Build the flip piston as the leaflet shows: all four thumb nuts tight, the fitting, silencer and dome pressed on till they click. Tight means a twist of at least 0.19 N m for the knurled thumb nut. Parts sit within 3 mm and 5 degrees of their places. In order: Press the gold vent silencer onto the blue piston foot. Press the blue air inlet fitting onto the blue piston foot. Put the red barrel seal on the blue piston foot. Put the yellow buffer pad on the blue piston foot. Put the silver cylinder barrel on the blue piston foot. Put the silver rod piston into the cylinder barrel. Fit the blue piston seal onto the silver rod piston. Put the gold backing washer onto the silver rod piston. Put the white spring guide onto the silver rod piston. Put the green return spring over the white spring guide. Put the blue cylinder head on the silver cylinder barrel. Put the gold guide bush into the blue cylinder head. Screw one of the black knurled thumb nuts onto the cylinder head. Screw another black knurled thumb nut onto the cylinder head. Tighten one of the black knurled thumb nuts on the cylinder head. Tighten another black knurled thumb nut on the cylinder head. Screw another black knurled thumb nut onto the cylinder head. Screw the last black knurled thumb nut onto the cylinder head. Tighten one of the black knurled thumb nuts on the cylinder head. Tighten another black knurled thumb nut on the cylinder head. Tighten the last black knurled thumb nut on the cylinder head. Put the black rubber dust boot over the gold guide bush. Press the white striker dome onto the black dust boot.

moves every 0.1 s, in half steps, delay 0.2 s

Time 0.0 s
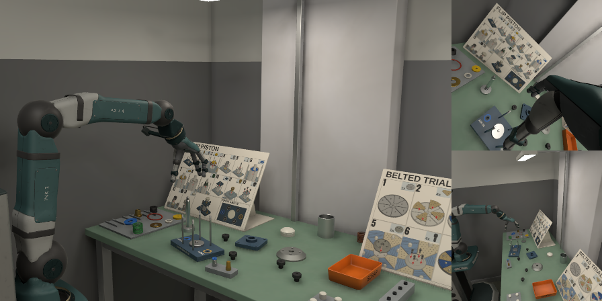C510 R473587601499600501569500572096t515488623i521606624m504606625e395533512

hold
R500498500
R500492500e500492500
R500482500e500482500
R500474500e500472500
R500468500e500466500
R500462500e500462500
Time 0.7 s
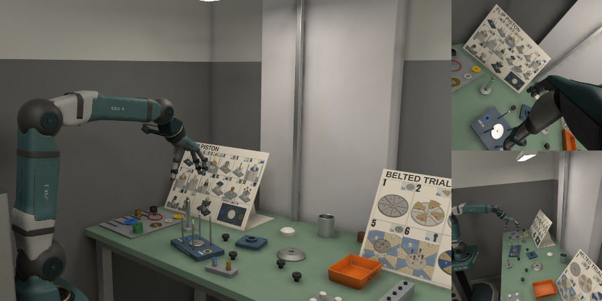C510 R473584601499600501569500572096t515488623i521606624m504606625e395530512

R500454500e500460500
R500448500e500460500
R500456500e500460500
R500460500e500460500
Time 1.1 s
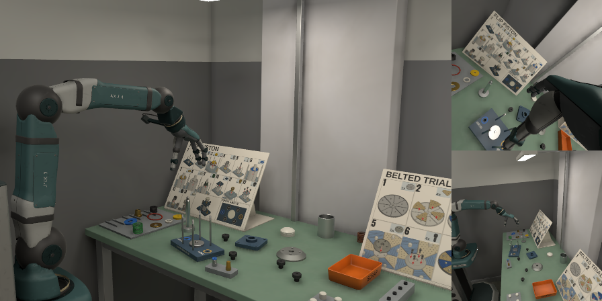C510 R473574601499600501569500572096t515488623i521606624m504606625e395521512

R500458500e500460500
R500460500e500460500
R500462500e500460500
R500460500e500460500
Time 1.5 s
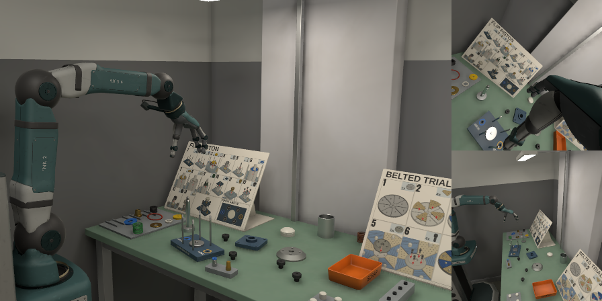C510 R473565601499600501569500572096t515488623i521606624m504606625e395512512

R500460500e500460500
R501462498e500460500
R501460498e500460500
R500458500e500460500
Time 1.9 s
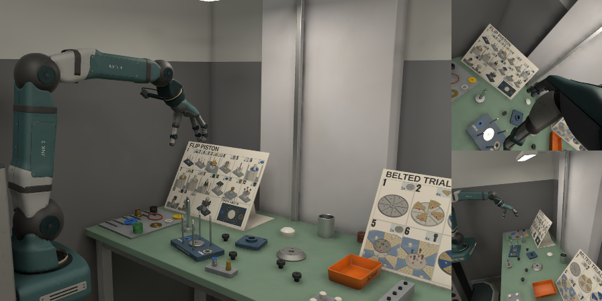C510 R473556601499600501569500572096t515488623i521606624m504606625e395504512

R500460500e500460500
R500462500e500460500
R500460500e500460500
R500460500e500460500
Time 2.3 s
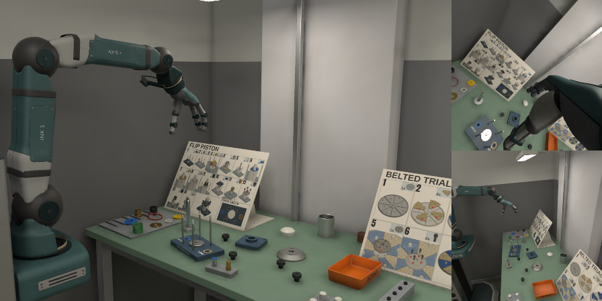C510 R473547601499600501569500572096t515488623i521606624m504606625e395495512

R500462500e500460500
R500460500e500460500
R500458500e500460500
R500462500e500460500
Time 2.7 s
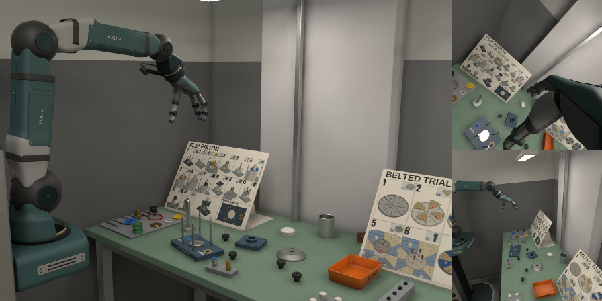C510 R473539601499600501569500572096t515488623i521606624m504606625e395486512

R500462500e500460500
R500460500e500460500
R500460500e500460500
R500458500e500460500
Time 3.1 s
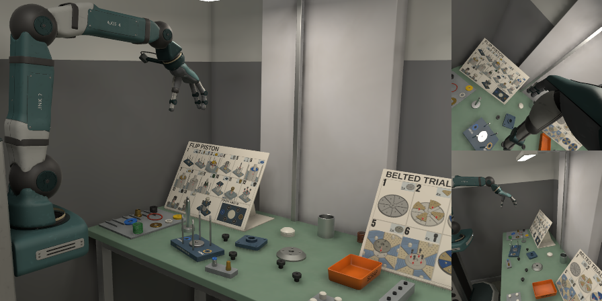C510 R473530601499600501569500572096t515488623i521606624m504606625e395477512

R500460500e500460500
R500462500e500460500
R500462500e500460500
R500464500e500460500
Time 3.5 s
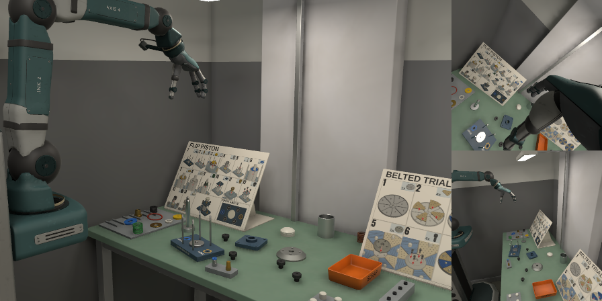C510 R473521601499600501569500572096t515488623i521606624m504606625e395468512

R500472500e500460500
R500480500e500470500
R501488498e500484500
hold
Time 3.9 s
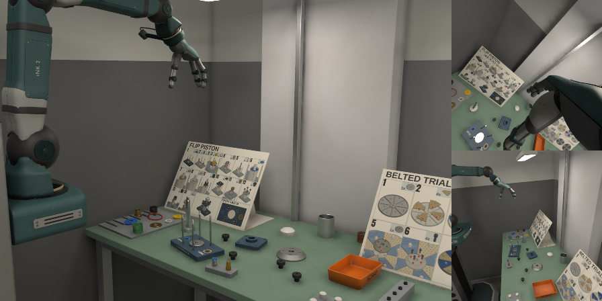C510 R473514601499600501569500572096t515488623i521606624m504606625e395460512

R500498500
hold
hold
R506514492500502500500
R512530481500504500500
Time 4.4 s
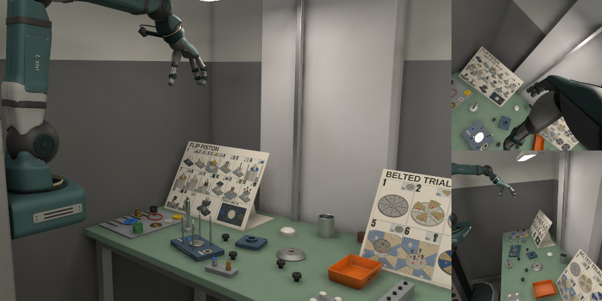C510 R473513601499600501569500572096t515488623i521606624m504606625e395460512

R514538475500506500500
R515540474500508500500
R515538474500506500500
R516536477500506500500
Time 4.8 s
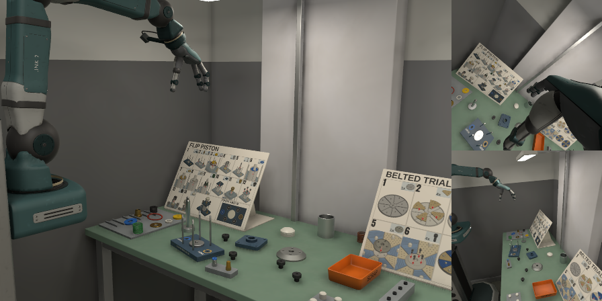C510 R475520597499600501572500570096t515488623i521606624m504606625e395460512

R516536477500506500500
R517538475500506500500
R517538475500506500500
R515538474500506500500
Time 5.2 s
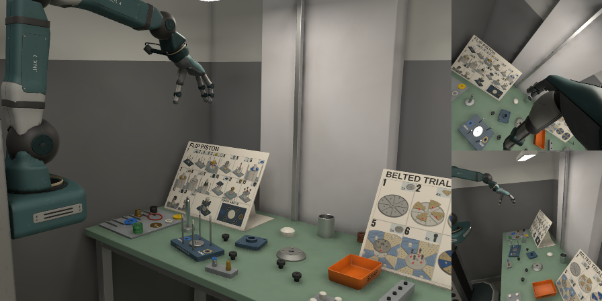C510 R478528592499600501575500566096t515488623i521606624m504606625e395460512

R514536475500506500500
R514532478500506500500
R514532478500506500500
R514534478500506500500
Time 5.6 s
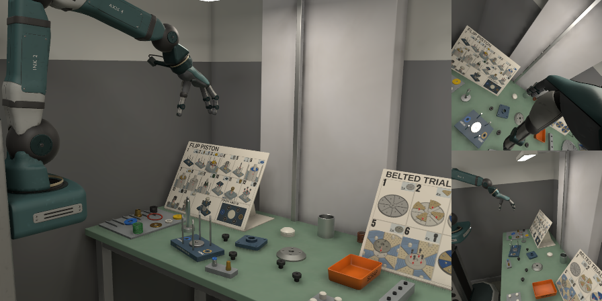C510 R481537587499600501578500562096t515488623i521606624m504606625e396460512

R514532478
R513532477498504499500
R513530477500506500500
R513530480500506500500
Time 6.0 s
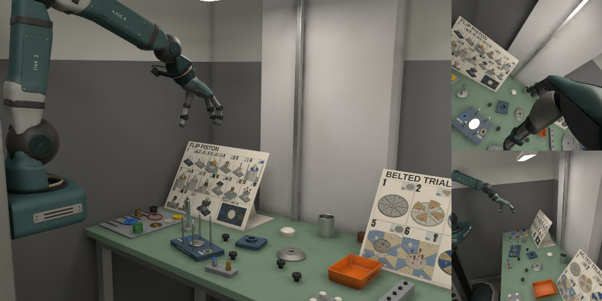C510 R484544583499600500581500559096t515488623i521606624m504606625e397460513

R513532480500506500500
R514532478500506500500
R514530478
R513532477500504500500
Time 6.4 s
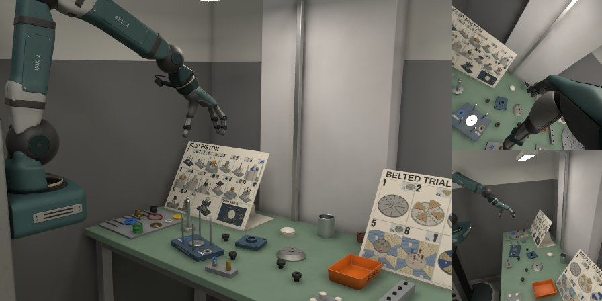C510 R487551578499600501583500555096t515488623i521606624m504606625e400460514

R513534477500506500500
R514532478500506500500
R514534478500506500500
R514536475500506500500
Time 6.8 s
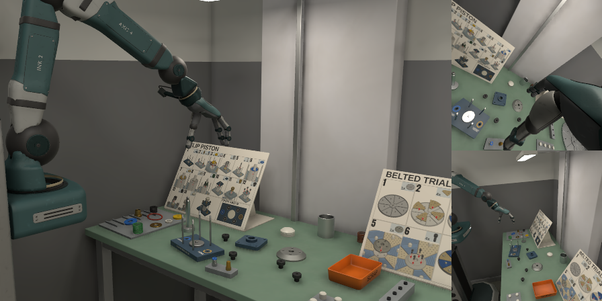C510 R490558574499600500585500552096t515488623i521606624m504606625e403461516

R515538474501506498500
R515538474500506500500
R515540474500506500500
R519542472500508500500
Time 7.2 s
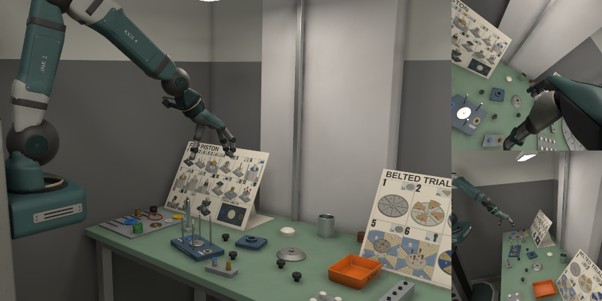C510 R493566569500600501588500548096t515488623i521606624m504606625e408462517

R524558463500510500500
R527574455498512499500
R531582451498512499500
R530580452498512499500
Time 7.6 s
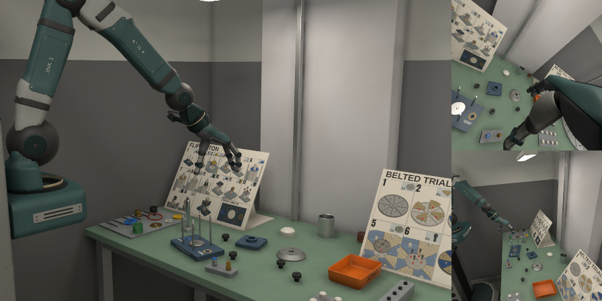C510 R497578562499600500591500542096t515488623i521606624m504606625e417464520

R524566460501510498500
R516550470501508498500
R512538479
R510532485498502499500
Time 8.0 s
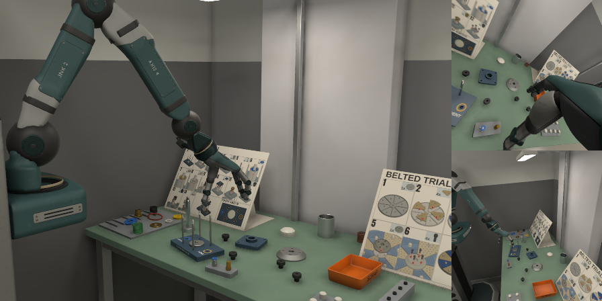C510 R503593554500600500594500534096t515488623i521606624m504606625e430470522

R505520491500502500500
R501508496
hold
hold
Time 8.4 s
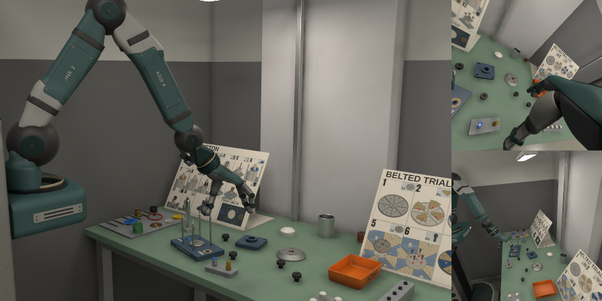C510 R504599551500600500595500532096t515488623i521606624m504606625e434472523

R500512500
R500528500
R503534500
R503532500
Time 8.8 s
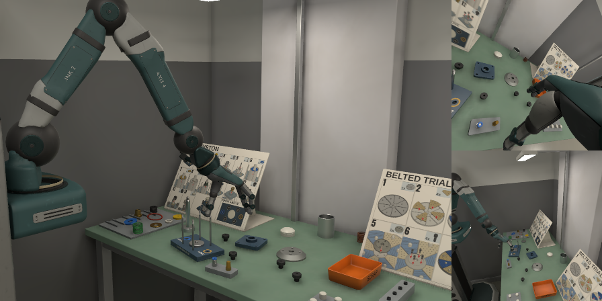C510 R504601551500600500595500532096t515488623i521606624m504606625e436474524

R500532500
R498530499
R500530500
R500532500
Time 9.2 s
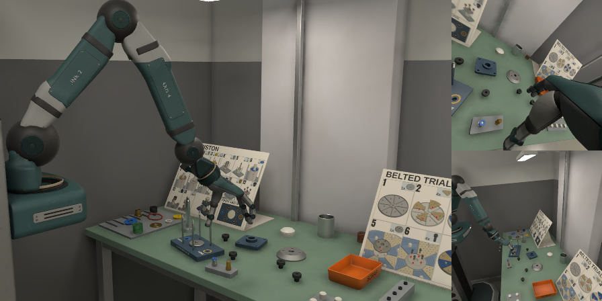C510 R504609551500600500595500532096t515488623i521606624m504606625e441478526

R500532500
R500532500
R503534500
R503538500
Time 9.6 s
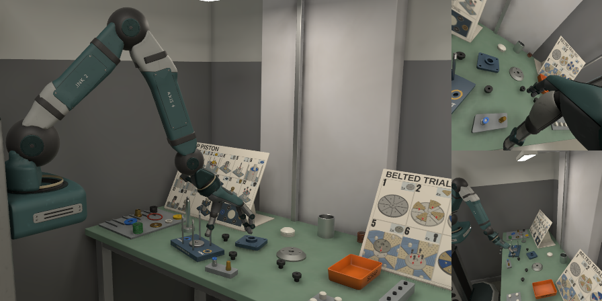C510 R504615551500600500595500532096t515488623i521606624m504606625e447482527

R500536500
R498530499
R500516500
R500504500
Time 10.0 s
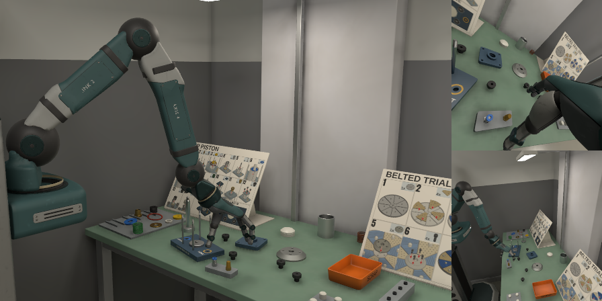C510 R505623551500600500595500532096t515488623i521606624m504606625e452488529

hold
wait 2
Ri499500500m500493500
Ri497500500m500467494
Ri495500500m501445473
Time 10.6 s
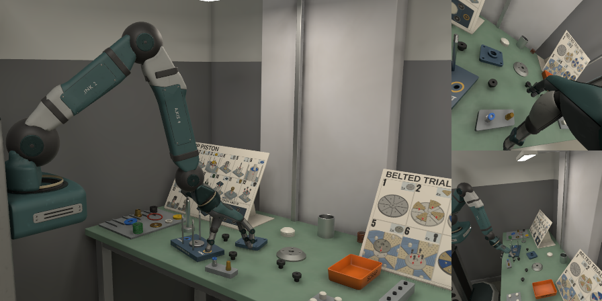C510 R505625551500600500595500532096t515488623i521606624m504605625e452488529

Ri495500500m502449457
Rm501471460
hold
hold
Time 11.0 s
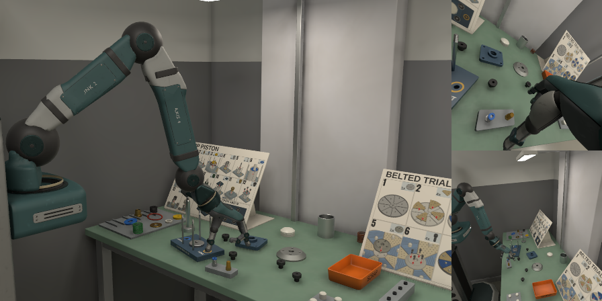C510 R505625551500600500595500532072t515488623i516605624m505545586e452488529

Rm501500494
hold
hold
hold
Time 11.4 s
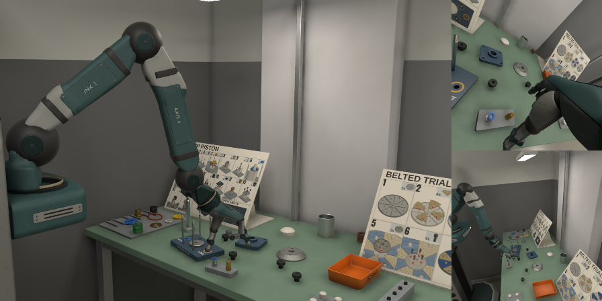C510 R505625551500600500595500532072t515488623i515605624m506544575e452488529

hold
R500512500t500511502i500483502
R502522501
R502526501t500513501i500485501
R500528500t500510500i500490500
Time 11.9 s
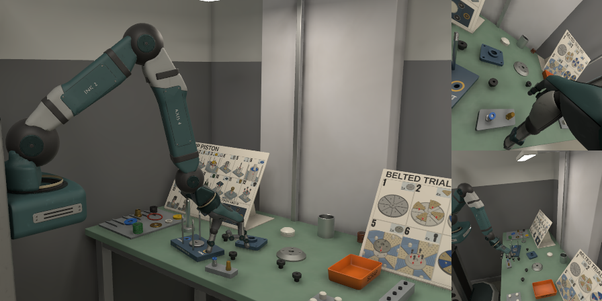C510 R505627551500600500595500532057t515496625i515592626m507544574e454490530

R500536500t500509500i500490500
R502540501t500510500i500489500
R502534501t500510500i500489500
R500524500t500509500
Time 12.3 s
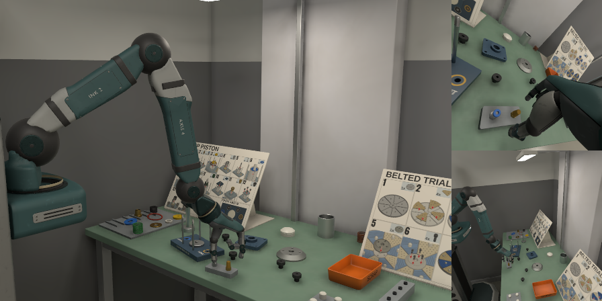C510 R505635551500600500595500532039t515507625i515579626m507544574e458497531

R498514499t500508500i500494500
Rt500509500i500496500
Rt500501499i500495499
Rt501514497i502483496m500500498
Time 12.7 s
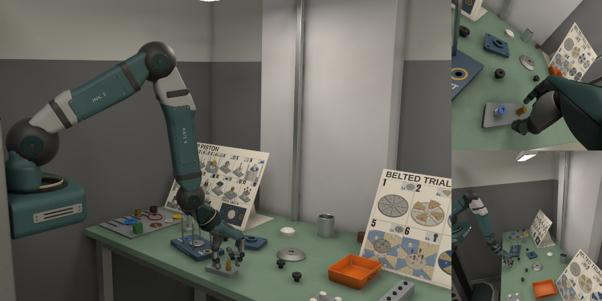C510 R505638551500600500595500532024t515518625i515571626m507544574e460500532

Rt500505500i500494500m499500500
hold
Rt499501501i499501502
Rt500504500i500496500m500500501
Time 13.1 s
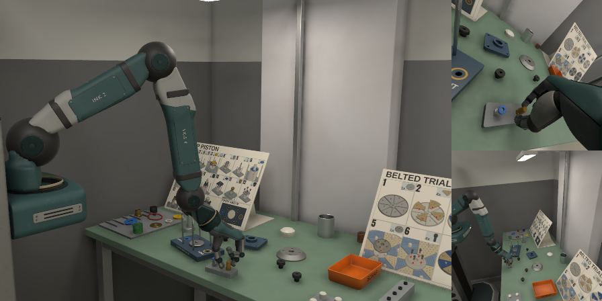C510 R505638551500600500595500532012t516526624i516562625m506544573e460500532

Rt499506500i500494500
Rt500506500i501494500
Rt500505500i501495500
Rt500505500i501494500
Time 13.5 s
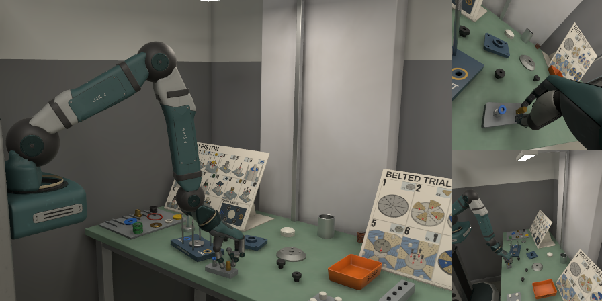C510 R505638551500600500595500532005t515531625i516558626m506544574e460500532

Rt501506498i501493497m500500499
R500500500t501510497i501490496m500500497
Rt501511496i502489495
Rt501512496i502489496m500500497
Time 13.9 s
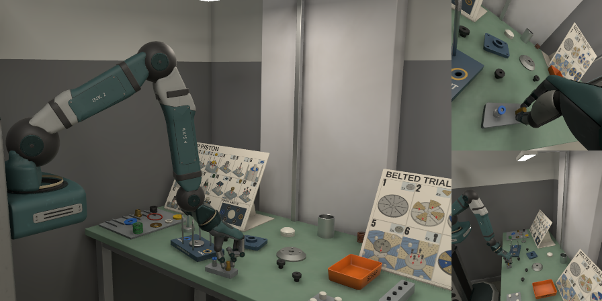C510 R505638551500600500595500532003t515532625i516555626m506544573e460499532

Rt501512497m500500497
Rt501508498i501492497m500500497
Rt500505499i500494498m500500497
R500496500m500500497
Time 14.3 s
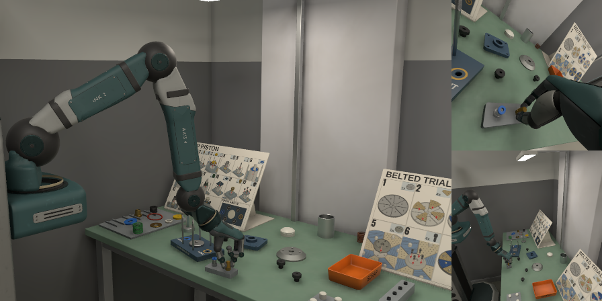C510 R505638551500600500595500532002t515533624i517555626m506544569e460499532

R500484500
R500470500
R499462504500498500500
R494462511500496500500
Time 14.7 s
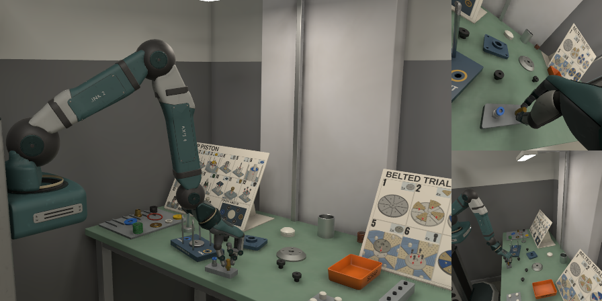C510 R505635551500600500595500532003t515532625i516556626m506544567e458497531

R486456527500492500500
R478448544500488500500
R472440559500484500500
R466434570500482500500
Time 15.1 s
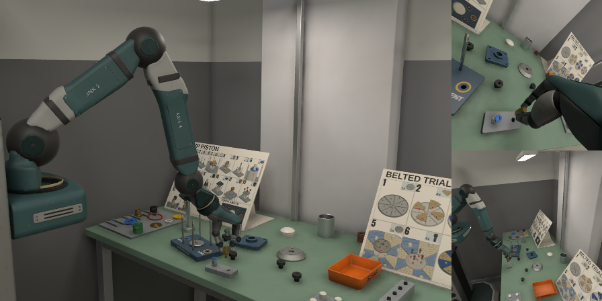C510 R502625557500600500593500537003t515532625i516556626m506544567e451488532

R462436574500482503500t501507498i501493498
R462440577500482503500t501508498i501492498m500500499
R467450568500482500500t501509497i501491497m500501498
R472464555500486500500t502510497i502490496m500501498
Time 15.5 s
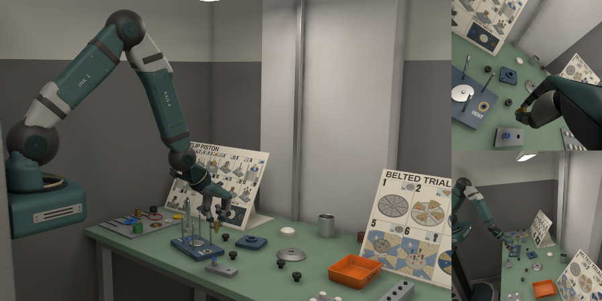C510 R495611572500600500587500550003t515532624i516556626m506544566e438479535

R478478544502490501500t501509498i501491497m500501498
R484488536502492501500t501506499i501495499m500500499
R490496523m500499501
Ri501494498
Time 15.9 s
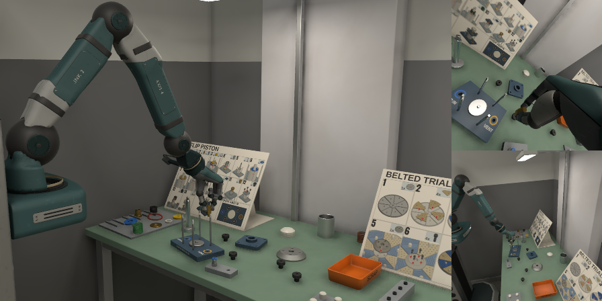C510 R490605581500600500582500557003t515532625i516556626m506545564e433476537

Rm500499502
hold
R500504500
R498522499
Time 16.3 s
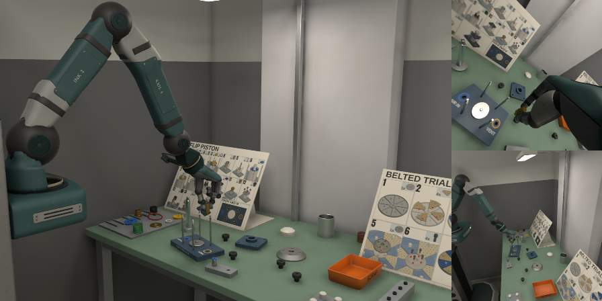C510 R489605582500600500582500557003t515532625i516556626m506544566e433476538

R498544499
R500564500
R502576501
R500580500
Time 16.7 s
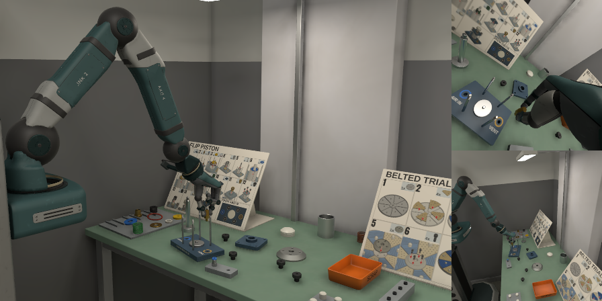C510 R489614582500600500582500557003t515532625i516556626m506544566e438481542

R500576500t500508498i501492498
R498562499t501509498i502491497m500501499
R500544500t501510497i502490496m500501498
R498524499t501508498i501491497
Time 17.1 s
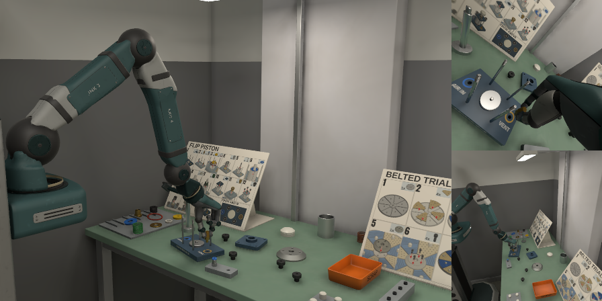C510 R489630583500600500582500557002t515532625i516556626m506544566e447493548

Rt500506498i500495498
Rt501506498m500499501
Ri501494498
Rm500499502
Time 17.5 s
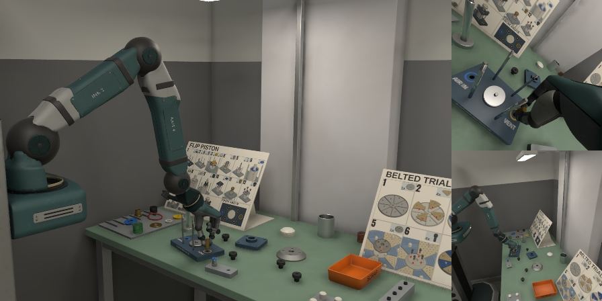C510 R489633582500600500582500557003t515532624i516556626m506545565e449496549

R502504501
R502508501
R500510500
R500512500
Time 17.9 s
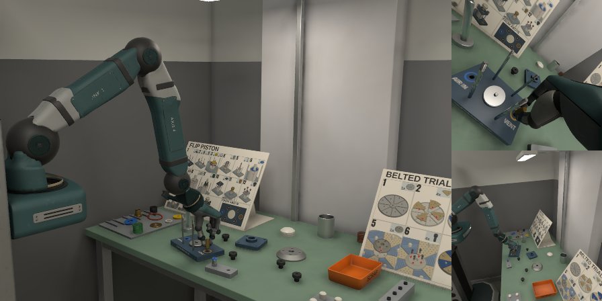C510 R489634583500600500582500557002t515532624i516556626m506544567e449496549

R500512500
R500510500
R500510500
R500510500
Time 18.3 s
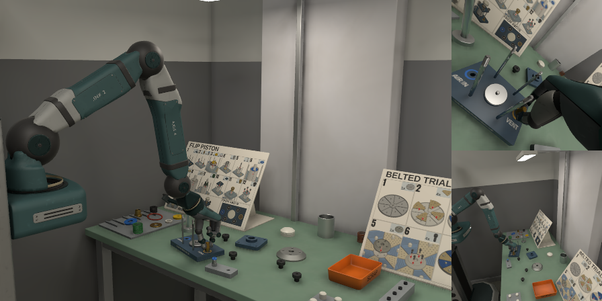C510 R489637583500600500582500558002t515532624i516556626m506544567e450499550

Ri501493498
Rt501508499i501493498
Rt501509498i501492497m500501499
Rt501510497i501491497m500501498
R500500500t502511497i502490497m500501497
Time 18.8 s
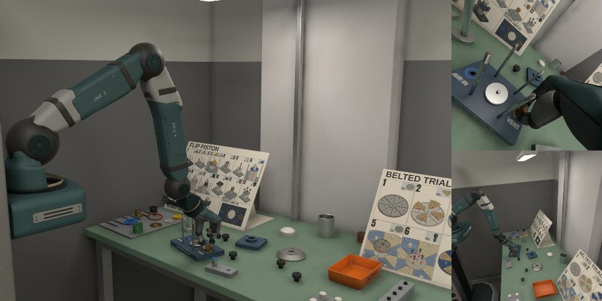C510 R489637583500600500582500557003t515532625i516555626m506544566e451499550

hold
Rm500500498
hold
R500500500
hold
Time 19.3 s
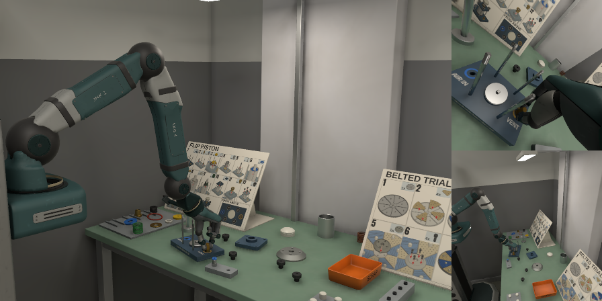C510 R489637583500600500582500557003t515532625i517555626m506545563e450499550

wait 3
Rt501505499i501495499
Rt500499500i500501500
Rt500498500i500502500
Rt500496500i499504500
Rt500493500i498511499m500499503
Rt500494500m500500504
Rt500500499i499506499m500497506
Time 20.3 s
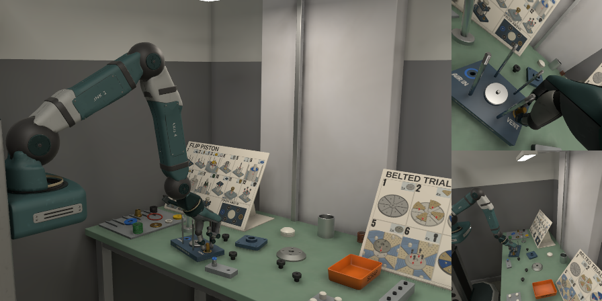C510 R489637583500600500582500557010t515528625i516560626m506545563e450499550

Rm500499507
Rt500503500m500500504
Rm500501504
hold
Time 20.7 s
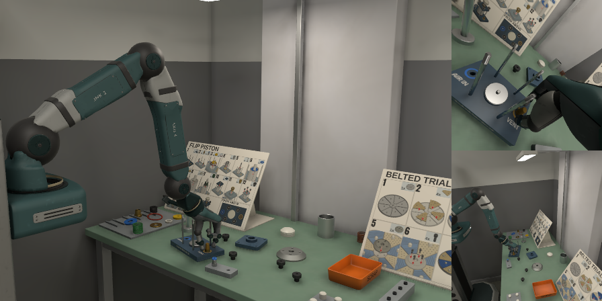C510 R489637583500600500582500557012t515527624i515566625m506543571e450499550

Rt500501500
Rt500498500i500502500m500500502
R500488500t500497500i500503500
R498468499
R498446499
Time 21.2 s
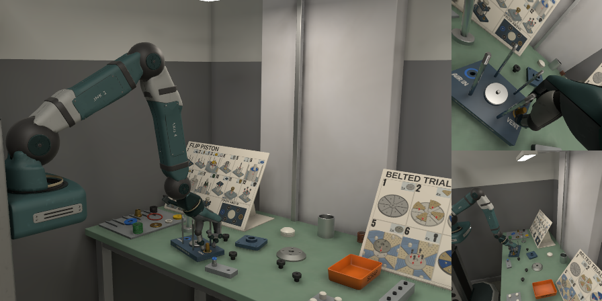C510 R489636583500600500582500557014t515526624i515568625m506543574e450498550

R500430500
R500424500
R500426500
R501440496
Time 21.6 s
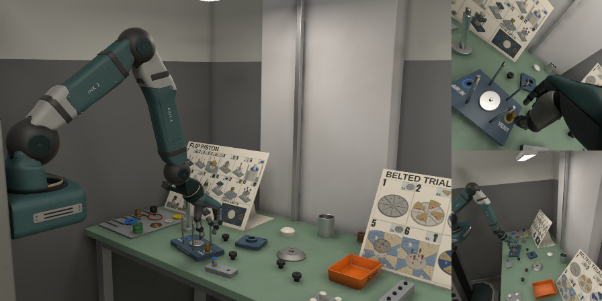C510 R489622583500600500582500557016t515525624i515569625m506543574e443487545

R503460490500502500500
R505486474500506500500
R509506456500510500500
R514522440500514500500
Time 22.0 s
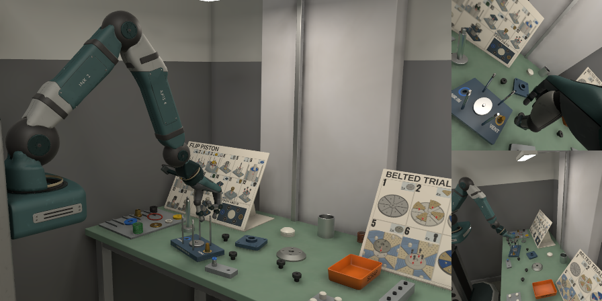C510 R490613580500600500583500556016t515525624i515569625m506543574e438480540

R516534424499516502500
R515538425500516500500
R514534437500514500500
R510528455500510500500
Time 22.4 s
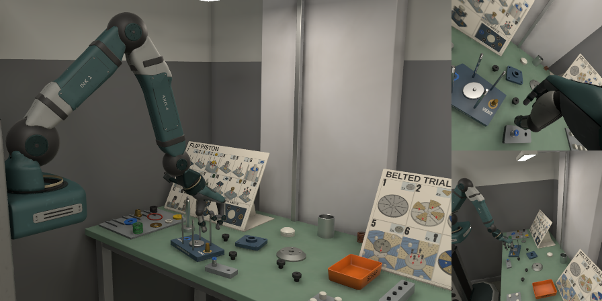C510 R493619566500600500589500546016t515525624i515569625m506543574e444483536

R507524468500508500500
R506516479
R503506490
hold
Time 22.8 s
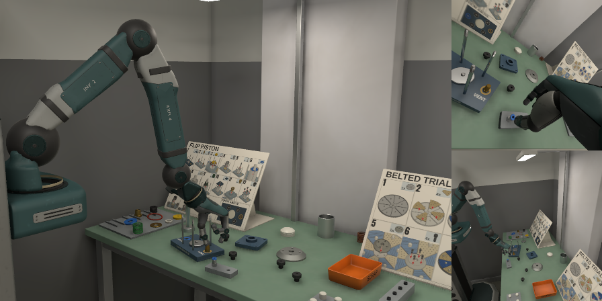C510 R494625558500600500592500540016t515525624i515569625m506543574e449487534

hold
R500504500500500500500
R500520500
R502536501
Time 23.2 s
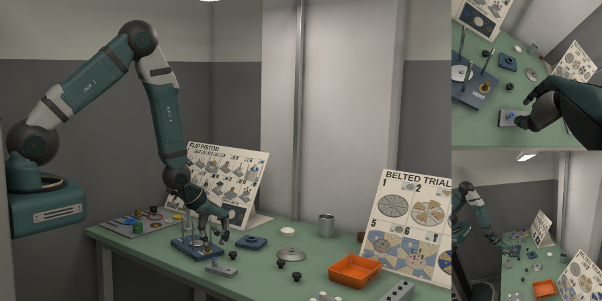C510 R494625558500600500592500540016t515525624i515569625m506543574e449487534

R502548501
R502550501
R500538500
R500524500
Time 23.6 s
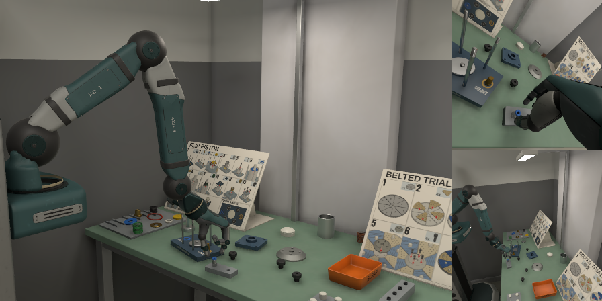C510 R495635558500600500592500540016t515525624i515569625m506543574e455495537

hold
hold
hold
hold
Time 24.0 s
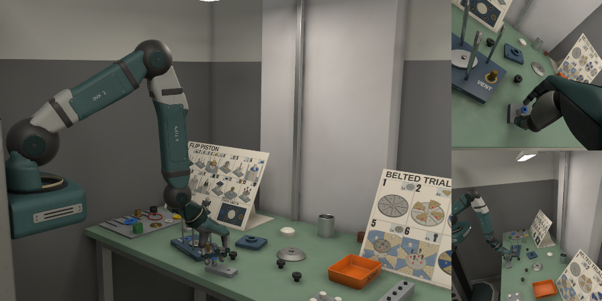C510 R495638558500600500592500540016t515525624i515569625m506543574e457498537

Rt501506500i500496500
hold
Rt500506500i500496500
Rt500505500i500496500
Rt500504500i500496500
Rt500504500i500496500
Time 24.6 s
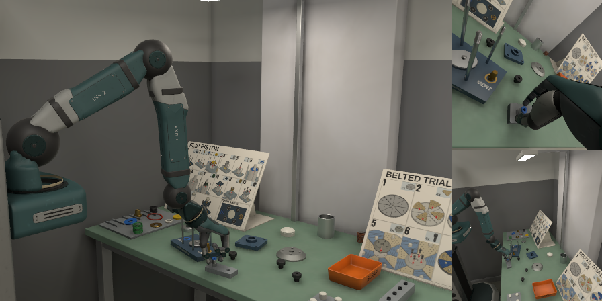C510 R495638558500600500592500540008t515531625i515565625m506543574e457498537

Rt500505500i500495500
Rt500505500i501495500
Rt500500499i501497500
Rt500504498i500496498m500500499
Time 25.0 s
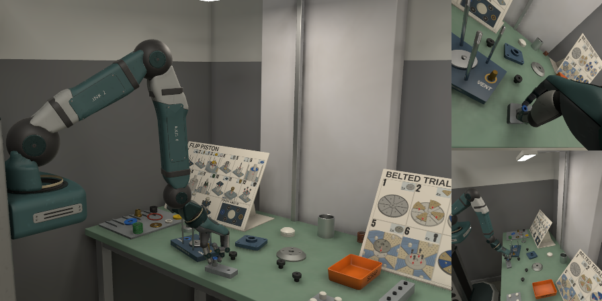C510 R495638558500600500592500540002t515535625i515560626m506543574e457498537

Rt501508497i501493497m500500497
Rt501512496i501491496
Rm500500497
Rt501511497m500500497
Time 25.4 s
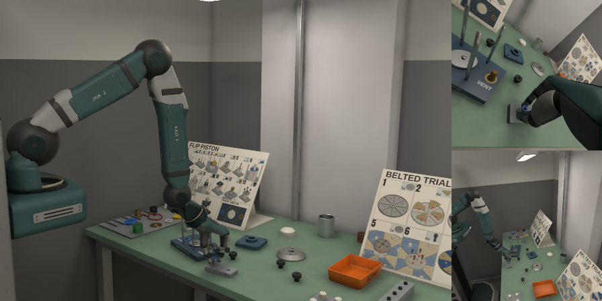C510 R495638558500600500592500540001t515535624i516559625m506543573e457498537

Rm500500497
Rt501510497m500500497
hold
R500492500m500500497
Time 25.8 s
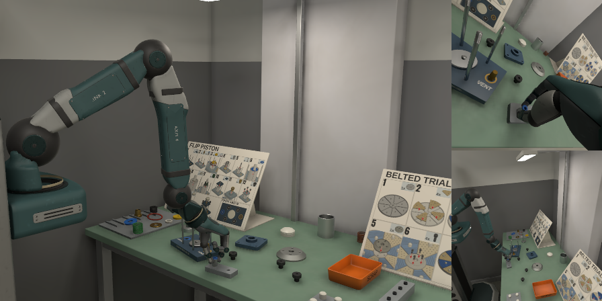C510 R495638558500600500592500540000t516536624i516559625m507544569e457498537

R500478500
R500466500m500500497
R499462502
R497456508500498500500m500501497
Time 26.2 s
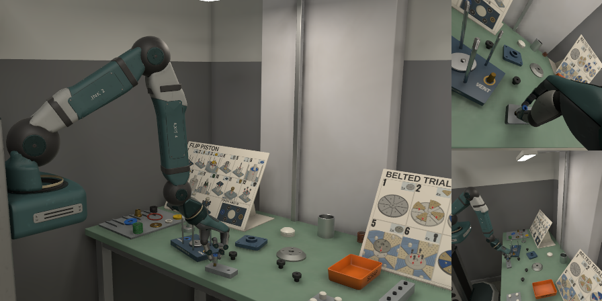C510 R495633558500600500592500540000t516536624i516559625m507544566e455494536

R492448514500496500500
R486436527500492500500
R480428542499488502500
R473426557500484500500
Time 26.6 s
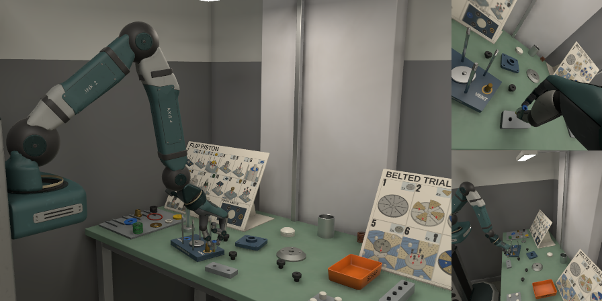C510 R493622561500600500590500543001t516536624i516559625m507545563e446485535

R467432568500482500500
R465444574500480500500
R465454577500480500500
R467466568500482503500
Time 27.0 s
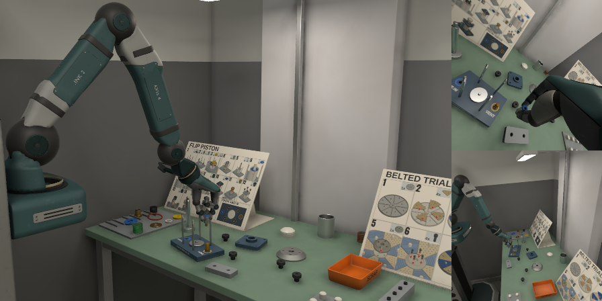C510 R487607575501600500584499555001t516536624i516559625m507545563e433475535

R474480553500488503500
R477486548502488501500
R475488551500486500500
R469494562500484500500
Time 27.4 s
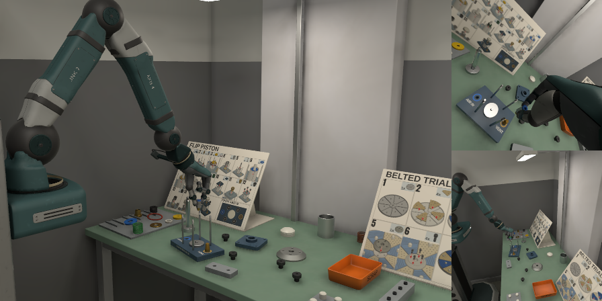C510 R481602587500600500577500564001t516536624i516559625m507545563e427473538

R464498576502482501500
R465504571502484501500
R471510556502488501500
R478516541503490500500
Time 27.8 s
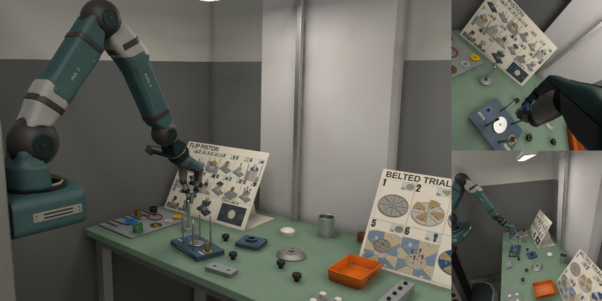C510 R474601601500600499569501573001t516536624i516559625m507545563e424474543

R484520530501492498500
R488518521
hold
hold
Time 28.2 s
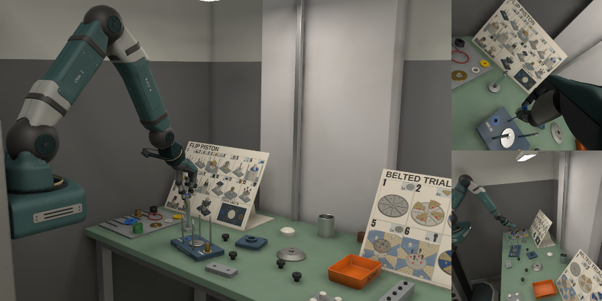C510 R470605608500600500564500577001t516536624i516559625m507545563e425477548

R500500500500500500500
R500500500
R500512500
R498532499
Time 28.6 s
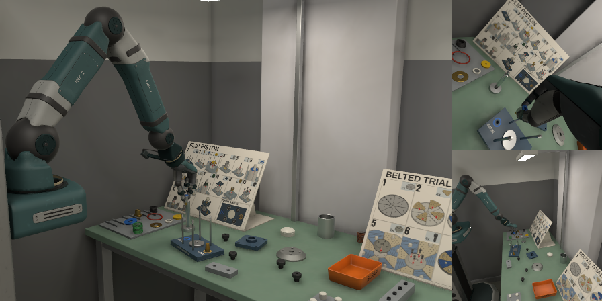C510 R470605608500600500564500577001t516536624i516559625m507545563e425477549

R500554500
R500570500
R500578500
R500578500
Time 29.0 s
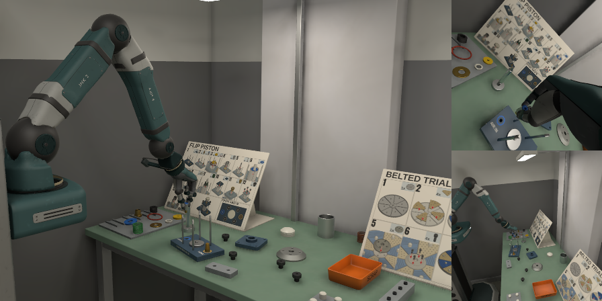C510 R470616608500600500564500577001t516536624i516559625m507545563e430484555

R500568500
R501552498
R501534498
hold
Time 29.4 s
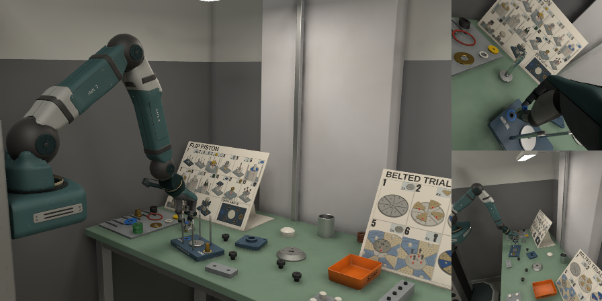C510 R470631608500600500564500577001t516536624i516559625m507545563e436495562

hold
hold
hold
R500502500
R500508500
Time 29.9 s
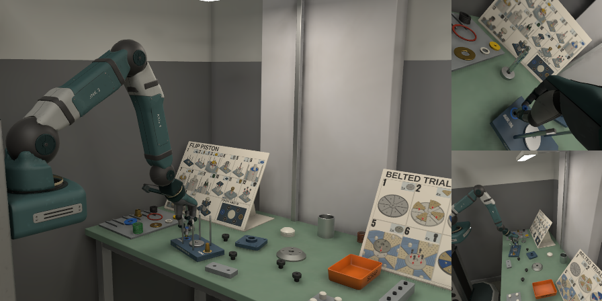C510 R470633608500600500564500577001t516536624i516559625m507545563e437497563

R500510500
R500510500
R500510500
R500510500
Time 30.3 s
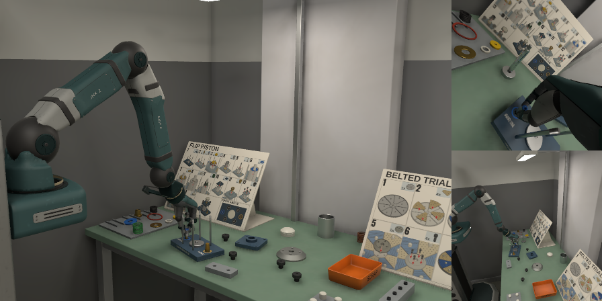C510 R470635608500600500564500577001t516536624i516559625m507545563e438498563

R498512499
R498512499
R500508500
hold
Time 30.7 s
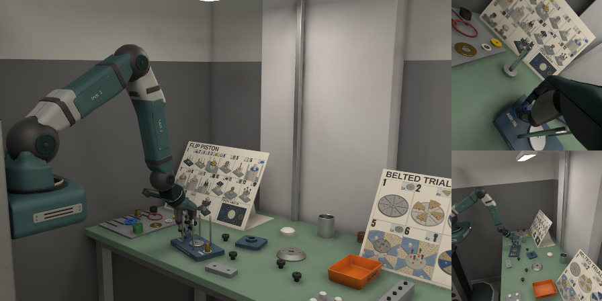C510 R470637608500600500564500577000t516536624i516559625m507545563e438500564

hold
hold
R500500500
hold
hold
hold
R500500500
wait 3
Rt500507498i501494498
Rt500502500i500498500
Rt500499500i500501500
Rt500497500i500503500
Rt500496500i500504500
Ri500503500
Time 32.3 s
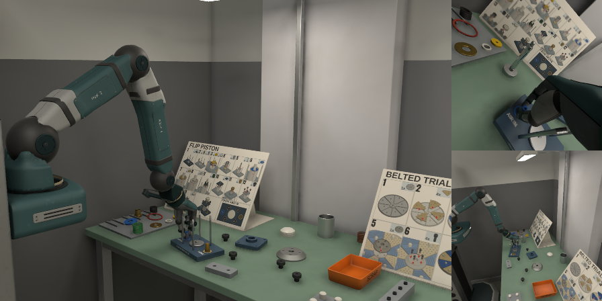C510 R470637608500600500564500577003t515535624i516561625m507545563e438500564

Rt500496500i500501500m500500502
Rt500497500m500497504
Rt500497500i500501500m500499507
Rm500500504
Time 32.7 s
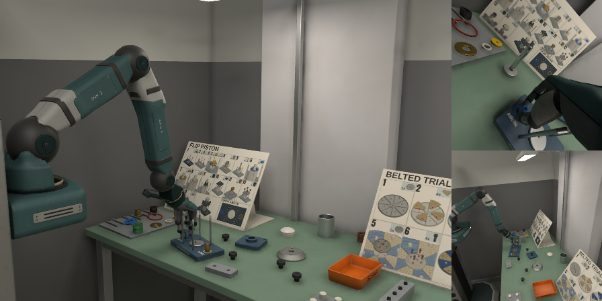C510 R470637608500600500564500577008t515531624i516564625m507544564e438500564

Rm500500503
Rm500500502
hold
R500494500m500500502
R500476500m499500502
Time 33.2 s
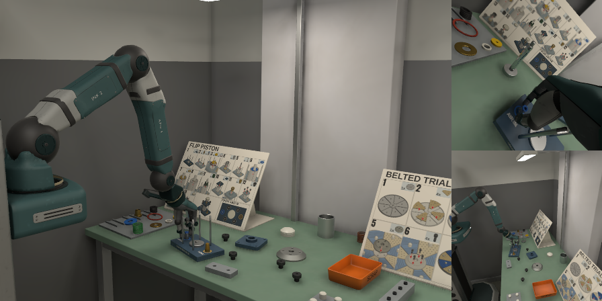C510 R470637608500600500564500577010t515529624i516565625m507543570e438500564

R498454499m499500502
R500432497m500500502
R500420500
R500420500m500501502
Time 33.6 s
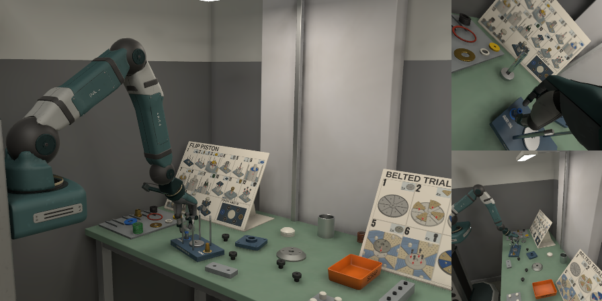C510 R470628608500600500564500577010t515529624i516565625m506543572e435492560

R498430503
R493452512500498500500
R485472526500494500500
R473490547500488500500
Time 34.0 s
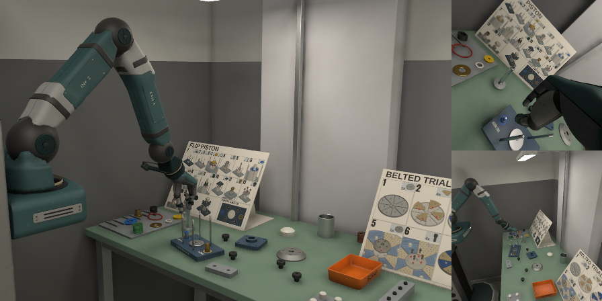C510 R470613609500600500564499577011t515529624i516565625m506543574e428482553

R464500566500484500500
R456510575499484502500
R456514575500484500500
R464512563500486500500
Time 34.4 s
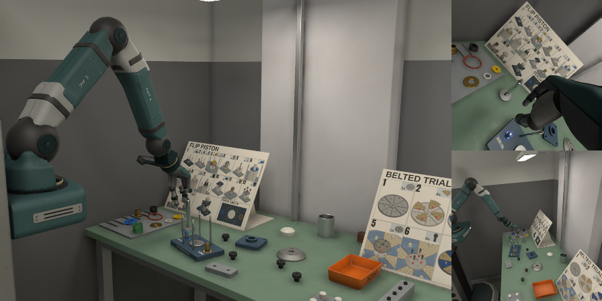C510 R462612622500600500555500583011t515529624i516565625m506544574e425484558

R471510546500490500500
R475510539502494501500
R476508537503494500500
R478510538501492498500
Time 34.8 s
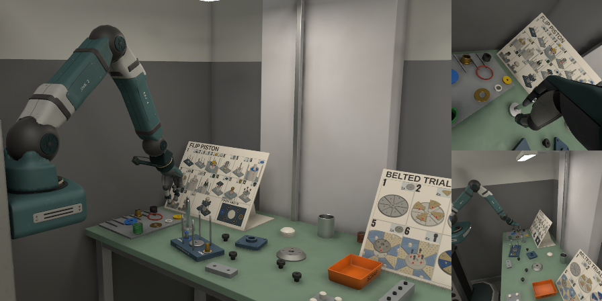C510 R456615633500600500548501588011t515529624i516565625m506544574e422488564

R476510540500492500500
R478510538500494500500
R478510534500494500500
R478510534500494500500
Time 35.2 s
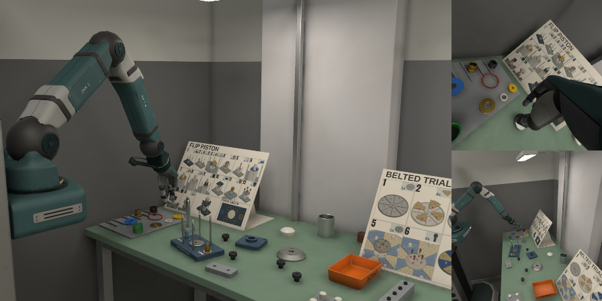C510 R451617641500600500543500590011t515529624i516565625m506544574e421492569

R476512537500494500500
R474514543500492500500
R472516549501492498500
R464522563503490500500
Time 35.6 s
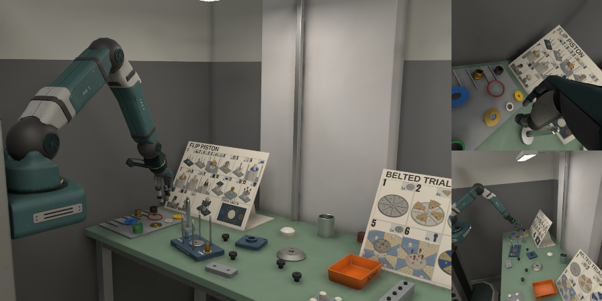C510 R446620650500600499538501592011t515529624i516565625m506544574e419496573

R459526569500490500500
R463526560500490500500
R471524546501492498500
R480522532
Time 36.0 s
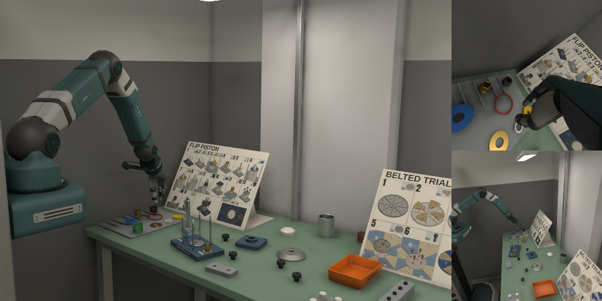C510 R438625663500600499531501595011t515529624i516565625m506544574e415505580

R484520523502498501500
R491512511
R498504503
hold
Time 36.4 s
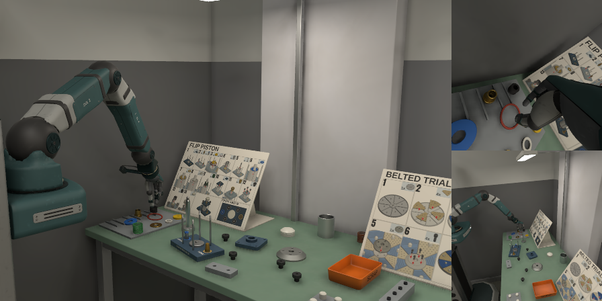C510 R435629669500600500529500596011t515529624i516565625m506544574e414511584

hold
Ri499501500
Rt500494501i499507502
Rt500482502i499521502
Rt500469501i500529501
Rt500466498i500529498
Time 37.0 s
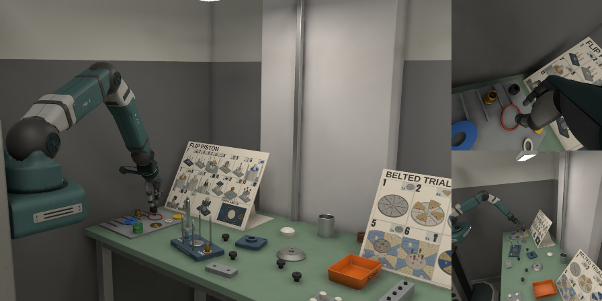C510 R435629669500600500529500596016t515526625i515569626m506544574e414511584

Rt500475496i501521496
hold
hold
hold
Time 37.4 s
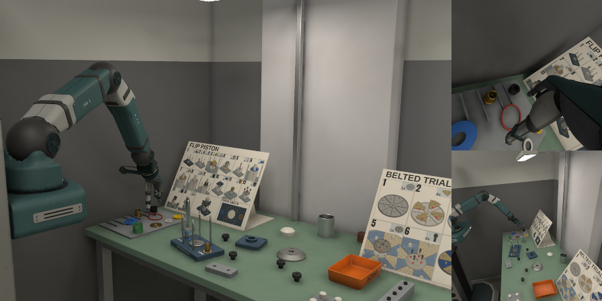C510 R435629668500600500529500596067t515490624i515602625m506544574e414511584

hold
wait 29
R495520483
R492542468
R493556467
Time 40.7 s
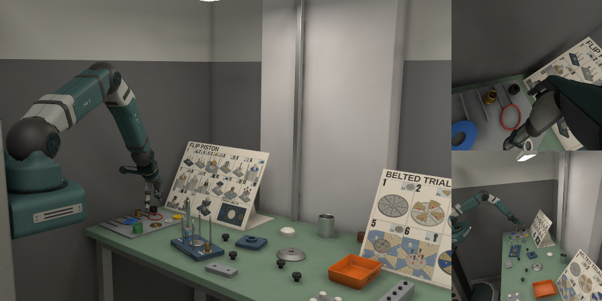C510 R435630668500600500529500596070t515487623i516602625m506544574e414511584

R496560476
R497550488
R500534497
R500522497t500501501i500504499
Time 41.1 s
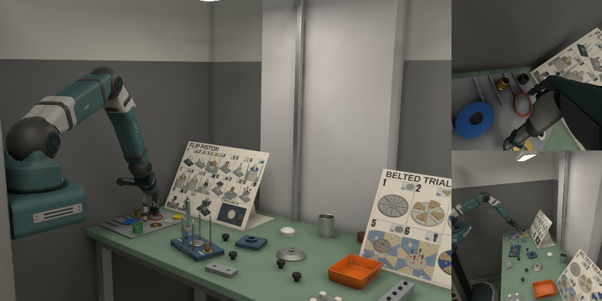C510 R434642662500600500529500596070t515487623i516602625m506544574e415517586

R500522497i500505498
Rt501502501i500505498
Rt501503501i500505498
hold
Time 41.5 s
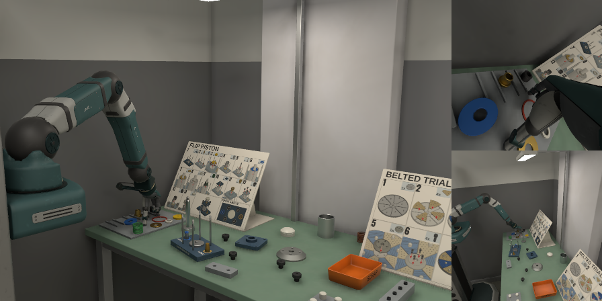C510 R434642662500600501529499596072t514486622i515604624m506544574e415517586

Ri501503499
hold
Rt502504501
Ri501501500
hold
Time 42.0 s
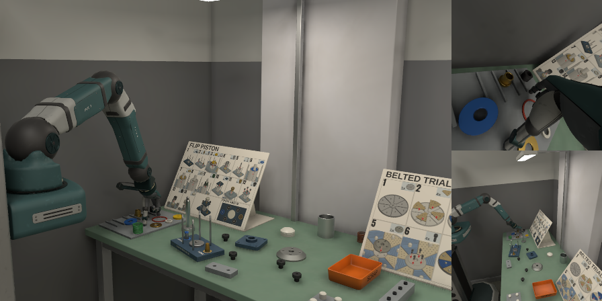C510 R434643662500600500529500596074t515486622i515607623m506544574e415517586

Rt502505502i501500500
Ri501499500
hold
R500502497
R500480497t502506501i501498500
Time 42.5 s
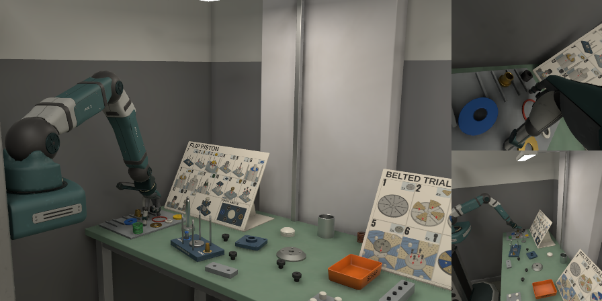C510 R434643662500600500529500596074t515486623i515607623m506544574e415517586

R501460498i500496501
R501450498t500499500i500499501
R512454501500502500500t498496499i499500501
R524466508500504500500
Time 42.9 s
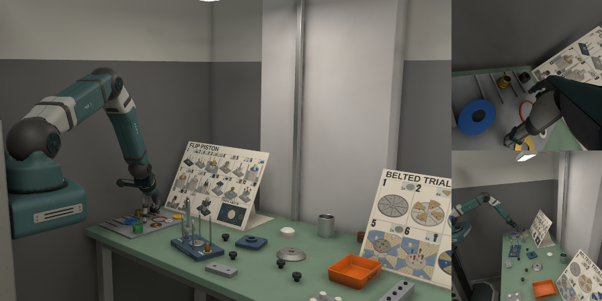C510 R434637662500600500529500596067t517492624i516605623m506544574e414511584

R530476511500504500500
R528484509500504500500t500499500
R519490505t500499500
R509498502
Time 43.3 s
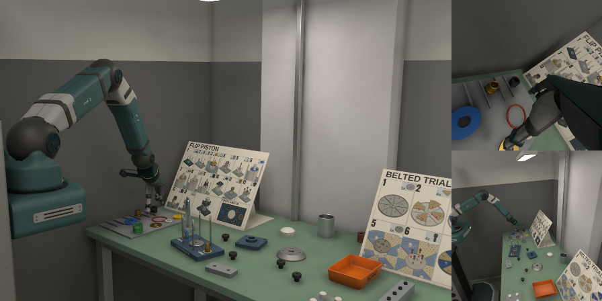C510 R439630663500600500531500595071t515489623i515605624m506544574e416509582

hold
hold
R505514509
R510530520
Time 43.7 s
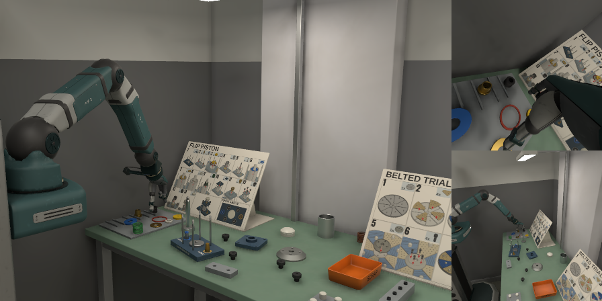C510 R440629664500600500532500595072t515488623i515605624m506544574e416509582

R512544527
R513550528
R509550517
R504546508
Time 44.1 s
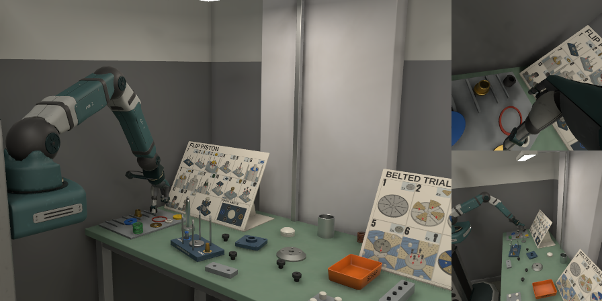C510 R442637669500600500532500595072t515488623i515605624m506544574e418519586

R502534501
R500526497500500500500i500501500
R501528498t501504502
Rt501505502i501501500
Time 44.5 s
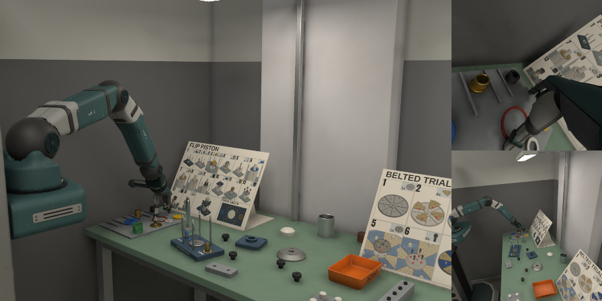C510 R443643670500600501532499595075t515484622i515605624m506544574e419524587

Rt501507502
Ri501502499
R500526497t500511503i500496501
R500522497t500515503i500494502
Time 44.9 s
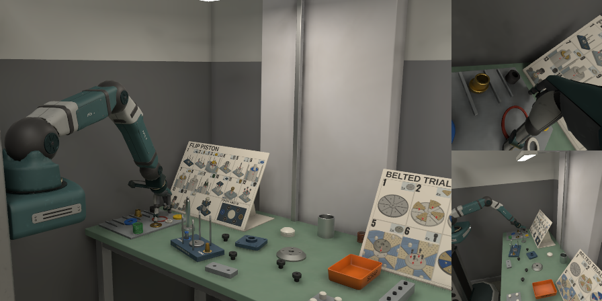C510 R443643671501600501532499595076t515484621i515605624m506544574e419525587

R501518498t500514503i500489502
R501516498
R500516500t500512502i500491501
R500516497i500490502
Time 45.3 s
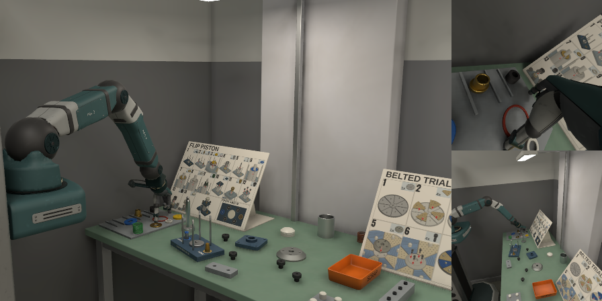C510 R443642671500600500532500595070t515489623i515604624m506544574e419524587

Ri501489502
Rt501503501i501489502
hold
Ri501490501
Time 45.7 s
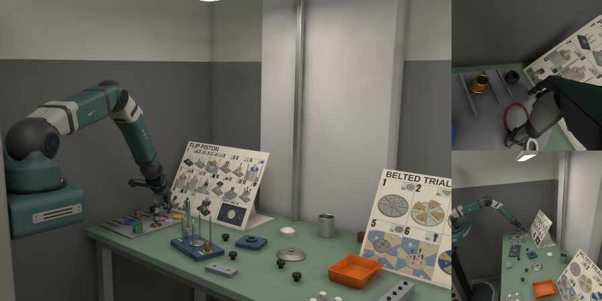C510 R443642671500600500532500595065t515492623i514601624m506544574e418524587

Ri500490500
hold
Ri500489496
Ri501488493
Ri501490493
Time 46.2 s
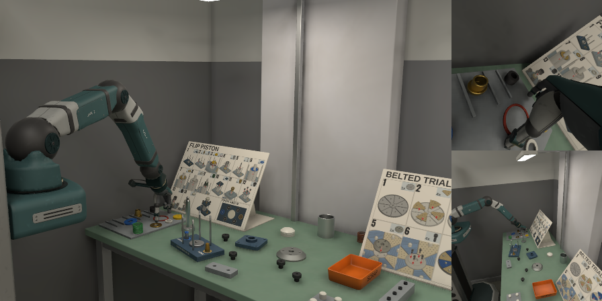C510 R443642671500600501532499595063t515490623i514594623m506544574e418524587

Ri500495493
Ri500496492
Ri500496493
Ri501496495
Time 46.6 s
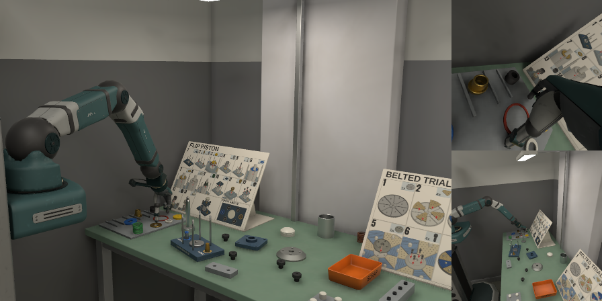C510 R443642671500600499532501595056t515491623i515581613m506544574e419524587

Ri501495498
Ri501495499
hold
Ri501495500
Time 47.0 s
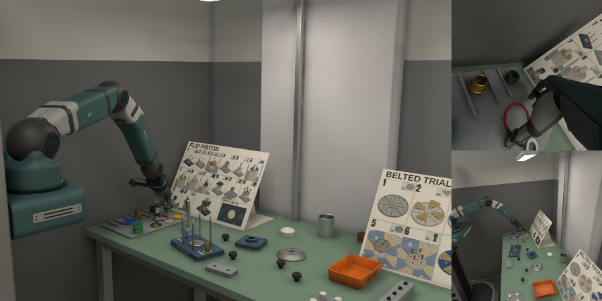C510 R443642671500600498532502595053t515491624i516576608m506544574e419524587

Ri500495500
Ri500495500
Rt500502501i500495500
Ri501495500
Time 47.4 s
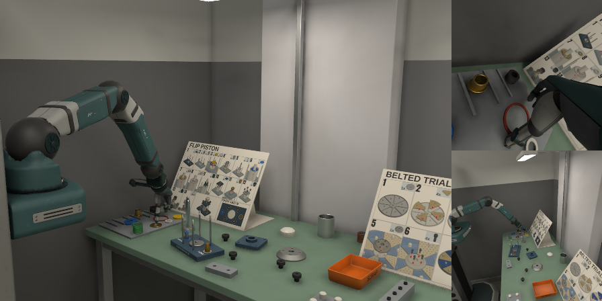C510 R443642671500600498532502595050t515491624i517570608m506544574e419524587

Ri501495500
Rt500502501i501495500
Ri500495500
Rt500501501i500495500
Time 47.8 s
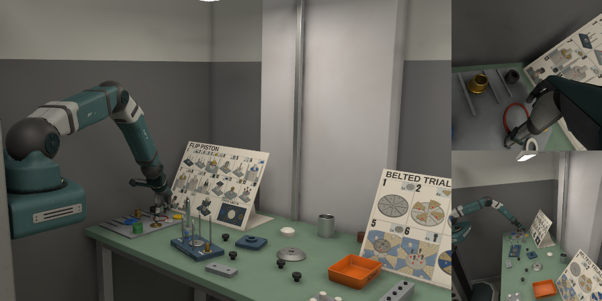C510 R443642671500600499532502595048t515491624i518564608m506544574e419524587

Rt500501500i501495500
Ri501495500
Ri501495500
Ri500495500
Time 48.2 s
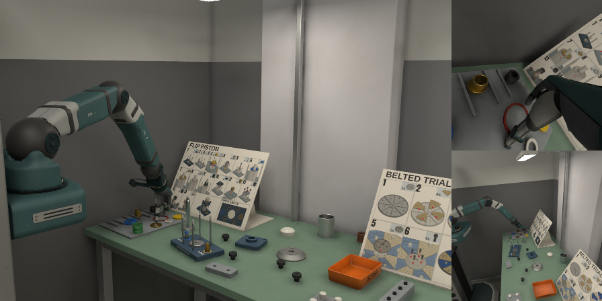C510 R443642671500600499532501595045t515491624i519558608m506544574e419524587

Ri500495500
Rt500505501i500499499
Rt500510502i500497498m500500498
Rt500514503i501496497m500500497
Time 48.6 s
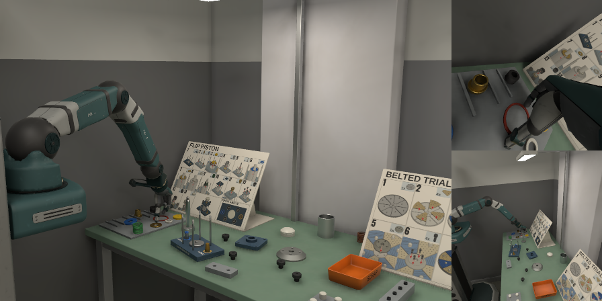C510 R443642671500600499532501595043t515491624i519553608m506544574e419524587

Rm500500497
Rm500500497
Rt500512502m500500497
Rm500500497
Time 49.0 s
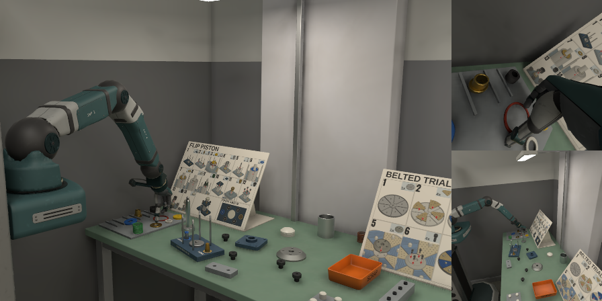C510 R443642670499600498532502595039t515493624i520550606m506544571e419524587

Rm500500497
Rm500500497
Rt500512502m500500497
R497510500t503511502i500500501
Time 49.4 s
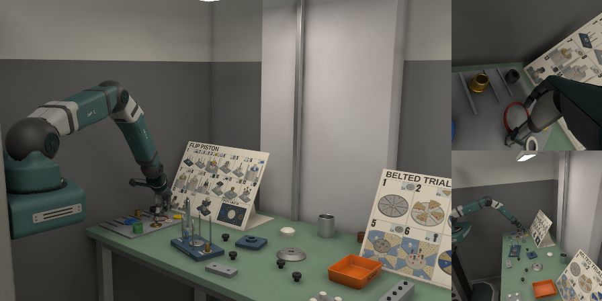C510 R443642670499600498533502595038t515493624i520549605m506544567e419524587

R497492500t503509502i497510512m500500501
R497470498t502503501i495533521m500498504
R491454485t499495499i496544517m500500507
R487448472i498539507m500500506
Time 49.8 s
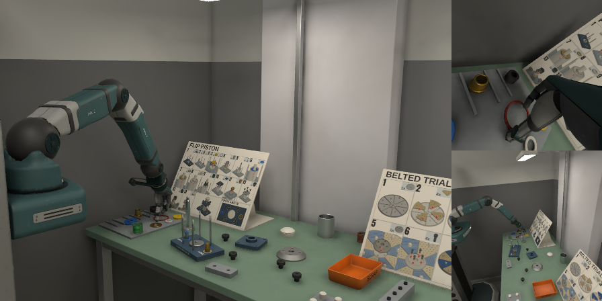C510 R443640670500600499532501595037t517500626i517561619m506543567e418521586

R488454470m500501505
R488468476t499498500
R493484487
hold
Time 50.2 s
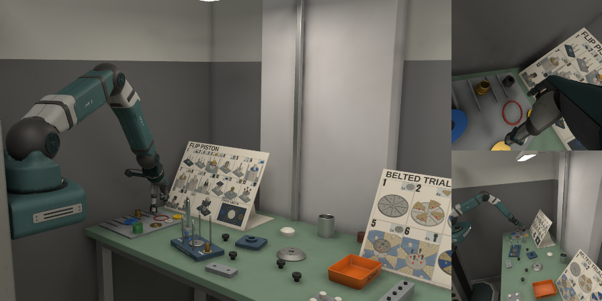C510 R441630664500600500532500595063t515493624i515600626m506543574e417510582

hold
R500502500
R498508499t500511500i500489498
R494514498i500488497
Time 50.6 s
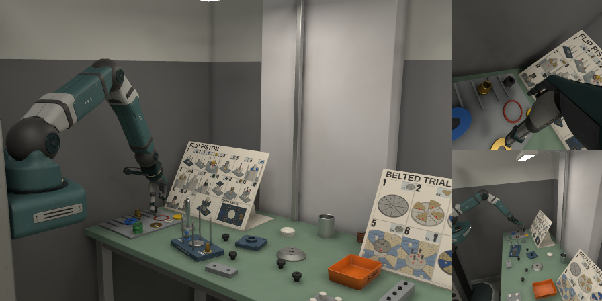C510 R440629664500600500532500595064t515493625i515600625m506543574e417509582

R493518499500498500500t500509498i500490494
R493518499t500506493i501488483
R494516498t500509487i501489485
R494518498t500510484i501490489
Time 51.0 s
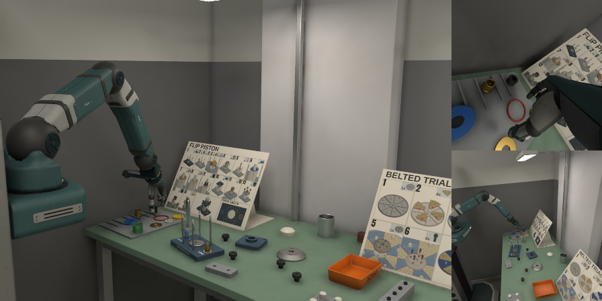C510 R439633664500600500531500595043t515505623i515583618m506543574e416511583

R493518499t501511487i501491497
R493520499500498500500t501512493i501488500
R494534498t501510497i501489500
R496544499t501511500i500495500
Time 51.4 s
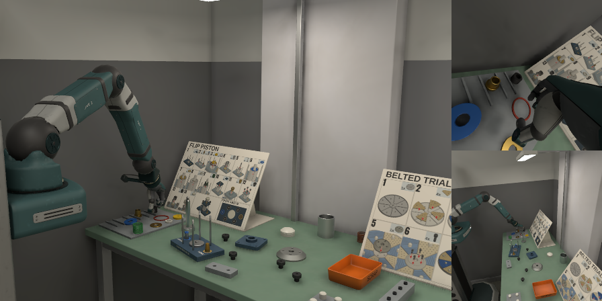C510 R438637663500600500531500595022t516519607i517569608m506543574e416514584

R497540500t501507500i500497500
R497530500t501505500i500498500
R498518499t500498499i501497499
Rt500503497i502490496m500500498
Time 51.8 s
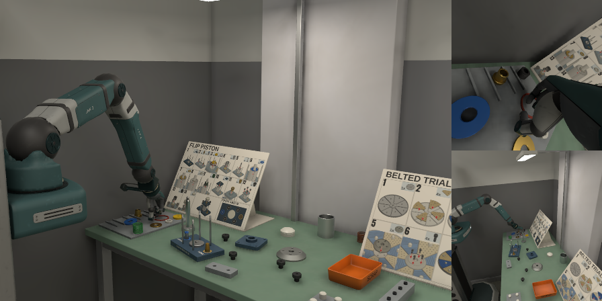C510 R437645663500600500530500595009t517530607i518563608m506543574e416520587

Rt501511494i503485492m500500497
Rt502516493i503485491m500500497
Rt500499502i498508504m500500502
Ri498510506
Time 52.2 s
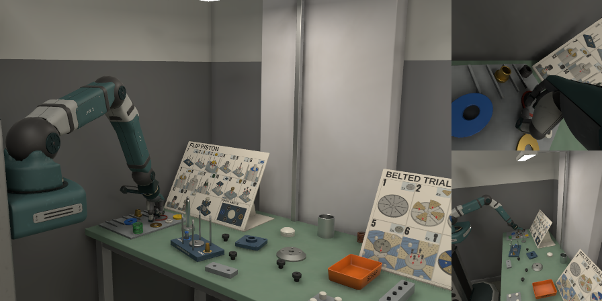C510 R437646663500600500530500595000t518537602i520550601m507543571e416521587

Rt499498504i499501505
Ri500497502
Rt500503501
Rt500504500i500496500
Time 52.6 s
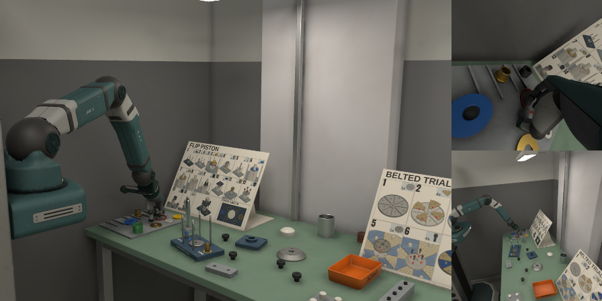C510 R437646663500600500530500595000t517535606i519555607m507543574e416521587

Rt500504500
hold
Rt500500499i500499499
Rt501502498i501497498m500500498
Rt501503497i501496497m500500497
Rm500500497
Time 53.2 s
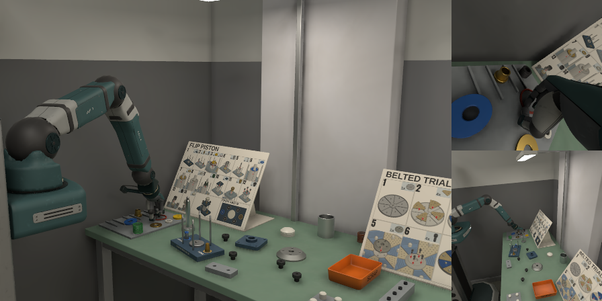C510 R437646663500600500531500595000t517537606i519553608m507543574e416521587

Rt500505498i500495498m500500497
Rm500500497
Rm500500497
Ri501496498m500500497
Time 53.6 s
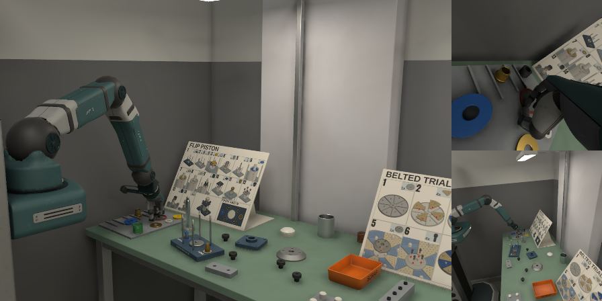C510 R437646663500600500531500595000t518537606i519553607m507543570e416521587

hold
R500492497m500500497
R499476494
R500462487m500500497
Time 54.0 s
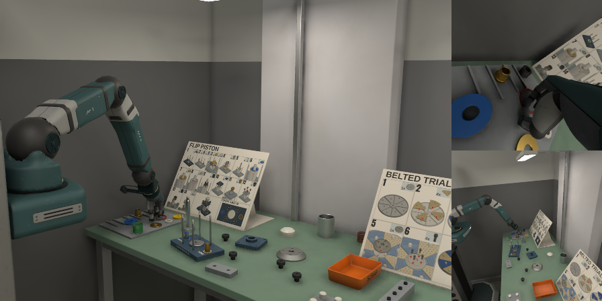C510 R437646663500600500531500595000t518537606i519553608m507543567e416520587

R503458474500502500500
R506454457500504500500
R508448438500506500500t501503498m500501499
R512450433500506500500
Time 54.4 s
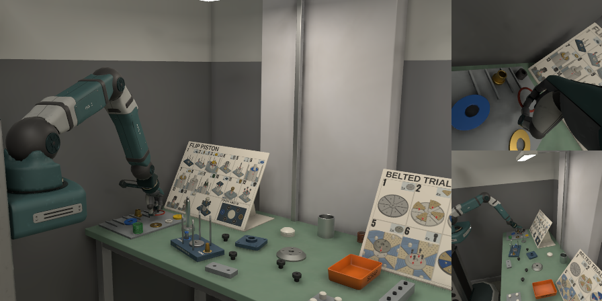C510 R437638659500600500532500595000t517538606i519552608m507544564e416510583

R512460443497506500500t501504498i501496498
R511472453497504500500t501505498i501495498
R512476459498504499500
R512478461500506500500
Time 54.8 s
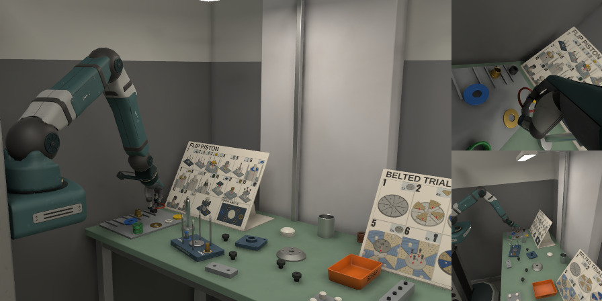C510 R439628646500600500536500593000t518537606i520552608m507544563e417498575

R514478463499506502500i500495497
R516480464499506502500
R516482464500506500500
R514482463500506500500
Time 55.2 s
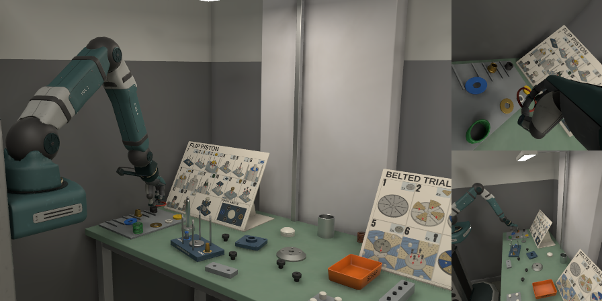C510 R442623637500600500539500592000t517537606i520552608m507544563e418492570

R517482462498506499500
R519482459498506499500
R519482459500508500500
R521484460500508500500
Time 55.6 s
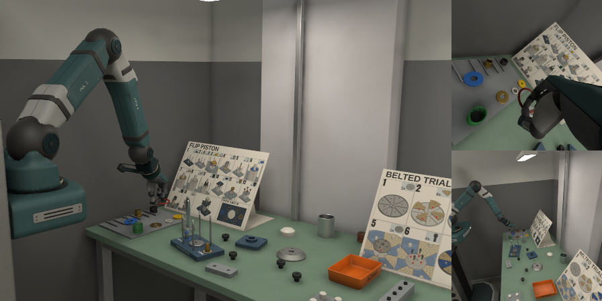C510 R445619629500600500543500590000t517537607i519552608m507544563e419487565

R521486460499508502500
R522486462499508502500
R523486464500508500500
R524488463500508500500
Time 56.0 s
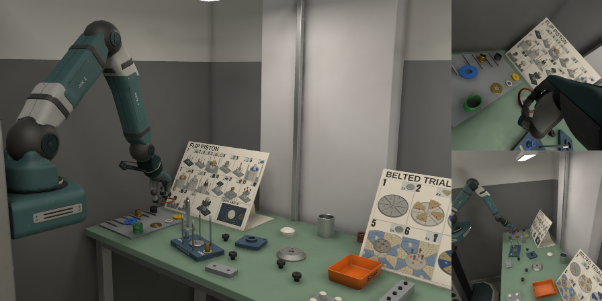C510 R449616621500600500549500587000t517537607i519552608m507544563e421483560

R524488463498508499500
R528488461500510500500
R533490455500512500500
R535490456500512500500
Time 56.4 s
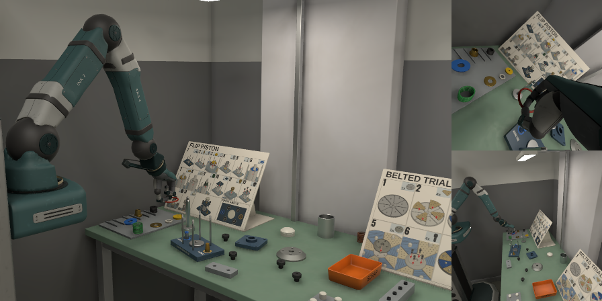C510 R454613613500600500554500584000t517537607i519552608m507544563e422480555

R531492461500510500500
R536494460500512500500
R547496450499516502500
R551500448499516502500
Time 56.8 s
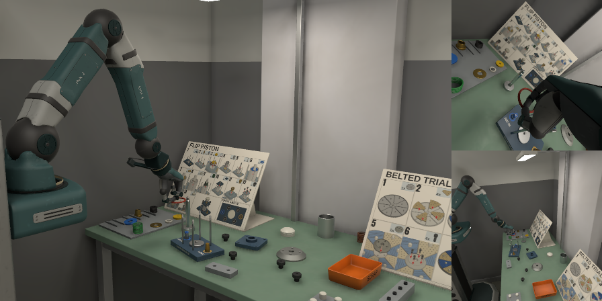C510 R461611604500600501562499579000t517537607i519552608m507544563e425478550

R546504455498514499500
R538508464498512499500
R534514473500510500500
R524512483
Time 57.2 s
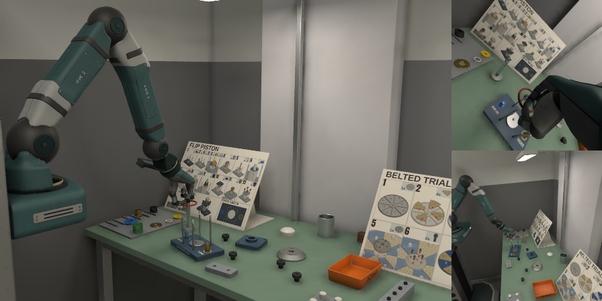C510 R471611595500600500570500571000t517537607i519552608m507544563e429478546

R510506490500502500500
hold
hold
hold
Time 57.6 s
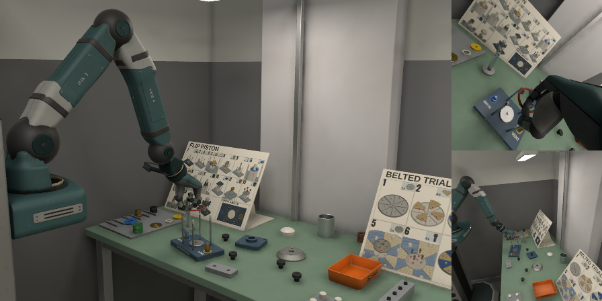C510 R474613592500600500573500568000t517537607i519552608m507544563e431479546

hold
R506508499496500505500
R510518500490502510500
R512534501487502513500
R509550502486500515500
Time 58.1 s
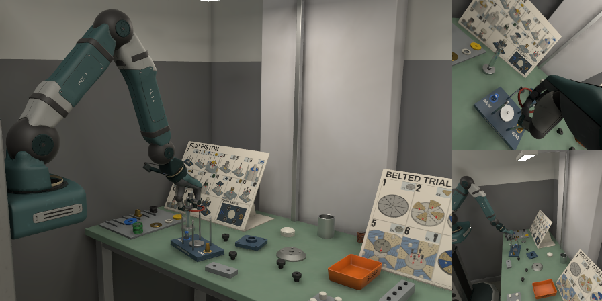C510 R475614591497600498573503568000t517537607i519552608m507544563e433480547

R503564502485500516500
R503568502484500518500
R503556502486500515500
R502538501491500511500
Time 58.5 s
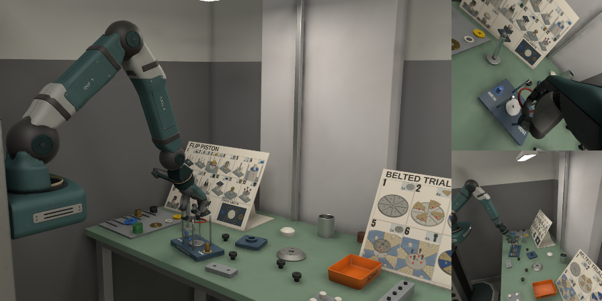C510 R476626591485598487572520566000t517537607i519552608m507544563e440490553

R500518500
hold
R501500498500500500500
hold
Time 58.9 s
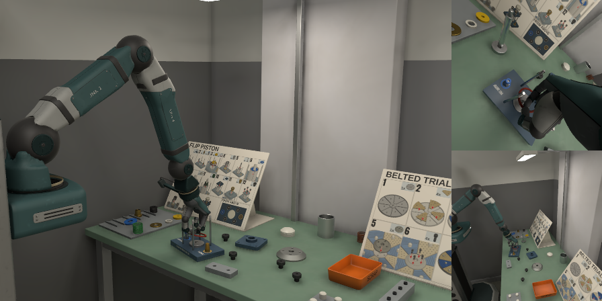C510 R476633592479596481571528565000t517537607i519552608m507544563e442494555

R500502500
R499514502
R500524500499500502500
R500528500
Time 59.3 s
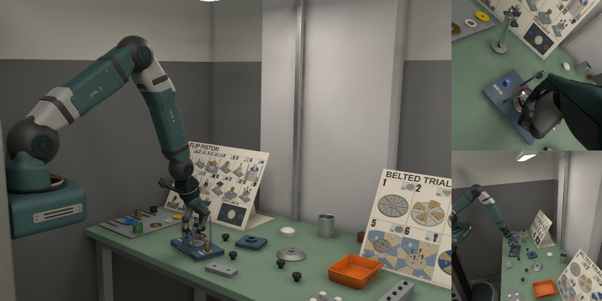C510 R476634592479596481571528565000t517537607i519552608m507544563e443495556

R498524499
R495512496
R493504492
hold
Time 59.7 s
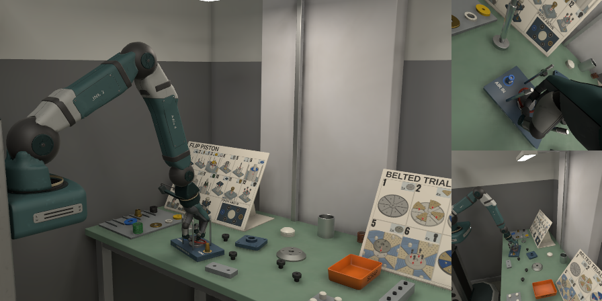C510 R476639591478596480570529565000t517537607i519551608m507544563e444499557

hold
hold
R500500500500500500500
hold
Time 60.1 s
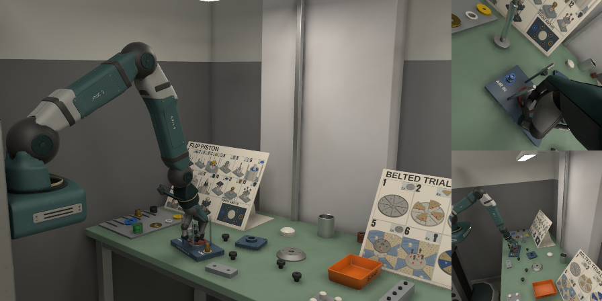C510 R475639591479596481571529565000t517537607i519551608m507544563e444499557

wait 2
Rt501504498i500497498
Rt500501500i500499500
Rt500498500i500502500
Rt500496500i499504500
Rt500495501i499505500
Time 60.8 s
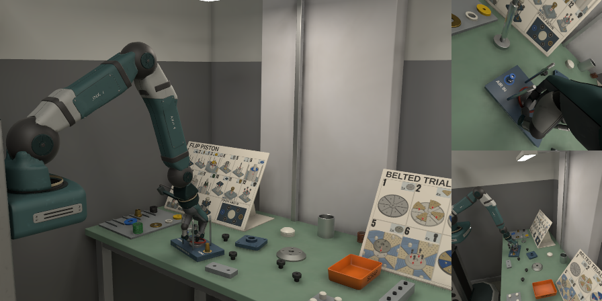C510 R475639591479596481571529565000t517537607i519552608m507544563e444498557

Rt500499500
hold
Ri499503501
hold
hold
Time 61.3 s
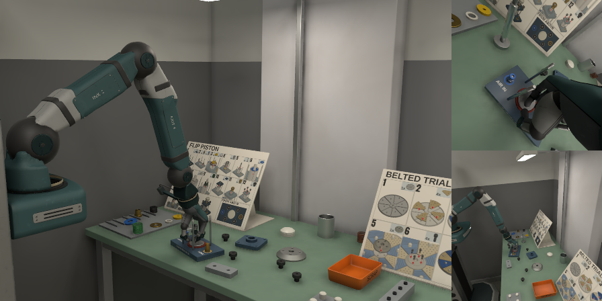C510 R475639591479596481571529565001t517534607i519555607m507544563e444498557

R498480499504500495500t500492500i498514501m500499504
R495456496511500489500t499482500i497526499m500499507
R494432495518500481500t498484501i498521499m500499507
R495418493520500478500t499489501i499510499m499500506
R495422496519500479500t500496500i500501500m499500504
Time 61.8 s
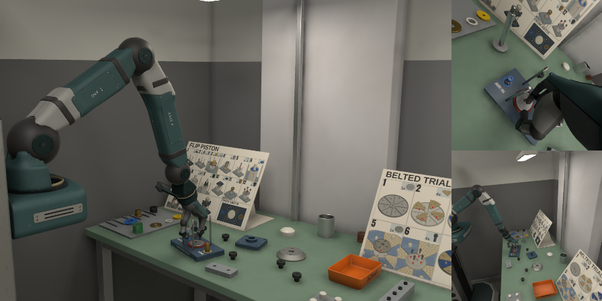C510 R475632591485598486572520566020t517523607i516574608m507543568e440491553

R493434499516498482500t500498499m500500503
R482454504510496490500i500499500
R467470507502494497500
R443480514500488500500
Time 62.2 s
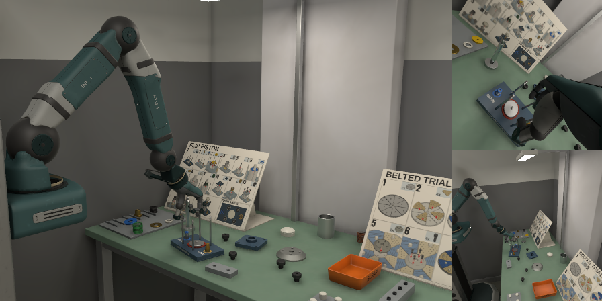C510 R474616591500600500573500568029t516516607i516579607m506543573e432480547

R418484520500482500500
R403486523500478500500
R396488525499476502500
R398492527499474502500
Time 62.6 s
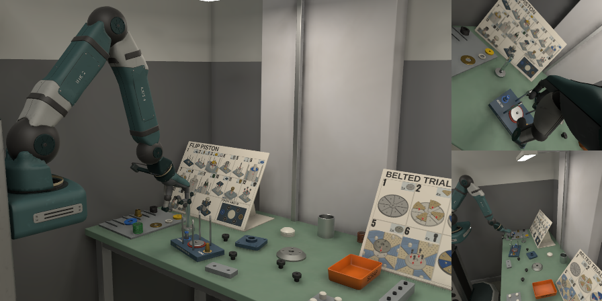C510 R460612593501600500565499576029t516516607i516578607m507543574e424476547

R401494526500474500500
R407496524502476501500
R416496520500478503500
R425496518499480502500
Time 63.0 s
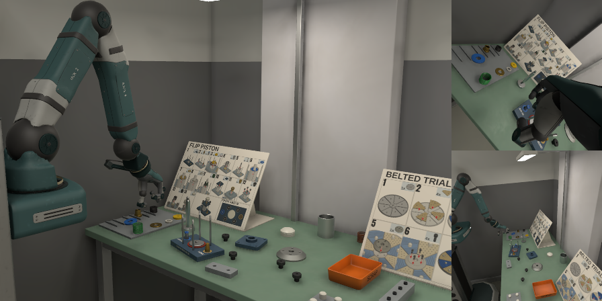C510 R439610598501600500549500587029t516516607i516578607m507543574e414473549

R435496518500482500500
R439498516502484501500
R443498514500486503500
R447498512499486502500
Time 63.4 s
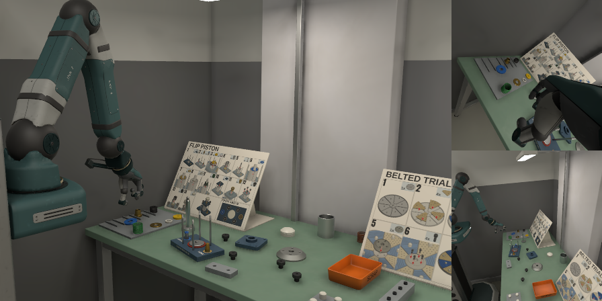C510 R425609601501600500536500593029t516516607i516578607m507543574e408472550

R452498513500486500500
R455498513502488501500
R456498511502488501500
R454500510500488500500
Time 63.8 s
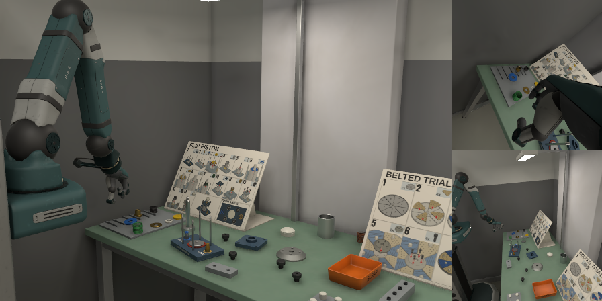C510 R414609604500600500526500596029t516516607i516578607m507543574e403472551

R454500510500488500500
R457498510500488500500
R460498509500488500500
R460498509500488500500
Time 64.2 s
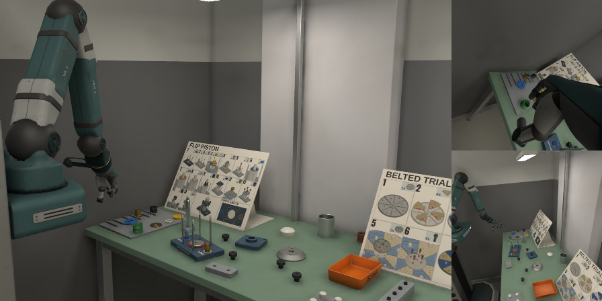C510 R405609606500600500517500598029t516516607i516578607m507543574e399472552

R457498510499488502500
R453498511499488502500
R449498511500486500500
R446498511502486501500
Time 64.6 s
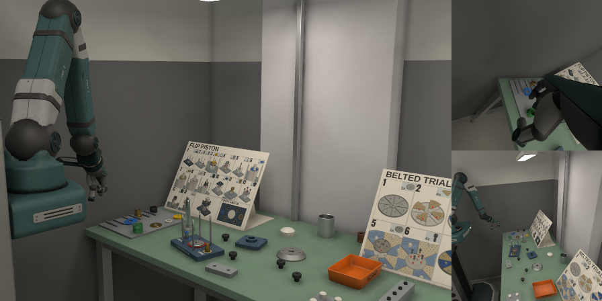C510 R396608608500600500508500600029t516516607i516578607m507543574e395472552

R449498511502486501500
R454498510500488500500
R460498509500490500500
R475498506500494500500
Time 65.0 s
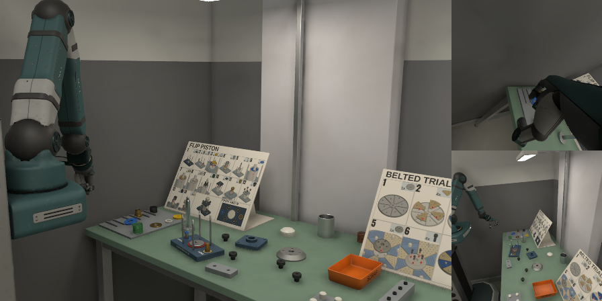C510 R386608610500600500498500600029t516516607i516578607m507543574e390472553

R489500501
hold
hold
hold
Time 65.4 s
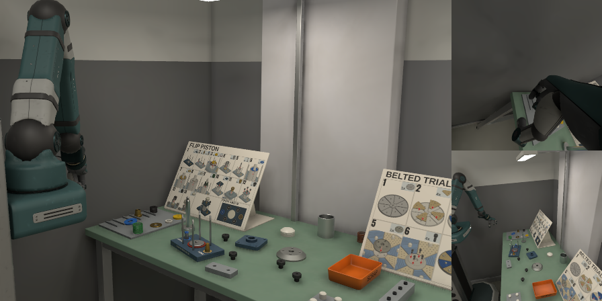C510 R382608611500600500494500600029t516516607i516578607m507543574e389472553

B506500494
B517500483
B529499470
R508502503 B539499458
R504500501 B548498450
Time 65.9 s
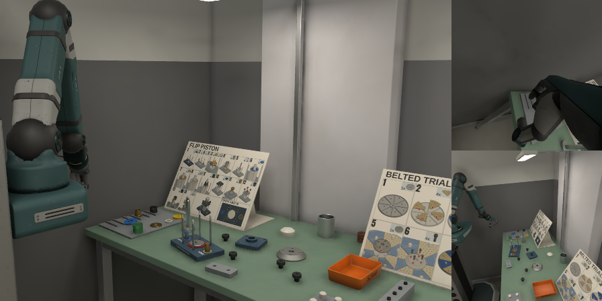C510 R388608614500600500497500600029t516516607i516578607m507543574e397472557

B555497443
B561496437
B564496435
R503500500 B564496436
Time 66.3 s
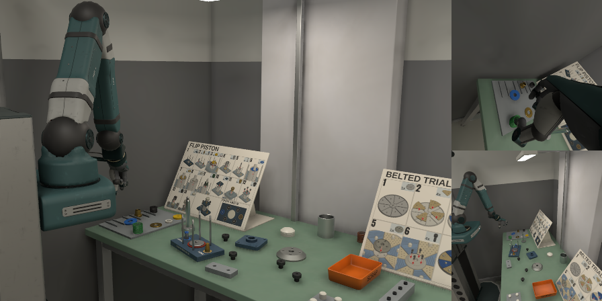C510 R424608626500600500513500599029t516516607i516578607m507543574e424472569

B563496437
B558497441
B552497447
B544498455
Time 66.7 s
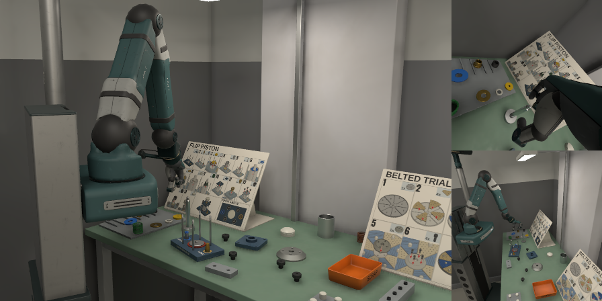C510 R470608633500600500533500595029t516516607i516578607m507543574e458472577

B534499466
R496498499 B523499477
B511499488
R496498499
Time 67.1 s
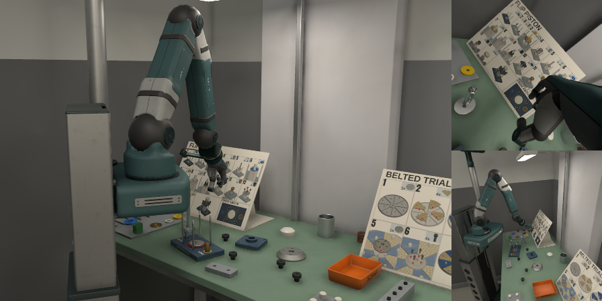C510 R500608633500600500544500590029t516516607i516578607m507543574e478472579

hold
R498500499500500500500
hold
hold
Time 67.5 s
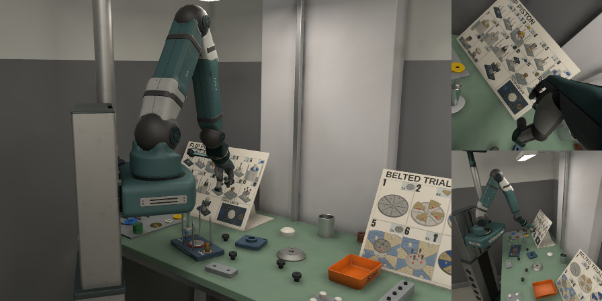C510 R501608632500600500545500589029t516516607i516578607m507543574e479472579

hold
R489506511500496500500
R479512524500492500500
R474514536500490500500
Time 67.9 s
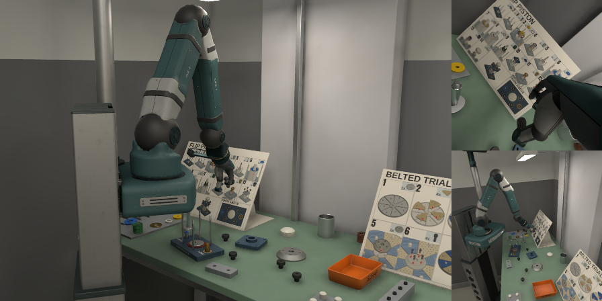C510 R501608633500600500545500589029t516516607i516578607m507543574e479473580

R471516543500488500500
R462522559500484500500
R454526575500482500500
R445528584502482501500
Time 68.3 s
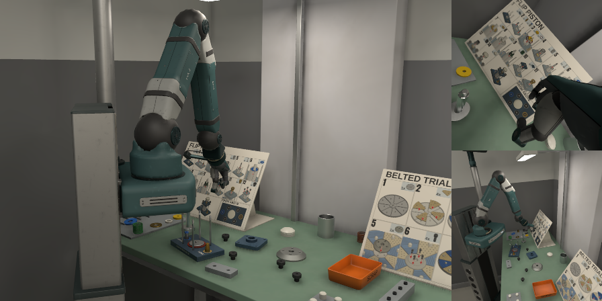C510 R496611641500600500537500593029t516516607i516578607m507543574e477477587

R437528580502482501500
R432528571502480501500
R428528560500480500500
R435524543502484501500
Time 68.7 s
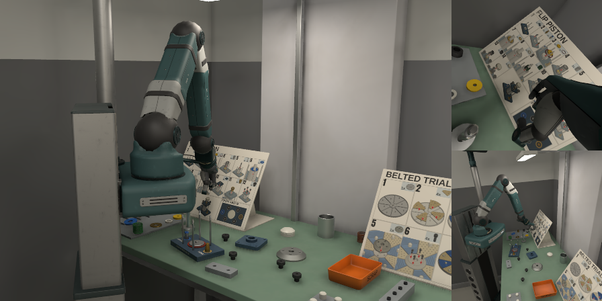C510 R484618658500600499524501597029t516516607i516578607m507543574e472484598

R448518528503488500500
R452516519502490501500
R450518515502490501500
R450518512502490501500
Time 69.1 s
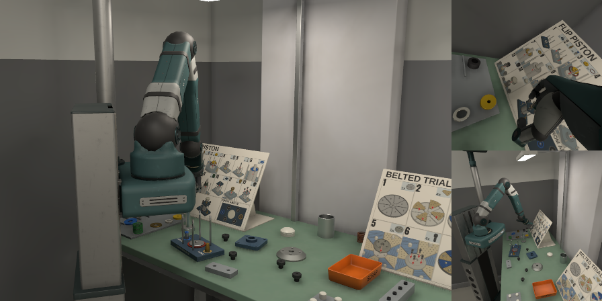C510 R471623666500600500512500599029t516516607i516578607m507543574e466490604

R452520506500490500500
R459520504500490500500
R470520502
R483514499
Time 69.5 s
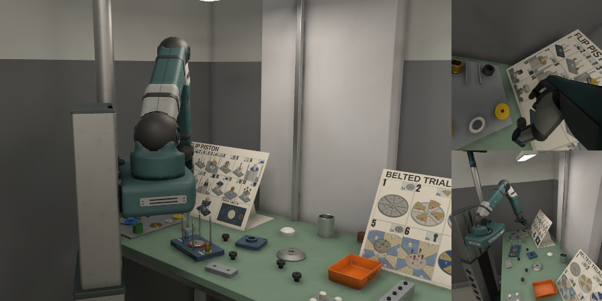C510 R461627669500600500505500600029t516516607i516578607m507543574e462493607

R493504499500498500500
hold
hold
R498524499
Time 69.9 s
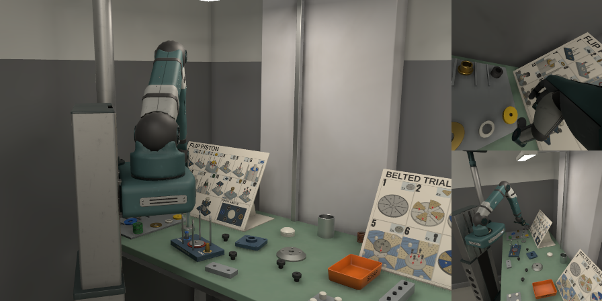C510 R458629669500600500502500600029t516516607i516578607m507543574e460495608

R497548500
R497562500
R497562500
R498548499
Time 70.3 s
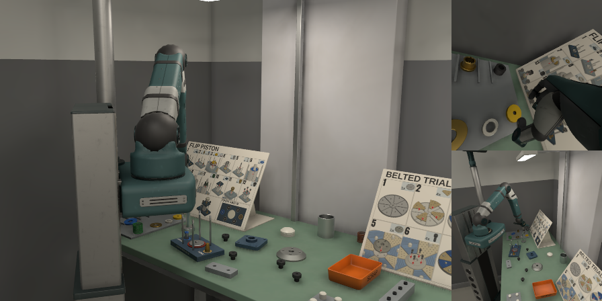C510 R458636669500600500502500600029t516516607i516578607m507543574e460502613

R498530499
R500514500
hold
hold
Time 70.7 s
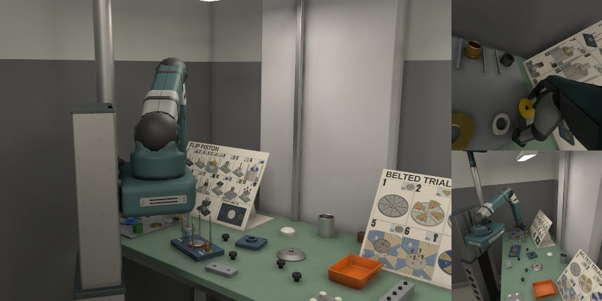C510 R457646669500600500502500600029t516516607i516578607m507543574e460508616

Rt501505499i501495500
hold
hold
Rt500503500i500495500
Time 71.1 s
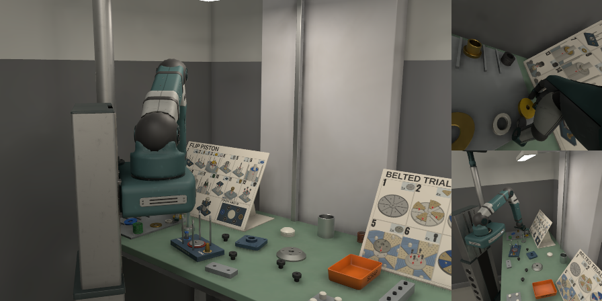C510 R458646669500600500502500600024t516519606i517575607m507543574e460508616

hold
Rt500499500i500499500
Rt500501499i500498499m500500498
R503492500m500500497
R507476498t500504499i500497499m500500497
R517464495500504500500i500496500m500500497
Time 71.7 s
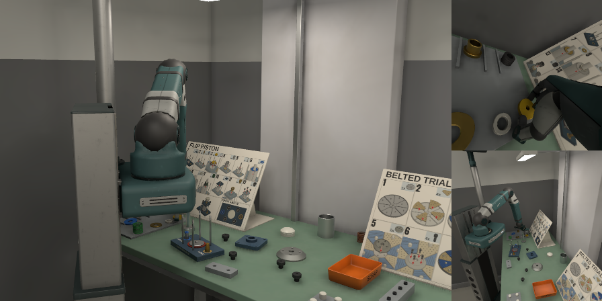C510 R458645669500600500502500600022t517521606i517572607m507543572e460508616

R531462489500508500500t500503500m500500497
R549464480500512500500m500500497
R562464472500514500500m500500497
R563468471500514500500
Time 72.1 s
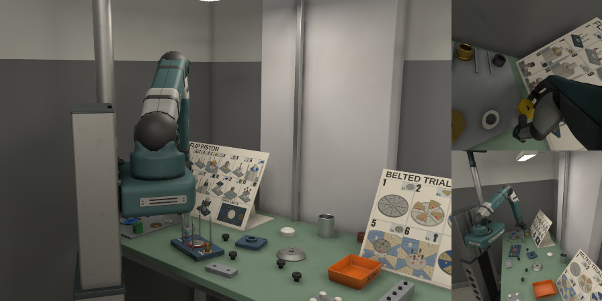C510 R464637666500600500508500600021t516521606i517572608m507543568e464500612

R553476475500512500500m500501498
R543482478500510500500
R540482478500510500500
R541482476500510500500
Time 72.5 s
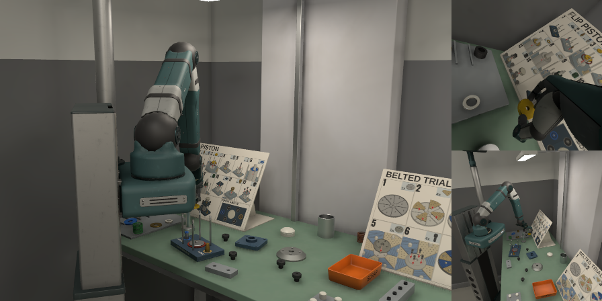C510 R475632661500600500517500599022t516521607i517572608m507544566e470494607

R540482475500510500500
R541484474498510499500
R542484472498510499500
R541482471500510500500
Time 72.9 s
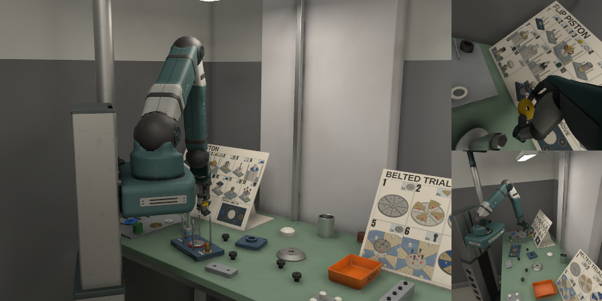C510 R484628656500600500525500597022t516521607i517572608m507544566e475491603

R541482471500512500500
R542482469500512500500
R543482465500512500500
R543482465498512499500
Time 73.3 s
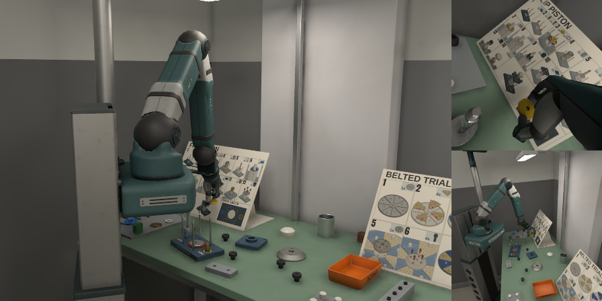C510 R492624649500600500533500594022t516521607i517572608m507544566e479487598

R537482468498510499500
R535484469500510500500
R538482464500512500500
R541482461500514500500
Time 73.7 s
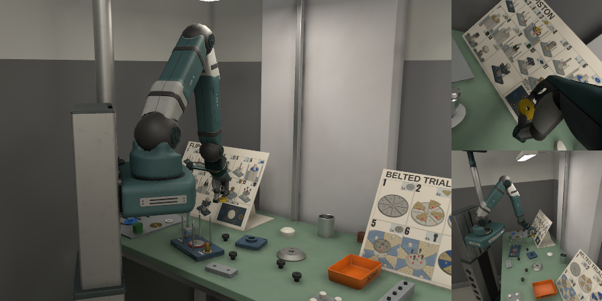C510 R500620642500600500541500591022t516521607i517572608m507544566e482483592

R539482460500514500500
R535484462500512500500
R533484465498512499500
R534484463498512499500
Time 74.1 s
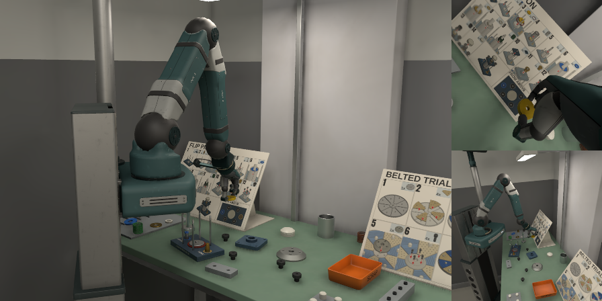C510 R508616634500600501550500587022t516521607i517572608m507544566e485479586

R532484462500512500500
R531484461500512500500
R532484459498512499500
R532484459498514499500
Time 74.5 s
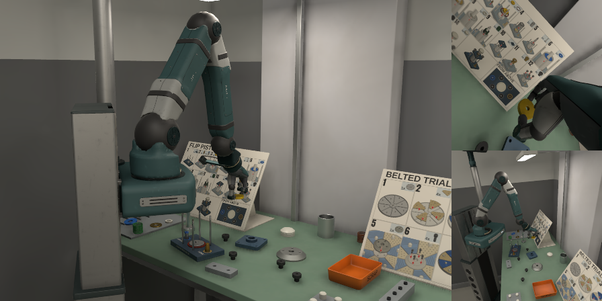C510 R515613627500600501558500582022t516521607i517572608m507544566e487476580

R529484459500514500500
R532484456500514500500
R535480449498516499500
R535480446498516499500
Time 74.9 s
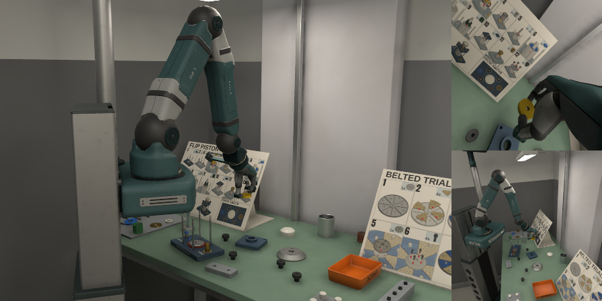C510 R521609618500600501566500575022t516521607i517572608m507544566e488473573

R531482451500516500500
R523488464500512500500
R514494483
hold
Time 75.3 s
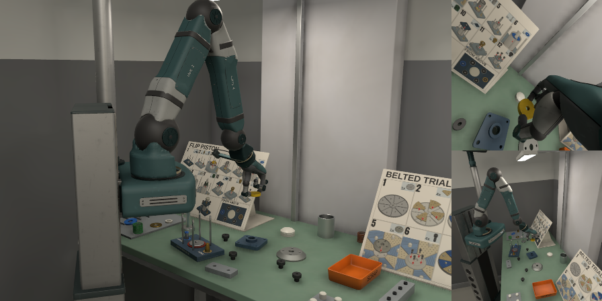C510 R527605608500600501574500568022t516521607i517572608m507544566e488470566

hold
hold
hold
B500500501
B493500508
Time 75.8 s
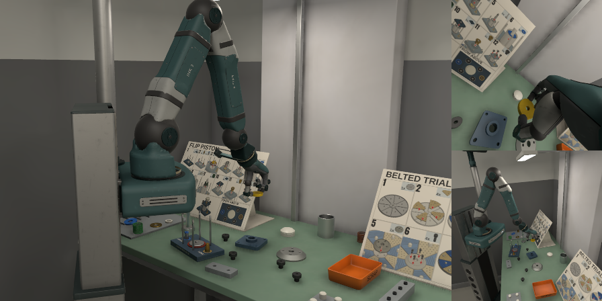C510 R528605608500600500574500567022t516521607i517572608m507544566e488469566

B481500520
B468499529
B456499536
R497498498 B447499545
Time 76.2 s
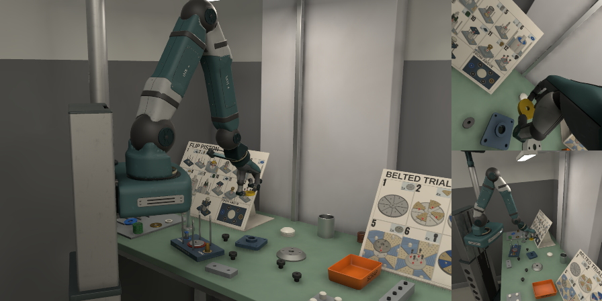C510 R515605612500600500568500573022t516521607i517572608m507544566e478469567

B442499552
R497498500 B440498558
B440498559
B444499555
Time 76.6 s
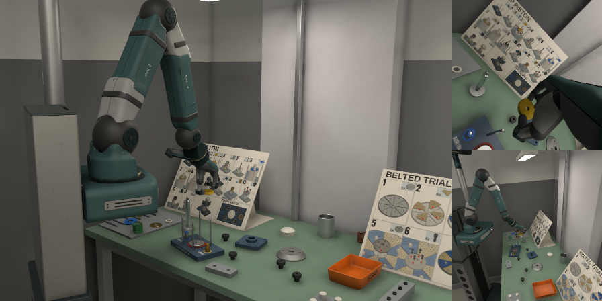C510 R477605614500600500555500583022t516521607i517572608m507544566e449469563

B452499548
B462500541
R503502502 B474500527
R504502501 B488501513
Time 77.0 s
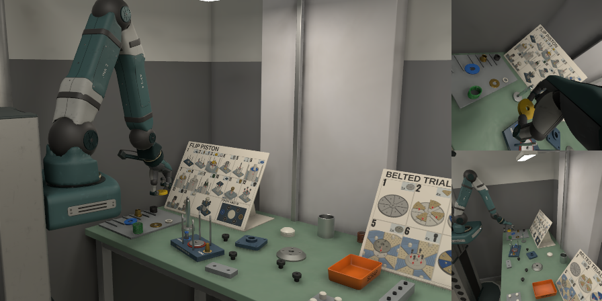C510 R444605610500600501542499591022t516521607i517572608m507544566e424469556

hold
R503502502499500502500
hold
R498498499
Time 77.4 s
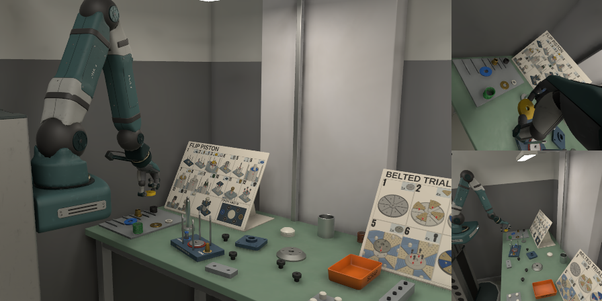C510 R441605609500600500540500592022t516521607i517572608m507544566e421469555

hold
hold
hold
hold
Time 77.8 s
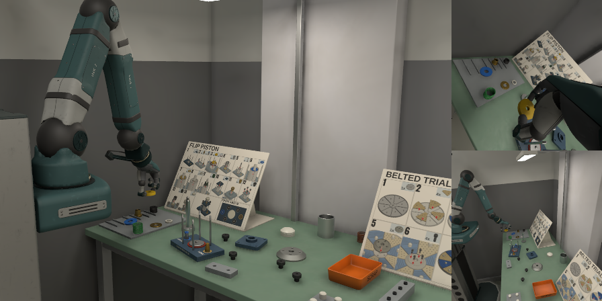C510 R441605609500600500540500592022t516521607i517572608m507544566e421469555

hold
R515502494500504500500 B500500500
R531506489500510500500
R544508483500514500500
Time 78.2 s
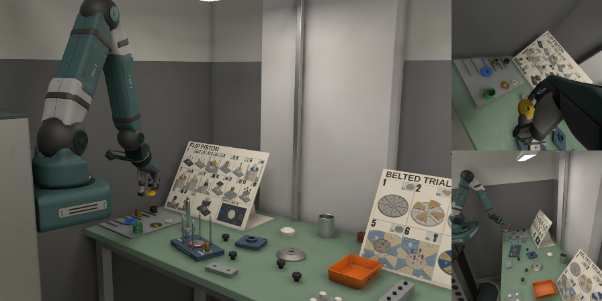C510 R442605609500600500541500591022t516521607i517572608m507544566e422469555

R556508478500516500500
R573508471500522500500
R590510466500526500500
R598512462500526500500
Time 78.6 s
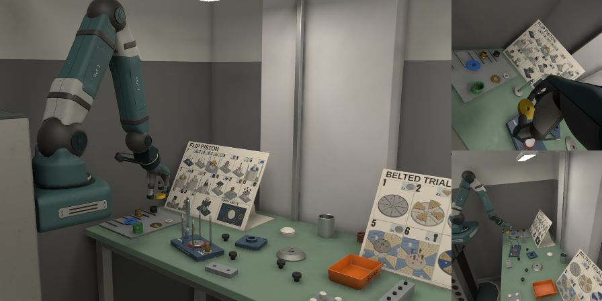C510 R453607605499600500553500585022t516521607i517572608m507544566e427471555

R595514463500526497500
R581512467500522497500
R564512474498516499500
R546514480498512499500
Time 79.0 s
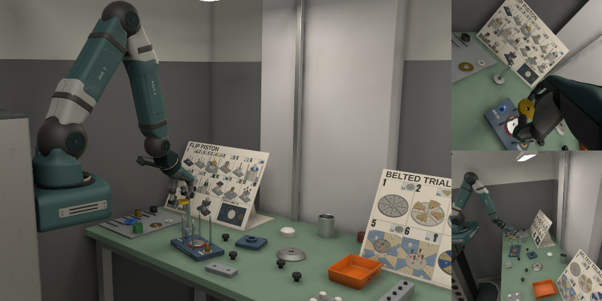C510 R472610598500600500567500574022t516521607i517572608m507544566e437474553

R531516486501508498500
R517510491
R507504495
hold
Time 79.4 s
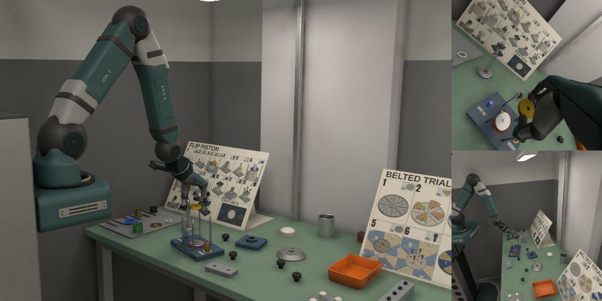C510 R479613596500600500572500569022t516521607i517572608m507544566e442476554

hold
R503520500
R503540502
R503558502
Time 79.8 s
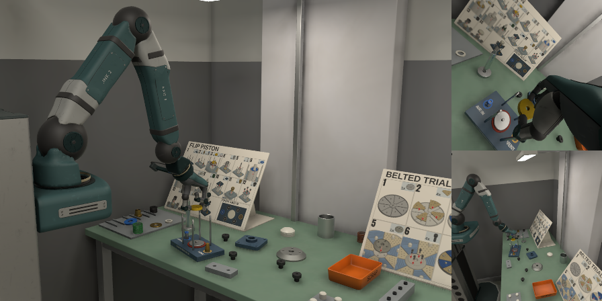C510 R479615595500600500572500569022t516521607i517572608m507544566e443478555

R500568500
R500570500500500500500
R500568500
R500554500
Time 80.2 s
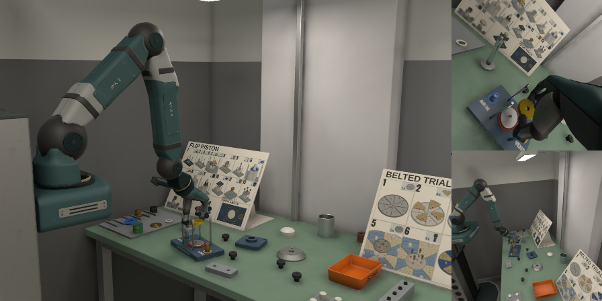C510 R480629596500600500572500570022t516521607i517572608m507544566e452489563

R500538500
R498520499
hold
hold
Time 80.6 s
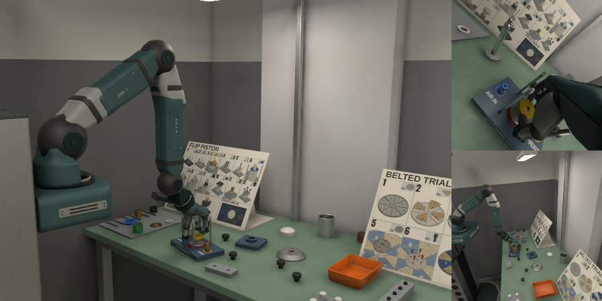C510 R480638596500600500572500570022t516521607i517572608m507544566e456497568

R501500498
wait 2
R499508502
R500518503
R502518501
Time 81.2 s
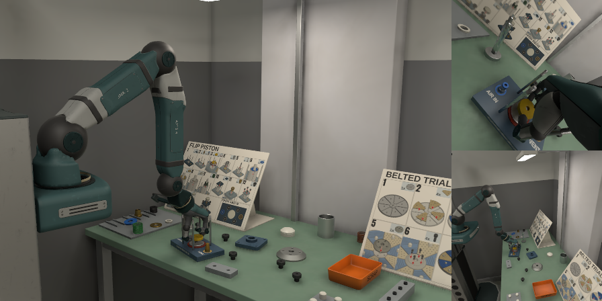C510 R480638596500600500572500569022t516521607i517572608m507544566e456498568

R500512500
R500508500
hold
hold
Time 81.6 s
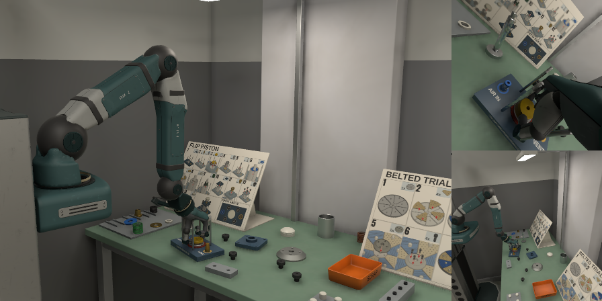C510 R480641596500600500572500570021t517522606i517571608m507544566e457500569

R500500500
hold
hold
hold
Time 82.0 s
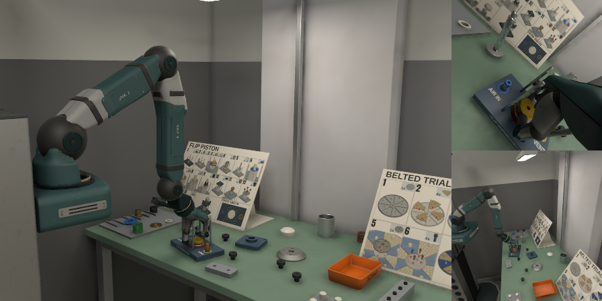C510 R480641596500600500572500570021t517522606i517572608m507544566e457500569

R500500500
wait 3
Ri501496498m500500499
Rt500501500i500498499
Rt500499500i500501500m500500501
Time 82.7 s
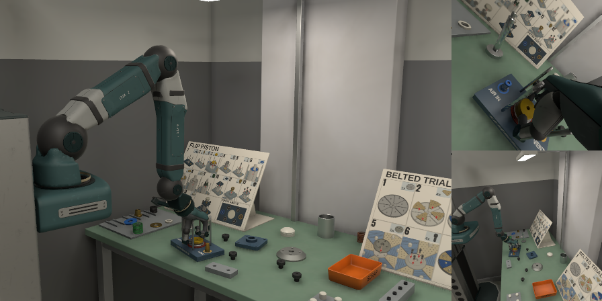C510 R480641596500600500572500570021t517522606i517572608m507544565e457500569

Rt500497500i500502501m500500501
Rt498496500i499504500
hold
Rt500499500m500500502
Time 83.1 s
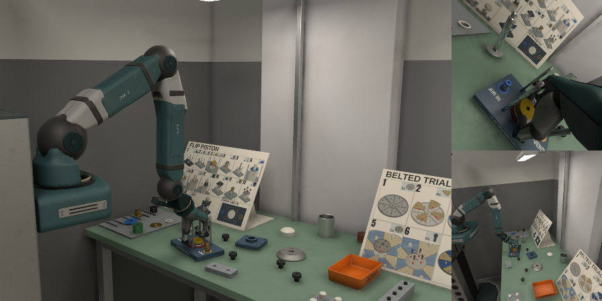C510 R480641596500600500572500570025t516519606i516574608m507544566e457500569

Ri500501500m500499505
Rt501500500m500500506
Rm500500505
Rm500500504
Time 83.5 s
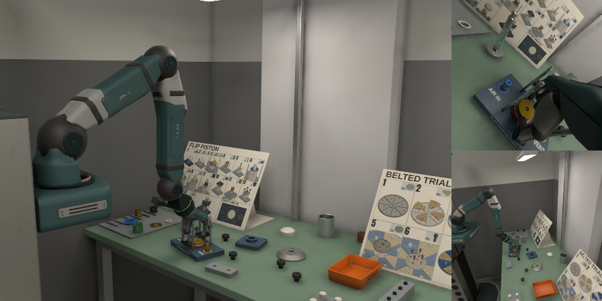C510 R480641596500600500572500570027t516518606i516576608m507543570e457500569

hold
hold
R500478500
R500452500
R500432500
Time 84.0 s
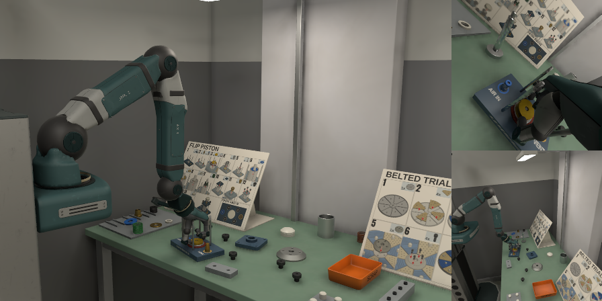C510 R480640596500600500572500570027t516518606i516576608m507543574e457498568

R500420500
R500420500
R503428500
R514448498499502502500
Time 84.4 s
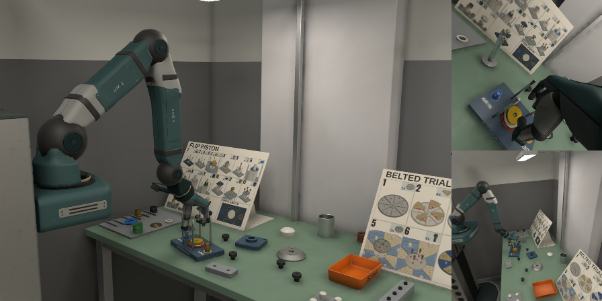C510 R480625596500600501572499570027t516518606i516576608m507543574e448484560

R530468498499506502500
R554482499500510500500
R576490496500512500500
R593496494500514500500
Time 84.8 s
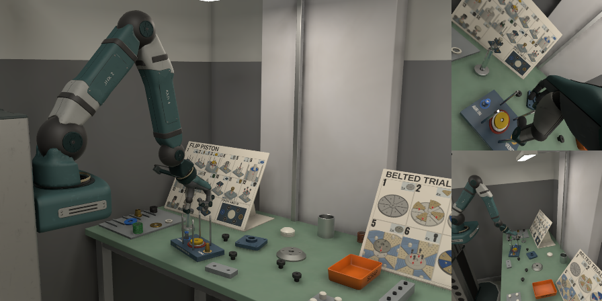C510 R484615596500600500574500567027t516518606i516576608m507543574e445479554

R602500493500516500500
R606500491500516500500
R603502492501514498500
R587504492500510497500
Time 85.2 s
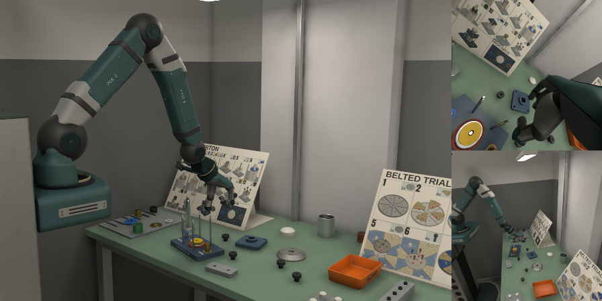C510 R504614595499600500581501558027t516518606i516576608m507543574e453483552

R569504493498508499500
R556502493501506498500
R551502494501506498500
R552502495500506500500
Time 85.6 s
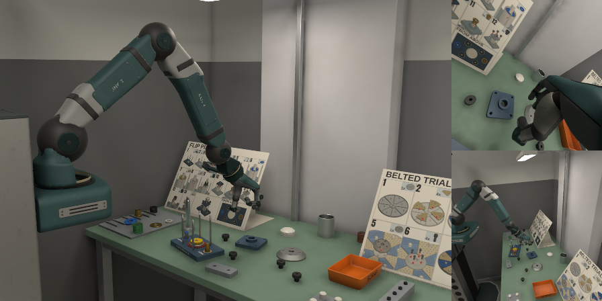C510 R522615594499600500585501552027t516518606i516576608m507543574e460488551

R552504495500506500500
R551502497
R549502495501504498500
R549502495501506498500
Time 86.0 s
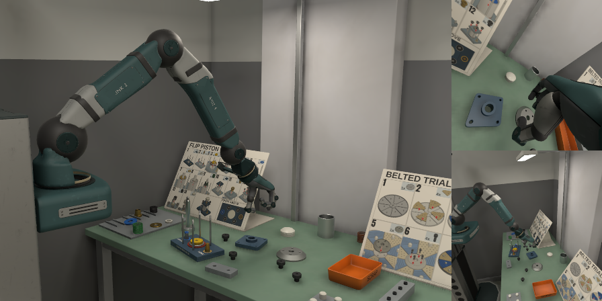C510 R533615594499600500588501548027t516518606i516576608m507543574e464493551

R549502495
R544504496500504500500
R541502496500504500500
R541502496
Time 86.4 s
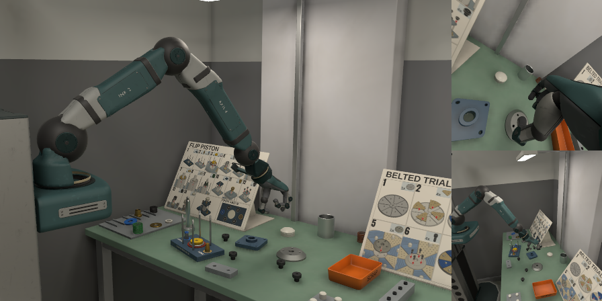C510 R544616593500600500589500545027t516518606i516576608m507543574e469497550

R541502496500502500500
R541504496501504498500
R541504496501504498500
R538502497
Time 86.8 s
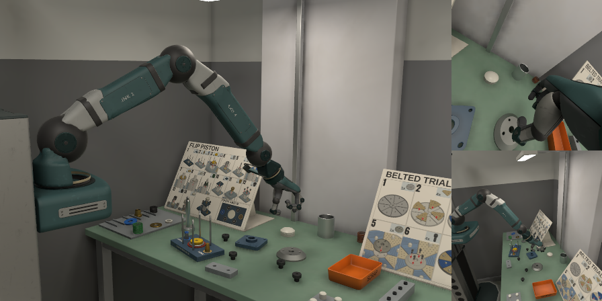C510 R553616593499600500590501543027t516518606i516576608m507543574e472503550

R537502498500502500500
R540502498500504500500
R541504496
R546504496501504498500
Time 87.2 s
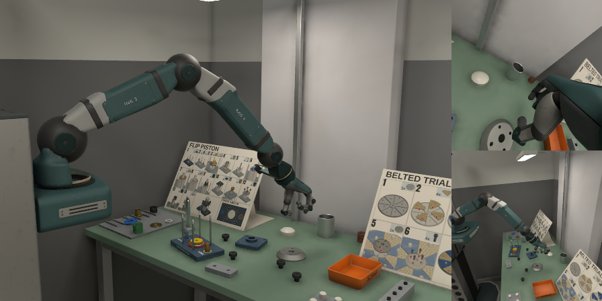C510 R561617593500600500591500541027t516518606i516576608m507543574e476508550

R552502495501504498500
R554502496
R550504498500502500500
R542504498500504500500
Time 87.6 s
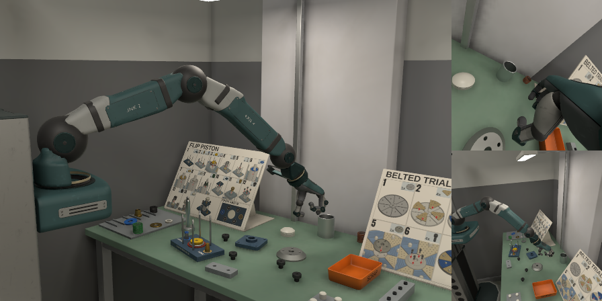C510 R572618592500600500592500538027t516518606i516576608m507543574e480517549

R536502496
R522500497
hold
hold
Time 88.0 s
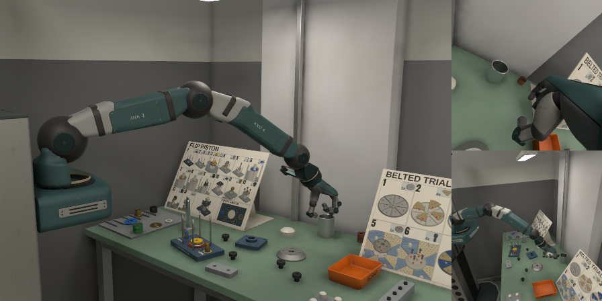C510 R581618592499600500593501537027t516518606i516576608m507543574e483526549

hold
B504500503
B517500511
R502502501 B532501521
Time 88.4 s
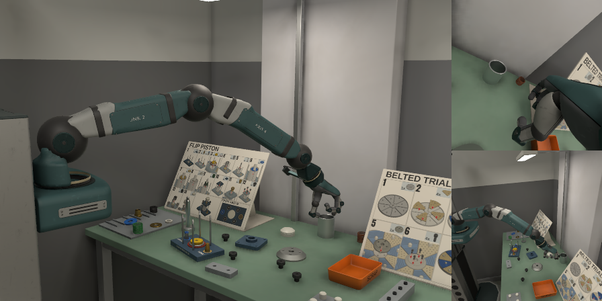C510 R581618592500600500593500537027t516518606i516576608m507543574e483525549

R505506507 B543501528
B546501529
B541501525
R497498498 B528500518
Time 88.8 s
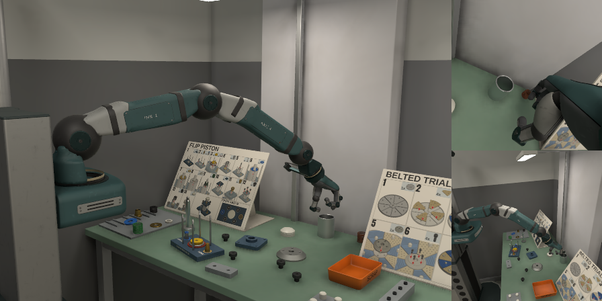C510 R586619614500600500590500543027t516518606i516576608m507543574e492526567

R498498496 B512500507
hold
hold
hold
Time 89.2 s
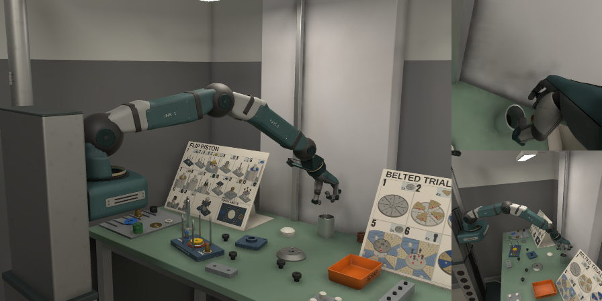C510 R589619629500600500588501547027t516518606i516576608m507543574e496526575

hold
hold
hold
hold
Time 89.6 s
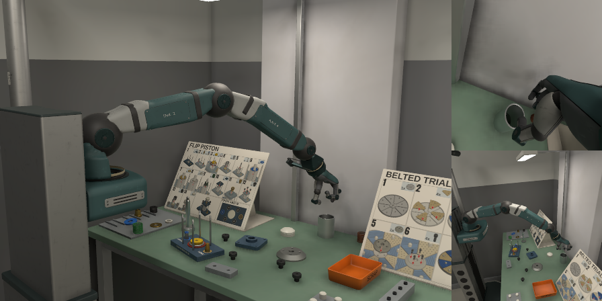C510 R589619628500600500588500547027t516518606i516576608m507543574e496526575

hold
hold
Rt501498505i500504507m499500506
Rt503490513i502514515m499503523
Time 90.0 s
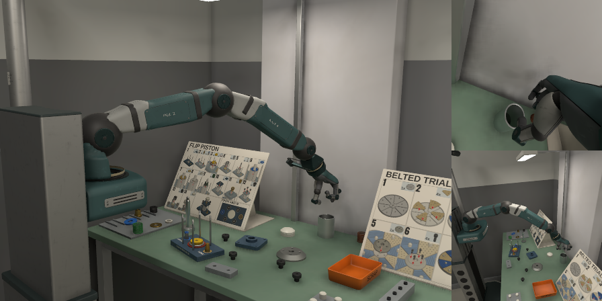C510 R589619628500600500588500547027t516518606i516576608m507543574e496526575

Rt500480516i505523515m498525543
Rt497475511i507523508m500557543
Rt499480504i506513502m500559526
Rt499490500m502539507
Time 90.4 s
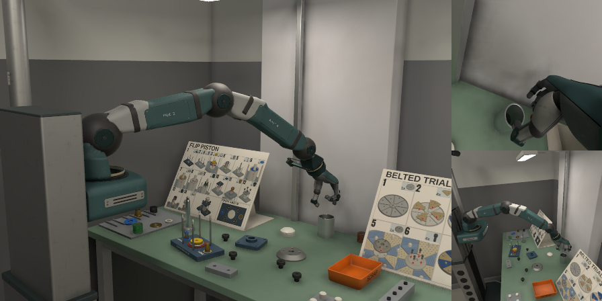C510 R589619628500600500588500547057t518503622i519596624m504555609e496526575

Rt500496500i501502500m502515500
hold
Rt499499500
Rm500501500
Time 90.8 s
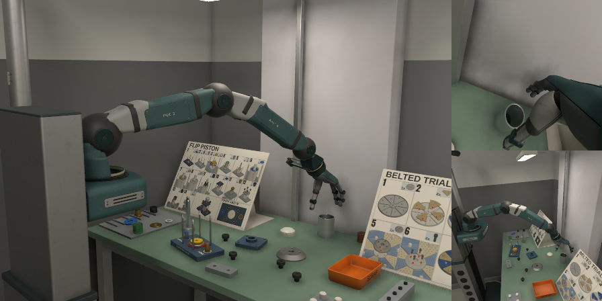C510 R589619628500600500588500547096t516488623i524606624m506605625e496526575

Rt500504501i500495501m500497500
R503516500t500511501i500491501m500488500
R507534498t500508501
R507546498t500506500i500494500m500490500
R506548499t500505500i500494500
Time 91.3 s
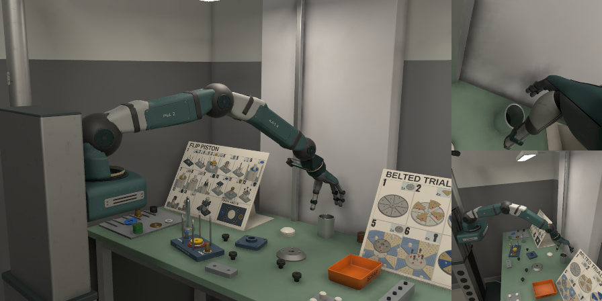C510 R589621628500600500588500547089t515495624i523599625m507599626e497529575

R503540500t500509501i500495501m500497500
R500528500t500503500i500498500m500499500
R498514499
hold
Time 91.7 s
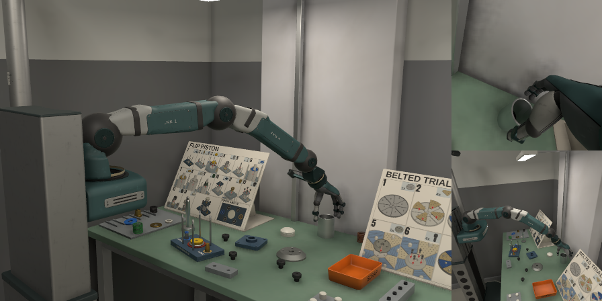C510 R590630628500600499588501547074t515503625i523592626m507592625e498536575

hold
Rt500503500i500496500m500497500
Rt500505500i500494500m500495500
Rt500505500i500494500
Rt500505500i500494500m500495500
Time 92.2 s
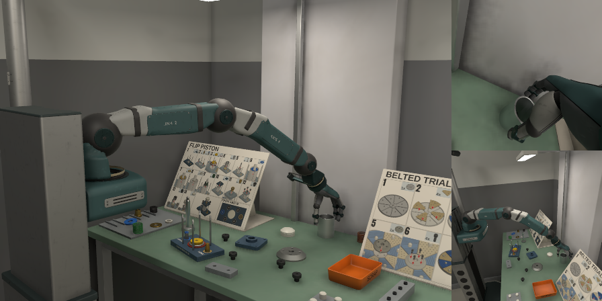C510 R590631628500600500589500547072t515503624i523591625m507590625e498537575

Rt500505500i500494500m500495500
Ri500494500m500495500
Rt500504500i500495500m500495500
Rt500504500i500495500m500495500
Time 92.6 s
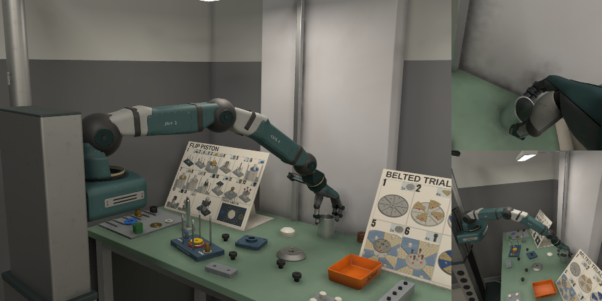C510 R590631628500600500589500547059t515509624i523583625m507584626e498537575

Rt500504500i500495500m500495500
Rt500499500i501500500m500495500
Rt500504500i500499500m500498499
R500500500t500511499i500496500m500496499
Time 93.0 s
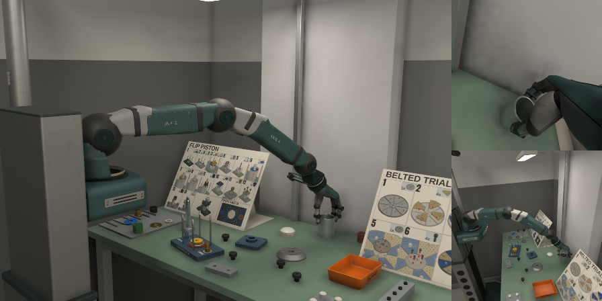C510 R590631628500600500589500547054t515510624i524579625m507578626e498537575

Rt501518498i499493499m500494498
Ri499493499
Rt501518498i499491499m500491498
Rt501517498
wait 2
R498486499
R494472498
R482464494
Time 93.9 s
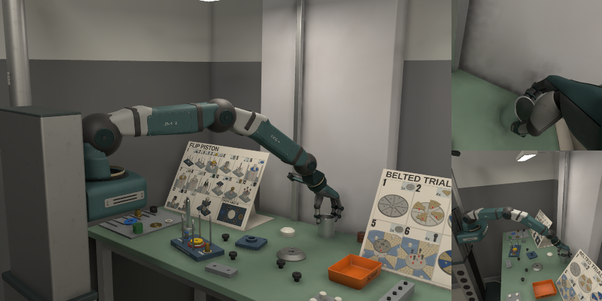C510 R590631628500600500589500547051t515512624i524578625m507578625e497536575

R467464487
R446464478
R423464468
R409466464
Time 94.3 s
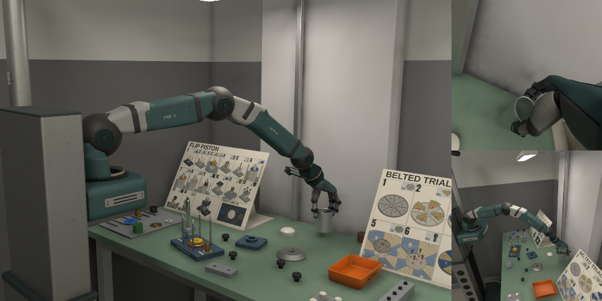C510 R585624626500600500588500547051t515512624i524578625m507578625e495520574

R406468464499498502500
R419476467499498502500
R434482474
R443486478
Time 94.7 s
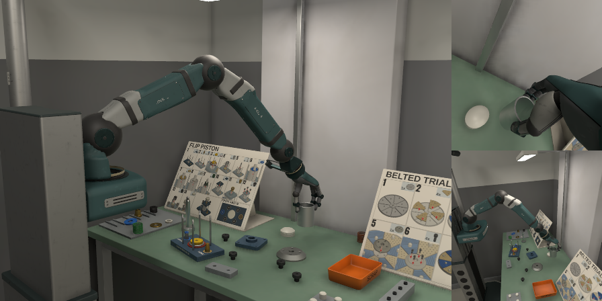C510 R566617618501600500588499548051t515512624i524578625m507578625e486500571

R448486479499498502500
R446486478
R444486477
R446486478
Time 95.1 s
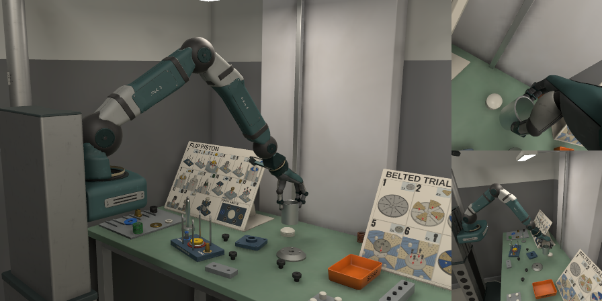C510 R553614613501600500588499548051t515512624i524578625m507578625e480491568

R446486481499498502500
R448486482
R451486482
R458488482
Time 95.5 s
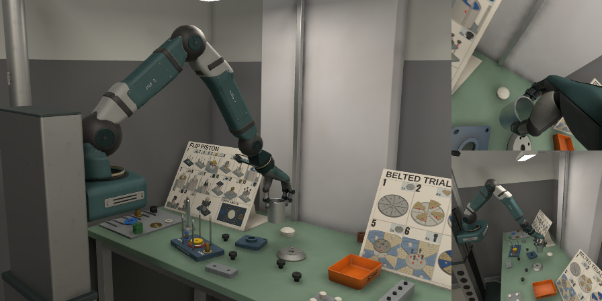C510 R542611608500600500587500549051t515512624i524578625m507578625e474484566

R465490486500498500500
R478494493
hold
R498500499
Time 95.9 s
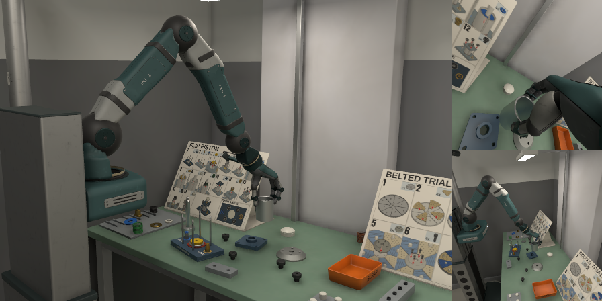C510 R533608604500600500587500550051t515512624i524578625m507578625e470480564

hold
hold
B493500508
B480500524
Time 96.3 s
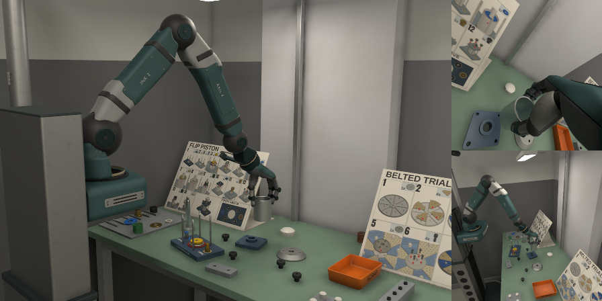C510 R532608604500600500587500550051t515512624i524578625m507578625e470480564

R496496499 B466499542
B456498553
B454498555
B460498547
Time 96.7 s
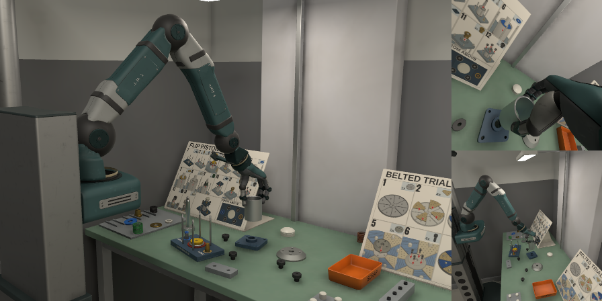C510 R518608608500600500582500558051t515512624i524578625m507578625e457480560

B473499533
B488500513
R505502504
hold
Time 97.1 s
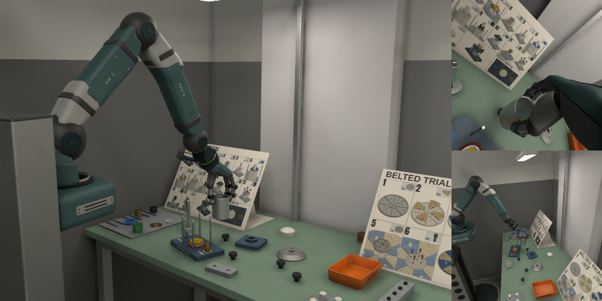C510 R497608608500600500574500567051t515512624i524578625m507578625e445480555

hold
hold
hold
hold
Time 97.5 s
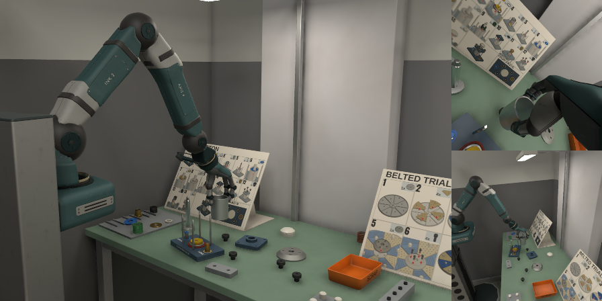C510 R498608608500600500574500567051t515512624i524578625m507578625e445480555

hold
hold
R497484498
R495470496
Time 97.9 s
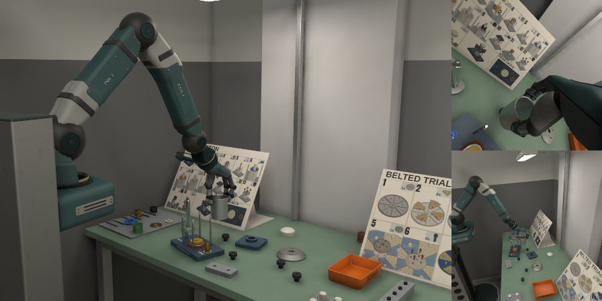C510 R497608608500600500574500567051t515512624i524578625m507578625e445480555

R489458491
R483452486
R470448477
R459450468
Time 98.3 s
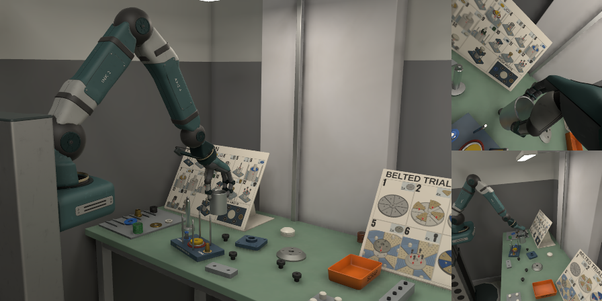C510 R496601607500600500574500567051t515512624i524578625m507578625e440474551

R459464468500498500500
R464484472
R467506474
R466518476
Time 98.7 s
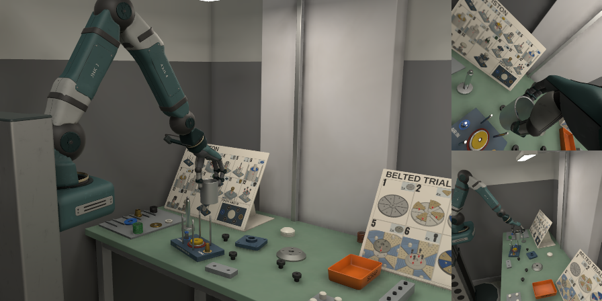C510 R488592600501600501573499568051t515512624i524578625m507578625e431468543

R470526479
R480526484
R491518493
hold
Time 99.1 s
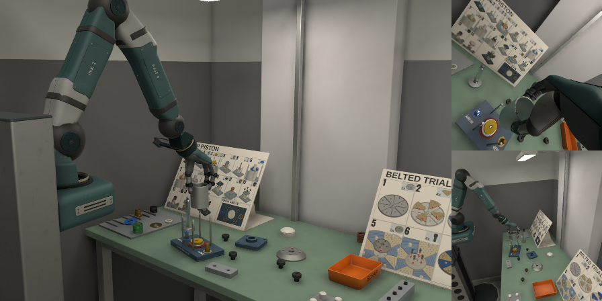C510 R481596595500600501573499568051t515512624i524578625m507578625e431468543

hold
hold
R498518503500498500500
R493540505
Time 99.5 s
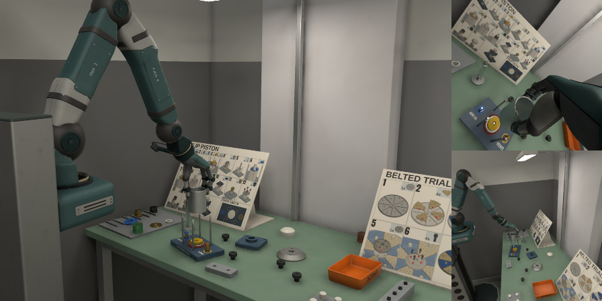C510 R480598595500600500573500568051t515512624i524578625m507578625e431468543

R495558506500498500500
R498566503
R500570500
R500568500
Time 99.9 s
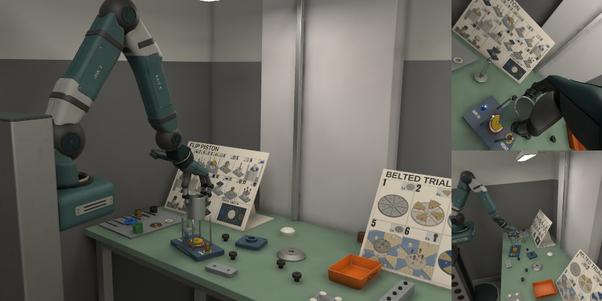C510 R479608596500600500572500569051t515512624i524578625m507578625e439475552

R500556500
R500538500
R498518499
hold
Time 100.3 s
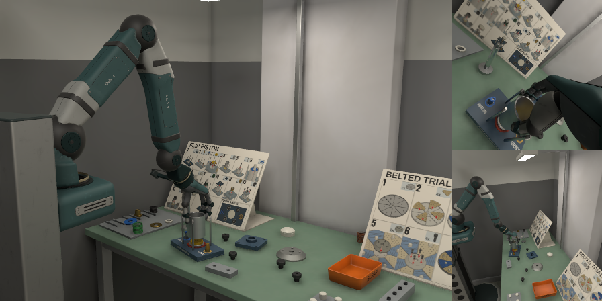C510 R480621596500600500572500569051t515512624i524578625m507578625e447484559

R500500500
hold
hold
R500506500
R500512503
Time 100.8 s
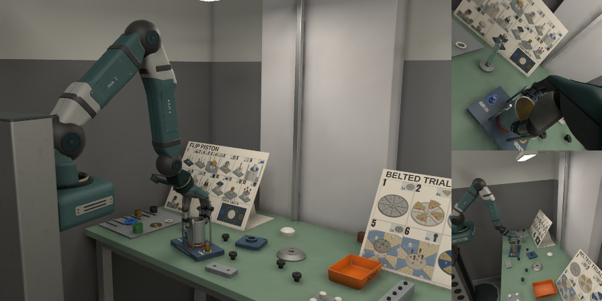C510 R479623596500600500572500569051t515512624i524578625m507578625e447484560

R502514504
R502510501
R500504500
hold
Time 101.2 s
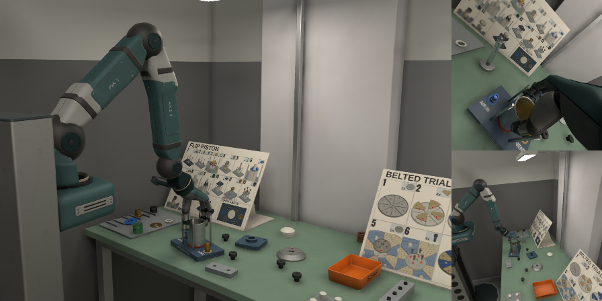C510 R480625596500600500572500569051t515512624i524578625m507578625e449486561

hold
R500502500t500509499i500496499m500496499
Rt500501500i500500501m500499500
Rt500498500i500502500m500502500
Rt500496500i500504500m500504500
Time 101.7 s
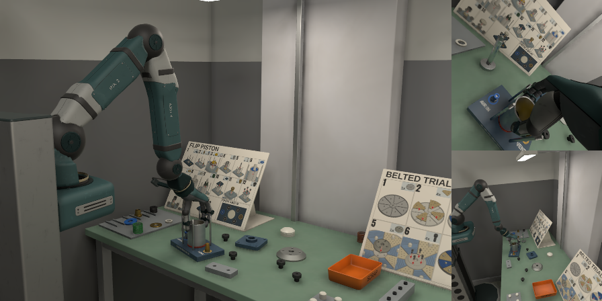C510 R480626596500600500572500569052t515511624i524578625m507578625e449487561

Rt500493500i500509499m500509500
Ri500508500m500508500
Rt500498500m500505500
Ri500501500
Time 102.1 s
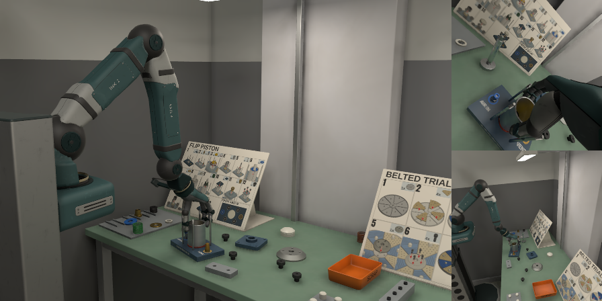C510 R480626596500600500572500569066t515505624i524586625m507586625e449487562

hold
Rt500501500
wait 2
R500476500
R500450500
R500440500500498500500
R499444504
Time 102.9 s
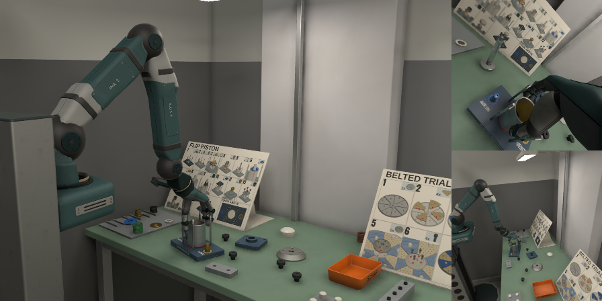C510 R480622596500600500572500569066t515506624i524587625m507588625e446482559

R496456518499496502500
R494468531500492500500
R488472554500488500500
R481476576500484500500
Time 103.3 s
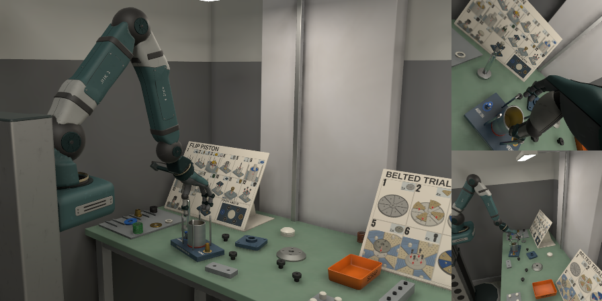C510 R479611599500600500571500571066t515506624i524587625m507588625e439476554

R478478592500482500500
R476480598500482500500
R474482599500482500500
R473486596500484500500
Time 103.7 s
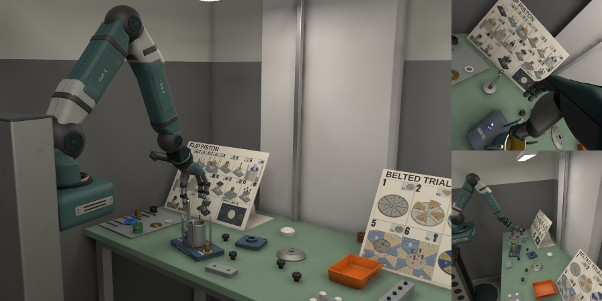C510 R475606615500600500561500579066t515506624i524587625m507588625e435476558

R478490580502488501500
R483496563502490501500
R486504547503492500500
R490510533
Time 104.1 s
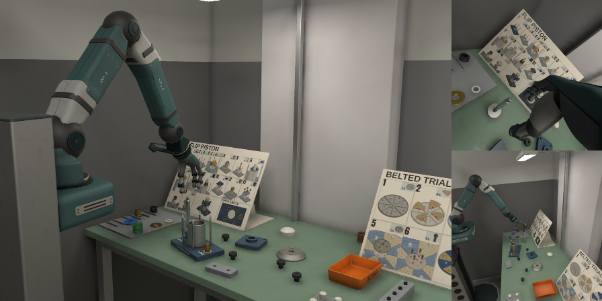C510 R471604634500600499552501585066t515506624i524587625m507588625e432479565

R495506519500498500500
hold
hold
hold
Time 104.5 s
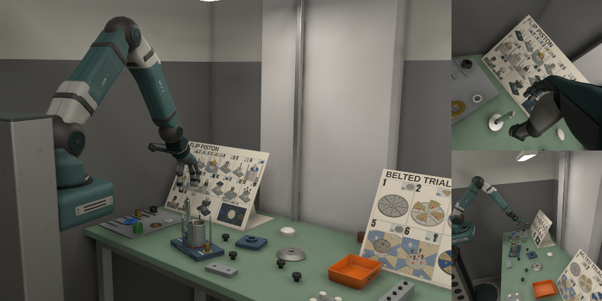C510 R469605640500600500550500587066t515506624i524587625m507588625e432481568

R499514502t500506500i500494500m500494500
R499530502t500513500i500488500m500488500
R500540503i500488500m500488500
R500544503t500511500i500489500m500488500
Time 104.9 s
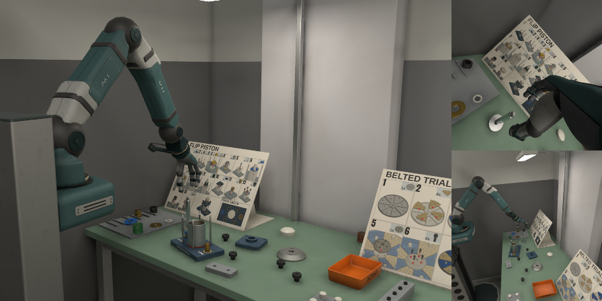C510 R469607640500600500549500587061t515509624i524584625m507585625e433483569

R500542500t500503500i500495500m500495500
R500540500t500502500i500496500m500496500
R500532500t500503500
R500522500t500502500
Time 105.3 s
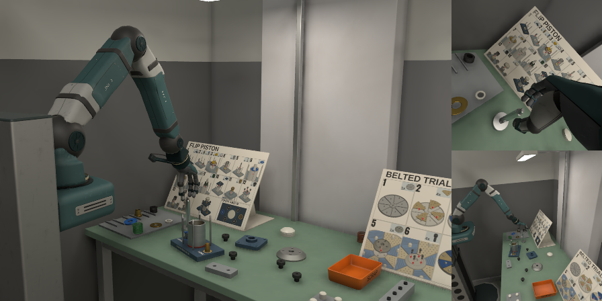C510 R469616640500600500549500587037t515520624i524572625m507572625e436489574

Rt501512498i499494499m500493498
Rt500504499i499498499m500497499
Rt500499500i500501500m500501500
Rt499496501
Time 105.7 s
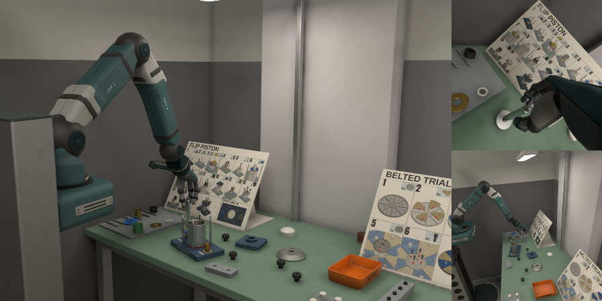C510 R469620641500600500549500587026t516526624i524568625m507568624e437491576

Rt500502501i500498501m500497501
Rm500496500
Rt500505500i500495500m500495500
Rt500505500i500495500m500495500
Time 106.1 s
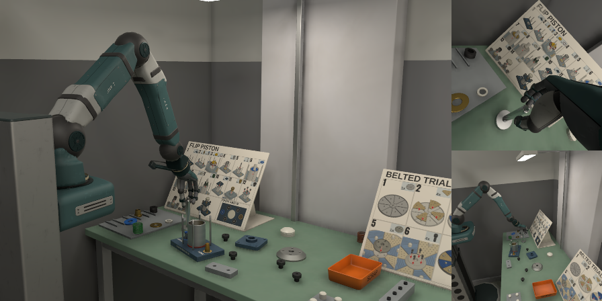C510 R469620641500600500549500587027t515526624i524568625m507568625e437491576

Rt500504500i500495500m500495500
Rt500504500i500495500m500495500
Rt500504500i500494500m500495500
Rt499504500i500494500m500495500
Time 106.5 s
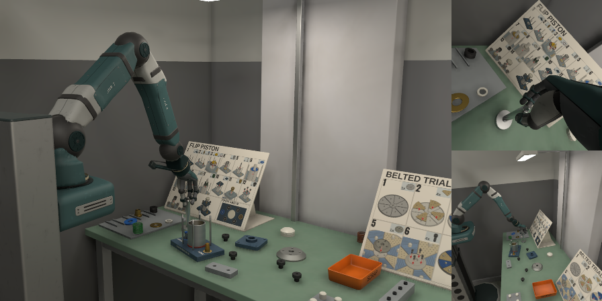C510 R469620641500600500549500587016t516531624i523562626m507562625e437491576

Rt499500500i500494500m500497500
Rt500501500i500497500m500499500
R500502500500500500500t500506498i500498499m499497499
Rt501512497i499497498m499496498
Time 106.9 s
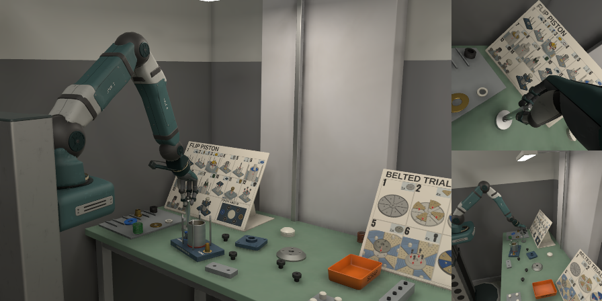C510 R469620641500600500549500587010t515532625i524557626m507558626e437491576

Rt501514496i499495498m499494497
Ri499495498
Ri499494498m500494497
R500500500
hold
R500498500
R500484497
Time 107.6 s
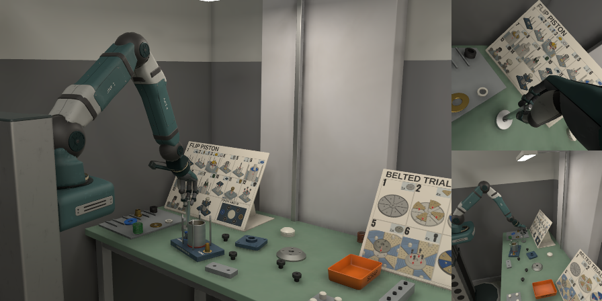C510 R469620641500600500549500587007t516534624i524556625m506557625e437491576

R497466495
R494456485
R490450474
R485440458500502500500
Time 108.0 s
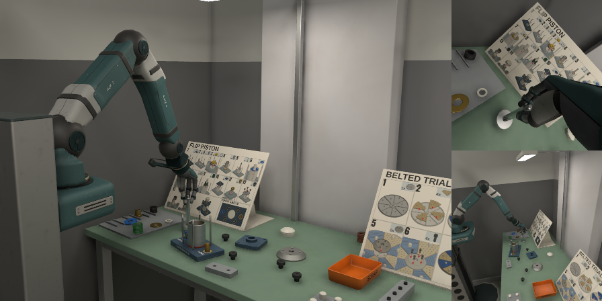C510 R469616640500600500549500587007t516534624i524556625m506557625e435486572

R483430441500504500500
R488426427500506500500
R493428421500508500500
R507434417499512502500
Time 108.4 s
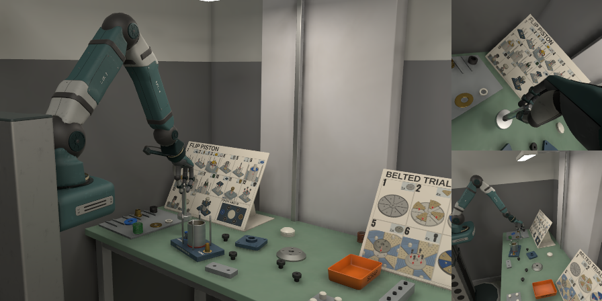C510 R466602629500600501551499586007t516534624i524556625m506557625e429474559

R518442412499516502500
R532452411499518502500
R543464416497520500500
R546480432497520500500
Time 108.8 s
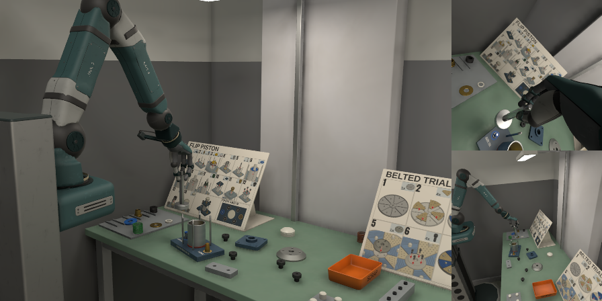C510 R467589611500600501560499580007t516534624i524556625m506557625e422465541

R542496449500516500500
R537506463498512499500
R531512473497510500500
R520508485
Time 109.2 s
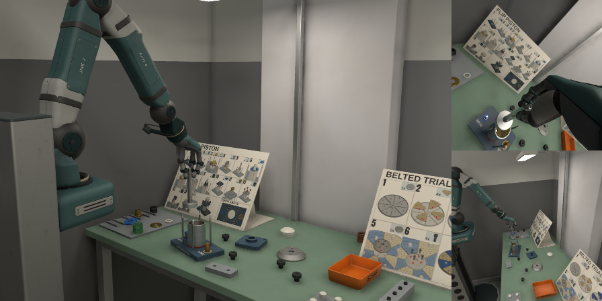C510 R476585598500600501570499572007t516534624i524556625m506557625e421463536

R508502493
hold
hold
hold
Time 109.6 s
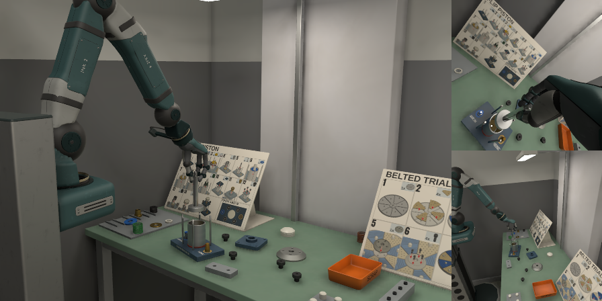C510 R479587596500600500572500569007t516534624i524556625m506557625e423464536

hold
R502516501
R502532501
R503536502
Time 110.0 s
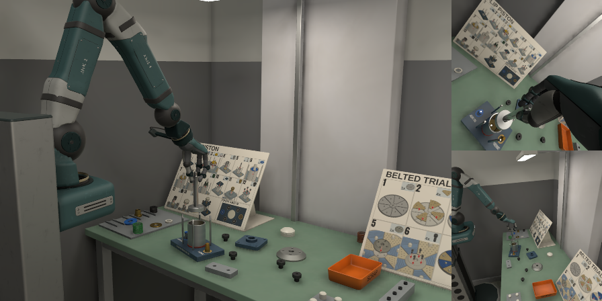C510 R479587595500600500572500569007t516534624i524556625m506557625e424464537

R502530501
R498516499501500498500
R498504499
hold
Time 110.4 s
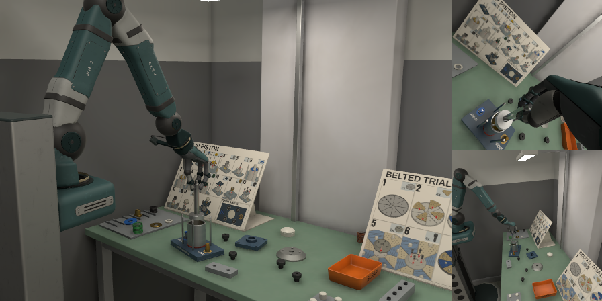C510 R479595596500600500572500569007t516534624i524556625m506557625e428467542

hold
R498512499
R498524499
R500528500i498493498
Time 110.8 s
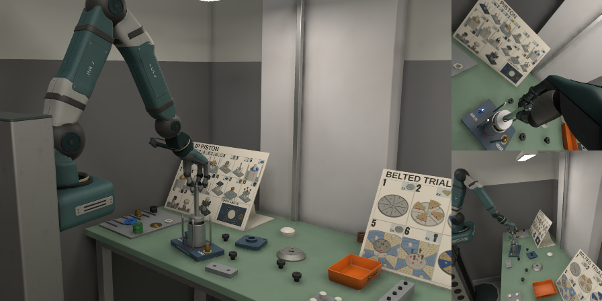C510 R479595596500600500572500569007t516534624i524556625m506557625e429467542

R500530500
R500542500
R500554500
R500548500
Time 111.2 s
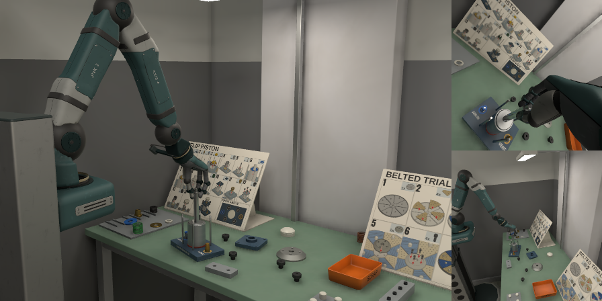C510 R479602596500600500572500569007t515534624i524556626m506557625e435471548

R500534500
R498516499
R498504499
hold
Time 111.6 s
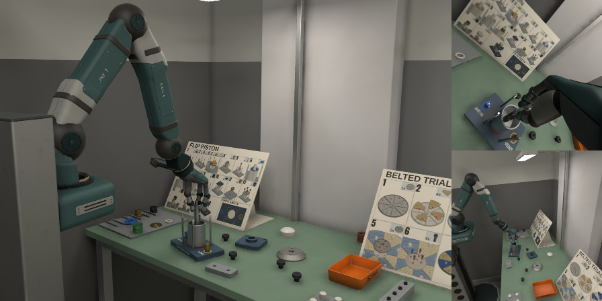C510 R479612596500600500572500569007t515534624i524556626m506557625e440476553

hold
Rt501509497i499495498m500496498
R500500500t500503499i500498499m500499499
Rt500499500i500501500m500501500
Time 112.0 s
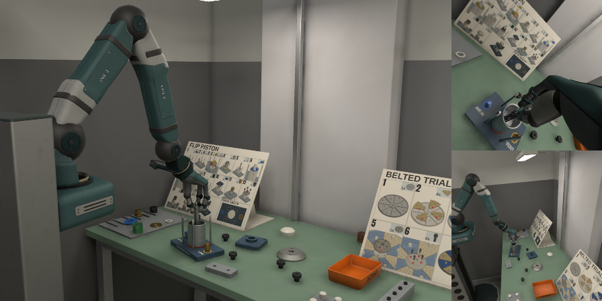C510 R479612596500600500572500569007t515534624i524556626m506557625e440476553

Rt500497500i500503500m500503500
Rt500495500i500505500m500505500
Rt500492500i500511500m500509500
Rt500495500i500508500m500507500
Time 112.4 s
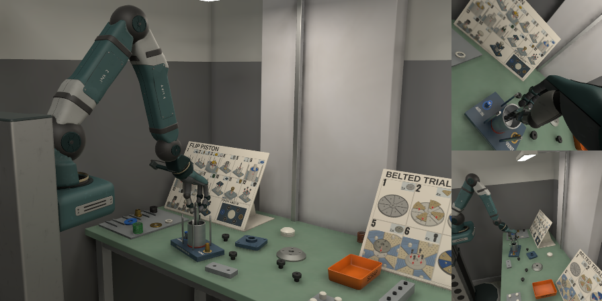C510 R479612596500600500572500569014t515531625i524559626m506561625e440476553

Rt500498500m500503500
hold
Rt500501500
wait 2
R500474500
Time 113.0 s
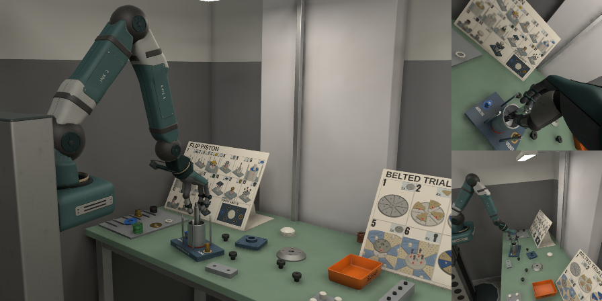C510 R479612596500600500572500569024t515527625i524567626m506566625e440476553

R500452500
R492452504500498500500
R483466515500494500500
R467484533500488500500
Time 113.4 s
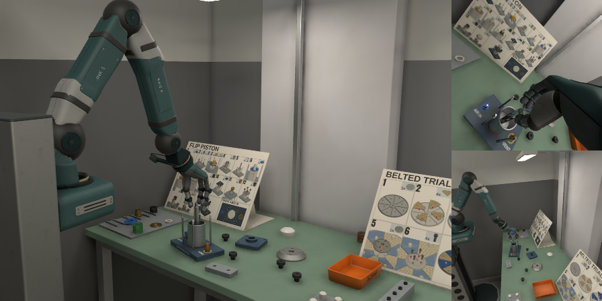C510 R478604596500600500572500570024t515527625i524567626m506566625e435471548

R450500547500482500500
R442512554499480502500
R441516556499480502500
R449514549500482500500
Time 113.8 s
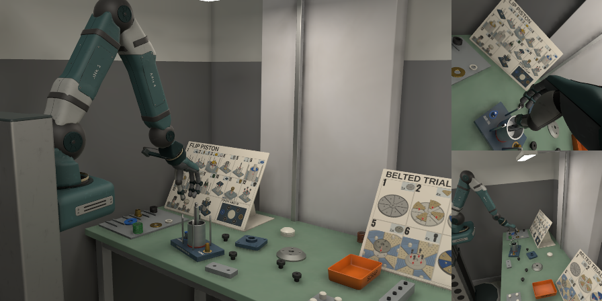C510 R469603604500600500563500578024t515527625i524567626m506566625e431471551

R456512540502486501500
R451514543502484501500
R442518551500482500500
R442520551500482500500
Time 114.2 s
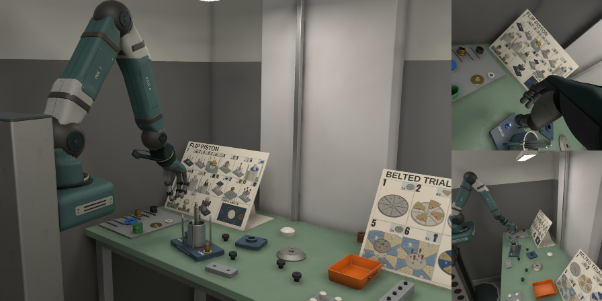C510 R459606614500600500552500585024t515527625i524567626m506566625e428473557

R447520548502484501500
R450518545502484501500
R451518543500486500500
R458516538502488501500
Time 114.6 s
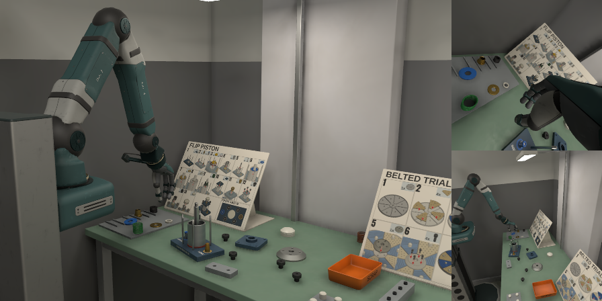C510 R448611624500600500541500591024t515527625i524567626m506566625e425477565

R461514533502490501500
R459516536500488500500
R452520541500486500500
R455520541500486500500
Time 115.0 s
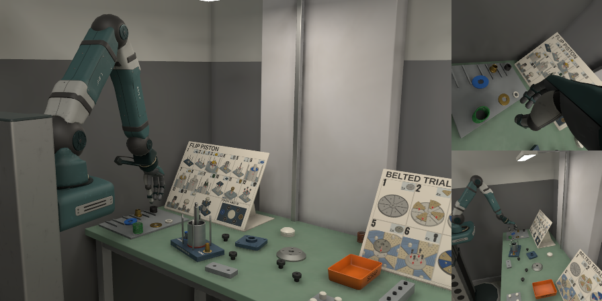C510 R439614632500600500532500595024t515527625i524567626m506566625e422481571

R460516535502490501500
R464514530502492501500
R465514531503490500500
R455522541500488500500
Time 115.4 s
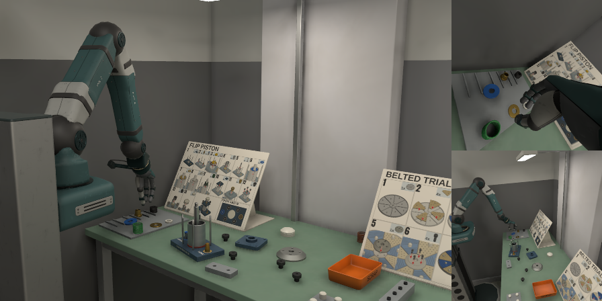C510 R431618640500600500524500597024t515527625i524567626m506566625e419485577

R446528549500486500500
R448528543500488500500
R457526535502490501500
R466524527502492501500
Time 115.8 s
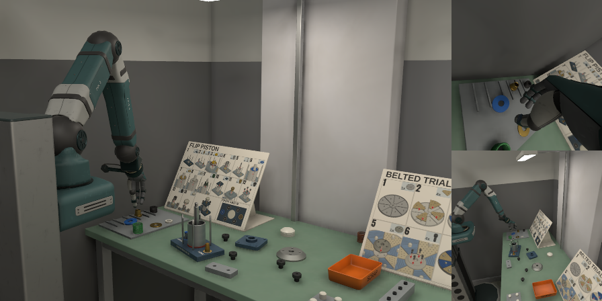C510 R421624649500600499515500599024t515527625i524567626m506566625e414491584

R477522520
R486514512500498500500
hold
hold
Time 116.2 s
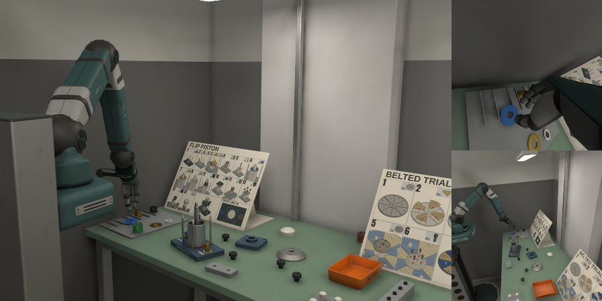C510 R415629654500600500511500599024t515527625i524567626m506566625e412496588

hold
R500500500t500499500i500502500m500499500
Rt500491501i499511502m499493496
Rt500477502i496525502m499481478
Rt500468500i492532499m500479461
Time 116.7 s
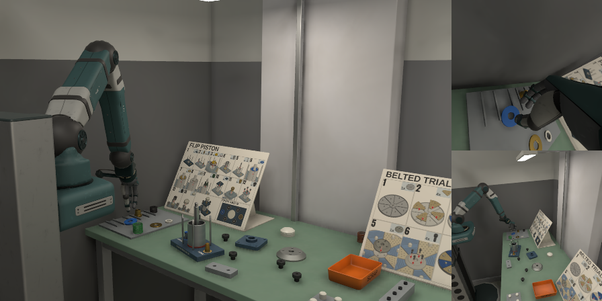C510 R415628654500600500511500599025t515527625i524568626m506566625e412496588

Rt500469497i493527496m500486460
Ri497515496
Ri498506498m501500488
Rm501500494
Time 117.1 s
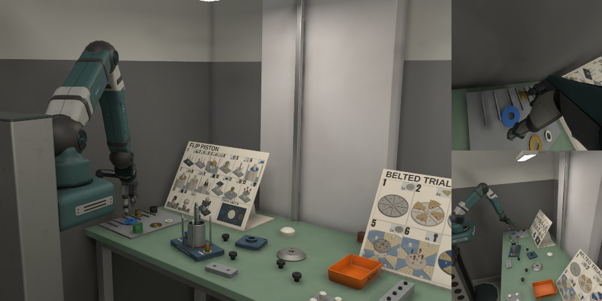C510 R415628654500600500511500599065t515493625i517602625m505543583e412496588

hold
Rm500500498
R500502500t500515501i499489501
R500504500503500500500t500516501
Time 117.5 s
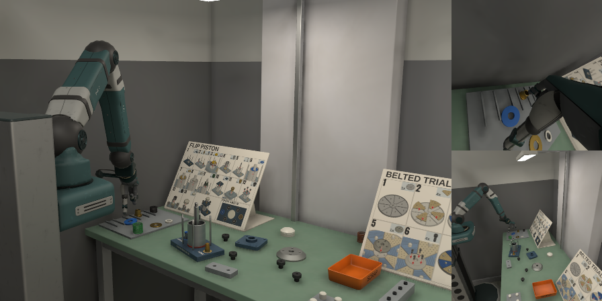C510 R415628654500600500511500599072t515488623i516606624m506543575e412496588

R501506498t500514499i500487501
R503508500503500500500t500509494i500487490
R503508500504500498500t500510487i500487486
R501508498504500501500t501511490i500491493
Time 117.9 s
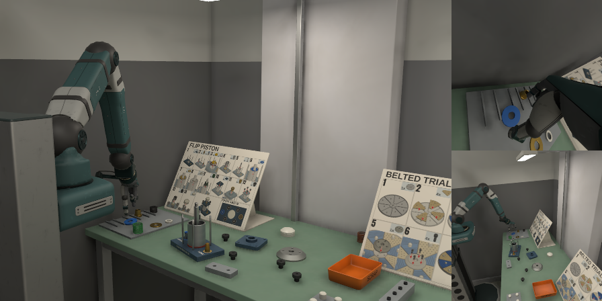C510 R415630654500600502511498599045t515505623i515588624m506544574e412497588

R501508498504500501500t501513496i501490499m500500498
R503508500503500500500t500501494i500499495m500500499
R502508501503500500500t497498495m500500501
R500508500503500500500t500496496m500500501
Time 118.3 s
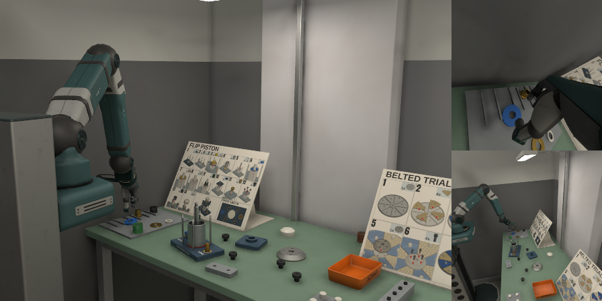C510 R416632654501600504511496599026t516518613i516575615m506544573e412499589

R501512498504500501500t500498499
R504516498506500499500
R503526500506500499500
R501542498
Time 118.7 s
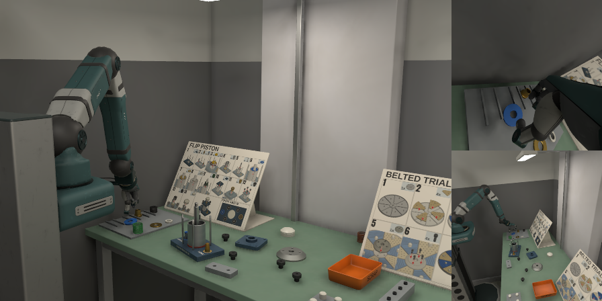C510 R416634654501600507511492599032t515514609i515579609m506544574e413501591

R500548500503500500500
R500540500
R501524498
hold
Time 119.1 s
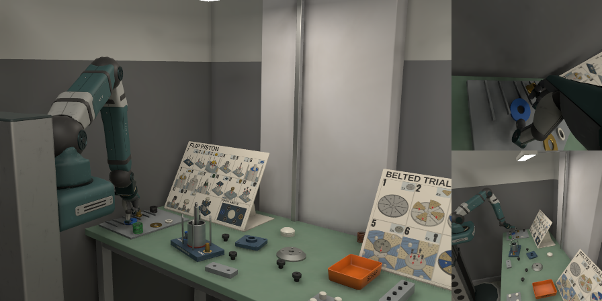C510 R416643654501600509511491599032t515514609i515579609m506544574e413509595

R500502500
hold
R500500500
Rt501505498i501495499
R500502500
R500504500i501496499
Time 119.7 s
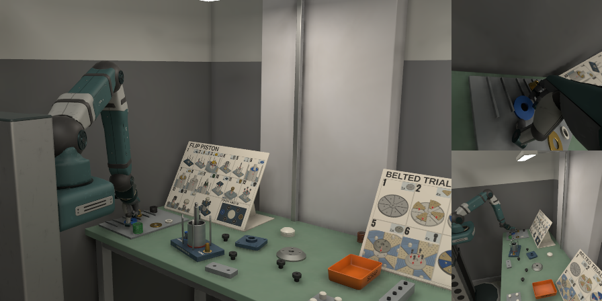C510 R416644654501600510511490599032t515514609i515579609m506544574e413510596

Rt500500499i500500499
Rt500502499i500498498m500500499
Rt500504499i500496498m500500497
hold
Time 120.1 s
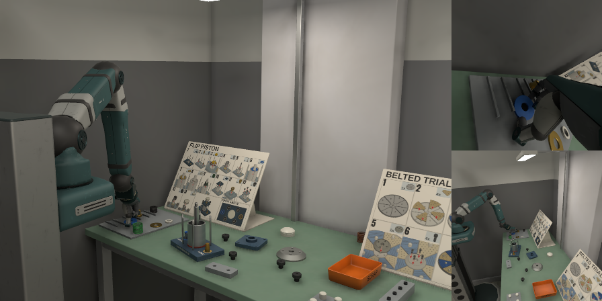C510 R416645654501600510512490599028t516517607i516576608m506544574e413510596

Rt501505499m500500497
Rm500500497
Rm500500497
Rm500500497
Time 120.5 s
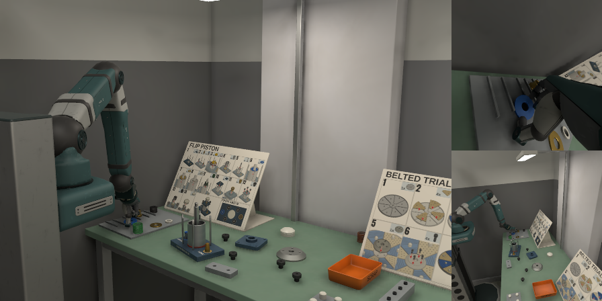C510 R416645654501600510511490599026t516518606i516576607m506544571e413510596

R503492500
R506476499500502500500t500504499m500500497
R514466495500504500500
R526464490500506500500i501495500m500500497
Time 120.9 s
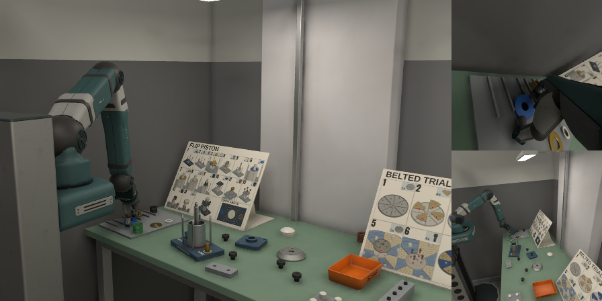C510 R417644654501600509512490599026t517519607i516576607m506544567e413508595

R543462480499510502500
R562458472497514500500m500501498
R565460469497514500500
R553468471497512500500
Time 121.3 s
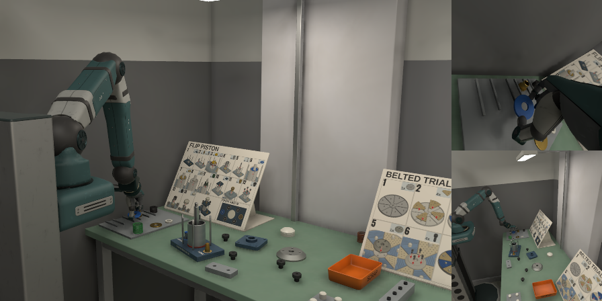C510 R424635651501600509518491598026t516519607i516576608m506544564e418500590

R547474473497510500500
R544476473498510499500
R544476473498510499500
R545476472497512500500
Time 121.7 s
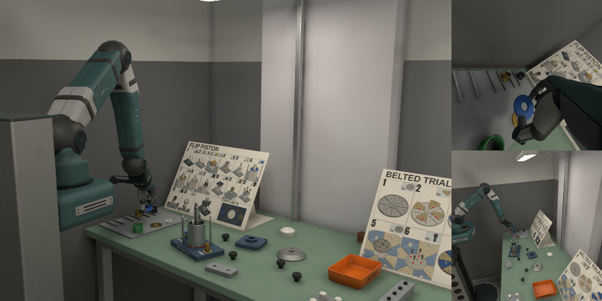C510 R435628645502600507527492596027t516519607i517576608m506545563e423494584

R543478470497512500500
R541478471497510500500
R540478468497510500500
R541476466500512500500
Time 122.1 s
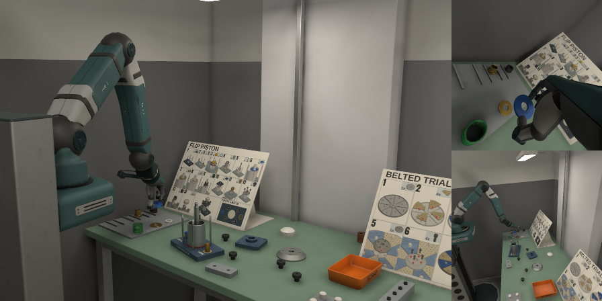C510 R444623639502600506535494594027t516519607i517576608m506545563e427489579

R541478466499512502500
R539478467497510500500
R536480467497510500500
R533482467497510500500
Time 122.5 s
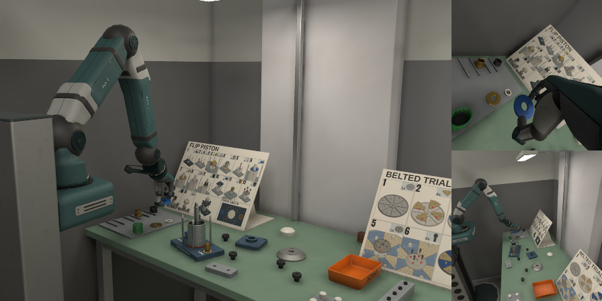C510 R452618632502600505543495590027t516519607i517576608m506545563e430484572

R535480469497510500500
R536480464497510500500
R534480463500512500500
R531482466500510500500
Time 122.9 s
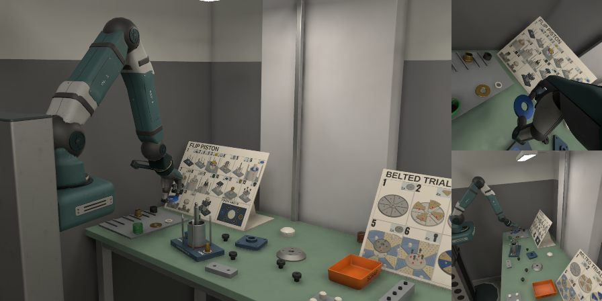C510 R460614625502600503549497587027t516519607i517576608m506545563e432480566

R532482462497510500500
R540478452497514500500
R541476448499516502500
R534478453499514502500
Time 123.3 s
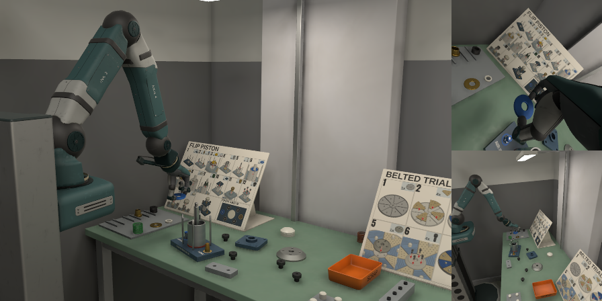C510 R467610617501600502556497583027t516519607i517576608m506545563e433476560

R530482458497512500500
R530484455497512500500
R530484452497512500500
R528486451499512502500
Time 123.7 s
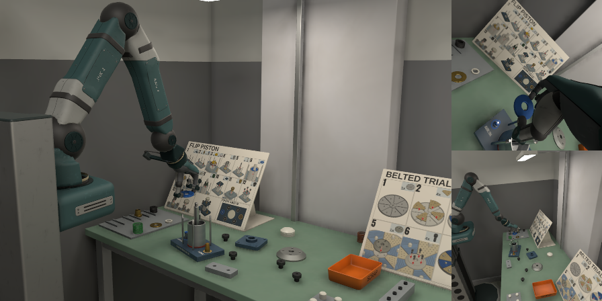C510 R474605607501600501565499576027t516519607i517576608m506545563e434473553

R525490456500512500500
R521498460500510500500
R515502471499508502500
hold
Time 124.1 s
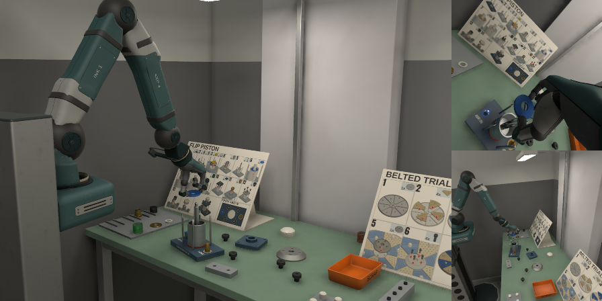C510 R479603597500600501572499570027t516519607i517576608m506545563e434471547

R504500495498500499500
hold
hold
R501512498
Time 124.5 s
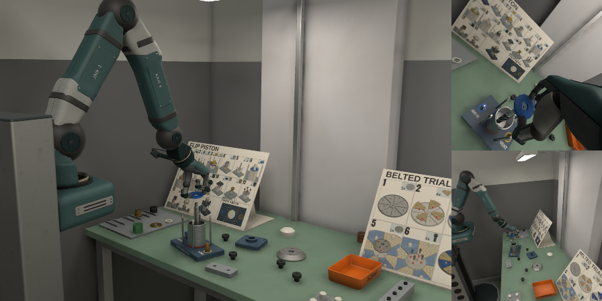C510 R480603595500600500573500568027t516519607i517576608m506545563e435470547

R500526497
R501526498
R500520500
R500518500
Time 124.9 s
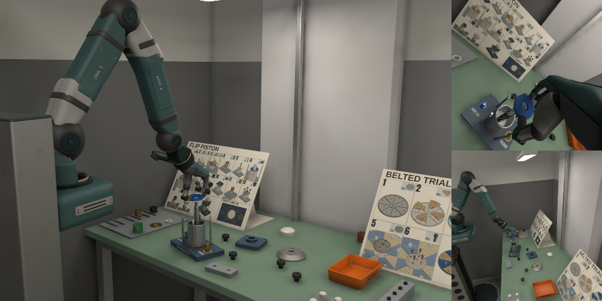C510 R480607594500600500573500568027t516519607i517576608m506545563e437473549

R500520500
R500528500
R500538500
R500546500
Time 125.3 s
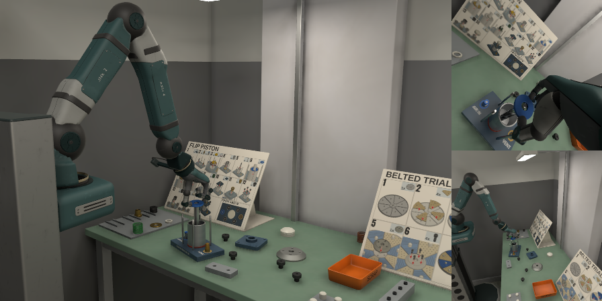C510 R480611594500600500573500568027t516519607i517576608m506545563e441476552

R500550500
R500540500
R498526499
R498514499
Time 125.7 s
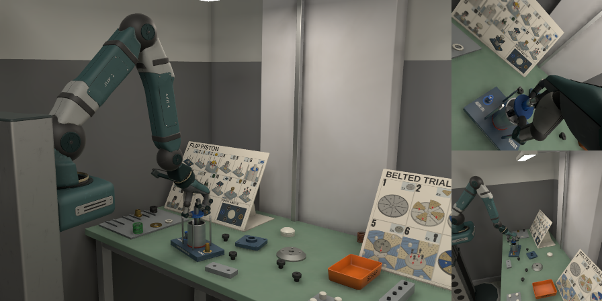C510 R480621594500600500573500568027t516519607i517576608m506545563e447483558

hold
hold
hold
Rt500502499i500498499
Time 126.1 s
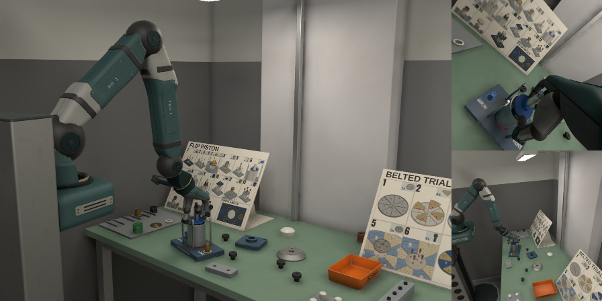C510 R480623594500600500573500568027t516519607i517576608m506545563e448485559

Rt500499500i500499500
Rt499498500i500502500
Rt499498501i500502500
hold
Rt500499500
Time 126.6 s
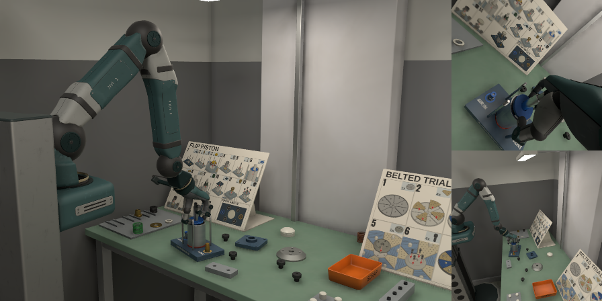C510 R480623594500600500573500568029t516517607i516577608m506545563e448485559

hold
hold
R500474500
R500446500
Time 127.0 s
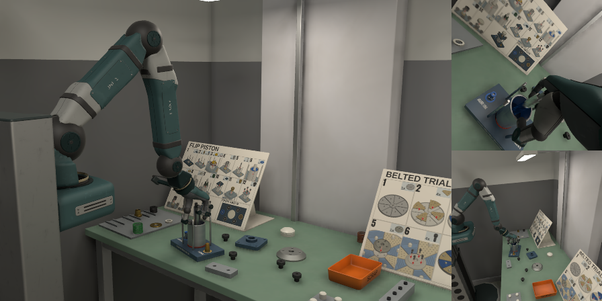C510 R480623594500600500573500568030t516516607i516578608m506545563e448485559

R498428499
R499428502m500499502
R495446509500498500500m500499506
R487466520500494500500m500498507
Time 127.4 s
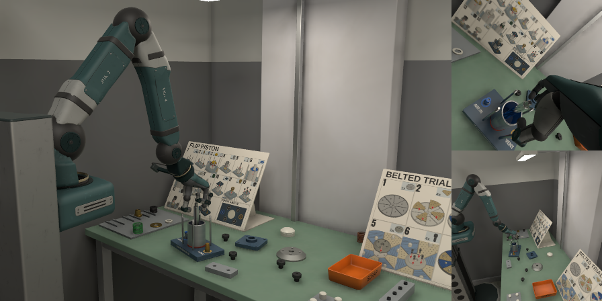C510 R480610594500600500573500568030t516516607i516578608m506545564e439475551

R471488541500488500500m500499507
R457506558500482500500m500500505
R451518566499480502500
R450520567499480502500m500501502
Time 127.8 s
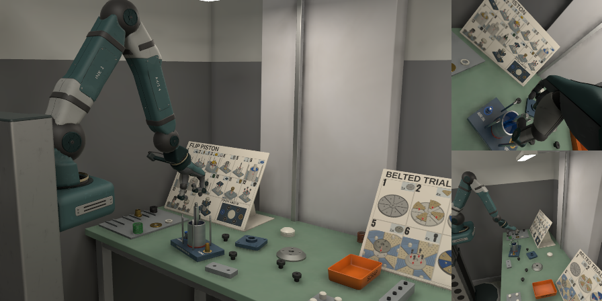C510 R474606602501600500567499575029t516516607i516578608m506543572e435473552

R457518555500484500500
R465516541503488500500
R468514541503488500500
R467516543500488500500
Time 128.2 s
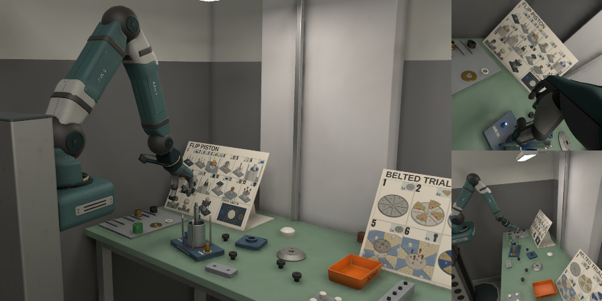C510 R466610613500600500557500582030t516516607i516578608m506544574e433476560

R467516543500488500500
R468518538500490500500
R470516538502490501500
R470516538500490500500
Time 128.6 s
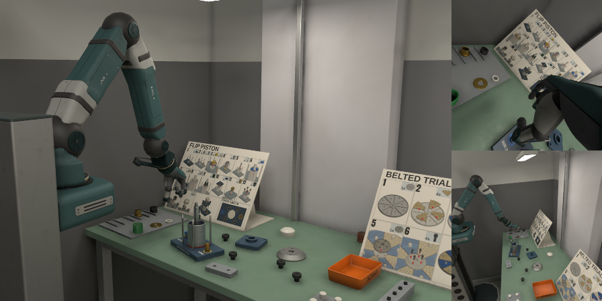C510 R459614622500600500549500587030t516516607i516578608m506544574e431480566

R465520544500488500500
R459526552500488500500
R451532563502484501500
R446536569500484500500
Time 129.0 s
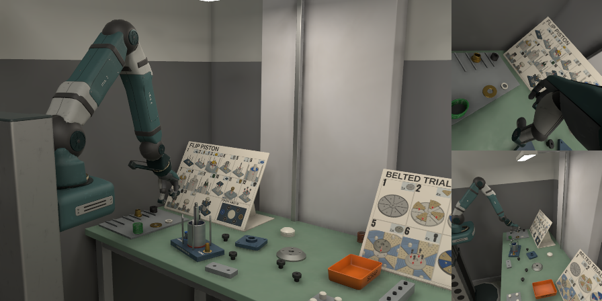C510 R452619632500600500541500591030t516516607i516578608m506544574e429485573

R453534560500486500500
R464530546503490500500
R473526532503492500500
R480524522
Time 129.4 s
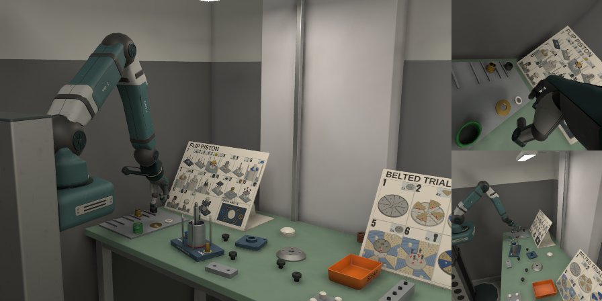C510 R442626644500600500532500595030t516516607i516578608m506544574e426493582

R489516511500498500500
R496506505
hold
hold
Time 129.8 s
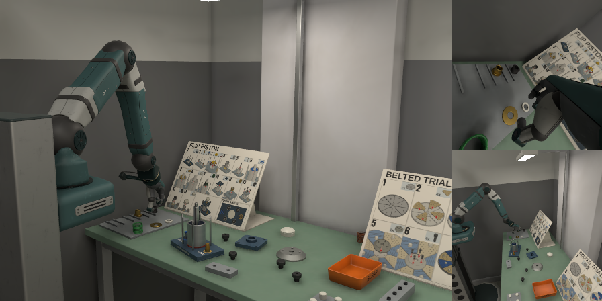C510 R440630647500600500529500596030t516516607i516578608m506544574e425496585

R501522498
R504548498
R506562499
R504562501
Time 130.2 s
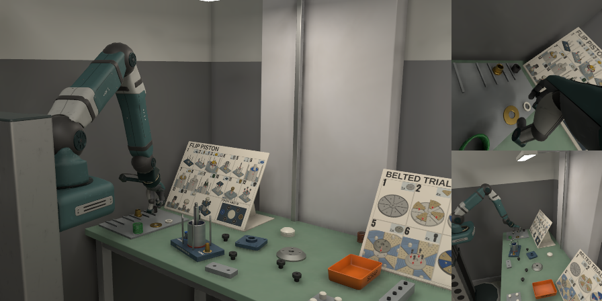C510 R440635647500600500529500596030t516516607i516578608m506544574e426500588

R501548498
R498530499
R500514500
hold
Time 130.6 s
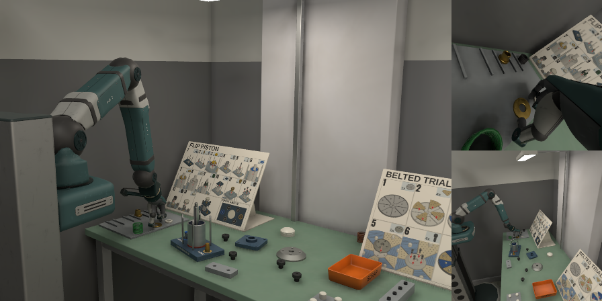C510 R441645647500600500530500596030t516516607i516578608m506544574e427509592

hold
Rt500505500i500495500
hold
Ri500495500
Rt501503499i501495500
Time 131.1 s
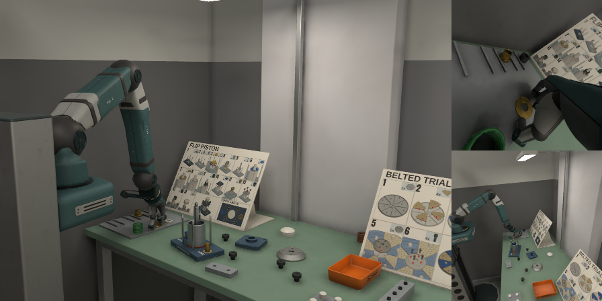C510 R441646647500600500530500596027t516518607i516576607m506544574e427509592

Rt500499500i500499500
Rt500501499i500497499m500500498
Rt500502499m500500497
R500498500t500504499i500497499m500500497
R500484500m500500497
R501470498500502500500i500496499m500500497
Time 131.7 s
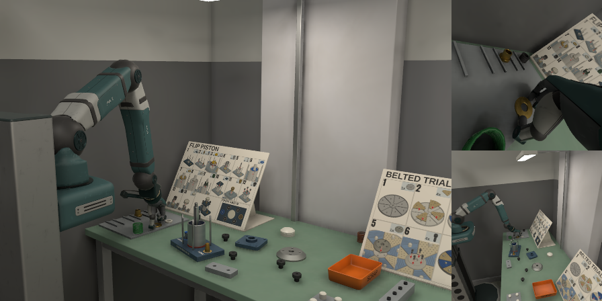C510 R441646647500600500530500596023t516520606i517573607m506544572e427509592

R505458494m500500497
R510452487500502500500m500500497
R520442475500506500500
R529434459500510500500m500500497
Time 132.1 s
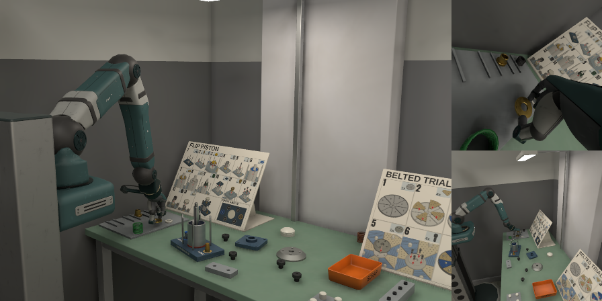C510 R441638646500600500530500595023t516520607i517573608m506544568e427502588

R539434447500512500500
R542442444500514500500
R537458453499512502500
R531470463497510500500
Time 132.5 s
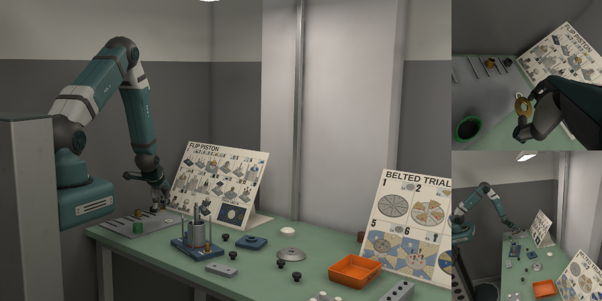C510 R448625637500600501538499593023t516520607i517573608m506544565e429489578

R530476465498508499500
R528476464500508500500
R527478465500508500500
R525480468500508500500
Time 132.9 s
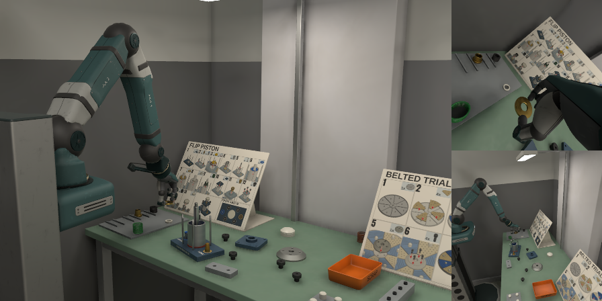C510 R455618629500600500544500590023t516520607i517573608m506544565e431483571

R527478465500510500500
R530478462499510502500
R528480464497510500500
R527482465500510500500
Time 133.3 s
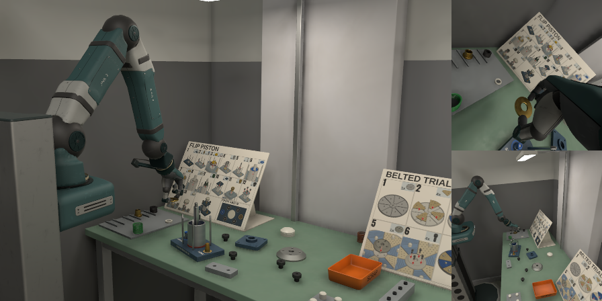C510 R460613621500600501551499586023t516520607i517573608m506544565e432479564

R535476456500512500500
R543472442500516500500
R550468433500520500500
R554470431500522500500
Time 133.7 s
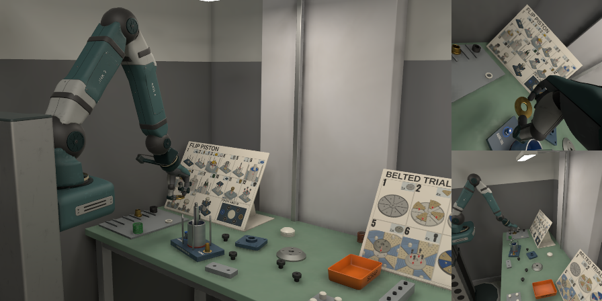C510 R467608613500600500558500581023t516520607i517573608m506544565e433474557

R547478440498518499500
R537486453498514499500
R530496462498510499500
R523504470498508499500
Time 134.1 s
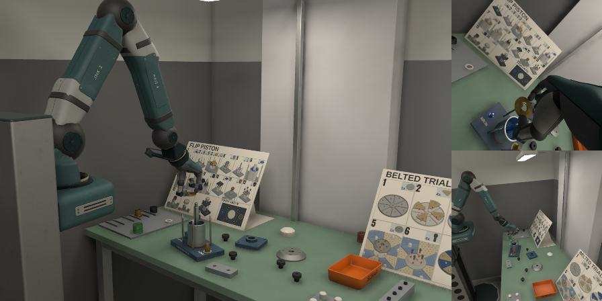C510 R476603600500600501569500572023t516520607i517573608m506544565e433470548

R515504481500506500500
hold
hold
hold
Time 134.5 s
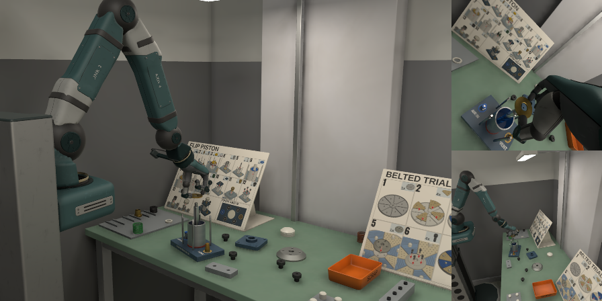C510 R480603595500600501573500568023t516520607i517573608m506544565e435471547

hold
hold
hold
R502500501
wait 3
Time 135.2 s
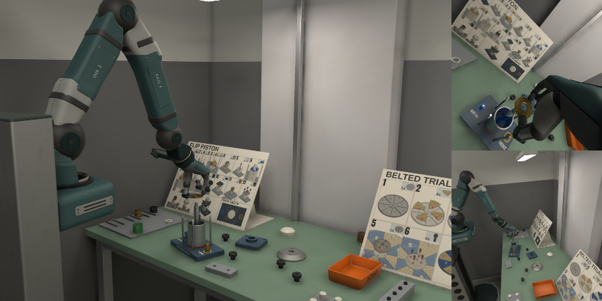C510 R481603595500600500573500568023t516520607i517573608m506544565e435471547

R498514499
R498528499
R500528500
R500524500
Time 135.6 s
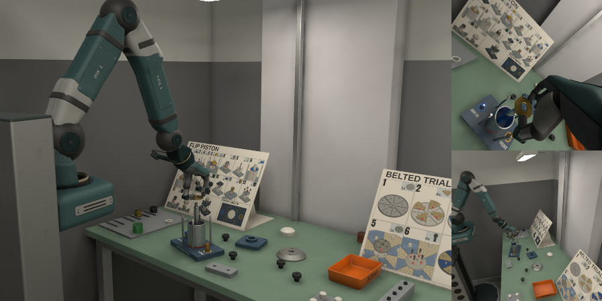C510 R480606594500600500573500568023t516520607i517573608m506544565e437472549

R498526499
R500532500
R502546501
R500556500
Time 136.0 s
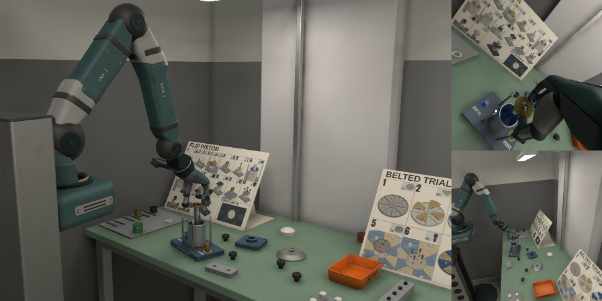C510 R480612594500600500573500568023t516520607i517573608m506544565e441476553

R500548500
R500534500
R500518497
Rm500501500
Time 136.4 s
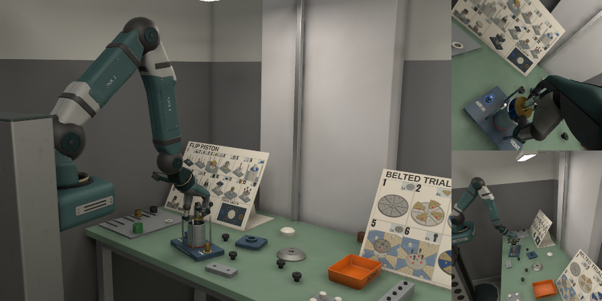C510 R481622595500600500573500568023t516520607i517573608m506544565e448484559

Rt500502500m500500501
R500500500
Ri500497499
Rt500501500i500499500
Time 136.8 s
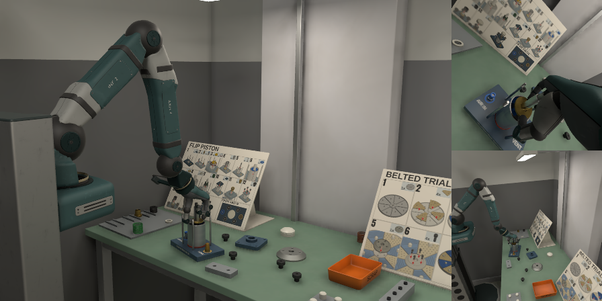C510 R481623594500600500573499568023t516520607i517572608m506544565e448484559

Rt500499499i500502500m500500499
Rt499497500i499504500
Rt499496500
Rt500497500
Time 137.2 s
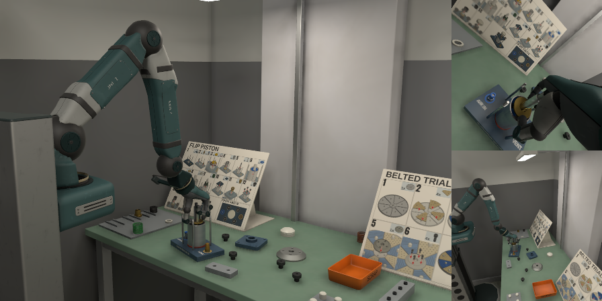C510 R481623594500600500573499568025t516519607i516574608m506544565e448485559

Ri500501500
hold
hold
R500476500t500502500i500498500m500500509
R500448500t500509498i501491497m500500507
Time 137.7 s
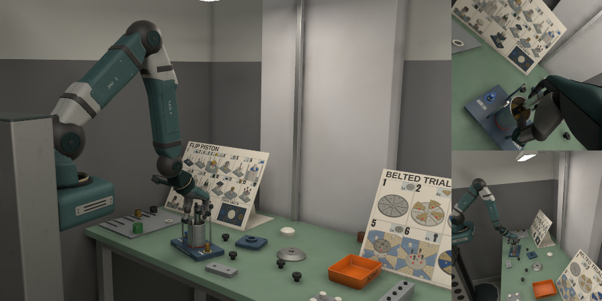C510 R481623594500600500573499568029t516516607i516576608m506544565e448485559

R498432499t501517496i502484494m500500503
R500428500t502522493i503480491m500500497
R497444510499498502500t502515496i502487496
R491466521499494502500t500490503i498511505m500500502
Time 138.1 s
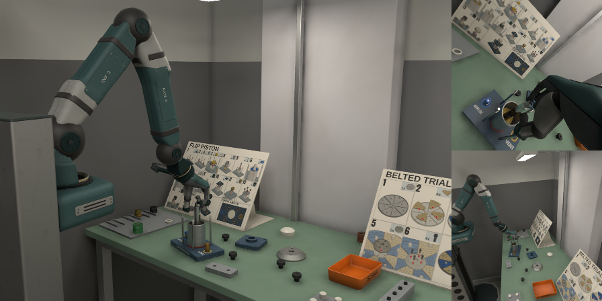C510 R480610594501600501573499568006t517532603i519561602m506544570e440475551

R481488541500488500500t499484505m500502504
R472502559500484500500m500501504
R465514574500480500500m500500503
R460522580500480500500m500499502
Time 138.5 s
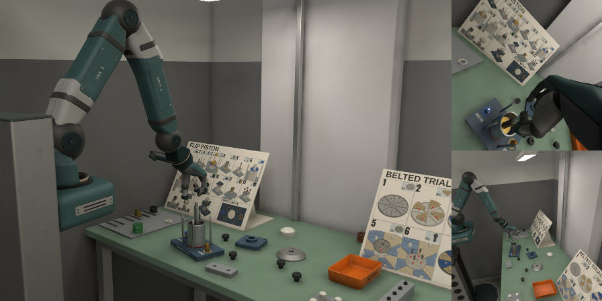C510 R477606602500600500568500574019t517523606i517571607m506545572e435473552

R465520571500484500500
R471516556502488501500
R475516549502490501500
R474516546500490500500
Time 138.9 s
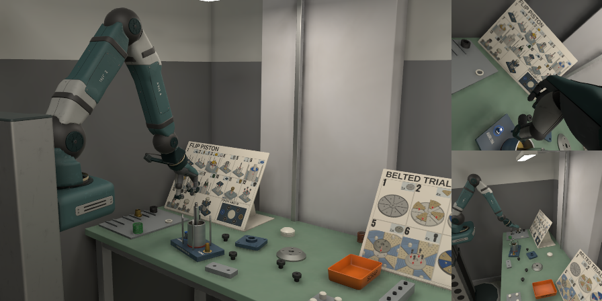C510 R470610617500600500558500582021t517522606i517572607m506544574e434478561

R477514543501490498500
R480514538501492498500
R482514536500492500500
R480514538500492500500
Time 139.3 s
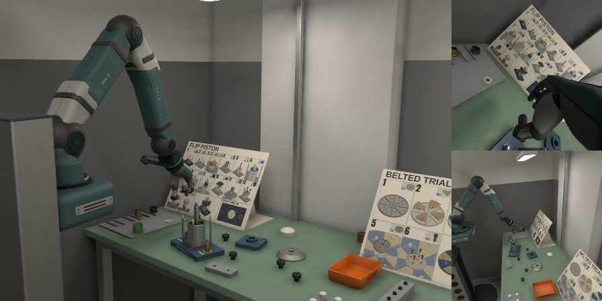C510 R465614626500600500552500586021t517522606i517572607m506544574e434481567

R478514541502492501500
R477516543502492501500
R477518546500492500500
R476522550500490500500
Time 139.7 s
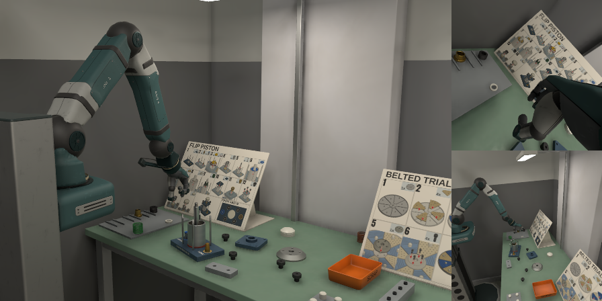C510 R461617635500600500546500589021t517522606i517572607m506544574e432485572

R469530562501488498500
R465534571503488500500
R468532564502490501500
R474526546500492500500
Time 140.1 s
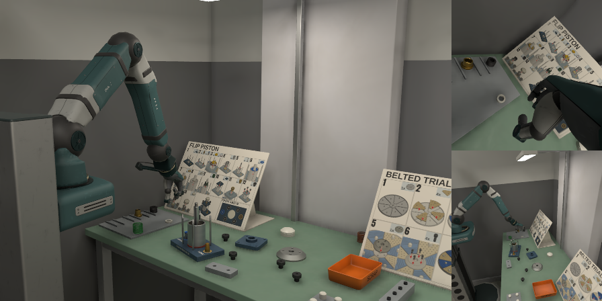C510 R455623648500600500539500592021t517522606i517572607m506544574e430493581

R481524534500494500500
R486524525
R492514514503498500500
R498504503
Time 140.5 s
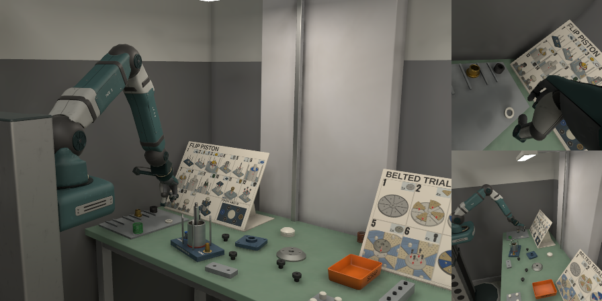C510 R450629656500600499534501594021t517522606i517572607m506544574e429500586

R500500500500500500500
R500500500
hold
hold
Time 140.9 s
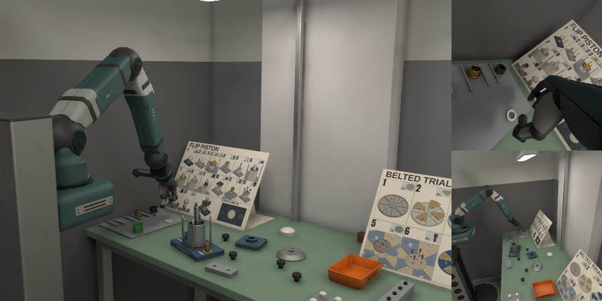C510 R450630656500600500534500594021t517522606i517572607m506544574e429501587

hold
R504524498
R507548498500502500500
R507562501
R506562499
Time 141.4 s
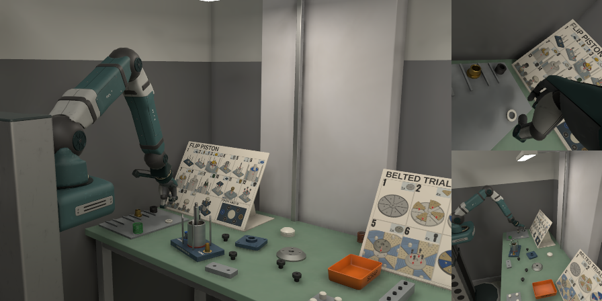C510 R450633656500600500534500594021t517522606i517572607m506544574e430504589

R502548497
R501532498
hold
R500504500
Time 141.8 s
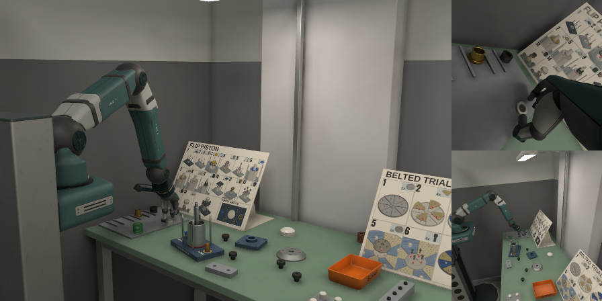C510 R451645656500600500535500594021t517522606i517572607m506544574e432513592

hold
hold
Rt501505500i501496501
hold
Ri500496500
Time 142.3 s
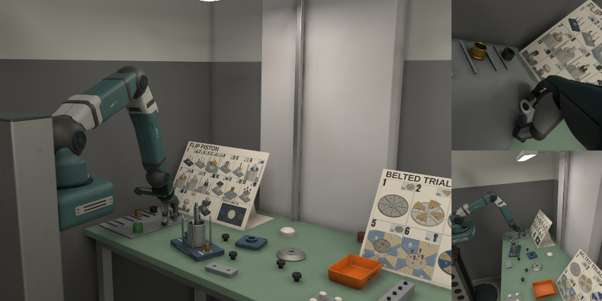C510 R451646656500600500535500594020t517522606i517572607m506544574e432513593

Rt500502500i500495500
Ri500495500
Rt500502500
Rt500499500i500500499
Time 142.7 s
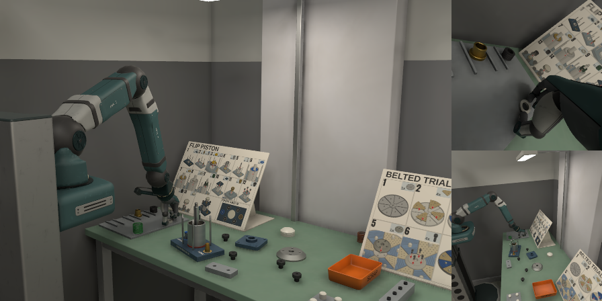C510 R451646656500600500535500594013t517526606i517566607m506544574e432513593

Rt500502499i500498499m500500498
Rm500500497
Rt500504499i500496499m500500497
Ri501495499m500500497
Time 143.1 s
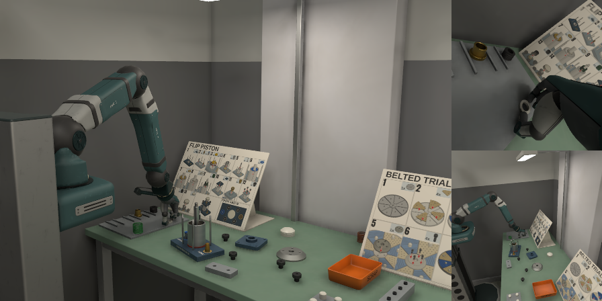C510 R451646656500600500535500594012t517527606i518565607m506544572e432513593

Rm500500497
Rt501504499m500500497
R500498500m500500497
R501484498
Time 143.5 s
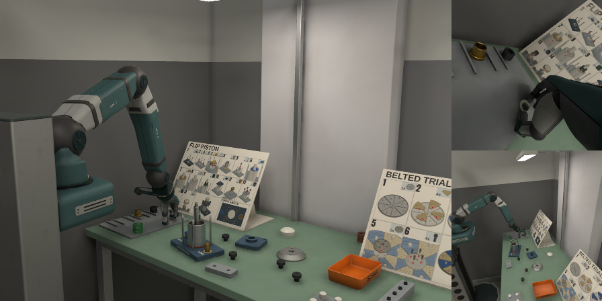C510 R451646656500600500535500594012t517528606i518565608m506544568e432513593

R502470494m500500497
R508462483500502500500
R515460471500506500500m500500497
R524452453500508500500
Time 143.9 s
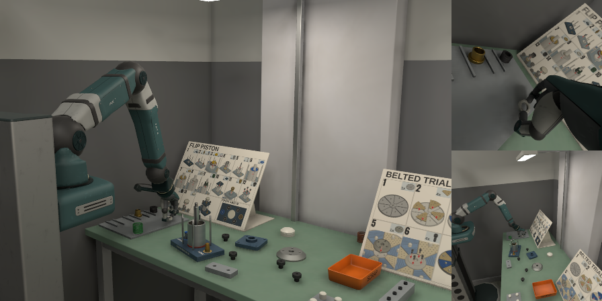C510 R452640654500600500535500594012t518528607i518565608m506544565e432508590

R529446437500510500500
R534444427500512500500m500501499
R534448427500514500500
R530458439499512502500
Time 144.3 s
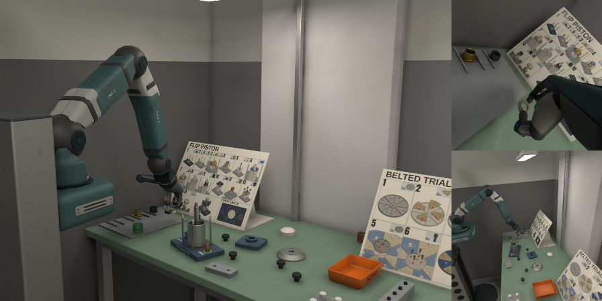C510 R458629642500600501542499591012t518528607i518565608m506544563e434496582

R525468451497510500500
R522474459497508500500
R520478462498508499500
R518478464500506500500
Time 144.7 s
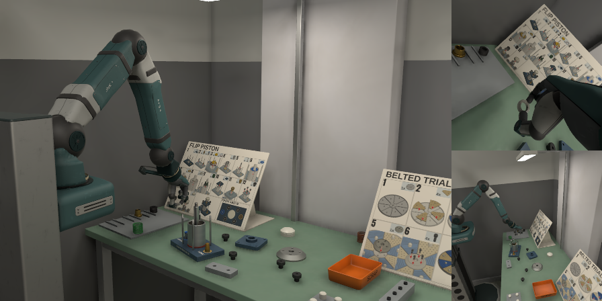C510 R463621631500600500550500587012t518528607i518565608m506545563e435488573

R517478465500506500500
R517480465500508500500
R517482465499508502500
R517480468500506500500
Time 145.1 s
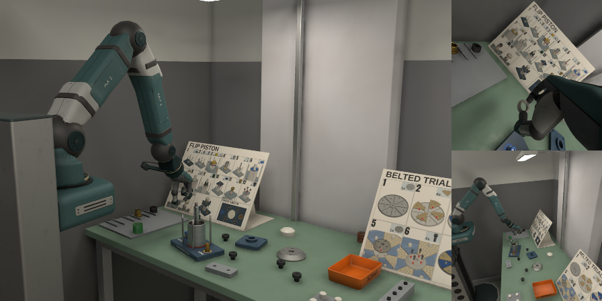C510 R467617623500600501554499584012t518528607i518565608m506545563e436483568

R518478464500508500500
R520476458500510500500
R525472449500512500500
R532466436497514500500
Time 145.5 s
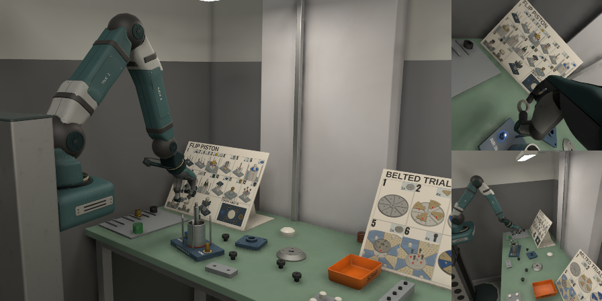C510 R471612615500600501560499580012t518528607i518565608m506545563e436478561

R535462429497518500500
R531468435500516500500
R525478449500512500500
R522490459498510499500
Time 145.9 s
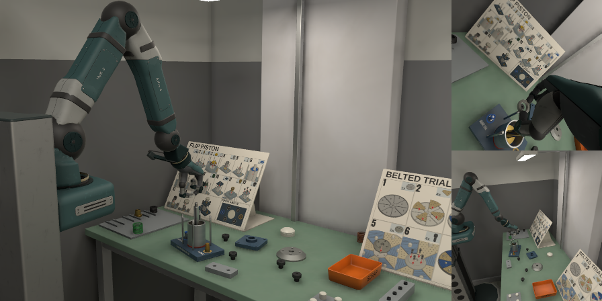C510 R477604602500600501569500573012t518528607i518565608m506545563e434472551

R519498466500510500500
R512500479
hold
hold
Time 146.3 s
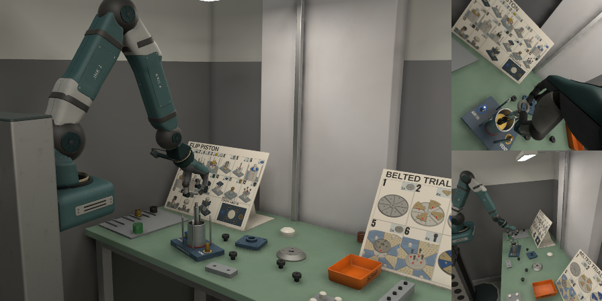C510 R480603595500600501573499568012t518528607i518565608m506545563e435471547

hold
R504512498
R505524497
R504526498500500500500
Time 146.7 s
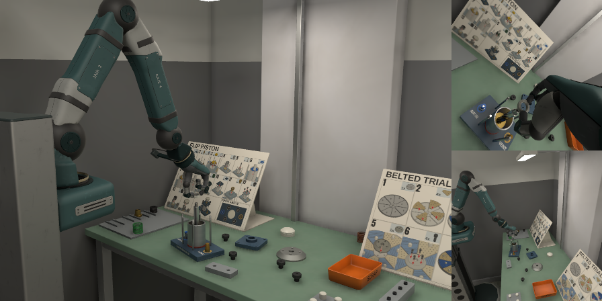C510 R481604594500600500573500568012t518528607i518565608m506545563e436471547

R501522498
R500518497500500500500
R500518500
R500528500
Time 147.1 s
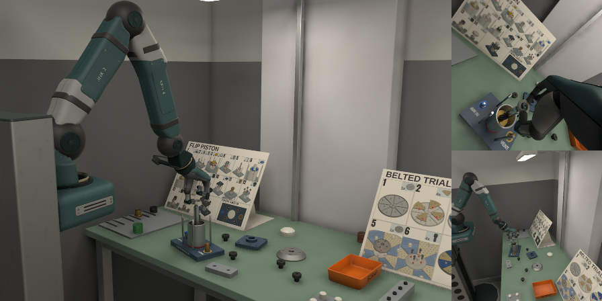C510 R481609594500600500573500568012t518528607i518565608m506545563e439474550

R500540500
R500548500
R500550500
R500540500
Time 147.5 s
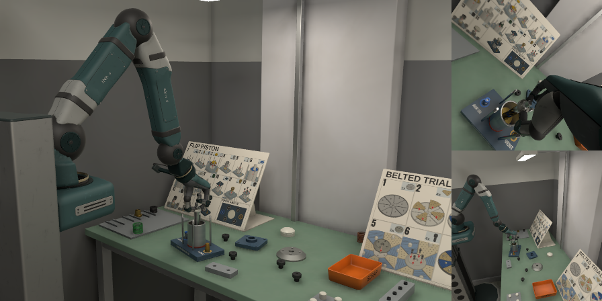C510 R481617594500600500573500568012t518528607i518565608m506545563e445480555

R500528500
R500514500
hold
hold
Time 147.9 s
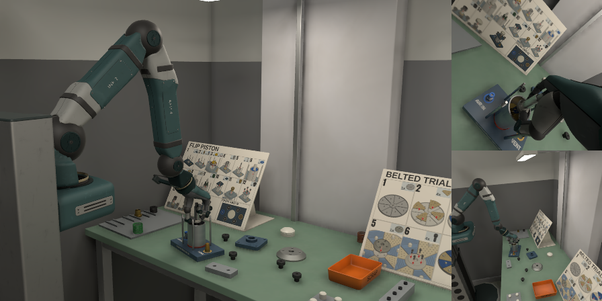C510 R481623594500600500573500568012t518528607i518565608m506545563e449485559

Rt499503499i500497499
Rt500501500i500499500
Rt500499500i500501500
Rt500496501i500503500
Rt500495501i500504500
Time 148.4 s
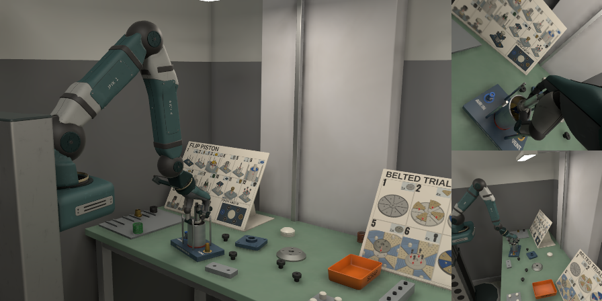C510 R481623594500600500573500568012t518528607i518565608m506545563e449485559

Rt500497500m500499502
Rt499500499m500499506
hold
Ri499501500m500500506
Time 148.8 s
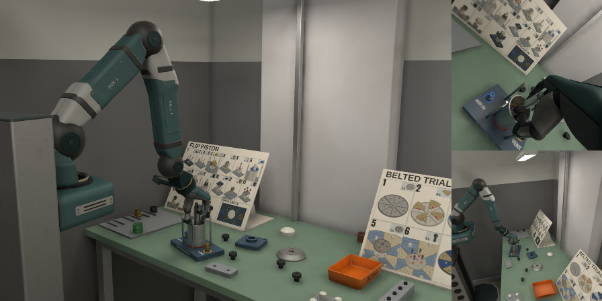C510 R481624594500600500573500568018t518524607i518569608m506544565e449485559

Rm500500506
hold
Rm500500503
hold
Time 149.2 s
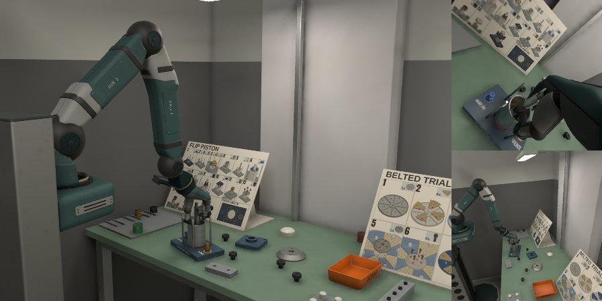C510 R481624594500600500573500568017t517524607i517570608m506543573e449485559

R500496500m500500501
R500474500
R501448498
R500430497
R497426500
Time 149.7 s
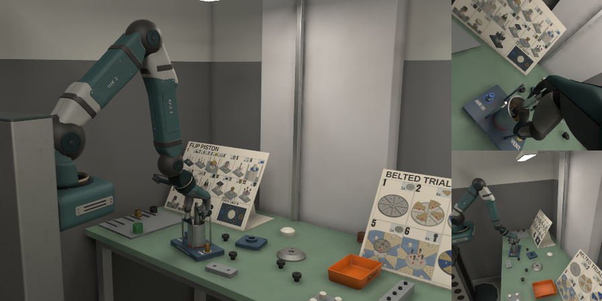C510 R481620594500600500573500568017t517524607i517570608m506544574e445480556

R491444508500498500500
R479466514499494502500
R459486529499486502500
R440500542500480500500
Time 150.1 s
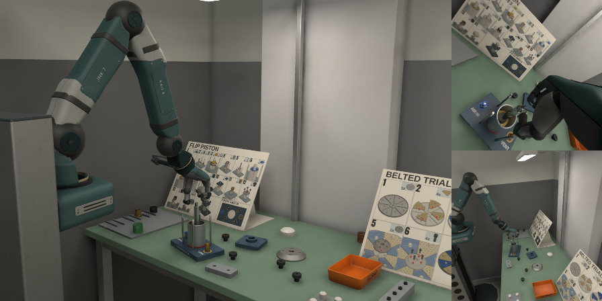C510 R480606595500600500573499569017t517524607i517570608m506544574e436472549

R422512551500476500500
R416520556500474500500
R424520552502476501500
R437518542502482501500
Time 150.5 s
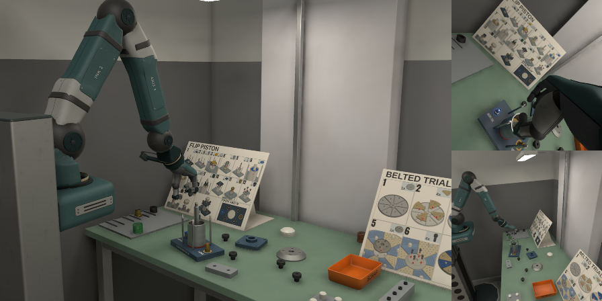C510 R466607604500600500561500579017t517524607i517570608m506544574e431473555

R449516533502484501500
R457514530500486500500
R462512526500488500500
R463510524502490501500
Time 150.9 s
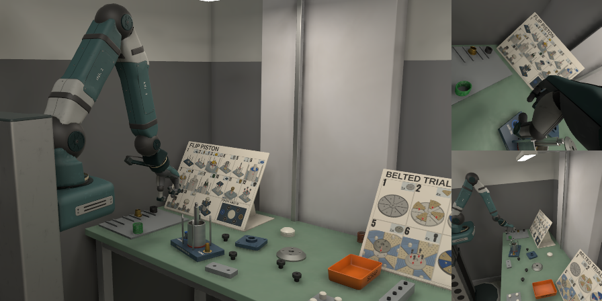C510 R454611612501600500549500587017t517524607i517570608m506544574e428475561

R455514528502488501500
R447520535500484500500
R434526545500480500500
R423532549500478500500
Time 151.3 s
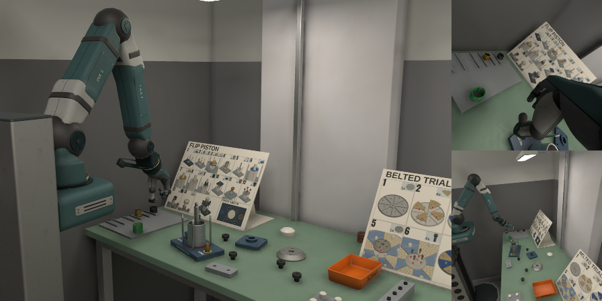C510 R445614618501600500541500591017t517524607i517570608m506544574e425478566

R431530543502482501500
R446526534502486501500
R460526525500490500500
R472524516500492500500
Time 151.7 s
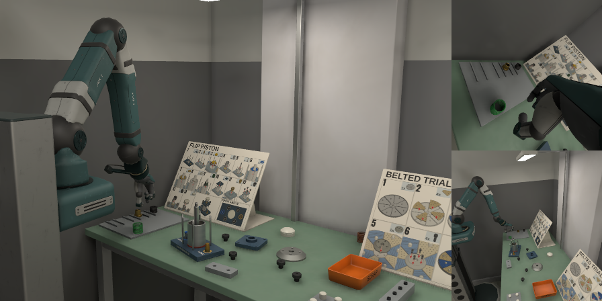C510 R431620627500600500527500596017t517524607i517570608m506544574e420483575

R484516508
hold
hold
hold
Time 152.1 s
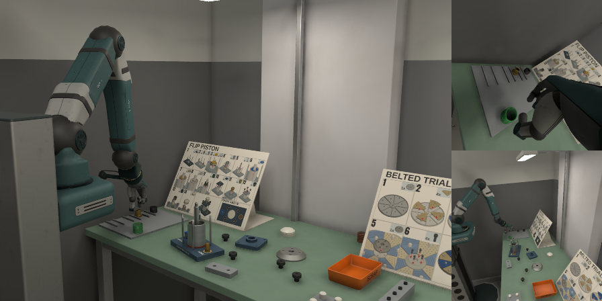C510 R427624630500600500523500597017t517524607i517570608m506544574e418487579

R499500502
hold
Rt500499501i500501502m500500501
Rt501494508i500508510m499501511
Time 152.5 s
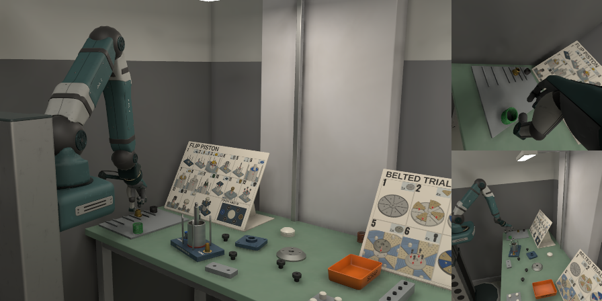C510 R426624630500600500523500597017t517524607i517570608m506544574e418487579

Rt500482517i502522517m498514535
Rt501472516i502530514m499537547
Rt498471508i505526505m501557537
Ri506513499m502544516
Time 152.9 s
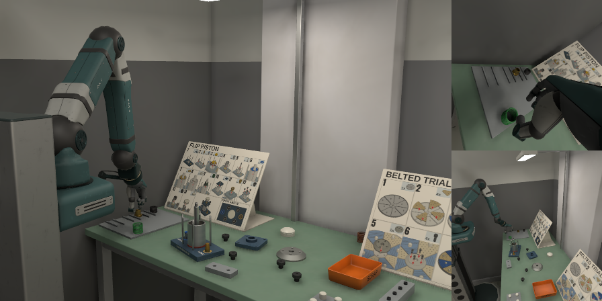C510 R426624630500600500523500597039t518513620i517586623m505548599e418487579

Rt498491498m502527502
Rt499496499m501513500
hold
hold
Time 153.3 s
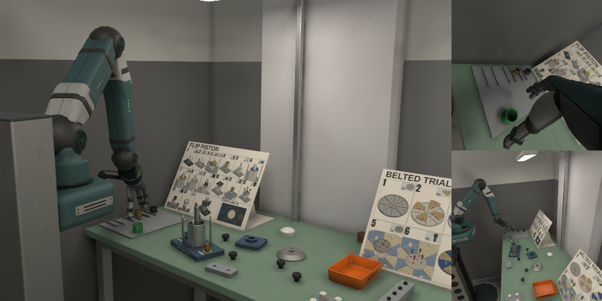C510 R426624630500600500523500597096t516489623i523605624m507601625e418487579

hold
R500518500t500517502i500488501m500488500
R500536500
R499544502i500488500m500490499
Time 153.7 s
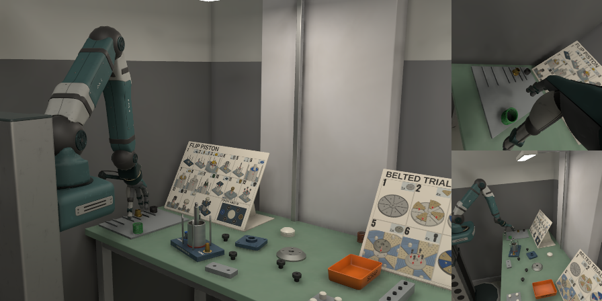C510 R426625630500600500523500597096t515488623i524605625m507606626e419488580

R499544502t500509499i500490499m500489499
R500538500t499509500i500489500m500488500
R500526500t499504499i500495500m500489500
R500514500t500504500i500495500m500495500
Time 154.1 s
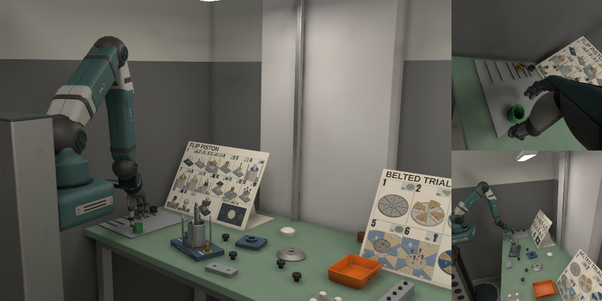C510 R426634630500600500523500597067t516507625i523588625m507590625e420496586

Rt500503500i500498500
Rt501515499i500492500m500494499
Rt500504500i500498500m500497500
Rt500502500i500496500m500496500
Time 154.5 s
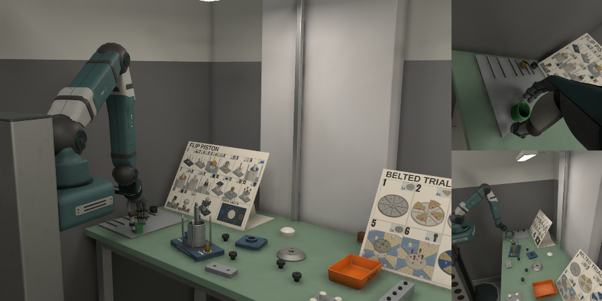C510 R426637630500600500523500597055t515512625i523582625m507583625e420497587

Rt500502500i500495500m500496501
Rt500503500
Rt500504500i500495500m500495500
Rt500504500i500495500m500494500
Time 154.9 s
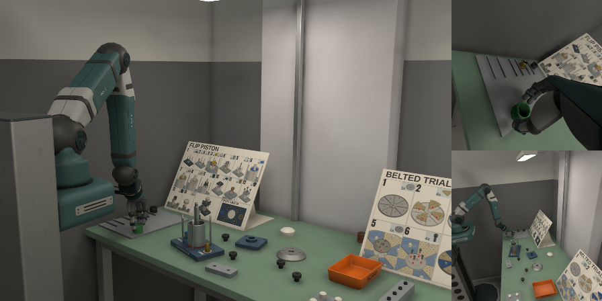C510 R426637630500600500523500597042t515519624i523575625m507577625e420497587

Ri500495500m500494500
Rt500504500i500495500m500495500
Rt500504500i500495500m500494500
Rt500499500i501500500m500497500
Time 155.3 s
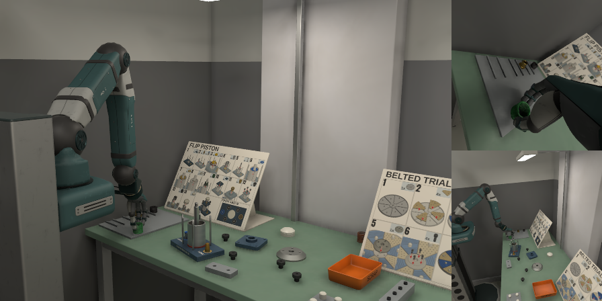C510 R426637630500600500523500597032t515523624i523570625m507570626e420497587

Rt500504499i500498499m500498499
Rt500509498i500497499m500497498
hold
Ri499496500
R500496500t501508499i499496499m499496499
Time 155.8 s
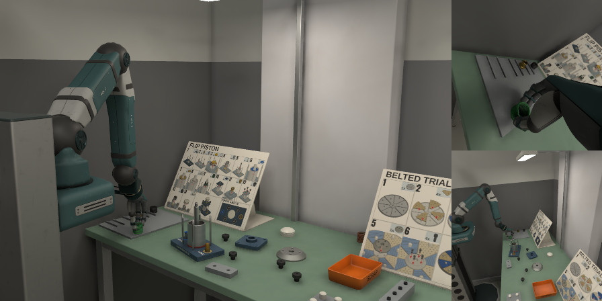C510 R426637630500600500523500597030t515523624i524568625m507568625e420497587

R501484498
R501468498
R505458497500502500500
R512454491500504500500
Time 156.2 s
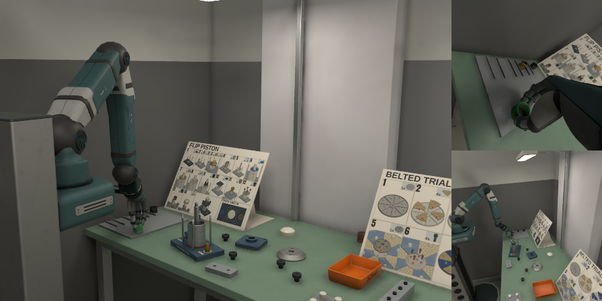C510 R426635630500600500523500597029t515524624i524568625m506568625e420494585

R526444483500508500500
R542434472499512502500
R557432463500516500500
R566438458500520500500
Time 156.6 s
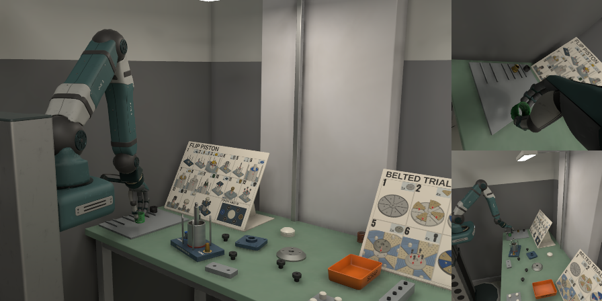C510 R430623627500600501527500596029t515524625i524568625m506568625e421484575

R566448458500520500500
R558460462498516499500
R546472470498512499500
R538478477498512499500
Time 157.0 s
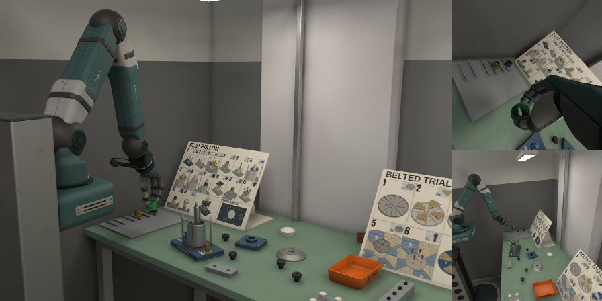C510 R443610619500600501540499592029t515524625i524568625m506568625e424474562

R543476475500512500500
R547476469500514500500
R543478470500514500500
R538482474500512500500
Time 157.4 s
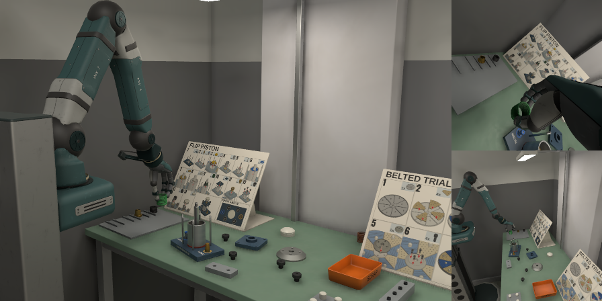C510 R452605613500600501549499587029t515524625i524568625m506568625e425471555

R545480472498512499500
R556476465498516499500
R565472457500520500500
R570472453500522500500
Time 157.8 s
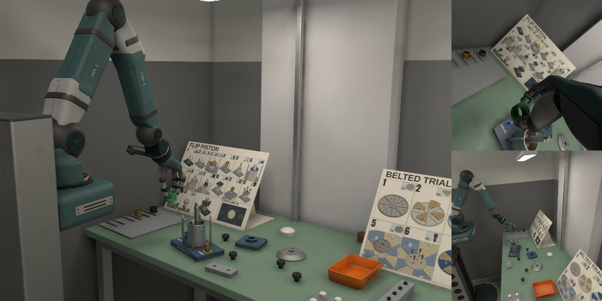C510 R461601607500600500557500582029t515524625i524568625m506568625e426468549

R562478460500518500500
R549486467498514499500
R539496472498510499500
R530504478500510500500t500508498
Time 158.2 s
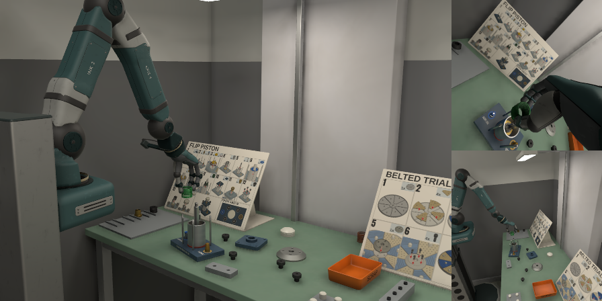C510 R474595599500600501569500573029t515524625i524568625m506568625e427467543

R518504486500506500500
R509502495
hold
hold
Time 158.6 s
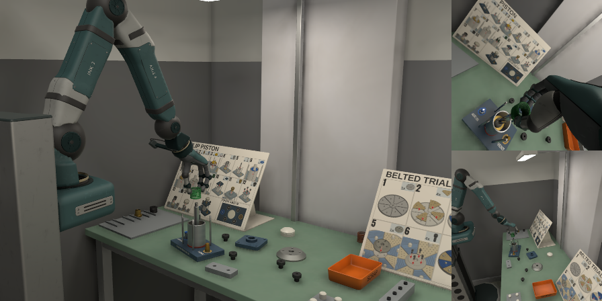C510 R479596596500600500573500569029t515524624i524568625m506568625e429467542

R500512500
R500524500
R500526500
R500522500
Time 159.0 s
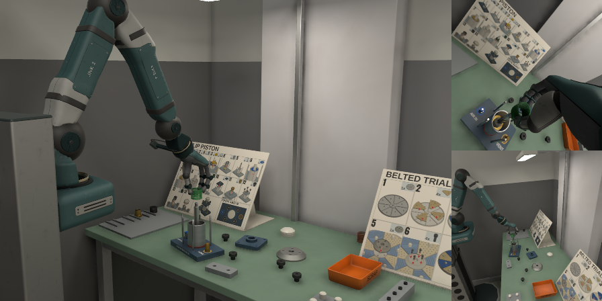C510 R480598595500600500573500569029t515524624i524568625m506568625e431468544

R498526499
R500536500
R500546500
R500550500
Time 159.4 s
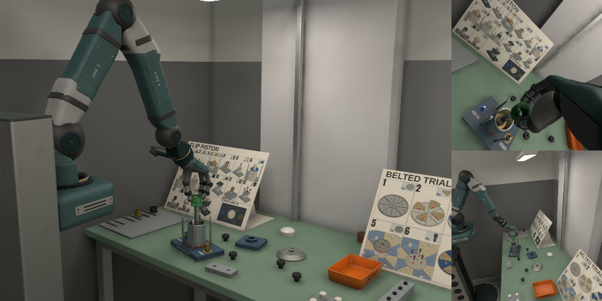C510 R479604595500600500573500569029t515524624i524568625m506568625e436472548

R500552500
R500550500
R500540500
R500528500
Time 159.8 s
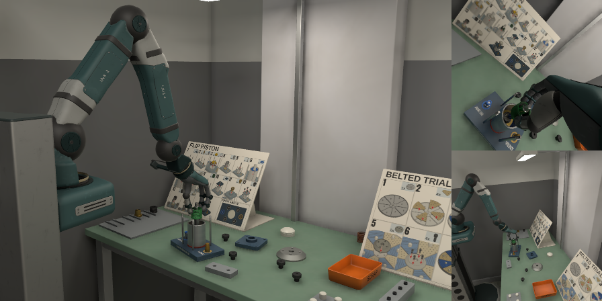C510 R480615595500600500572500569029t515524624i524568625m506568625e443479556

R500514500
hold
hold
Rt500506499i500497500m500497499
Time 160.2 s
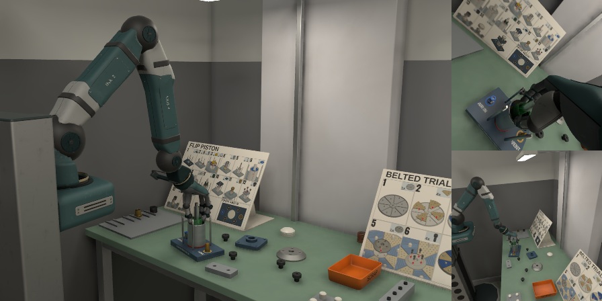C510 R480620596500600500572500569029t515524624i524568625m506568625e446482558

Rt500502500i500499500m500499500
Rt500499500i500501500m500501500
Rt500497500i500503500m500503500
Rt500495500i500505500m500505500
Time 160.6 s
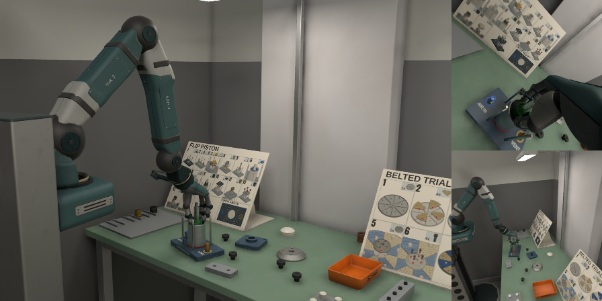C510 R480620595500600500572500569031t515523624i524569625m506569626e446482558

Rt500493500i500508500m500508500
Rt500495500i500506500
Rt500498500
hold
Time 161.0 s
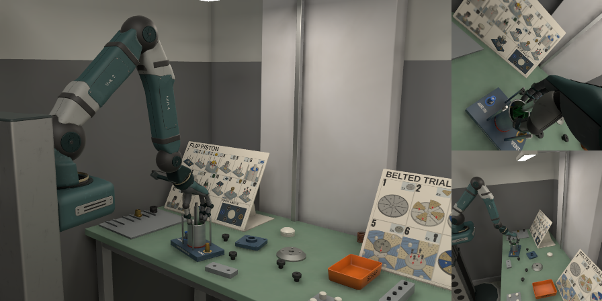C510 R480620595500600500572500569045t515516624i524576626m506576626e446482558

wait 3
R500474500t500489500i500511500m500511500
R500448500t500477500i500523500m500523500
R498432499t501477500i500523500m500523500
R501428498
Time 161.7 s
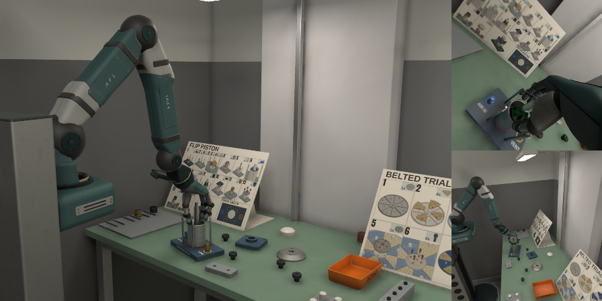C510 R480616596500600500572500569057t515511625i524583626m506583626e442478554

R509446502498500499500
R522468504497498498500
R544490512495496496500t500499500
R565508518493494492500
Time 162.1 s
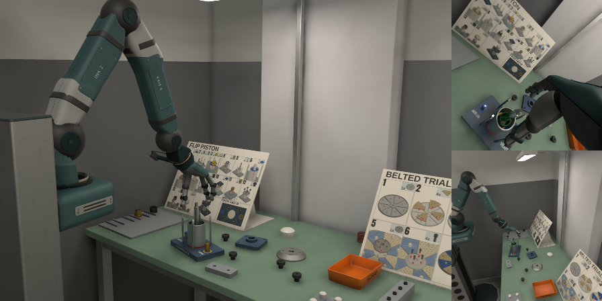C510 R481603596501600500572499569095t515492624i524602626m506602626e435471547

R575520518493492489500
R573524517491490488500
R557522512493490489500
R542518508495492491500
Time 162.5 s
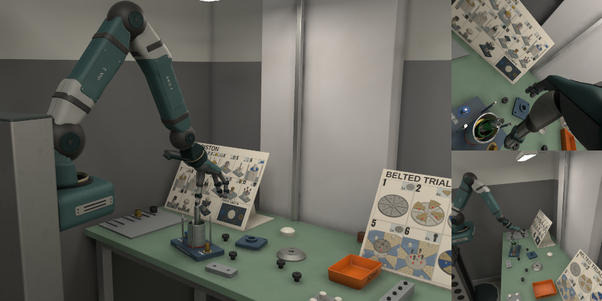C510 R495605599507600495568499573096t515491624i524602626m506603626e443476551

R539520508495492491500
R543522510495490491500
R543524510495490491500
R543526510492490491500
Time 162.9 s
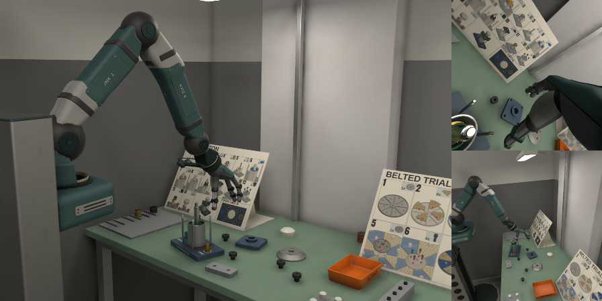C510 R505610602514599491563498578096t515491624i524602626m506603626e449482554

R551538512490488490500
R560552514490486487500
R551556512491486488500
R535550507495490491500
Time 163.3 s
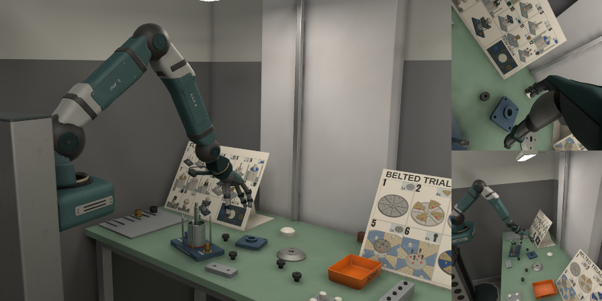C510 R516617604522597486556499583096t515491624i524602626m506603626e457492559

R519542505498494493500
R509534502498496496500
R504518501
R500506500
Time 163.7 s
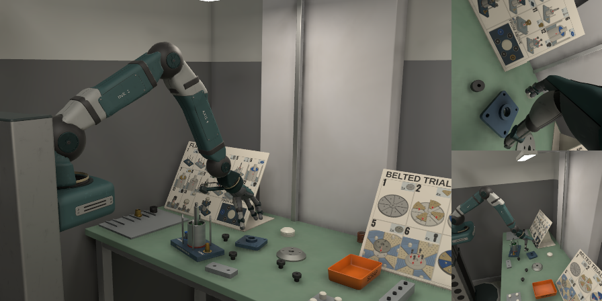C510 R523628606528595484550500587096t515491624i524602626m506603626e463501562

hold
hold
R500520500498498499500
R500540500
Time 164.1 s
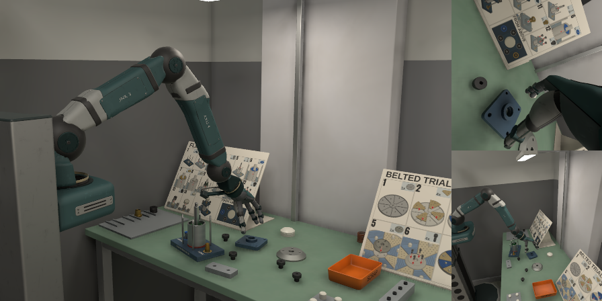C510 R523629606529594484550500587096t515491624i524602626m506603626e463501562

R500548500498498499500
R498548499
R498538499
R500524500
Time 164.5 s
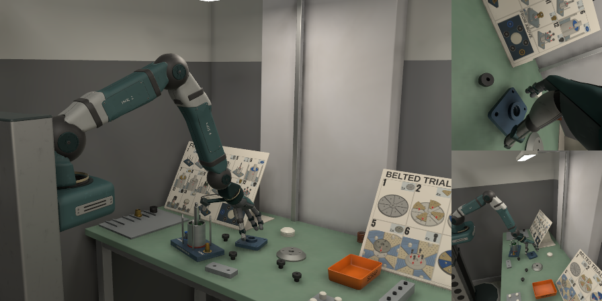C510 R523638606530594483548500588096t515491624i524602626m506603626e466509564

R500512500
hold
hold
hold
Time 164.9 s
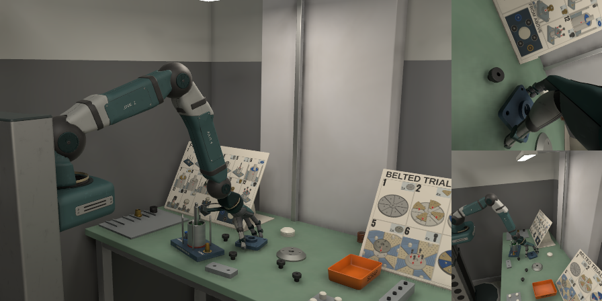C510 R523642606530594483548500588096t515491624i524602626m506603626e467512565

Rt500505501i500492500m500496500
hold
Rt500504500i500498499
Ri500504500m500496500
Ri500504500m500496500
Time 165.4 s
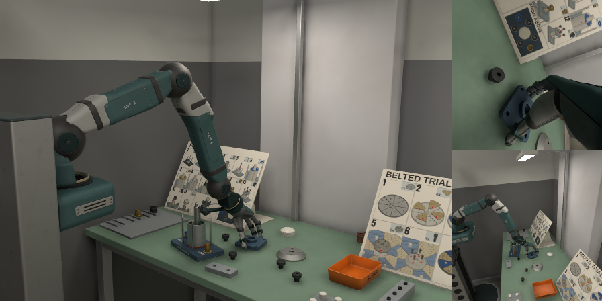C510 R523642606530594483548500588087t515495625i524595626m506599626e467511565

Rt500499500i499500500m500501500
Rt499500500i500495500m501500500
Rt500506501i500493500m500497499
Rt500503500i500497500m500497500
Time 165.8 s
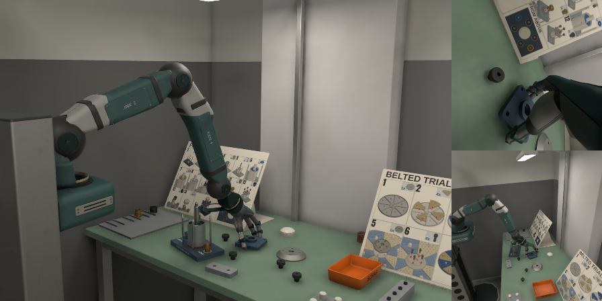C510 R523642606530594483548500588087t515495625i523597626m506598626e467511565

Rt500499499i500502500m500498500
Rt500499500i500499500
Rt500505501i500496500m500497500
Rt500509502i500494501m500495500
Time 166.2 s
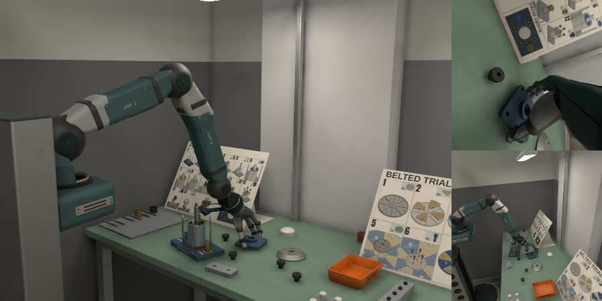C510 R523642606530594483548500588084t515497625i524596626m506595625e467511565

hold
Rt500508501i500495501m500495500
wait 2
R500500500503506502500t500505500i500496500m500496500
R503500500507512508500t500504500i500497500m500497500
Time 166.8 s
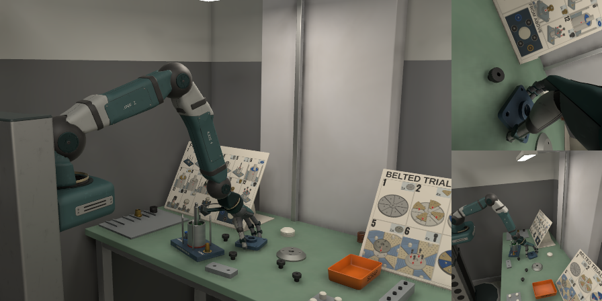C510 R523642606530594483548500588080t515499625i524594626m506594625e467511565

R504500498507518513500t500503500m500498500
R504500498509520515500i499499500
R503500500510522513500t500503501m500499500
R504500498510522513500
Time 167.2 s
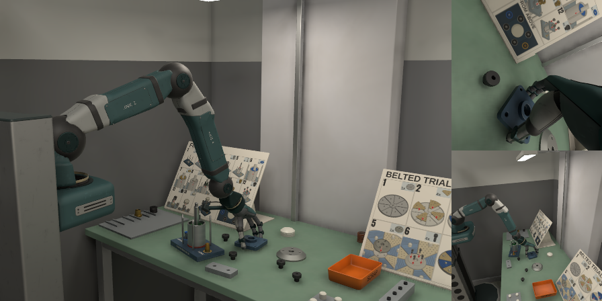C510 R524642606520597486559500581081t515497625i524593626m506594625e468511564

R502500497510522513500t501504501i500498500m500498500
R502502497511524511500
R502502497513524513500t501503500
R502502497513524510500m500498500
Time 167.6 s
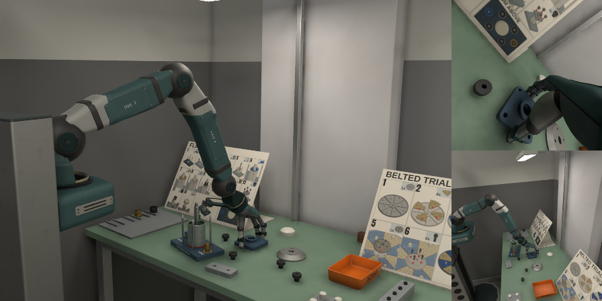C510 R524642605508599492572500570081t515497625i523593626m506594625e468512564

R502500497513522510500
R502500497513522510500
R502500497514522508500i500499500
R502500497514522508500
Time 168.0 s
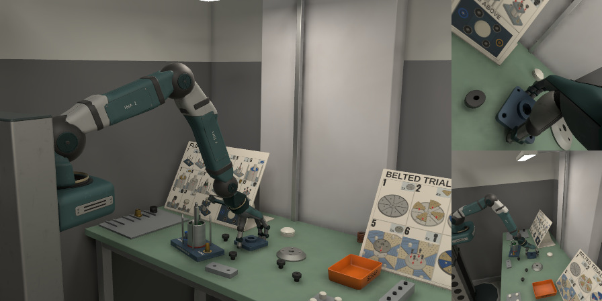C510 R524643605500600500583500556082t515497625i524593625m507594625e469512563

R501500498511518506500
R501500498508512503500
R501500498505508504500
hold
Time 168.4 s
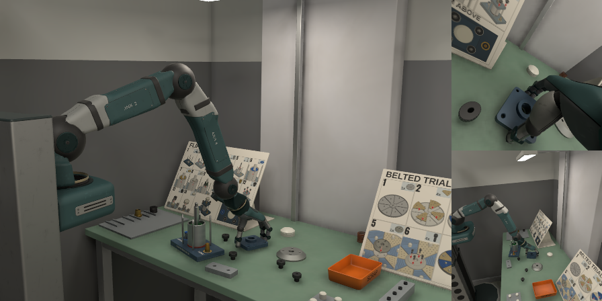C510 R524643605496599509590500544082t515497625i524593625m507594625e469512562

R500498500500500500500
hold
R500500500
hold
R500500500500502500500
R498500499503504500500
R498498499504506501500
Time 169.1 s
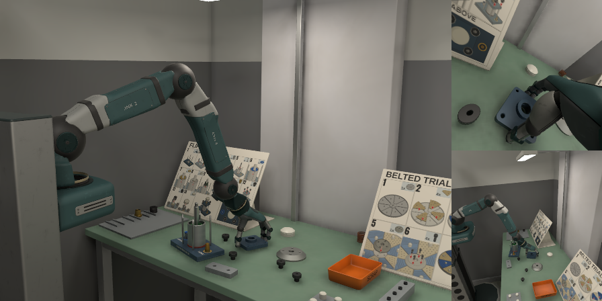C510 R524643605495599510590500543082t515497625i524593625m507594625e469512562

R500498497503506502500
R501500498502504501500
R500500500
hold
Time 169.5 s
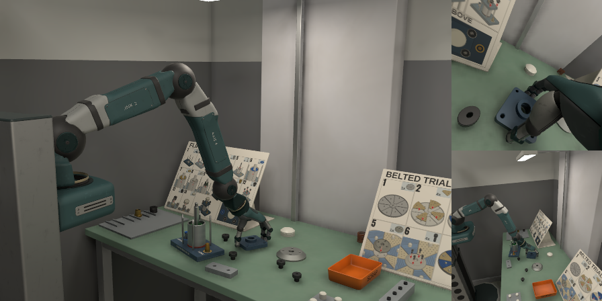C510 R524643605495599513592500540082t515497625i524593625m507594625e470512562

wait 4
R497500500
hold
hold
hold
Rt500508501i500496500m500496500
Rt500515502i500493501m500493500
Rt500519502i500491501m500491500
hold
Rt501519500i499490500m499490499
hold
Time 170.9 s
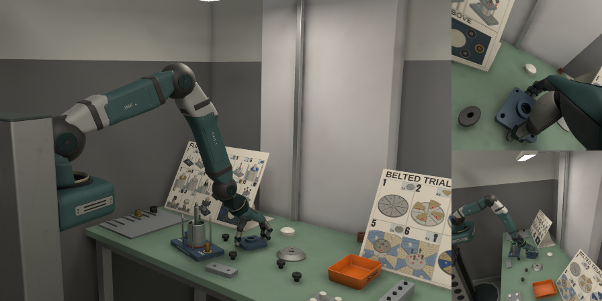C510 R524643605495599513592500540079t515499625i523592625m506593625e469512562

hold
hold
R500498500
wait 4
R500480500
R500462500
R500456497t500519501i500491501m500491500
R497454495500502500500
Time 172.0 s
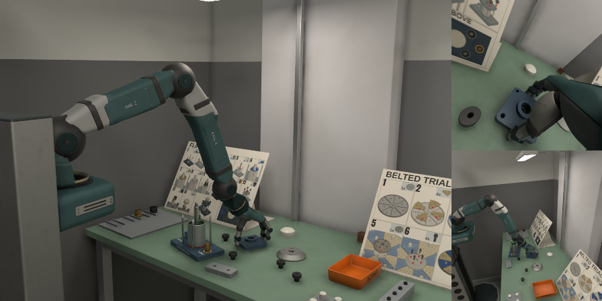C510 R524640605495599513592500540079t515499625i523592625m506593625e468509561

R488442486
R477426477
R465416470500502500500
R454414464
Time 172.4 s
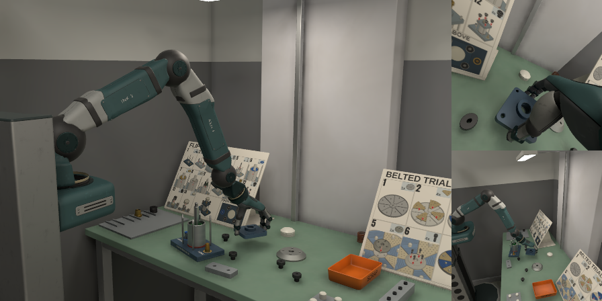C510 R522629603495599513592500539079t515499625i524593625m506593625e463497557

R443416463
R433420465499498502500
R421428474499496502500
R414438483499492502500
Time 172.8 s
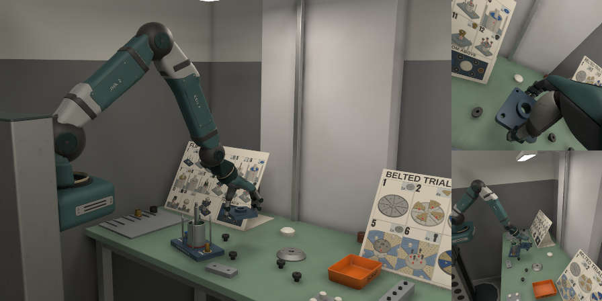C510 R511610595495599514592499538079t515499625i524593626m506593625e450480549

R408452497499488502500
R407466508499486502500
R420484514499486502500
R440498519499488502500
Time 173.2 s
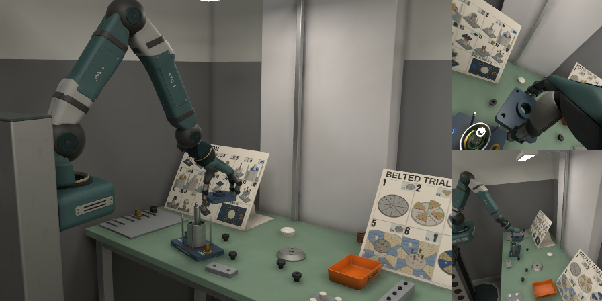C510 R493598592494599513590499544079t515499625i524593626m506593625e435469542

R456508521499490502500
R467514520500492500500
R480510512500494500500
hold
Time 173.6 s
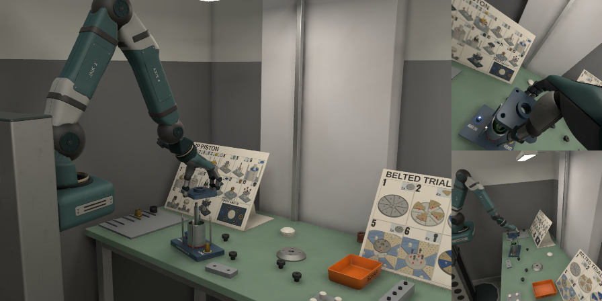C510 R481598595493599512585500552079t515499625i524593626m506593625e432468544

hold
hold
hold
hold
R500500500
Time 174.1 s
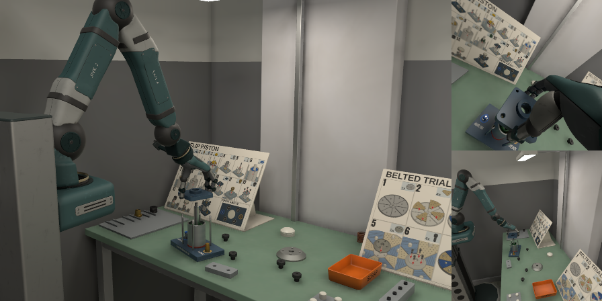C510 R479599596493599512584500554079t515499625i524593626m506593625e432469544

hold
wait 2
R501514498
R502532497500502500500
R502544497
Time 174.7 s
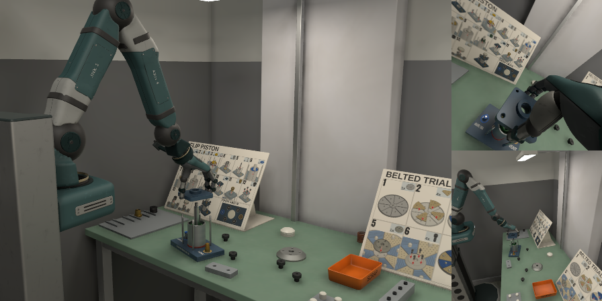C510 R479600596493599512584500554079t515499625i524593626m506593625e433469545

R501546498
R498540499
R498528499t499518501m501490499
R500514500
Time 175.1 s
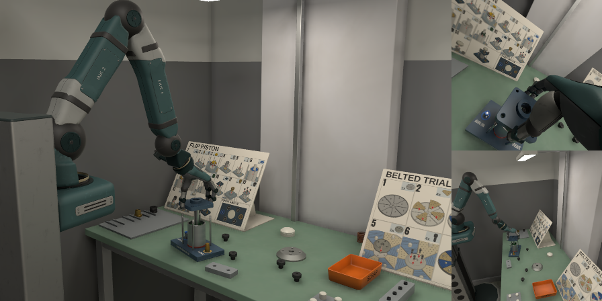C510 R480609596492599512585500553079t515499625i524593626m506593625e440475552

hold
hold
Rt502519501
hold
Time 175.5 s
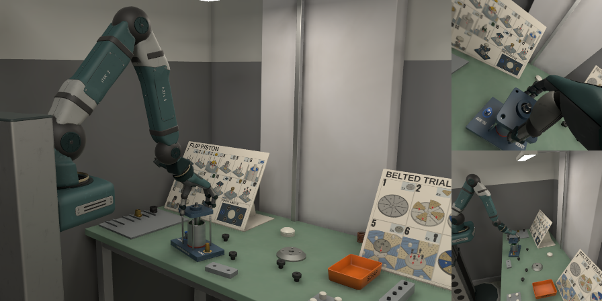C510 R479612596492599512585500553079t514499625i524592626m507593625e442477553

hold
hold
R501500498502502501500
R503502500502504501500
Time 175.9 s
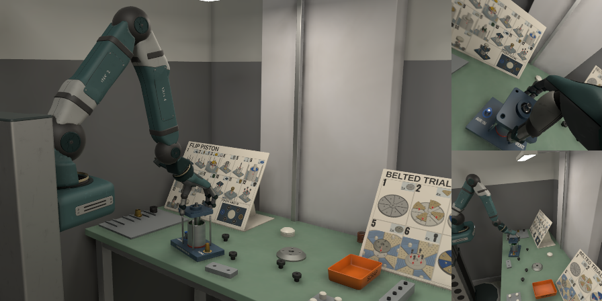C510 R479612596493599512585500553079t515499625i524592626m507593625e442477553

R503502500
R501504498502502501500
R501506498
R500508500
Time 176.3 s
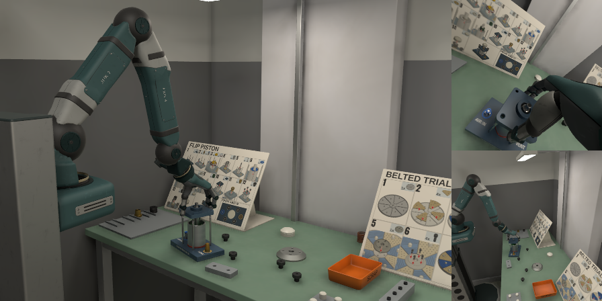C510 R480613596492599513586500551079t515499625i524592626m507593625e442477553

R500508500
R498508499
R498508499t503519501i499491500m499490499
R500510500
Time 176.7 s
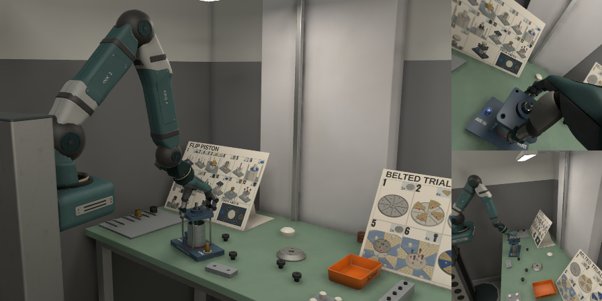C510 R480615596492599513586500551079t514499625i524592626m507593625e444479555

R500510500
R501508498
R501508498
R500508500
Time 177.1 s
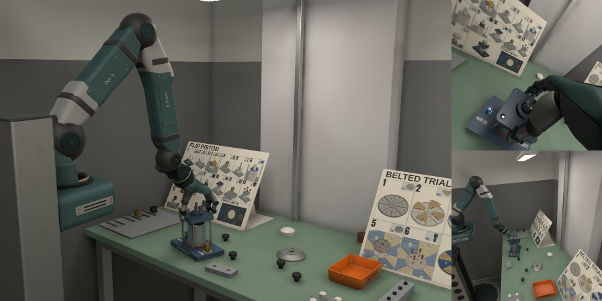C510 R480617596492599513586500551079t515499625i524592625m506593625e445481556

R500510500
R500498500
hold
hold
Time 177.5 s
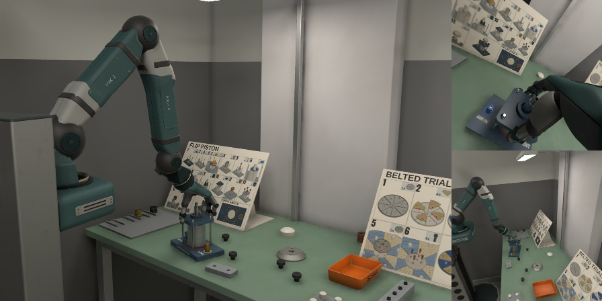C510 R480619596492599513586500551079t514499625i524592625m506593625e446482557

R501498498
hold
hold
R501490498
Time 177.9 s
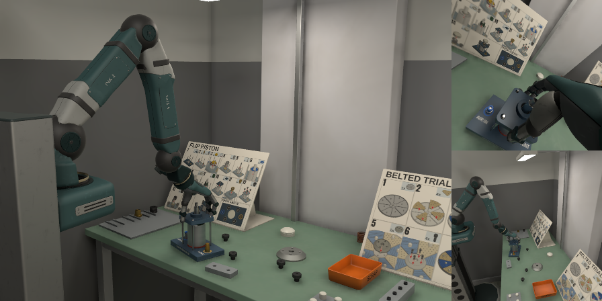C510 R480618596492599513586500551079t514499625i524592625m506593625e446481557

R501482498
R500480497
R500480497
R501480498500502500500
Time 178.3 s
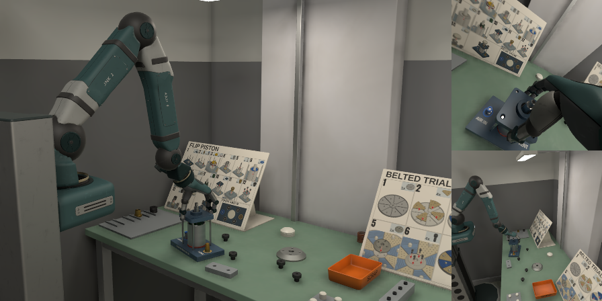C510 R480615596492599514586500551079t515499625i524592625m506593625e444479555

R501482498
R501488498
hold
hold
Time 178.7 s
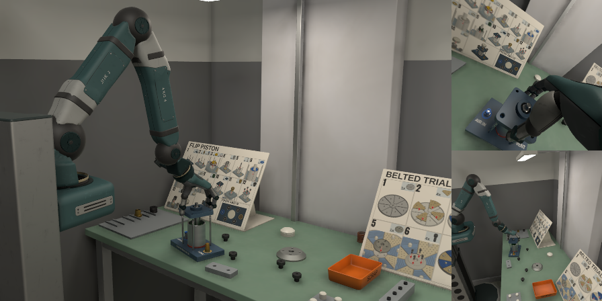C510 R480612595492599514586500551079t516498625i524592625m506593625e442477553

hold
hold
R500500500500498500500
R500500500498498499500
R500500500498496499500
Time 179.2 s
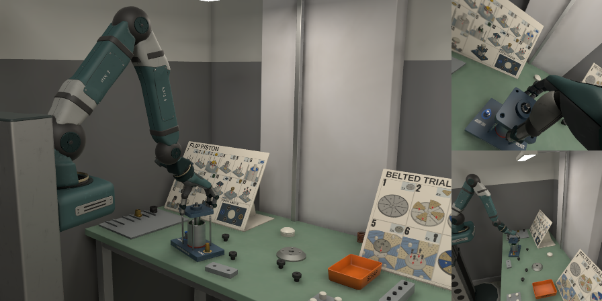C510 R480612595492599514586500551079t516498625i524592625m506593625e442477553

R500500500t500520501m500491500
R500500500498498499500
R500502500498496499500
R500504500
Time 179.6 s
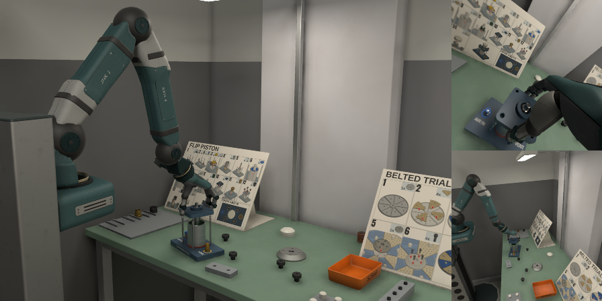C510 R480613595493599512585500553079t516499625i524592625m506593625e442477553

R500506500
R500508500
R498510499
R498510499t499519501m501491499
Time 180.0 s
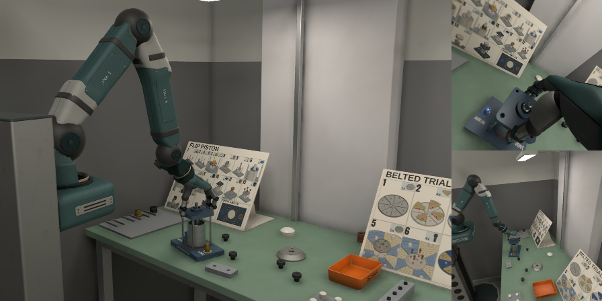C510 R480614596493599512584500554079t516499625i524592625m506593625e443478554

R500508500
R500508500
R500508500
R500508500
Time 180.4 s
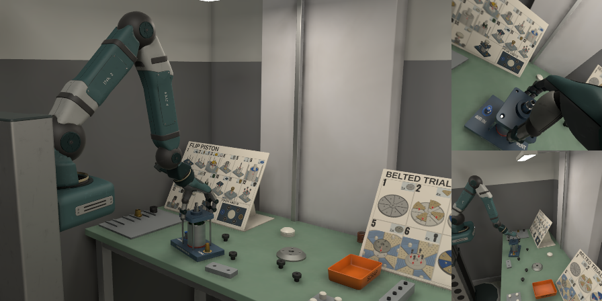C510 R480617596493599512584500554079t515499625i524592625m507593625e445480556

R500510500
R501510498
R501508498
R500508500
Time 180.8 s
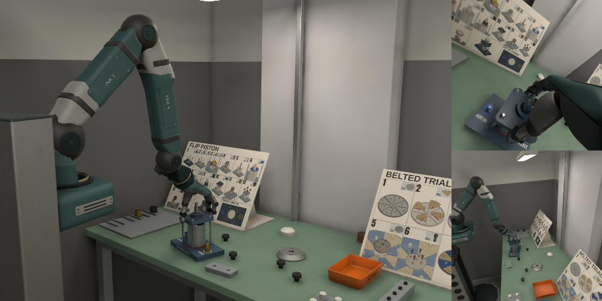C510 R480619595493599511584500554079t515499625i524592625m507593625e446482557

R500508500
hold
hold
R500502500t501515501i499493501m500493500
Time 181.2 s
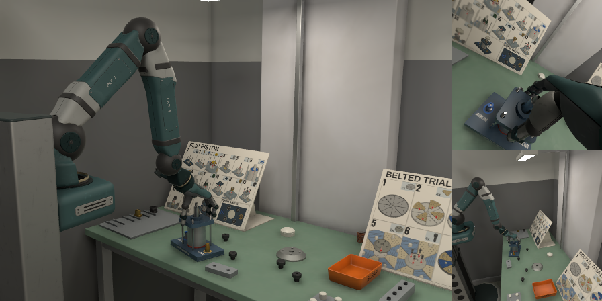C510 R480620595493599512584500554079t515499625i524592625m507593625e447483558

Rt500505501i500498500m500498500
R500502500t500499500i500501500m500501500
Rt500497500i500503500m500503500
Rt500495500i500505500m500505500
Rt500495500i500508500m500507500
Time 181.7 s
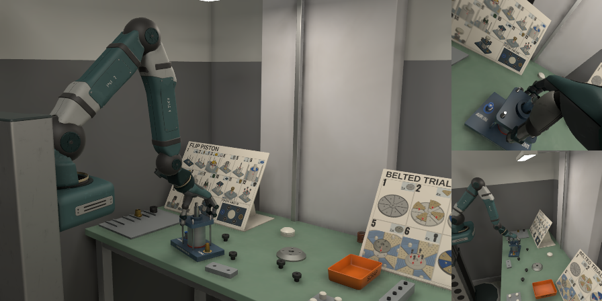C510 R480621596493599512584500554083t515496625i524594625m507595625e447483558

Rt500498500i500505500m500505500
Rt500501500
Rm499500500
hold
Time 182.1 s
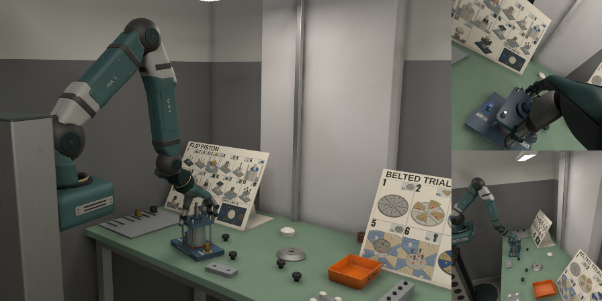C510 R480621596493599512584500554093t515493624i524601625m507601625e447483558

hold
hold
R500476500
R500450500
R498432499
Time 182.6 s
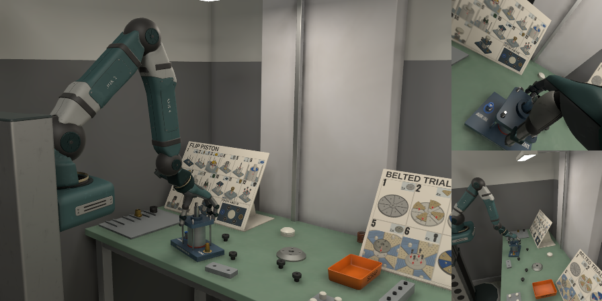C510 R480620596493599511584500554092t515493624i524601625m506601625e446482557

R498428499
R499440504
R497460513502500501500
R494484531507500501500
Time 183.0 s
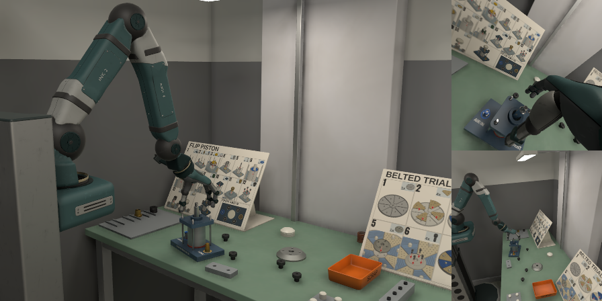C510 R480606596493599512584499554092t515493624i524601625m506601625e436472548

R491502551512502501500
R487518569520506503500
R483530580526510505500
R483534580529512508500
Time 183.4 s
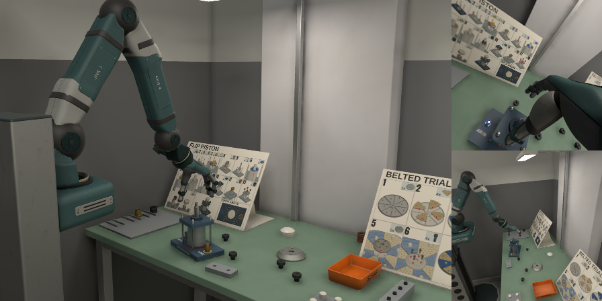C510 R478603604492598519585497553092t515493624i524601625m506601625e436473552

R482534575531514509500
R483532570534514509500
R485532567533514510500
R485534565531512512500
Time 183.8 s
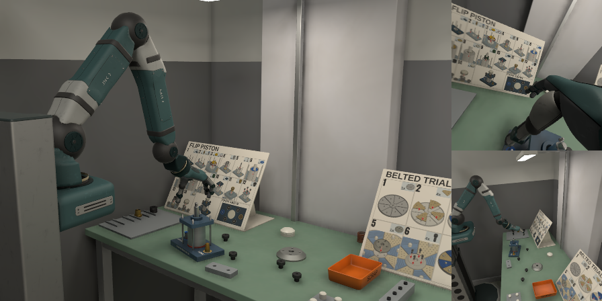C510 R475610621489591540590492543092t515493624i524601625m506601625e440484565

R486534563533512513500
R485534565532512515500
R485536567530510516500
R486538570530508516500
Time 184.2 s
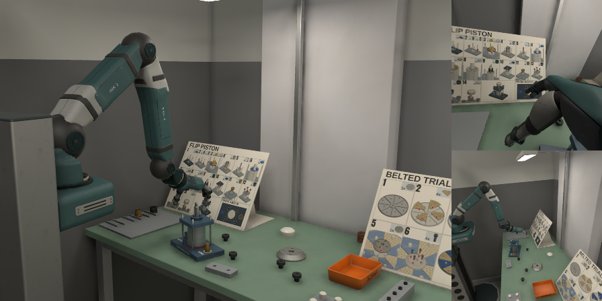C510 R472617636486578561594492532092t515493624i524601625m506601625e442496577

R486538570529506515500
R488534561523504513500
R491526551517502511500
R492520539512500507500
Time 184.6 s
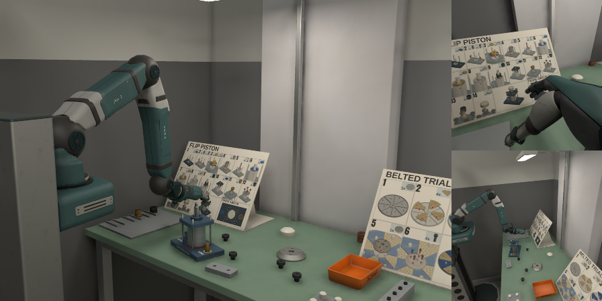C510 R468624652481561577597497526092t515493624i524601625m506601625e442511587

R495514529508500503500
R499506514
hold
hold
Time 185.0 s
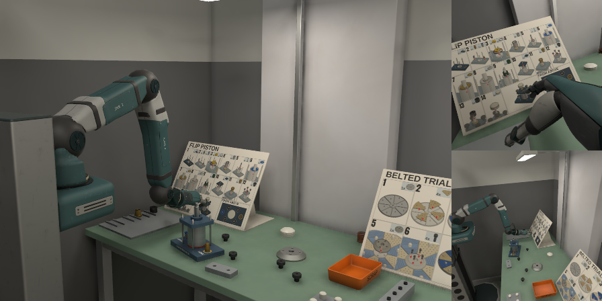C510 R466628661479554582597500525092t515493624i524601625m506601625e441517590

hold
hold
B498500505
R500500500 B492500519
R497500500 B485500537
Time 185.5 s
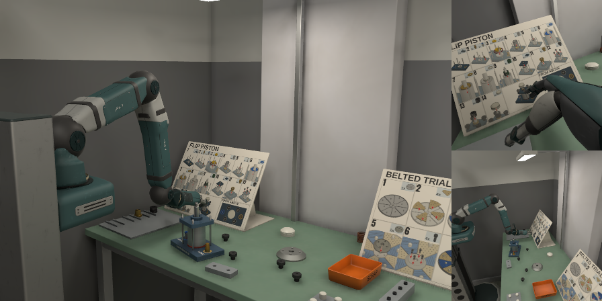C510 R466628661479554582597500525092t515493624i524601625m506601625e440517590

B480499552
R496498499500500500500 B478499558
B479499552
B484499539
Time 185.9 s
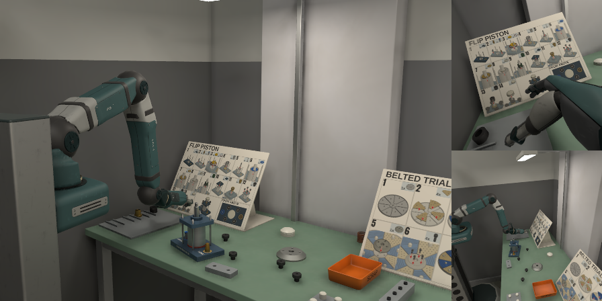C510 R444628662469554579593500537092t515493624i524601625m506601625e425517588

R503500500 B492500520
R504500501
hold
hold
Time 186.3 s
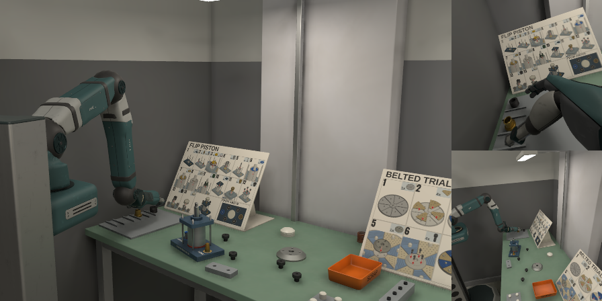C510 R426628661462554575589500545092t515493624i524601625m506601625e416517586

hold
R500500500
hold
hold
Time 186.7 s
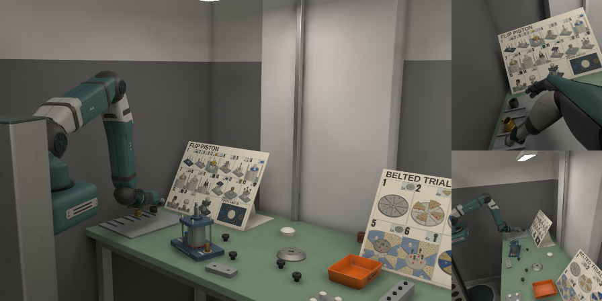C510 R427628661462554575589500545092t515493624i524601625m506601625e417517586

hold
hold
Ri499500500m500496500
Rt500498500i496502500m499478496
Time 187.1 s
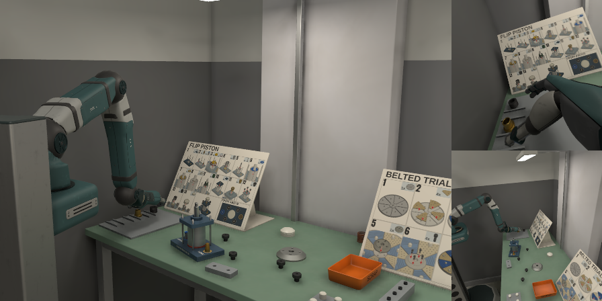C510 R428628661462554575589500545092t515493624i524601625m506601625e417517586

Rt500496499i494504499m499452477
Rt500495499i493504499m500451461
Ri495502499m501468459
Rm501489474
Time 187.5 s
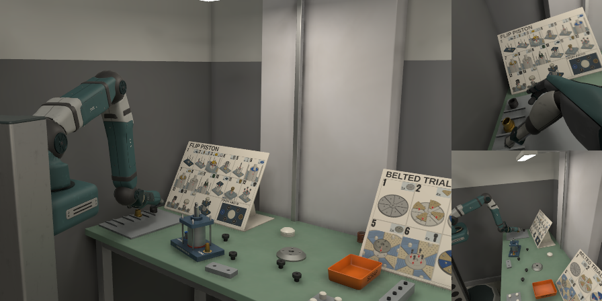C510 R428628661462554575589500545074t515490624i518604625m505555604e417517586

Rm501497489
Rm500499494
Rt500506501i499497501m500500496
R494504511500498500500t500516501i499489501m500500497
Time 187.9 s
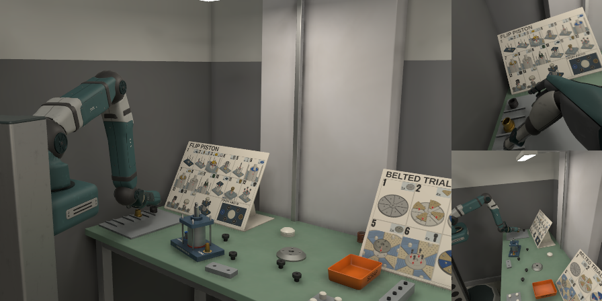C510 R428628661462554575589500545071t515488623i516606624m506543577e417517586

R486510522500496500500i500489502
R482514526500496500500t500512500i500487500
R482514529500496500500t500512500i500488500
R482512529500496500500t500514500i500489500
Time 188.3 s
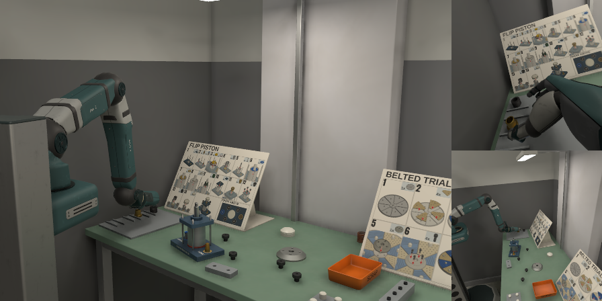C510 R425630665461554575588500547049t515504624i515593626m506544575e415520588

R481514528500496500500t500512500i500488500
R483522525500496500500t500504500i500489500
R487530520500496500500t500502500i500495500
R491532511t500502500i500496500
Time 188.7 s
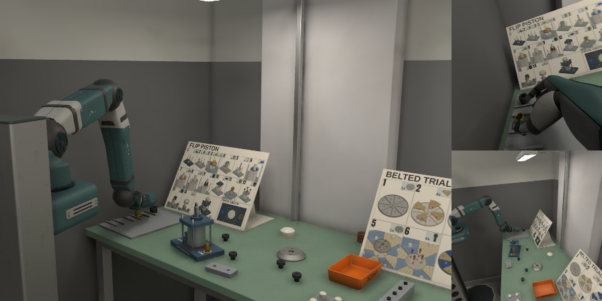C510 R421634671458554573587500550028t515517624i515578625m506543575e413525590

R498526503t500499500
R500516500t501508499i501488498m500500498
Rt500503500i500496500m500500499
Rt500501500i500502500m500500501
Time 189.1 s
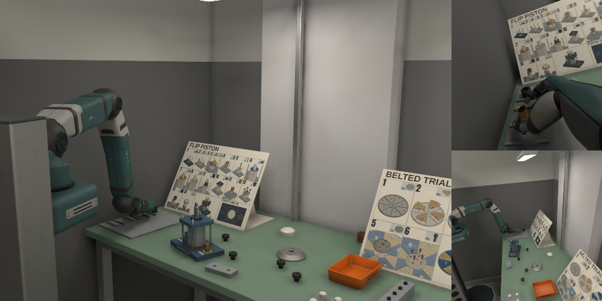C510 R419639672457554573586500551024t515518624i515572625m506543574e412530591

Rm500500501
Rt500503500i500497500
Rt500505500i500496500
Rt500505500i500496500
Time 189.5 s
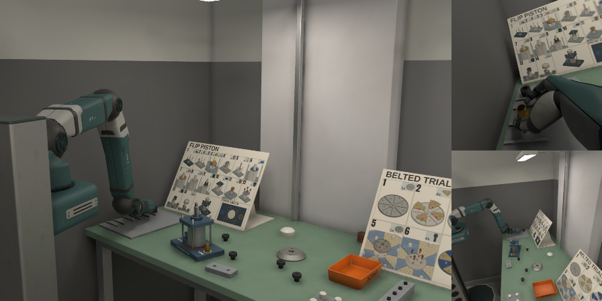C510 R420639672457554573586500551023t515520624i515573625m506543574e412530591

Rt500505500i500495500
Rt500504500
Rt500504500i500495500
Rt500504500i500495500
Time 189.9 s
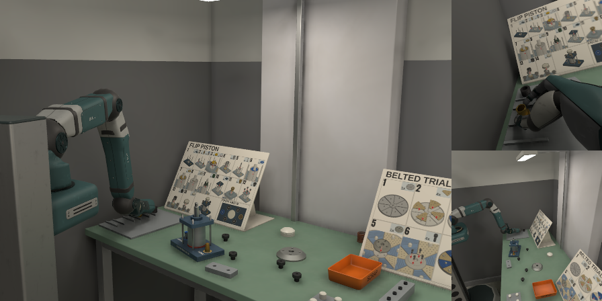C510 R420639672457554573586500550013t515527624i515567625m506543574e412530591

Rt500504500i500495500
Rt500499500i500497500
Rt500503499i500496499
Rt500508498i501493498m500500497
Rt501512497i502491497
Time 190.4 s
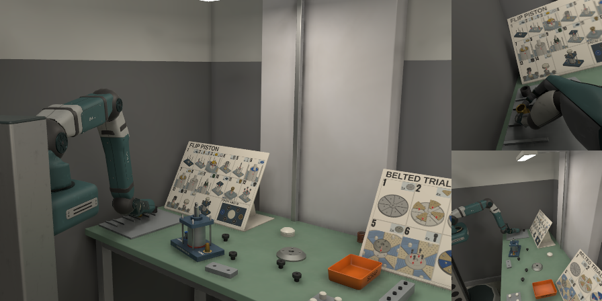C510 R420639672457554573586500550010t515528625i515563626m506543574e412530591

Rt501511497m500500497
Rt501511497i501490497m500500497
Rm500500497
Rm500500497
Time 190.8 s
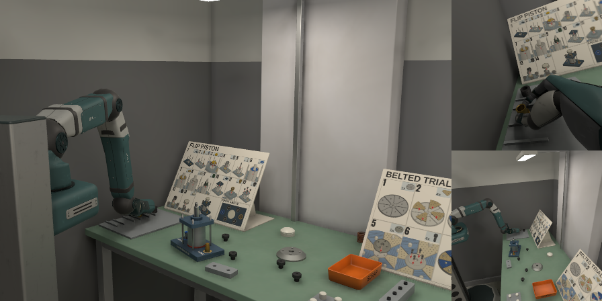C510 R420640672457554573586500551007t515530624i516562625m506543571e412530591

Rm500500497
hold
R500486500498500499500m500500497
R500470500500498497500
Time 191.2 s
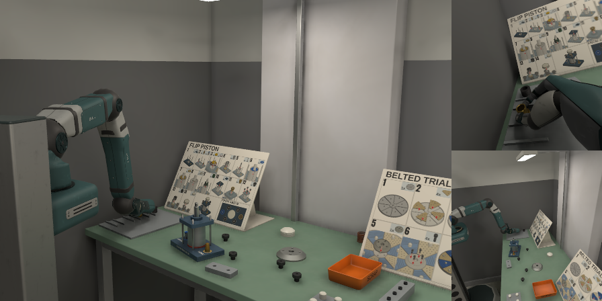C510 R420639672457554573586500551007t515530624i515562625m507544567e412530591

R501470498499496492500m500500497
R503478500495494486500
R504484498492490478500
R504484495489486471500i502489497m500501499
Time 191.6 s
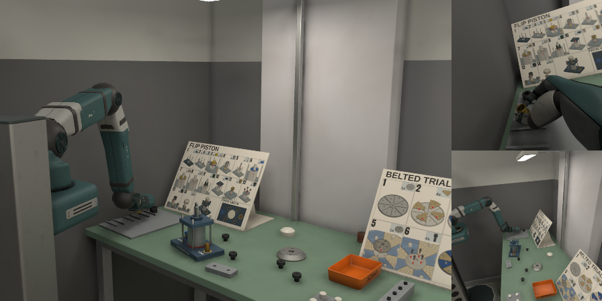C510 R420634672459558571585496553008t515530624i515562625m507544564e412525590

R505486494488486470500
R508488493488484470500
R506492492489484469500
R506494492489484469500
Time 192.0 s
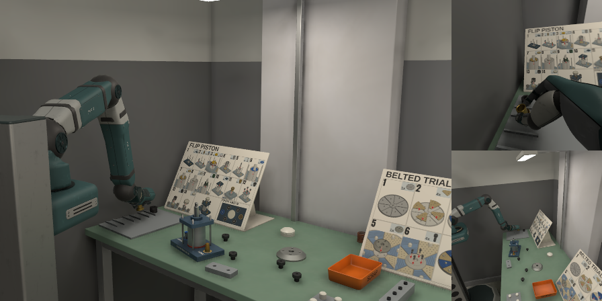C510 R422632671466572561576482563008t515530624i516562625m507545563e413519588

R506496492488484470500
R507496495488482470500
R505498494488482470500
R505498494489482471500
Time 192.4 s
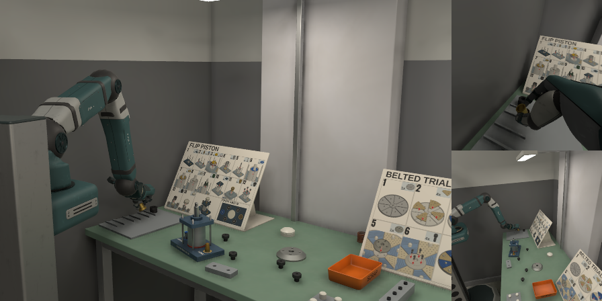C510 R423631669477583551562472574008t515530624i516562625m507545563e413516587

R505498494489482471500
R505498494489482471500
R505500494488480470500
R505500494488480470500
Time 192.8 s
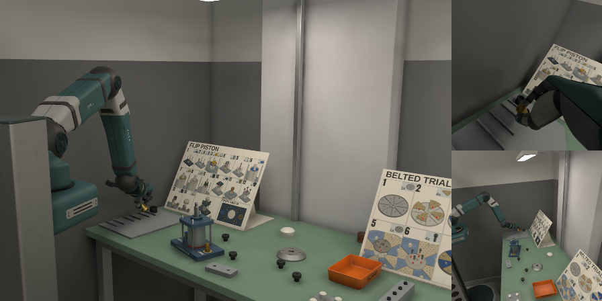C510 R425631667491590541544466583008t515530624i516562625m507545563e413513586

R503500492489480471500
R503500492489480471500
R505500494489480471500
R505502494489480471500
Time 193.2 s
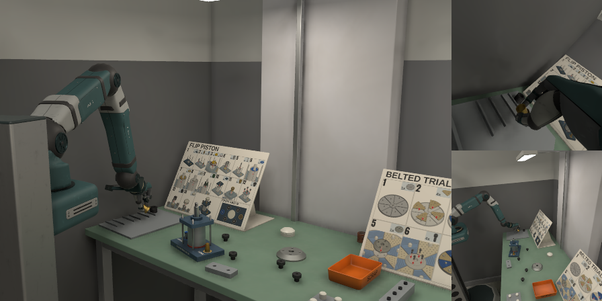C510 R427632665506594533522466591008t515530624i516562625m507545563e413512585

R503504492489480471500
R503502492488480473500
R503502492488480473500
R505504491489478471500
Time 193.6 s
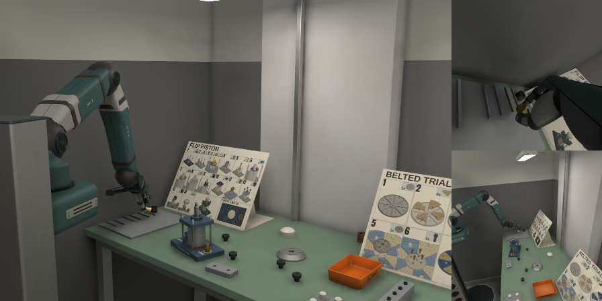C510 R428632663522594528501471596008t515530624i516562625m507545563e413510585

R506504492489478471500
R506504492490478474500
R507504491490478474500
R507504488489478471500
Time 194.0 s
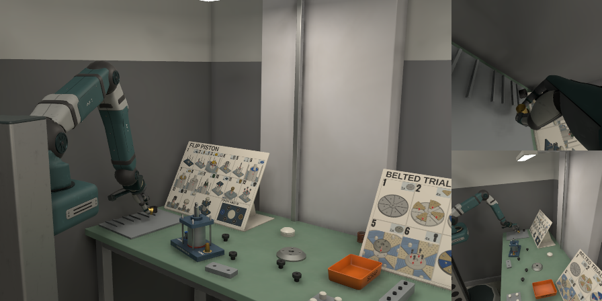C510 R430633662537589526479481596008t515530624i516562625m507545563e412510585

R509506489490478474500
R507508491491480475500
R507510491493484479500
R506514492494488485500
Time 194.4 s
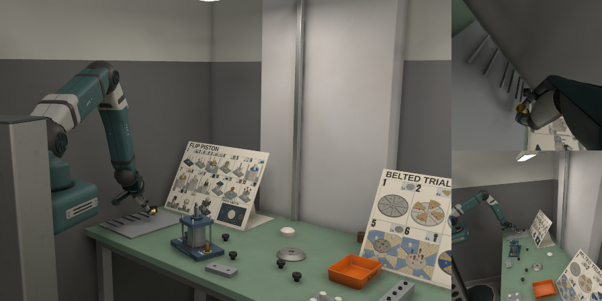C510 R432634659550582527461494592008t515530624i516562625m507545563e412510585

R504522495496492492500
R501530498
R500524500
R500510500500500500500
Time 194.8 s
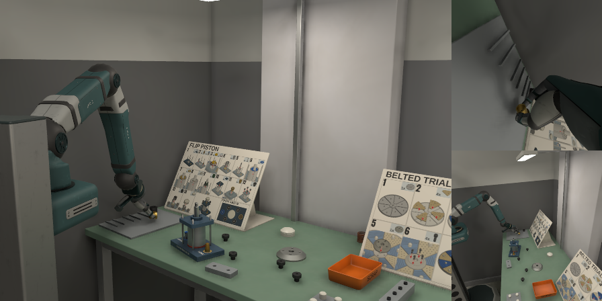C510 R433639658555579527455500590008t515530624i516562625m507545563e413514586

hold
hold
R502500501497506508500t502509498i501491497
R502500501495512513500t501504499i500496499
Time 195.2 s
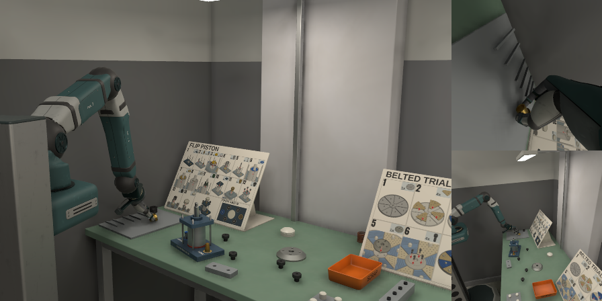C510 R433640658555579528455500589008t515530624i516562625m507545563e413515586

R503500502492516519500t500499500i500501500
R503498502490522525500t500498500i500502500
R503498505492526527500t500498500
R503498505493526525500
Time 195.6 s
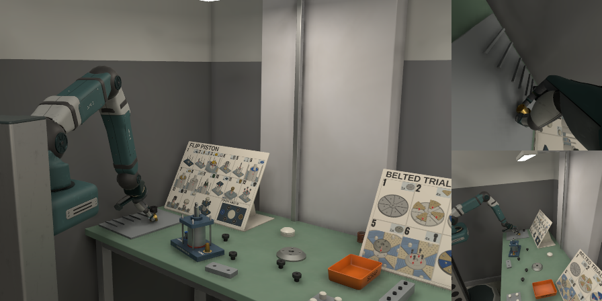C510 R433640658545588517467499594010t515529624i515564626m507545563e414513586

R503498502493526525500
R503498502496528525500
R506498502497528523500t500501500
R506498502499530524500
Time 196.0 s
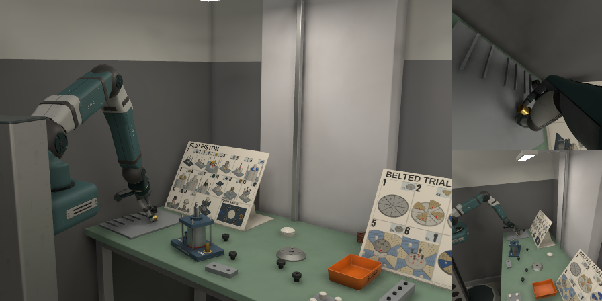C510 R433640659530595505487499599012t515528624i515565625m507545563e415513585

R504498501500530523500
R504498501501530521500
R504498501503530522500
R506500499504530521500
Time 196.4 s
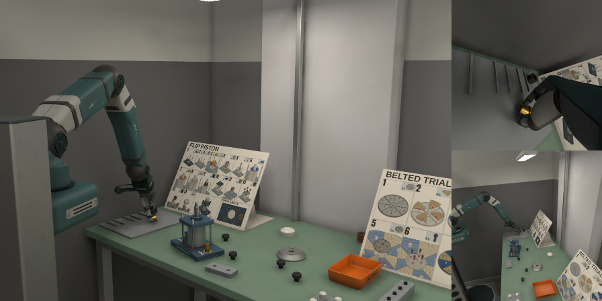C510 R434640659513599499510500600011t515528624i515565625m507545563e416513585

R506500499504530521500
R504500498507530521500
R505500497507530521500
R505500497510530520500
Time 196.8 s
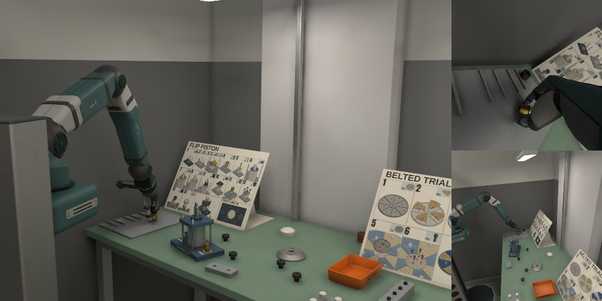C510 R434640659496600502532500595011t515528624i515565625m507545563e417513585

R504500498511530519500
R504502495511530519500
R504502495512530520500
R504502495515528520500
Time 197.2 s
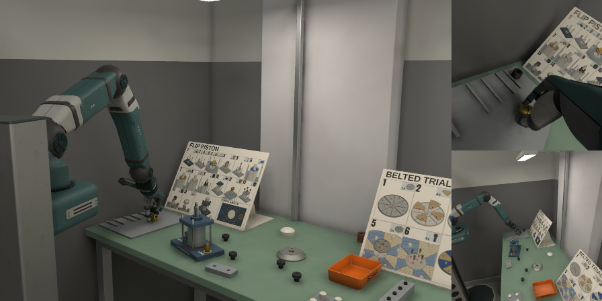C510 R434640658483598511553500585011t515528624i515565625m507545563e419513584

R504502495516528518500
R504502495516528518500
R502502494518526519500
R502502494519524518500
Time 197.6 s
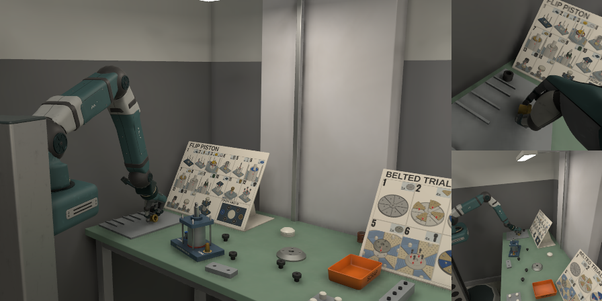C510 R435640658473592528570500571011t515528624i515565625m507545563e420514584

R501502496519520515500
R501502496514514511500
R501502498503502502500
R502500501491490493500
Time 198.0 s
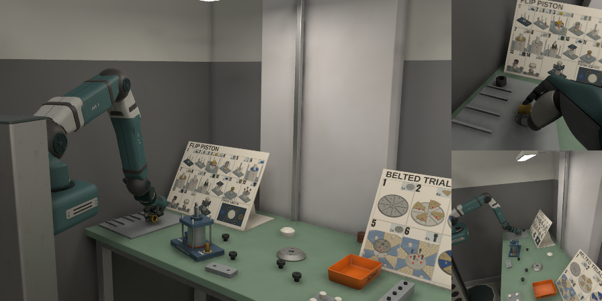C510 R435640658468584544580500559011t515528624i515565625m507545563e420516585

R500498503484484488500
R500498503484482485500
R500498503487482487500
R502498501489488491500
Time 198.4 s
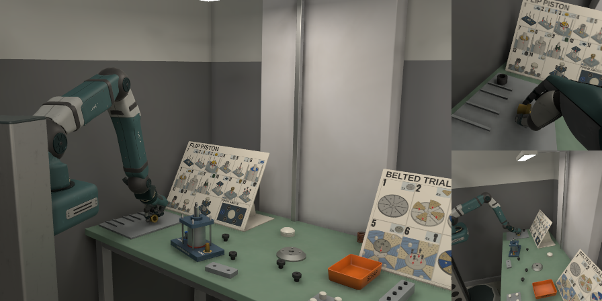C510 R435641658471590533574499567011t515528624i515565625m507545563e420515584

R502500501494494495500
R500500500
hold
R500500500500500500500
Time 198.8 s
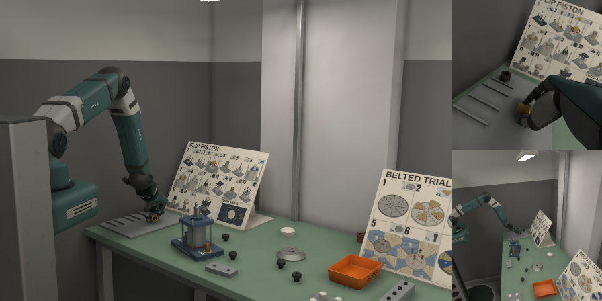C510 R435641658473593527570500572011t515528624i515565625m507545563e420514584

R500500500
Rt500503500i500496500m500499508
Rt500505500i500495500m499499511
Rt500502500i500497500
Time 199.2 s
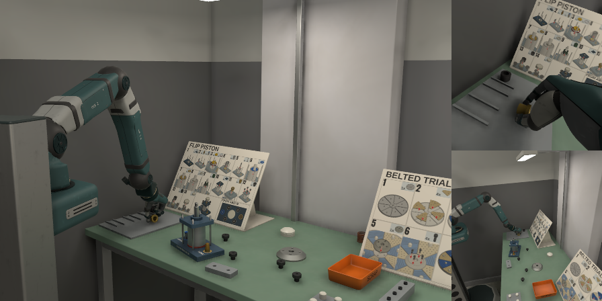C510 R435641658473593527570500572010t515529624i515564626m507544564e420514584

Rt501504499i501495498
Rt501510497i502490496m500500498
Rt501515495i502486495
hold
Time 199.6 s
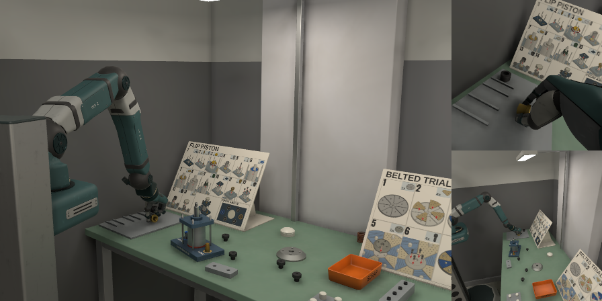C510 R435641658473593526570500572008t515530624i516562625m506544573e420514584

R500498500m500500497
R500484500497496498500t502513496m500500497
R501464498495492493500i502486496m500500497
R506458489496490492500m500500497
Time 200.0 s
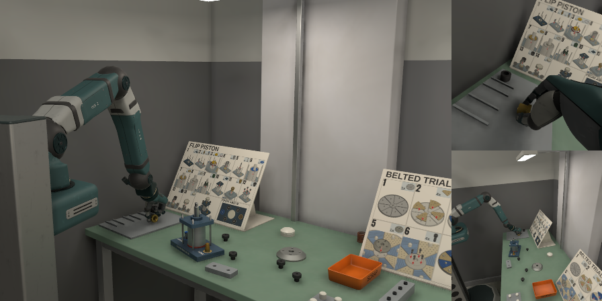C510 R435639658474593525569500572007t515531624i515562625m506544569e420513584

R513460480499490489500
R522458466499486482500t501513496m500500497
R530456452500484474500
R533458447499482472500m500500497
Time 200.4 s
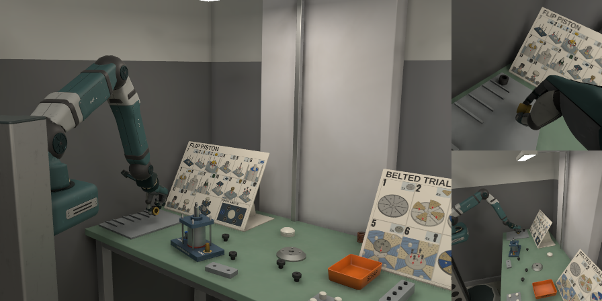C510 R438630653481596522562494578007t515531624i515562625m506544566e420504579

R532464449499480469500
R530468452497480468500
R529472454497480468500m500501499
R527474455497480468500
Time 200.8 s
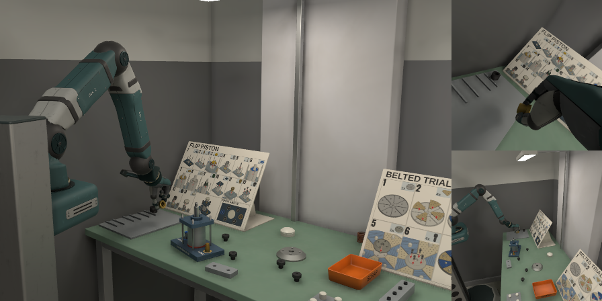C510 R446622642500598521547482586007t515531624i515562625m506544563e422495572

R526474457496482469500
R525476459495482468500
R526478460496482466500
R525480459495484468500
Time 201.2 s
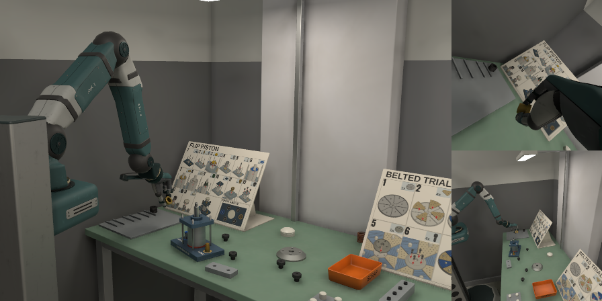C510 R453616633521596520528474592007t515531624i515562625m506545563e424490567

R525480459493484467500
R526480460492484465500
R526478460492486465500
R527480455492488465500
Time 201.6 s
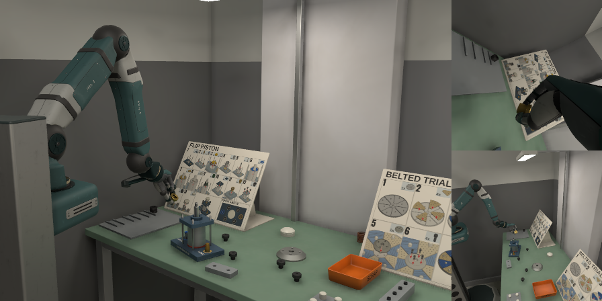C510 R459611624543588520509474596007t515531624i515562625m506545563e425486563

R527480455492488465500
R529480454492490465500
R531480451490492464500
R535480449488492463500
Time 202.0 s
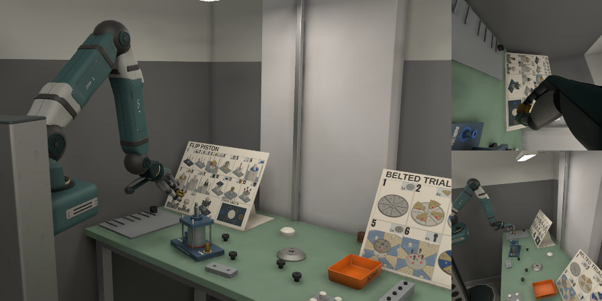C510 R465606614563575520494479598007t515531624i515562625m506545563e427484559

R538480446487494465500
R538482446489498469500
R535484449490500474500
R530492458492502481500
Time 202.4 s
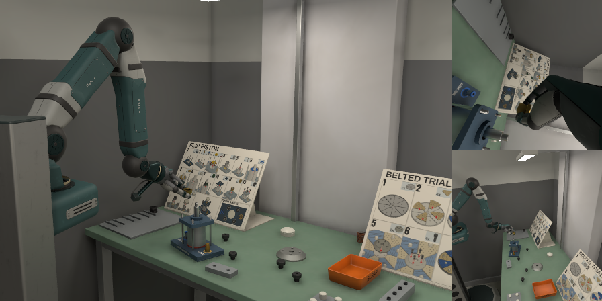C510 R473601603579558518485490598007t515531624i515562625m506545563e431483555

R524502466494504485500
R516504480
hold
hold
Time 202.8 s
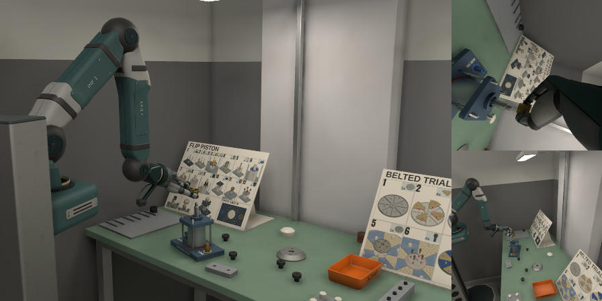C510 R478601596586550514486496599007t515531624i515562625m506545563e434484554

hold
R501516498
R501530496
R500530497
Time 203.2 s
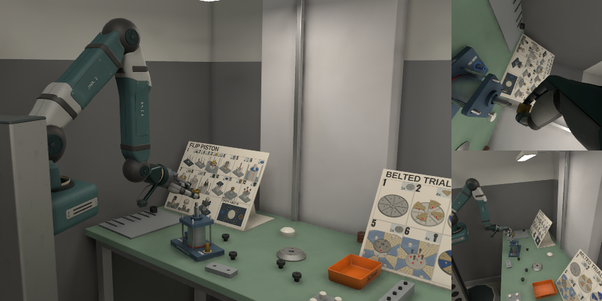C510 R479602596586550514486496599007t515531624i515562625m506545563e435485555

R501524498
R500518500
R500516500
R500518500
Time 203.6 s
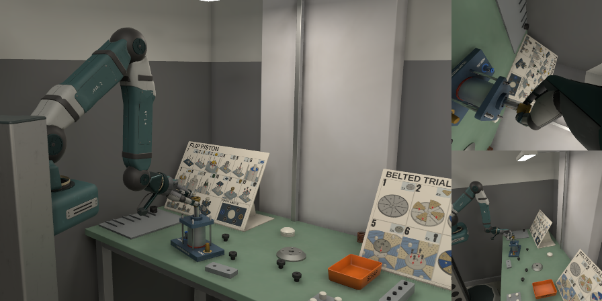C510 R479607595586550513487496599007t515531624i515562625m506545563e438490558

R500522500t500513496
R500526500
R500530500
R498524499
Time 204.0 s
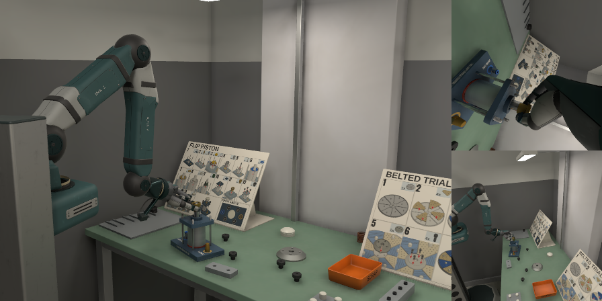C510 R479612595586550513487496599007t515531624i515562625m506545563e441495561

R500516500
hold
hold
Rt501510497i502488496
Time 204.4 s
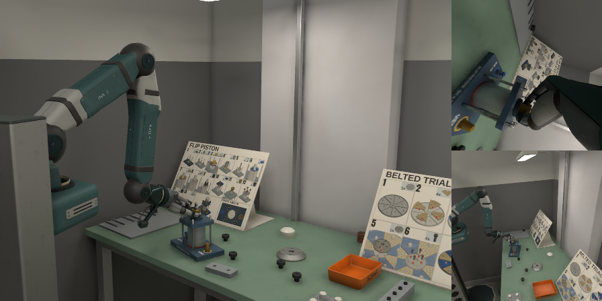C510 R479616595586550513487496599007t514531624i515562625m506545563e443499563

Rt500506499i501492498
Rt500503500i501495499
Rt500502500i500498500
Rt500500499i500501500
Rt500498500i500503500
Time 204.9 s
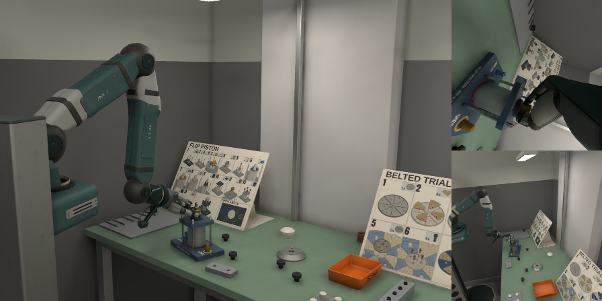C510 R479616595586550513487496599009t514530624i515563626m506545563e443499563

Rt500495500i500505500
Rt501490500i500510499m500499505
Rt502489500i500510499m500499504
Rm500500506
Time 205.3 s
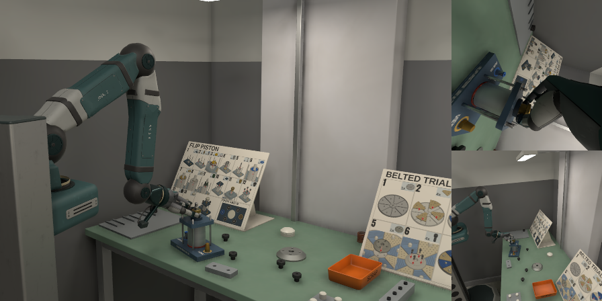C510 R479616595586550513487496599014t514527624i515567626m506545563e443499563

Rt501499500i500501500m500500506
Rm500500506
Rm500500505
Ri500499500
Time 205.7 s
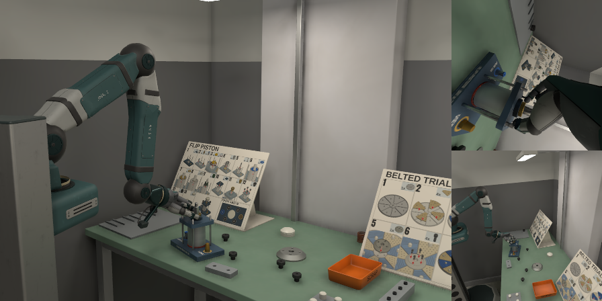C510 R479616595586550513487496599025t515519624i515575625m506544570e443499563

hold
hold
R498492499
R497484500
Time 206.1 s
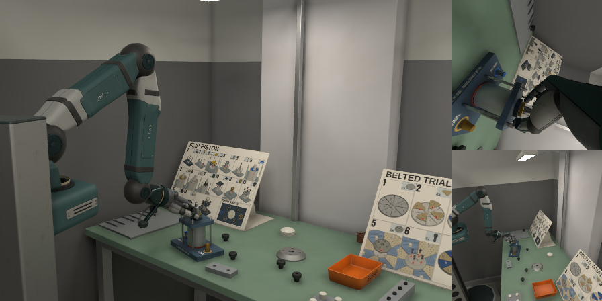C510 R479616595586550513487496599023t516520624i515574625m506544574e443499563

R497482500
R499482502
R499482502
R497484500
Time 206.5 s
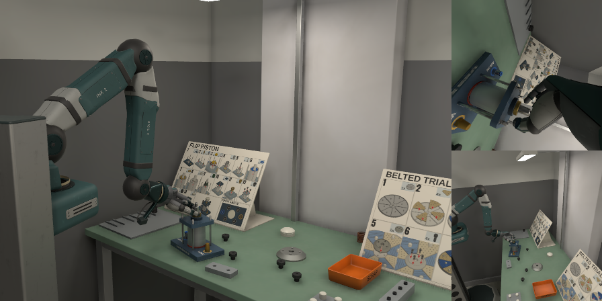C510 R478612595586550514486496599023t516520624i515574625m506544574e441495561

R498490499
hold
hold
hold
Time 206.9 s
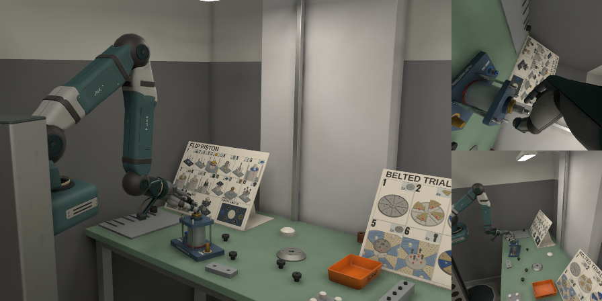C510 R478610595586550514486496599023t516520624i515574625m506544574e440493560

Rt500504500i500496500
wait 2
Rt500503500i500496500
Rt500503500
Ri500496500
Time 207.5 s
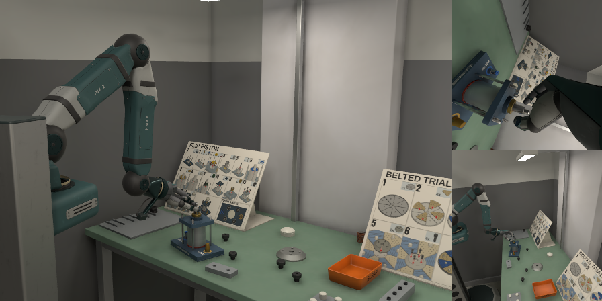C510 R478610595586550514486496599017t516524624i515570625m506544574e440493560

Rt500503500i500496500
Rt500504500i500496500
Rt499504500i500496500
Rt499504500i500496500
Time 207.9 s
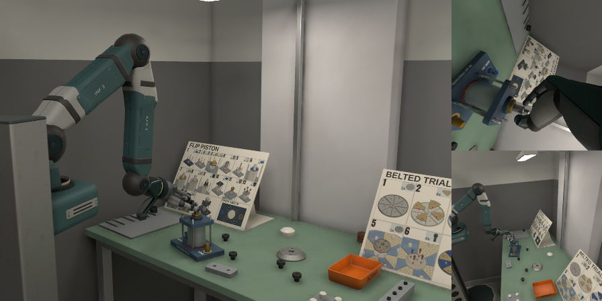C510 R478610595586550514486496599012t516528624i516565625m506544574e440493560

Rt499503500i500496500
Rt500504500i500496500
Rt500504500i500496500
Rt501500500i500499500
Rt501503499i501496499m500500499
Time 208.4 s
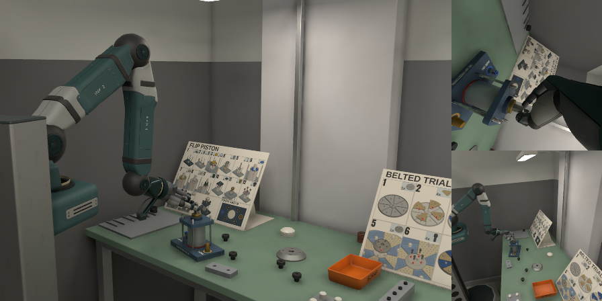C510 R478610595586550514486496599005t515532625i515560626m506544574e440493560

Rt500506498i501493498m500500497
Rt500506498i501494498
Rt500507498i501493498m500500497
Rm500500497
Rm500500497
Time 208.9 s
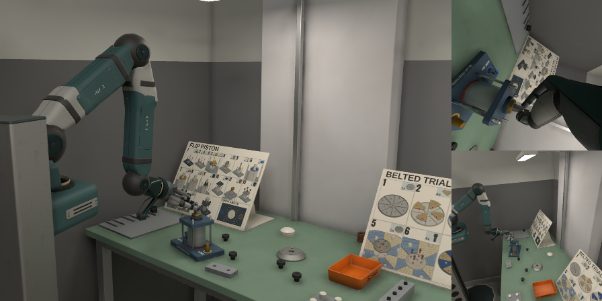C510 R478610595586550514486496599004t515533624i516559625m506544571e440493560

Rm500500497
hold
R503502500m500500497
hold
hold
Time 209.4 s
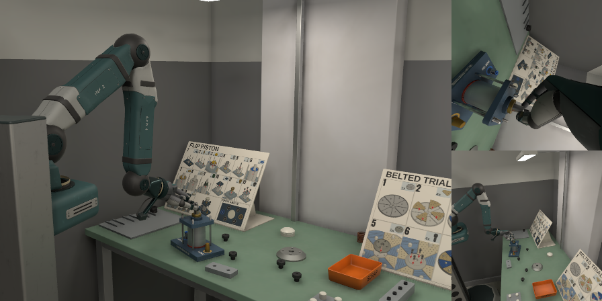C510 R478610595586550514486496599004t515533624i516559625m506544568e440493560

R498502499
hold
R501504498
hold
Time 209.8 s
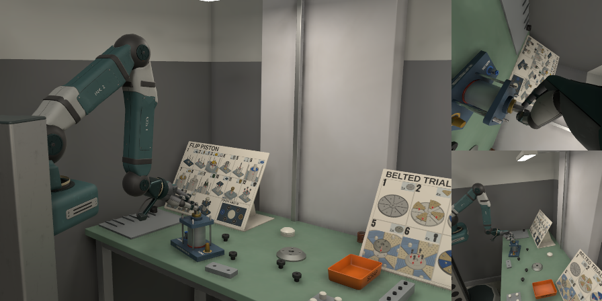C510 R478610595586550514486496599004t515533624i516560625m507544566e440493560

R503504500
R502504501
hold
Rt503506499m500500499
R500510500
R500520500
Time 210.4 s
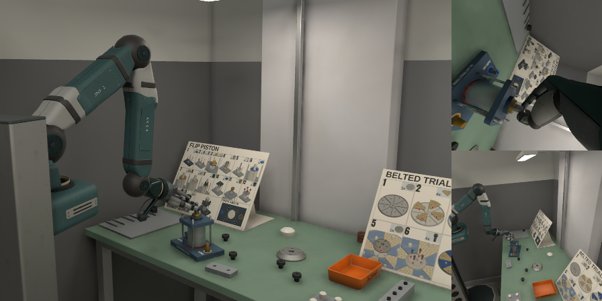C510 R478611595586550514486496599004t514533624i516560626m507544566e440494560

R500522500
R500516500
R500510500
hold
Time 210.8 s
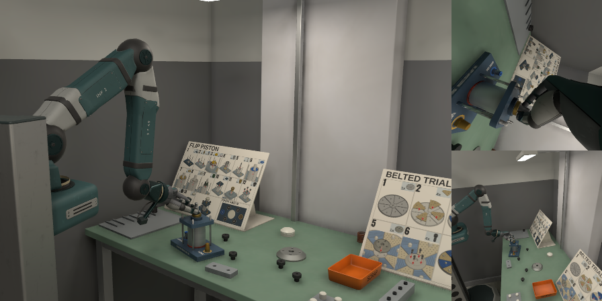C510 R478614595586550514486496599004t514533624i516560626m507544565e442497562

hold
R502500501500500500500
hold
hold
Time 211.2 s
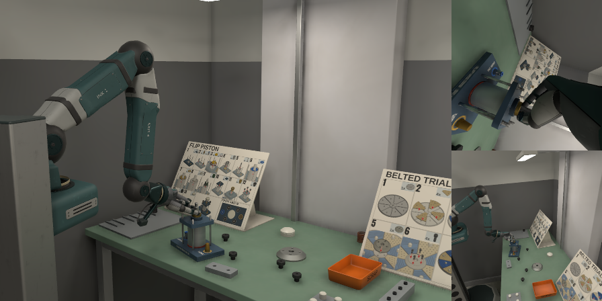C510 R478614595586549514486496599004t514533624i516560626m507544565e442497562

R500502500
R500500500
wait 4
Rt501503499i500497499
Rt500499500i500501500
Rt500497500i500502500
Rt500496500i500504500
Rt501488500i500512500m500500502
Rt501484500i499516499m500498504
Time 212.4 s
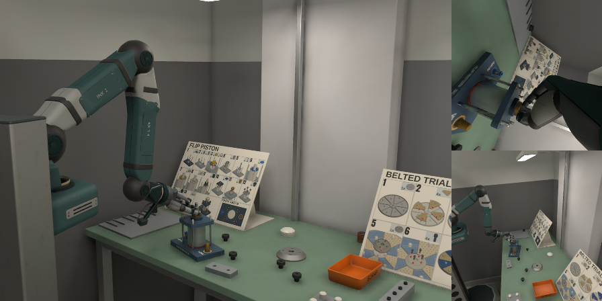C510 R479614595586549514486496599007t514531624i516562626m507544565e442497562

Rt501489500i500512499m500499507
Rt500497500i499504500m500500506
Ri500499500m500501505
hold
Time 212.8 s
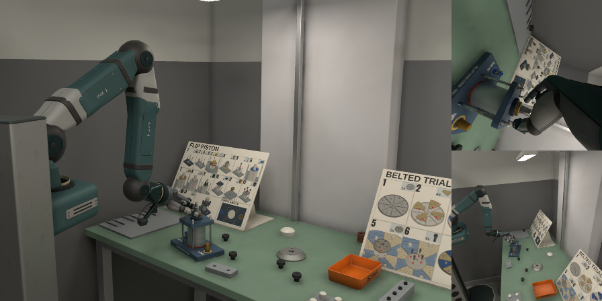C510 R479614595586549514486496599027t515518624i515576625m507543571e442497562

Ri500499500
hold
hold
R485486496500498500500
R469472494500496500500
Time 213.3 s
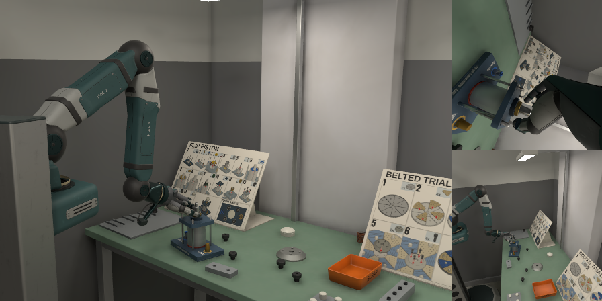C510 R479614595586549514486496599025t515519624i515575625m507544574e442497562

R469466494500496503500
R481468495499500507500
R501466493503506512500
R519464495505514519500
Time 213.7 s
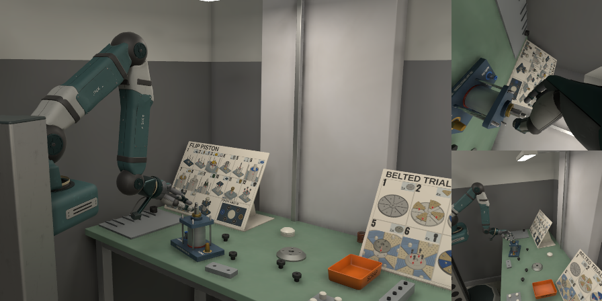C510 R473607594584552516485496599025t515519624i515575625m507544574e437490559

R537470498506518525500
R548480504507522526500
R551492509509522527500
R547500514508522529500
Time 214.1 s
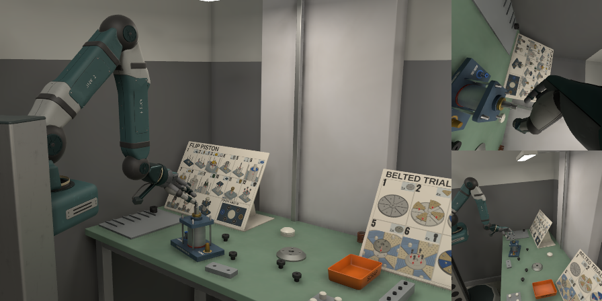C510 R479602594576565508499489599025t515519624i515575625m507544574e433481550

R545504517508522529500
R542508518508522529500
R538512520509522527500
R536516523509522527500
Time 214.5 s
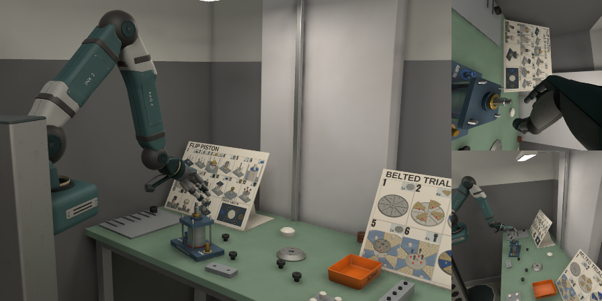C510 R489603597560580501518485597025t515519624i515575625m507544574e435480548

R532520525509522527500
R529522525509522527500
R529524525509522527500
R527526527508524529500
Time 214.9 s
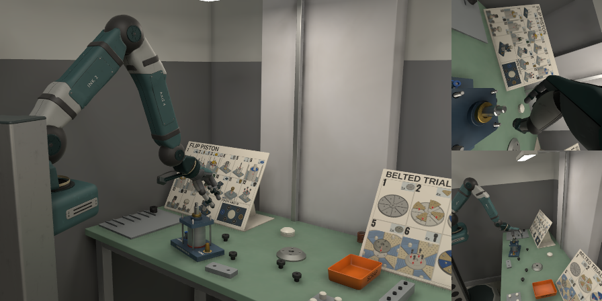C510 R495608602542591498537485592025t515519624i515575625m507544574e439483549

R525530527508524529500
R521534529507524526500
R519538530507524526500
R519542530506524525500
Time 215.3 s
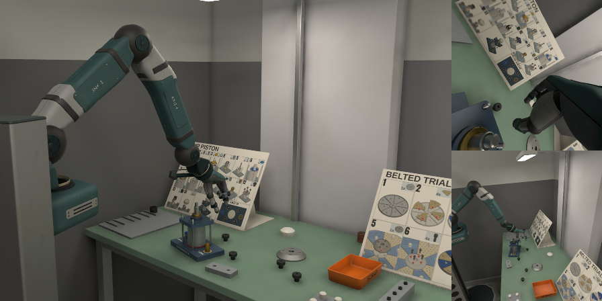C510 R500615608521598497556490582025t515519624i515575625m507544574e443490553

R515542527505520519500
R510540520505516517500
R506536515503514512500
R504530508503510510500
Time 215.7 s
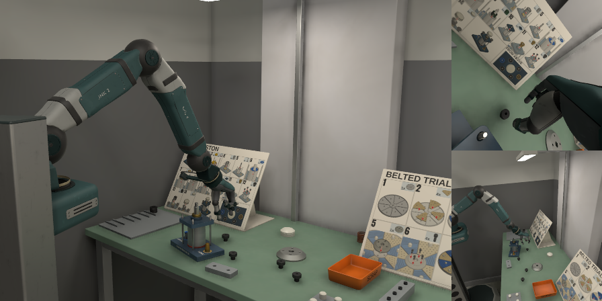C510 R503624614504600499569498572025t515519624i515575625m507544574e448499558

R502516504
hold
hold
hold
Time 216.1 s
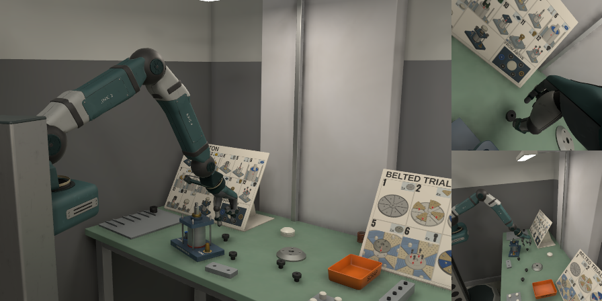C510 R503629615500600500573500569025t515519624i515575625m507544574e449502559

hold
R500520500
R500538500
R502548501
R502548501
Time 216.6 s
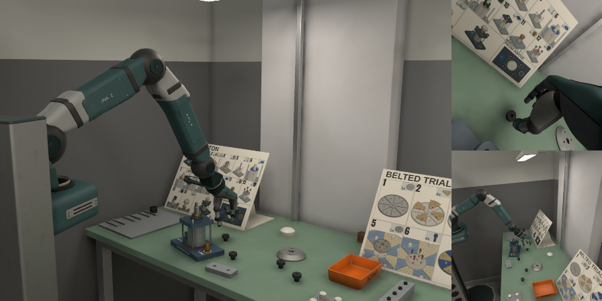C510 R503631615500600500573500569025t515519624i515575625m507544574e451505561

R500538500
R500522500
R498510499
hold
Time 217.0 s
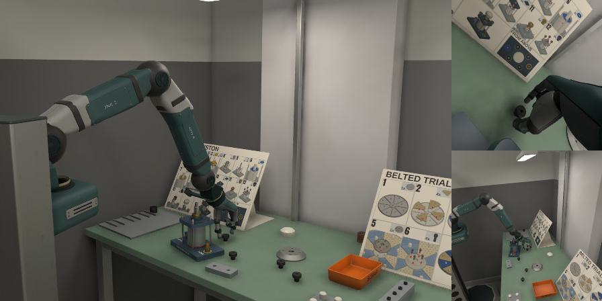C510 R503640616500600500573500569025t515519624i515575625m507544574e453512563

R500500500
hold
Rt500505500i500496500
hold
Ri500495500
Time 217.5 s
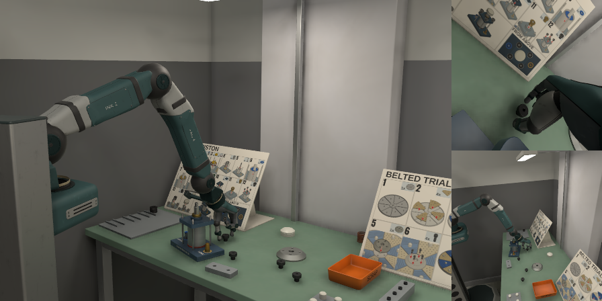C510 R503641615500600500573500569024t515520624i515574625m507544574e453512563

Rt500504500i500495500
Rt500504500
Rt500504500i500495500
Rt500504500i500495500
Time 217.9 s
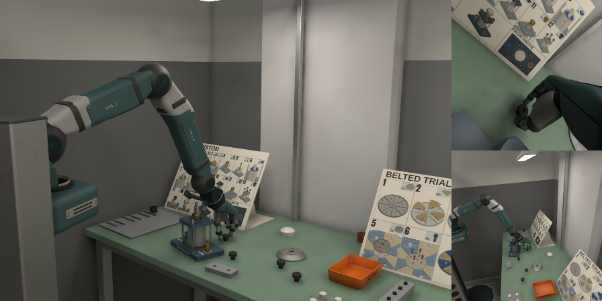C510 R503641615500600500573500569015t515525624i515568625m507544574e453512563

Rt500504500i500495500
Rt500499500i500499500
Rt500504499i501496499
Rt501509497i502491497m500500497
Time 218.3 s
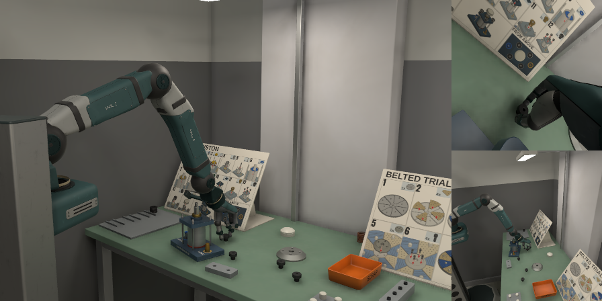C510 R503641615500600500573500569012t515528625i515565626m507544574e453512563

Rt501512497i502489497
Rm500500497
Rt501511497m500500497
Ri501489497m500500497
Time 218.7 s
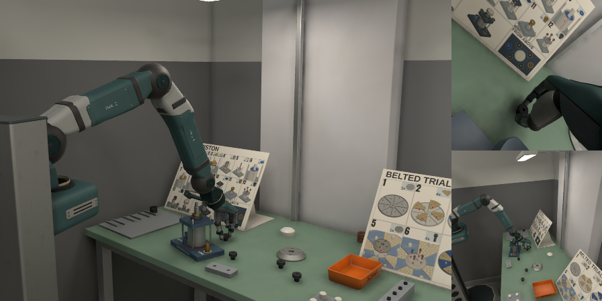C510 R503641615500600500573500569010t515529624i516564625m507544571e453512563

Rm500500497
hold
R500498500m500500497
R501484498
R500470497
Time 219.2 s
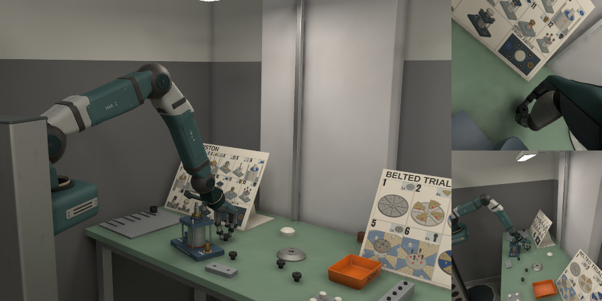C510 R503641615500600500573500569010t515529624i516564625m507544567e453512563

R498462496m500500497
R495454493
R489440481500502500500
R485428470
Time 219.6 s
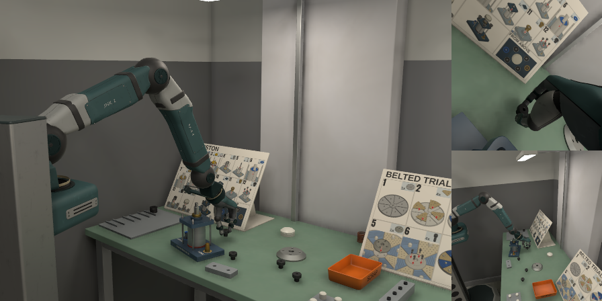C510 R503634615500600500573500569010t515529624i515564625m507544564e451505560

R478420460500502500500
R473420453499504502500
R469424448499504502500
R469430445499504502500
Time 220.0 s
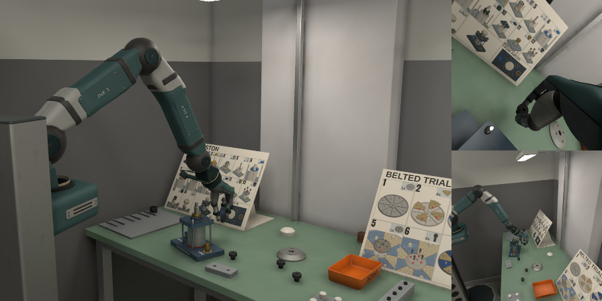C510 R499618608501600500574499567010t515529624i515564625m507544563e444489552

R473442451499504502500
R479458458499504502500
R485482470
R491504483
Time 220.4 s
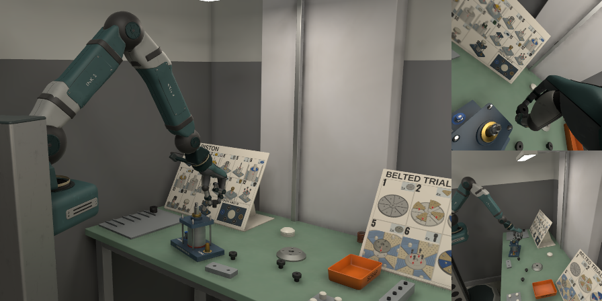C510 R493604597500600500576500565010t515529624i515564625m507544563e436478542

R496522492
R500532497
R501524498
hold
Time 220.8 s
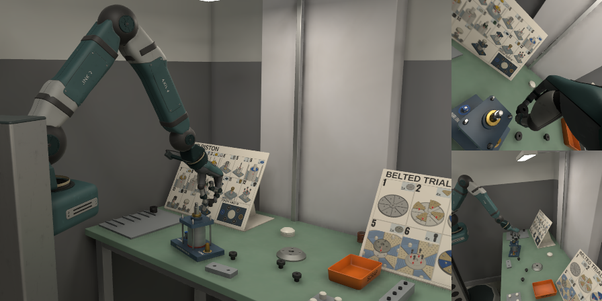C510 R491606593500600500576500564010t515529624i515564625m507544563e437479543

hold
hold
R497512500
R496522499
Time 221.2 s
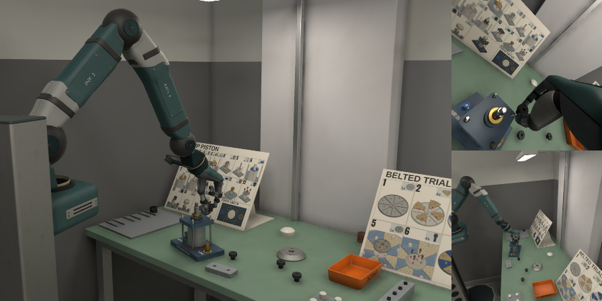C510 R491608593500600500576500564010t515529624i515564625m507544563e437479543

R497522500
R500518500
R500516500
R498516499
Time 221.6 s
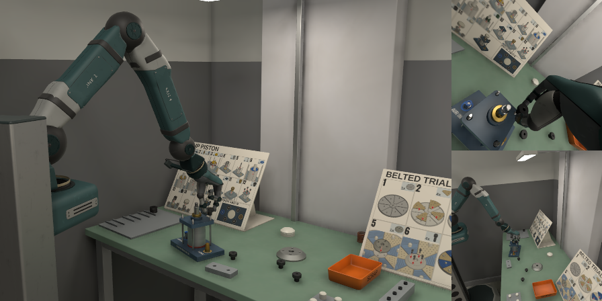C510 R490612593500600500576500565010t515529624i515564625m507544563e440482545

hold
hold
R498502499
R498502499500500500500
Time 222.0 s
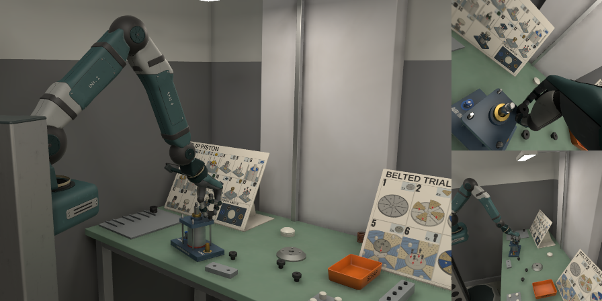C510 R491614593500600500576500565009t515530624i515564625m507544563e441483546

hold
Rt501507499i501491498m500501500
Rt500502499i500497499
Rt500499500i500501500m500499500
Rt500497500i500503500m500499500
Rt500497500
hold
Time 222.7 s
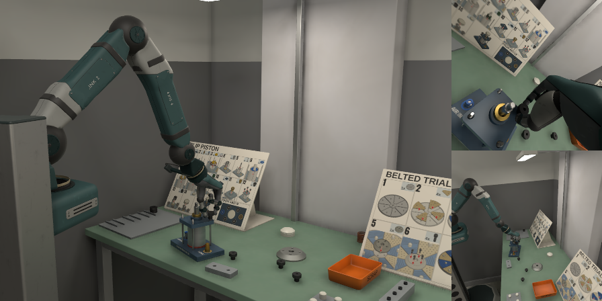C510 R490614593500600500576500565012t515528624i515567626m507544563e441483546

Rt500499500
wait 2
R497498490500502500500
R496498479
R494498475500504500500
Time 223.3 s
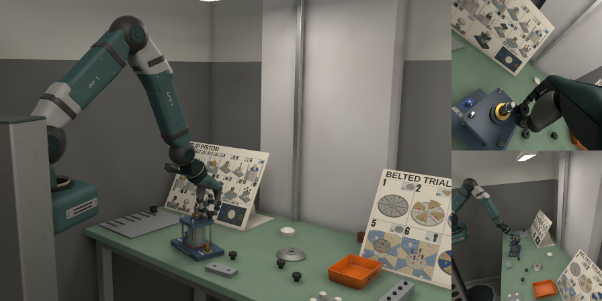C510 R490614593500600500576500564015t515526624i515568626m507544563e441483546

R497498475500504500500i501496499
R519500482500506500500i501494499
R539500495500506500500i501493499
R537500521500502500500i500498500m500500502
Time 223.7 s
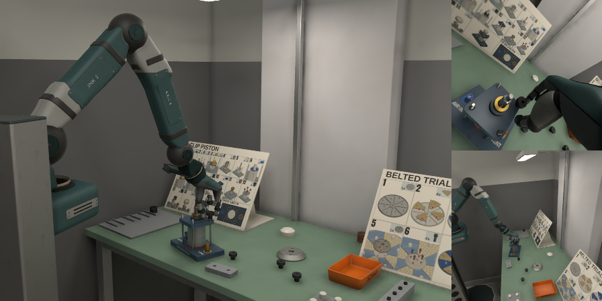C510 R490614588500600500578500562016t515526624i515571626m507544563e441482544

R519500540500496500500t500499500i500501500m500499506
R495500532500494500500
R480498512500494500500m499500506
R479500511500494500500t505501501m499501505
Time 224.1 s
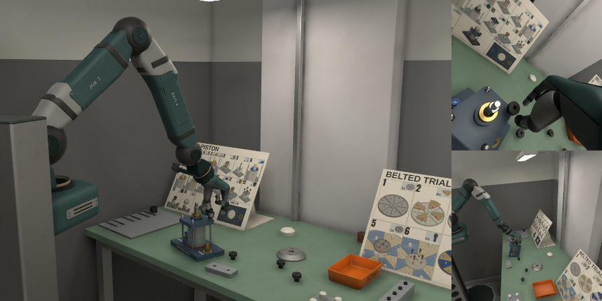C510 R496614593500600500578500562016t513524624i515568625m507543566e443484546

R479500517m500500502
R479500511501496498500t508503500m500500502
R478500498t507506500m500500501
R483500486500500500500t505506499
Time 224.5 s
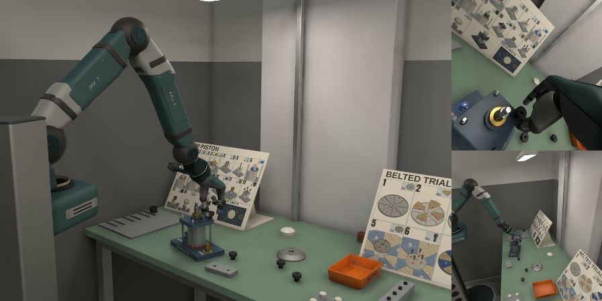C510 R491614595500600500576500565020t513521625i515569625m506543571e441484547

R486498482t499501500m500501501
R498500480500504500500m500501502
R509502479500506500500t497498500
R507502472499506502500m500500501
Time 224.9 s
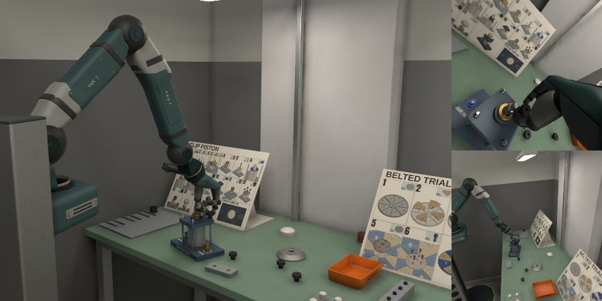C510 R488614593500600500576500565016t518526624i515572626m506543573e440482546

R502500471499506502500i500494499
R520500480500506500500i500493499
R539500495500506500500i500492499
R537500521500500500500i500497500
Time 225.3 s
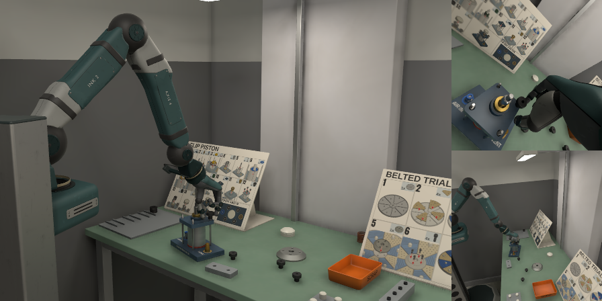C510 R490614588500600500579500562018t516525624i515572626m506544574e441482544

R519500540500494500500i500501500
R497500530500494500500
R481500511500496500500
R477500510500496500500t504502500
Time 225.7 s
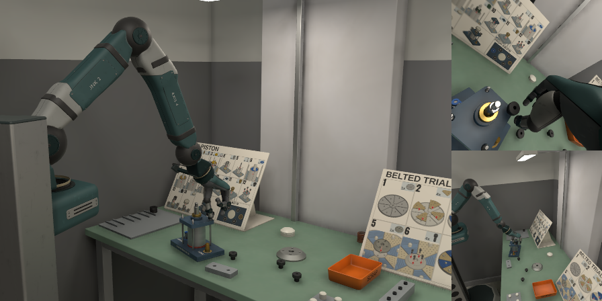C510 R496614593500600500578500562018t513523624i515568625m506543574e443484546

R479500517500494500500t506503500
R479500511
R480498500t507506500
R481498488
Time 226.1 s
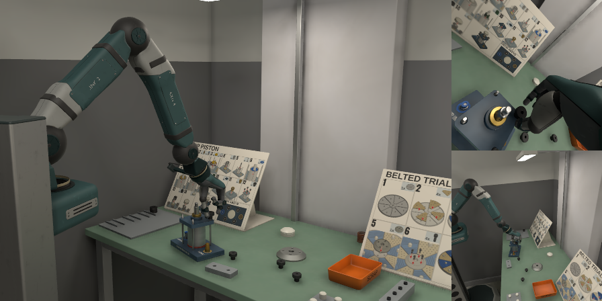C510 R491614595500600499576500565020t513521625i515568625m506544574e441484547

R486500482t500501500
R499502479500504500500t498499500
R507502478500506500500
R507502472500506500500t498499500
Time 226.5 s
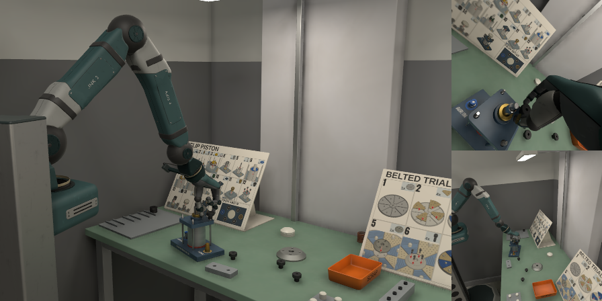C510 R488614593500600500576500565016t517526624i515572626m506544574e440482546

R505500471i500494500
R520500480499506502500i500493499
R539500495500506500500i500492499
R537500521500502500500i500498500
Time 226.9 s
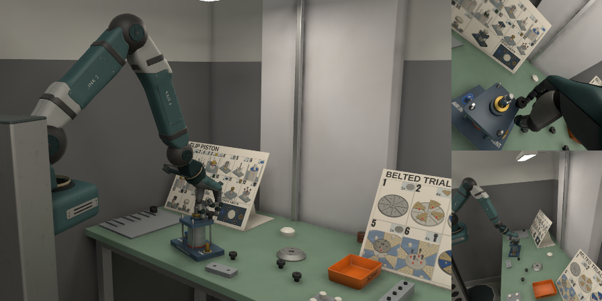C510 R490614588500600500578500562017t515525624i515571626m506543574e441482544

R519500540500496500500i500501500
R497500530500494500500
R480500512500494500500
R477500510500494500500t505502500i500501500
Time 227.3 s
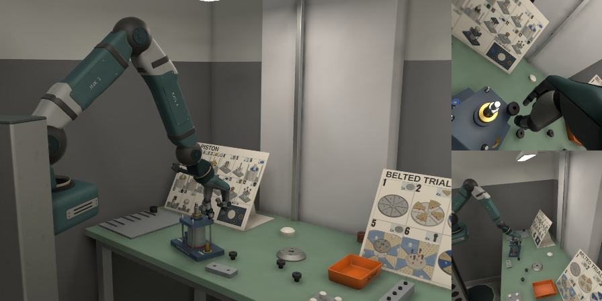C510 R496614593500600500578500562017t513523625i515568625m506543574e443484546

R478500516
R479500511500496500500t508503500
R480500500
R483500486t505504499
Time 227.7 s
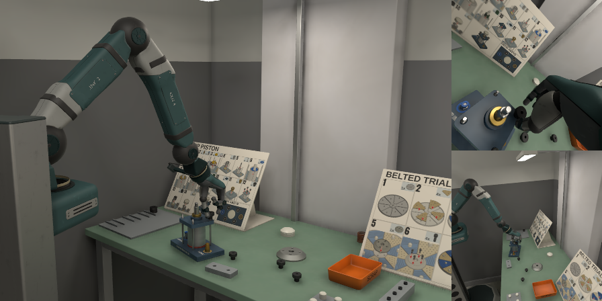C510 R491614595500600500576500565020t513521625i515569625m506544574e441484547

R486500482501502498500t500501500
R498500480500504500500t498500500
R509500479499506502500t497499500
R507502472500506500500i500495500
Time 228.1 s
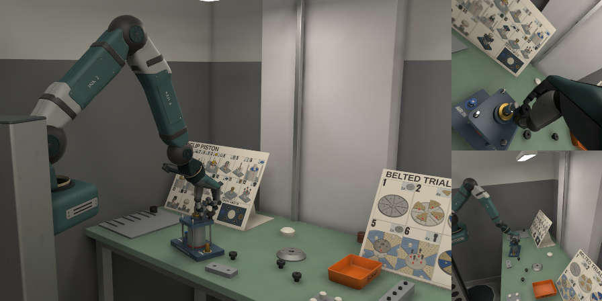C510 R488614593501600500576499565017t518526624i515572626m506544574e440482546

R502502471500506500500
R520500480499506502500i500493499
R539500495500506500500i500492498
R537500521500500500500i500497499
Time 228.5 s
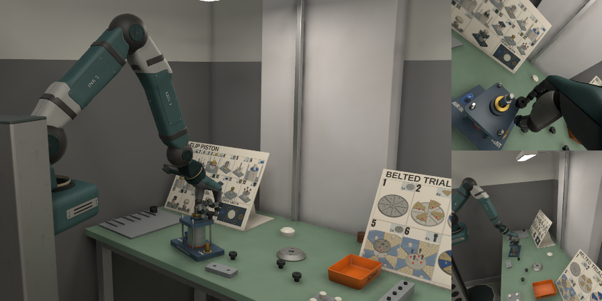C510 R490614588500600500579500562018t516525624i515572626m506543574e441482544

R519500540500496500500i500501500
R497500530500494500500
R481500511
R477500510500496500500
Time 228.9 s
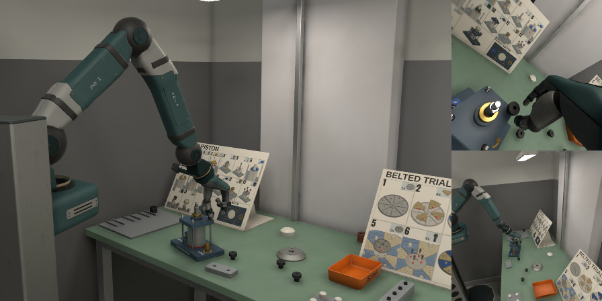C510 R496614593500600500578500562018t513523624i515568625m506543574e443484546

R479500517500494500500t506502500
R479500511t507504500
R478500498t507506500
R481500488t504505500
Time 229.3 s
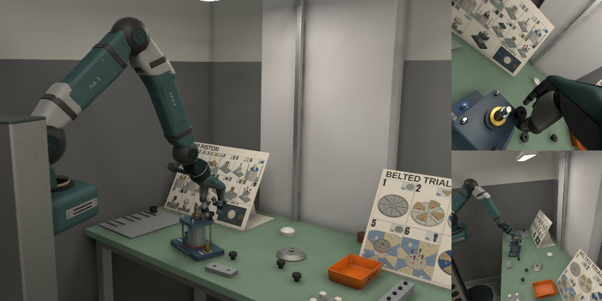C510 R492615595500600500576500565020t512521624i515568625m506543574e441484547

R486498482t500501500
R499500479500502500500t498499500
R509502479500504500500
R507502472500506500500t498499500
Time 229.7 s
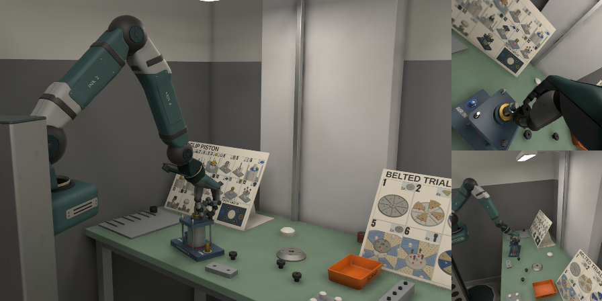C510 R488614593500600500576500565016t517526624i515572626m506543574e440482546

R503500470500506500500i500494500
R520500480499506502500i500493499
R539500495499506502500i500492499
R537502521500502500500i500498500
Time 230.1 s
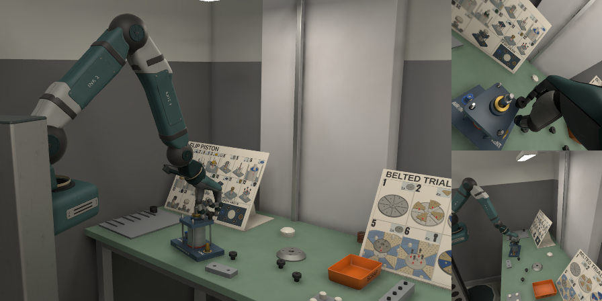C510 R490614588500600500578500562017t515525624i515571626m506543574e441482544

R519502540500496500500i500501500
R497498530500494500500i500502500
R480498512500494500500
R477500510501494498500
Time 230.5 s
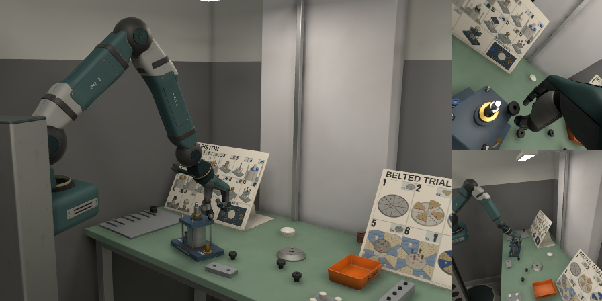C510 R496615593499600500578500562017t513523624i515568625m506543574e443484546

R479500517t506502500
R479498511500496500500t508503500
R480498500t508505499
R488500496t505505499
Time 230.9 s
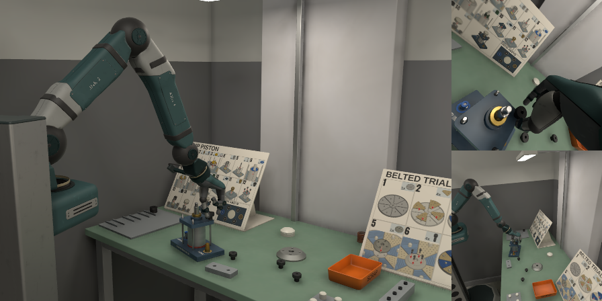C510 R492615595500600500576500565020t512521625i515568625m506544574e441484547

Rt499501500
hold
Rt497499500
R498500499t498499500
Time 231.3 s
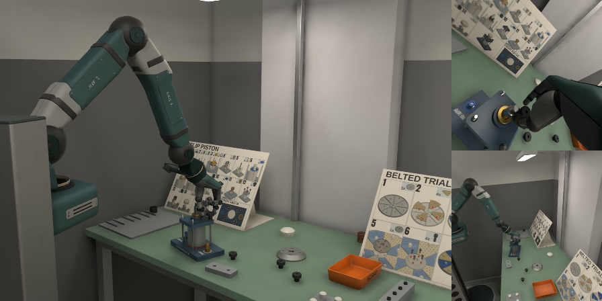C510 R489615595500600500575500566015t517526624i515568625m506544574e440483547

R495500491
R491500483500502500500
R498500480500504500500
R507500478500506500500
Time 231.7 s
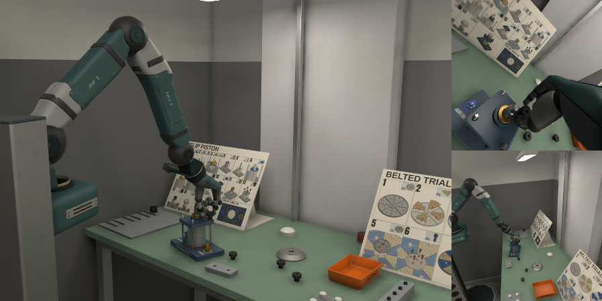C510 R489615594500600500576500565016t515525624i515569625m506544574e440483547

R508500473
R505502471500504500500i500494499
R520502480500506500500i500493499
R539500495500506500500i500492499
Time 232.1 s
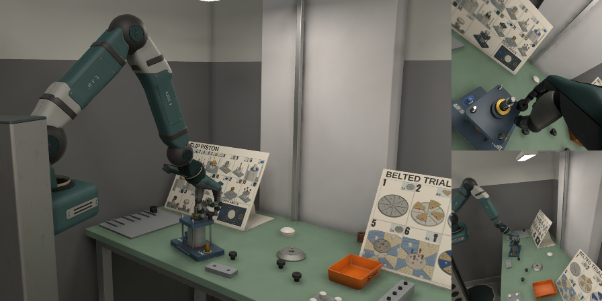C510 R490614590500600500578499563019t515525624i515573626m506544574e441482545

R537500521499502502500i500498500
R519500540500496500500i500501500
R497498530500494500500
R480498512500496500500
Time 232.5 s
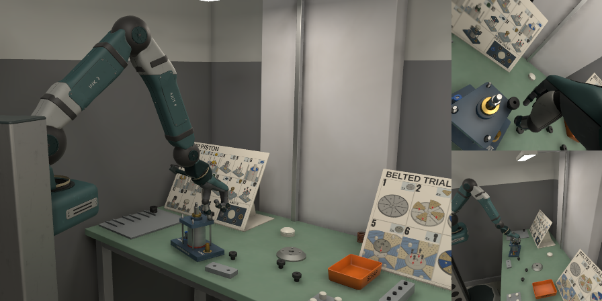C510 R496615591500600500579500561016t515525624i515567625m506543574e443484546

R477500510500496500500t504502500
R478500516500494500500t506502500
R479500511t507504500
R480500500501498498500t507505500
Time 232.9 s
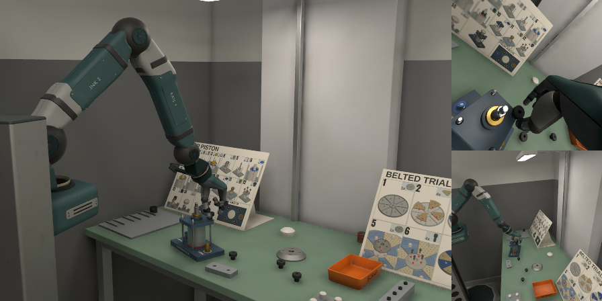C510 R493615594500600500577500564019t510522624i515568625m506544574e441484547

R483500486t505505500
R486500482500502500500t500501500
R498500480500504500500t498499500
R509500479499506502500i500498500
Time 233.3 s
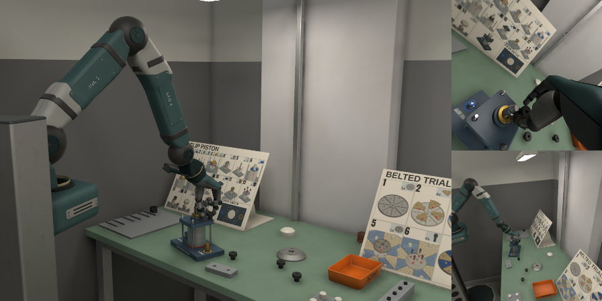C510 R489615594501600500576499566015t518526624i515569625m506544574e440483547

R507502472499506502500t498499500i500496500
R503502470i500494500
R520500480500506500500i500493499
R539500495500506500500i501492499
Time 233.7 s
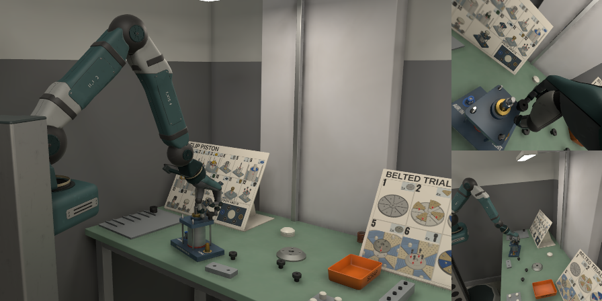C510 R490615589500600500578500563019t516525624i515574626m506544574e441482545

R537500521500500500500i500498499
R519500540500496500500i500501500
R497500530500494500500
R480500512
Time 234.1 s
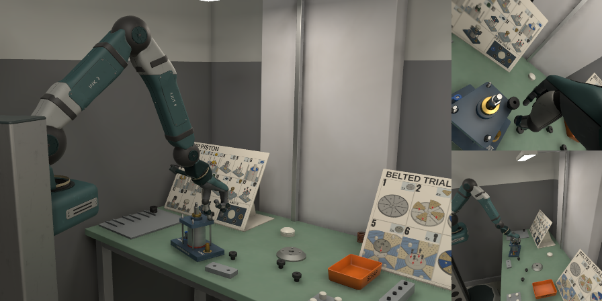C510 R496615591500600500579500561015t515525624i515567625m506543574e443484546

R477500510500496500500t504502500i500501500
R479500517500494500500t506502500
R479500511t507503500
R480500500t508505499
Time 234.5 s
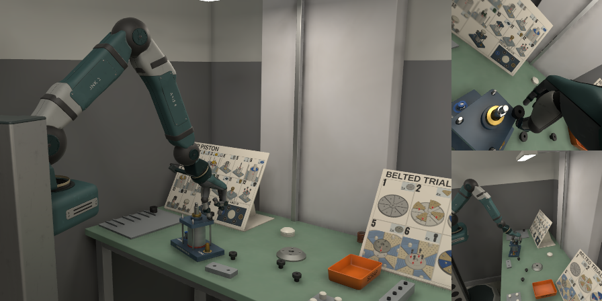C510 R493615594500600500576500564019t510522624i515568625m506544574e441484547

R483500486t505505499
R486500482t500501500
R498500480500502500500t498499500
R507500478500506500500t497499501
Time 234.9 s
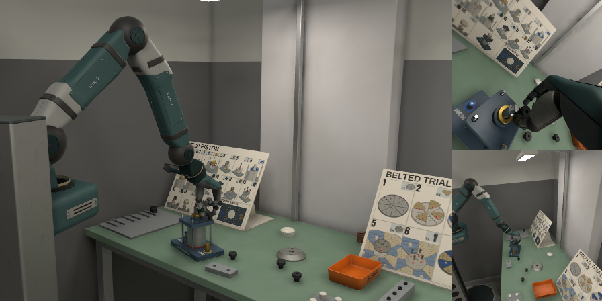C510 R489615594500600500576500565015t518526624i515569625m506544574e440483547

R507500472t498499500
R505500471499504502500i500494499
R520502480499506502500i500492499
R539502495500506500500i500492499
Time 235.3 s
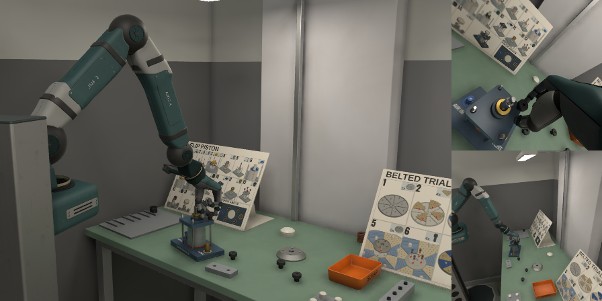C510 R490615589500600500578499563019t516525624i515574626m506544574e441482545

R537500521500502500500i500498500
R518500539500496500500i500501500
R495498529500494500500i500502500
R480498512500496500500
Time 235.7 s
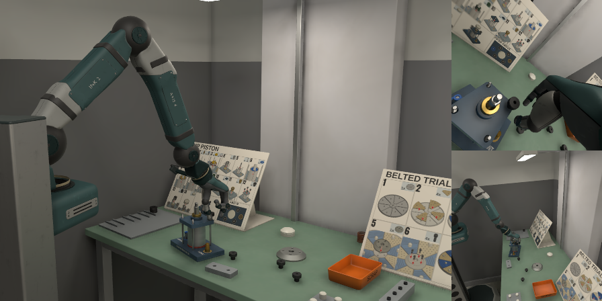C510 R496615591500600500579500561015t515525624i515567625m506543574e443484546

R479500511500496500500
R479500517500494500500t506502500
R479500511t507504500
R480500500501498498500t507506500
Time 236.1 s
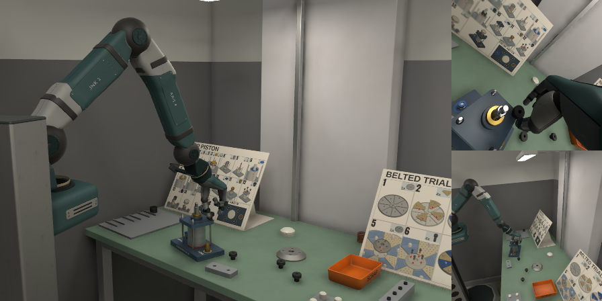C510 R493615594500600500577500564020t511521624i515568625m506544574e441484547

R483500486t504505500
R486500482500502500500t499501500
R498500480500504500500t498499500
R507500478499506502500t497498500i500498500
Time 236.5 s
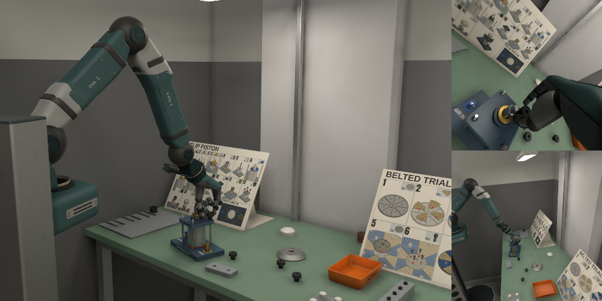C510 R489615594500600500576499566015t518526624i515569625m506544574e440483547

R507500472499506502500
R505502471i500494500
R520502480500506500500i500493499
R539500495500506500500i500493499
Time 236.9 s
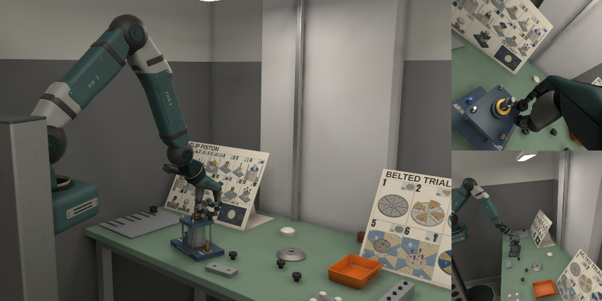C510 R490615589500600500578500563019t515525624i515574626m506544574e441482545

R535500520500500500500i500498500
R518500539500496500500i500501500
R497500530500494500500
R483500512
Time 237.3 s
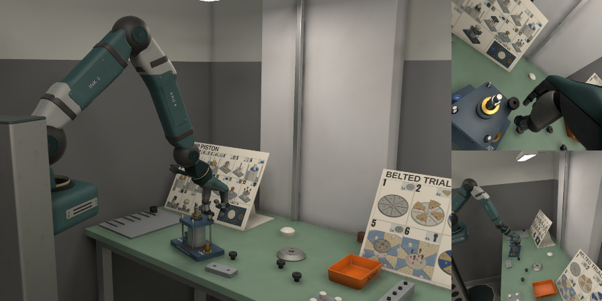C510 R496615591500600500579500561016t515525624i515567625m506543574e443484546

R479500511500496500500t504502500
R478500516500494500500t506502500
R479498511t507504500
R480498500t507506500
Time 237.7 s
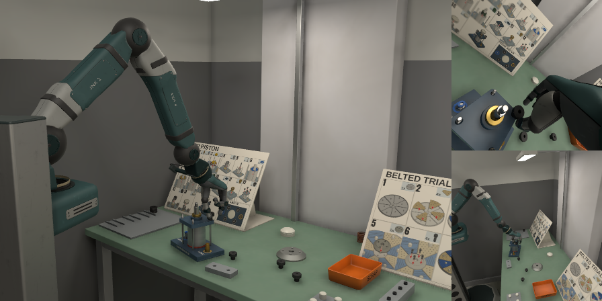C510 R493615594500600500576500564020t510521624i515568625m506544574e441484547

R481500488
R486500482t500501500
R498500480500502500500t498499500
R507502478500506500500
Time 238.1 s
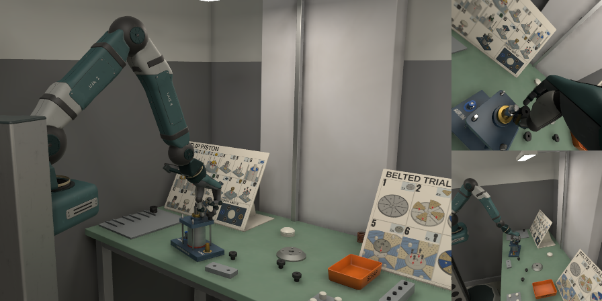C510 R489615594500600500576500565015t518526624i515569625m506544574e440483547

R507502472t498499500
R505500471499504502500i500494500
R520500480499506502500i500493499
R539500495500506500500i501492499
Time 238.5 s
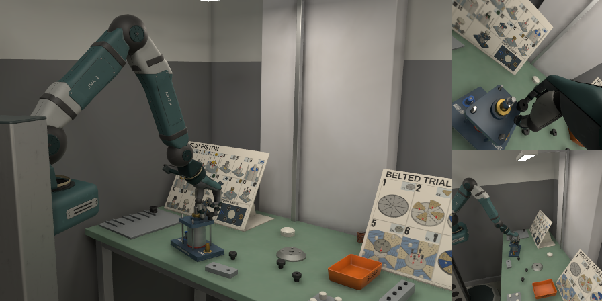C510 R490615590500600500578499563018t516525624i515574626m506544574e441482545

R535502520500502500500i500498500
R518502539500496500500i500501500
R497498530500494500500
R483498512500496500500
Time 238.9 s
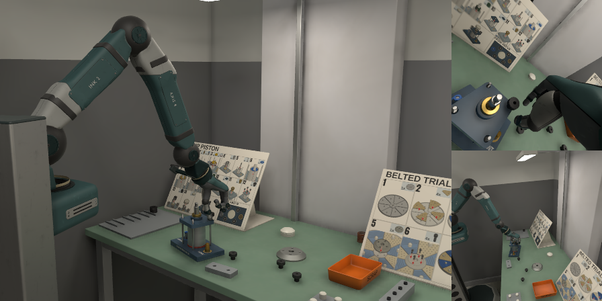C510 R496615591500600500579500561015t515525625i515567625m506543574e443485546

R479500511500496500500t504502500i500501500
R479500517500494500500t506502500
R479500511t507504500
R480500500501498498500t508506499
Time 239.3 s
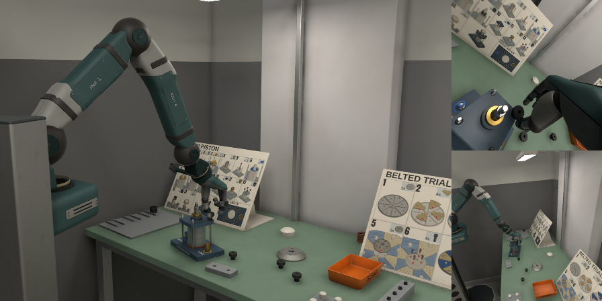C510 R493615595500600500577500564020t510521625i515568625m506544574e441484547

R488498496
R494498498t500501500
Rt498499500
Rt497498500
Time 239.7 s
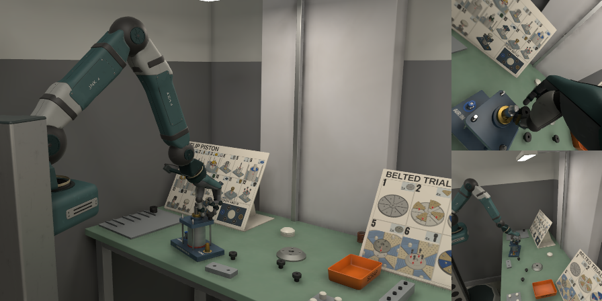C510 R490615595500600500575499566014t518526624i516568625m506544574e440483547

R500498500t498494500i500505500
R500480500t499495500
R501460498
R505458494500502500500
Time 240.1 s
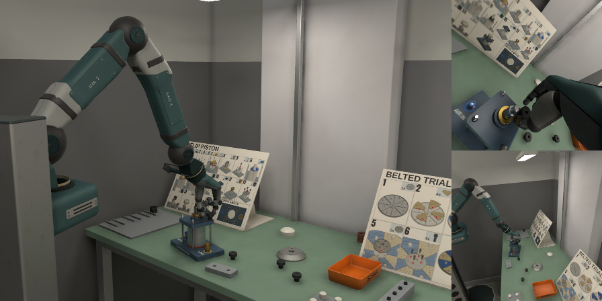C510 R489614595500600500575500566019t515523624i516571625m506544574e439482547

R510470487499504502500
R520492480499506502500
R531512473500508500500
R541534464500512500500
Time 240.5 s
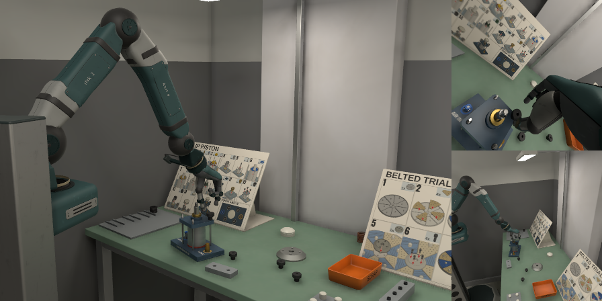C510 R491607593500600500577500564023t515521624i516573625m506544574e437478543

R547552456500514500500
R549560454500514500500
R546562455500514500500
R537552463501510498500
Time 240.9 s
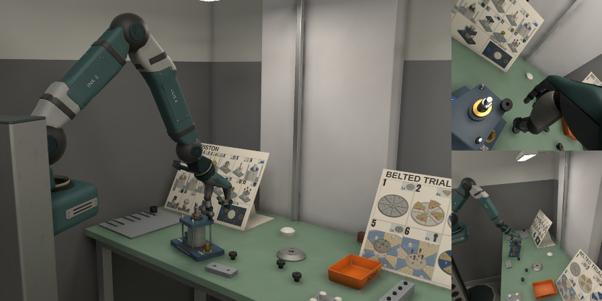C510 R500615585500600500582500557023t515521624i516573625m506544574e447485543

R527540473500506497500
R519530482500504500500
R513526487500504500500
R506516492
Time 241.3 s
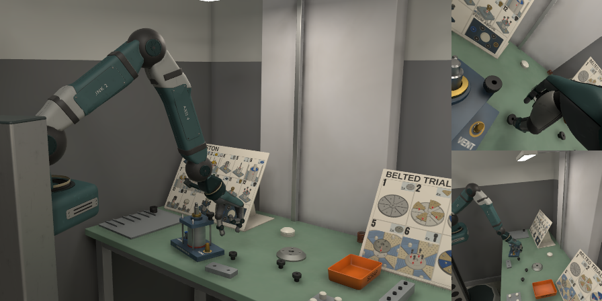C510 R507626579500600500586500551023t515521624i516573625m506544574e454493543

hold
hold
hold
R503518500
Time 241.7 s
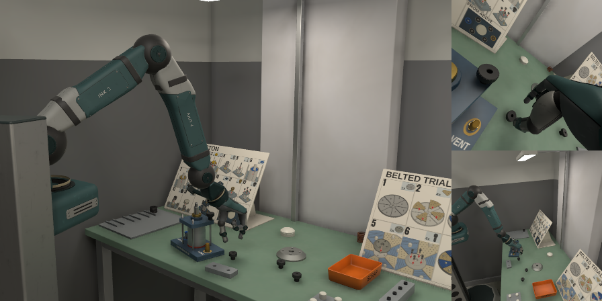C510 R508628578500600500587500550023t515521624i516573625m506544574e455495543

R503538500
R503548500
R503548500
R500538500
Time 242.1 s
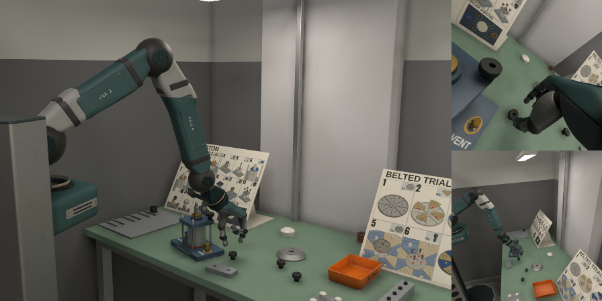C510 R509634577500600500587500550023t515521624i516573625m506544574e459500545

R500524500
hold
hold
R500500500
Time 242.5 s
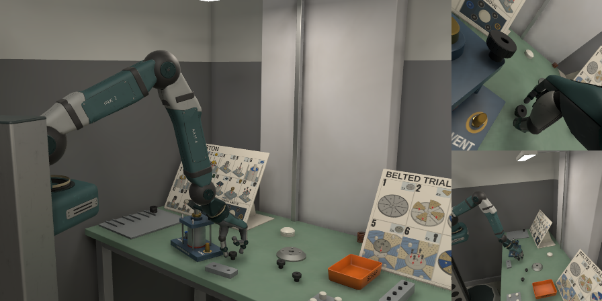C510 R509641577500600500587500550023t515521624i516573625m506544574e461505546

hold
Rt500505500i500496500
hold
Rt500505500i500496500
Rt500504500i500496500
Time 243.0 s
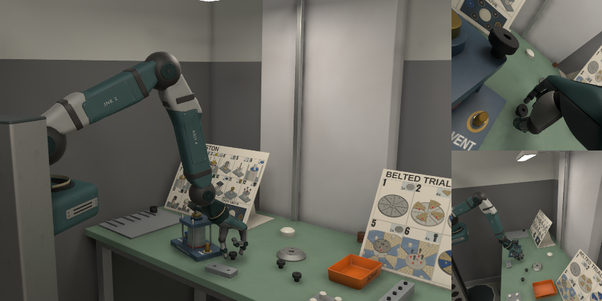C510 R509641578500600500587500550020t515523624i516572625m506544574e461505546

Rt500503500i500496500
Rt500503500i500496500
Rt500503500i500496500
Rt500504500i500495500
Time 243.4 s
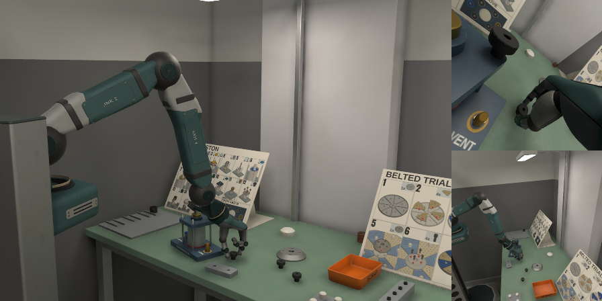C510 R509641578500600500587500550013t515527624i516567625m506544574e461505546

Rt500501499i500498499
Rt500506498i500494498m500500499
Rt501510497i501490497m500500497
Rt501511497i501490497
Rm500500497
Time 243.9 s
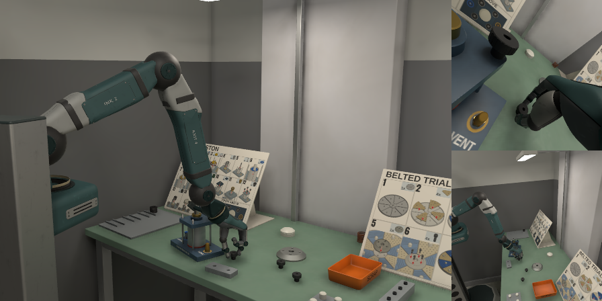C510 R509641578500600500587500550010t515529624i515565625m506544573e461505546

Rm500500497
Rm500500497
Rm500500497
hold
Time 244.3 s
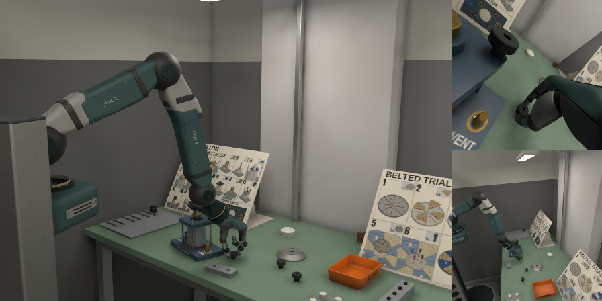C510 R509641578500600500587500550010t515529624i515564625m507544569e461505546

R500496500m500500497
R498482499
R496466499
R491456498m500501497
R485446496
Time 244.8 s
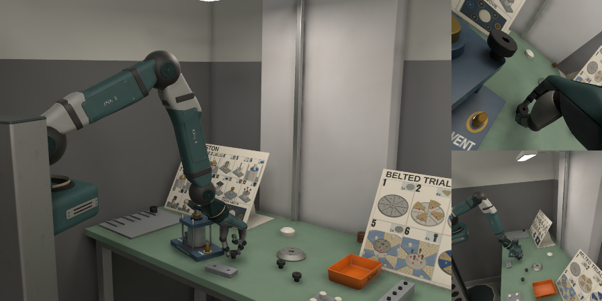C510 R509638577500600500587500550010t515529624i515564625m507544565e460502545

R470432497500498500500
R452418496500496500500
R439414500500492500500
R431418507499490502500
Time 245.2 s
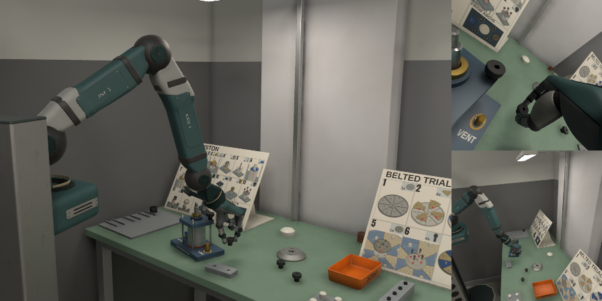C510 R504625577500600500586499551010t515529624i515564625m507545563e451488541

R425424518499486502500
R419432528499484502500
R417444544499480502500
R420458560499476502500
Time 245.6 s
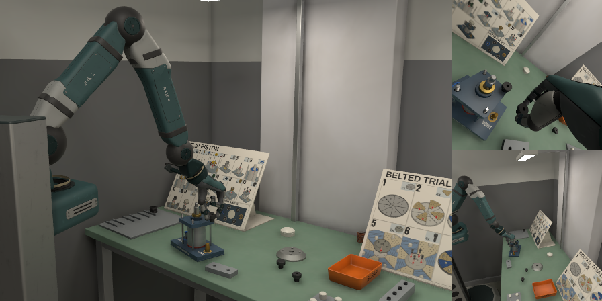C510 R488608579501600500581499558010t515529624i515564625m507545563e434474537

R430476570499476502500
R443494572502478501500
R462512559502484501500
R478524538
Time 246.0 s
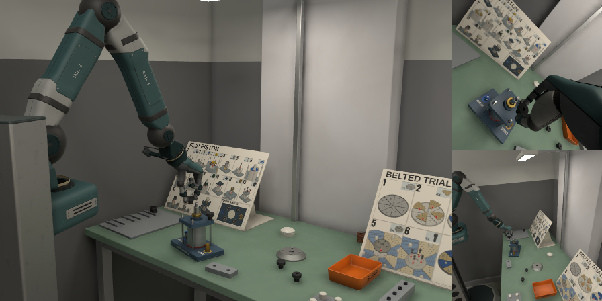C510 R473600590501600500570500571010t515529624i515564625m507545563e425470538

R488536521502496501500t500510498i502490498
R493540509
R498526503
R499508502500500500500
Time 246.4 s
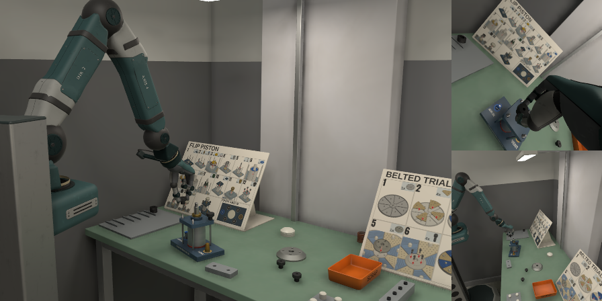C510 R469606597500600500566500575010t515529624i515564625m507545563e428475545

R500500500
hold
hold
hold
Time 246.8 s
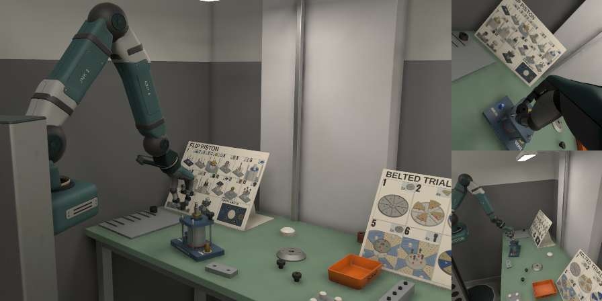C510 R469608597500600500566500575010t515529624i516564625m507545563e428475546

R498512499
R498522499
R500524500
R502518501
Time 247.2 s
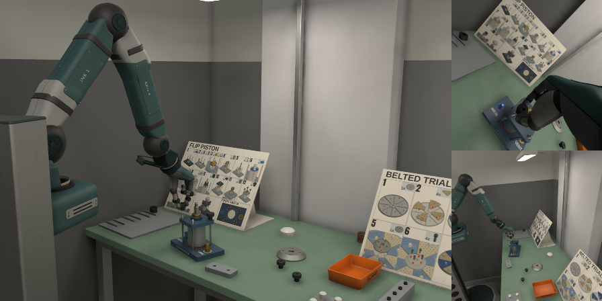C510 R468610597500600500566500575010t515529624i516564625m507545563e430477547

R500516500
R500514500
R500508500
hold
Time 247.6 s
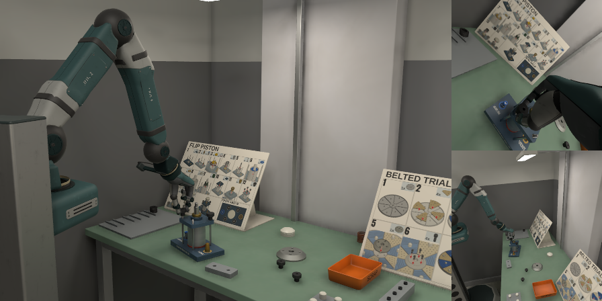C510 R469614597500600500566500575010t515529624i516564625m507545563e432479550

hold
Rt501508498i501492498
Rt500503499i500497499
Rt500499500i500501500
Rt500497500i500503500
Rt500497500i500503500
R500502500
Ri500502500m500499502
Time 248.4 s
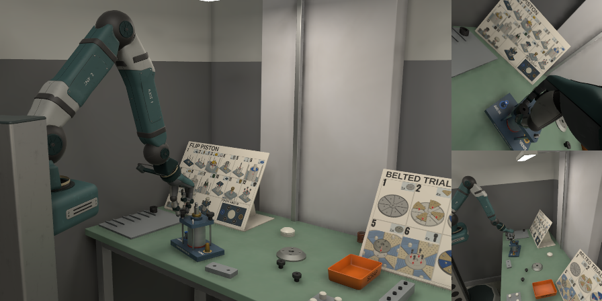C510 R469614597500600500566500575014t514527624i516566625m507545563e432479550

Rm500499506
Rm500498507
Rt501499500m500499507
Rm500500506
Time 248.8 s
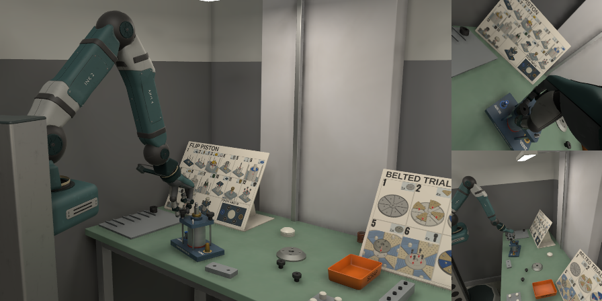C510 R469615597500600500566500575016t514526624i516569625m507544567e432480550

Ri499500500
hold
R499500502
R501498511500498500500
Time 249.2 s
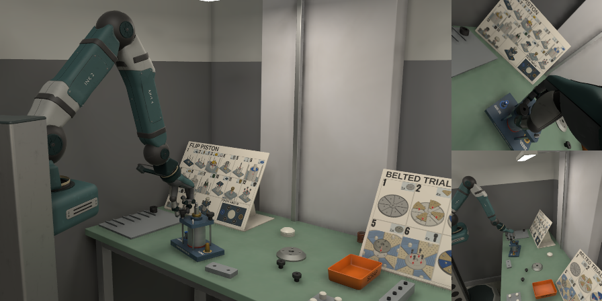C510 R469615597500600500566500575016t515525624i515569625m507543574e432480550

R504496521
R505498527500496500500
R499498527500496500500
R478498516500494500500t501507500
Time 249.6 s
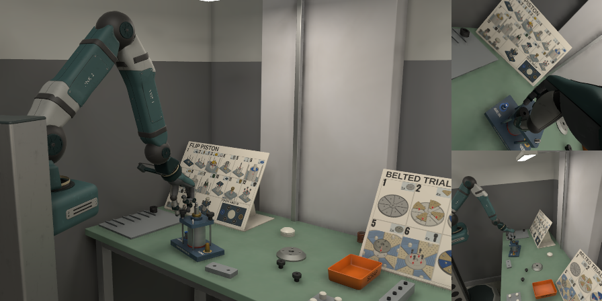C510 R469614601500600500564500576022t514519625i515569625m507543574e432480551

R461500498500492500500t501509500
R468500473500498500500t500505500
R488500457500506500500t500501500
R508500471500506500500
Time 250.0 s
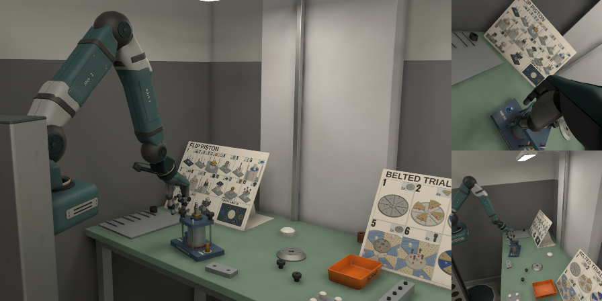C510 R463614600500600500562500579015t516526625i515569625m507543574e429479551

R522500492500506500500t500499500
R526502490500506500500t500499500
R525500481500506500500i499497499
R521500489500506500500i500495499
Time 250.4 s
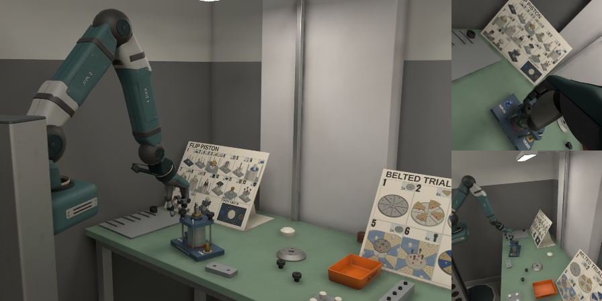C510 R466614597500600500565499576017t515525625i515572626m507543574e431479549

R522500502i500494499
R519502515i500495499
R512500520500498500500i500499500
R498500519500496500500i500501500
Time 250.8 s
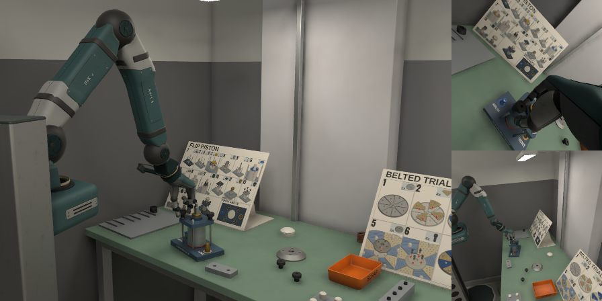C510 R470614597500600500567499574015t515525625i515568625m507543574e433480549

R490500520500494500500
R492500524
R495500526500496500500t503506499
R478500516500494500500t504508499
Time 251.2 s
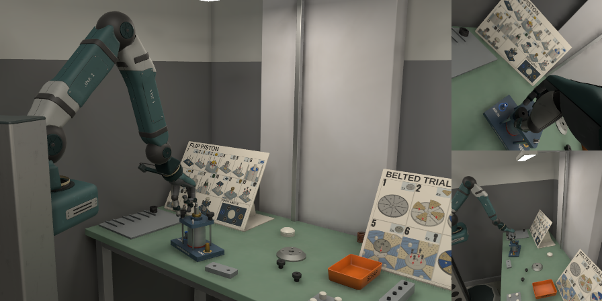C510 R469614601500600500565500576022t513519625i515568625m507543574e432480551

R462500500501492498500t503511498
R467498474501498498500t501506499
R486498459500506500500t499500500
R508500471
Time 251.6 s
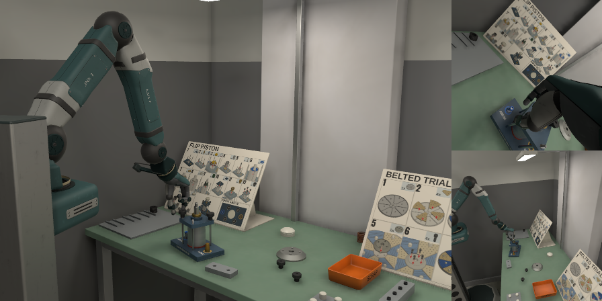C510 R463614600501600500562500579013t516527624i515568625m507543574e429479551

R520502490500506500500t499497500
R526502490500508500500t500498500i499498500
R526500483499508502500
R524502488i499496500
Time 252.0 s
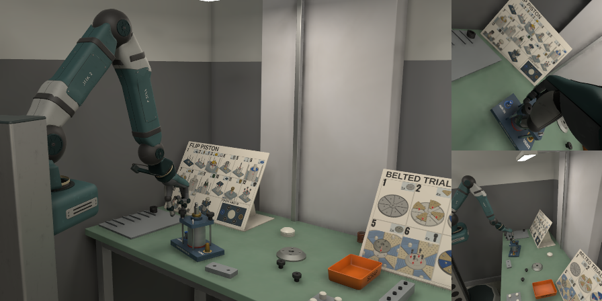C510 R466614597500600501565499576018t515525624i516572626m507543574e431479549

R522502502i499494499
R517500514
R511500519i500499500
R500500520500496500500
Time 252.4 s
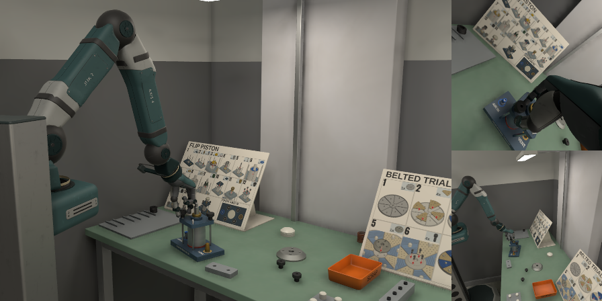C510 R470614597500600500567500574016t515525624i515568625m507543574e433480549

R488498521501494498500i500501500
R489500524501494498500t502504500
R493500525500496500500t503506500
R478500516500494500500t503508500
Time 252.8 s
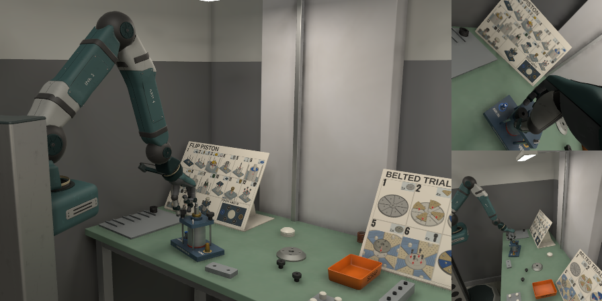C510 R469614601500600500564500577022t513519625i515568625m507543574e432480551

R462500500500494500500t502510499
R470500474500498500500t501505499
R488498457501504498500t500500499
R508500471500506500500t499498500
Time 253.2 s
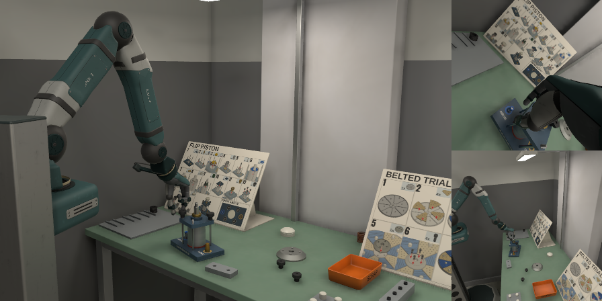C510 R463614600500600500562500579014t516527624i515569625m507543574e429479551

R520502490499506502500
R526502490500508500500
R525500481500508500500i499497500
R523502487
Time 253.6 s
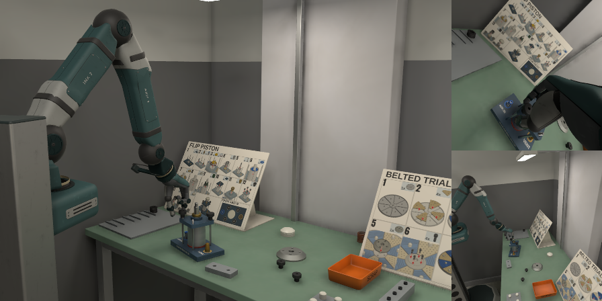C510 R466614597500600500565499576017t515525624i515572626m507543574e431479549

R522502502i500494499
R519500515i500495499
R512500520i500499500
R498500519500498500500i500501500
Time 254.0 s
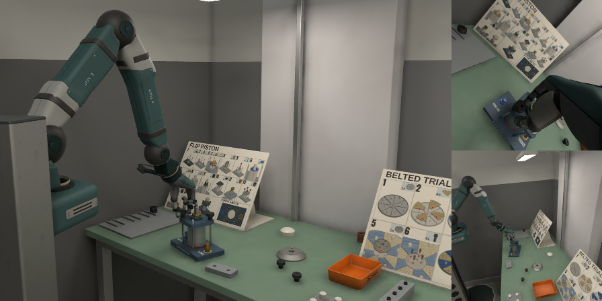C510 R471614597500600500567500574015t515525624i515568625m507543574e433480549

R488498521500494500500
R490500525t503503500
R493500525500496500500t504506500
R478500516501494498500t505509499
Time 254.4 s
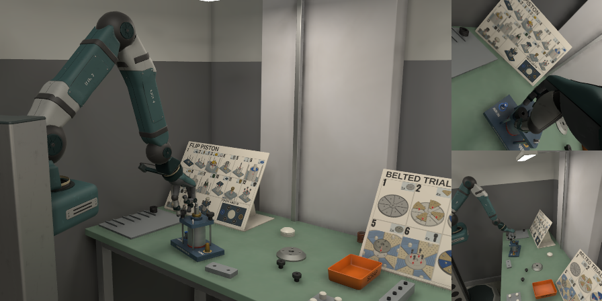C510 R469615601500600500565501576022t512518625i515568625m507543574e432480551

R462500500501492498500t504511499
R468500475500498500500t501506499
R488500457500506500500t499500500
R508500471t498497500
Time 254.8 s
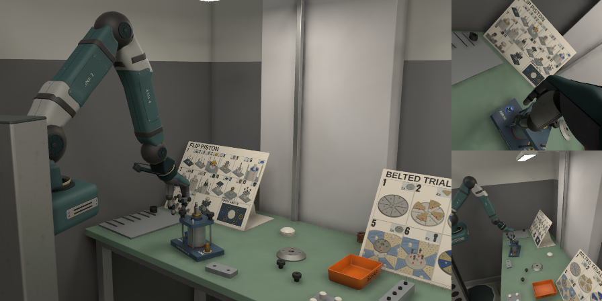C510 R463614600500600500562500579013t517528624i515568625m507543574e430479551

R520500490500506500500
R526500490500508500500
R525500481499508502500
R521502489i499496499
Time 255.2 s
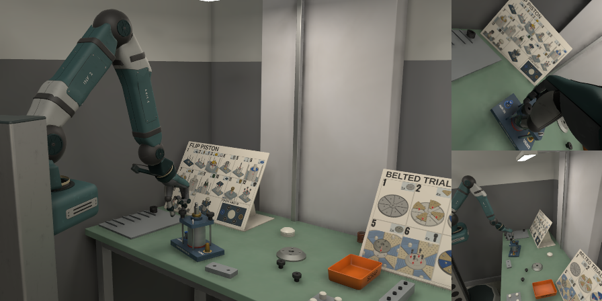C510 R466614597500600501565499576018t515525624i515572626m507543574e431479549

R520502503i500494499
R519500515
R514500518i500499500
R498500519500496500500
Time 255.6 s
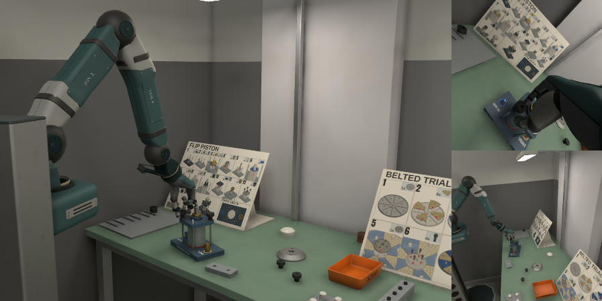C510 R470615597500600500567500574016t515525624i515568625m507543574e433480549

R488498519501494498500t501502500i500501500
R492500524501494498500
R495500526t504506500
R478500516500494500500t504508500
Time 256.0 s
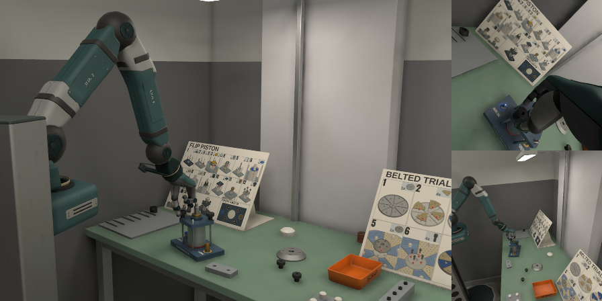C510 R469615600500600500564500576022t512519625i515568625m507543574e432480551

R460500499500492500500t503511499
R468500475500498500500t501506499
R486498459502506501500t499500500
R508500471502508501500t499498500
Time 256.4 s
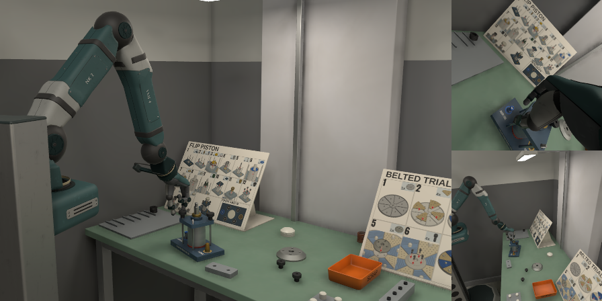C510 R463615600500600500562500579014t516527624i515568625m507543574e430479551

R520502490500506500500t499497500
R526502490i499498500
R525500481500506500500
R523502487499506502500i499496500
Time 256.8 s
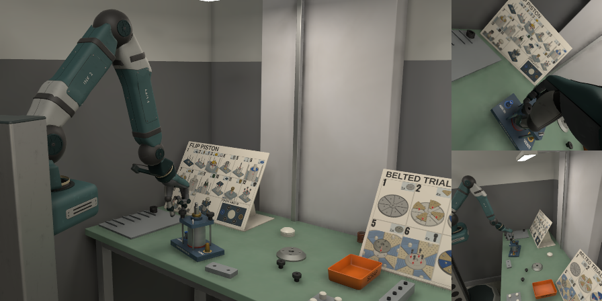C510 R466614597500600500565499576018t515525624i516572625m507543574e431479550

R520502500i500494499
R513500505
Ri500499500
Ri500501500
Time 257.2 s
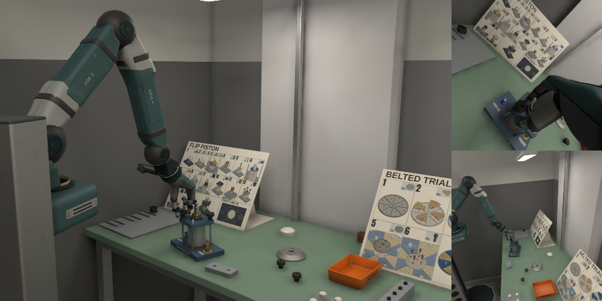C510 R470615596500600500567500574016t515525624i515568625m507543574e433479549

R501500498
hold
hold
R505500509
R506500518500498500500
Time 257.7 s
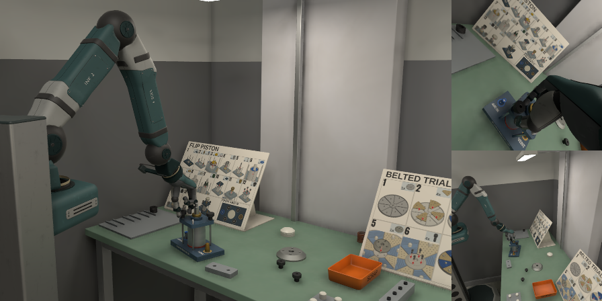C510 R470615596500600500567500574016t515525624i515568625m507543574e433479549

R497500520500496500500
R488498521501494498500
R489500524t503504500
R493500525500496500500t504506500
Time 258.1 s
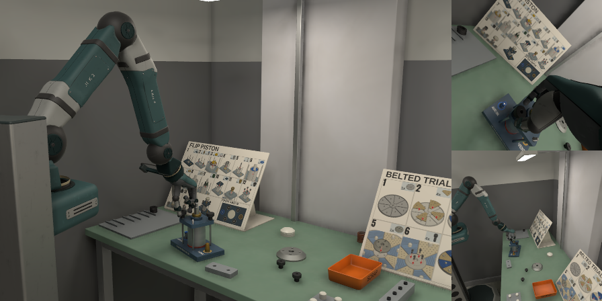C510 R470615599500600500565500576021t512520625i515569625m507543574e432480551

R478500516500494500500t504508499
R462500500501494498500t503510499
R468498475500498500500t500505499
R486498459500504500500t499500500
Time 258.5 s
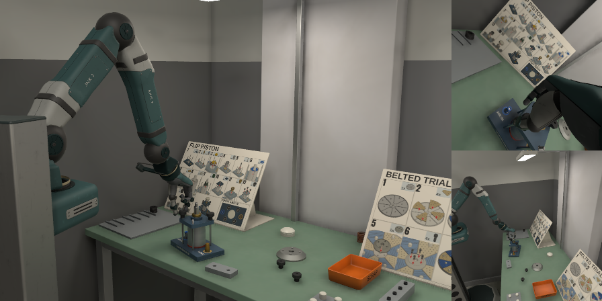C510 R465615602500600500562500579015t516526624i515569625m507543574e430480552

R508500471500506500500t499498500
R521502489500506500500
R526502490500506500500
R524502483499508502500
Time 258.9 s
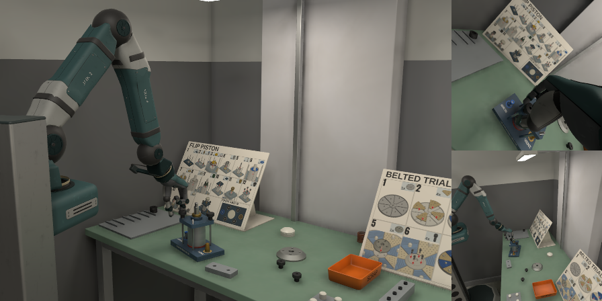C510 R465614597501600500564499577017t516526624i516571625m507543574e430479550

R521502489i499496500
R522500502i499494499
R519500515i500495500
R512500520i500499500
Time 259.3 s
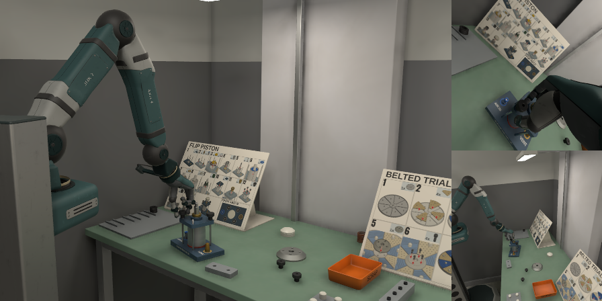C510 R469615596500600500567500574016t516525624i515569625m507543574e432479549

R498500519500496500500
R490498520501494498500t500502500i500501500
R492500524t502504500
R493500525500496500500t503506500
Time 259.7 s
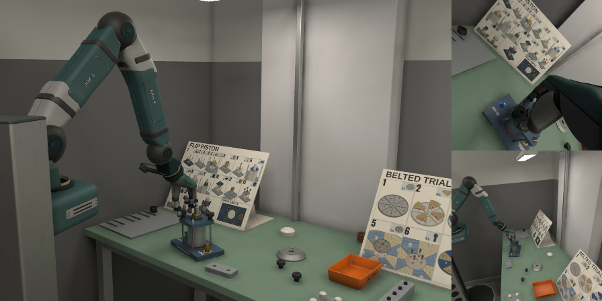C510 R469615599500600500565500576020t513520625i515568625m507543574e432480551

R478500516500494500500t504508499
R462500500501492498500t503510499
R468500475501498498500t501505499
R488500457500506500500t499500500
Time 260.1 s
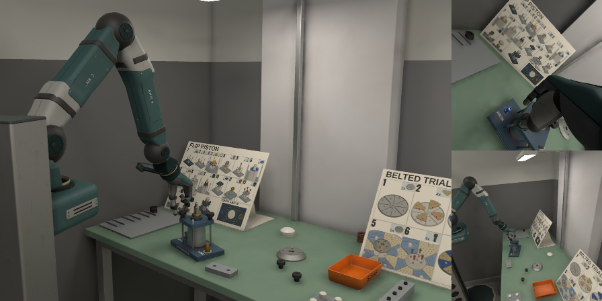C510 R465615602500600500562500579015t516526624i515568625m507543574e430480552

R508500471t499498500
R520500490500506500500
R526502490500506500500
R526502483499506502500
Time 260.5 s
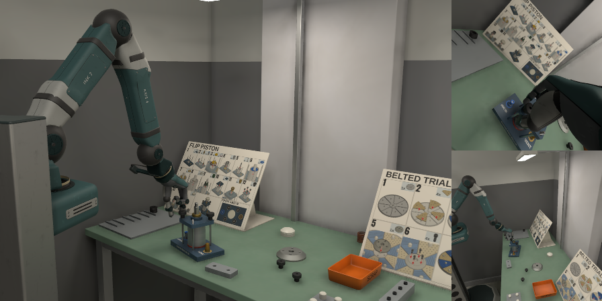C510 R465615597500600500564499577016t516526624i516571626m507543574e430479550

R524500488499506502500i499496499
R522500502i500494499
R517500514
R511500519500498500500i500499500
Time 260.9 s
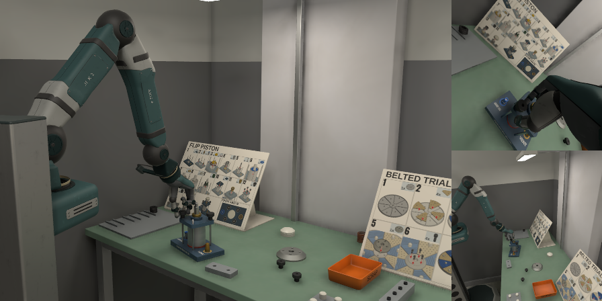C510 R470615596500600500567500574016t515525624i515569625m507543574e432479549

R500500520500496500500i500501500
R490500520501494498500
R490500525
R492500527500496500500t504506500
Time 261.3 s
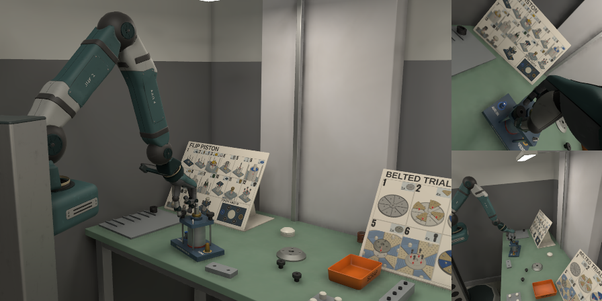C510 R470615599500600500565500576020t512520625i515568625m507543574e432480551

R478500516500494500500t504509499
R463500499500492500500t503510499
R470500474500498500500t501505499
R486498459500506500500t499499500
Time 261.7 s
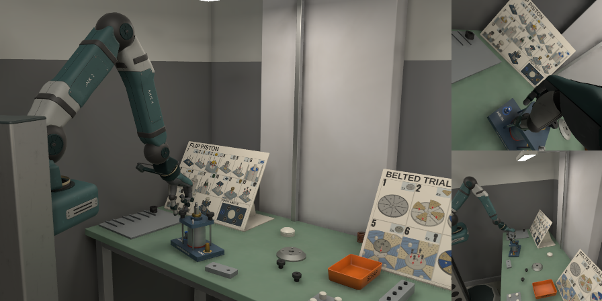C510 R465615602500600500562500579015t516526624i515568625m507543574e430480552

R508500471
R520502490500506500500
R526502490500506500500
R525500481500506500500
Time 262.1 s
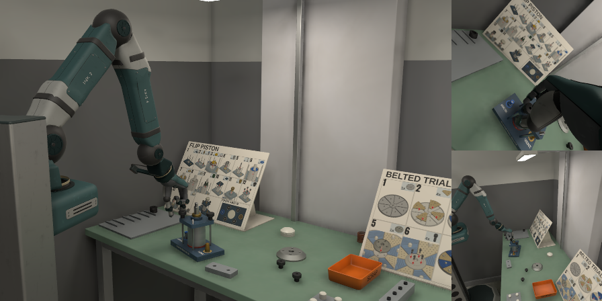C510 R465615597500600500564500577016t515526624i516571625m507543574e430479550

R521502489499506502500i499496500
R520502503i500494499
R517500514
R512500520i500499500
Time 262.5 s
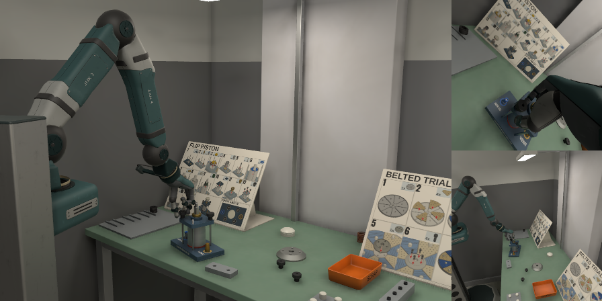C510 R469615596500600500567500574016t515525624i515569625m507543574e433480549

R500500520501496498500i500501500
R490498520501494498500
R490500523500494500500i500501500
R493500525500496500500t504506500
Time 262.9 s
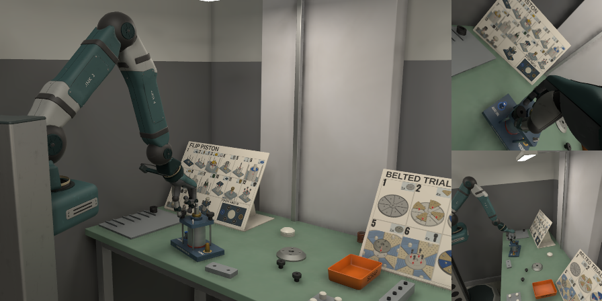C510 R470615599500600500565500576020t512520625i515568625m507543574e432480551

R478500516501494498500t504508499
R462500500501492498500t503510499
R468500475500498500500t501505499
R488498457500506500500t499500500
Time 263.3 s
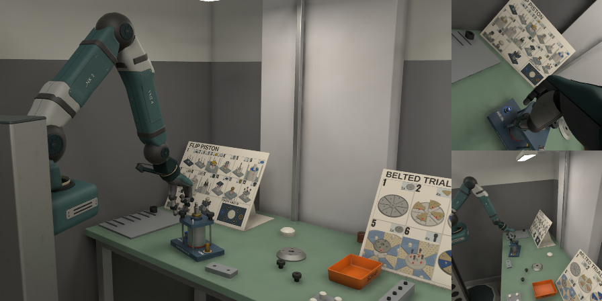C510 R465615602500600500561500579015t516526624i515569625m507543574e430480552

R508500471500508500500t499498500
R520502490500506500500
R526502490499506502500i499498500
R526500483499506502500i499497500
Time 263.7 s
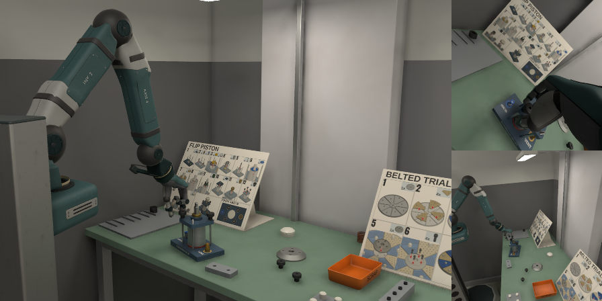C510 R465615597500600501564499577016t515526624i516571626m507543574e431479550

R523500490500506500500
R522502502i499494499
R517502514i500495499
R512500520500498500500i500499500
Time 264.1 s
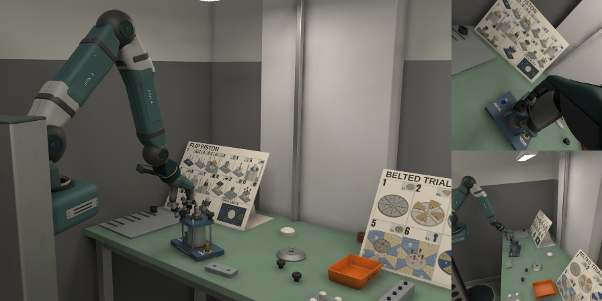C510 R470615596500600500567500574016t515525624i515569626m507543574e433480549

R500498520500496500500i500501500
R488498519500494500500
R490500523500494500500
R495500526500496500500t503506500
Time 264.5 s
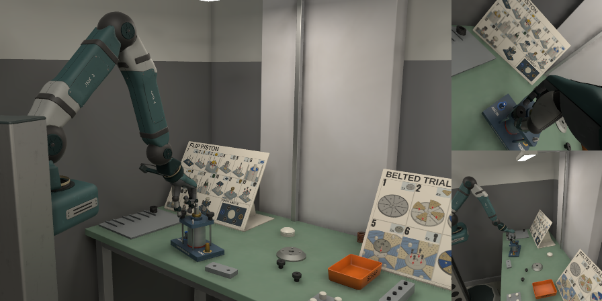C510 R470615599500600500565500576020t512520624i515568625m507543574e432480551

R479500517500494500500t504508500
R462500500501492498500t503511499
R467500474500498500500t501506499
R486498459500506500500t499500500
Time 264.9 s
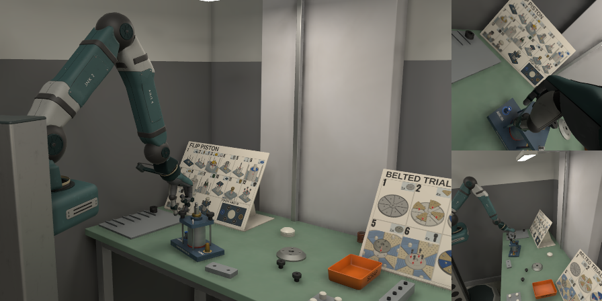C510 R465615602500600500562500579015t516526625i515568625m507543574e430480552

R508500471t499498500
R520502490500506500500t499497500
R526502490499508502500
R525500481499508502500
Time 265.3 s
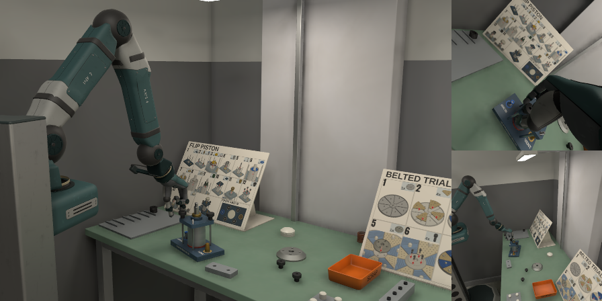C510 R465615597501600500564499577016t515526624i516571626m507543574e430479550

R523502487i499496499
R520502500i500494499
R513500505500502500500
Ri500499500
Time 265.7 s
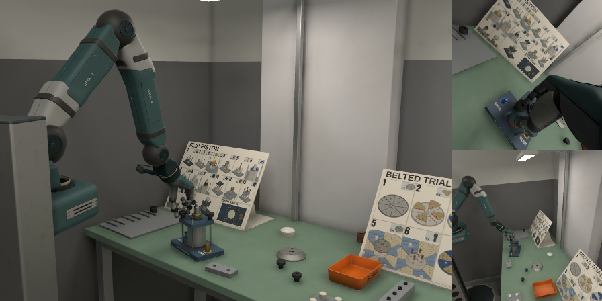C510 R469615596500600500567500574016t515525624i515569625m507543574e433480549

Ri500501500
hold
R502500501
R505500509500498500500
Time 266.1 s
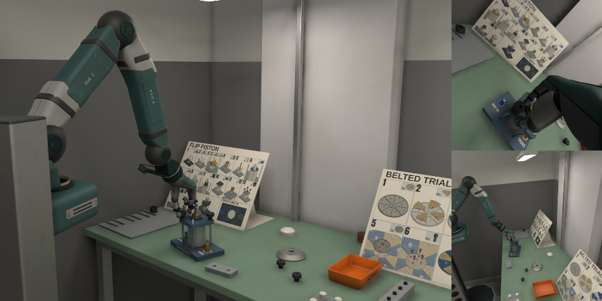C510 R470615596500600500567500574016t515525624i515568625m507543574e433480549

R506500518
R497500520500496500500
R487500520500494500500
R489500524500494500500t503504500
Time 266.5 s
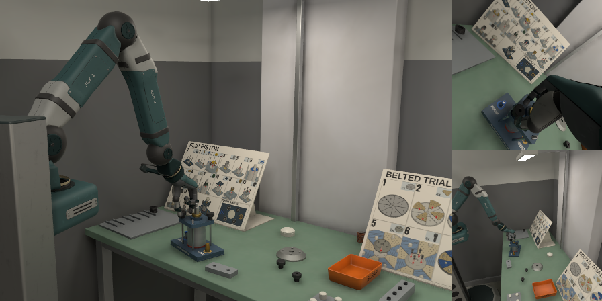C510 R470615599500600500566500575020t513521624i515569625m507543574e433480550

R493500525501496498500t504506500
R478500516501494498500t504508500
R462500500500494500500t503510499
R470498474500498500500t501505499
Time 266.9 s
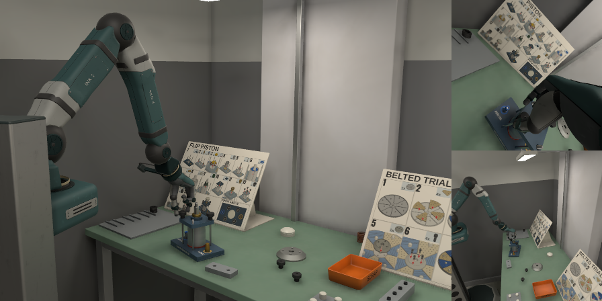C510 R467615602500600500563500578018t515523625i515569625m507543574e431480552

R488498457500504500500t499500500
R508500471500506500500t499498500
R520502490500506500500
R526502490500508500500i499498500
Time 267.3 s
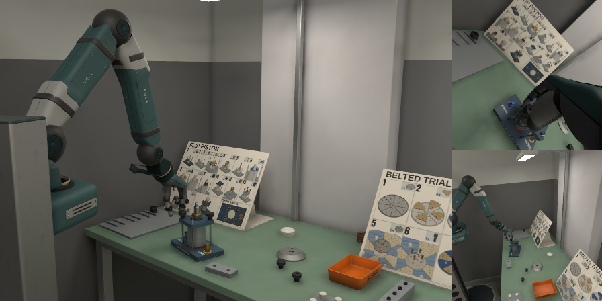C510 R464614597500600500563500577016t516526624i516571625m507543574e430479550

R525502481499508502500i499497500
R521502489
R522502502i500494499
R519500515i500495499
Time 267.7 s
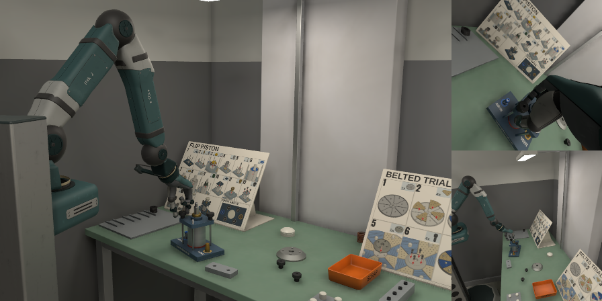C510 R468615595500600500567500575017t516525624i515571626m507543574e432479549

R512498520i500499500
R498498519500498500500i500501500
R490500520501494498500t500502500
R492500524501494498500
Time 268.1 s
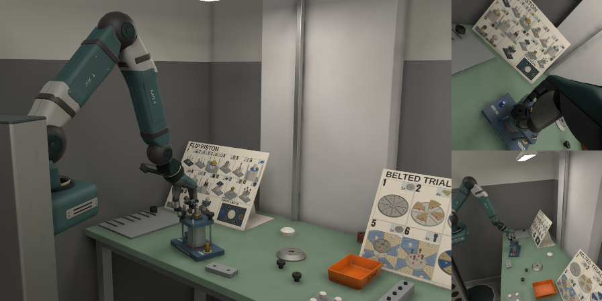C510 R470615598499600500566501575019t513522625i515568625m507543574e433480550

R493500525500496500500t503506499
R478500516500494500500t504508499
R462500500501494498500t503510499
R468500475
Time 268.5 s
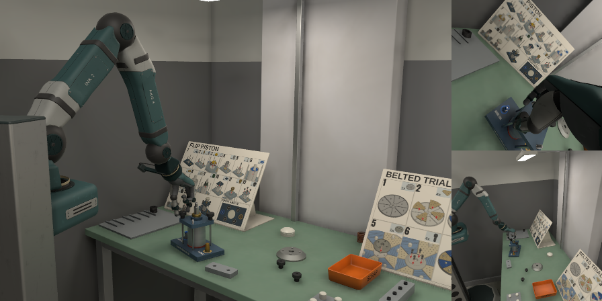C510 R467615602500600499563500578019t515522624i515568625m507543574e431480552

R486498459500504500500t499500500
R508500471500508500500t499498500
R520502490500506500500
R526502490499506502500
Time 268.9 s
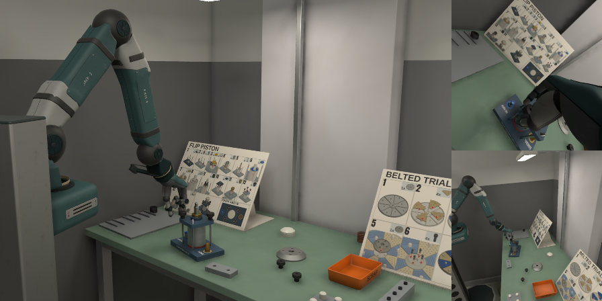C510 R464615597500600500564499577016t515526624i516570625m507543574e430479550

R526500483499508502500
R524500488i499496500
R520502500i499494499
R512502504500502500500
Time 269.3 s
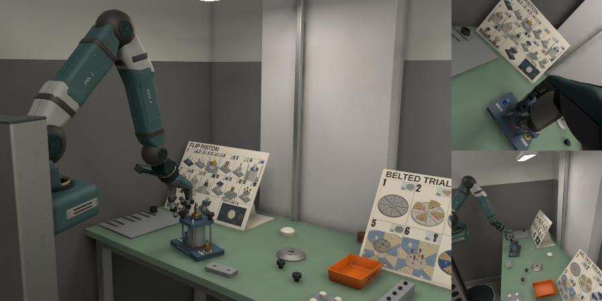C510 R469615595500600500567500574017t515525624i515571626m507543574e432479549

R506500502i500499500
Ri500501500
hold
R500496500t500498500i500503500
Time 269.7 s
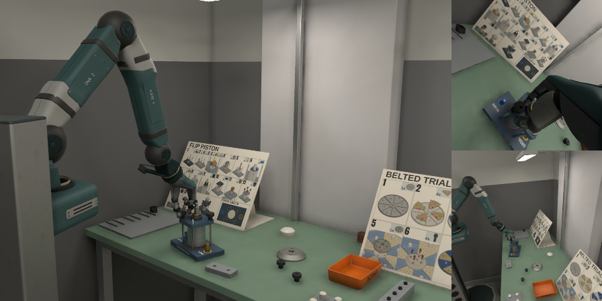C510 R470615596500600500567500574016t515525624i515568625m507543574e433480549

R501474498
R504450498
R510442497500502500500
R520446498500504500500
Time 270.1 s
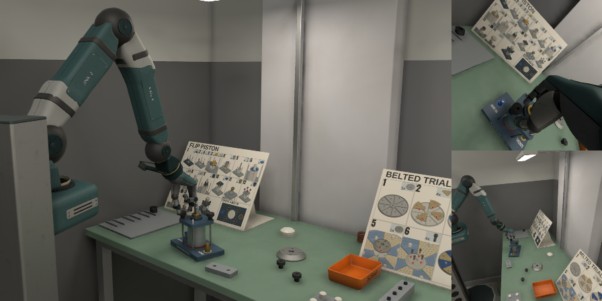C510 R471609596500600500567500574019t515523624i515571625m507543574e430476546

R531458496500506500500
R542470495500508500500
R556484493500510500500
R565498492500512500500
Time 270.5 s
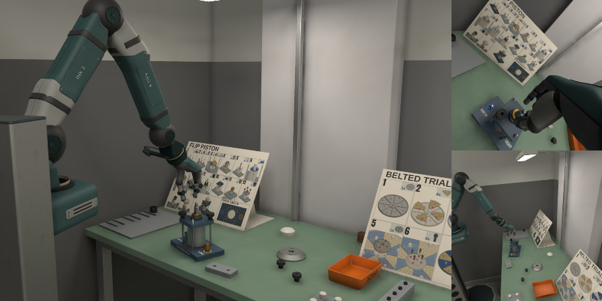C510 R477600595500600500571500571019t515523624i515571625m507543574e427472540

R555512492500510500500
R542526492500506500500
R531546493500504500500
R522562494500504500500
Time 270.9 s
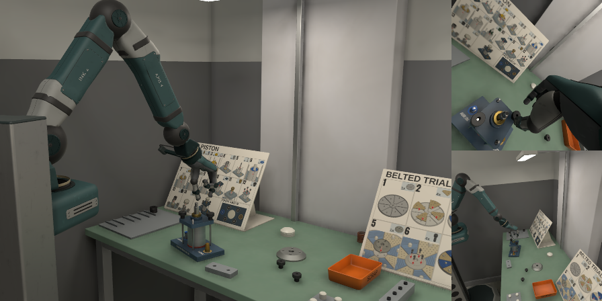C510 R488602594500600500576500565019t515523624i515571625m507543574e433475541

R512558497
R504544498501500498500
R501524498
hold
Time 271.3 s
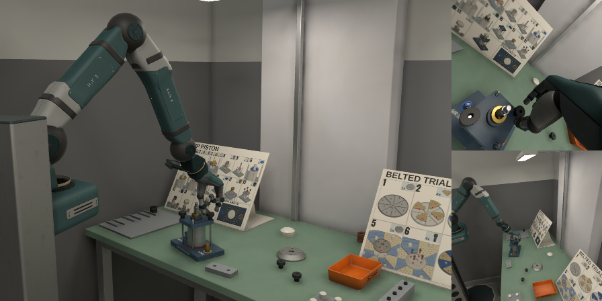C510 R491614593500600500577500564019t515523624i515571625m507543574e441483546

hold
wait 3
Rt500505500i500495500
hold
Ri500495500
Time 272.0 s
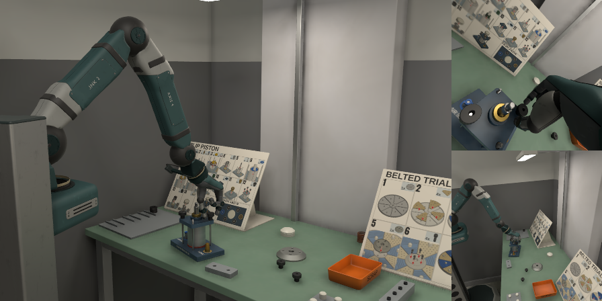C510 R491615593500600500577500564019t515523624i515571625m507543574e441483547

Rt500504500i500495500
Rt500499500i500495500
Rt500498500i500495500
Rt500504499
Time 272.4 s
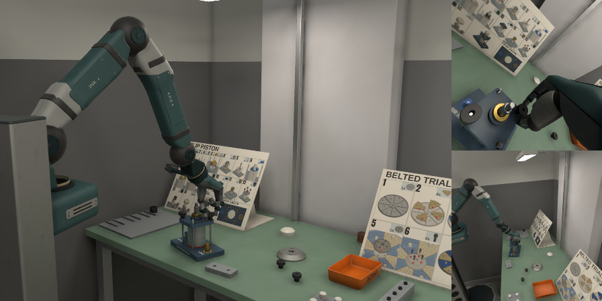C510 R491615593500600500577500564012t515527624i515565626m507543574e441483547

Rt501511498i502491497m500500498
R498500499t501516496i502486495m500500497
Rt501516496i502485495m500500497
Rt501516496i502484495m500500497
Ri503484495m500500497
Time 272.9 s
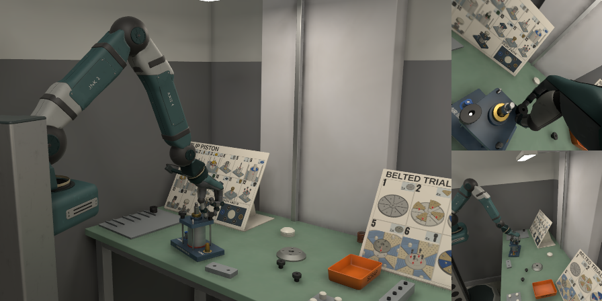C510 R491615593500600500577500564010t515529624i515563625m507543571e441483547

Rm500500497
Rm500500497
hold
Rm500500497
hold
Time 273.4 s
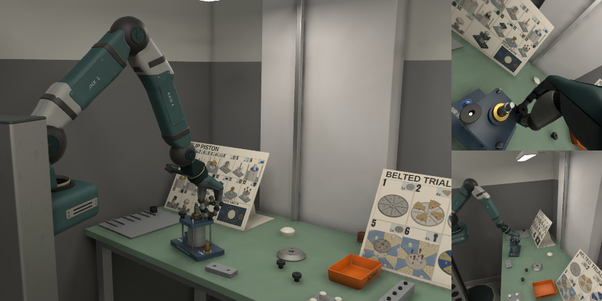C510 R491615593500600500577500564009t515529624i516563626m507544567e441483547

Rm500500497
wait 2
Rt501508498i501492498m500500502
Rt500496500i500504500m500500503
Rt498495500i502505500m500500504
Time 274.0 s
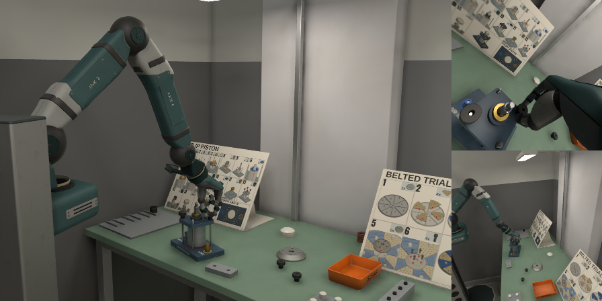C510 R491615593500600500577500564010t515529624i516563626m507544564e441483547

Rt493497500i507503500m500500503
Rt488502500i512498500m500500503
Rt486507500i513493500
Rt491508500i509492500m500500502
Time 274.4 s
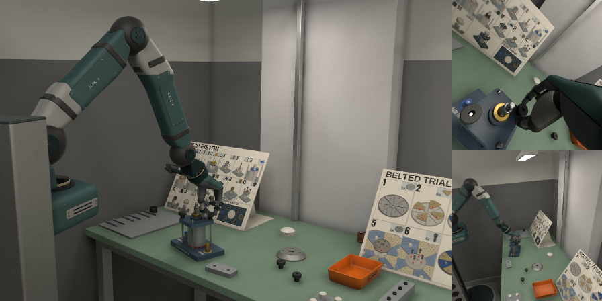C510 R491615593500600500577500564015t509525624i523567626m507543568e441483547

Rt499510500i501490499
Rt509514499i494486497
Rt512516497i491484494m500500501
Rt514509499i493488496
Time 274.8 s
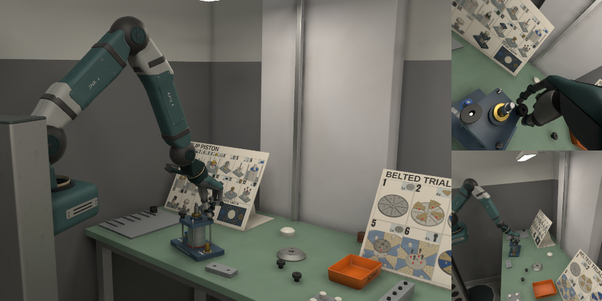C510 R491615593500600500577500564000t502535625i530557626m507543570e441483547

Ri493488495
Rt514510498m500500501
Rt514512496i493487494
Rt514513495i493487493
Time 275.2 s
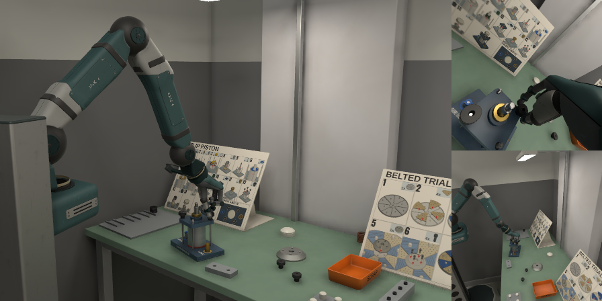C510 R491615593500600500577500564003t505533625i527558626m507543571e441483547

Rt514514495i493486494
Rt513516495i494485494
Rt511517494
Rt510518494
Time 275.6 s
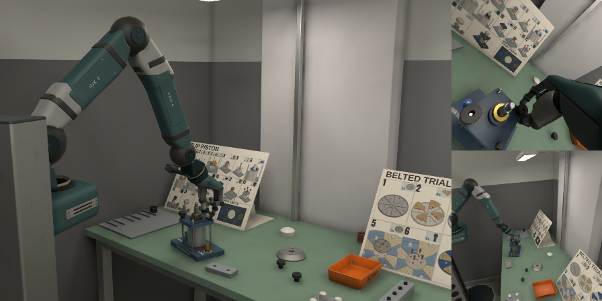C510 R491615593500600500577500564008t511529625i519562626m507543571e441483547

Rt503499500i498501500
Rt501496500i498504500
Ri499505500
Rt496497499i504503499
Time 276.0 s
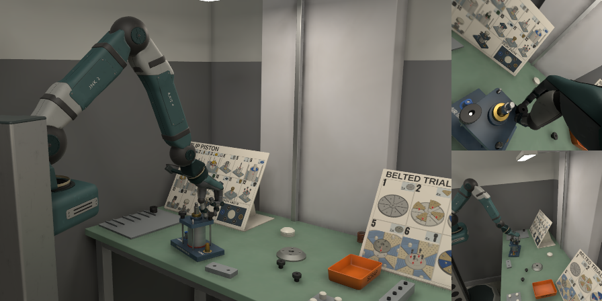C510 R491615593500600500577500564012t516527625i515565626m507543571e441483547

Rt489501500i510500500
Rt485505500i515495500
Rt486508500i513493500
Rt495510499i505491499
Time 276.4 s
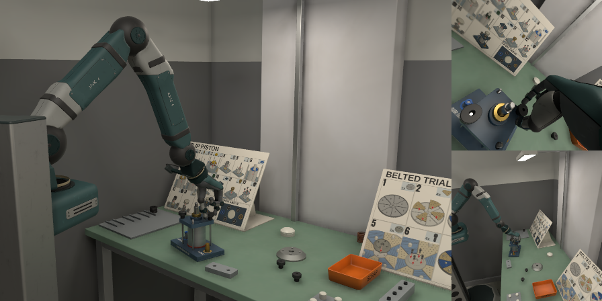C510 R491615593500600500577500564014t506526625i525566626m507543572e441483547

Rt505513499i496487497
R500500500t512515498i491484495
Rt514510499
Rt514509499i494488496
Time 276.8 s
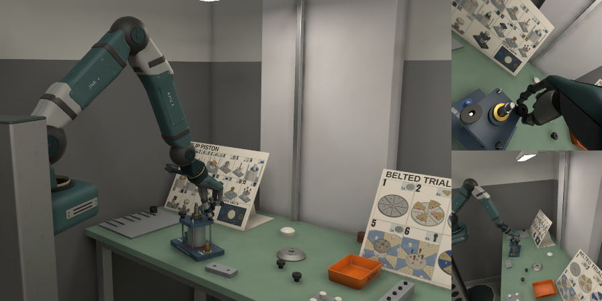C510 R491615593500600500577500564000t502536624i529557625m507543572e441483547

Rt514509498i494488495
Rt514510497
Rt513512496i493487494
Rt513514495i493486494
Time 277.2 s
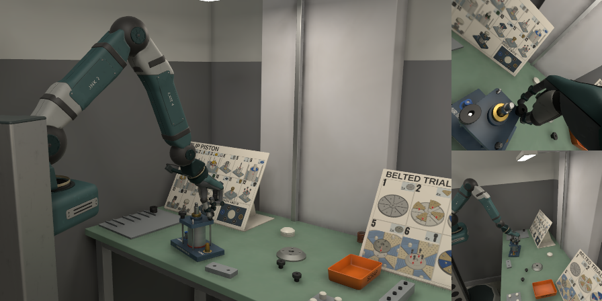C510 R491615593500600500577500564004t505533625i526559626m507543572e441483547

Rt514515495
Ri496484494
Rt511518494
Rt505500500i497501500
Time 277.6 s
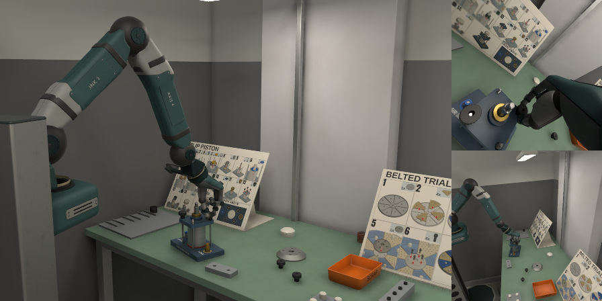C510 R491615593500600500577500564009t512529625i518562626m507543572e441483547

Rt502498499i498503500
Rt502496499i499505499
Rt499497499i502503499
Rt492499500i508501500
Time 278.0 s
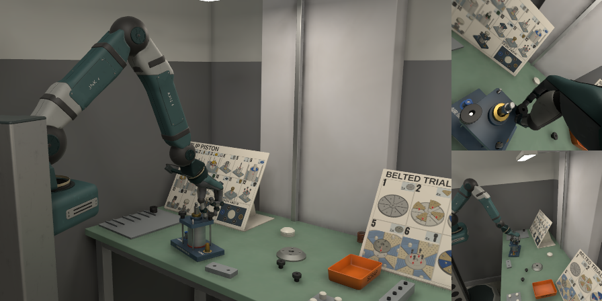C510 R491615593500600500577500564013t516527624i515566626m507543572e441483547

Rt486503500i513497500
Rt485507500i514493500
Rt491509500i509492500
Rt501511500i500489499
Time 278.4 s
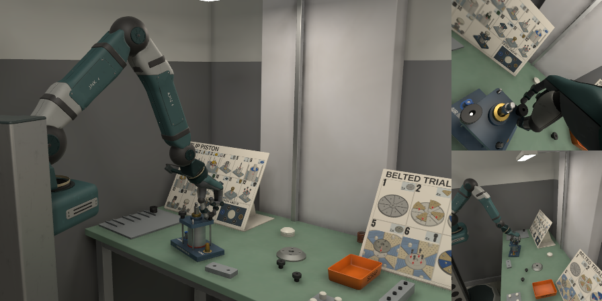C510 R491615593500600500577500564011t503527624i528564626m507543572e441483547

Rt510515499i493485496
Rt513515497i491484494
Rt514509499i493488496
Rt514509498i493488495
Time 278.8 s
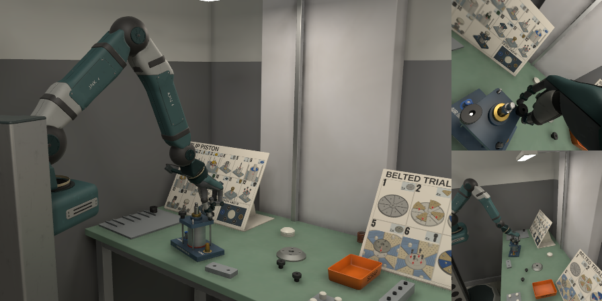C510 R491615593500600500577500564000t503535625i529557625m507543572e441483547

Rt514510498i493488495
Rt514512496i493487494
Ri493487494
Rt513515495
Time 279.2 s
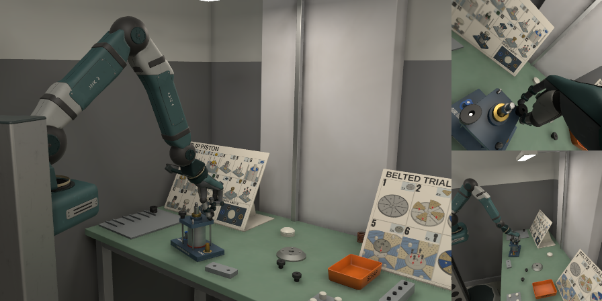C510 R491615593500600500577500564005t506532625i526560626m507543572e441483547

Rt513516495i495485494
Rt511518494
Ri498483494
Rt503499499i497502500
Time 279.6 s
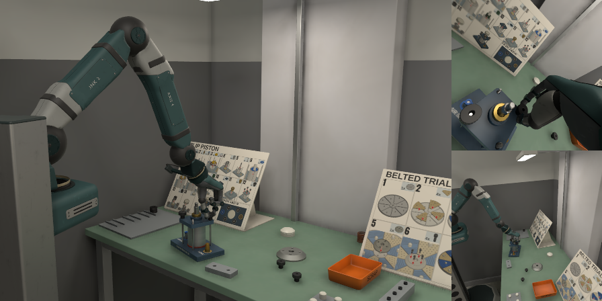C510 R491615593500600500577500564009t514529625i518563626m507543572e441483547

Rt501496499i497505499
Ri500505500
Rt495498500i505502500
Rt488501500i511498500
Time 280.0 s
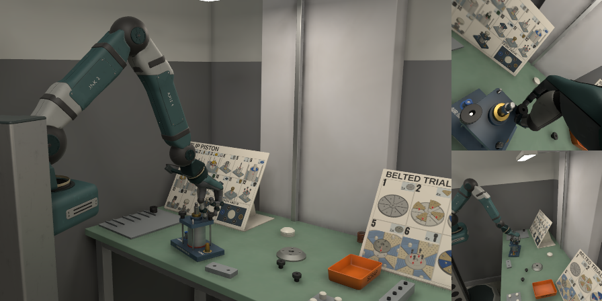C510 R491615593500600500577500564014t516526624i515567625m507543572e441483547

Rt484506500i514494500
Rt487508500i511492500
Rt497510500i504491499
Rt507513499i496487497
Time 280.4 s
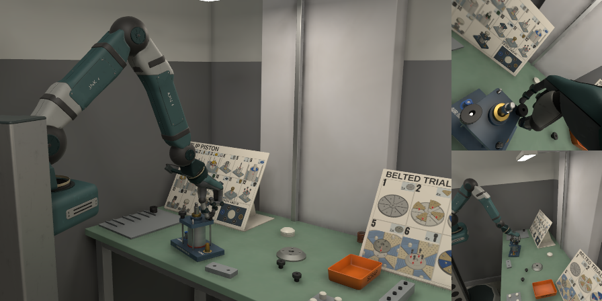C510 R491615593500600500577500564009t501529624i530562626m507543572e441483547

Rt513516498i492484495
Rt514509499i493488496
hold
Rt514509498i493488495
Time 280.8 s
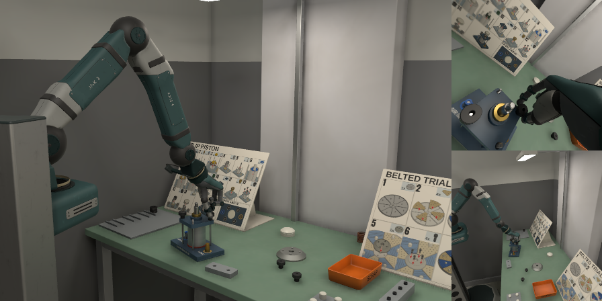C510 R491615593500600500577500564000t503536624i529557626m507543572e441483547

Rt513511497i492488494
Rt514512496
Rt514514495i493486494
Rt513516494i495485494
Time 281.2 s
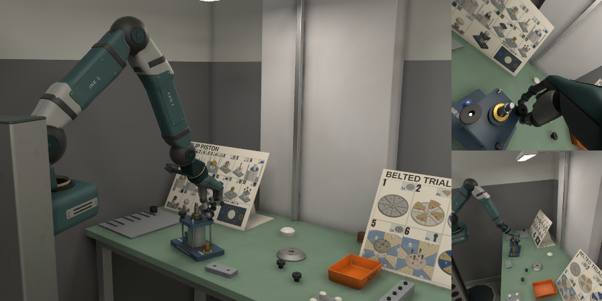C510 R491615593500600500577500564006t507531625i524561626m507543572e441483547

Ri496484494
Rt509518494
Rt503500500i497501500
Rt502497500i499504500
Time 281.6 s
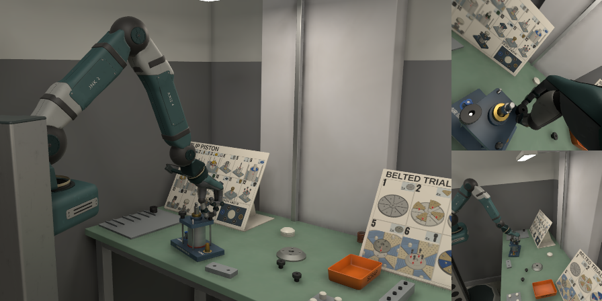C510 R491615593500600500577500564009t515529625i516563626m507543572e441483547

Rt501496500i499505500
Rt498497499i503503499
Rt491500500i509500500
Rt485504500i514496500
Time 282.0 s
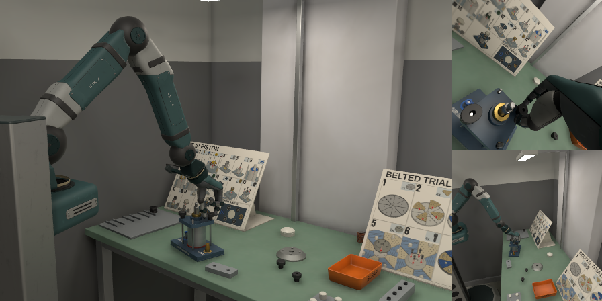C510 R491615593500600500577500564015t516525625i515567626m507543572e441483547

Rt485508500i514493500
Rt493509499i507491499
Rt503512499i498488498
Rt511515498i492485496
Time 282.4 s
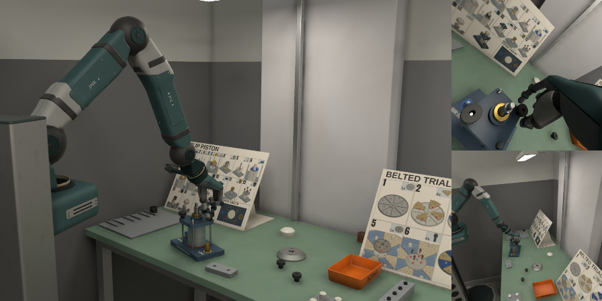C510 R491615593500600500577500564006t500531625i531561626m507543572e441483547

Rt512515498i491485495
Rt514509499i493488496
Rt514509498i494488495
Rt515510497i494488494
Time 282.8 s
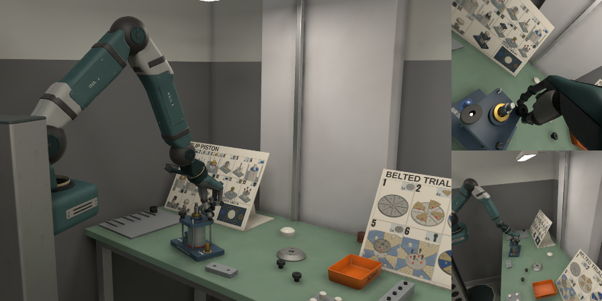C510 R491615594500600500577500564001t502535625i527558626m507543572e441483547

Rt514512496i493487494
Rt513514496
Rt513516495i495485494
Rt512517494i496484494
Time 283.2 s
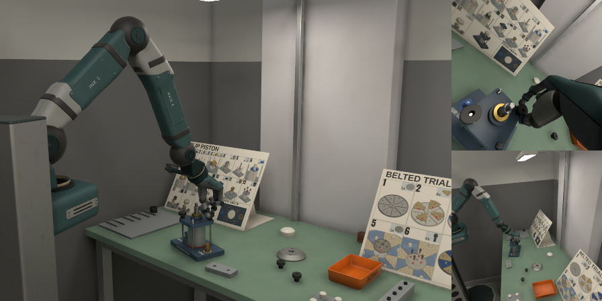C510 R491615593500600500577500564007t509530625i522561626m507543572e441483547

hold
hold
Rt503498500i498503500
Rt502496500i498505500
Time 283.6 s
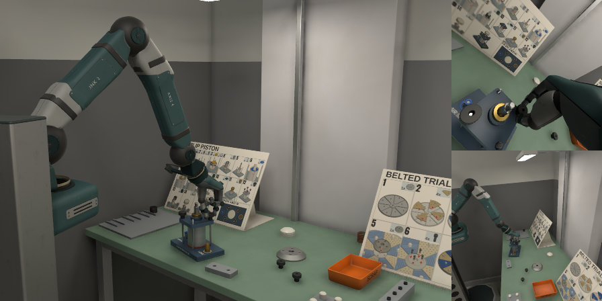C510 R491615593500600500577500564009t515529625i517562626m507543572e441483547

Rt500496500i500505500
Rt493498500i506502500
Rt486502500i512498500
Rt484507500i514493500
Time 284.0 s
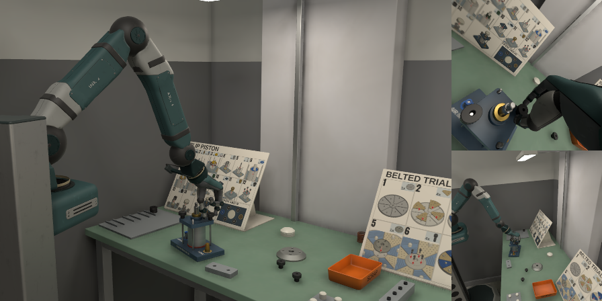C510 R491615593500600500577500564016t515525625i517567626m507543572e441483547

Rt489509499i510492499
Rt500511499i502490498
Rt509514498i494486496
Rt513515498i492484495
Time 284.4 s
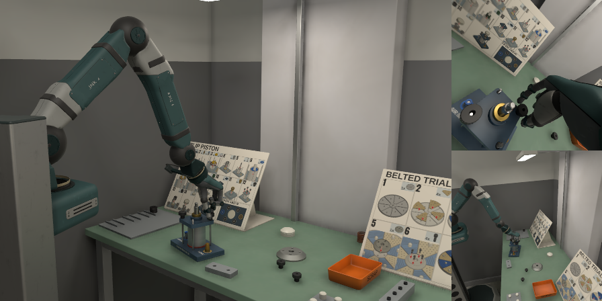C510 R491615593500600500577500564003t500533624i531559625m507543572e441483547

Rt514509499i493488496
hold
Rt514510498i493488495
Rt514511496i493488494
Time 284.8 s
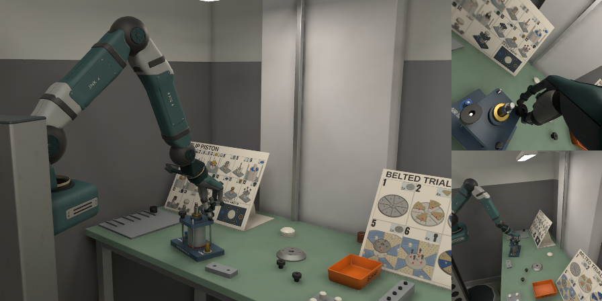C510 R491615593500600500577500564001t503534625i528558626m507543572e441483547

Rt515513496i493487494
Rt515514495i493486494
Ri494485494
Rt512517494
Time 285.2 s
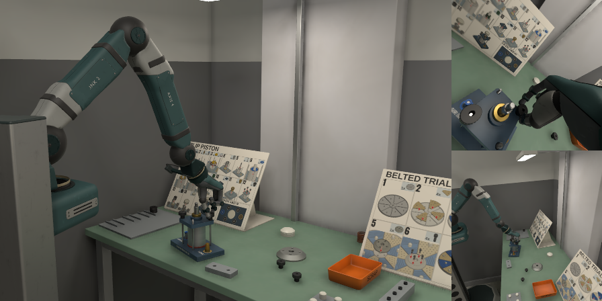C510 R491615593500600500577500564007t508530625i523561626m507543572e441483547

Rt510518494
Rt504499500i498502500
Rt503496500i498505500
Rt501496500
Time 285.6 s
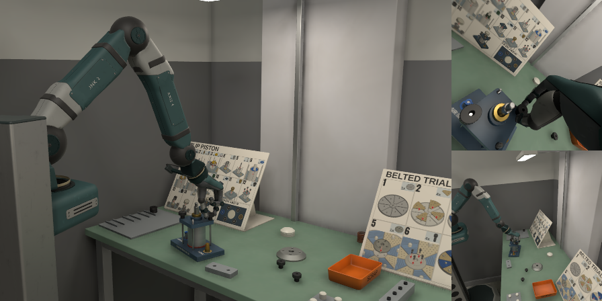C510 R491615593500600500577500564010t515528625i516563626m507543572e441483547

Rt496497500i503503500
Rt489501500i510499500
Rt485505500i515495500
Rt486508499i513493499
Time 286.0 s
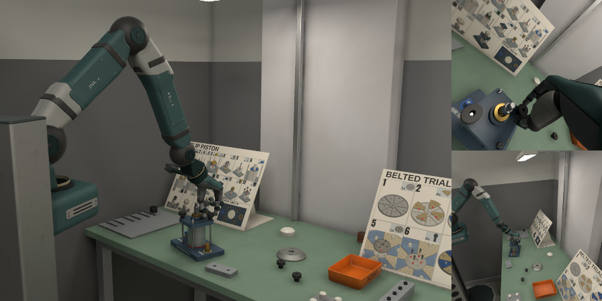C510 R491615593500600500577500564016t512525625i519567626m507543572e441483547

Rt495510499i505491499
Rt505513499i496488498
Rt512515498i492484495
Rt514510499i492487496
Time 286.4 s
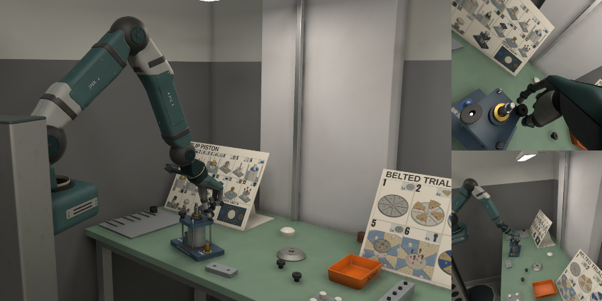C510 R491615593500600500577500564001t501535624i530558625m507543572e441483547

Ri493488496
Rt513510498i493488495
Rt514511497
Rt514513496i494487494
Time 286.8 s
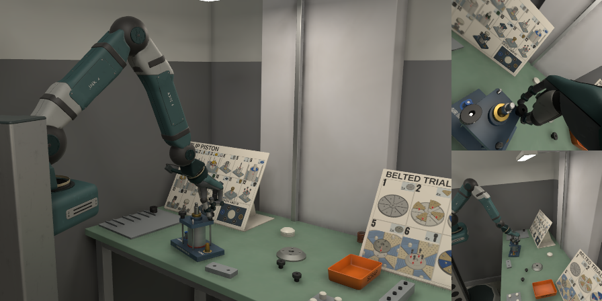C510 R491615593500600500577500564003t504533625i526559626m507543572e441483547

Rt514514495i494486494
Rt514515495i494486494
Ri495484494
Rt513517494i497484494
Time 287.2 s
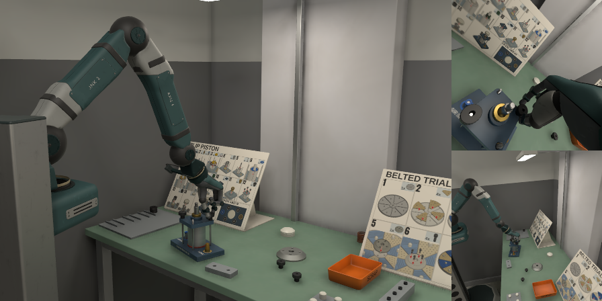C510 R491615594500600500577500564007t508530624i521562626m507543572e441483547

Rt509499500i496501500
Rt509497500i498504500
Rt508495500i499506500
Rt501497500i502504500
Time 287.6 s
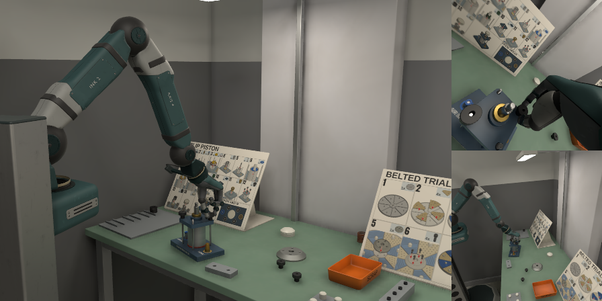C510 R491615594500600500576500564012t513527624i515564626m507543572e441483547

Rt492499500i508501500
Rt486504500i513496500
Rt485508500i514493500
Rt491509500i508492499
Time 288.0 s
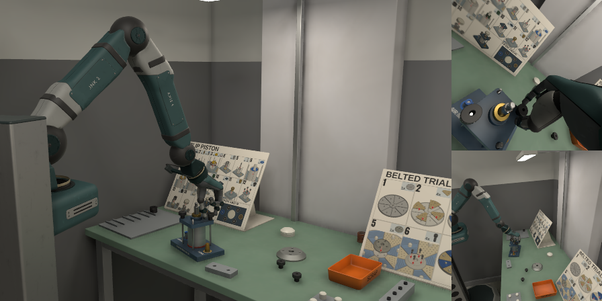C510 R491615593500600500577500564015t509525624i523567626m507543572e441483547

Rt501511500i500489498
Rt510514499i493485496
Rt513515498i492484495
Rt514509499i493488496
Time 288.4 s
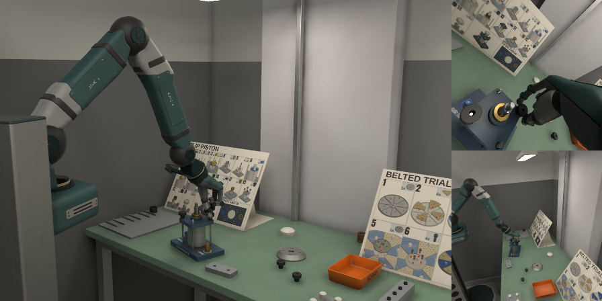C510 R491615593500600500577500564000t502535625i530557625m507543572e441483547

Rt514509498
Ri493488495
Rt514511497i493488494
Rt515512497i493488494
Rt516512496
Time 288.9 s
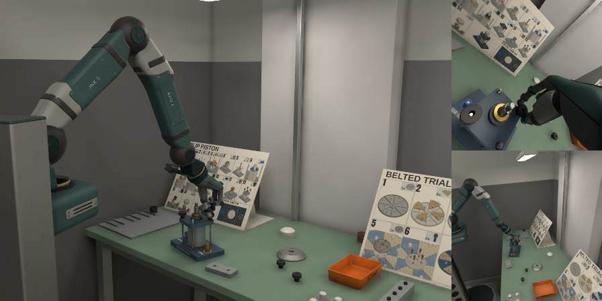C510 R491615594500600500577500564001t503534624i527558626m507543572e441483547

Rt517513496i495487494
Ri495486494
hold
Rt510495501i498504500
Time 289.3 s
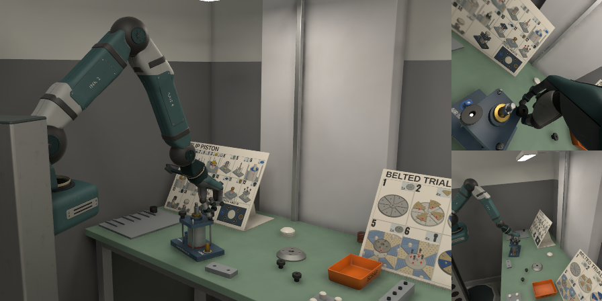C510 R491615594500600500576500565004t502533623i522560625m507543572e441484547

Rt509492501i500506500
Rt508493501i502506500
Rt499498500i505502500
Rt492502500i509498500
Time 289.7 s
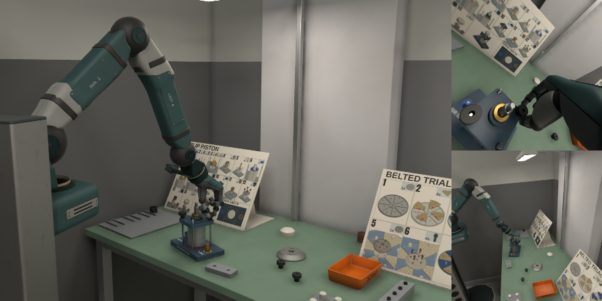C510 R491615594500600500576500564012t510527624i519565625m507543572e441483547

Rt489506500i511494500
Rt491507500i508493500
Rt499509500i502491499
Rt507513499i494487497
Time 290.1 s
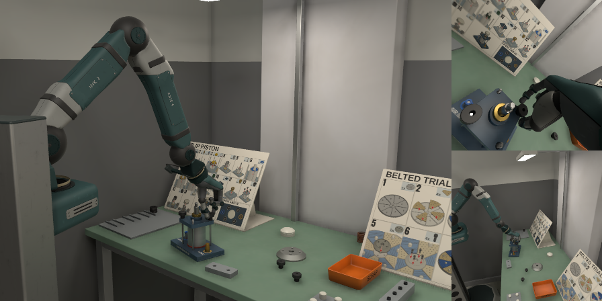C510 R491615593500600500577500564009t502529624i530563626m507543572e441483547

Rt512515498i491484495
Rt514510499i493488496
hold
Ri494489495
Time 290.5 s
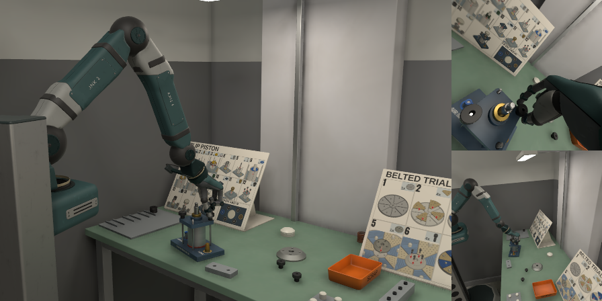C510 R491615593500600500577500564000t502535624i528557626m507543572e441483547

Rt513510498
Rt514511498i493488495
Rt515511497
hold
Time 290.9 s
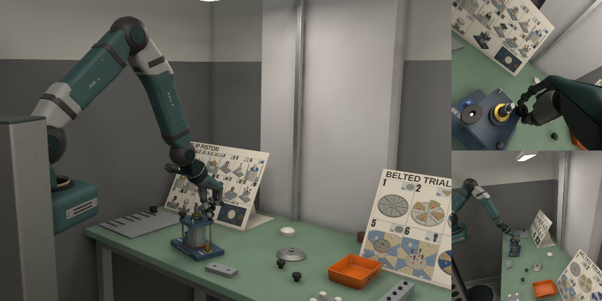C510 R491615594500600500576500564001t502534624i526558626m507543572e441483547

Rt516512497i495487495
hold
Rt512513496i497487494
Rt509505499i499495497
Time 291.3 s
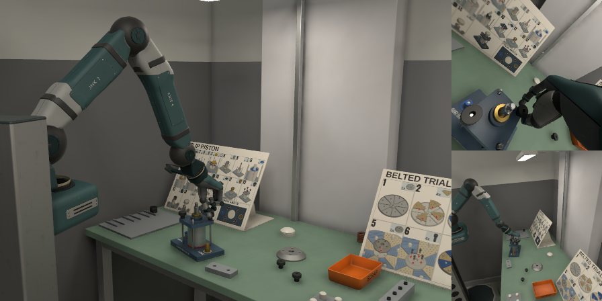C510 R491615594500600500576500565004t502533623i522560626m507543572e441484547

Rt506496501i501504500
Rt505493501i501506500
Rt506493501i499506500
Rt506495500i497504500
Rt507497500i494503500
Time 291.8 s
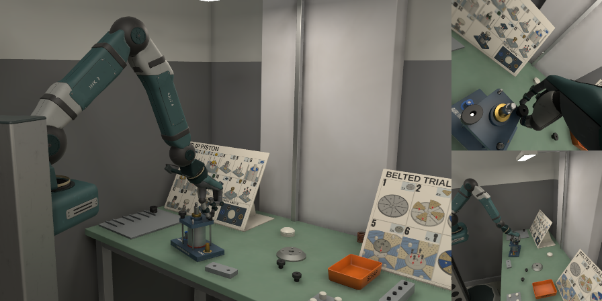C510 R491615594500600500576500564011t506528624i523564625m507543572e441483547

Rt507498500i494502500
Rt500501500i499500500
Rt502500500i498501500m499500502
Ri498501500m499500503
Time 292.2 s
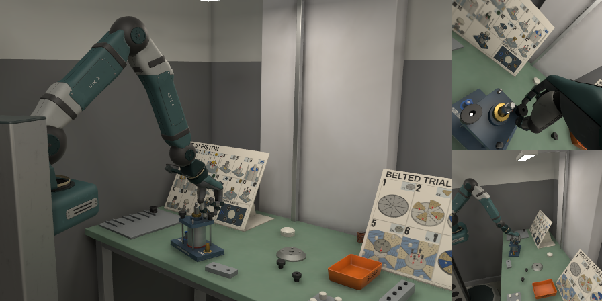C510 R491615593500600500577500564016t514524624i517568625m507543572e441483547

R500498500t502498500i497503500
R500482500
R500466500
R494458501
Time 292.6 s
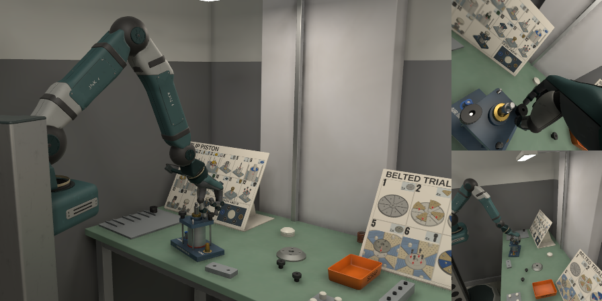C510 R491614593500600500577500564018t515524624i515570625m506543574e440482546

R489458501500498500500
R473452505500494500500
R458448508500492500500
R453460509500492500500
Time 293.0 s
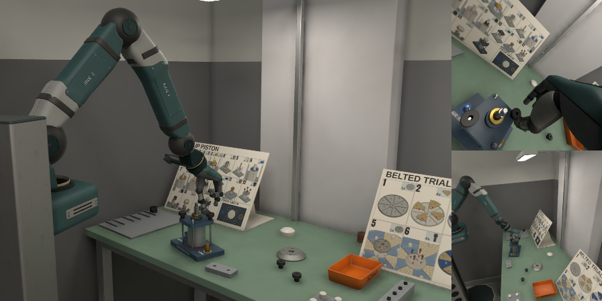C510 R489605594500600500576500565019t514523624i515571625m506543574e434476542

R454480510499492502500
R455500513499490502500
R453514511500490500500
R453534511500490500500
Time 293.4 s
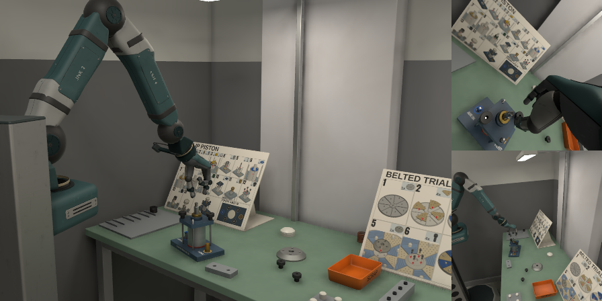C510 R479598595500600500572500570019t514523624i515571625m506543574e427472539

R457552510500492500500
R470552509500494500500
R483544505
R492538501
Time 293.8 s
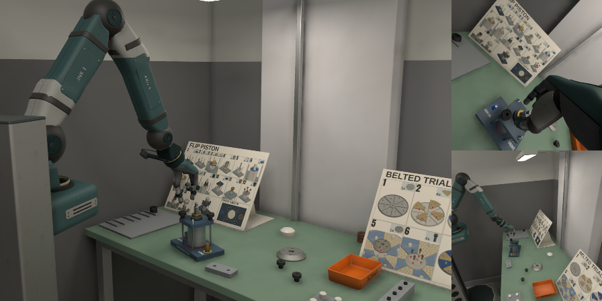C510 R470606597500600500567500575019t514523624i515571625m506543574e429475545

R496534502500500500500
R499522502
hold
hold
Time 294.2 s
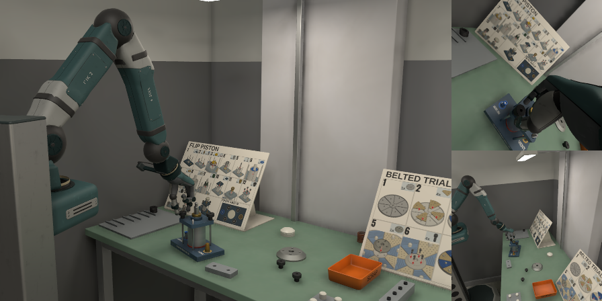C510 R469614598500600500566500575019t514523624i515571625m506543574e432480550

hold
Rt501504500i500495500
hold
R500500500t500504501i500495500
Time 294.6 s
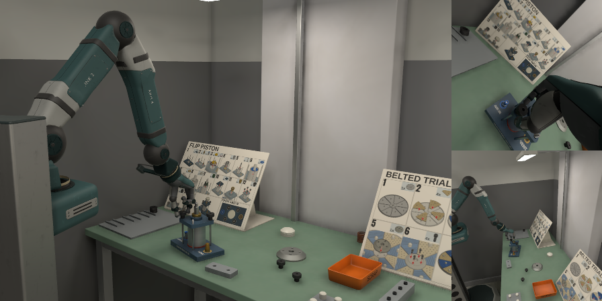C510 R469615597500600500566500575019t514523624i515571625m506543574e432480550

Rt500503501i500495500
Rt500504500i500495500
Rt500506500i500499500
Rt501506498i501494498m500500499
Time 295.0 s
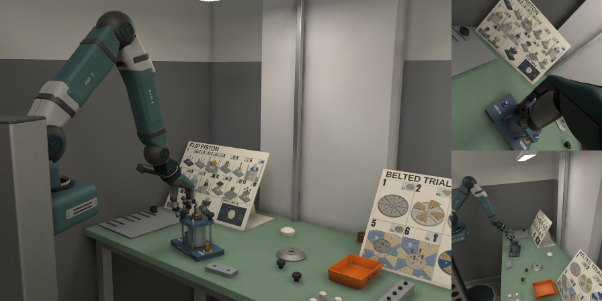C510 R469615598500600500566500575012t515527625i515565626m506543574e432480550

Rt501511497i502489497m500500497
Rt501516495i502483495
Ri502484495m500500497
Rt501516495i502484495m500500497
Rm500500497
Rm500500497
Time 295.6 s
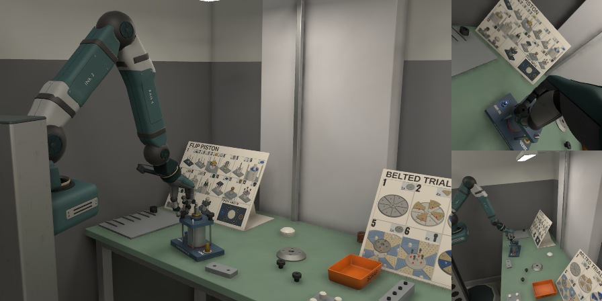C510 R469615598500600500566500575009t515529624i515563625m506544570e432480550

hold
Rm500500497
hold
Rm500500497
hold
Rm500501497
hold
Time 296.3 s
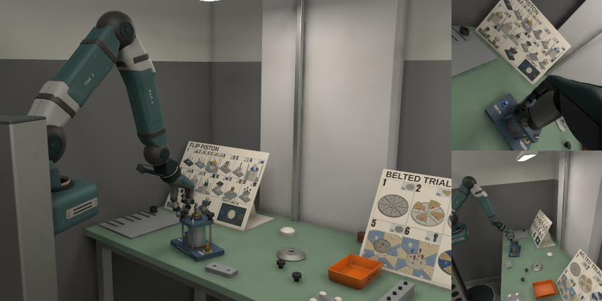C510 R469615598500600500566500575009t515529624i515563625m506544565e432480550

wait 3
Rt501510497i502490497m500500501
Rt500497500i500503500m500500502
Rt498495500i501505500m500500503
Rt494497500i506503500m500500503
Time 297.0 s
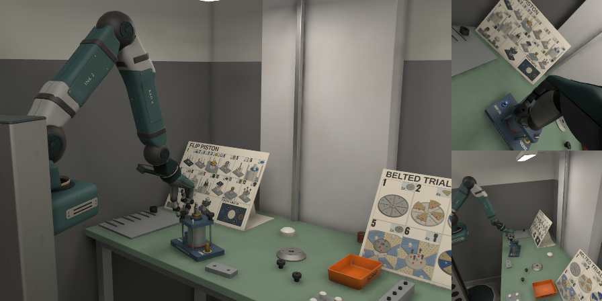C510 R469615598500600500566500575011t515528624i515564625m506545564e432480550

Rt488501500i511499500
Rt486506500i514494500m500500502
Rt490508500i510493500
Rt498510500i502491499m500500502
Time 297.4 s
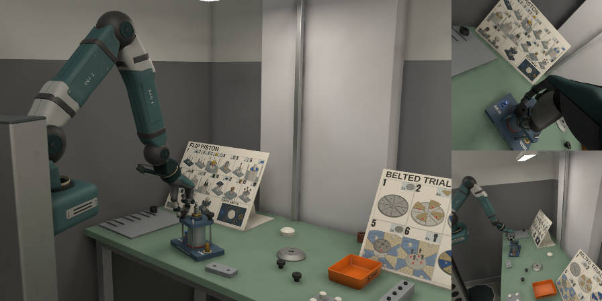C510 R469615598500600500566500575013t504527624i526565626m506545567e432480550

Rt508514499i495487497
Rt513516498i492484495
Rt514509499i493488496
hold
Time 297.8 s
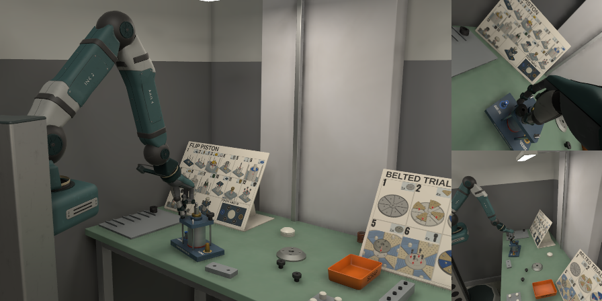C510 R469615598500600500566500575001t502536625i529558625m506545569e432480550

Rt513510498i493488495m500500501
Rt514511496
Rt514513496i494487494
Rt514514495
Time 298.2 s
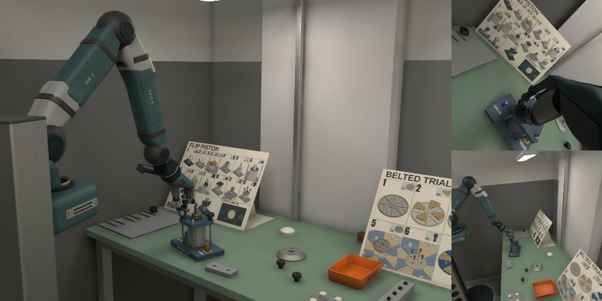C510 R469615598500600500566500575004t504533625i525560626m506545569e432480550

Rt514515495i495485494
Ri496485494
Rt513517495
Rt507499500i497502500
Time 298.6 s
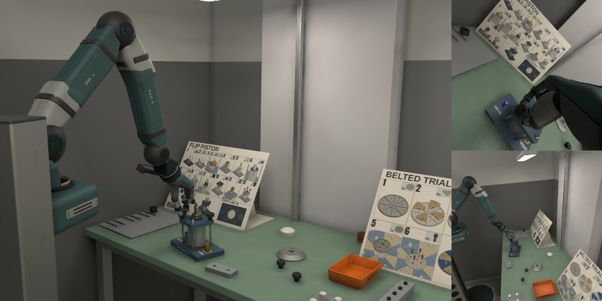C510 R469615598500600500566500575008t508530624i518562626m506545569e432480550

Rt505496500i498505500
Rt505495500i499505500
Rt498497500i503503500
Rt491500500i509499500
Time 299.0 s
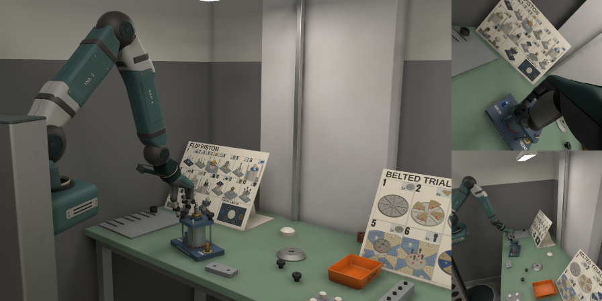C510 R468615598500600500566500575014t514526624i516566626m506545570e432480550

Rt486505500i513495500
Rt487508500i512493500
Rt494509500i505492499
Rt505512499i498488497
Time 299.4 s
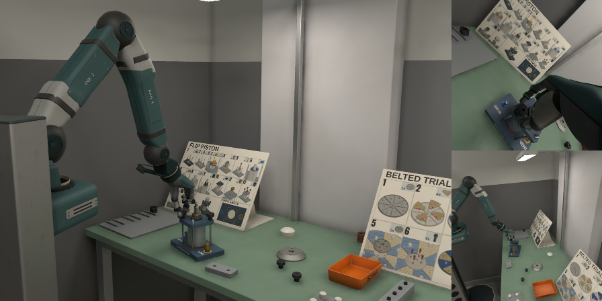C510 R469615598500600500566500575011t501528625i529563626m506545570e432480550

Rt512516498i492484495
Rt515510499i493487496
hold
Rt514509498i494488495
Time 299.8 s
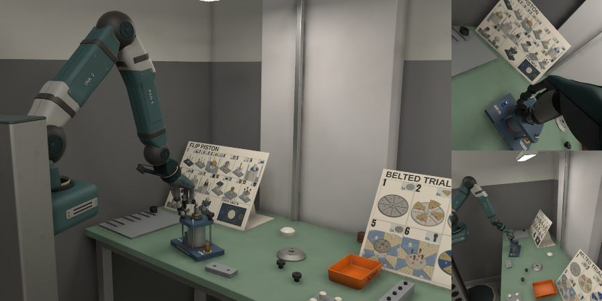C510 R469615598500600500566500575001t502536625i528558626m506545570e432480550

Rt514510497i494488494
Rt514512496i493487494
Rt515512496
Rt516513496i494486495
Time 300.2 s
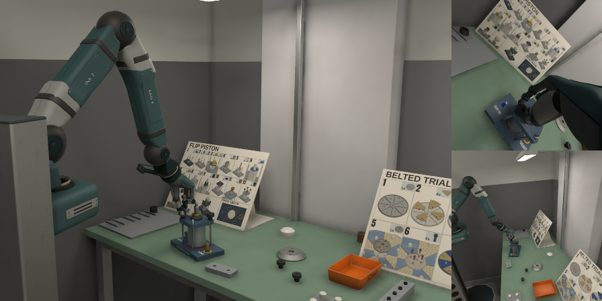C510 R469615598500600500566500575003t503534624i525559625m506545570e432480550

Rt516514495i495486494
hold
Rt510498501i496502500
Rt509496501i498504500
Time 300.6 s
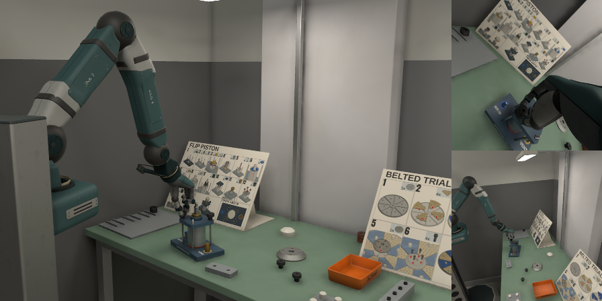C510 R469615598500600500566500576007t505531623i517562625m506545570e432480550

Rt509494501i499506500
Rt502496500i501504500
Rt494499500i507501500
Rt488503500i512497500
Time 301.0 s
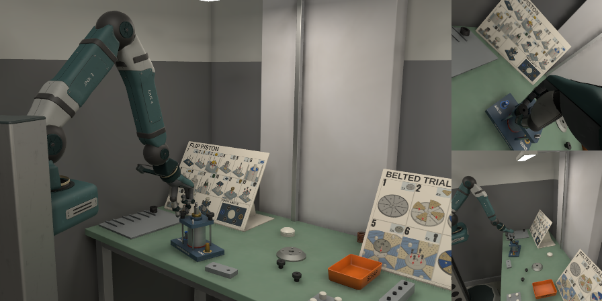C510 R468615598500600500566500575015t514526624i516567626m506545570e432480550

Rt486507500i513493500
Rt491508500i508492500
Rt500511499i500490498
Rt510515498i494486496
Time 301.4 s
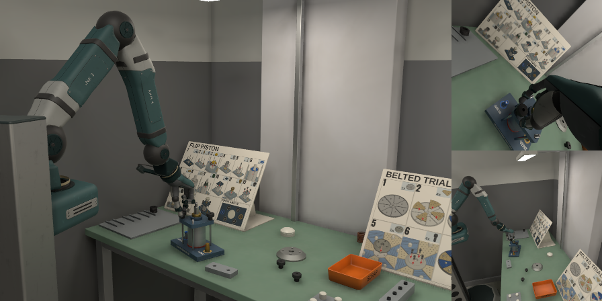C510 R469615598500600500566500575008t499530625i530562626m506545570e432480550

Rt513516497i492484494
Rt514509499i494488496
Ri494488496
Rt514509498i494488495
Rt514510497i493487494
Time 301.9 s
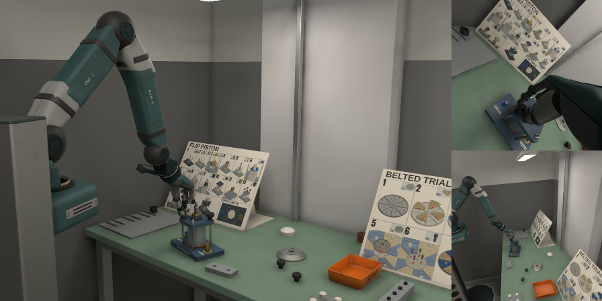C510 R469615598500600500566500575002t503535624i527559626m506545570e432480550

Rt515511496
Rt516512496i494487494
Rt517513496
Ri496486495
hold
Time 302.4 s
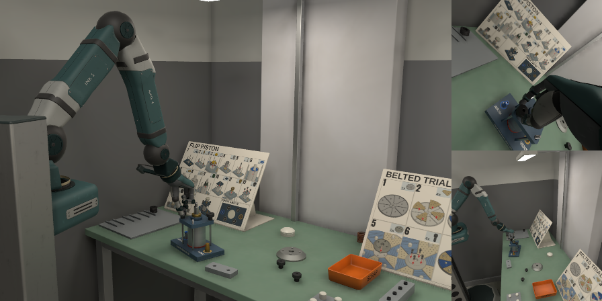C510 R469615598500600500566500576005t503533623i521561625m506545570e432480550

Rt511496501i496503500
Rt510493501i497506500
Rt509493501i499506500
Rt499497500i504503500
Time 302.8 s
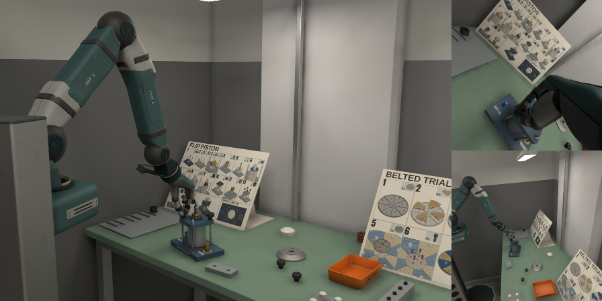C510 R469615598500600500566500576010t508529624i516564626m506545570e432480550

Rt490501500i510499500
Rt486506500i513494500
Rt488508500i512493500
Rt497510500i504491499
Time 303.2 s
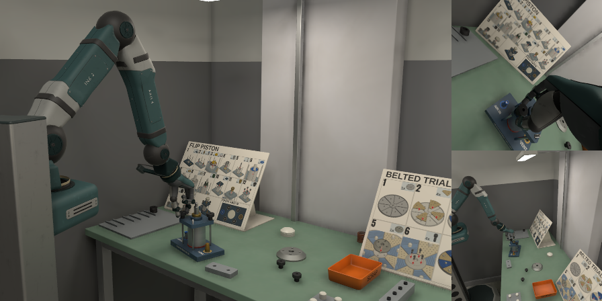C510 R469615598500600500566500575015t507525624i522567626m506545570e432480550

Rt506513499i496487497
Rt513516498i492484495
Rt514510499i493487496
hold
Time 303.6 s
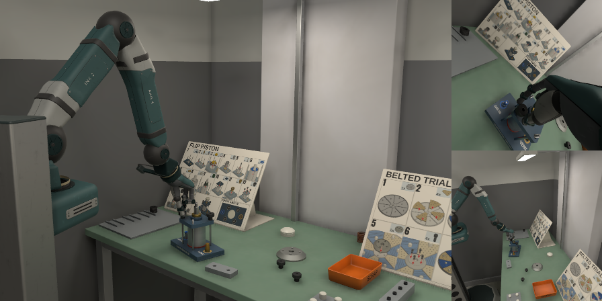C510 R469615598500600500566500575001t501536624i529558625m506545570e432480550

Rt514509498i494488495
Rt514510497i493487494
Rt514511496
Rt515511496i493487494
Rt516512496
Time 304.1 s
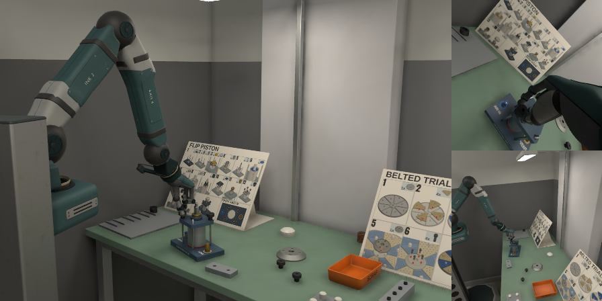C510 R469615598500600500566500575002t503535624i525559626m506545570e432480550

Ri495486494
hold
Rt512514496i499485495
Rt511506498i500493497
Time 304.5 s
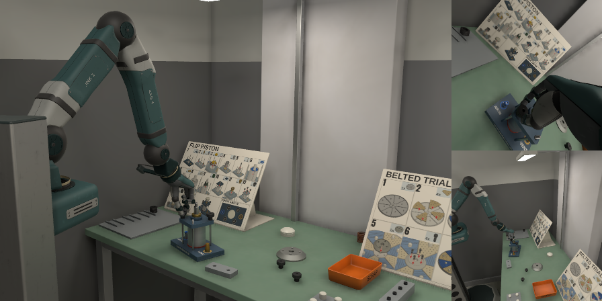C510 R469615598500600500565500576005t504533623i517561625m506545570e432480550

Rt511496501i500503500
Rt511492501i500506500
Rt509494501
hold
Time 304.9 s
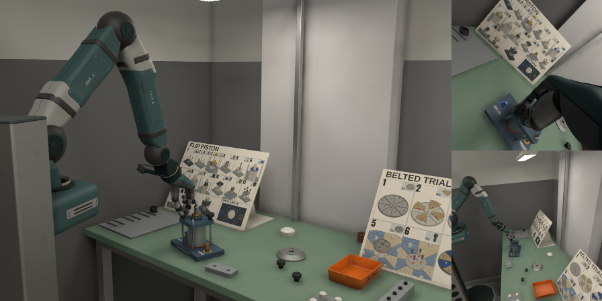C510 R469615598500600500566500575010t509529624i516564625m506545570e432480550

hold
hold
hold
Rm500499504
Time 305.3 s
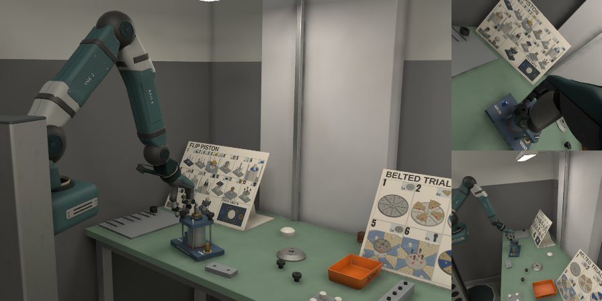C510 R469615598500600500566500575016t515525624i516568625m506545570e432480550

Ri499501500
R500498500t500496500i499504500m500499504
R500480500i500505500
R500458500i500504500
R505450497500502500500
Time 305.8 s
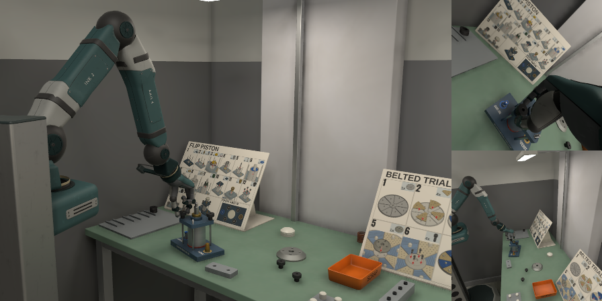C510 R469614598500600500566500575019t515523624i515570625m506544574e431478549

R511452493500504500500
R524458488500506500500
R536462483500510500500
R558470472499514502500
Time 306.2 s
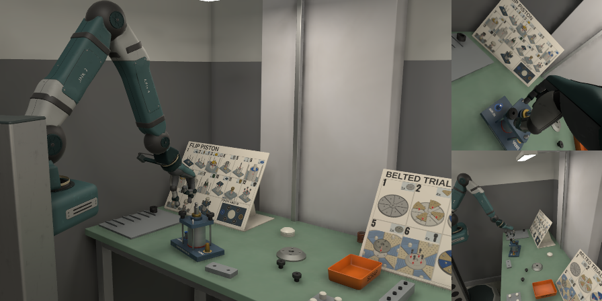C510 R470604597500600500567499574022t515521624i515573626m506543574e426472542

R579478460499520502500
R587492457500520500500
R583504459500518500500
R567508466500514500500
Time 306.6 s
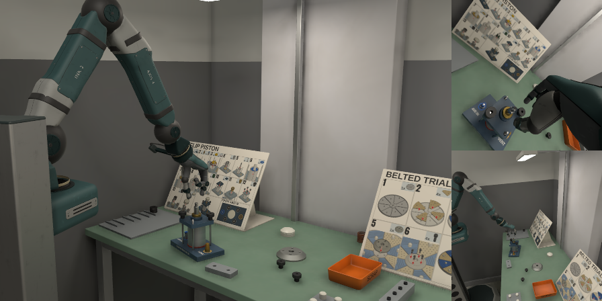C510 R484598590499600500576500565022t515521624i515573626m506543574e430472537

R552508472501510498500
R544508476500508497500
R541510476500508500500
R544514476500510500500
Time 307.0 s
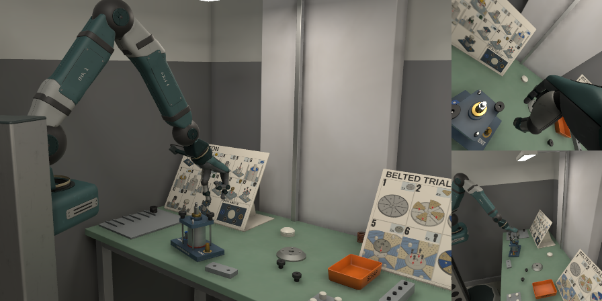C510 R497600584500600500582500557022t515521624i515573626m506543574e436475536

R547516476500510500500
R544516476500508500500
R541516476501508498500
R541518476501508498500
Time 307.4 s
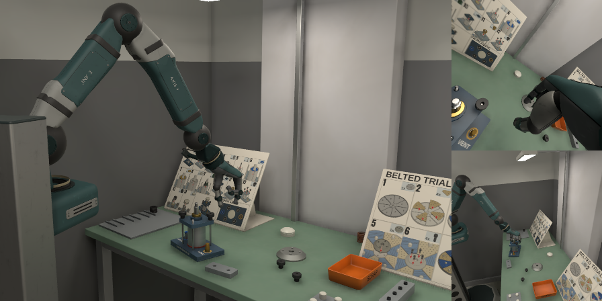C510 R507603580499600500586500551022t515521624i515573626m506543574e442478536

R542520479500508500500
R540520481500506500500
R536520480500506500500
R534518479500506500500
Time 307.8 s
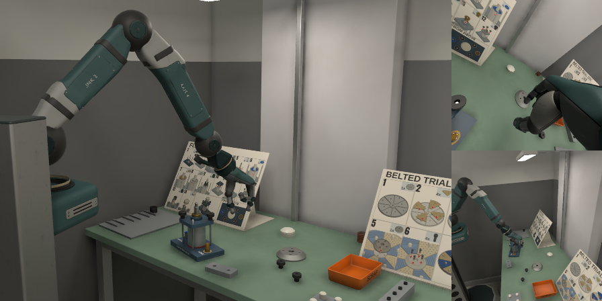C510 R516607575499600500589500546022t515521624i515573626m506543574e448483535

R535518482501506498500
R542526479501506498500
R551534474500508500500
R560544468500510500500
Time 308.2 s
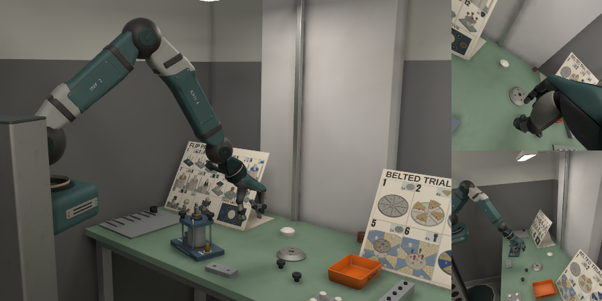C510 R524611571500600500591500541022t515521624i515573626m506543574e454488535

R566550468500510500500
R555546472500508497500
R540538478500506497500
R528532484
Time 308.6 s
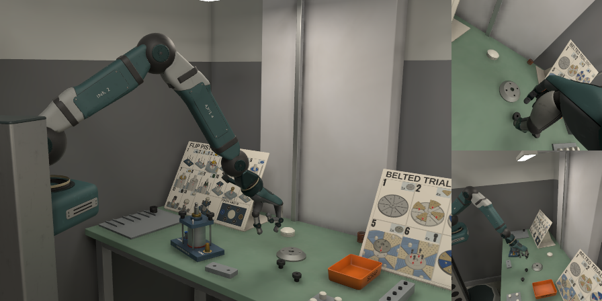C510 R537621565499600500594501535022t515521624i515573626m506543574e463499533

R520530488500504500500
R513520493
hold
hold
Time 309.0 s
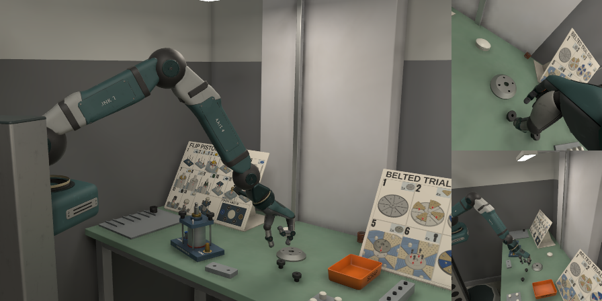C510 R543628562499600500595501532022t515521624i515573626m506543574e467505533

hold
R501518498
R503538500
R503548500
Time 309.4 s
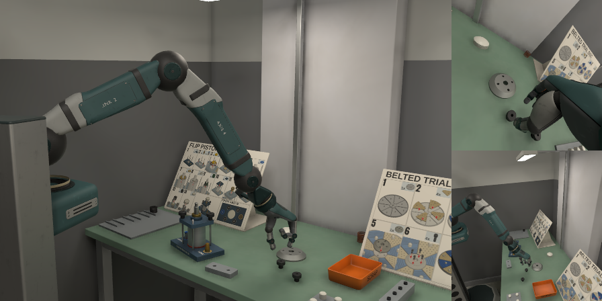C510 R543629562500600500595500532022t515521624i515573626m506543574e468506533

R502548501
R500538500
R500524500
R498512499
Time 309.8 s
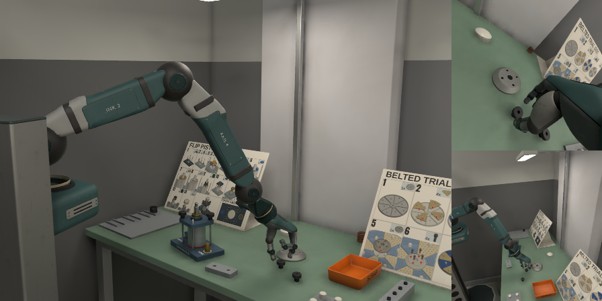C510 R543639562499600500595501532022t515521624i515573626m506543574e471514534

hold
hold
Rt501504501i500495500
hold
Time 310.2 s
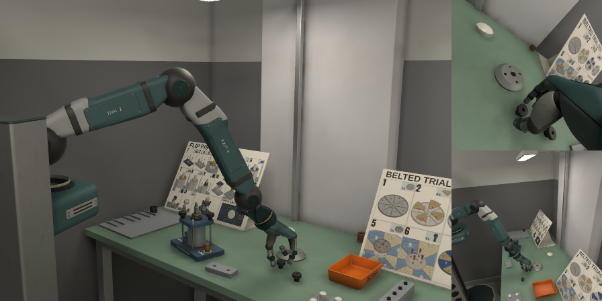C510 R543641562500600500595500532022t515521624i515573626m506543574e471515534

Rt500505500i500494500
Rt500505500i500494500
Rt500505500i500494500
Rt500505500i500494500
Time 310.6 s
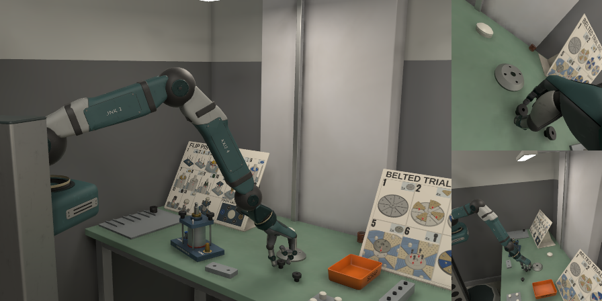C510 R543641562500600500595500532014t515526625i515567626m506543574e471515534

Rt500501499i500498499
Rt500505498i501494498m500500499
Rt501510497i502490497m500500497
Rt501513497i502488497
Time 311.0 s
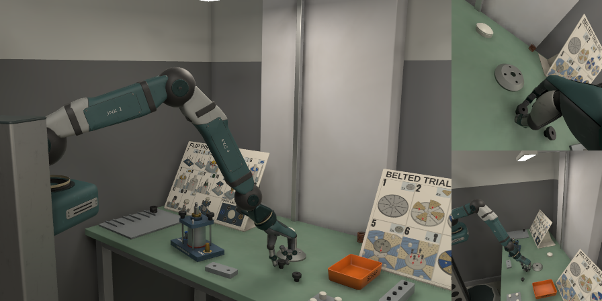C510 R543641562500600500595500532011t515527624i515564625m506543574e471515534

Rm500500497
Rm500500497
Rm500500497
Rt501508498i501492498m500500497
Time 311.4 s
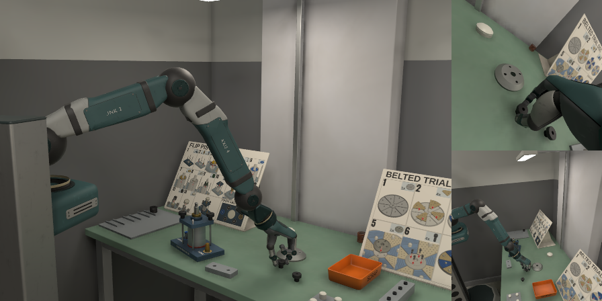C510 R543641562500600500595500532010t515529624i516563626m506544570e471515534

Rt500505499i500495499m500500497
R500496500m500500497
R497482500m500501498
R493468502t501505499i501494498
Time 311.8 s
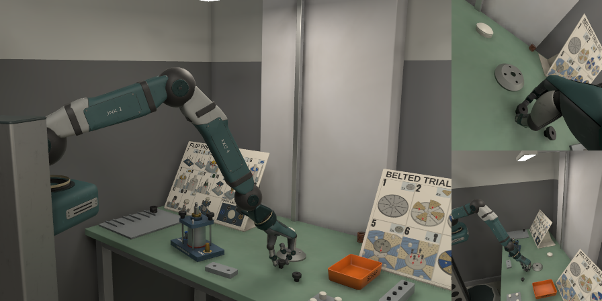C510 R543641562500600500595500532011t515528624i515564626m507544567e471514534

R479462507500498500500
R466460511500496500500
R446454521500492500500
R431448527500490500500t500506499
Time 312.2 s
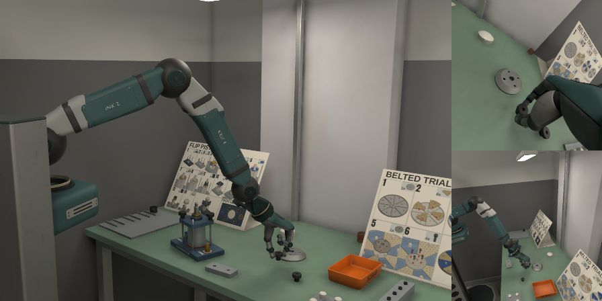C510 R539633563500600500594500533011t515528624i515564625m507545566e468507534

R429452526500490500500
R437460522500492500500t501508498i501493498m500500499
R450470519499492502500t501509498i501492498m500500498
R458476518499494502500t501510497i501490497
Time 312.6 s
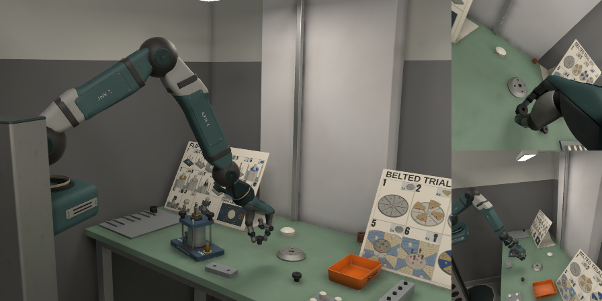C510 R525623568501600500592499540011t515528624i516564625m507545565e459494536

R463480514500496503500t501509498i501492498m500500498
R463480514500494500500t500505499i500495499m500500499
R463480514500494500500i501495499m500500501
R463480514499494502500
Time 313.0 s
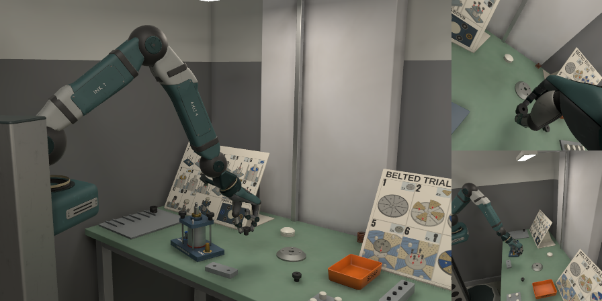C510 R516618571501600500590499544011t515528624i515564625m507545563e453488536

R463480514499494502500m500500502
R460480515500494500500
R460480515500494500500
R460480515500494500500
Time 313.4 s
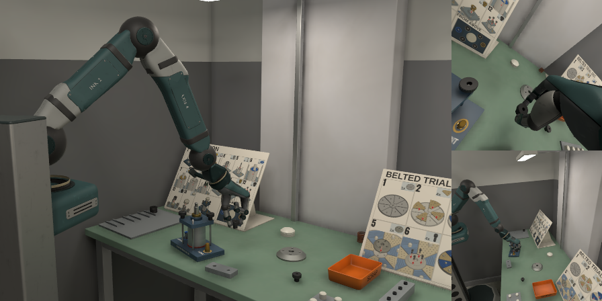C510 R508614574500600500588500548011t515528624i515564626m507545565e448483537

R459480516500492500500
R452478519499492502500
R439470523499488502500
R424464529500484500500
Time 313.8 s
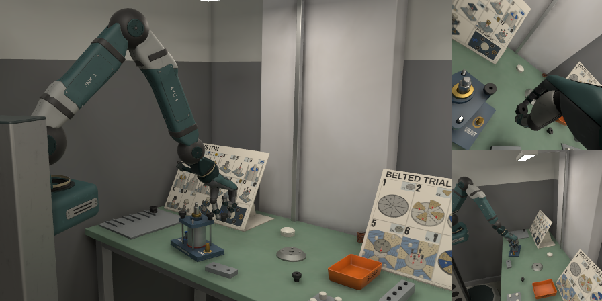C510 R499609577500600500585500553011t515528624i515564626m507545565e441478537

R419466528500484500500
R426476526502486501500t501507498i501493498
R447494522500490503500t501508498i501491498m500500499
R466510517499492502500t501509498
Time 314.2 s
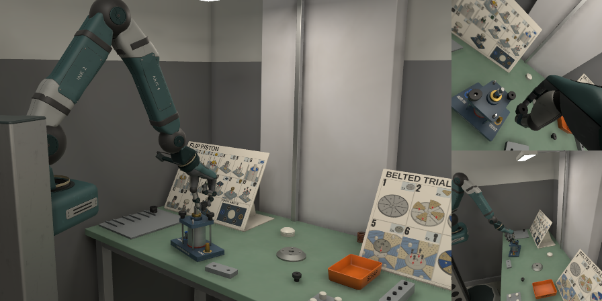C510 R483602582501600500578499562011t515528624i515564625m507545565e430472536

R481528511t501508498i501492498m500500498
R492536504t501505499i501495498m500500499
R499524502m500500501
hold
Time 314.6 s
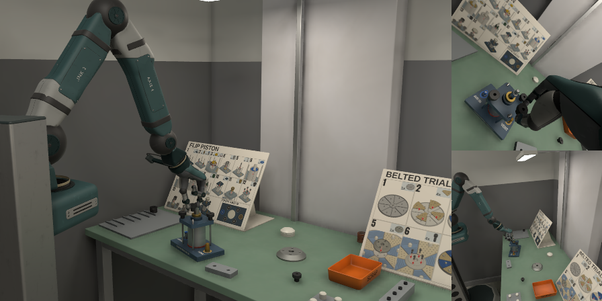C510 R478607584500600500576500565011t515529624i515564625m507545563e432474539

Rt500505499m500500502
hold
R499502502500500500500
R497512500
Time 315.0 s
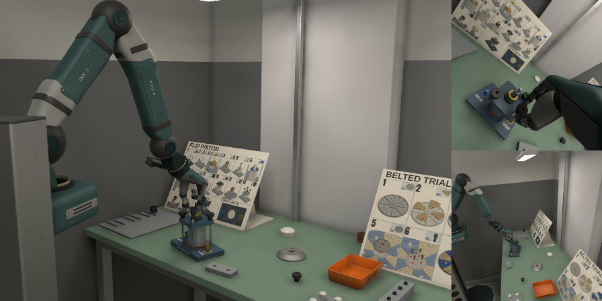C510 R478608584500600500576500565011t515528624i516564625m507545565e432474540

R498522499
R498522499
R500518500
R500516500
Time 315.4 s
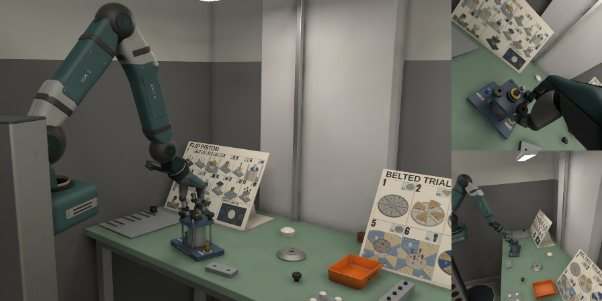C510 R478612584500600500576500565011t515528624i516564625m507545565e435477542

R500514500
R500508500
hold
Rt501506499i500493499
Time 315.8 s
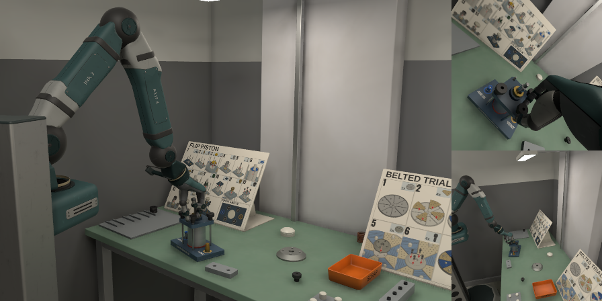C510 R478614584500600500576500565011t515529624i516564625m507545565e436479544

Rt501504499i500494499
Ri500495499
Rt500501500i500498500
Rt500499500i501501500
Rt500497500i501503500
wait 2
Rt500499500m500500501
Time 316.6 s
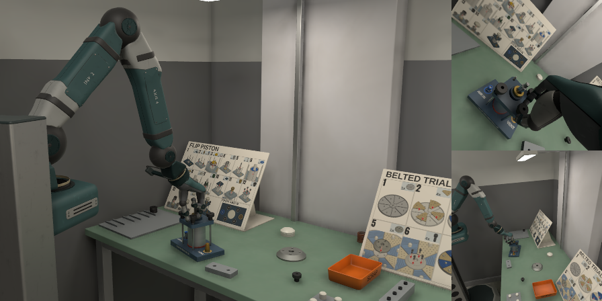C510 R478614584500600500576500565014t515527624i516567626m507545566e436479544

R500500500t500499500m500499505
Ri499501500m500500506
Rm499500506
Rm499499503
Rm500500502
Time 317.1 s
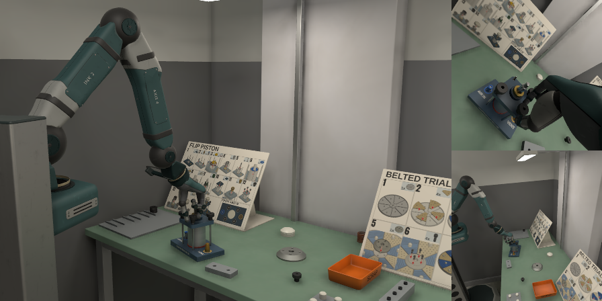C510 R478615584500600500576500565016t515525624i515568625m507544571e436479544

Rm500500502
R500500497
R495498483500502500500
R491496470500506500500
R486498469
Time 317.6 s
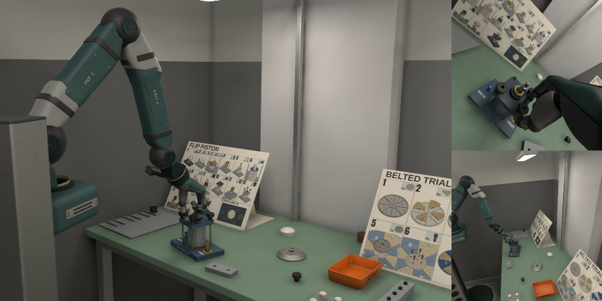C510 R477614583500600500576500565017t515525624i515570626m506544574e436478543

R490500474500504500500
R523502480500508500500i501492499
R559500493500510500500i501491498
R552500531500502500500i501497499
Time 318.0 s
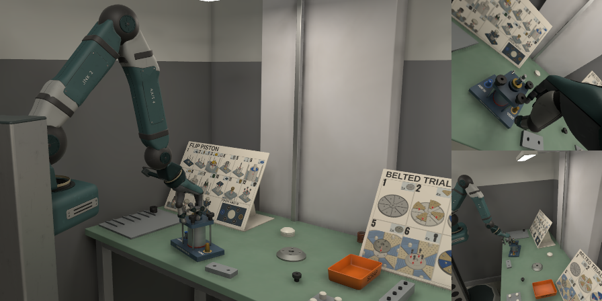C510 R478614577500600500579500561017t515525624i515570626m506544574e437477541

R522500560500490500500i500501500
R494500541498490499500
R481500508
R476500499500498500500t505501500
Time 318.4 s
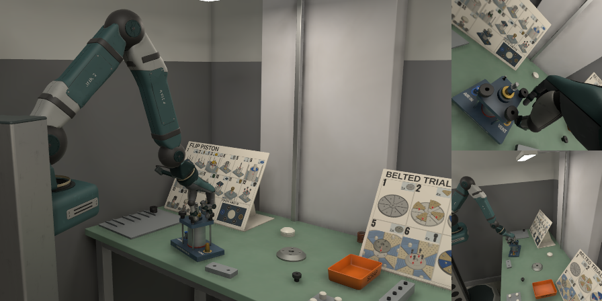C510 R484614585500600500577500563017t511524624i515568625m506544574e438480543

R473500502500496500500
R476500499t508500501
R482500491t509502500
R485500486t506502500
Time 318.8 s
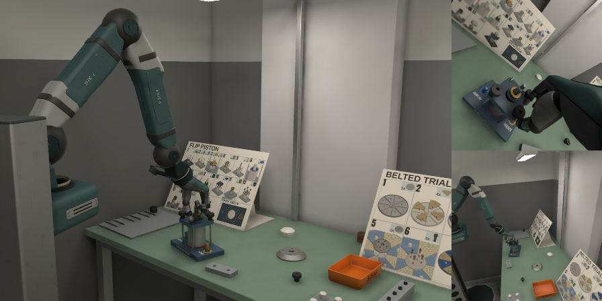C510 R479614585500600500576500565018t513523624i515569625m506544574e437479544

R485500486t500501500
R491500483500502500500t498500500
R496500476500504500500t497500500
R493500474500504500500i500495500
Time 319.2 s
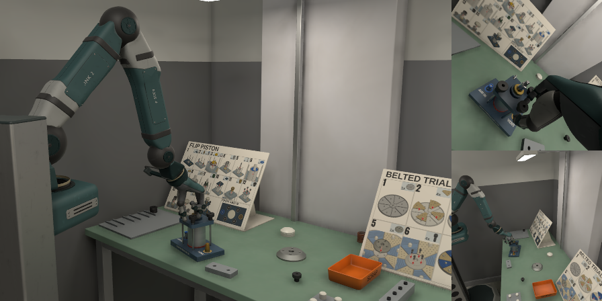C510 R476614582500600500576500565019t517525624i515573626m506544574e436478543

R493502477499504502500i501492499
R525502481499508502500i501490499
R556500493500512500500i501490499
R549500528500502500500i500498500
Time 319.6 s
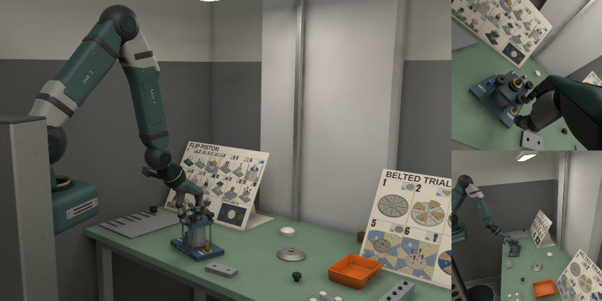C510 R478614577500600500579500561016t516525624i515569625m506544574e437478541

R522500560500490500500i500502500
R495500542
R481500508500496500500
R476498499501496498500
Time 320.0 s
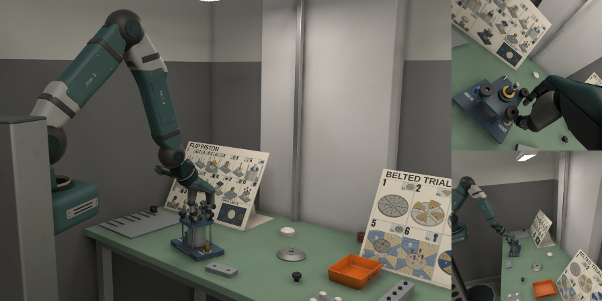C510 R484614585500600500578500563017t511524624i516567625m506544574e439480543

R475500503500496500500t506500500
R478500498500498500500t507501500
R482500491t508502500
R484500488t505503500
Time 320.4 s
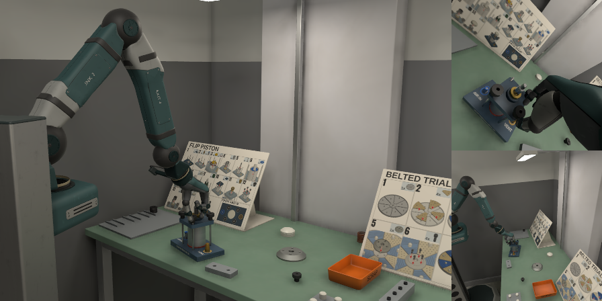C510 R479614585500600500576500565018t514523624i516568625m506544574e437479544

R485500486t501501500
R491500483500502500500t498500500
R496500476500504500500
R493500474499504502500
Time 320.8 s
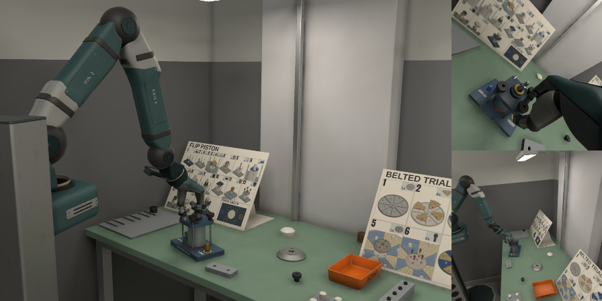C510 R476614582500600500576499565018t517525624i515573626m506544574e436478543

R493500474499504502500t499500500i500493499
R524502478500508500500i500491499
R557502492500510500500i500490499
R551500529500502500500i500497500
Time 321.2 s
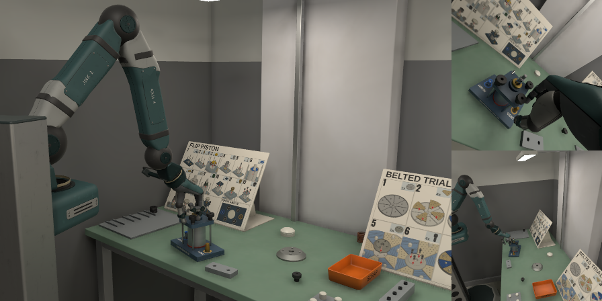C510 R478614577500600500579499561017t516525624i515570625m506544574e437478541

R522500560500490500500i500501500
R495500542
R481498508500496500500i500502500
R476498499500496500500
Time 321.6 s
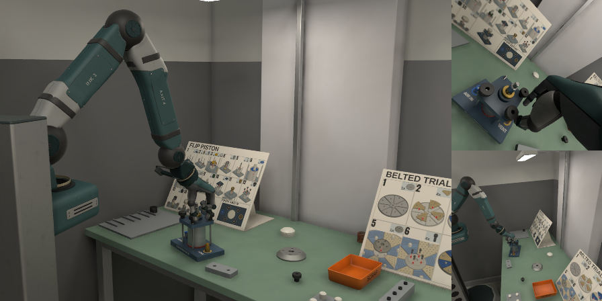C510 R484615585500600500577500563016t512524624i515567625m506544574e439480543

R473500502500496500500t506500500
R476500499t507501500
R482500491t508502500
R485500486t506503500
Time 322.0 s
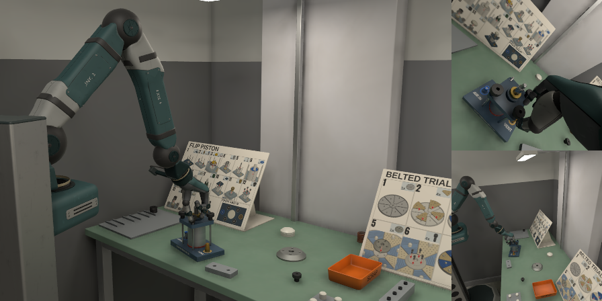C510 R479614585500600500576500565018t514523624i515568625m506544574e437479544

R485500486t501501500
R491500483500502500500t498500500
R496500476500504500500
R493500474500504500500t498499500i501495499
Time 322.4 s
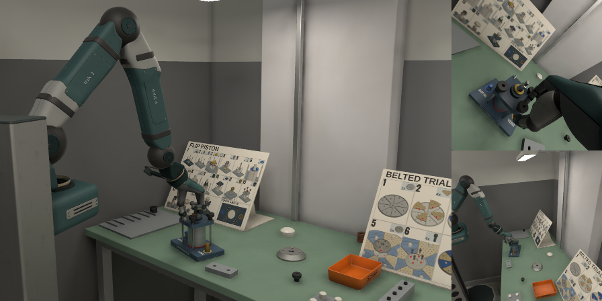C510 R476614582500600500576500565018t517525624i515573626m506544574e436478543

R493502477499504502500i501493499
R525502481499508502500i501491499
R557500492500510500500i501490499
R549500528500502500500i500497500
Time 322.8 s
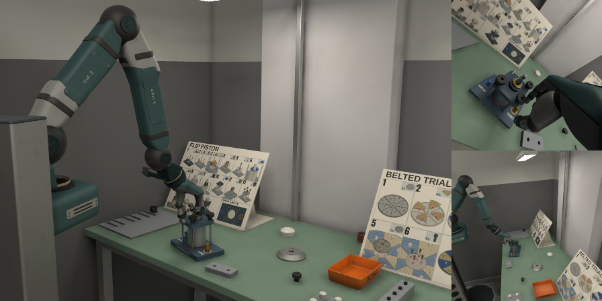C510 R478614578500600500579500561017t516525624i515570625m506544574e437478541

R522500560500490500500i499501500
R495500542i499503500
R481498508500496500500
R476498499501496498500t504502500i500501500
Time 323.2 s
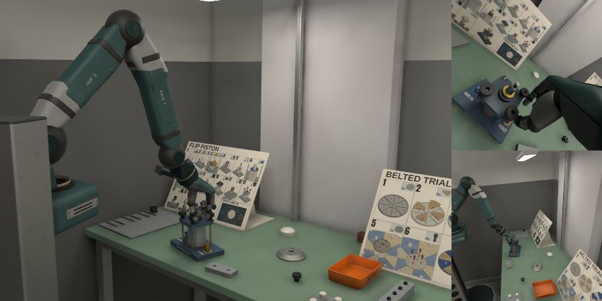C510 R484615585500600500577500563017t511523624i515568625m506544574e439480543

R475500503501496498500t506501501
R478500498t507502501
R482500491t508503500
R483500486t506504500
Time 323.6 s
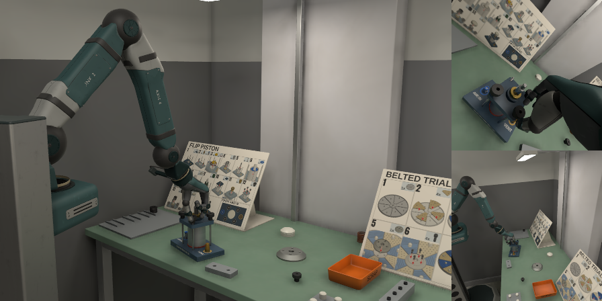C510 R479614585501600500576500565019t513523625i515568625m506544574e437479544

R485500486t501501499
R492500484500502500500t498500500
R496500476499504502500t497499500
R493500474499504502500i500495500
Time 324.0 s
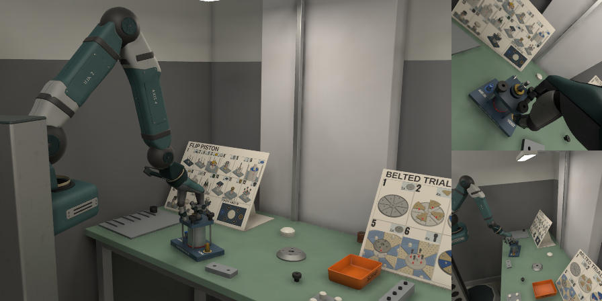C510 R477614582501600500576499565018t517526624i515573626m506544574e436478543

R493502474500504500500i501493499
R523502480500508500500i501491499
R556500493499510502500i501491499
R551500529499502502500i500498500
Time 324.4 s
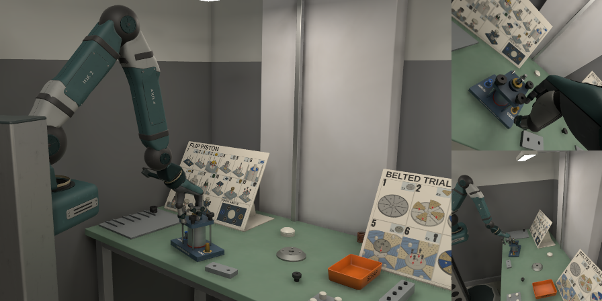C510 R478614577500600500579499561017t515525624i515569625m506544574e437478541

R523500558500492500500i500501500
R495500542501490498500i500502500
R481498508i500502500
R476498499500496500500
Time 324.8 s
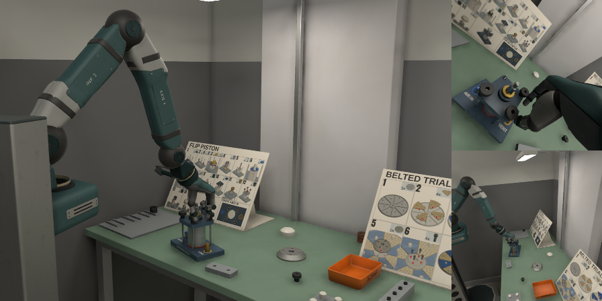C510 R484615585500600500577500563017t511524624i516567625m506544574e439480543

R475500503500496500500t506500500
R478500498t507501500
R483500492t508503500
R492500491t505503500
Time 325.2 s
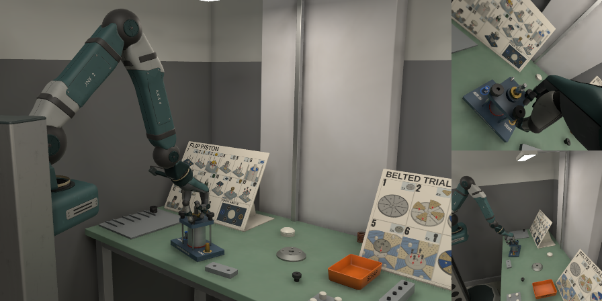C510 R479615585500600500576500565019t514523624i516569625m506544574e437479544

Rt501501500
Rt498500500
hold
R498500499
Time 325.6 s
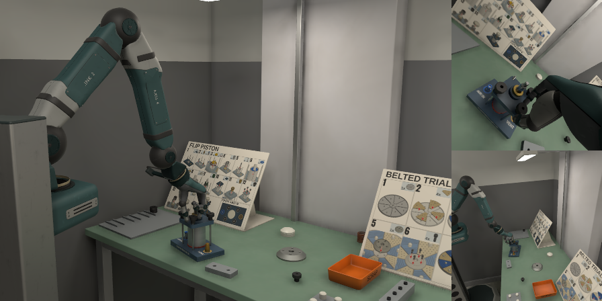C510 R478615584500600500576500565016t517525624i516569625m506544574e437479543

R492500494
R487500490
R491500485500502500500
R497500478500504500500
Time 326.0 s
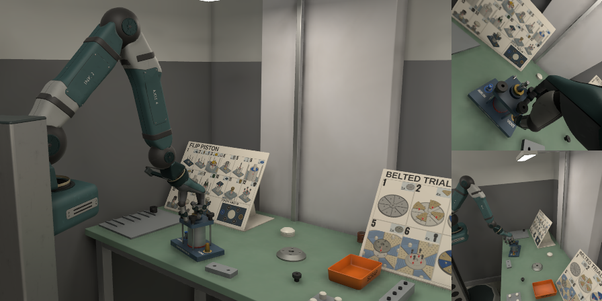C510 R477615583500600500576500565017t516525624i515571626m506544574e436478543

R493500474500504500500i500495499
R491500475499504502500i500493499
R523502480499508502500i500491499
R557502492500510500500t499500500i501490499
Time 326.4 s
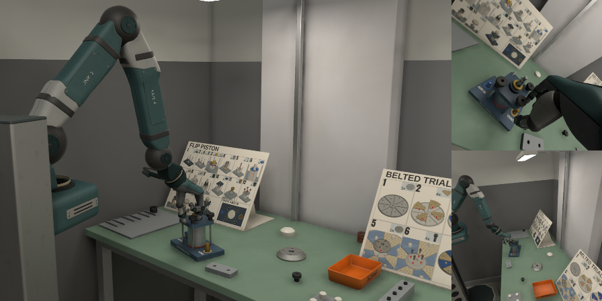C510 R476614578500600500578500563019t516525624i514574626m506544574e436477541

R551500529500502500500i500497500
R522500560500490500500i500501500
R495500542i500503500
R481498508500496500500i500502500
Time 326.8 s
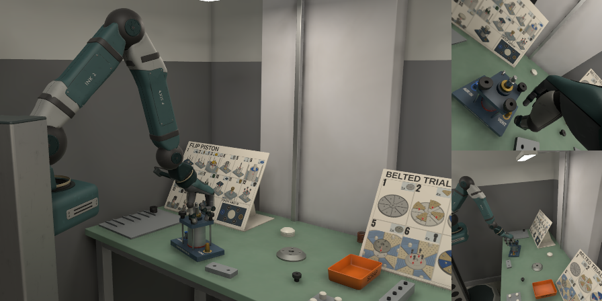C510 R484615584500600500578500562015t515525624i515567625m506544574e439480543

R476498499500496500500t505501500
R475500503500496500500
R478500498t508501500
R482498491t508503500
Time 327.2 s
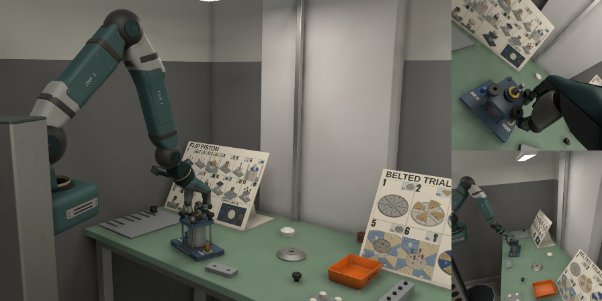C510 R480615585500600500576500565018t510523624i515568625m506544574e437479544

R484500488t505503500
R485500486t500501500
R491500483500502500500t498500500
R496500476500504500500t497499500
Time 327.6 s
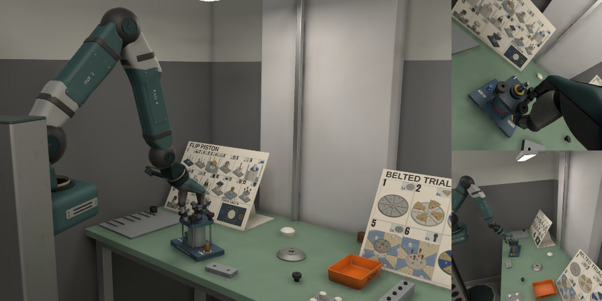C510 R477615583500600500576500565017t518525624i515571625m506544574e436478543

R493502474500504500500i500495500
R493502474500504500500i501493499
R523502480499508502500i501491499
R558500494499510502500i501490499
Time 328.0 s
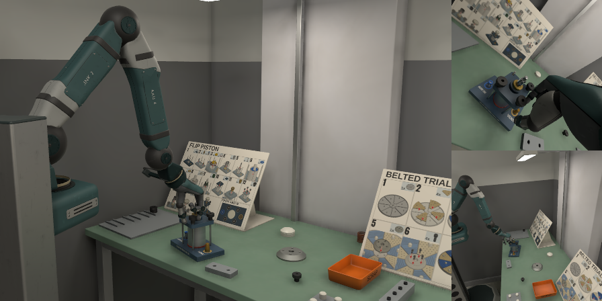C510 R476615578500600501578499563019t515525624i514574626m506544574e436477541

R552500531500502500500i500497500
R522500560500490500500i500501500
R494500541i500503500
R481498508501496498500
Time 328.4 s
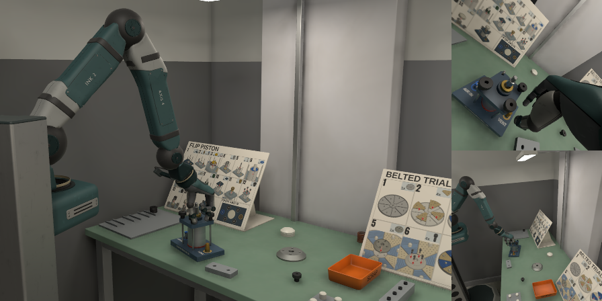C510 R484615584499600500578501562016t515524624i515566625m506544574e439480543

R476498499501496498500t505501500
R473500502500496500500t507501500
R477500497t508501500
R483498489t509503500
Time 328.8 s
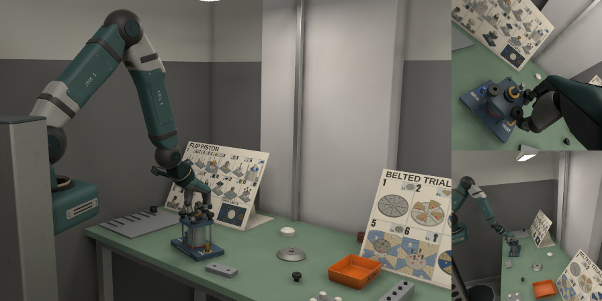C510 R480615585500600500576500565018t510523624i516568625m506544574e437479544

R485500486
R484500488t500501500
R491500485500502500500t497500500
R496500476500504500500
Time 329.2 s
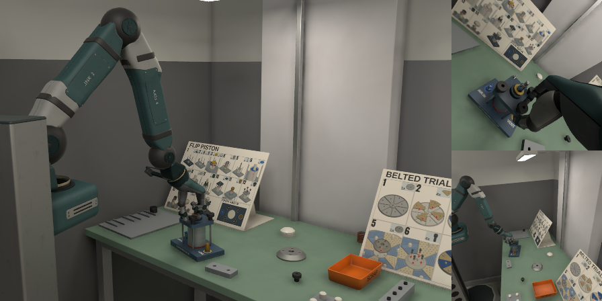C510 R477615583500600500576500565017t518525624i515571626m506544574e436478543

R493500474500504500500i500495499
R493500474500504500500i500492499
R523502480499508502500i500490499
R556502493499510502500i501490499
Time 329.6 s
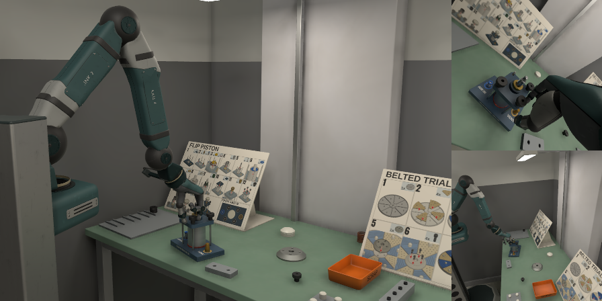C510 R476615578500600501578499563019t516525624i514574626m506544574e436477541

R551500529500502500500i500498500
R523500558500490500500i500502500
R495500542
R481498508501496498500
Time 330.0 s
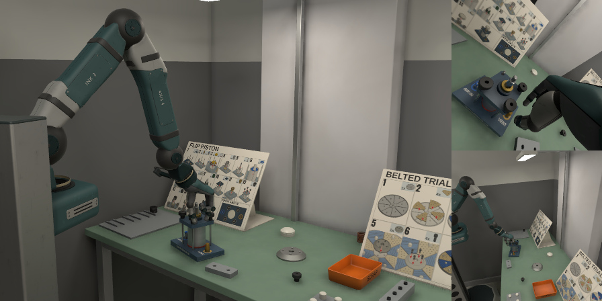C510 R484615584500600500578500562015t515525624i515567625m506544574e439480543

R476498499501496498500
R475498503500496500500t506501500
R478498498t507501500
R482500491t508503500
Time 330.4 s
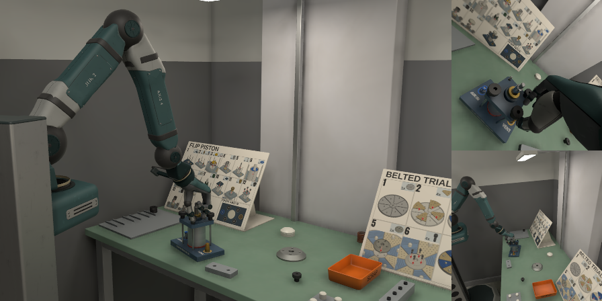C510 R480615585500600500576500565018t510523624i515568625m506544574e437479544

R484500488t506503500
R485500486t501501500
R491500483500502500500t498500500
R496500476500504500500i500498500
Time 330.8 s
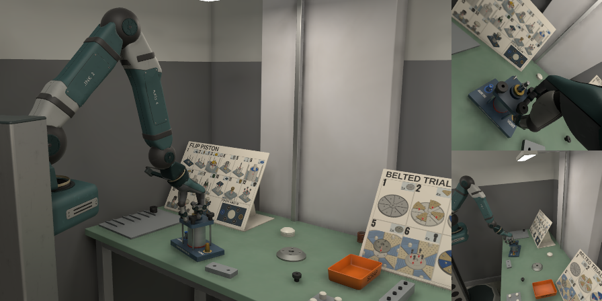C510 R477615583500600500576500565017t518525624i515571625m506544574e436478543

R493500474t498499500i501495500
R493500474499504502500i501493499
R523502480499508502500i501491499
R556502493500510500500i501490498
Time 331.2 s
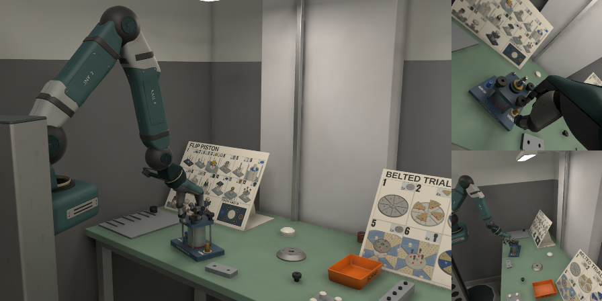C510 R476615578500600500578500563019t516525624i515575626m506544574e436477541

R551500529500502500500i500497500
R523500558500492500500i500501500
R495500542500490500500
R481498508i500502500
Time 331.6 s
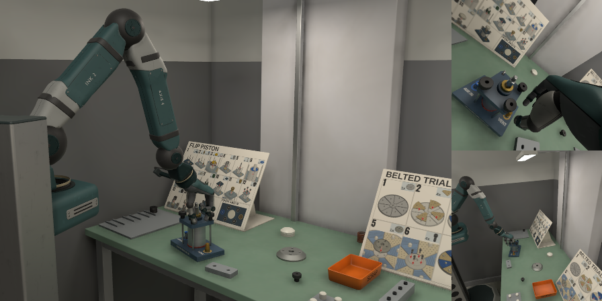C510 R484615584500600500578500562016t515524624i516567625m506544574e439480543

R476498499501496498500t504502500
R475498503500496500500t506501500
R478500498t507502500
R482500491t508503500
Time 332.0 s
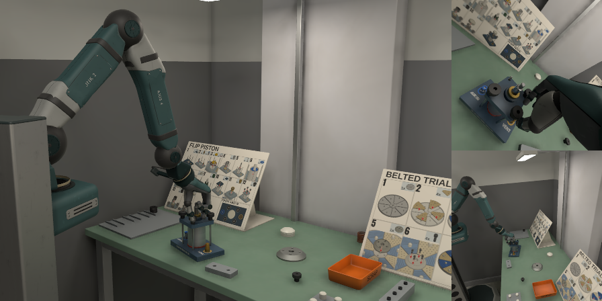C510 R480615585500600500576500565018t510523624i516568625m506544574e437479544

R484500488t506503500
R485500486t501501500
R491500483500502500500t498500500
R496500476500504500500t497499500
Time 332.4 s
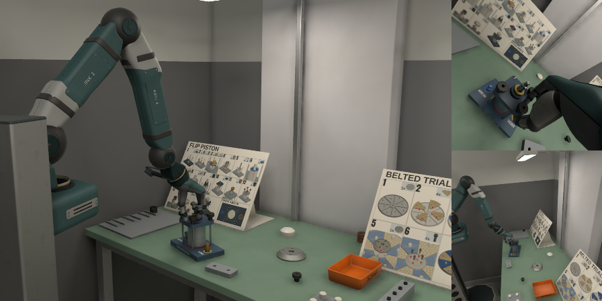C510 R477615583500600500576500565017t518526624i515571625m506544574e436478543

R493500474500504500500i500495499
R493500474500504500500i500492499
R523500480499508502500i500490499
R556500493499510502500i501490499
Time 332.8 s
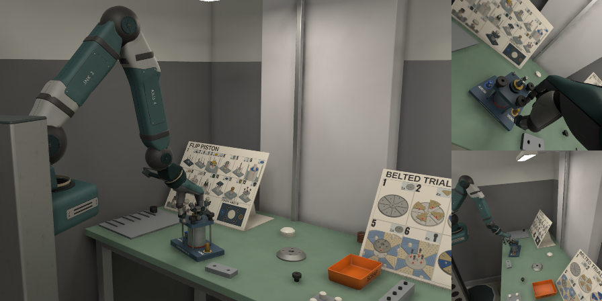C510 R476615578500600500578499563019t516525624i514574626m506544574e436478541

R551500529500502500500i500498500
R522500560500492500500i500502500
R495500542500490500500
R481498508
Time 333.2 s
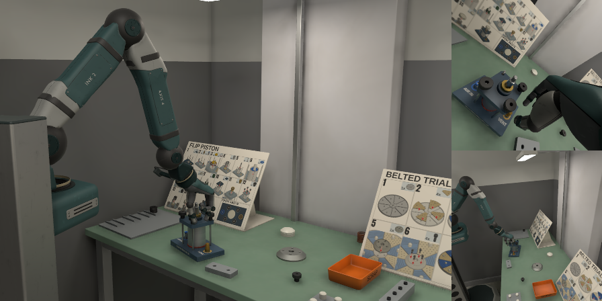C510 R484615584499600500578501562016t515525624i515567625m506544574e439480543

R476500499501496498500
R475500503t506501501
R478500498500498500500t507502501
R485500490500500500500t508504500
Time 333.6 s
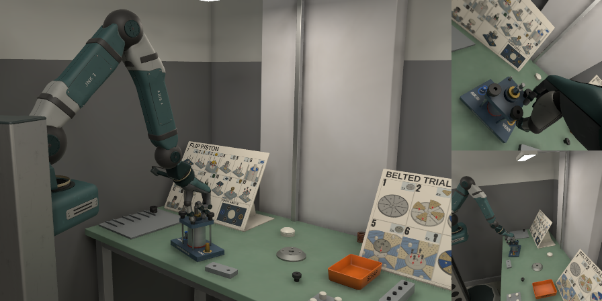C510 R480615585500600500576500565019t511522624i515568625m506544574e437479544

R492500491
Rt501501499
Rt498499500
Rt497499500
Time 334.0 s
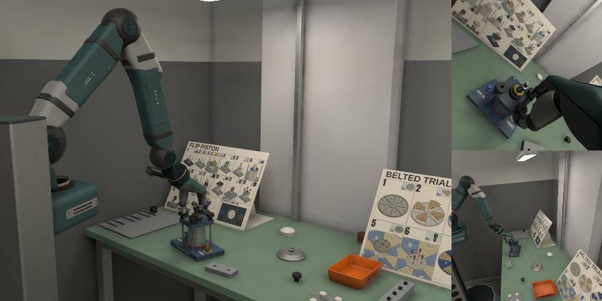C510 R478615584500600500576500565015t518526624i515568625m506544574e437479544

R498500499
R494500495
R487500490
R491500483500502500500
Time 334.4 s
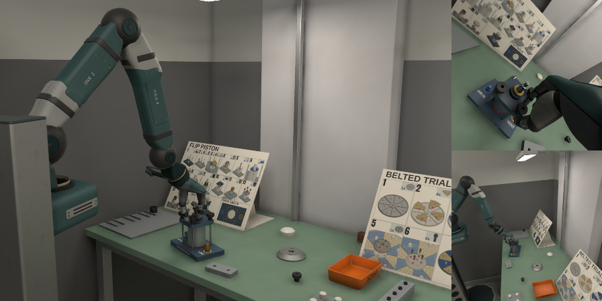C510 R477615583500600500576500565016t515525624i515569625m506544574e437479543

R496500476500504500500
R493500474500504500500i500495500
R493500477500504500500i501492500
R525500481499508502500i501490499
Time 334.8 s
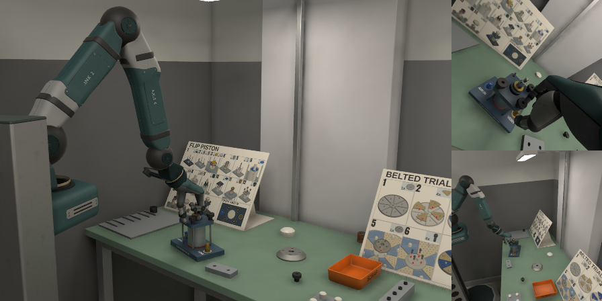C510 R476615579500600501577499563019t515525624i514575626m506544574e436478542

R557502492499510502500i501490499
R551502529500502500500i500498499
R522500560500490500500i500502500
R495498542
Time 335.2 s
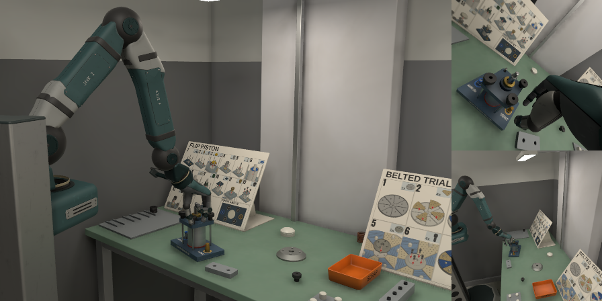C510 R484615580500600500580500560015t515525624i515566625m506544574e439479542

R481498508501496498500
R476498499501496498500t504501500
R473500502500496500500t506500500
R477500500t507501500
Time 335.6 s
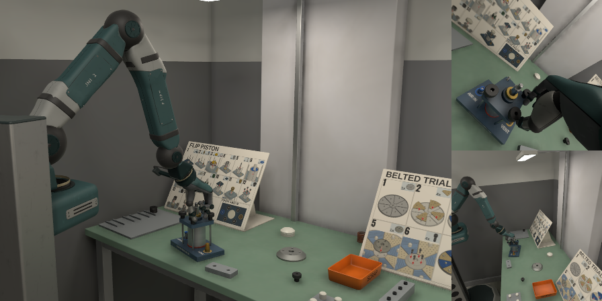C510 R482615585500600500577500564016t510524624i516568625m506544574e438480544

R483498492t508502500
R492500491t506503500
Rt501501500
Rt498500500
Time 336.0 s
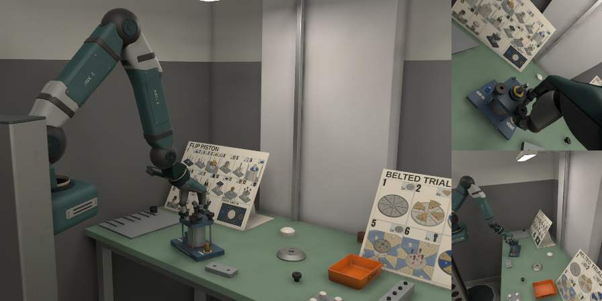C510 R478615584500600500576500565016t518525624i516568625m506544574e437479544

hold
hold
R499500502t499500500
R499500504
hold
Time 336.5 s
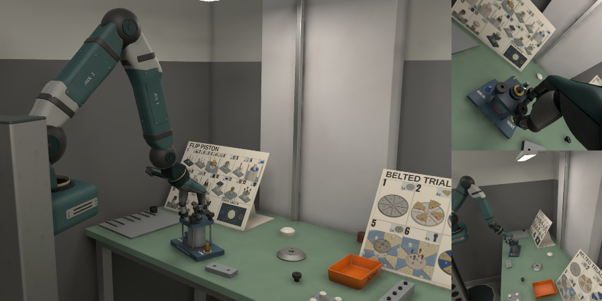C510 R478615584500600500576500565016t516525624i516568625m506544574e437479544

hold
hold
Rt500504500i500496500
hold
Rt500504500i500496500
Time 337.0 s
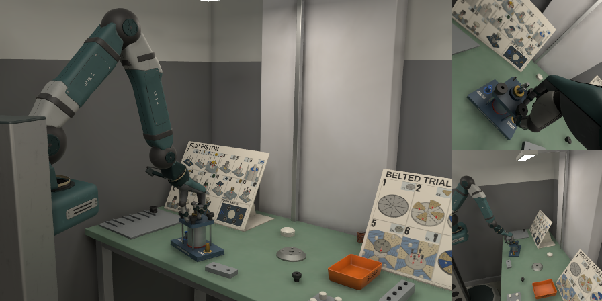C510 R478615584500600500576500565015t516526624i516567625m506544574e437479544

Rt500499500i500496500
Rt500503499i500497499
Rt500509497i501491497m500500497
Rt501516496i502486496
Ri502486496m500500497
Rt501515496m500500497
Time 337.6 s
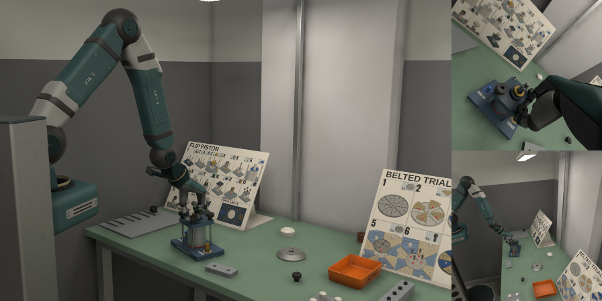C510 R478615584500600500576500565010t516529624i516563625m506544572e437479544

Ri502486495m500500497
Rm500500497
Rm500500497
hold
Rm500500497
hold
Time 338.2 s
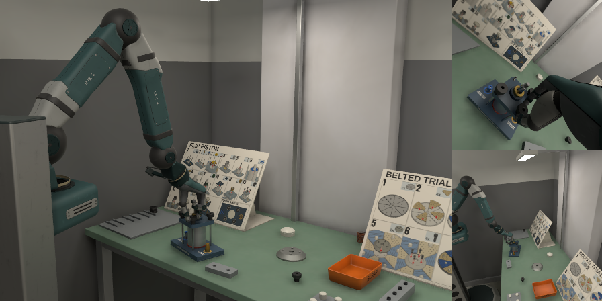C510 R478615584500600500576500565010t516529624i516563625m506544567e437479544

Rm500500497
hold
hold
Rm500501499
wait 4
Rt501508498i502492498m500500501
Rt500496500i500504500m500500502
Rt498495500i501505500m500500503
Rt493497500i506503500m500500503
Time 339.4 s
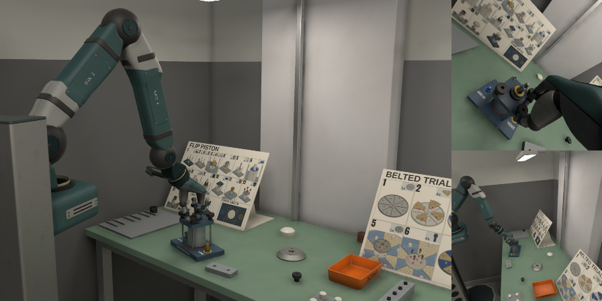C510 R478615584500600500576500565011t516529624i516564625m506545563e437479544

Rt488502500i512498500
Rt486506500i514494500m500500502
Rt490508500i509492500
Rt499510500i501490499m500500502
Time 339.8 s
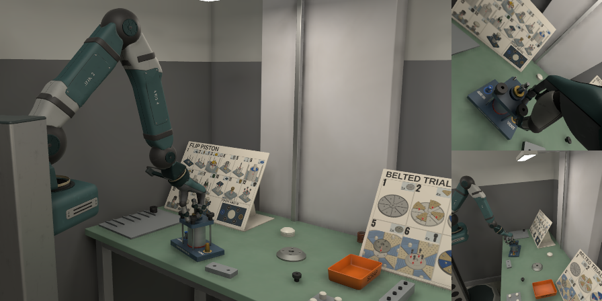C510 R478615584500600500576500565014t507526624i525566625m506545567e437479544

Rt508514498i494487496
Rt513516497i492484494
Rt514510499i493488496
Rt513509498i493488495
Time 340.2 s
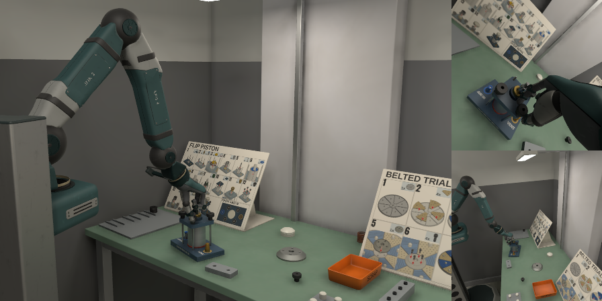C510 R478615584500600500576500565001t502535624i529557625m506545569e437479544

Rt514510498m500500501
Rt513512496i493487494
Rt514513496
Rt513515495i494486494
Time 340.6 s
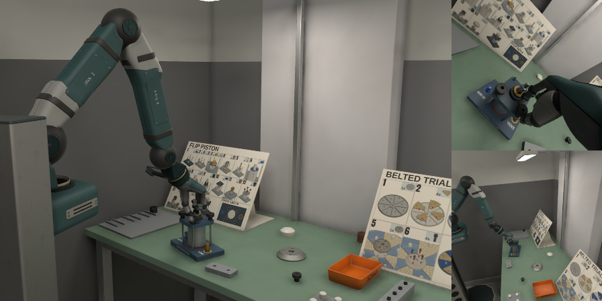C510 R478615584500600500576500565005t505532625i526559625m506545569e437479544

Rt513516494
Ri497484494
Rt510518494
Rt504499500i497501500
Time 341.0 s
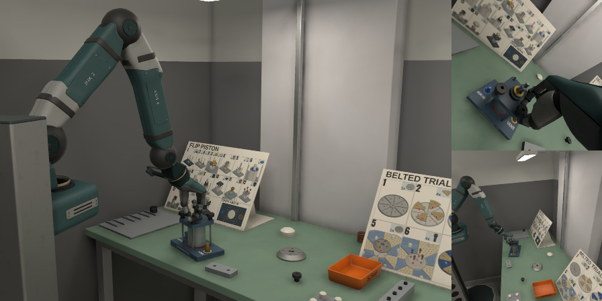C510 R478615584500600500576500565010t512529624i518562626m506545570e437479544

Rt502496500i498505500
hold
Rt496497499i503503499
Rt489501499i510500499
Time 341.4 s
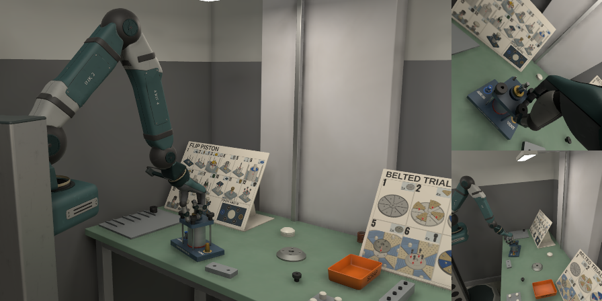C510 R478615584500600500576500565014t516526624i515566626m507545570e437479544

Rt484505500i514495500
Rt486507500i513493500
Rt495509500i506491500
Rt505513499i497488497
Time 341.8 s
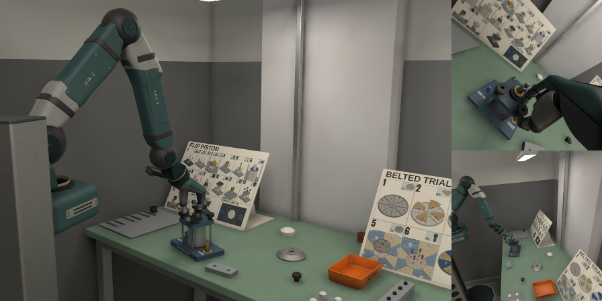C510 R478615584500600500576500565013t504527624i527565625m506545570e437479544

Rt512516498i492485495
Rt514510499
hold
Rt514510498i494488495
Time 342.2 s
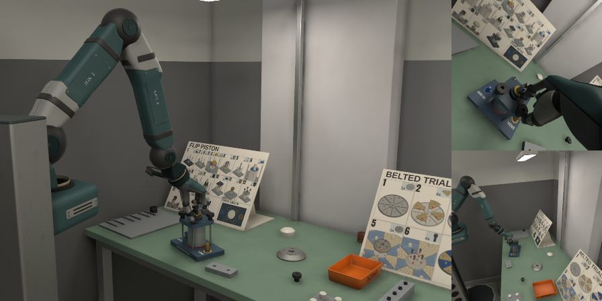C510 R478615584500600500576500565001t502535624i528558625m506545570e437479544

Rt513511497i493488495
Rt514513495i493487494
Ri494486494
Rt513516494i495485493
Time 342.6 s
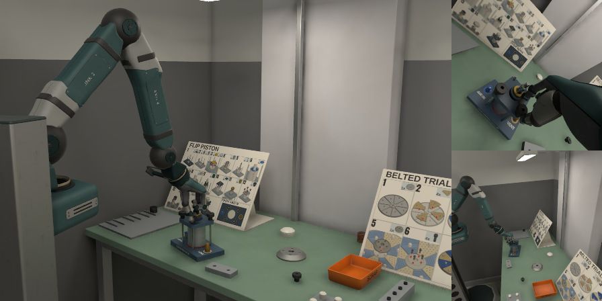C510 R478615584500600500576500565006t506532625i525560625m506545570e437479544

Rt512517494i496484494
hold
Rt505500500i497501500
Rt502497500i498503500
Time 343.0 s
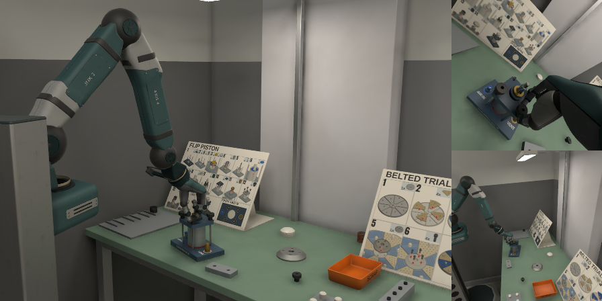C510 R478615584500600500576500565010t514529624i517563625m506545570e437479544

Rt502496500i499505500
Rt499497499i501503499
Rt492499499i507501499
Rt486503500i513497500
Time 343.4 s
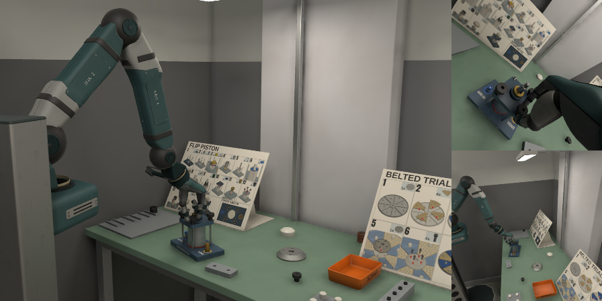C510 R478615584500600500576500565015t517526624i515567625m507545570e437479544

Rt484507500i514494500
Rt491508500i509492500
Rt501511499i501489498
Rt510515498i494486496
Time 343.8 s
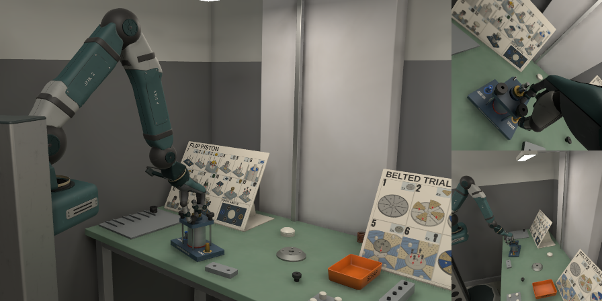C510 R478615584500600500576500565010t501529624i529563625m506545570e437479544

Rt512515498i492484495
Rt513510499i493488496
Rt513510498
Rt514510497i493488494
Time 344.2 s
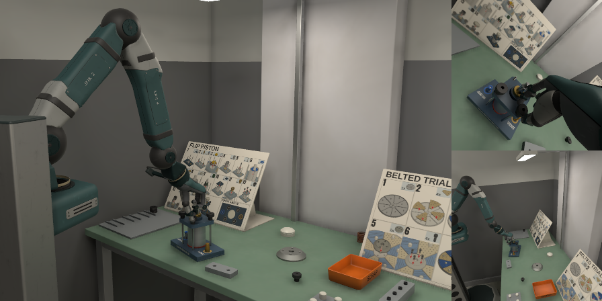C510 R478615584500600500576500565001t503535624i529557625m506545570e437479544

Rt514512496i493488494
Ri493487494
Rt514515495i493486494
Rt513516494
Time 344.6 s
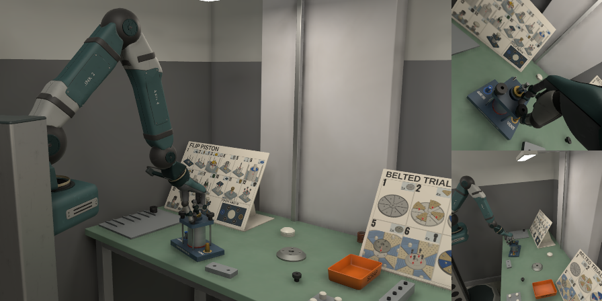C510 R478615584500600500576500565006t506531624i525560625m506545570e437479544

Rt512517494i496484494
Rt510518494i499484494
Rt503499500i498502500
Rt501496500i499505500
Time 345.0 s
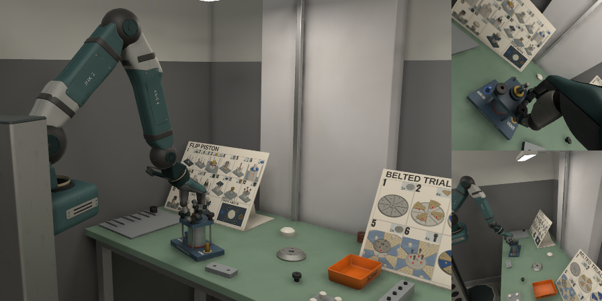C510 R478615584500600500576500565010t515529624i516563625m506545570e437479544

Rt500496500
Rt495497500i505502500
Rt488501500i511499500
Rt484506500i515495500
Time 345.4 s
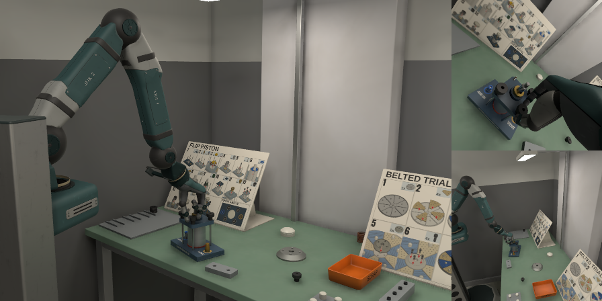C510 R478615584500600500576500565016t517525624i515567625m507545570e437479544

Rt487508499i511493499
Rt497510499i504491499
Rt507513498i496487497
Rt512516497i492484495
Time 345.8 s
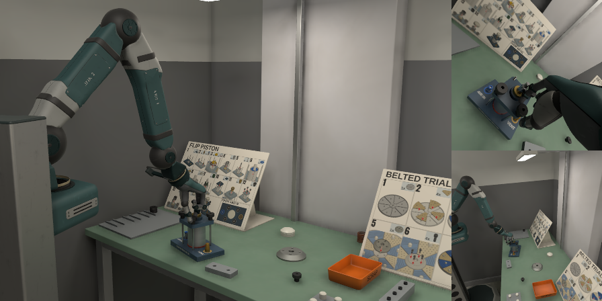C510 R478615584500600500576500565007t500531624i530561625m506545570e437479544

Rt514510499i493488496
hold
Rt513510498i494488495
Rt513511496i494487494
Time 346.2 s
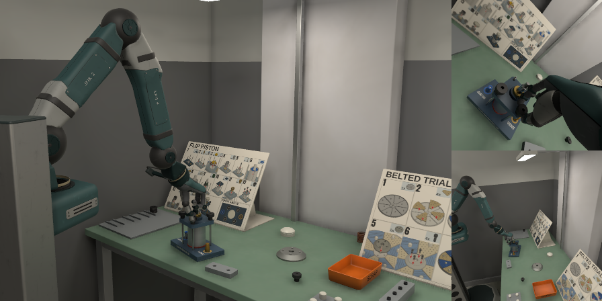C510 R478615584500600500576500565002t504534624i528558625m506545570e437479544

Rt513513496i493487494
Rt513514495i493486494
Rt513515495
Rt512517494i496484494
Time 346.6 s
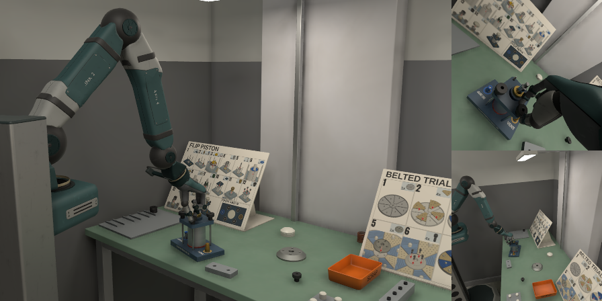C510 R478615584500600500576500565007t507531624i523561625m506545570e437479544

hold
Rt504500500i497501500
Rt502497500i500504500
Rt501496499i499505499
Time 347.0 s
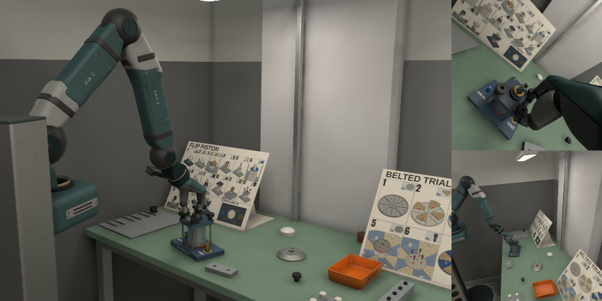C510 R478615584500600500576500565010t516529625i515563625m506545570e437479544

Rt498497499i503503499
Rt491499500i509500500
Rt485504500i514496500
Rt485507500i513493500
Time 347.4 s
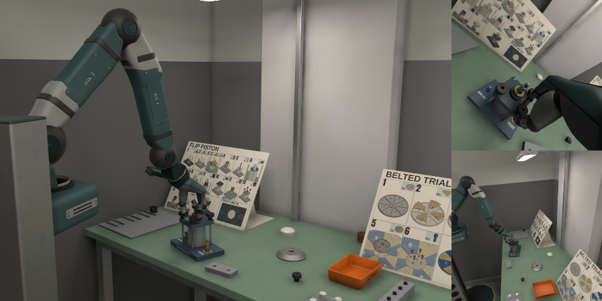C510 R478615584500600500576500565016t515525624i517567625m506545570e437479544

Rt492509500i507492500
Rt503512499i499489498
Rt511515498i493485496
Rt512515497i491484494
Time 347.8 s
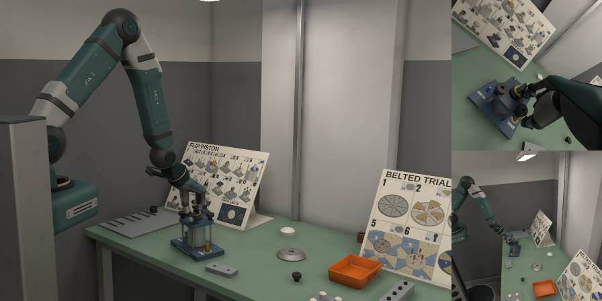C510 R478615584500600500576500565005t500532624i531560625m506545570e437479544

Rt514509499i493488496
Rt513509498
Rt514510497i494488494
Rt514512496i493487494
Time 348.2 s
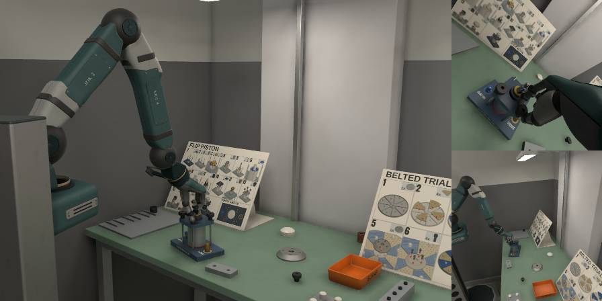C510 R478615584500600500576500565002t504534624i527558625m506545570e437479544

Rt514513495i493487493
Rt514515495i494486494
Rt513516494
Ri498484494
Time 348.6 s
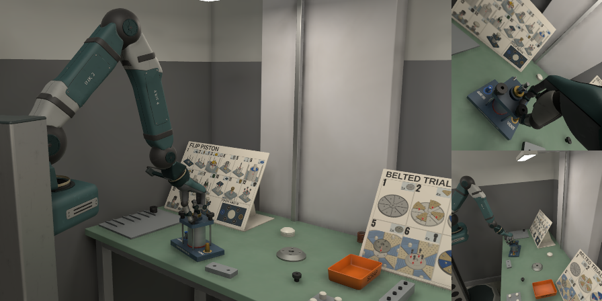C510 R478615584500600500576500565008t509530624i521562625m506545570e437479544

Rt508518494
Rt503498500i498503500
Rt502496500i498505500
R499498502500500500500t500496500i500505500
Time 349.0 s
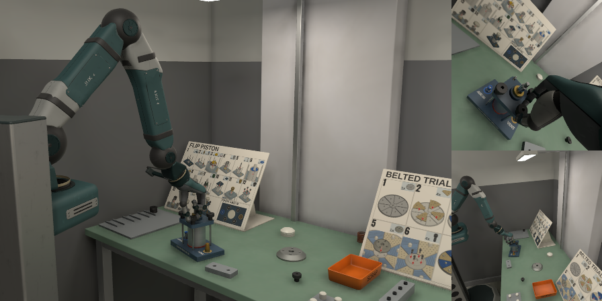C510 R478615584500600500576500565010t515529624i516563625m506545570e437479544

Rt494498500i506502500
Rt487502500i512498500
R501500498t484506500i514494500
Rt489508500i510492500
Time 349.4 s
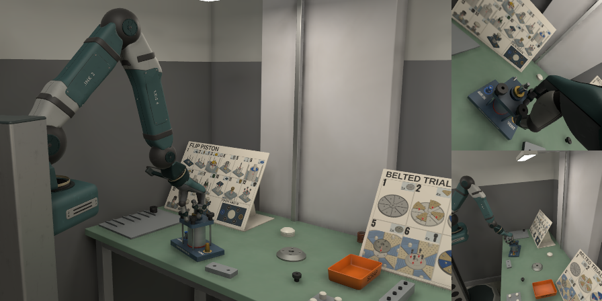C510 R478615585500600500576500565016t513525624i519567625m506545570e437479544

Rt499510499i502490498
Rt508514498i495486496
Rt512516497i492484494
Rt513510499i493488496
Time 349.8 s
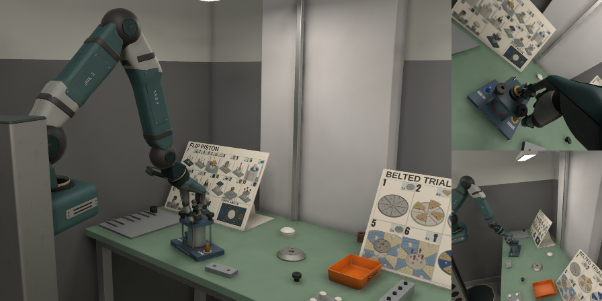C510 R478615584500600500576500565003t501534624i530558625m506545570e437479544

Rt513510499
Rt514510498i493488495
Rt514511496i493487494
Rt514513495i493487494
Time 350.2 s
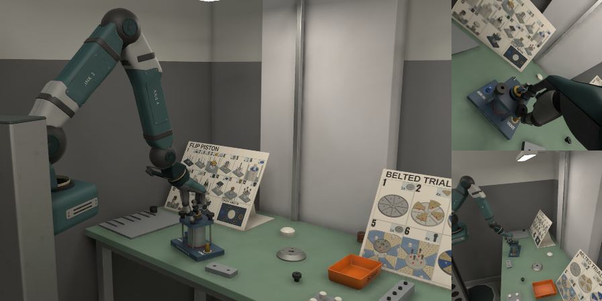C510 R478615584500600500576500565003t504534625i527558625m506545570e437479544

Rt514514495i494486494
Rt514516495i495486494
Rt513517494
Rt512518494i498484494
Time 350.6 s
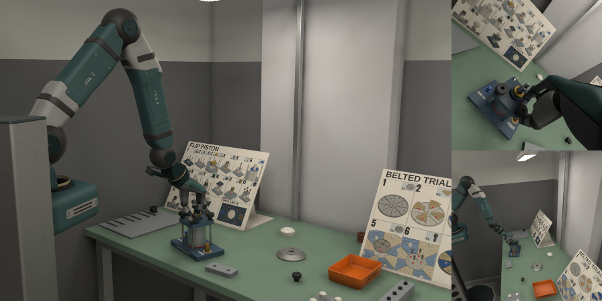C510 R478615585500600500576500565008t508530624i521561625m506545570e437479544

Rt507499500i497502500
Rt507496500i498505500
Rt506495500i499505500
Rt498497500i503503500
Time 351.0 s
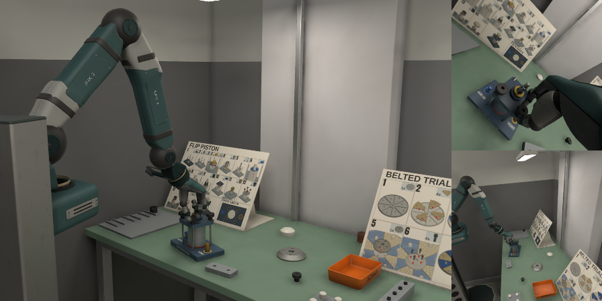C510 R478615585500600500576500565012t512528624i516564625m506545570e437479544

Rt490500500i510499500
Rt485505500i514495500
R500500500t486508500i513493500
Rt494510500i505492499
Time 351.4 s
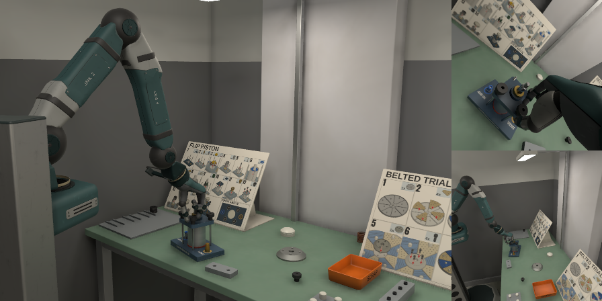C510 R478615584500600500576500565016t510525624i522567625m506545570e437479544

Rt505513499i497488497
Rt512516497i492484495
Rt514510499i493487496
Rt513509499
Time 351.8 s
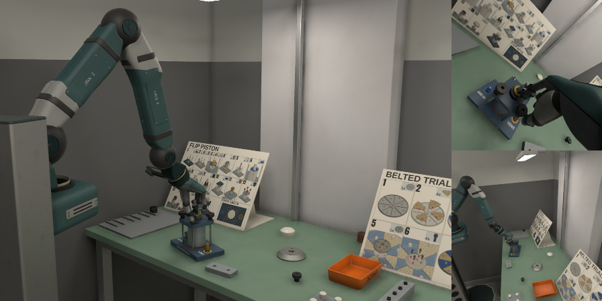C510 R478615584500600500576500565001t502535624i529557624m506545570e437479544

Rt513510498i493488495
Rt514511497i493488494
Rt515512496i493488494
Rt516513495i493487494
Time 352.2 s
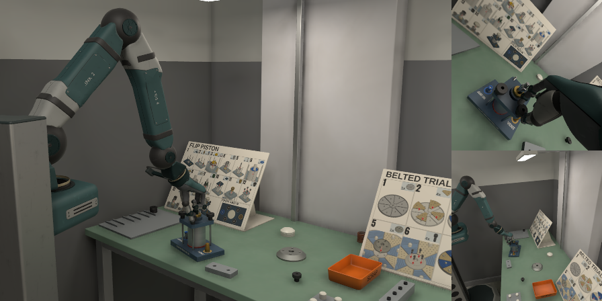C510 R478615585500600500576500565003t503534624i526558625m506545570e437479544

Rt517514495i494487494
Ri495486494
Rt516516495
Rt512498501i497502500
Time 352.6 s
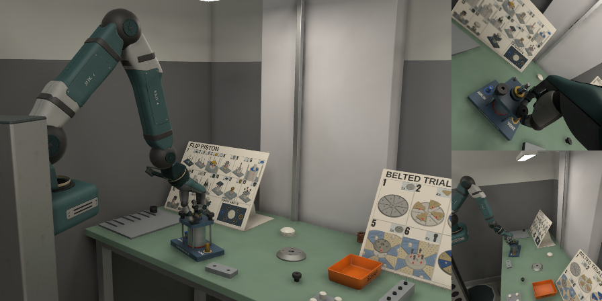C510 R478615585500600500576500565007t505531623i518561625m506545570e437479544

Rt512496500i499504500
Rt511494500i499506500
Rt502497500i501504500
Rt492499500i507501500
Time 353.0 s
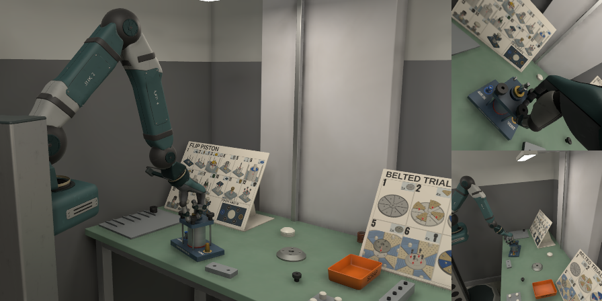C510 R477615585500600500576500565014t516526624i515566625m506545570e437479544

Rt486503500i513497500
Rt484507500i514493500
Rt491508500i509492500
Rt501511499i500489498
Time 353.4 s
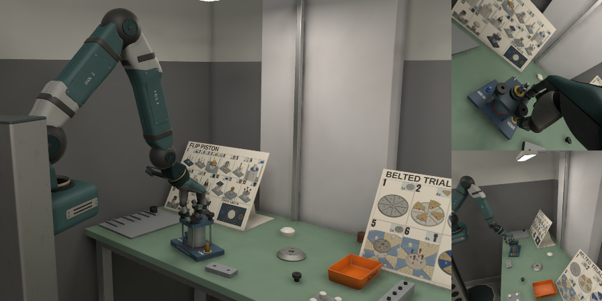C510 R478615584500600500576500565013t504527624i528565625m506545570e437479544

Rt510515498i494486496
Rt512516497i491484494
Rt513510499i493488496
Rt514510498
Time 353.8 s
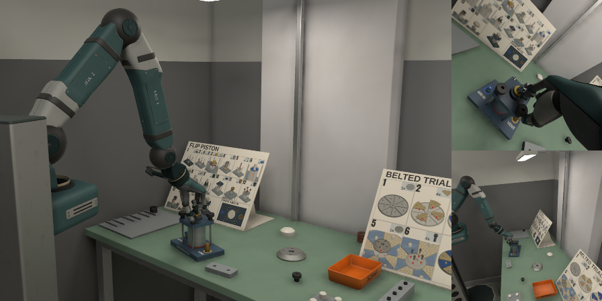C510 R478615584500600500576500565001t503535624i528557625m506545570e437479544

Ri494488495
Rt515511497i494488494
Rt515512496i493487494
Rt517513496i494487494
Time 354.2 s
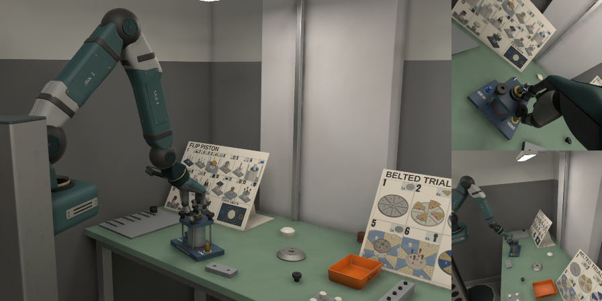C510 R478615585500600500576500565003t503534624i525559625m506545570e437479544

Rt517514495i494486494
Rt517515495
hold
Rt512511497i501489496
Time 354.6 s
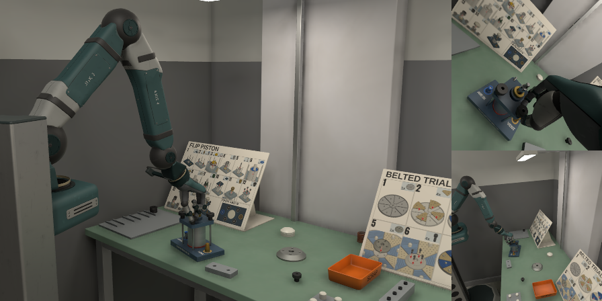C510 R478615585500600500576500565006t504532623i516561625m506545570e437479544

Rt512501500i500499499
Rt512493501i499506500
Ri499506500
hold
Rt501498500
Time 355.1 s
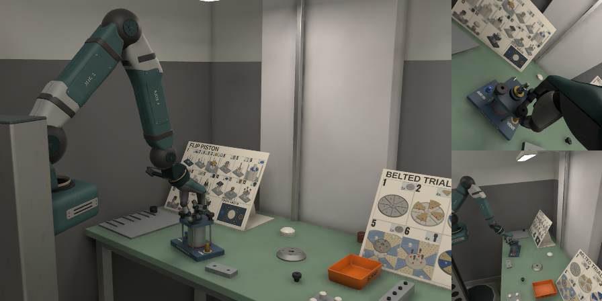C510 R478615585500600500576500565013t513527624i515565625m507545570e437479544

Rt499499500i500501500
Rt500501500
Rt499500500m500500502
Rt499500501i500501501m500499504
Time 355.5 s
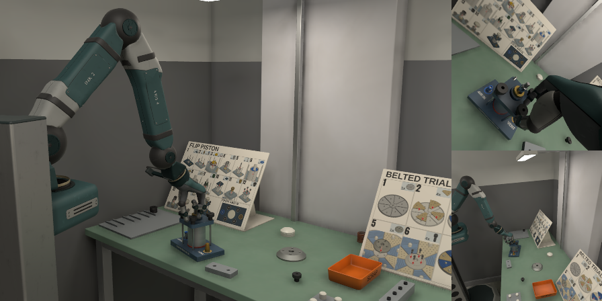C510 R478615584500600500576500565017t516525624i515568625m507545570e437479544

hold
R500492500t499496500i500505500m500499503
R500472500t500496500i500504500
R505460497
R515466491500504500500
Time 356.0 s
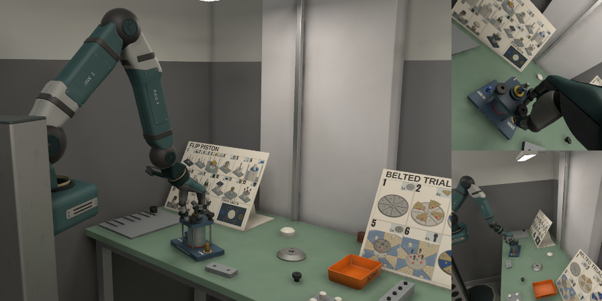C510 R478613584500600500576500565020t515523624i515571625m507544574e435477542

R529480482500508500500
R551494471500514500500
R568504459500518500500
R579512450500520500500
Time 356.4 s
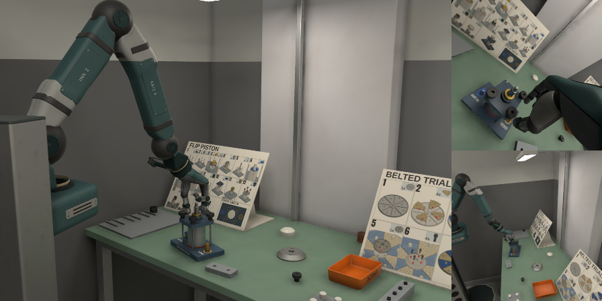C510 R482607582500600500579500562023t515521624i515573626m507544574e434475538

R588514447500520500500
R589518445500520500500
R582518447500518500500
R565516457500514500500
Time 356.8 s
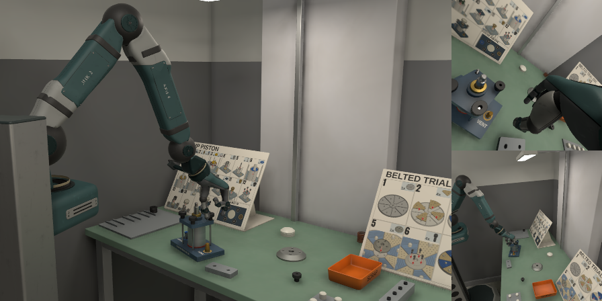C510 R500610572500600500587500549023t515521624i515573626m507544574e444479535

R551514464498510499500
R545512469500510497500
R546512470501510498500
R553514465500510500500
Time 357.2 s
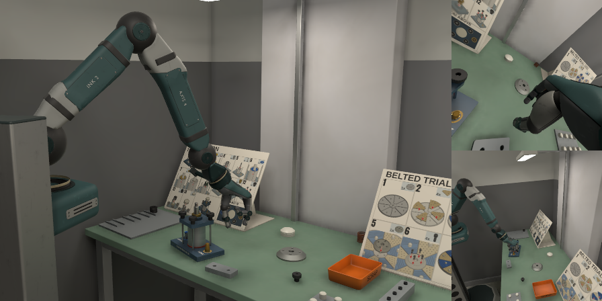C510 R513613564500600500592500540023t515521624i515573626m507544574e450484532

R554516463500510500500
R546514470500508500500
R537510476500506500500
R534510479500506497500
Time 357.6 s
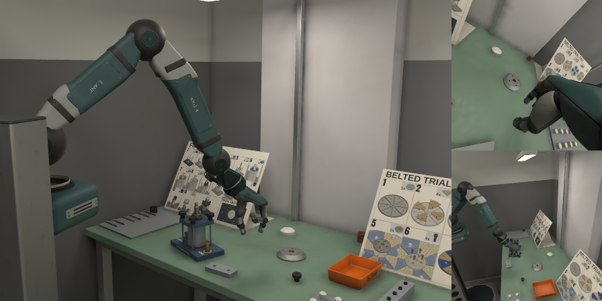C510 R524617557499600500595501532023t515521624i515573626m507544574e456489529

R537512476500506497500
R542514472500508500500
R550518468500508500500
R564524461500510500500
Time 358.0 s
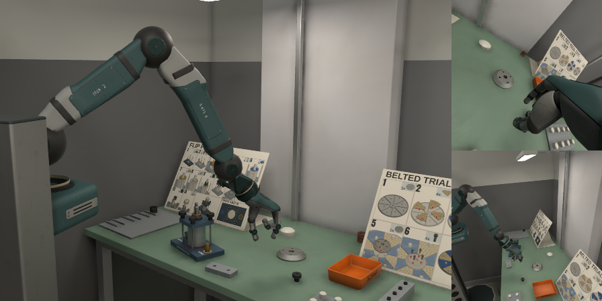C510 R532619553500600500596500528023t515521624i515573626m507544574e461493527

R565526459500510500500
R554522466501508498500
R538520474500506497500
R529520479
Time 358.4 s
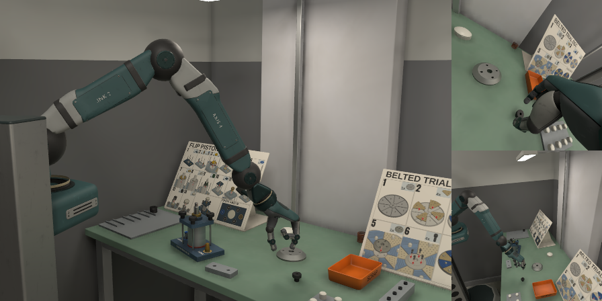C510 R545624545499600500598501521023t515521624i515573626m507544574e468501524

R521518486500502500500
R511510493500502500500
R502502497
hold
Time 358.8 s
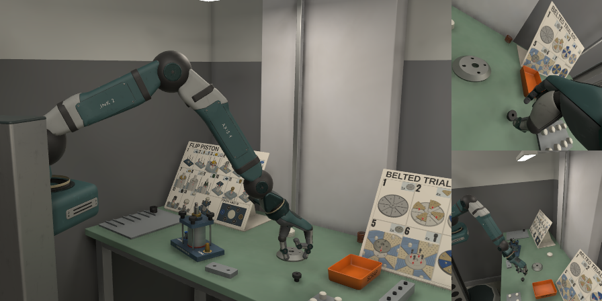C510 R551628541499600500598501518023t515521624i515573626m507544574e470506523

hold
R500520500
R502538501
R503548500
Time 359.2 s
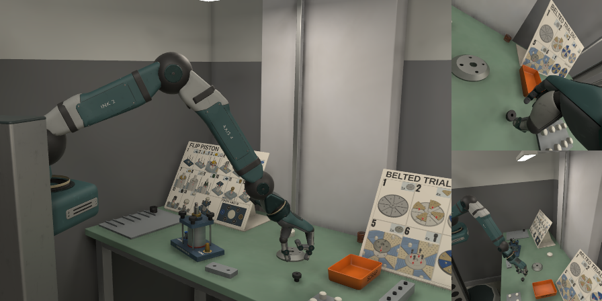C510 R551629541500600500598500518023t515521624i515573626m507544574e471507523

R503548500
R500536500
R500522500
R500510500
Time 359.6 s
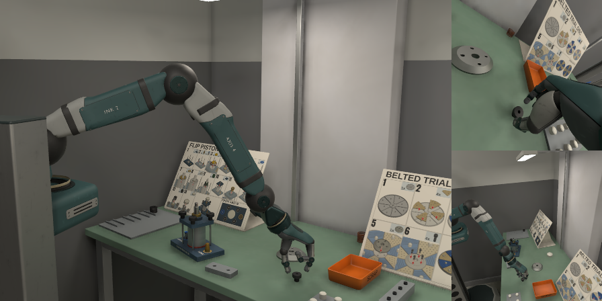C510 R552639541500600500598500518023t515521624i515573626m507544574e474515523

hold
hold
Rt500506500i500494500
hold
Ri500494500
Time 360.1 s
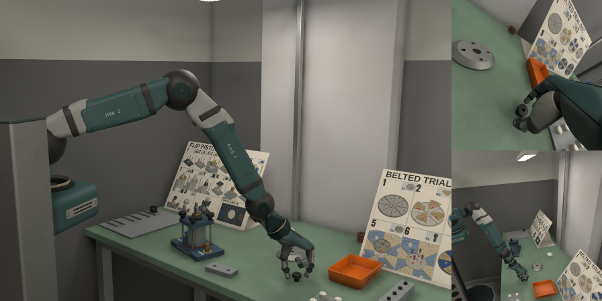C510 R552641541500600500598500518023t515521624i515573626m507544574e475516523

Rt500505500i500494500
Ri500494500
Rt500504500i501494500
Rt500502499i501496499
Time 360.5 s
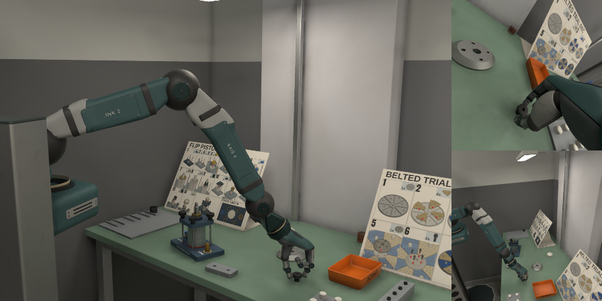C510 R552641541500600500598500518012t515527624i515566626m507544574e475516523

Rt500507498i501492497m500500498
Rt501511497i502489496m500500497
Rt501513497i501489497
Rm500500497
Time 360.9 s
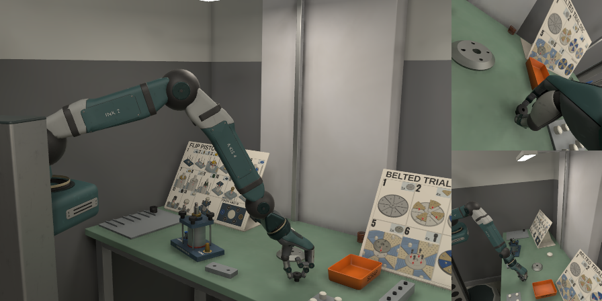C510 R552641541500600500598500518011t515527624i515563625m507544574e475516523

Ri501489497m500500497
Rm500500497
Rm500500497
hold
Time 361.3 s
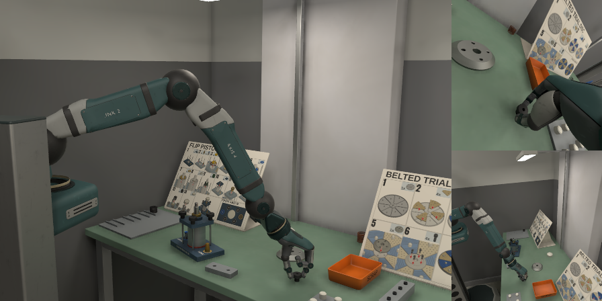C510 R552641541500600500598500518010t515528624i515563626m507544569e475516523

R500498500m500500497
R498484503
R495468509500498500500m500500497
R488462521500496500500
R482466536500494500500m500501497
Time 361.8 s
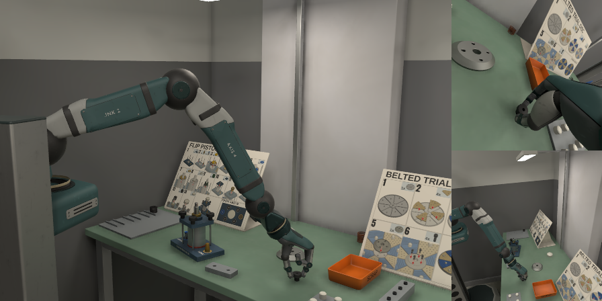C510 R551639542500600500598500518010t515528624i515563626m507544566e473513523

R471462556500488500500
R461460569500486500500
R461466563500488500500
R465474551499490502500
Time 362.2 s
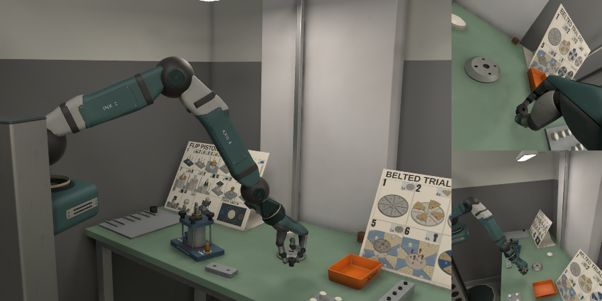C510 R546630551501600500597500525011t515528624i515563626m507545563e469505528

R469478547500490503500
R469476547500490500500
R467478545500490500500
R465478544500490500500
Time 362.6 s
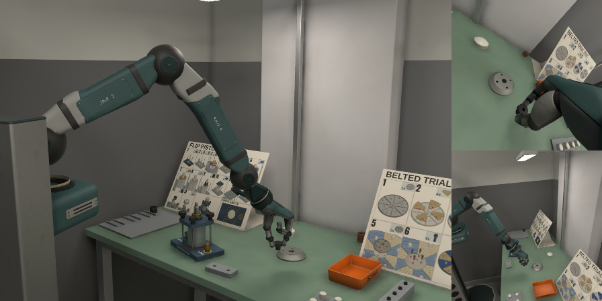C510 R539625562500600500594500533011t515528624i515563626m507545563e464499533

R465478541502492501500
R465480541502492501500
R468482538500490500500
R467482535500490500500
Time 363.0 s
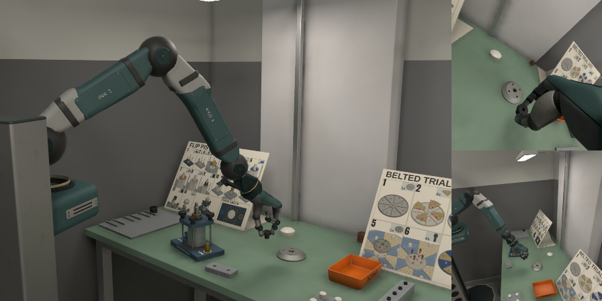C510 R531620571500600500592500539011t515528624i515563626m507545563e459495536

R464480540500490500500
R458478544499490502500
R458478541499490502500
R460482538500490500500
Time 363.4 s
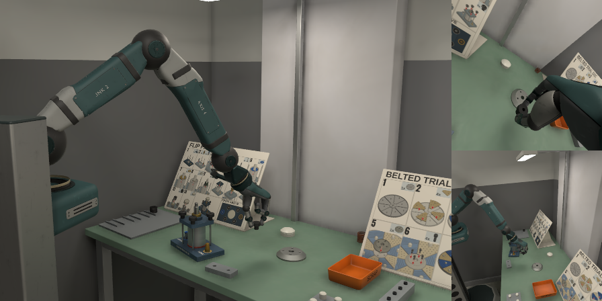C510 R524616579501600500589500546011t515528624i515563626m507545563e454490539

R460482538500490500500
R455482538502490501500
R456480537502490501500
R457482535500490500500
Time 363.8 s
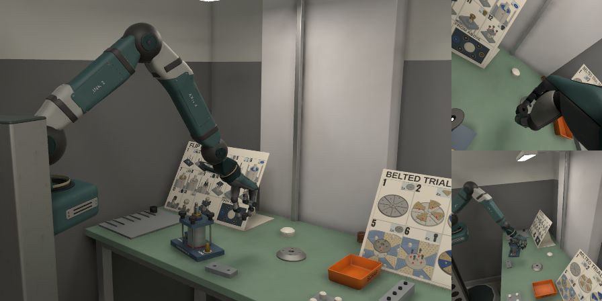C510 R515611587500600500585500553011t515528624i515563626m507545563e448486542

R456482534500490500500
R453482534499490502500
R452480536500488500500
R451484533500488500500
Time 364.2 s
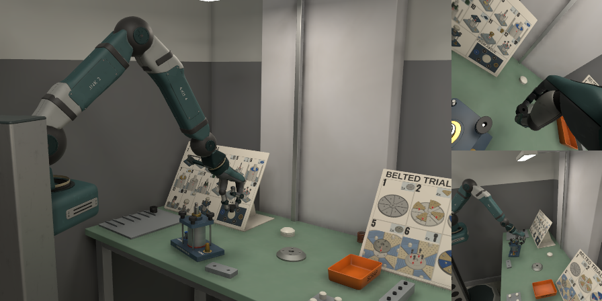C510 R505607594500600500580500560011t515528624i515563626m507545563e442482544

R454484530500490500500
R449486529499490502500
R441484533500488500500
R436488533500486500500
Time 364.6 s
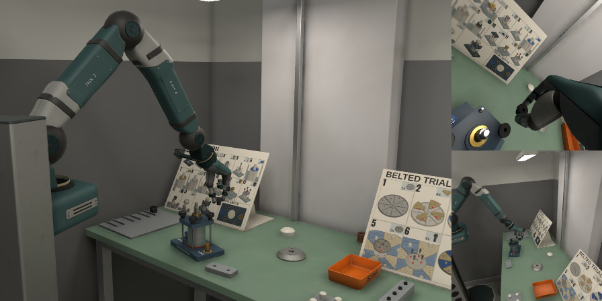C510 R495604600500600500575500566011t515528624i515563626m507545563e436479545

R448498528500488500500
R465514518
R483528509502498501500
R492536504
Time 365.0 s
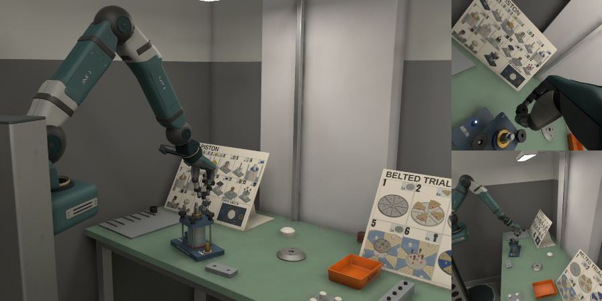C510 R483602606501600500569500573011t515528624i515563626m507545563e432478547

R499524502
R500508500
hold
hold
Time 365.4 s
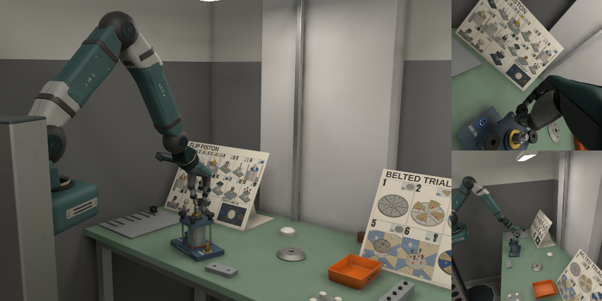C510 R482608607500600500568500573011t515528624i515563626m507545563e434480549

R497512500
R497522500
R498524499
R500518500
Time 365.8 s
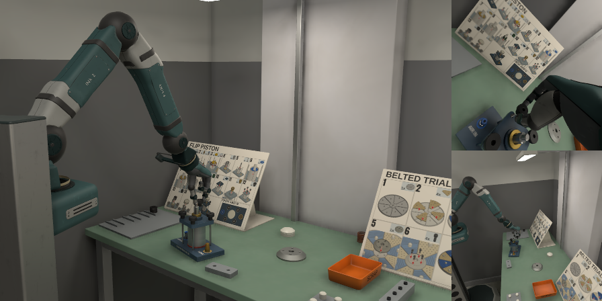C510 R482610607500600501568499573011t515528624i515563626m507545563e435482550

R500514500
R500514500
R500510500
hold
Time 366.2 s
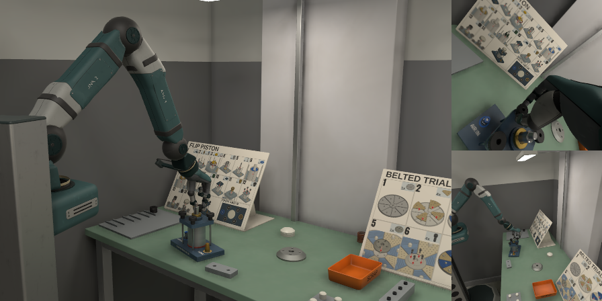C510 R482614607500600501568500573011t515529624i515563626m507545563e436484552

hold
hold
hold
hold
Rt501506499i501494499
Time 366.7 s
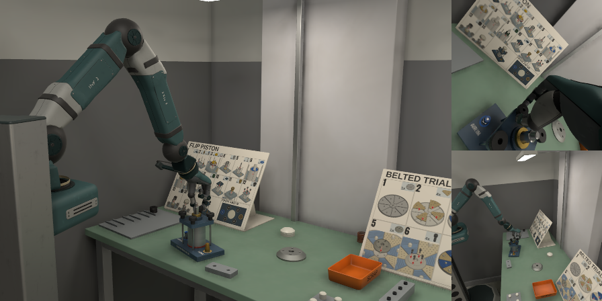C510 R482614607500600501568499573010t515529624i515563626m507545563e436484552

Rt500499500i500499500
Rt500498500i500502500
Rt500496500i500504500
Rt500496500
Rt500498500
Ri500502500m500499505
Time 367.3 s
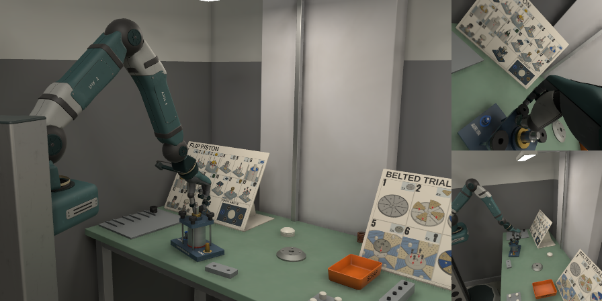C510 R482614607500600501568500573016t515525624i515567626m507545563e436484552

Rm500498507
Rm499499508
Rm499500506
Rm499500505
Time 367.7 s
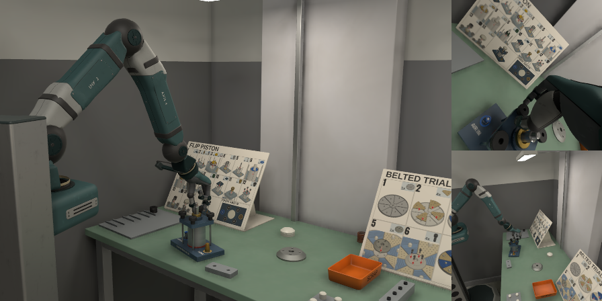C510 R482614607500600501568500573017t514524624i515569626m507543569e436484552

Rm500500502
Rm500500502
R501500508500498500500
R503498525500496500500
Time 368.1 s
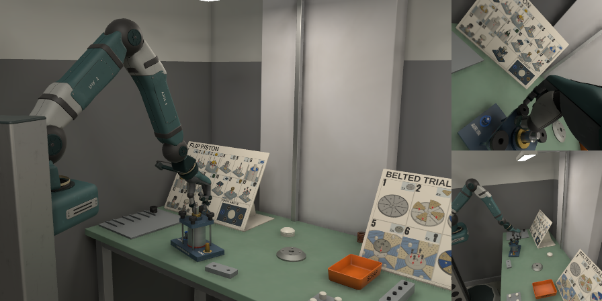C510 R482614607500600501568499573017t514524624i515570626m506543573e436484552

R507498533499496502500
R512498530t501503500
R493500522501496498500t502508499
R453500514501490498500t500512499
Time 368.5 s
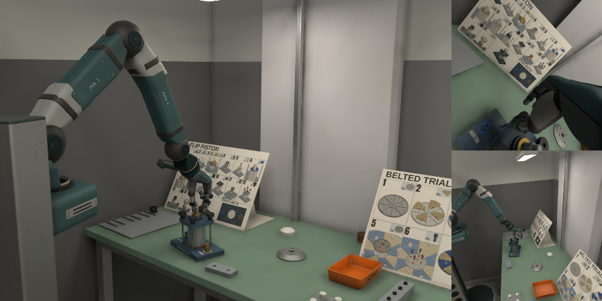C510 R483614612499600500567501574026t515516625i515570626m506543574e437486554

R443500486t500511498
R469498445500502500500t500502500
R499500443500508500500t499499500
R516500480
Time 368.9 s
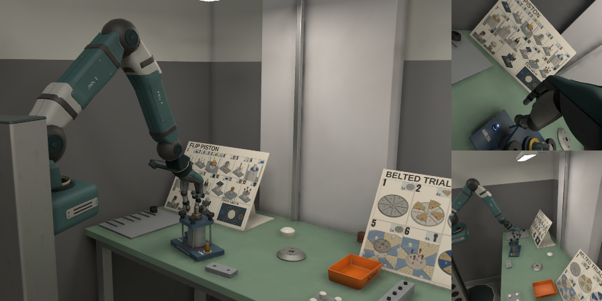C510 R475614608500600500564500576014t516528624i515570626m506543574e434483553

R522502502499504502500t499497500i500499499
R528502499500506500500i499500499
R529500495
R523500503i498499499
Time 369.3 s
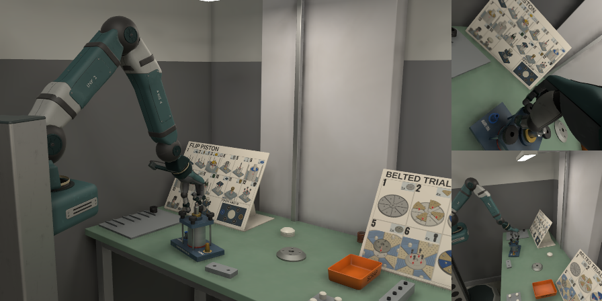C510 R478614606500600500567500574016t515525624i517570625m506543574e435483552

R517500511
R516500512i499498500
R513500515i500500501
R504500521500498500500t500501500
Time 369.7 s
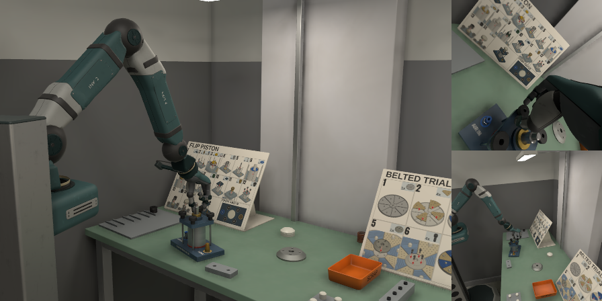C510 R482614608500600500568500574017t515524624i515569625m506543574e436484553

R502500524500496500500t500504500
R507500526t501507500
R493500522500496500500t501510499
R455502513501490498500t500514499
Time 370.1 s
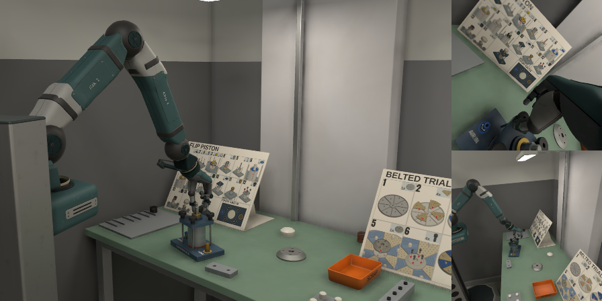C510 R482614612500600500567501575026t515516625i515570626m506543574e437486554

R443502486t500512498
R468498447500504500500t500502500
R499498443500508500500t500497500
R516500480500506500500
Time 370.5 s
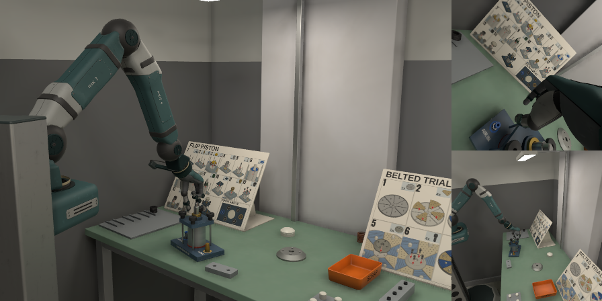C510 R474614608500600500565500576012t516529624i515570626m506543574e434483553

R523502503499504502500
R528502499499504502500t500498500
R528502497500504500500
R523502500i498499499
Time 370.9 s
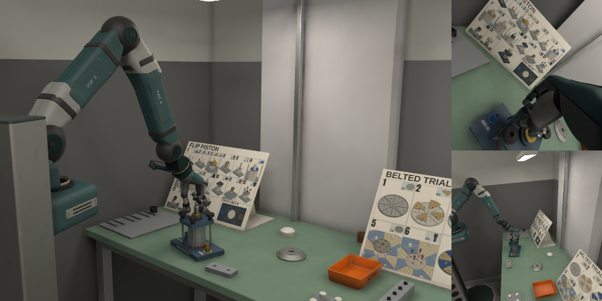C510 R478614606500600500567500574016t515525624i516570626m506543574e435483552

R518500509
R516500515i499498499
R512500517i500499500
R504500518500498500500t500501500
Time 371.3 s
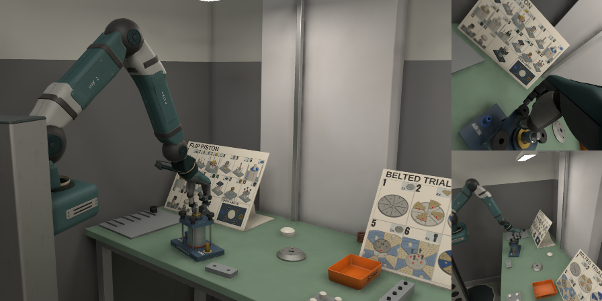C510 R482614608500600500568500574017t515524624i515569625m506543574e437484553

R503500525500496500500t500504500
R509500527t501507499
R493500522501496498500t501510499
R455500513501490498500t499513498
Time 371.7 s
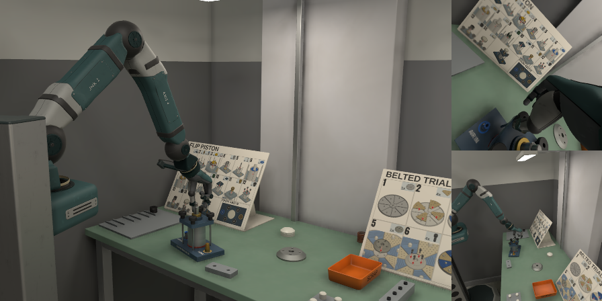C510 R483614612500600499566501575025t516516625i515569625m506543574e437486554

R443500486t498511498
R468500447500504500500t499501500
R498500445500508500500t500497501
R516500480500506500500
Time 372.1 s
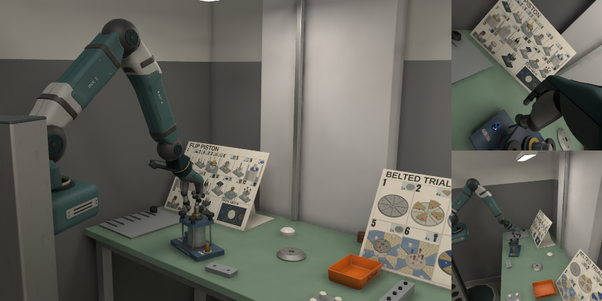C510 R475614608500600500564500576012t515529623i515569625m506543574e434483553

R523502503
R528502499500504500500t500498500i499502500
R529500495500506500500
R523500500499504502500i498501500
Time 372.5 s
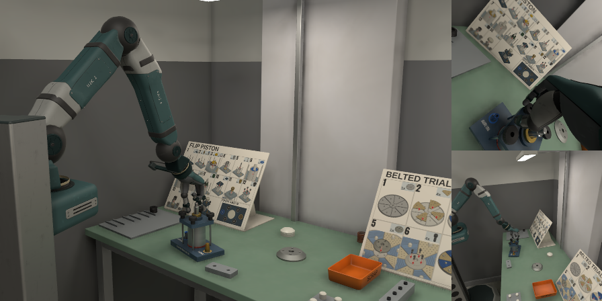C510 R478614607501600500567499575016t515525625i516569625m506543574e435483552

R518500509
R516500515i499499500
R512500517i500499500
R504500518500498500500
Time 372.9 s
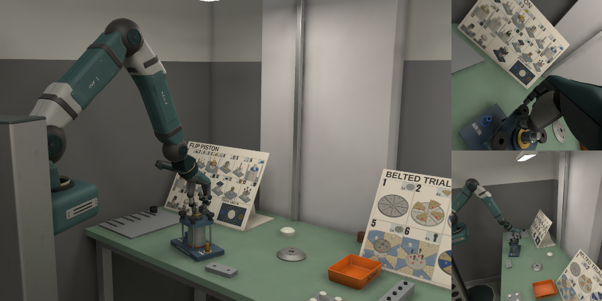C510 R482614608500600500568500573018t515524624i515570625m506543574e437484553

R502500524501496498500t500504500
R509502527t501507499
R493500522500496500500t501510499i500499500
R453500514500490500500t500513498
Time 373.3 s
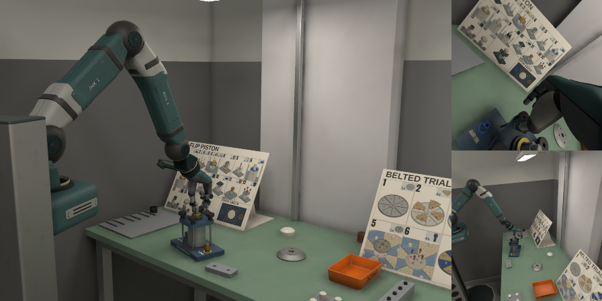C510 R483614612500600500567500575026t516516625i515570625m506543574e437486555

R443502486t499511498
R469500445501504498500t500501500
R499500443500508500500t499497501
R516500480500506500500
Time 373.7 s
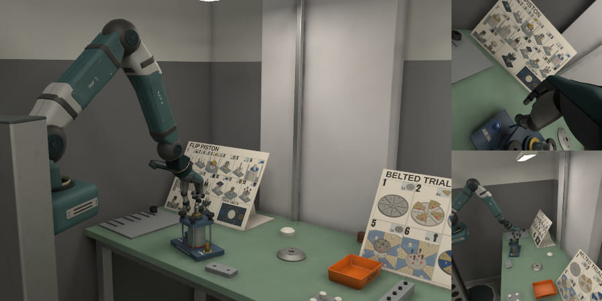C510 R475614608500600500565500576013t515529623i515569625m506543574e434483553

R523502503
R528500499500504500500t500498500
R528500497499504502500
R522502502i498499500
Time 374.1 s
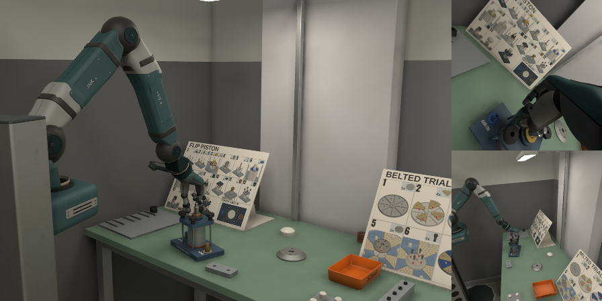C510 R478614606501600500567499575016t515525625i516570626m506543574e435483552

R518500509
R517500514i499498500
R513500515i500499500
R504500521501498498500
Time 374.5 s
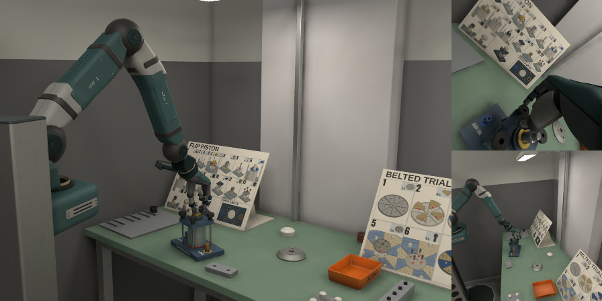C510 R482614608500600500568500574017t515524624i514570626m506543574e437485553

R502500524t500504500
R507500526500498500500t501507499
R492500524500496500500t501510499
R455500515501490498500t500513498
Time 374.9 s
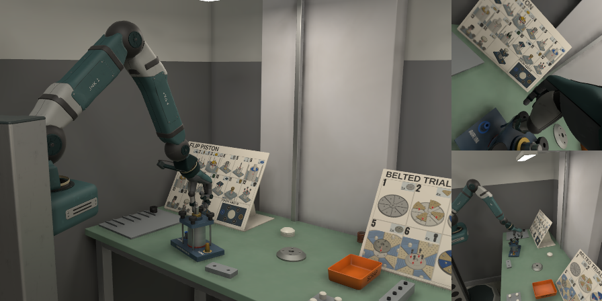C510 R482614612500600500567501575025t516516625i515569626m506543574e437486554

R444500484t499511499
R469500445500504500500t500501500
R498500445500508500500t499497501
R515500481500506500500t500496500
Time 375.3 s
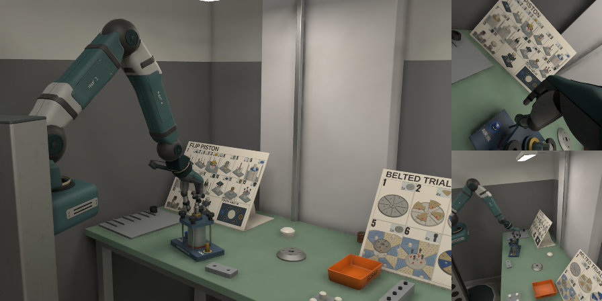C510 R475614608500600500565500576012t515529624i515569626m506543574e434483553

R522502502i500499499
R530500498500504500500t500498500
R529500495500504500500
R523502503i498499500
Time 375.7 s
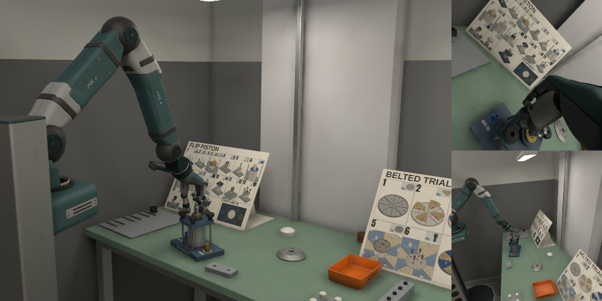C510 R478614606501600500567499574016t515525624i516570625m506543574e435483552

R512500507
Ri499498500
Ri500499500
R503500500
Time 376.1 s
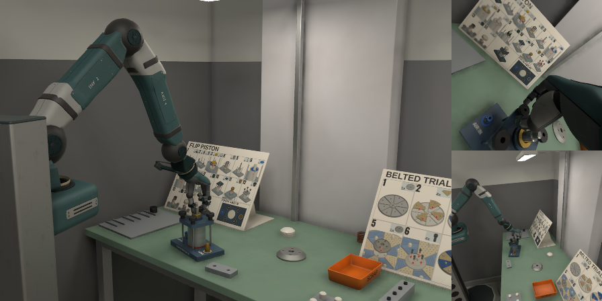C510 R481615607500600500568500574017t515524624i515570625m506543574e436484553

hold
hold
R508500506
R514500511
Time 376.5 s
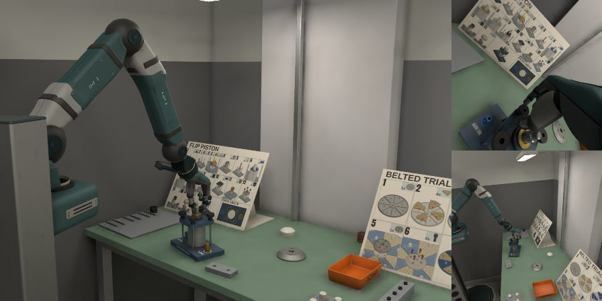C510 R481615607500600500568500574017t515524624i515569625m506543574e436484553

R506502518
R500500523500498500500t500503500
R505500527500496500500
R505500527t501509499
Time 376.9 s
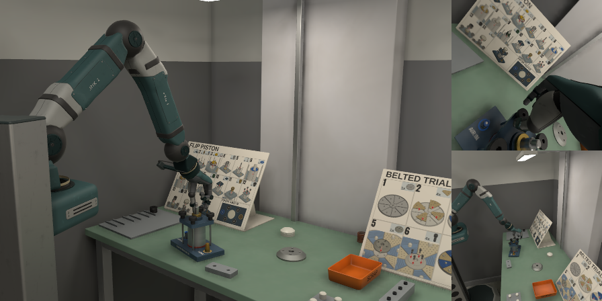C510 R482615610500600500567500574023t514518625i515569625m506543574e437485554

R474500517500494500500t500512498
R442502503500490500500t499513498
R453500466501498498500t499505499
R485498438501506498500t500499500
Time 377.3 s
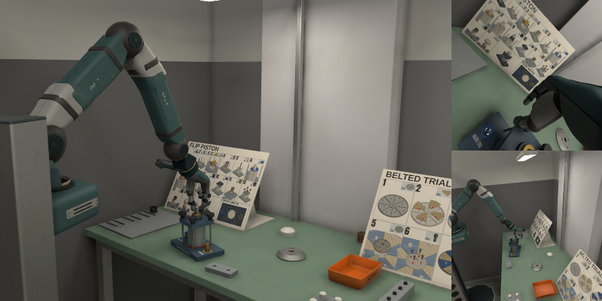C510 R477615613500600500563500577014t515527624i515569625m506543574e434485555

R509500459500508500500t500497501
R519502495t500497501
R524502501499504502500t500497501
R529500495
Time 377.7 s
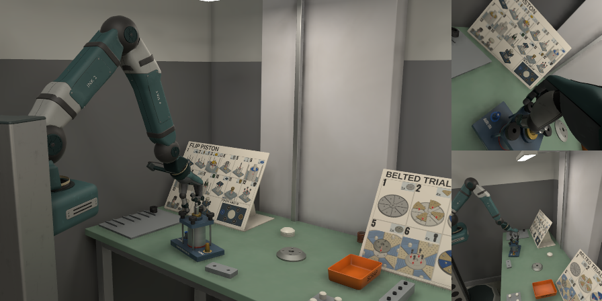C510 R476615606500600500566500575014t515526624i516567625m506543574e434483553

R527502498500504500500
R521502506500502500500
R516500512
R515500514
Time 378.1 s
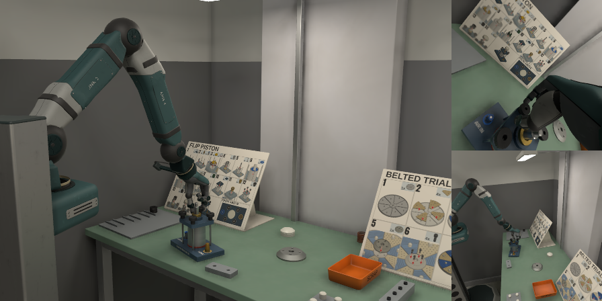C510 R481615607500600500568500574017t515525625i515570626m506543574e436484553

R508500516500498500500
R503500522500496500500
R505500527t500505499
R505500527500498500500t501508499
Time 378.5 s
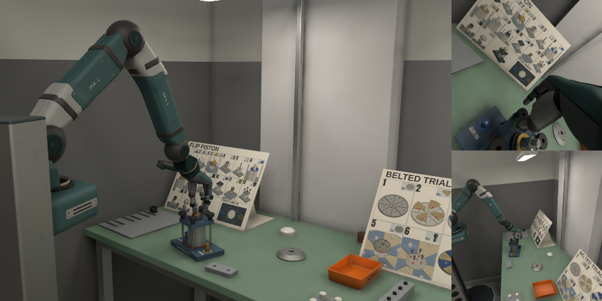C510 R482615610500600500567500574023t514518625i515569626m506543574e437485554

R475500519500494500500t500512498
R442500503501490498500t499513498
R453500466501498498500t499506499
R484498439500508500500t500499500
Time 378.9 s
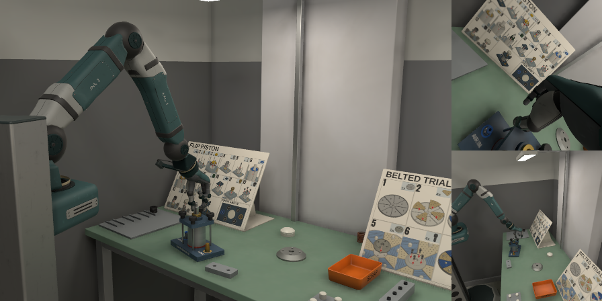C510 R477615613500600500563500577015t515527624i515569626m506543574e434485555

R509500459t500497501
R519502495500504500500
R526502503500504500500t500496501
R531500496500504500500t500498500
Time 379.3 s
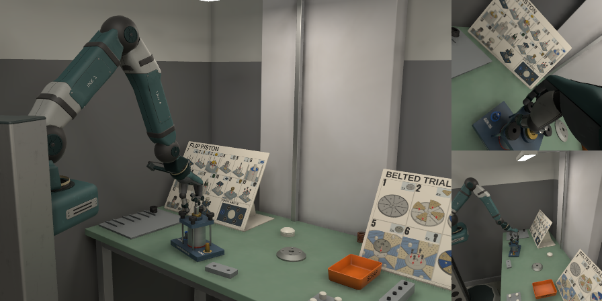C510 R476615606500600500566500575014t515526624i516567625m506543574e434483553

R527502498t500499500i498502500
R519502505
R516500512i499498500
R516498515i500499500
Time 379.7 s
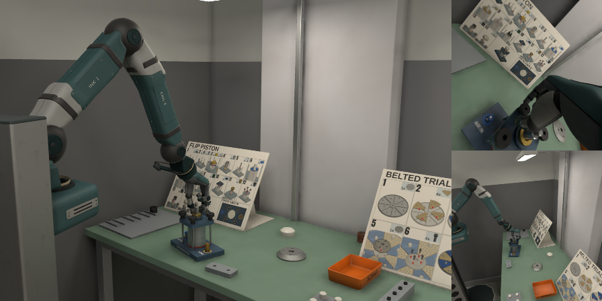C510 R481615607500600500568500574017t515524625i515570625m506543574e436484553

R509500517
R501500521500498500500
R505500527500496500500t500506499
R505500527t501509499
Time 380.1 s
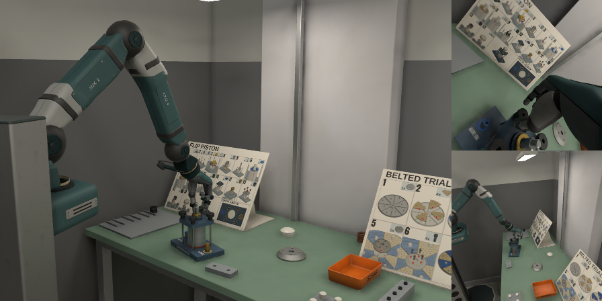C510 R482615610500600500567500574023t514518625i515569626m506543574e437485554

R474500517501494498500t500512498
R442500503501490498500t499514498
R453500466500498500500t499506499
R485498438500506500500t500499501
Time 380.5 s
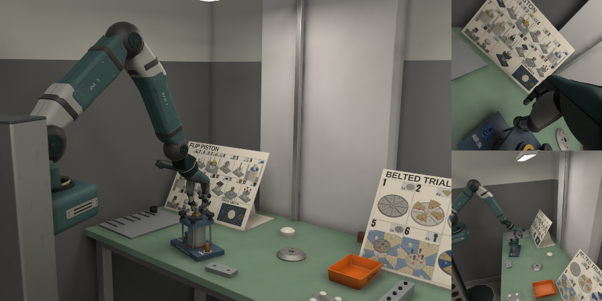C510 R477615613500600500563500577014t515527624i515569626m506543574e434485555

R509500459500508500500t500496501
R519502495
R526502503499504502500t500496500
R531500496500504500500t500498500
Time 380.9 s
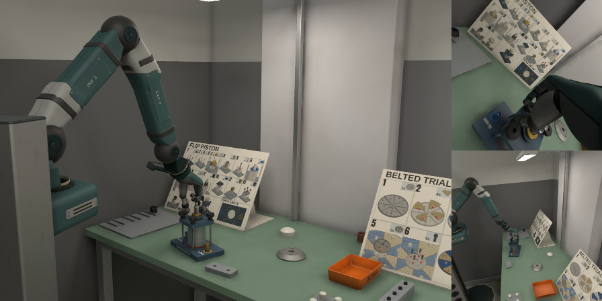C510 R476615606500600500566500575014t515526624i516567625m506543574e434483553

R527502498
R518502506
R516500512i499497499
R516498515i500499500
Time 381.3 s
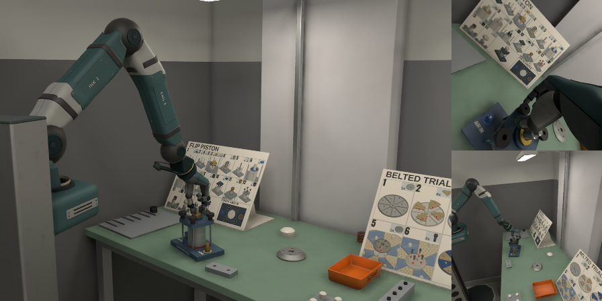C510 R481615607500600500567500574017t515524624i515570626m506543574e436484553

R509500517
R501500521500498500500t500503500
R505500527500496500500t500506499
R505500527t502509499
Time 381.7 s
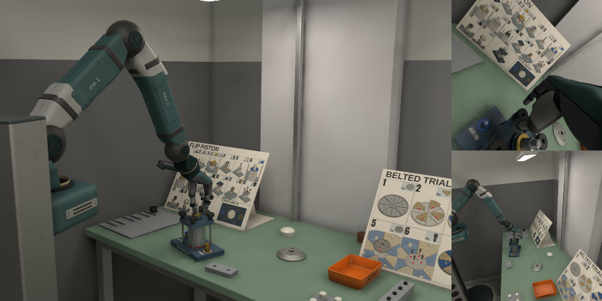C510 R482615610500600500567500574023t514518625i515569626m506543574e437485554

R475500519501494498500t501512499
R442500503501490498500t500514498
R452500465500498500500t499506499
R484498439500506500500t499499500
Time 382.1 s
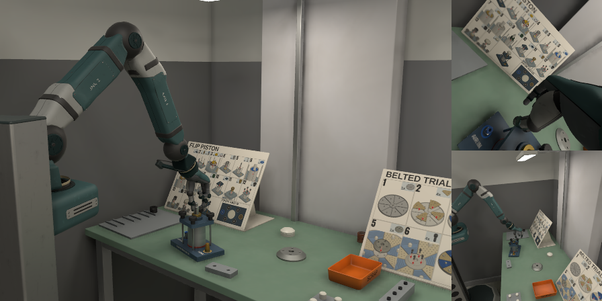C510 R477615613500600500563500577014t516527624i515569626m506543574e434485555

R511500460500508500500t499496501
R519502495
R524502501499504502500
R531500496
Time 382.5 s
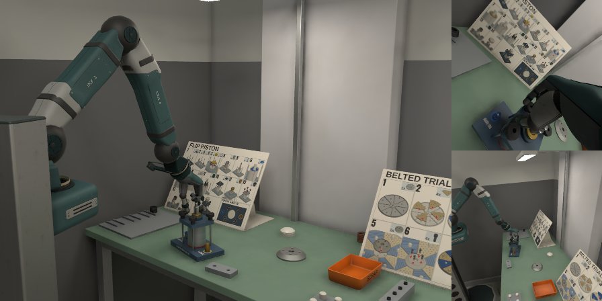C510 R476615606500600500566500575014t515526624i516567625m506543574e434483553

R527502498500504500500i498501500
R519502505500502500500i498498499
R516500512
R516498515i500499500
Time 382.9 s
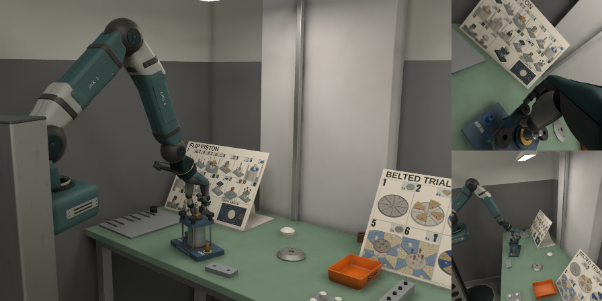C510 R481615607500600500568500574016t515525625i515570626m506543574e436484553

R509500517500498500500
R502500524500496500500
R505500527t501506499
R505500527t502509499
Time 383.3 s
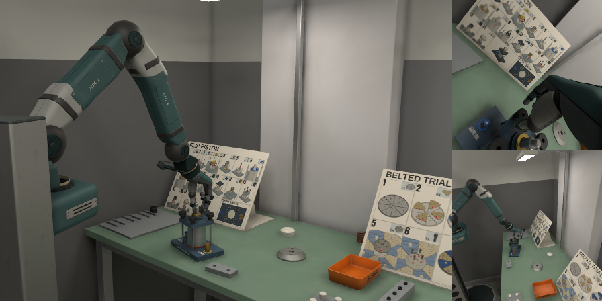C510 R482615610500600500567500574023t514518625i515569626m506543574e437485554

R474500517501494498500t501512498
R442500503501490498500t499513498
R453500466500498500500t499505499
R485500438500506500500t499499500
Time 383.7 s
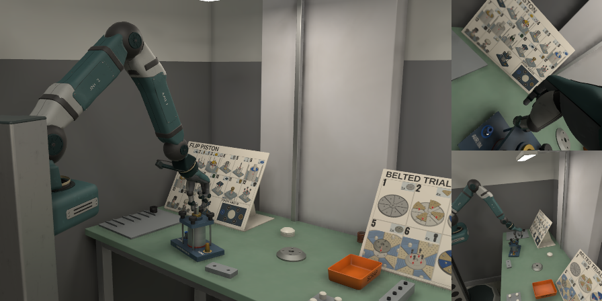C510 R477615613500600500563500577014t516527624i515569626m506543574e434485555

R509500459500508500500t499497501
R519500495
R526502503499504502500t500496501
R531500496500504500500t500498500
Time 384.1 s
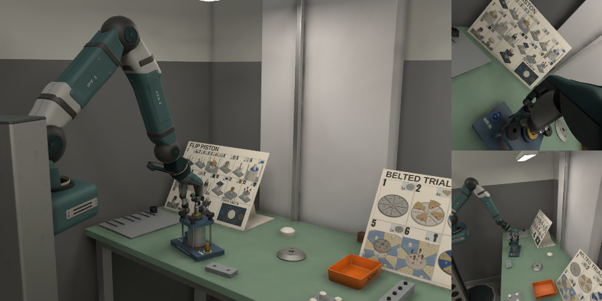C510 R476615606500600500566500575014t515526624i516567625m506543574e434483553

R527500498t500499500
R516500505
R508500506i499498499
hold
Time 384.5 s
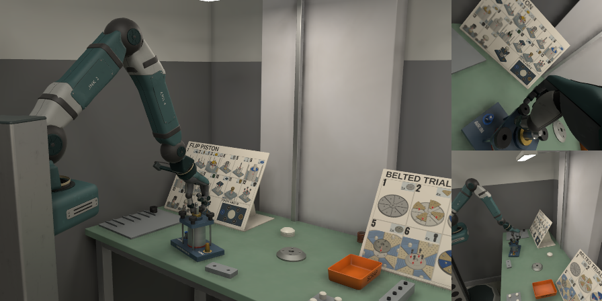C510 R481615607500600500567500574017t515524625i515570626m506543574e436484553

Ri500499500
hold
hold
R503500500500502500500
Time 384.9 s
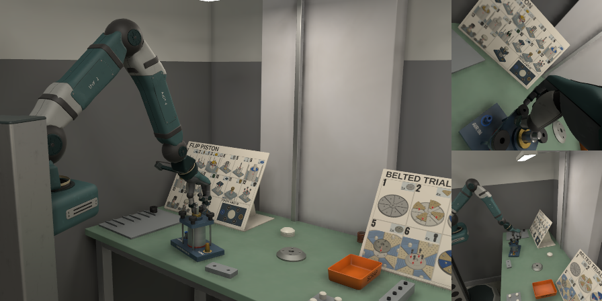C510 R481615607500600500568500574017t515524625i515569625m506543574e436484553

R507500498
hold
hold
hold
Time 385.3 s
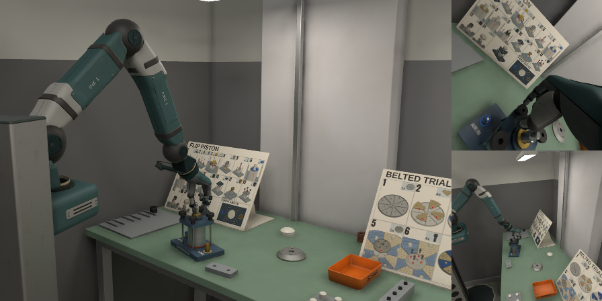C510 R482615607500600500568500573017t515524625i515569626m506543574e437484553

Rt500506500i500494500
R501500498
Rt500506500i500494500
Rt500502499i500498499
Rt500507498i501492498m500500499
Rt501513496i502487496m500500497
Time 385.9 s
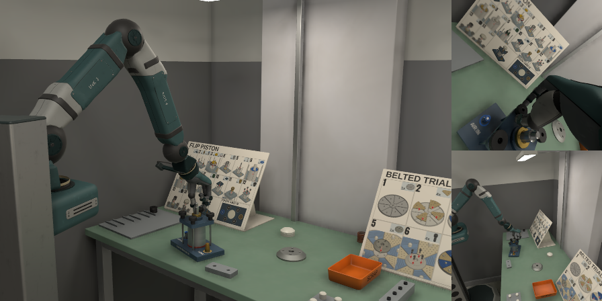C510 R482615607500600500568500573010t515528624i515563625m506543573e437484552

R500500500t501517495i502483495
Rm500500497
Ri503484495m500500497
Rm500500497
Rm500500497
hold
Rm500500497
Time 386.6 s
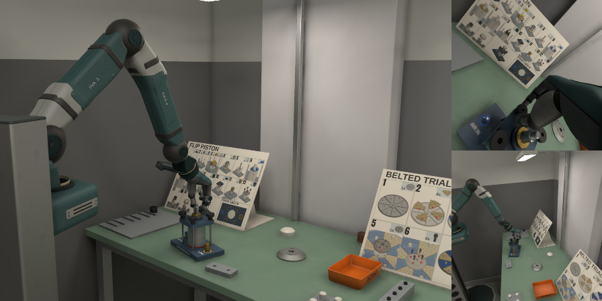C510 R482615607500600500568500573009t515529624i516563626m506544568e437484553

hold
Rm500500497
hold
hold
Rm500501498
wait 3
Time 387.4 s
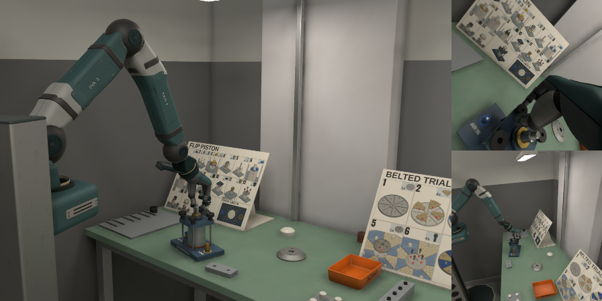C510 R482615607500600500568500573010t515529624i516563626m506545563e437484553

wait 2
Rt501508498i501492498m500500501
Rt500496500i500504500m500500502
Rt498495500i502505500m500500503
Rt493497500i507503500m500500503
Rt488502500i512498500
Rt486507500i513493500m500500502
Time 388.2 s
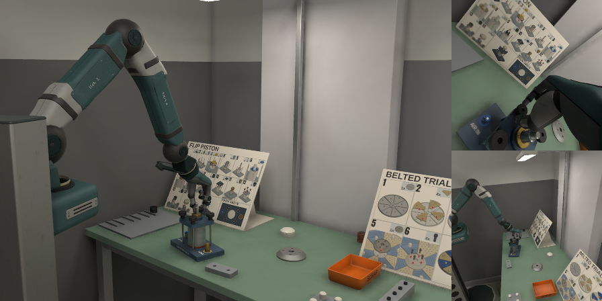C510 R482615607500600500568500573016t513525624i518567626m506544565e437484553

Rt490508500i509492500
Rt499510500i501490499m500500502
Rt509514499i494486497
Rt513516497i491484494
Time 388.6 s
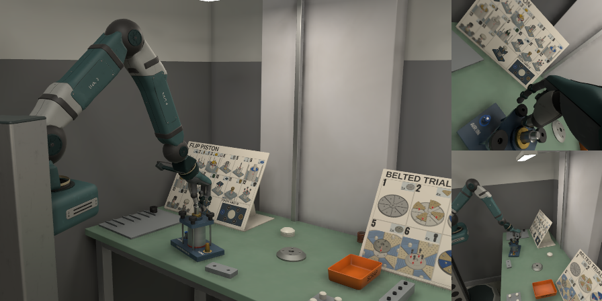C510 R482615607500600500568500573004t500533625i531559626m506544568e437484553

Rt514509499i493488496
Rt514509498i493488495
Ri493488495m500500501
Rt514512497i493488494
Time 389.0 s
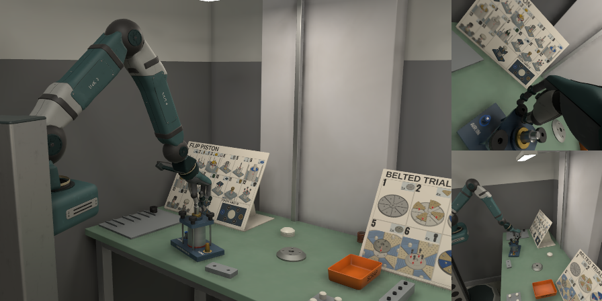C510 R482615607500600500568500573002t504534625i528558626m506544568e437484553

Rt514513496i493487494
Rt514515495i493486494
Rt513516494
Rt512517494i496484494
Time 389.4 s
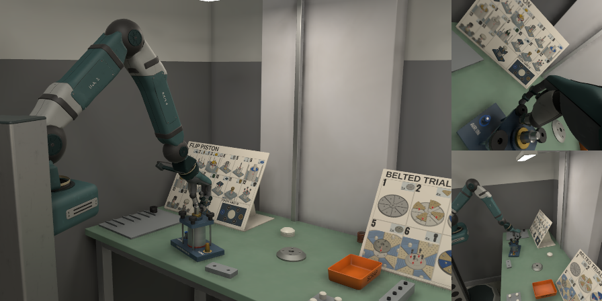C510 R482615607500600500568500573008t509530625i522562626m506544569e437484553

hold
Rt504499500i497501500
Rt502496500i499504500
Rt500496500i499505500
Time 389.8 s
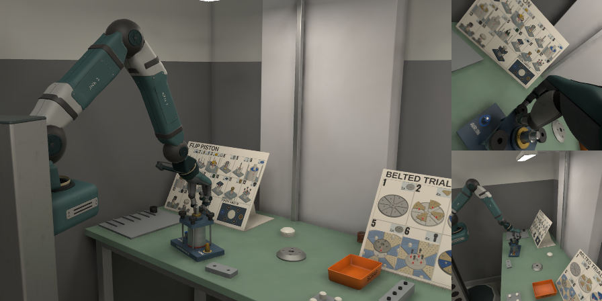C510 R482615607500600500568500573010t516528625i515563626m506544569e437484553

R500500500t496497499i504503499
Rt489501499i510500499
Rt485505500i515495500
Rt486508500i513493500
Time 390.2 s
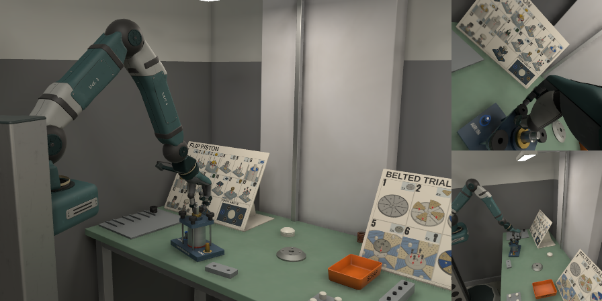C510 R482615607500600500568500573016t512525624i519567625m506544569e437484553

Rt494509500i505491500
Rt505513499i497487498
Rt512516498i491484495
Rt514510499
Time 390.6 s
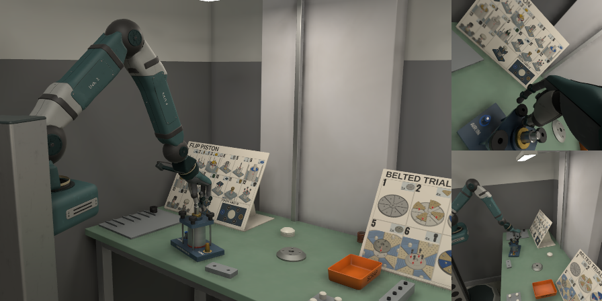C510 R482615607500600500568500573002t501534624i530558626m506544569e437484553

Rt514509499
Rt514509498i494488495
Rt514511497i493488494
Rt514512496
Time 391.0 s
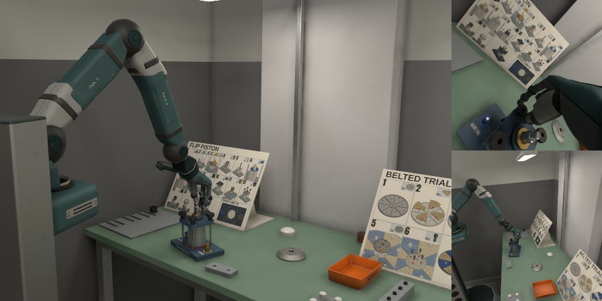C510 R482615607500600500568500573003t504534625i527558626m506544569e437484553

Rt514513495i493486494
Rt514515495
Rt514516495i496484494
Ri498484494
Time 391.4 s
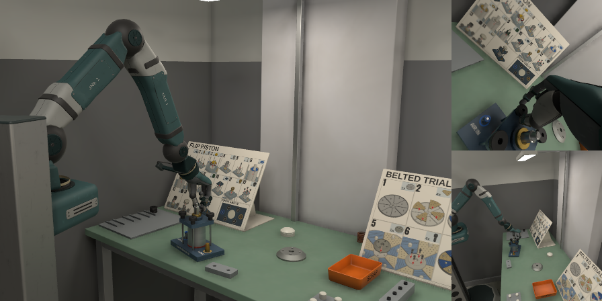C510 R482615607500600500568500573008t508530624i520561626m506544569e437484553

Rt507499500i496501500
Rt506497500i497504500
Rt506496500i498505500
Rt501497500i502504500
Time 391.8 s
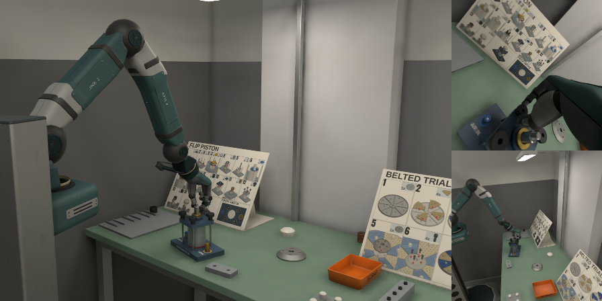C510 R482615607500600500568500573012t513527625i516564626m506544569e437484553

Rt493499500i508501500
Rt486503500i513497500
Rt485507500i514493500
Rt491509499i509492499
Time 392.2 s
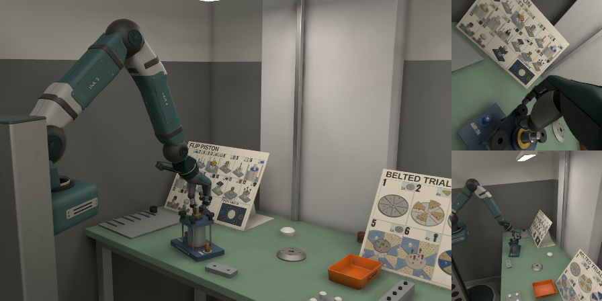C510 R482615607500600500568500573015t509525625i523567626m506544569e437484553

Rt501511499i500489498
Rt510515498i493485496
Rt512515498i491484495
Rt514509499i493488496
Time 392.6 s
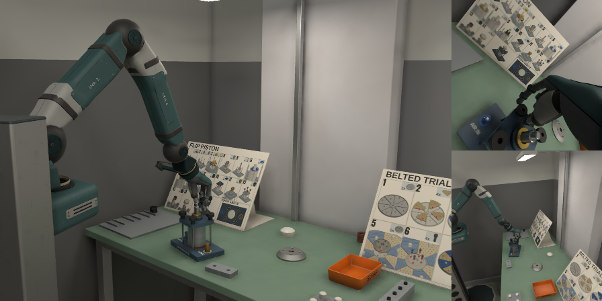C510 R482615607500600500568500573001t502535624i530557625m506544569e437484553

Rt513509498i493488495
Rt514510497
Rt515511497i493488494
Rt516512496i493488494
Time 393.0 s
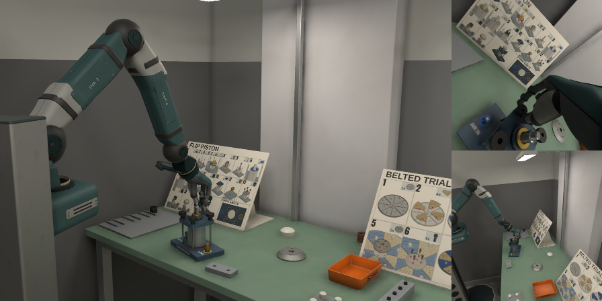C510 R482615607500600500568500573002t503534624i527558626m506544569e437484553

Rt516513496i493487494
Rt516515495i494486494
hold
Rt515517495
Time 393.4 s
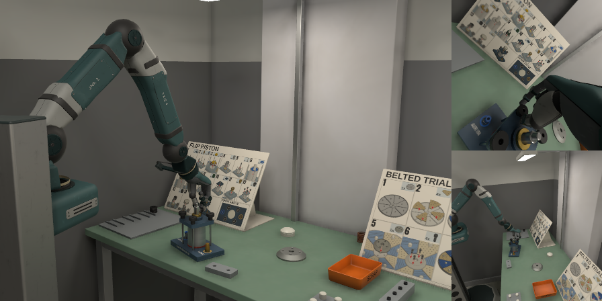C510 R482615607500600500568500573007t506531624i520561626m506544569e437484553

Rt510497500i497503500
Rt510494500i498506500
Rt508495500
Rt498498500i505503500
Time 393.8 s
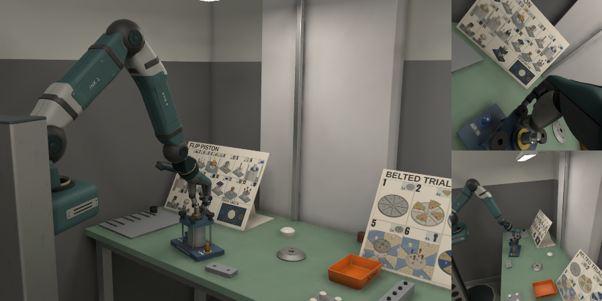C510 R482615607500600500568500573013t513527624i516565626m506544569e437484553

Rt488502500i511499500
Rt484506500i514494500
Rt488508500i511492500
Rt497510500i504490499
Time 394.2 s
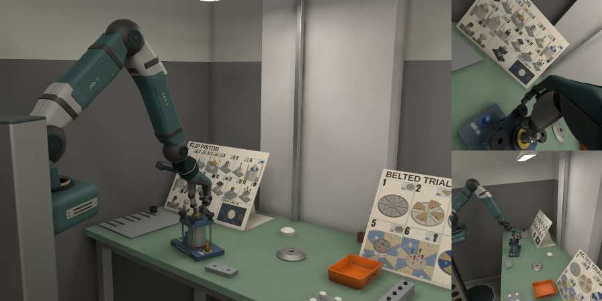C510 R482615607500600500568500573013t505527624i526566626m506544569e437484553

Rt507513499i496487497
Rt512516498i491484495
Rt514510499i492488496
hold
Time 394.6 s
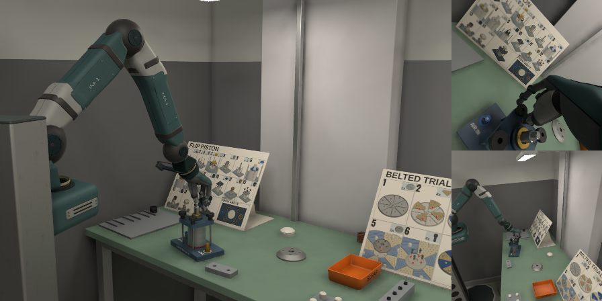C510 R482615607500600500568500573001t502535624i529557625m506544569e437484553

Rt514509498i494488495
Rt514510497i494488494
Rt515510496i493487494
Rt516511496
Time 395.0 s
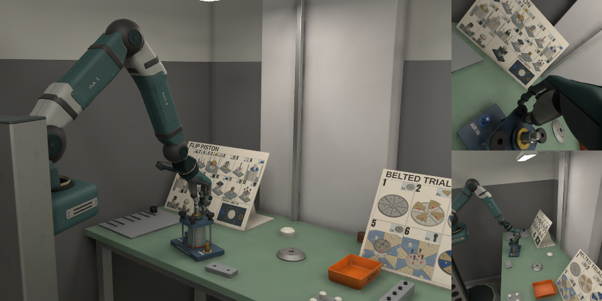C510 R482615607500600500568500573001t503535624i526558626m506544569e437484553

Ri495486494
Rt517514496i496486495
hold
Rt513514496i498486495
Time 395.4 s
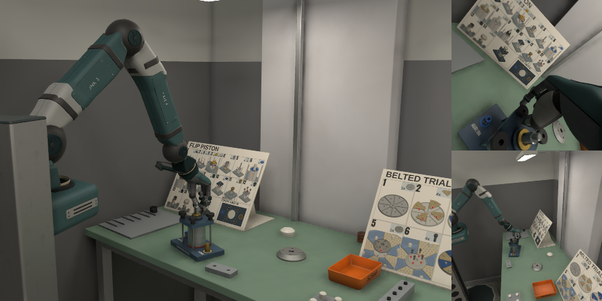C510 R482615607500600500568500574006t504531623i520561626m506544569e437484553

Rt512506498i499494497
Rt511496500i498503499
Rt511494501i498506500
Rt508495501
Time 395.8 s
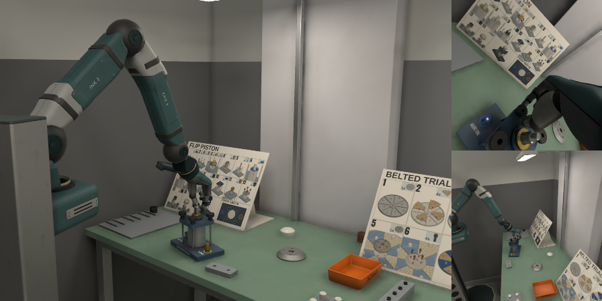C510 R482615607500600500568500573010t508529623i516563625m506544569e437484553

Ri500503500
Rt499499500i501501500
hold
Rt500501500i499500500m500500501
Rt499500500i499501500m500500502
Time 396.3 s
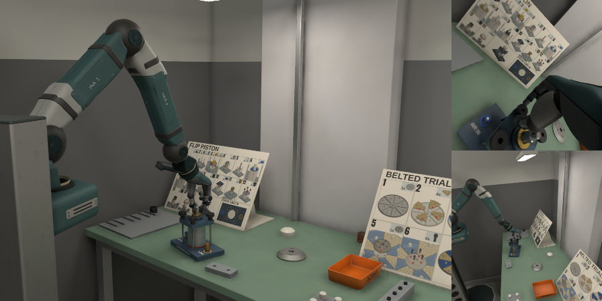C510 R482615607500600500568500573016t516525624i515568626m506544570e437484553

Rm500500502
R500498500t499498500i500503500m500500502
R500484500m500500502
R503466500
R514464501500502500500m500500502
R526470503500504500500
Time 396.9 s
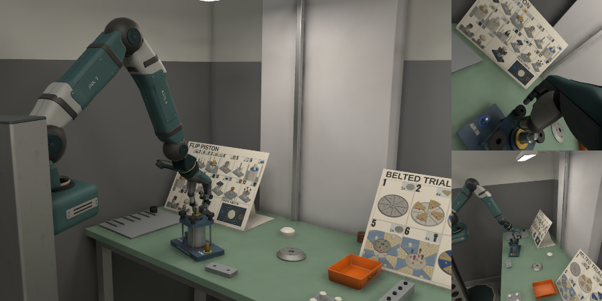C510 R482611607500600500568500573019t515523624i515571626m506544573e435482551

R541478499500506500500m500499501
R553484491500510500500
R544492479500510500500
R526498470500508500500
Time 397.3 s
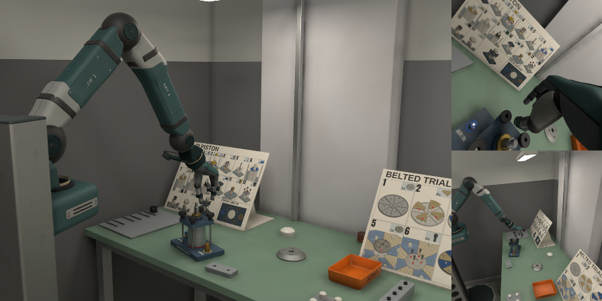C510 R491606606500600500572500570019t515523624i515571626m507544574e436481548

R506508457500508500500
R491514447500508500500
R486520453
R488526470
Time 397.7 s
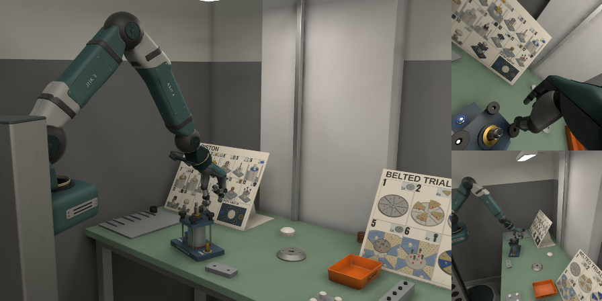C510 R493607598500600501576500565019t515523624i515571626m507543574e438480545

R494532485
R499534494
R501522498
R501508498500500500500
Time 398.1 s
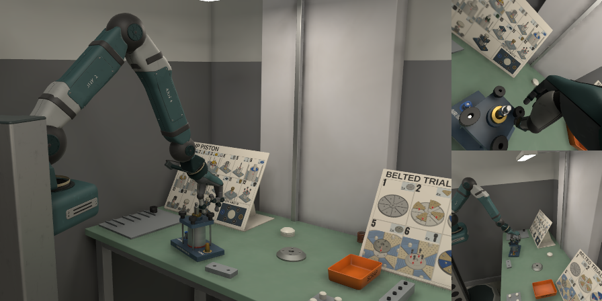C510 R491614594500600500576500565019t515523624i515571626m507543574e440483546

hold
hold
Rt500504500i500494500
hold
Rt500504500i500494500
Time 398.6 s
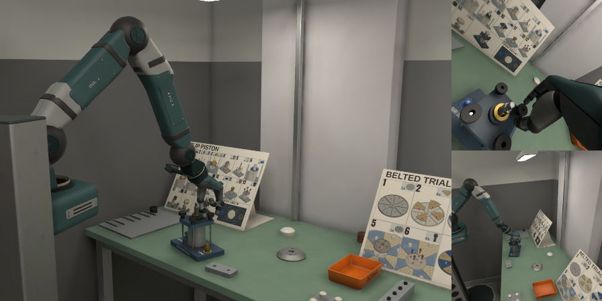C510 R491615593500600500576500564019t515523624i515571626m507543574e441483547

Rt500504500i500494500
Ri500494500
Rt500501500i500496499
Rt501507498i502492497m500500499
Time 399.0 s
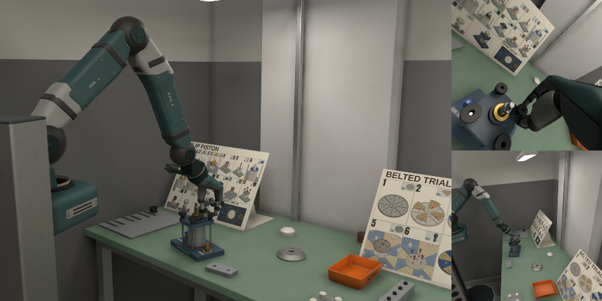C510 R491615593500600500576500564012t515527624i515564626m507543574e441483547

Rt501513496i502486495m500500497
Rt502515496i503485495
Rt501515496i502484495m500500497
Rm500500497
Rm500500497
Rm500500497
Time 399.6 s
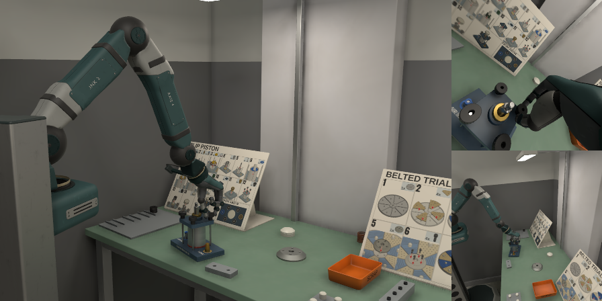C510 R491615593500600500576500564010t515528624i515563625m507544570e441483547

hold
Rm500500497
hold
Rm500500497
hold
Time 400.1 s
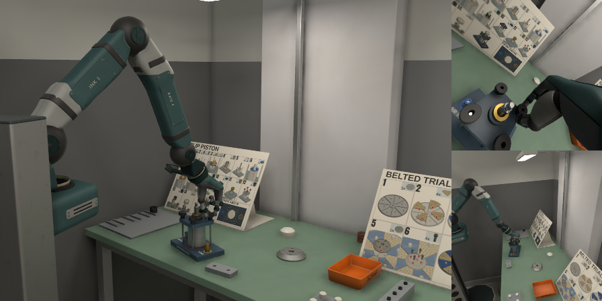C510 R491615593500600500576500564010t515528624i515563625m507544566e441483547

hold
Rm500501498
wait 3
Rt501510497i502490497m500500501
Rt500497500i500503500m500500502
Rt498495500i501505500m500499503
Rt494497500i506503500m500499503
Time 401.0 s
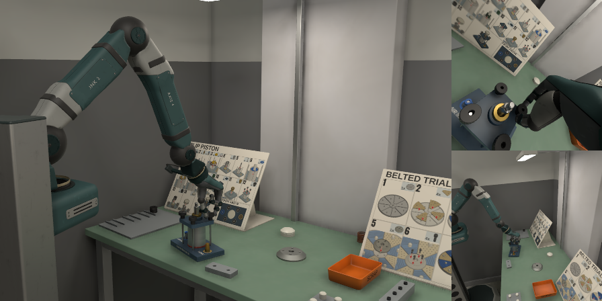C510 R491615593500600500576500564011t515528624i515563625m507545563e441483547

Rt488501500i511499500m500500503
Rt486506500i514494500
Rt490508500i510492500m500500502
Rt498510500i502490499
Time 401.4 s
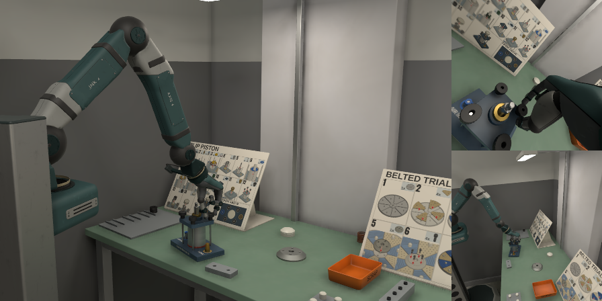C510 R491615593500600500576500564014t506526624i524566626m507544567e441483547

Rt508513499i495487497
Rt512515498i491484495m500500501
Rt514509499i493487495
Ri493488495
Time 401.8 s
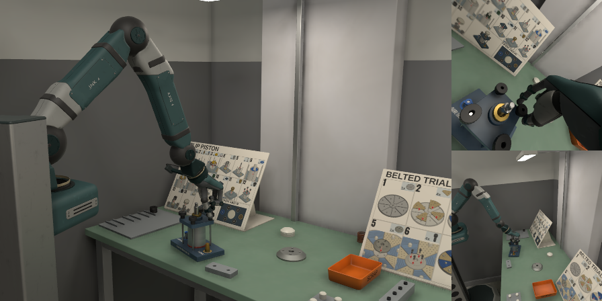C510 R491615593500600500576500564000t502535624i529557625m507544568e441483547

Rt514509498
Rt514511497i493487494
Rt515512496m500500501
Ri494486494
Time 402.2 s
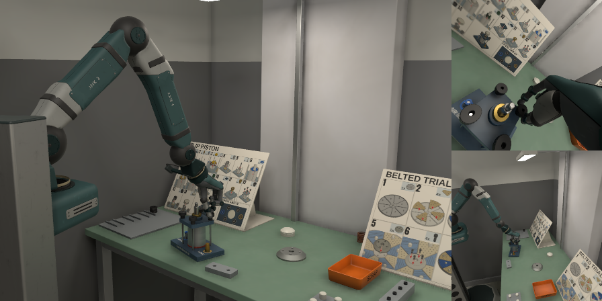C510 R491615594500600500576500565002t503534624i526558626m507544569e441483547

Rt517513496i495486494
Rt517514496i495486494
hold
Rt512495501i497502500
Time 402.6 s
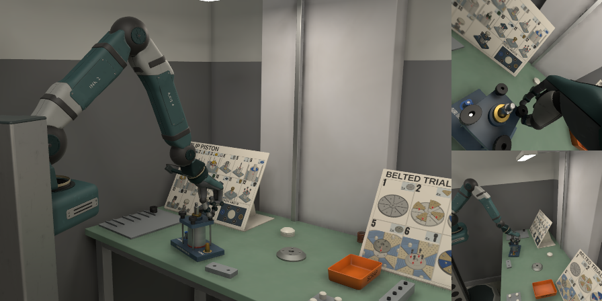C510 R491615594500600500576500565004t503533623i520560626m507544570e441484547

Rt511492501i499505500
Rt510492501i499506500
Rt501496500i503503499
Rt491500500i509499500
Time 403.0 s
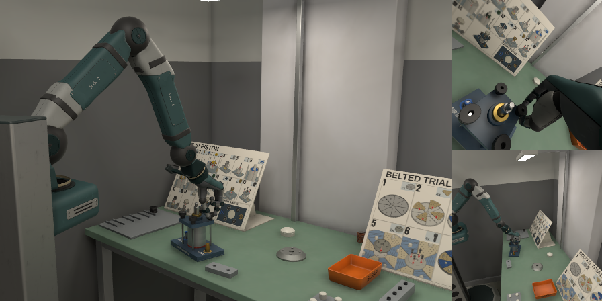C510 R491615594500600500576500565013t512526624i516565626m507544570e441483547

Rt486505500i513495500
Rt487508500i512493500
Rt495509500i506492499
Rt505512500i498489498
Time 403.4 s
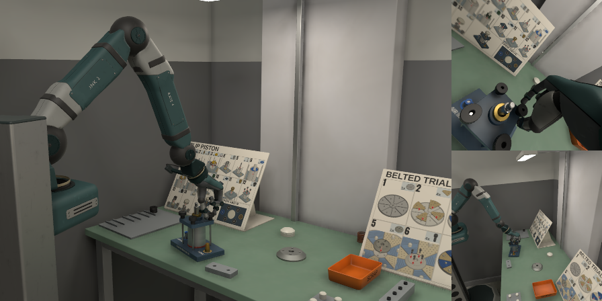C510 R491615593500600500576500565012t503527624i526564626m507544570e441483547

Rt511515498i492485495
Rt514510499i492487496
hold
Rt513509498
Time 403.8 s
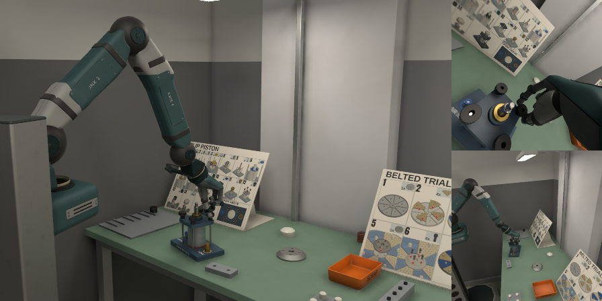C510 R491615593500600500576500564000t502535624i528558625m507544570e441483547

Rt514510497i494487494
Rt515511497i494487494
Rt516512496i494487494
Rt516513496i494486494
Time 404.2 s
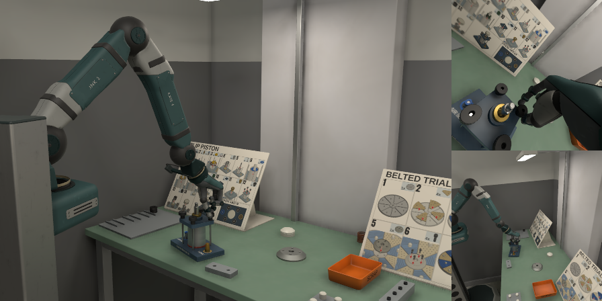C510 R491615594500600500576500565003t502534623i524559626m507544570e441483547

Rt517513496
Rt517514496i497485494
Rt513513496
R497498498t512507498i500491497
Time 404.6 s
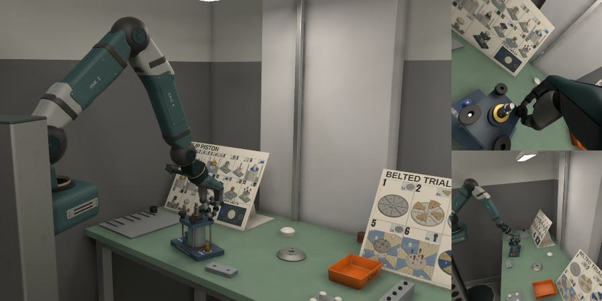C510 R492615594500600500576500565005t504533623i517561625m507544570e441484547

Rt511496500i499501499
Rt511491501i499507500
hold
hold
hold
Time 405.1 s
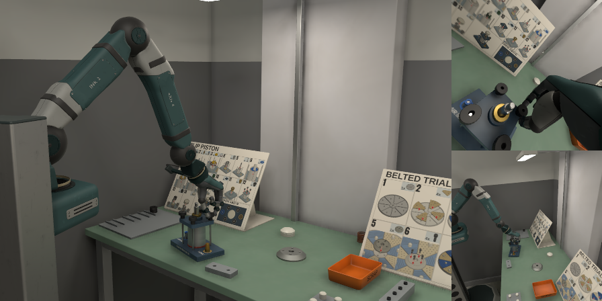C510 R491615594500600500576500565014t513526623i515565625m507544570e441483547

hold
hold
Rt500501501i500501500m500500502
Rm499499504
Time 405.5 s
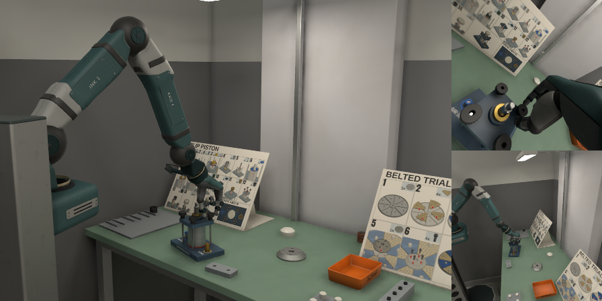C510 R491615593500600500576500565017t515523623i515568625m507544570e441483547

Rt501499501i500503500
R500488500m499500502
R500470500m500501501
R496460499
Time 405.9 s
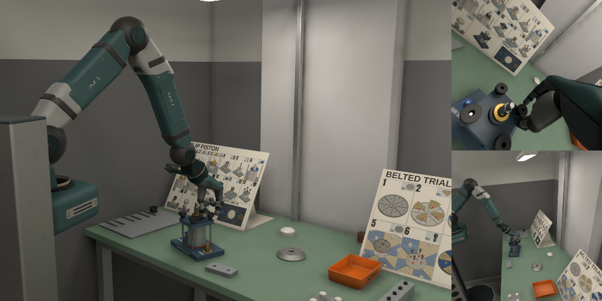C510 R491614593500600500576500564018t515523624i515570625m506543573e441483546

R492458501
R479454504500496500500
R463448509500494500500
R454454510500492500500
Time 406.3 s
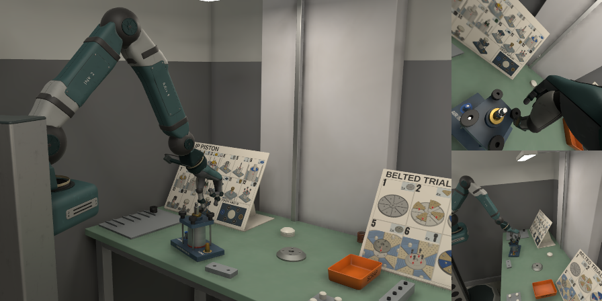C510 R489605594500600500576500565020t515523625i515571625m506544574e435477542

R453472509499492502500
R454494510499490502500
R455512513500490500500
R453530511500490500500
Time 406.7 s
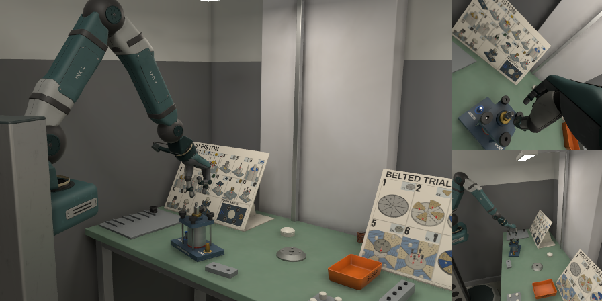C510 R479598595500600500571500570020t515523625i515571625m506544574e427471539

R454548510500492500500
R464552510500494500500
R479546507500496500500
R490540503
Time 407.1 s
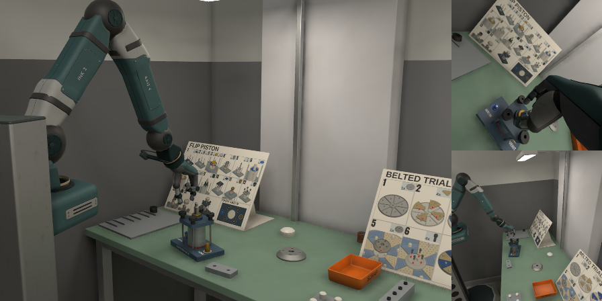C510 R470607597500600500567500575020t515523625i515571625m506544574e428475545

R497536500
R499526502
hold
hold
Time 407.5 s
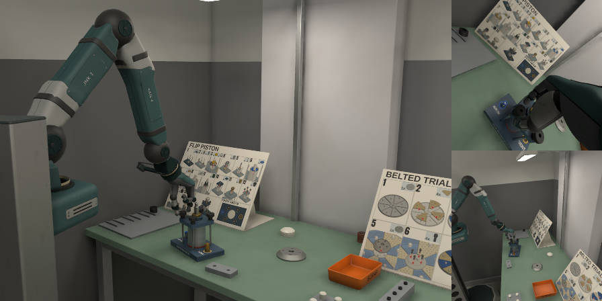C510 R469615598500600500566500575020t515523625i515571625m506544574e432480550

R498500499500500500500
R500500500
Rt500506500i500495500
hold
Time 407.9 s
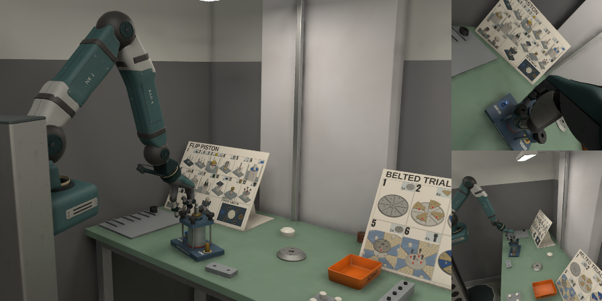C510 R469615598500600500566500575020t515523625i515571625m506544574e432480550

Rt500506500i500495500
Rt499500500i500495500
Ri500495500
Ri500495500
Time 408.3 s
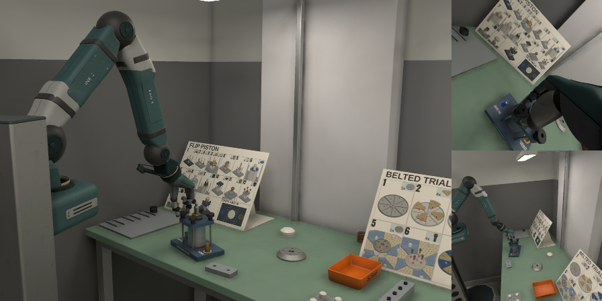C510 R469615598500600500566500575013t515527625i515565626m506544574e432480550

Rt500505499i500497499
Rt501512497i501492497m500500498
Rt501518495i502487495m500500497
Ri502485495m500500497
Rm500500497
Rm500500497
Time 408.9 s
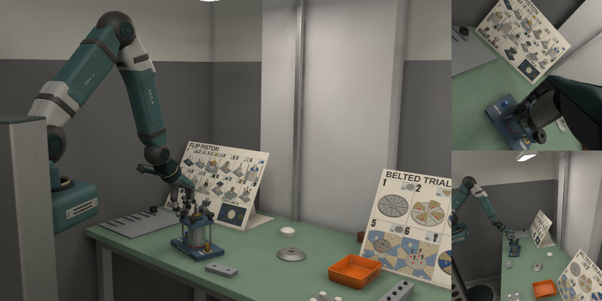C510 R469615598500600500566500575010t515528624i515563625m506544571e432480550

Rm500500497
Rm500500497
hold
Rm500500497
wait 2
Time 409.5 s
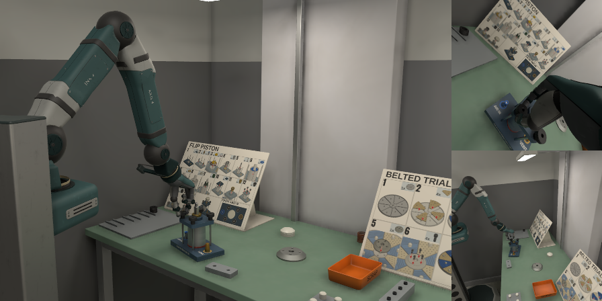C510 R469615598500600500566500575010t515528624i515563625m506544566e432480550

Rm500500497
hold
hold
Rt501514496i502487496m500500501
Rt500500499i500500499m500500503
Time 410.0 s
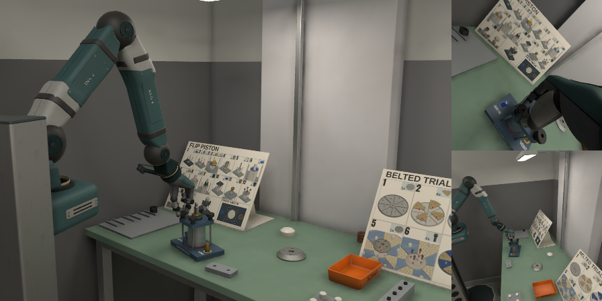C510 R469615598500600500566500575010t515528624i515563625m507544563e432480550

Rt499495500i500505500m500500504
Rt495496500i504504500
Rt490500500i510500500m500500503
Rt486505500i514495500
Rt487507500i512493500m500500502
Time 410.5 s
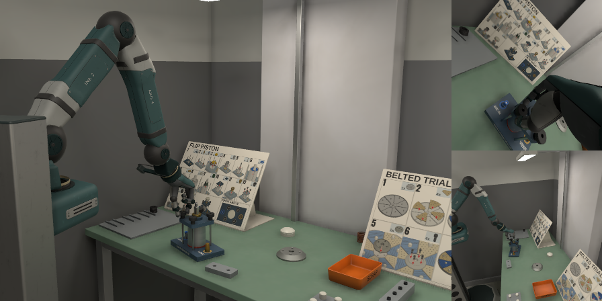C510 R469615598500600500566500575016t511524624i520566625m507544567e432480550

Rt495509500i505492499
Rt505512499i496488497m500500501
Rt512516498i492484495m500500501
Rt515510499i493487496m500500501
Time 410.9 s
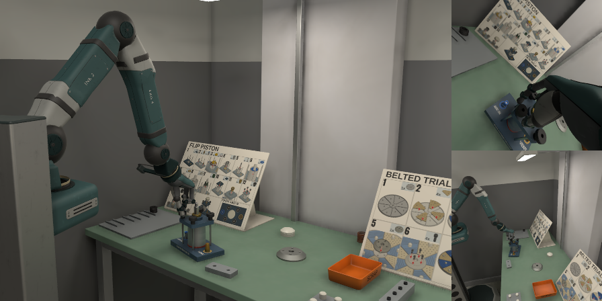C510 R469615598500600500566500575002t501534624i530557624m507544569e432480550

Ri494488496
Rt514510498i493488495m500500501
Rt513510497
Rt514510497i493488494
Rt515511496
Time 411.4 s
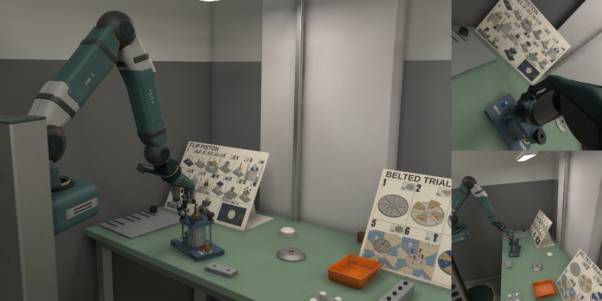C510 R469615598500600500566500575001t503535624i526558625m507544570e432480550

Rt516511496i494487494
Rt517512496i495487494
Rt517514496
Rt512496502i496502500
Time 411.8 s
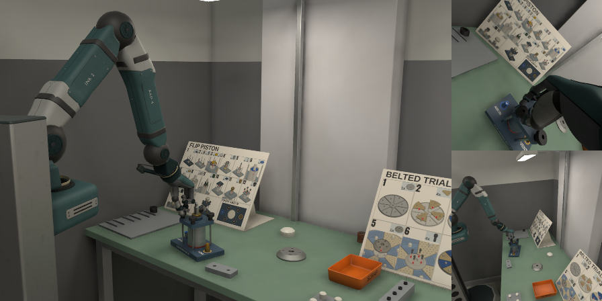C510 R469615598500600500566500576005t503532623i520560625m507544570e432480550

Rt511494501i497505500
Rt511492501i498506500
Rt503496500i502503500
Rt494499500i508501500
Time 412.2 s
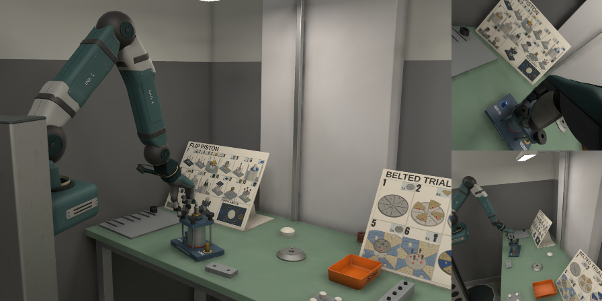C510 R468615598500600500566500575014t514526624i515565625m507544570e432480550

Rt487504500i512497500
Rt486507500i513493500
Rt492508500i508492500
Rt501511500i500489498
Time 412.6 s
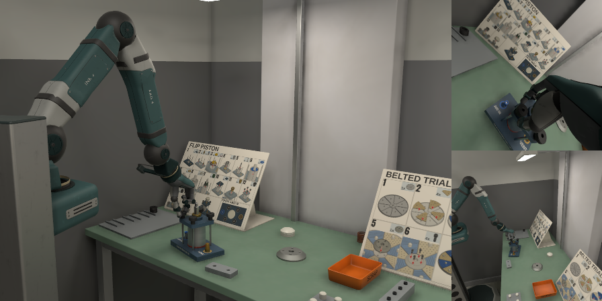C510 R469615598500600500566500575012t503527624i528564625m507544570e432480550

Rt510515499i493486496
Rt512516497i491484494
Rt514509499i493488496
Rt514509498
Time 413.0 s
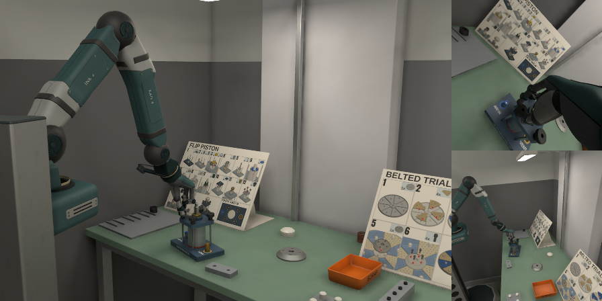C510 R469615598500600500566500575001t502535624i528557625m507544570e432480550

Ri494488495
Rt514510497i493488494
Rt515511497
Rt516511496i494487494
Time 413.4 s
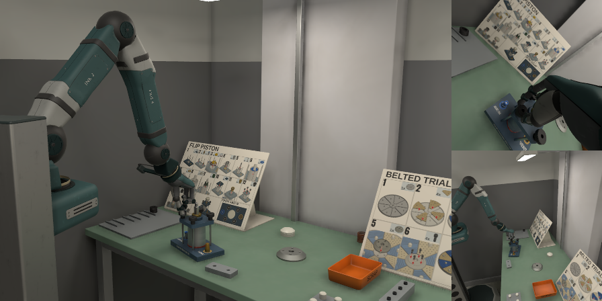C510 R469615598500600500566500575001t503535624i525558625m507544570e432480550

Rt517512496i495487494
R501500496
Rt516514496
Rt511510498i500489496
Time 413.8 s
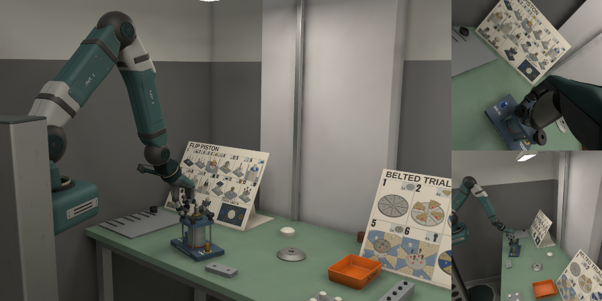C510 R469615598500600500566500575005t505532623i517561625m507544570e432480550

Rt511500500i500498499
Rt511492501i499506500
Rt510492501
hold
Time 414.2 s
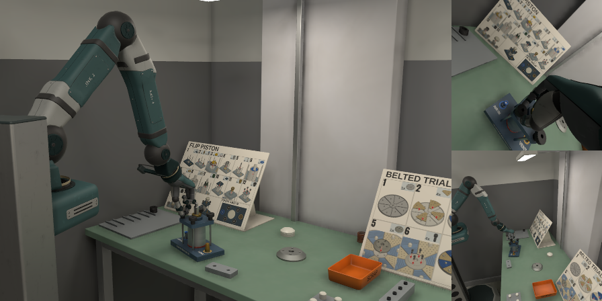C510 R469615598500600500566500575010t509528624i516563625m507544570e432480550

hold
hold
hold
Rt500501500i500501500m500500502
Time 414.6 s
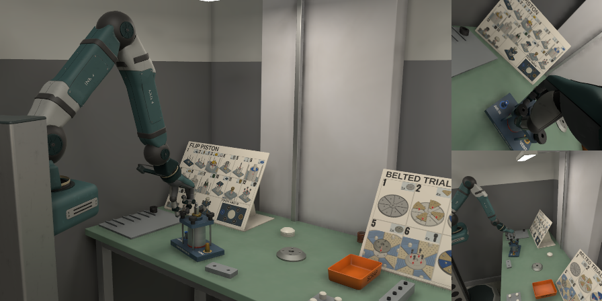C510 R469615598500600500566500575017t515524624i516567625m507544570e432480550

Ri499502501m500499504
hold
R498492499t500498500i499503500
R497476498i500502500
R495466491
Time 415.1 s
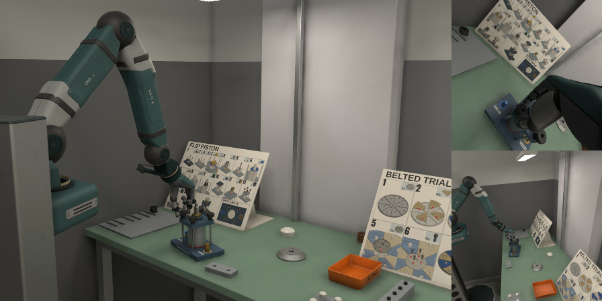C510 R469614598500600500566500575017t515524624i515569626m507543574e432479550

R488470476500502500500
R487474462500504500500
R491474450499508502500
R502476448499510502500
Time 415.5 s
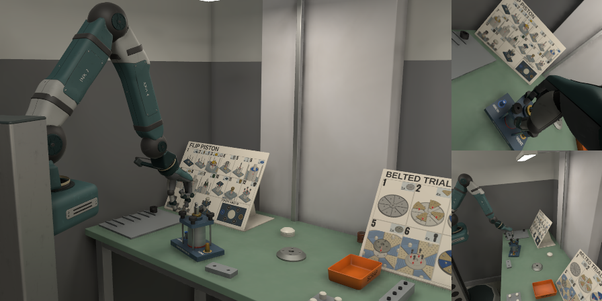C510 R467608593500600500567499574019t515523624i515571626m507543574e427474543

R520484462500510500500
R533496477500510500500
R549510490500510500500
R549522495500508500500
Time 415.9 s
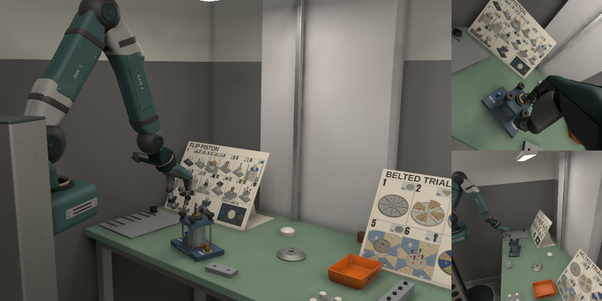C510 R470604585500600501573500569019t515523624i515571626m507543574e426471538

R537532498500506500500
R520536500
R508538499
R501534498
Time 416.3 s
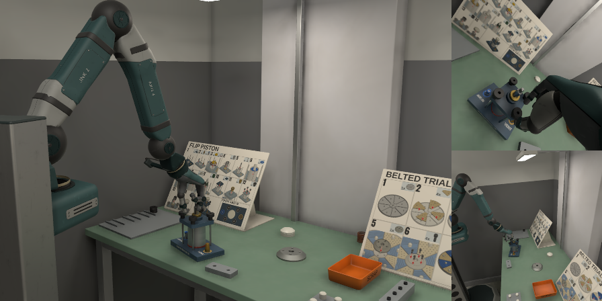C510 R478610585500600500576500565019t515523624i515571626m507543574e434476541

R501518498500500500500
hold
hold
Rt500503501i500495500
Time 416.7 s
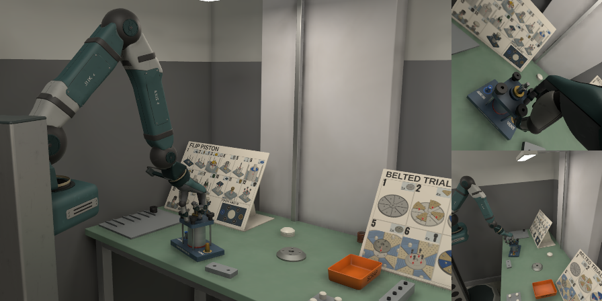C510 R478615584500600500576500565019t515523624i515571626m507543574e437479544

Rt500504501i500494500
Rt500504500i500493499
Rt500505500i500493500
Rt500505500i500494500
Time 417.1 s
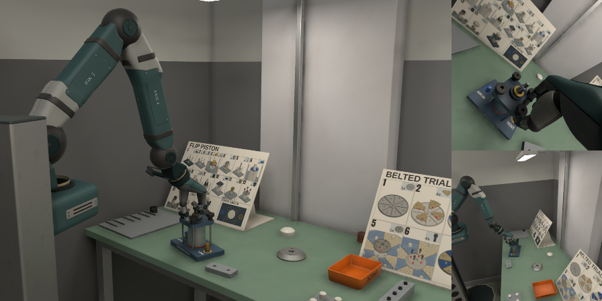C510 R478615584500600500576500565014t515526625i515566626m507543574e437479544

Rt500501500i500498500
Rt501507498i501493497m500500498
Rt501513496i502488495m500500497
Rt502516495i503485494m500500497
Ri502486495m500500497
Rt501516496i502485496m500500497
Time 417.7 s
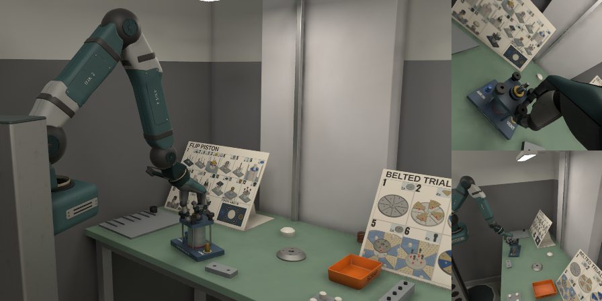C510 R478615584500600500576500565010t515528624i516563625m507543572e437479544

Rm500500497
Ri503485495m500500497
hold
Rm500500497
hold
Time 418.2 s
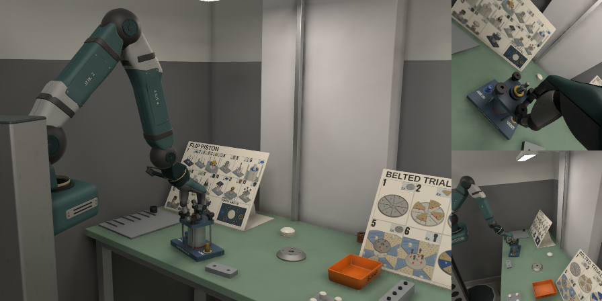C510 R478615584500600500576500565010t515528624i516562625m507544567e437479544

Rt502516495m500500497
R499500502
hold
Rm500501498
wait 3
Rt501511497i501489497m500500501
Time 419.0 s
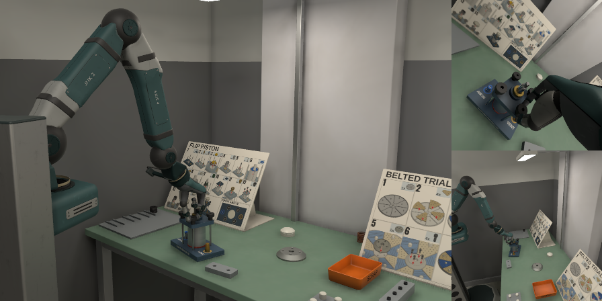C510 R478615584500600500576500565010t515528624i516563625m507545563e437479544

Rt500498500i500502500m500500502
Rt499495500i501505500m500500503
Rt494497500i506503500m500500503
Rt489501500i511499500
Rt486506500i514494500m500500502
Rt489508500i510492500
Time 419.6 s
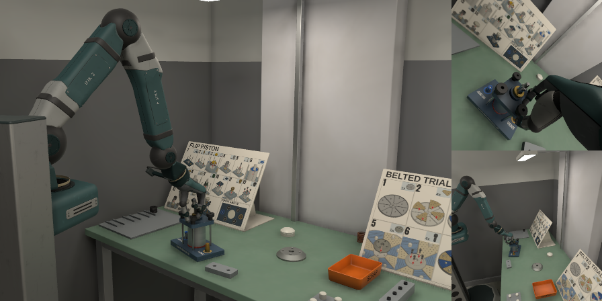C510 R478615584500600500576500565015t509525624i522566625m507544566e437479544

Rt498510500i503491499m500500502
Rt507513499i495488497
Rt513515498i491485495
Rt514509499i492488496
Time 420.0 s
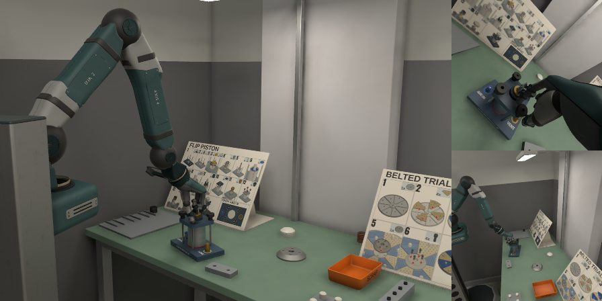C510 R478615584500600500576500565001t501535624i530557625m507544568e437479544

Rm500500501
Rt514508498i494488495
Rt515509497i494488494
Rt515510497i493488494
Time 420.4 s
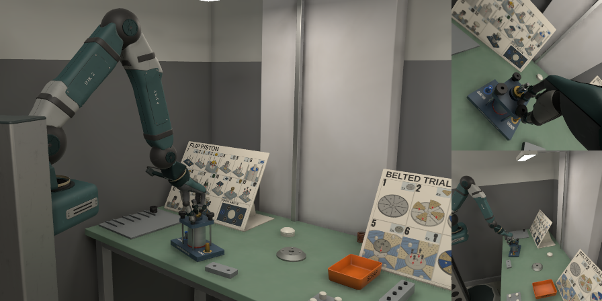C510 R478615585500600500576500565000t502536624i527557626m507544569e437479544

Rt516510497
Rt517511497i494487494
Rt518512496i495486494
hold
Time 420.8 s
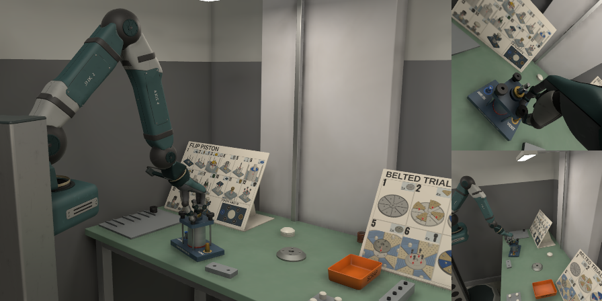C510 R478615585500600500576500565002t503535623i522559625m507544569e437479544

Rt513494502i496503500
Rt512492501i498506500
Rt511492501i499506500
Rt502496500i503503500
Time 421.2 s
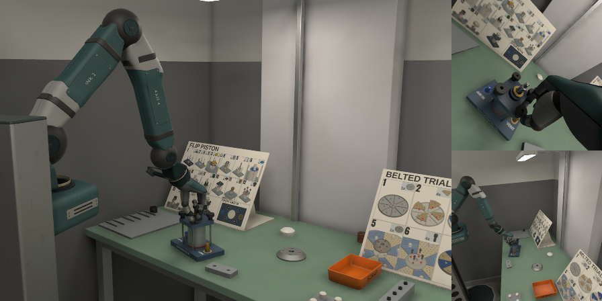C510 R478615584500600500576500565012t510528624i515564625m507544569e437479544

Rt491500500i509500500
Rt486505500i514496500
Rt486508500i514493500
Rt493509500i507491499
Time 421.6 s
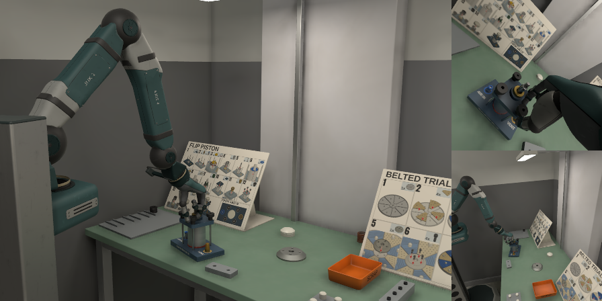C510 R478615584500600500576500565014t507526624i524566625m507544569e437479544

Rt503512500i498488498
Rt511515499i492485496
Rt513514498i491485495
Rt514509499i493488496
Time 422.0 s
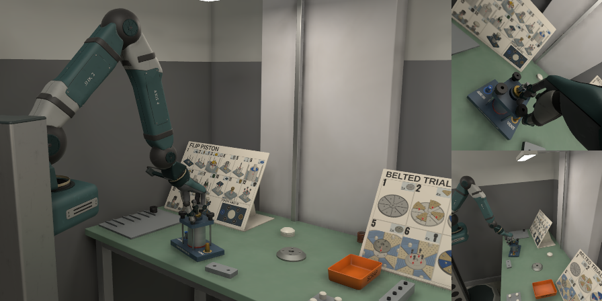C510 R478615584500600500576500565000t501535624i529556625m507544569e437479544

Rt514508498i494489495
Ri493488494
Rt515510497
Rt516510497i493488494
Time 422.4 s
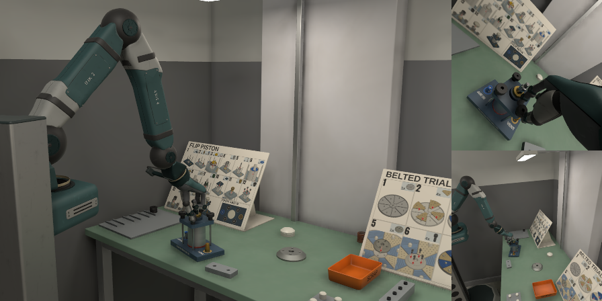C510 R478615585500600500576500565000t503536624i527557625m507544569e437479544

Rt517511496i494487494
Rt518511496
Ri497486494
hold
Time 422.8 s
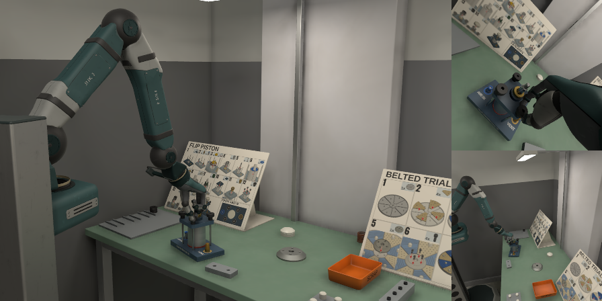C510 R478615585500600500576500565003t503534623i520560625m507544569e437479544

Rt512507498i498491496
Rt512497501i497501499
Rt512491502i498507500
hold
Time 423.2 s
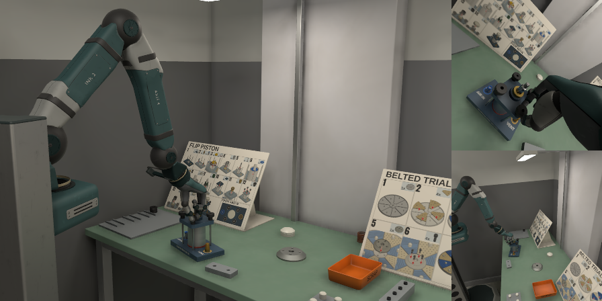C510 R478615585500600500576500565007t505531622i516561625m507544569e437479544

hold
Rt500499500i501501500
hold
Rt501500500i499500500
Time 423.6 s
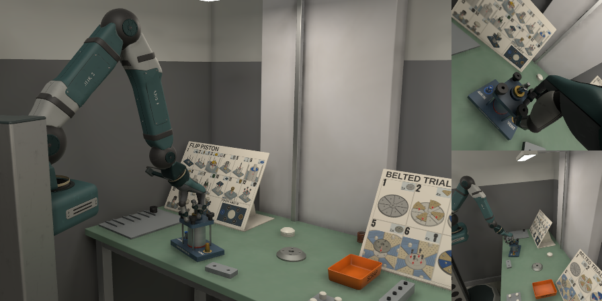C510 R478615584500600500576500565017t516524624i515567625m507544569e437479544

Rt500501500i499501500m500499503
Rm499500502
Rm499500502
R500488500t500498500i500503500m499500502
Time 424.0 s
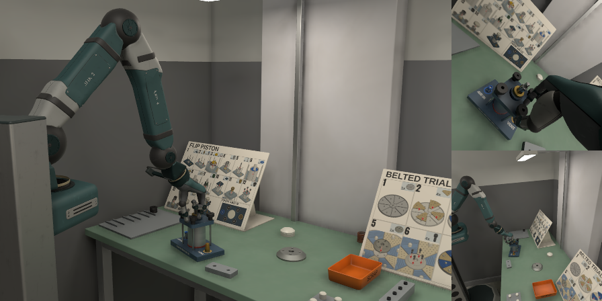C510 R478615584500600500576500565016t515525624i515568625m507544571e437479544

R500466500m500500502
R495442503500498500500m500500502
R487422510500496500500m500500502
R481426521500492500500
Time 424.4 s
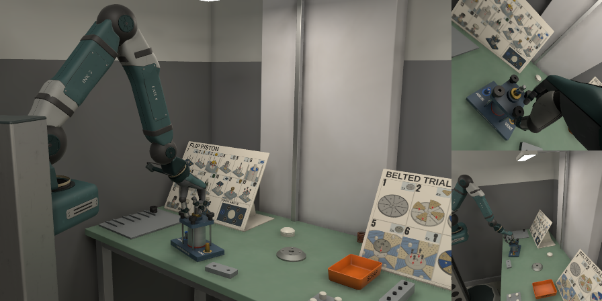C510 R478608585500600500576500566019t515523624i515571625m506544573e432474540

R475450532500490500500
R476476540499490502500
R482496542499490502500
R494514546500492500500
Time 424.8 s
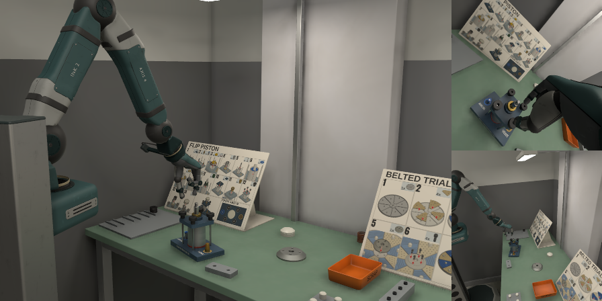C510 R473596591500600500571500570020t515523624i515571625m506544574e423469535

R508534555500492500500
R524546557
R537550547
R538544532501502498500
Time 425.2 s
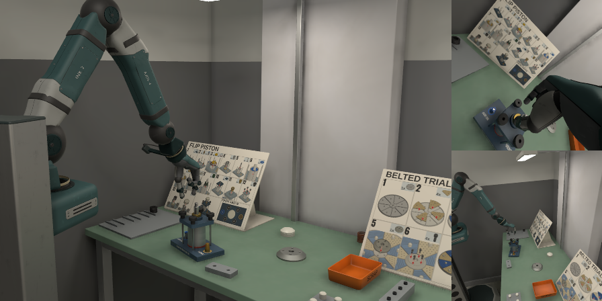C510 R475603601500600499567501574020t515523624i515571625m506544574e428474544

R532536517
R521532509501502498500
R510532503
R503526500
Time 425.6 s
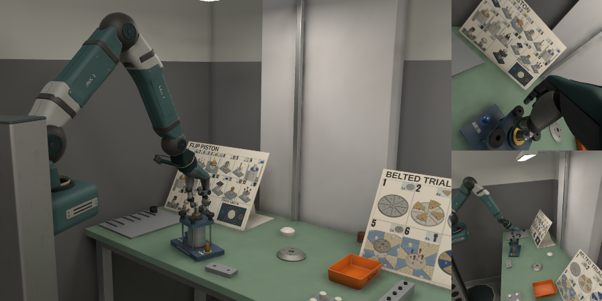C510 R481611606500600500568500574020t515523624i515571625m506544574e435482551

hold
R500502500
hold
hold
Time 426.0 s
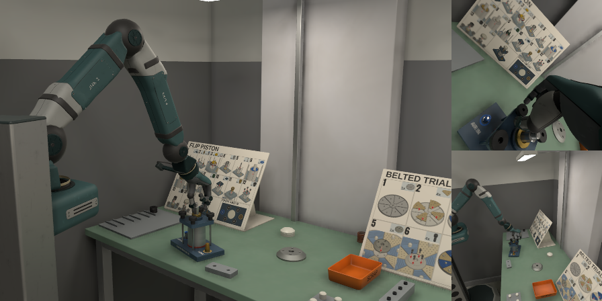C510 R482615607500600500568500574020t515523624i515571625m506544574e437484553

Rt500505500i500496500
hold
hold
Rt500504500i500496500
Rt500504500
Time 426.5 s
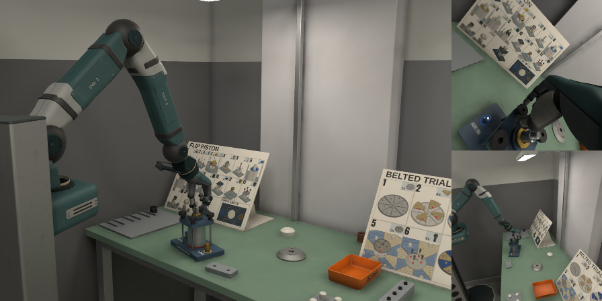C510 R482615607500600500568500574014t515527624i515568625m506544574e437484553

Rt500499500i500496500
Ri500496500
Rt500504499i500498499
Rt501510498i501493498m500500498
Rt501516496i502488496m500500497
Rt501516496i502486496
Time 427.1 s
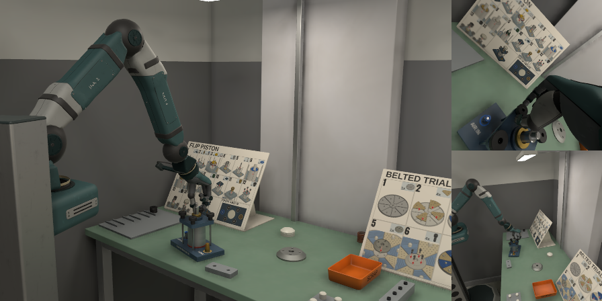C510 R482615607500600500568500574011t515528624i515565625m506544574e437484553

Rm500500497
Rm500500497
Rm500500497
Rm500500497
hold
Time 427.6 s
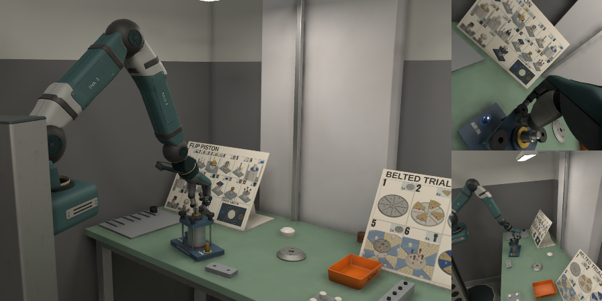C510 R482615607500600500568500574009t515529624i515564625m506544569e437484553

Rm500500497
hold
Rm500500497
hold
Rm500501497
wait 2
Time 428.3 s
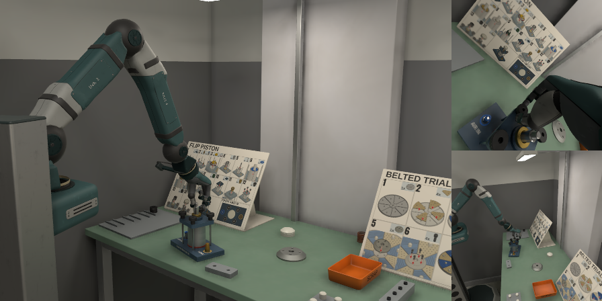C510 R482615607500600500568500574010t515529624i515564625m506544564e437484553

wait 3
Rt501508498i501492498m500500501
Rt500496500i500504500m500500502
Rt498495500i501505500m500500503
Rt493497500i507503500m500500503
Rt488502500i512498500
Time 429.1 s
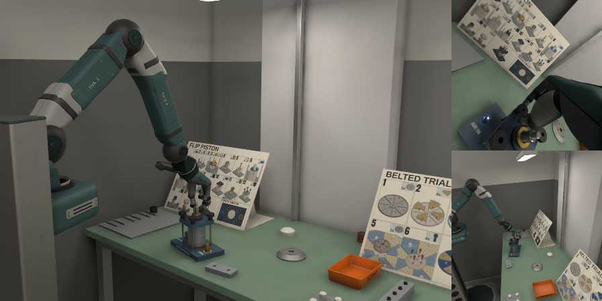C510 R482615607500600500568500574013t515527624i515566625m506545564e437484553

Rt486506500i514494500m500500502
Rt490508500i509492500
Rt499510500i501490499m500500502
Rt508514499i494486497
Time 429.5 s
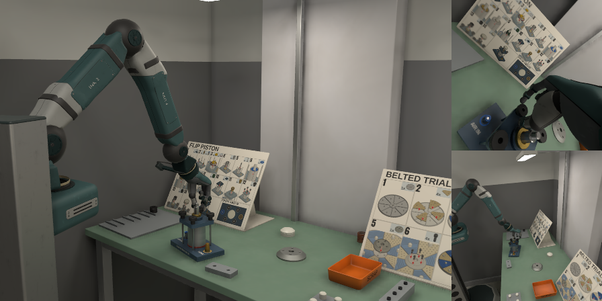C510 R482615607500600500568500574010t502529625i529564625m506545567e437484553

Rt513516497i492484494
Rt514510499i494489496
Rt514510498i494489495
Ri493489495
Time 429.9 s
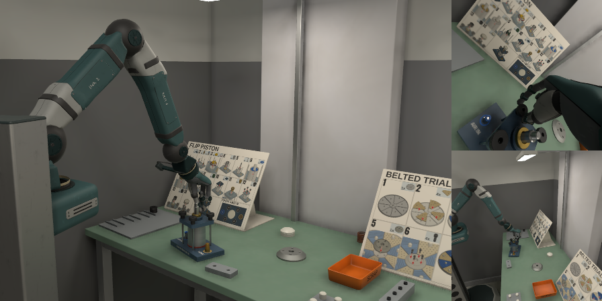C510 R482615607500600500568500573001t503535625i528558625m506545568e437484553

Rt514511496i493488494m500500501
Rt515512496i493488494
Rt517513495i494488494
Ri494487495
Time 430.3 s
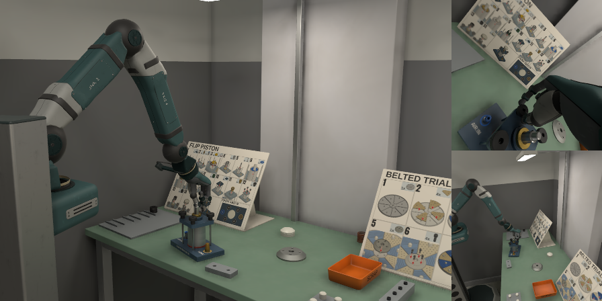C510 R482615607500600500568500574003t502534623i524560625m506545569e437485553

hold
Rt517515496
Rt513496501i498503500
Rt513493501i499506500
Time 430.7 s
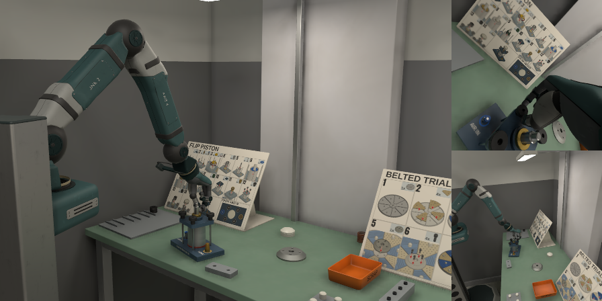C510 R482615607500600500568500574005t504533623i516562625m506545569e437485553

Rt512493501i499507500
Rt501497500i503504500
Rt490500500i510500500
Rt484505500i514495500
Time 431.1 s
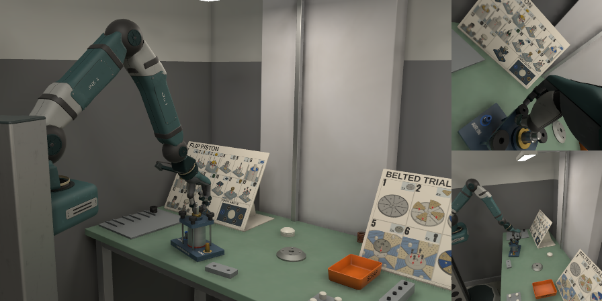C510 R482615607500600500568500574016t516526624i516568625m506545569e437484553

Rt486508500i513492500
Rt494509500i505491499
Rt505513499i497488497
Rt512516498i492484495
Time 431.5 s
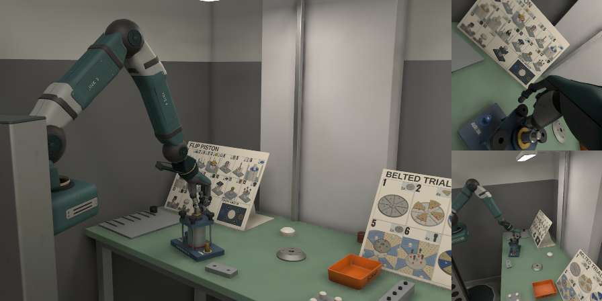C510 R482615607500600500568500574006t499532624i531561625m506545569e437484553

Rt514510499i493488496
Rt514509499
Rt514510498i494489495
Rt514511497i494488495
Rt515512496i493488494
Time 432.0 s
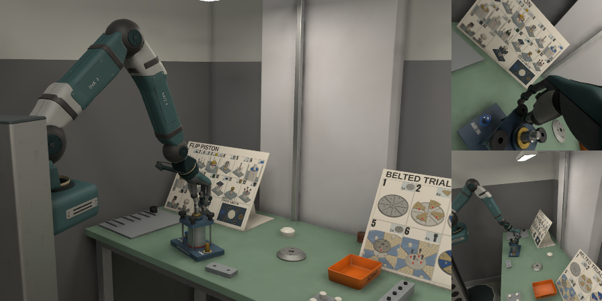C510 R482615607500600500568500574002t503535625i527558625m506545569e437484553

Rt516513496
Rt517514496i494487495
Rt517514496i495487495
Rt518515495
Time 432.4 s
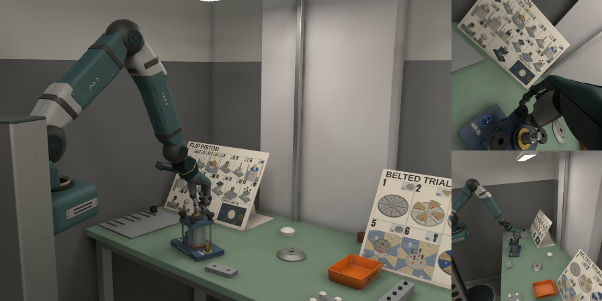C510 R482615607500600500568500574004t502533623i522560624m506545569e437485553

Rt514514496
Rt513507498i501493497
Rt512496501i499503500
Rt513492501i499507500
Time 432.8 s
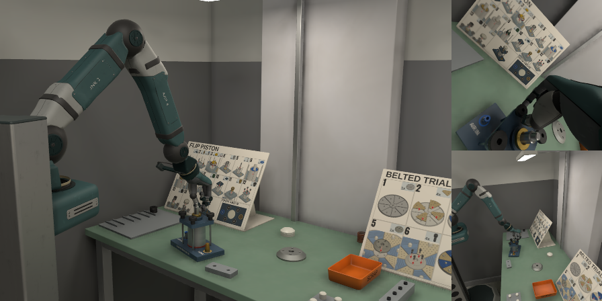C510 R482615607500600500568500574005t504533623i516561625m506545569e437485553

hold
Rt504497500
Rt500499500
hold
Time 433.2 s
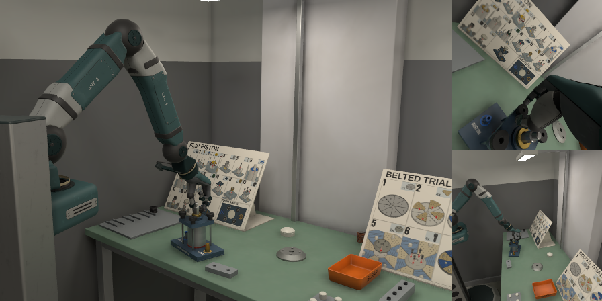C510 R481615607500600500568500574016t516525624i515568625m506545569e437484553

hold
Ri500500501m500499504
Rt499500501
Rt499500500m500499504
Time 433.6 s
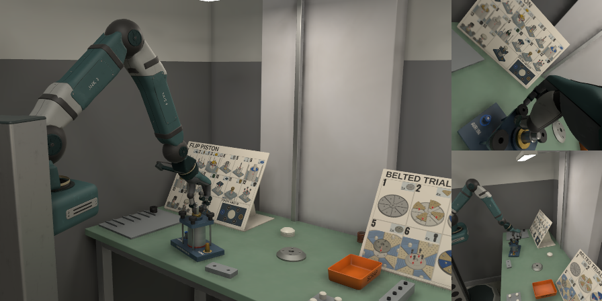C510 R482615607500600500568500574017t516525624i515569625m506545570e437484553

R500484500t499500500
R499462502
R492458507500498500500
R482470516500496500500
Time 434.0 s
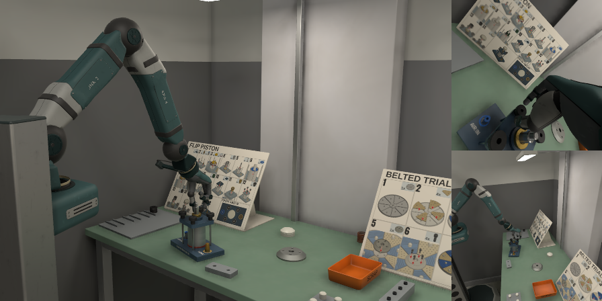C510 R482611607500600500568500574017t515525624i515569626m506543574e435482551

R467488535500490500500
R452502554500484500500
R437512568500482500500
R429518574500480500500
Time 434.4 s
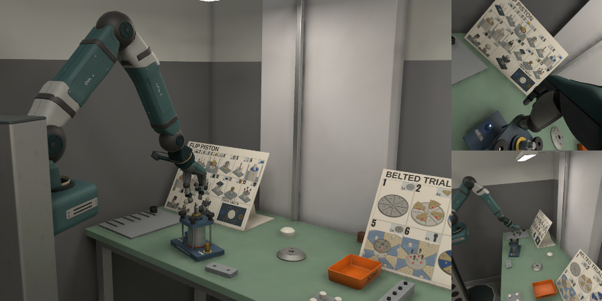C510 R475608614500600500562500578017t515525624i515569626m506543574e431480552

R433522569500480500500
R444518558500484500500
R453514547502488501500
R460514538502490501500
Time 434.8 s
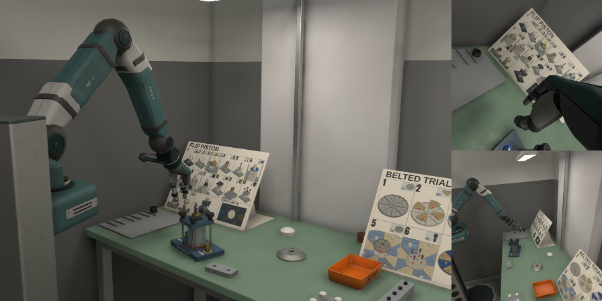C510 R462612628500600500550500586017t515525624i515569626m506543574e426484560

R463514537500490500500
R462514539500490500500
R462512539500490500500
R466512534500492500500
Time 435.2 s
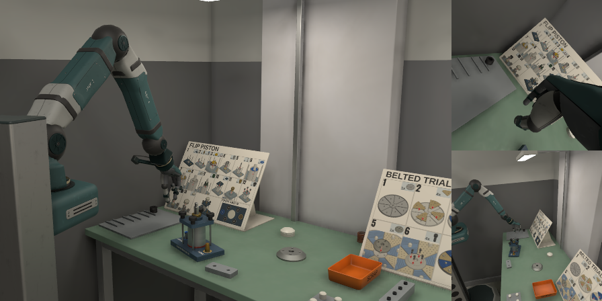C510 R454615636500600500544500590017t515525624i515569626m506543574e424488566

R466512534502492501500
R462514539502490501500
R461514540500490500500
R462514539500490500500
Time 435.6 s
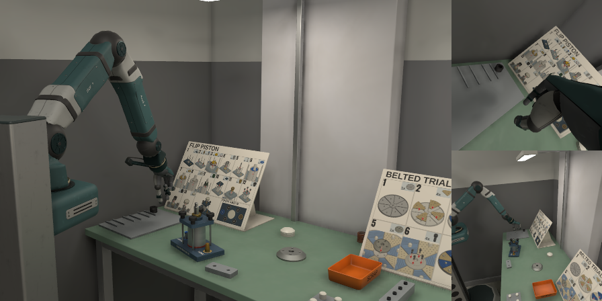C510 R446618644500600500537500593017t515525624i515569626m506543574e421492570

R466512534500492500500
R471508531502494501500
R480506520503496500500
hold
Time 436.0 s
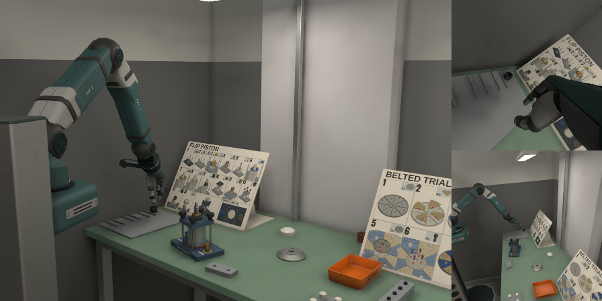C510 R439620651500600500532500595017t515525624i515569626m506543574e418496575

R499500502500500500500
hold
hold
hold
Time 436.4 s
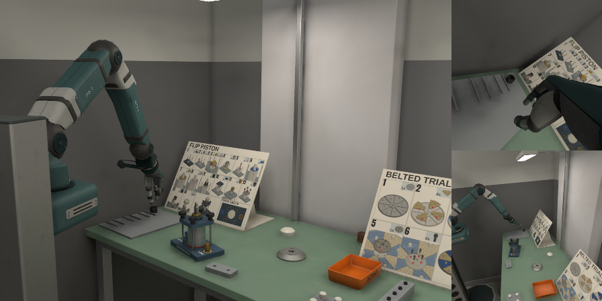C510 R438621652500600500531500595017t515525624i515569626m506543574e417496575

B506500493
B518500479
R503502502 B530499464
B531499460
B522499472
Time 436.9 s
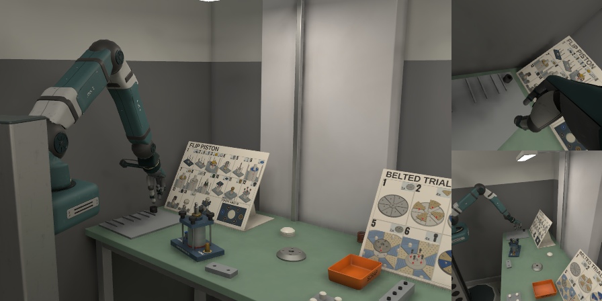C510 R445620655500600500534500594017t515525624i515569626m506543574e424496580

hold
hold
R497498498
hold
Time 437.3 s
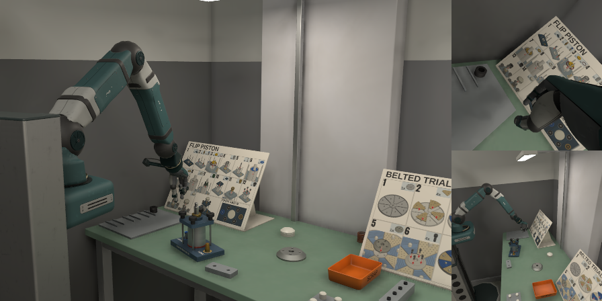C510 R459621658500600500541500591017t515525624i515569626m506543574e430496584

hold
hold
hold
hold
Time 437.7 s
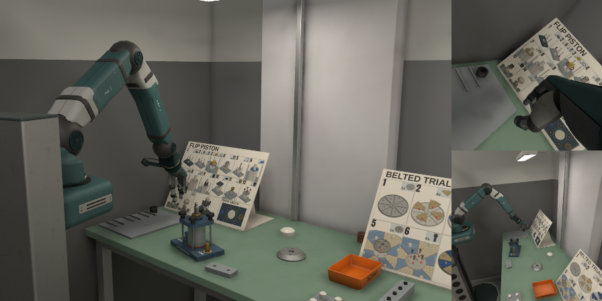C510 R459621658500600500540500592017t515525624i515569626m506543574e430496584

hold
R490502510500498500500
R477504523500494500500
R470506532500492500500
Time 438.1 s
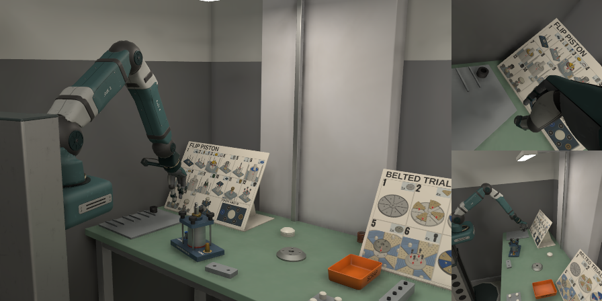C510 R458621659500600500540500592017t515525624i515569626m506543574e430496584

R464506540500490500500
R452504551500488500500
R439506564500486500500
R436508569500486500500
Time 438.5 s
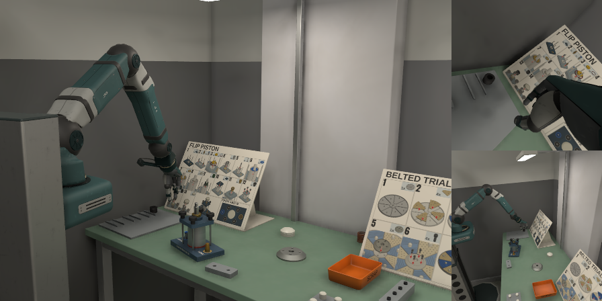C510 R451622666500600500534500594017t515525624i515569626m506543574e426500588

R437510568500486500500
R447508555502490501500
R458510541502492501500
R469512529501494498500
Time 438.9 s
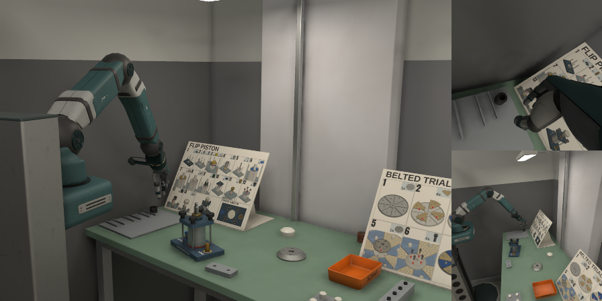C510 R438624681500600499524501597017t515525624i515569626m506543574e420507594

R480514522500496500500
R489508511
R495504503
hold
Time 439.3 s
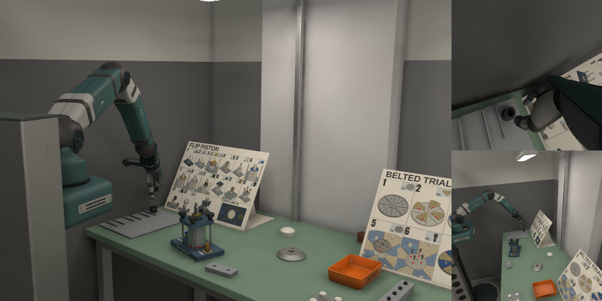C510 R432626687500600499520501598017t515525624i515569626m506543574e418512597

hold
hold
Rt500496501i500505501m500500504
Rt500485502i500517502m499503520
Rt500476501i506526501m498523542
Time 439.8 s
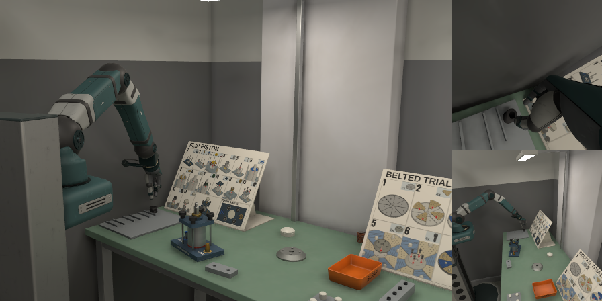C510 R432627687500600499520501598018t515524624i515570626m506543575e418512597

Rt500469498i508526499m498548546
Rt500477497i506520496m501553529
Rt500486497i504512497
Rm502520500
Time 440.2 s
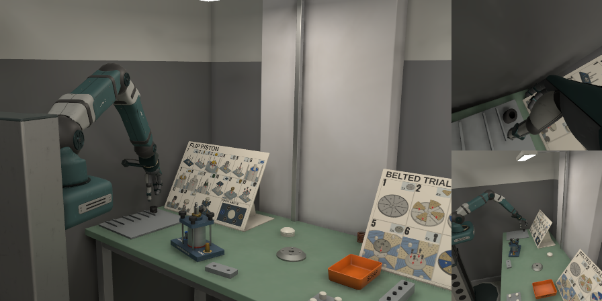C510 R432627687500600499520501598084t515494624i522601626m504584625e418512597

Rm501511500
hold
hold
hold
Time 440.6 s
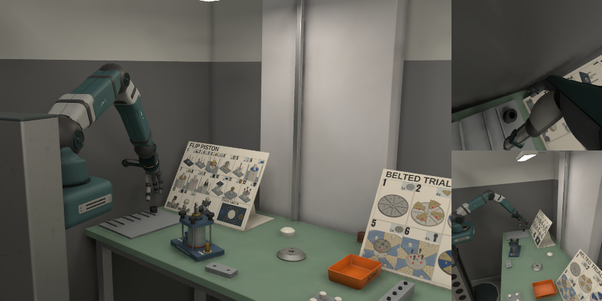C510 R432627687500600499520501598096t515488623i524606624m507606625e418512597

R500516500501500498500t500508502i500496501m500496500
R500534500t500518502i500488501m500488500
R498544499501500498500i500487501
R498546499t500512500i500488500m500488500
R500538500t500509500i500489500m500488500
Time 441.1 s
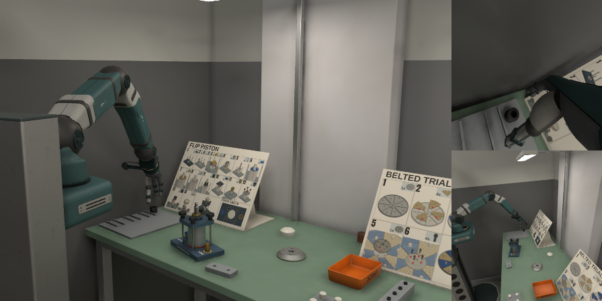C510 R432631687500600500520500598083t515500625i523597626m506598625e418516598

R500526500t500511500i500489500m500488500
R500514500t500505500i500489500m500488500
R500504500t500503500i500496500m500495500
Rt500502500i500496500m500495500
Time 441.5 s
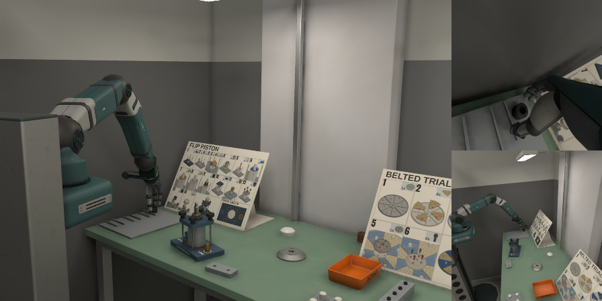C510 R432639687500600500520500598056t515513625i523583626m506584625e418521600

R500500500500500500500
Rt500499500i500499500m500499500
Rt501506499i500496499m500496499
Rt500504500i500495500m500495500
Rt500505500m500495500
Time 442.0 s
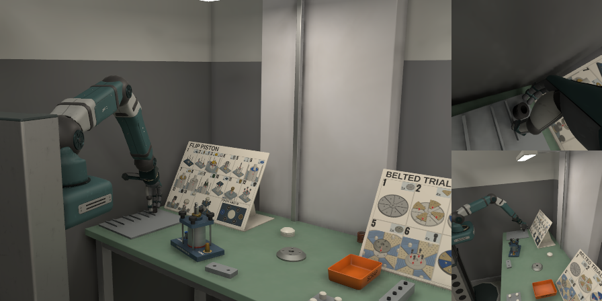C510 R432639687500600500520500598048t515514625i523578626m506578625e418521600

Rt500504500i500496500m500495500
Rt500505500i500495500m500495500
Rt500505500i500495500m500495500
Rt500504500i500495500m500495500
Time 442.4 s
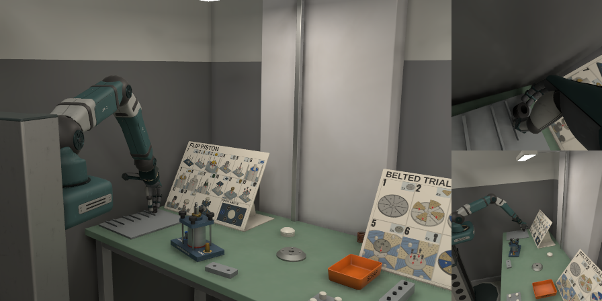C510 R432639687500600500520500598036t515521625i523572625m506572625e418521600

Rt500505500i500495500m500495500
Rt500505500i500495500m500495500
Rt500505500i500495500m500495500
Rt500503499i500499499m500499499
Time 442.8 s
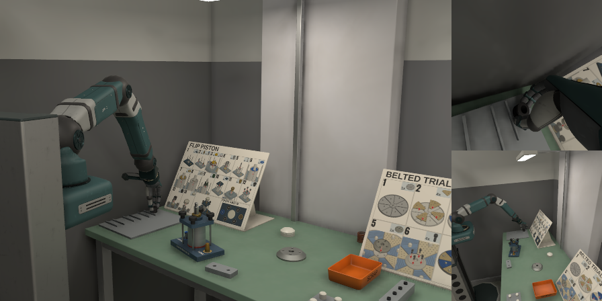C510 R432639687500600500520500598025t515525625i523566625m506565625e418521600

Rt500507498i500498499m500498499
Rt501511497i499496499m500497498
hold
Ri499494499m500495499
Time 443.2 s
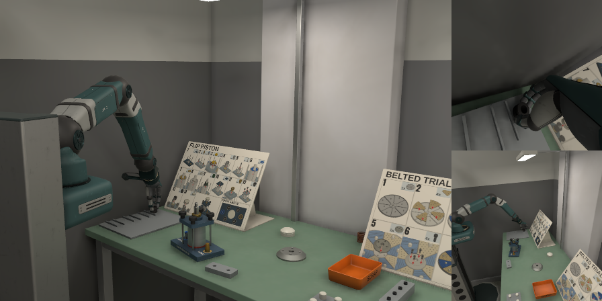C510 R432639687500600500520500598023t515527624i524566625m506565625e418521600

R501498498m500495498
R502484497
R508468493
R518464484500504500500
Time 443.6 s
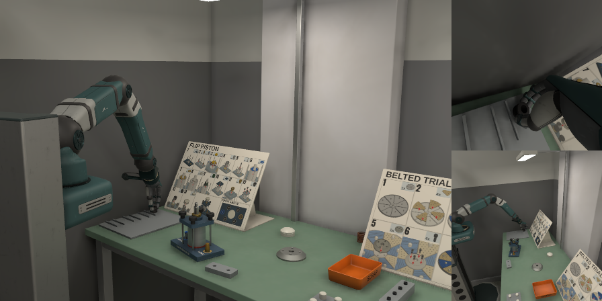C510 R432638687500600500520499598023t516527624i524566626m507564625e418520599

R527466473500506500500
R540466458500508500500
R551464448500510500500
R543468452500510500500
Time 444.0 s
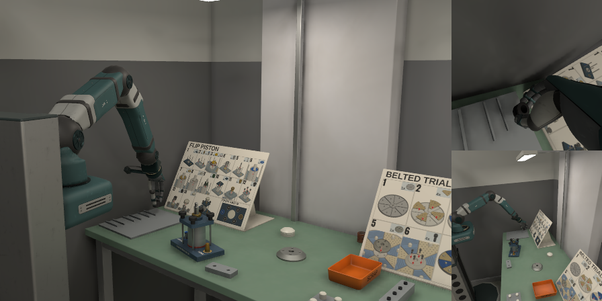C510 R438630681500600501524499597023t516527624i524566626m507564625e421511595

R534476460500508500500
R534480460498508499500
R537478456497508500500
R535478456499508502500
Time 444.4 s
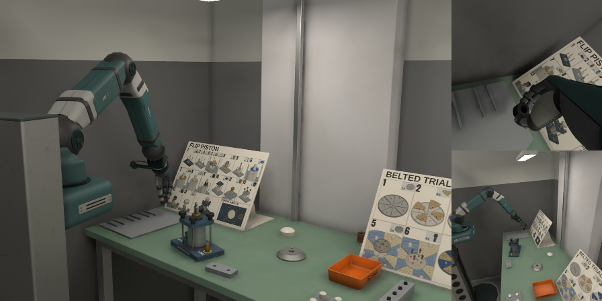C510 R446624671501600501530499595023t516527624i524566626m507564625e424502590

R530480458500508500500
R530482458500508500500
R532480456498508499500
R531478453498508499500
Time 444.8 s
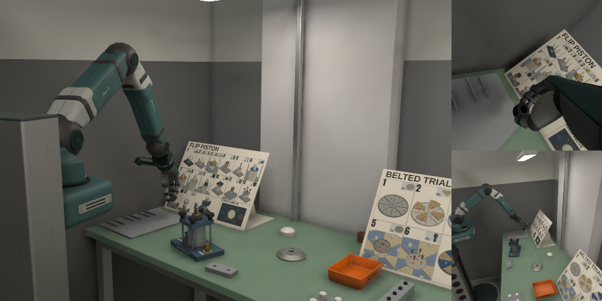C510 R453619662500600501536499593023t516527624i524566626m507564625e427496585

R531480451500508500500
R527482455499508502500
R527482455499508502500
R530478445500510500500
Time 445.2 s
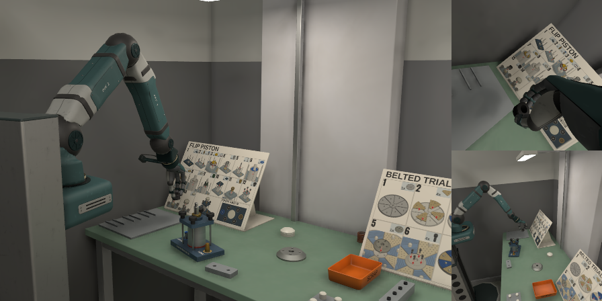C510 R459615652501600501542499591023t516527624i524565626m507564625e429490579

R534476437500512500500
R529478447499510502500
R523484457497508500500
R524484453498508499500
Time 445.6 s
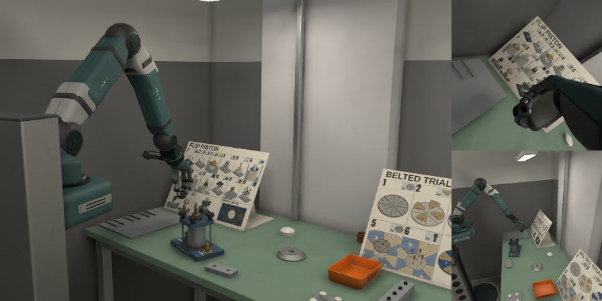C510 R465610640500600501549499587023t516527624i524565626m507564625e431484571

R526480444500510500500
R525480446500510500500
R520484455500510500500
R518486458499508502500
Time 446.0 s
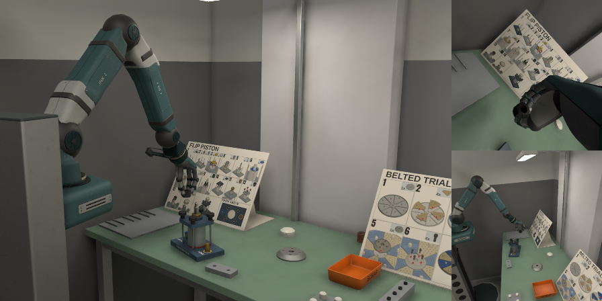C510 R470606629501600501555499583023t516527624i524565626m507564625e432479565

R519486456499508502500
R517486455500508500500
R517486455500508500500
R515488458500508500500
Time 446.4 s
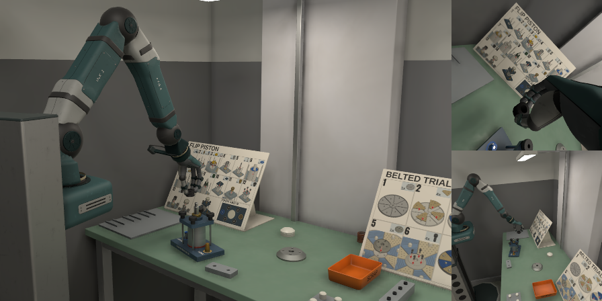C510 R474603620501600501561499580023t516527624i524565626m507564625e432475559

R513488457500508500500
R516484444500512500500
R519482431499514502500
R518484435499514502500
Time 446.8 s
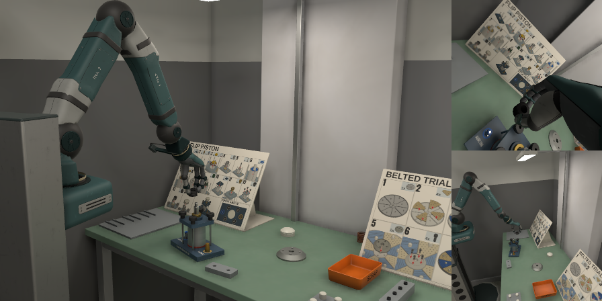C510 R477600610501600501566499575023t516527624i524565626m507564625e431472552

R513490447500510500500
R510498455498508499500
R508502461498508499500
R506502477
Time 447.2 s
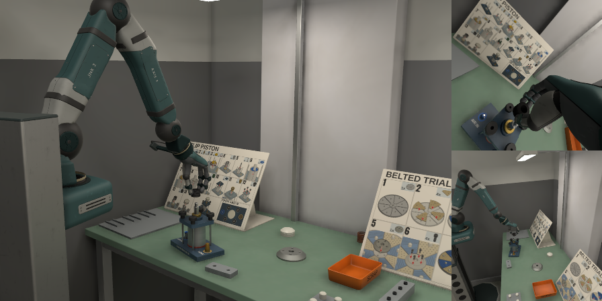C510 R479598598501600501573499569023t516527624i524565626m507564625e430469546

R503502490500502500500
hold
hold
hold
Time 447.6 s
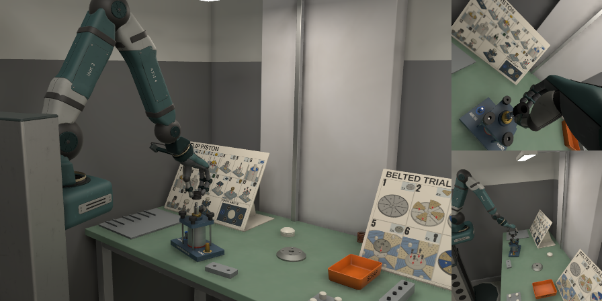C510 R480598595501600501574499567023t516527624i524565626m507564625e430468545

Ri499494498m500496499
hold
R503498500
hold
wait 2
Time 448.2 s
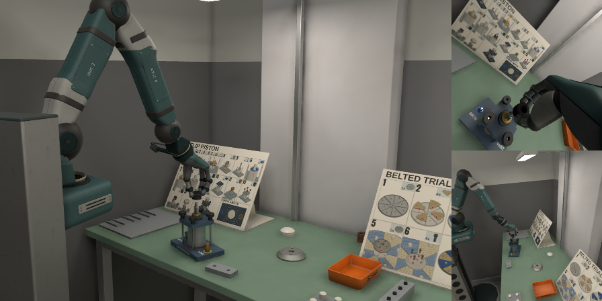C510 R480598595501600501574499567023t516527624i524565625m507564625e430468545

R497512500499500502500
R496524502
R498526503499500502500
R499522502
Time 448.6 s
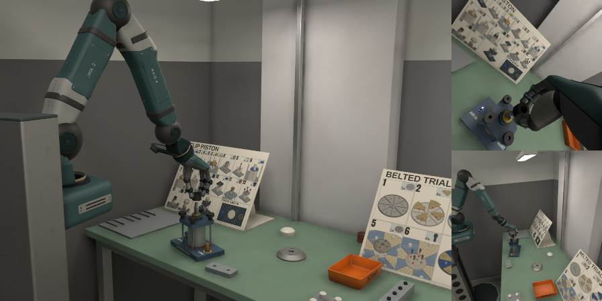C510 R480601595500600500574500567023t516527624i524565625m507564625e432469546

R498526499
R498534499
R500534500
R499526502
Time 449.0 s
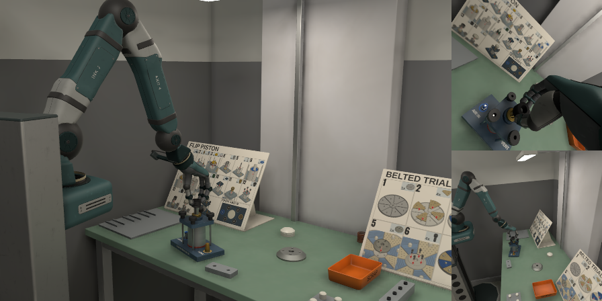C510 R480607595500600500574500567023t516527624i524565625m507564625e436473550

R500512500
hold
R500500500
hold
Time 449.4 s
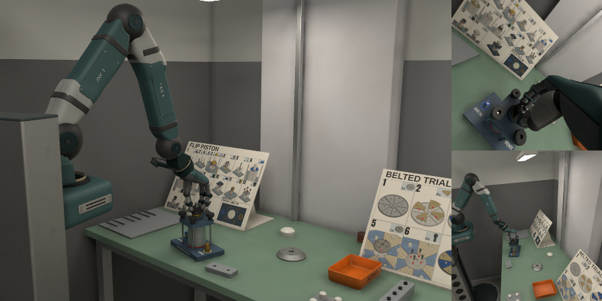C510 R480610595500600500574500567023t516527624i524565625m507564625e438475552

Rt501507499i500496499m499497499
Rt500502500i500498500m500499500
Rt500499500i500501500m500501500
Rt500497500i500503500m501503500
Rt500495500i500505500m500505500
Rt500492500i500508500m500510500
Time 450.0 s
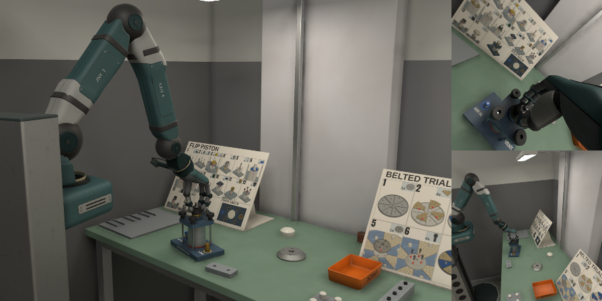C510 R480610595500600500574500567025t515525625i524566626m507565625e438475552

Rt500495500m500508500
Rm500505500
Ri500501500m500501500
hold
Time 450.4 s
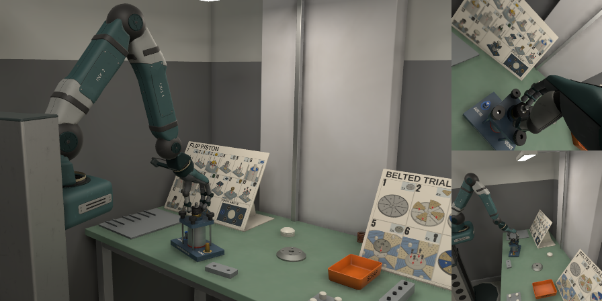C510 R480610595500600500574500567040t515519625i524574626m507574625e438475552

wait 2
R500478500t500489500i500511500m500511500
R503458500t500488500i500513500m500513500
R511460499
R524474498500504500500
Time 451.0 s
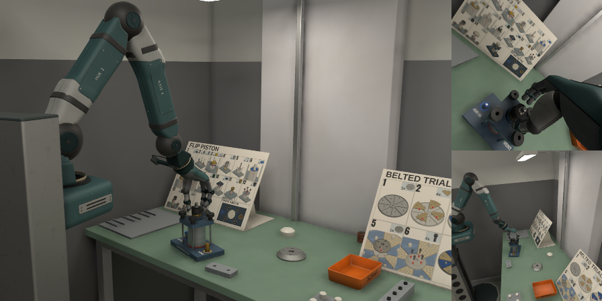C510 R480606595500600500574500567057t515511625i524583626m507583626e435472550

R549490503500508500500
R569502506500510500500
R577512509500510500500
R578516510500510500500
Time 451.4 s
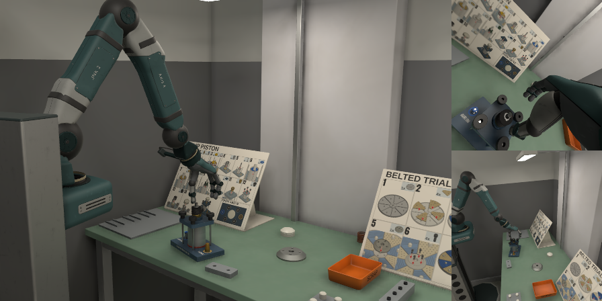C510 R490603596500600500577500563066t515507625i524587626m507587625e437473548

R565514511
R551512509501504498500
R553514511501504498500
R562518515500504500500
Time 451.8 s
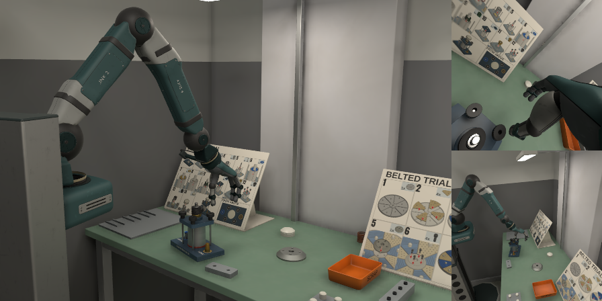C510 R504606599499600500581501559066t515507625i524587626m507588625e445478551

R566522519500504500500
R565522521501504498500
R554516519
R540512516
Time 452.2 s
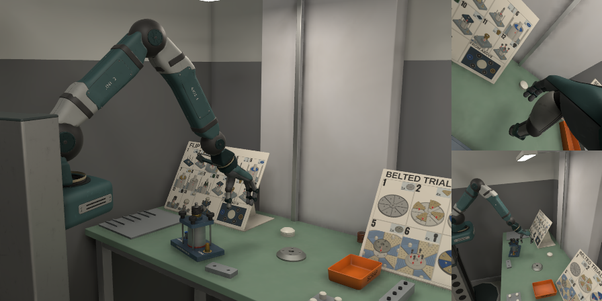C510 R517611603499600500583501556066t515507625i524587626m507588625e453486555

R536512516500502500500
R536514516
R541516519
R546516523
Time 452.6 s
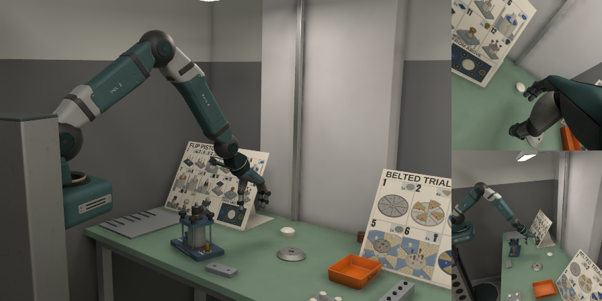C510 R526614607499600499583501555066t515507625i524587626m507588625e458493557

R541516522
R535514520
R534514519501500498500
R537514521
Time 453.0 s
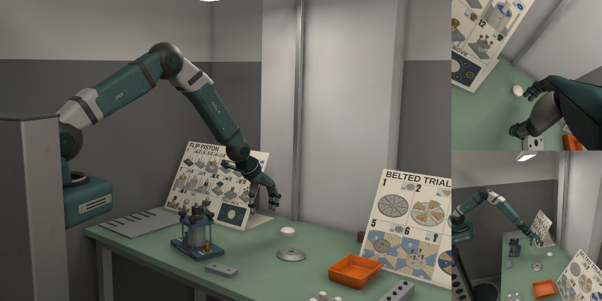C510 R535617612499600499583501555066t515507625i524587626m507588625e463500560

R540518526
R545522533
R555528543
R560532550
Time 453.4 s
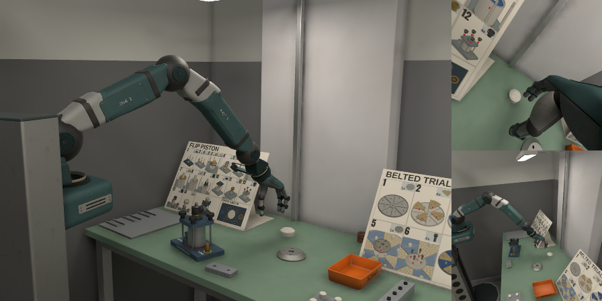C510 R544621618499600499583501555066t515507625i524587626m507588625e467510563

R550528544501498498500
R535524533
R526522525
R520522520
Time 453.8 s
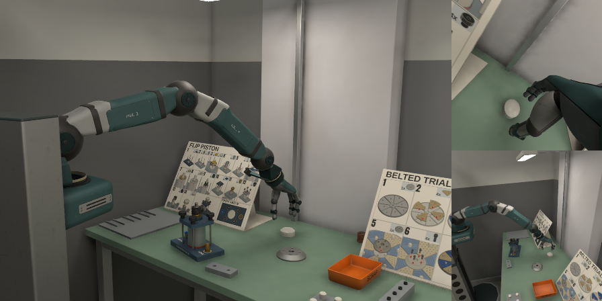C510 R554627627499600499583501556066t515507625i524587626m507588625e471527566

R510514513
hold
hold
hold
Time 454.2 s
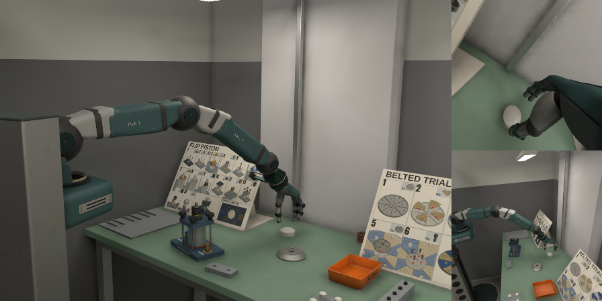C510 R557630630499600500583501556066t515507625i524587626m507588625e472534567

R501520498
R501540498
R501550498
R500548500
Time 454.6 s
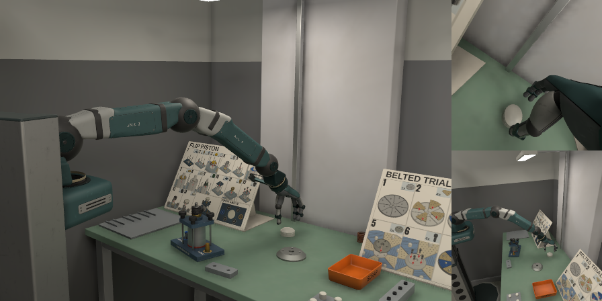C510 R557635630499600500583501556066t515507625i524587626m507588625e472538568

R500536500
R500524500
hold
hold
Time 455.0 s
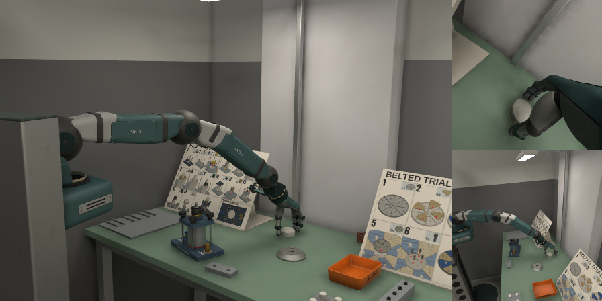C510 R557643630500600500583500556066t515507625i524587626m507588625e473545568

hold
Rt500504500i500496500m500495500
hold
Rt500504500i500496500m500495500
Rt500504500i500495500m500495500
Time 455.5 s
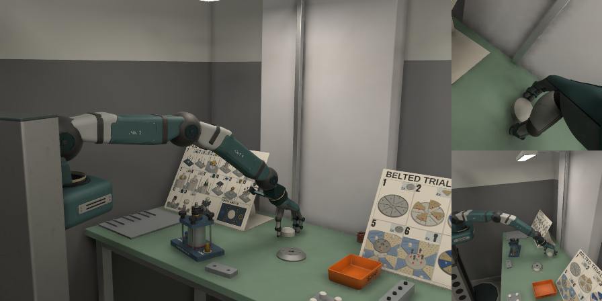C510 R557643630500600500583500556060t515509625i524585626m507584625e473545568

Ri500495500m500495500
Rt500504500i500495500m500495500
Rt500503500i500495500m500495500
Rt500504500i500495500m500495500
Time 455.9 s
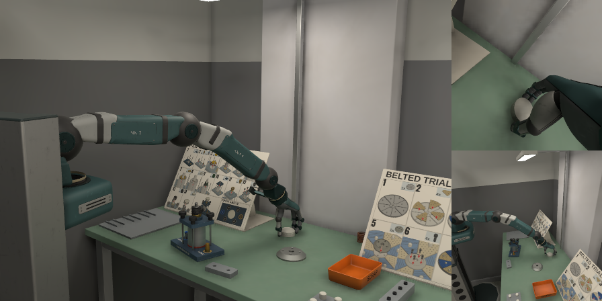C510 R557643630500600500583500556051t515513625i524579626m507579625e473545568

Rt500504500i500495500m500495500
Rt500499500i500498500m499500500
R500502500t500505499i500498499m500498499
Rt500510499i499496499m500496499
Rt500514498i499495499m500495499
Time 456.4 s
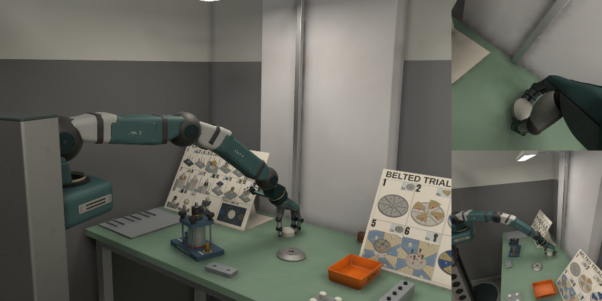C510 R557643630500600500583500556047t515514625i524575626m506576626e473546568

Rm500495499
Rt501513498i499493499m500493498
R498492499
R497476498
R490462497
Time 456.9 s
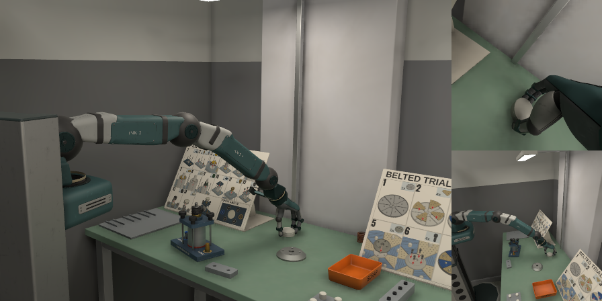C510 R557643630500600500583500556044t515516624i524575625m507575625e473545568

R479454491
R465450486500498500500
R450444479
R449448478499498502500
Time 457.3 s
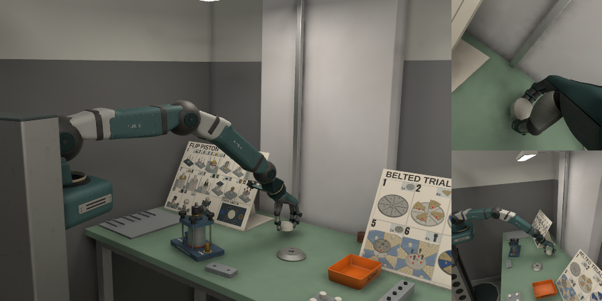C510 R554635628500600500583500556044t515516624i524575625m507575625e471530567

R456460481
R463470486499498502500
R464472487
R464472484
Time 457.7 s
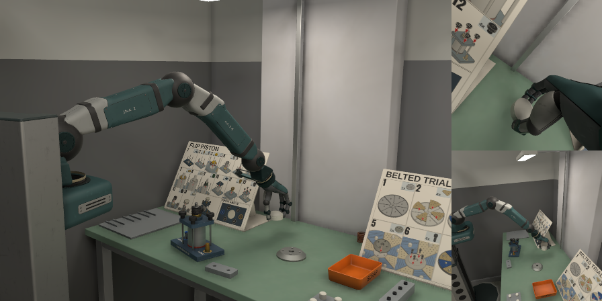C510 R544625624500600500582500557044t515516624i524575625m507575625e467514565

R464472484499498502500
R465474486
R465478486
R464476484500498500500
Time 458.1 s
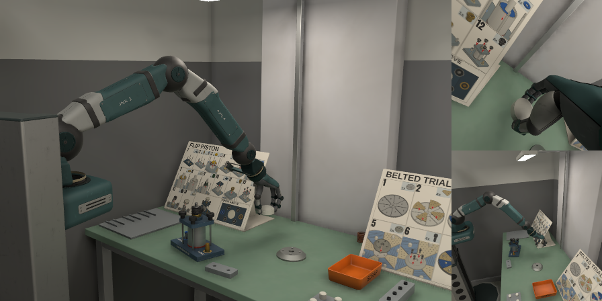C510 R536619620500600500581500558044t515516624i524575625m507575625e463504563

R461472482
R456472481
R458476482499498502500
R454474481
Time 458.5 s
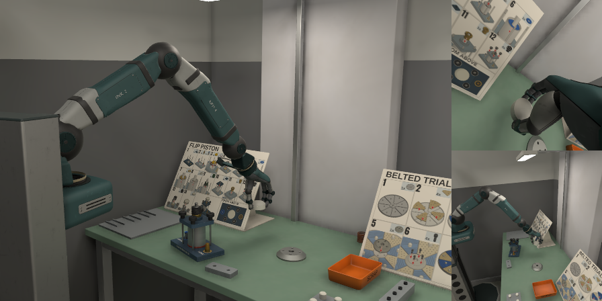C510 R528613616500600500581500559044t515516624i524575625m507575625e458495561

R443470476499498502500
R443470476500496500500
R454478481
R461484485499498502500
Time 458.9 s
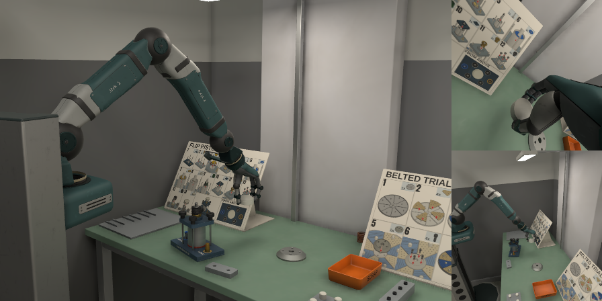C510 R516607611500600500580500561044t515516624i524575625m507575625e451485557

R461484485
R460484484499498502500
R458484482
R458484482500498500500
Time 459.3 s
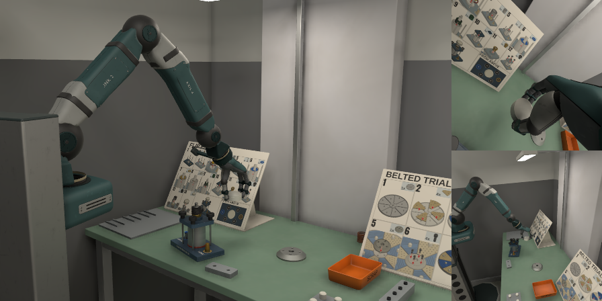C510 R507603608500600500578500562044t515516624i524575625m507575625e445480554

R458486482500496500500
R449488478
R433486473499496502500
R429488470499494502500
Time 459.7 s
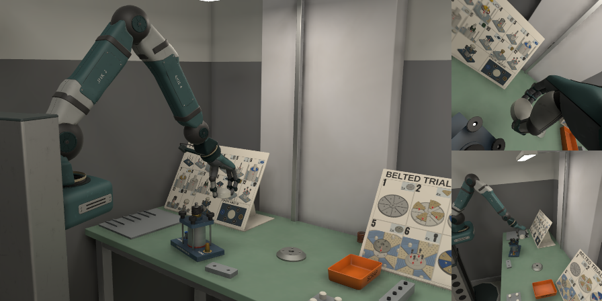C510 R498600603500600500577500564044t515516624i524575625m507575625e439474550

R440492476
R454502481500496500500
R464510487500496500500
R475510490
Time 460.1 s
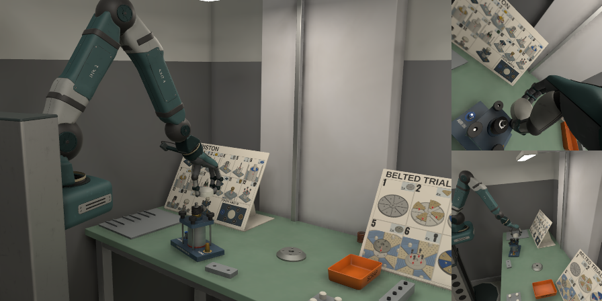C510 R484598597500600500575500566044t515516624i524575625m507575625e432469546

hold
hold
hold
R499502502
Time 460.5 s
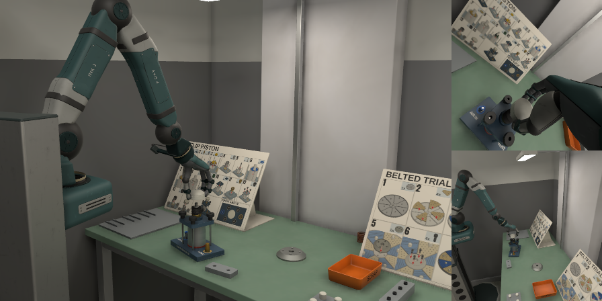C510 R480600595500600500574500567044t515516624i524575625m507575625e431469546

R496506502
R496510502
R499510502
R500510500
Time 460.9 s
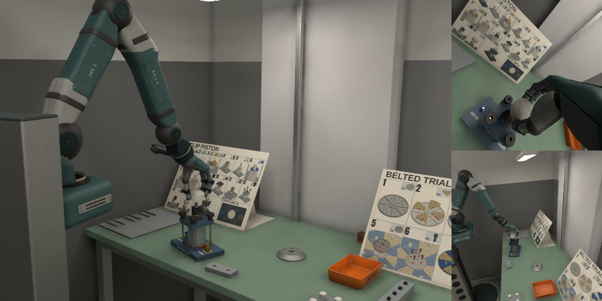C510 R480601596500600500574500567044t515516624i524575625m507575625e432470547

R500510500
R500510500
R500510500
R500510500
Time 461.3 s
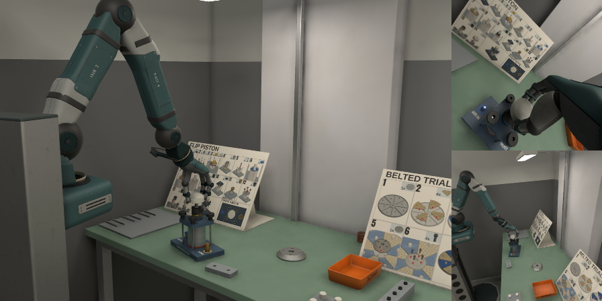C510 R480603596500600500574500567044t515516624i524575625m507575625e433471548

R500510500
R500510500
R500510500
R500510500
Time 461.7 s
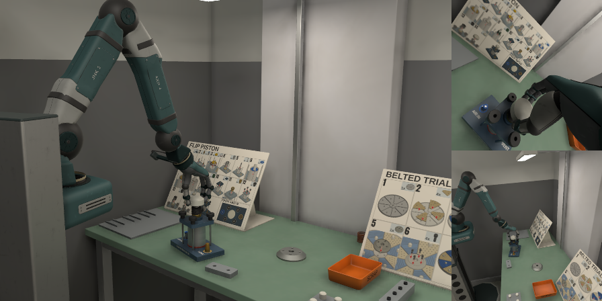C510 R480605596500600500574500567044t515516624i524575625m507575625e435472550

R500512500
hold
R498508499
Rt500513498i500494499m500495499
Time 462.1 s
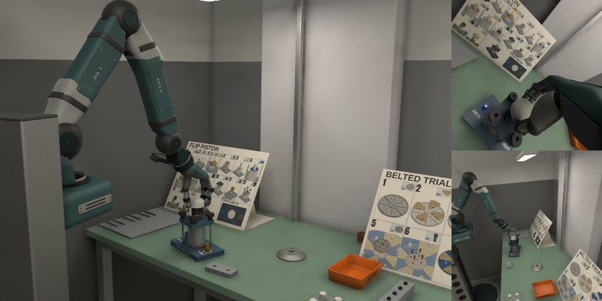C510 R480607596500600500574500567044t515516624i524574625m507574625e436473551

hold
hold
hold
R500500500500500500500
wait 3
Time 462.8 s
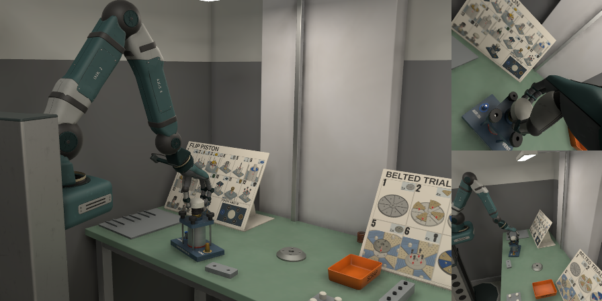C510 R480607596500600500574500567044t515516624i524574625m507575625e436473550

R500500500
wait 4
Rt500506500i500497500m500497500
Rt501500500i500499500m500499500
Rt500498500i500502500m500502500
Rt500496500i500504500m500504500
Rt500492500i500510500m500510500
Ri500509500m500509500
Rt500497500
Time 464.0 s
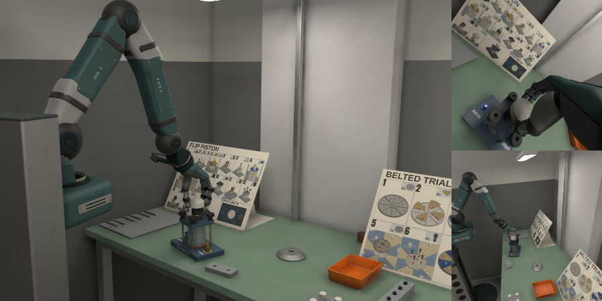C510 R480607596500600500574500567050t515512624i524577625m507578625e436473550

hold
hold
Rt500501500i499500500
hold
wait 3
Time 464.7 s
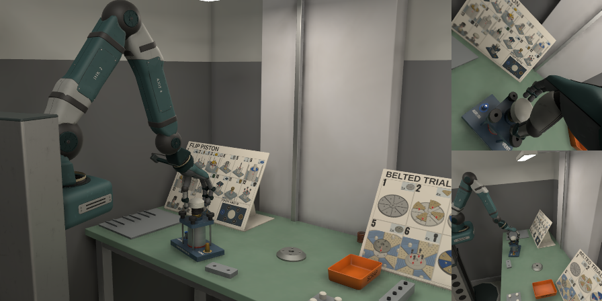C510 R480607596500600500574500567062t515508624i523585625m507585625e436473550

R499500502
R499500502499500502500
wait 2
R500484500
R498468499
R497462498
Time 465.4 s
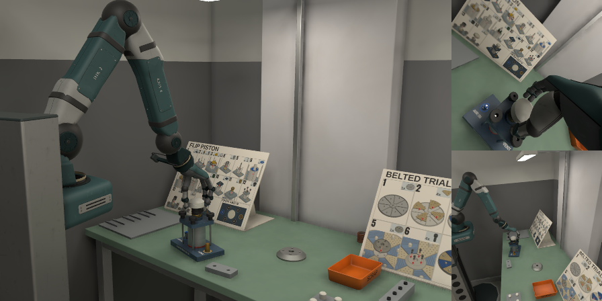C510 R480606596499600500574501567062t515508624i523585625m507585625e435472550

R497462498
R494460495
R489456489
R484450485
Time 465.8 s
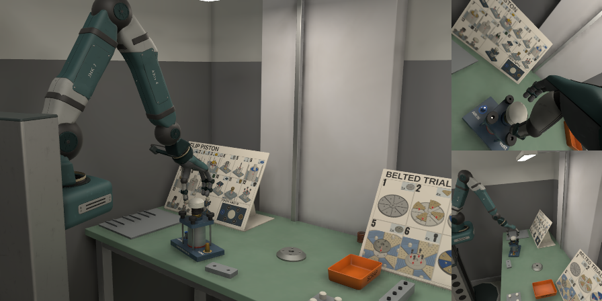C510 R479598595499600500574500567062t515508624i523585625m507585625e428467544

R484450482
R487460487
R493472492
R497484498
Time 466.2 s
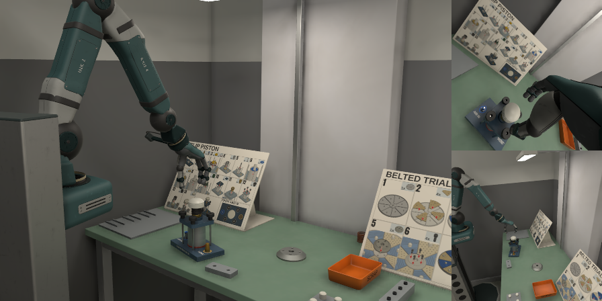C510 R476588592500600500574500567062t515508624i523585625m507585625e419463535

hold
R500500500
hold
hold
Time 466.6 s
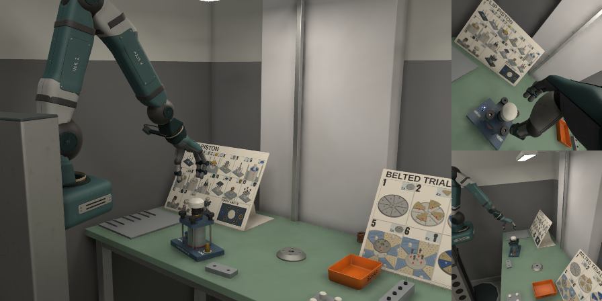C510 R475585591500600500574500567062t515508624i523585625m507585625e417462533

hold
hold
hold
hold
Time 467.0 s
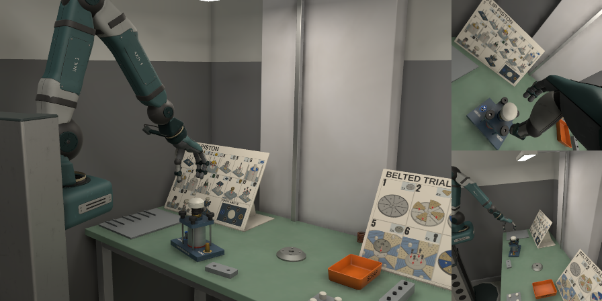C510 R475585591499600500574501567062t515508624i523585625m507585625e417462533

hold
hold
hold
hold
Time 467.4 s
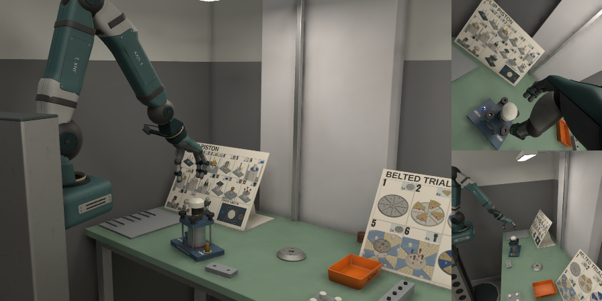C510 R475585591499600500574501567062t515508624i523585625m507585625e417462533

done
